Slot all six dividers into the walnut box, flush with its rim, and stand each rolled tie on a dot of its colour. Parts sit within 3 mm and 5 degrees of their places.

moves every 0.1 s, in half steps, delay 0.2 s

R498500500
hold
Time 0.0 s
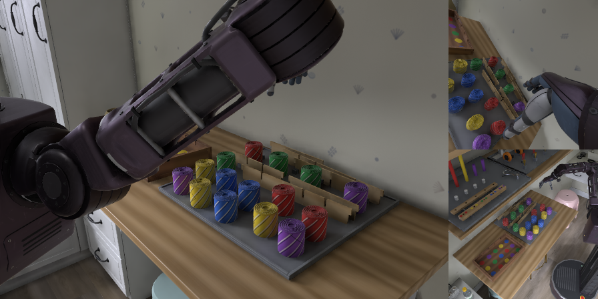C524 R524550435500600500545500589081t513490603i518589604m503590605r489590602l476588586e513513347

Ri501500500r500491501l500498501
Rm501500500r500464495l502480506
Ri502500500m502500500r502446473l505455497
Rr502455456l506448474
Rl504465460
hold
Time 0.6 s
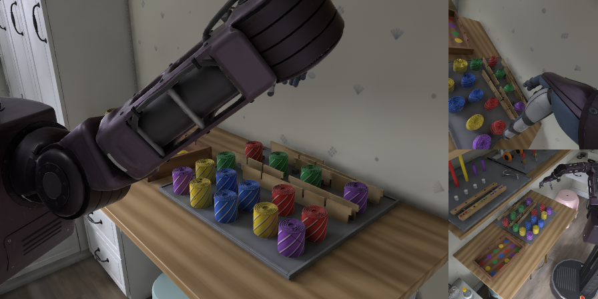C524 R524550435500600500545500589081t513490603i519589604m504590605r489555597l478567591e513513347

Rl500499486
Rr500500498l501500498
R498498499r500500498l501500498
R504500493500502498500
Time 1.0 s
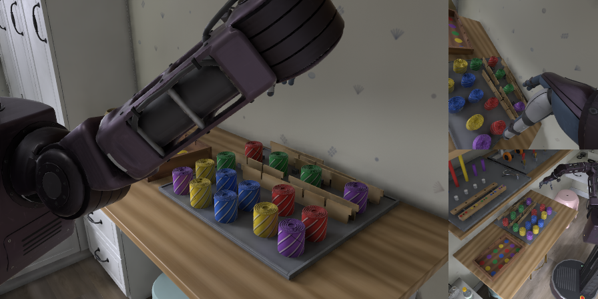C524 R524550435500600500545500589081t513489603i520589604m505590605r491533559l482532552e513513347

R516502482500506498500r500500498
R528504471501512498500l500500499e500508473
R537506458501516498500e497510464
R543512447501518496500r500500499e498516455
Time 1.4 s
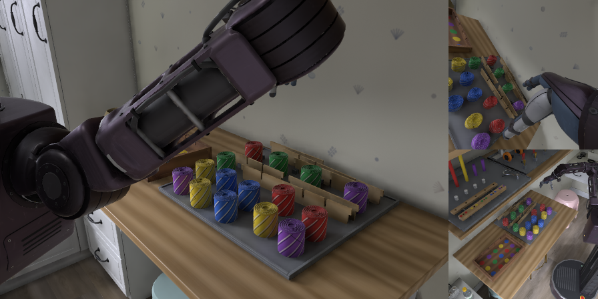C524 R526550433501600500546500589081t513489603i520589604m505590605r491533557l483532551e513514345

R547520439501520496500e500526449
R550526435500522498500r500501499e502532446
R549536431500522500500e503540446
R543546432500522502500e503548446
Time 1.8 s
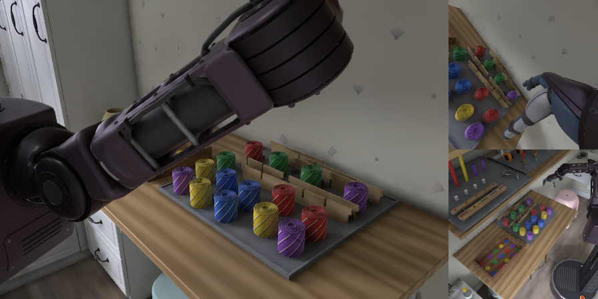C524 R535553422503600501557497582081t513489603i520589604m505590605r491533556l482532550e513517336

R535556438500520502500e504554450
R527562448501518504500e506560457
R515570459499514504500e511568467
R504574474499510506500e513570478
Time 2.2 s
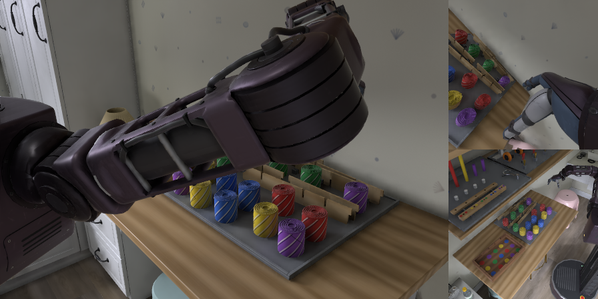C524 R545562408502600502569497572081t513489603i520589604m505590605r492534556l482532550e513527324

R496570493e514564489
R487568505499502504500e516562498
R479560517499498502500e518560508
R475552526500494500500e518552514
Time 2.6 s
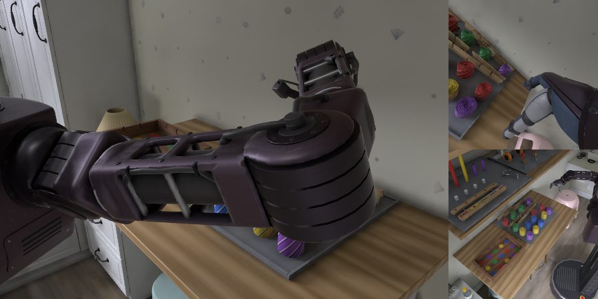C524 R547577402498600503575499566081t513489603i520589604m505590605r492534556l482532550e515541319

R473544531500492498500e518542523
R471534534500492498500e518536523
R471526534499492496500e516526523
R474520531501492494500e514518523
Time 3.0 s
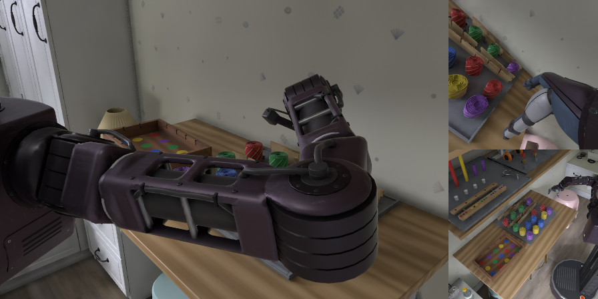C524 R542589406497600503572500569081t513489603i520589604m505590605r492534556l482532550e519552322

R478514528501492494500e511512520
R481508523501494496500e510510516
R485506516500496498500e507506511
R490502509500496498500e503502505
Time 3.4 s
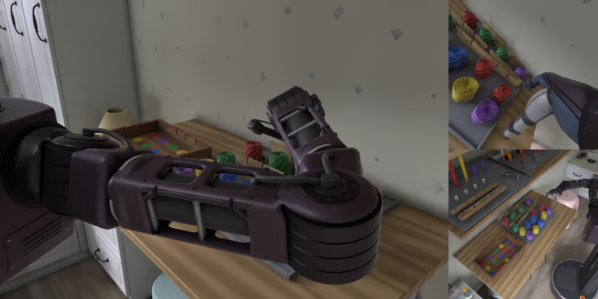C524 R538593413501600503568497573081t513489603i520589604m505590605r492534556l482532550e522557327

Re500500502
hold
R498500500
hold
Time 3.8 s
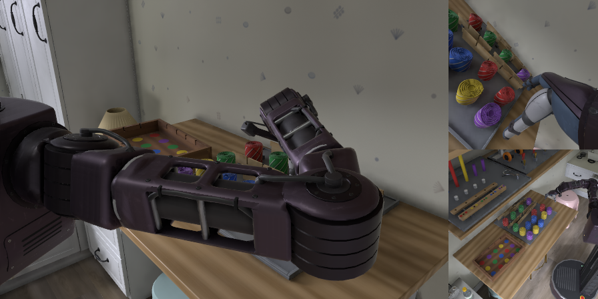C524 R536594415502600503566497575081t513489603i520589604m505590605r492534556l482532550e523558329

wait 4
R497498503
hold
hold
R498500500
R498498500
R498490500e500490498
R498476500e500476498
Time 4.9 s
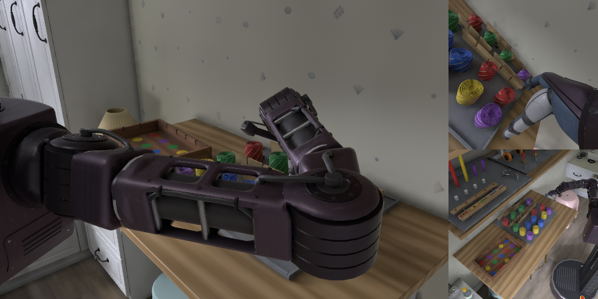C524 R535594415502600503566497575081t513489603i520589604m505590605r492534556l482532550e523558329

R498462500e500466498
R498450500e500462500
R498452500e500462500
R498460500e500462500
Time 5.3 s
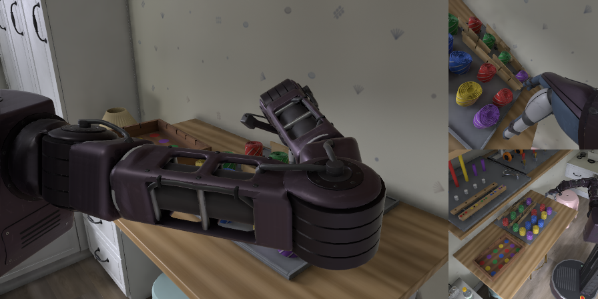C524 R536589415502600503566497575081t513489603i520589604m505590605r492534556l482532550e523554329

R498464500e500462498
R499460502e500462500
R497462503e500462500
R496464501e500462498
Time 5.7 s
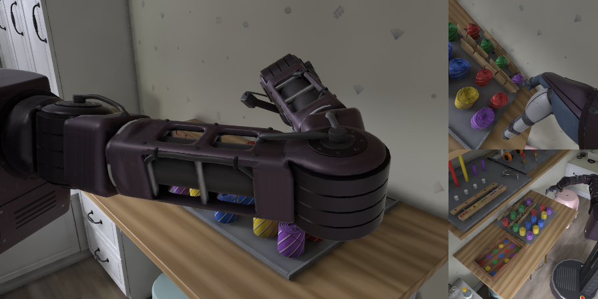C524 R536580415502600503566497575081t513489603i520589604m505590605r492534556l482532550e523546329

R498464500e500462498
R498460500e500462498
R498462500e500462498
R498462500e500462498
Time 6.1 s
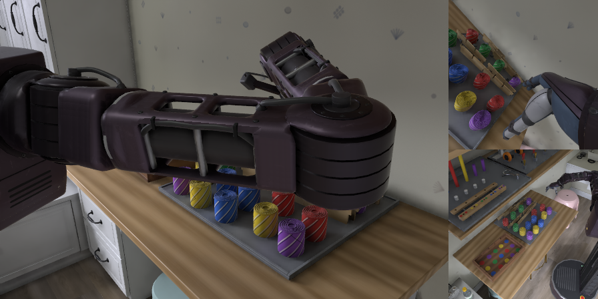C524 R536572415502600503566497575081t513489603i520589604m505590605r492534556l482532550e523538329

R499462502e500462498
R499464502e500462498
R498470500e500462498
R498482500e499470496
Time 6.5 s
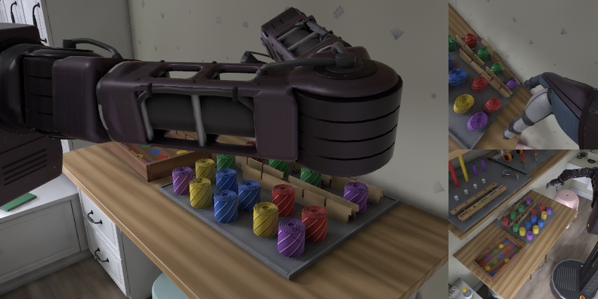C524 R536564415502600503566497575081t513489603i520589604m505590605r492534556l482532550e523530329

R496494501
hold
hold
hold
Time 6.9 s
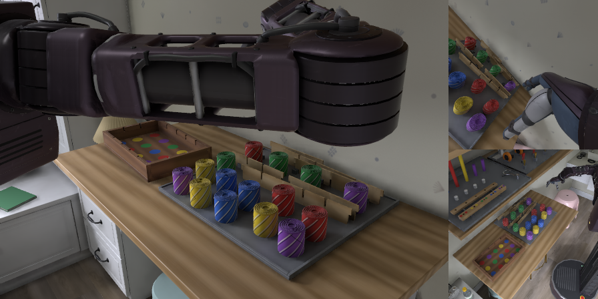C524 R535560415502600503566497575081t513489603i520589604m505590605r492534556l482532550e523524329

R501498504t500501500i500499500m500499500
R510504514500496500500t500512501i500485501m500488500
R523510529500490500500
R539518550500484500500t500515501i500487500m500488500
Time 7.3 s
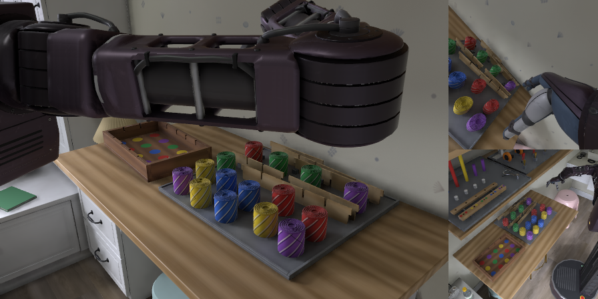C524 R536560415502600503566497575081t513490603i520589604m505590605r492534556l482532550e523524329

R553524566500480500500t500512500i500489500m500488500
R558526572500478498500t500513500i500488500m500488500
R561526574501478498500t500513500i500488500m500488500
R558524572501478498500t500512500i500488500m500488500e513514571
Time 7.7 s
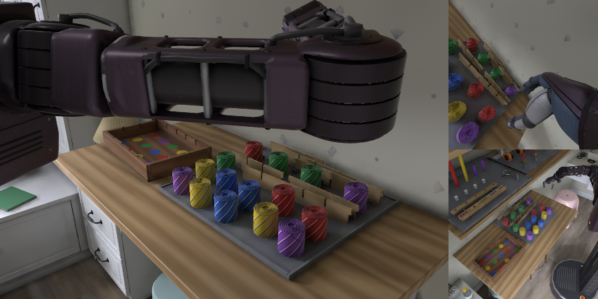C524 R544564424501600503558497581056t513505605i520572605m505575605r492534556l482532550e526526337

R556524569501478498500t500510500i500488500m500488500e509512574
R549520558500480498500t500510500i500495500m500488500e507508570
R540516548500484498500t500508500i500494500m500494500e503508563
R526508533502490500500t500504500m500495500e500506543
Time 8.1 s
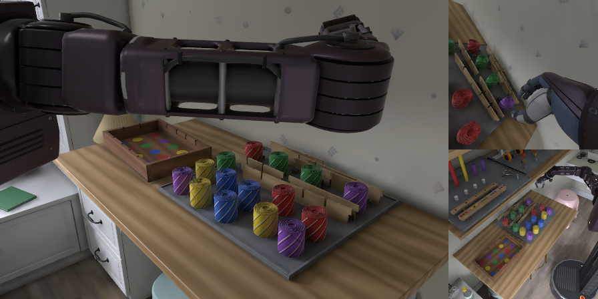C524 R557569439501600503544497590027t513519605i520557606m505560606r492534556l482532550e529529352

R512504518t500500499i500499500m500498500e499504523
R504502507501498498500t500505499i500496499m500495499r500500499l500501499e498508509
R501500504t500502500i500499500m500499500r500500499l500501500e499506506
Rr501500500
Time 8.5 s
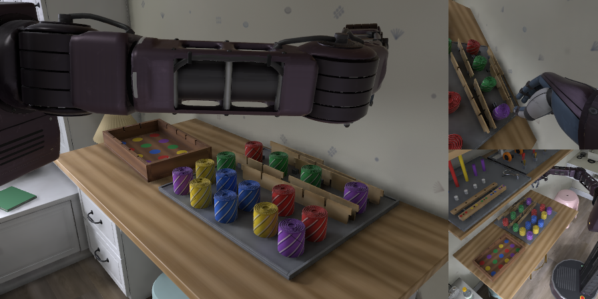C524 R564572447501600503537497593013t513526605i520552606m505552606r492534556l482532550e529531362

R499498502i500501500r500500501
R498498500500498500500
R498498500
R498498499500500500500
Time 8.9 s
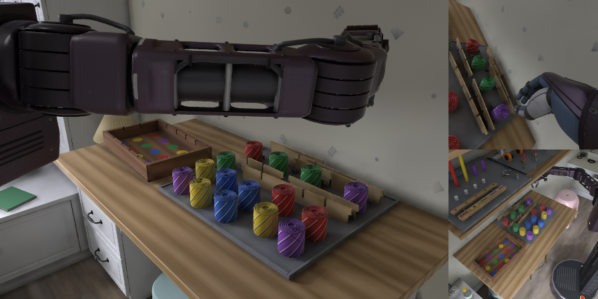C524 R564573447502600503536496593010t513528604i520551605m505551605r492534555l482533550e529532363

hold
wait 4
R496496499
hold
hold
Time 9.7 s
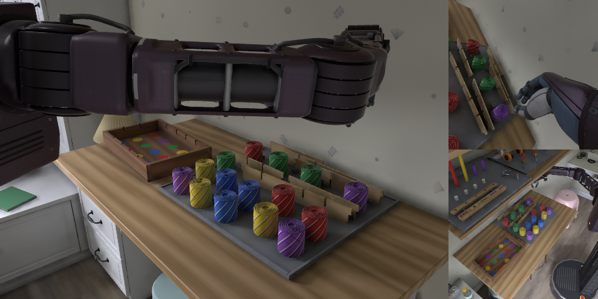C524 R564573447501600503536496593011t513528605i520551605m505551606r492534556l482533550e529532363

hold
B502502501
B509508503
B519516506
B529525508
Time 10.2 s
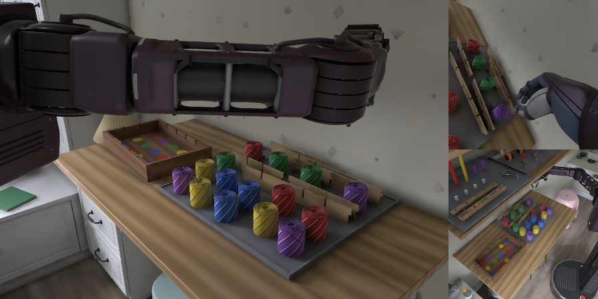C524 R564572447501600503535496593011t513528605i520551605m505551606r492534556l482533550e529531363

B537532511
B542537513
B546540514
B547541514
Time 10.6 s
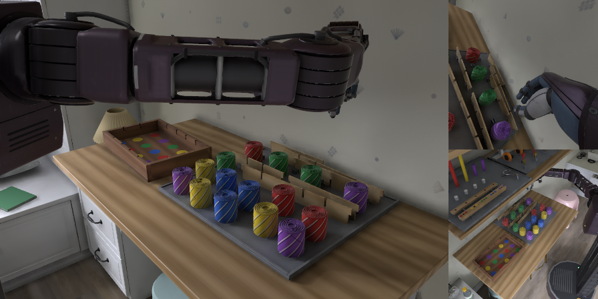C524 R558572465501600504533496594011t513528605i520551605m505551606r492534556l482533550e525531380

R500500498 B546541515
B543538514
B538533512
B533528510
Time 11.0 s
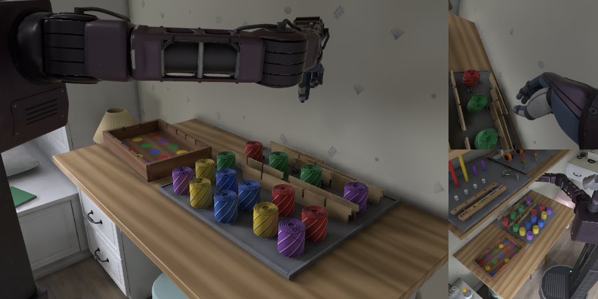C524 R547572498501600503529496596011t513528605i520551605m505551606r492534556l482533550e518531411

B523520507
B513512504
hold
hold
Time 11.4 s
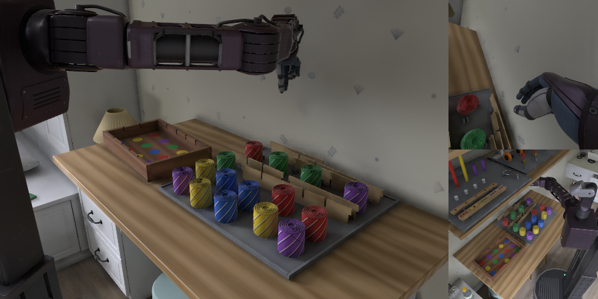C524 R537573521501600503526497596011t513528605i520551605m505551606r492534556l482533550e511531433

hold
hold
hold
hold
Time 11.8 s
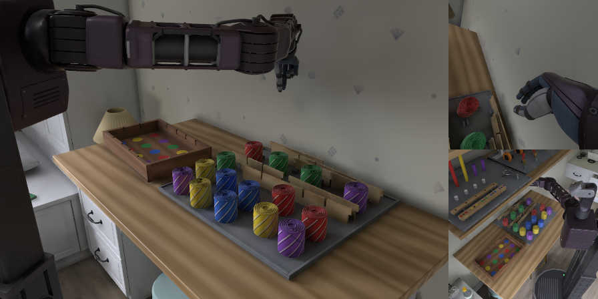C524 R537572521501600504526496596011t513528605i520551605m505551606r492534556l482533550e511531434

hold
hold
hold
hold
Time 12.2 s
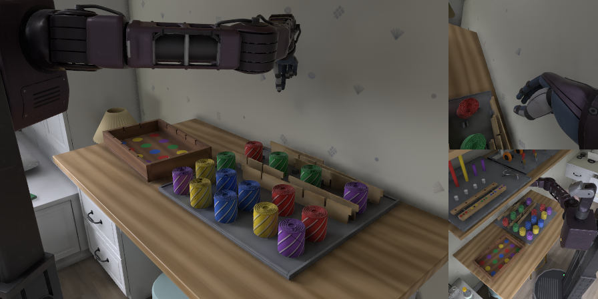C524 R537572522501600503526496597011t513528605i520551605m505551606r492534556l482533550e511531434

R491508496496506501500
R483520490492512502500
R477536481488520503500
R470548476487526505500
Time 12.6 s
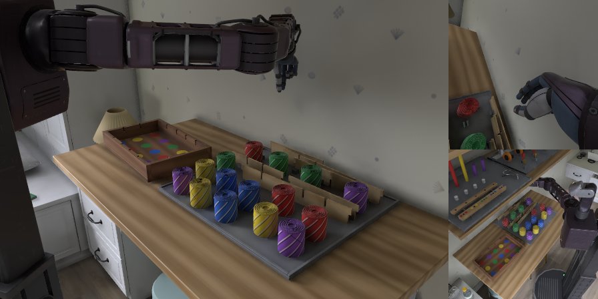C524 R536573522501600503527497596011t513528605i520551605m505551606r492534556l482533550e511532434

R465556473487530505500
R464562470489532505500
R462568468496532501500
R462570468502532500500
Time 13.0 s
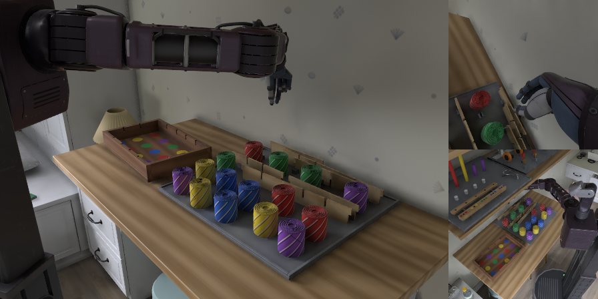C524 R531583517497600494544507590011t513528605i520551605m505551606r492534556l482533550e511533432

R463568468507532496500
R466564469508532492500
R469556474510526491500
R473544482508520492500
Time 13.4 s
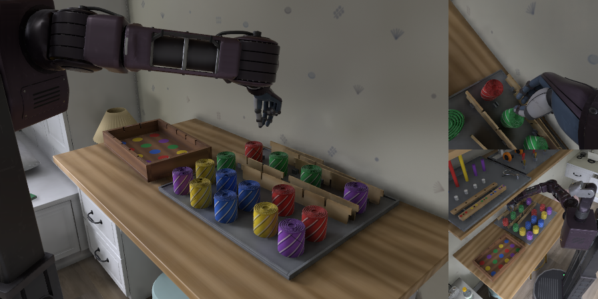C524 R523597511496600495564506577011t513528605i520551605m505551606r492534556l482533550e511538428

R483526488507512494500
R490514494503506497500
R495508497502504500500
R495504497
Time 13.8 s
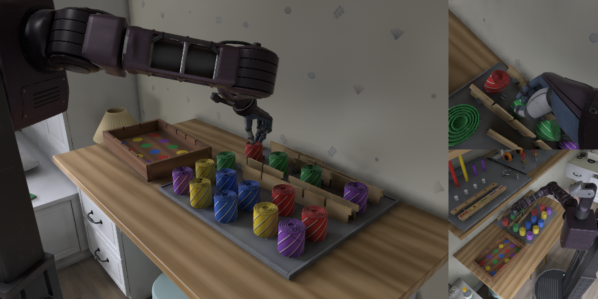C524 R518607507502600501575498567011t513528605i520551605m505551606r492534556l482533550e510542426

R496502499500502498500
hold
R498500499
R498500499
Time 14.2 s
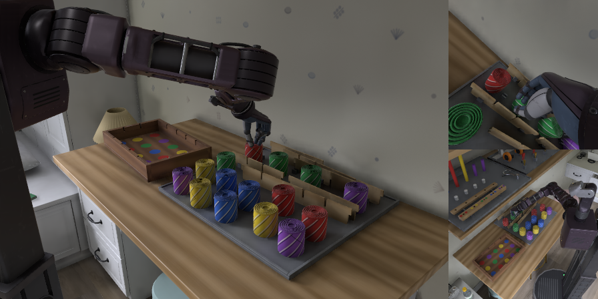C524 R518608506502600502576497565011t513528605i520551605m505551606r492534556l482533550e510543426

hold
hold
R500520498502500500500
R501544496e498510507
R501556496
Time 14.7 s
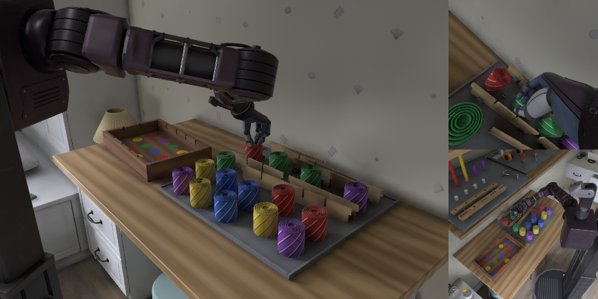C524 R518609506503600502576497565011t513528605i520551605m505551606r492534556l482533550e510543426

R500554500
R498546500
R498532499
R498516499
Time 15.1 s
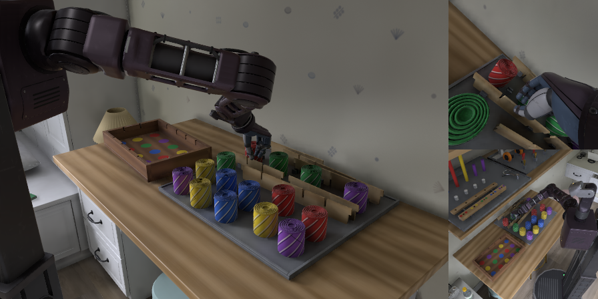C524 R518619505503600502576496565011t513528605i520551605m505551606r492534556l482533550e509546428

R498506499
hold
Rt500505500i500496500m500494500
hold
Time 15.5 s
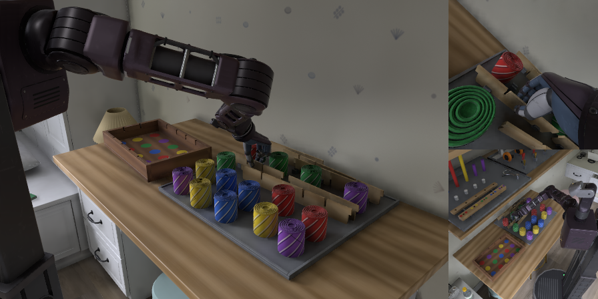C524 R518624505503600502576496565011t513528605i520551605m505551606r492534556l482533550e508549429

Rt500505500i500495500m500494500
Rt500505500i500495500m500494499
Rt500501500i500495500m500499499
Rt500503499i500498500m500498499r500500499
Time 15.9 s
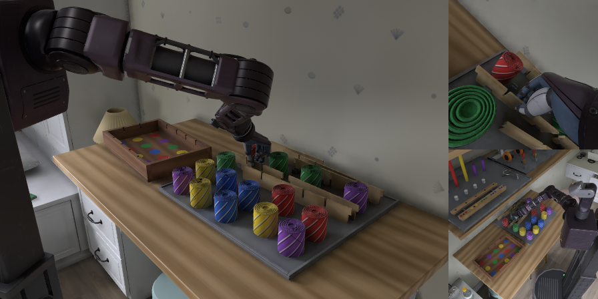C524 R518624505503600503576496565003t513532605i520547605m505546606r492534556l482533550e508549430

Rt500505498i499499499m500497498r500500498l500500499
R498498499l500500498
R498496499r500500498
R498492500r500500498l500500498
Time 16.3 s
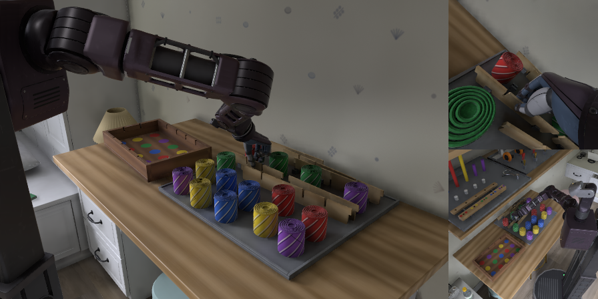C524 R518624505503600503576496565001t513532605i520546606m506546606r492534555l482533550e508549430

R498486500
R498472500
R498458499
R498444499
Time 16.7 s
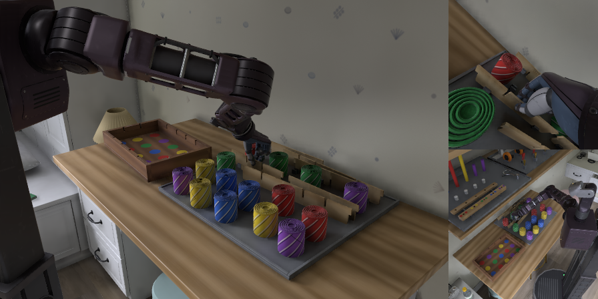C524 R518622505503600503576496565001t513532605i520546605m506546606r492534553l482533548e508548429

R498436500
R498436500
R498442500
R498458500
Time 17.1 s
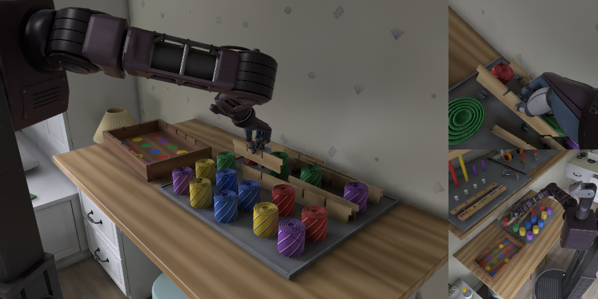C524 R518612505503600503576496565001t513532605i520546605m506545606r492534553l482533547e510543426

R498476500
R498486500
R498490500
R498494499
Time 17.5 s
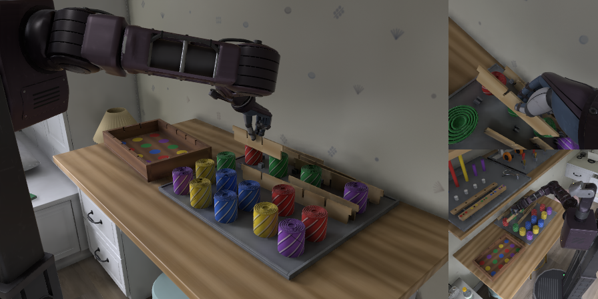C524 R518603505503600503576496565001t513532605i520546605m506545606r492534553l482533547e510540425

R498496499
hold
hold
hold
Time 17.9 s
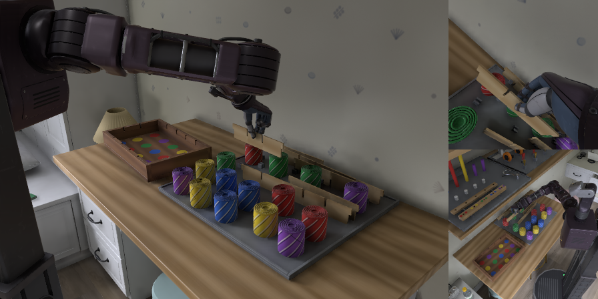C524 R518602505503600503576496565001t513532605i520546605m506545606r492534553l482533547e510540424

hold
R496498501
hold
R498496500e502504500
Re503512495
Re502520493
Re501522494
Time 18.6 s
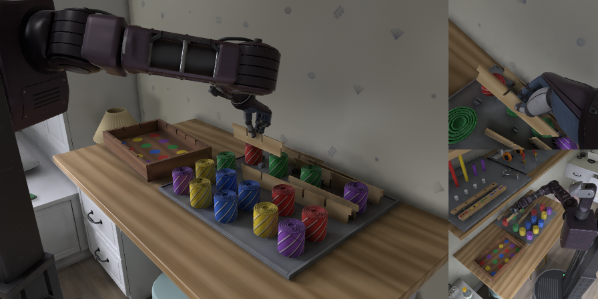C524 R518601505503600502576496565001t513532605i520546605m506545606r492534553l482533547e510540424

R498498499e501522496
Re501524496
Re501522496
R498500500e501516498
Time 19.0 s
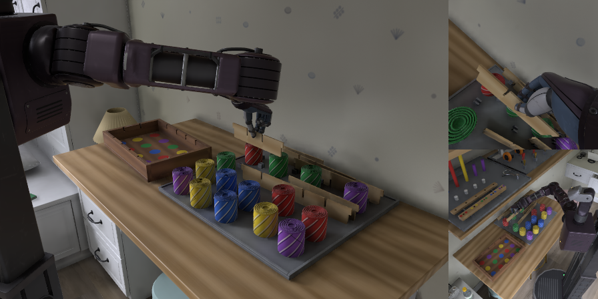C524 R518601505503600503576496565001t513532605i520546605m506545606r492534553l482533547e511544423

Re500512500
hold
hold
hold
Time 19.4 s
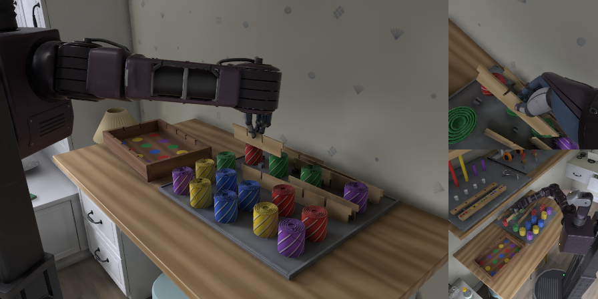C524 R518601505503600502576496565001t513532605i520546605m506545606r492534553l482533547e511548422

R481500509500494500500
R463500519500484500500t501504499r500501499
R443498530500474500500
R431498537500468500500
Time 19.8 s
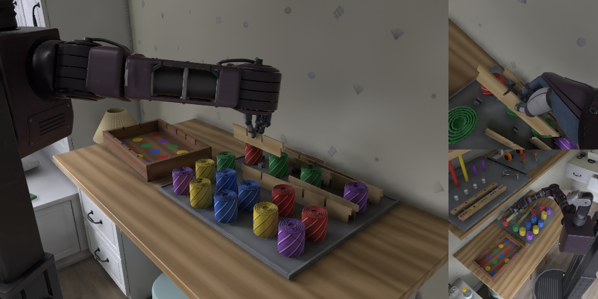C524 R517601506503600502575496566001t513532605i520546605m506545606r492534553l482533547e511548423

R424498543500464500500
R426500542500462500500
R424500543500462500500e495504540
R423500541500462500500
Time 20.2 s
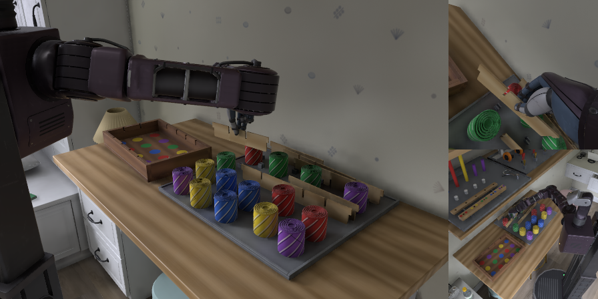C524 R504601514502600503559497581001t513532605i520546605m506545606r492534552l482533547e511551429

R423498541500464502500
R423500541500464502500
R422500543500462502500
R424500543500462500500
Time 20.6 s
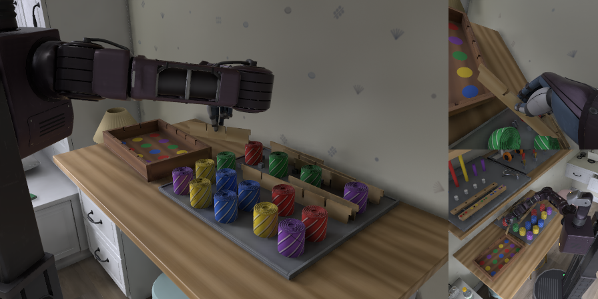C524 R489601523501600503535497594001t513532605i520546605m506545606r492534552l482533547e509552438

R424498543500464500500
R423498541500464500500e480502552
R423500541502464500500e478498553
R423500541502462501500
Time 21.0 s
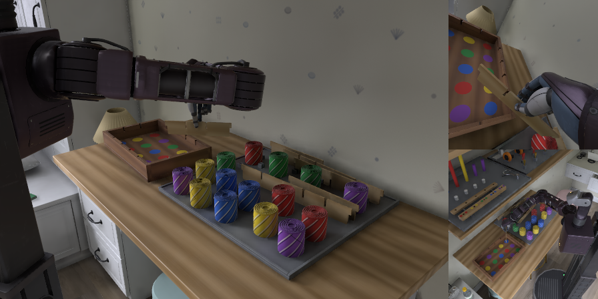C524 R473602532500600503508497600001t513532605i520546605m506545606r492534552l482533547e506554450

R425498540500462502500
R424498543500464500500
R424498543500464500500
R423498541500462500500
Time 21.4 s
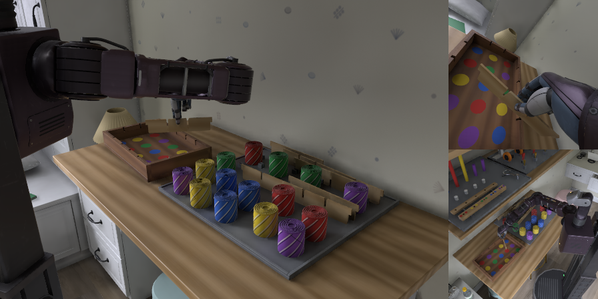C524 R457602541498600503481497598001t513532605i520546605m506545606r492534552l482533547e500554461

R425500540500464500500
R429502538500466500500
R441514530500472500500
R454528523502478500500e462510532
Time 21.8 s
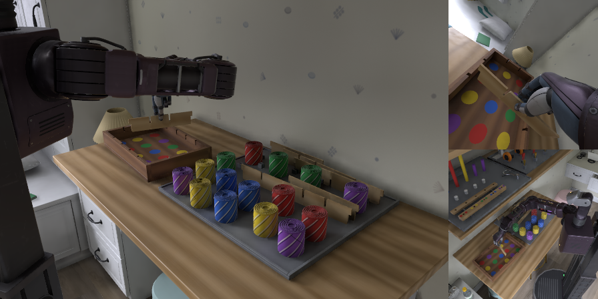C524 R442602551498600502455497589001t513532605i520546605m506545606r492534552l482533547e491555474

R474528512502488500500
R490520502
R497514497
R498510499
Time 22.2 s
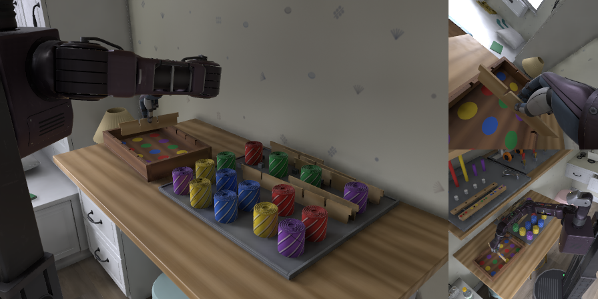C524 R433606557498600502441497581001t513532605i520546605m506545606r492534552l482533547e483557481

hold
R498502499500500500500
R498500499
hold
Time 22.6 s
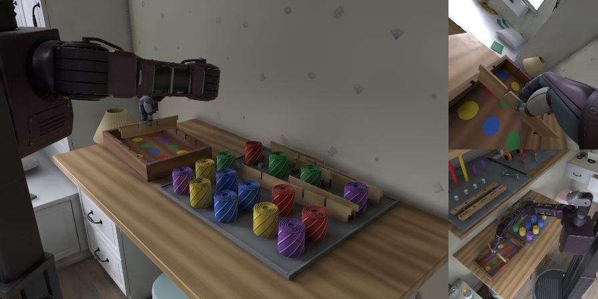C524 R432609556497600502441497581001t513532605i520546605m506545606r492535552l482533547e483558481

hold
R496502499498496500500
R495506497498492500500
R495506497498492499500
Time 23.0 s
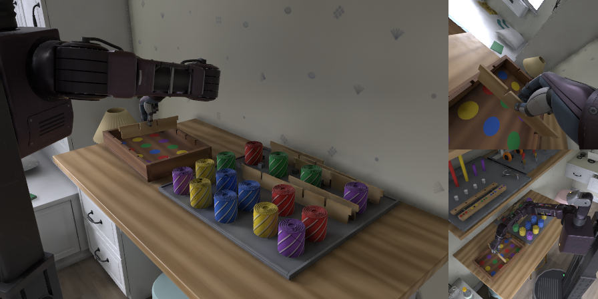C524 R432609556497600502441497581001t513532605i520546605m506545606r492535552l482533547e483558481

R495504497498494500500
R496506501497496503500
R498510500495498505500
R500510502496500507500
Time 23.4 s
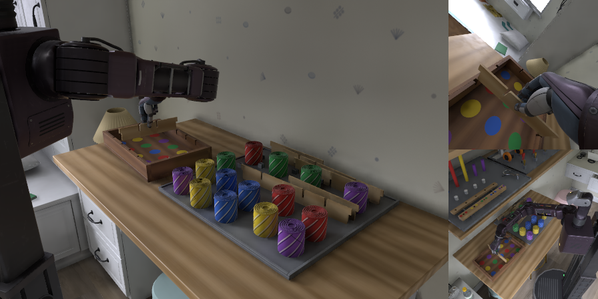C524 R432610556497600500437498578001t513532605i520546605m506545606r492534552l482533547e482559482

R503510503494502510500
R503512503494500510500t499505498m499498499
R502510501494500508500
R502506501
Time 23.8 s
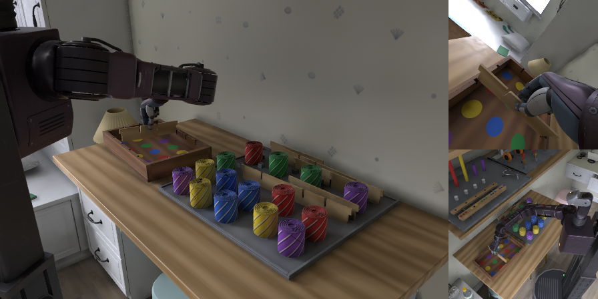C524 R433612557491600496437497578001t513532605i520546605m506545606r492534552l482533547e480561482

R500504502498500500500
R500504500501500498500
R498504499503500495500
R495506497506500492500
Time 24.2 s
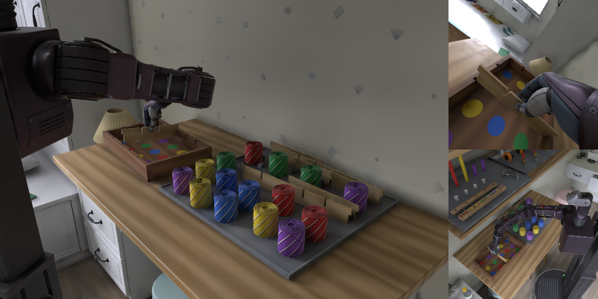C524 R433614557488599493437498578001t512532604i520546605m505546606r492534552l482533547e479563482

R493510496508500490500
R493510496508500490500
R493508496508500490500
R495506495504500493500
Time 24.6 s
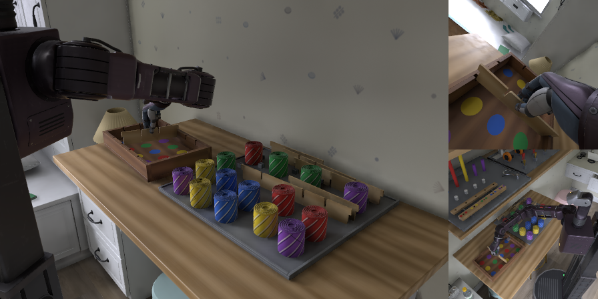C524 R433616557493600497437498577001t512533604i520547605m505546606r492535552l482533547e479563482

R495502497503500495500
hold
R496500499
hold
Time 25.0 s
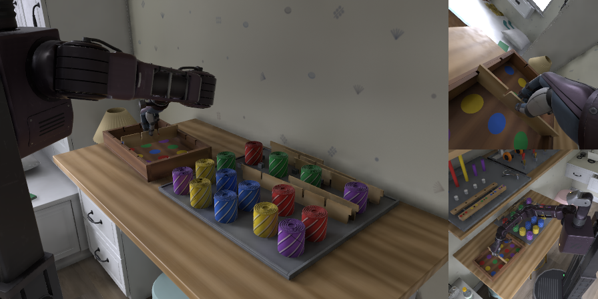C524 R432618557498600500437498577001t512533604i520546605m505546606r492535552l482533547e480563482

hold
hold
R497498497505502503500
R499498496508502506500t500504499i500498499
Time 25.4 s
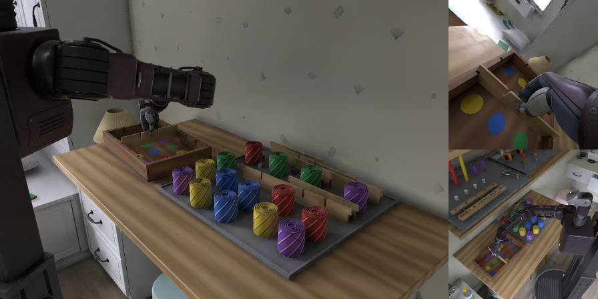C524 R432618557498600501437498577001t512533604i520547605m505546606r492535552l482533547e480563482

hold
R498500499502500501500
hold
hold
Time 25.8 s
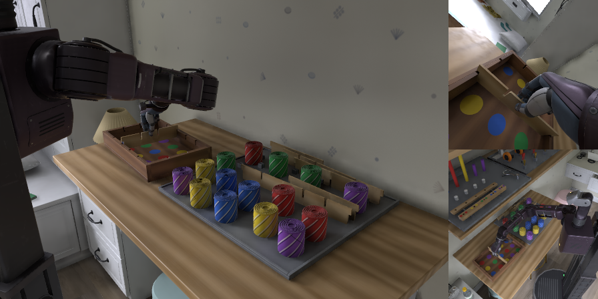C524 R433618556495600504437494578001t512532604i520546605m505546606r492535552l482533547e481564480

R498500499501500498500
R497502497503500497500
R495504497505500495500
R495504497505500495500
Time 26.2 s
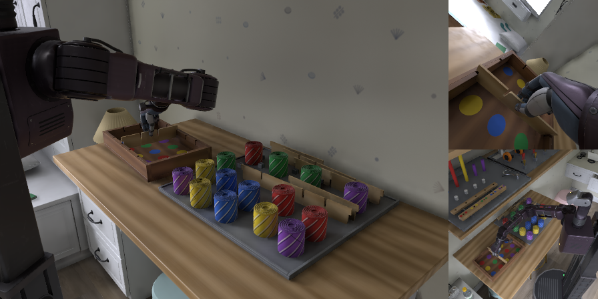C524 R432618557496600505437494578001t512532604i520546605m505546606r492535552l482533547e481564480

R495504497
R495502497500500500500
R498502499497500503500
R498504499495500505500
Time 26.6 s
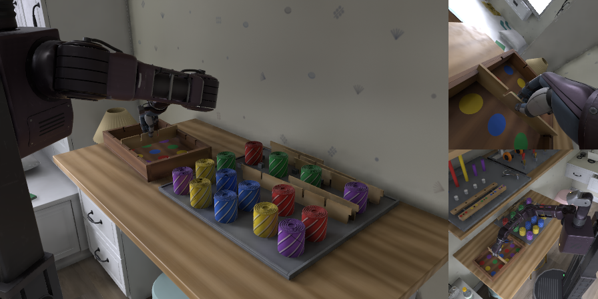C524 R432619556499600508437493578001t512532604i520546605m505546606r492535552l482533547e482564480

R500506500495500505500
R500508500496500507500
R500508502
R500508502500500500500t502504499
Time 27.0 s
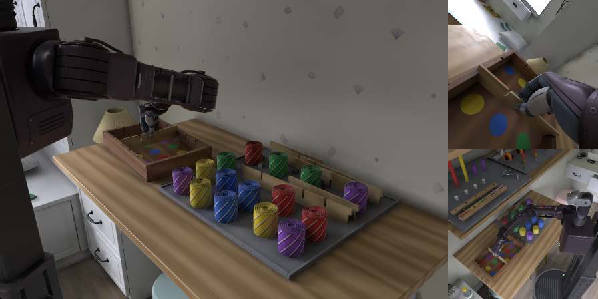C524 R432619556495600505437493578001t512532604i520546605m505545606r492535552l482533547e481565480

R500506500501500496500e500494502
R497504497503500495500
R495504497504500493500
R495506497504500493500
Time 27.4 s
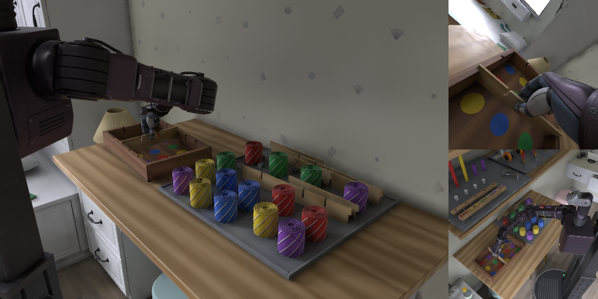C524 R432621557494600504438493578001t513532605i520546605m505545606r492535552l482533547e480566480

R496506499502500500500
R498508499497500505500
hold
R498502499500500500500
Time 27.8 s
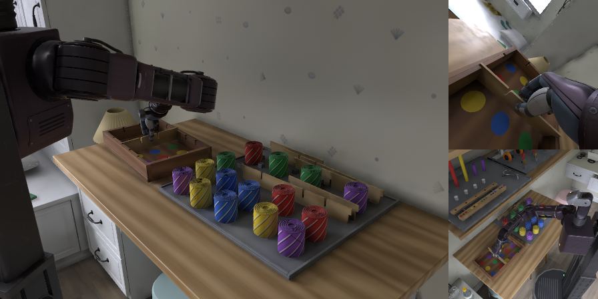C524 R432622556497600507437493578001t513532605i520546605m505545606r492535552l482533547e481566480

hold
hold
hold
R498498499498500499500
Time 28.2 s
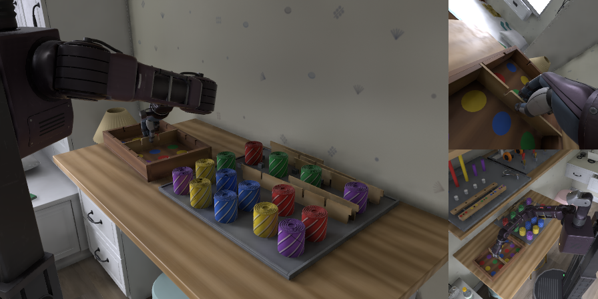C524 R432623556496600506437493578001t513532605i520546605m505545606r492535552l482533547e480566480

hold
R498502500496500501500
R498504500495500503500t500504499
R498504500
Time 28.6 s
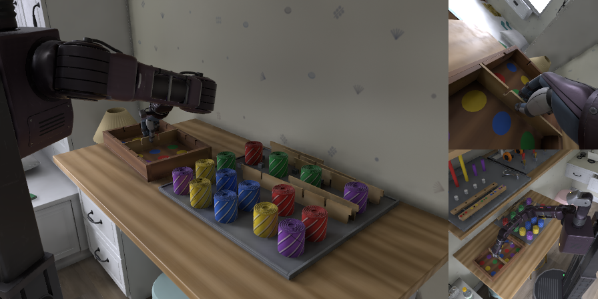C524 R432623556496600505437494578001t513532605i520546605m505545606r492535552l482533547e480566480

hold
hold
Rt500503499m500498500
Rt500501500i500499500m500499500
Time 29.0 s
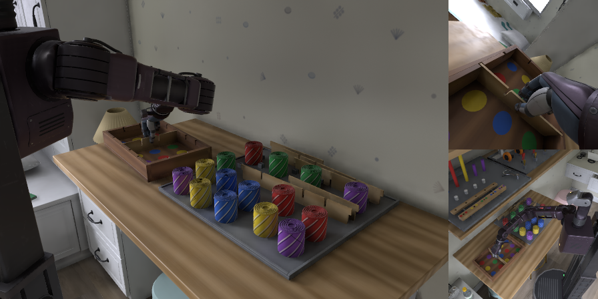C524 R432624557495600502438495578001t513532605i520546605m505545606r492535552l482533547e479566481

Rt500499500i500501500m500501500
Rt500497500i500504500m500504500
Rt500496500i500505500m500505500
Rm500504500
Ri500501500m500503500r500500502l500500501
hold
R498494499r500499502l501499502
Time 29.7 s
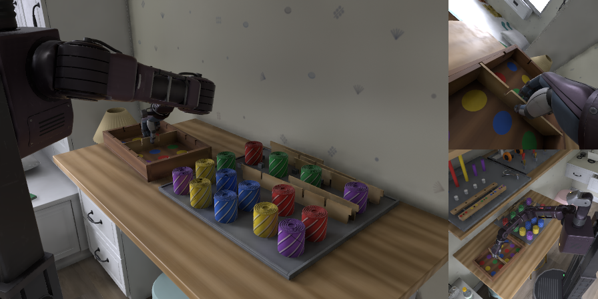C524 R433624557495600502438495578009t513528605i520551605m505550606r492535552l482533547e479567481

R498474499m500500499r500500502l500500501
R499450496i500501500l500500501
R511434487500506500500r500500501l500500501
R527430475500512500500e546458477
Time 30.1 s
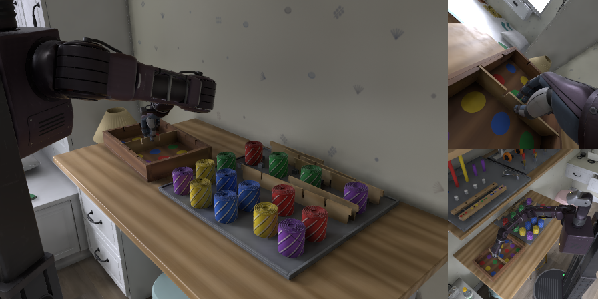C524 R432621557495600502437495578011t513528605i520550605m505551605r492534554l482533549e480566481

R551452457500520500500e561464455
R570480440500528500500
R580494431500534498500
R585500426500536498500
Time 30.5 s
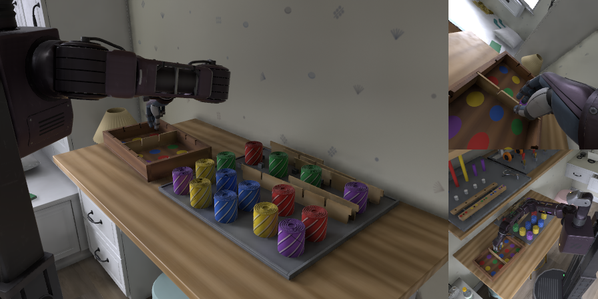C524 R441609550495600503446495584011t513528605i520551605m505551605r492534555l482533550e489558475

R585500426500536500500
R584500429498534500500
R586500428498534499500
R586500428498536499500
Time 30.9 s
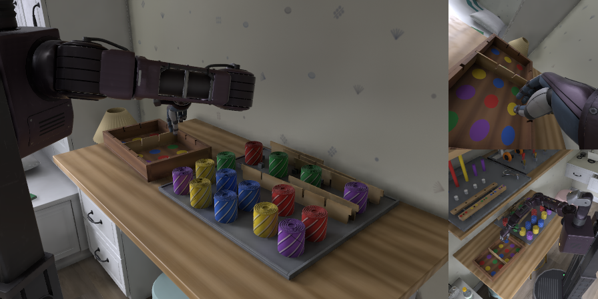C524 R459609534496600505470494595011t513528605i520551605m505551605r492534555l482533550e502557457

R586498428500536498500
R586498428500536498500
R588500428498536499500
R586500430498534500500
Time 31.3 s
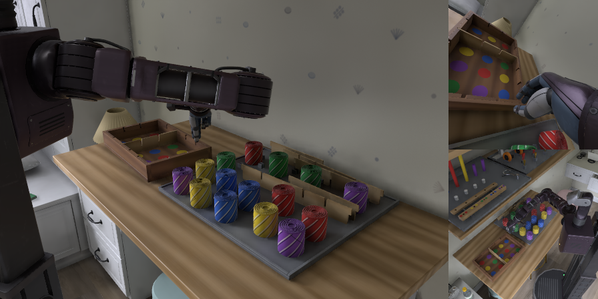C524 R478609519499600505496495600011t513528605i520551605m505551605r492534555l482533550e509555437

R586500430500534500500
R584500429500536498500
R586500428498536499500
R586498430498536499500
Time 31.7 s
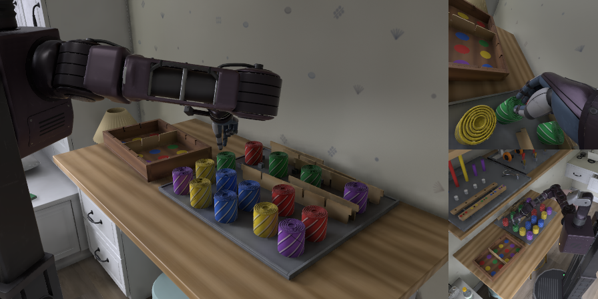C524 R496609503500600505522495598011t513528605i520551605m505551605r492534555l482533550e511550418

R588500430500536498500
R588500428500536498500
R588500428498536500500
R585500432498534500500
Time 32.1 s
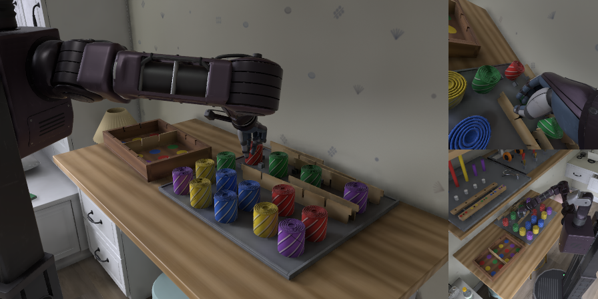C524 R515609488502600504547496588011t513528605i520551605m505551605r492534555l482533550e509543404

R576500439500530498500
R564498448500526498500e492490473
R541498466498518499500e494500483
R524498482498512500500
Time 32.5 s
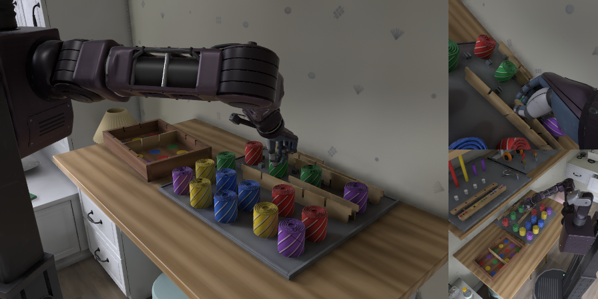C524 R532609473502600503566496575011t513528605i520551605m505551605r492534555l482533550e506537395

R512500491500506500500
R505500495
R501500498500502498500
hold
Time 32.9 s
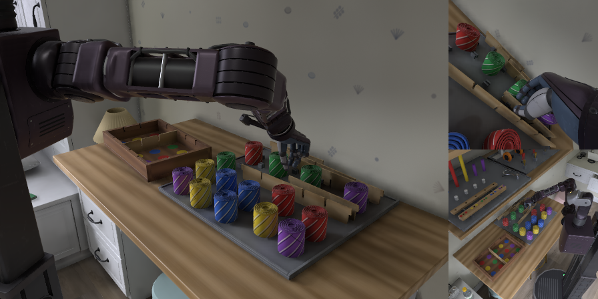C524 R537609469502600503572497570011t513528605i520551605m505551605r492534555l482533550e505536393

hold
R498500500
hold
hold
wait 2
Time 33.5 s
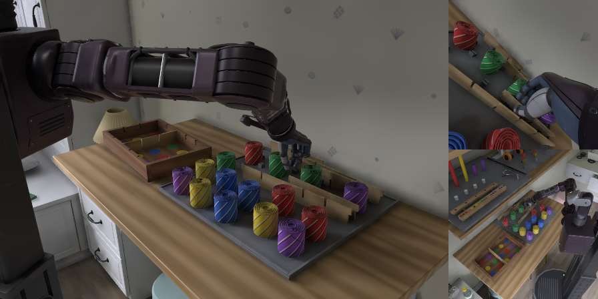C524 R538609469503600502572496569011t513528605i520551605m505551605r492534555l482533550e505536393

hold
R499500502
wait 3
R499520502
R499542504
R499556504
R499554502
R498546500
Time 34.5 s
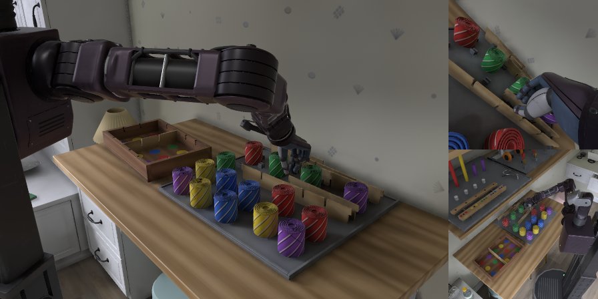C524 R538614469503600502572496569011t513528605i520551605m505551605r492534555l482533550e506538395

R498532500500500500500
R496516501
hold
R498500500
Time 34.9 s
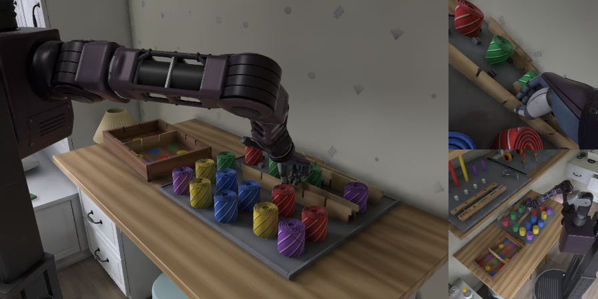C524 R538624470503600502572496569011t513528605i520551605m505551605r492534555l482533550e507541399

Rt500506499i500496500m500496500
hold
Rt500506500i500495500m500496500
Rt500504500i500495500m500496500
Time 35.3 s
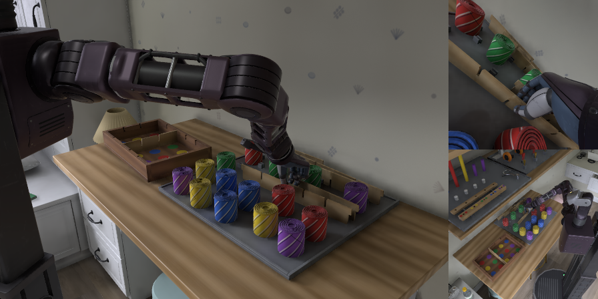C524 R538624470503600502572496569010t513528605i520551605m505551605r492534555l482533550e507542399

Rt500498500i500495500m500495500
Rt500502499i499499500m500499500
Rt500505498i499500499m500500499r500500499l500500499
R500498500t500507498i499499499m500500499r500500498l500500498
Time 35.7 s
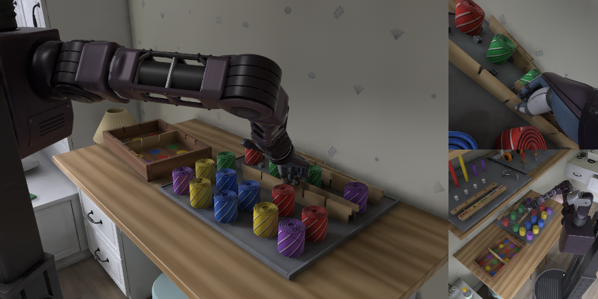C524 R538624470503600502572496569002t513532605i521546606m505546606r492534555l482533550e507542399

R500496500
R498492500r500500498l501501498
R496486501
R498474500
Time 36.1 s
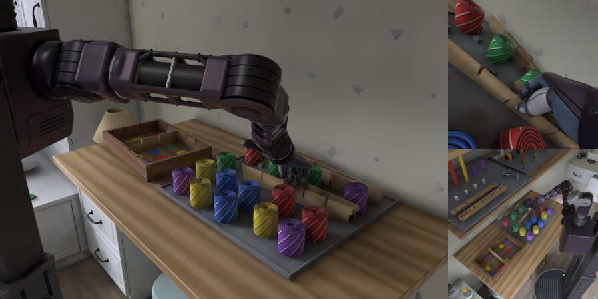C524 R538624469503600502572496569001t512533604i520547605m505547605r492534554l482533548e507541399

R498460500
R496446501
R498438500
R499438502
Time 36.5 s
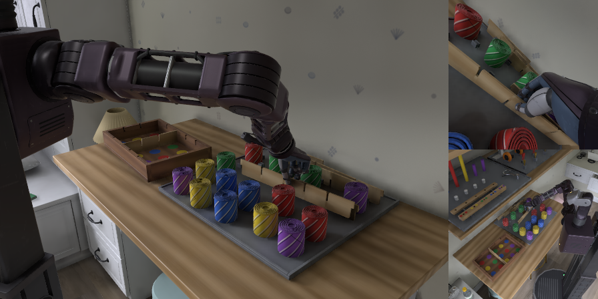C524 R538619470503600502572496569001t512533604i520546605m505547605r492534552l482534547e507540397

R499442502
R498460500
R496476501
R499486502
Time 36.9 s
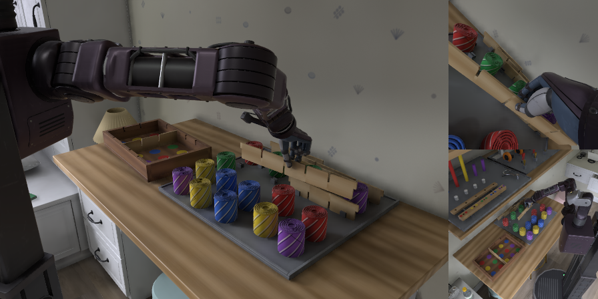C524 R538606469503600502572496569001t512533604i520546605m505547605r492534552l482534547e505536392

R499490502
R498494500
R498496500t501504499m500497499
hold
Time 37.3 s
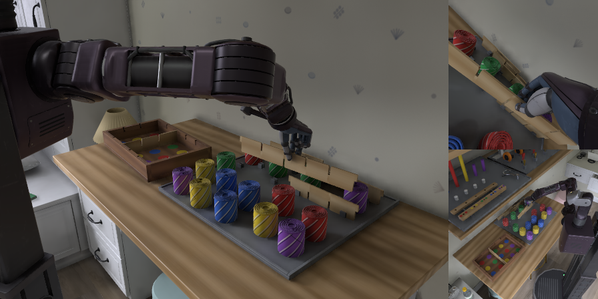C524 R538603470503600502572496569001t512533604i520546605m505547605r492534552l482534547e504535391

hold
hold
B501504500
B505516500
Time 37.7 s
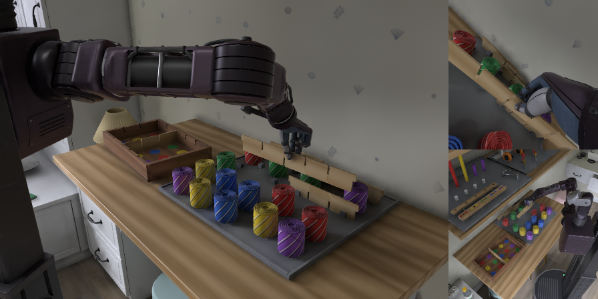C524 R538602470503600502572496569001t513533604i520546605m505546605r492534552l482534547e504535391

B510531500
B514543501
B516547501
B515544500
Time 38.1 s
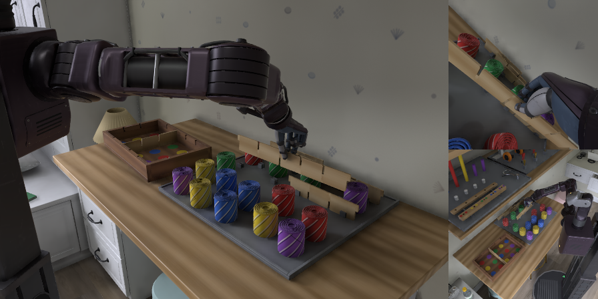C524 R534603473502600503572497569001t513533604i520546605m505546605r492534552l482534547e499535395

B511533500
B505518500
B501505500
hold
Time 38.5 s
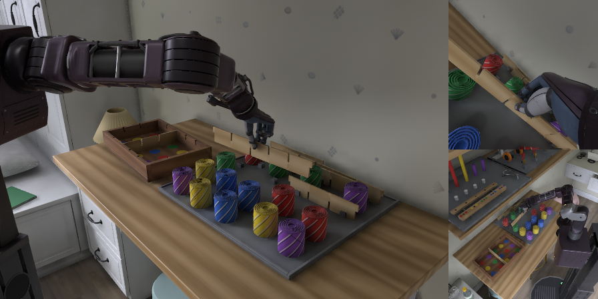C524 R517602487503600502572496569001t513533604i520546605m505546605r492534552l482534547e484535408

B500500500
B501502500
B502504500
B502505500
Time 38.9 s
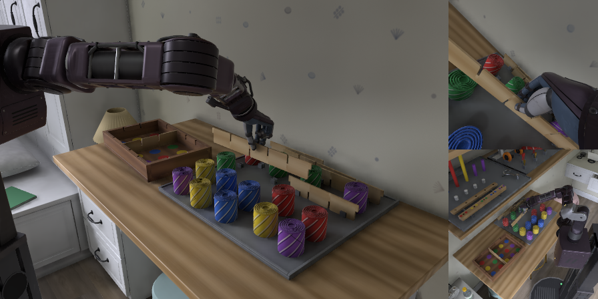C524 R517603486502600503572497569001t513533604i520546605m505546605r492534552l482534547e483535409

B502506500
B502507500
B502507500
B502507500
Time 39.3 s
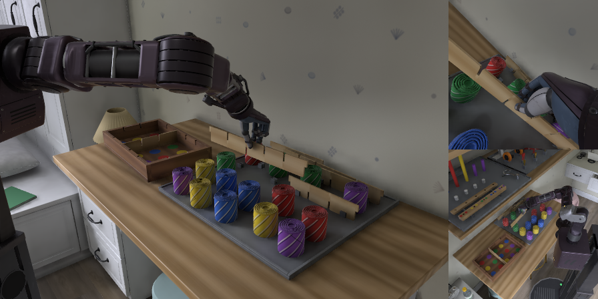C524 R515602489503600502572496569001t513533604i520546605m505546605r492534552l482534547e481535410

B502508500
B503509500
B503509500
B503509501
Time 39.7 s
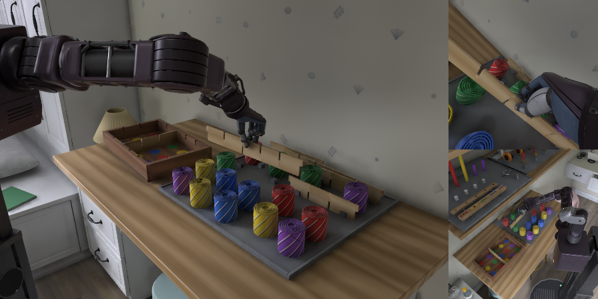C524 R512602490503600502572496569001t513533604i520546605m505546605r492534552l482534547e479535412

B503510501
B503510500
B503510500
B504510500
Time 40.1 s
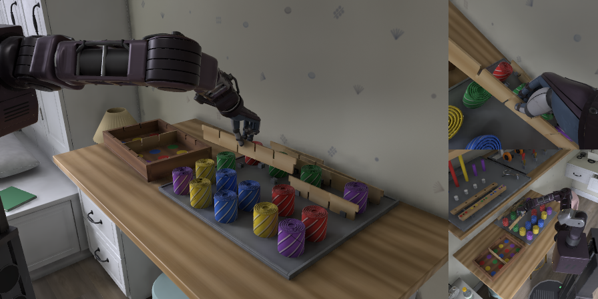C524 R509602493503600502572496569001t513533604i520546605m505546605r492534552l482534547e475535415

B504511500
B503511500
B503510500
B503509500
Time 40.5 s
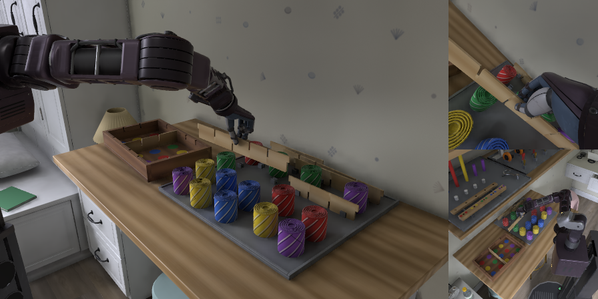C524 R505602496503600502572496569001t513533604i520546605m505546605r492534552l482534547e472535418

B503510500
B503510500
B503509500
B503508500
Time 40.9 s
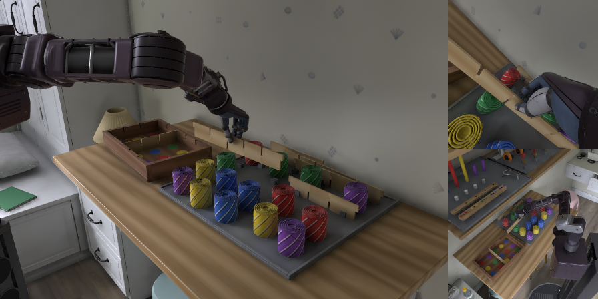C524 R502602499503600502572496569001t513533604i520546605m505546605r492534552l482534547e468535421

B503507500
B503507500
B502507500
B501506500
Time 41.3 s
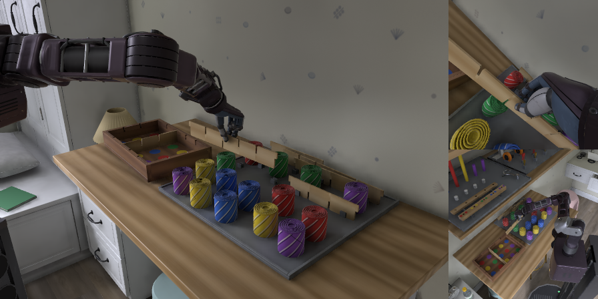C524 R499602502503600502572496569001t513533604i520546605m505546605r492534552l482534547e465535423

B501505500
B502504500
B501503500
B501502500
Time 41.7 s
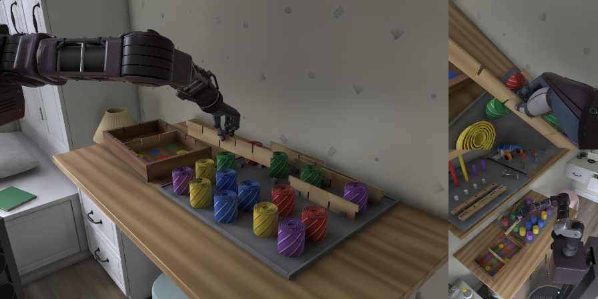C524 R496602503503600502572496569001t513533604i520546605m505546605r492534552l482534547e463535425

hold
hold
hold
hold
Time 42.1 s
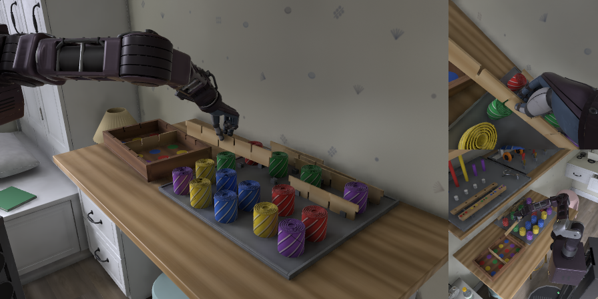C524 R496602504503600502572496569001t513533604i520546605m505546605r492534552l482534547e462535425

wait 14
B499500503
B497498512
B494496524
B491495537
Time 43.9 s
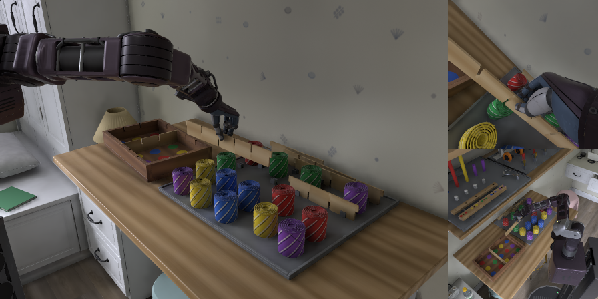C524 R496602504503600502572496570001t513533604i520546605m505546605r492534552l482534547e462535426

B488493548
B486491558
B484490567
B483490572
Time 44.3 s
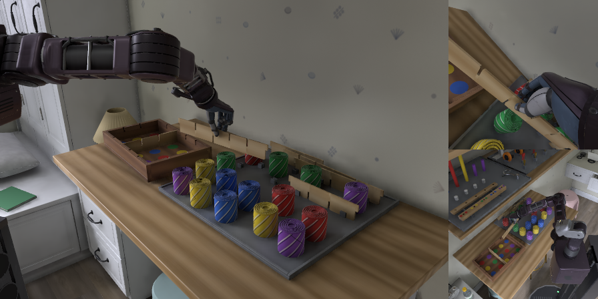C524 R491602515502600503564496576001t513533604i520546605m505546605r492534552l482534547e465535433

B481489576
B481488576
B482488575
B483489572
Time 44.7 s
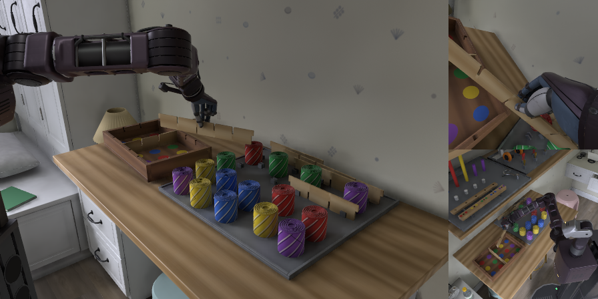C524 R477602535502600503547497588001t513533604i520546605m505546605r492534552l482534547e470535450

B484490567
B486492558
B488493550
B491495538
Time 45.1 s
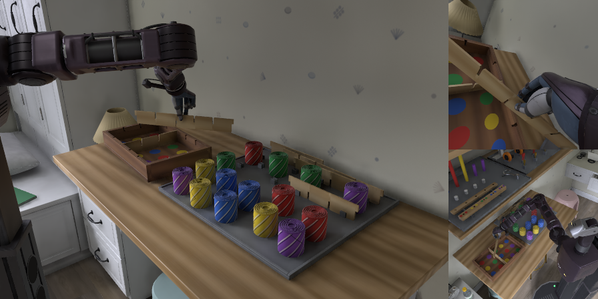C524 R459602552501600503527497596001t513533604i520546605m505546605r492534552l482534547e470535468

B493496527
B497498513
B498499507
B497501512
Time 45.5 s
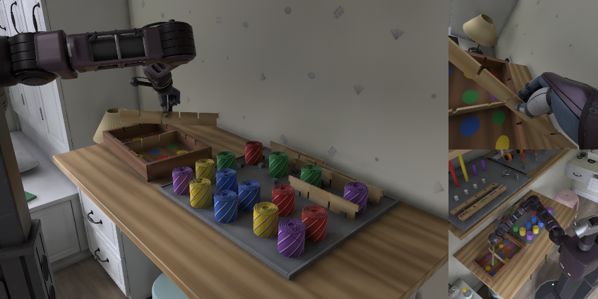C524 R447602560501600503515496599001t513533604i520546605m505546605r492534552l482534547e469535478

B493501525
B489502538
B486502549
B483502559
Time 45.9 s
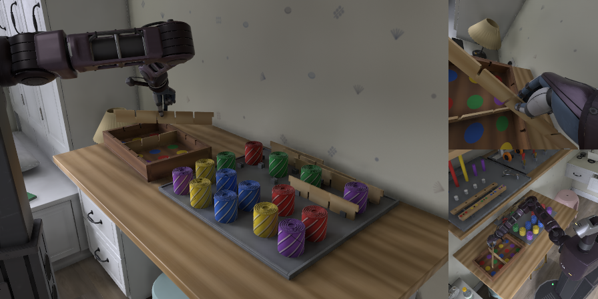C524 R442602563500600503510497599001t513533604i520546605m505546605r492534552l482534547e467535481

B481502566
B480502571
B479502576
B479502577
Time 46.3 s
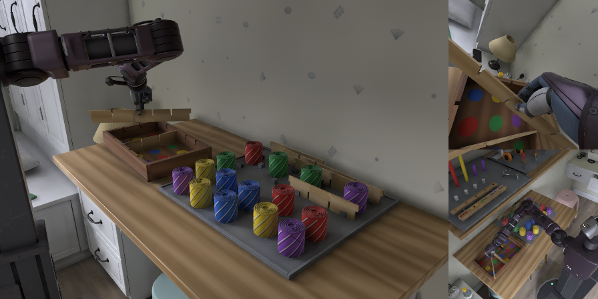C524 R420602568500600504493496600001t513533604i520546605m505546605r492534552l482534547e459535492

B479502576
B480502573
B482502566
B484502558
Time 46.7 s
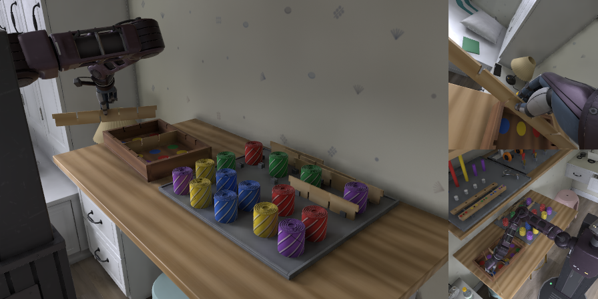C524 R390602569499600503471497596001t513533604i520546605m505546605r492534552l482534547e444535504

B486502549
B489502539
B492501527
B496500514
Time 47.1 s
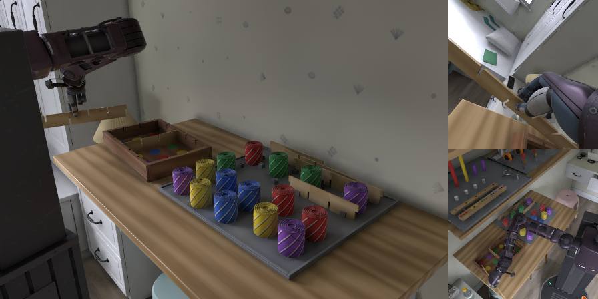C524 R366602565499600503454497589001t513533604i520546605m505546605r492534552l482534547e432535511

hold
hold
hold
hold
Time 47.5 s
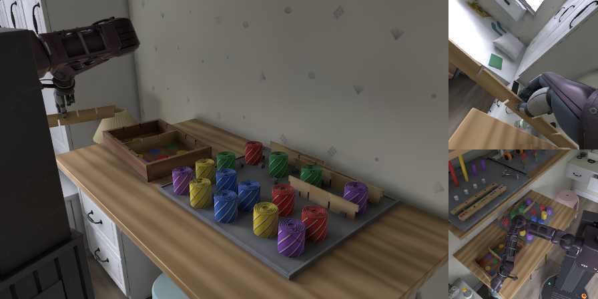C524 R360602563498600503449496586001t513533604i520546605m505546605r492534552l482534547e428535512

hold
hold
R501500498500502500500
R511500495500508500500
R527498492500518500500
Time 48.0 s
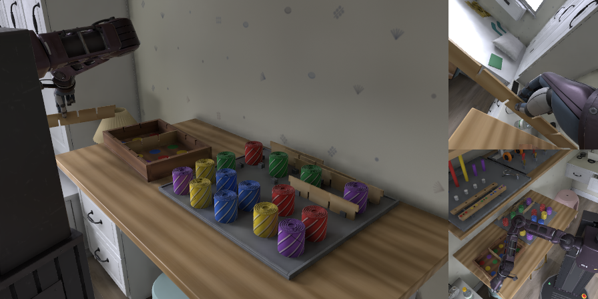C524 R360602563498600503450496586001t513533604i520546605m505546605r492534552l482534547e428535512

R544498487502528500500
R556498485502536500500
R560498484502540500500
R560500484502540500500
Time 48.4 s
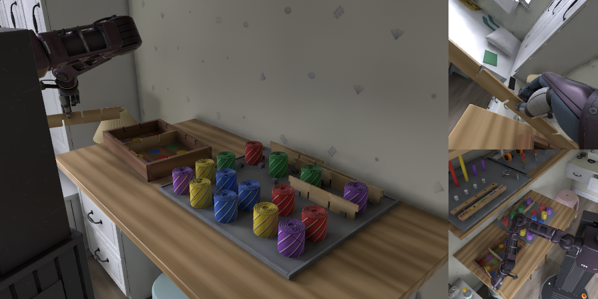C524 R365602562499600504460496592001t513533604i520546605m505546605r492534552l482534547e431533510

R560500486502540500500
R560498486502540500500
R562498483502540500500
R560500484500540500500
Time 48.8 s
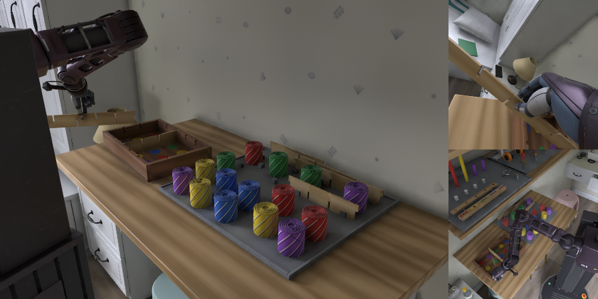C524 R378602559500600505489495599001t513533604i520546605m505546605r492534552l482534547e435530505

R558500486500538498500
R558500486501540498500
R560500484501540498500e518498479
R560498484502540500500
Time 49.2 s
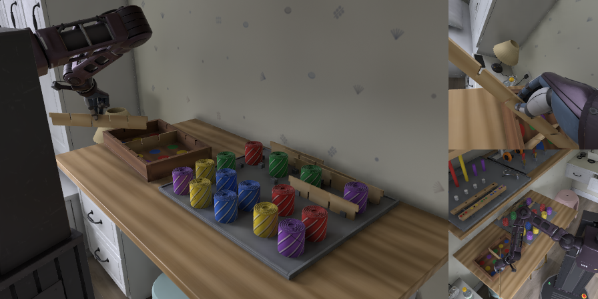C524 R392602556501600506518494598001t513533604i520546605m505546605r492534552l482534547e439527500

R560498486502540500500
R560500486500540498500
R558500486500540498500e504482491
R558498486501540498500e495470497
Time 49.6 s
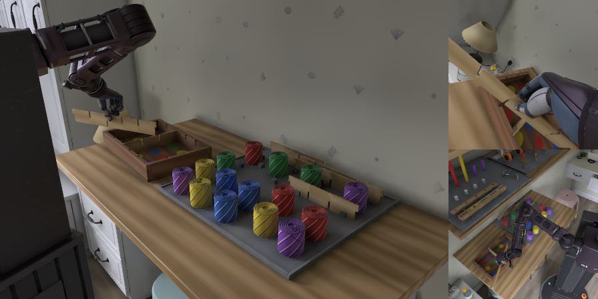C524 R405602552503600507546492589001t513533604i520546605m505546605r492534552l482534547e442526496

R558498486501538498500e486464503
R558502484500538498500e483462506
R551514488500534498500e482476512
R537528491501526498500e482494521
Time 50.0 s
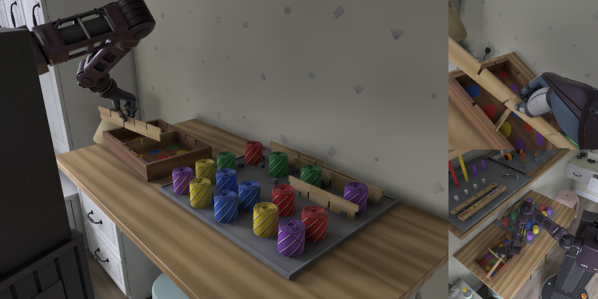C524 R418602549506600506569492572001t513533604i520546605m505546605r492534552l482534547e442521495

R519530495500514498500e486506520
R505524497500506500500
R499516496
R498508499
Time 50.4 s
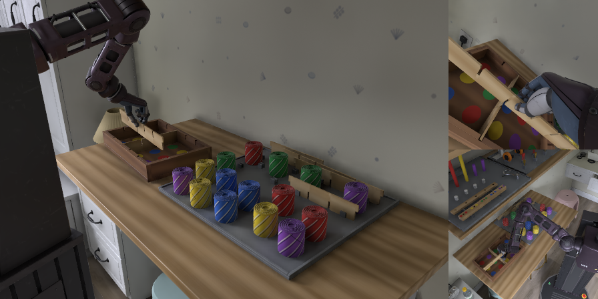C524 R427607548508600504582491557001t513533604i520546605m505546605r492534552l482534547e438518498

R498504499
R498502499
hold
hold
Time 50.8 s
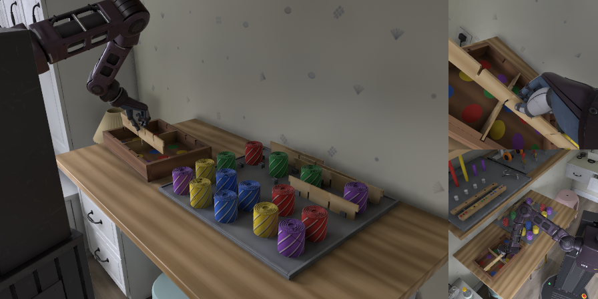C524 R427610547508600505582491557001t513533604i520546605m505546605r492534552l482534547e438519499

hold
R502504501500498500500
R505508505500496502500
R505508503502498501500
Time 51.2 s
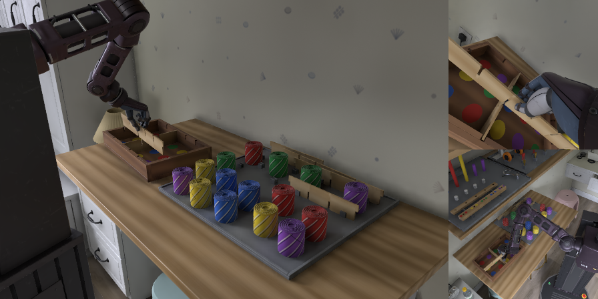C524 R427610547508600505582491557001t513533604i520546605m505546605r492534552l482534547e438519499

R500508498505500503500
R499510496505500503500
R499512496505500503500
R499512496505500505500
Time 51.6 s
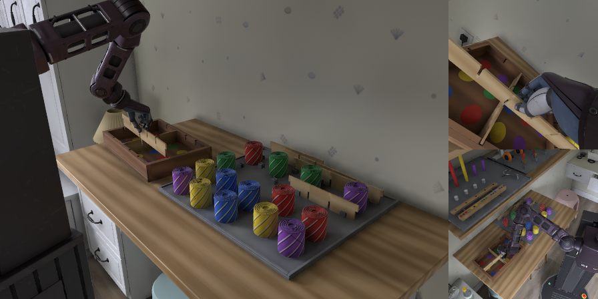C524 R428612548506600506581491558001t513533604i520546605m505546605r492534552l482534547e438520499

R499510496505500505500
R501506494
R501504494502500500500
R501502496500500498500
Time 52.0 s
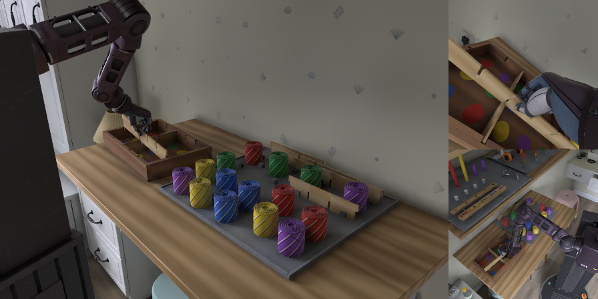C524 R428614547503599510582492557001t513533604i520546605m505546605r492534552l482534547e438521499

R500504498497500497500
R498508500495500497500
R496510501495500495500
R496510501495500495500
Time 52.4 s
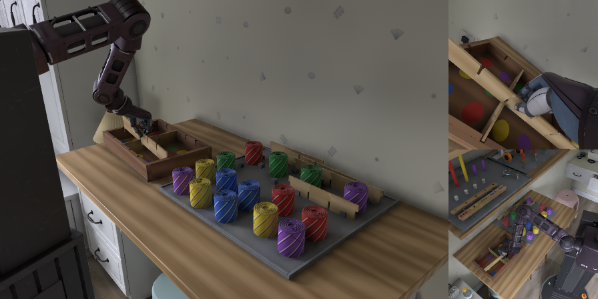C524 R429615547504599510581491557001t513533604i520546605m505546605r492534552l482534547e438521500

R496508501495500495500t499504499
R496504501
R496502501498500499500
hold
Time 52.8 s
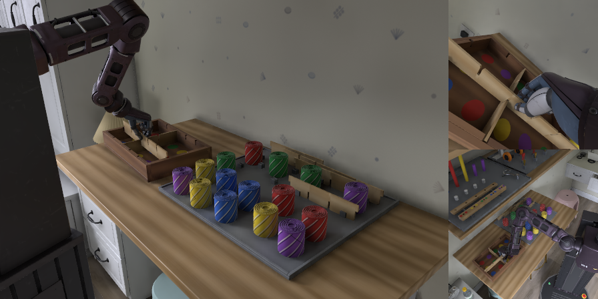C524 R429618547507600506581491558001t513533604i520546605m505546605r492534552l482534547e437523502

hold
hold
R498500499500498500500
R498500499499496502500
hold
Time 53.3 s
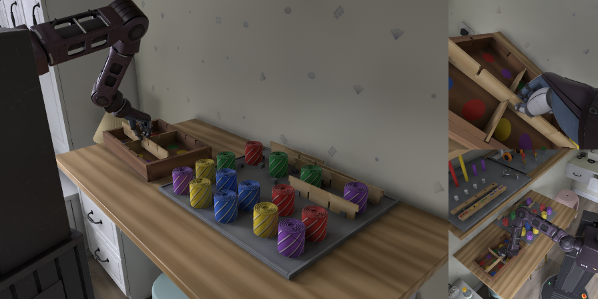C524 R428618547507600504581491558001t513532605i520546605m505546605r492534552l482534547e436524503

hold
R500498498
hold
R498502499498500499500
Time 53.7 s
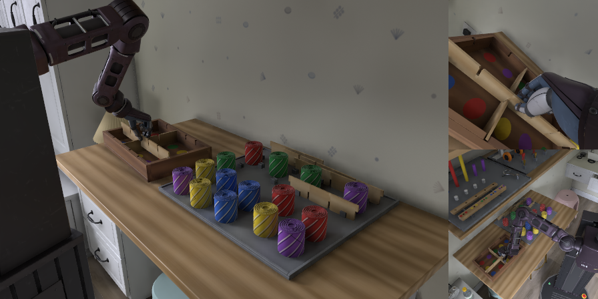C524 R428618547506600504580493559001t513532605i520546605m505546605r492534552l482534547e436523502

R496504501497500497500
R496506501497500497500
R498504500497500497500
R498502500
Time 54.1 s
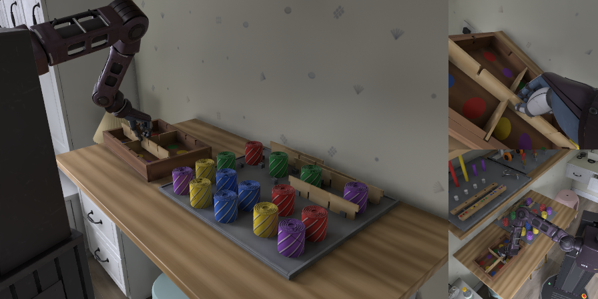C524 R428619547507600503580493559001t513532605i520546605m505546605r492534552l482534547e436524503

R496502501500500500500
R496504501502500501500
R498506499
R498508499503500503500
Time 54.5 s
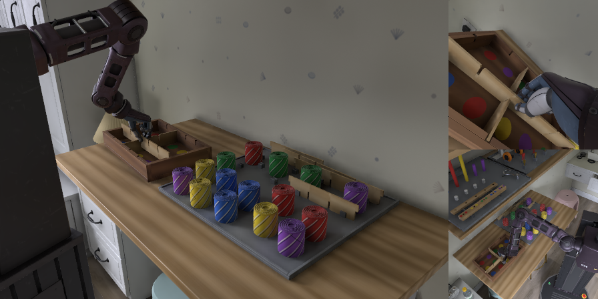C524 R428619548508600501580492560001t512533605i520546605m505546605r492534552l482534547e435524504

R499510496505500503500
R499510496505500503500
R499508496503500503500
R499506496
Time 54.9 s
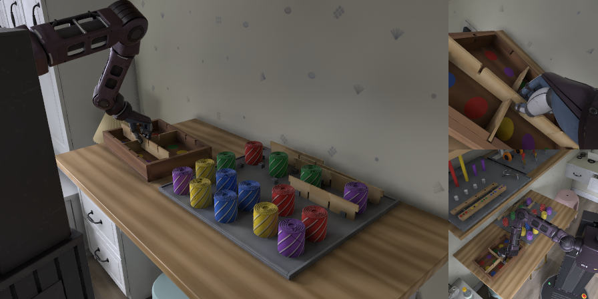C524 R428621548506600504580492559001t512533605i520546605m505546605r492534552l482534547e435525504

hold
R500504498500500498500
R500504498
R498506499497500497500
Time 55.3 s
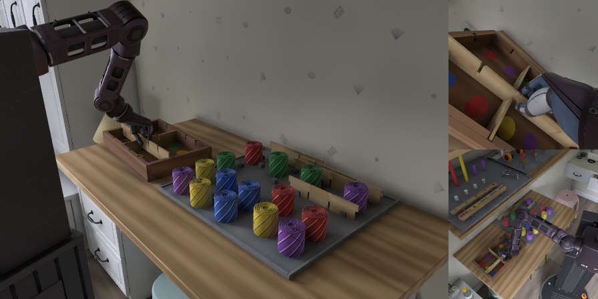C524 R428622547505600506580493559001t512533605i520546605m505546605r492534552l482534547e436525504

R498506500495500497500
R498506500498500499500
hold
hold
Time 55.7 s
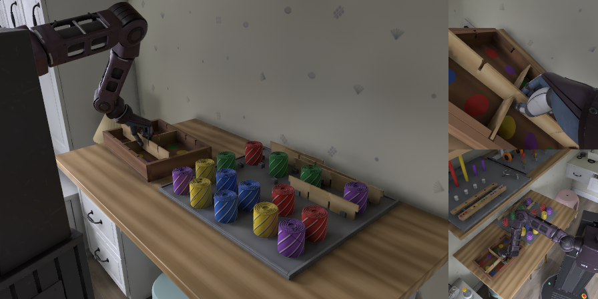C524 R428623547507600504580492559001t512533605i520546605m505546605r492534552l482534547e435526505

R496502501
Rt502504499
hold
hold
R498496499500502500500
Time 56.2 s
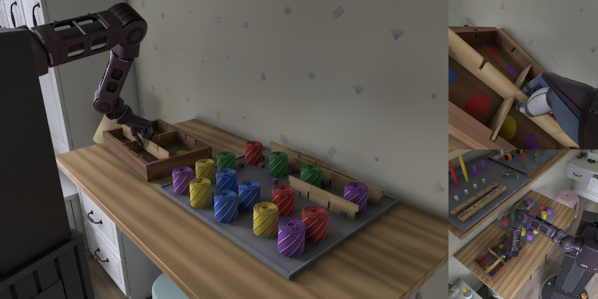C524 R428624547507600504580492559001t512533605i520546605m505546605r492534552l482534547e435526505

R498494499502504500500
R498494499
R498494499
hold
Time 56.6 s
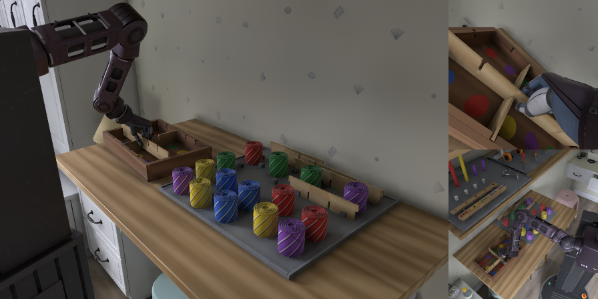C524 R428623547507600504581492558001t513532605i520546605m505546605r492534552l482534547e435526505

hold
hold
hold
R500498498500502500500
R500496498500502502500
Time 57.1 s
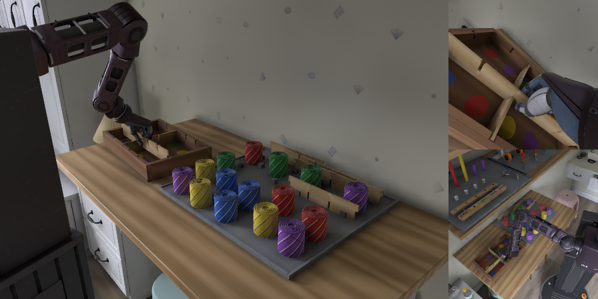C524 R428623547507600504581492558001t513532605i520546605m505546605r492534552l482534547e435526505

hold
hold
hold
R498500500
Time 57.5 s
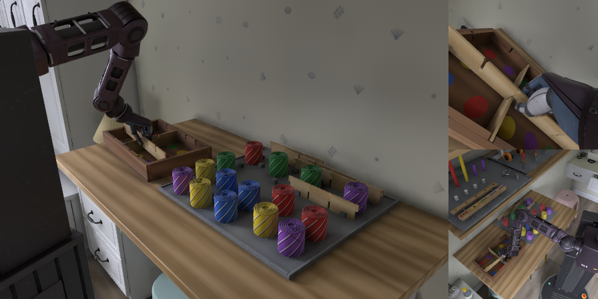C524 R428622547506600504582493557001t513532605i520546605m505546605r492534552l482534547e435526504

R498502500502500501500
R498506499503500503500
R498506499503500503500
R500508498505500503500
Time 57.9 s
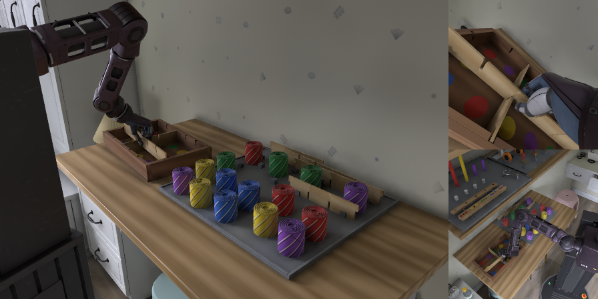C524 R429623547506600505582493557001t513532605i520546605m505546605r492534552l482534547e435526504

hold
R499504496500500500500
R499504496498500499500
R498506499497500497500
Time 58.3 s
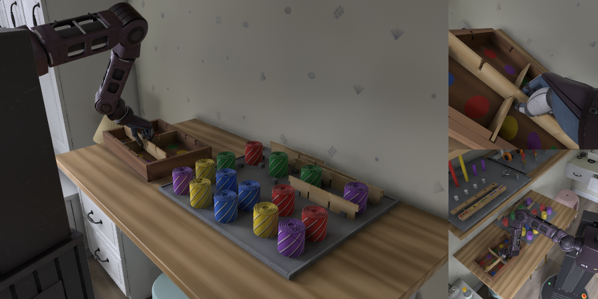C524 R429624547503600508582493557001t513532605i520546605m505546605r492534552l482534547e435526504

R498508499497500497500
R498510499495500497500
R496514501495500497500t499504499i500499500
R496516501496500499500
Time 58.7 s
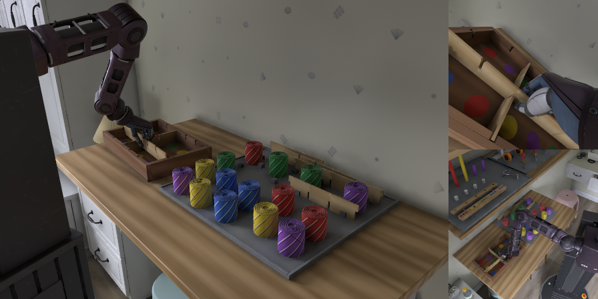C524 R429624547505600506582492557001t514532605i520546605m505546605r492534552l482534547e435527505

R496516501498500500500
R494518501500500502500
R494520499503500503500
R494520499503500503500
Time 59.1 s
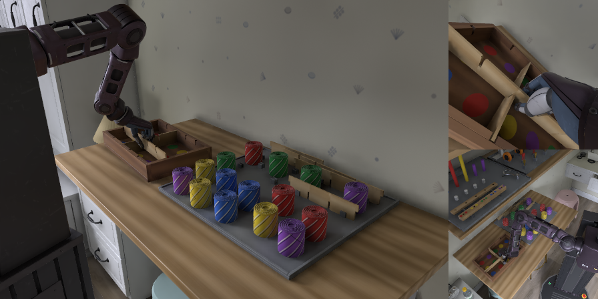C524 R429625547507600503582492557001t513532605i520546606m505546605r492534549l482534547e434527506

R494520499
R494520499
hold
hold
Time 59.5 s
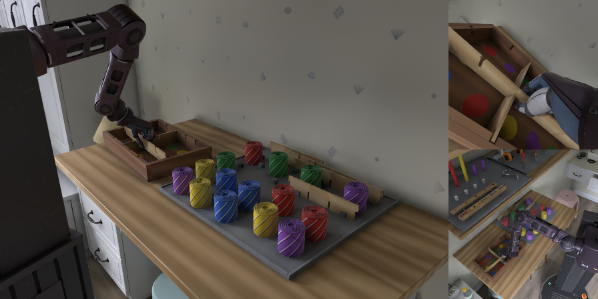C524 R429625547506600505582492557001t513532605i520546606m505546605r492535547l482534547e434528506

R496512499493496512500
R498504499487494522500
R498502499490496517500
hold
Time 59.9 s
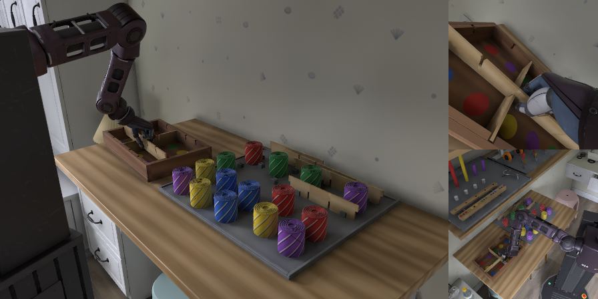C524 R429625547501600500581499558001t513532605i520546606m505546605r492535548l482534547e434527505

R496502499
hold
hold
R498502499500496502500
R498500499500492502500
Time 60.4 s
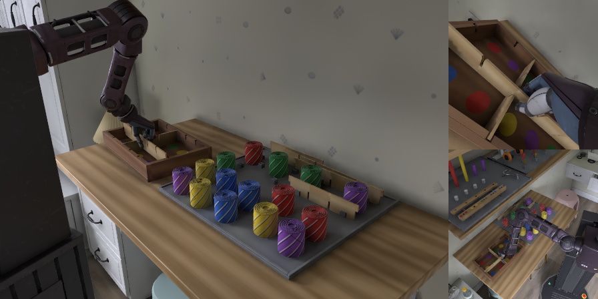C524 R429625547496600497580505559001t513532605i520546606m505546605r492534550l482534547e436525504

hold
hold
R498500499t500505499i499497499m500499500
hold
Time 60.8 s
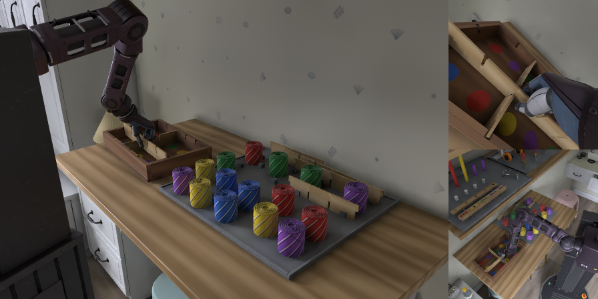C524 R429625547496600497578505562001t513532605i520547606m505546605r492534550l482534547e436524503

hold
R498498499503496497500
R498498499505492497500
R500498500503494497500
R500496500
hold
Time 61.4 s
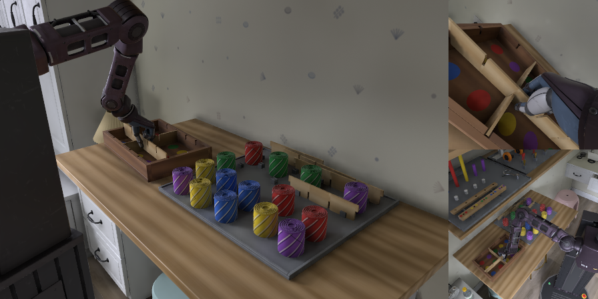C524 R429624547497600499577503564001t513532605i520547606m505546606r492534551l482534547e436524503

R498498499
hold
hold
R498498499503498497500
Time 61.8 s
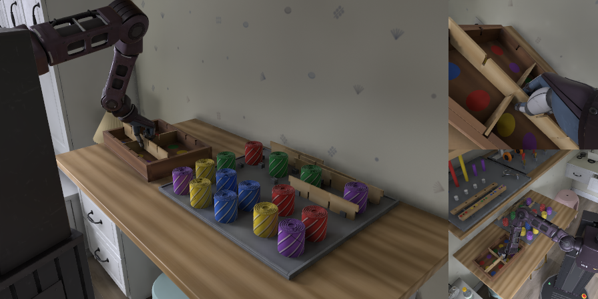C524 R429624547498600499576502565001t513532605i520547606m505546606r492534552l482534547e436524503

R498498499504494493500
R498496499
hold
R498498499
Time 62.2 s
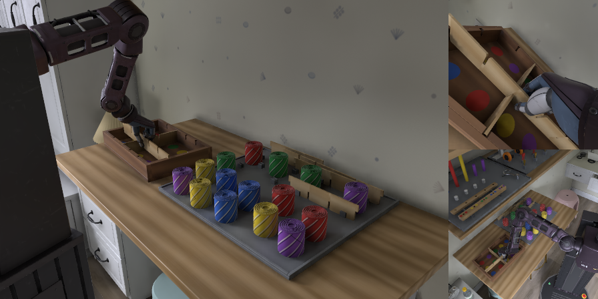C524 R429624547500600501575499566001t513532605i520547606m505546606r492534552l482534547e436524503

hold
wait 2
R499500496501500498500
R499502496500500498500
R498506499497500497500
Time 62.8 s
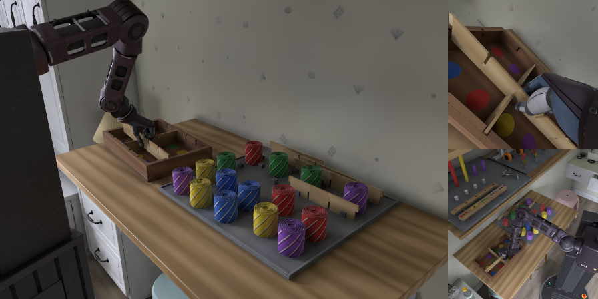C524 R429624547501600501574499567001t513532605i520547606m505546606r492534552l482534547e436524503

R498506499495500497500
R498506499495500497500
R498506499497500497500
R498506500497500497500
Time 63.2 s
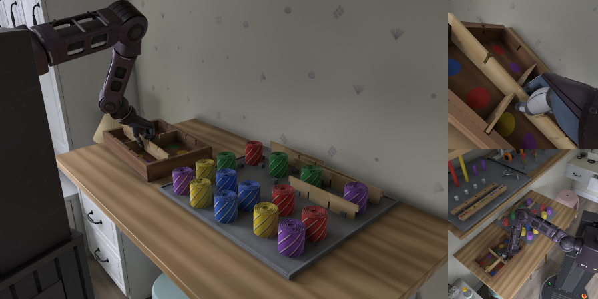C524 R429625547503600499574499567001t513532605i520547606m505546606r492534552l482534547e435525504

R498506500495500497500
R498506500495500497500t499505498i500498499m500498498
R496504499
R496502501
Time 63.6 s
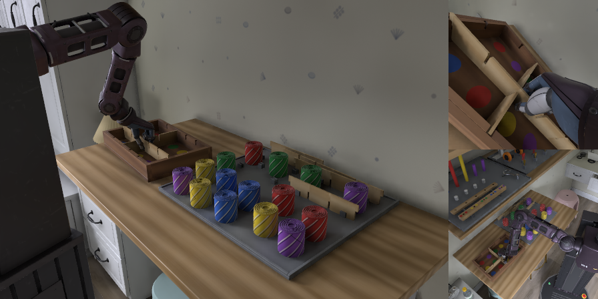C524 R429627547505600496574499567001t513532605i520547606m505546606r492534552l482534547e434526505

R496502501502500500500
R498502499504500501500
R498504499
R498504499502500501500
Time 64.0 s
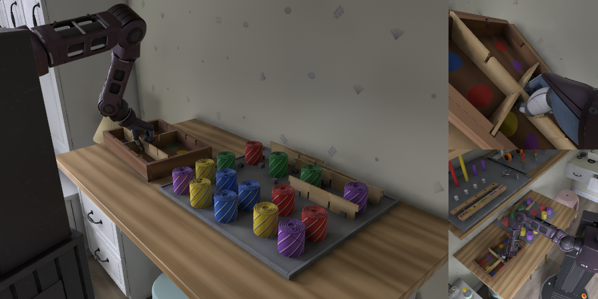C524 R429627547506600496574499567001t513532605i520547606m506546604r492534552l482534547e434527506

R498504499
R500502498
hold
hold
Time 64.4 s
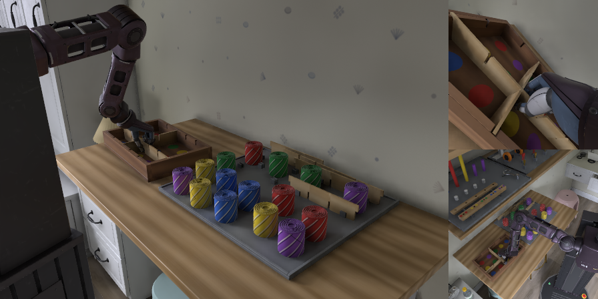C524 R429628547504600498574498567001t513532605i520547606m506546604r492534552l482534547e434527506

R498500499
hold
Rt501505498m500499500
hold
Rt500504499i500499500
Rt500501500m500499500
Rt500499500i500501500m500501500
Rt500497500i500503500m500503500
Rt500495500i500505500m500505500
Rm500504500
Rm500502500
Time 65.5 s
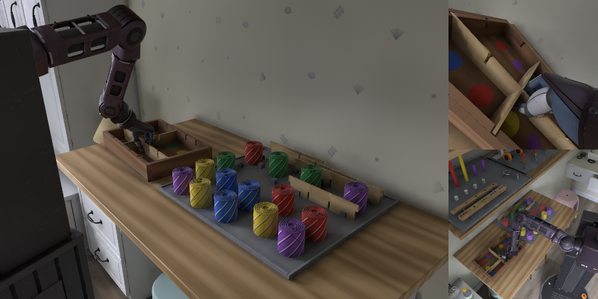C524 R429629547505600498574498567004t513531605i520548606m506547605r492534552l482534547e434528506

Rt500499500
R498498499
R498484499
R498466499
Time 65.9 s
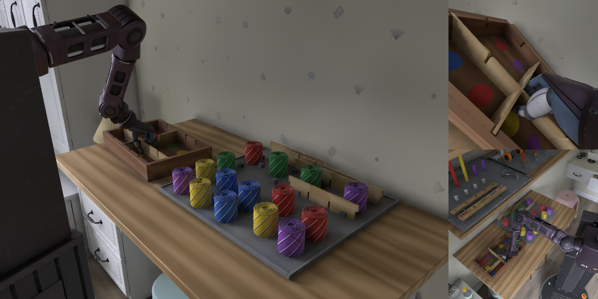C524 R429629547505600498574498567012t513527605i521552606m506550605r492534552l482534547e434528506

R500446498i500499500r500500501l500500501
R500434498r500500502
R498436499m500501500l500499502
R498446499i499500499r500500502l500500501
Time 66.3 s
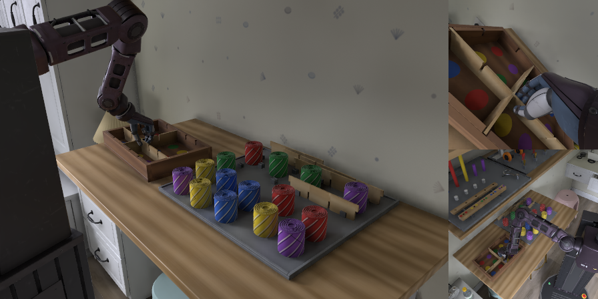C524 R429621547505600498574498567011t513527605i521552606m506550605r492534553l482534548e435523503

R498460500l500500501
R498474500r500500501l500500501
R498488499
hold
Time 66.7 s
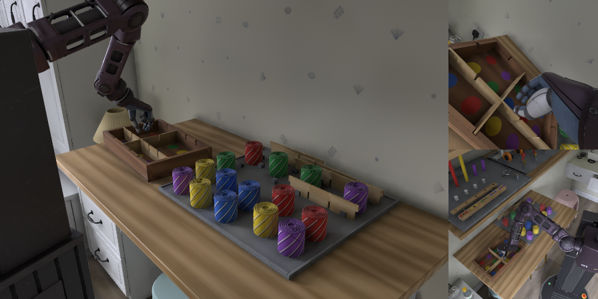C524 R429610547504600498574498567012t513527605i520551605m506551605r492534555l482533549e438516498

R498498499
hold
B499500499
B493499493
B480498482
B466497470
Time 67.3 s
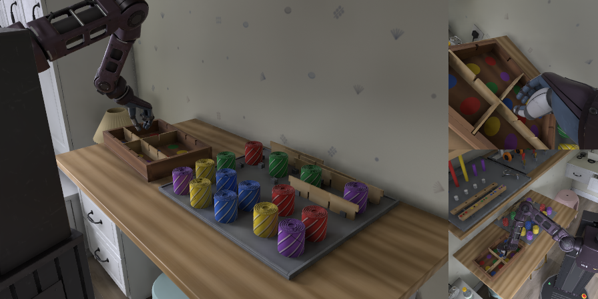C524 R429609547505600498575498567012t513527605i520551605m506551605r492534555l482533550e438515497

B455496460
B448496453
B444496450
B446496452
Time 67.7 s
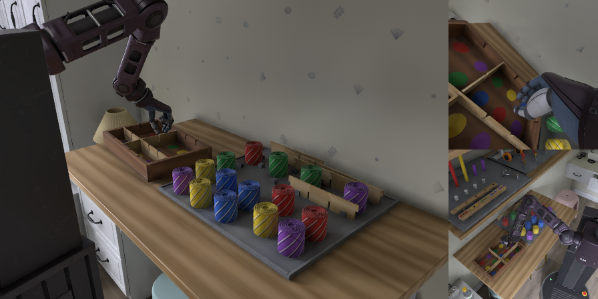C524 R451609536505600497580498560012t513527605i520551605m506551605r492534555l482533550e456515485

B451496456
B461496464
R493500504500500500500 B473497475
B486499488
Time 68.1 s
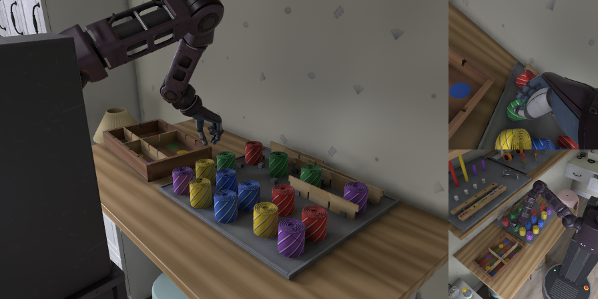C524 R489609510504600497588498548012t513527605i520551605m506551605r492534555l482533550e486515460

B492498492
B485493485
B471488472
B457484459
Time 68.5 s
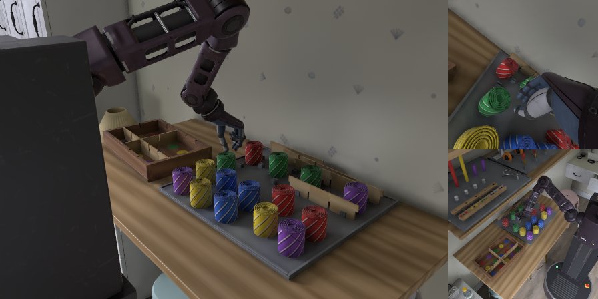C524 R501609500503600497590499544012t513527605i520551605m506551605r492534555l482533550e496515450

B449481450
B445479447
B446480449
B453482455
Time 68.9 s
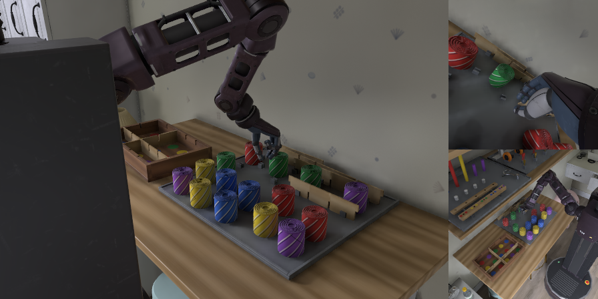C524 R529610481503600496594499533012t513527605i520551605m506551605r492534555l482533550e518515431

B463486463
B476491476
B490496490
hold
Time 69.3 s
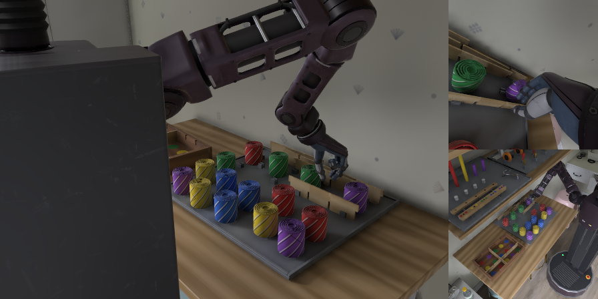C524 R560609451502600496598499520012t513527605i520551605m506551605r492534555l482533550e542515404

hold
hold
hold
hold
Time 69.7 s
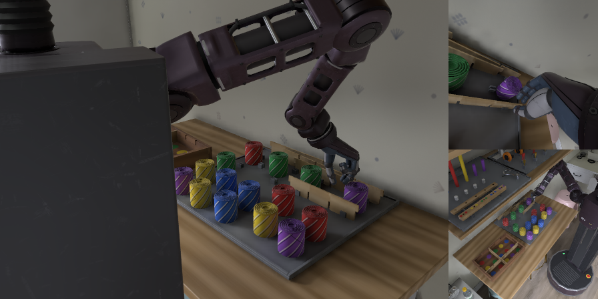C524 R562609449502600496598498519012t513527605i520551605m506551605r492534555l482533550e545515401

hold
hold
hold
hold
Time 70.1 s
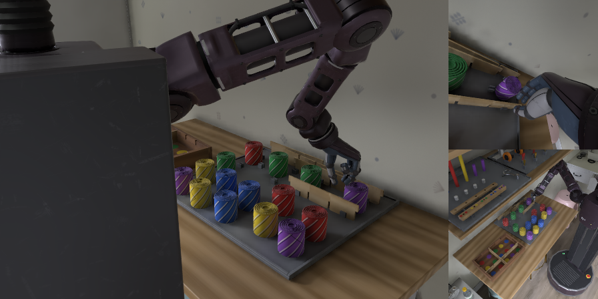C524 R563609448502600496598499519012t513527605i520551605m506551605r492534555l482533550e545515401

hold
R511498512502492500500
R525498527501484498500
R541500542501476498500
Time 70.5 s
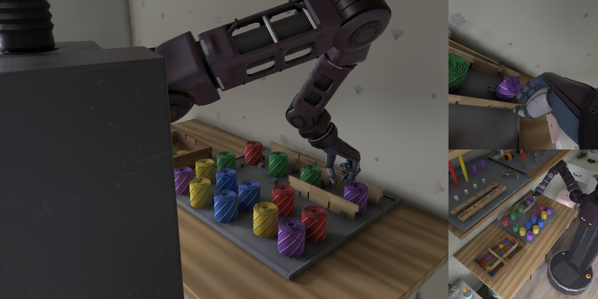C524 R563609448502600496598499519012t513527605i520551605m506551605r492534555l482533550e545515401

R550500554503468497500
R557498556505464497500
R556498554505466497500
R549498550506470499500
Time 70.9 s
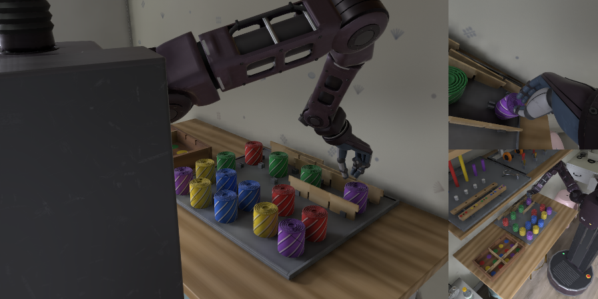C524 R573609458504600499592497538012t513527605i520551605m506551605r492534555l482533550e545516403

R539498542506474499500
R527498526504484499500
R514498515501492498500
R506498509501496498500
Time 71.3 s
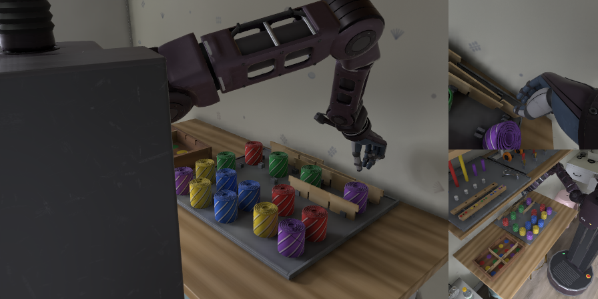C524 R583609467505600503583494556012t513527605i520551605m506551605r492534555l482533550e545519407

R503498505502496500500
hold
R500500502500498500500
hold
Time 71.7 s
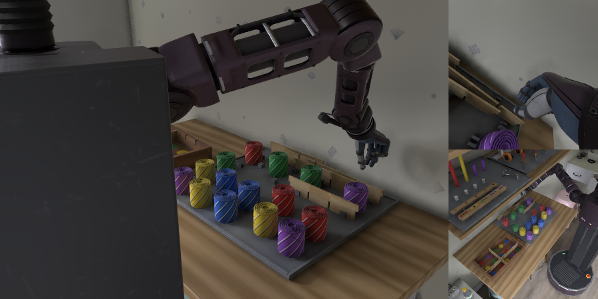C524 R585609469505600504581494559012t513527605i520551605m506551605r492534555l482533550e545520408

hold
R496498499
hold
hold
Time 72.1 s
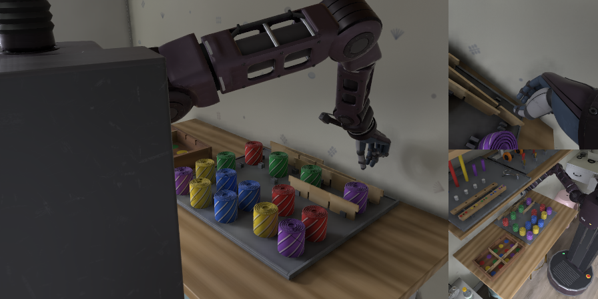C524 R586609469505600504580494559012t513527605i520551605m506551605r492534555l482533550e545520408

hold
R498520499499502502500
R497542497495502503500
R496556499497502503500
R498556499
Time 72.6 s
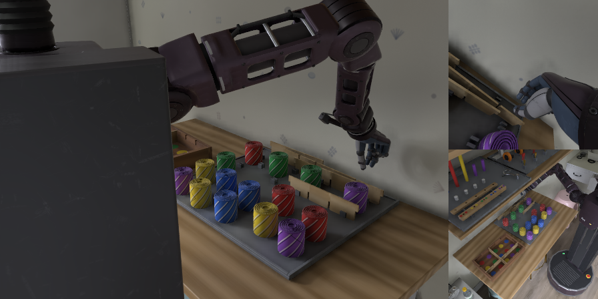C524 R585611469504600504581494559012t513527605i520551605m506551605r492534555l482533550e545521409

R498546500
R498532499
R498516499
hold
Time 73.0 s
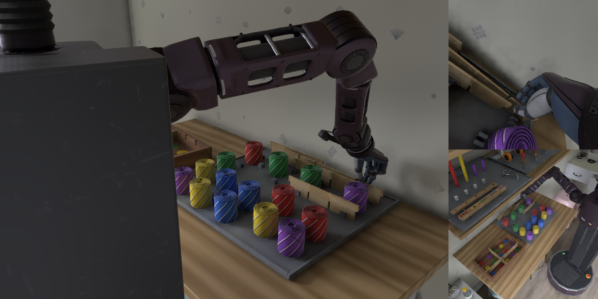C524 R585622469503600502581497558012t513527605i520551605m506551605r492534555l482533550e546529413

hold
Rt500506499i500496500m500495500
hold
hold
Rt500504500i500496500m500495500
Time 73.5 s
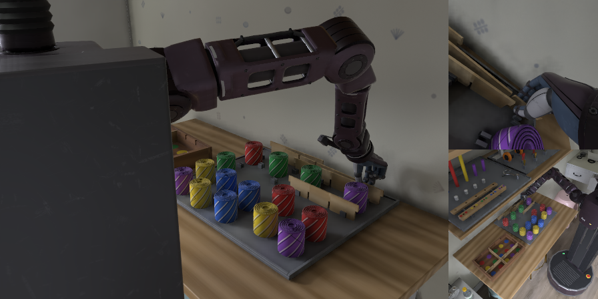C524 R585624469503600502581496558010t513528605i520551605m506551605r492534555l482533550e546531414

Rt500499500i500496500m500499500
Ri500496500
Rt500501499i500496500m499499499
Rt500506499i500500499m499497499l500500499
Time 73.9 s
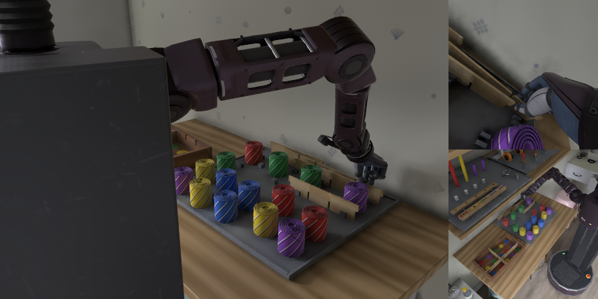C524 R585624469503600502581496558002t513532605i520546605m506546606r492534555l482533550e546530414

R498498499r500500498
R504494491l500500498
R512488481t500504499
R520490471r500501498
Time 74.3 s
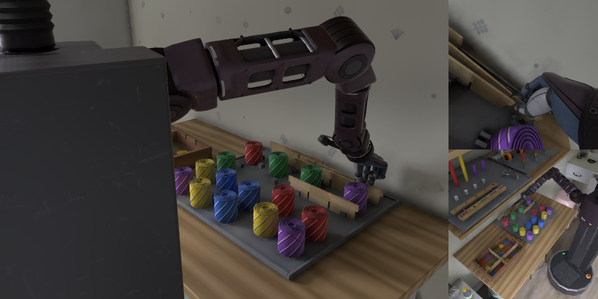C524 R585624469503600502581496558001t513532605i520546605m505545605r492534555l482533549e546530414

R521496468i499498500
R518498473
R510498483
R504498491
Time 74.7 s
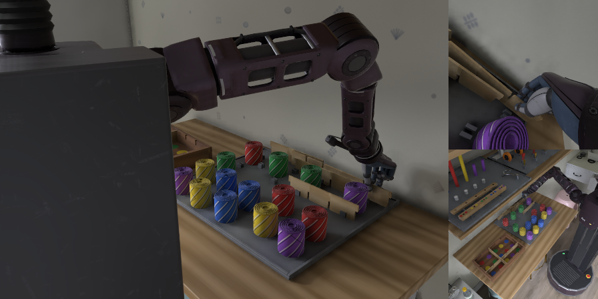C524 R589623463503600502581496558001t513532605i520546605m505546606r492534552l482533548e546529411

R502500493
hold
hold
R498498499
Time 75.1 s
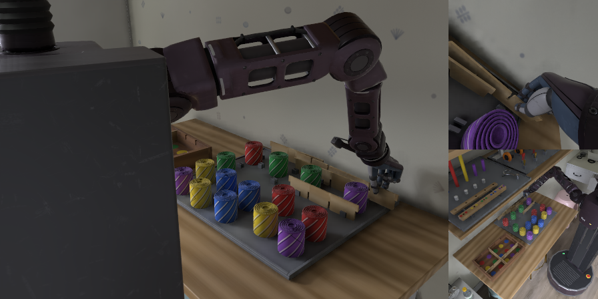C524 R591623461503600502581496558001t513532605i519546605m505545605r492535552l482533548e547529410

hold
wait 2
R500498498500494500500
R502498493500488500500
R512498481
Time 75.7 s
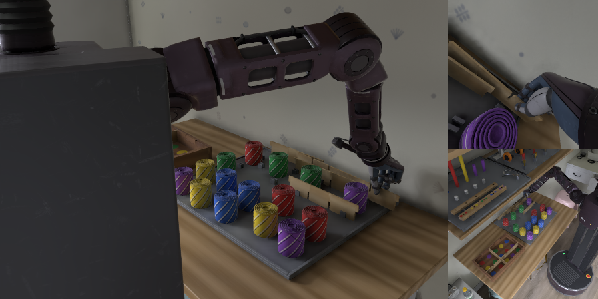C524 R592623460503600502581496558001t513532605i519546605m505545605r492535552l482533548e547529409

R522498470
R526498463
R530500460
R531498458
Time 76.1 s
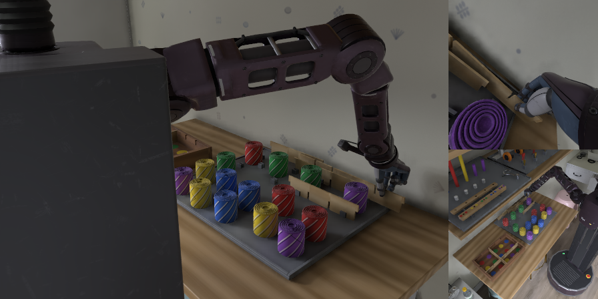C524 R595623457503600502578496563001t513532605i519546605m505545605r492535552l482533548e547529406

R527498459
R519500469
R512500481
R506502492
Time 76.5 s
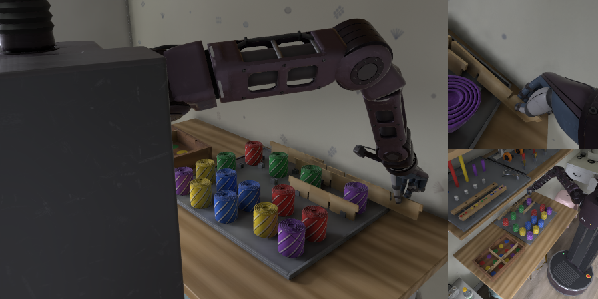C524 R601623448503600503578496563001t513532605i519546605m505545605r492535552l482533548e548531401

R503500495
R501500498
hold
hold
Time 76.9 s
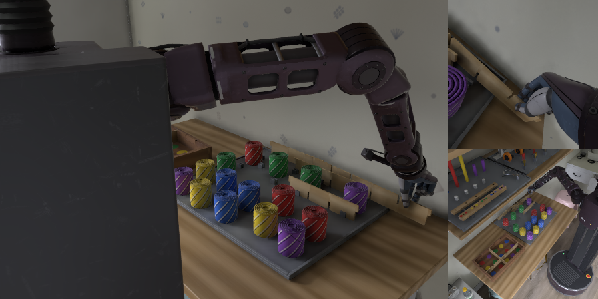C524 R603623445503600503578496562001t513532605i519546605m505545605r492535552l482533548e549532400

R496498499
hold
hold
hold
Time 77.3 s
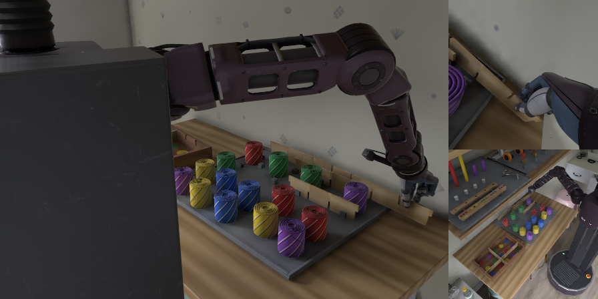C524 R604623445503600502578496562001t513532605i519546605m505545605r492535552l482533548e549532399

hold
hold
R497498503
hold
hold
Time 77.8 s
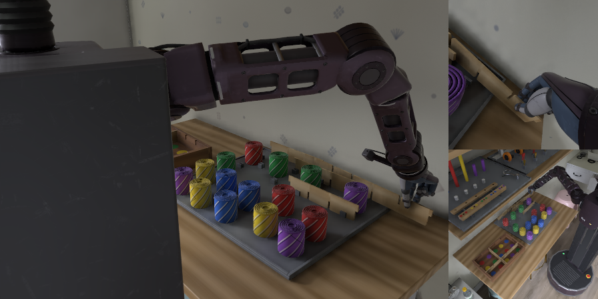C524 R604623445503600502578496562001t513532605i519546605m505545605r492535552l482533548e549532399

hold
R496498501
R496496501t500503499i500499500
Rt500501500i500499500m500499500
Rt500499500i500501500m500501500
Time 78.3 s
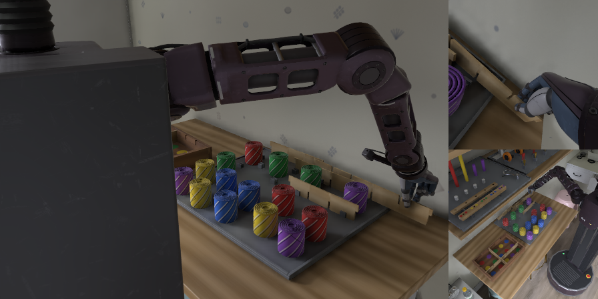C524 R604623445503600502578496562001t513532605i519546605m505545605r492535552l482533548e549532399

R498498500t500497500i500503500m500504500
Rt500495500i500505500m500505500
Rt500496500
Rt500498500m500503500r500500501l500500501
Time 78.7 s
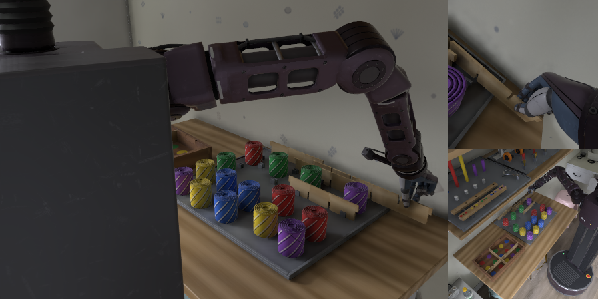C524 R604623445503600502578496562004t513530605i519547605m505546605r492535552l482533548e549531399

Rr500499502
R495498503r500499503
R485498516r500500502l500500501
R473500531r500500502
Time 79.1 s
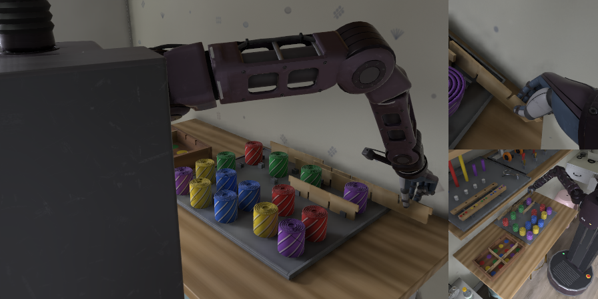C524 R604623445503600502578496562011t513527605i520551606m505551605r492534553l482533548e549531400

R464500546500502500500l501500501
R458500555
R454500558498504500500
R456500556
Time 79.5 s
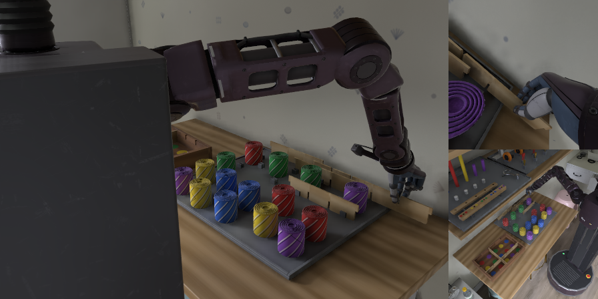C524 R599623452503600502578496562011t513527605i520551606m505551605r492534555l482533549e548530403

R457502553500502500500
R460500549
R471500536500502500500
R484500520
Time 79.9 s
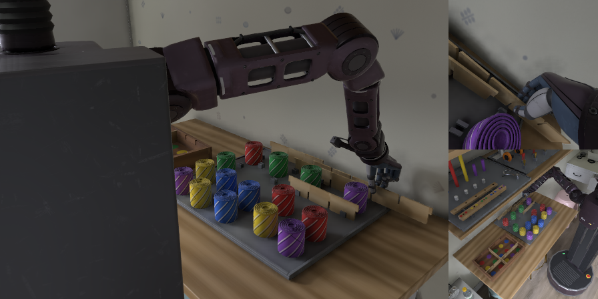C524 R590623464502600502580497560011t513527605i520551606m505551605r492534556l483533550e546529411

R490500511
R493498506
R495498503
hold
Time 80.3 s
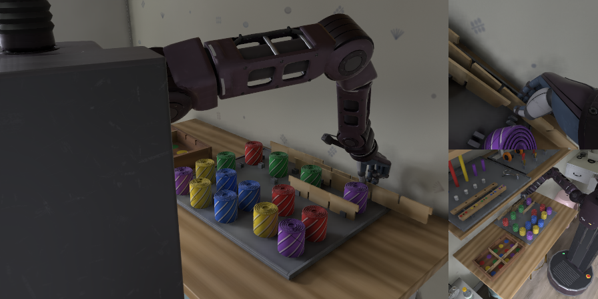C524 R587623468502600501580497560011t513527605i520551606m505551605r492534556l483533550e545529415

R496498501
hold
hold
hold
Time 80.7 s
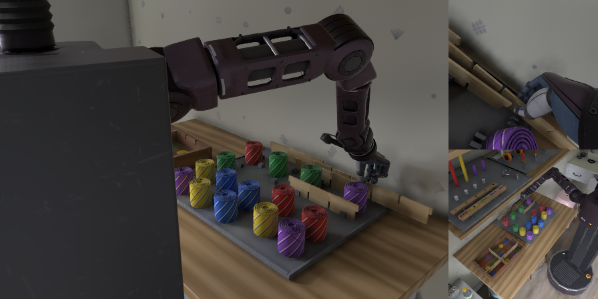C524 R587623469502600502580497560011t513527605i520551606m505551605r492534556l483533550e545529415

R496500499
R494500499501498498500t500506500i500494500m500495500
hold
Rt500506500i500494500m500495500
Rt500506500i500494500m500494500
Rt500504499i500497499m500499499
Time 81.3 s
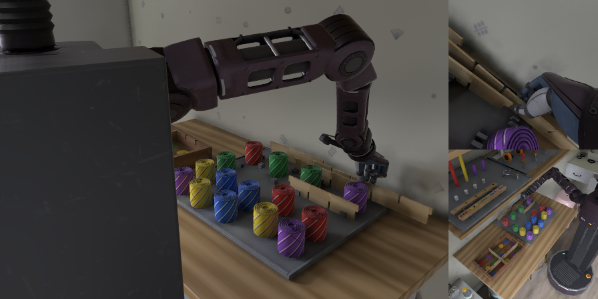C524 R586623469503600502580496560004t513531605i520547606m505548606r492534556l483533550e546530414

Rt500505498m500499499r500500498l500500499
Rl500500498
R498498499r500500497
R498496499
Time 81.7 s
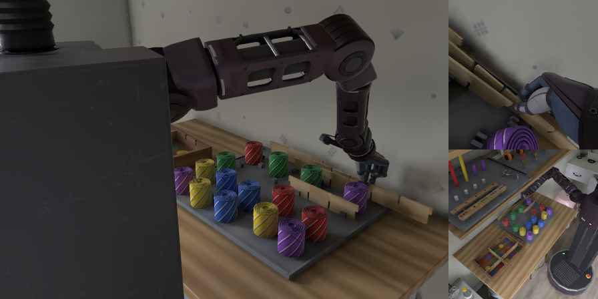C524 R586623469503600502580496560001t513532605i520546606m505546605r492534555l483533550e546530414

R496492501
R496486501
R496474499
R495462497500500502500
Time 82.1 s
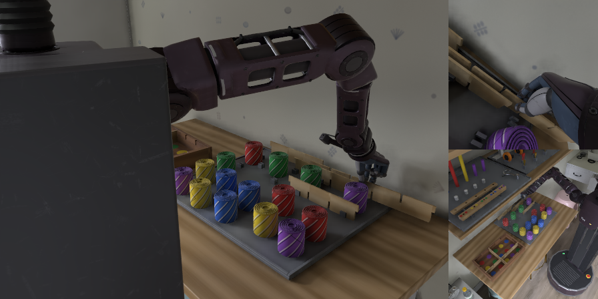C524 R586623469503600502580496560001t513532605i520546606m505547606r492534553l482533548e546529414

R495450497
R495440497
R498438499
R498444499
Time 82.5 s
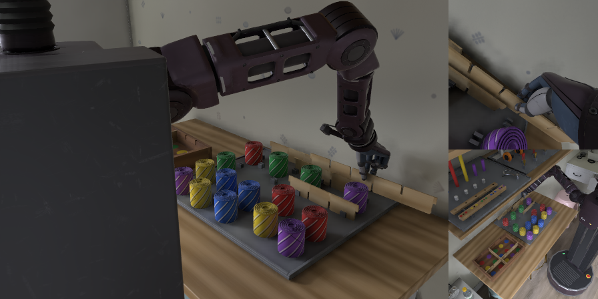C524 R586616469502600502580497560001t513532605i520546606m505547606r492534553l482533548e545523412

R496462501
R496478501
R498486500t502504499i499497499m500498499l500500499
R498490499
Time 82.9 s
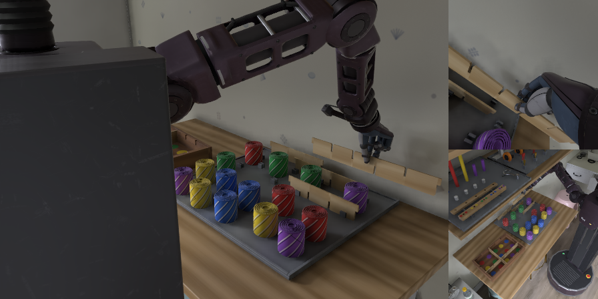C524 R586604468502600502580497560001t513532605i520546606m505547606r492534553l482533548e543514410

R496494499
hold
hold
R498498500
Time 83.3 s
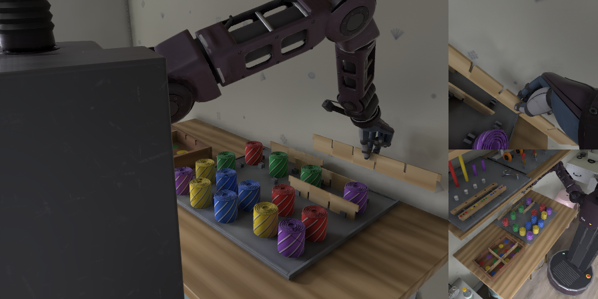C524 R586602468502600502580497561001t513532605i520546606m505546605r492534552l482533547e542513410

hold
hold
hold
R495498489500508498500
R493498479500518498500
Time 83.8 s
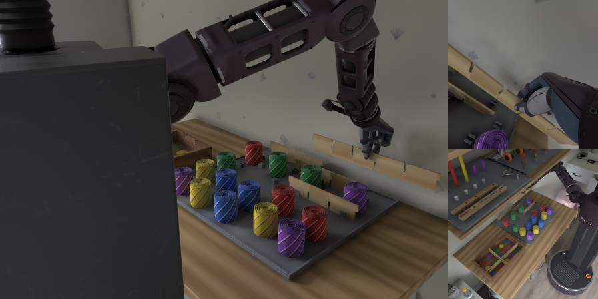C524 R586602469502600502580497561001t513532605i520546606m505546605r492534552l482533547e542513410

R490498467500526500500
R488498460500534500500
R487500456500538500500
R487500454500538500500
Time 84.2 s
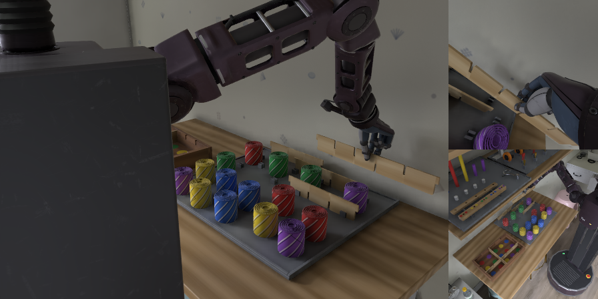C524 R585602465503600502586496551001t513532605i520546606m505546605r492534552l482533547e543512407

R487500456500538500500
R487498456500538498500
R487498456500538498500
R487500456500538500500
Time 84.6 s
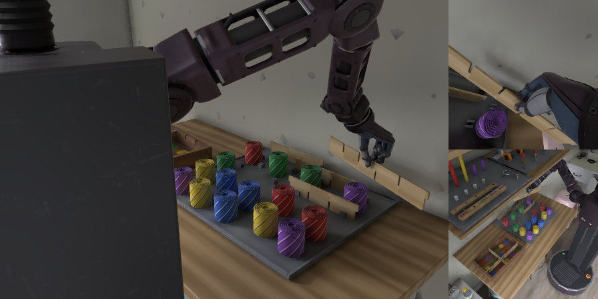C524 R583602455504600502597496525001t513532605i520546606m505546605r492534552l482533547e543510404

R487500456500538500500
R489498455500538500500
R489498455500538500500
R487500456500538498500
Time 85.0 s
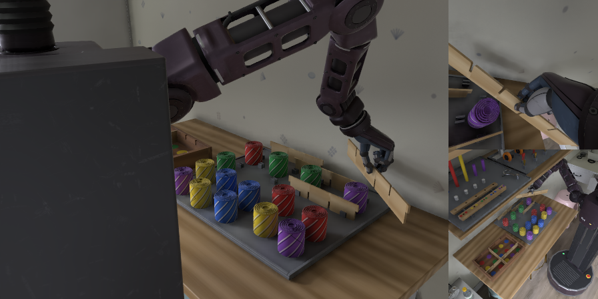C524 R581602446505600501600495498001t513532605i520546606m505546605r492534552l482533547e542509402

R487500456498540499500
R488498458498540500500t500504498
R488498458500538500500
R487500456500538500500
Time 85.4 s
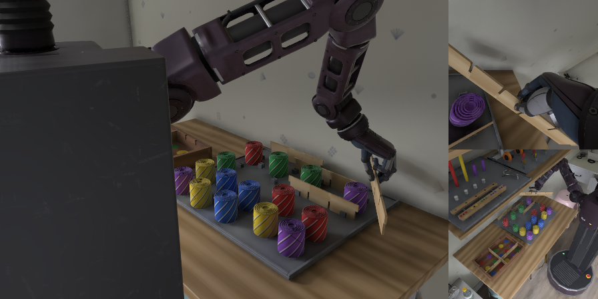C524 R579602436505600499595495470001t513532605i520546606m505546605r492534552l482533547e542508401

R489498455500538498500
R489500455500538498500
R490510457498536500500
R488524460498534500500
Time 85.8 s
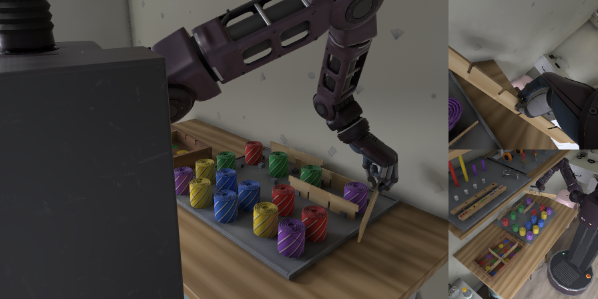C524 R577602427505600498583495444001t513532604i520545606m505546605r492534552l482533547e542507400

R491544471500526500500
R494558483500516500500
R496550493500508500500
R498530499
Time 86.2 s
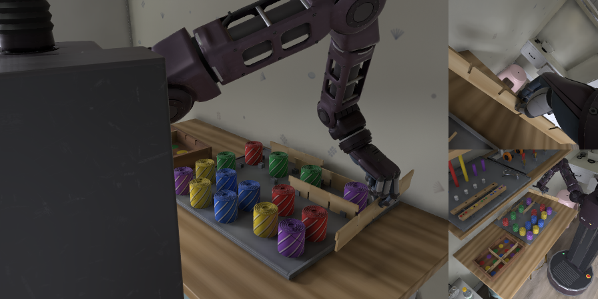C524 R575607418505600497567494426001t513532604i520545606m505546605r492534552l482533547e543510401

R496514501
R496508499
R498504499
R498502500
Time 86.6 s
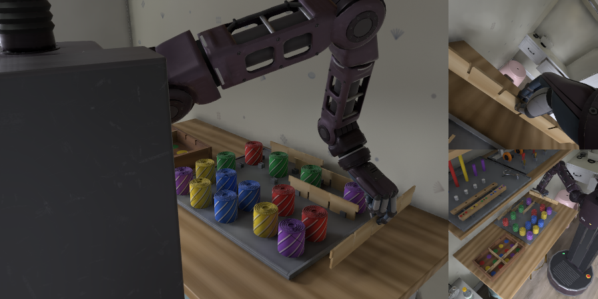C524 R575615418504600497565495424001t513532604i520545606m505546605r492534552l482533547e544515405

hold
hold
hold
R496514501497500497500
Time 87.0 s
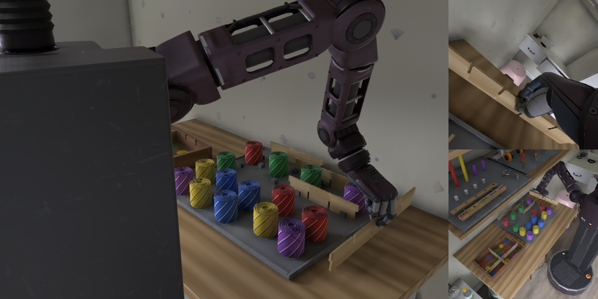C524 R575616417505600497565494424001t513532604i520545606m505546605r492534552l482533547e544516405

R496530501495500495500
R496540501494500493500
R496538501496500493500
R496530501
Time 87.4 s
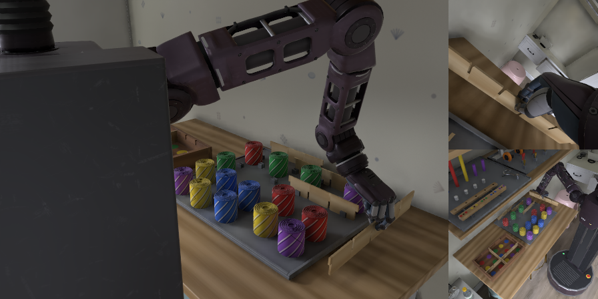C524 R574619417506600495564492424001t513532604i520545606m505546605r492534552l482533547e545519408

R498520500500500498500
hold
Rt501503499i500498499
Rt500501500i500499500m500499500
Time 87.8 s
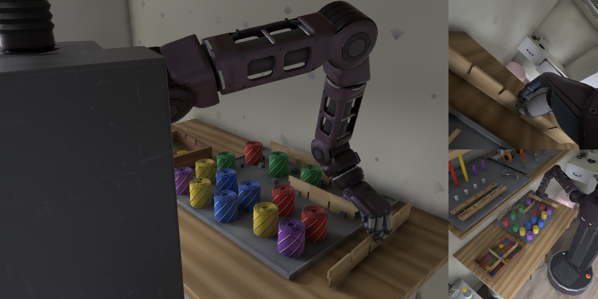C524 R574626418509599493564489424001t513532604i520545606m505546605r492534552l482533547e545524412

R498500500t500499500i500501500m500501500
Rt500497500i500503500m500504500
Rt500496500i500504500m500505500
Ri500504500
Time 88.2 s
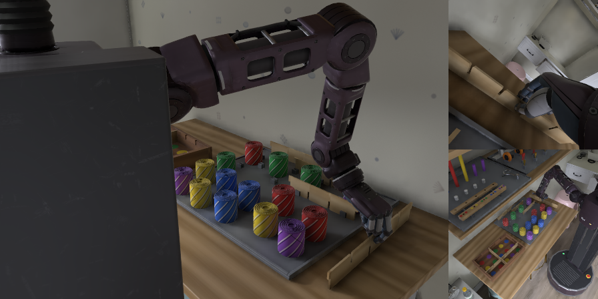C524 R575627417509599493564488424003t513531604i520546606m505547605r492534552l482533547e545525413

Rt500499500i500504500r500500501l500500501
Rr500500502
Rt500499500
Rt500499500l500500501
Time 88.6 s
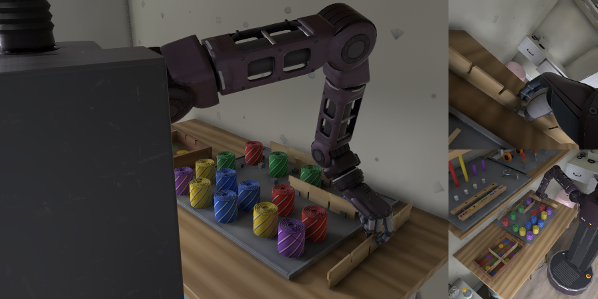C524 R575627417509599493564488424010t513528604i520550606m505551605r492534553l482533547e545525413

Rr499500501l500500501
Rl500500501
Rr500500501l500500502
R496494501r500500501
R496474501
R498452500
R498436499
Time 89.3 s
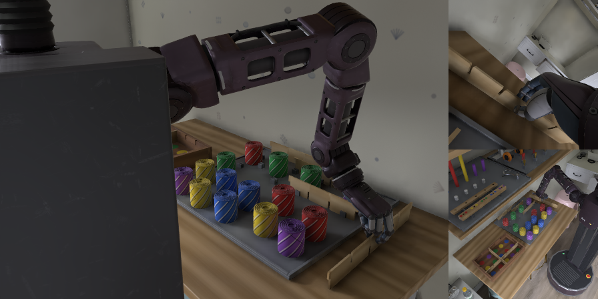C524 R574626418509599493564488424012t513527604i520551606m505551605r492534555l482533550e545525412

R498432499
R498442499
R498462500e497480478
R497480503
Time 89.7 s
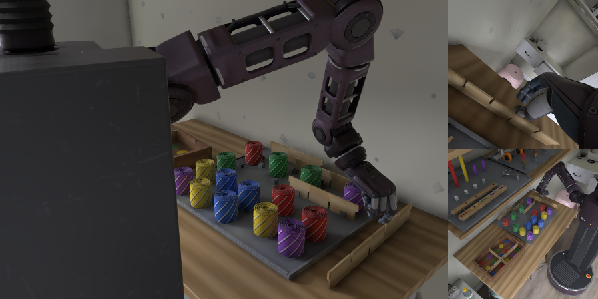C524 R575613417510599493564488424012t513527604i520551606m505551605r492534556l482533550e544515407

hold
R498500500
hold
B499500500
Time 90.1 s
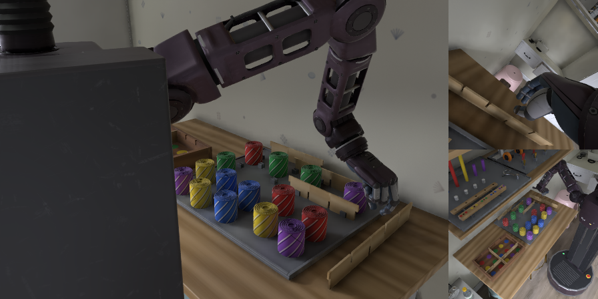C524 R574609417509599493564488424012t513527604i520551606m505551605r492534556l482533550e543512403

B491498500
B477494500
B463491499
B455490499
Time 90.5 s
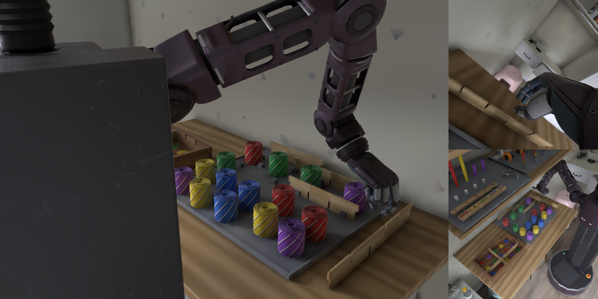C524 R575609416510599492564488424012t513527604i520551606m505551605r492534556l482533550e544512402

B456490499
B466491500
B482495500
hold
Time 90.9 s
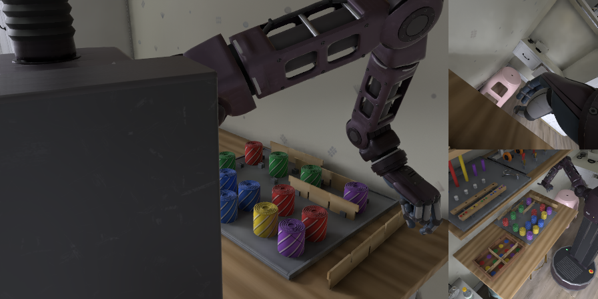C524 R588609399509599493564489424012t513527604i520551606m505551605r492534556l482533550e555512388

hold
hold
hold
hold
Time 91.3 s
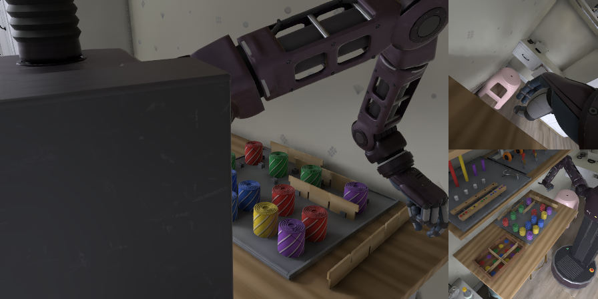C524 R589609399510599492564488424012t513527604i520551606m505551605r492534556l482533550e558512385

hold
hold
hold
hold
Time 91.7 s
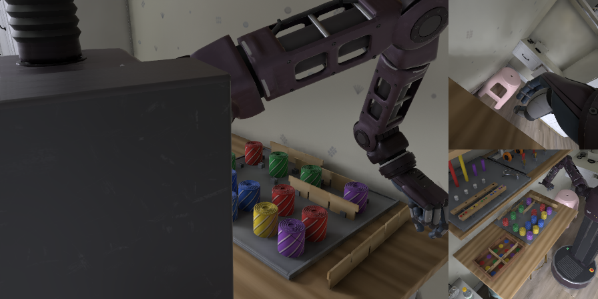C524 R589609398509599493564489424012t513527604i520551606m505551605r492534556l482533550e558512385

hold
R496498501500492500500
R495498503500482500500
R491500506500472500500
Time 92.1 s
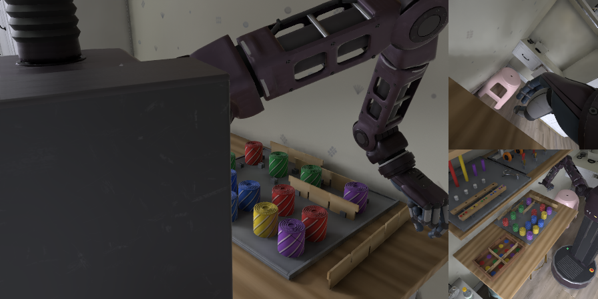C524 R589609399509599493564489424012t513527604i520551606m505551605r492534556l482533550e558512385

R491500506500466500500
R492498508500462502500
R492498508500462502500
R492498508500462500500
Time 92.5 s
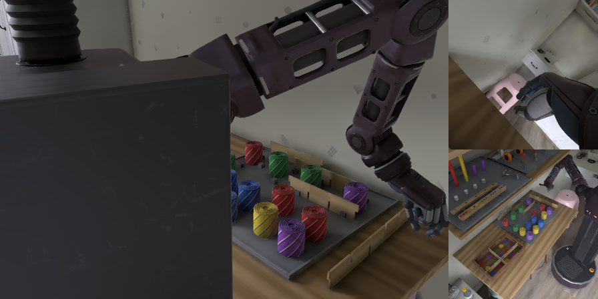C524 R588609400510599495579489440012t513527604i520551606m505551605r492534556l482533550e558511384

R491498506500462500500
R489498507500462502500
R490500509500460502500
R492500508500460500500
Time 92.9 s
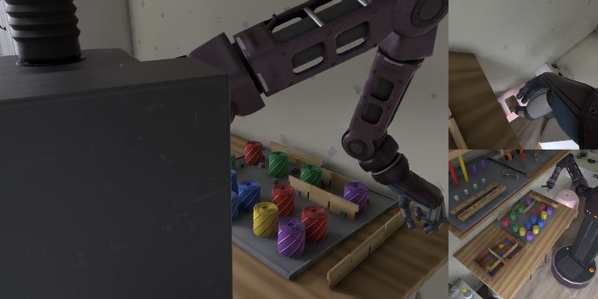C524 R587609401510599498593490464012t513527604i520551606m505551605r492534556l482533550e557508382

R492498508500462500500
R492498508500462502500e504502464
R492498508500462502500e506506455
R491500506500462500500e504504464
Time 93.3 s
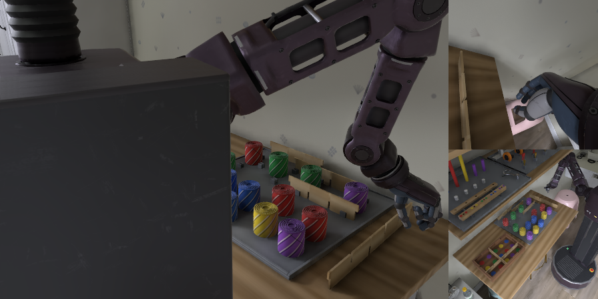C524 R586609403510600501599490492012t513527604i520551606m505551605r492534556l482533550e556506380

R491500506500462500500e500500475
R492498508500462500500e499498480
R492498510500462500500
R492498508500462502500
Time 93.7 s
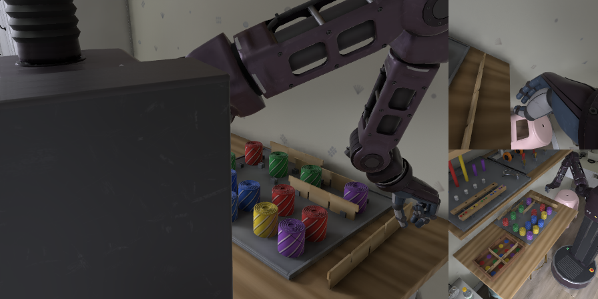C524 R584609405508600503598491520012t513527604i520551606m505551605r492534556l482533550e557507372

R492500508500462502500
R492498508500462500500
R492498508500462500500
R492498508498462500500
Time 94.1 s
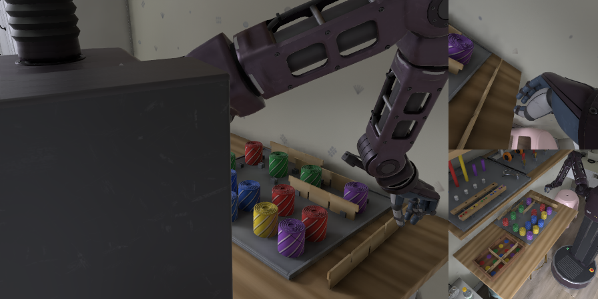C524 R583609407506600505588492546012t513527604i520551606m505551605r492534556l482533550e556506367

R492500508498462500500
R492500508500462500500
R492498510500462500500
R492498508498460500500
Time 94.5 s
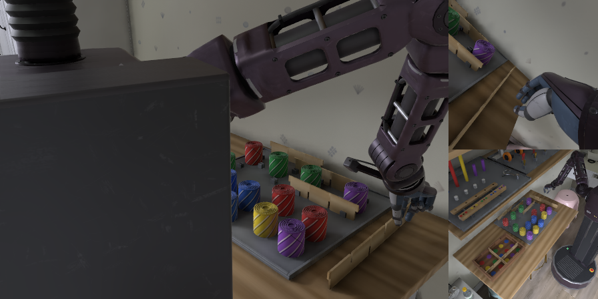C524 R582609408505600506572493569012t513527604i520551606m505551605r492534556l482533550e556508360

R492498508498460500500
R492498510500462500500
R492498510500462500500
R492500510500462500500
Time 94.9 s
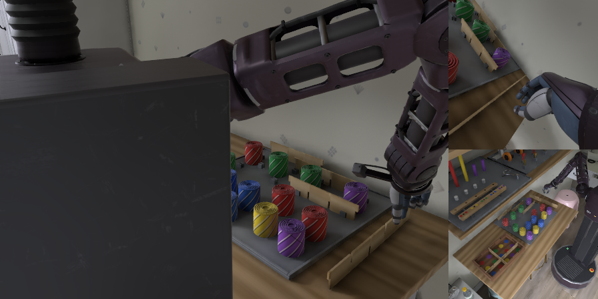C524 R581609410502600506549493587012t513527604i520551606m505551605r492534556l482533550e556511352

R492500508498462500500
R490498509498462500500
R492498510500462500500
R492498510500462500500e500552473
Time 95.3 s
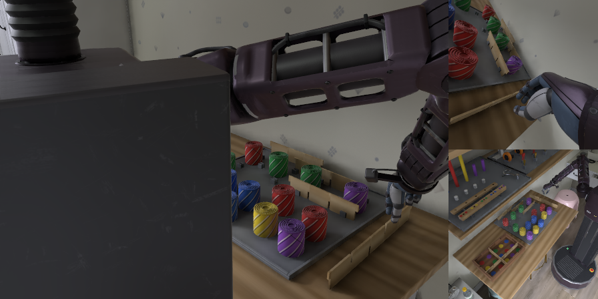C524 R579609412501600506523494597012t513527604i520551606m505551605r492534556l482533550e556518345

R492498508498462500500
R492498508498462500500
R490498511500460500500
R490500511500462500500
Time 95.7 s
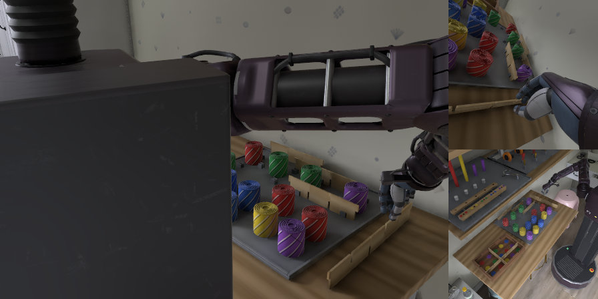C524 R578609413499600505495495600012t513527604i520551606m505551605r492534556l482533550e556528340

R490500511500462498500
R490498511500462498500
R490498511498462499500
R492500508498462500500e512526524
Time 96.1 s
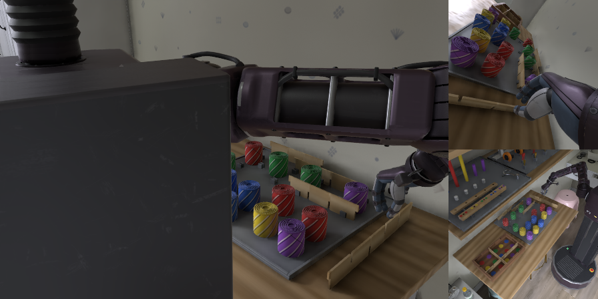C524 R577609415498600505467495594012t513527604i520551606m505551605r492534556l482533550e557535342

R492500510500462500500
R492498508500466498500
R491498506498472499500
R493498506498482500500
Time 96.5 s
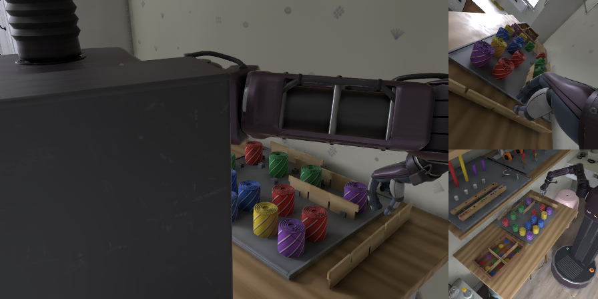C524 R576609417497600504442495582012t513527604i520551606m505551605r492534556l482533550e559539346

R497500503500490500500
R497500503
R496500501500498500500
R496498501500498500500
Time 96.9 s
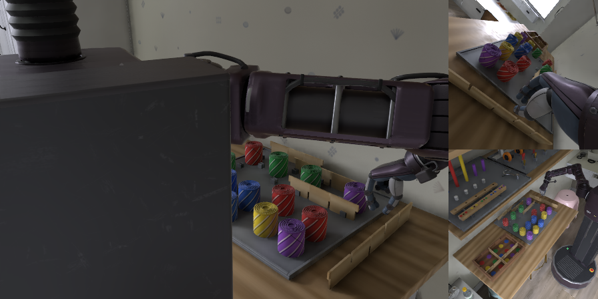C524 R575609418497600503433496574012t513527604i520551606m505551605r492534556l482533550e561540350

hold
hold
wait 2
R496516501500498498500
R496532501
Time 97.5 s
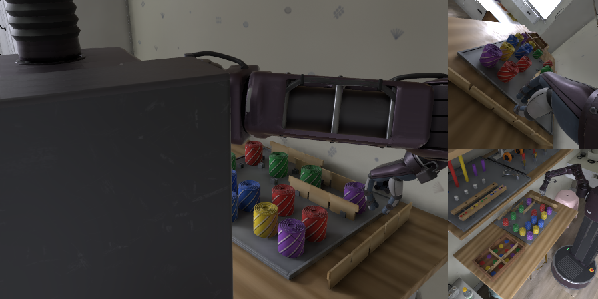C524 R575609418497600503432496573012t513527604i520551606m505551605r492534556l482533550e561540350

R496546501
R496552501
R496550501e501540512
R496544501
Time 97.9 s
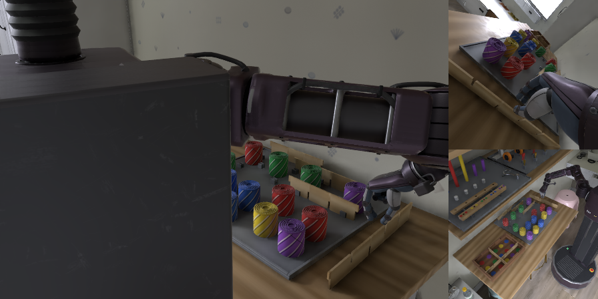C524 R575617418498600503431496573012t513527604i520551606m505551605r492534556l482533550e561543352

R498534499
R498522500
R496510501
R496502501
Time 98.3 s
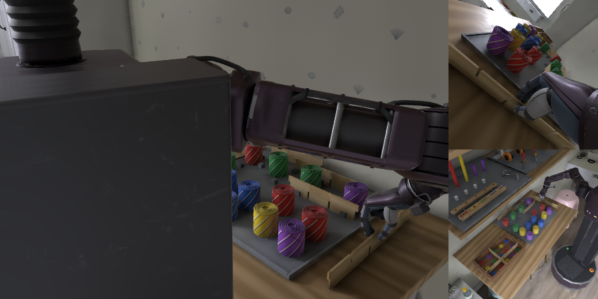C524 R575625417498600503431496573012t513527604i520551606m505551605r492534556l482533550e561550354

hold
Rt500505500i500494500m500495500
hold
Ri500494500m500494500
Rt500504500i500494500m500494500
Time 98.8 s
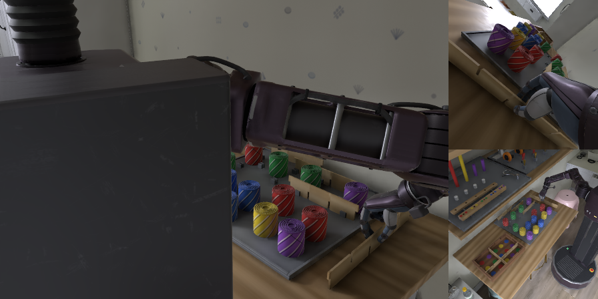C524 R575626418498600503431497573010t513528604i520551606m505551606r492534556l482533550e561551354

Rt500502500m500497500
Rt500504499i499498499m500499499r500500499l500500499
R498498500r500500498l500500498
R498494500
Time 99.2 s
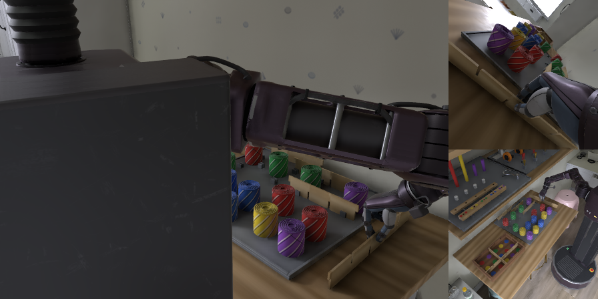C524 R575626418498600503431497573001t513531605i521545606m505545606r492534556l482533550e561551354

R496486501r500500498l501500498
R496470501
R498454500
R498442500
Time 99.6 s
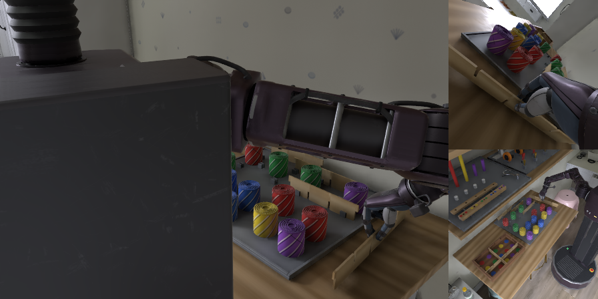C524 R575625418498600503431497573001t512532605i520545606m506546606r492534554l482533548e561550354

R496434501
R496432501e500468490
R496436501e500474490
R498454500
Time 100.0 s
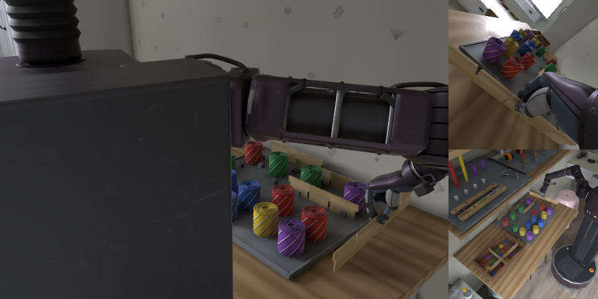C524 R575614418498600503431497573001t512532605i520546606m506546606r492534553l482533548e561542351

R498472500
R496486501
R496490501
hold
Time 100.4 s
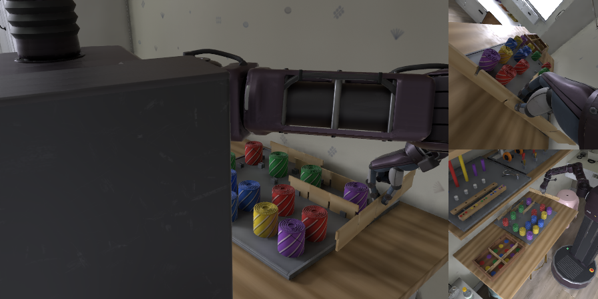C524 R575604417498600503431497573001t512532605i520546606m506546606r492534553l482533548e560537349

R498496500
hold
hold
hold
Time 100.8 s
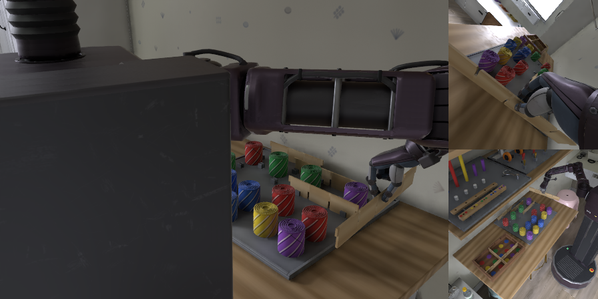C524 R575602417498600503431497573001t512532605i520546606m506546606r492534553l482533548e560536349

B503501501
R496498501 B511505504
R495498503 B523510507
B535514511
B546518514
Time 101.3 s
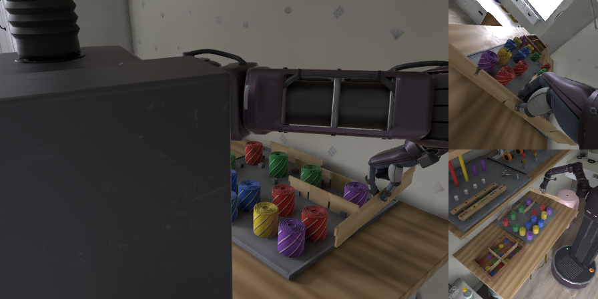C524 R574602419497600503431496572001t512532605i520546606m506546606r492534553l482533548e559536351

B552522517
B557524518
B559525519
B557524519
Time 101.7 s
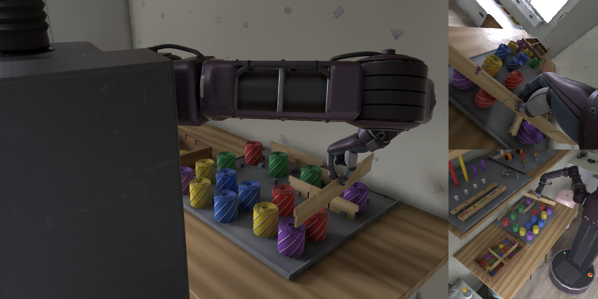C524 R555602438498600502428497570001t512532605i520546606m506546606r492534553l482533548e544536368

B554523518
B549520516
B540516513
Rt502503499r500501499 B530513510
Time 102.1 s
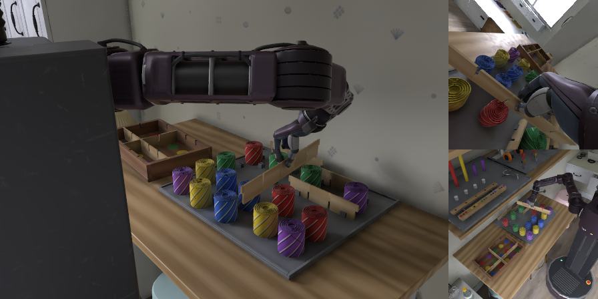C524 R529602461498600502424497565001t512532605i520546606m506546606r492534553l482533548e522536391

B517507505
B508503502
B509502503
B519505507
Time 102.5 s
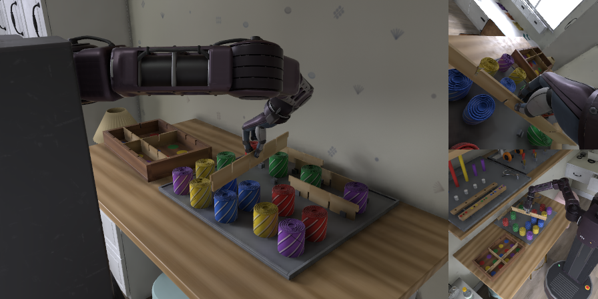C524 R514602474498600502422497563001t513532605i520546606m506546606r492534552l482533547e510536403

B533509511
B544513514
B553515517
B559516519
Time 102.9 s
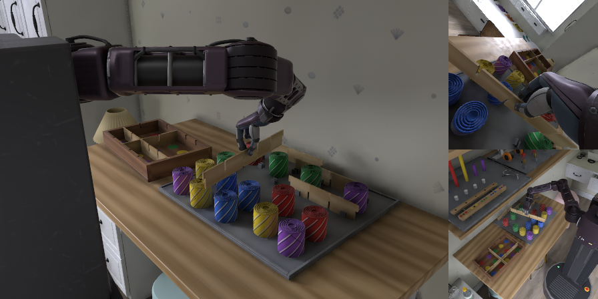C524 R509602480497600503421496562002t513532605i520546606m505546606r492534552l482533547e504536411

Rt500503499 B561517519
B560517519
B558517519
B551515517
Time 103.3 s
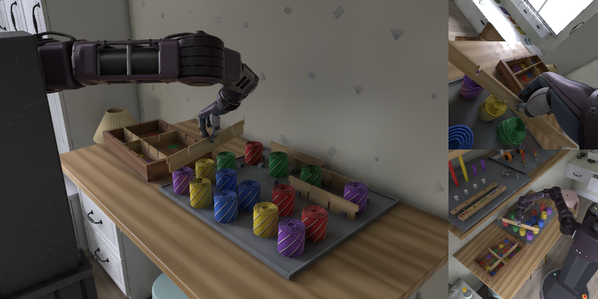C524 R483602503497600502418497557002t513532604i520546606m505546606r492534552l482533547e483536433

B542512514
B532508511
B520505507
hold
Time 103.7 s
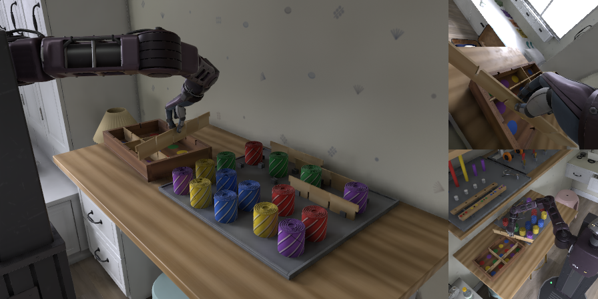C524 R458602522498600502415497553002t513532604i520546606m505546606r492534552l482533547e463536452

hold
hold
hold
hold
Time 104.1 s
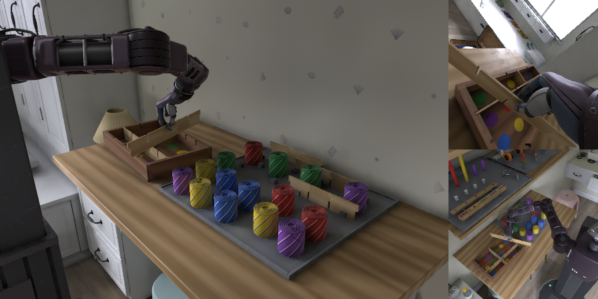C524 R453602526497600502415497552002t513532604i520546606m505546606r492534552l482533547e458536456

R493498504500502500500
R495498505502508501500
R496496507503516505500
R493496512506526509500
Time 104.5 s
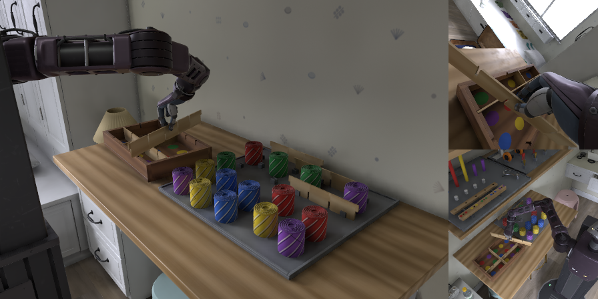C524 R454602526497600502415496552002t513532604i520546606m505546606r492534552l482533547e458536456

R489494515509534510500
R488494517509536510500
R488494517508536508500
R488496519510538508500
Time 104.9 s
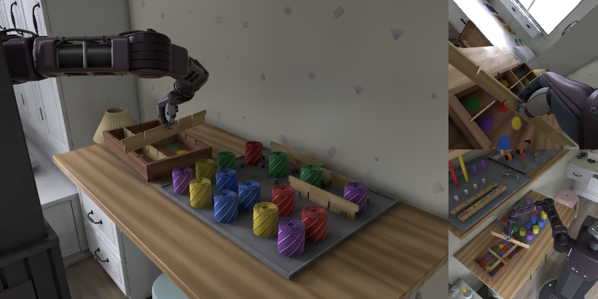C524 R453602529492599507426490566002t513532604i520546606m505546606r492534552l482533547e458537453

R488496519512540507500
R486494520510538506500e497498480
R486494518509538504500e498486492
R486496520509538502500e499470502
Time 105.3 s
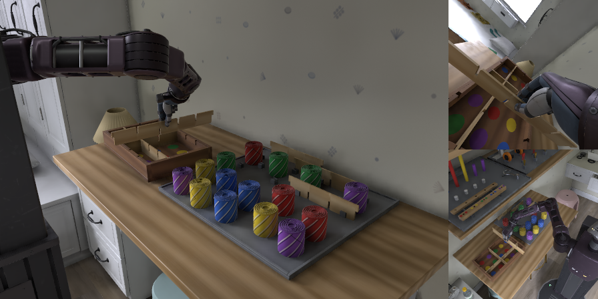C524 R451601533490598517447480583002t513532604i520546606m505546606r492534552l482533547e457536448

R486496520507538502500
R487496522506538501500
R487498522504540499500
R485498522502540500500
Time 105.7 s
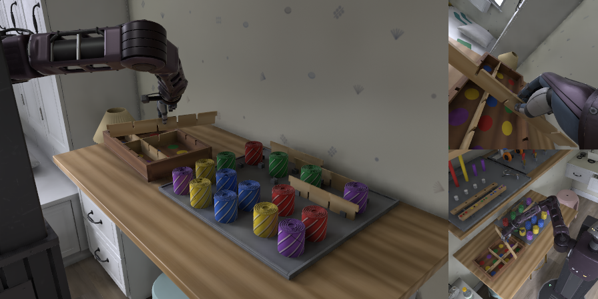C524 R449600537493597525473474593002t513532604i520546606m505546606r492534552l482533547e457530448

R485498522502540500500
R487498522500540500500
R487500522498540499500
R487500522496540499500
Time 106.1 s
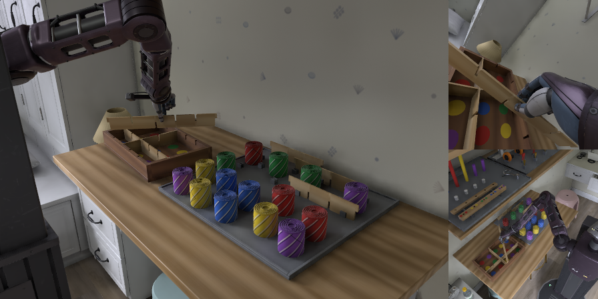C524 R446600542500596528501472596002t513532604i520546606m505546606r492534552l482533547e455516462

R487502522494538499500
R487502524492538502500
R487502524492538502500t499503499
R487502522490538502500
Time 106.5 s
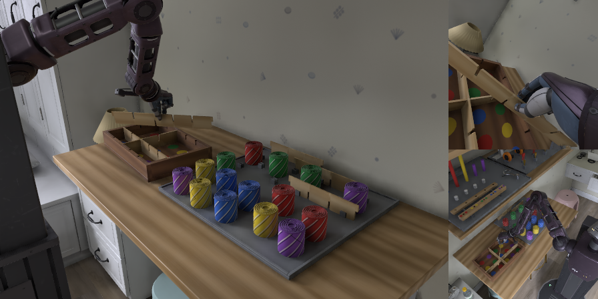C524 R445600546508597523528476593001t513532604i520546606m505546606r492534552l482533547e450509477

R487502522491538504500
R489502521489538507500e480504546
R489504521490538509500
R489504521490538509500
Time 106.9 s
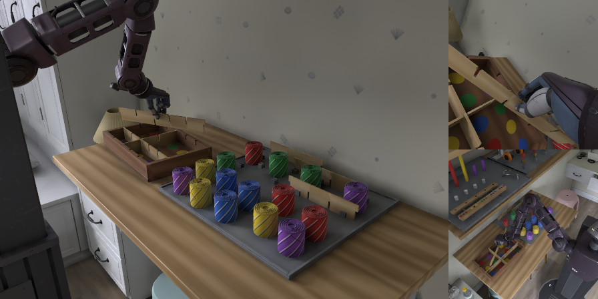C524 R443601551511598514554483583001t512532604i520545606m505546606r492534552l482533547e446509489

R488506519490536509500
R490518517492530508500
R493530512494524508500
R496530507497514505500
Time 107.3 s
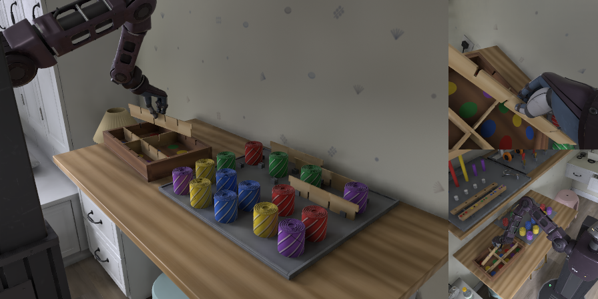C524 R441602555506600504575493566001t512532604i520545606m505546606r492534552l482533547e443511496

R497522503
R498514499500502500500
R500508498
hold
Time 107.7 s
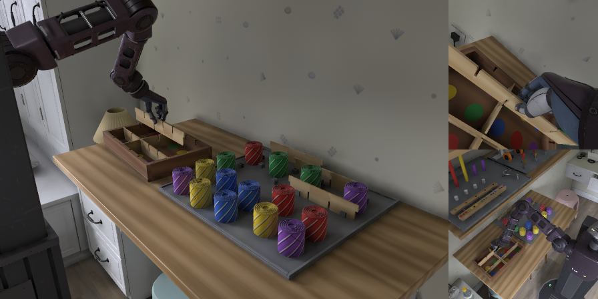C524 R440608557503600500582498557001t512532604i520545606m505546606r492534552l482533547e443517501

R498502500
Rt501503499
hold
hold
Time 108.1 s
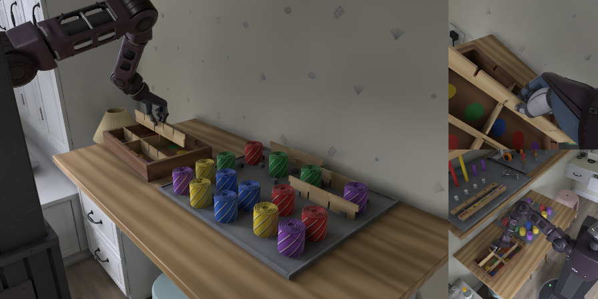C524 R440609557503600500583498556001t512532604i520545606m505546606r492534552l482533547e443518501

hold
hold
R499500496
hold
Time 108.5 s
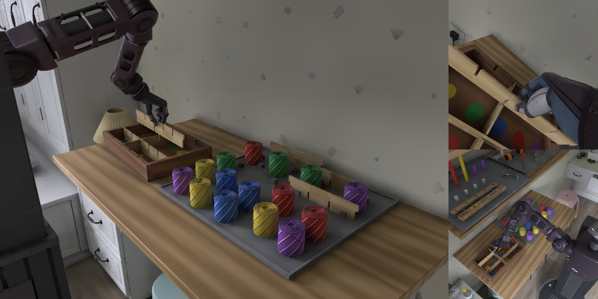C524 R440609557503600500583498556001t513532604i520545606m505546606r492534552l482533547e443518501

hold
hold
R500502500503500497500
R504504499507502494500
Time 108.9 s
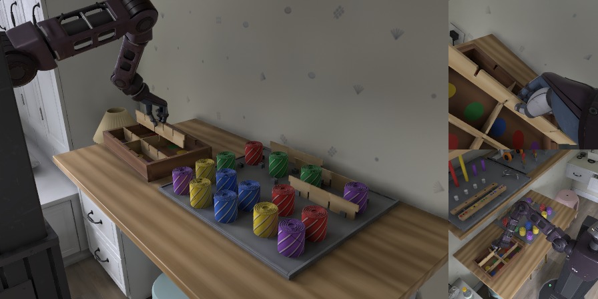C524 R440610557503600500583498556001t513532604i520545606m506546606r492534552l482533547e443518501

R503504497507502494500
R503504497507502494500
R501506498505500497500
R500508498504500501500
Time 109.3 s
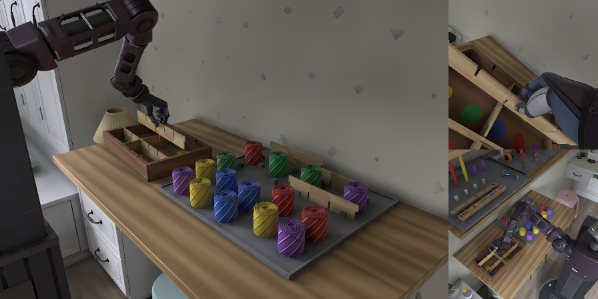C524 R441610557506600503583493555001t513532604i520545606m505546606r492534552l482533547e443519502

R499510496505500503500
R499512496505500505500
R501512496505500505500
R501510496505500503500
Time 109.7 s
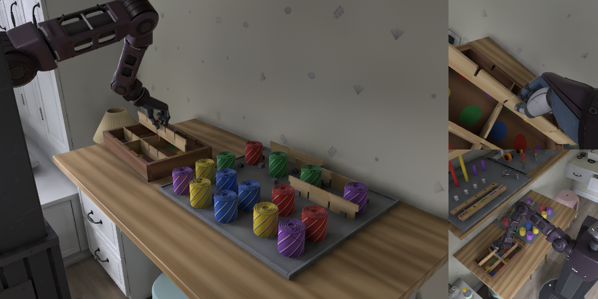C524 R442612557506600507583491555001t513532604i520545606m505546606r492534552l482533547e443520502

R501506494
R499504496
R499504496
R500504498498500499500
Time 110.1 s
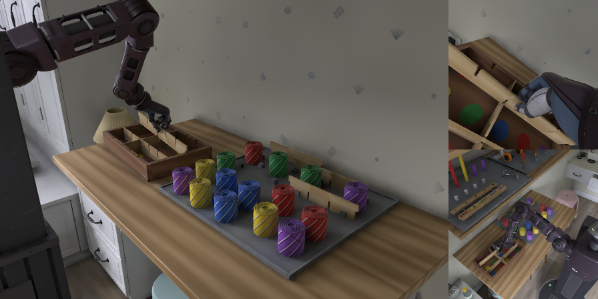C524 R442615556504599510583491555001t513532604i520545606m506546606r492534552l482533547e443521502

R498506499495500497500
R498510500495500495500
R498510500495500495500
R496508501495500495500
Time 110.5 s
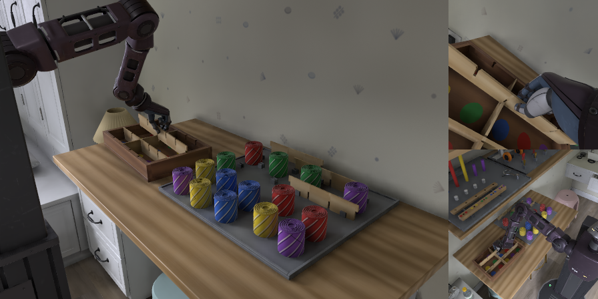C524 R442616556504600509583492555002t513532604i520545606m506546606r492534552l482533547e443522502

R496506501495500497500
hold
R498500500
hold
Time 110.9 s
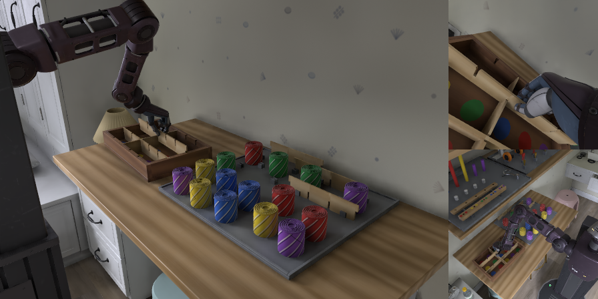C524 R442618556507600505583491555001t513532604i520545606m505546606r492534552l482533547e442524504

hold
R498498499501500498500
hold
R498502500500500498500
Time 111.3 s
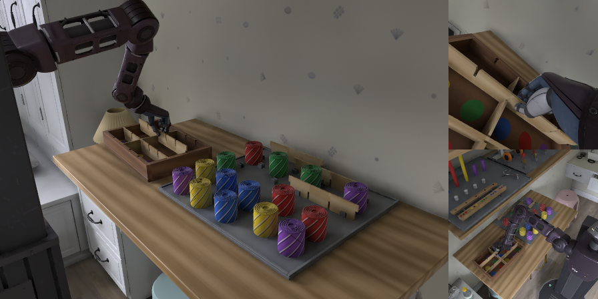C524 R442618556507600504583492555001t513532604i520545606m505546606r492534552l482533547e442524504

R498504500498500499500
R496504501497500497500
R496502501
R496502501
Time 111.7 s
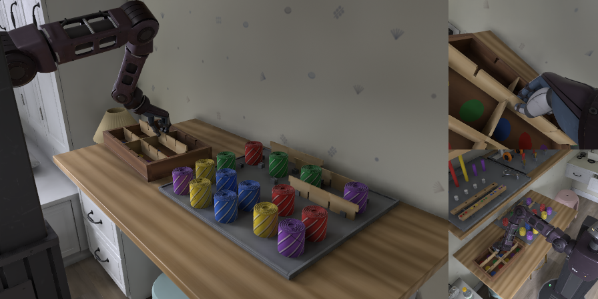C524 R442619556509600504583490555001t513532604i520545606m505546606r492534552l482533547e442525505

hold
R498502500502500501500
R498504499503500503500
R498506499503500503500
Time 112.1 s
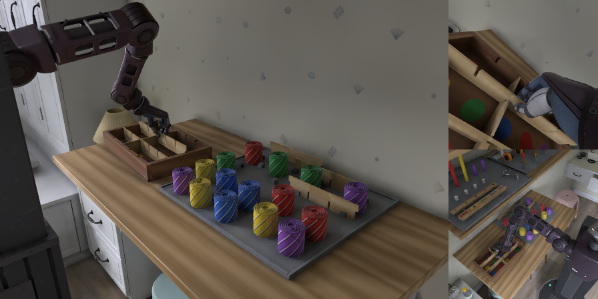C524 R442619557510599503583490555001t513532604i520545606m505546606r492534552l482533547e442526505

R500506498505500503500
R500506498505500503500
R499506496
R499504496
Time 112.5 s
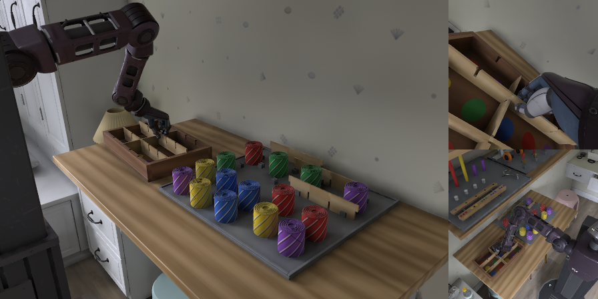C524 R442621557508600506583490555001t513532604i520545606m505546606r492534552l482533547e442526505

R499502496
R500502498
R498504499498500499500
R498504500497500497500
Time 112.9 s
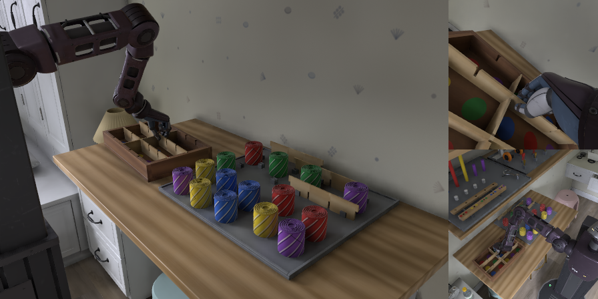C524 R442622556507600507583490555001t513532604i520545606m505546606r492534552l482533547e442527505

R498504500497500497500
R498504500
hold
R498502499
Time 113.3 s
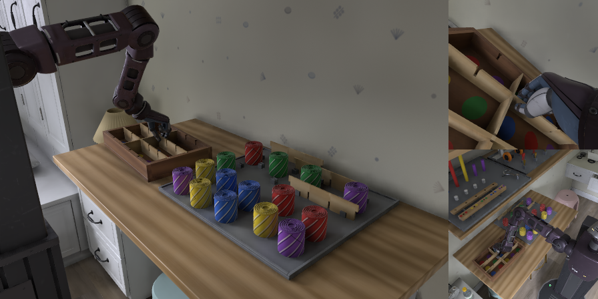C524 R442623556508600505583490555001t513532604i520545606m505546606r492534552l482533547e442528506

hold
R498500500
hold
hold
Rt499502499
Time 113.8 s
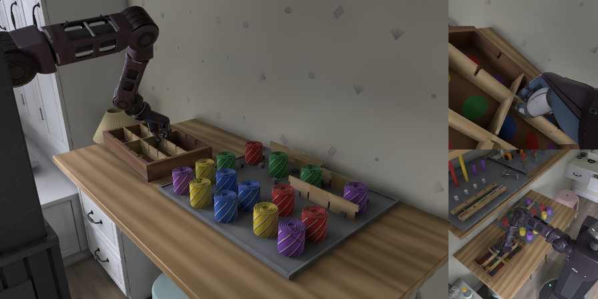C524 R442623556508600505583490555001t513532604i520545606m505546606r492534552l482533547e442529506

hold
Rt500501500i500499500m500499500
Rt500499500i500501500m500501500
Rt501497500i500504500m500504500
R498500499t500496500i500505500m500505500
Ri500504500
Rt500499500i500503500r500500501l500500501
Rr500500502
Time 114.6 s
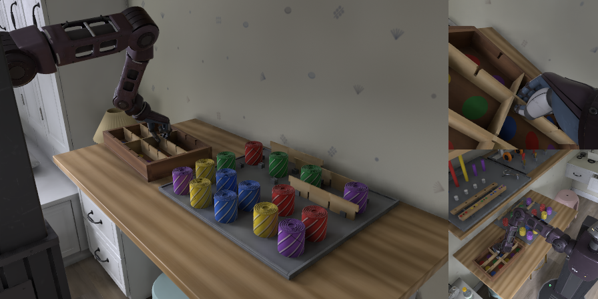C524 R442624556508600505583490555008t513528604i520549606m506550606r492534552l482533547e442529506

R498496499
R498478499r500500502l500500502
R498460500
R498444500
R498442499
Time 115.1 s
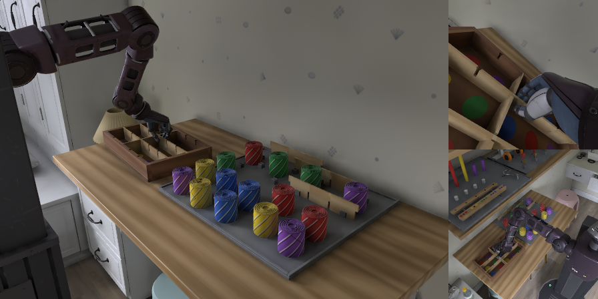C524 R442622556508600505583490555010t513528604i520551606m506551606r492534554l482533549e442528506

R500452498
R500468498
R498484500
hold
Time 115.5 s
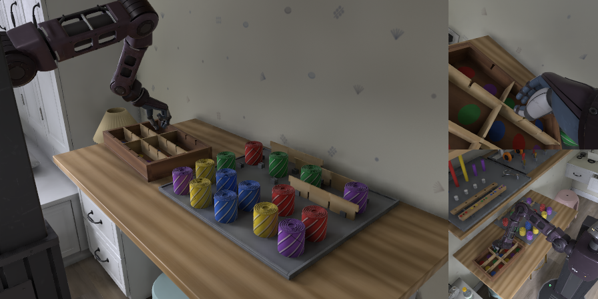C524 R442611556508600505583490555010t513528604i520551606m506551606r492534555l482533550e443520502

hold
hold
R498498499 B499500500
B494497497
B485493492
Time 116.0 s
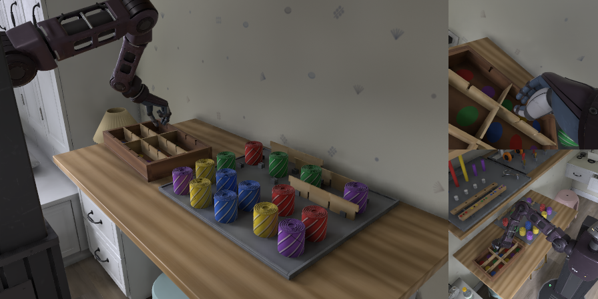C524 R442609557508600505583490555010t513528604i520551606m506551606r492534555l482533550e443519501

B474488486
B464484480
B455480475
B448477472
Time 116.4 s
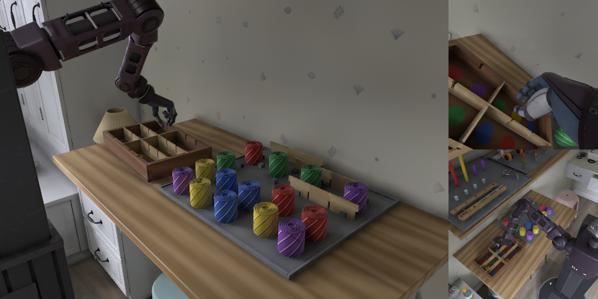C524 R450609553509600505584490553010t513528604i520551606m506551606r492534555l482533550e450518497

B443474469
B441473468
B440473467
B441474468
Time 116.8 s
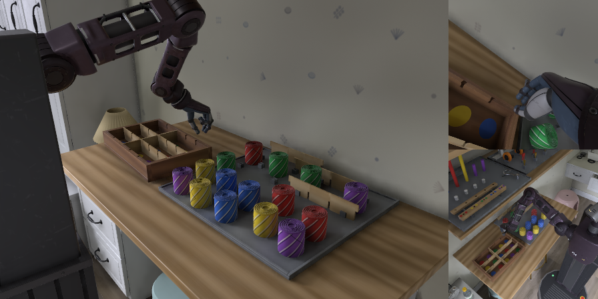C524 R482609533509600504588490546010t513528604i520551606m506551606r492534555l482533550e477518478

B444475469
R496498499 B450478472
B457481476
R495500503500500500500 B465484481
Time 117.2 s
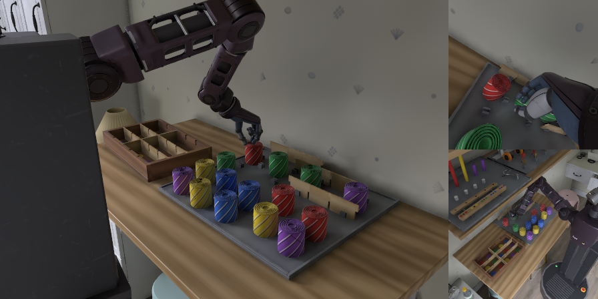C524 R518609508509600503592490537010t513528604i520551606m506551606r492534555l482533550e507518454

R493500504 B475488487
B485493492
hold
hold
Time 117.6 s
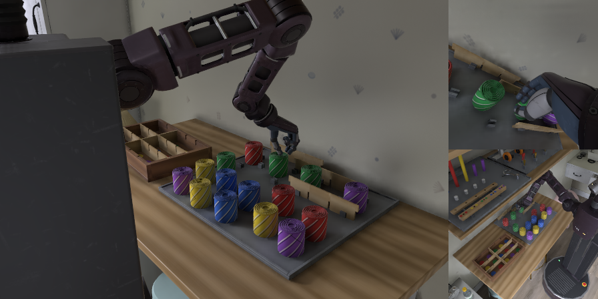C524 R538609490509600503594491532010t513528604i520551606m506551606r492534555l482533550e525518437

hold
hold
hold
hold
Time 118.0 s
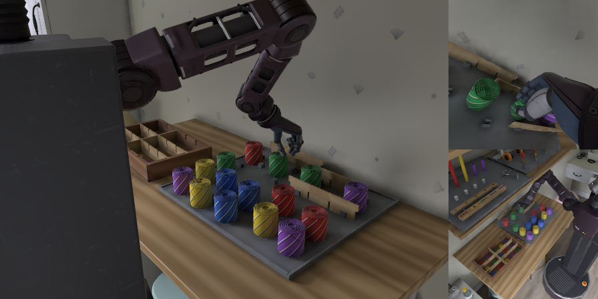C524 R539609490509600503594490531010t513528604i520551606m506551606r492534555l482533550e526519436

hold
hold
R500498518500494500500
R503498538500486498500
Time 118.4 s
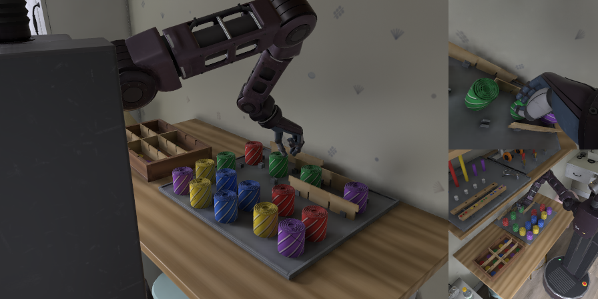C524 R540609489509600503595490531010t513528604i520551606m506551606r492534555l482533550e526518436

R505500565501478498500
R507500583503472497500
R509500588503470497500
R508498586501470496500
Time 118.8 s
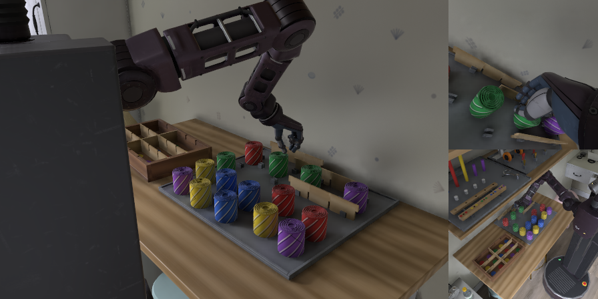C524 R541609497510599504591490540010t513528604i520551606m506551606r492534555l482533550e526521438

R508498576501472496500
R507498562503478497500
R503498538504486499500
R501498522502492500500
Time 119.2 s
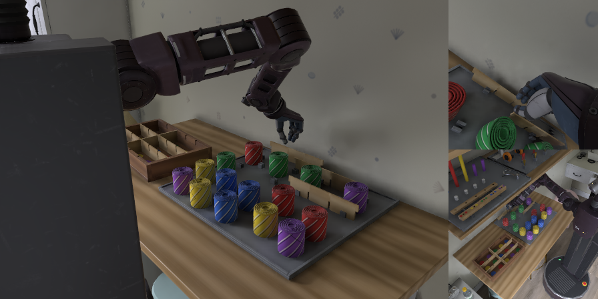C524 R543609515511599507581488558010t513528604i520551606m506551606r492534555l482533550e526529443

R500498510502496500500
R498498509502496500500
hold
hold
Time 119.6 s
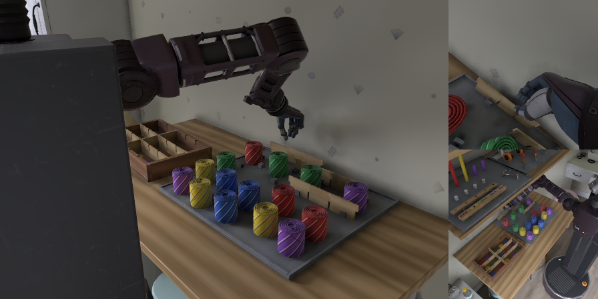C524 R544609521510599509576486563010t513528604i520551606m506551606r492534555l482533550e525532444

R498498500
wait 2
R511512504
R523524509
R526534512
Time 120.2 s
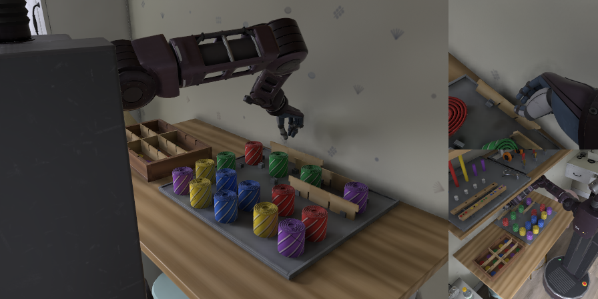C524 R544609522510599509575486564010t513528604i520551606m506551606r492534555l482533550e525533445

R521540509500502498500
R512544505
R504544501
R500536498500500500500
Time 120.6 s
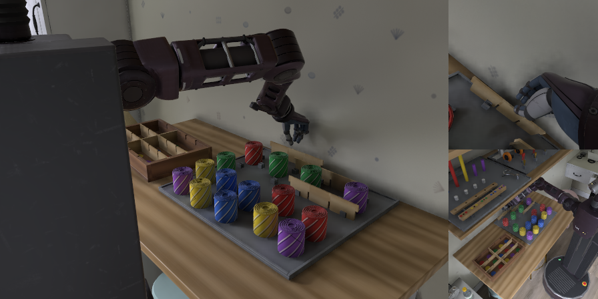C524 R549616524510599509576486564010t513528604i520551606m506551606r492534555l482533550e524539447

R498524499
R498512499
hold
hold
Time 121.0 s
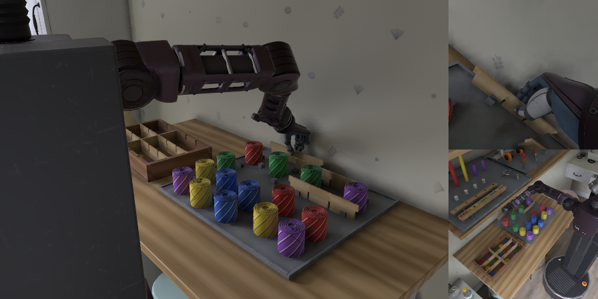C524 R550624524511599509576486564010t513528604i520551606m506551606r492534555l482533550e523545449

Rt500504501i500494500m500494500
hold
Rt500504500i500494499m500494499
Rt500506499i500494499m500494499
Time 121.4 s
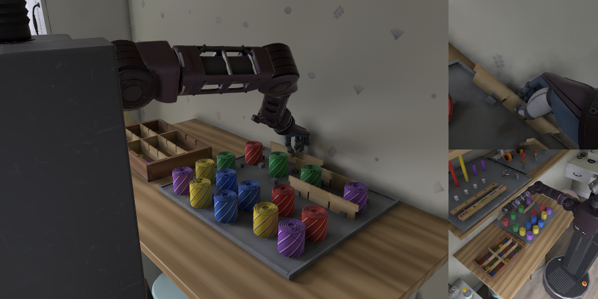C524 R550624524511599509576486564007t513529605i520549606m506549606r492534555l482533550e523545450

Ri499498499m500498499
Rt500505498r500500499l500500499
Ri499499499r500500498l500500498
R498498499
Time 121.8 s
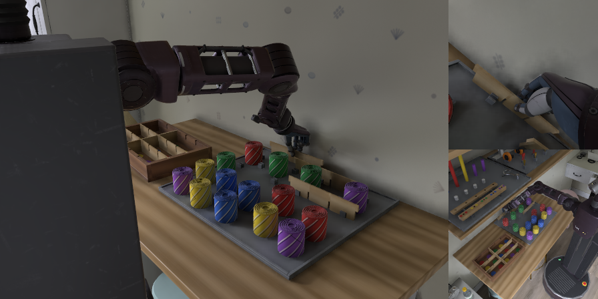C524 R550624524511599509576486564001t513531605i520545606m506545606r492534555l482533550e523545450

R498496499m499498499r500500498
R498492499
R498486499
R493474496
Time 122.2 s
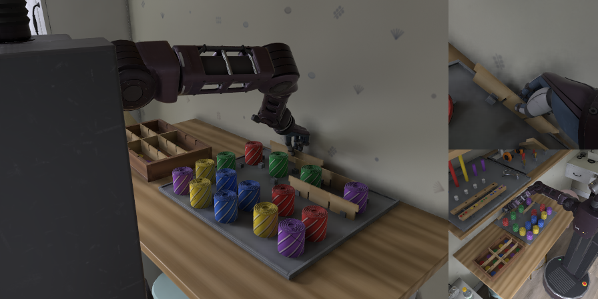C524 R550624524511599509576486564001t513532604i520545605m505546606r492534553l482533548e523545450

R490462492
R492448494
R495438497
R498436499
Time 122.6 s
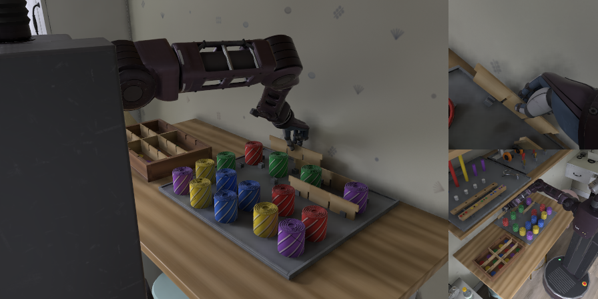C524 R549618523511599509576486564001t513532604i520545605m505545605r492534552l482533548e524541448

R498438499
R498456499
R498472499
R498486500
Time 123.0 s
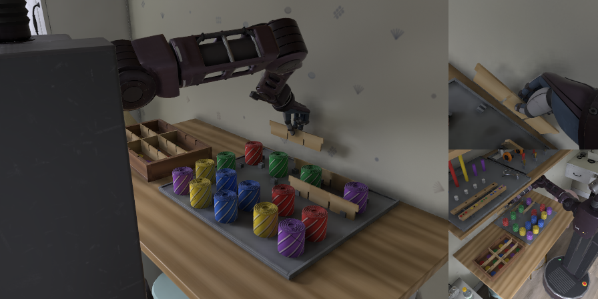C524 R549605523511599509576486564001t513532604i520545605m505545605r492534552l482533548e525533445

R498490500
hold
R498496499
hold
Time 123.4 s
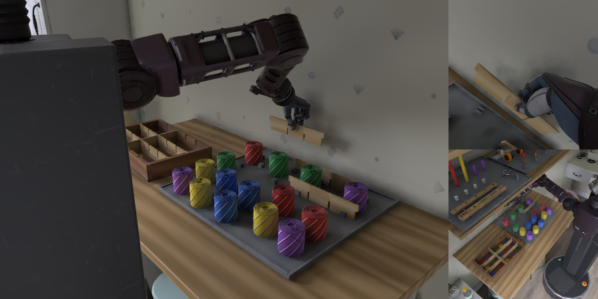C524 R549602523511599509576486564001t513532604i520545605m505545605r492534552l482533548e525530444

hold
hold
B502501501
B508503503
B518507507
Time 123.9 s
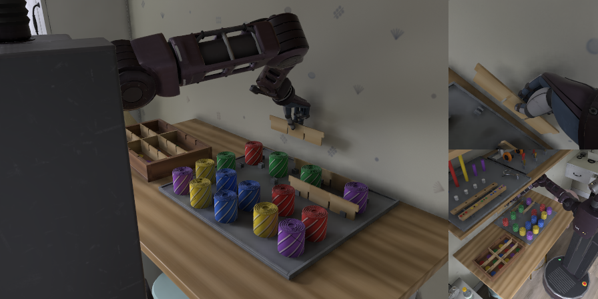C524 R549602523511599509576486564001t513532604i520545605m505545605r492534552l482533548e525530444

B528511511
B536514514
B542517517
B549519519
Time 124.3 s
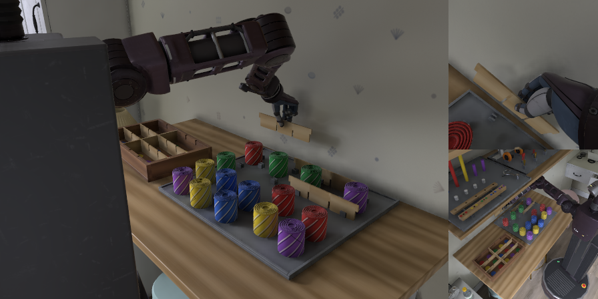C524 R539602532510599509574486565001t513532604i520545605m505545605r492534552l482533548e519530451

B555522521
B559523523
B562525525
B563526525
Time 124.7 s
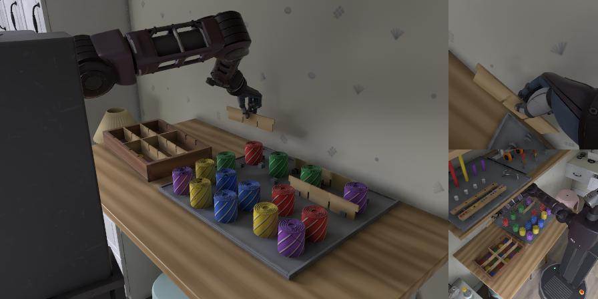C524 R512602555510599510570486570001t513532604i520545605m505545605r492534552l482533548e498530471

B564527525
B562525525
B560524524
B556522522
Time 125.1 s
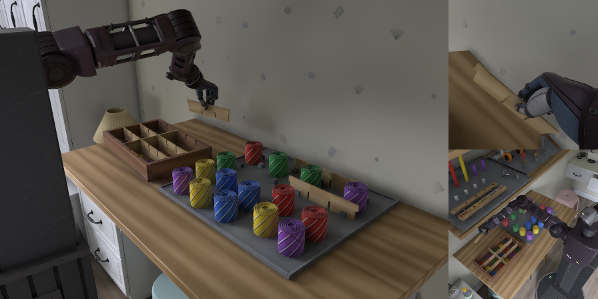C524 R476602582509599510565486575001t513532604i520545605m505545605r492534552l482533548e470530496

B551520520
B546518518
B537515515
B529512512
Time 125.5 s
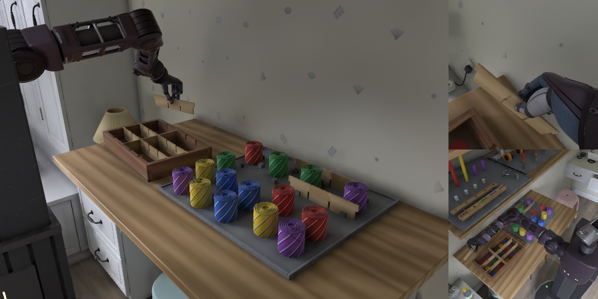C524 R445602602509599511560486579001t513532604i520545605m505545605r492534552l482533548e442530517

B520508508
B512504504
hold
hold
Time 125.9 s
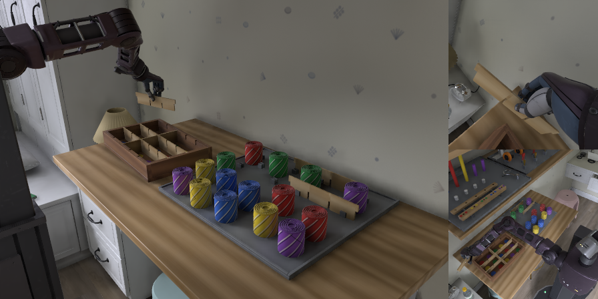C524 R428602611508599511557486581001t513532604i520545605m505545605r492534552l482533548e427530527

hold
hold
hold
hold
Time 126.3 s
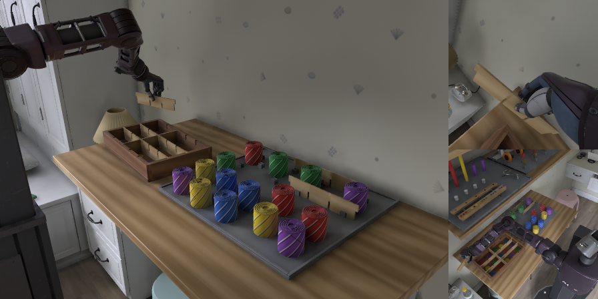C524 R429602611508599511557486581001t513532604i520545605m505545605r492534552l482533548e426530528

hold
R500498498
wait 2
R501498487500508500500
R506498472500518500500
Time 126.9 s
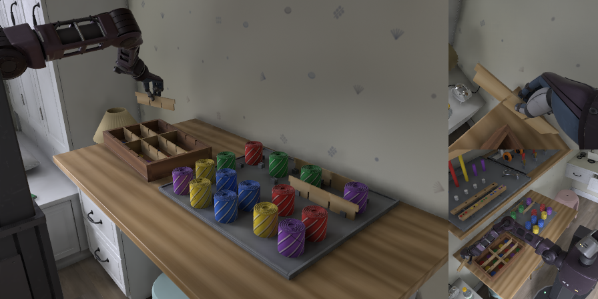C524 R429602611508599511557486581001t513532604i520545605m505545605r492534552l482533548e426530528

R510498456500528500500
R514498447500536500500
R516500445500538500500
R515500443498540500500
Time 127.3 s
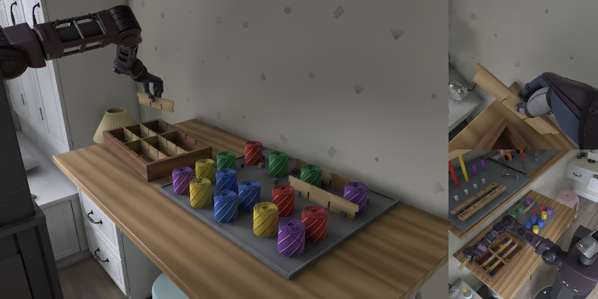C524 R430602606509599510566486573001t513532604i520545605m505545605r492534552l482533548e426528527

R515498443498540500500
R515498443498540500500
R513498443498540500500
R514498445498538500500
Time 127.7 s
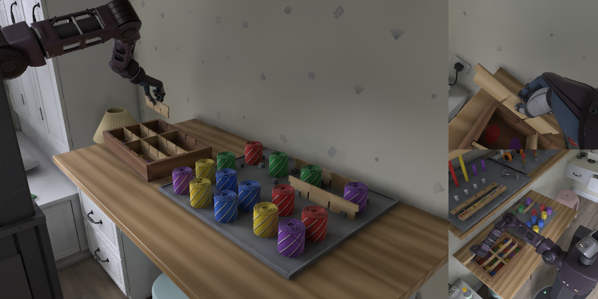C524 R434602594511599507585487552001t513532604i520545605m505545605r492534552l482533548e427524525

R516500445500538500500
R517500442500540500500e494478499
R515498443498540500500e487472505
R515498443498540500500e483470508
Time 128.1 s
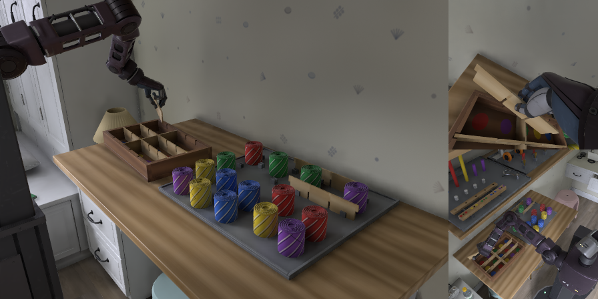C524 R437602583512599504596487526001t513532604i520545605m505545605r492534552l482533548e428521523

R513498443498540500500e481470509
R516500445498538500500e480472511
R516498445500540500500e478472511
R515498443500540500500e483478506
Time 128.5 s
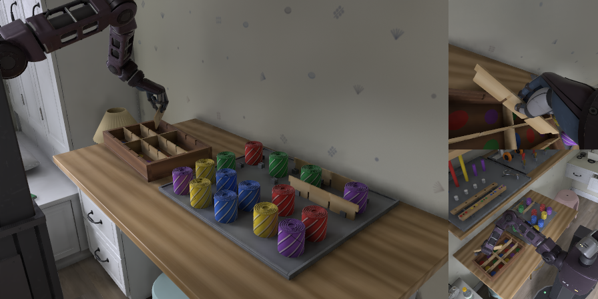C524 R440602570512599499599488497001t513532604i520545605m505545605r492534552l482533548e425514524

R515498443500538500500
R517498442498540500500
R518498444498540500500
R516498445500538500500
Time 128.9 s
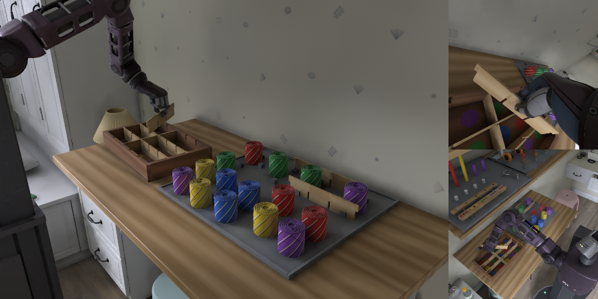C524 R444602558511599496594488469001t513532604i520545605m505545605r492534552l482533548e421509525

R515500443500538500500
R515500443500540500500
R516498445500540500500
R514500447498538500500
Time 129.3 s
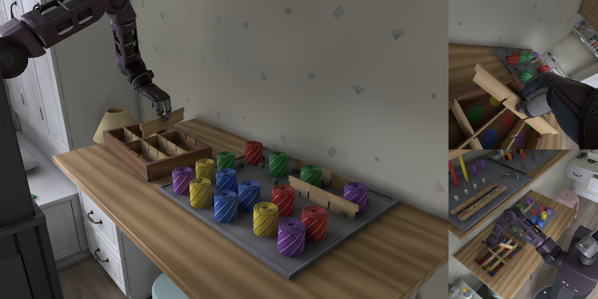C524 R447602546509599493582488443001t513532604i520545605m505545605r492534552l482533548e422507523

R512514454498532500500
R510528463500524500500
R505530478500514500500
R500524492
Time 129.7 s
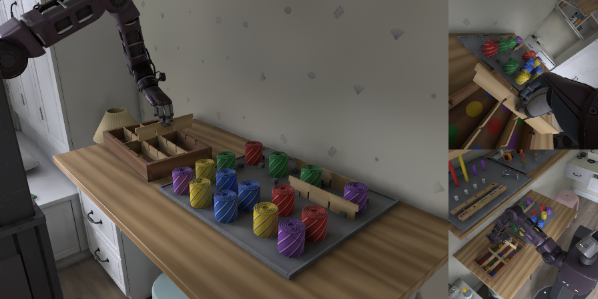C524 R451603535507599491563488423001t513532604i520545605m505545605r492534552l482533548e423507521

R498516499
R498508500
R498504499
hold
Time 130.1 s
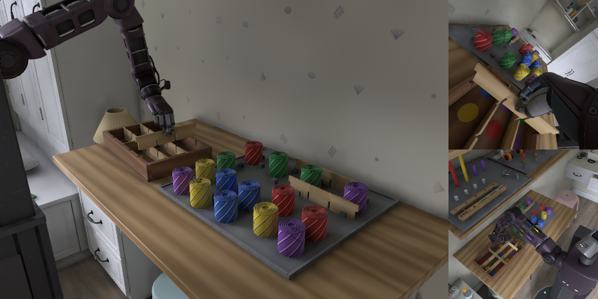C524 R452609532506599490558489419001t513532604i520545605m505545605r492534552l482533548e424511522

hold
R496500501
hold
hold
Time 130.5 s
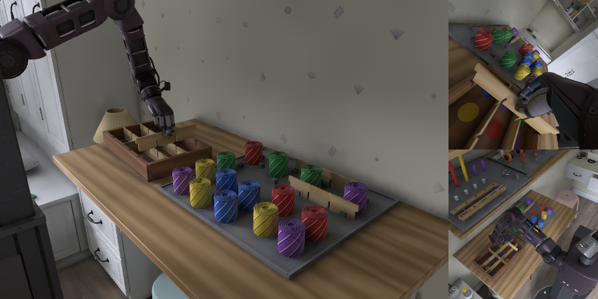C524 R452610532506599490558489419001t513532604i520545605m505545605r492534552l482533548e424511522

hold
R498502492498500500500
R499508488497498503500
R498510492497498503500
R500510500497500505500
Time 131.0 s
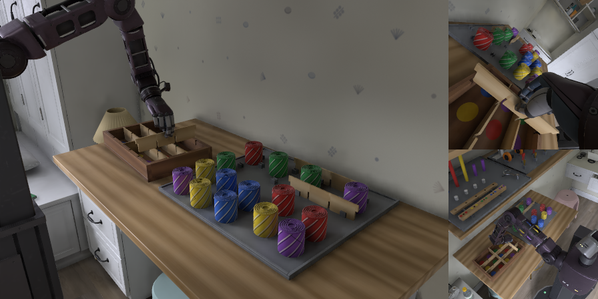C524 R452610532506599489558488420001t513532604i520545605m505545605r492534552l482533548e424512522

R500512502494500508500
R503512503492500510500
R503512503492500510500
R502510501494500508500
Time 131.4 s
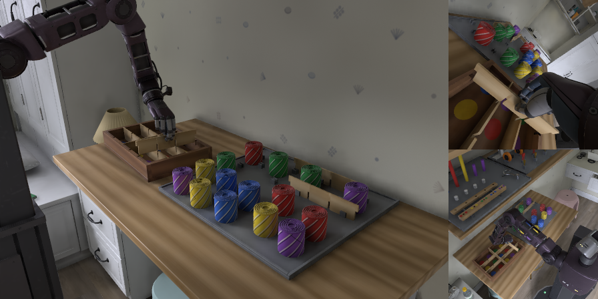C524 R452613531501599486559488421001t513532604i520545605m505545605r492534552l482533548e425514523

R502506501
R501504504
R499504502501500498500
R498504500503500495500
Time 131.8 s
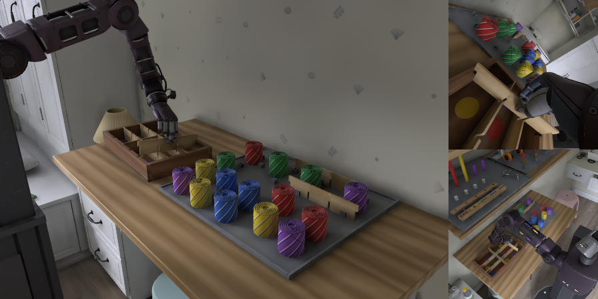C524 R453615532496598482560488421001t513532604i520545605m505545605r492534552l482533548e426518524

R495506497506500492500
R493508496508500490500
R493508496508500490500
R493508498508500492500
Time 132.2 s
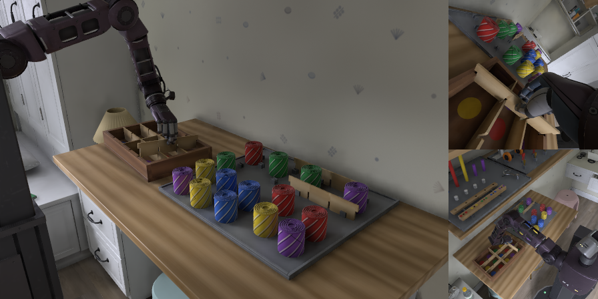C524 R453616532500599485559488421001t512532604i520545605m505545605r492534552l482533548e426518524

R493506498504500493500
R495504497503500495500
hold
hold
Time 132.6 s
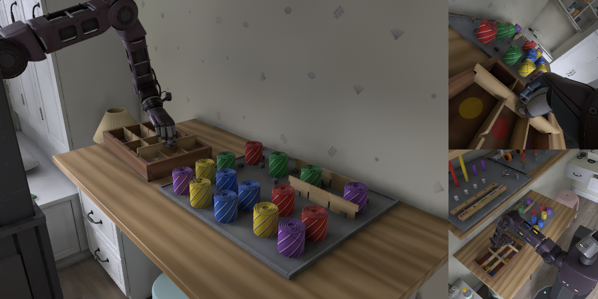C524 R452618532506599489559488420001t512532604i520545605m505545605r492534552l482533548e425518525

hold
R500498498505500503500
R501498496510500506500
R499500496509500502500
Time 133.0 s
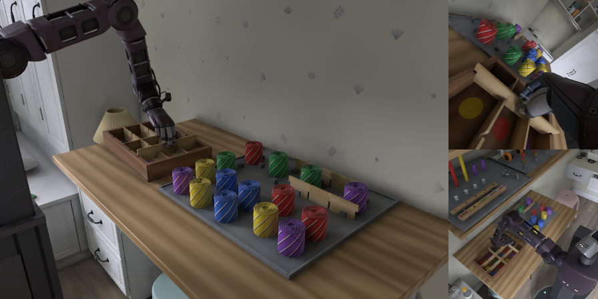C524 R452618531506599490559488420001t512532604i520545605m505545605r492534552l482533548e425518525

R495504497505500497500
R496506499505500495500
R495506497505500495500
R495504497
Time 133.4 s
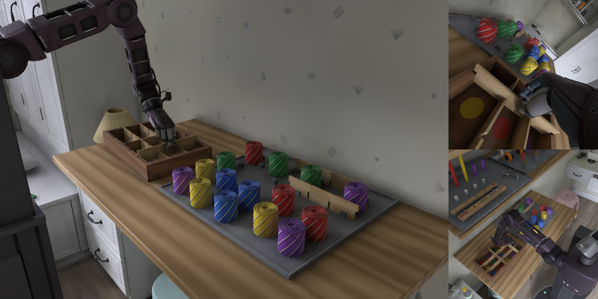C524 R452619531506600496559493419001t512532604i520545605m505545605r492534552l482533548e425517524

R495502497500500500500
R498502499497500503500
R498504500495500505500
R499506502495500505500
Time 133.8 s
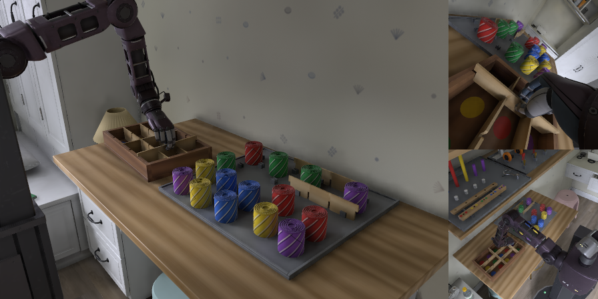C524 R452620531507600497559494419001t513532604i520546605m505545605r492534552l482533548e425517525

R500506502496500507500
R500504502
R500502502500500500500
R498502499503500495500
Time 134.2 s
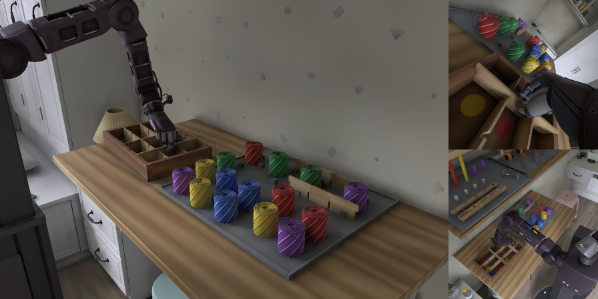C524 R452621531502600494559494420001t513532604i520545605m505545605r492534552l482533548e426519525

R495504497503500495500
R496504499505500495500
R496506499505500495500
R498506499501500498500
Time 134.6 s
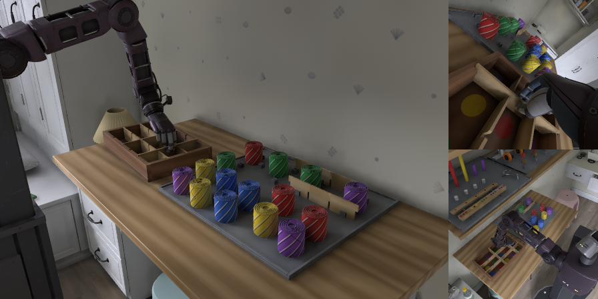C524 R452622531505600495559494419001t512532604i520545605m505545605r492534552l482533548e426520525

R498506499497500503500
R498504500
R498502499
hold
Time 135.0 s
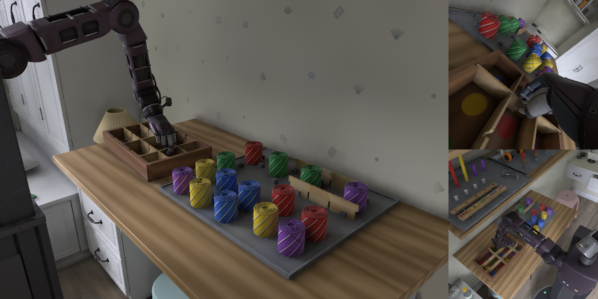C524 R452624531505600495559493419001t512532604i520545605m505545605r492534552l482533548e426521526

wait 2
Rt500502500m500499500
Rt501500500i500499500m500499500
Rt500498500i500502500m500502500
Rt500496500i500505500m500505500
hold
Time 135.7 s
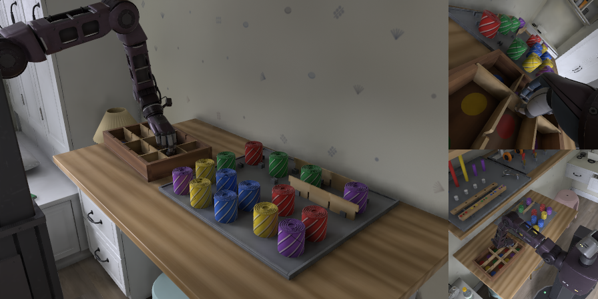C524 R452624531505600495559494419002t513531605i520546605m505546606r492534552l482533548e426521526

Rt500498500i500504500m500504500r500500501
R498498500r500500502l500500501
hold
R498488500l500500501
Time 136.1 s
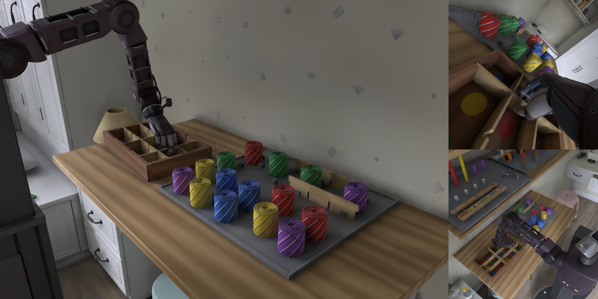C524 R452624531505600495559494419010t513528605i520550605m505551606r492534553l482533548e426521526

R498468499r500500501l500500501
R498450499
R498440499l501500501
R498444499
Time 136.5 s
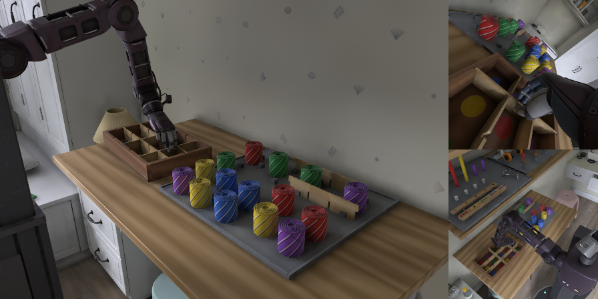C524 R452620531505600495559493419010t513528604i520551605m505551605r492534555l482533549e426519525

R498458499
R496476501
R498490500
hold
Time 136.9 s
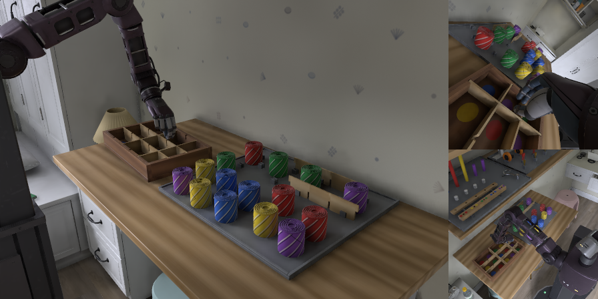C524 R452610531505600496559494419010t513528604i520551605m505551605r492534555l482533550e424509522

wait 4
R496500501
hold
hold
R498498500
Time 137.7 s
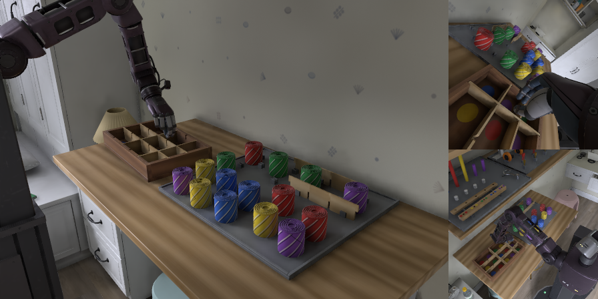C524 R452609531505600495559494419010t513528604i520551605m505551605r492534555l482533550e424509521

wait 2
B494497497
B485493491
B473488485
B463483480
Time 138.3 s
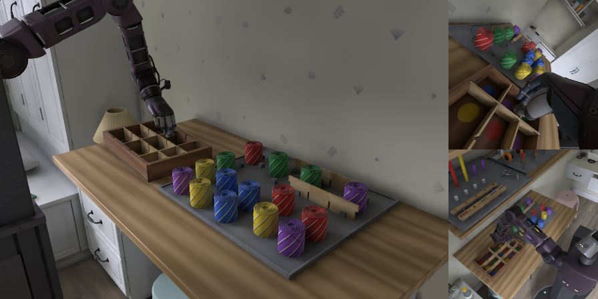C524 R452609531505600495559493419010t513528604i520551605m505551605r492534555l482533550e425509521

B455479476
B449477472
B444475469
B440473467
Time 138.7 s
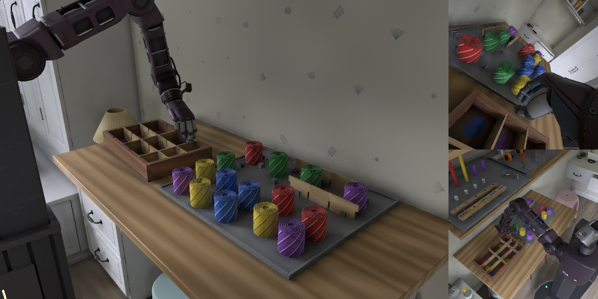C524 R473609517505600495554493416010t513528604i520551605m505551605r492534555l482533550e444509509

B439473466
B443475468
B446476470
B452478473
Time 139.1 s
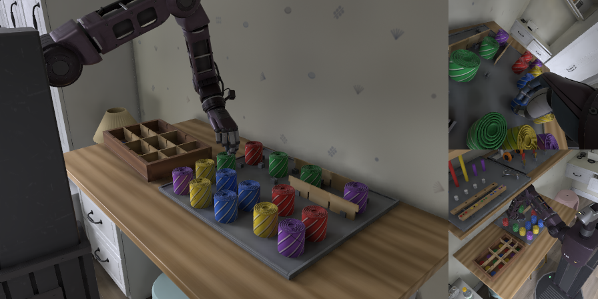C524 R504609492504600495546494411010t513528604i520551605m505551605r492534555l482533550e474509486

B460482477
B468486482
B479490489
R492498502500500498500 B490495494
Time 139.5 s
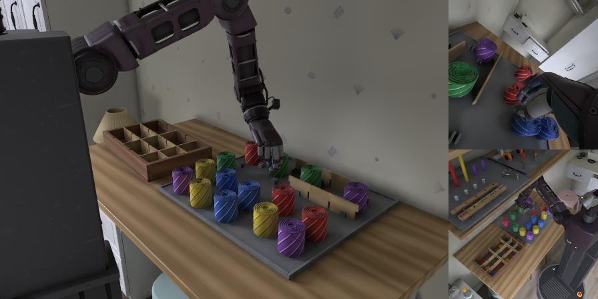C524 R528609467503600495538494408010t513528604i520551605m505551605r492534555l482533550e498508464

hold
hold
hold
R501500498
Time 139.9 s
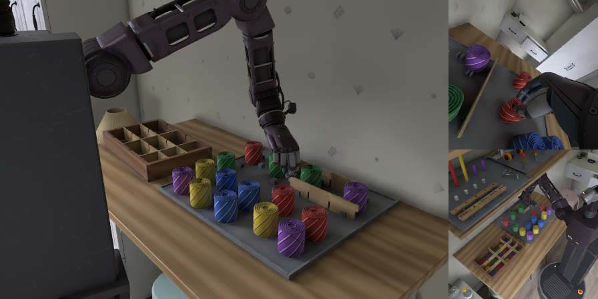C524 R534609460504600495536494407010t513528604i520551605m505551605r492534555l482533550e505508458

hold
hold
hold
R499498506498492499500
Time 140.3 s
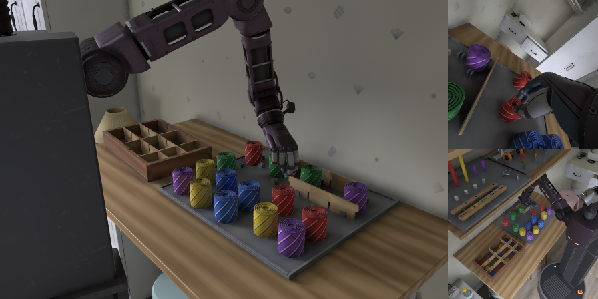C524 R534609461504600494536493407010t513528604i520551605m505551605r492534555l482533550e504509458

R505498511498482499500
R510498518498472499500
R513496521495466497500
R516496525495462497500
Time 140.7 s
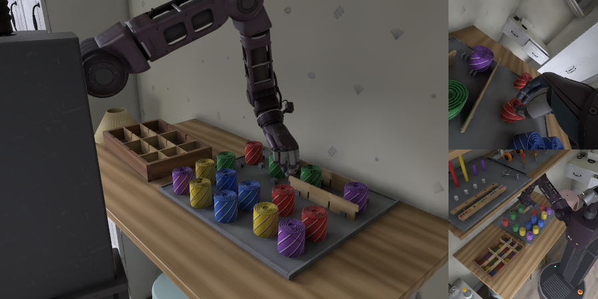C524 R535609462505600494541492409010t513528604i520551605m505551605r492534555l482533550e504509459

R516496525495462497500
R514496525497460497500
R514496525497462497500
R516496523498462499500
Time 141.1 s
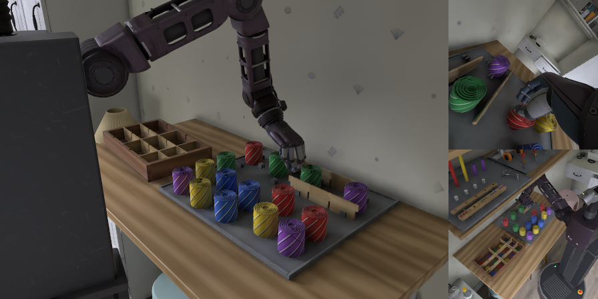C524 R539609467508599492564489424010t513528604i520551605m505551605r492534555l482533550e504509461

R516498523500462498500
R516498523500462498500
R516496525500460498500
R516496523500460500500
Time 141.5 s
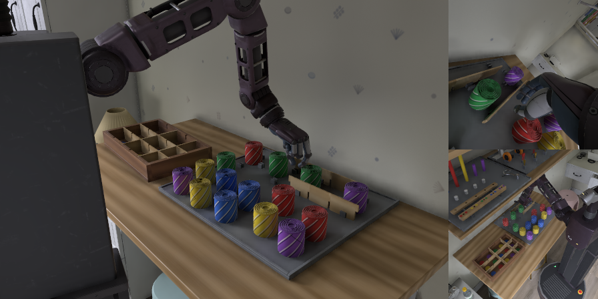C524 R543608472512599493582487445010t513528604i520551605m505551605r492534555l482533550e503508461

R516498523502462501500
R516498523502462501500
R516498525500462502500
R516500525501460504500
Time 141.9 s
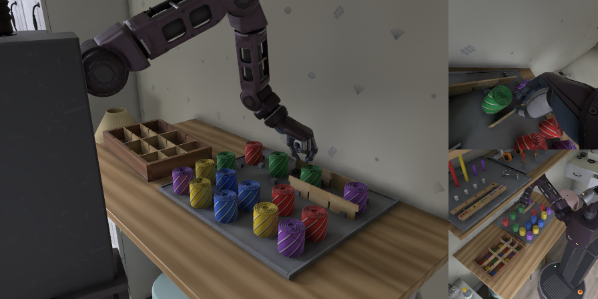C524 R547608477513599497595487470010t513528604i520551605m505551605r492534555l482533550e503507461

R516500525501460504500
R518498523499462506500
R516500523499462506500
R516500523499462506500
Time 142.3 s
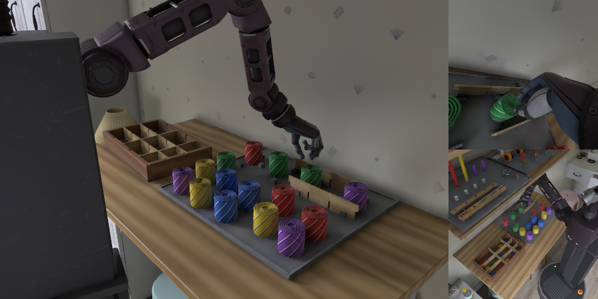C524 R551608482511599501599489498010t513528604i520551605m505551605r492534555l482533550e503507459

R516500525498462507500
R518500524498464509500
R518502524498464509500
R516502525496462509500
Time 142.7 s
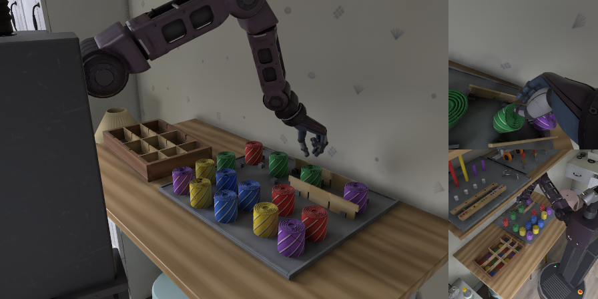C524 R555608487505600501596495526010t513528604i520551605m505551605r492534555l482533550e505508456

R514500523494464508500
R513500521496468507500
R510500518497474505500
R507500513497482503500
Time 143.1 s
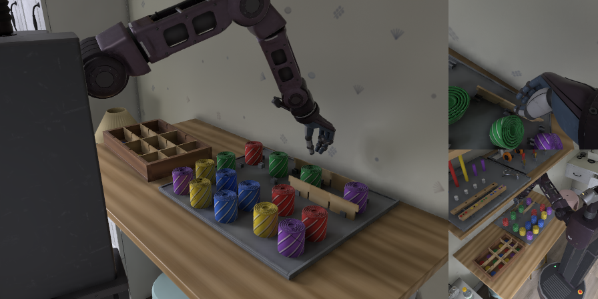C524 R559609492498600499586503551010t513528604i520551605m505551605r492534555l482533550e507512455

R502498508499490502500
R499500504
R499500502500496500500
hold
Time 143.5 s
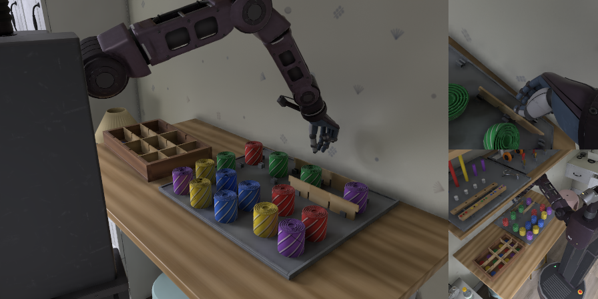C524 R561609495495600496577507563010t513528604i520551605m505551605r492534555l482533550e508515455

hold
R498498500500500500500
hold
hold
hold
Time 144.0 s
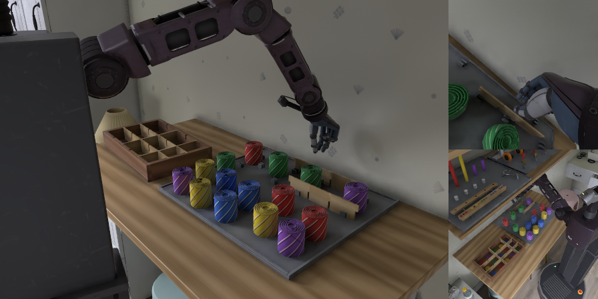C524 R561609495495600496576507565010t513528604i520551605m505551605r492534555l482533550e508515455

R501518496
R502540491500502500500
R501552494
R499554496
R498544499
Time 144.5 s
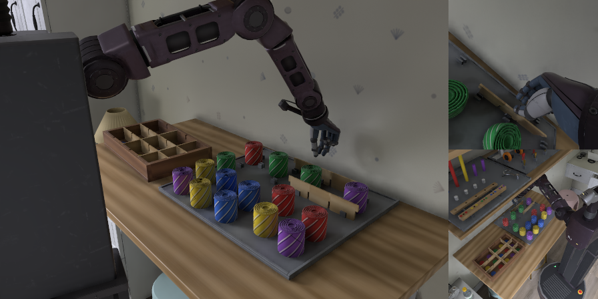C524 R561613494494600496576507564010t513528604i520551605m505551605r492534555l482533550e509519455

R496528501
R496516501
R496510501
hold
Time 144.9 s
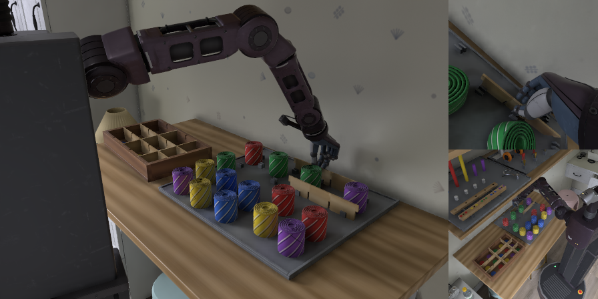C524 R562623494494600496577507564010t513528604i520551605m505551605r492534555l482533550e511527454

R498500500
Rt500505500i500495500m500495500
hold
Rt500505500i500495500m500494500
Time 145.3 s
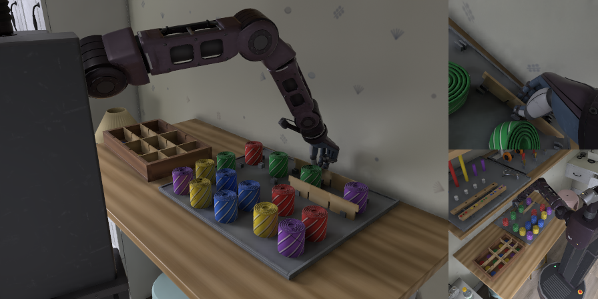C524 R562624494495600496577507564010t513528604i520551605m505551605r492534555l482533550e512528454

Rt500505500i500495500m500494500
Rt500502499i500497500m500499499
Rt500505498i499498499m500498498r500500499l500500499
Rr500500498l500500498
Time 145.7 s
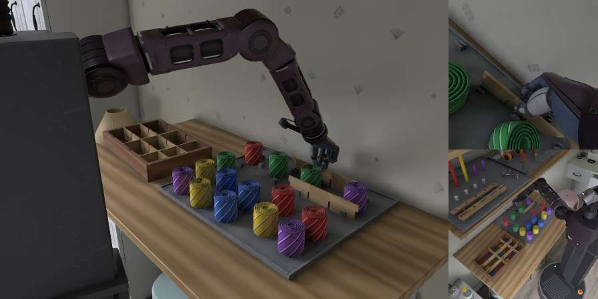C524 R562624494495600496577507564002t513532605i520546606m505546606r492534555l482533550e512528454

Rt501508498i499497499m500496499
R498496499r500500498l500500498
R496492499498500499500
R496486501
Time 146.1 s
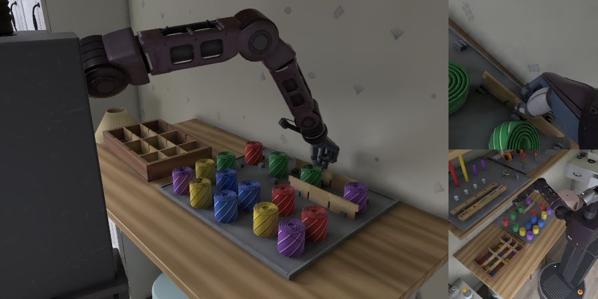C524 R562624494495600496577507564001t513532604i520546606m505546605r492534553l482533548e512528454

R498472500
R498456499r500500499l500501499
R498444499
R496436501
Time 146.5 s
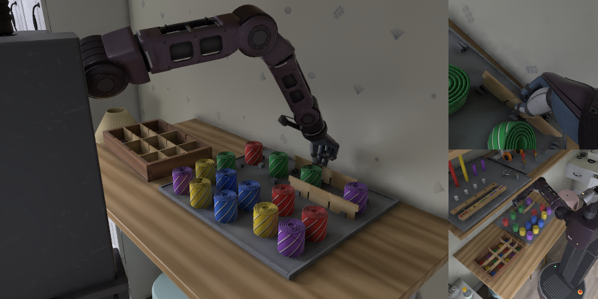C524 R562621494495600495577507564000t513532605i520545606m505546606r492534552l482533547e511525455

R496434501
R498438500
R498456500
R498474500
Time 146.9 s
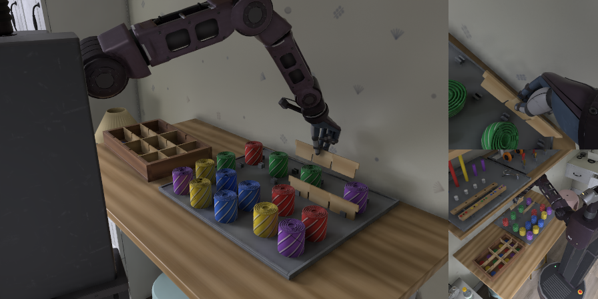C524 R562609494495600495577507564000t513533605i520546606m505546606r492534551l482534546e508515455

R498486500
R498490499
R498494499
hold
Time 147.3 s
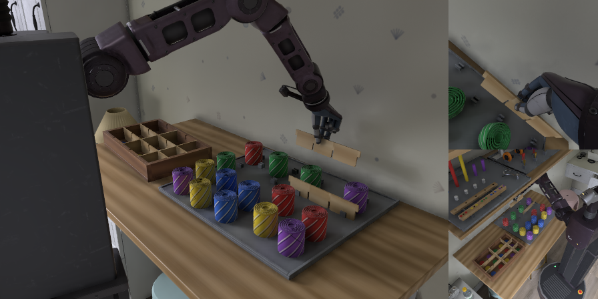C524 R562602494495600495577507564000t513533605i520546606m505545606r492534551l482534546e506510456

hold
hold
hold
R477498516500492498500
R454498532501482498500
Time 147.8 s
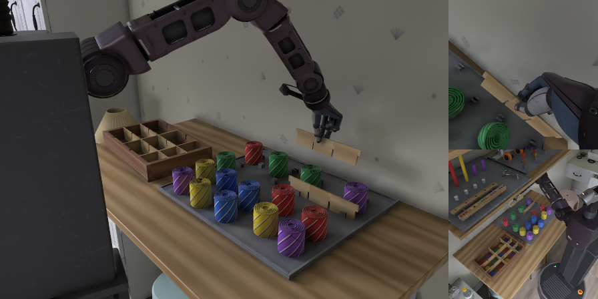C524 R562602494495600495577507564000t513533605i520546606m505545606r492534551l482534546e506509456

R430498550501472498500
R414498562501466498500
R403500566501462498500
R400500565504460499500
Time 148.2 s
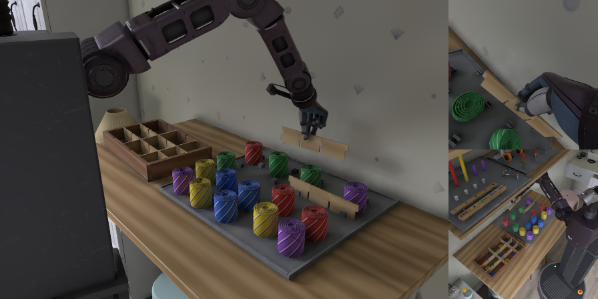C524 R552601502497600495567506574000t513533605i520546606m505545606r492534551l482534546e505507456

R399498561504460499500
R399498559504460499500
R398500555502462500500
R395500552502462500500
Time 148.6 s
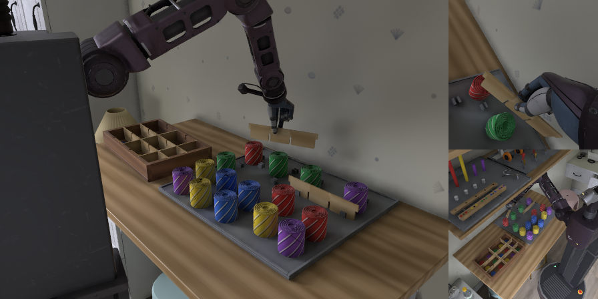C524 R531602515500600496543503590000t513533605i520546606m505545606r492534551l482534546e503505458

R392500548504462499500
R391500543504462501500
R389500537504462501500e485504532
R389500535504462501500e482502535
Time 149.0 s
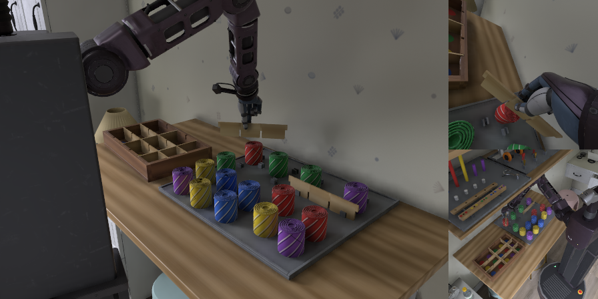C524 R510602527502600498516501599000t513533605i520546606m505545606r492534551l482534546e501505463

R388500531504464501500e484506535
R387500527502464501500e482508535
R386500523502464501500e480508536
R385498519504464501500
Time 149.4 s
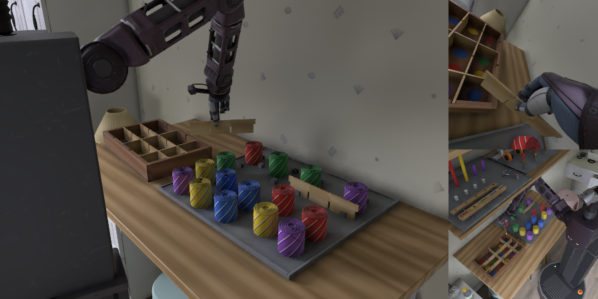C524 R487602534502600501489499599000t513533605i520546606m505545606r492534551l482534546e497505470

R387498517504466501500
R386498515502466501500
R388500514502468501500
R394502511502468501500
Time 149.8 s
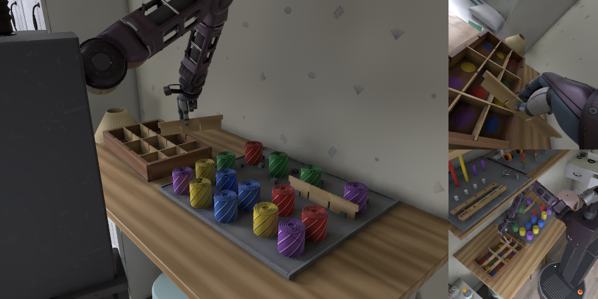C524 R463602539502600504464497593000t513533605i520546606m505545606r492534551l482534546e491506479

R412512509502474501500
R433524506502480501500
R462528505
R486522501500496502500
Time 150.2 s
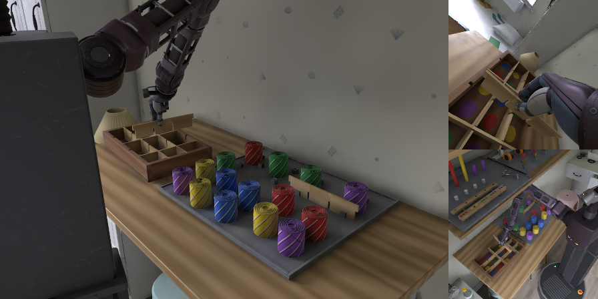C524 R442604541500600505445496584000t513533605i520546606m505545606r492534551l482534546e483508488

R498514499
R500508498
R500504498
R498502499
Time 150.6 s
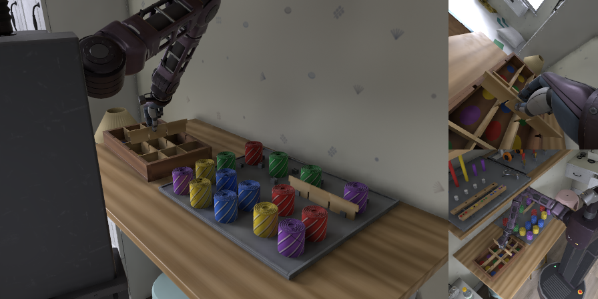C524 R439609542499600505442495582000t513533605i520546606m505545606r492534551l482534546e482513492

hold
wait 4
R499498496
hold
hold
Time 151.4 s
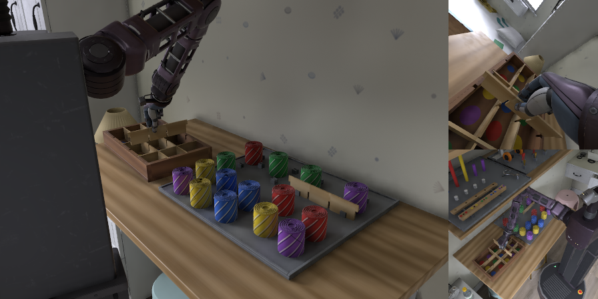C524 R439609542499600506443495582000t513533605i520546606m505545606r492534551l482534546e482514492

hold
R496504493500498502500
R493506489501496504500
R496508493499496504500
R501508498497498505500
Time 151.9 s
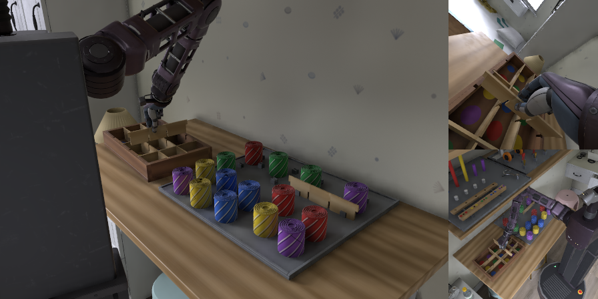C524 R439609542499600506442495581000t513533605i520546606m505545606r492534551l482534546e483515491

R502510501494500508500
R502512501492500510500
R505510503494500510500
R505508503496500507500
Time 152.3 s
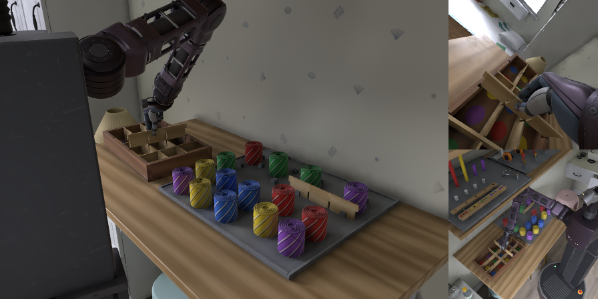C524 R438611541494600503441494581000t513533605i520546606m505545606r492534551l482534546e486518491

R504506501497500505500
R502502501499500502500
R500502500500500500500
R498506499503500495500
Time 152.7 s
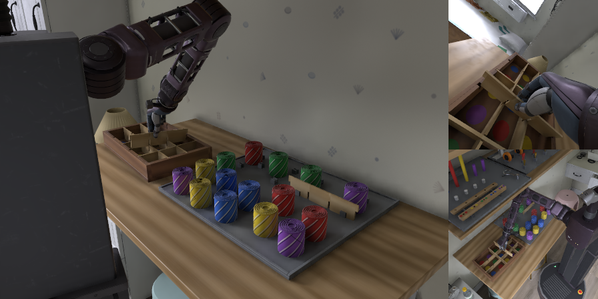C524 R440614542488599499441494581000t513533605i520546606m505545606r492534551l482534546e488522490

R497510495506500490500
R494510493508500490500
R492510494508500490500
R493510496508500490500
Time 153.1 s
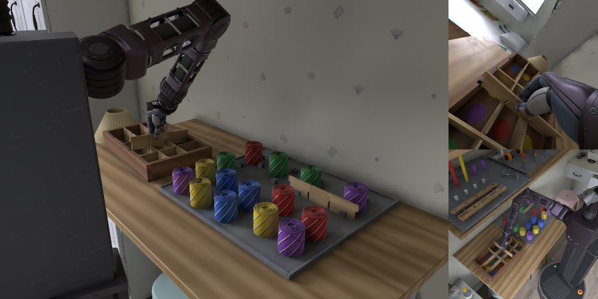C524 R440615542491600501441494581000t513533605i520546606m505545606r492534551l482534546e487523491

R495508495506500492500
R497504497
hold
R498500499
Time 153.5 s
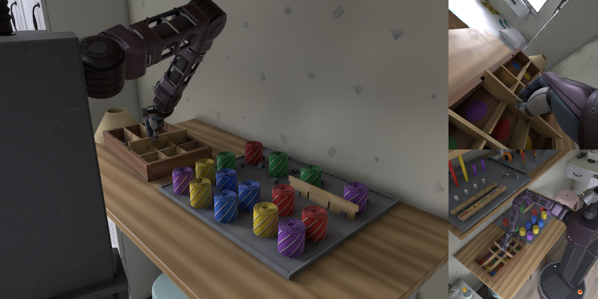C524 R439617541498600506441494580000t513533605i520546606m505545606r492534551l482534546e485523492

hold
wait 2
R498498499
R498498500500498500500
hold
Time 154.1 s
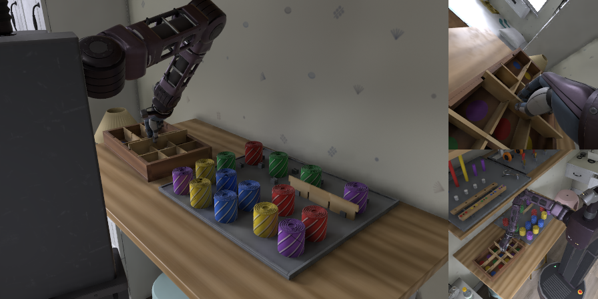C524 R439618541498600507441494580000t513533605i520546606m505545606r492534551l482534546e485523493

hold
hold
R500500498501500498500
R498504499503500495500
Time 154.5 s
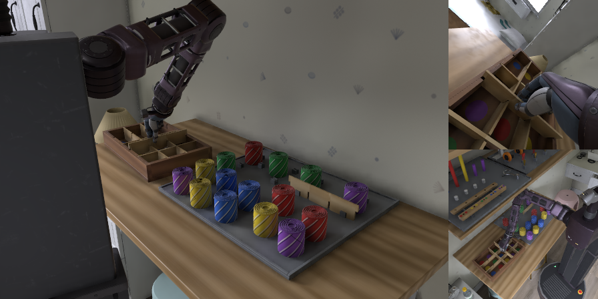C524 R439618541498600506440494580000t513533605i520546606m505545606r492534551l482534546e485523493

R495506497504500493500
R495506495
R495502497500500500500
R498502499499500504500
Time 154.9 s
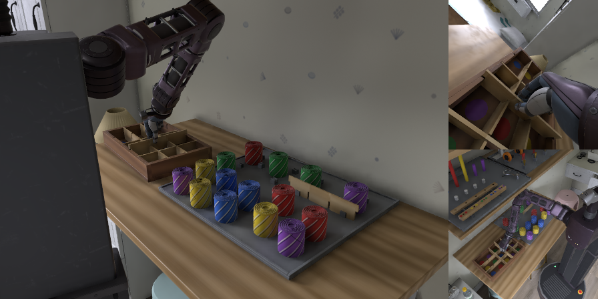C524 R438619541501600508440494580000t513533605i520546606m505545606r492534551l482534546e484523494

R500502498497500505500
R502504500495500505500
R502506500496500507500t502506499
R502504500497500505500
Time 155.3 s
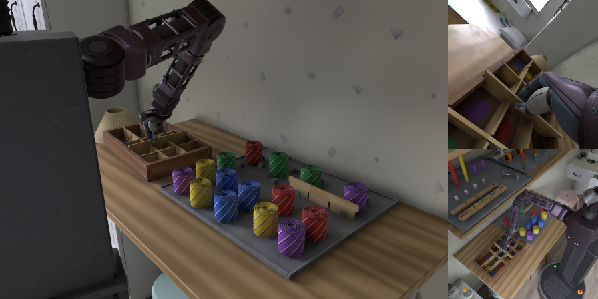C524 R438619541500600507440494580000t513533605i520546606m505545606r492534551l482534546e484524493

R502502500500500500500
R500504500503500497500
R495506497505500495500
R495506495504500493500e486496510
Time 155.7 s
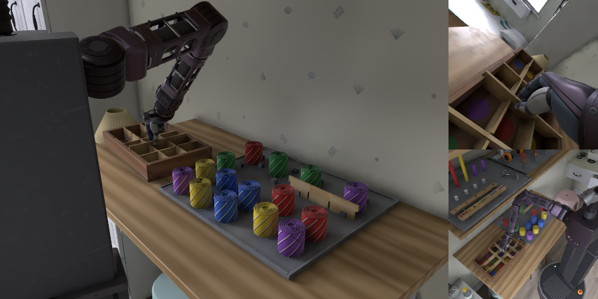C524 R439620541497600505440494580001t513532605i520546606m505545606r492534551l482534546e486526493

R495506497504500493500
R498506499501500498500
R498504499499500502500
R500504498497500505500
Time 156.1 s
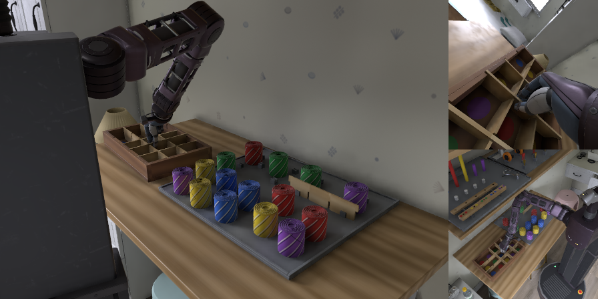C524 R438622541501600508440494580001t513532605i520546606m505545606r492534551l482534546e484526495

hold
hold
R498500499t500506498
hold
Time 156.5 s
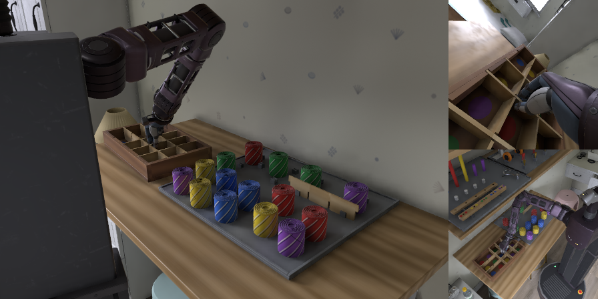C524 R439623541499600507440494580000t513532605i520545606m505545606r492534551l482534546e484528494

hold
Rt500503499i500498499m500498499
Rt501500500i500501500m500500501
Rt500498500i500502500m500502500
R500500498t500496500i500504500m500505500
Rt500493500i500507500m500507499r500500501l500500501
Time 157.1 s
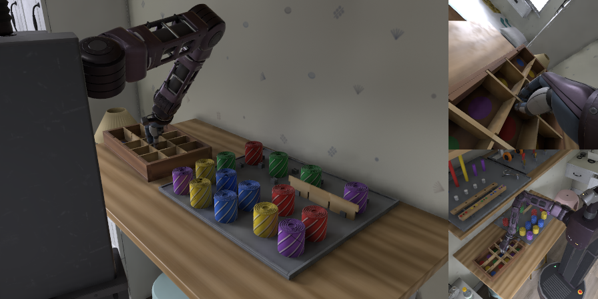C524 R438623541499600507440494580001t513532605i520546606m505545606r492534551l482534546e484528494

Rt500496499i500505500m500505499r500500502
hold
Rt500501500i500500499r500500502l500500501
R498486499t500501500i500499500m500499500l500500501
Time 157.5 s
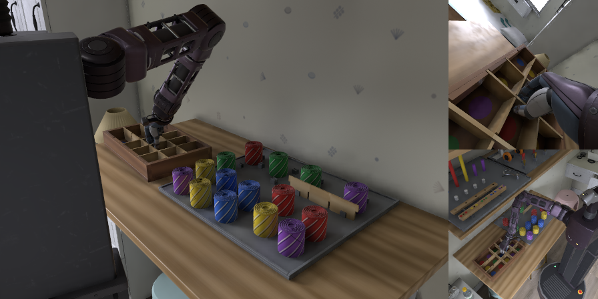C524 R438623541499600507440494580013t513526605i520552606m505551606r492534552l482534547e485528494

R498464499i500499500r500500502l500500501
R507444496500502500500l500500501
R524432488498508499500l501499502
R549440480495516497500
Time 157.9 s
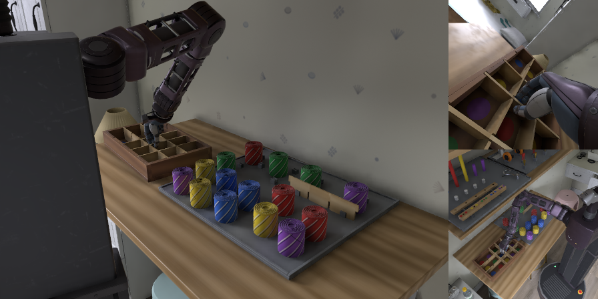C524 R438620541499600507440494580012t513527605i520551606m505551605r492534554l482534548e484525494

R574464472493524496500
R591486466493528496500
R602496463491532496500
R604498461491532496500
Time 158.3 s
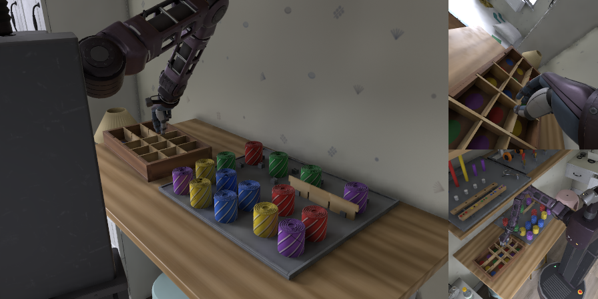C524 R448609538501600504449497586011t513527605i520551606m505551605r492534555l482533550e488513486

R603498457491532496500e526478455
R602498455493534496500e524480455
R600498455493534498500e522484456
R602498453493534498500
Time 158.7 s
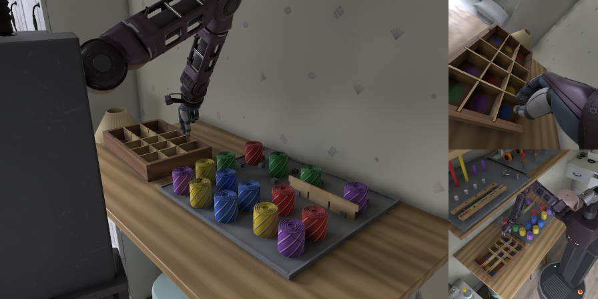C524 R470608529503600498469503595011t513527605i520551606m505551605r492534555l483533550e495508476

R603498449493534498500
R598498446496534499500
R595500442498534499500
R593500441498534499500
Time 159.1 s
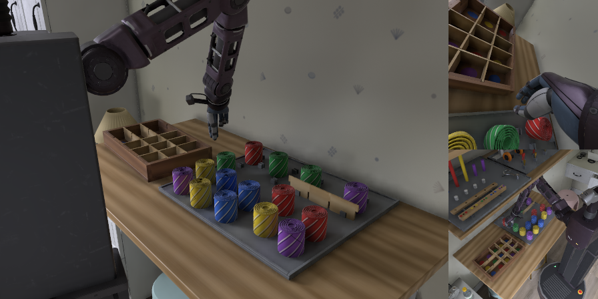C524 R491608519502600493494507600011t513527605i520551606m505551605r492534555l483533550e500505465

R590498437498534499500
R589498434500534500500
R588500430502536500500
R583502427503534497500
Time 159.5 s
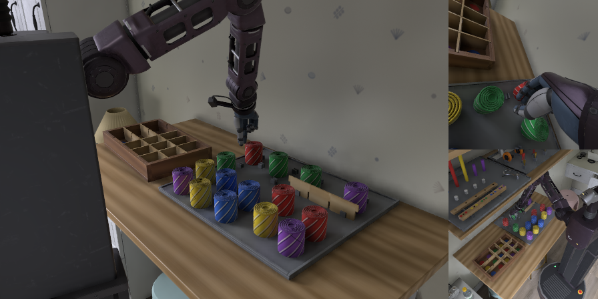C524 R511608506500600491518509598011t513527605i520551606m505551605r492534555l483533550e505505453

R581502425503534497500
R578500424503534497500
R578500422505536497500
R574502421505534497500
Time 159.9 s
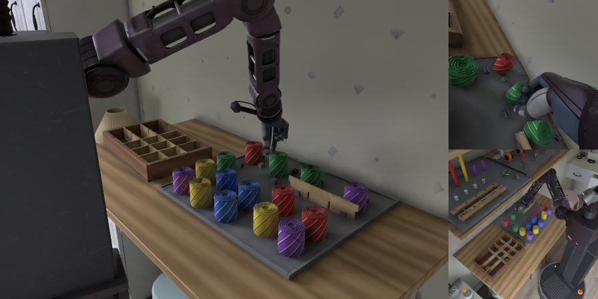C524 R529608491498600494542506590011t513527605i520551606m505551605r492534555l483533550e508507438

R573502419505534495500
R566502425505532495500
R556500433505528495500
R542500451503520495500
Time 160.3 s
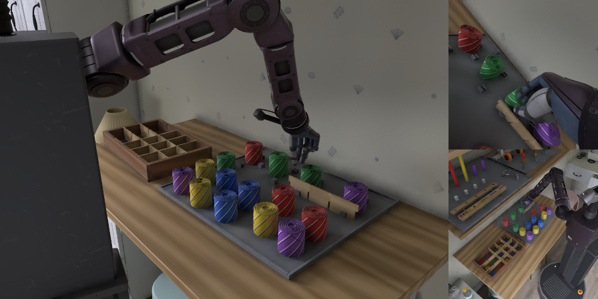C524 R545609473499600499564501577011t513527605i520551606m505551605r492534555l483533550e509510423

R522502472501512496500
R511502487501508498500
R504500493
R501498496500502500500
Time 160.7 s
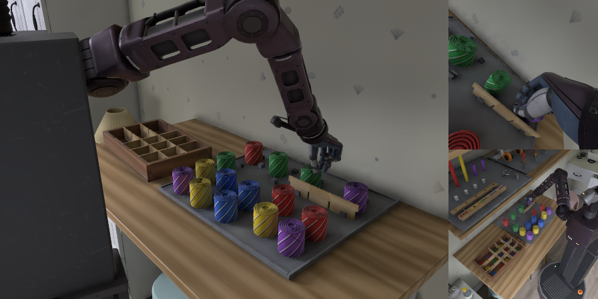C524 R555609462502600502575497566011t513527605i520551606m505551605r492534555l483533550e509513416

R500498498
hold
hold
hold
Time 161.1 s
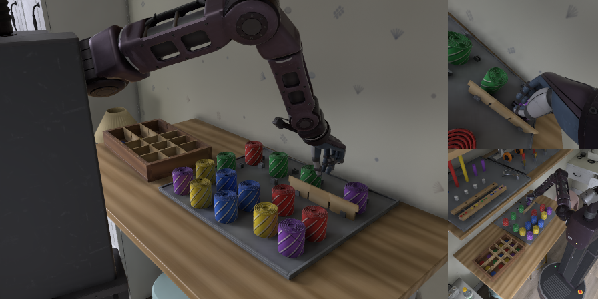C524 R556609461502600502577497564011t513527605i520551606m505551605r492534555l483533550e509514415

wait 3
R497500503e502500510
hold
hold
R496498501
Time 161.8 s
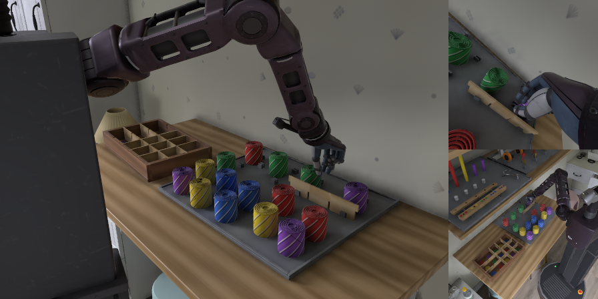C524 R556610461502600502576497564011t513527605i520551606m505551605r492534555l483533550e509514415

hold
R498502500
R498520500
R496540501500502498500
R496552501
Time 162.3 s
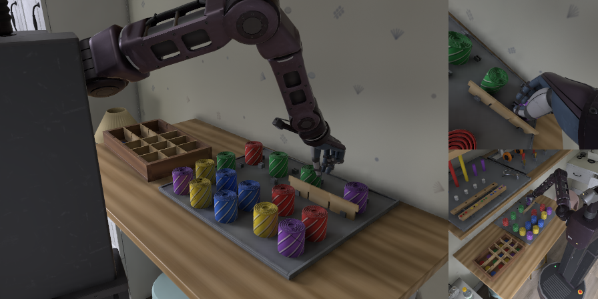C524 R556610461502600502577497564011t513527605i520551606m505551605r492534555l483533550e509514416

R496552501
R496544501
R496532501
R496516501
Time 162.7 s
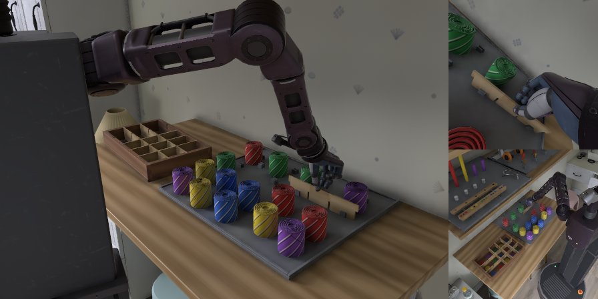C524 R556621461503600502577496564011t513527605i520551606m505551605r492534555l483533550e511522416

hold
hold
Rt500506500i500494500m500495500
hold
Rt500506500i500494500m500495500
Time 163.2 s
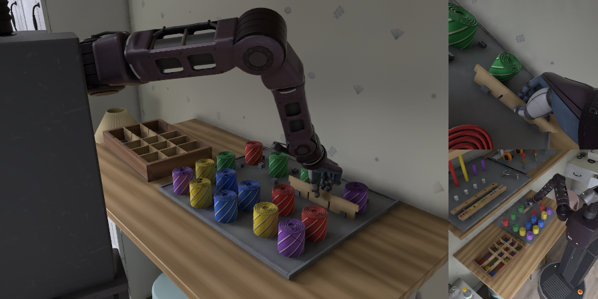C524 R556624461503600502577496564011t513527605i520551606m505551605r492534555l483533550e512526415

Rt500506500i500494500m500494500
Rt500504499i499497499m500498499
R498500500t500505498r500500498l500500499
Rl500500498
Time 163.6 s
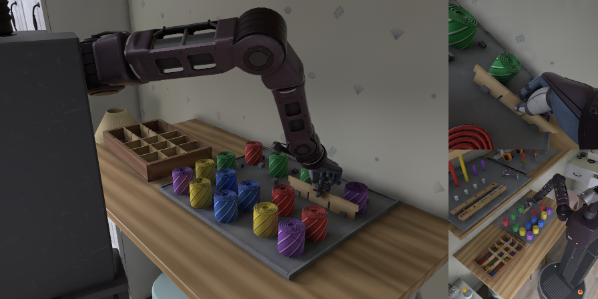C524 R556624461503600502577496564001t513532606i521545606m506546606r492534555l483533550e512526416

R498498500t500504498r500500498
R498496500r500500498l500500498
R498492500
R496486501
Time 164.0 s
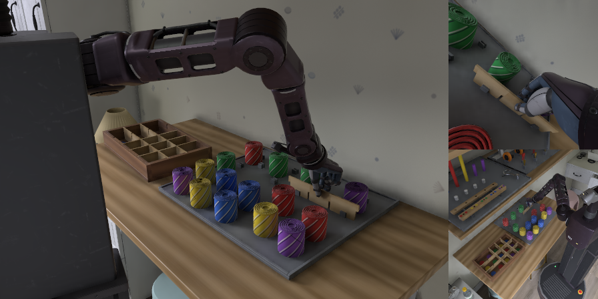C524 R556624461503600502577496564001t513532605i520546606m506546605r492534553l482533548e512527416

R496472501
R496458501
R498446500
R498440500
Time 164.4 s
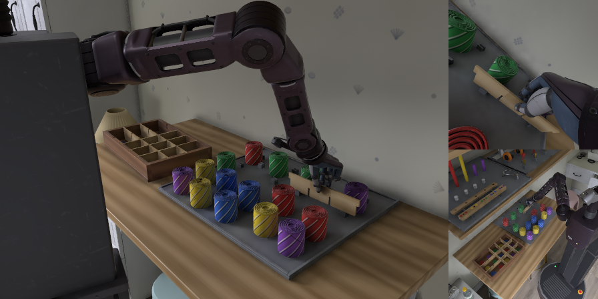C524 R556620461503600502577496564001t513532605i520546606m506546605r492534552l482533547e512524415

R498436500
R496440501
R496458501
R499476502
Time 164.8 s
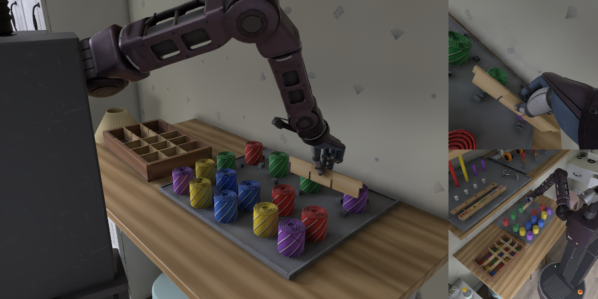C524 R556608461503600502577496564001t513532605i520546606m506546605r492534552l482533547e509513416

R498486500
R498490500
hold
R496496501
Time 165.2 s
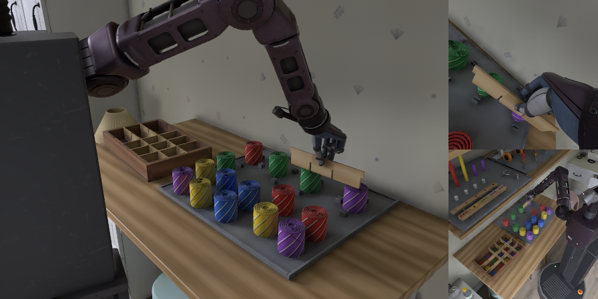C524 R556603461503600502577496564001t513532605i520546606m506546605r492534552l482533547e506508416

hold
hold
hold
R476498510503494497500
R449496520505486495500
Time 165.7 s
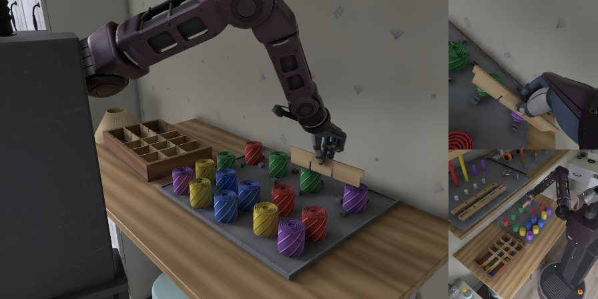C524 R556602461503600502577496564001t513532605i520546606m506546605r492534552l482533547e506507416

R423494531506480492500e493496479
R405494541510476491500e493498479
R396494545512474491500e497508478
R396496545510472491500
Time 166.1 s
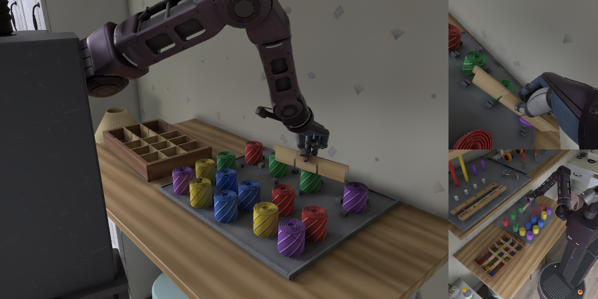C524 R545602466507600506570491571001t513532605i520545606m506546605r492534552l482533547e505507412

R398496547511472493500
R397496549511472495500
R397496551511472495500
R401496552509472496500t502504499
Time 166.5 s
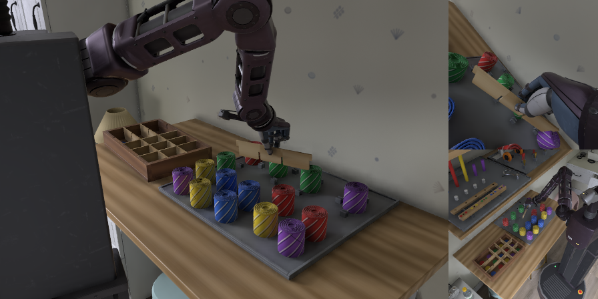C524 R523601477511598516553480582001t513532605i520545606m506546605r492534552l482533547e505509409

R402496556508472498500
R403498558508472498500e521522555
R403498560508472498500
R406498562506472499500
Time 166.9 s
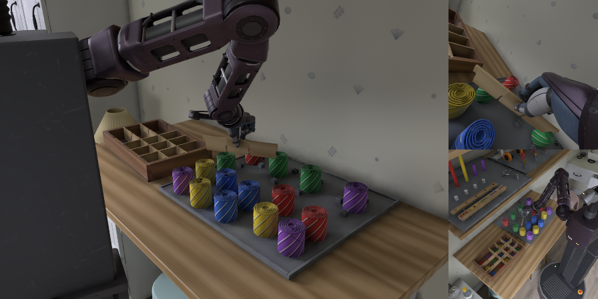C524 R503600488509596525535474590001t513532605i520546606m506546605r492534552l482533547e508513414

R409498565504474499500
R409500567502474500500
R412500570500472500500
R414500572498472500500
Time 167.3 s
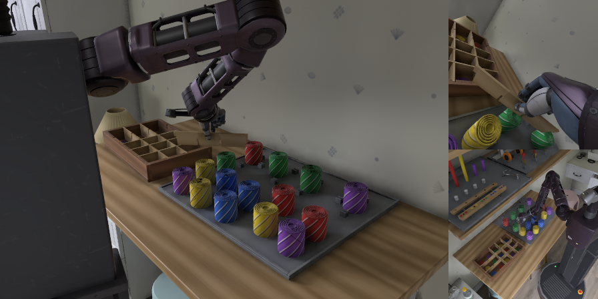C524 R484599502505595530516470594001t513532605i520546606m506546605r492534552l482533547e512519429

R415500576498472500500
R418500577498474500500
R420500579496474501500
R421500581494474499500
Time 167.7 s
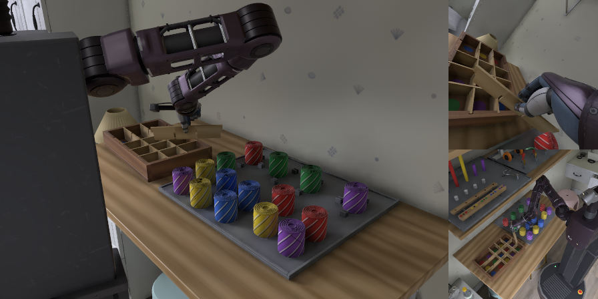C524 R466600518499596529497471596001t513532605i520546606m506546605r492534552l482533547e513526447

R423500582493474498500t500504499i500498499
R425502584491474498500
R428504585491474498500
R428502585491474498500
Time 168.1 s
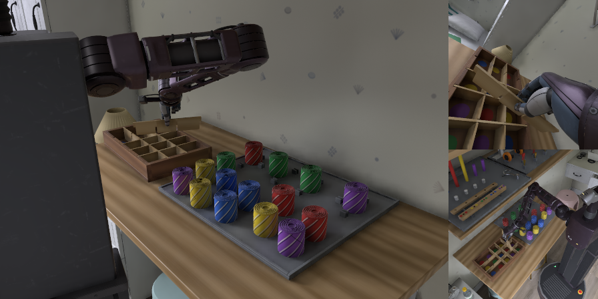C524 R450600535495597523479477595001t513532605i520546606m506546605r492534552l482533547e509536464

R428502585491474496500
R429502589490474494500
R432504586490474494500
R437506579490476494500
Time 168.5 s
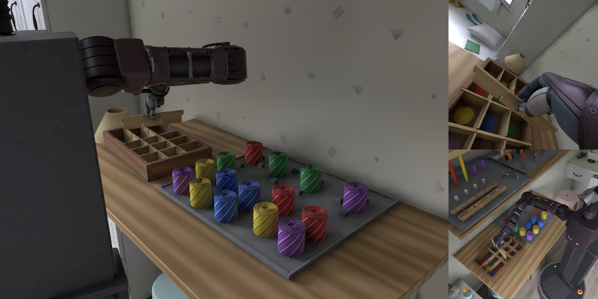C524 R435601554493599514460484590001t513532605i520546605m506546605r492534552l482533547e499548480

R448518566492480494500e423514557
R462530548497486495500e437514540
R481530525499492496500
R493524506
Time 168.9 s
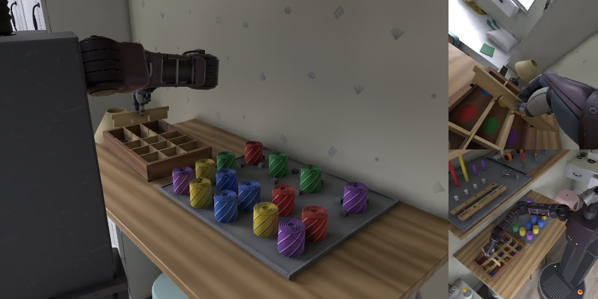C524 R423604570495600506446492584001t513532605i520546605m506546605r492534552l482533547e482555495

R501514498
R501508498
R500504498
R498502499
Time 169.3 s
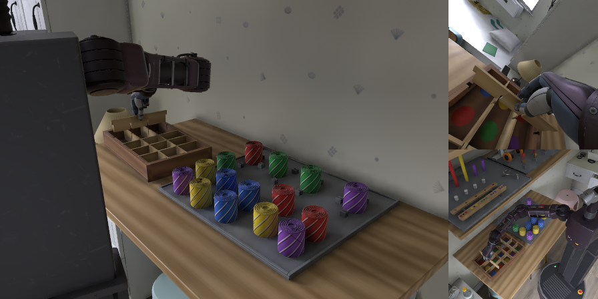C524 R422609572496600505444493582001t513532605i520546605m506546605r492534552l482533547e477557498

hold
hold
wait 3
R501498494
hold
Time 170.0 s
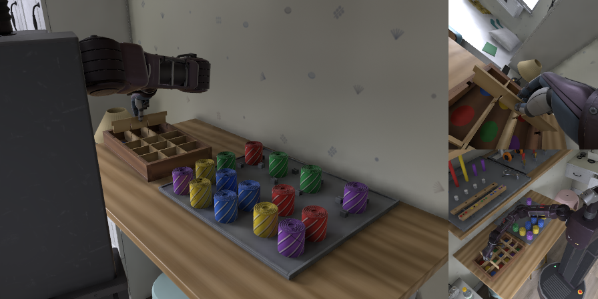C524 R422610572496600505444493582001t513532605i520546605m506546605r492534552l482533547e476558498

R501498496
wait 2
R497502497500500498500
R495506495500502498500
R497508497498502500500
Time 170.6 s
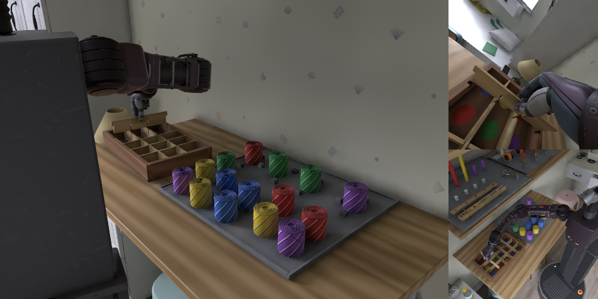C524 R422610572496600505444493582001t513532605i520546605m506546605r492534552l482533547e477557498

R500508498497500503500
R502510500494500508500
R504512501492500510500
R504512501494500510500
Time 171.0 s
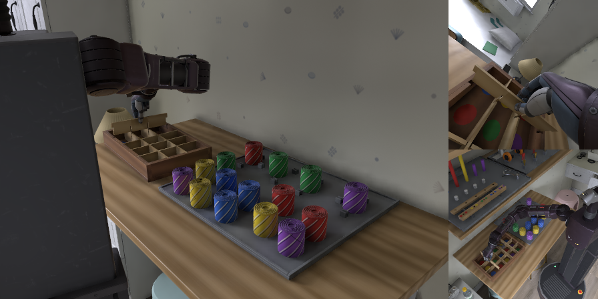C524 R422611572496600504445494583001t513532605i520546605m506546605r492534552l482533547e476558498

R504508501496500507500
R504506501497500505500
R504504501
R500502500501500498500
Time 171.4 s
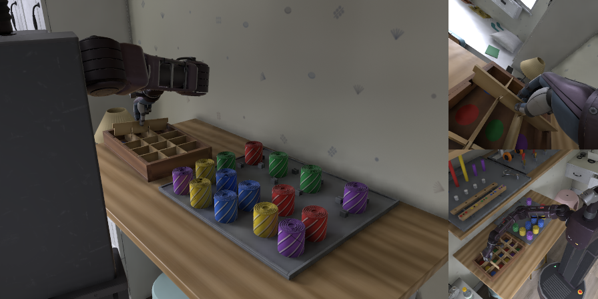C524 R422614572489599499445495583001t513532605i520546605m506546605r492534552l482533547e475560498

R497502497503500495500
R497506495506500492500
R497510495508500490500
R494510493508500490500
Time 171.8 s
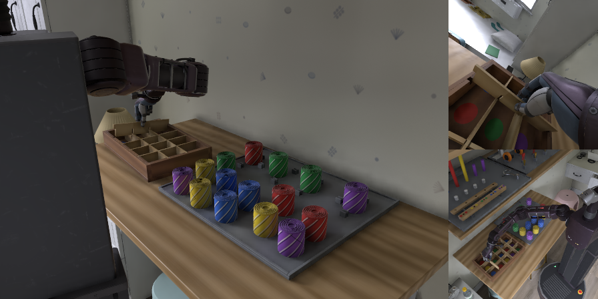C524 R423615573490599499445495583001t513532605i520546605m506546605r492534552l482533547e475560498

R495508495506500490500
R495506495504500493500
hold
R497500497501500498500
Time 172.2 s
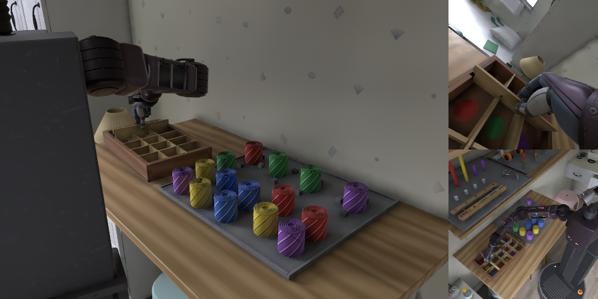C524 R422617572497600504444495583001t513532605i520546605m506546605r492534552l482533547e475561498

hold
R497498497
hold
hold
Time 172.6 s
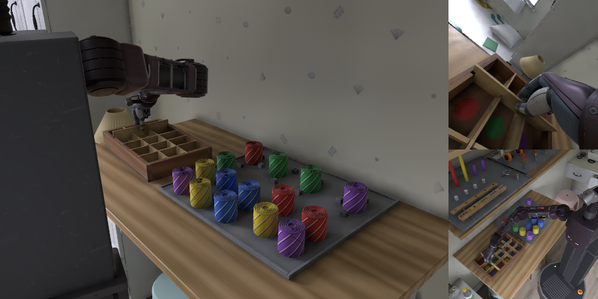C524 R422618572499600505444495583001t513532605i520546605m506546605r492534552l482533547e475561498

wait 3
R497500497501500498500
R497502497503500495500
R497502497503500495500
R497502497503500497500
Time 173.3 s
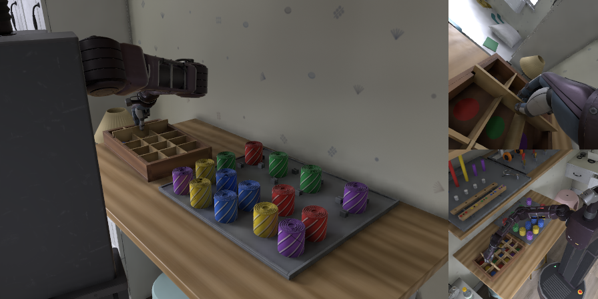C524 R422618572500600506444495583001t513532605i520546605m506546605r492534552l482533547e475561498

R497502497
R497502497500500500500
R497502497497500503500
R500504498495500505500
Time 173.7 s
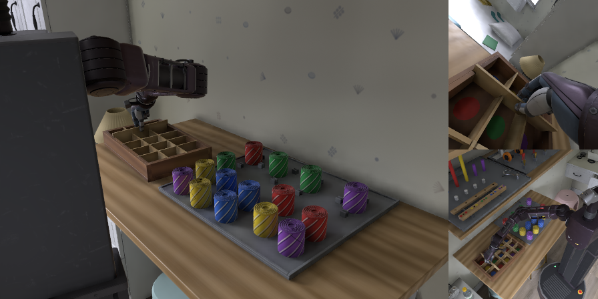C524 R422619572502600508444495583001t513532605i520546605m506546605r492534552l482533547e474561498

R500504500496500507500
R502504500496500507500
R502504500
R501502498500500500500
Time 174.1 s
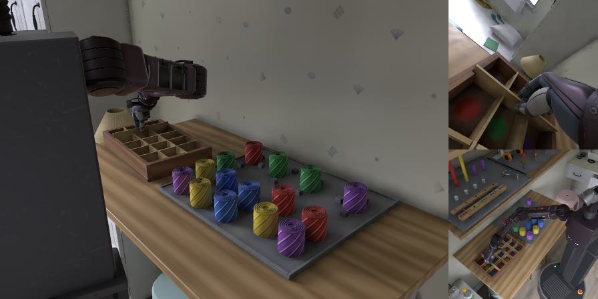C524 R422620572498600504444495583001t512532605i520546605m506546605r492534552l482533547e474562498

R499502496503500495500
R497504497505500495500
R495506497504500493500
R497506495504500493500
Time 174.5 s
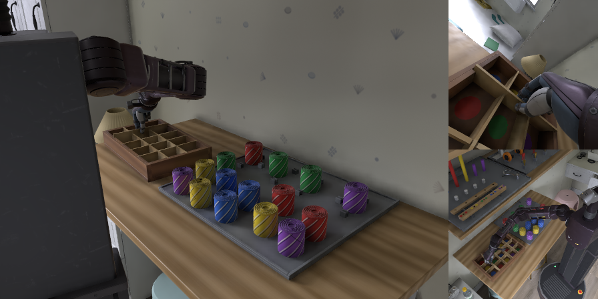C524 R422621572498600505444495583001t513532605i520546605m506546605r492534552l482533547e474562498

R497504497503500497500
R499504496500500502500
R500504498497500505500t502504499
R500502498497500505500
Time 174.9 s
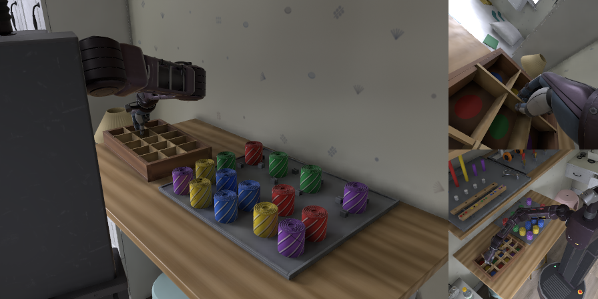C524 R422622572501600507444495583001t512532605i520546605m506546605r492534552l482533547e473563498

R500502498
hold
R497498497500500498500
Re499492504
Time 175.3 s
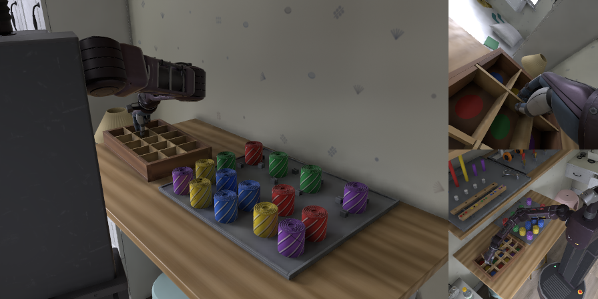C524 R422623572499600506444495583001t513532605i520546605m506546605r492534552l482533547e473563498

hold
hold
hold
Rt501503499i500499500
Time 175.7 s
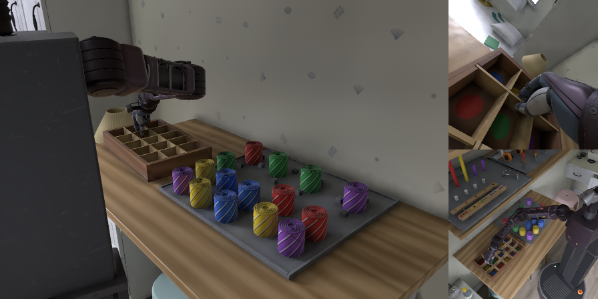C524 R422623572499600505444495583001t513532605i520546605m506546605r492534552l482533547e473562498

R500500498t500501500m500499500
Rt500499500i500501500m500501500
Rt500497500i500503500m500504500
Rt500495500i500506500m500505500
Rt500496500i500504500
Ri500503500r500500501l500500501
Rr500500502
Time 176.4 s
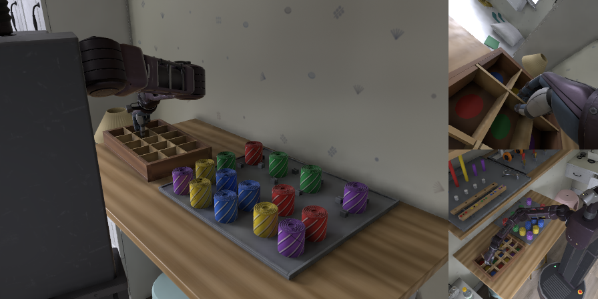C524 R422624572499600505444495583009t513529605i520549606m506550605r492534552l482533547e473562498

R499494496
R499474496l500500501
R500452498t500495500i500505500m500505500r500500502l500500501
R500434498t500483500i499516500m500517500l500500502
R498428499t500476500i499521500m500523500
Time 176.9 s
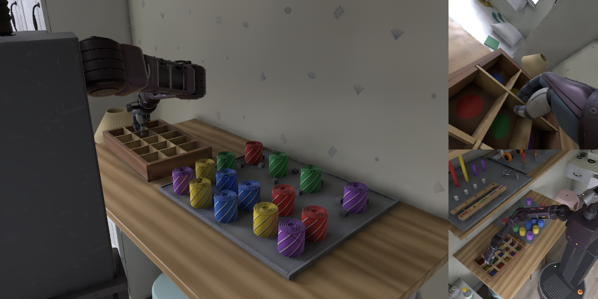C524 R422622572499600505444495583012t513527605i520551606m506551605r492534554l482533548e474561498

R499442496i500520500m500519500
R497462497m499511499
R498480499
hold
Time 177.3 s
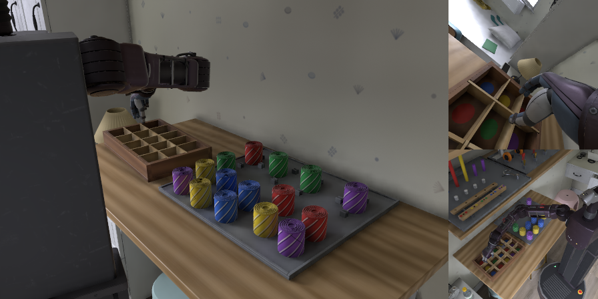C524 R422609572499600505444495583052t513507605i520571606m506572606r492534556l482533550e476556498

R500498498m500501500
hold
hold
B493499494
B480497484
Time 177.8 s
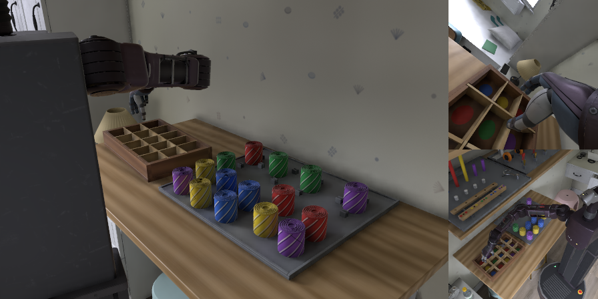C524 R422606572499600505444495583061t513502605i520576606m505576605r492534556l482533550e477556498

B465496473
B453495464
B444494457
B440493453
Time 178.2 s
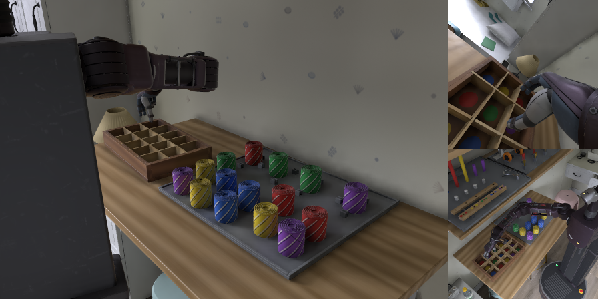C524 R433607565500600505448496585061t513502605i520576606m505576605r492534556l482533550e485555488

B441494453
B445495457
B453495463
B464496471
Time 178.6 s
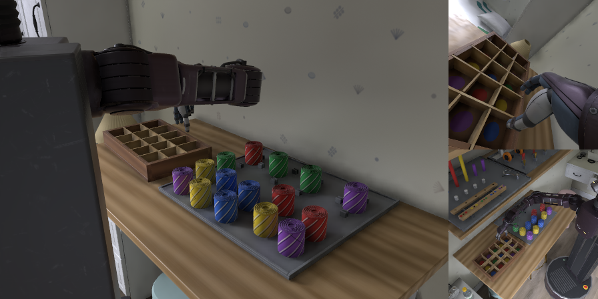C524 R467606537500600505460495591061t513502605i520576606m505576605r492534556l482533550e508556455

B477497482
B490498492
B491496493
B481492484
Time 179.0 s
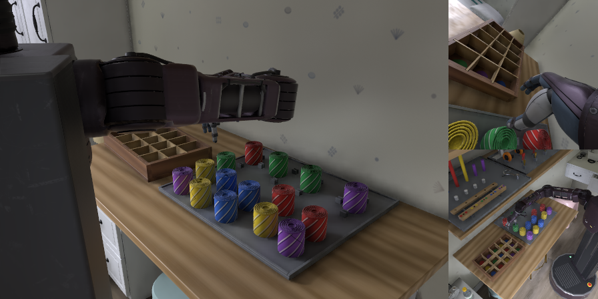C524 R487605516501600506468495595061t513502605i520576606m505576605r492534556l482533550e520556432

B466487473
B454482463
B447480457
B444479455
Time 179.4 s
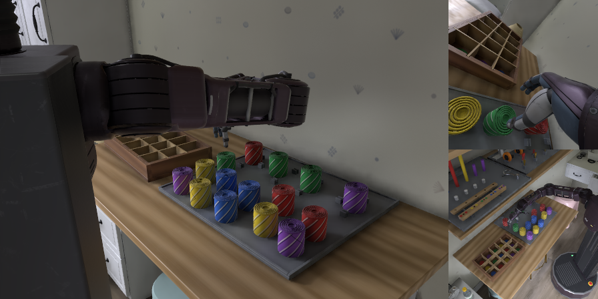C524 R498607509501600504472496596061t513502605i520576606m505576605r492534556l482533550e529555420

B445479455
B449480459
B456484465
B468488474
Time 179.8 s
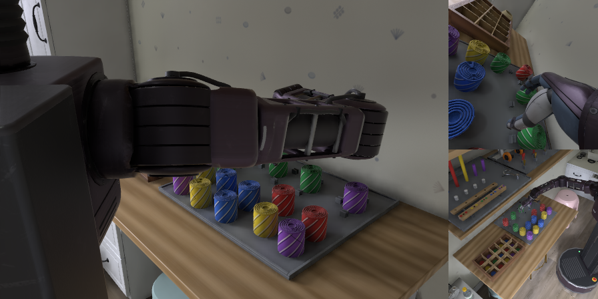C524 R530606474502600505485495599061t513502605i520576606m505576605r492534556l482533550e548556385

B481493484
hold
hold
hold
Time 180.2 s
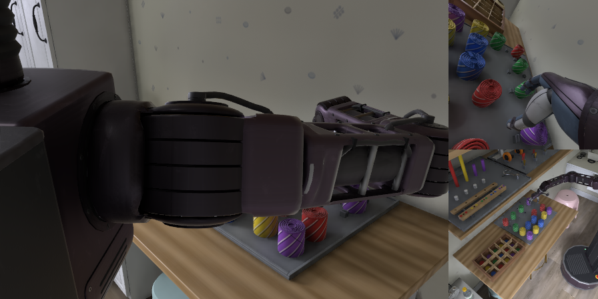C524 R547605450502600505493495600061t513502605i520576606m505576605r492534556l482533550e557556361

hold
hold
hold
hold
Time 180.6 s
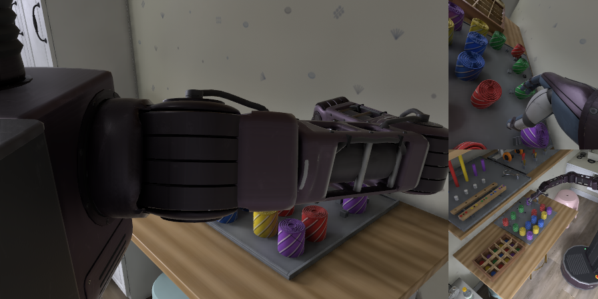C524 R546606453502600505493496600061t513502605i520576606m505576605r492534556l482533550e557556361

hold
R489498478500504500500
R479498454498510500500
R468498427496514501500
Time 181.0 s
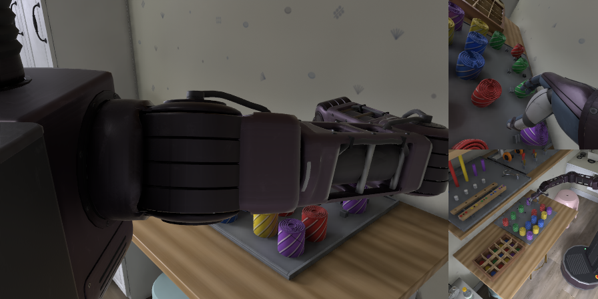C524 R547606452502600505493495600061t513502605i520576606m505576605r492534556l482533550e557556361

R459498413497518503500
R454500404497520503500
R456500403497518503500
R461498413497516503500
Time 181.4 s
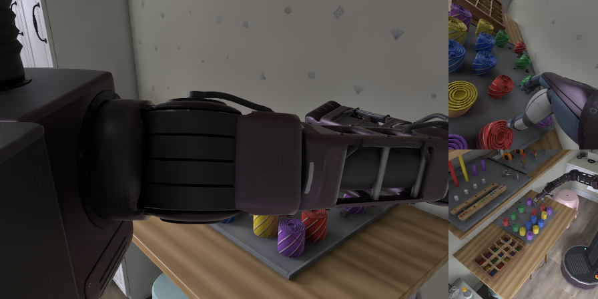C524 R541606439502600503503497600061t513502605i520576606m505576605r492534556l482533550e562554351

R467498430496514501500
R477500454496510501500
R486502475
R493502487498502500500
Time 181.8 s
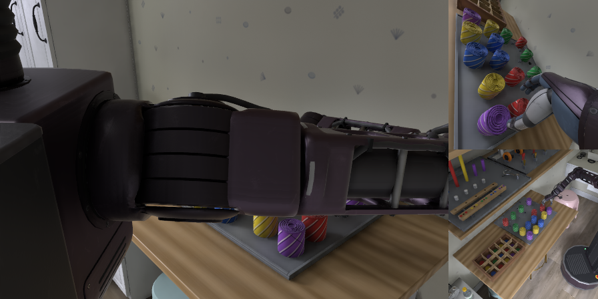C524 R533606421501600501516498599061t513502605i520576606m505576605r492534556l482533550e565552341

R494502491498502500500
hold
R495500497
hold
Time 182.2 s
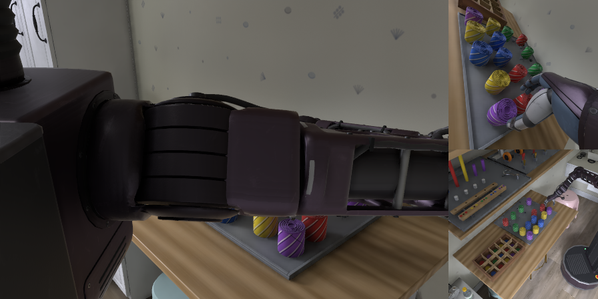C524 R531606417500600500518500598061t513502605i520576606m505576605r492534556l482533550e566552339

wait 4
R498500500
hold
R498500500
hold
hold
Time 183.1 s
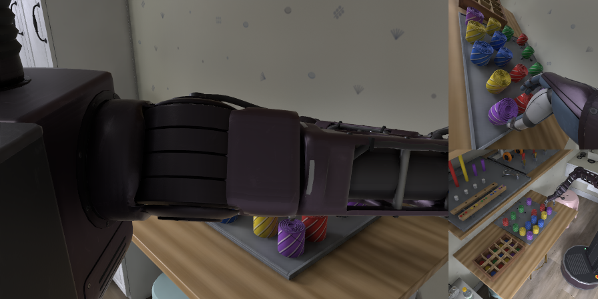C524 R531607417500600500518500598061t513502605i520576606m505576605r492534556l482533550e566552339

R498516499
R498536499
R498550499
R500552498
R498542499
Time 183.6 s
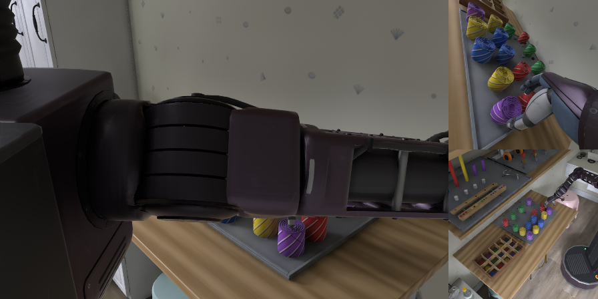C524 R530611417500600500518500598061t513502605i520576606m505576605r492534556l482533550e565553340

R498526499
R498512499
R498504499
hold
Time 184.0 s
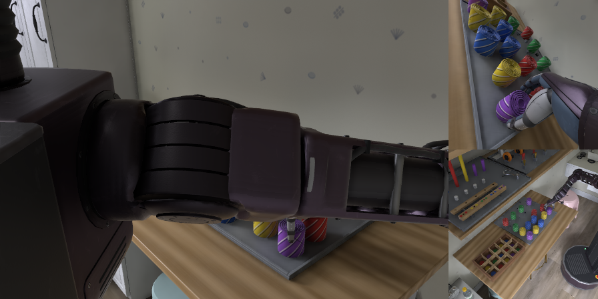C524 R531619416500600500518500598061t513502605i520576606m505576605r492534556l482533550e565557340

Rt500503499i500497499m500495500
hold
Rt500504500i500496500m500495500
Rt500506500i500494500m500495500
Rt500506500i500494500m500495500
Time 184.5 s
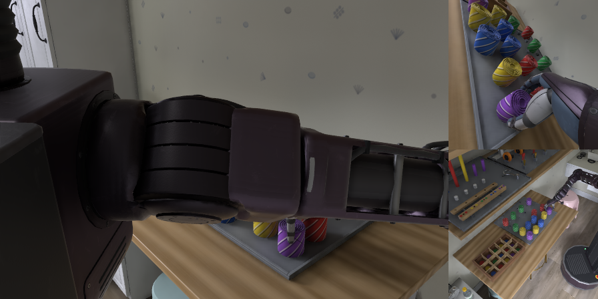C524 R530620416500600500518500598056t513504604i520573605m505573605r492534556l482533550e565557340

Ri500495500m500495500
Rt500502500i500499500m500499500
Rt500507500i499498500m500498500r499500498l500500499
Rt500508500l500500498
Rt500509500i499497500m500497499r500500497l501500498
Ri500496500m500496499l501500498
Rr500500498l501500498
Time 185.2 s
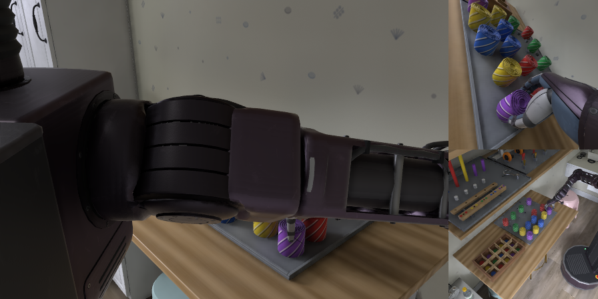C524 R530620416500600500518500598049t513508604i520569605m505570605r491534554l482533549e565557340

R498498500t500507500r500500498l500500498
R498494500
R498486500r500500498l500500498
R498468499
R498448499
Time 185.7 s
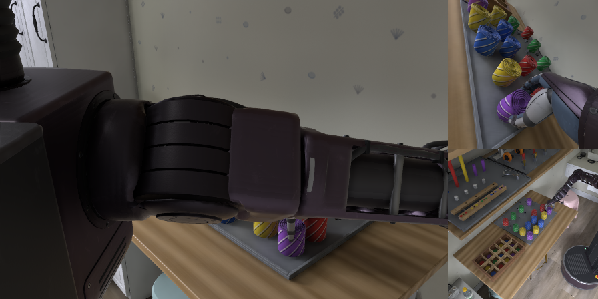C524 R531619416500600500518500598049t513508605i520569605m505570605r492534551l482533546e565557340

R498432499
R498426500
R498438500e505472497
R498460500
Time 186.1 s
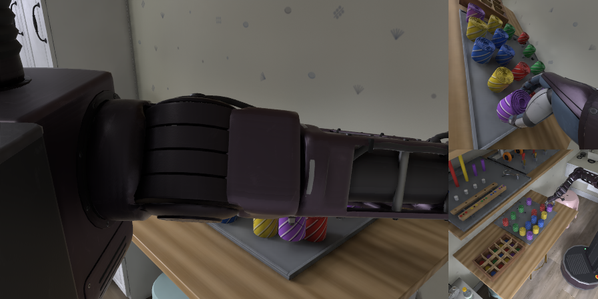C524 R531608416500600500518500598049t513508605i520569605m505570605r492534550l482533545e566553339

R498480499
hold
hold
hold
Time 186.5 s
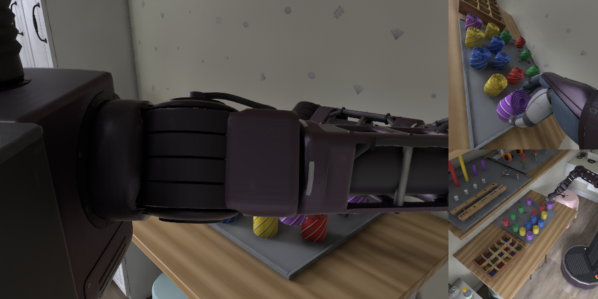C524 R530600416500600500518500598049t513508605i520569605m505570605r492534550l482533545e566549339

B502502501
B508506505
B517513510
B527520516
B535526520
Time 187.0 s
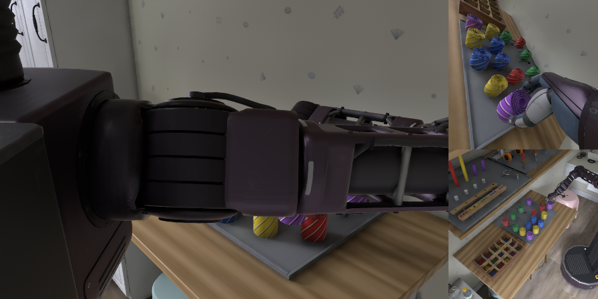C524 R529600417500600500518500598049t513508605i520569605m505570605r492534550l482533545e565549341

R496500507 B541531525
B545536527
B549539530
B552541531
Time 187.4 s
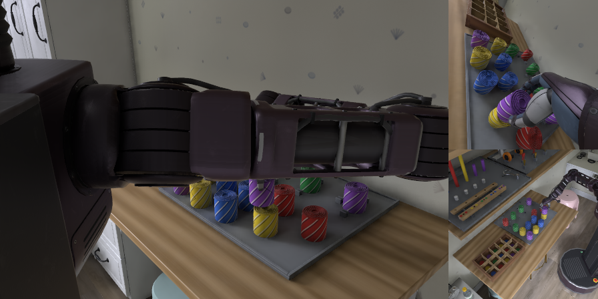C524 R513600438500600500512500599049t513508605i520569605m505570605r492534550l482533545e554549363

B553541532
B552540531
B548538530
B545536528
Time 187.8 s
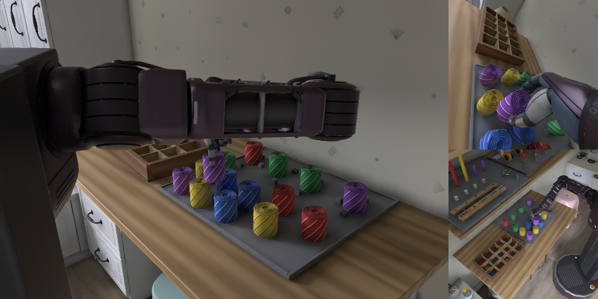C524 R486600467500600500503500600049t513508605i520569605m505570605r492534550l482533545e533549396

B540531524
B534525520
B525519515
B517513510
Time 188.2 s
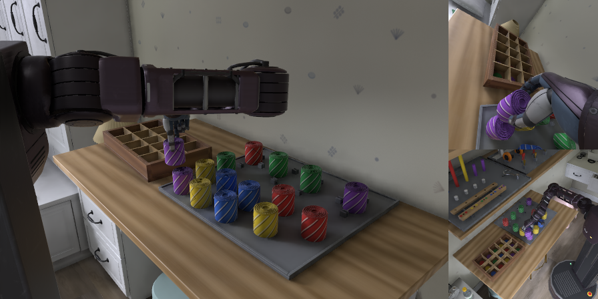C524 R459600490500600500494500600049t513508605i520569605m505570605r492534550l482533545e513549423

B508506505
hold
hold
hold
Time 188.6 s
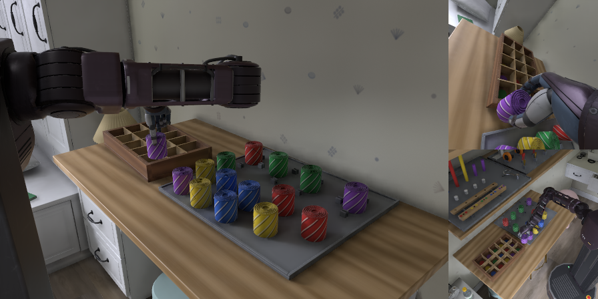C524 R448600500500600500491500600049t513508605i520569605m505570605r492534550l482533545e504549434

hold
hold
hold
hold
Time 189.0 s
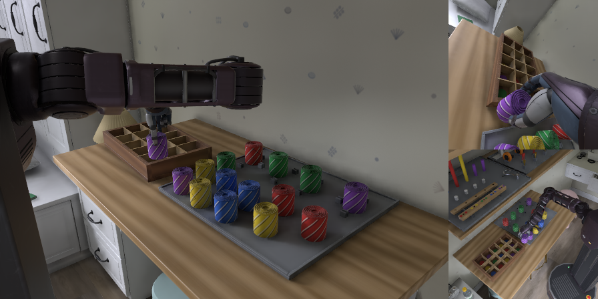C524 R449600499500600500491500600049t513508605i520569605m505570605r492534550l482533545e504549434

R504498518500506500500
R508498541500512500500
R512500569500520500500
R518500582502524500500
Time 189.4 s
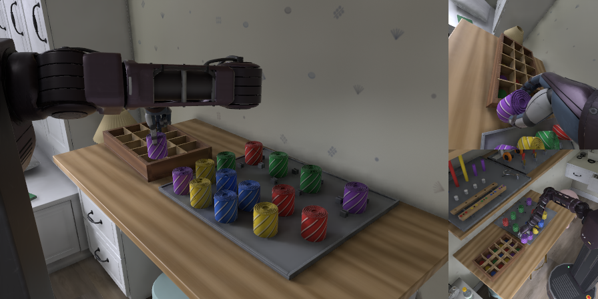C524 R449600500500600500493500600049t513508605i520569605m505570605r492534550l482533545e504549435

R517498580502524500500
R513498565502520500500
R510498543502512500500t501508500r500501499l500501499
R506498523502506500500
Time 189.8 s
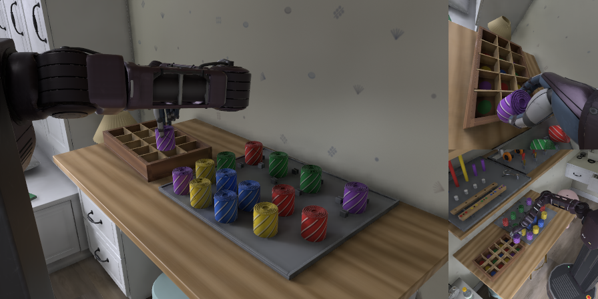C524 R453600516500600500508500600049t513508605i520569605m505570605r492534550l482533545e498553443

R503496512502504500500
R499496506
R499498504500502498500
hold
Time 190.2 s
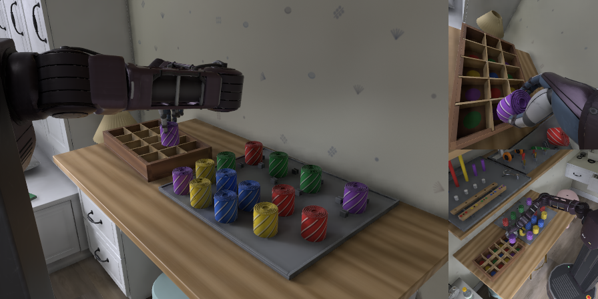C524 R455600523500600500515500599048t513508605i520569605m505570605r492534549l482534544e495554447

hold
hold
hold
hold
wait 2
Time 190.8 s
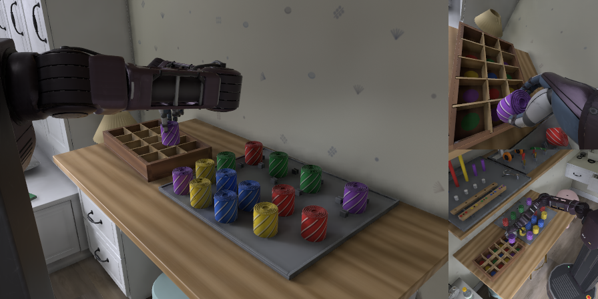C524 R455600523500600500516500599048t513508605i520569605m505570605r492534549l482534544e494554447

R499498496
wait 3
R500512500500502500500
R502528501
R500548502
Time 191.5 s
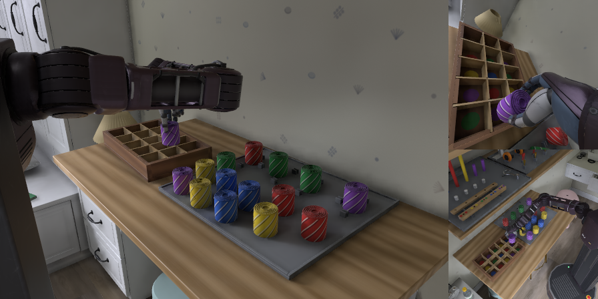C524 R455600523500600500516500599048t513508605i520569605m505570605r492534549l482534544e495554447

R500560500
R498560499
R498552499e494514501
R498534499
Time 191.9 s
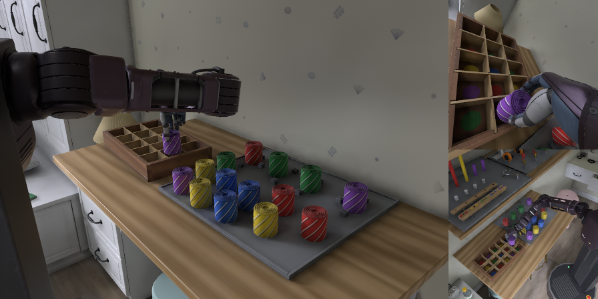C524 R456610524500600500516500599048t513508605i520569605m505570605r492534549l482534544e493558447

R498516499
R497508497
R500506498
hold
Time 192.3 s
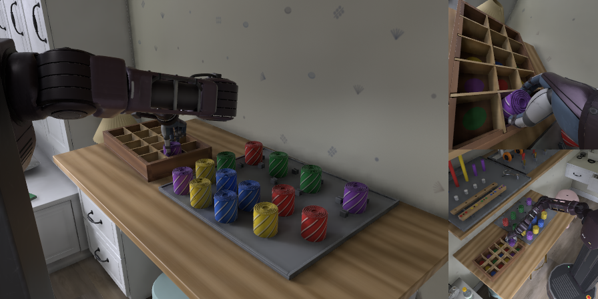C524 R455618524500600500516500599048t513508605i520569605m505570605r492534549l482534544e492560448

hold
R498500499
hold
hold
Rt500504500i500498500m500498500
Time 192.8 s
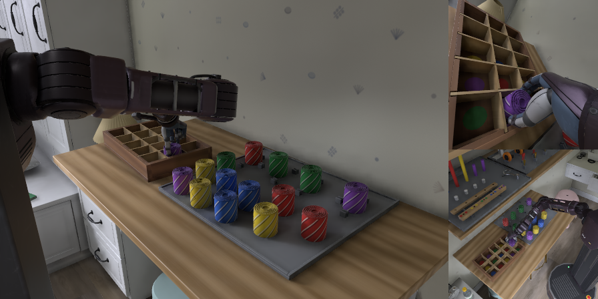C524 R456619524500600500516500599048t513508605i520569605m505570605r492534549l482534544e492561448

Rt501500500i500499500m500499500
Rt500498500i500502500m500502500
Rt500496500i500504500m500504500
Rt500495500i500505500m500505500
Rt500497500i500505500m500505500r500500501l500500501
hold
Ri500502500
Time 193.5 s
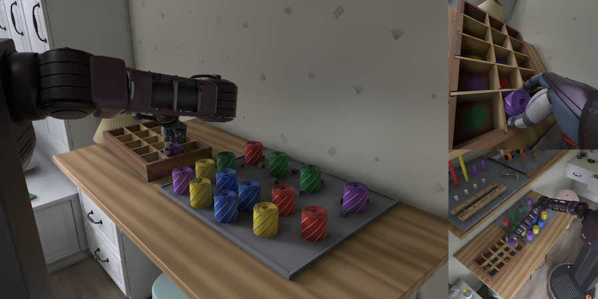C524 R456619524500600500516500599056t513505605i520572605m505573605r492534549l482534544e492561448

R498486499r500500502l500500501
R498464499
R506446490500504500500t500499500i500501500r500500502l501499502
R517438477500510500500r500500502l500499503
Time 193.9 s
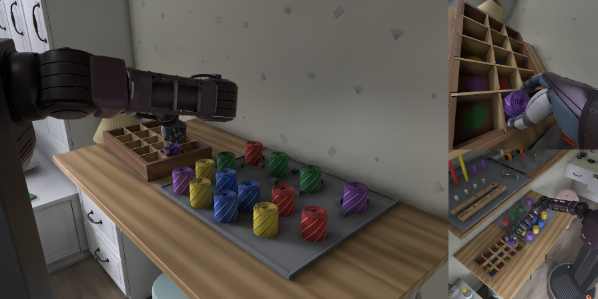C524 R455617524500600500516500599060t513503605i520576605m505576605r492534551l482534545e492560448

R536450461500518500500l500499503
R554474442500528500500r500500502l500499502
R567492428500534500500t499500500l500500501
R572498421500536500500r500500502l500500501
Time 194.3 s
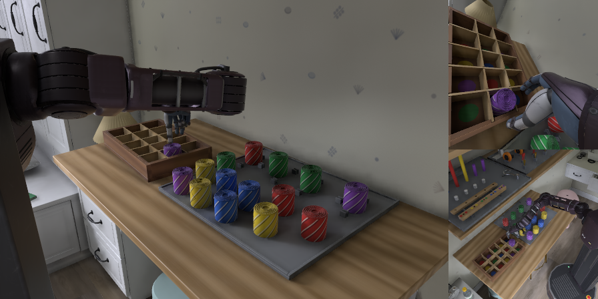C524 R461606518500600500526500597062t513502605i520576605m505576605r492534553l482533548e497555444

R572498421500538500500
R574500421498540500500
R574500423498538500500
R574500421500538500500
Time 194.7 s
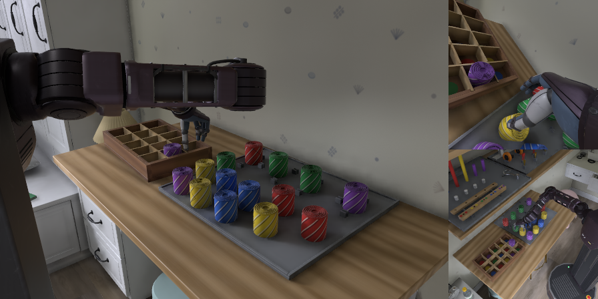C524 R476606502500600501551500586062t512502605i520577605m505576605r492534555l482533550e506549431

R574500421500538498500
R574500421498538499500
R574498423498538500500
R576498420500540500500e506456439
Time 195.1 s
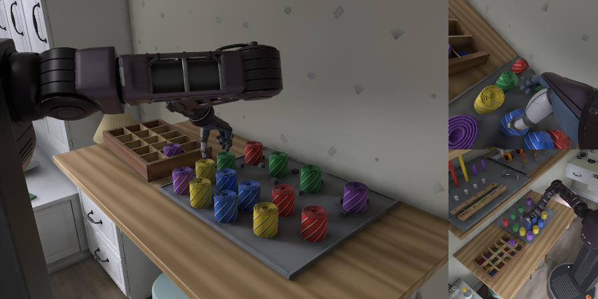C524 R492606485500600501573500569062t512502605i520577605m505576605r492534555l482533550e511540417

R574500421500538500500e502458440
R572500423500538500500e499462445
R574498423498538499500
R574498423498538499500
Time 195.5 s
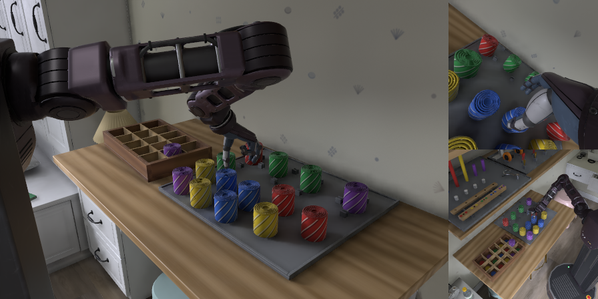C524 R508606468500600501589500545062t512502605i520577605m505576605r492534555l482533550e512530404

R574500423500538500500
R574500421500540500500
R572498423500540498500
R573498425498538499500
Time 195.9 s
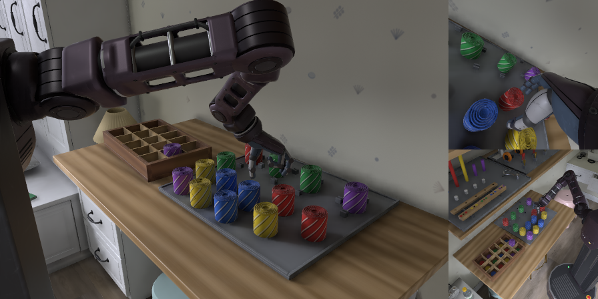C524 R524606451499600501598500518062t512502605i520577605m505576605r492534555l482533550e510522393

R567500428498534500500
R559500437500530500500
R544498452500524498500
R526498471500516498500
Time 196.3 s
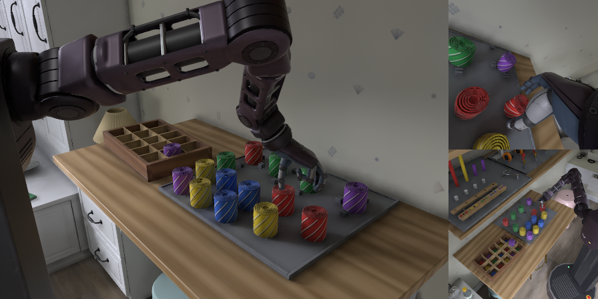C524 R539606435499600500600501492062t512502605i520577605m505576605r492534555l482533550e508517387

R511498487
R505498495500504500500
R503500497e501508498
R501500498
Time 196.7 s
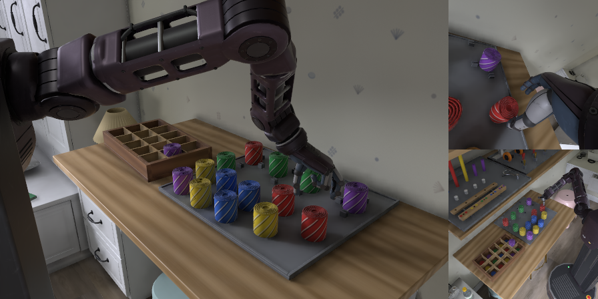C524 R544606429500600501598500482062t512502605i520577605m505576605r492534555l482533550e507516384

hold
hold
hold
hold
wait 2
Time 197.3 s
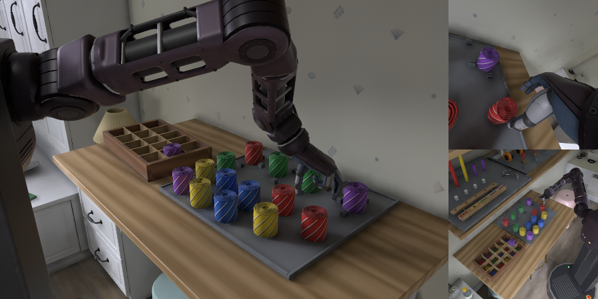C524 R545606428500600501598500481062t512502605i520577605m505576605r492534555l482533550e507517384

R497500503
R497500505
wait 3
R497516503
R497536505498502500500
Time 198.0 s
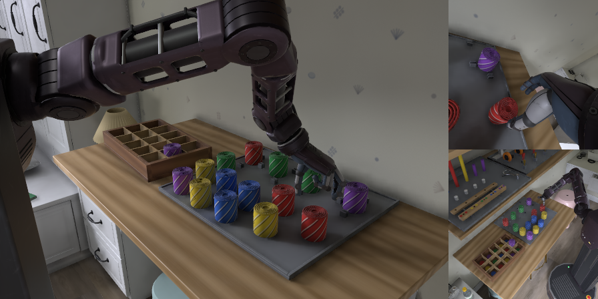C524 R545606429500600501598500481062t512502605i520577605m505576605r492534555l482533550e508517384

R499550506
R499552504
R499540502
R496526501
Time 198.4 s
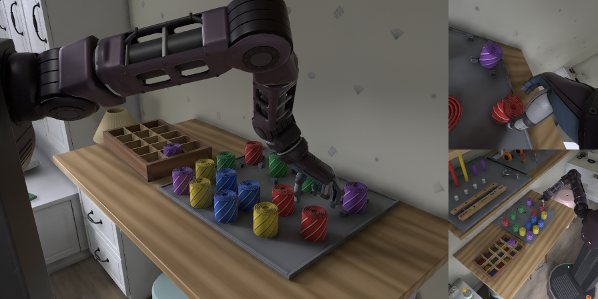C524 R545613429500600500598500480062t512502605i520577605m505576605r492534555l482533550e509520388

R496512501
hold
R498500500
Rt500503500i499496500m500495500
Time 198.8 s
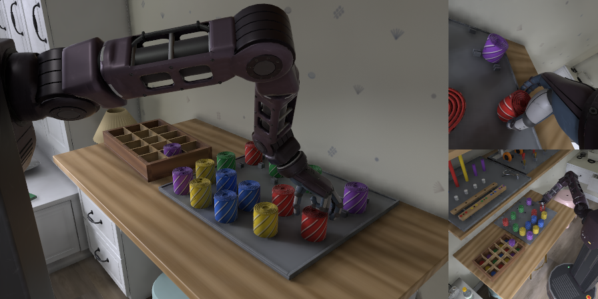C524 R545619429500600500598500480062t512502605i520577605m505576605r492534555l482533550e511524391

hold
Ri500496500m500495500
Rt500503500i500496500m500495500
Ri500496500m500495500
Rt500503500i500496500m500495500
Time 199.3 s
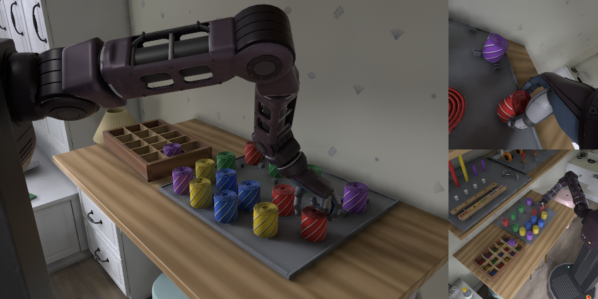C524 R545620429500600500598500480055t512505605i520573605m505572605r492534555l482533550e511524391

Rt500498500i500495500m500501500
Ri500495500m500501500
Ri500495500
Rt500505500i500500499m500497500
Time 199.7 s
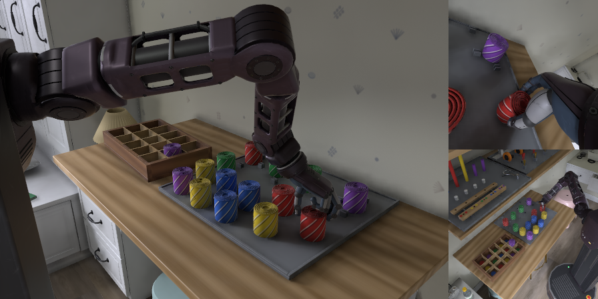C524 R545620429500600500598500480051t512505605i520568606m505569605r492534555l482533550e511524391

Rt501509500i500500499m500495500r500500498l501500498
Rm500496499
Ri500497500m500497499r500500498
R498498500i499496500m500496499r500500498l500500498
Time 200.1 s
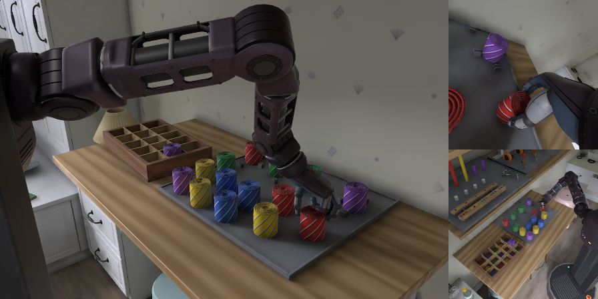C524 R545620429500600500598500480049t513506605i520568605m505568606r492534554l482533549e511524391

R498496500r500500498
R498494500r500500498l500500498
R496488501
R496468501r499500498l500501498
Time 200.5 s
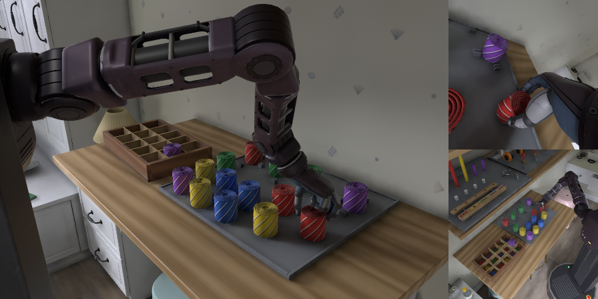C524 R545619429500600500598500480049t513506605i520567605m505568605r492534552l482533547e511524391

R498448500
R498432500
R496426501t499507499r500501499
R498438500
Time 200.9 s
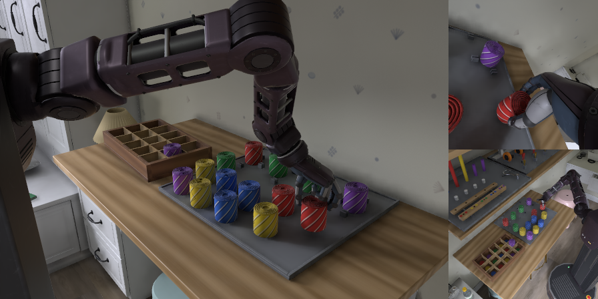C524 R545612429500600500598500480049t513506605i520567605m505568605r491534550l482534545e509521388

R498460500
R499480502
hold
R498498500
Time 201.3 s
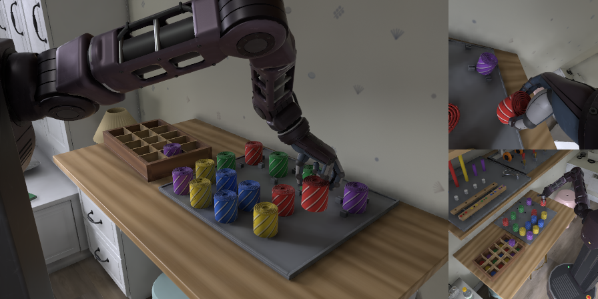C524 R545600429500600500598500480049t512506604i520567605m505568605r492535549l482534544e506514383

hold
Rt501507500i500497500l500501500
hold
R488500511500496498500
R474500527500488498500
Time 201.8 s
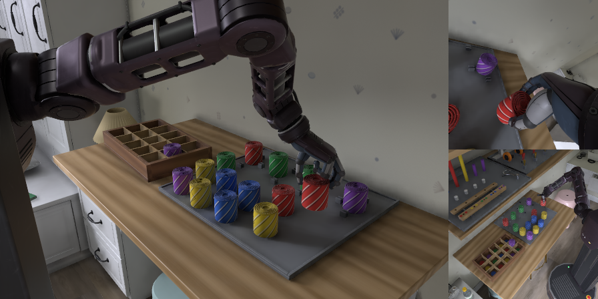C524 R545600429500600500598500480049t512506604i520567605m505568605r492535549l482534544e506514383

R454498548500480500500
R436498567500472500500
R424500578500466500500e513524528
R421500581500464500500
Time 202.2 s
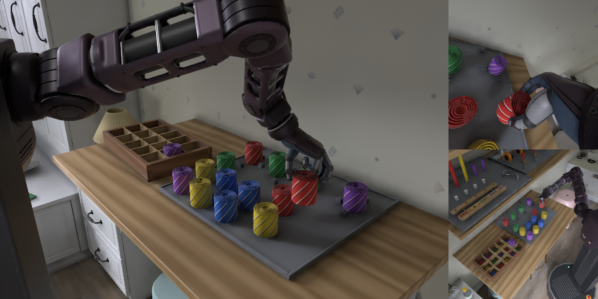C524 R539600436500600500600500491049t512506604i520567605m505568605r492535549l482535544e507514384

R421500583500464500500
R423500580500466500500
R421500581500466502500
R421498581500464502500e506530558
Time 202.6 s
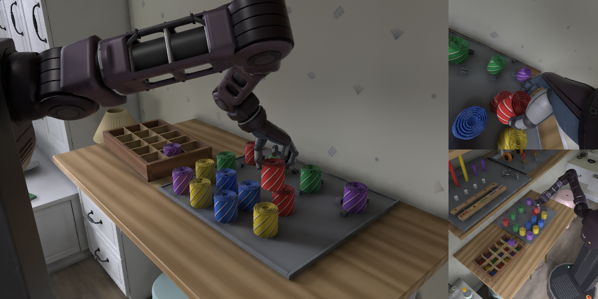C524 R523600453501600500599499516049t512506604i520567605m505568605r492535549l482535544e510519392

R421498581500464500500
R421500581500464500500
R421500583502464500500
R423500580502466500500
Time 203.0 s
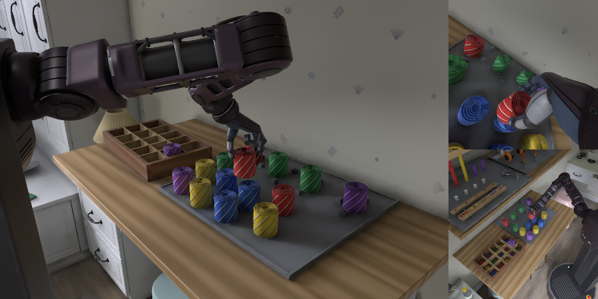C524 R507600471500600499591500541049t512506604i520567605m505568605r492535549l482535544e512526403

R434498567500472500500
R453498546500480502500
R472500527502488501500
R476500520502490501500
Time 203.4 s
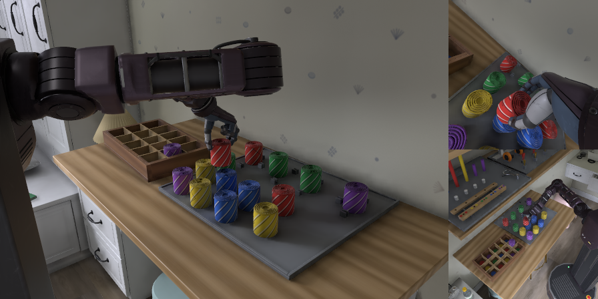C524 R493600486501600499580500560049t512506604i520567605m505568605r492535549l482535544e511538416

R476500522500490500500
R475498524500488500500e494512520
R475498524502488500500e495508522
R460498538502482500500e488510538
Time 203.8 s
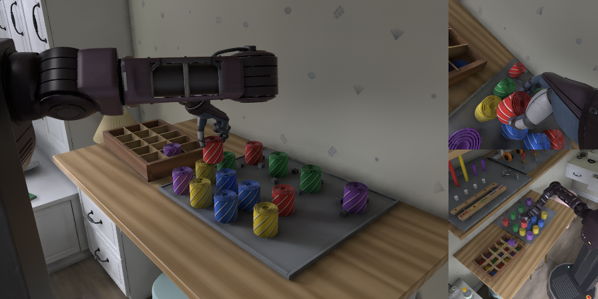C524 R488600491500600500575500566049t512506604i520567605m505568605r492535549l482535544e510542421

R438498560500474500500e478508561
R424498578500468500500e468506573
R421498583500466500500e462512573
R421498581500464500500
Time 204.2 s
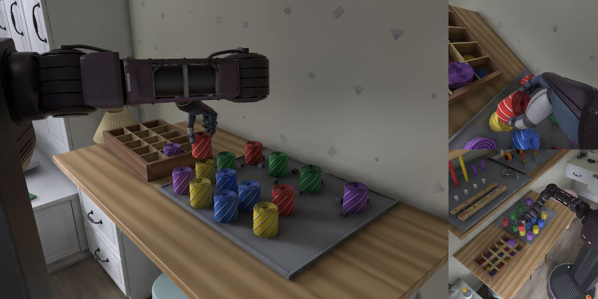C524 R478600502500600500563500577049t512506604i520567605m505568605r492535549l482535544e507544429

R422498578502464500500
R422498578502464500500
R424498576502466500500
R430498568502470501500
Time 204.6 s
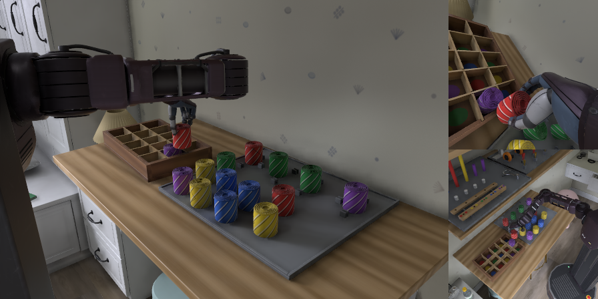C524 R462600519500600500541500591049t512506604i520567605m505568605r492535549l482535544e498547445

R438498560502474501500
R457498543502480501500
R473498525500488500500
R486496511500494500500
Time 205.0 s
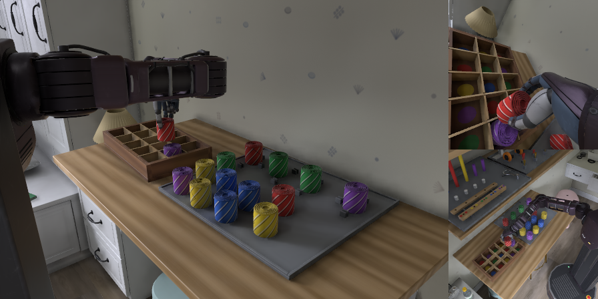C524 R449600534500600500521500598049t512506604i520567605m505568605r492535549l482535544e487550456

R491496504
R494498501502498500500
hold
R498500499
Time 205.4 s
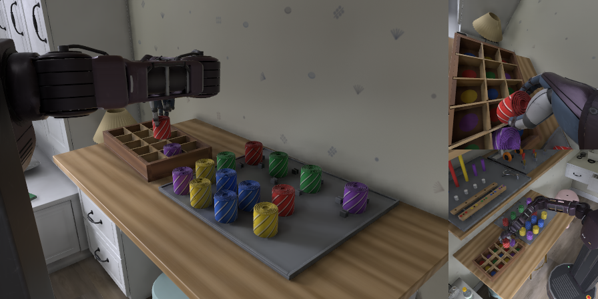C524 R446600537500600500517500599049t512506604i520567605m505568605r492535549l482535544e483550459

hold
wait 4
R499496494
hold
hold
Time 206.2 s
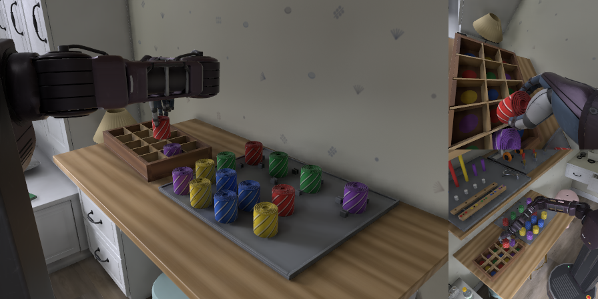C524 R446600537500600501516499599049t512506604i520567605m505568605r492535549l482535544e483550460

hold
R498512499
R496530501
R496548501498500500500
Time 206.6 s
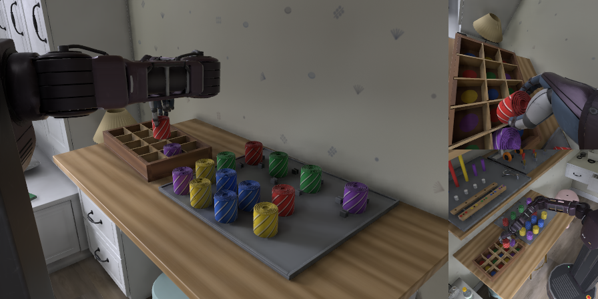C524 R446600537500600501516499599049t512506604i520567605m505568605r492535549l482535544e483550459

R498560500
R498560499
R499552496
R499532496
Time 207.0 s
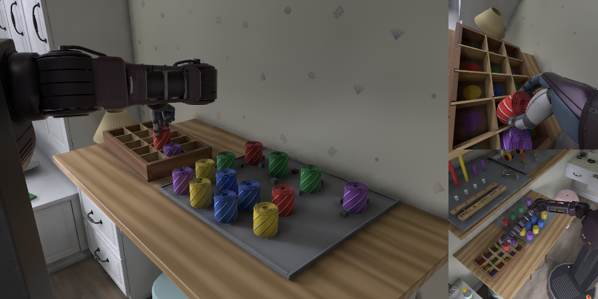C524 R446611537500600499516501599049t512506604i520567605m505568605r492535549l482535544e482554460

R497516497
R498506499t502507500m500496499
R498504499
R500504498
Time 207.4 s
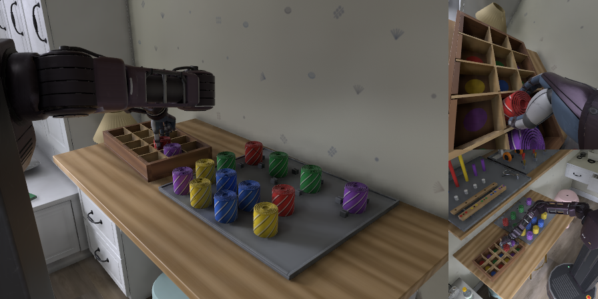C524 R446618537500600500516500599049t512506604i520567605m505568605r492535549l482535544e480558460

hold
Rt499507501
hold
hold
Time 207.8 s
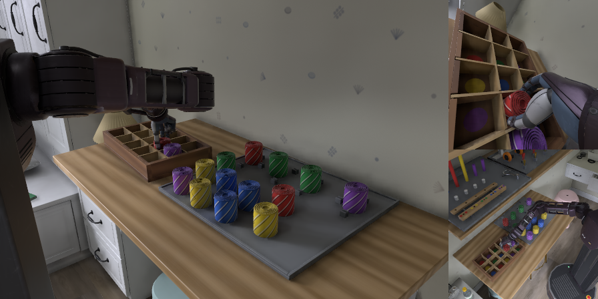C524 R446619537500600500516500599049t514506604i520567605m505568605r492535549l482535544e480559460

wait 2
Rt500504500i500498500m500498500
Rt500500499i500499500m500499500
Rt500498500i500502500m500502500
Rt500496500i500505500m500504500
Rm500504500
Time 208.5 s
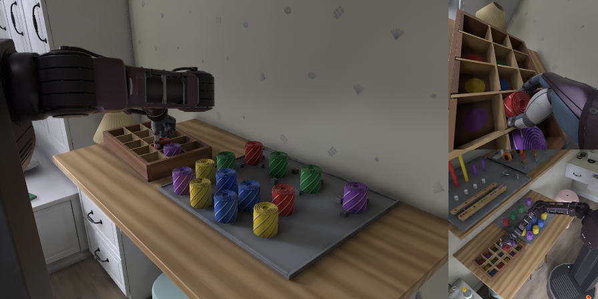C524 R446619537500600500516500599050t513505605i520567605m505568605r492535549l482535544e480559460

Rt500498500i500507500m500506500r500500501l500500501
Rt500501500m500505500r500498503l500499503
hold
R498490499r500498503l500500502
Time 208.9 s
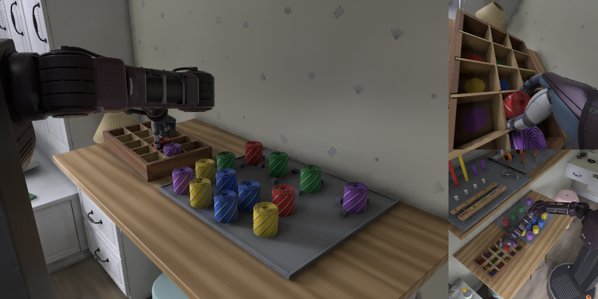C524 R446619537500600500516500599059t513502605i520574605m505573605r492535550l482535545e480559460

R498474499r500500502l501499502
R498456499t500499500i500501500m500501500r500500502l501499503
R499446496e510474500
R499450496r500500501e510472500
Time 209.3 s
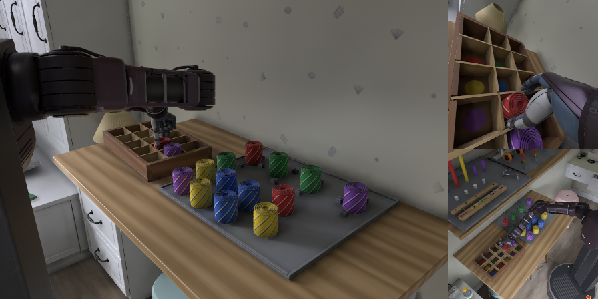C524 R446616537500600500516500599060t513503605i520576605m505576605r492533553l482533548e480558460

R498464499r500501501
R498478499
hold
Rr500500501
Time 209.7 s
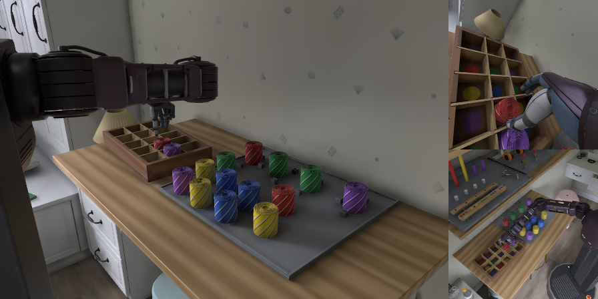C524 R446607537500600500516500599062t513502605i520576605m505577605r492533555l482533550e482553460

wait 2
B500499497
B501498490
B502495479
B503492467
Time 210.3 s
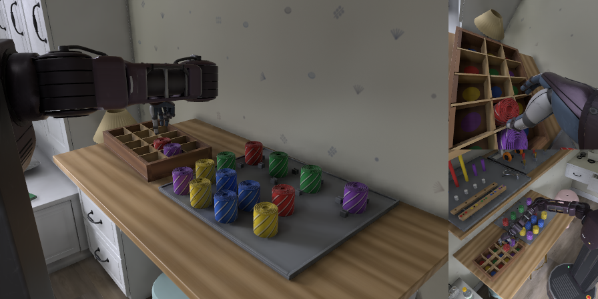C524 R446606537500600500517500599062t513502605i520576605m505577605r492534556l482533550e483553460

B503490456
B504488446
B505486438
B506485432
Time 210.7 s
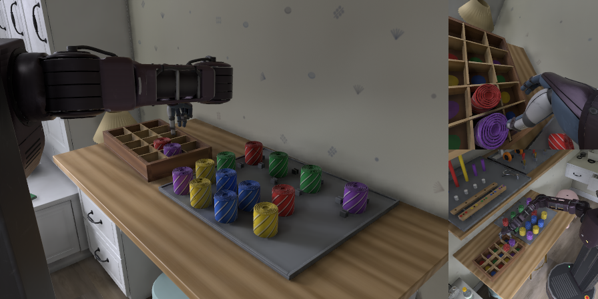C524 R463606534500600500526500597062t513502605i520576605m505577605r492534556l482533550e493553453

B506484427
B506482423
B505481420
B505482422
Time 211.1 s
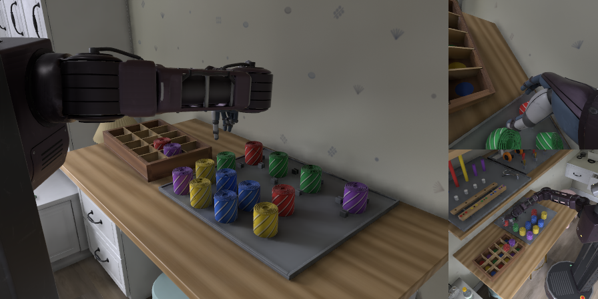C524 R499606521500600500544500590062t513502605i520576605m505577605r492534556l482533550e512553436

B506483424
B506484427
B505485431
B504486438
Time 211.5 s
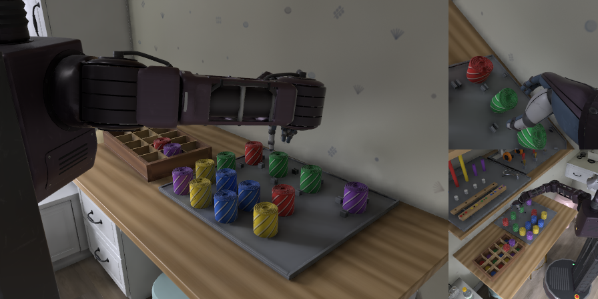C524 R538606496500600500564500577062t513502605i520576605m505577605r492534556l482533550e531553411

B504488446
B504490456
R496498501 B503492466
B502495476
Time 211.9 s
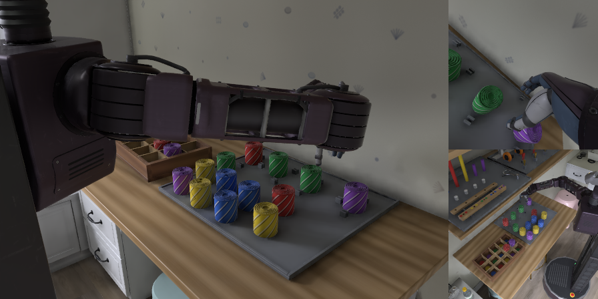C524 R564606470500600500578500563062t513502605i520576605m505577605r492534556l482533550e541553388

B501498488
hold
hold
hold
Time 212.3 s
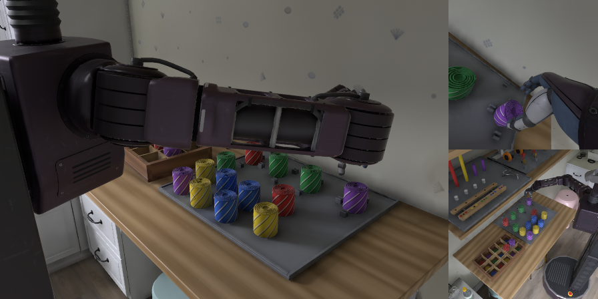C524 R573606458500600500582500557062t513502605i520576605m505577605r492534556l482533550e543553378

hold
hold
R504498493500508500500
R510498489500514500500
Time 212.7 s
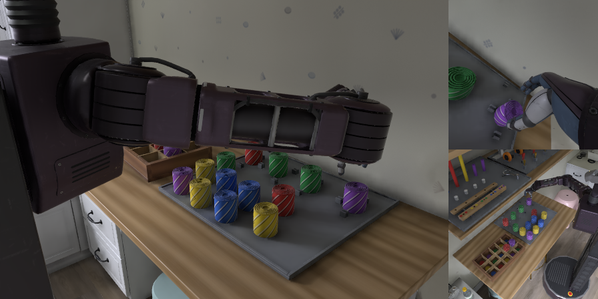C524 R573606459500600500582500557062t513502605i520576605m505577605r492534556l482533550e543553378

R510498489500512500500
R504500493500508500500
R503500495
R501500498500504498500
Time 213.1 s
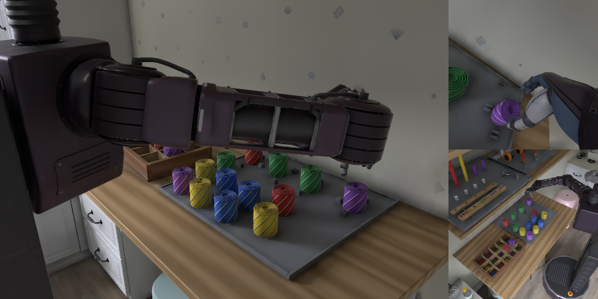C524 R575606457500600500586501551062t513502605i520576605m505577605r492534556l482533550e543553378

R500498498
R498498499500502500500
hold
hold
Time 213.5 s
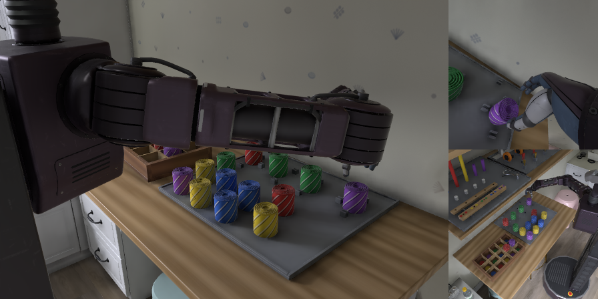C524 R576606456500600500587500549062t513502605i520576605m505577605r492534556l482533550e543553378

hold
R498516499
R498536499
R497550497
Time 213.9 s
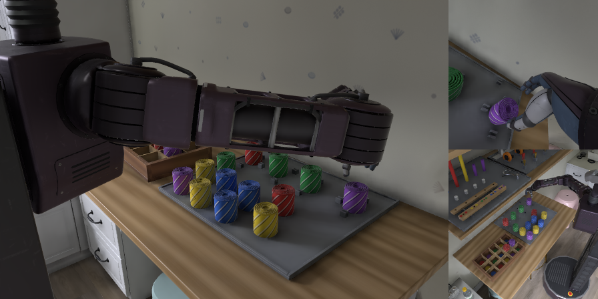C524 R576607456500600500588500548062t513502605i520576605m505577605r492534556l482533550e543553378

R498552499501500498500
R498542499
R498528499
R498512499500500500500
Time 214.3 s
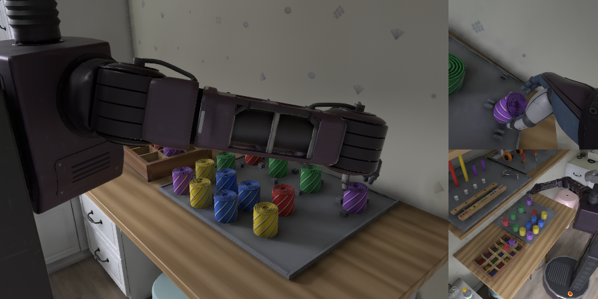C524 R576617456500600500588500548062t513502605i520576605m505577605r492534556l482533550e542557379

hold
hold
Rt500503500i500495500m500495500
hold
Ri500495500m500495500
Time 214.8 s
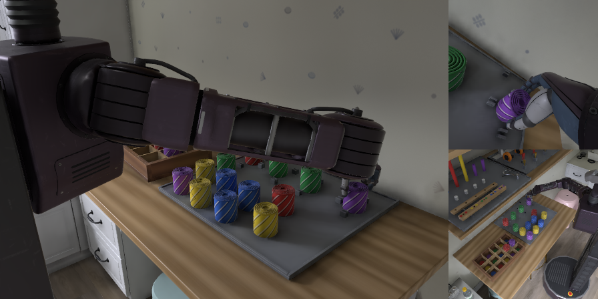C524 R576620456500600500588500548062t513502605i520576605m505577605r492534556l482533550e542559379

Rt499503500i500495500m500495500
Rt499503500i500495500m500495500
Rt500503500i500495500m500495500
Rt500500499i499500500m500495500
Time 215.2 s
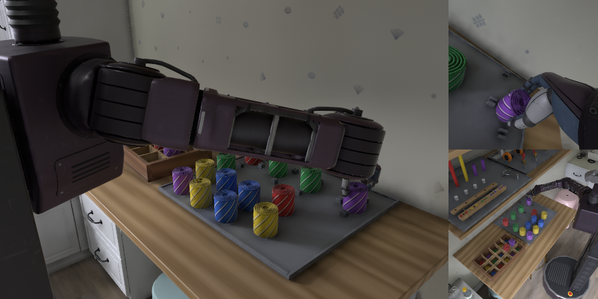C524 R576620456500600500588500548052t513505605i520570605m505570605r492534556l482533550e542559379

Rt500502500i500499500m500499500
Rt500507500i500497500m500499500r500500498l500500498
hold
Rt500508500i500496500m500497499r500500497
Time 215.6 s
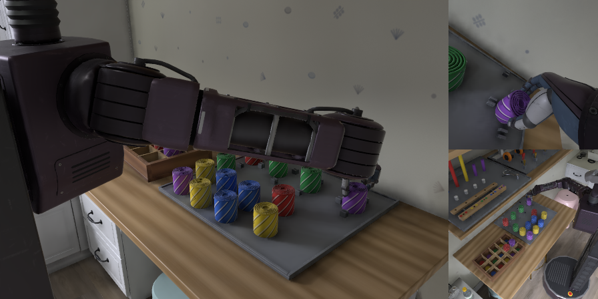C524 R576620456500600500588500548051t513505604i520568605m505567605r492534556l482533550e542559379

R498498500m500496499l501500498
Ri499495500r500500498
Rr500500498l501500498
R498496500
R498492500
R496486499r500501498l500501499
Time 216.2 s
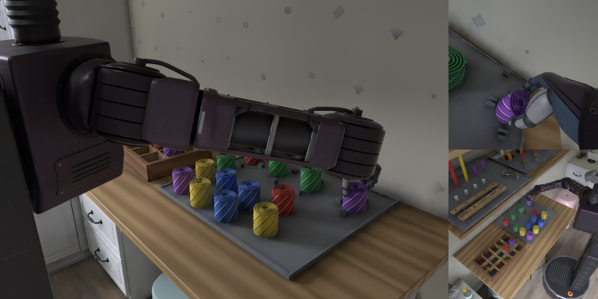C524 R576620456500600500588500548049t512506605i520567606m505567605r492533552l483533547e542559379

R496468499
R498448499
R498430500e508464492
R498424499r500501499l500501499
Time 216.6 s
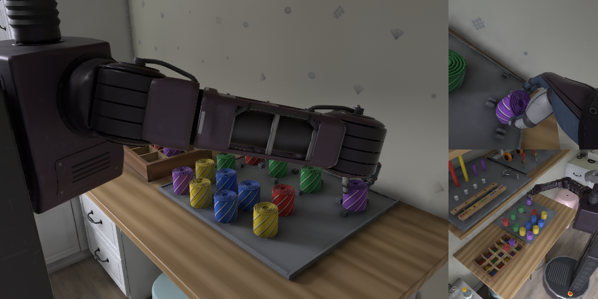C524 R576617456500600500588500548049t512506605i520567606m505567605r492534550l482534546e542558379

R498438500
R498458500
R498478500
hold
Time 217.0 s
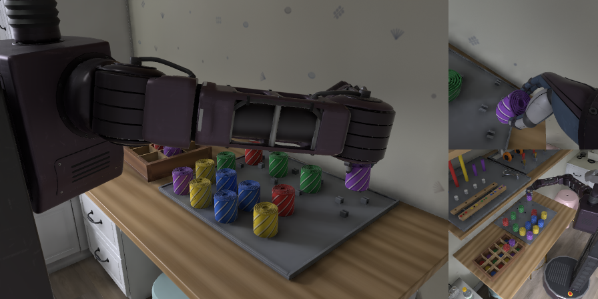C524 R576603456500600500588499548049t512506605i520567606m505567605r492535549l482535545e544551377

hold
hold
R496498499 B500502506
B500505516
B499510528
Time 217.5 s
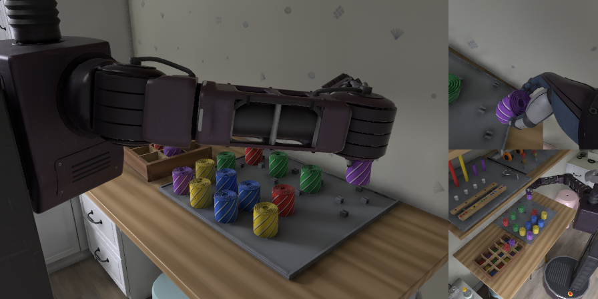C524 R576600456500600500588500548049t512506605i520567606m505567605r492535549l482535544e544550377

B499513539
B499517549
B499519557
B498522565
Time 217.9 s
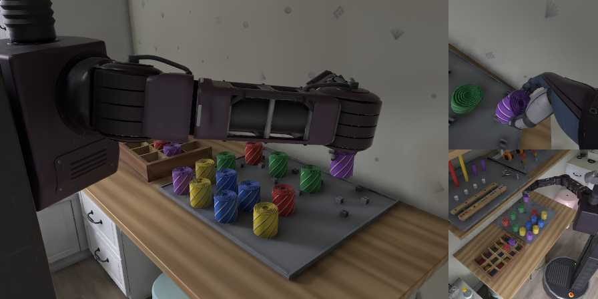C524 R567600469500600500584500555049t512506605i520567606m505567605r492535549l482535544e540550388

B497524571
B497526576
B497526579
B498526580
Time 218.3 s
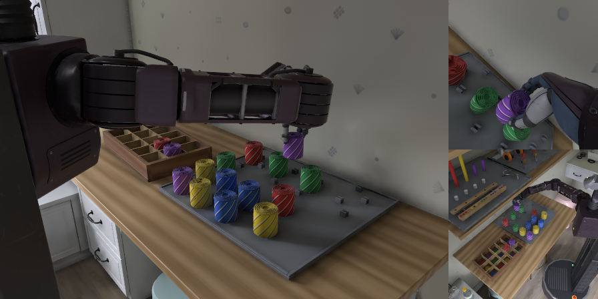C524 R539600499500600500572500570049t512506605i520567606m505567605r492535549l482535544e529550415

B498526579
B497526576
B497524570
B498521564
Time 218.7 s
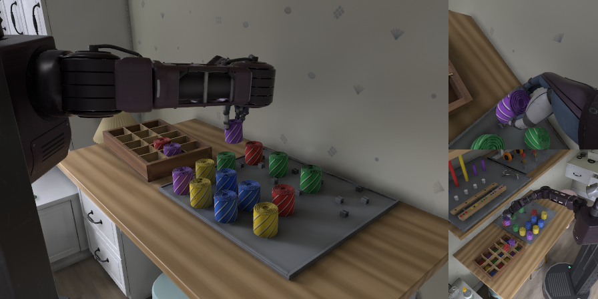C524 R498600528500600500553500585049t512506605i520567606m505567605r492535549l482535544e508550444

B499519557
B499516548
B499513538
B499509527
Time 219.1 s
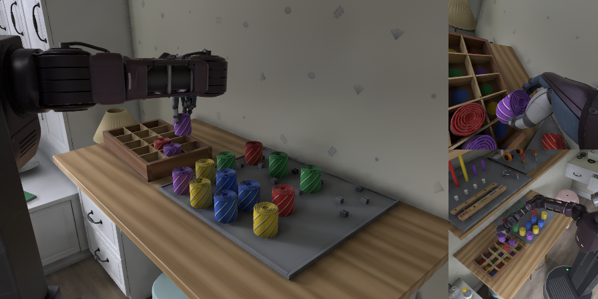C524 R459600544500600500536500593049t512506605i520567606m505567605r492535549l482535544e485550463

B500505516
hold
hold
hold
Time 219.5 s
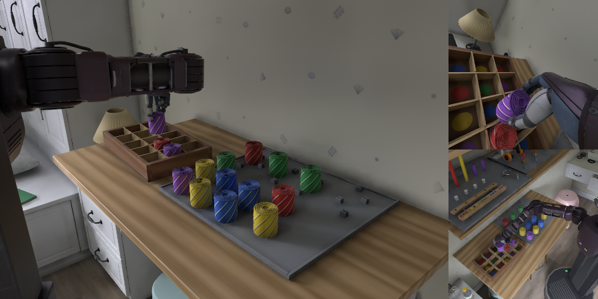C524 R440600549500600500527500596049t512506605i520567606m505567605r492535549l482535544e474550470

hold
hold
hold
hold
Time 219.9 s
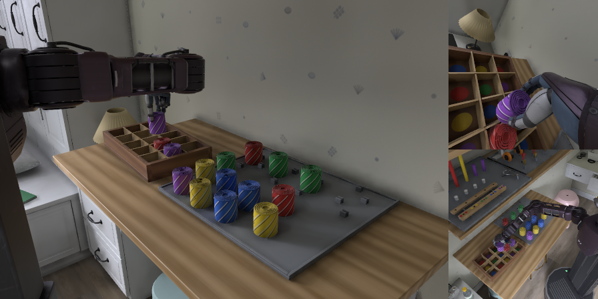C524 R441600549500600500527500596049t512506605i520567606m505567605r492535549l482535544e474550470

R493498481500498500500
R486498460500494500500
R477498440500492500500
R475498428500490500500
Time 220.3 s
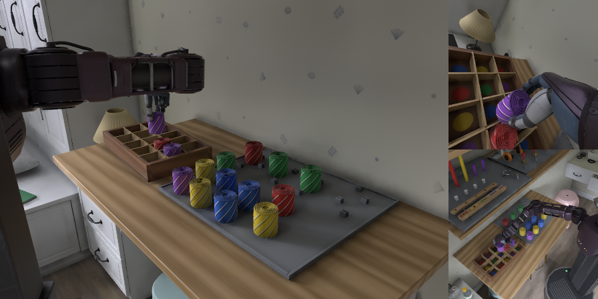C524 R440600548500600500527500596049t512506605i520567606m505567605r492535549l482535544e475550470

R475498430500490500500
R478498442498490500500
R485498462
R491500478
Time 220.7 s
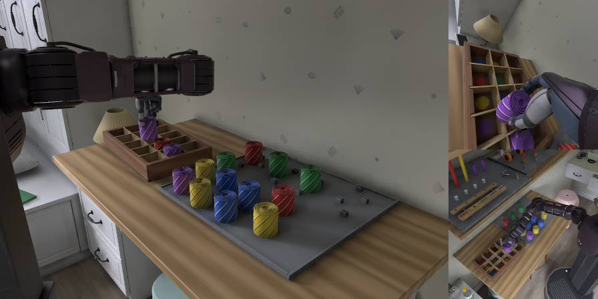C524 R436600534500600501520499598049t512506605i520567606m505567605r492535549l482535544e481550464

R495500487500498500500
R496500491
R497498495
R497498495
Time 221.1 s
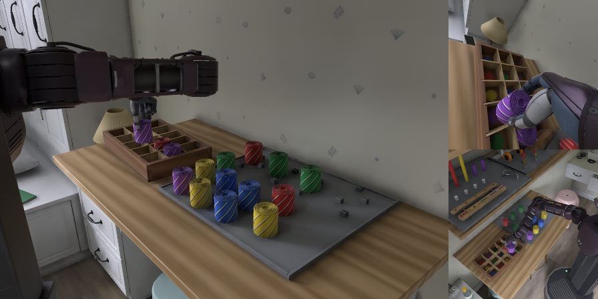C524 R434600529500600500517500599049t512506605i520567606m505567605r492535549l482535544e482550462

R497498497
hold
hold
hold
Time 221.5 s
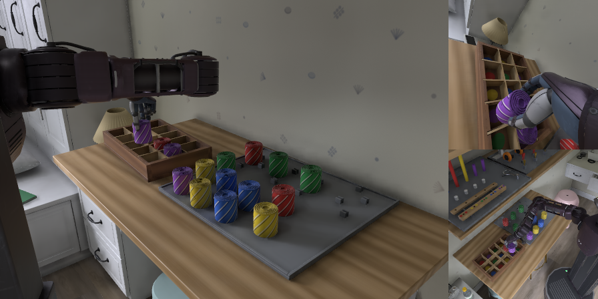C524 R433600528500600500517500599049t512506605i520567606m505567605r492535549l482535544e483550462

R499514496
R499532496500498500500
R500548498
R498560499e498518499
R498558499e494518501
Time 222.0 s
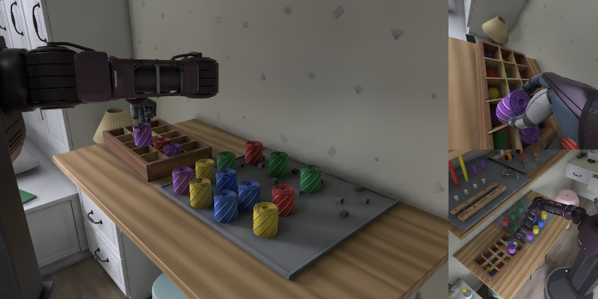C524 R433603528500600500516500599049t512506605i520567606m505567605r492535549l482535544e483552462

R498550499e494518501
R498532499
R499518496
R500508498
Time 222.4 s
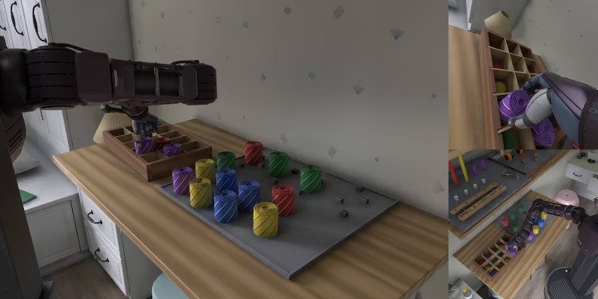C524 R433615528500600500516500599049t512506605i520567606m505567605r492535549l482535544e481556462

R498506499
R498504499
hold
hold
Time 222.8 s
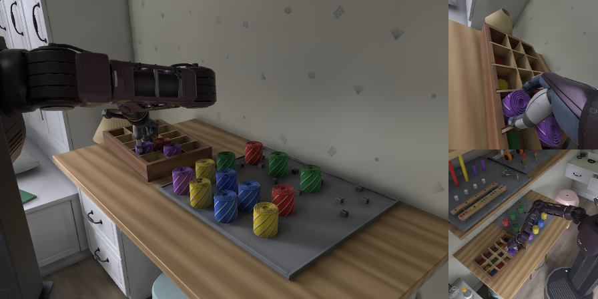C524 R433619528500600500516500599049t512506605i520567606m505567605r492535549l482535544e481557463

R498500499
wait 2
Rt501504500i500498500m500499500
Rt501500500i500499500m500499500
Rt500498500i500502500m500502500
Rt500496500i500505500m500504500
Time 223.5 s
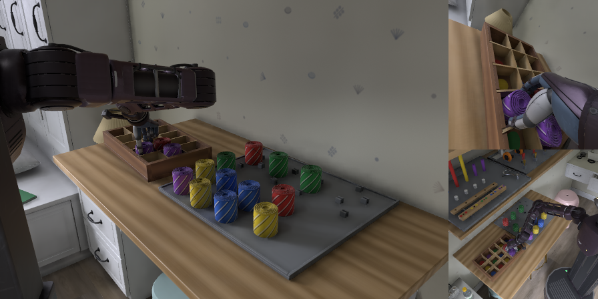C524 R433619528500600500516500599049t512506605i520568606m505568605r492535549l482535544e481557462

Rt500495500i500509500m500509500r500500502l500500501
R498500499
Rt501500500i500506499m500505500l501498503
Rt500502500i500501499r500500502
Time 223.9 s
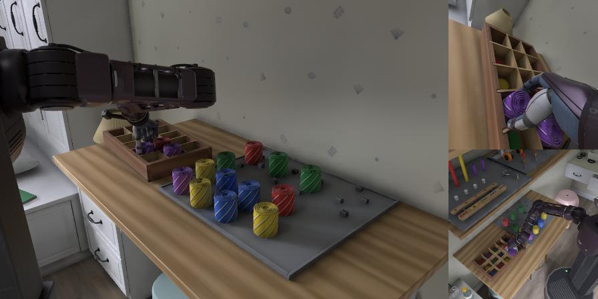C524 R433619528500600500516500599060t512501605i520574606m505573605r492535550l482535545e481557463

R500488498l500499502
R500466498t500501500i500499500m501501500l500500502
R504446493500504502500r499500502l500500502
R514438482500508500500
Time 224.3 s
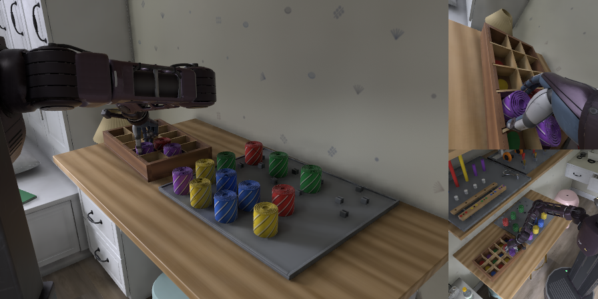C524 R433617528500600500516500599062t512502605i520576605m505576605r492535552l482533548e481557462

R532448463500516500500
R550474443500524500500i500501500r500500501l500500501
R561492430500530500500
R568498424500532500500
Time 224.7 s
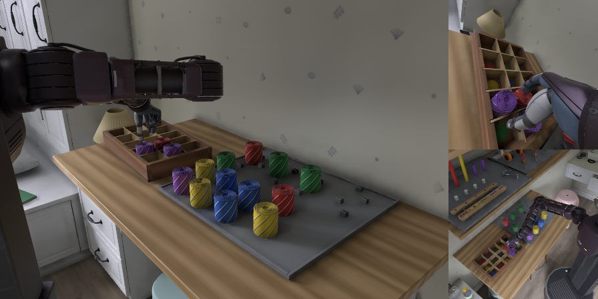C524 R438606522499600500525500597062t512502605i520576605m506577605r491535554l482533549e485552459

R572500421500534498500r500499501
R572498421498534499500
R571500419498536500500
R571500419500536500500
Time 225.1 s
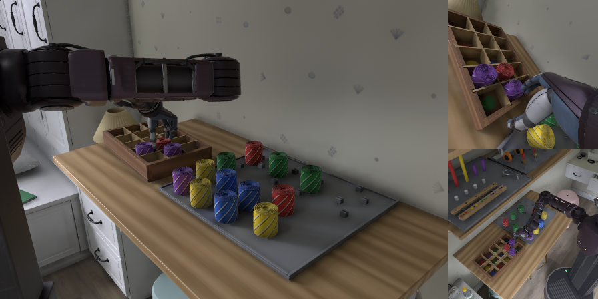C524 R453606506500600501547499588062t512502605i520577605m506577605r491534555l482533550e494549446

R573500419500534500500
R572500421498534499500
R572500421498534499500
R572500421498536499500
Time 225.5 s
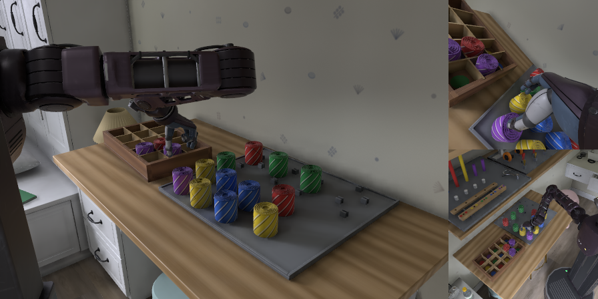C524 R468606489499600501568500574062t512502605i520577605m506577605r491534555l482533550e500542430

R572498421500536500500
R570498422500534500500
R572500421498534500500e494462423
R572500421498534499500
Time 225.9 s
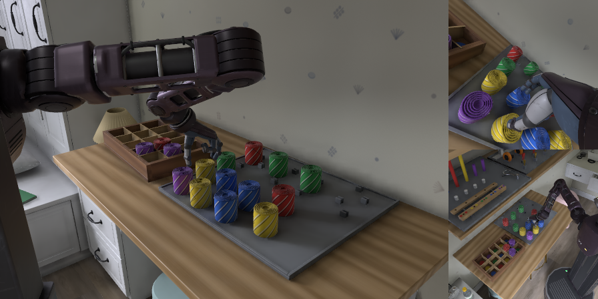C524 R484606472500600501584500554062t513502605i520577605m506577605r491534555l482533550e502533414

R570500424500534498500
R570500424500534500500
R570498424500536500500
R572498423498536500500
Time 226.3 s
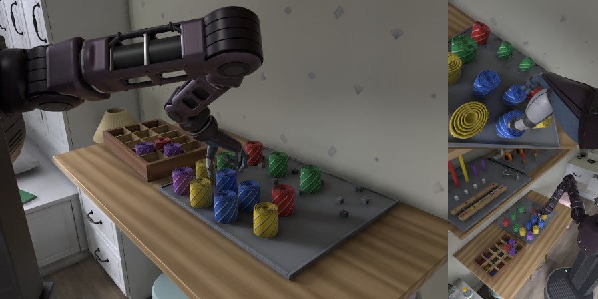C524 R499606455500600501595500532062t513502605i520577605m506577605r491534555l482533550e500525398

R565498429498532499500
R555500438500528498500
R541500455500520500500
R523500476500512500500
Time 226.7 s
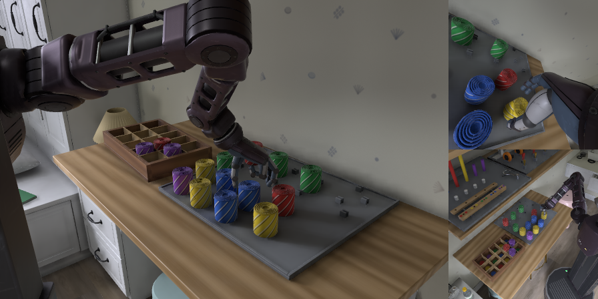C524 R513606439500600500600500507062t513502605i520577605m506577605r491534555l482533550e496518387

R511500487e497504488
R505500495500504498500
R503500497
hold
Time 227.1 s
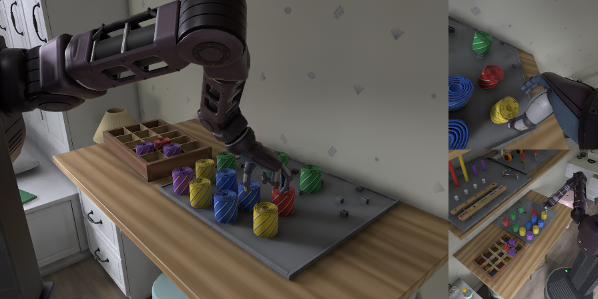C524 R519606433500600501600500499062t513502605i520577605m506577605r491534555l482533550e494517383

R498500500
hold
hold
R498498500
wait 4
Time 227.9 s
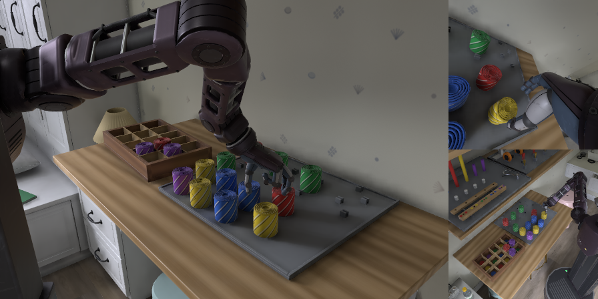C524 R519606433500600501600500498062t513502605i520577605m506577605r491534555l482533550e494517383

hold
R497500505
hold
R497500505
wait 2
R497518503498500500500
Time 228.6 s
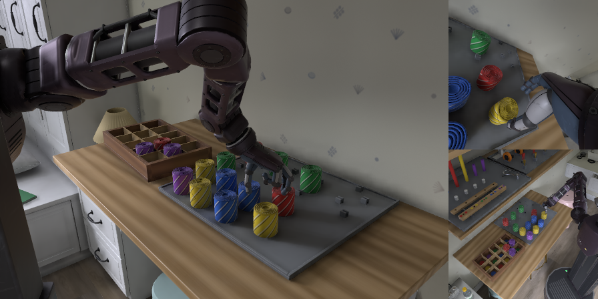C524 R519607433500600500600500498062t513502605i520577605m506577605r491534555l482533550e494517383

R497536503
R499548504
R499550504
R497540503
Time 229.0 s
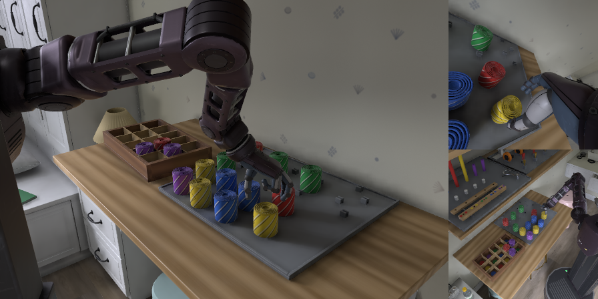C524 R519612434500600500600500498062t513502605i520577605m506577605r491534555l482533550e495519385

R496526501
R496512501
R498504500
hold
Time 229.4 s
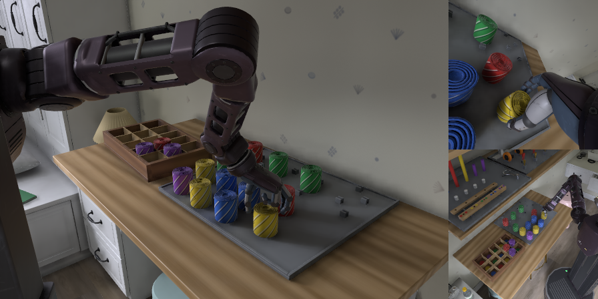C524 R519619434500600500600500498062t513502605i520577605m506577605r491534555l482533550e498525389

Rt500505500i500494500m499495500
hold
Ri500494500m500495500
Rt500504500i500494500m500495500
Rt500504500i500495500m500495500
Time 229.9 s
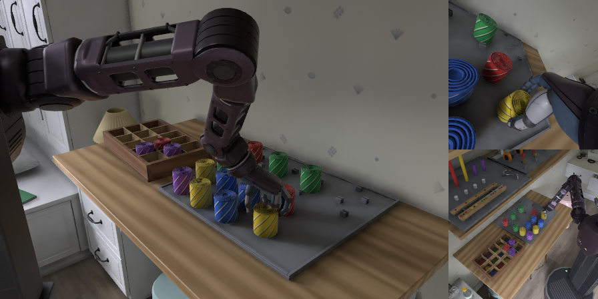C524 R519620434500600500600500498055t513505605i520573605m505573605r491534555l482533550e498525390

Rt500499500i500498500m500495500
Rt500504500m500499500
Rt500508500i500498500m500499500r500500498l500500498
hold
Rt500508500i500496500m500497500r500500497
Rm500496499l501500498
Rr500500498
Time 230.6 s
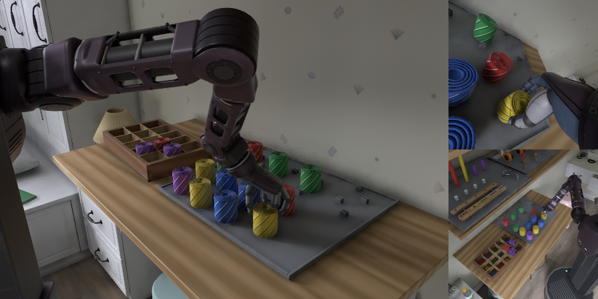C524 R519620434500600500600500498050t512508605i520569605m505570606r491534553l482533548e498525390

Rr500500498l501500498
R496494501
R496486501
R499468502r500501498l500501499
R499448502
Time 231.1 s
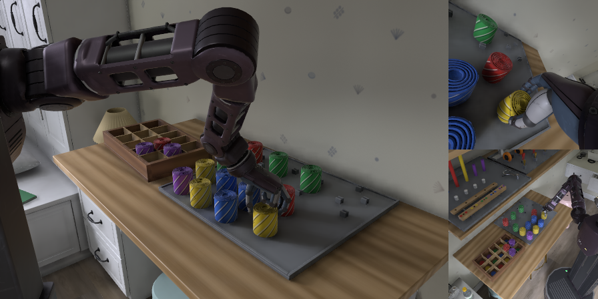C524 R519619434500600500600500498049t512507605i520569605m505570605r492534551l483533546e498525389

R498432500
R496426501
R496438501
R498460500
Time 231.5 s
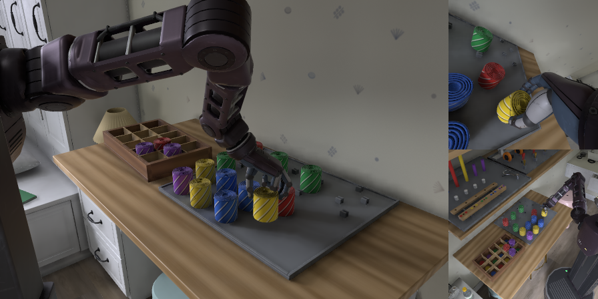C524 R519607434500600500600500498049t512507605i520569605m505570605r492535549l482534545e495519385

R499480502
hold
hold
hold
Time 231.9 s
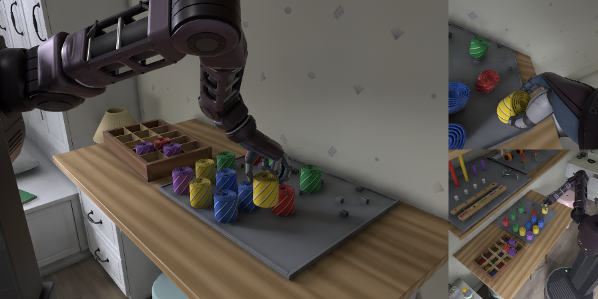C524 R519600434500600500600500498049t512507605i520569605m505570605r492535549l482534545e492513382

R485500522500492500500
R472500548500484500500
R460500575500474500500
R450500592500468500500
R442498602500464500500
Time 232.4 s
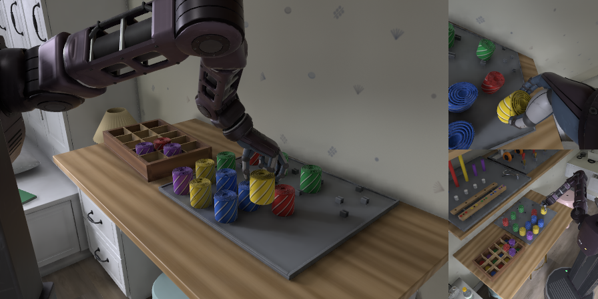C524 R516600438500600500600500504049t512507605i520569605m505570605r492535549l482534545e493514384

R440498603500462500500t501507500i499496500m500497500r500501499l500500499
R442500602500462500500e522542565
R442500602502462500500e518546566
R444498602502464500500e514544567
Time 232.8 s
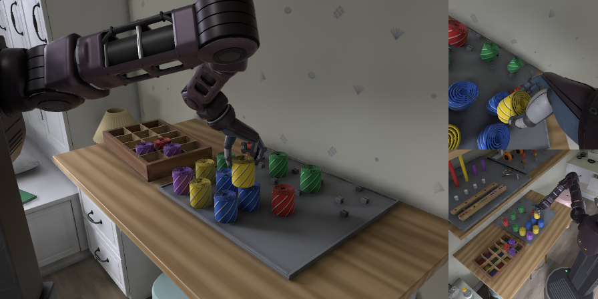C524 R506600459500600499596500529049t512507605i520569605m505570605r492535549l482534545e499519397

R444498600500464500500
R444500600500464500500
R442500602502462501500
R442500602502462501500
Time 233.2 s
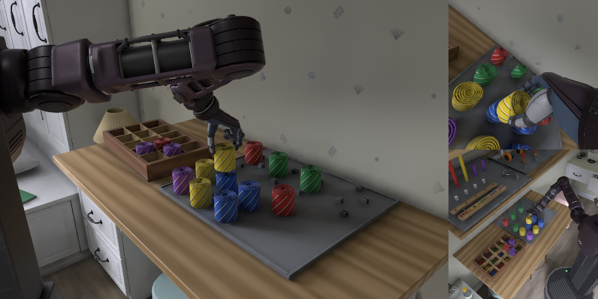C524 R495600480500600499585500553049t513507605i520569605m505570605r492535548l482534544e502529411

R442498600502464500500
R442498602502464500500
R444498600500462500500
R444498600500462500500
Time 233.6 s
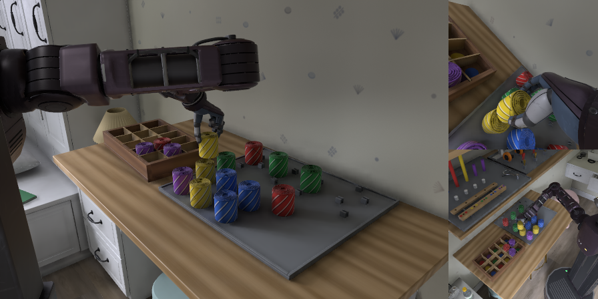C524 R483600502500600499567501574049t513507605i520569605m505570605r492535548l482534544e501539427

R445498597502464500500
R444498600502464500500e460528573
R445498597502464500500e454520575
R449498588502468500500
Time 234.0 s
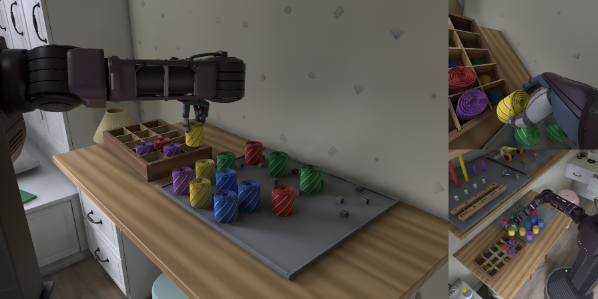C524 R472600523500600499545501589049t513507605i520569605m505570605r492535548l482534544e495549444

R459500571502472500500
R473500550502482500500
R486500526502490500500
R492500510
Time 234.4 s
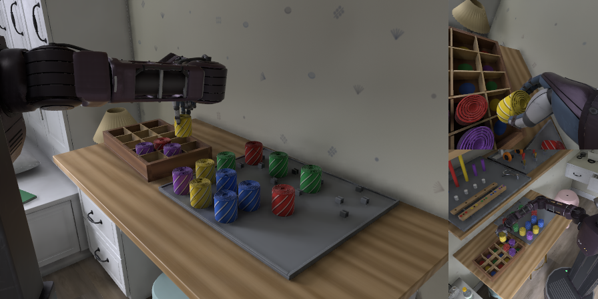C524 R462600542500600499522501597049t513507605i520569605m505570605r492535548l482534544e486553458

R497498505502498500500
R497498503
hold
hold
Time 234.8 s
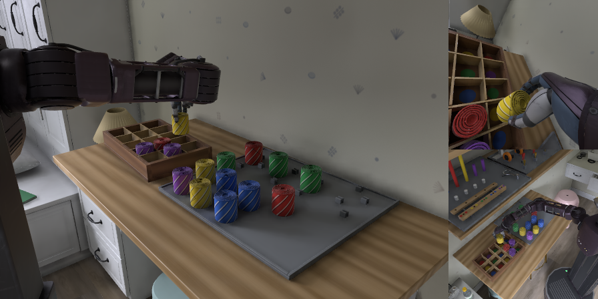C524 R460601547500600500517500598049t513507605i520569605m505570605r492535548l482534544e483554461

R500498498500498500500
Rt499507499
hold
hold
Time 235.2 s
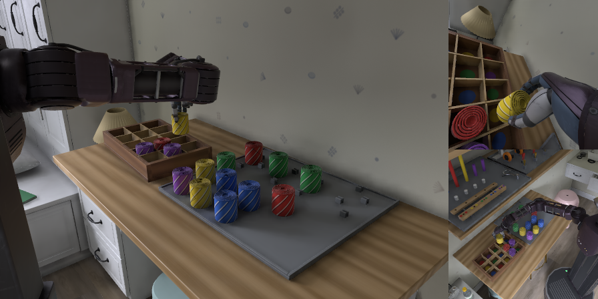C524 R460601547500600500517500599049t513507605i520569605m505570605r492535548l482534544e482554462

hold
hold
hold
R499498494
hold
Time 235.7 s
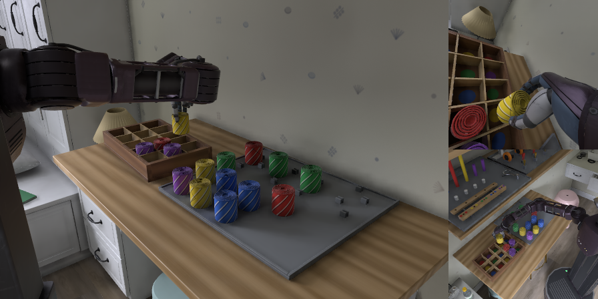C524 R460601547500600500516500599049t512507604i520569605m505570605r492535548l482534544e483554462

hold
Rt501507500
hold
hold
R498522499
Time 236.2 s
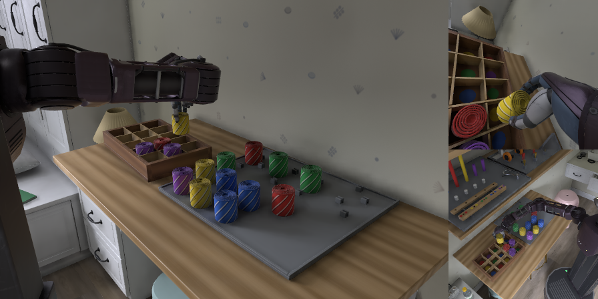C524 R460601547500600500516500599049t512507604i520569605m505570605r492535548l482534544e483554461

R496548499
R496568499
R498570499
R498554499
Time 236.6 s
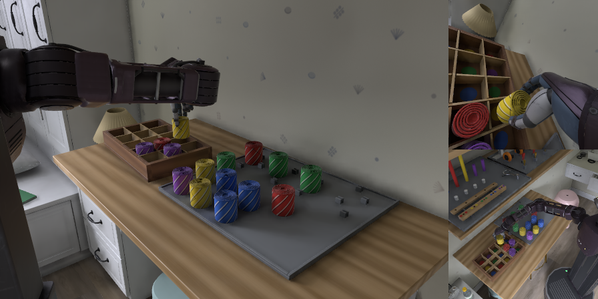C524 R460606547500600500516500599049t512507604i520569605m505570605r492535548l482534544e482556461

R498530499
R497514497
R499508496
hold
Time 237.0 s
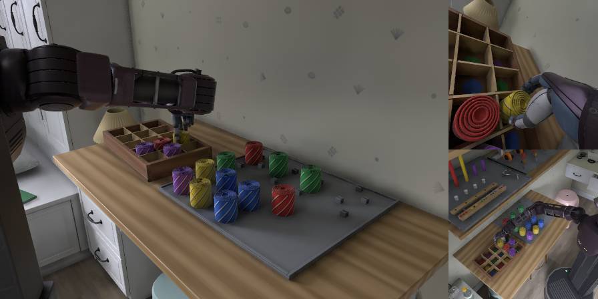C524 R460617547500600500516500599049t512507604i520569605m505570605r492535548l482534544e480561462

R500500498
hold
R498500499
hold
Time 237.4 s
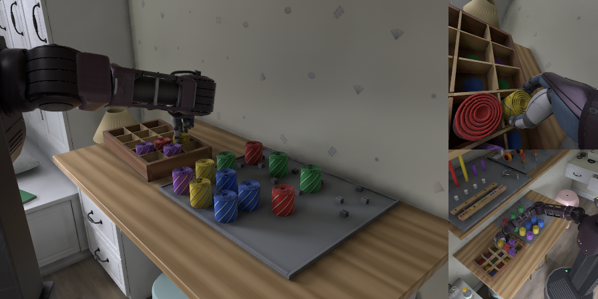C524 R460619547500600500516500599049t512507604i520569605m505570605r492535548l482534544e480561462

hold
Rt501506500i500497499m500498499
Rt500502500i500499500m500499500
Rt500499500i500501500m500501500
Rt500497500i500504500m500504500
Rt500495500i500505500m500506500
Rt500495500i500506500m500506500r500499502l500500501
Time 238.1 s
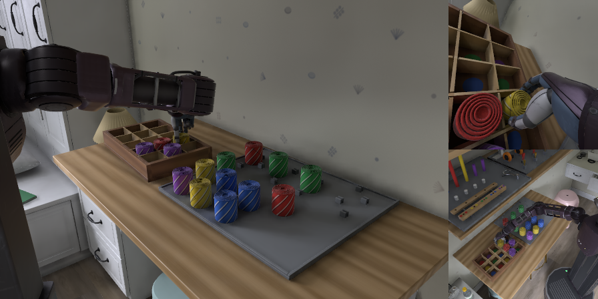C524 R460619547500600500516500599051t512506604i520569605m505570605r492535548l482534544e480561462

Rt500498500r500498503
Rm500501500r500499505l500499504
R498494499
R500478498r500500503l500499503
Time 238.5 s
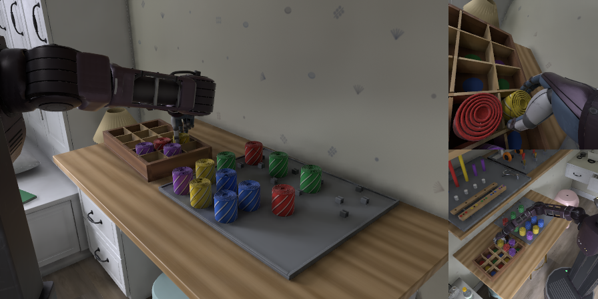C524 R460619547500600500516500599062t512502604i520575605m505576605r492534550l482534545e480561462

R497458497l501499502
R487442491r500500502l501500501
R475440479l501500501
R455460466e514480490
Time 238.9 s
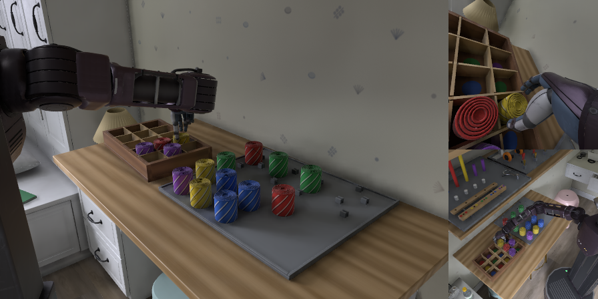C524 R459613547500600500516500599061t512502604i520576605m505576605r492534554l482532549e481560461

R437482453l500500501
R425494444
R422498440
R430500447
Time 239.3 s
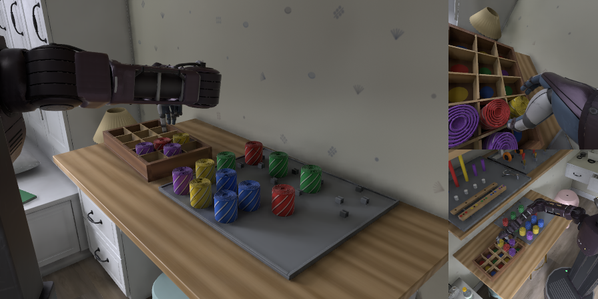C524 R449606539500600500516500599061t512502604i520576605m505576605r492534555l482533550e483556460

R440500457
R460500470
R477500483
R487500491
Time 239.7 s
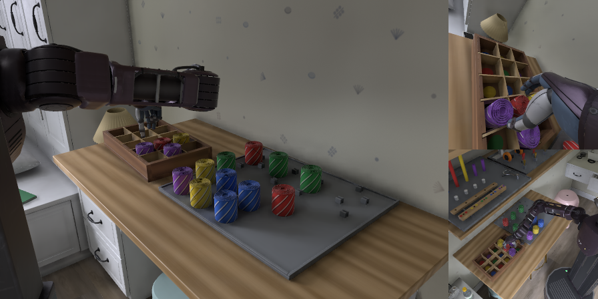C524 R435606529500600500517500599061t512502604i520576605m505576605r492534555l482533550e482558460

R490500494
R495498495
R497498497
hold
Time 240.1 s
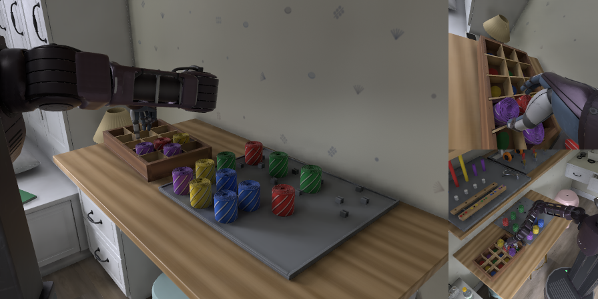C524 R433606528500600500516500599061t512502604i520576605m505576605r492534555l482533550e482559461

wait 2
R500518498
R500536498
R501546498
R501544498
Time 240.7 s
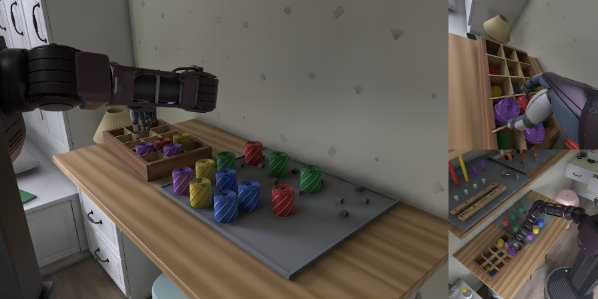C524 R433607527500600500516500599061t512502604i520576605m505576605r492534555l482533550e482559461

R500532498
R498518499
R498510499
R498508499
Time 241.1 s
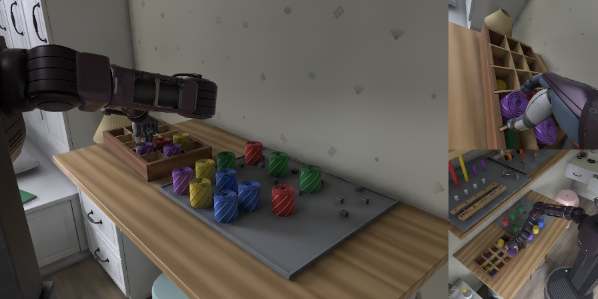C524 R434616527500600500516500599061t512502604i520576605m505576605r492534555l482533550e481563460

Re502496500
hold
R500500500
hold
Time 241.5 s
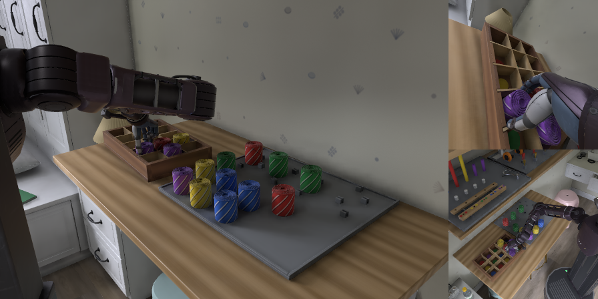C524 R433618527500600500516500599061t512502604i520576605m505576605r492534555l482533550e481563460

hold
hold
R498498499500500502500
R498500499t500506500i500495500m500495500
R500500500
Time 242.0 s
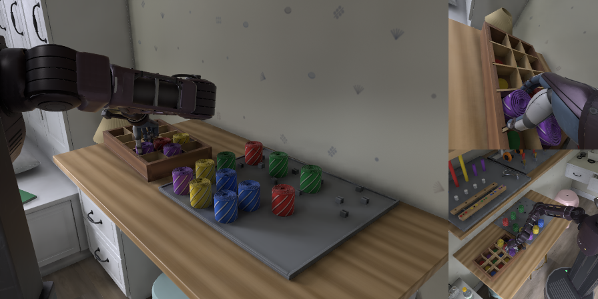C524 R434619528500600500516500599061t512502604i520576605m505576605r492534555l482533550e481563460

Ri500495500m500495500
Rt500505500i500495500m500495500
Rt500501500i500495500m500495500
Ri500499500m500498500
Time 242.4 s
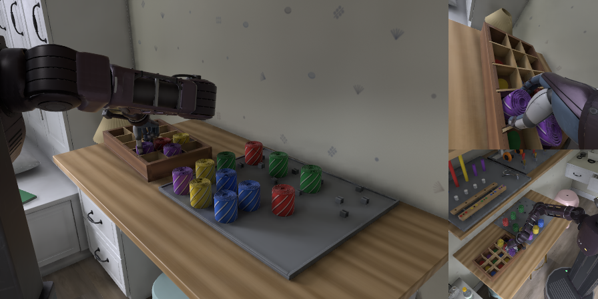C524 R434619528499600500516500599052t512507604i520571605m505572605r492534555l482533550e481563460

Rt500505500i500499500l500500499
Rt501510500i500499500m500499499r500500497l500500498
Rt501509500i500498500
R498496499i500496500m500496499l501500498
Rr500500498l501500498
R496496499r500500498
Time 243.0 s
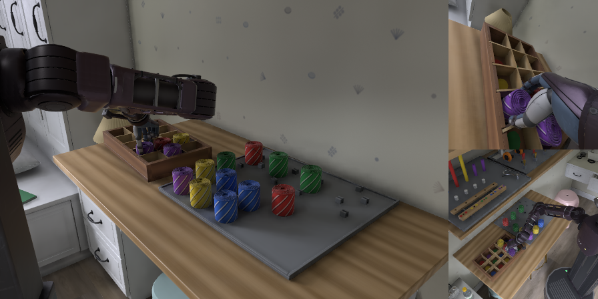C524 R434619528499600500516500599049t513509605i520570605m505570605r492534553l482533549e481563460

R494498499t500507500r500500498l500500498
R494500499
R498502499r500501498l500501499
hold
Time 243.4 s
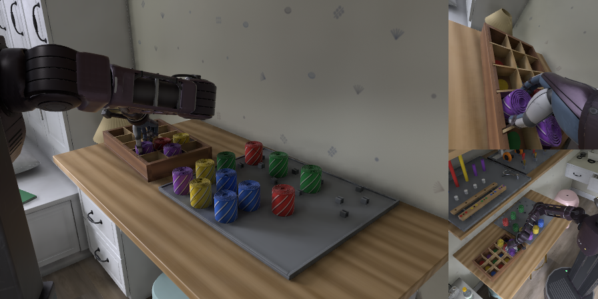C524 R433618528499600500516500599049t513508605i520570605m505570605r492534551l483533546e480563460

hold
hold
R498496499i499496500l500501499
R498494499
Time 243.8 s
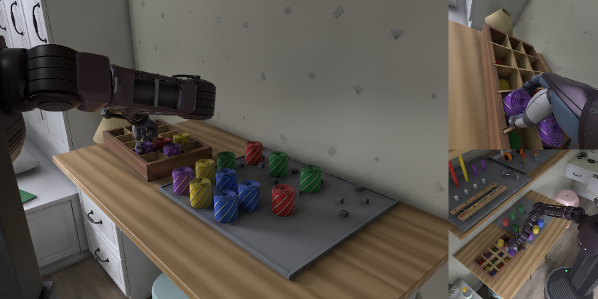C524 R433619528499600500516500599049t513508605i520570605m505570605r492535550l482534545e480563460

R497494497
R499496494
R499500496
R498504499
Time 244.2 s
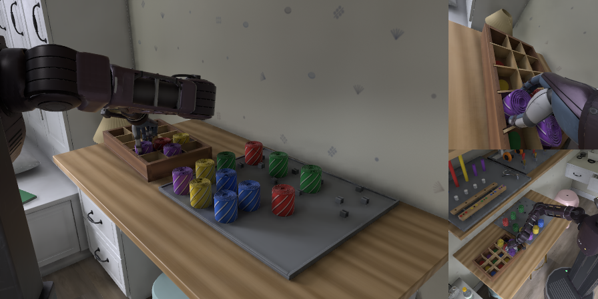C524 R433618528499600500516500599049t513508605i520570606m505570605r492535549l482535544e480563460

R498504499
hold
hold
Rt500504500i500498500m500498500
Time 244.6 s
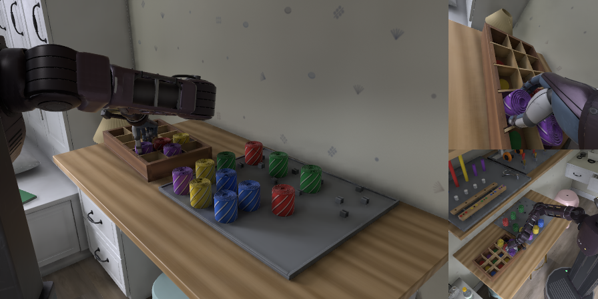C524 R433619527499600500516500599049t512508605i520570606m505570605r492535549l482535544e480563460

Rt500499500i500499500m500499500
Rt500498500i500502500m500502500
Rt500496500i500505500m500504500
Rt500496500i500505500m500505500
Ri500504500m500504500
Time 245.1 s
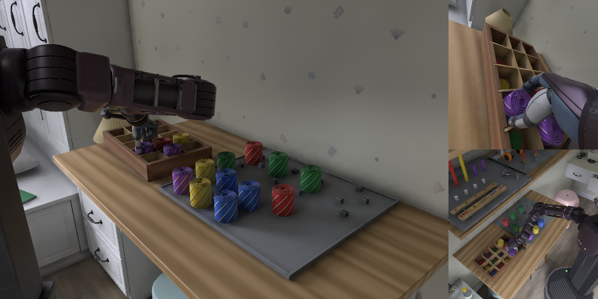C524 R433619527499600500516500599052t512506605i520571606m505571605r492535549l482535544e480563460

Rm500503500r500499502l500500501
Rr500499504l500500503
R498486499l500499504
R498464499r500500504
R507446496502504500500t500499500i500501500m500501500r500500502l500499502
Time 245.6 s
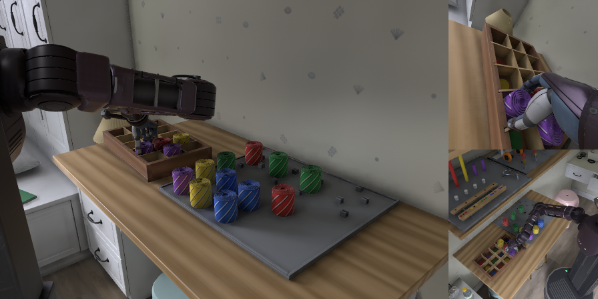C524 R433619527499600500516500599060t512503605i520575606m505576605r492534551l482534545e480563460

R522440489502508500500r500500502l500499502
R545452481500516500500
R570474473498524500500
R587492467500530498500
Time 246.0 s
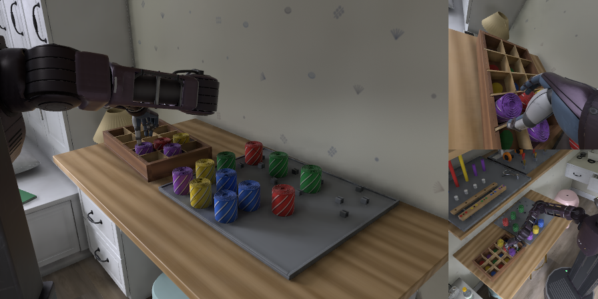C524 R435609527499600501519499598062t512502605i520576606m505577605r492534555l482533549e483560459

R596498463500534498500
R600500462500534500500
R602500461500534500500
R600498462500534500500
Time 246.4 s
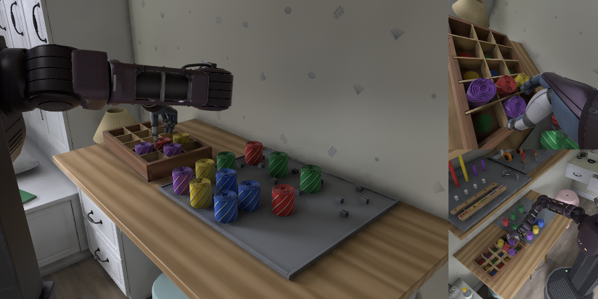C524 R452606520500600501539500592062t512502605i520576606m505577605r492534555l482533550e491554450

R600498464500534500500
R600500464500534498500
R602500461500536498500
R598500462500534500500
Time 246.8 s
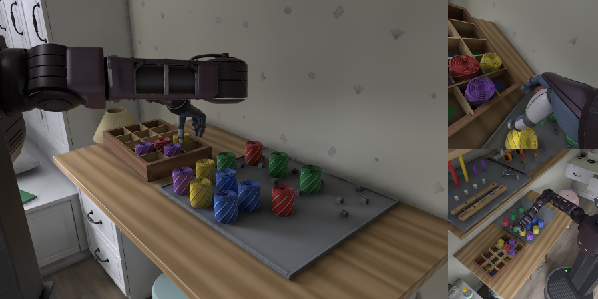C524 R474606512499600501560500580062t512502605i520576606m505577605r492534555l482533550e498547437

R600498464500534500500
R598498464498534499500
R600498464500536498500
R600498462500536498500
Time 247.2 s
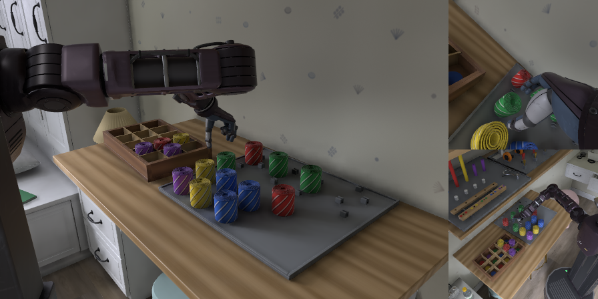C524 R496606504499600501578500562062t512502605i520576606m505577605r492534555l482533550e501540428

R600498464500534500500e505490478
R602500463500534500500
R600500464500534500500
R600498462500534498500
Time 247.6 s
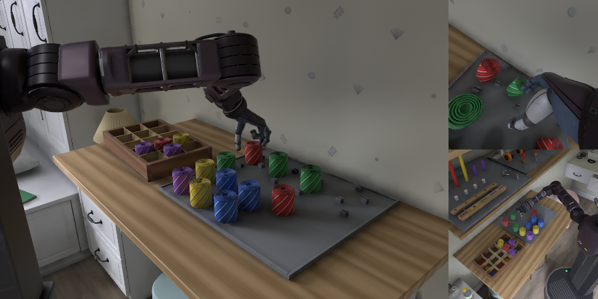C524 R517606495500600500592500540062t512502605i520576606m505577605r492534555l482533550e502536423

R600498464500534498500
R591498466500532498500
R579498471500528498500
R557498478500520498500
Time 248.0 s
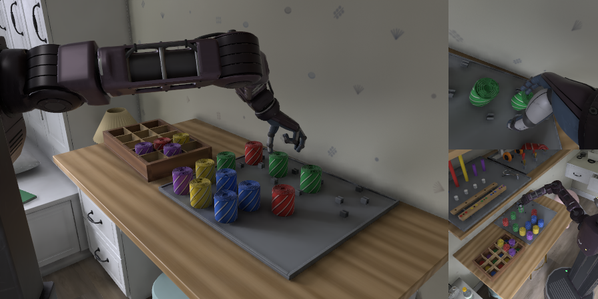C524 R539606487500600500599500516062t512502605i520576606m505577605r492534555l482533550e502535422

R534500488500514498500
R515500494
R507498496500504500500
R503498497
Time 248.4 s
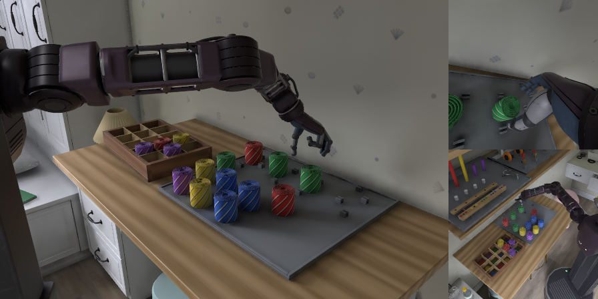C524 R552606482500600500600500500062t512502605i520576606m505577605r492534555l482533550e502537424

R502500500
hold
hold
hold
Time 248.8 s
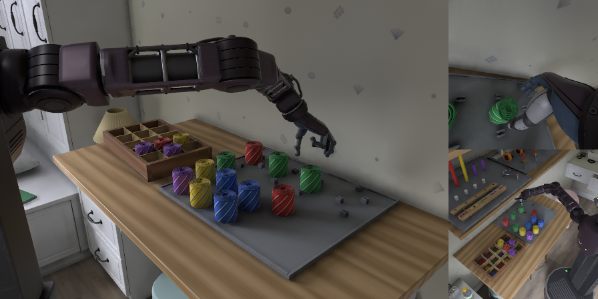C524 R554606482500600500600500498062t512502605i520576606m505577605r492534555l482533550e502538424

R498498499
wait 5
R496498501
R497498503
hold
hold
hold
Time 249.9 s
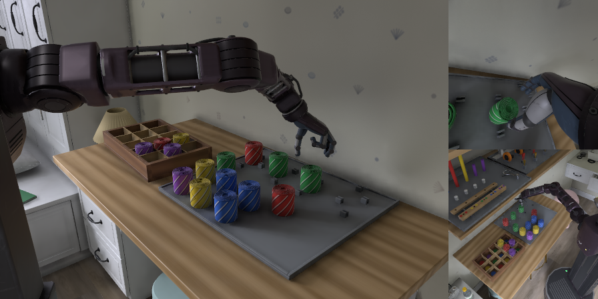C524 R554606482500600500600500498062t512502605i520576606m505577605r492534555l482533550e502538424

R498518499
R498536500
R498548500
R498550500
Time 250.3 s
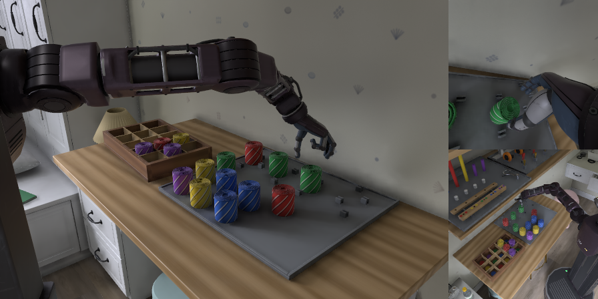C524 R554609482500600500600500498062t512502605i520576606m505577605r492534555l482533550e502538425

R498542500500500498500
R498528499
R498512499
hold
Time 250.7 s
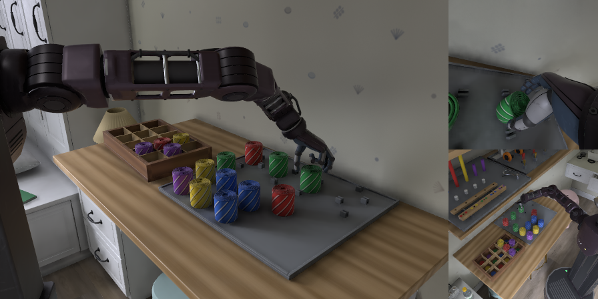C524 R554619482500600500600500498062t512502605i520576606m505577605r492534555l482533550e501543429

hold
Rt500504500i500497500m500495500
hold
Ri500496500m500495500
Rt500503500i500496500m500495500
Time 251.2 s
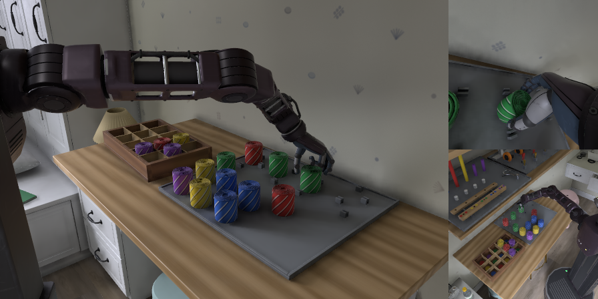C524 R554620482500600500600500498059t512503605i520575606m505575605r492534555l482533550e501544429

Rt500504500i500496500m500495500
Ri500496500m500495500
Rt500499500i500496500m500501500
Ri500496500m500501500
Ri500499500
Rt501505500i500499500m500497500
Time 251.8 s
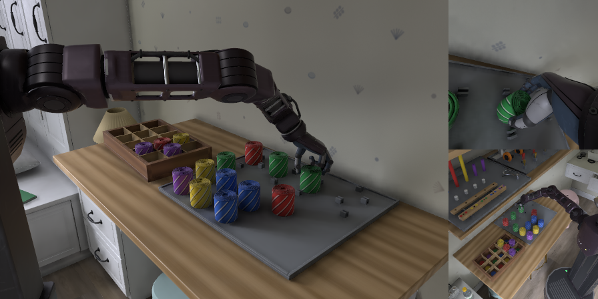C524 R554620482500600500600500498050t512506605i520569606m505570605r492534555l482533550e501544429

Rt501509500i500498500m500495500r500500498l501500498
Rm500496499
Ri500497499m500496499r500500497
Rl500500498
Rr500500498l500500498
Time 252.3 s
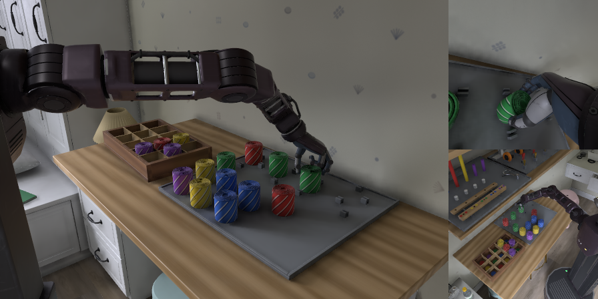C524 R554620482500600500600500498049t513507605i520568606m505569605r492534554l483533548e501544429

R496494499r500500498
R496486499
R498466500r499501498l500501498
R500446500
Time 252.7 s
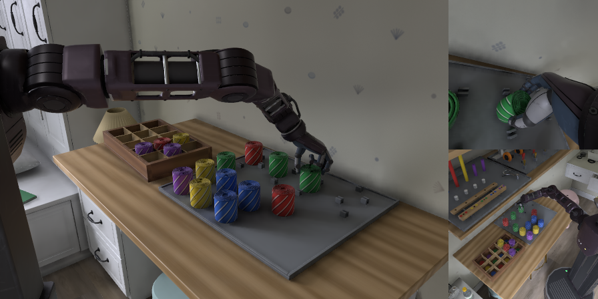C524 R554619482500600500600500498049t513507605i520568605m505569605r492534551l482533546e501543429

R498430499
R498424499
R498438499
R498458500
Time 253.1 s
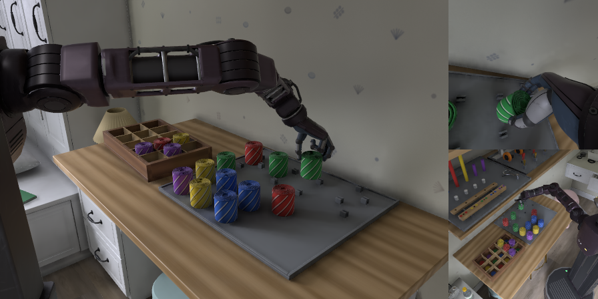C524 R554608482501600500600499498049t513507605i520568605m505569605r491534550l482534545e501539426

R498480500
hold
hold
R475498506500494500500
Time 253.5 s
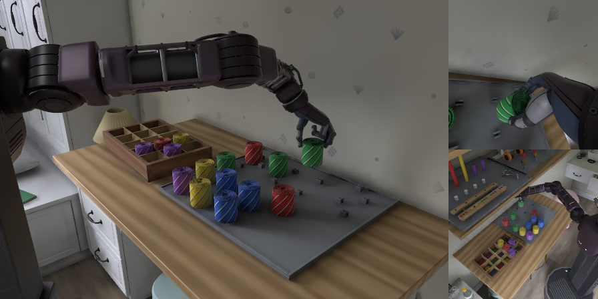C524 R554600482501600500600499498049t513507605i520568605m505569605r491535550l482534545e502536423

R451498512500484500500
R426498518500474500500
R407498524500468500500e503494479
R397498527500464500500e502496481
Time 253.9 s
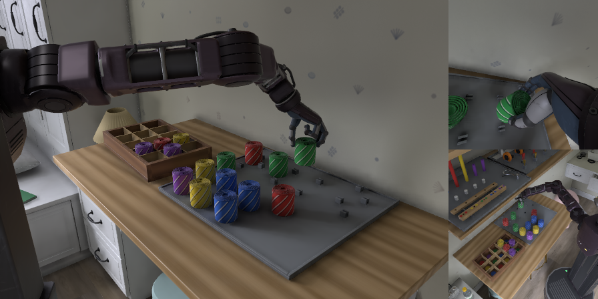C524 R548600484501600500600499506049t513507605i520568605m505569605r491535550l482534545e502534422

R395500527500462502500
R393502527499462502500
R396498529500464500500
R396498529500462500500t499507499i499497500r500501499
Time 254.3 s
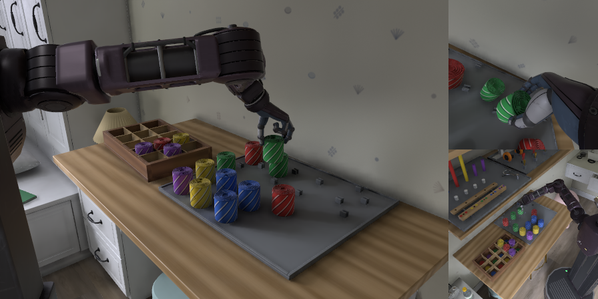C524 R527600490501600500595499532049t513507605i520568605m505569605r491535550l482534545e502533418

R397500527500462502500
R395500527499462502500
R395500527500464500500
R396498529500464500500
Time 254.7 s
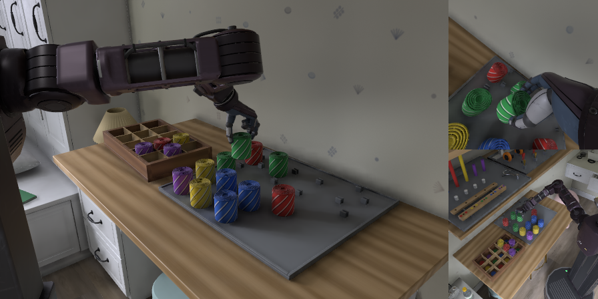C524 R505600496500600500583499556049t512507604i520568605m505569605r491535549l482534545e502533420

R398500529500464500500
R396500529500462502500
R395500527500462502500
R395498527500462500500
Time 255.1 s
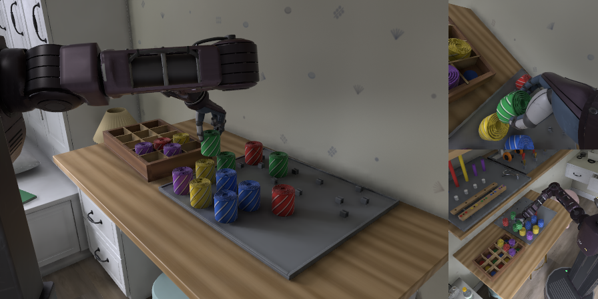C524 R484600503501600500565499576049t512507604i520568605m505569605r491535549l482534545e501538426

R397498527500464500500
R397498527500464500500
R401498526500464500500
R411500523500468500500t501507500l500501500
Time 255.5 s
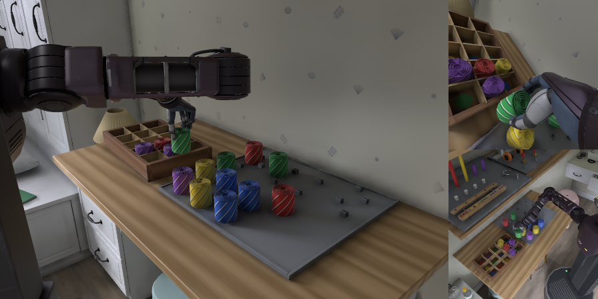C524 R462600509500600500542500591049t512507604i520568605m505569605r491535549l482534545e498545436

R427500520500474502500
R451500512500482502500e484508527
R472500505500490500500
R486500501
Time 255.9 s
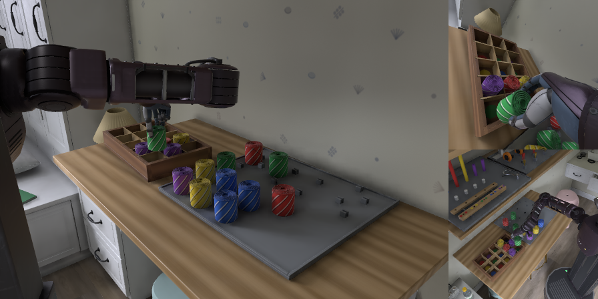C524 R445600514500600500521500598049t512507604i520568605m505569605r491535549l482535544e493552446

R490500500500498500500
hold
R496498499500498500500
hold
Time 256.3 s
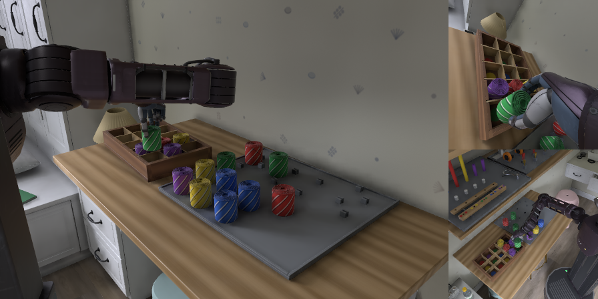C524 R442600514500600500518500598049t512507604i520568605m505569605r491535549l482535544e492553449

hold
hold
R496512501
R495526503500498500500
R496546501
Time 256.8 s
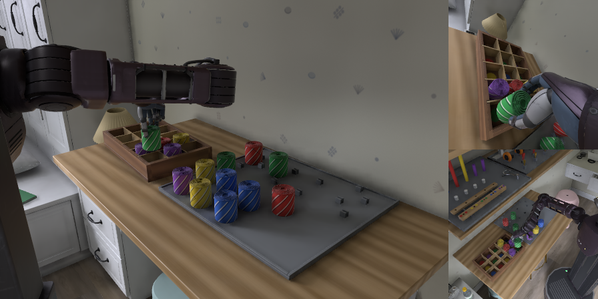C524 R442600514500600500517500599049t512507604i520568605m505569605r491535549l482535544e492553449

R498558499
R500560498
R500552498
R498534499
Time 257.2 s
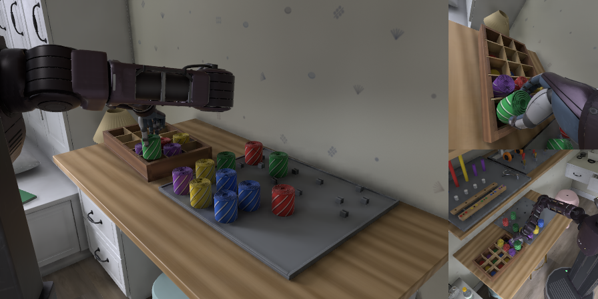C524 R441609515500600500516500599049t512507604i520568605m505569605r491535549l482535544e491556450

R498518499
R498510499
R498506499
hold
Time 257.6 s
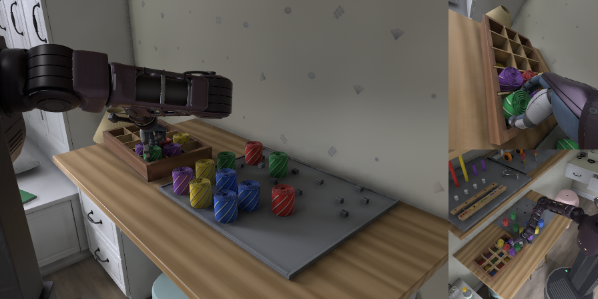C524 R442617515500600500516500599049t512507604i520568605m505569605r491535549l482535544e490559450

R498502500
hold
hold
R500498498
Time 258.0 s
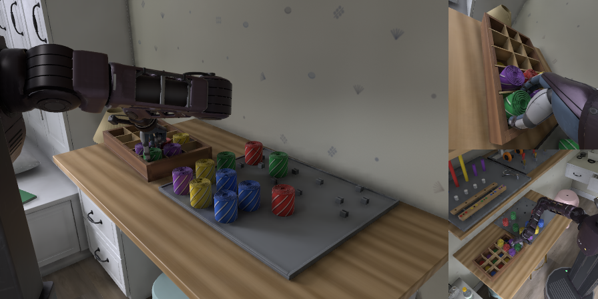C524 R441619515500600500516500599049t512507604i520568605m505569605r491535549l482535544e489560450

hold
hold
hold
R498496499
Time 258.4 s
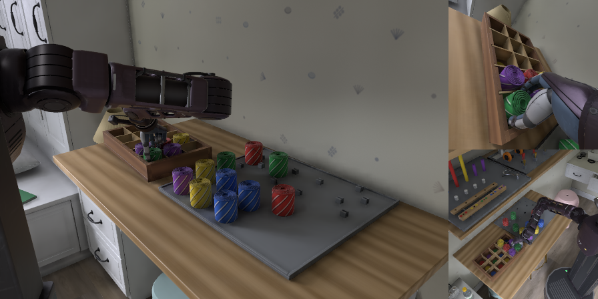C524 R442619515500600500516500599049t512507604i520568605m505569605r491535549l482535544e489560450

R498494499
R500494498
R501498498
R501500498
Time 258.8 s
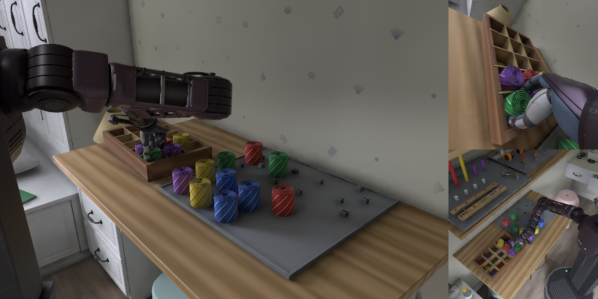C524 R442618515500600500516500599049t512507604i520568605m505569605r491535549l482535544e490560450

R500504498
hold
hold
hold
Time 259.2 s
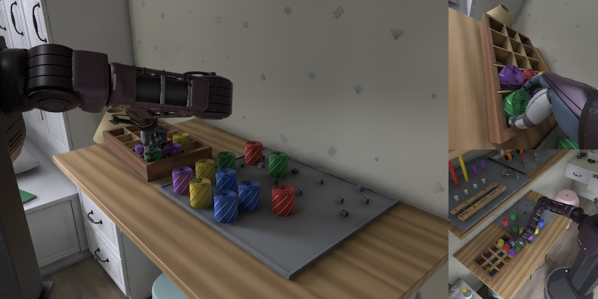C524 R442618515500600500516500599049t512507604i520568605m505569605r491535549l482535544e490560449

Rt500503500i500499500m500498500
Rt500499500i500499500m500499500
Rt500498500i500502500m500502500
Rt500496500i500505500m500505500
Rt500495500i500508500m500508500r500500501l500500501
Rt500496500m500506500r500499504
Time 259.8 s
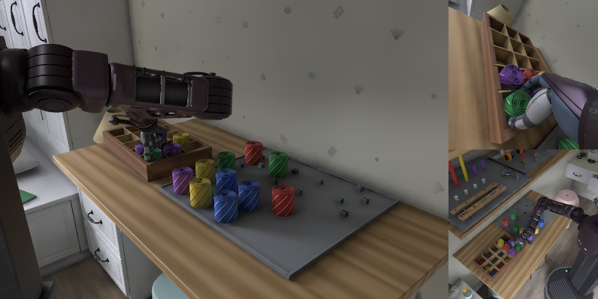C524 R442619515500600500516500599051t512505604i520568605m505569605r491535549l482535544e490560449

Rt500499500m500503500l501498503
Rr500500503
R500486498r500500502l500500502
R500464498r500500502l500500502
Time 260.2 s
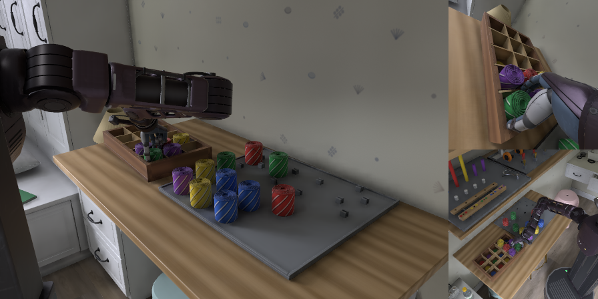C524 R442619515500600500516500599062t512501604i520576605m505576605r492535552l482534546e490560449

R504446491
R515440478
R533452459r500499501l500500501
R551476438
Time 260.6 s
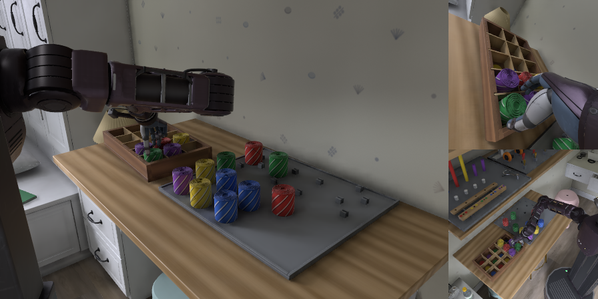C524 R443612514500600500516500599062t512502604i520576605m505576605r492534554l482533549e491557448

R562494424l500500501
R566498416500502500500
R570498413
R568500416
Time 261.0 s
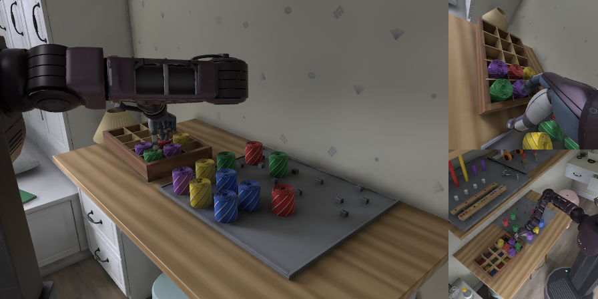C524 R452606502500600500516500599062t512502604i520576605m505576605r492534555l482533550e499546435

R568500416e506420406
R570500415500502500500e496430406
R571500417
R570500415
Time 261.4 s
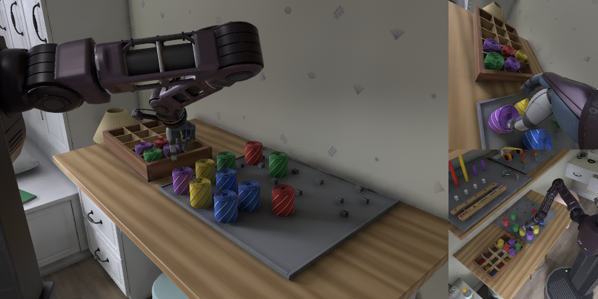C524 R467606484500600500517500599062t512502604i520576605m505576605r492534555l482533550e502529416

R570498415498502500500
R570498415
R564500423
R556500433
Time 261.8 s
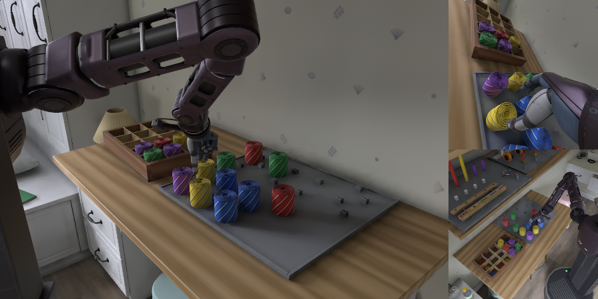C524 R482606466500600501518499598062t512502604i520576605m505576605r492534555l482533550e498517397

R544500450
R524502472
R511502487
R507502494500502498500
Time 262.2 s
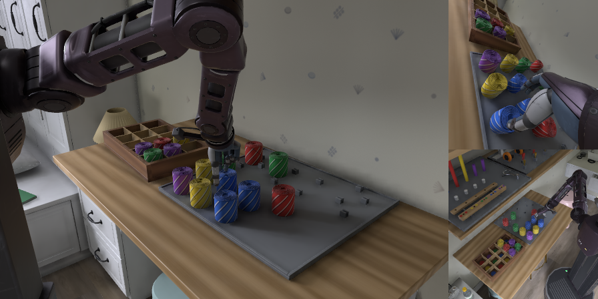C524 R494606451500600501519499598062t512502604i520576605m505576605r492534555l482533550e492512385

R501500498
R500500498
hold
hold
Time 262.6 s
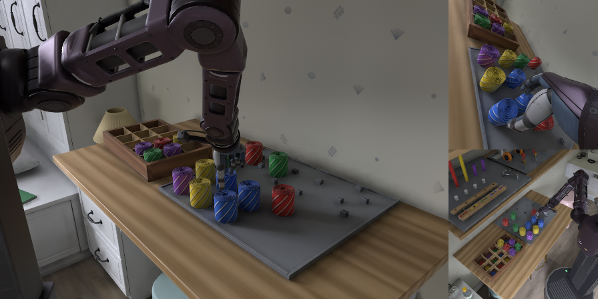C524 R497606449500600501519499598062t512502604i520576605m505576605r492534555l482533550e492512383

hold
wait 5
R497518503
R497536503498500500500
R499548502
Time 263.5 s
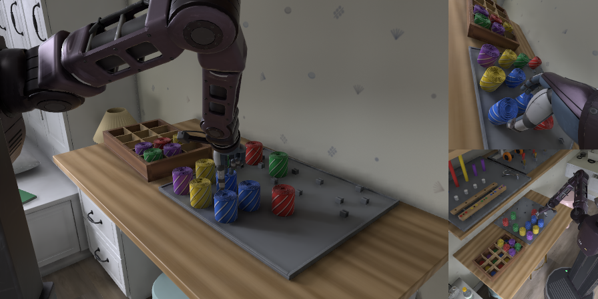C524 R497606448500600500519500598062t512502604i520576605m505576605r492534555l482533550e492512382

R498552500
R496542501
R496528501
R496512501
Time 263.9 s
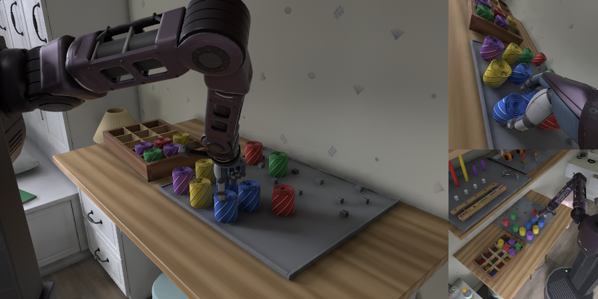C524 R497616448500600500519500598062t512502604i520576605m505576605r492534555l482533550e495521383

hold
hold
Rt500506500i500494500m500495500
hold
Rt500506500i500494500m500495500
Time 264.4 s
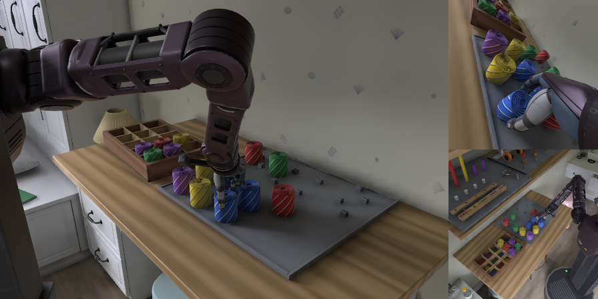C524 R496620448500600500519500598062t512502604i520576605m505576605r492534555l482533550e496525383

Rt500505500i500495500m500495500
Rt500505500i500495500m500495500
Rt501500500i500499500m500498500
Rt501505500i500498500
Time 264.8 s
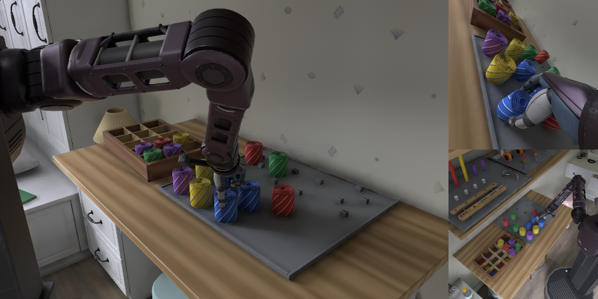C524 R496620448500600500519500598050t512507604i520569605m505570605r492534555l482533550e496525383

Rt501508500i500498500m500498499r500500498l501500498
Rt500509500
R498500500i500496500m500497499r500500497
Rm500496500l500500498
Rr500500498l500500498
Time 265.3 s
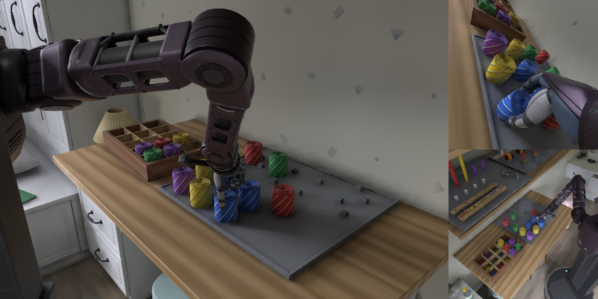C524 R496620448500600500519500598049t513508605i520569605m505570605r492534554l482533548e496525383

R499496502r500500498
R499492502
R498478500r500501498l500501498
R496458501
R496440501
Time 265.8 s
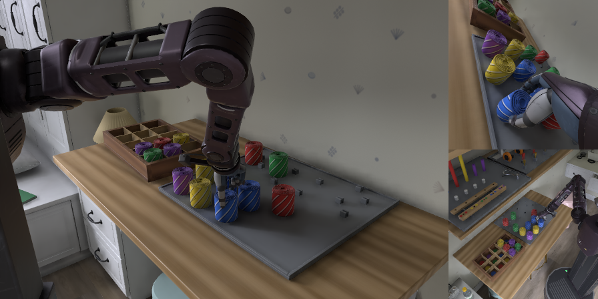C524 R497619448500600500519500598048t513508605i520569605m505570606r492533551l482533546e496524383

R498428500
R499430502r500501499
R497448503
R499470502
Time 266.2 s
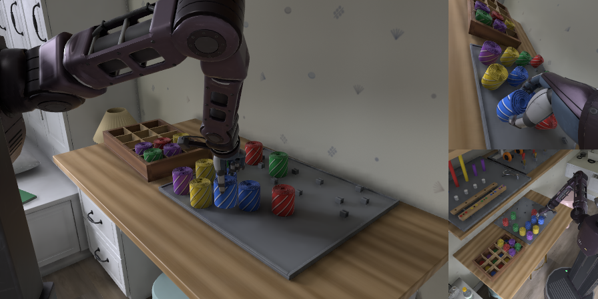C524 R497607448500600500519500598048t513508605i520569605m505570606r492534550l482534545e492512383

hold
hold
hold
hold
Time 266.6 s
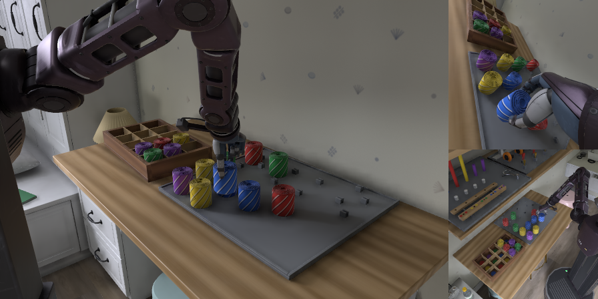C524 R497600448500600500519500598048t513508605i520569605m505570606r492535549l482534544e489505384

R489496523506500499500
R479494548514500497500
R471492575520498497500
R465492593522498497500
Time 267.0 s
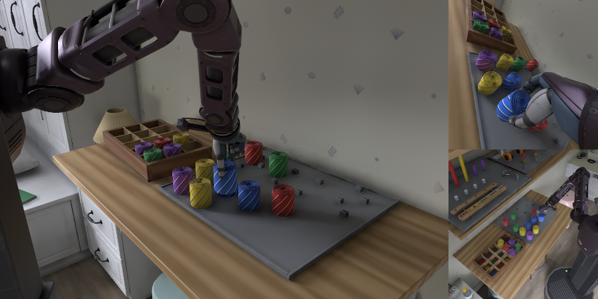C524 R496600450500600501519499598048t513508605i520569605m505570606r492535549l482534544e489506383

R461492604522500497500
R460494608519500495500
R462494606516500496500
R462496606512498497500
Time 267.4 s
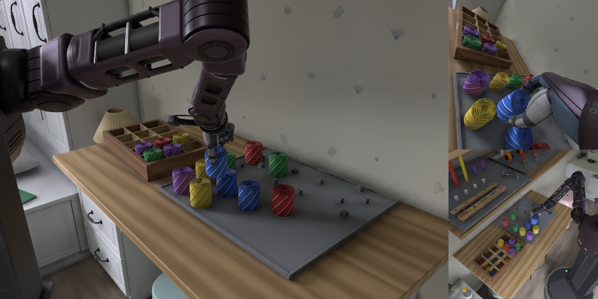C524 R490598469502599516519484597048t513508605i520569605m505570606r492535549l482534544e496518387

R460498606
R461500610500500500500
R462500608494500499500
R462502610488498501500
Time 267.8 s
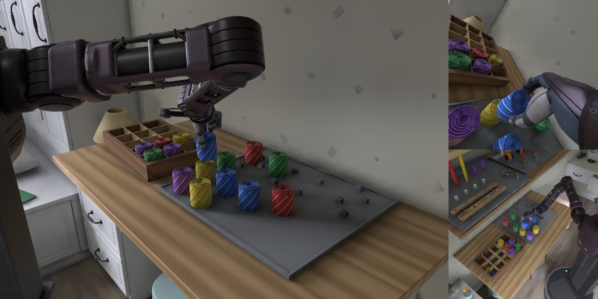C524 R483598492504597524517476595048t513508605i520569605m505570606r492535549l482534544e502529405

R464504607484498502500
R463506605480500503500
R466506597480500503500
R470504579482498502500
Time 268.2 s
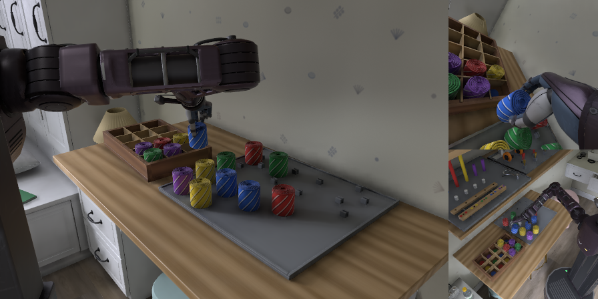C524 R476599514503599516517484597048t513508605i520569605m505570606r492535549l482534544e501540427

R480502552488498501500
R488500528494500501500
R495498514498500500500
R498498507498500500500
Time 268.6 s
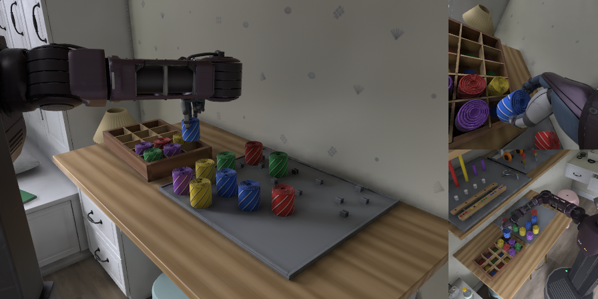C524 R470600531500600502516498599048t513508605i520569605m505570606r492535549l482534544e494549446

R497498503
hold
R498498500
hold
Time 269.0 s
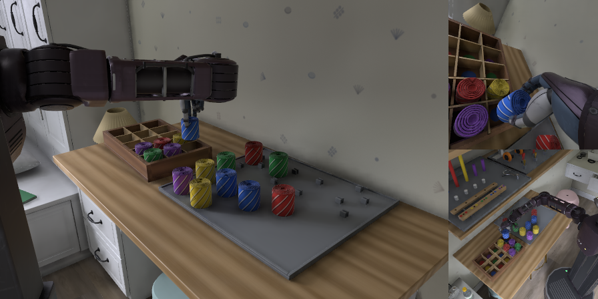C524 R469600534499600500516500599048t513508605i520569605m505570606r492535549l482534544e493550448

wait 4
R499498496
hold
hold
hold
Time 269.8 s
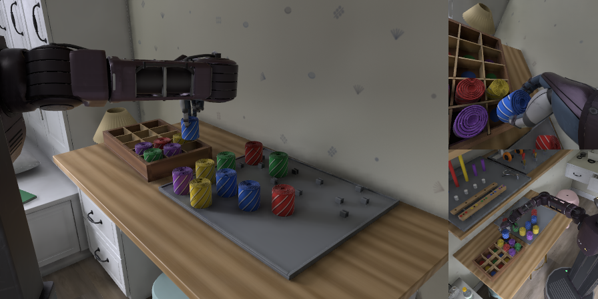C524 R469600534500600500516500599048t513508605i520569605m505570606r492535549l482534544e493550448

R498512499500500498500
R498528499
R498546499500500498500
R498558499
R500560498
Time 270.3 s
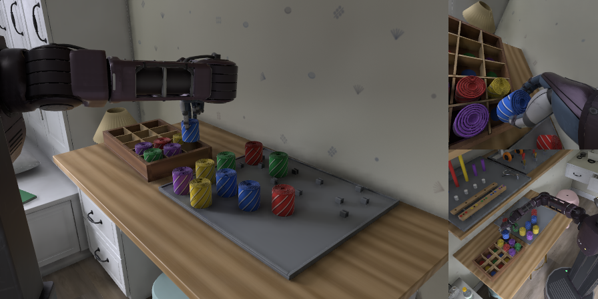C524 R469603534500600500516500599048t513508605i520569605m505570606r492535549l482534544e492550449

R500552498
R498534499
R498518499
R498508499
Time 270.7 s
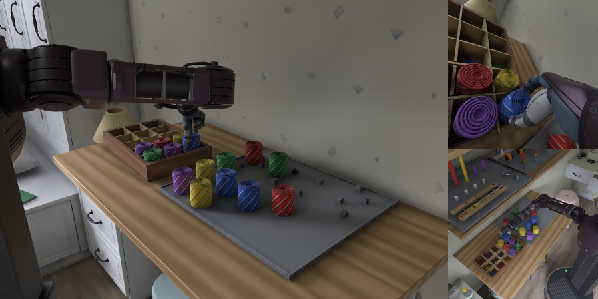C524 R469615534501600500516500599048t513508605i520569605m505570606r492535549l482534544e491555450

R498506499
R498504499
hold
hold
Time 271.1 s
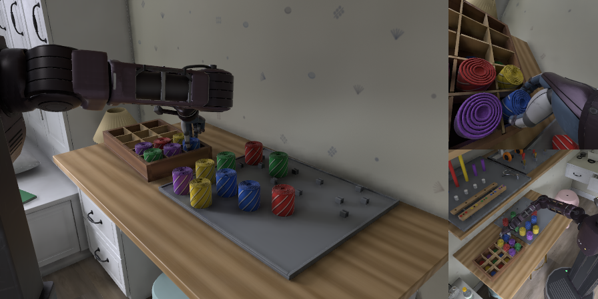C524 R469618534501600500516500599048t513508605i520569605m505570606r492535549l482534544e490556450

hold
R500500498
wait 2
Rt499506500i499497500m501497500
Rt500502500i500499500m500499500
Rt500499500i500501500m500501500
Rt500497500i500503500m499503500
Rt500495500i500505500m500505500
Rt500494500i500506500m500506500r500500502l500500501
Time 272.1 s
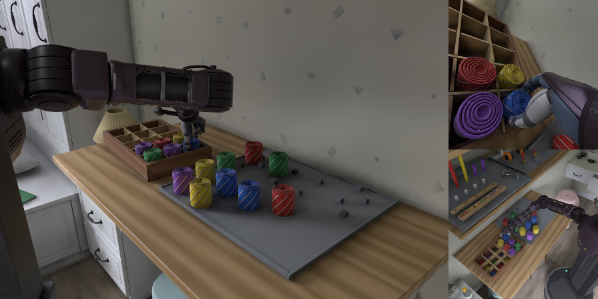C524 R469619534501600500516500599051t513507605i520570605m505571606r492535549l482534544e490556450

Rt500497500m500504500r500500503l500500503
Rl500499503
R496494499r500500503l500500503
R498474499
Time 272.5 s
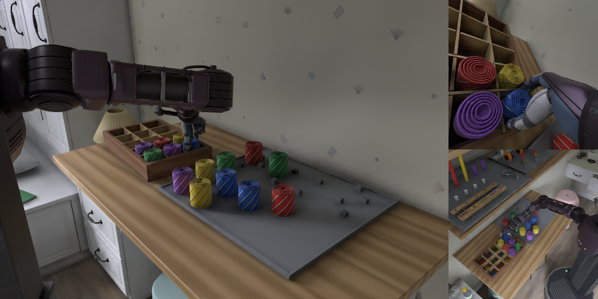C524 R469619534501600500516500599061t513502605i520576605m505576606r492535551l482534546e490556450

R499452496500502500500l500500501
R508440482500508500500r500500502l500500501
R520442462500516500500
R535464438500524500500
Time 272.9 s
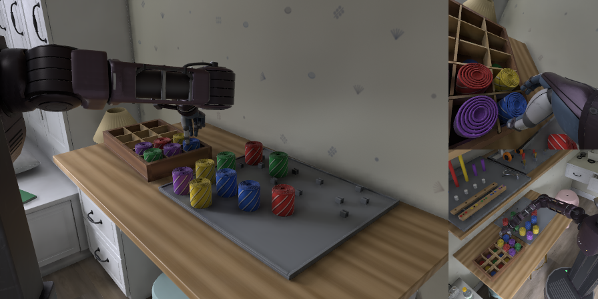C524 R469612533501600500517500598061t512502605i520576605m505576606r492535553l482534548e491554449

R546486419500532500500r500499501
R552498409500538500500l501499501
R552500407498540500500
R552498407498540500500
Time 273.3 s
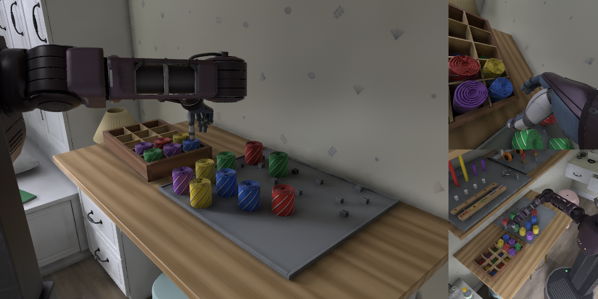C524 R478606519501600500536500593061t513502605i520576605m505577606r492534555l482534549e497548439

R554498407500540500500
R554500409500540500500e513458435
R552500409498538500500e509464434
R554500407498540500500e504462437
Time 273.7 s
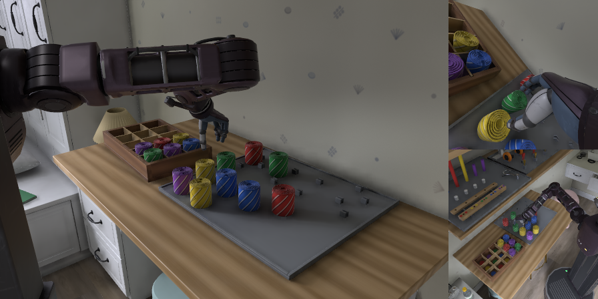C524 R489606499501600500562500579061t512502605i520576605m505577606r492534555l482533550e501538425

R554500409498540500500
R552500409500538500500
R553498411500538500500
R545500419498534500500
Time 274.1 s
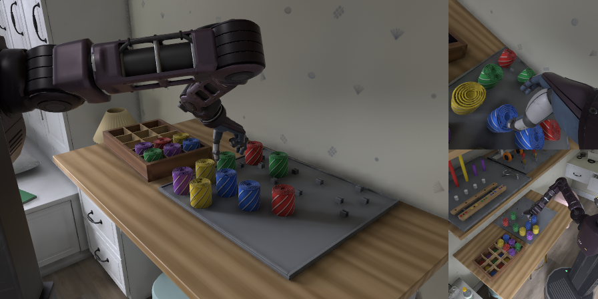C524 R501606480500600500582500557061t513502605i520576605m505577606r492534555l482533550e502530412

R538500433498530500500
R525500457500520498500
R513500476500512498500
R505500488
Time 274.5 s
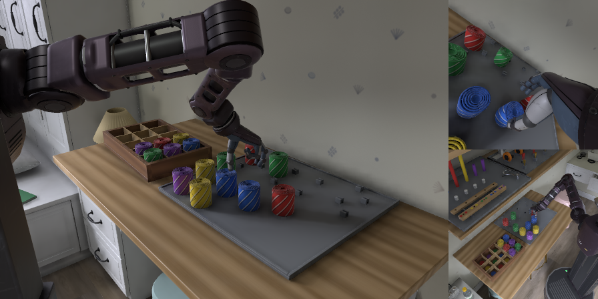C524 R510606464499600500593500537061t512502605i520576605m505577606r492534555l482533550e500522402

R502500493498504500500
R501500496
hold
R498500500
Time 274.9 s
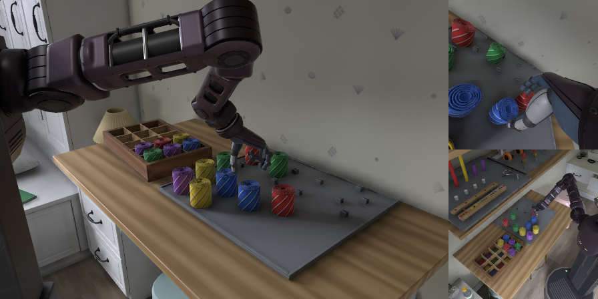C524 R511606461500600500595500532061t512502605i520576605m505577606r492534555l482533550e500521400

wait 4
R497500503
hold
hold
hold
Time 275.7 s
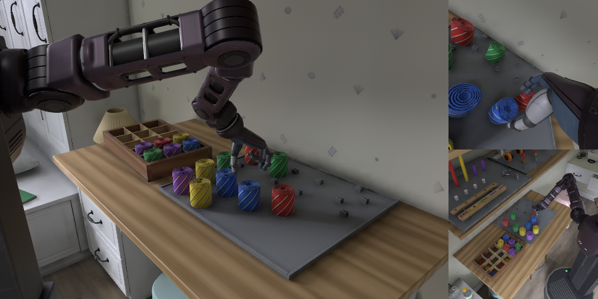C524 R511606461500600499595500532061t512502605i520576605m505577606r492534555l482533550e500521400

R496516501
R497536503502500500500
R499550502
R498552500
R496540501
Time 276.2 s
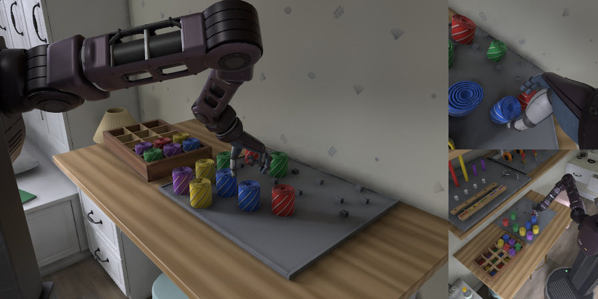C524 R511610461500600500595500532061t513502605i520576605m505577606r492534555l482533550e500523402

R496526501
R498514500
hold
hold
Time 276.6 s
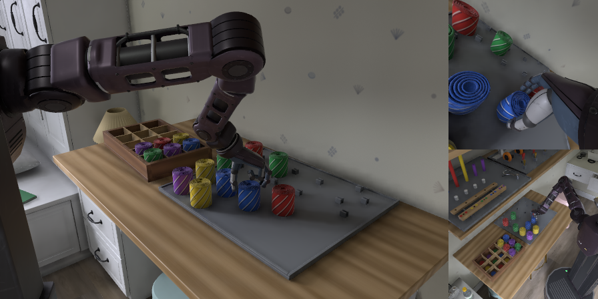C524 R511619461500600500595500532061t512502605i520576605m505577606r492534555l482533550e502527407

Rt500504500i500495500m500495500
hold
Rt500504500
Rt500504500i500495500m500495500
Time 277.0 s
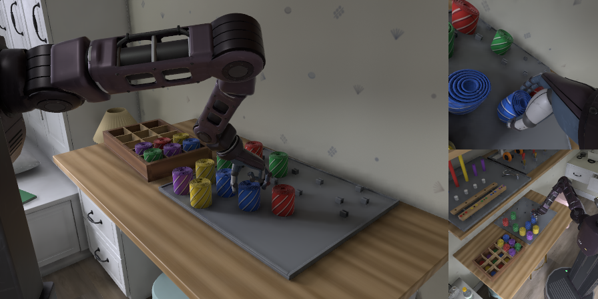C524 R511620461500600500595500532058t513504605i520574605m505574606r492534555l482533550e502528407

Rt500504500i500495500m500495500
Rt500504500i500495500m500495500
Rt500501500i499500500m500499499
Rt500506500i499498500m500498499r500500499l500500499
Rt500508500m500497499r500500497l500500498
Ri500497500
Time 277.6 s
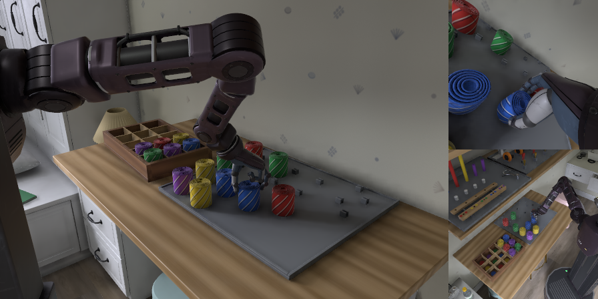C524 R511620461500600500595500532050t513506605i520569605m505569606r492534555l482533550e502528407

Rl500500498
R498498500r500500498l500500498
R498496500r500500498
R498494500r500500498l500501498
R498488500
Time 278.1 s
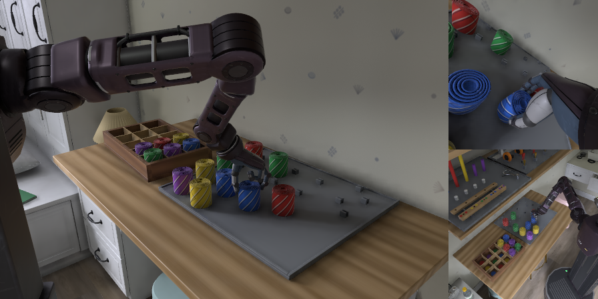C524 R511620461500600500595500532049t512508605i520569606m505570605r492534552l482533547e502528407

R498468500r500501498
R498448500
R496432499e491474461
R496426499
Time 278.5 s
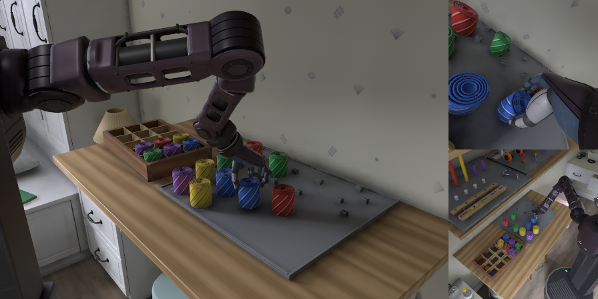C524 R512616461500600500595500532049t512508605i520569606m505570605r492534550l482534545e501526405

R498440500
R499460502
R499480502
hold
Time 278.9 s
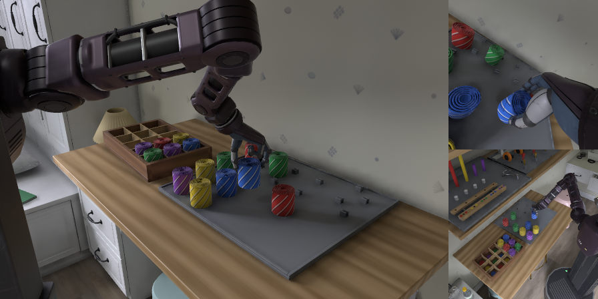C524 R511603461500600500595500532049t512508605i520569606m505570605r492535549l482534545e499520398

hold
R480500519500494500500
R463500542500486500500
R444498565500478500500
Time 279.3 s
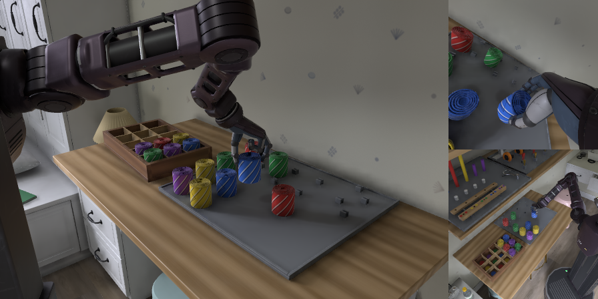C524 R511600461500600500595500532049t512508605i520569606m505570605r492535549l482534545e499519397

R429500581500472500500
R422500586500470500500
R420500589500468500500
R424498586500468500500
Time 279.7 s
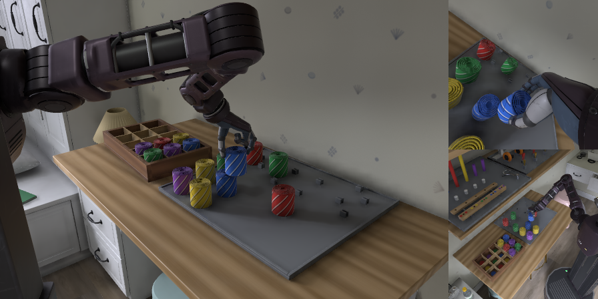C524 R501600473500600500589500546049t512508605i520569606m505570605r492535549l482534545e501524406

R422498586500470500500
R422500586502470500500
R424500586502470500500
R424498586500468500500
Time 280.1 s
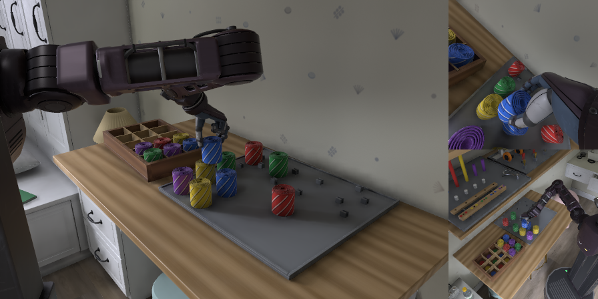C524 R485600492500600499576501565049t512508605i520569606m505570605r492535549l482534545e502535422

R422498586500468500500
R422500586502470500500e465542576
R422498586502470500500e458536576
R424498586502470500500e456526572
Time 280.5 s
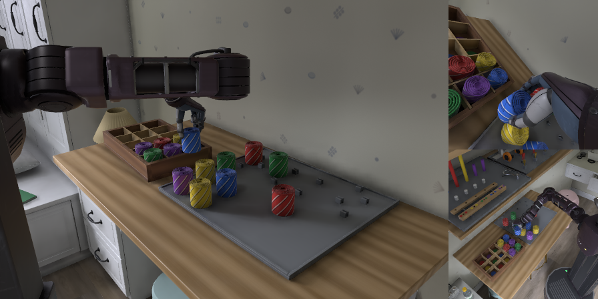C524 R470600511500600499560501580049t512508605i520569606m505570605r492535549l482534545e497547439

R423500584502470500500e451526569
R423498584502468500500
R425498582500470500500
R433498574502474500500
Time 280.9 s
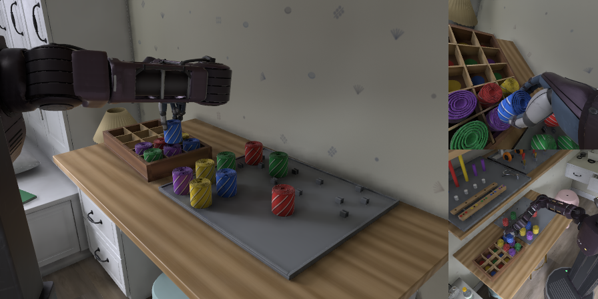C524 R454600530500600500541500591049t512508605i520569606m505570605r492535549l482534545e488553455

R443500563502478501500
R461498542502484501500
R478498522502490500500
R490498509
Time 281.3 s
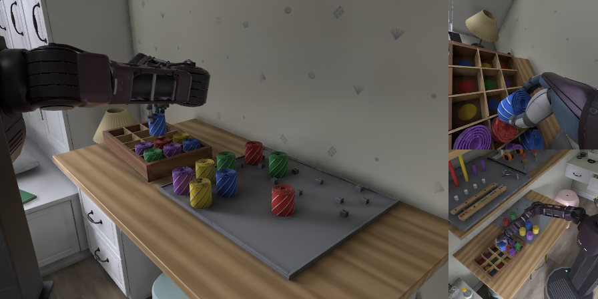C524 R440600546500600499521500598049t512508605i520569606m505570605r492535549l482534545e475557468

R495498505500498500500
R497498503
hold
hold
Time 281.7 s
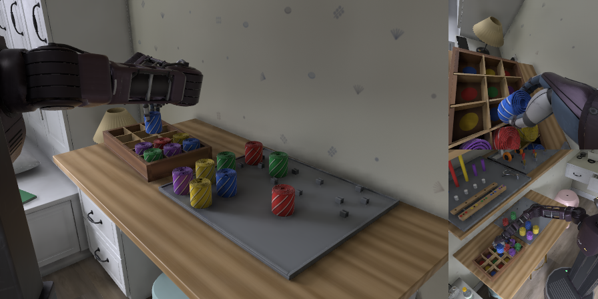C524 R437600550500600500517500599049t512508605i520569606m505570605r492535549l482534545e472557471

R497498497
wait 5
R499498496
hold
R499498496
hold
hold
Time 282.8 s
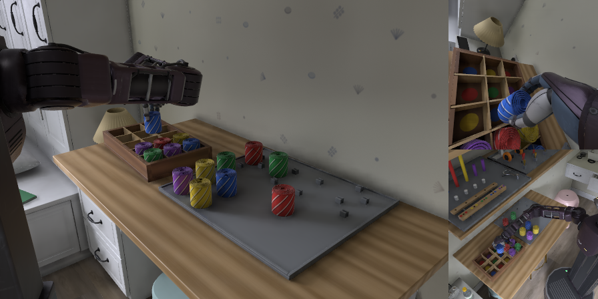C524 R437600550500600500516500599049t512508605i520569606m505570605r492535549l482534545e472557471

R498512499
R496530499502500500500
R496548499
R498560499
R500558498e495518497
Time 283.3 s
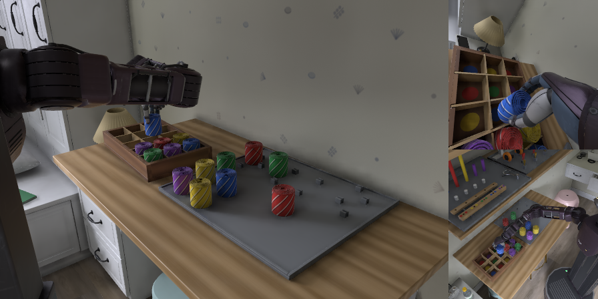C524 R436603550500600500516500599049t512508605i520569606m505570605r492535549l482534545e471559471

R500548498
R497530497
R497516497
R498506499
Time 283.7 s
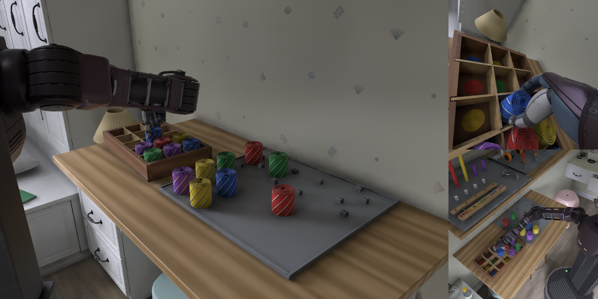C524 R437615550500600500516500599049t512508605i520569606m505570605r492535549l482534545e470563470

R498506499
hold
R500500498
R500500498
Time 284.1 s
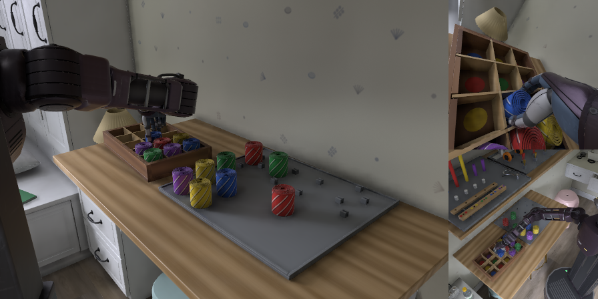C524 R436618550500600500516500599049t512508605i520569606m505570605r492535549l482534545e469564470

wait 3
Rt501503500i500498500m500498500
Rt501500500i500499500m500499500
Rt500498500i500502500m500502500
Rt500496500i500505500m500504500
Rt500495500i500505500m500505500
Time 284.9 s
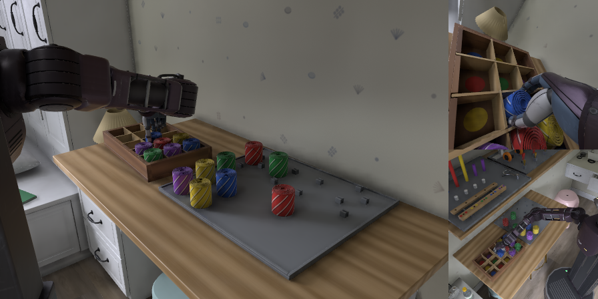C524 R436619550500600500516500599050t513507605i520569606m505570605r492535549l482534545e469565470

Rt500497500i500505500m500505500r500500501
hold
Ri500502500m500504500
R500490498
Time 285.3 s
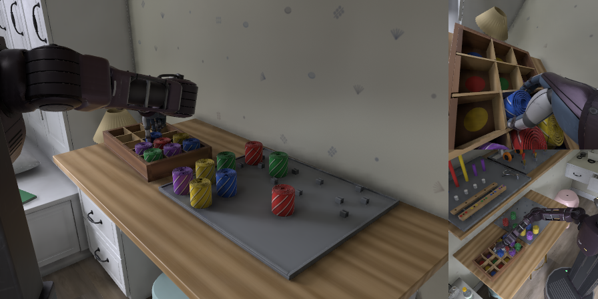C524 R436619550500600500516500599058t512503605i520574606m505573605r492535549l482534545e469565470

R500472498m500502500
R497456497i500501500r500500502l500500501
R497446497t500499500m500499500l500500502
R498452499m500499500l500500503
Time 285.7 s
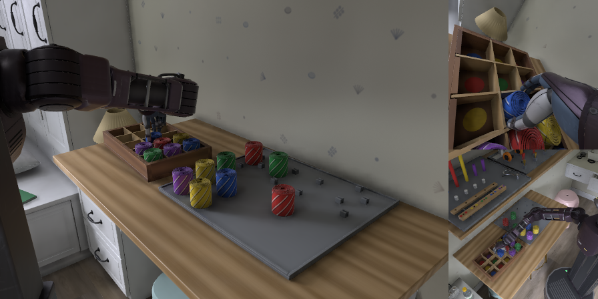C524 R437617550500600500517500599061t512503605i520576606m505577605r492535550l482534545e470564470

R498464499r500500502
R500478498
Rl500500501
Rr499500502
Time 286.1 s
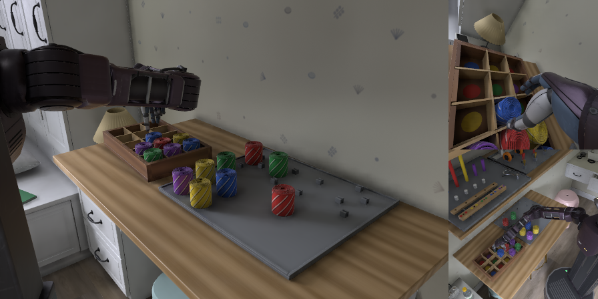C524 R436607550500600500517499599062t512502605i520576606m505577605r492535552l482534548e471560470

hold
hold
Rr500499501l500499501 B500500498
B500501491
B501501482
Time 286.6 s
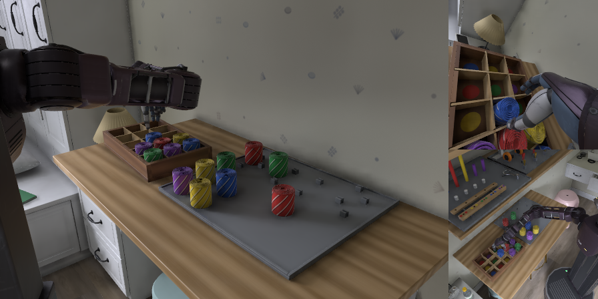C524 R436606550500600500517500599062t512502605i520576606m505577605r491535555l482534549e471560470

B502502472
Rl501500500 B502503463
B502504455
B502504447
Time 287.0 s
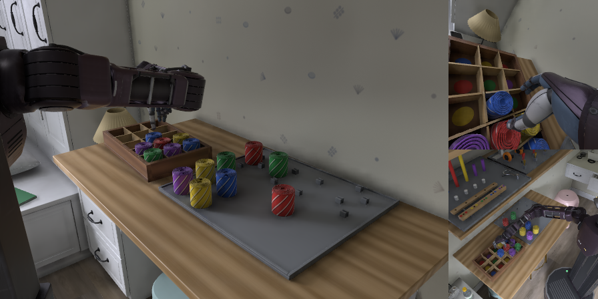C524 R444606548500600500521500598062t512502605i520576606m505577605r491534556l482533550e475560467

B503504440
B503505433
B503505428
B504506423
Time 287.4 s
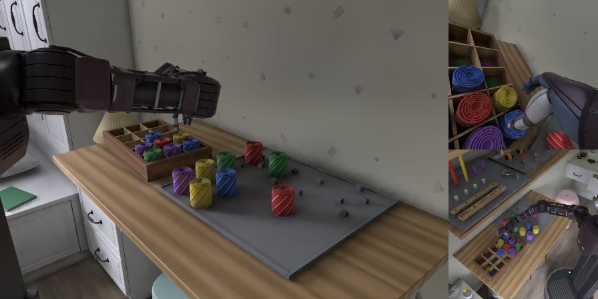C524 R466606538500600500536500593062t512502605i520576606m505577605r491534556l482533550e484560453

B504506421
B504506419
B504506419
R498498499 B504506418
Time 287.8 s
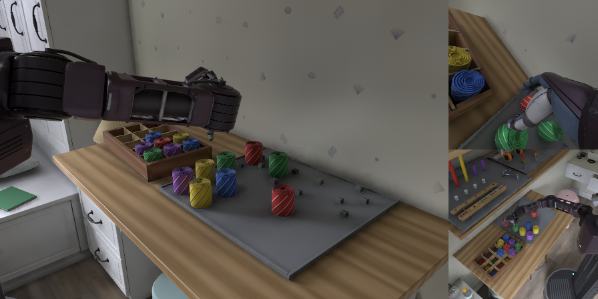C524 R495606518500600500556500583062t512502605i520576606m505577605r491534556l482533550e494560431

B504506420
B504506423
B503505427
B503505432
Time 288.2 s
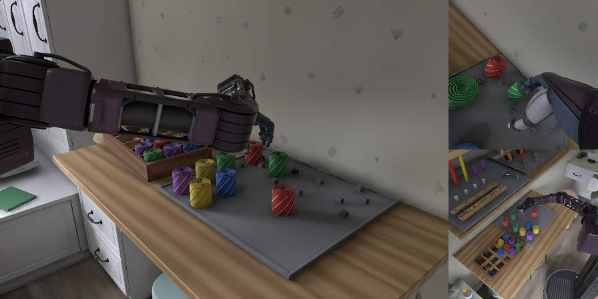C524 R521606489500600500575500567062t512502605i520576606m505577605r491534556l482533550e498560406

B503505438
B503504445
B502503452
B502503459
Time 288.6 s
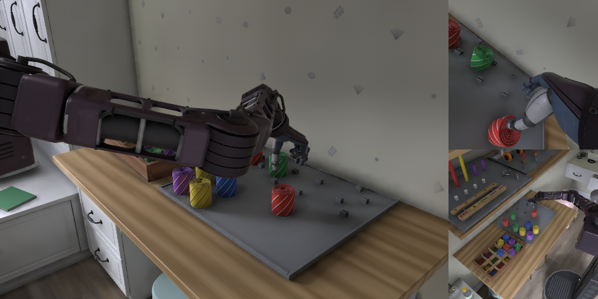C524 R537606461500600500587500550062t512502605i520576606m505577605r491534556l482533550e497560384

B501503468
B501502478
B501501487
hold
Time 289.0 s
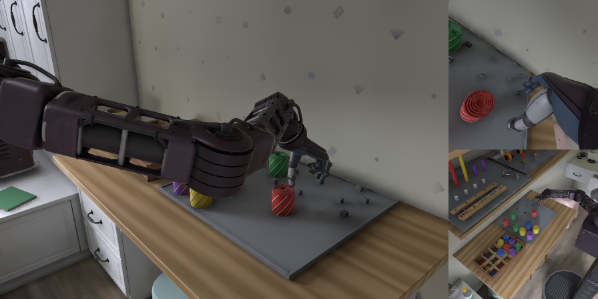C524 R543606442500600500592500538062t512502605i520576606m505577605r491534556l482533550e494560370

hold
hold
hold
R486498511
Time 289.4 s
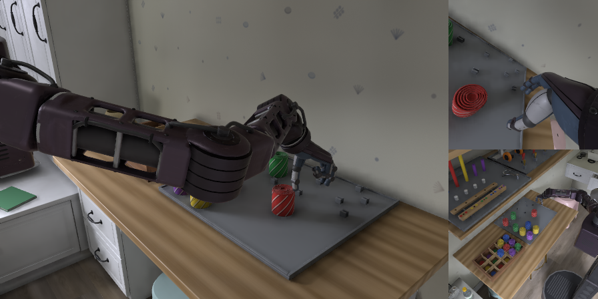C524 R544606439500600500593500536062t512502605i520576606m505577605r491534556l482533550e494560368

R475498526500502500500
R462498540500504500500
R454498548500506500500
R456498548
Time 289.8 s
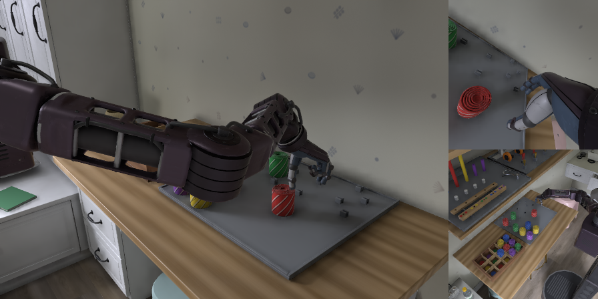C524 R542606441500600500593500536062t512502605i520576606m505577605r491534556l482533550e494560370

R464498539500504500500e501496531
R475498526e503490520
R485498514e504486509
R489500507e503488505
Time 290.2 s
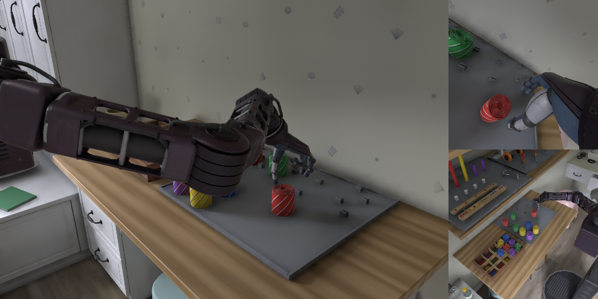C524 R534606451500600500595500533062t512502605i520576606m505577605r491534556l482533550e494561377

R493498504e503490503
R495498503e503490503
R495498503e502490501
hold
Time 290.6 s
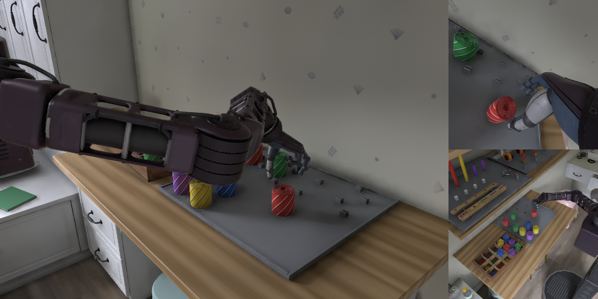C524 R532606453500600500595500532062t512502605i520576606m505577605r491534556l482533550e494559379

hold
hold
R497518503
R497536505
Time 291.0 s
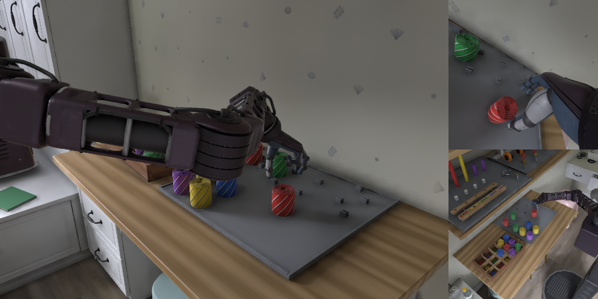C524 R532606454500600500595500532062t512502605i520576606m505577605r491534556l482533550e495558379

R498550507
R497552505
R495542503500500500500
R496528501
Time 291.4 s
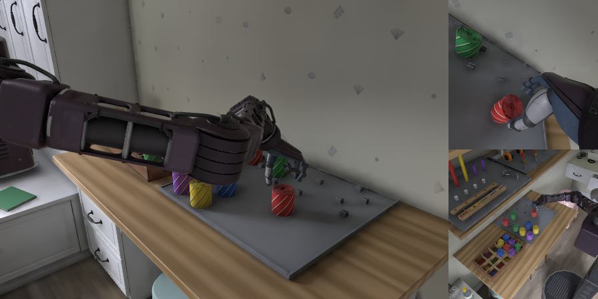C524 R532613454500600500595500532062t512502605i520576606m505577605r491534556l482533550e494561380

R498514499
hold
R498498500
Rt500504500i500497500m500495500
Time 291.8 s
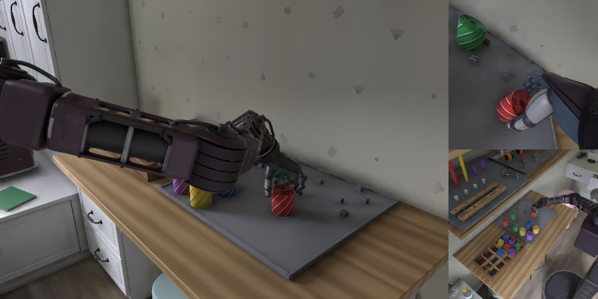C524 R531620455500600500595500532062t512502605i520576606m505577605r491534556l482533550e493564381

hold
Ri500496500m500495500
Rt500503500i500496500m500495500
Rt500504500i500496500m500495500
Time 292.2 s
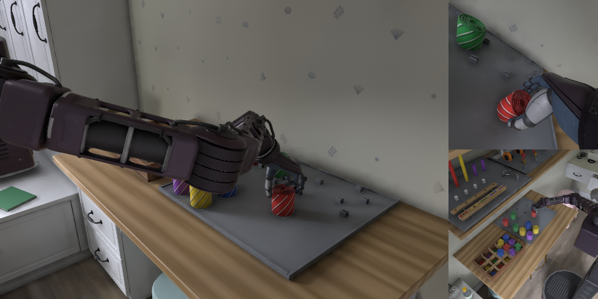C524 R532620455500600500595500532056t513505605i520574606m505573605r491534556l482533550e493564382

Ri500496500m500495500
Rt500499500i500496500m501500500
Ri500496500m500501500
Ri500495500
Rt500503500i499500500m500498500
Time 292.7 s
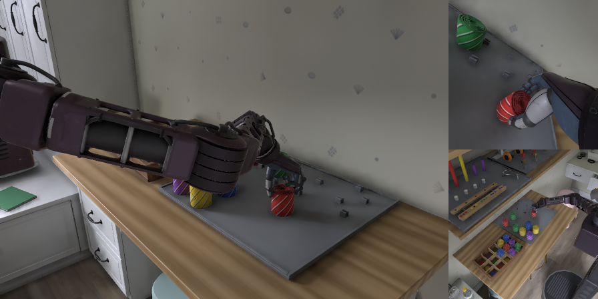C524 R532620455500600500595500532050t513506605i520569606m505569606r491534556l482533550e493564382

Rt501509500i499499500m500495499r500500498l500500499
Rl500500498
Ri500497499r500500497
Ri500496499l501500498
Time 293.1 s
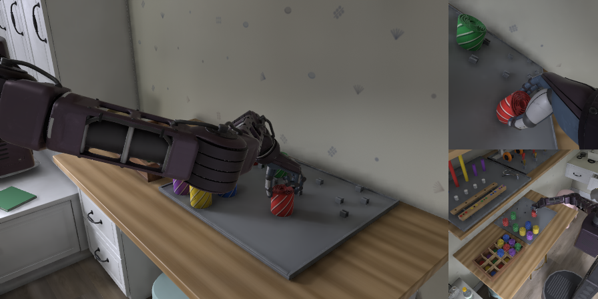C524 R532620455500600500595500532050t513506605i520568606m505569605r491534555l482533550e493564382

Rt500506499r500500498l501500498
Rr500500498
R498496500
R498492500i500497500r500501498l500501498
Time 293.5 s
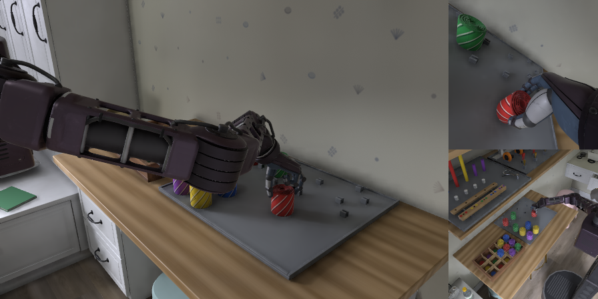C524 R532620455500600500595500532049t513507605i520567605m505568605r492533552l482533547e493564382

R496486501
R496468499
R498448499
R498430500t499507500r500501499e511464493
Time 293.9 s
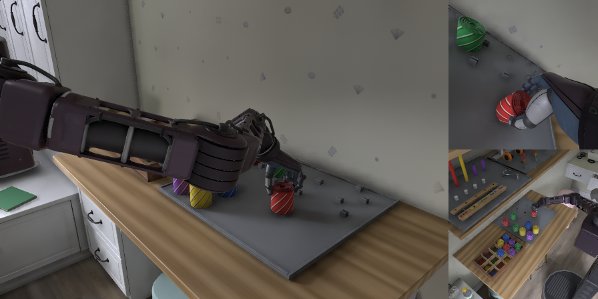C524 R531618455500600500595500532049t513507604i520568605m505568605r492534550l482534545e493564381

R498424500e514452497
R496438501e512450497
R496458501e508460498
R498478500
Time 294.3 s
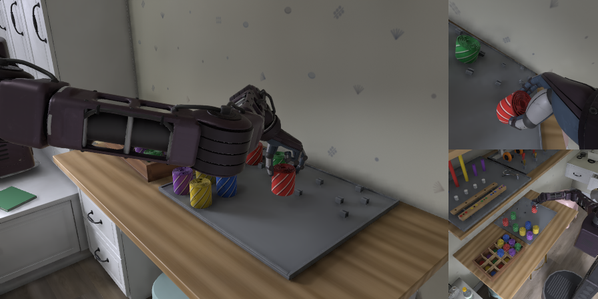C524 R532604455500600500595500532049t512507604i520567605m505568605r492535549l482534545e495557380

hold
hold
hold
hold
Rt501507500 B500501506
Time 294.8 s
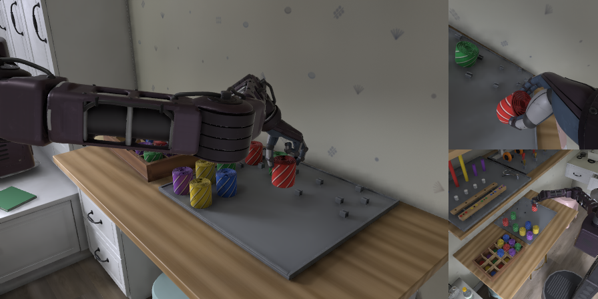C524 R532600455500600500595500532049t512507604i520567605m505568605r492535549l482534545e496552380

B501502516
R496498501 B502503529
B502505540
B502506550
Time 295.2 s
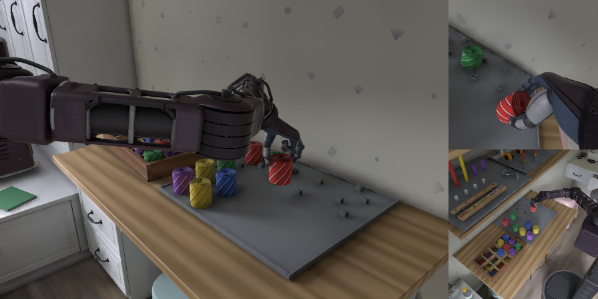C524 R529600460500600500594500535049t512507604i520567605m505568605r492535549l482534545e496552383

B503507558
B503508565
B504509572
B504509575
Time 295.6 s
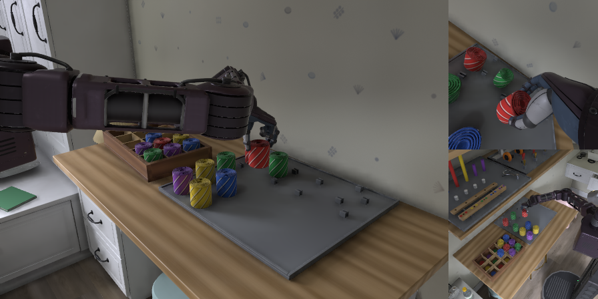C524 R517600485500600500587500549049t512507604i520567605m505568605r492535549l482534545e496552402

B504510579
B503510578
B503509576
B503509574
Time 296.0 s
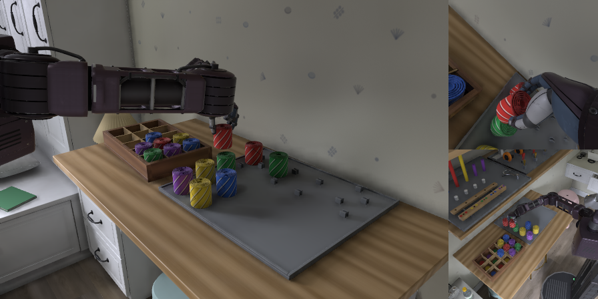C524 R491600519500600500573500568049t512507604i520567605m505568605r492535549l482534545e491552432

B503508568
B503508562
B503506553
B502505543
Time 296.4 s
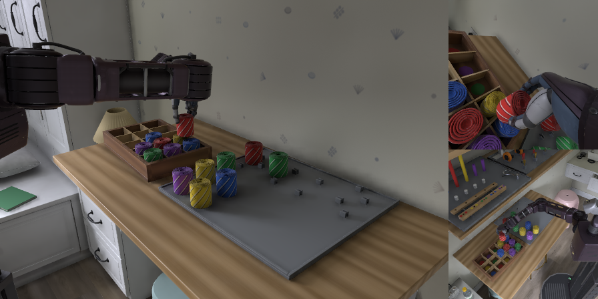C524 R461600543500600500557500582049t512507604i520567605m505568605r492535549l482534545e479552459

B502504534
B501503522
B501501510
hold
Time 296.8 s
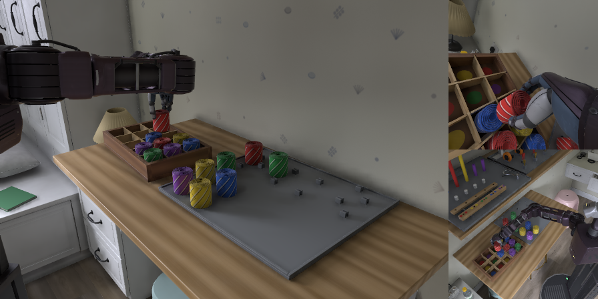C524 R442600554500600500547500589049t512507604i520567605m505568605r492535549l482534545e469552475

hold
hold
hold
R475498498500492500500
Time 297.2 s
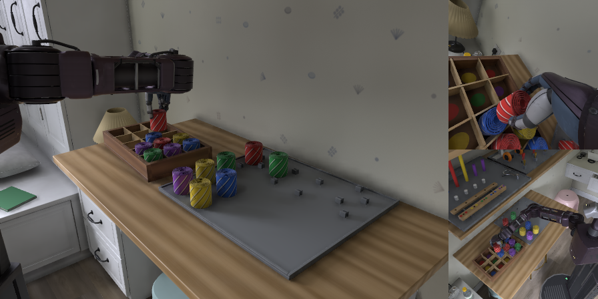C524 R441600555500600500546500589049t512507604i520567605m505568605r492535549l482534545e467552477

R450498496500484500500
R423498496500476500500
R406498496500470500500
R406498496500470500500
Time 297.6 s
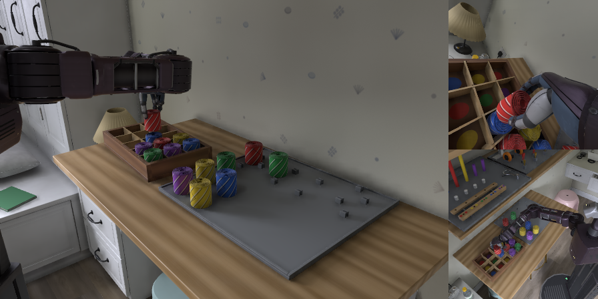C524 R434600555500600500539500592049t512507604i520567605m505568605r492535549l482534545e466552478

R421498494500476500500e474498521
R448498496500484500500
R472500496500490500500
R485500497
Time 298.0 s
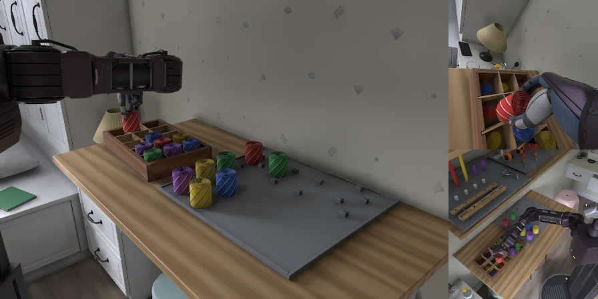C524 R417600555500600500520500598049t512507604i520567605m505568605r492535549l482534545e460553482

R489500498500496500500
R492498500
hold
Rt502507500
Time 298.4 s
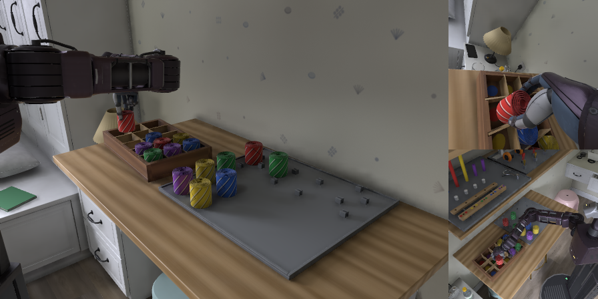C524 R414600555500600500516500599049t512507604i520567605m505568605r492535549l482534545e459553483

R497498497
hold
hold
hold
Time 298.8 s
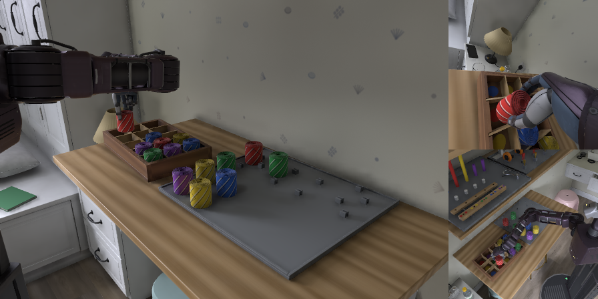C524 R413600555500600500516500599049t514507604i520568605m505568605r492535549l482534545e458553484

R496514499502500500500t499507500
R496530501
R496550501
R496560499
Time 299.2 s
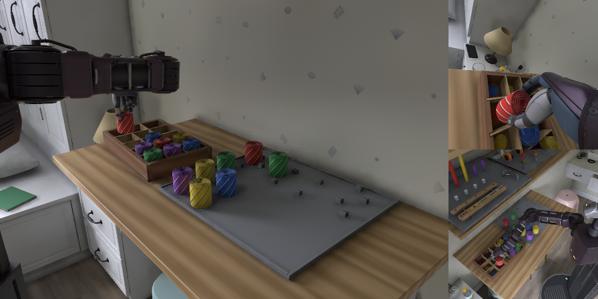C524 R413602555500600500516500599049t514507604i520568605m505568605r492535549l482534545e458553484

R497560497
R500550498
R498530499
R498516499
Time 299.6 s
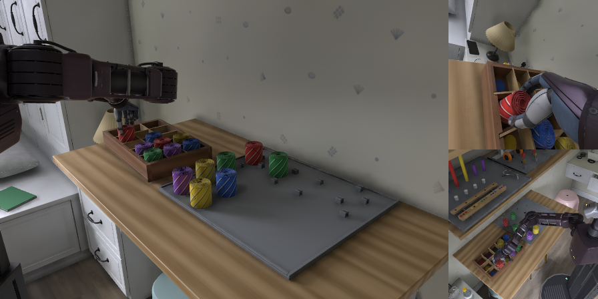C524 R413614555500600500516500599049t513507604i520568605m505568605r492535549l482534545e457560483

R498508499
R498506499
R498504499
hold
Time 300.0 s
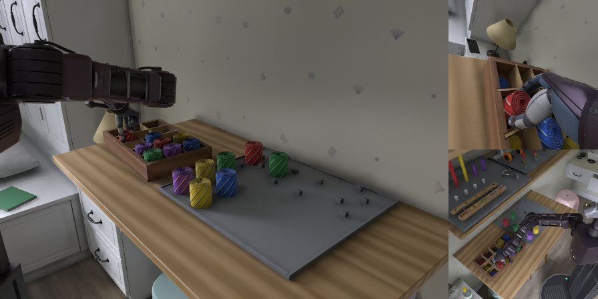C524 R413618555500600500516500599049t513507604i520568605m505568605r492535549l482534545e456562483

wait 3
Rt500503500i500499500m500498500
Rt499500500i500499500m500499500
Rt500498500i500502500m500502500
Rt500496500i500504500m500504500
Rt500494500i500509500m500508500r500500501l500500501
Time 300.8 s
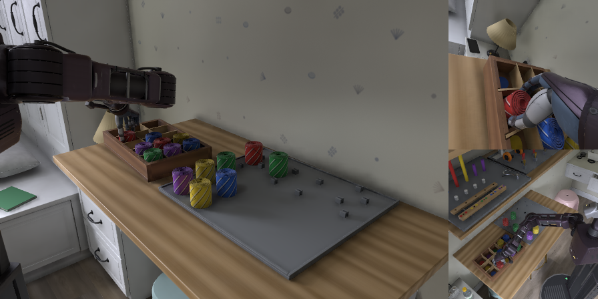C524 R413619555500600500516499599049t513506604i520568605m505569605r492535549l482534545e456563483

Rt500496500i500507500m500506500r500500503
Rt500499500
Rr500500503l500500501
R497486497l500500501e503488503
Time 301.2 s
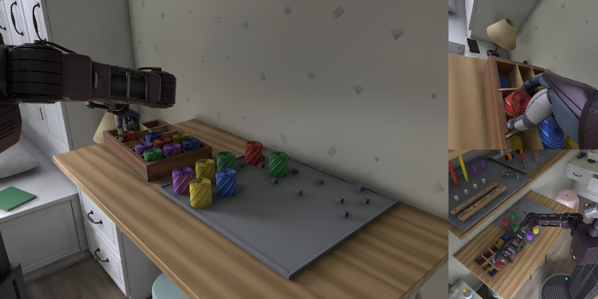C524 R413619555500600500516499599062t513501604i520575605m505575605r492535550l482534545e456563483

R497464497t500501500r500500502l501498503e507476504
R507446494500502500500
R524438488500506500500
R547450481500512500500r500499501l500500501
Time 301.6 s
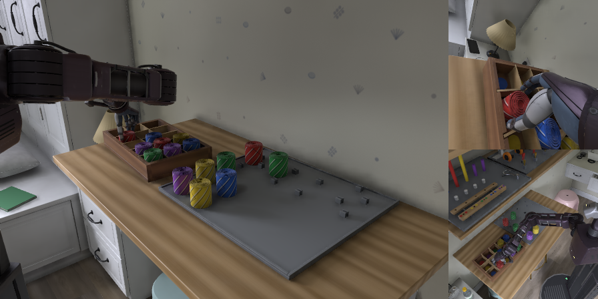C524 R413616555500600501516499599062t513502604i520576605m505576605r492535553l482534547e456561483

R571474471500518500500l500500501
R590492464500524500500
R597498460500526500500r500500501e556486450
R599500458500526500500l500501501
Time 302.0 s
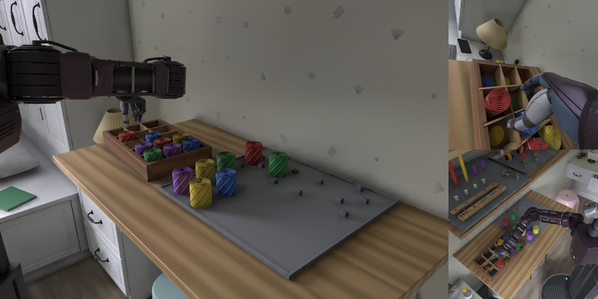C524 R423606551500600501524499597061t513502604i520576605m505576605r492534555l482532549e464556478

R599498458500526500500
R601498457498526499500
R599500460498526499500
R601500459500526500500
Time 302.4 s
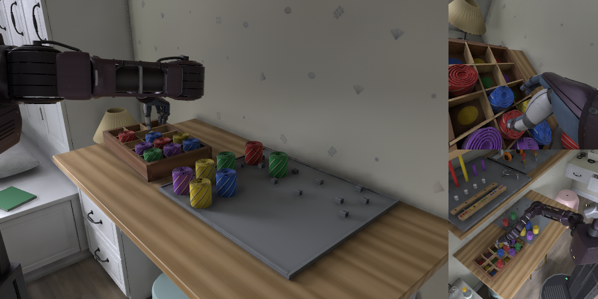C524 R444606542500600501542499591061t513502604i520576605m505576605r492534556l482533550e475554466

R601498457500526500500
R599498458500526500500
R599500458500526498500e525482449
R601500459500526498500
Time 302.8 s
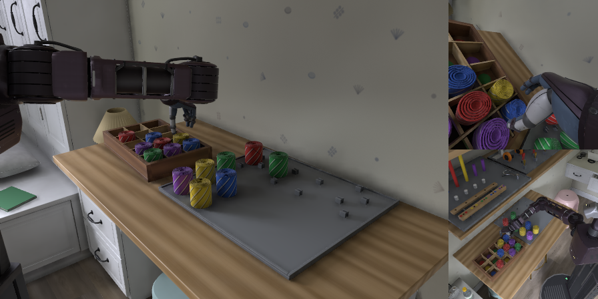C524 R466606533500600500559500581061t513502604i520576605m505576605r492534556l482533550e483552454

R601498459500526500500
R599498460500526500500
R599498460500526500500
R599498460500526498500
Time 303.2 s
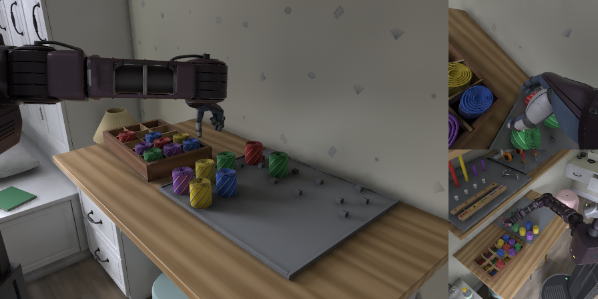C524 R487606524500600500573500568061t513502604i520576605m505576605r492534556l482533550e488549443

R599500458500526498500
R601498459500526498500
R599498460500526500500
R594498461500524500500
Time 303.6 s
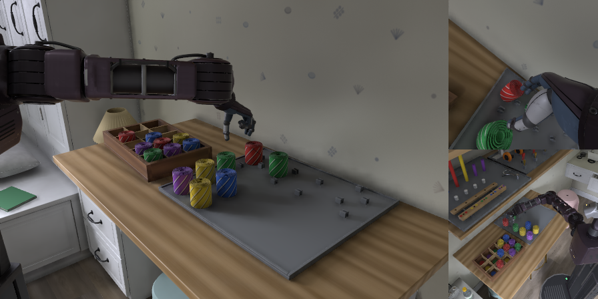C524 R509606515500600500585500553061t513502604i520576605m505576605r492534556l482533550e490547436

R580498466500522500500
R560498475500516498500
R534500486500510498500
R515500494
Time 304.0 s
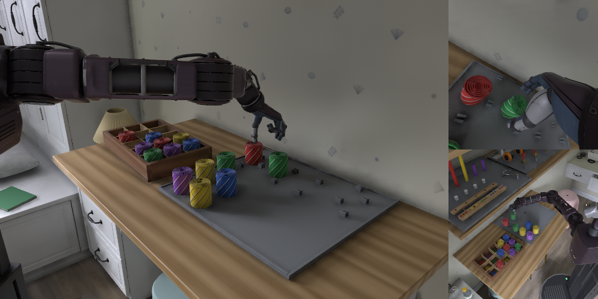C524 R529606507499600500593501537061t513502604i520576605m505576605r492534556l482533550e490547434

R507500496
R503500497502502500500
R501500498
hold
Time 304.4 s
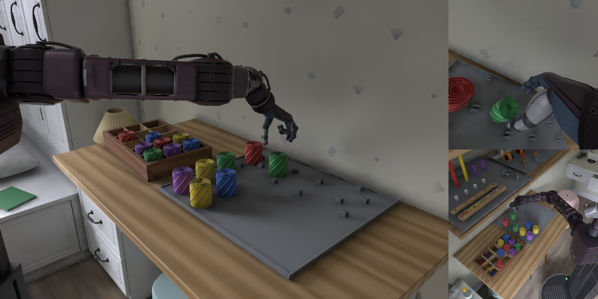C524 R534606505500600500594500533061t513502604i520576605m505576605r492534556l482533550e490547434

hold
hold
R498498499
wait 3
R498516500
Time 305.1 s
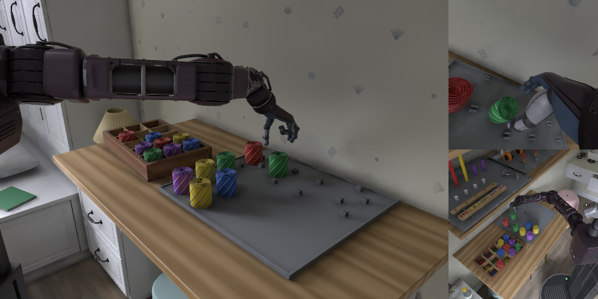C524 R535606505500600501595500532061t513502604i520576605m505576605r492534556l482533550e490547434

R500536502498500499500
R500550502e495512522
R500550502
R499540502
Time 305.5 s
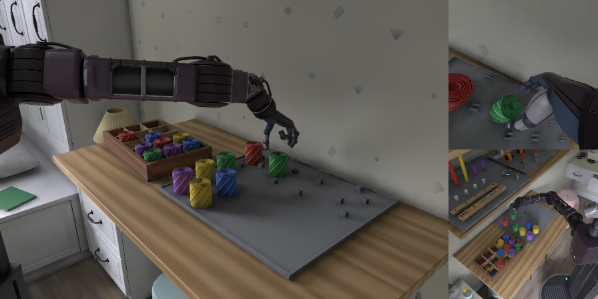C524 R535612505500600499595500532061t513502604i520576605m505576605r492534556l482533550e490549435

R498528499
hold
R498502499
hold
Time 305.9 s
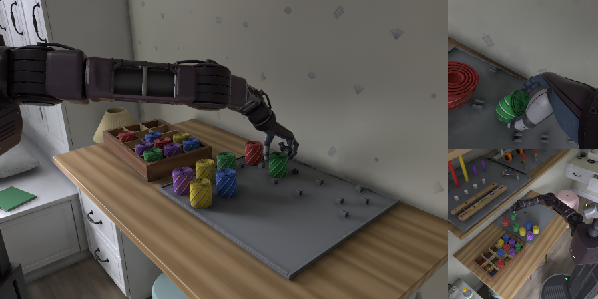C524 R535620505500600499595500532061t513502604i520576605m505576605r492534556l482533550e489551439

Rt500506500i500495500m500495500
hold
Ri500495500m500495500
Rt500505500i500495500m500495500
Rt500505500i500495500m500495500
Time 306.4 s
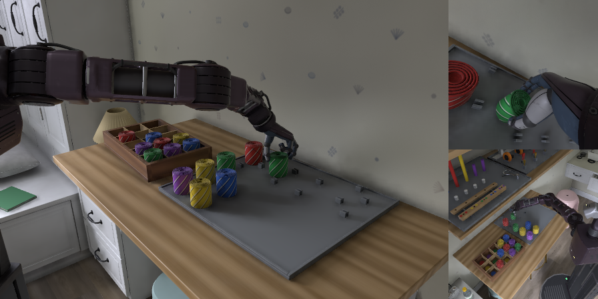C524 R535620505500600499595500532053t513507604i520572605m505572605r492534556l482533550e489551439

Rt500499500i500495500m500499500
Rt500504500i499499500m500499500
Rt500508500i499498500m500498500r500500497l500500498
Rt500510500i499499500
Ri500497500m500496499
Rt501507500r500500498l500500498
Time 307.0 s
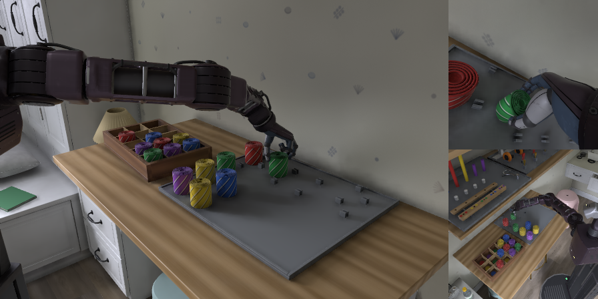C524 R535620505500600499595500532050t513507604i520569605m505570605r492534555l482533550e489551439

Rr500500498
R498496499r500500498l501500498
R498492499
R498476500r500500498l500501498
R498456500
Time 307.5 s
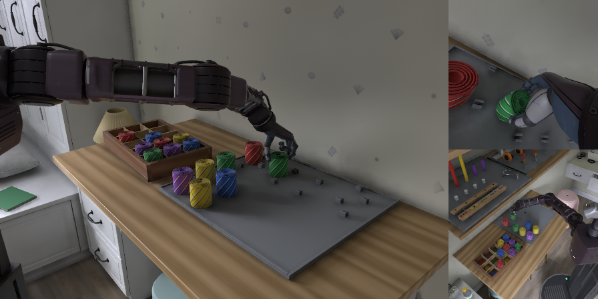C524 R535619505500600499595500532049t513508605i520569606m505570605r492534551l482533547e489551439

R496438499
R496424499
R498430499t499507500r499501499
R498448499
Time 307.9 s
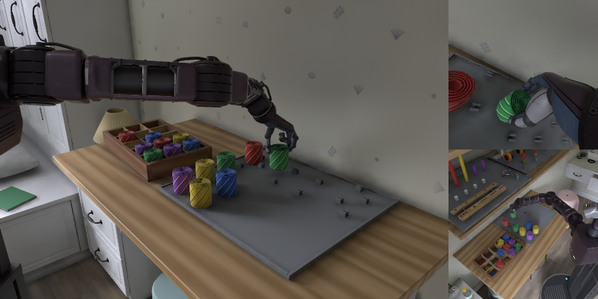C524 R535611505501600499595500532049t513508605i520569606m505570605r492534550l482534545e489548436

R498470500
R498486500
hold
hold
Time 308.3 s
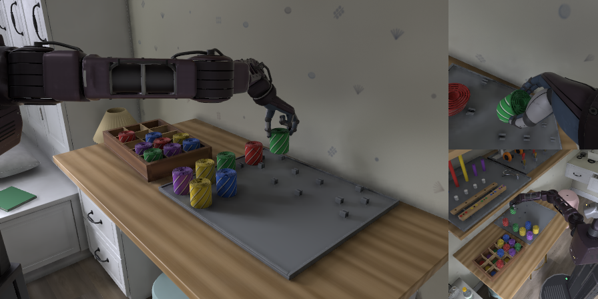C524 R535600505500600499595500532049t512508605i520569606m505570605r491535549l482534545e490545434

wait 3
R496500501
hold
hold
Rt501508500
hold
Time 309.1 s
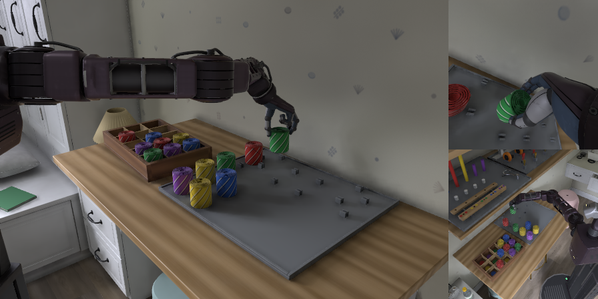C524 R535600506500600499595500532049t512508605i520569606m505570605r491535549l482534545e490545434

R487498505500496500500
R467498518500490500500
R442498532500480500500
R421498548500472500500
R406498555500466500500
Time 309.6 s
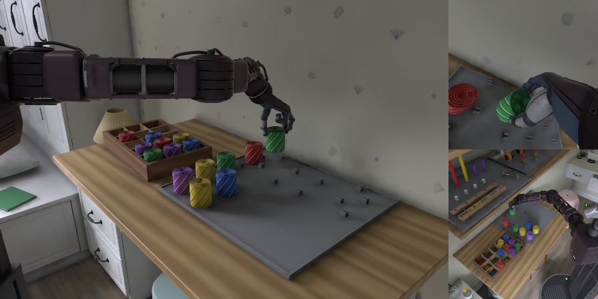C524 R531600508500600499593500537049t513508605i520569606m505570605r491535549l482534545e490545434

R403498558500466502500
R403498558500466502500
R403498558500466500500e490502535
R403498558500466500500e487502540
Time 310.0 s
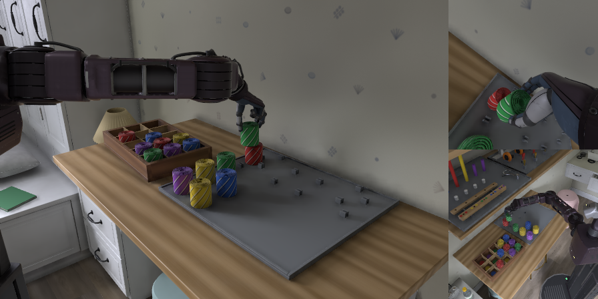C524 R512600520500600500581500558049t513508605i520569606m505570605r491535549l482534545e489547438

R401498559500464502500e485502543
R401500559500464502500
R404498556502466500500
R404498556502466500500
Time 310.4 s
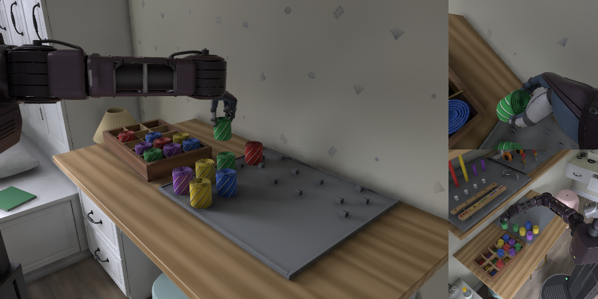C524 R492600533500600499564500577049t513508605i520569606m505570605r491535549l482534545e487547447

R404498556500466500500
R403498558500466500500
R403498558500466502500
R410498552500468502500
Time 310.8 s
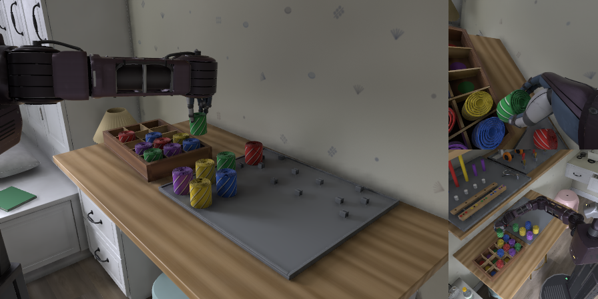C524 R472600546500600500543500590049t513508605i520569606m505570605r491535549l482534545e482550458

R422498545500472500500
R439496535502478500500e470496538
R461496519502488500500
R480498509500494500500
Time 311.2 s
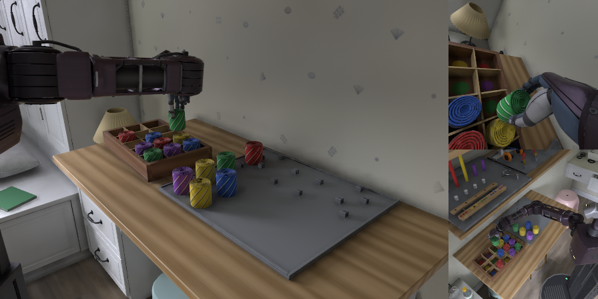C524 R455600557500600499522501598049t513508605i520569606m505570605r491535549l482534545e474551470

R488498503500496500500
R492498502
R494498501
hold
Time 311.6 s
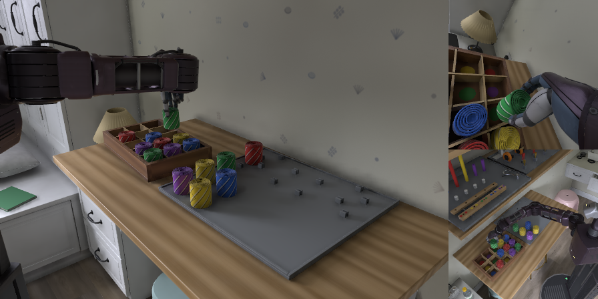C524 R451600560500600500517500599049t513508605i520569606m505570605r491535549l482534545e471551473

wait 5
R497498497
hold
hold
R500498498500498500500
hold
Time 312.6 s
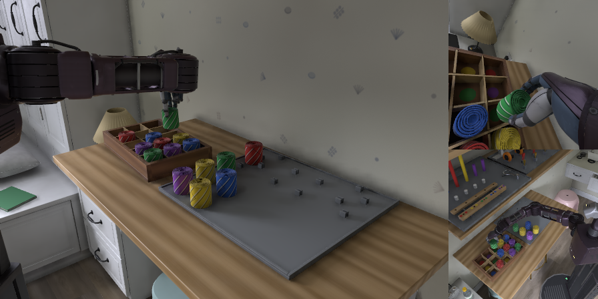C524 R450600560500600500517500599049t513508605i520569606m505570605r491535549l482534545e470551473

R498500499
R498512499
R498528499502500501500
R498548499
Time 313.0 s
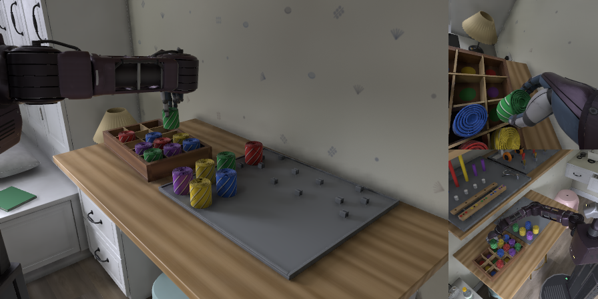C524 R451600560500600500516500599049t513508605i520569606m505570605r491535549l482534545e470551473

R500560498
R500558498
R498550499
R496532499
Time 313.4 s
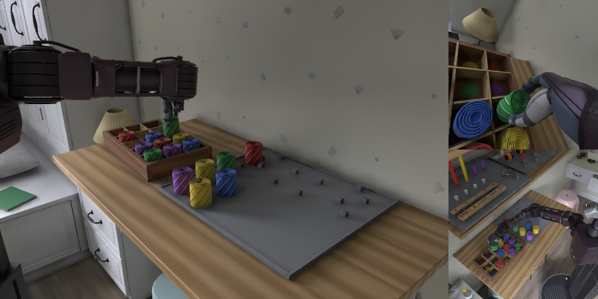C524 R451610560499600500516500599049t513508605i520569606m505570605r491535549l482534545e469555473

R498516499
R498506499
R497506497
hold
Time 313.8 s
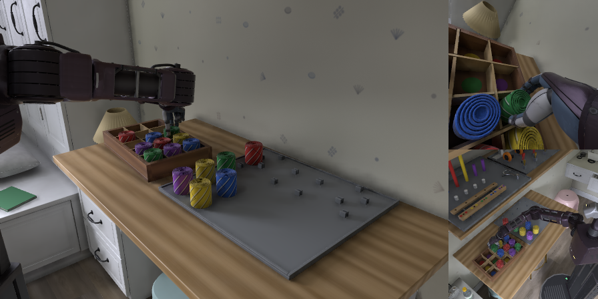C524 R451618560499600501516500599049t513508605i520569606m505570605r491535549l482534545e468559474

R500500498
R500500498
hold
hold
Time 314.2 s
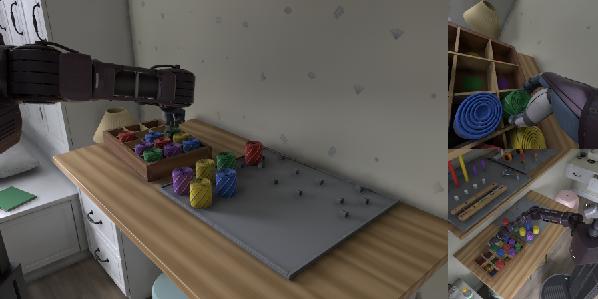C524 R451618560499600501516500599049t513508605i520569606m505570605r491535549l482534545e468560474

R498500499t500504500i500498500m500498500
Rt500499500i500499500m500499500
Rt500498500i500502500m500502500
Rt500496500i500505500m500504500
Rt500496500m500504500
Rt500497500i500505500m500505500r500500501l500500501
Rm500503500l500499502
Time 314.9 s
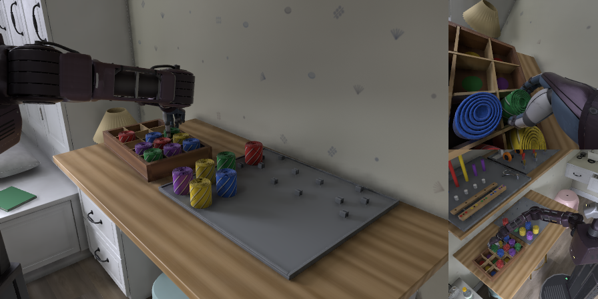C524 R451619560499600500516500599053t513506605i520571606m505572605r491535549l482534545e468560474

Rr500500502l500499503
R498488499l501499503
R498472499r500500502l501499503
R498456499t500499500m500501500r501498503l501500501
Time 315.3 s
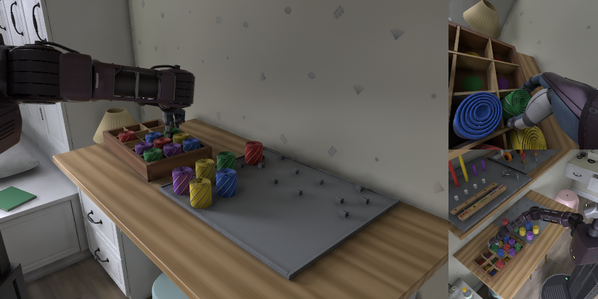C524 R451619560499600501516500599060t513503605i520576606m505576605r491535550l481533546e468560474

R498448499r500498503l500500502
R497452497r500499503
R497464497e506478501
R498476499
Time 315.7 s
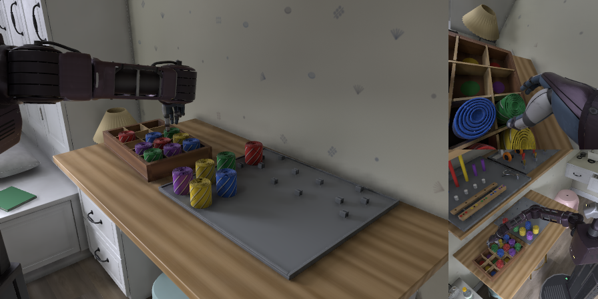C524 R451611560499600501516499599061t513503605i520576606m505576605r492533553l482533549e469557473

hold
hold
hold
B500500497
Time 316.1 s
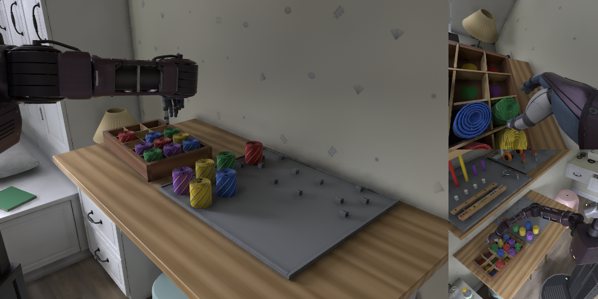C524 R451606560499600501516500599062t513502605i520576606m505577605r492533555l482533550e470554473

B500500487
B500500472
B499500458
B499500446
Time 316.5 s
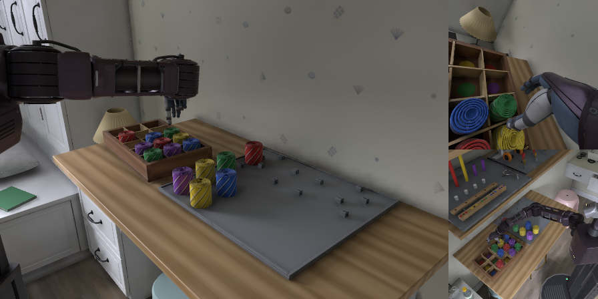C524 R454606558499600501518500598062t513502605i520576606m505577605r492533555l482533550e471554472

B499500438
B499500430
B499500427
R498498499 B499500427
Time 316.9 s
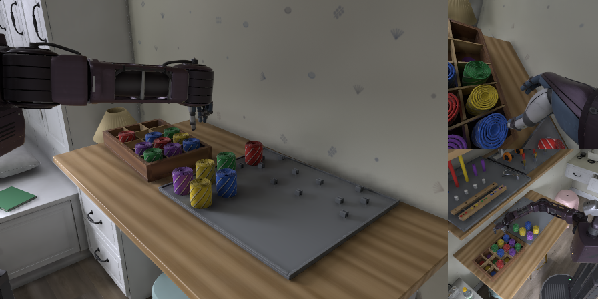C524 R478606541499600501535500594062t513502605i520576606m505577605r492533555l482533550e479554455

B500500429
B500500437
B499500444
B499500456
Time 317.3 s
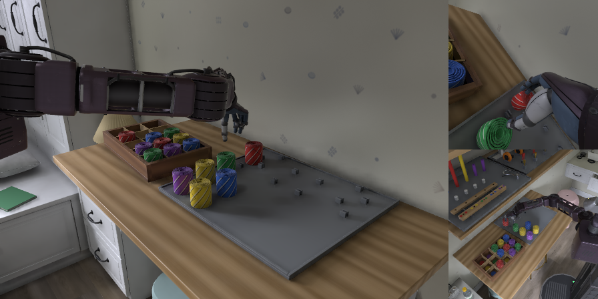C524 R504606515499600501554499584062t513502605i520576606m505577605r492533555l482533550e487554431

B500500469
B500500482
hold
hold
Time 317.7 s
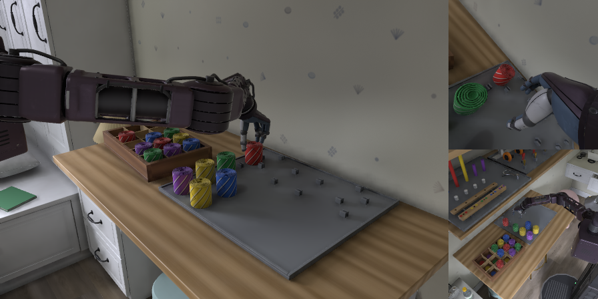C524 R516606498500600501564499577062t513502605i520576606m505577605r492533555l482533550e489554414

hold
hold
hold
R482498484500498500500
R463498468500496500500
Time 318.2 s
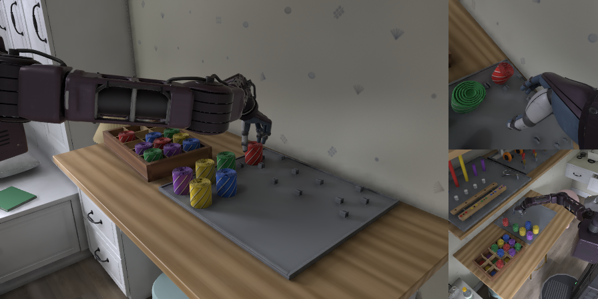C524 R516606498500600501564500577062t513502605i520576606m505577605r492533555l482533550e489554413

R443498450500494500500
R427498437500492500500
R422498430500490500500
R421498428498490500500
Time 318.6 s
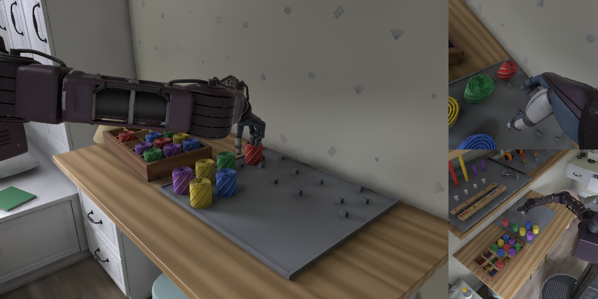C524 R510606492500600501562499578062t513502605i520576606m505577605r492533555l482533550e490554406

R419500429498490500500
R422500432498490500500e498488439
R430500439498492500500
R443500452498494500500
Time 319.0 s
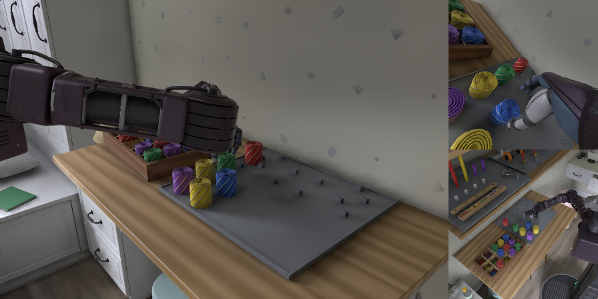C524 R494606477500600501556499583062t513502605i520576606m505577605r492533555l482533550e490553391

R462502468498494500500
R479500482
R487502491
R490502494
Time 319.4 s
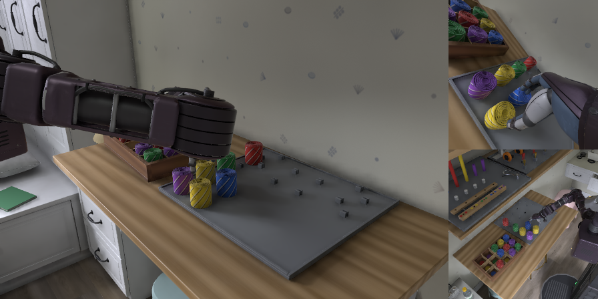C524 R482606467501600500552499585062t513502605i520576606m505577605r492533555l482533550e489552382

hold
hold
hold
R498498500
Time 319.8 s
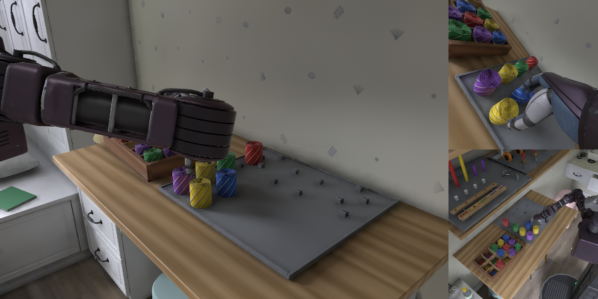C524 R480606465500600500552500586062t513502605i520576606m505577605r492533555l482533550e489552381

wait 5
R499500502
hold
hold
hold
R498518500
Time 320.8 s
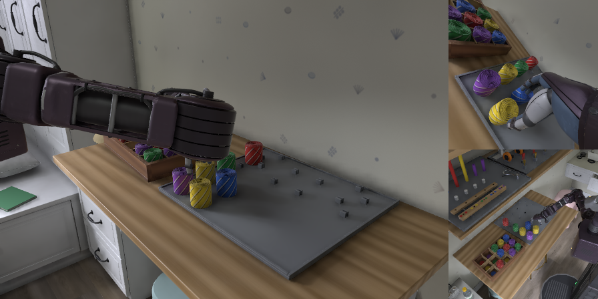C524 R480606465500600500552500586062t513502605i520576606m505577605r492533555l482533550e489552382

R500538500
R500550500
R500552498500500502500
R498542499
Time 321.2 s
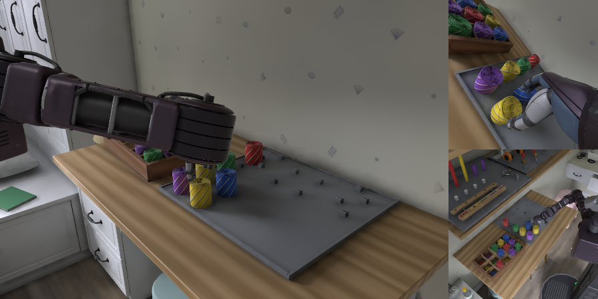C524 R481611465500600500552500586062t513502605i520576606m505577605r492533555l482533550e489553382

R498530500
R498514500
R498504500
hold
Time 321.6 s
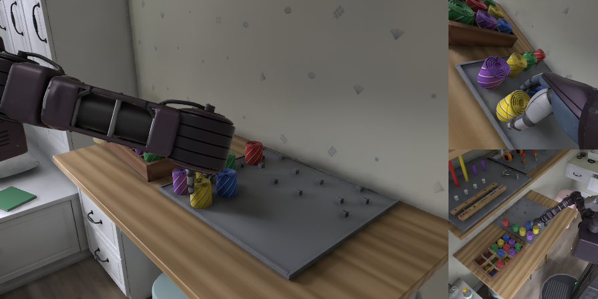C524 R481620465499600500552500586062t513502605i520576606m505577605r492533555l482533550e488557382

Rt500502500i500496500m500495500
hold
Rm500495500
Rt500502500i500496500m500495500
Ri500496500m500495500
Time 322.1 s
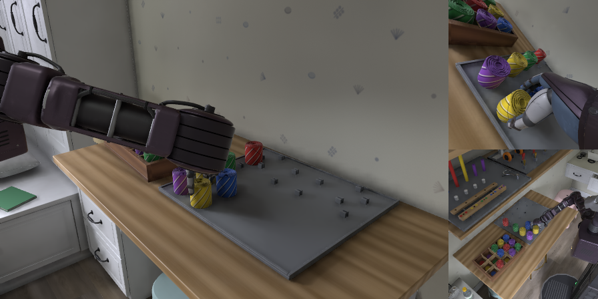C524 R481620465499600500552500586057t513503605i520573606m505573605r492533555l482533550e488557383

Rt500502500i500496500m500495500
Rt500502500i500495500m500495500
Rt500497500i500495500m500501500
Ri500495500m500501500
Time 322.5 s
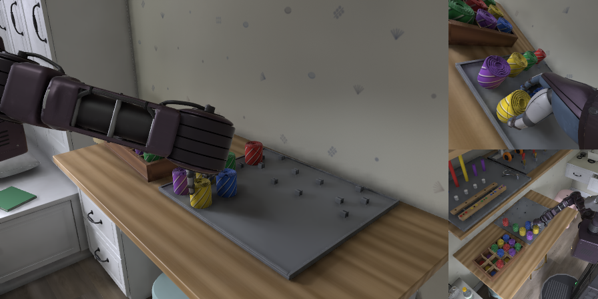C524 R481620465499600500552500586051t513505605i520569606m505569605r492533555l482533550e488557383

Rt500501500i499499500m500498500
Rt500507500i499498499m500495499r500501498l501500498
Rt500508500r500500497
Rt500506500i500496499
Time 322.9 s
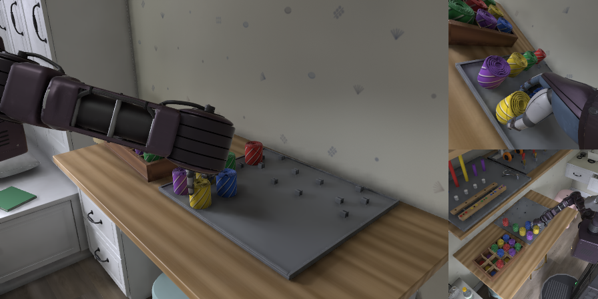C524 R481620465499600500552500586052t513502605i520565606m505568606r492533555l482533550e488557383

Rr500500498l500500498
Rr500500498l500500498
Rt500506500r500500498
R498498500r500501498l500500498
R498494500
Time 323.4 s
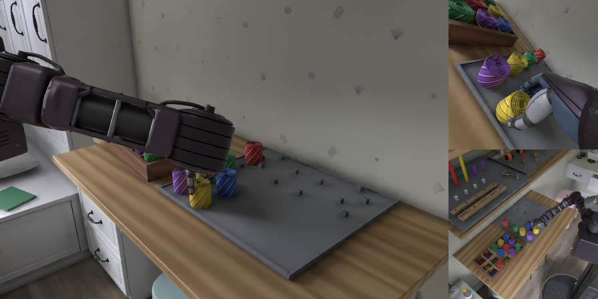C524 R481620465499600500552500586049t513504605i520565605m505566605r492534551l482533547e488557383

R498486500
R498468500
R496448501r500501499l500501499
R496430501
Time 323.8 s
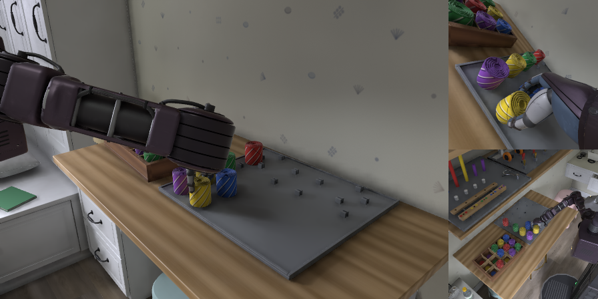C524 R481618465499600500552500586049t512504605i520565605m505566605r492534550l482533545e488557382

R498424500e504464493
R498440500
R498458500
R498478500
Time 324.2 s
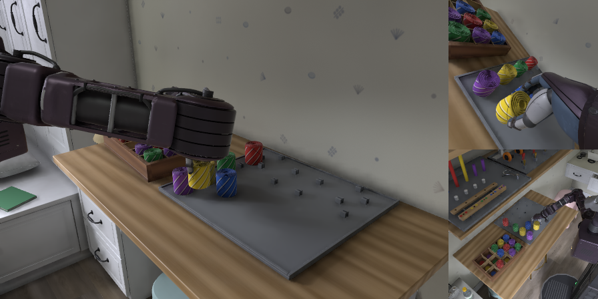C524 R481604465500600500552500586049t512504605i520565605m505566605r492535549l482534545e489551381

hold
hold
hold
R484500518500496500500
R468500538500494500500
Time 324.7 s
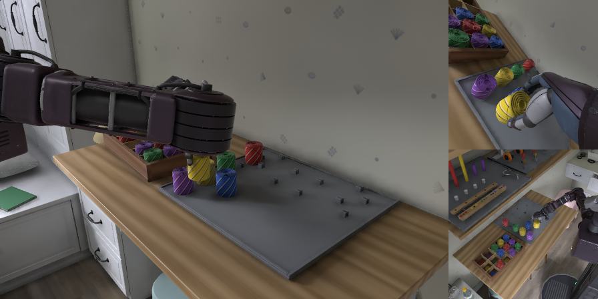C524 R481600465499600500552500586049t512504605i520565605m505566605r492535549l482534544e489549380

R451500561500492498500
R440498576500490498500
R434498584500488500500
R432498584500486500500e492508603
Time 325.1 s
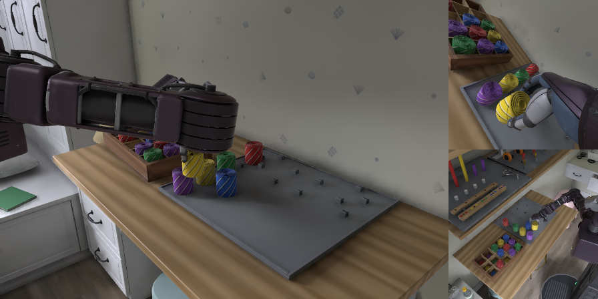C524 R475600472500600500548500588049t512504605i520565605m505566605r492535549l482534544e490552389

R431500582502486500500e487490602
R433498582502488500500e482480599
R433498582500488500500e476476598
R432498584500488500500e467486596
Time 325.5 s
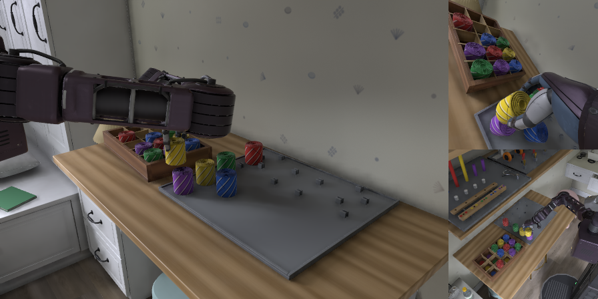C524 R462600490500600500540500592049t512504605i520565605m505566605r492535549l482534544e489553412

R432498584500488500500e460498590
R431498582502486500500e453504585
R431498582502486500500e449502580
R431498582502488500500
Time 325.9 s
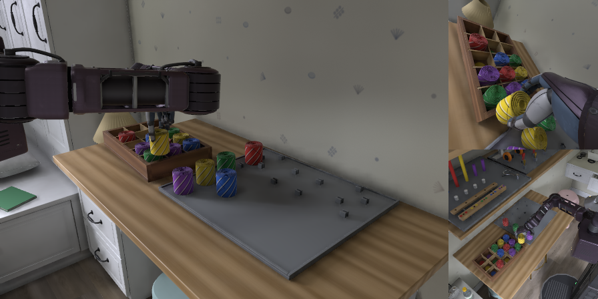C524 R448600509500600499532501595049t512504605i520565605m505566605r492535549l482534544e483550433

R433498582502488500500
R435498579502488500500
R443500569500490500500
R452500557500492500500
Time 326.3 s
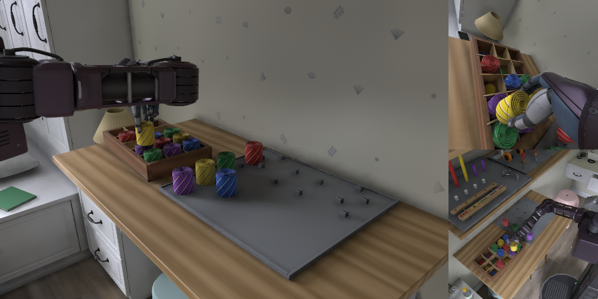C524 R435600526500600500523500597049t512504605i520565605m505566605r492535549l482534544e471551449

R468500537502494500500
R482500521
R492500508502498500500
R495500505
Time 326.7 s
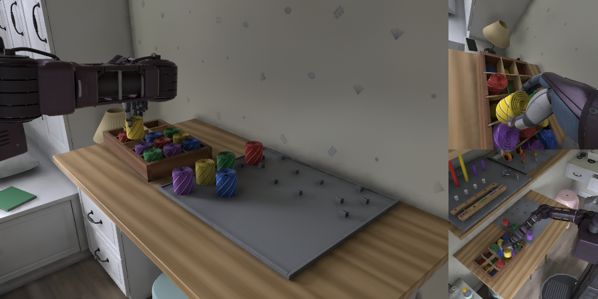C524 R425600539500600500516500599049t512504605i520565605m505566605r492535549l482534544e460552459

R495500503
hold
hold
R498498499
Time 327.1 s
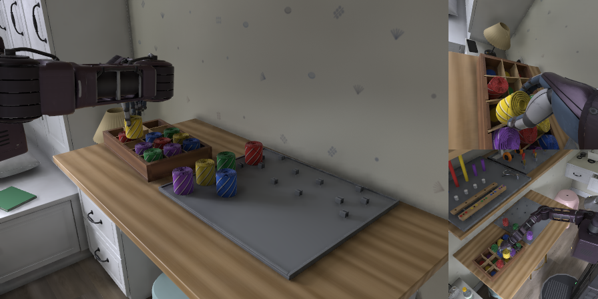C524 R424601541500600500516500599049t512504605i520565605m505566605r492535549l482534544e458552461

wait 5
R497498497
hold
hold
hold
R497512503
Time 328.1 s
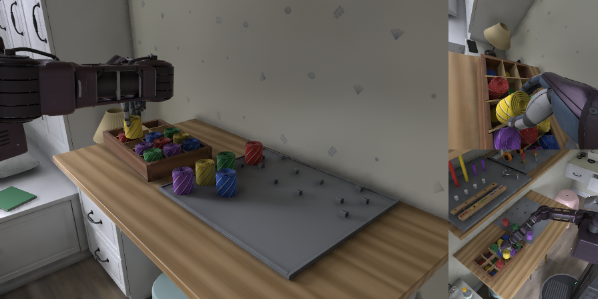C524 R424600540500600500516500599049t512504605i520565605m505566605r492535549l482534544e458552461

R497528505498500499500
R497548505
R498558500500502500500
R498560499
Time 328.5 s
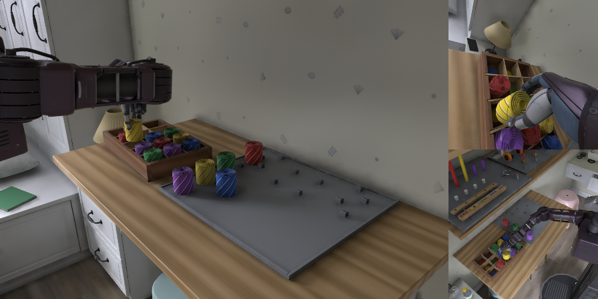C524 R424604541501600499516501599049t512504605i520565605m505566605r492535549l482534544e457554461

R498552499
R498534499
R498516499
R498508499
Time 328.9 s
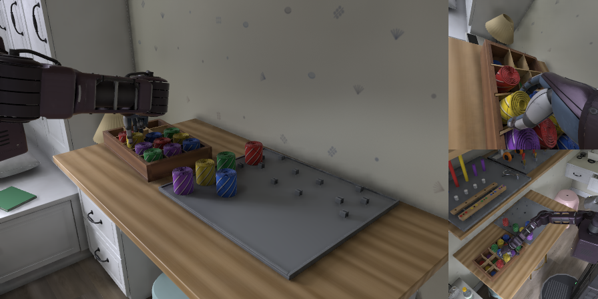C524 R423617541500600499516501599049t512504605i520565605m505566605r492535549l482534544e454561461

R498506499
R498504499
hold
R500500498
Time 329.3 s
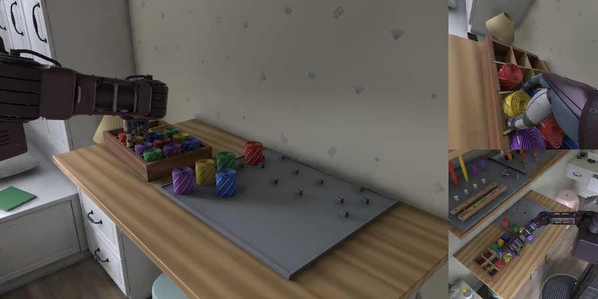C524 R423619541500600500516500599049t512504605i520565605m505566605r492535549l482534544e453563461

hold
Rt501506500i500498500
hold
hold
Rt500503500i500498500m500498500
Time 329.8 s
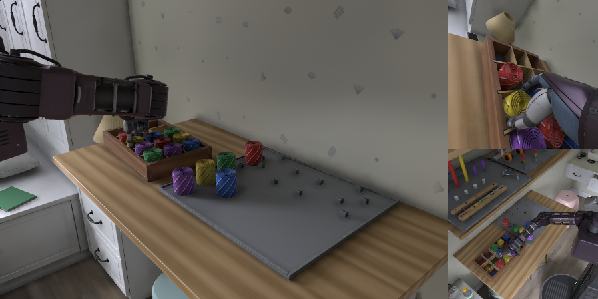C524 R423619541500600500516500599049t512504605i520565605m505566605r492535549l482534544e454563460

Rt499500500i500499500m500499500
Rt500498500i500502500m500502500
Rt500496500i500504500m500504500
Rt500496500i500505500m500505500
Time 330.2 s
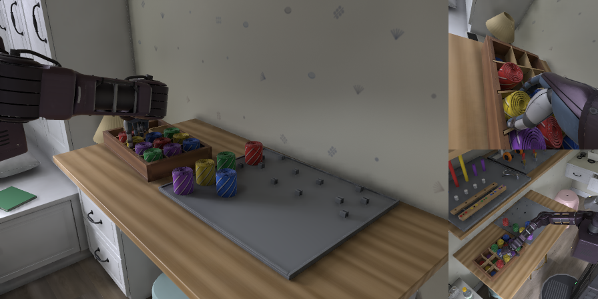C524 R424619541500600500516500599050t513503605i520566605m505566605r492535549l482534544e454563460

Rt500497500
Rt500502500
Rt500504500
R498488500
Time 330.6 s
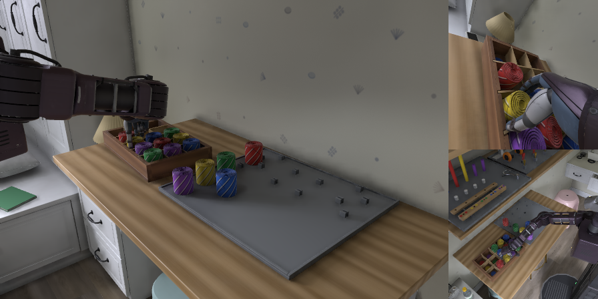C524 R424619541500600500516500599059t513499605i520570605m505571605r492535549l482534544e454563460

R498466500m500501500
R504446493t499500500i500506500m500505500r500499502l500500501
R518438481500504500500t500499500m500505500r500499504
R539450466500508500500l501498503e548468476
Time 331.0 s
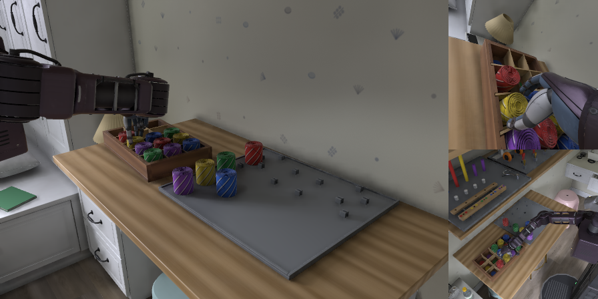C524 R424614541500600500516500599056t513503605i520571605m505572605r492535549l482534544e454561461

R558474449500512500500r500500503l501498503e560480459
R573490437500516500500e569492443
R582498429500518500500r500500502e569498434
R584500429500518500500l500500501e565496429
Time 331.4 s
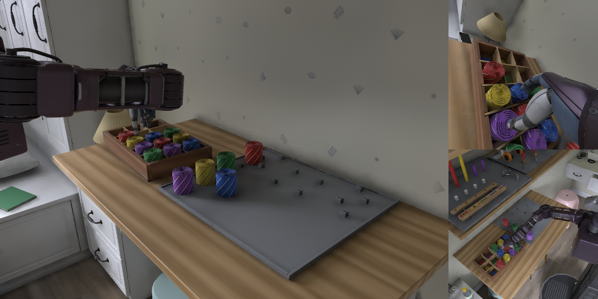C524 R433606533501600500523500597062t513502605i521576605m505576605r492534553l482532548e464556455

R584500429498518500500
R582500429498518500500r500500501
R580500430500518500500l500501501
R582498429500518498500
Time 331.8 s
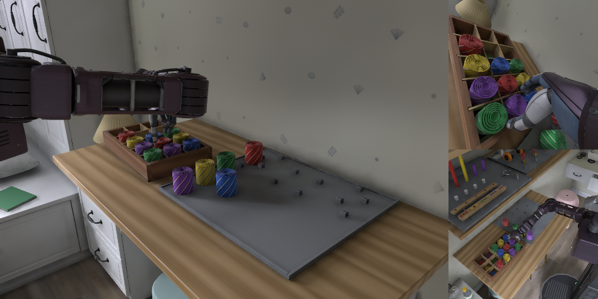C524 R451606518500600500536500593062t513502605i520577605m505576605r492534555l482532549e477555440

R584498429498518499500e536490419
R582500431498518500500l500500501e530486421
R580500431500518500500e526484420
R582500431500518500500
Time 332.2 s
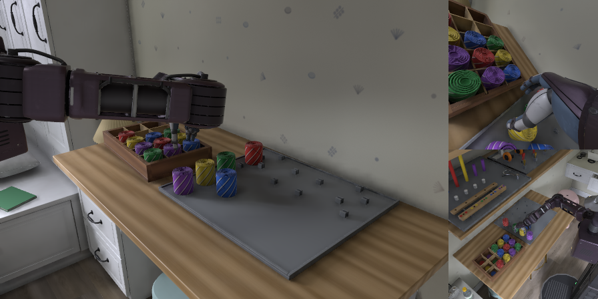C524 R469606502500600500548500588062t513502605i520577605m505576605r492534555l482533550e486554423

R582498431500518500500
R575498435500516500500
R565498443500514500500
R548500458500512498500
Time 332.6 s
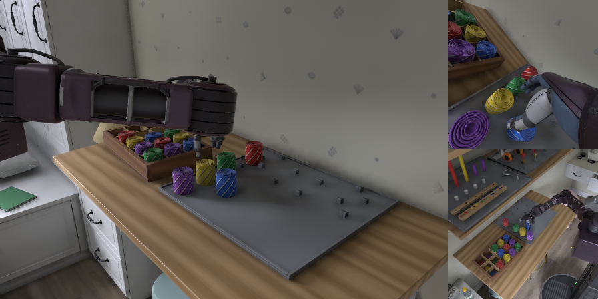C524 R487606487500600500559500581062t513502605i520577605m505576605r492534555l482533550e490552405

R527502477
R514502489498504500500
R507500494
R503500497
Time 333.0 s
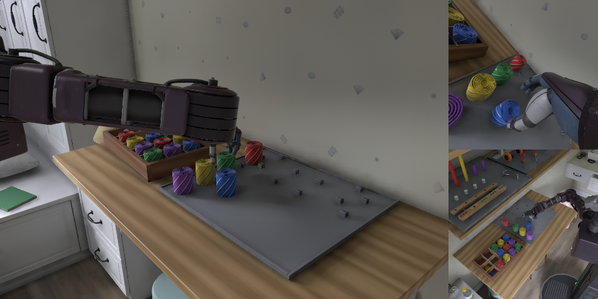C524 R496606480500600500564500577062t513502605i520577605m505576605r492534555l482533550e491551395

R501498498
hold
hold
R498500500
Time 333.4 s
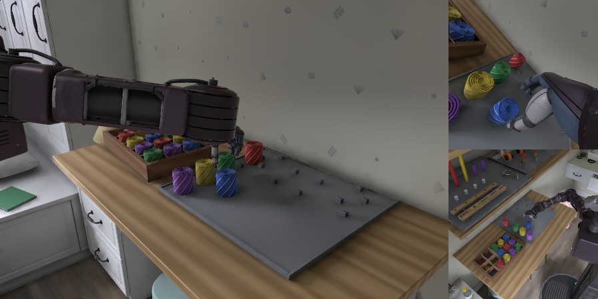C524 R497606479500600500565501576062t513502605i520577605m505576605r492534555l482533550e491551394

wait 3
R498516499
R498536499
R498548499501500498500
R496552499
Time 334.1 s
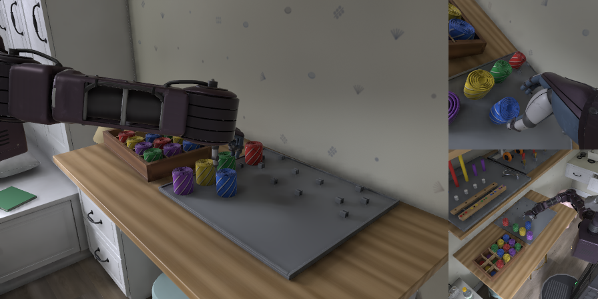C524 R497609479500600500565501576062t513502605i520577605m505576605r492534555l482533550e491551394

R496542499
R498528500500500500500e499506504
R498512500
R498502500
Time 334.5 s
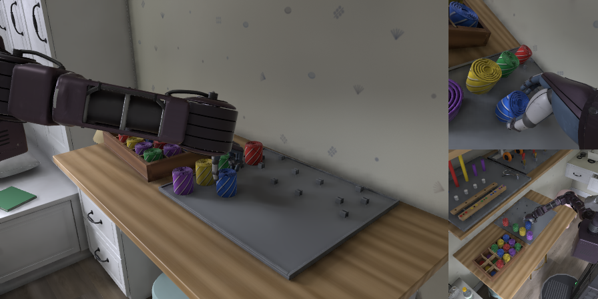C524 R497618478500600500565500576062t513502605i520577605m505576605r492534555l482533550e490556395

hold
Rt500505500i499494500m500495500
hold
Rm500495500
Rt500504500i500495500m500495500
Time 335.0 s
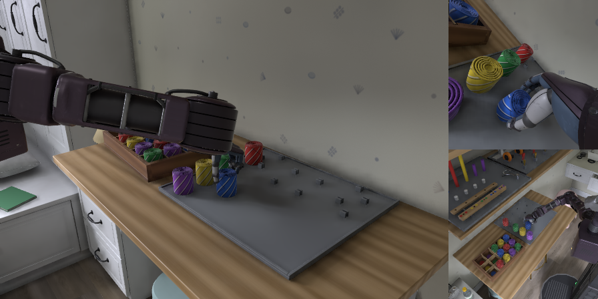C524 R497620478500600500565500576058t513504605i520574605m505574605r492534555l482533550e490556396

Rt500504500i500495500m500495500
Rt500504500i500495500m500495500
Rt500503500i500499500m500499500
Rt500508500i500498500m500498500r500500498l501500498
hold
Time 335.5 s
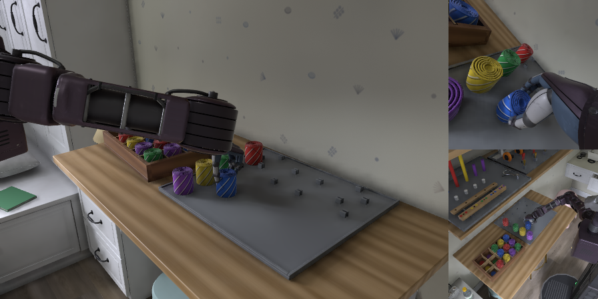C524 R497620478500600500565500576050t513506605i520568605m505569605r492534555l482533550e490556396

Ri500497500m500497499r500500497
Ri500496500l500500498
Rm500496499r500500498l500500498
R498498500r500500498
R498494500
R498486500r500500498l500501498
R498468499
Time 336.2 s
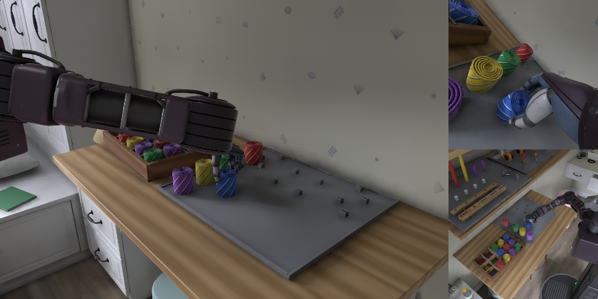C524 R497619478500600500565500576049t513507605i520569605m505569605r492534552l482533547e490556396

R498448499
R498430500
R496426501t501507500i499497500r499501499l500501499
R496438501
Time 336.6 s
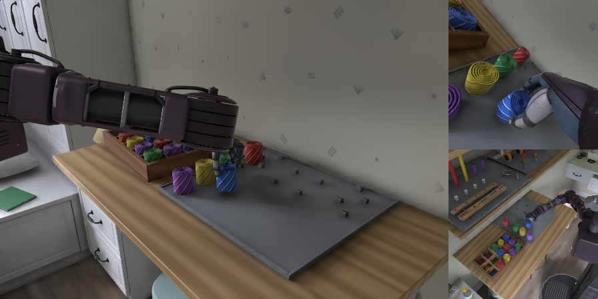C524 R497613478500600500565500576049t513507605i520569605m505569605r492534550l482534545e490553395

R498458500
R498478500
hold
hold
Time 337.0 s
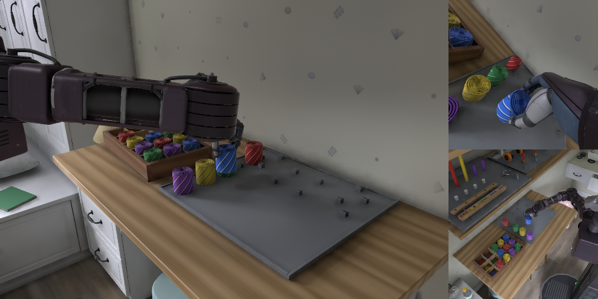C524 R497601478500600500565500576049t513507605i520569606m505569605r491535549l482535544e491549393

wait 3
R496500501
hold
hold
R498498500
hold
hold
B501501506
B502503516
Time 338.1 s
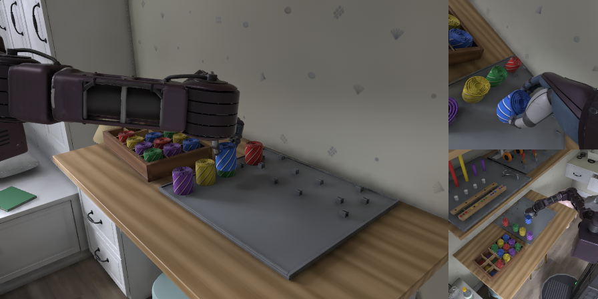C524 R497600479500600500565500576049t513507605i520569606m505569605r491535549l482535544e491549394

B504506528
B506508539
B508510550
B508512559
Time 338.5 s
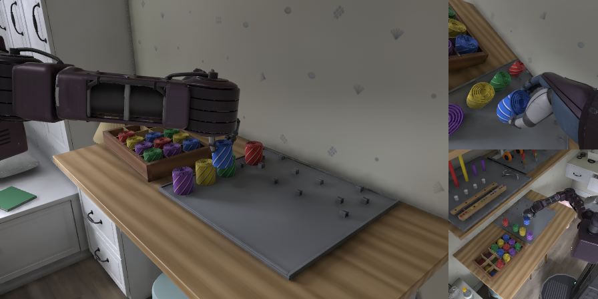C524 R494600485500600500562500579049t513507605i520569606m505569605r491535549l482535544e491549400

B509514566
B510515571
B511516576
B511517577
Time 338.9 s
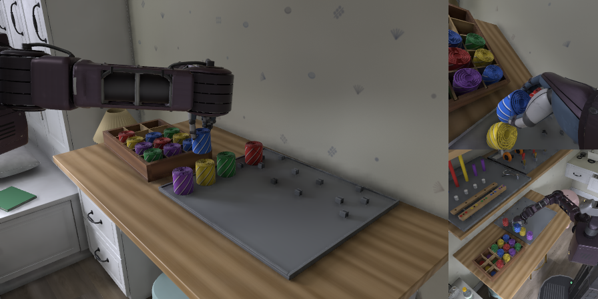C524 R477600511500600500547500588049t513507605i520569606m505569605r491535549l482535544e489549426

B511517577
B510516578
B510515576
B510514570
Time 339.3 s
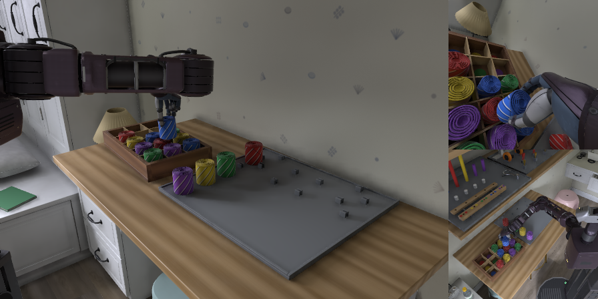C524 R447600540500600500526500597049t513507605i520569606m505569605r491535549l482535544e478549461

B509513563
B507512554
B507510546
B505507534
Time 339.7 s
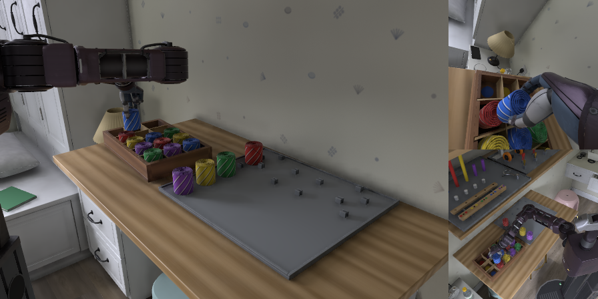C524 R414600560500600500505500600049t513507605i520569606m505569605r491535549l482535544e462549489

B504505524
B502502512
hold
hold
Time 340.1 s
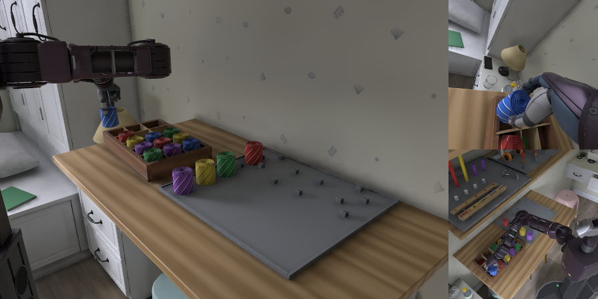C524 R396600568500600500494500600049t513507605i520569606m505569605r491535549l482535544e451548502

hold
hold
R498498499500502500500
R507498502500508500500
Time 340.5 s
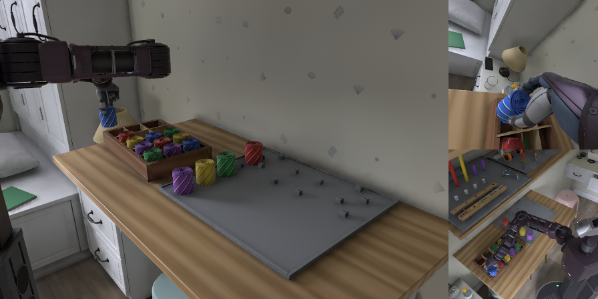C524 R395600568500600500493500600049t513507605i520569606m505569605r491535549l482535544e450549503

R515498505500516500500
R522500505500524500500
R522500507500526500500
R515498505500518500500t499507500m500497500
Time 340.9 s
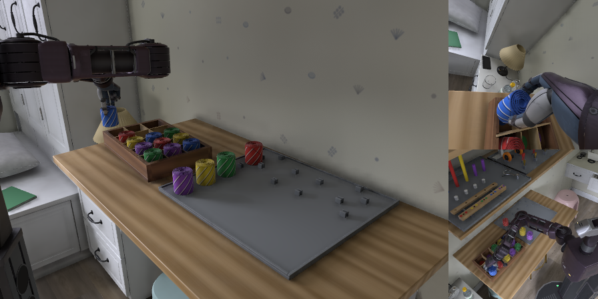C524 R397600569500600500499500600049t513507605i520569606m505569605r491535549l482535544e450549503

R509498502500510498500
R504498501500506498500
R502498500500504500500
hold
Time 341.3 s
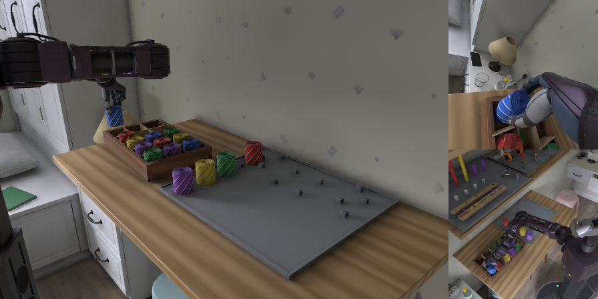C524 R401600570500600500513500599049t512508605i520569606m505569605r491535549l482535544e450549503

R500500498500502500500
hold
hold
R500498498t501507499
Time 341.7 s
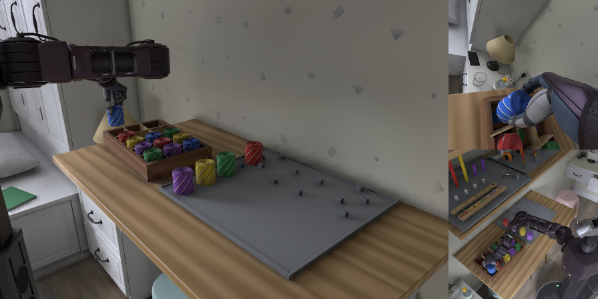C524 R401600570500600500515500599049t512508605i520569606m505570606r491535549l482535544e450549503

hold
hold
hold
R503508497
R507522496502502500500
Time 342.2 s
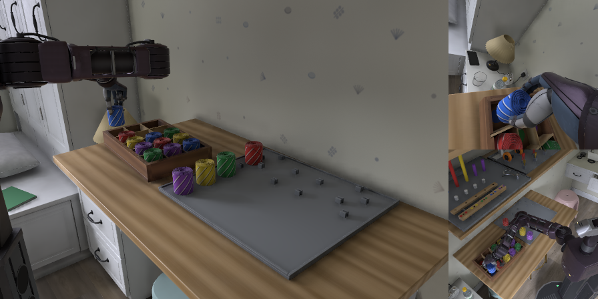C524 R402600570500600500515500599049t512508604i520569606m505570606r491535549l482535544e450549503

R507542496
R501556498500502500500
R498562499
R498554500
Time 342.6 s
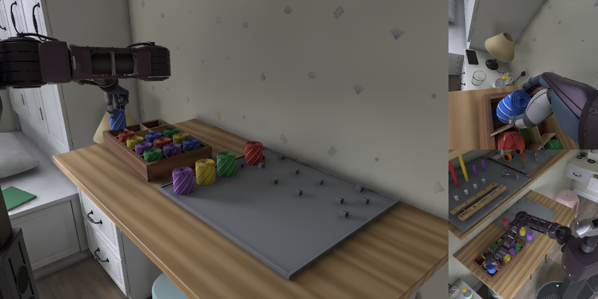C524 R403605570500600500516500599049t512508604i520569606m505570606r491535549l482535544e450551502

R498538499
R498520499
R500510498
R499508496
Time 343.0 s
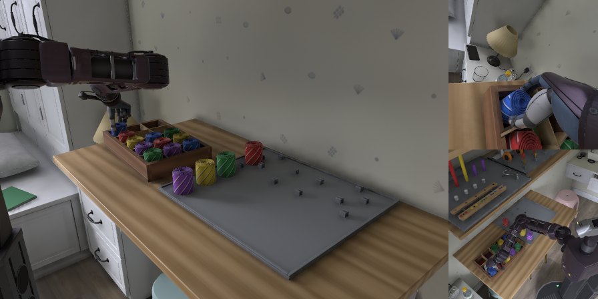C524 R403616570500600500517500599049t512508604i520569606m505570606r491535549l482535544e449556503

Rt502507500
R498500499
hold
hold
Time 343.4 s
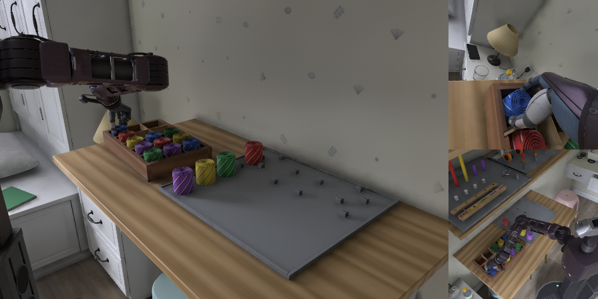C524 R403618570500600500517500599049t513508604i520569606m505570606r491535549l482535544e449557503

hold
Rt500503500i500498500m500498500
R498500499t499500500i500499500m500499500
Rt500498500i500502500m500502500
Rt500496500i500505500m500505500
Rt500495500i500507500m500508500r500500502l500500501
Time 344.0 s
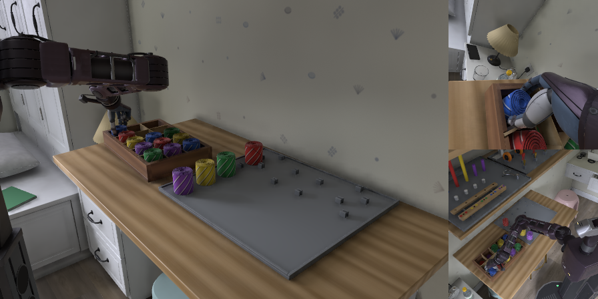C524 R403618570500600500517500599050t513507604i520569606m505569606r491535549l482535544e449557503

Rt500496500m500506500l500500502
Rt500499500m500503500l500500503
Rr500500502l501498504
R500486498t499501500e502488501
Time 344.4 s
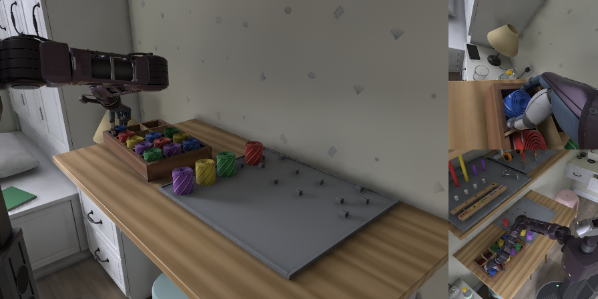C524 R403619570500600500517500599061t513502604i520575606m505576606r491535550l482535545e448557503

R500464498r500500502
R504448491t499500500l500500502
R513440476500498500500r500500502
R531450458500494500500
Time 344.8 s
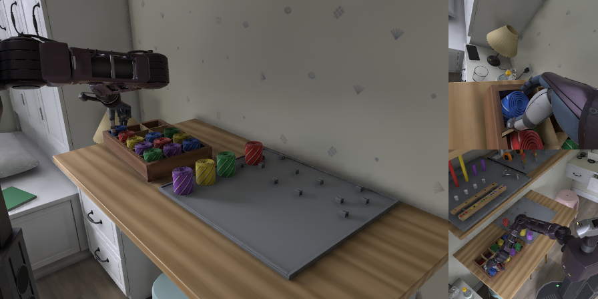C524 R403615570500600500517500599061t513503604i520576606m505577606r491535552l482533549e449555503

R546474435500492500500
R558492423500492500500r500499501
R563500413500492500500
R565500410500490500500
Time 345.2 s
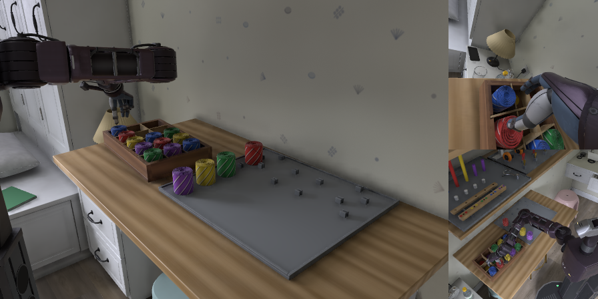C524 R409606562500600500513500599061t512502604i520576606m505577606r491535554l482533550e457550494

R565500410498490500500
R565500410498490500500
R565500410498490499500
R565498412500490498500e513456384
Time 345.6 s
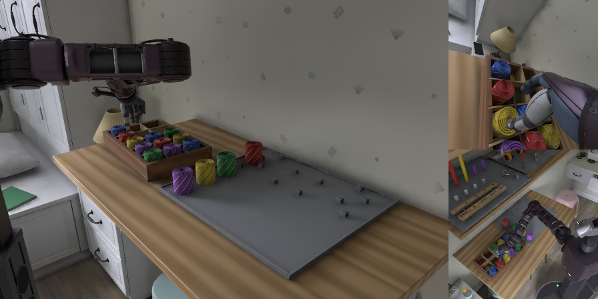C524 R423606543500600501507499600061t512502604i520576606m505577606r491534555l482533550e467544473

R565500412500492500500e502456387
R565500412500492500500e492450391
R565500412498490500500e483440403
R565500412498490500500
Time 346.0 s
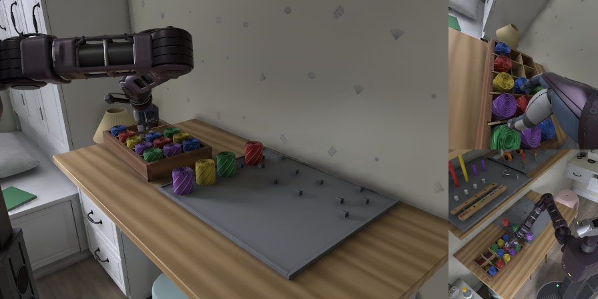C524 R437606524500600501500499600061t512502604i520576606m505577606r491534555l482533550e470534448

R566500414498490500500
R564502415500490500500
R562500417500492500500
R560500422500492500500
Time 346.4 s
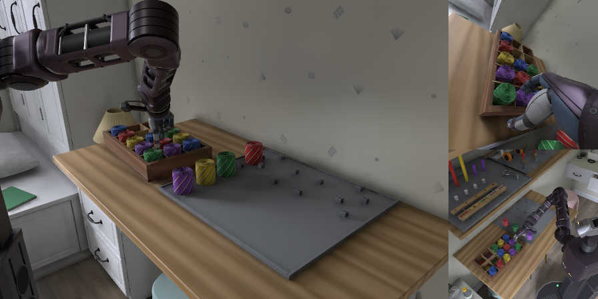C524 R451606505500600500492500600061t512502604i520576606m505577606r491534555l482533550e464520431

R554498432500492500500
R539500448500494500500
R521500468498496500500
R510500483
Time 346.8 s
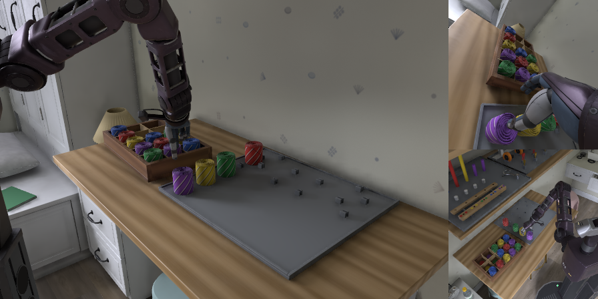C524 R464606488500600501486499599061t512502604i520576606m505577606r491534555l482533550e459505434

R504500493
R501500496
R500500498
hold
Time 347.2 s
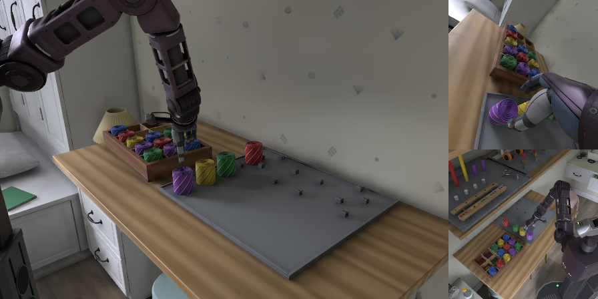C524 R467606483500600500484500599061t512502604i520576606m505577606r491534555l482533550e458503435

hold
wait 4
R497500503
hold
hold
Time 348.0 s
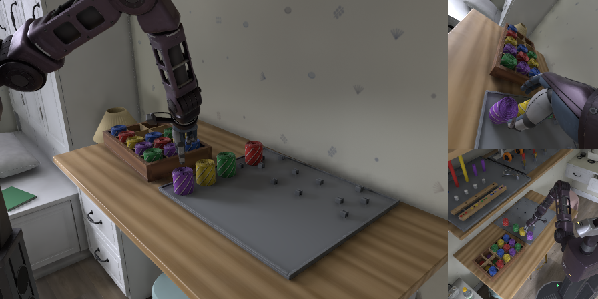C524 R468606482500600500485500599061t512502604i520576606m505577606r491534555l482533550e458503435

R499498502
hold
R498502500
R496518501
R497536503
R499550502
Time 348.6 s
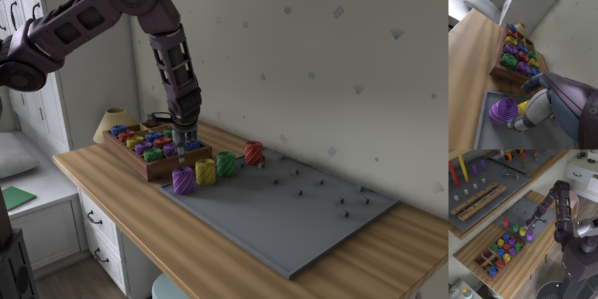C524 R468607482500600500485500599061t512502604i520576606m505577606r491534555l482533550e459503436

R500552502
R498542500
R496528501500500498500
hold
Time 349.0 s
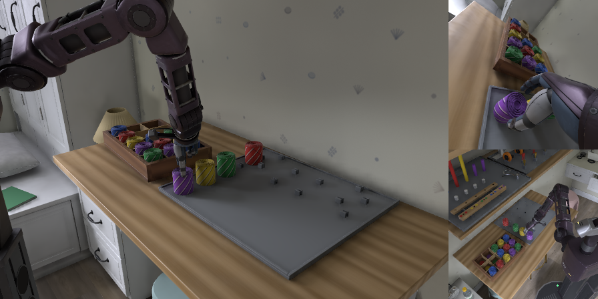C524 R468617483500600500485500599061t512502604i520576606m505577606r491534555l482533550e463512434

hold
hold
Rt500505500i500496500m500495500
hold
Rt500505500
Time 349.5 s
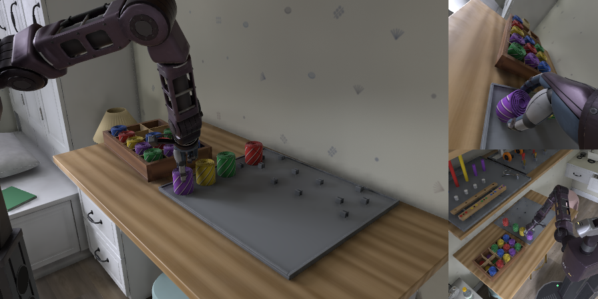C524 R468619483500600500484500599061t512502604i520576606m505577606r491534555l482533550e464516433

Rt500505500i500496500m500495500
Rt500505500i500496500m500495500
Rt500501500i500496500m500495500
Ri500501500m500499500
Rt500506500i500499500m500498499l500500499
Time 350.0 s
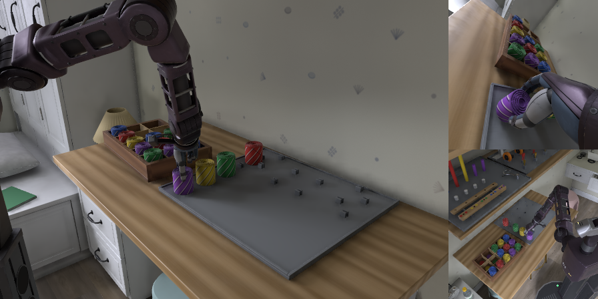C524 R468619483500600500484500599050t512508604i520570606m505570606r491534555l482533550e464516433

Rt501509500i500498500m500497499r500500498l501500498
hold
Rt500507500i500497500r500500497l501500498
Rm500495499l500500498
Rr500500498l500500498
Rr500500498l500500498
R498498500
R498494500
R497478503m500496500r500501499l500501499
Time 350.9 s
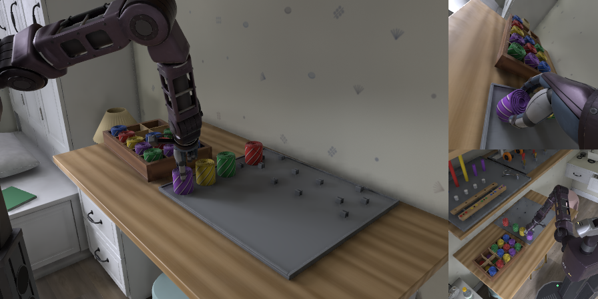C524 R468619483500600500484500599049t513508605i520570606m505570605r492534551l482533546e464516433

R497458503
R496440501
R498426500
R499432502m500496499r500501499
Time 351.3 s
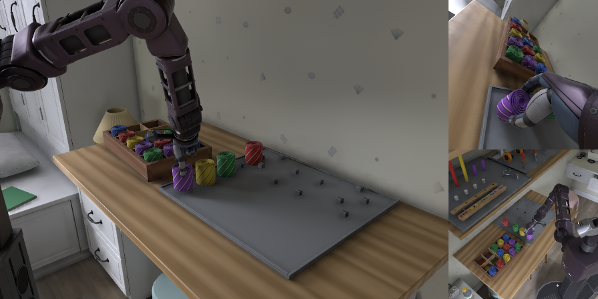C524 R468615483500600500484500599049t513508605i520570606m505570606r492534550l482534545e462511434

R497450503
R496470501
R498486500
hold
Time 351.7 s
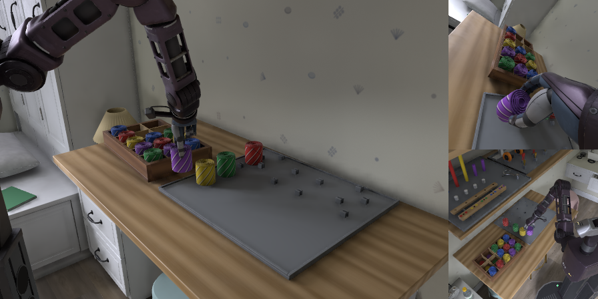C524 R468602483501600500484500599049t513508605i520570606m505570606r492535549l482534545e456498437

hold
hold
R491500521502502501500
R484498545506504501500
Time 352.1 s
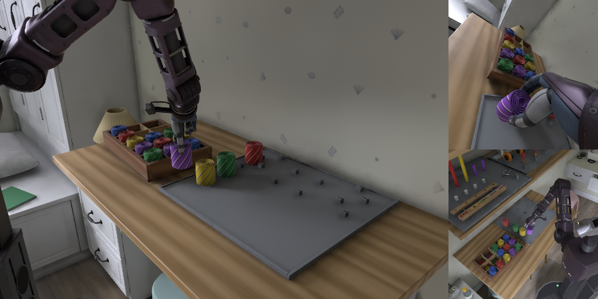C524 R468600483500600500484500599049t513508605i520570606m505570605r492535549l482534545e455497437

R476496573510506500500
R470496589511508502500
R464496599511510502500
R465496603511512502500
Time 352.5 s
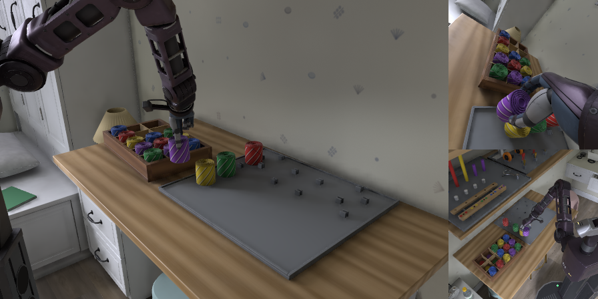C524 R465600494500600505488495599049t513508605i520570606m505570605r492535549l482534545e457500436

R465494603510512500500
R464496601508510500500
R463496603506510499500
R465498603502510500500
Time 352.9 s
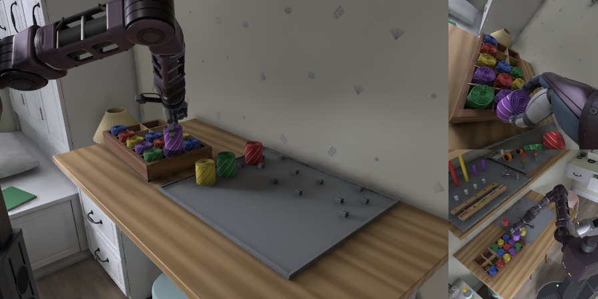C524 R458599515499599512496488599049t513508605i520570606m505570605r492535549l482534545e464516433

R465498605500510498500
R465500605498510499500
R467502602496512499500
R466502601494512499500
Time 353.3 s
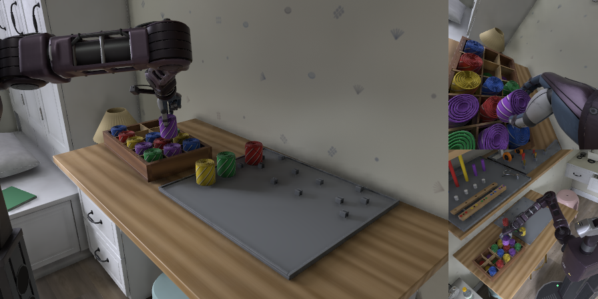C524 R451599538501599512503488599049t513508605i520570606m505570605r492535549l482534545e469532447

R466502601492510500500
R466502599490510500500
R469502587490508500500
R476502572492506500500
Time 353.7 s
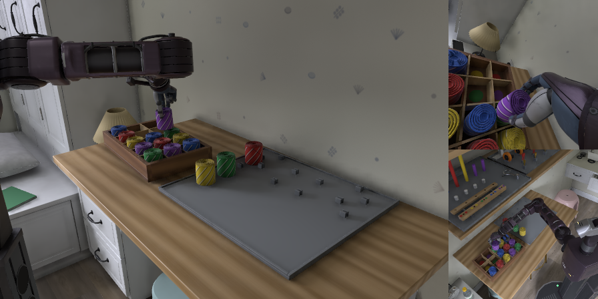C524 R445599559501600506511494599049t513508605i520570606m505570605r492535549l482534545e468541469

R484502545496504499500
R491500525498504500500
R496500511
R495500505
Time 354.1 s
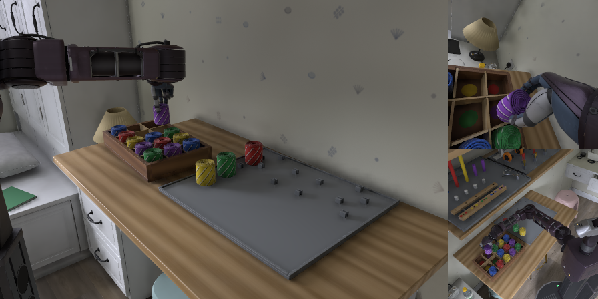C524 R441600572500600500515500599049t513508605i520570606m505570605r492535549l482534545e462547486

R497500503
hold
hold
R498498499
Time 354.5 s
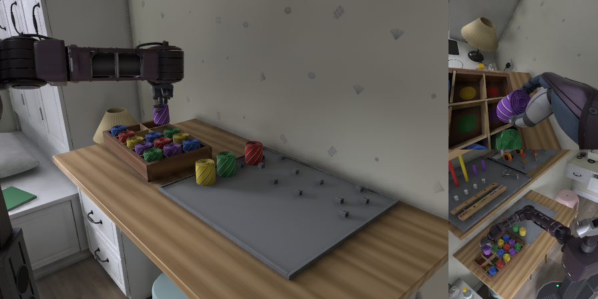C524 R440600574500600500516500599049t513508605i520570606m505570605r492535549l482534545e461548488

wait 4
R499498496
hold
hold
hold
R500522498
R500548498498500500500
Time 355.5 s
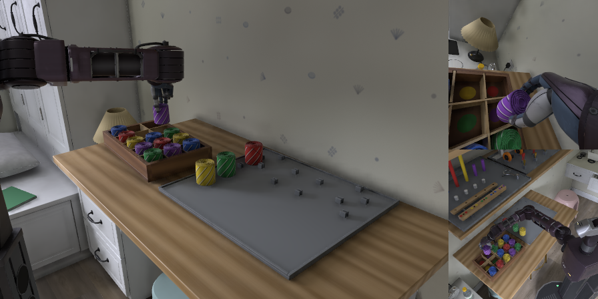C524 R441600574500600500516500599049t513508605i520570606m505570605r492535549l482534545e461548488

R500568498
R498570499
R497554497
R497530497
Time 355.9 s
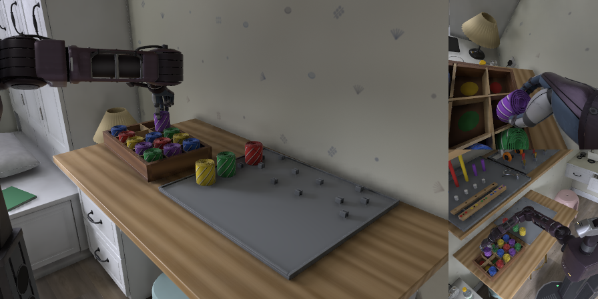C524 R441609574500600499516501599049t513508605i520570606m505570605r492535549l482534545e460551489

R498516499
R498508499
R498504499
hold
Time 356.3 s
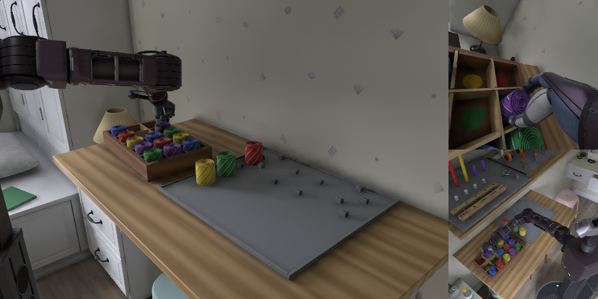C524 R441618574500600499516501599049t513508605i520570606m505570605r492535549l482534545e459554490

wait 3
Rt500503500i500498500m500498500
Rt500501500i500500501m500499500
Rt500498500i500502500m500502500
Rt500496500i500504500m500504500
R500500498t500495500i500505500m500505500
Ri500504500r500500501
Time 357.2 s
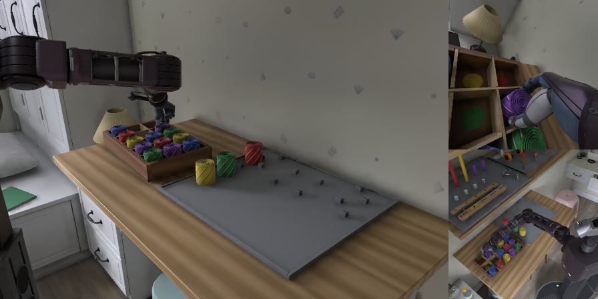C524 R441618574500600499516501599052t512507605i520571606m505571606r492535549l482534545e459554490

Rl500499502
Rr500500502l500499503
R498486499l500499503
R498466499r500500502l501500503
R502448493500504498500t500499500i500501500m500501500r500498503
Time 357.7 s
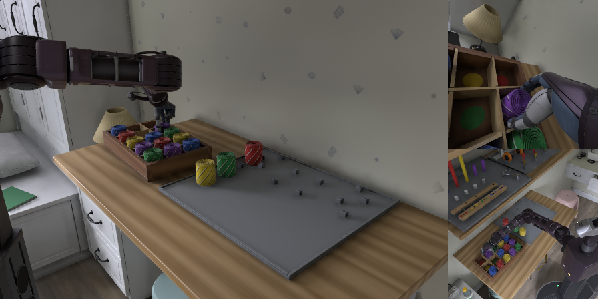C524 R441619573500600499516501599060t512503605i520576606m505576606r492535550l482533546e459554490

R512440483500510500500r500498503
R527450467500518500500r500499503l500500501
R541474449500526500500
R549492439500532500500
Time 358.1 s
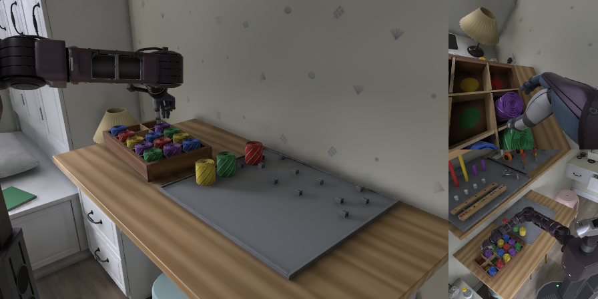C524 R442609572500600500519500598062t512502605i520576606m505576606r492534553l482533549e461551487

R556498433500536500500
R556500433500536500500
R556500431500536500500
R556498433500536500500
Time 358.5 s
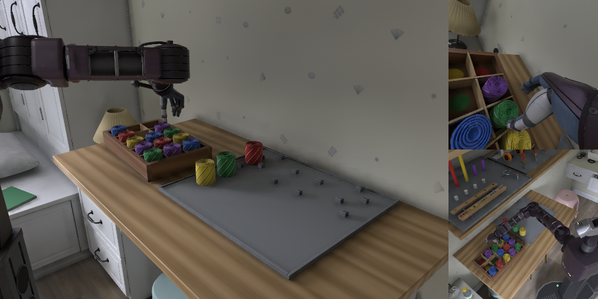C524 R452606560500600500540500592062t512502605i520576606m505577606r492534555l482533550e466546477

R557498431498538499500
R556500433498536499500
R556500433500536500500e508478455
R556500433500536500500e505480453
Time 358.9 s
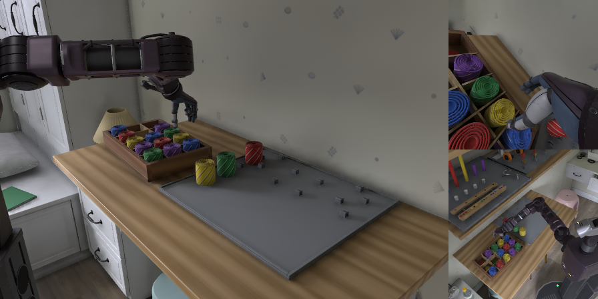C524 R464606546500600500564500577062t512502605i520576606m505577606r492534555l482533550e469540466

R556498433500536500500e502480458
R556498433498538500500e501482463
R556500433498538499500
R556500435500536498500
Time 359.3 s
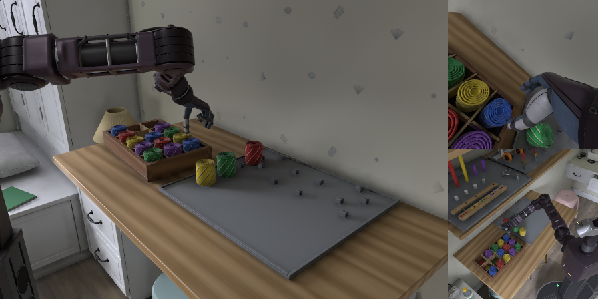C524 R477606531500600500582500558062t512502605i520576606m505577606r492534555l482533550e470535456

R555500436500536500500
R551498438500534500500
R543498449500528500500
R532500462498520499500
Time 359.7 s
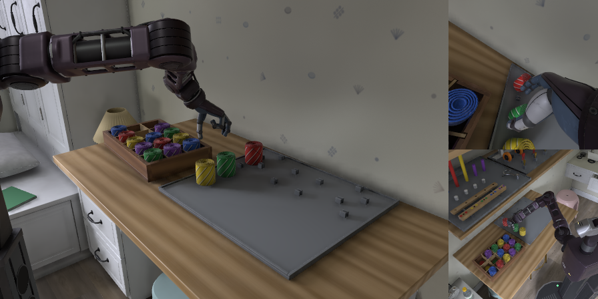C524 R489606517500600500594500533062t512502605i520576606m505577606r492534555l482533550e469531448

R518500479498512499500
R508500490500506500500
R505500495500504500500
R501500496
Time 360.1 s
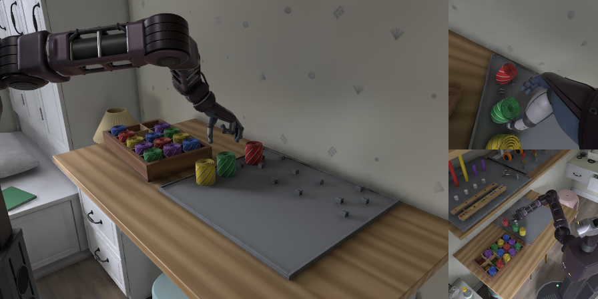C524 R496606508500600500598500518062t512502605i520576606m505577606r492534555l482533550e469529444

R500500498500502500500
hold
hold
hold
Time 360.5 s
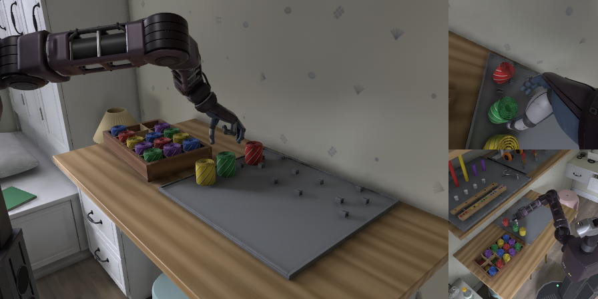C524 R497606507500600500599500516062t512502605i520576606m505577606r492534555l482533550e469528444

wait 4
R497500503
hold
hold
hold
R498516500
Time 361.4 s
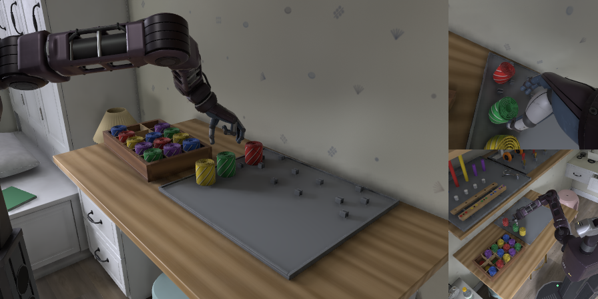C524 R497607507500600500599500516062t512502605i520576606m505577606r492534555l482533550e469529444

R497536503500500498500
R497548505
R497552503
R498542500
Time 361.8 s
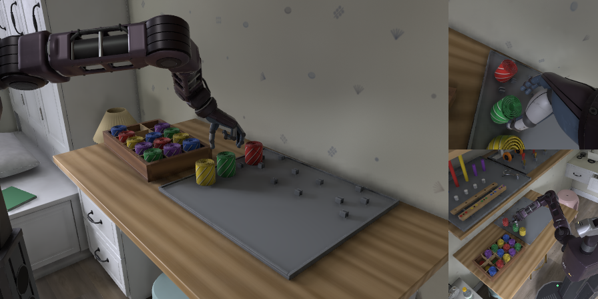C524 R497611508500600500599500516062t512502605i520576606m505577606r492534555l482533550e469530446

R498528500
hold
hold
hold
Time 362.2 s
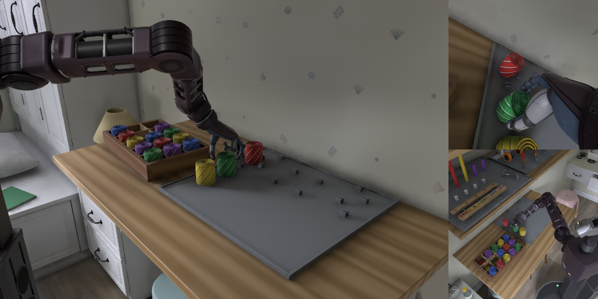C524 R497619508500600500599500516062t512502605i520576606m505577606r492534555l482533550e470533451

Rt500504500i500498500m500495500
R498500500
hold
Rt500504500i500498500m500495500
Rt500504500m500495500
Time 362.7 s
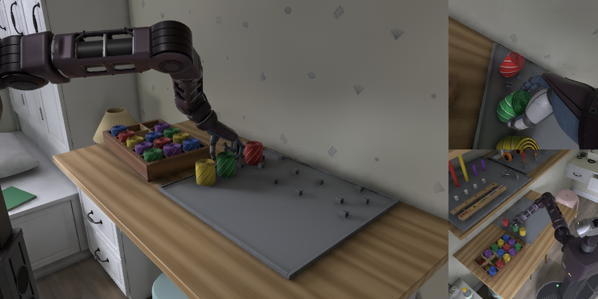C524 R497620508500600500599500516056t512505605i520575606m505573606r492534555l482533550e470533451

Rm500495500
Rt500499500i500498500m500500499
hold
hold
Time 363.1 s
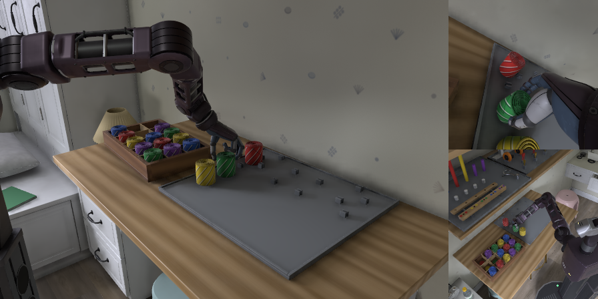C524 R497620508500600500599500516052t513507605i520573606m505570606r492534555l482533550e470533451

Rt500499500i500498499
hold
Ri500497500
Ri500495500
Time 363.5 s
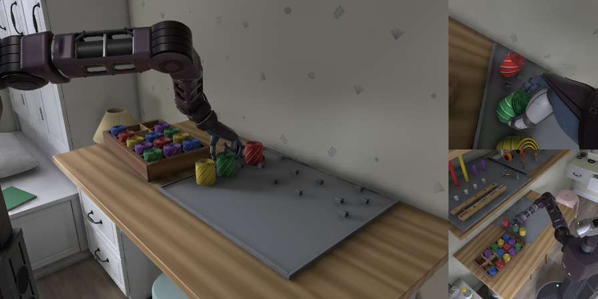C524 R497620508500600500599500516053t512505605i520571605m505570605r492534555l482533550e470533451

Ri500495500
Ri500495500
Rt500502500i500499500m500499500
Rt501508500i499498500m500497500r500500498l500500499
Rl501500498
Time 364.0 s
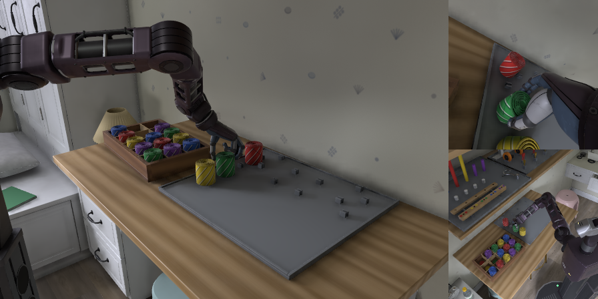C524 R497620508500600500599500516051t512505605i520567605m505570605r492534555l482533550e470533451

Ri499496500m500497500r500500497
Rm500497500l501500498
Rt500506500i500495500r500500498l500500498
Ri500495499m500497500r500500498l500500498
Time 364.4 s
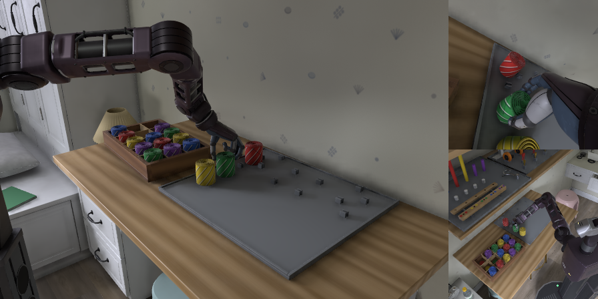C524 R497620508500600500599500516049t513507605i520567606m505569605r492534553l483533548e470533451

R498496500
R498492500
R498478500t500507500r500501499l500501499
R498456500
R496438499
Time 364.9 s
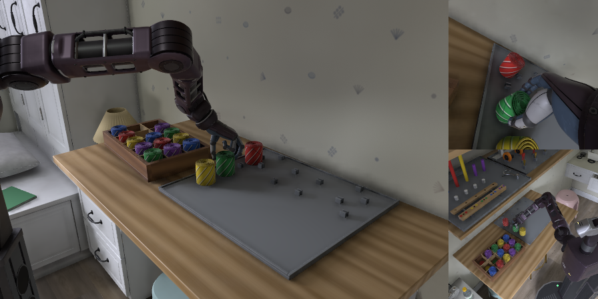C524 R497619508500600500599500516048t513506605i520566605m505568605r492533551l482533546e470533451

R496426499e496484466
R498432500i500496500r500501499l500500499
R498450500
R498470500
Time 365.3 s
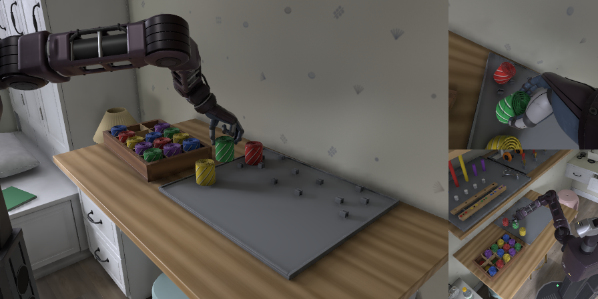C524 R497605508500600500599500516048t512506605i520566605m505568605r492534550l482534545e469529445

hold
hold
hold
R481500515500492500500
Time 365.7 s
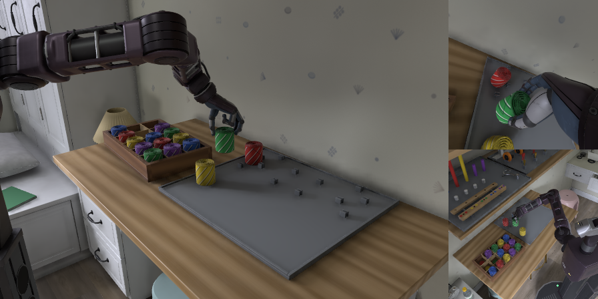C524 R497600508500600500599500516049t512506605i520566605m505568605r492535549l482534544e468527442

R462498530500482500500
R441498545500472500500
R425500555500464500500
R418500561500460500500
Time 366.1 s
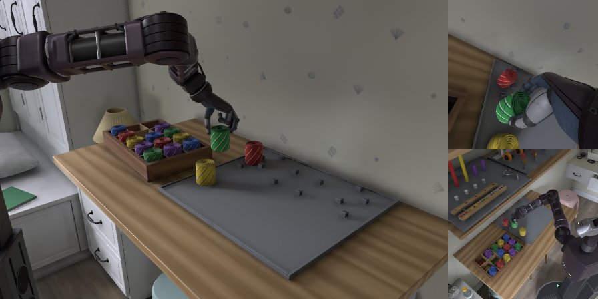C524 R492600512500600500597500524049t512506605i520566605m505568605r492535549l482534544e469528443

R418500563500460500500
R418500563500460500500
R418498563500460502500
R420498560502460501500
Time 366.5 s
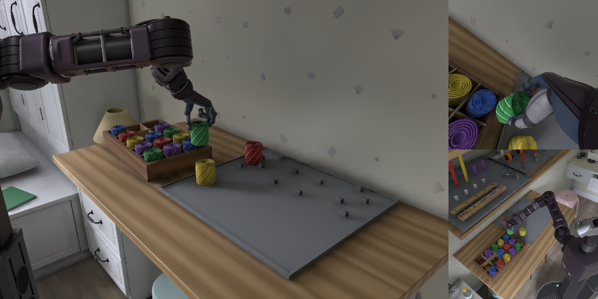C524 R476600525501600499586500550049t512506605i520566605m505568605r492535549l482534544e469531450

R418498561502460501500
R420500560500460500500
R420500560500460500500
R418500561500460500500
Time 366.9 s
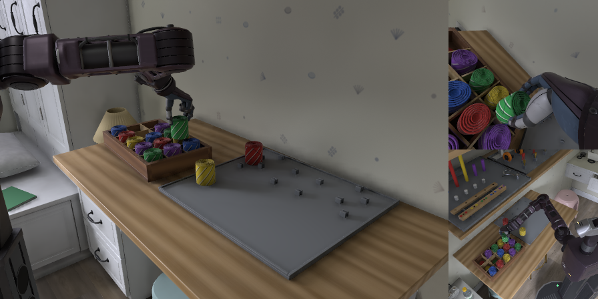C524 R459600538500600500568500573049t512506605i520566605m505568605r492535549l482534544e470536459

R420498560500460500500
R419498558500460500500
R421498558502462501500
R428498552502466501500
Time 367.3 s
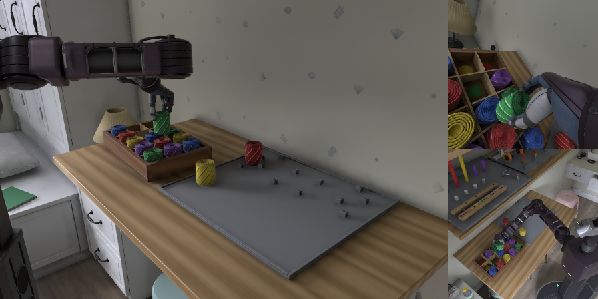C524 R442600551500600499543500590049t512506605i520566605m505568605r492535549l482534544e467542471

R442498543500472500500
R459500528500480500500
R475500516500488500500
R487500507502494500500
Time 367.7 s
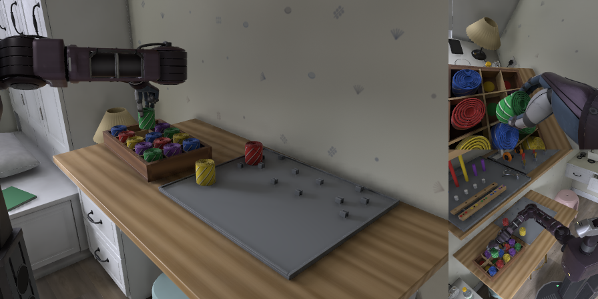C524 R429600562500600500521500598049t512506605i520566605m505568605r492535549l482534544e463548482

R493498504
R494500501500498500500
hold
hold
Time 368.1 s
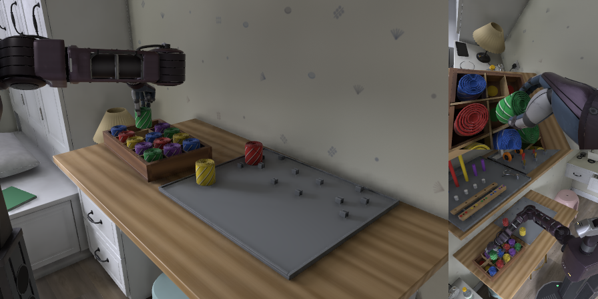C524 R427600564500600500517500599049t512506605i520566605m505568605r492535549l482534544e462549485

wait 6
R498512499
R496528501501500498500e497504505
R497546503e496508507
R496558501
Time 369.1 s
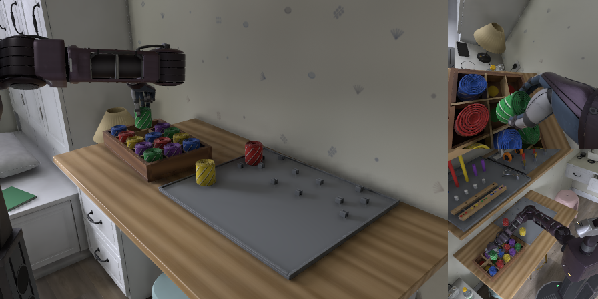C524 R427601564500600500516500599049t512506605i520566605m505568605r492535549l482534544e462550485

R498560499
R500550498
R498534499
R498518499
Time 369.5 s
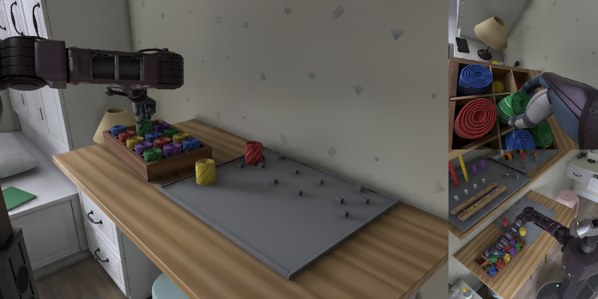C524 R426613565501600500516499599049t512506605i520566605m505568605r492535549l482534544e460553487

R498508499
R498506499
hold
R500502498
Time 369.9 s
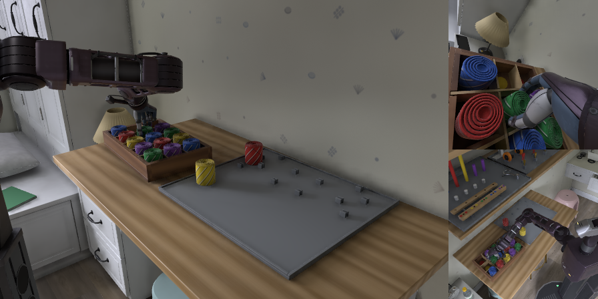C524 R426618564501600500516499599049t512506605i520566605m505568605r492535549l482534544e460555488

hold
hold
hold
Rt500504500i499498500m500498500
Rt499500500i499500500m500499500
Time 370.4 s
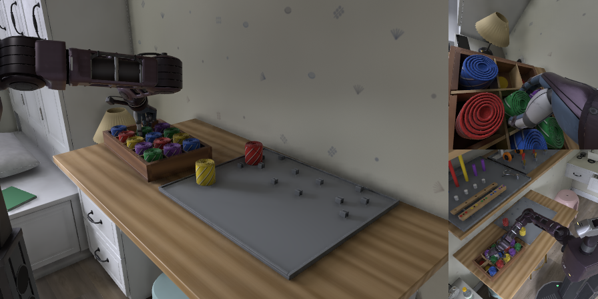C524 R426619564501600501516499599049t513506605i520567606m506568605r492535549l482534544e460555488

Rt500498500i500502500m500502500
Rt500496500i500504500m500505500
Rt500494500i500510500m500508500r500500501l500500501
Rt500496500r500499504l501499502
Rt500500499i500505500l501498503
Rt500502500r500499504
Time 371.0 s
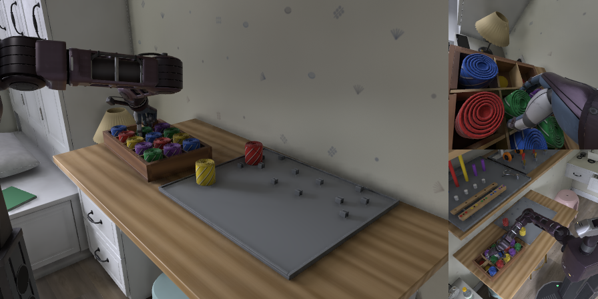C524 R427619564501600500516499599059t512501605i520574606m506573605r492535549l482534545e460555488

R498486499l500499502
R498462499
R504444491500504500500r500500502l500500501
R517440475500510500500l500500501
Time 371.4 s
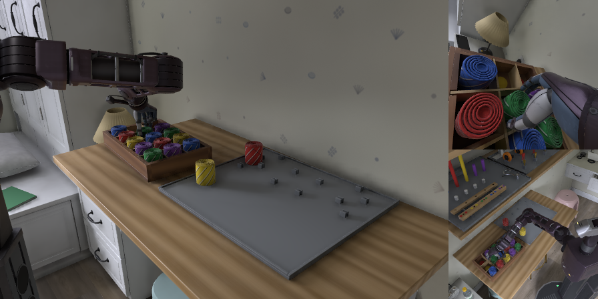C524 R426617564501600500517499599062t512502605i520576606m506577605r492534554l482532548e460555488

R534452455500520500500t500499500
R552474434500528500500
R563492421500534500500l500501501
R570500413498538500500
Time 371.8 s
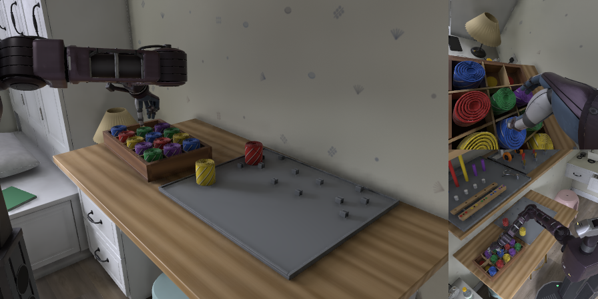C524 R432606558501600501527499596062t512502605i520576606m506577605r492534555l482532549e463549482

R571500411498540500500
R570500413500540500500
R572500413500540500500
R573500411498540500500
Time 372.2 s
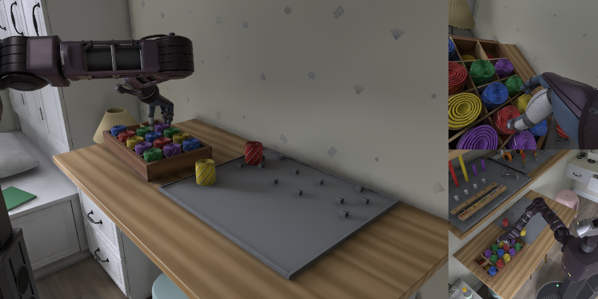C524 R447606539500600500552499585062t512502605i520576606m506577605r492534556l482533550e469541467

R572500413498540500500e500458432
R570498413500540500500e496466431
R572498413500540500500
R570500413498538500500
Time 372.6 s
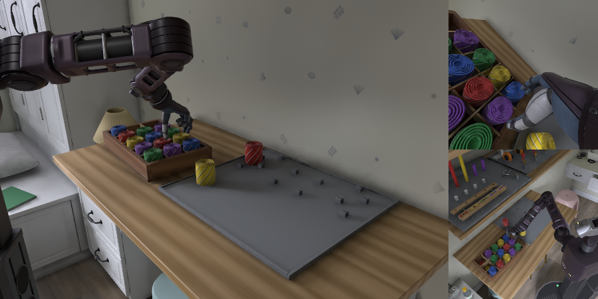C524 R462606520500600500575500566062t512502605i520576606m506577605r492534556l482533550e469531452

R565500419498536499500
R557500429500534498500
R543500447500526500500
R527500469500516500500
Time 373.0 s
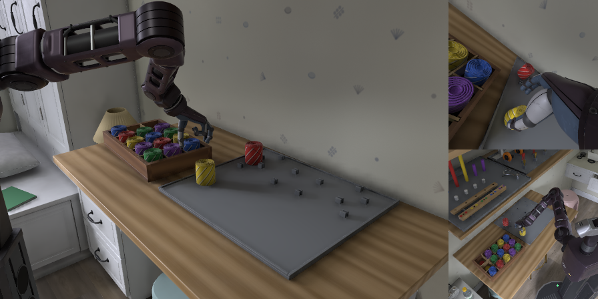C524 R476606502500600500590500543062t512502605i520576606m506577605r492534556l482533550e467523439

R513500485
R504502493498504500500
R501500496
R500500498
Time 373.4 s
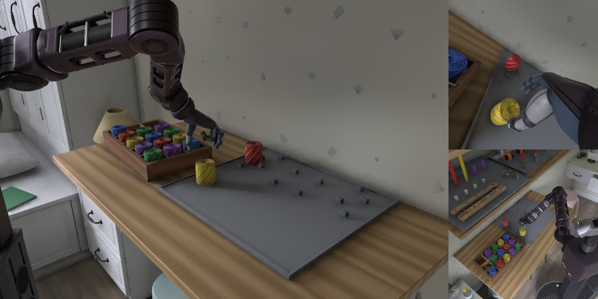C524 R482606496500600501594500534062t512502605i520576606m506577605r492534556l482533550e465521434

R500500500500500498500
hold
hold
hold
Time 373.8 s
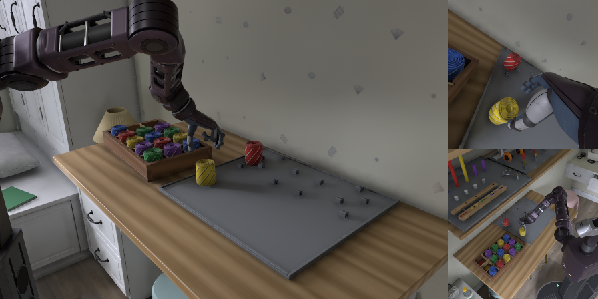C524 R482606495500600500594500533062t512502605i520576606m506577605r492534556l482533550e465521434

hold
hold
R497498503
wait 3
R498518500
R498538500
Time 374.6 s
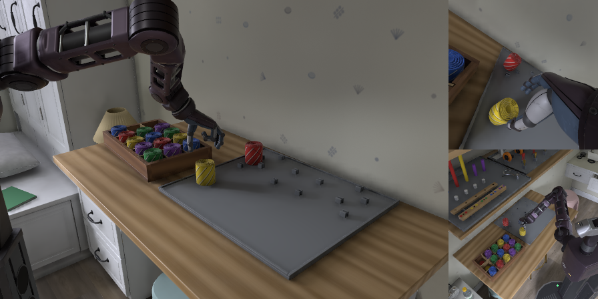C524 R482606495500600500594500533062t512502605i520576606m506577605r492534556l482533550e465521434

R499550502
R499550502
R498540500
R496528501
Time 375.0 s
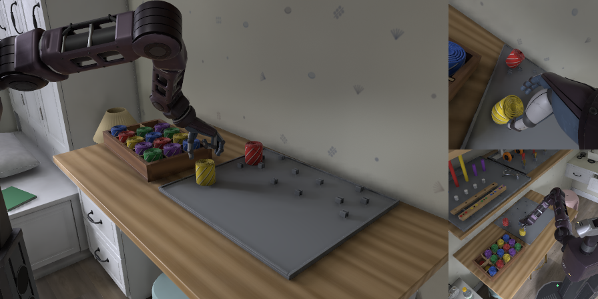C524 R482613495500600500594500533062t512502605i520576606m506577605r492534556l482533550e467524437

hold
R498502500
hold
Rt500504500i500496500m500495500
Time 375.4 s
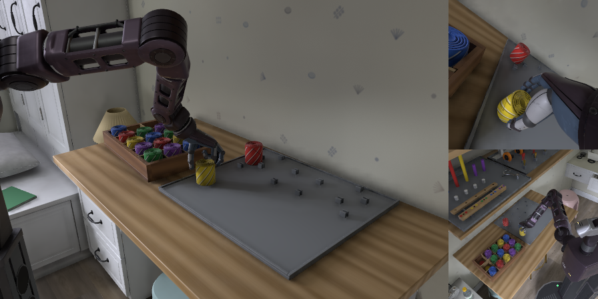C524 R482620496500600500594500533062t512502605i520576606m506577605r492534556l482533550e468527441

R498500500
Rm500495500
Rt500503500i500496500m500495500
Rt500503500i500496500m500495500
Rt500503500i500496500m500495500
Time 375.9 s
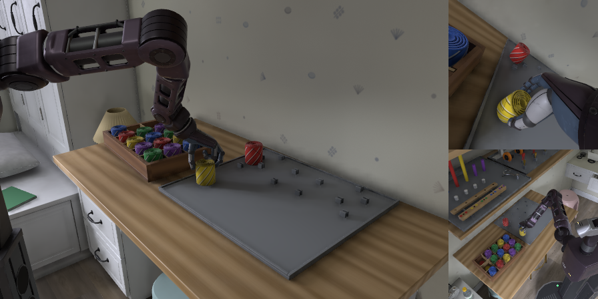C524 R482620495500600500594500533055t512505605i520573606m506572605r492534556l482533550e468527441

Rt500499500i500496500m499500500
Ri500496500m500501500
Ri500495500
Rt500505500i500499500m500497500
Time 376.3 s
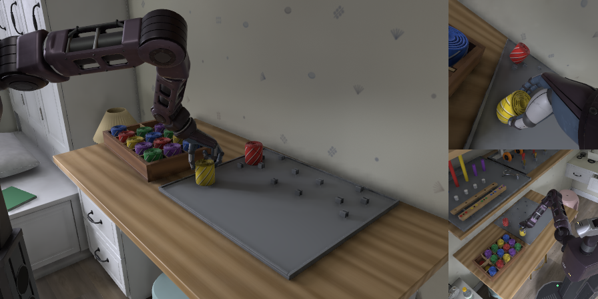C524 R482620495500600500594500533051t513505605i520568606m505569606r492534556l482533550e468527441

Rt501509500i499499499m500495499r500500497l500500498
hold
Ri499497499m500496499l501500498
Ri500496500r499500498l501500498
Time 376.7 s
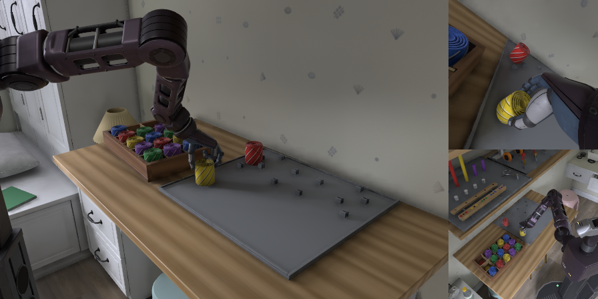C524 R482620495500600500594500533049t513506605i520568605m505568605r492534554l482533549e468527441

Rr499500498
R498498500r500500498l500500498
R498496500
R498492500t500507500r500501498
R498478500
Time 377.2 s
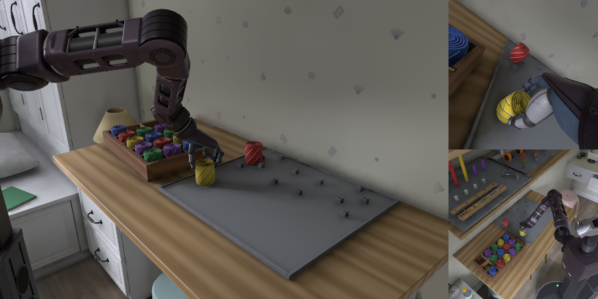C524 R482620495500600500594500533049t513506605i520568605m505568605r492534551l482533546e468527441

R498458500
R498438500r500501499l500501499
R496424501
R496430501e486472466
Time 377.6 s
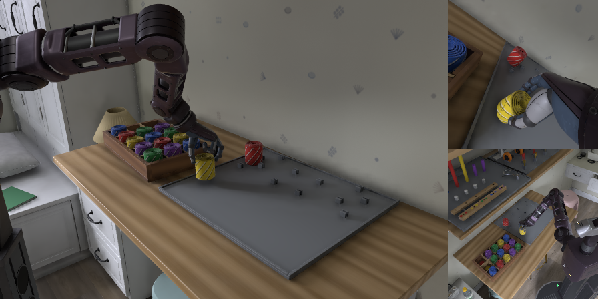C524 R482614495500600500594500533049t513506605i520567605m505568605r492535550l482533545e467525438

R498448500
R498470500
hold
hold
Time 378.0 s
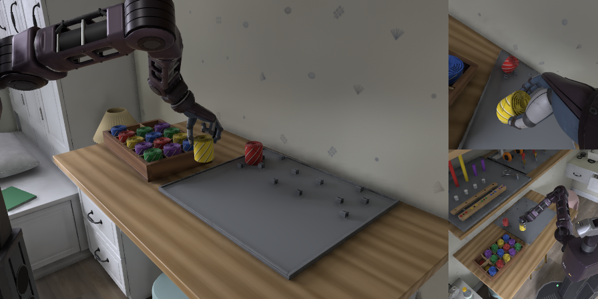C524 R482601495500600500594500533049t513506605i520567605m505568605r492535549l482534545e464519432

R499500502
hold
R490498511500498500500
R475498526500492500500
R458500549500482500500
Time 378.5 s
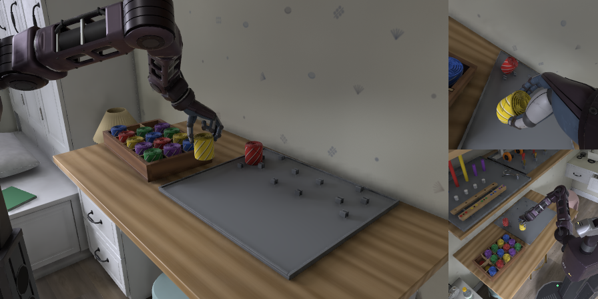C524 R482600495500600500594500533049t513506605i520567605m505568605r492535549l482534545e464518431

R443500569500474500500
R435500579500472500500
R431500582500470500500
R428500585500468500500t499507500
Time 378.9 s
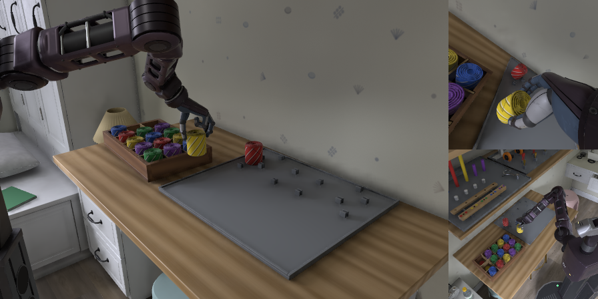C524 R475600505500600500590500544049t513506605i520567605m505568605r492535549l482534545e466521437

R429498583500468500500
R429498583500470500500
R430500585502470500500
R429500583502468501500
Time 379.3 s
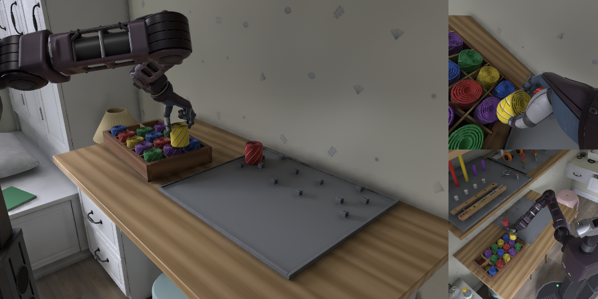C524 R461600522500600499578500563049t512506605i520567605m505568605r492535549l482534545e469529451

R429498583500468502500
R431498582500470500500
R431500582502470500500
R429500583502468500500
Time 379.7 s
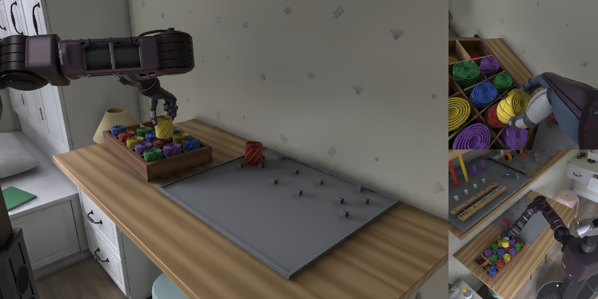C524 R447600540499600500561501579049t512506605i520567605m505568605r492535549l482534545e469539466

R429498581502468500500
R429498581500470500500e464528572
R431498580500470500500t501507500e458526572
R438498575502472500500e458522564
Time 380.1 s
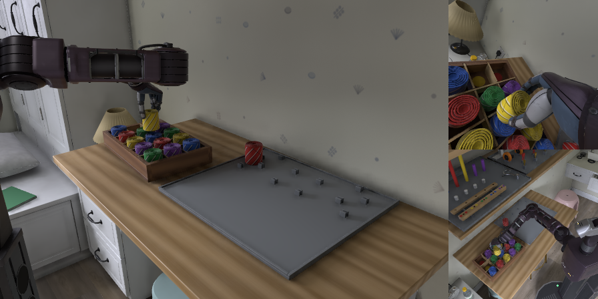C524 R432600558500600500542500591049t512506605i520567605m505568605r492535549l482534545e463549482

R445500562502476500500
R458498547502482501500
R475498526502490501500
R488500511502494500500
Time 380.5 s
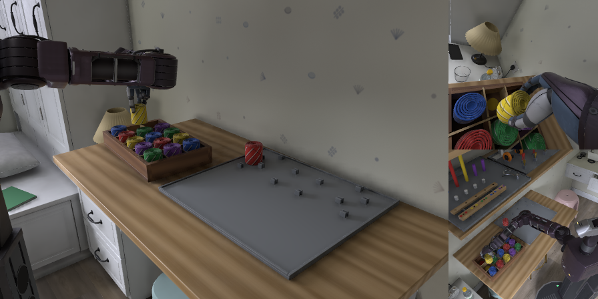C524 R420600574500600499523501597049t512506605i520567605m505568605r492535549l482534545e454554496

R493500504
R494500501500498500500
hold
R496498501
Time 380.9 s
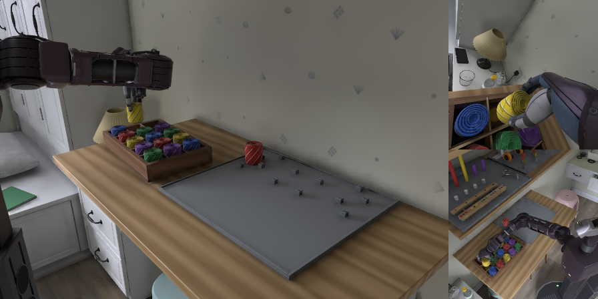C524 R416600579500600500517500599049t512506605i520567605m505568605r492535549l482534545e451555500

hold
hold
hold
hold
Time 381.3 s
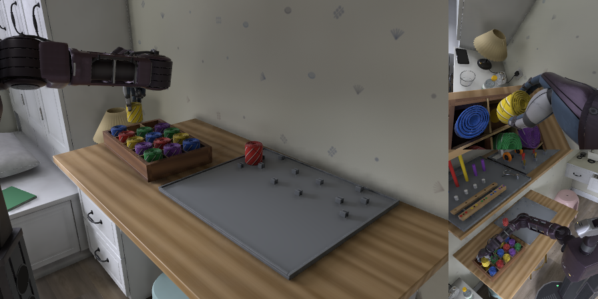C524 R416600579500600500517500599049t512506605i520567605m505568605r492535549l482534545e451555500

Rt502507500
R499498494
R501498494
hold
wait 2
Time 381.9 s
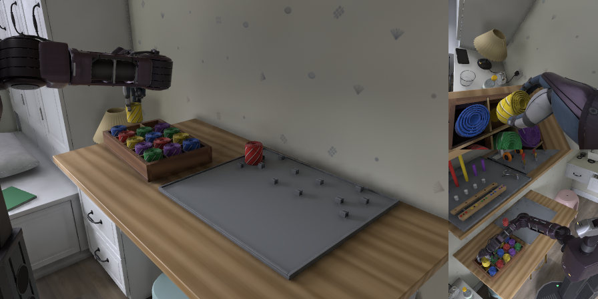C524 R416600579500600500517500599049t513506605i520567605m505568605r492535549l482534545e451555500

R498514500
R497530503500500498500t499507500m500497500
R496548501
R498558499
R498558499
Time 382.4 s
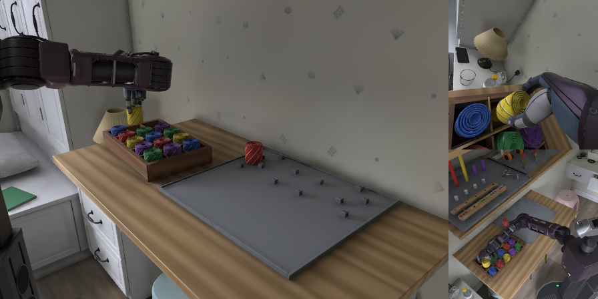C524 R416604579500600500517500599049t513506605i520567605m505568605r492535549l482534545e451556500

R498550499
R498530499
R497516497
R500508498
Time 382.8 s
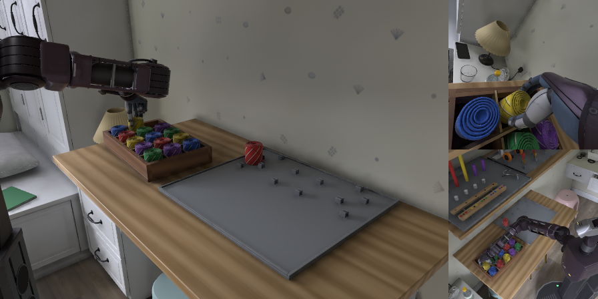C524 R416616579500600499517500599049t512506605i520567605m505568606r492535549l482534545e449561500

R500506498
R500504498
hold
hold
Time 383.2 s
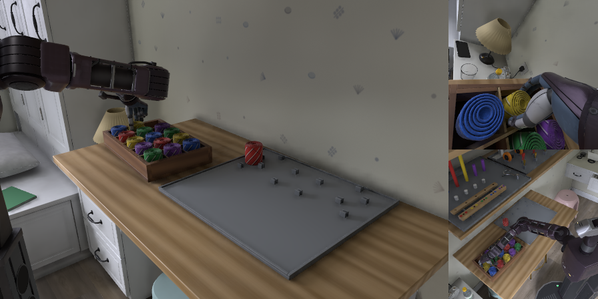C524 R416619579500600500517500599049t512506605i520567605m505568606r492535549l482534545e449563500

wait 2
Rt500504500i500499500m500498500
Rt499500500i500500501m500499500
R498500499t500498500i500502500m500502500
Rt500496500i500504500m500505500
Rt500495500i500505499m500505500
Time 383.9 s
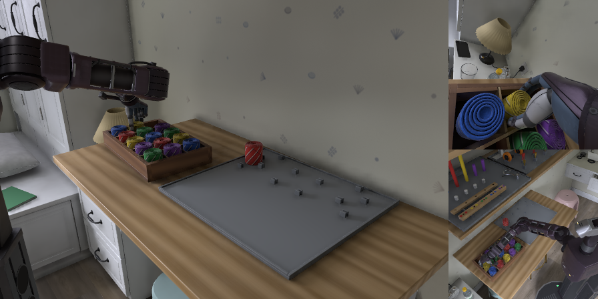C524 R416619579500600500517500599050t512505605i520568606m505568606r492535549l482534545e449563500

Rt500497500i500505500m500505500
Rt500501500m500506500
Rt500502500m500506500
R500488500
R500466500m500506500
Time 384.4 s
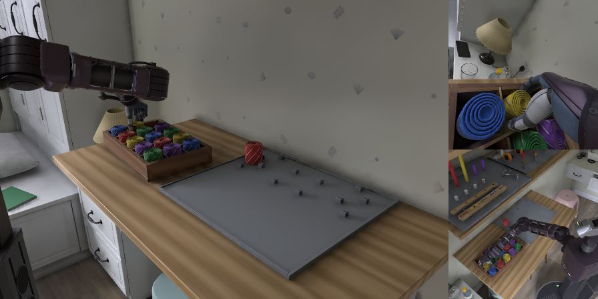C524 R416619579500600500517500599059t512501605i520574605m505572605r492535549l482534545e449563500

R505448495500502500500t500499500i500502500m500503500r500499502l500500501
R520438487500508500500m499500500r500499504
R540448478500514500500m500499500l501498503e529466477
R564472466500522500500r500500503
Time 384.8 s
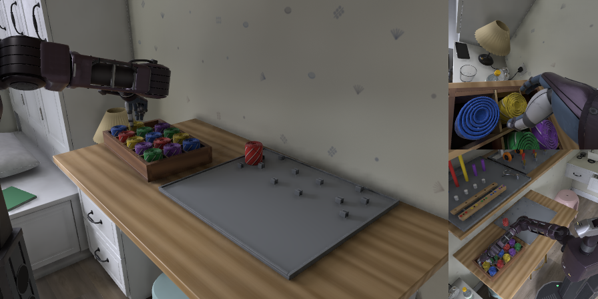C524 R416613579501600500517500599061t512503605i520575606m505578605r492535549l482534545e450560500

R582490458500528500500l501499503
R592498453500532500500r500500502
R596498453500534500500l500500501
R593498451500534500500l500500501
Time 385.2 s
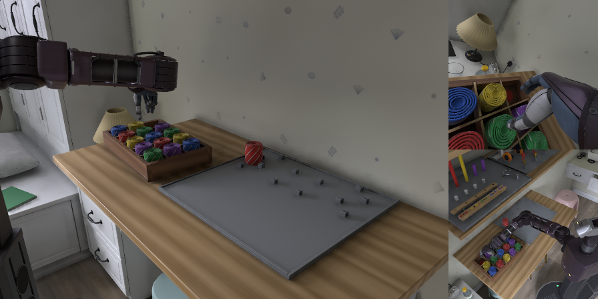C524 R429606573500600500532500595062t512502605i520576606m505577605r492534553l483532548e457555493

R593498451500534500500
R594498453500534500500r500500501
R594500453500532498500
R594500453500532498500l500501501
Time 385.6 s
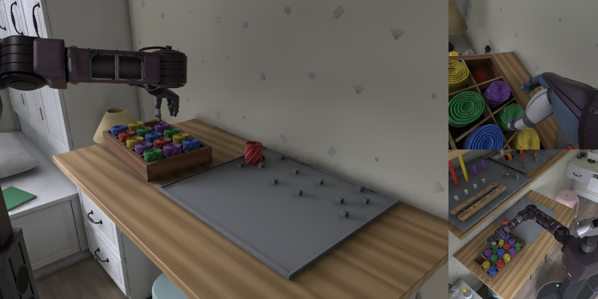C524 R449606562500600500554500584062t512502605i520576606m505577605r492534555l483532549e464549481

R594498453500534500500
R594498453500534500500
R592498455500532500500
R594500453500532498500
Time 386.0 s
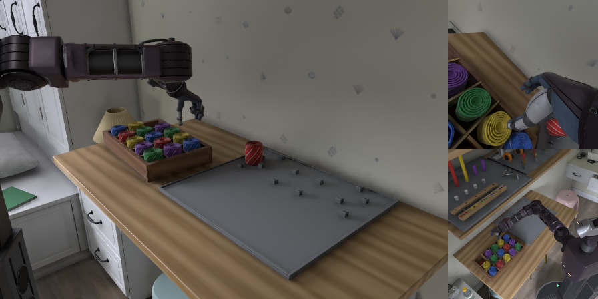C524 R470606552500600500573500568062t512502605i520576606m505577605r492534556l482533550e467544472

R596498453500534498500
R594498453498534500500
R594498453500534500500
R594500453500532498500
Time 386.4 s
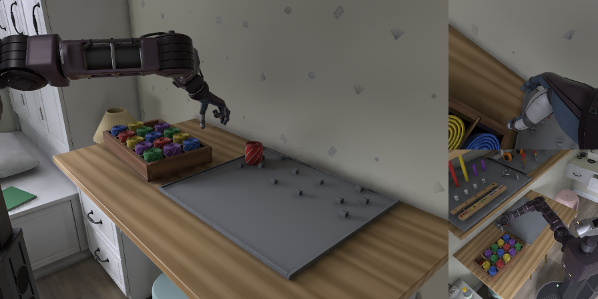C524 R490606542500600500587500549062t512502605i520576606m505577605r492534556l482533550e469539466

R586498457500530498500
R574498464500526498500
R553500473500520500500
R531500484500512500500
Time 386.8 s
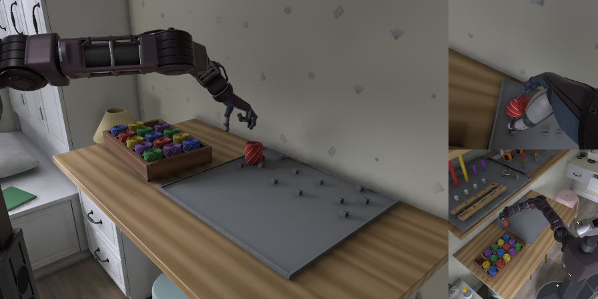C524 R509606532500600500596500527062t512502605i520576606m505577605r492534556l482533550e469538464

R515500492500506498500
R507500494500504498500
R503500495
R501500498
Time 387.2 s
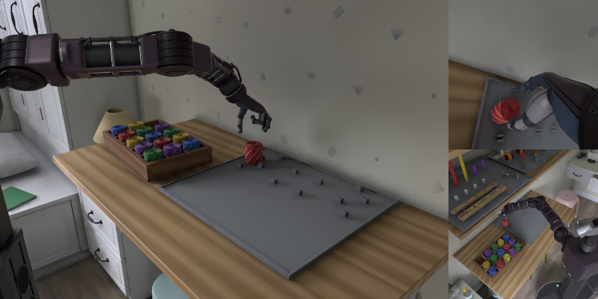C524 R518606528500600500599500517062t512502605i520576606m505577605r492534556l482533550e469538465

hold
hold
hold
hold
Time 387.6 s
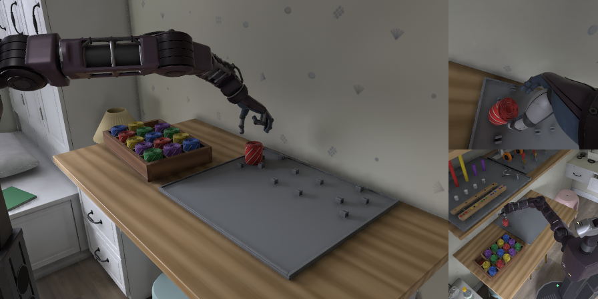C524 R519607527500600500599500516062t512502605i520576606m505577605r492534556l482533550e469539465

hold
hold
R496498501
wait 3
R498516500
R498536500
R498550499
R496552499
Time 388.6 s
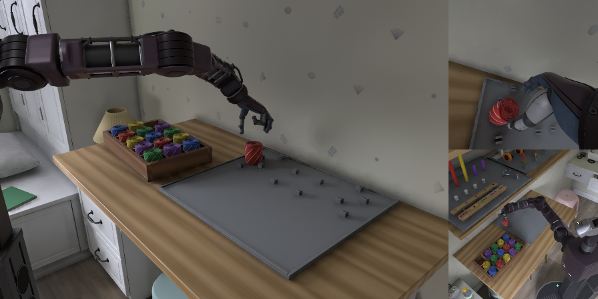C524 R519608528500600500599500516062t512502605i520576606m505577605r492534556l482533550e469539465

R496542499
R498526500
R498512499
hold
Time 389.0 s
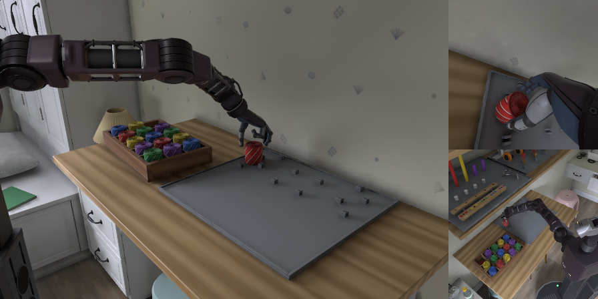C524 R519618528500600500599500516062t512502605i520576606m505577605r492534556l482533550e468543468

hold
Rt500503500i500496500m500495500
hold
Rt500503500m500495500
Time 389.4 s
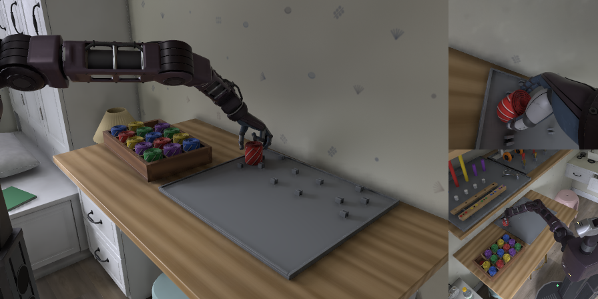C524 R519620527500600500599500516062t512502605i520576606m505577605r492534556l482533550e468544469

Rt500503500i500496500m500495500
Rt500503500i500496500m500495500
Rt500503500i500496500m500495500
Rt500503500i500495500m500500499
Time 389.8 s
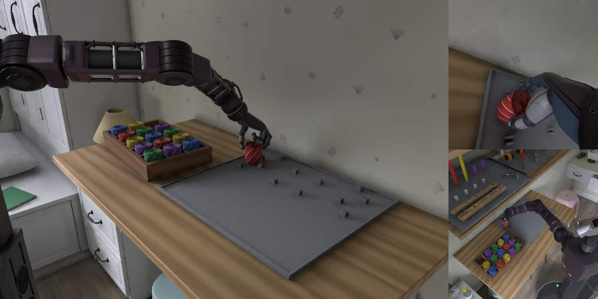C524 R519620527500600500599500516053t512505605i520571606m505571605r492534556l482533550e468544469

Rt500499500i500495500m500501500
Ri499500500m500499500
Rt500505500i499498500m500496500r500500499l500500499
Rt501508500r500500497l500500498
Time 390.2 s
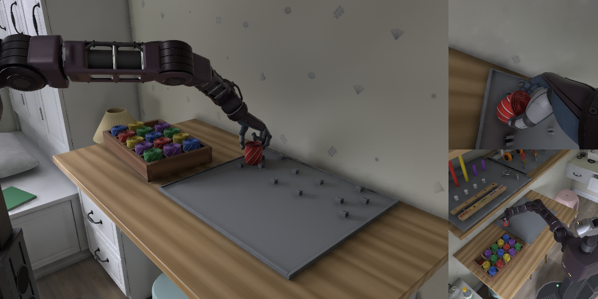C524 R519620527500600500599500516051t512505605i521567606m505570605r492534556l482533550e468544469

hold
Ri500497499m500496499l500500498
Rr500500498l500500498
Rr500500498
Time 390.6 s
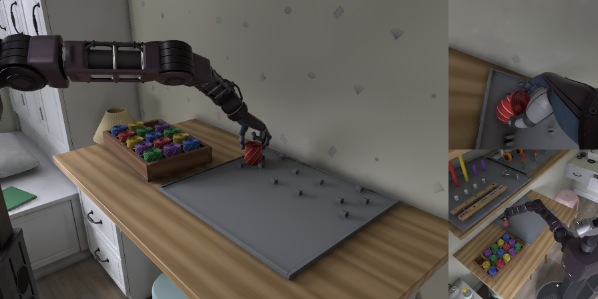C524 R519620527500600500599500516049t513506605i520568606m505569605r492534553l482533548e468544469

R498494500t500507500r500500498l500500498
R498486500
R498466499r500500498l500501498
R498448499
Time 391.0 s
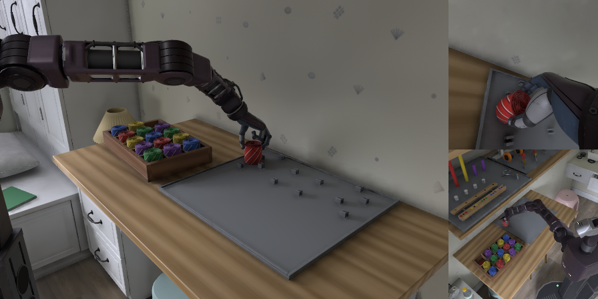C524 R519619528500600500599500516049t513506605i520567605m505568605r492534551l482533546e468544469

R496430499
R496424499t499507499r499501499
R498436499
R498460500
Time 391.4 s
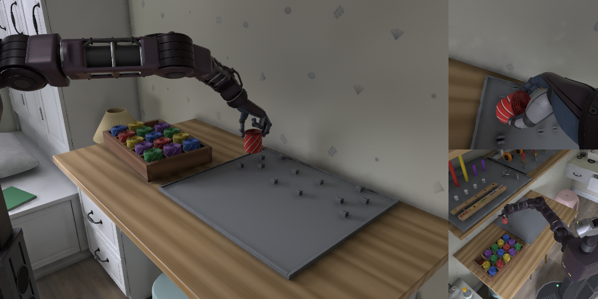C524 R519607527500600500599500516049t513506605i520567605m505568605r492534549l482534545e469540466

R498480500
hold
R498498500
hold
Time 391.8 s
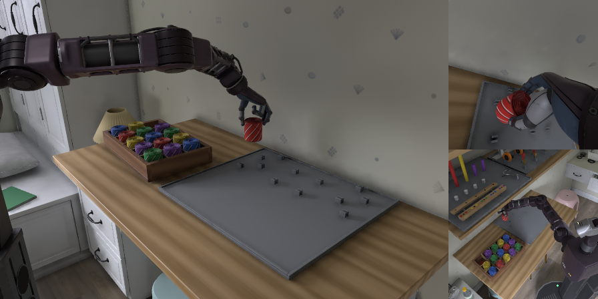C524 R519600527500600500599500516049t512506604i520567605m505568605r491535549l482534545e469536463

R494498501
R478498511500494500500
R459498526500484500500
R434500542500476500500
R418500552500468500500
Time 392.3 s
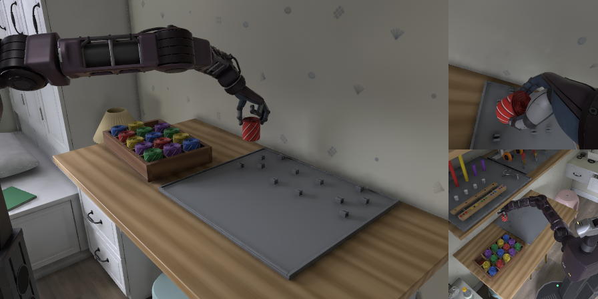C524 R516600529500600500598500519049t512506604i520567605m505568605r491535549l482534545e469536463

R409498559500464500500
R408498561500464500500
R408498561500464502500
R405500560500464502500
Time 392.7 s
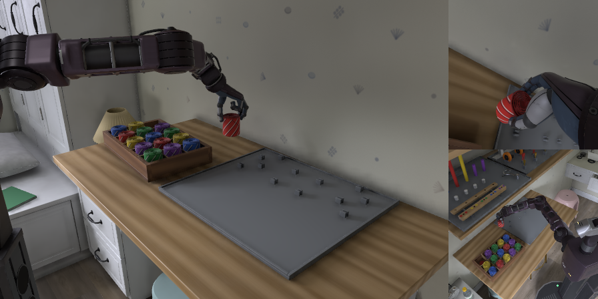C524 R500600541500600500591500541049t512506604i520567605m505568605r491535549l482534545e469537465

R407500559502464500500
R407500559502464500500
R408498561500464500500e487526542
R409498559500464500500e484520545
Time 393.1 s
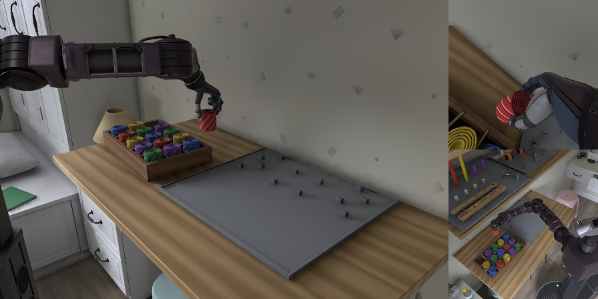C524 R481600554500600500577500564049t512506604i520567605m505568605r491535549l482534545e468542470

R408498561500464500500
R409500559500464500500
R407500559500464502500
R409498557500464502500
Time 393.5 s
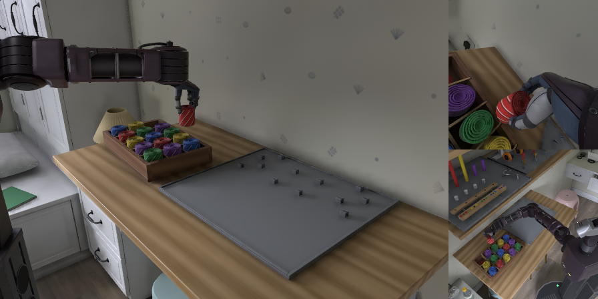C524 R462600567500600500558500582049t512506604i520567605m505568605r491535549l482534545e464547480

R409498559500464500500
R411498556502466500500
R419498550502470500500
R436498540500476500500
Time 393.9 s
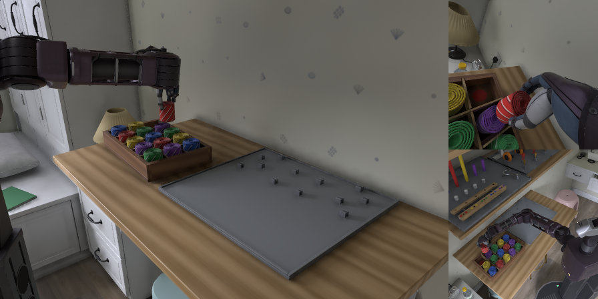C524 R443600580500600499534500594049t512506604i520567605m505568605r491535549l482534545e458553492

R459498524500484500500
R476500512500490502500
R487500505
R492500502502498500500
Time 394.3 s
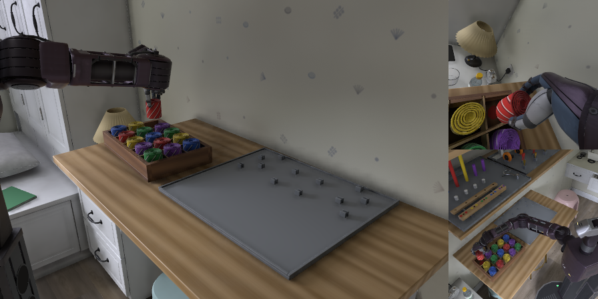C524 R431600588500600500519500598049t512506604i520567605m505568605r491535549l482534545e450555501

R494498501
R496500499500498500500
hold
R498498499
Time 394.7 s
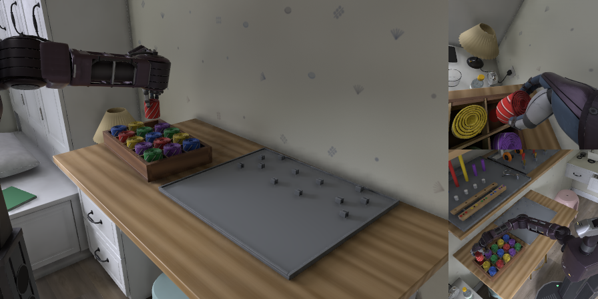C524 R430600589500600500517500599049t512506604i520567605m505568605r491535549l482534545e449556502

hold
Rt501507500
hold
hold
hold
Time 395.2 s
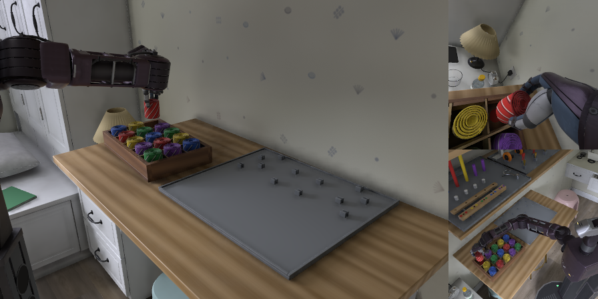C524 R430601589499600500517500599049t512506604i520567605m505568605r491535549l482534545e449556502

hold
R499498496
hold
R499498496
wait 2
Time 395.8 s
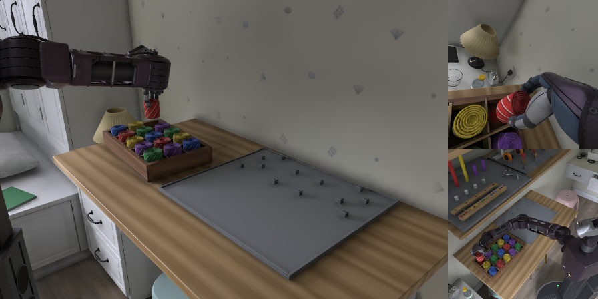C524 R430601589500600500517500599049t513506604i520567605m505568605r491535549l482534545e449556502

R496510499501500498500
R496526501
R496544499500500498500
R498556499
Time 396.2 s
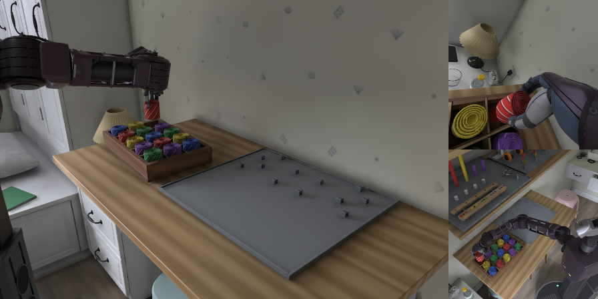C524 R430602589500600500516500599049t513506604i520567605m505568605r491535549l482534545e449556502

R498560499
R498552499e492516502
R498534499
R500516498
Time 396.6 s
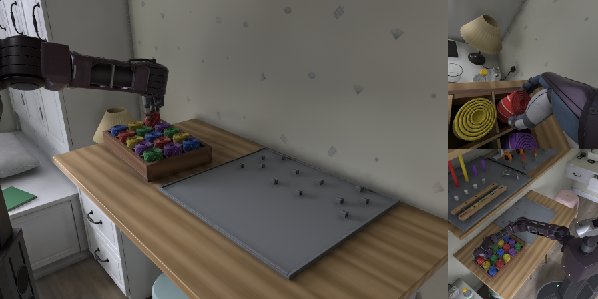C524 R429614589501600500517500599049t513506604i520567605m505568605r491535549l482534545e447561503

R499508496
R497506497
R498504499
hold
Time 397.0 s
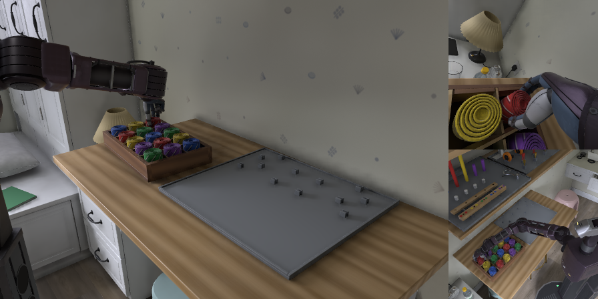C524 R430618589501600500517500599049t513506604i520567605m505568605r491535549l482534545e447562503

Rt499507500i500498500
hold
hold
Rt500503500i500499500m500498500
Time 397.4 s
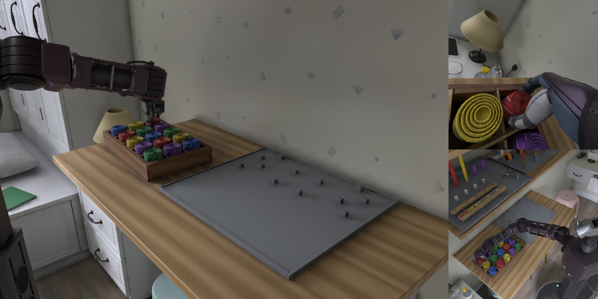C524 R429619589501600500517500599049t513506604i520567605m505568605r491535549l482534545e446562503

Rt501500500i500499500m500499500
Rt501498500i500502500m500502500
Rt500496500i500504500m500504500
Rt500495500i500509500m500508500r500500502l500500501
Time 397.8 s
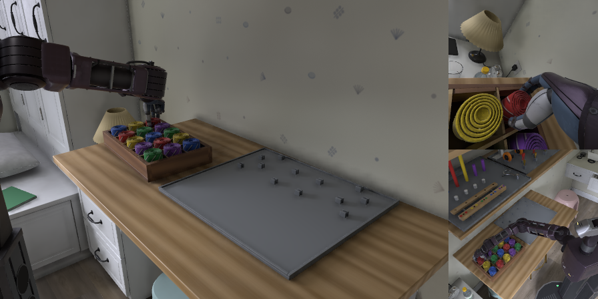C524 R429619589501600500517500599050t513505604i520568605m505569605r491535549l482534545e446562503

Rt500496500i500507500m500506500r500498503l501499502
Rt500499500l501499503
Rt500501500r500498503l500500502
R500486498r500500502l500500501
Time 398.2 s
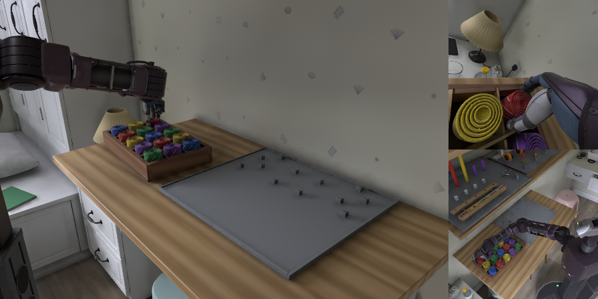C524 R429619589501600500517500599062t513501604i520576605m505576605r491534551l482534546e446562503

R499464496l500500501
R501440494r500500501l500500501
R505422488r500500502l500500501
R516426472500498500500t500490500i500511500m500511500l500500501
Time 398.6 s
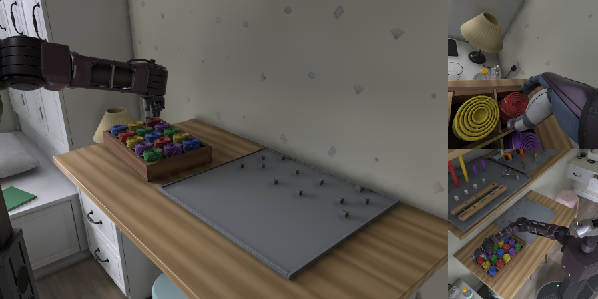C524 R430614589501600500517500599062t513502604i520576605m505576605r491533553l482533548e447561503

R535444447t500488499m500514500
R551460428500496500500t500489499r500501501
R560468416i499504499l501500501
R561470411500496500500m500501500
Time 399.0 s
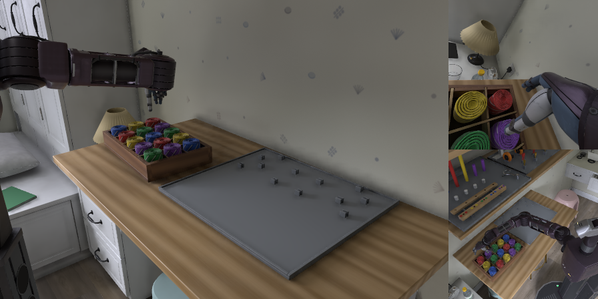C524 R435601581501600500516500599081t512493604i520586605m505587605r491533555l482533549e454555497

R563470409
R563470409499496502500i500501500
R563472411499496502500l500499500
R558474416
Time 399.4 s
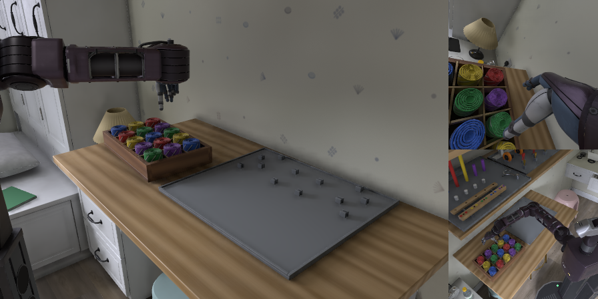C524 R448594563501600501513499599081t512489603i520589604m505590605r491534556l482533550e465546478

R550476426498498500500
R536480446
R521488468500498500500e502486465
R511496485
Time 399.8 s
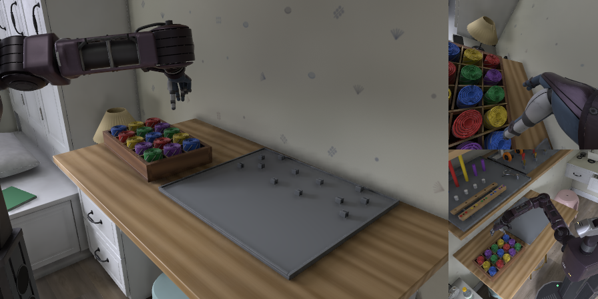C524 R460589546500600500511500599081t512489603i520589604m505589605r491534556l482533550e469534459

R506498492
R502498493
hold
R498498499
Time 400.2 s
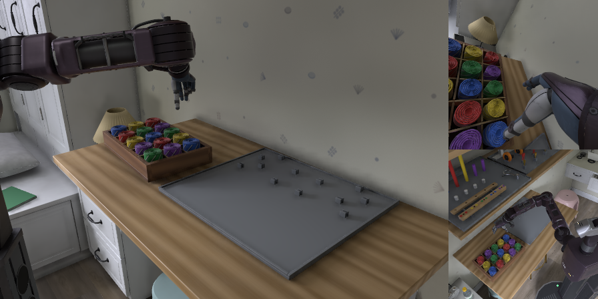C524 R463588543500600501510499599081t512489603i520589604m505589605r491534556l482533550e469532454

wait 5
R496500501
hold
hold
R498500500
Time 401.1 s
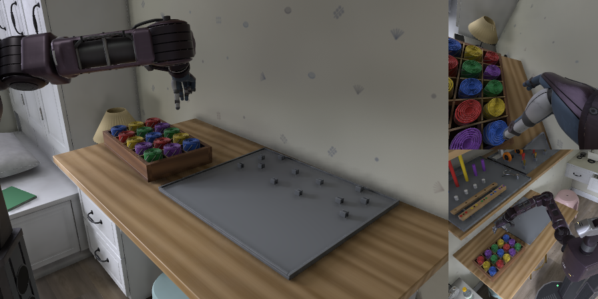C524 R463588542500600500510500599081t512489603i520589604m505589605r491534556l482533550e469531453

hold
hold
hold
hold
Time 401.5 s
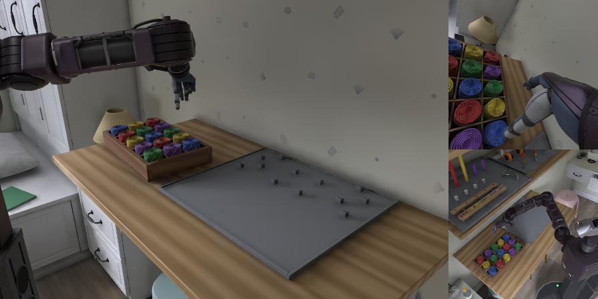C524 R463588542500600500510500599081t512489603i520589604m505589605r491534556l482533550e469531454

hold
hold
hold
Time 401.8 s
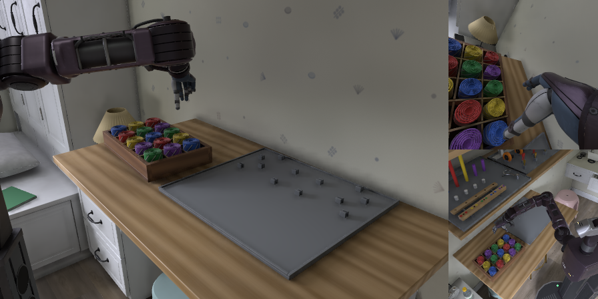C524 R463588542500600500510500599081t512489603i520589604m505589605r491534556l482533550e469531454

hold
hold
hold
hold
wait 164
done
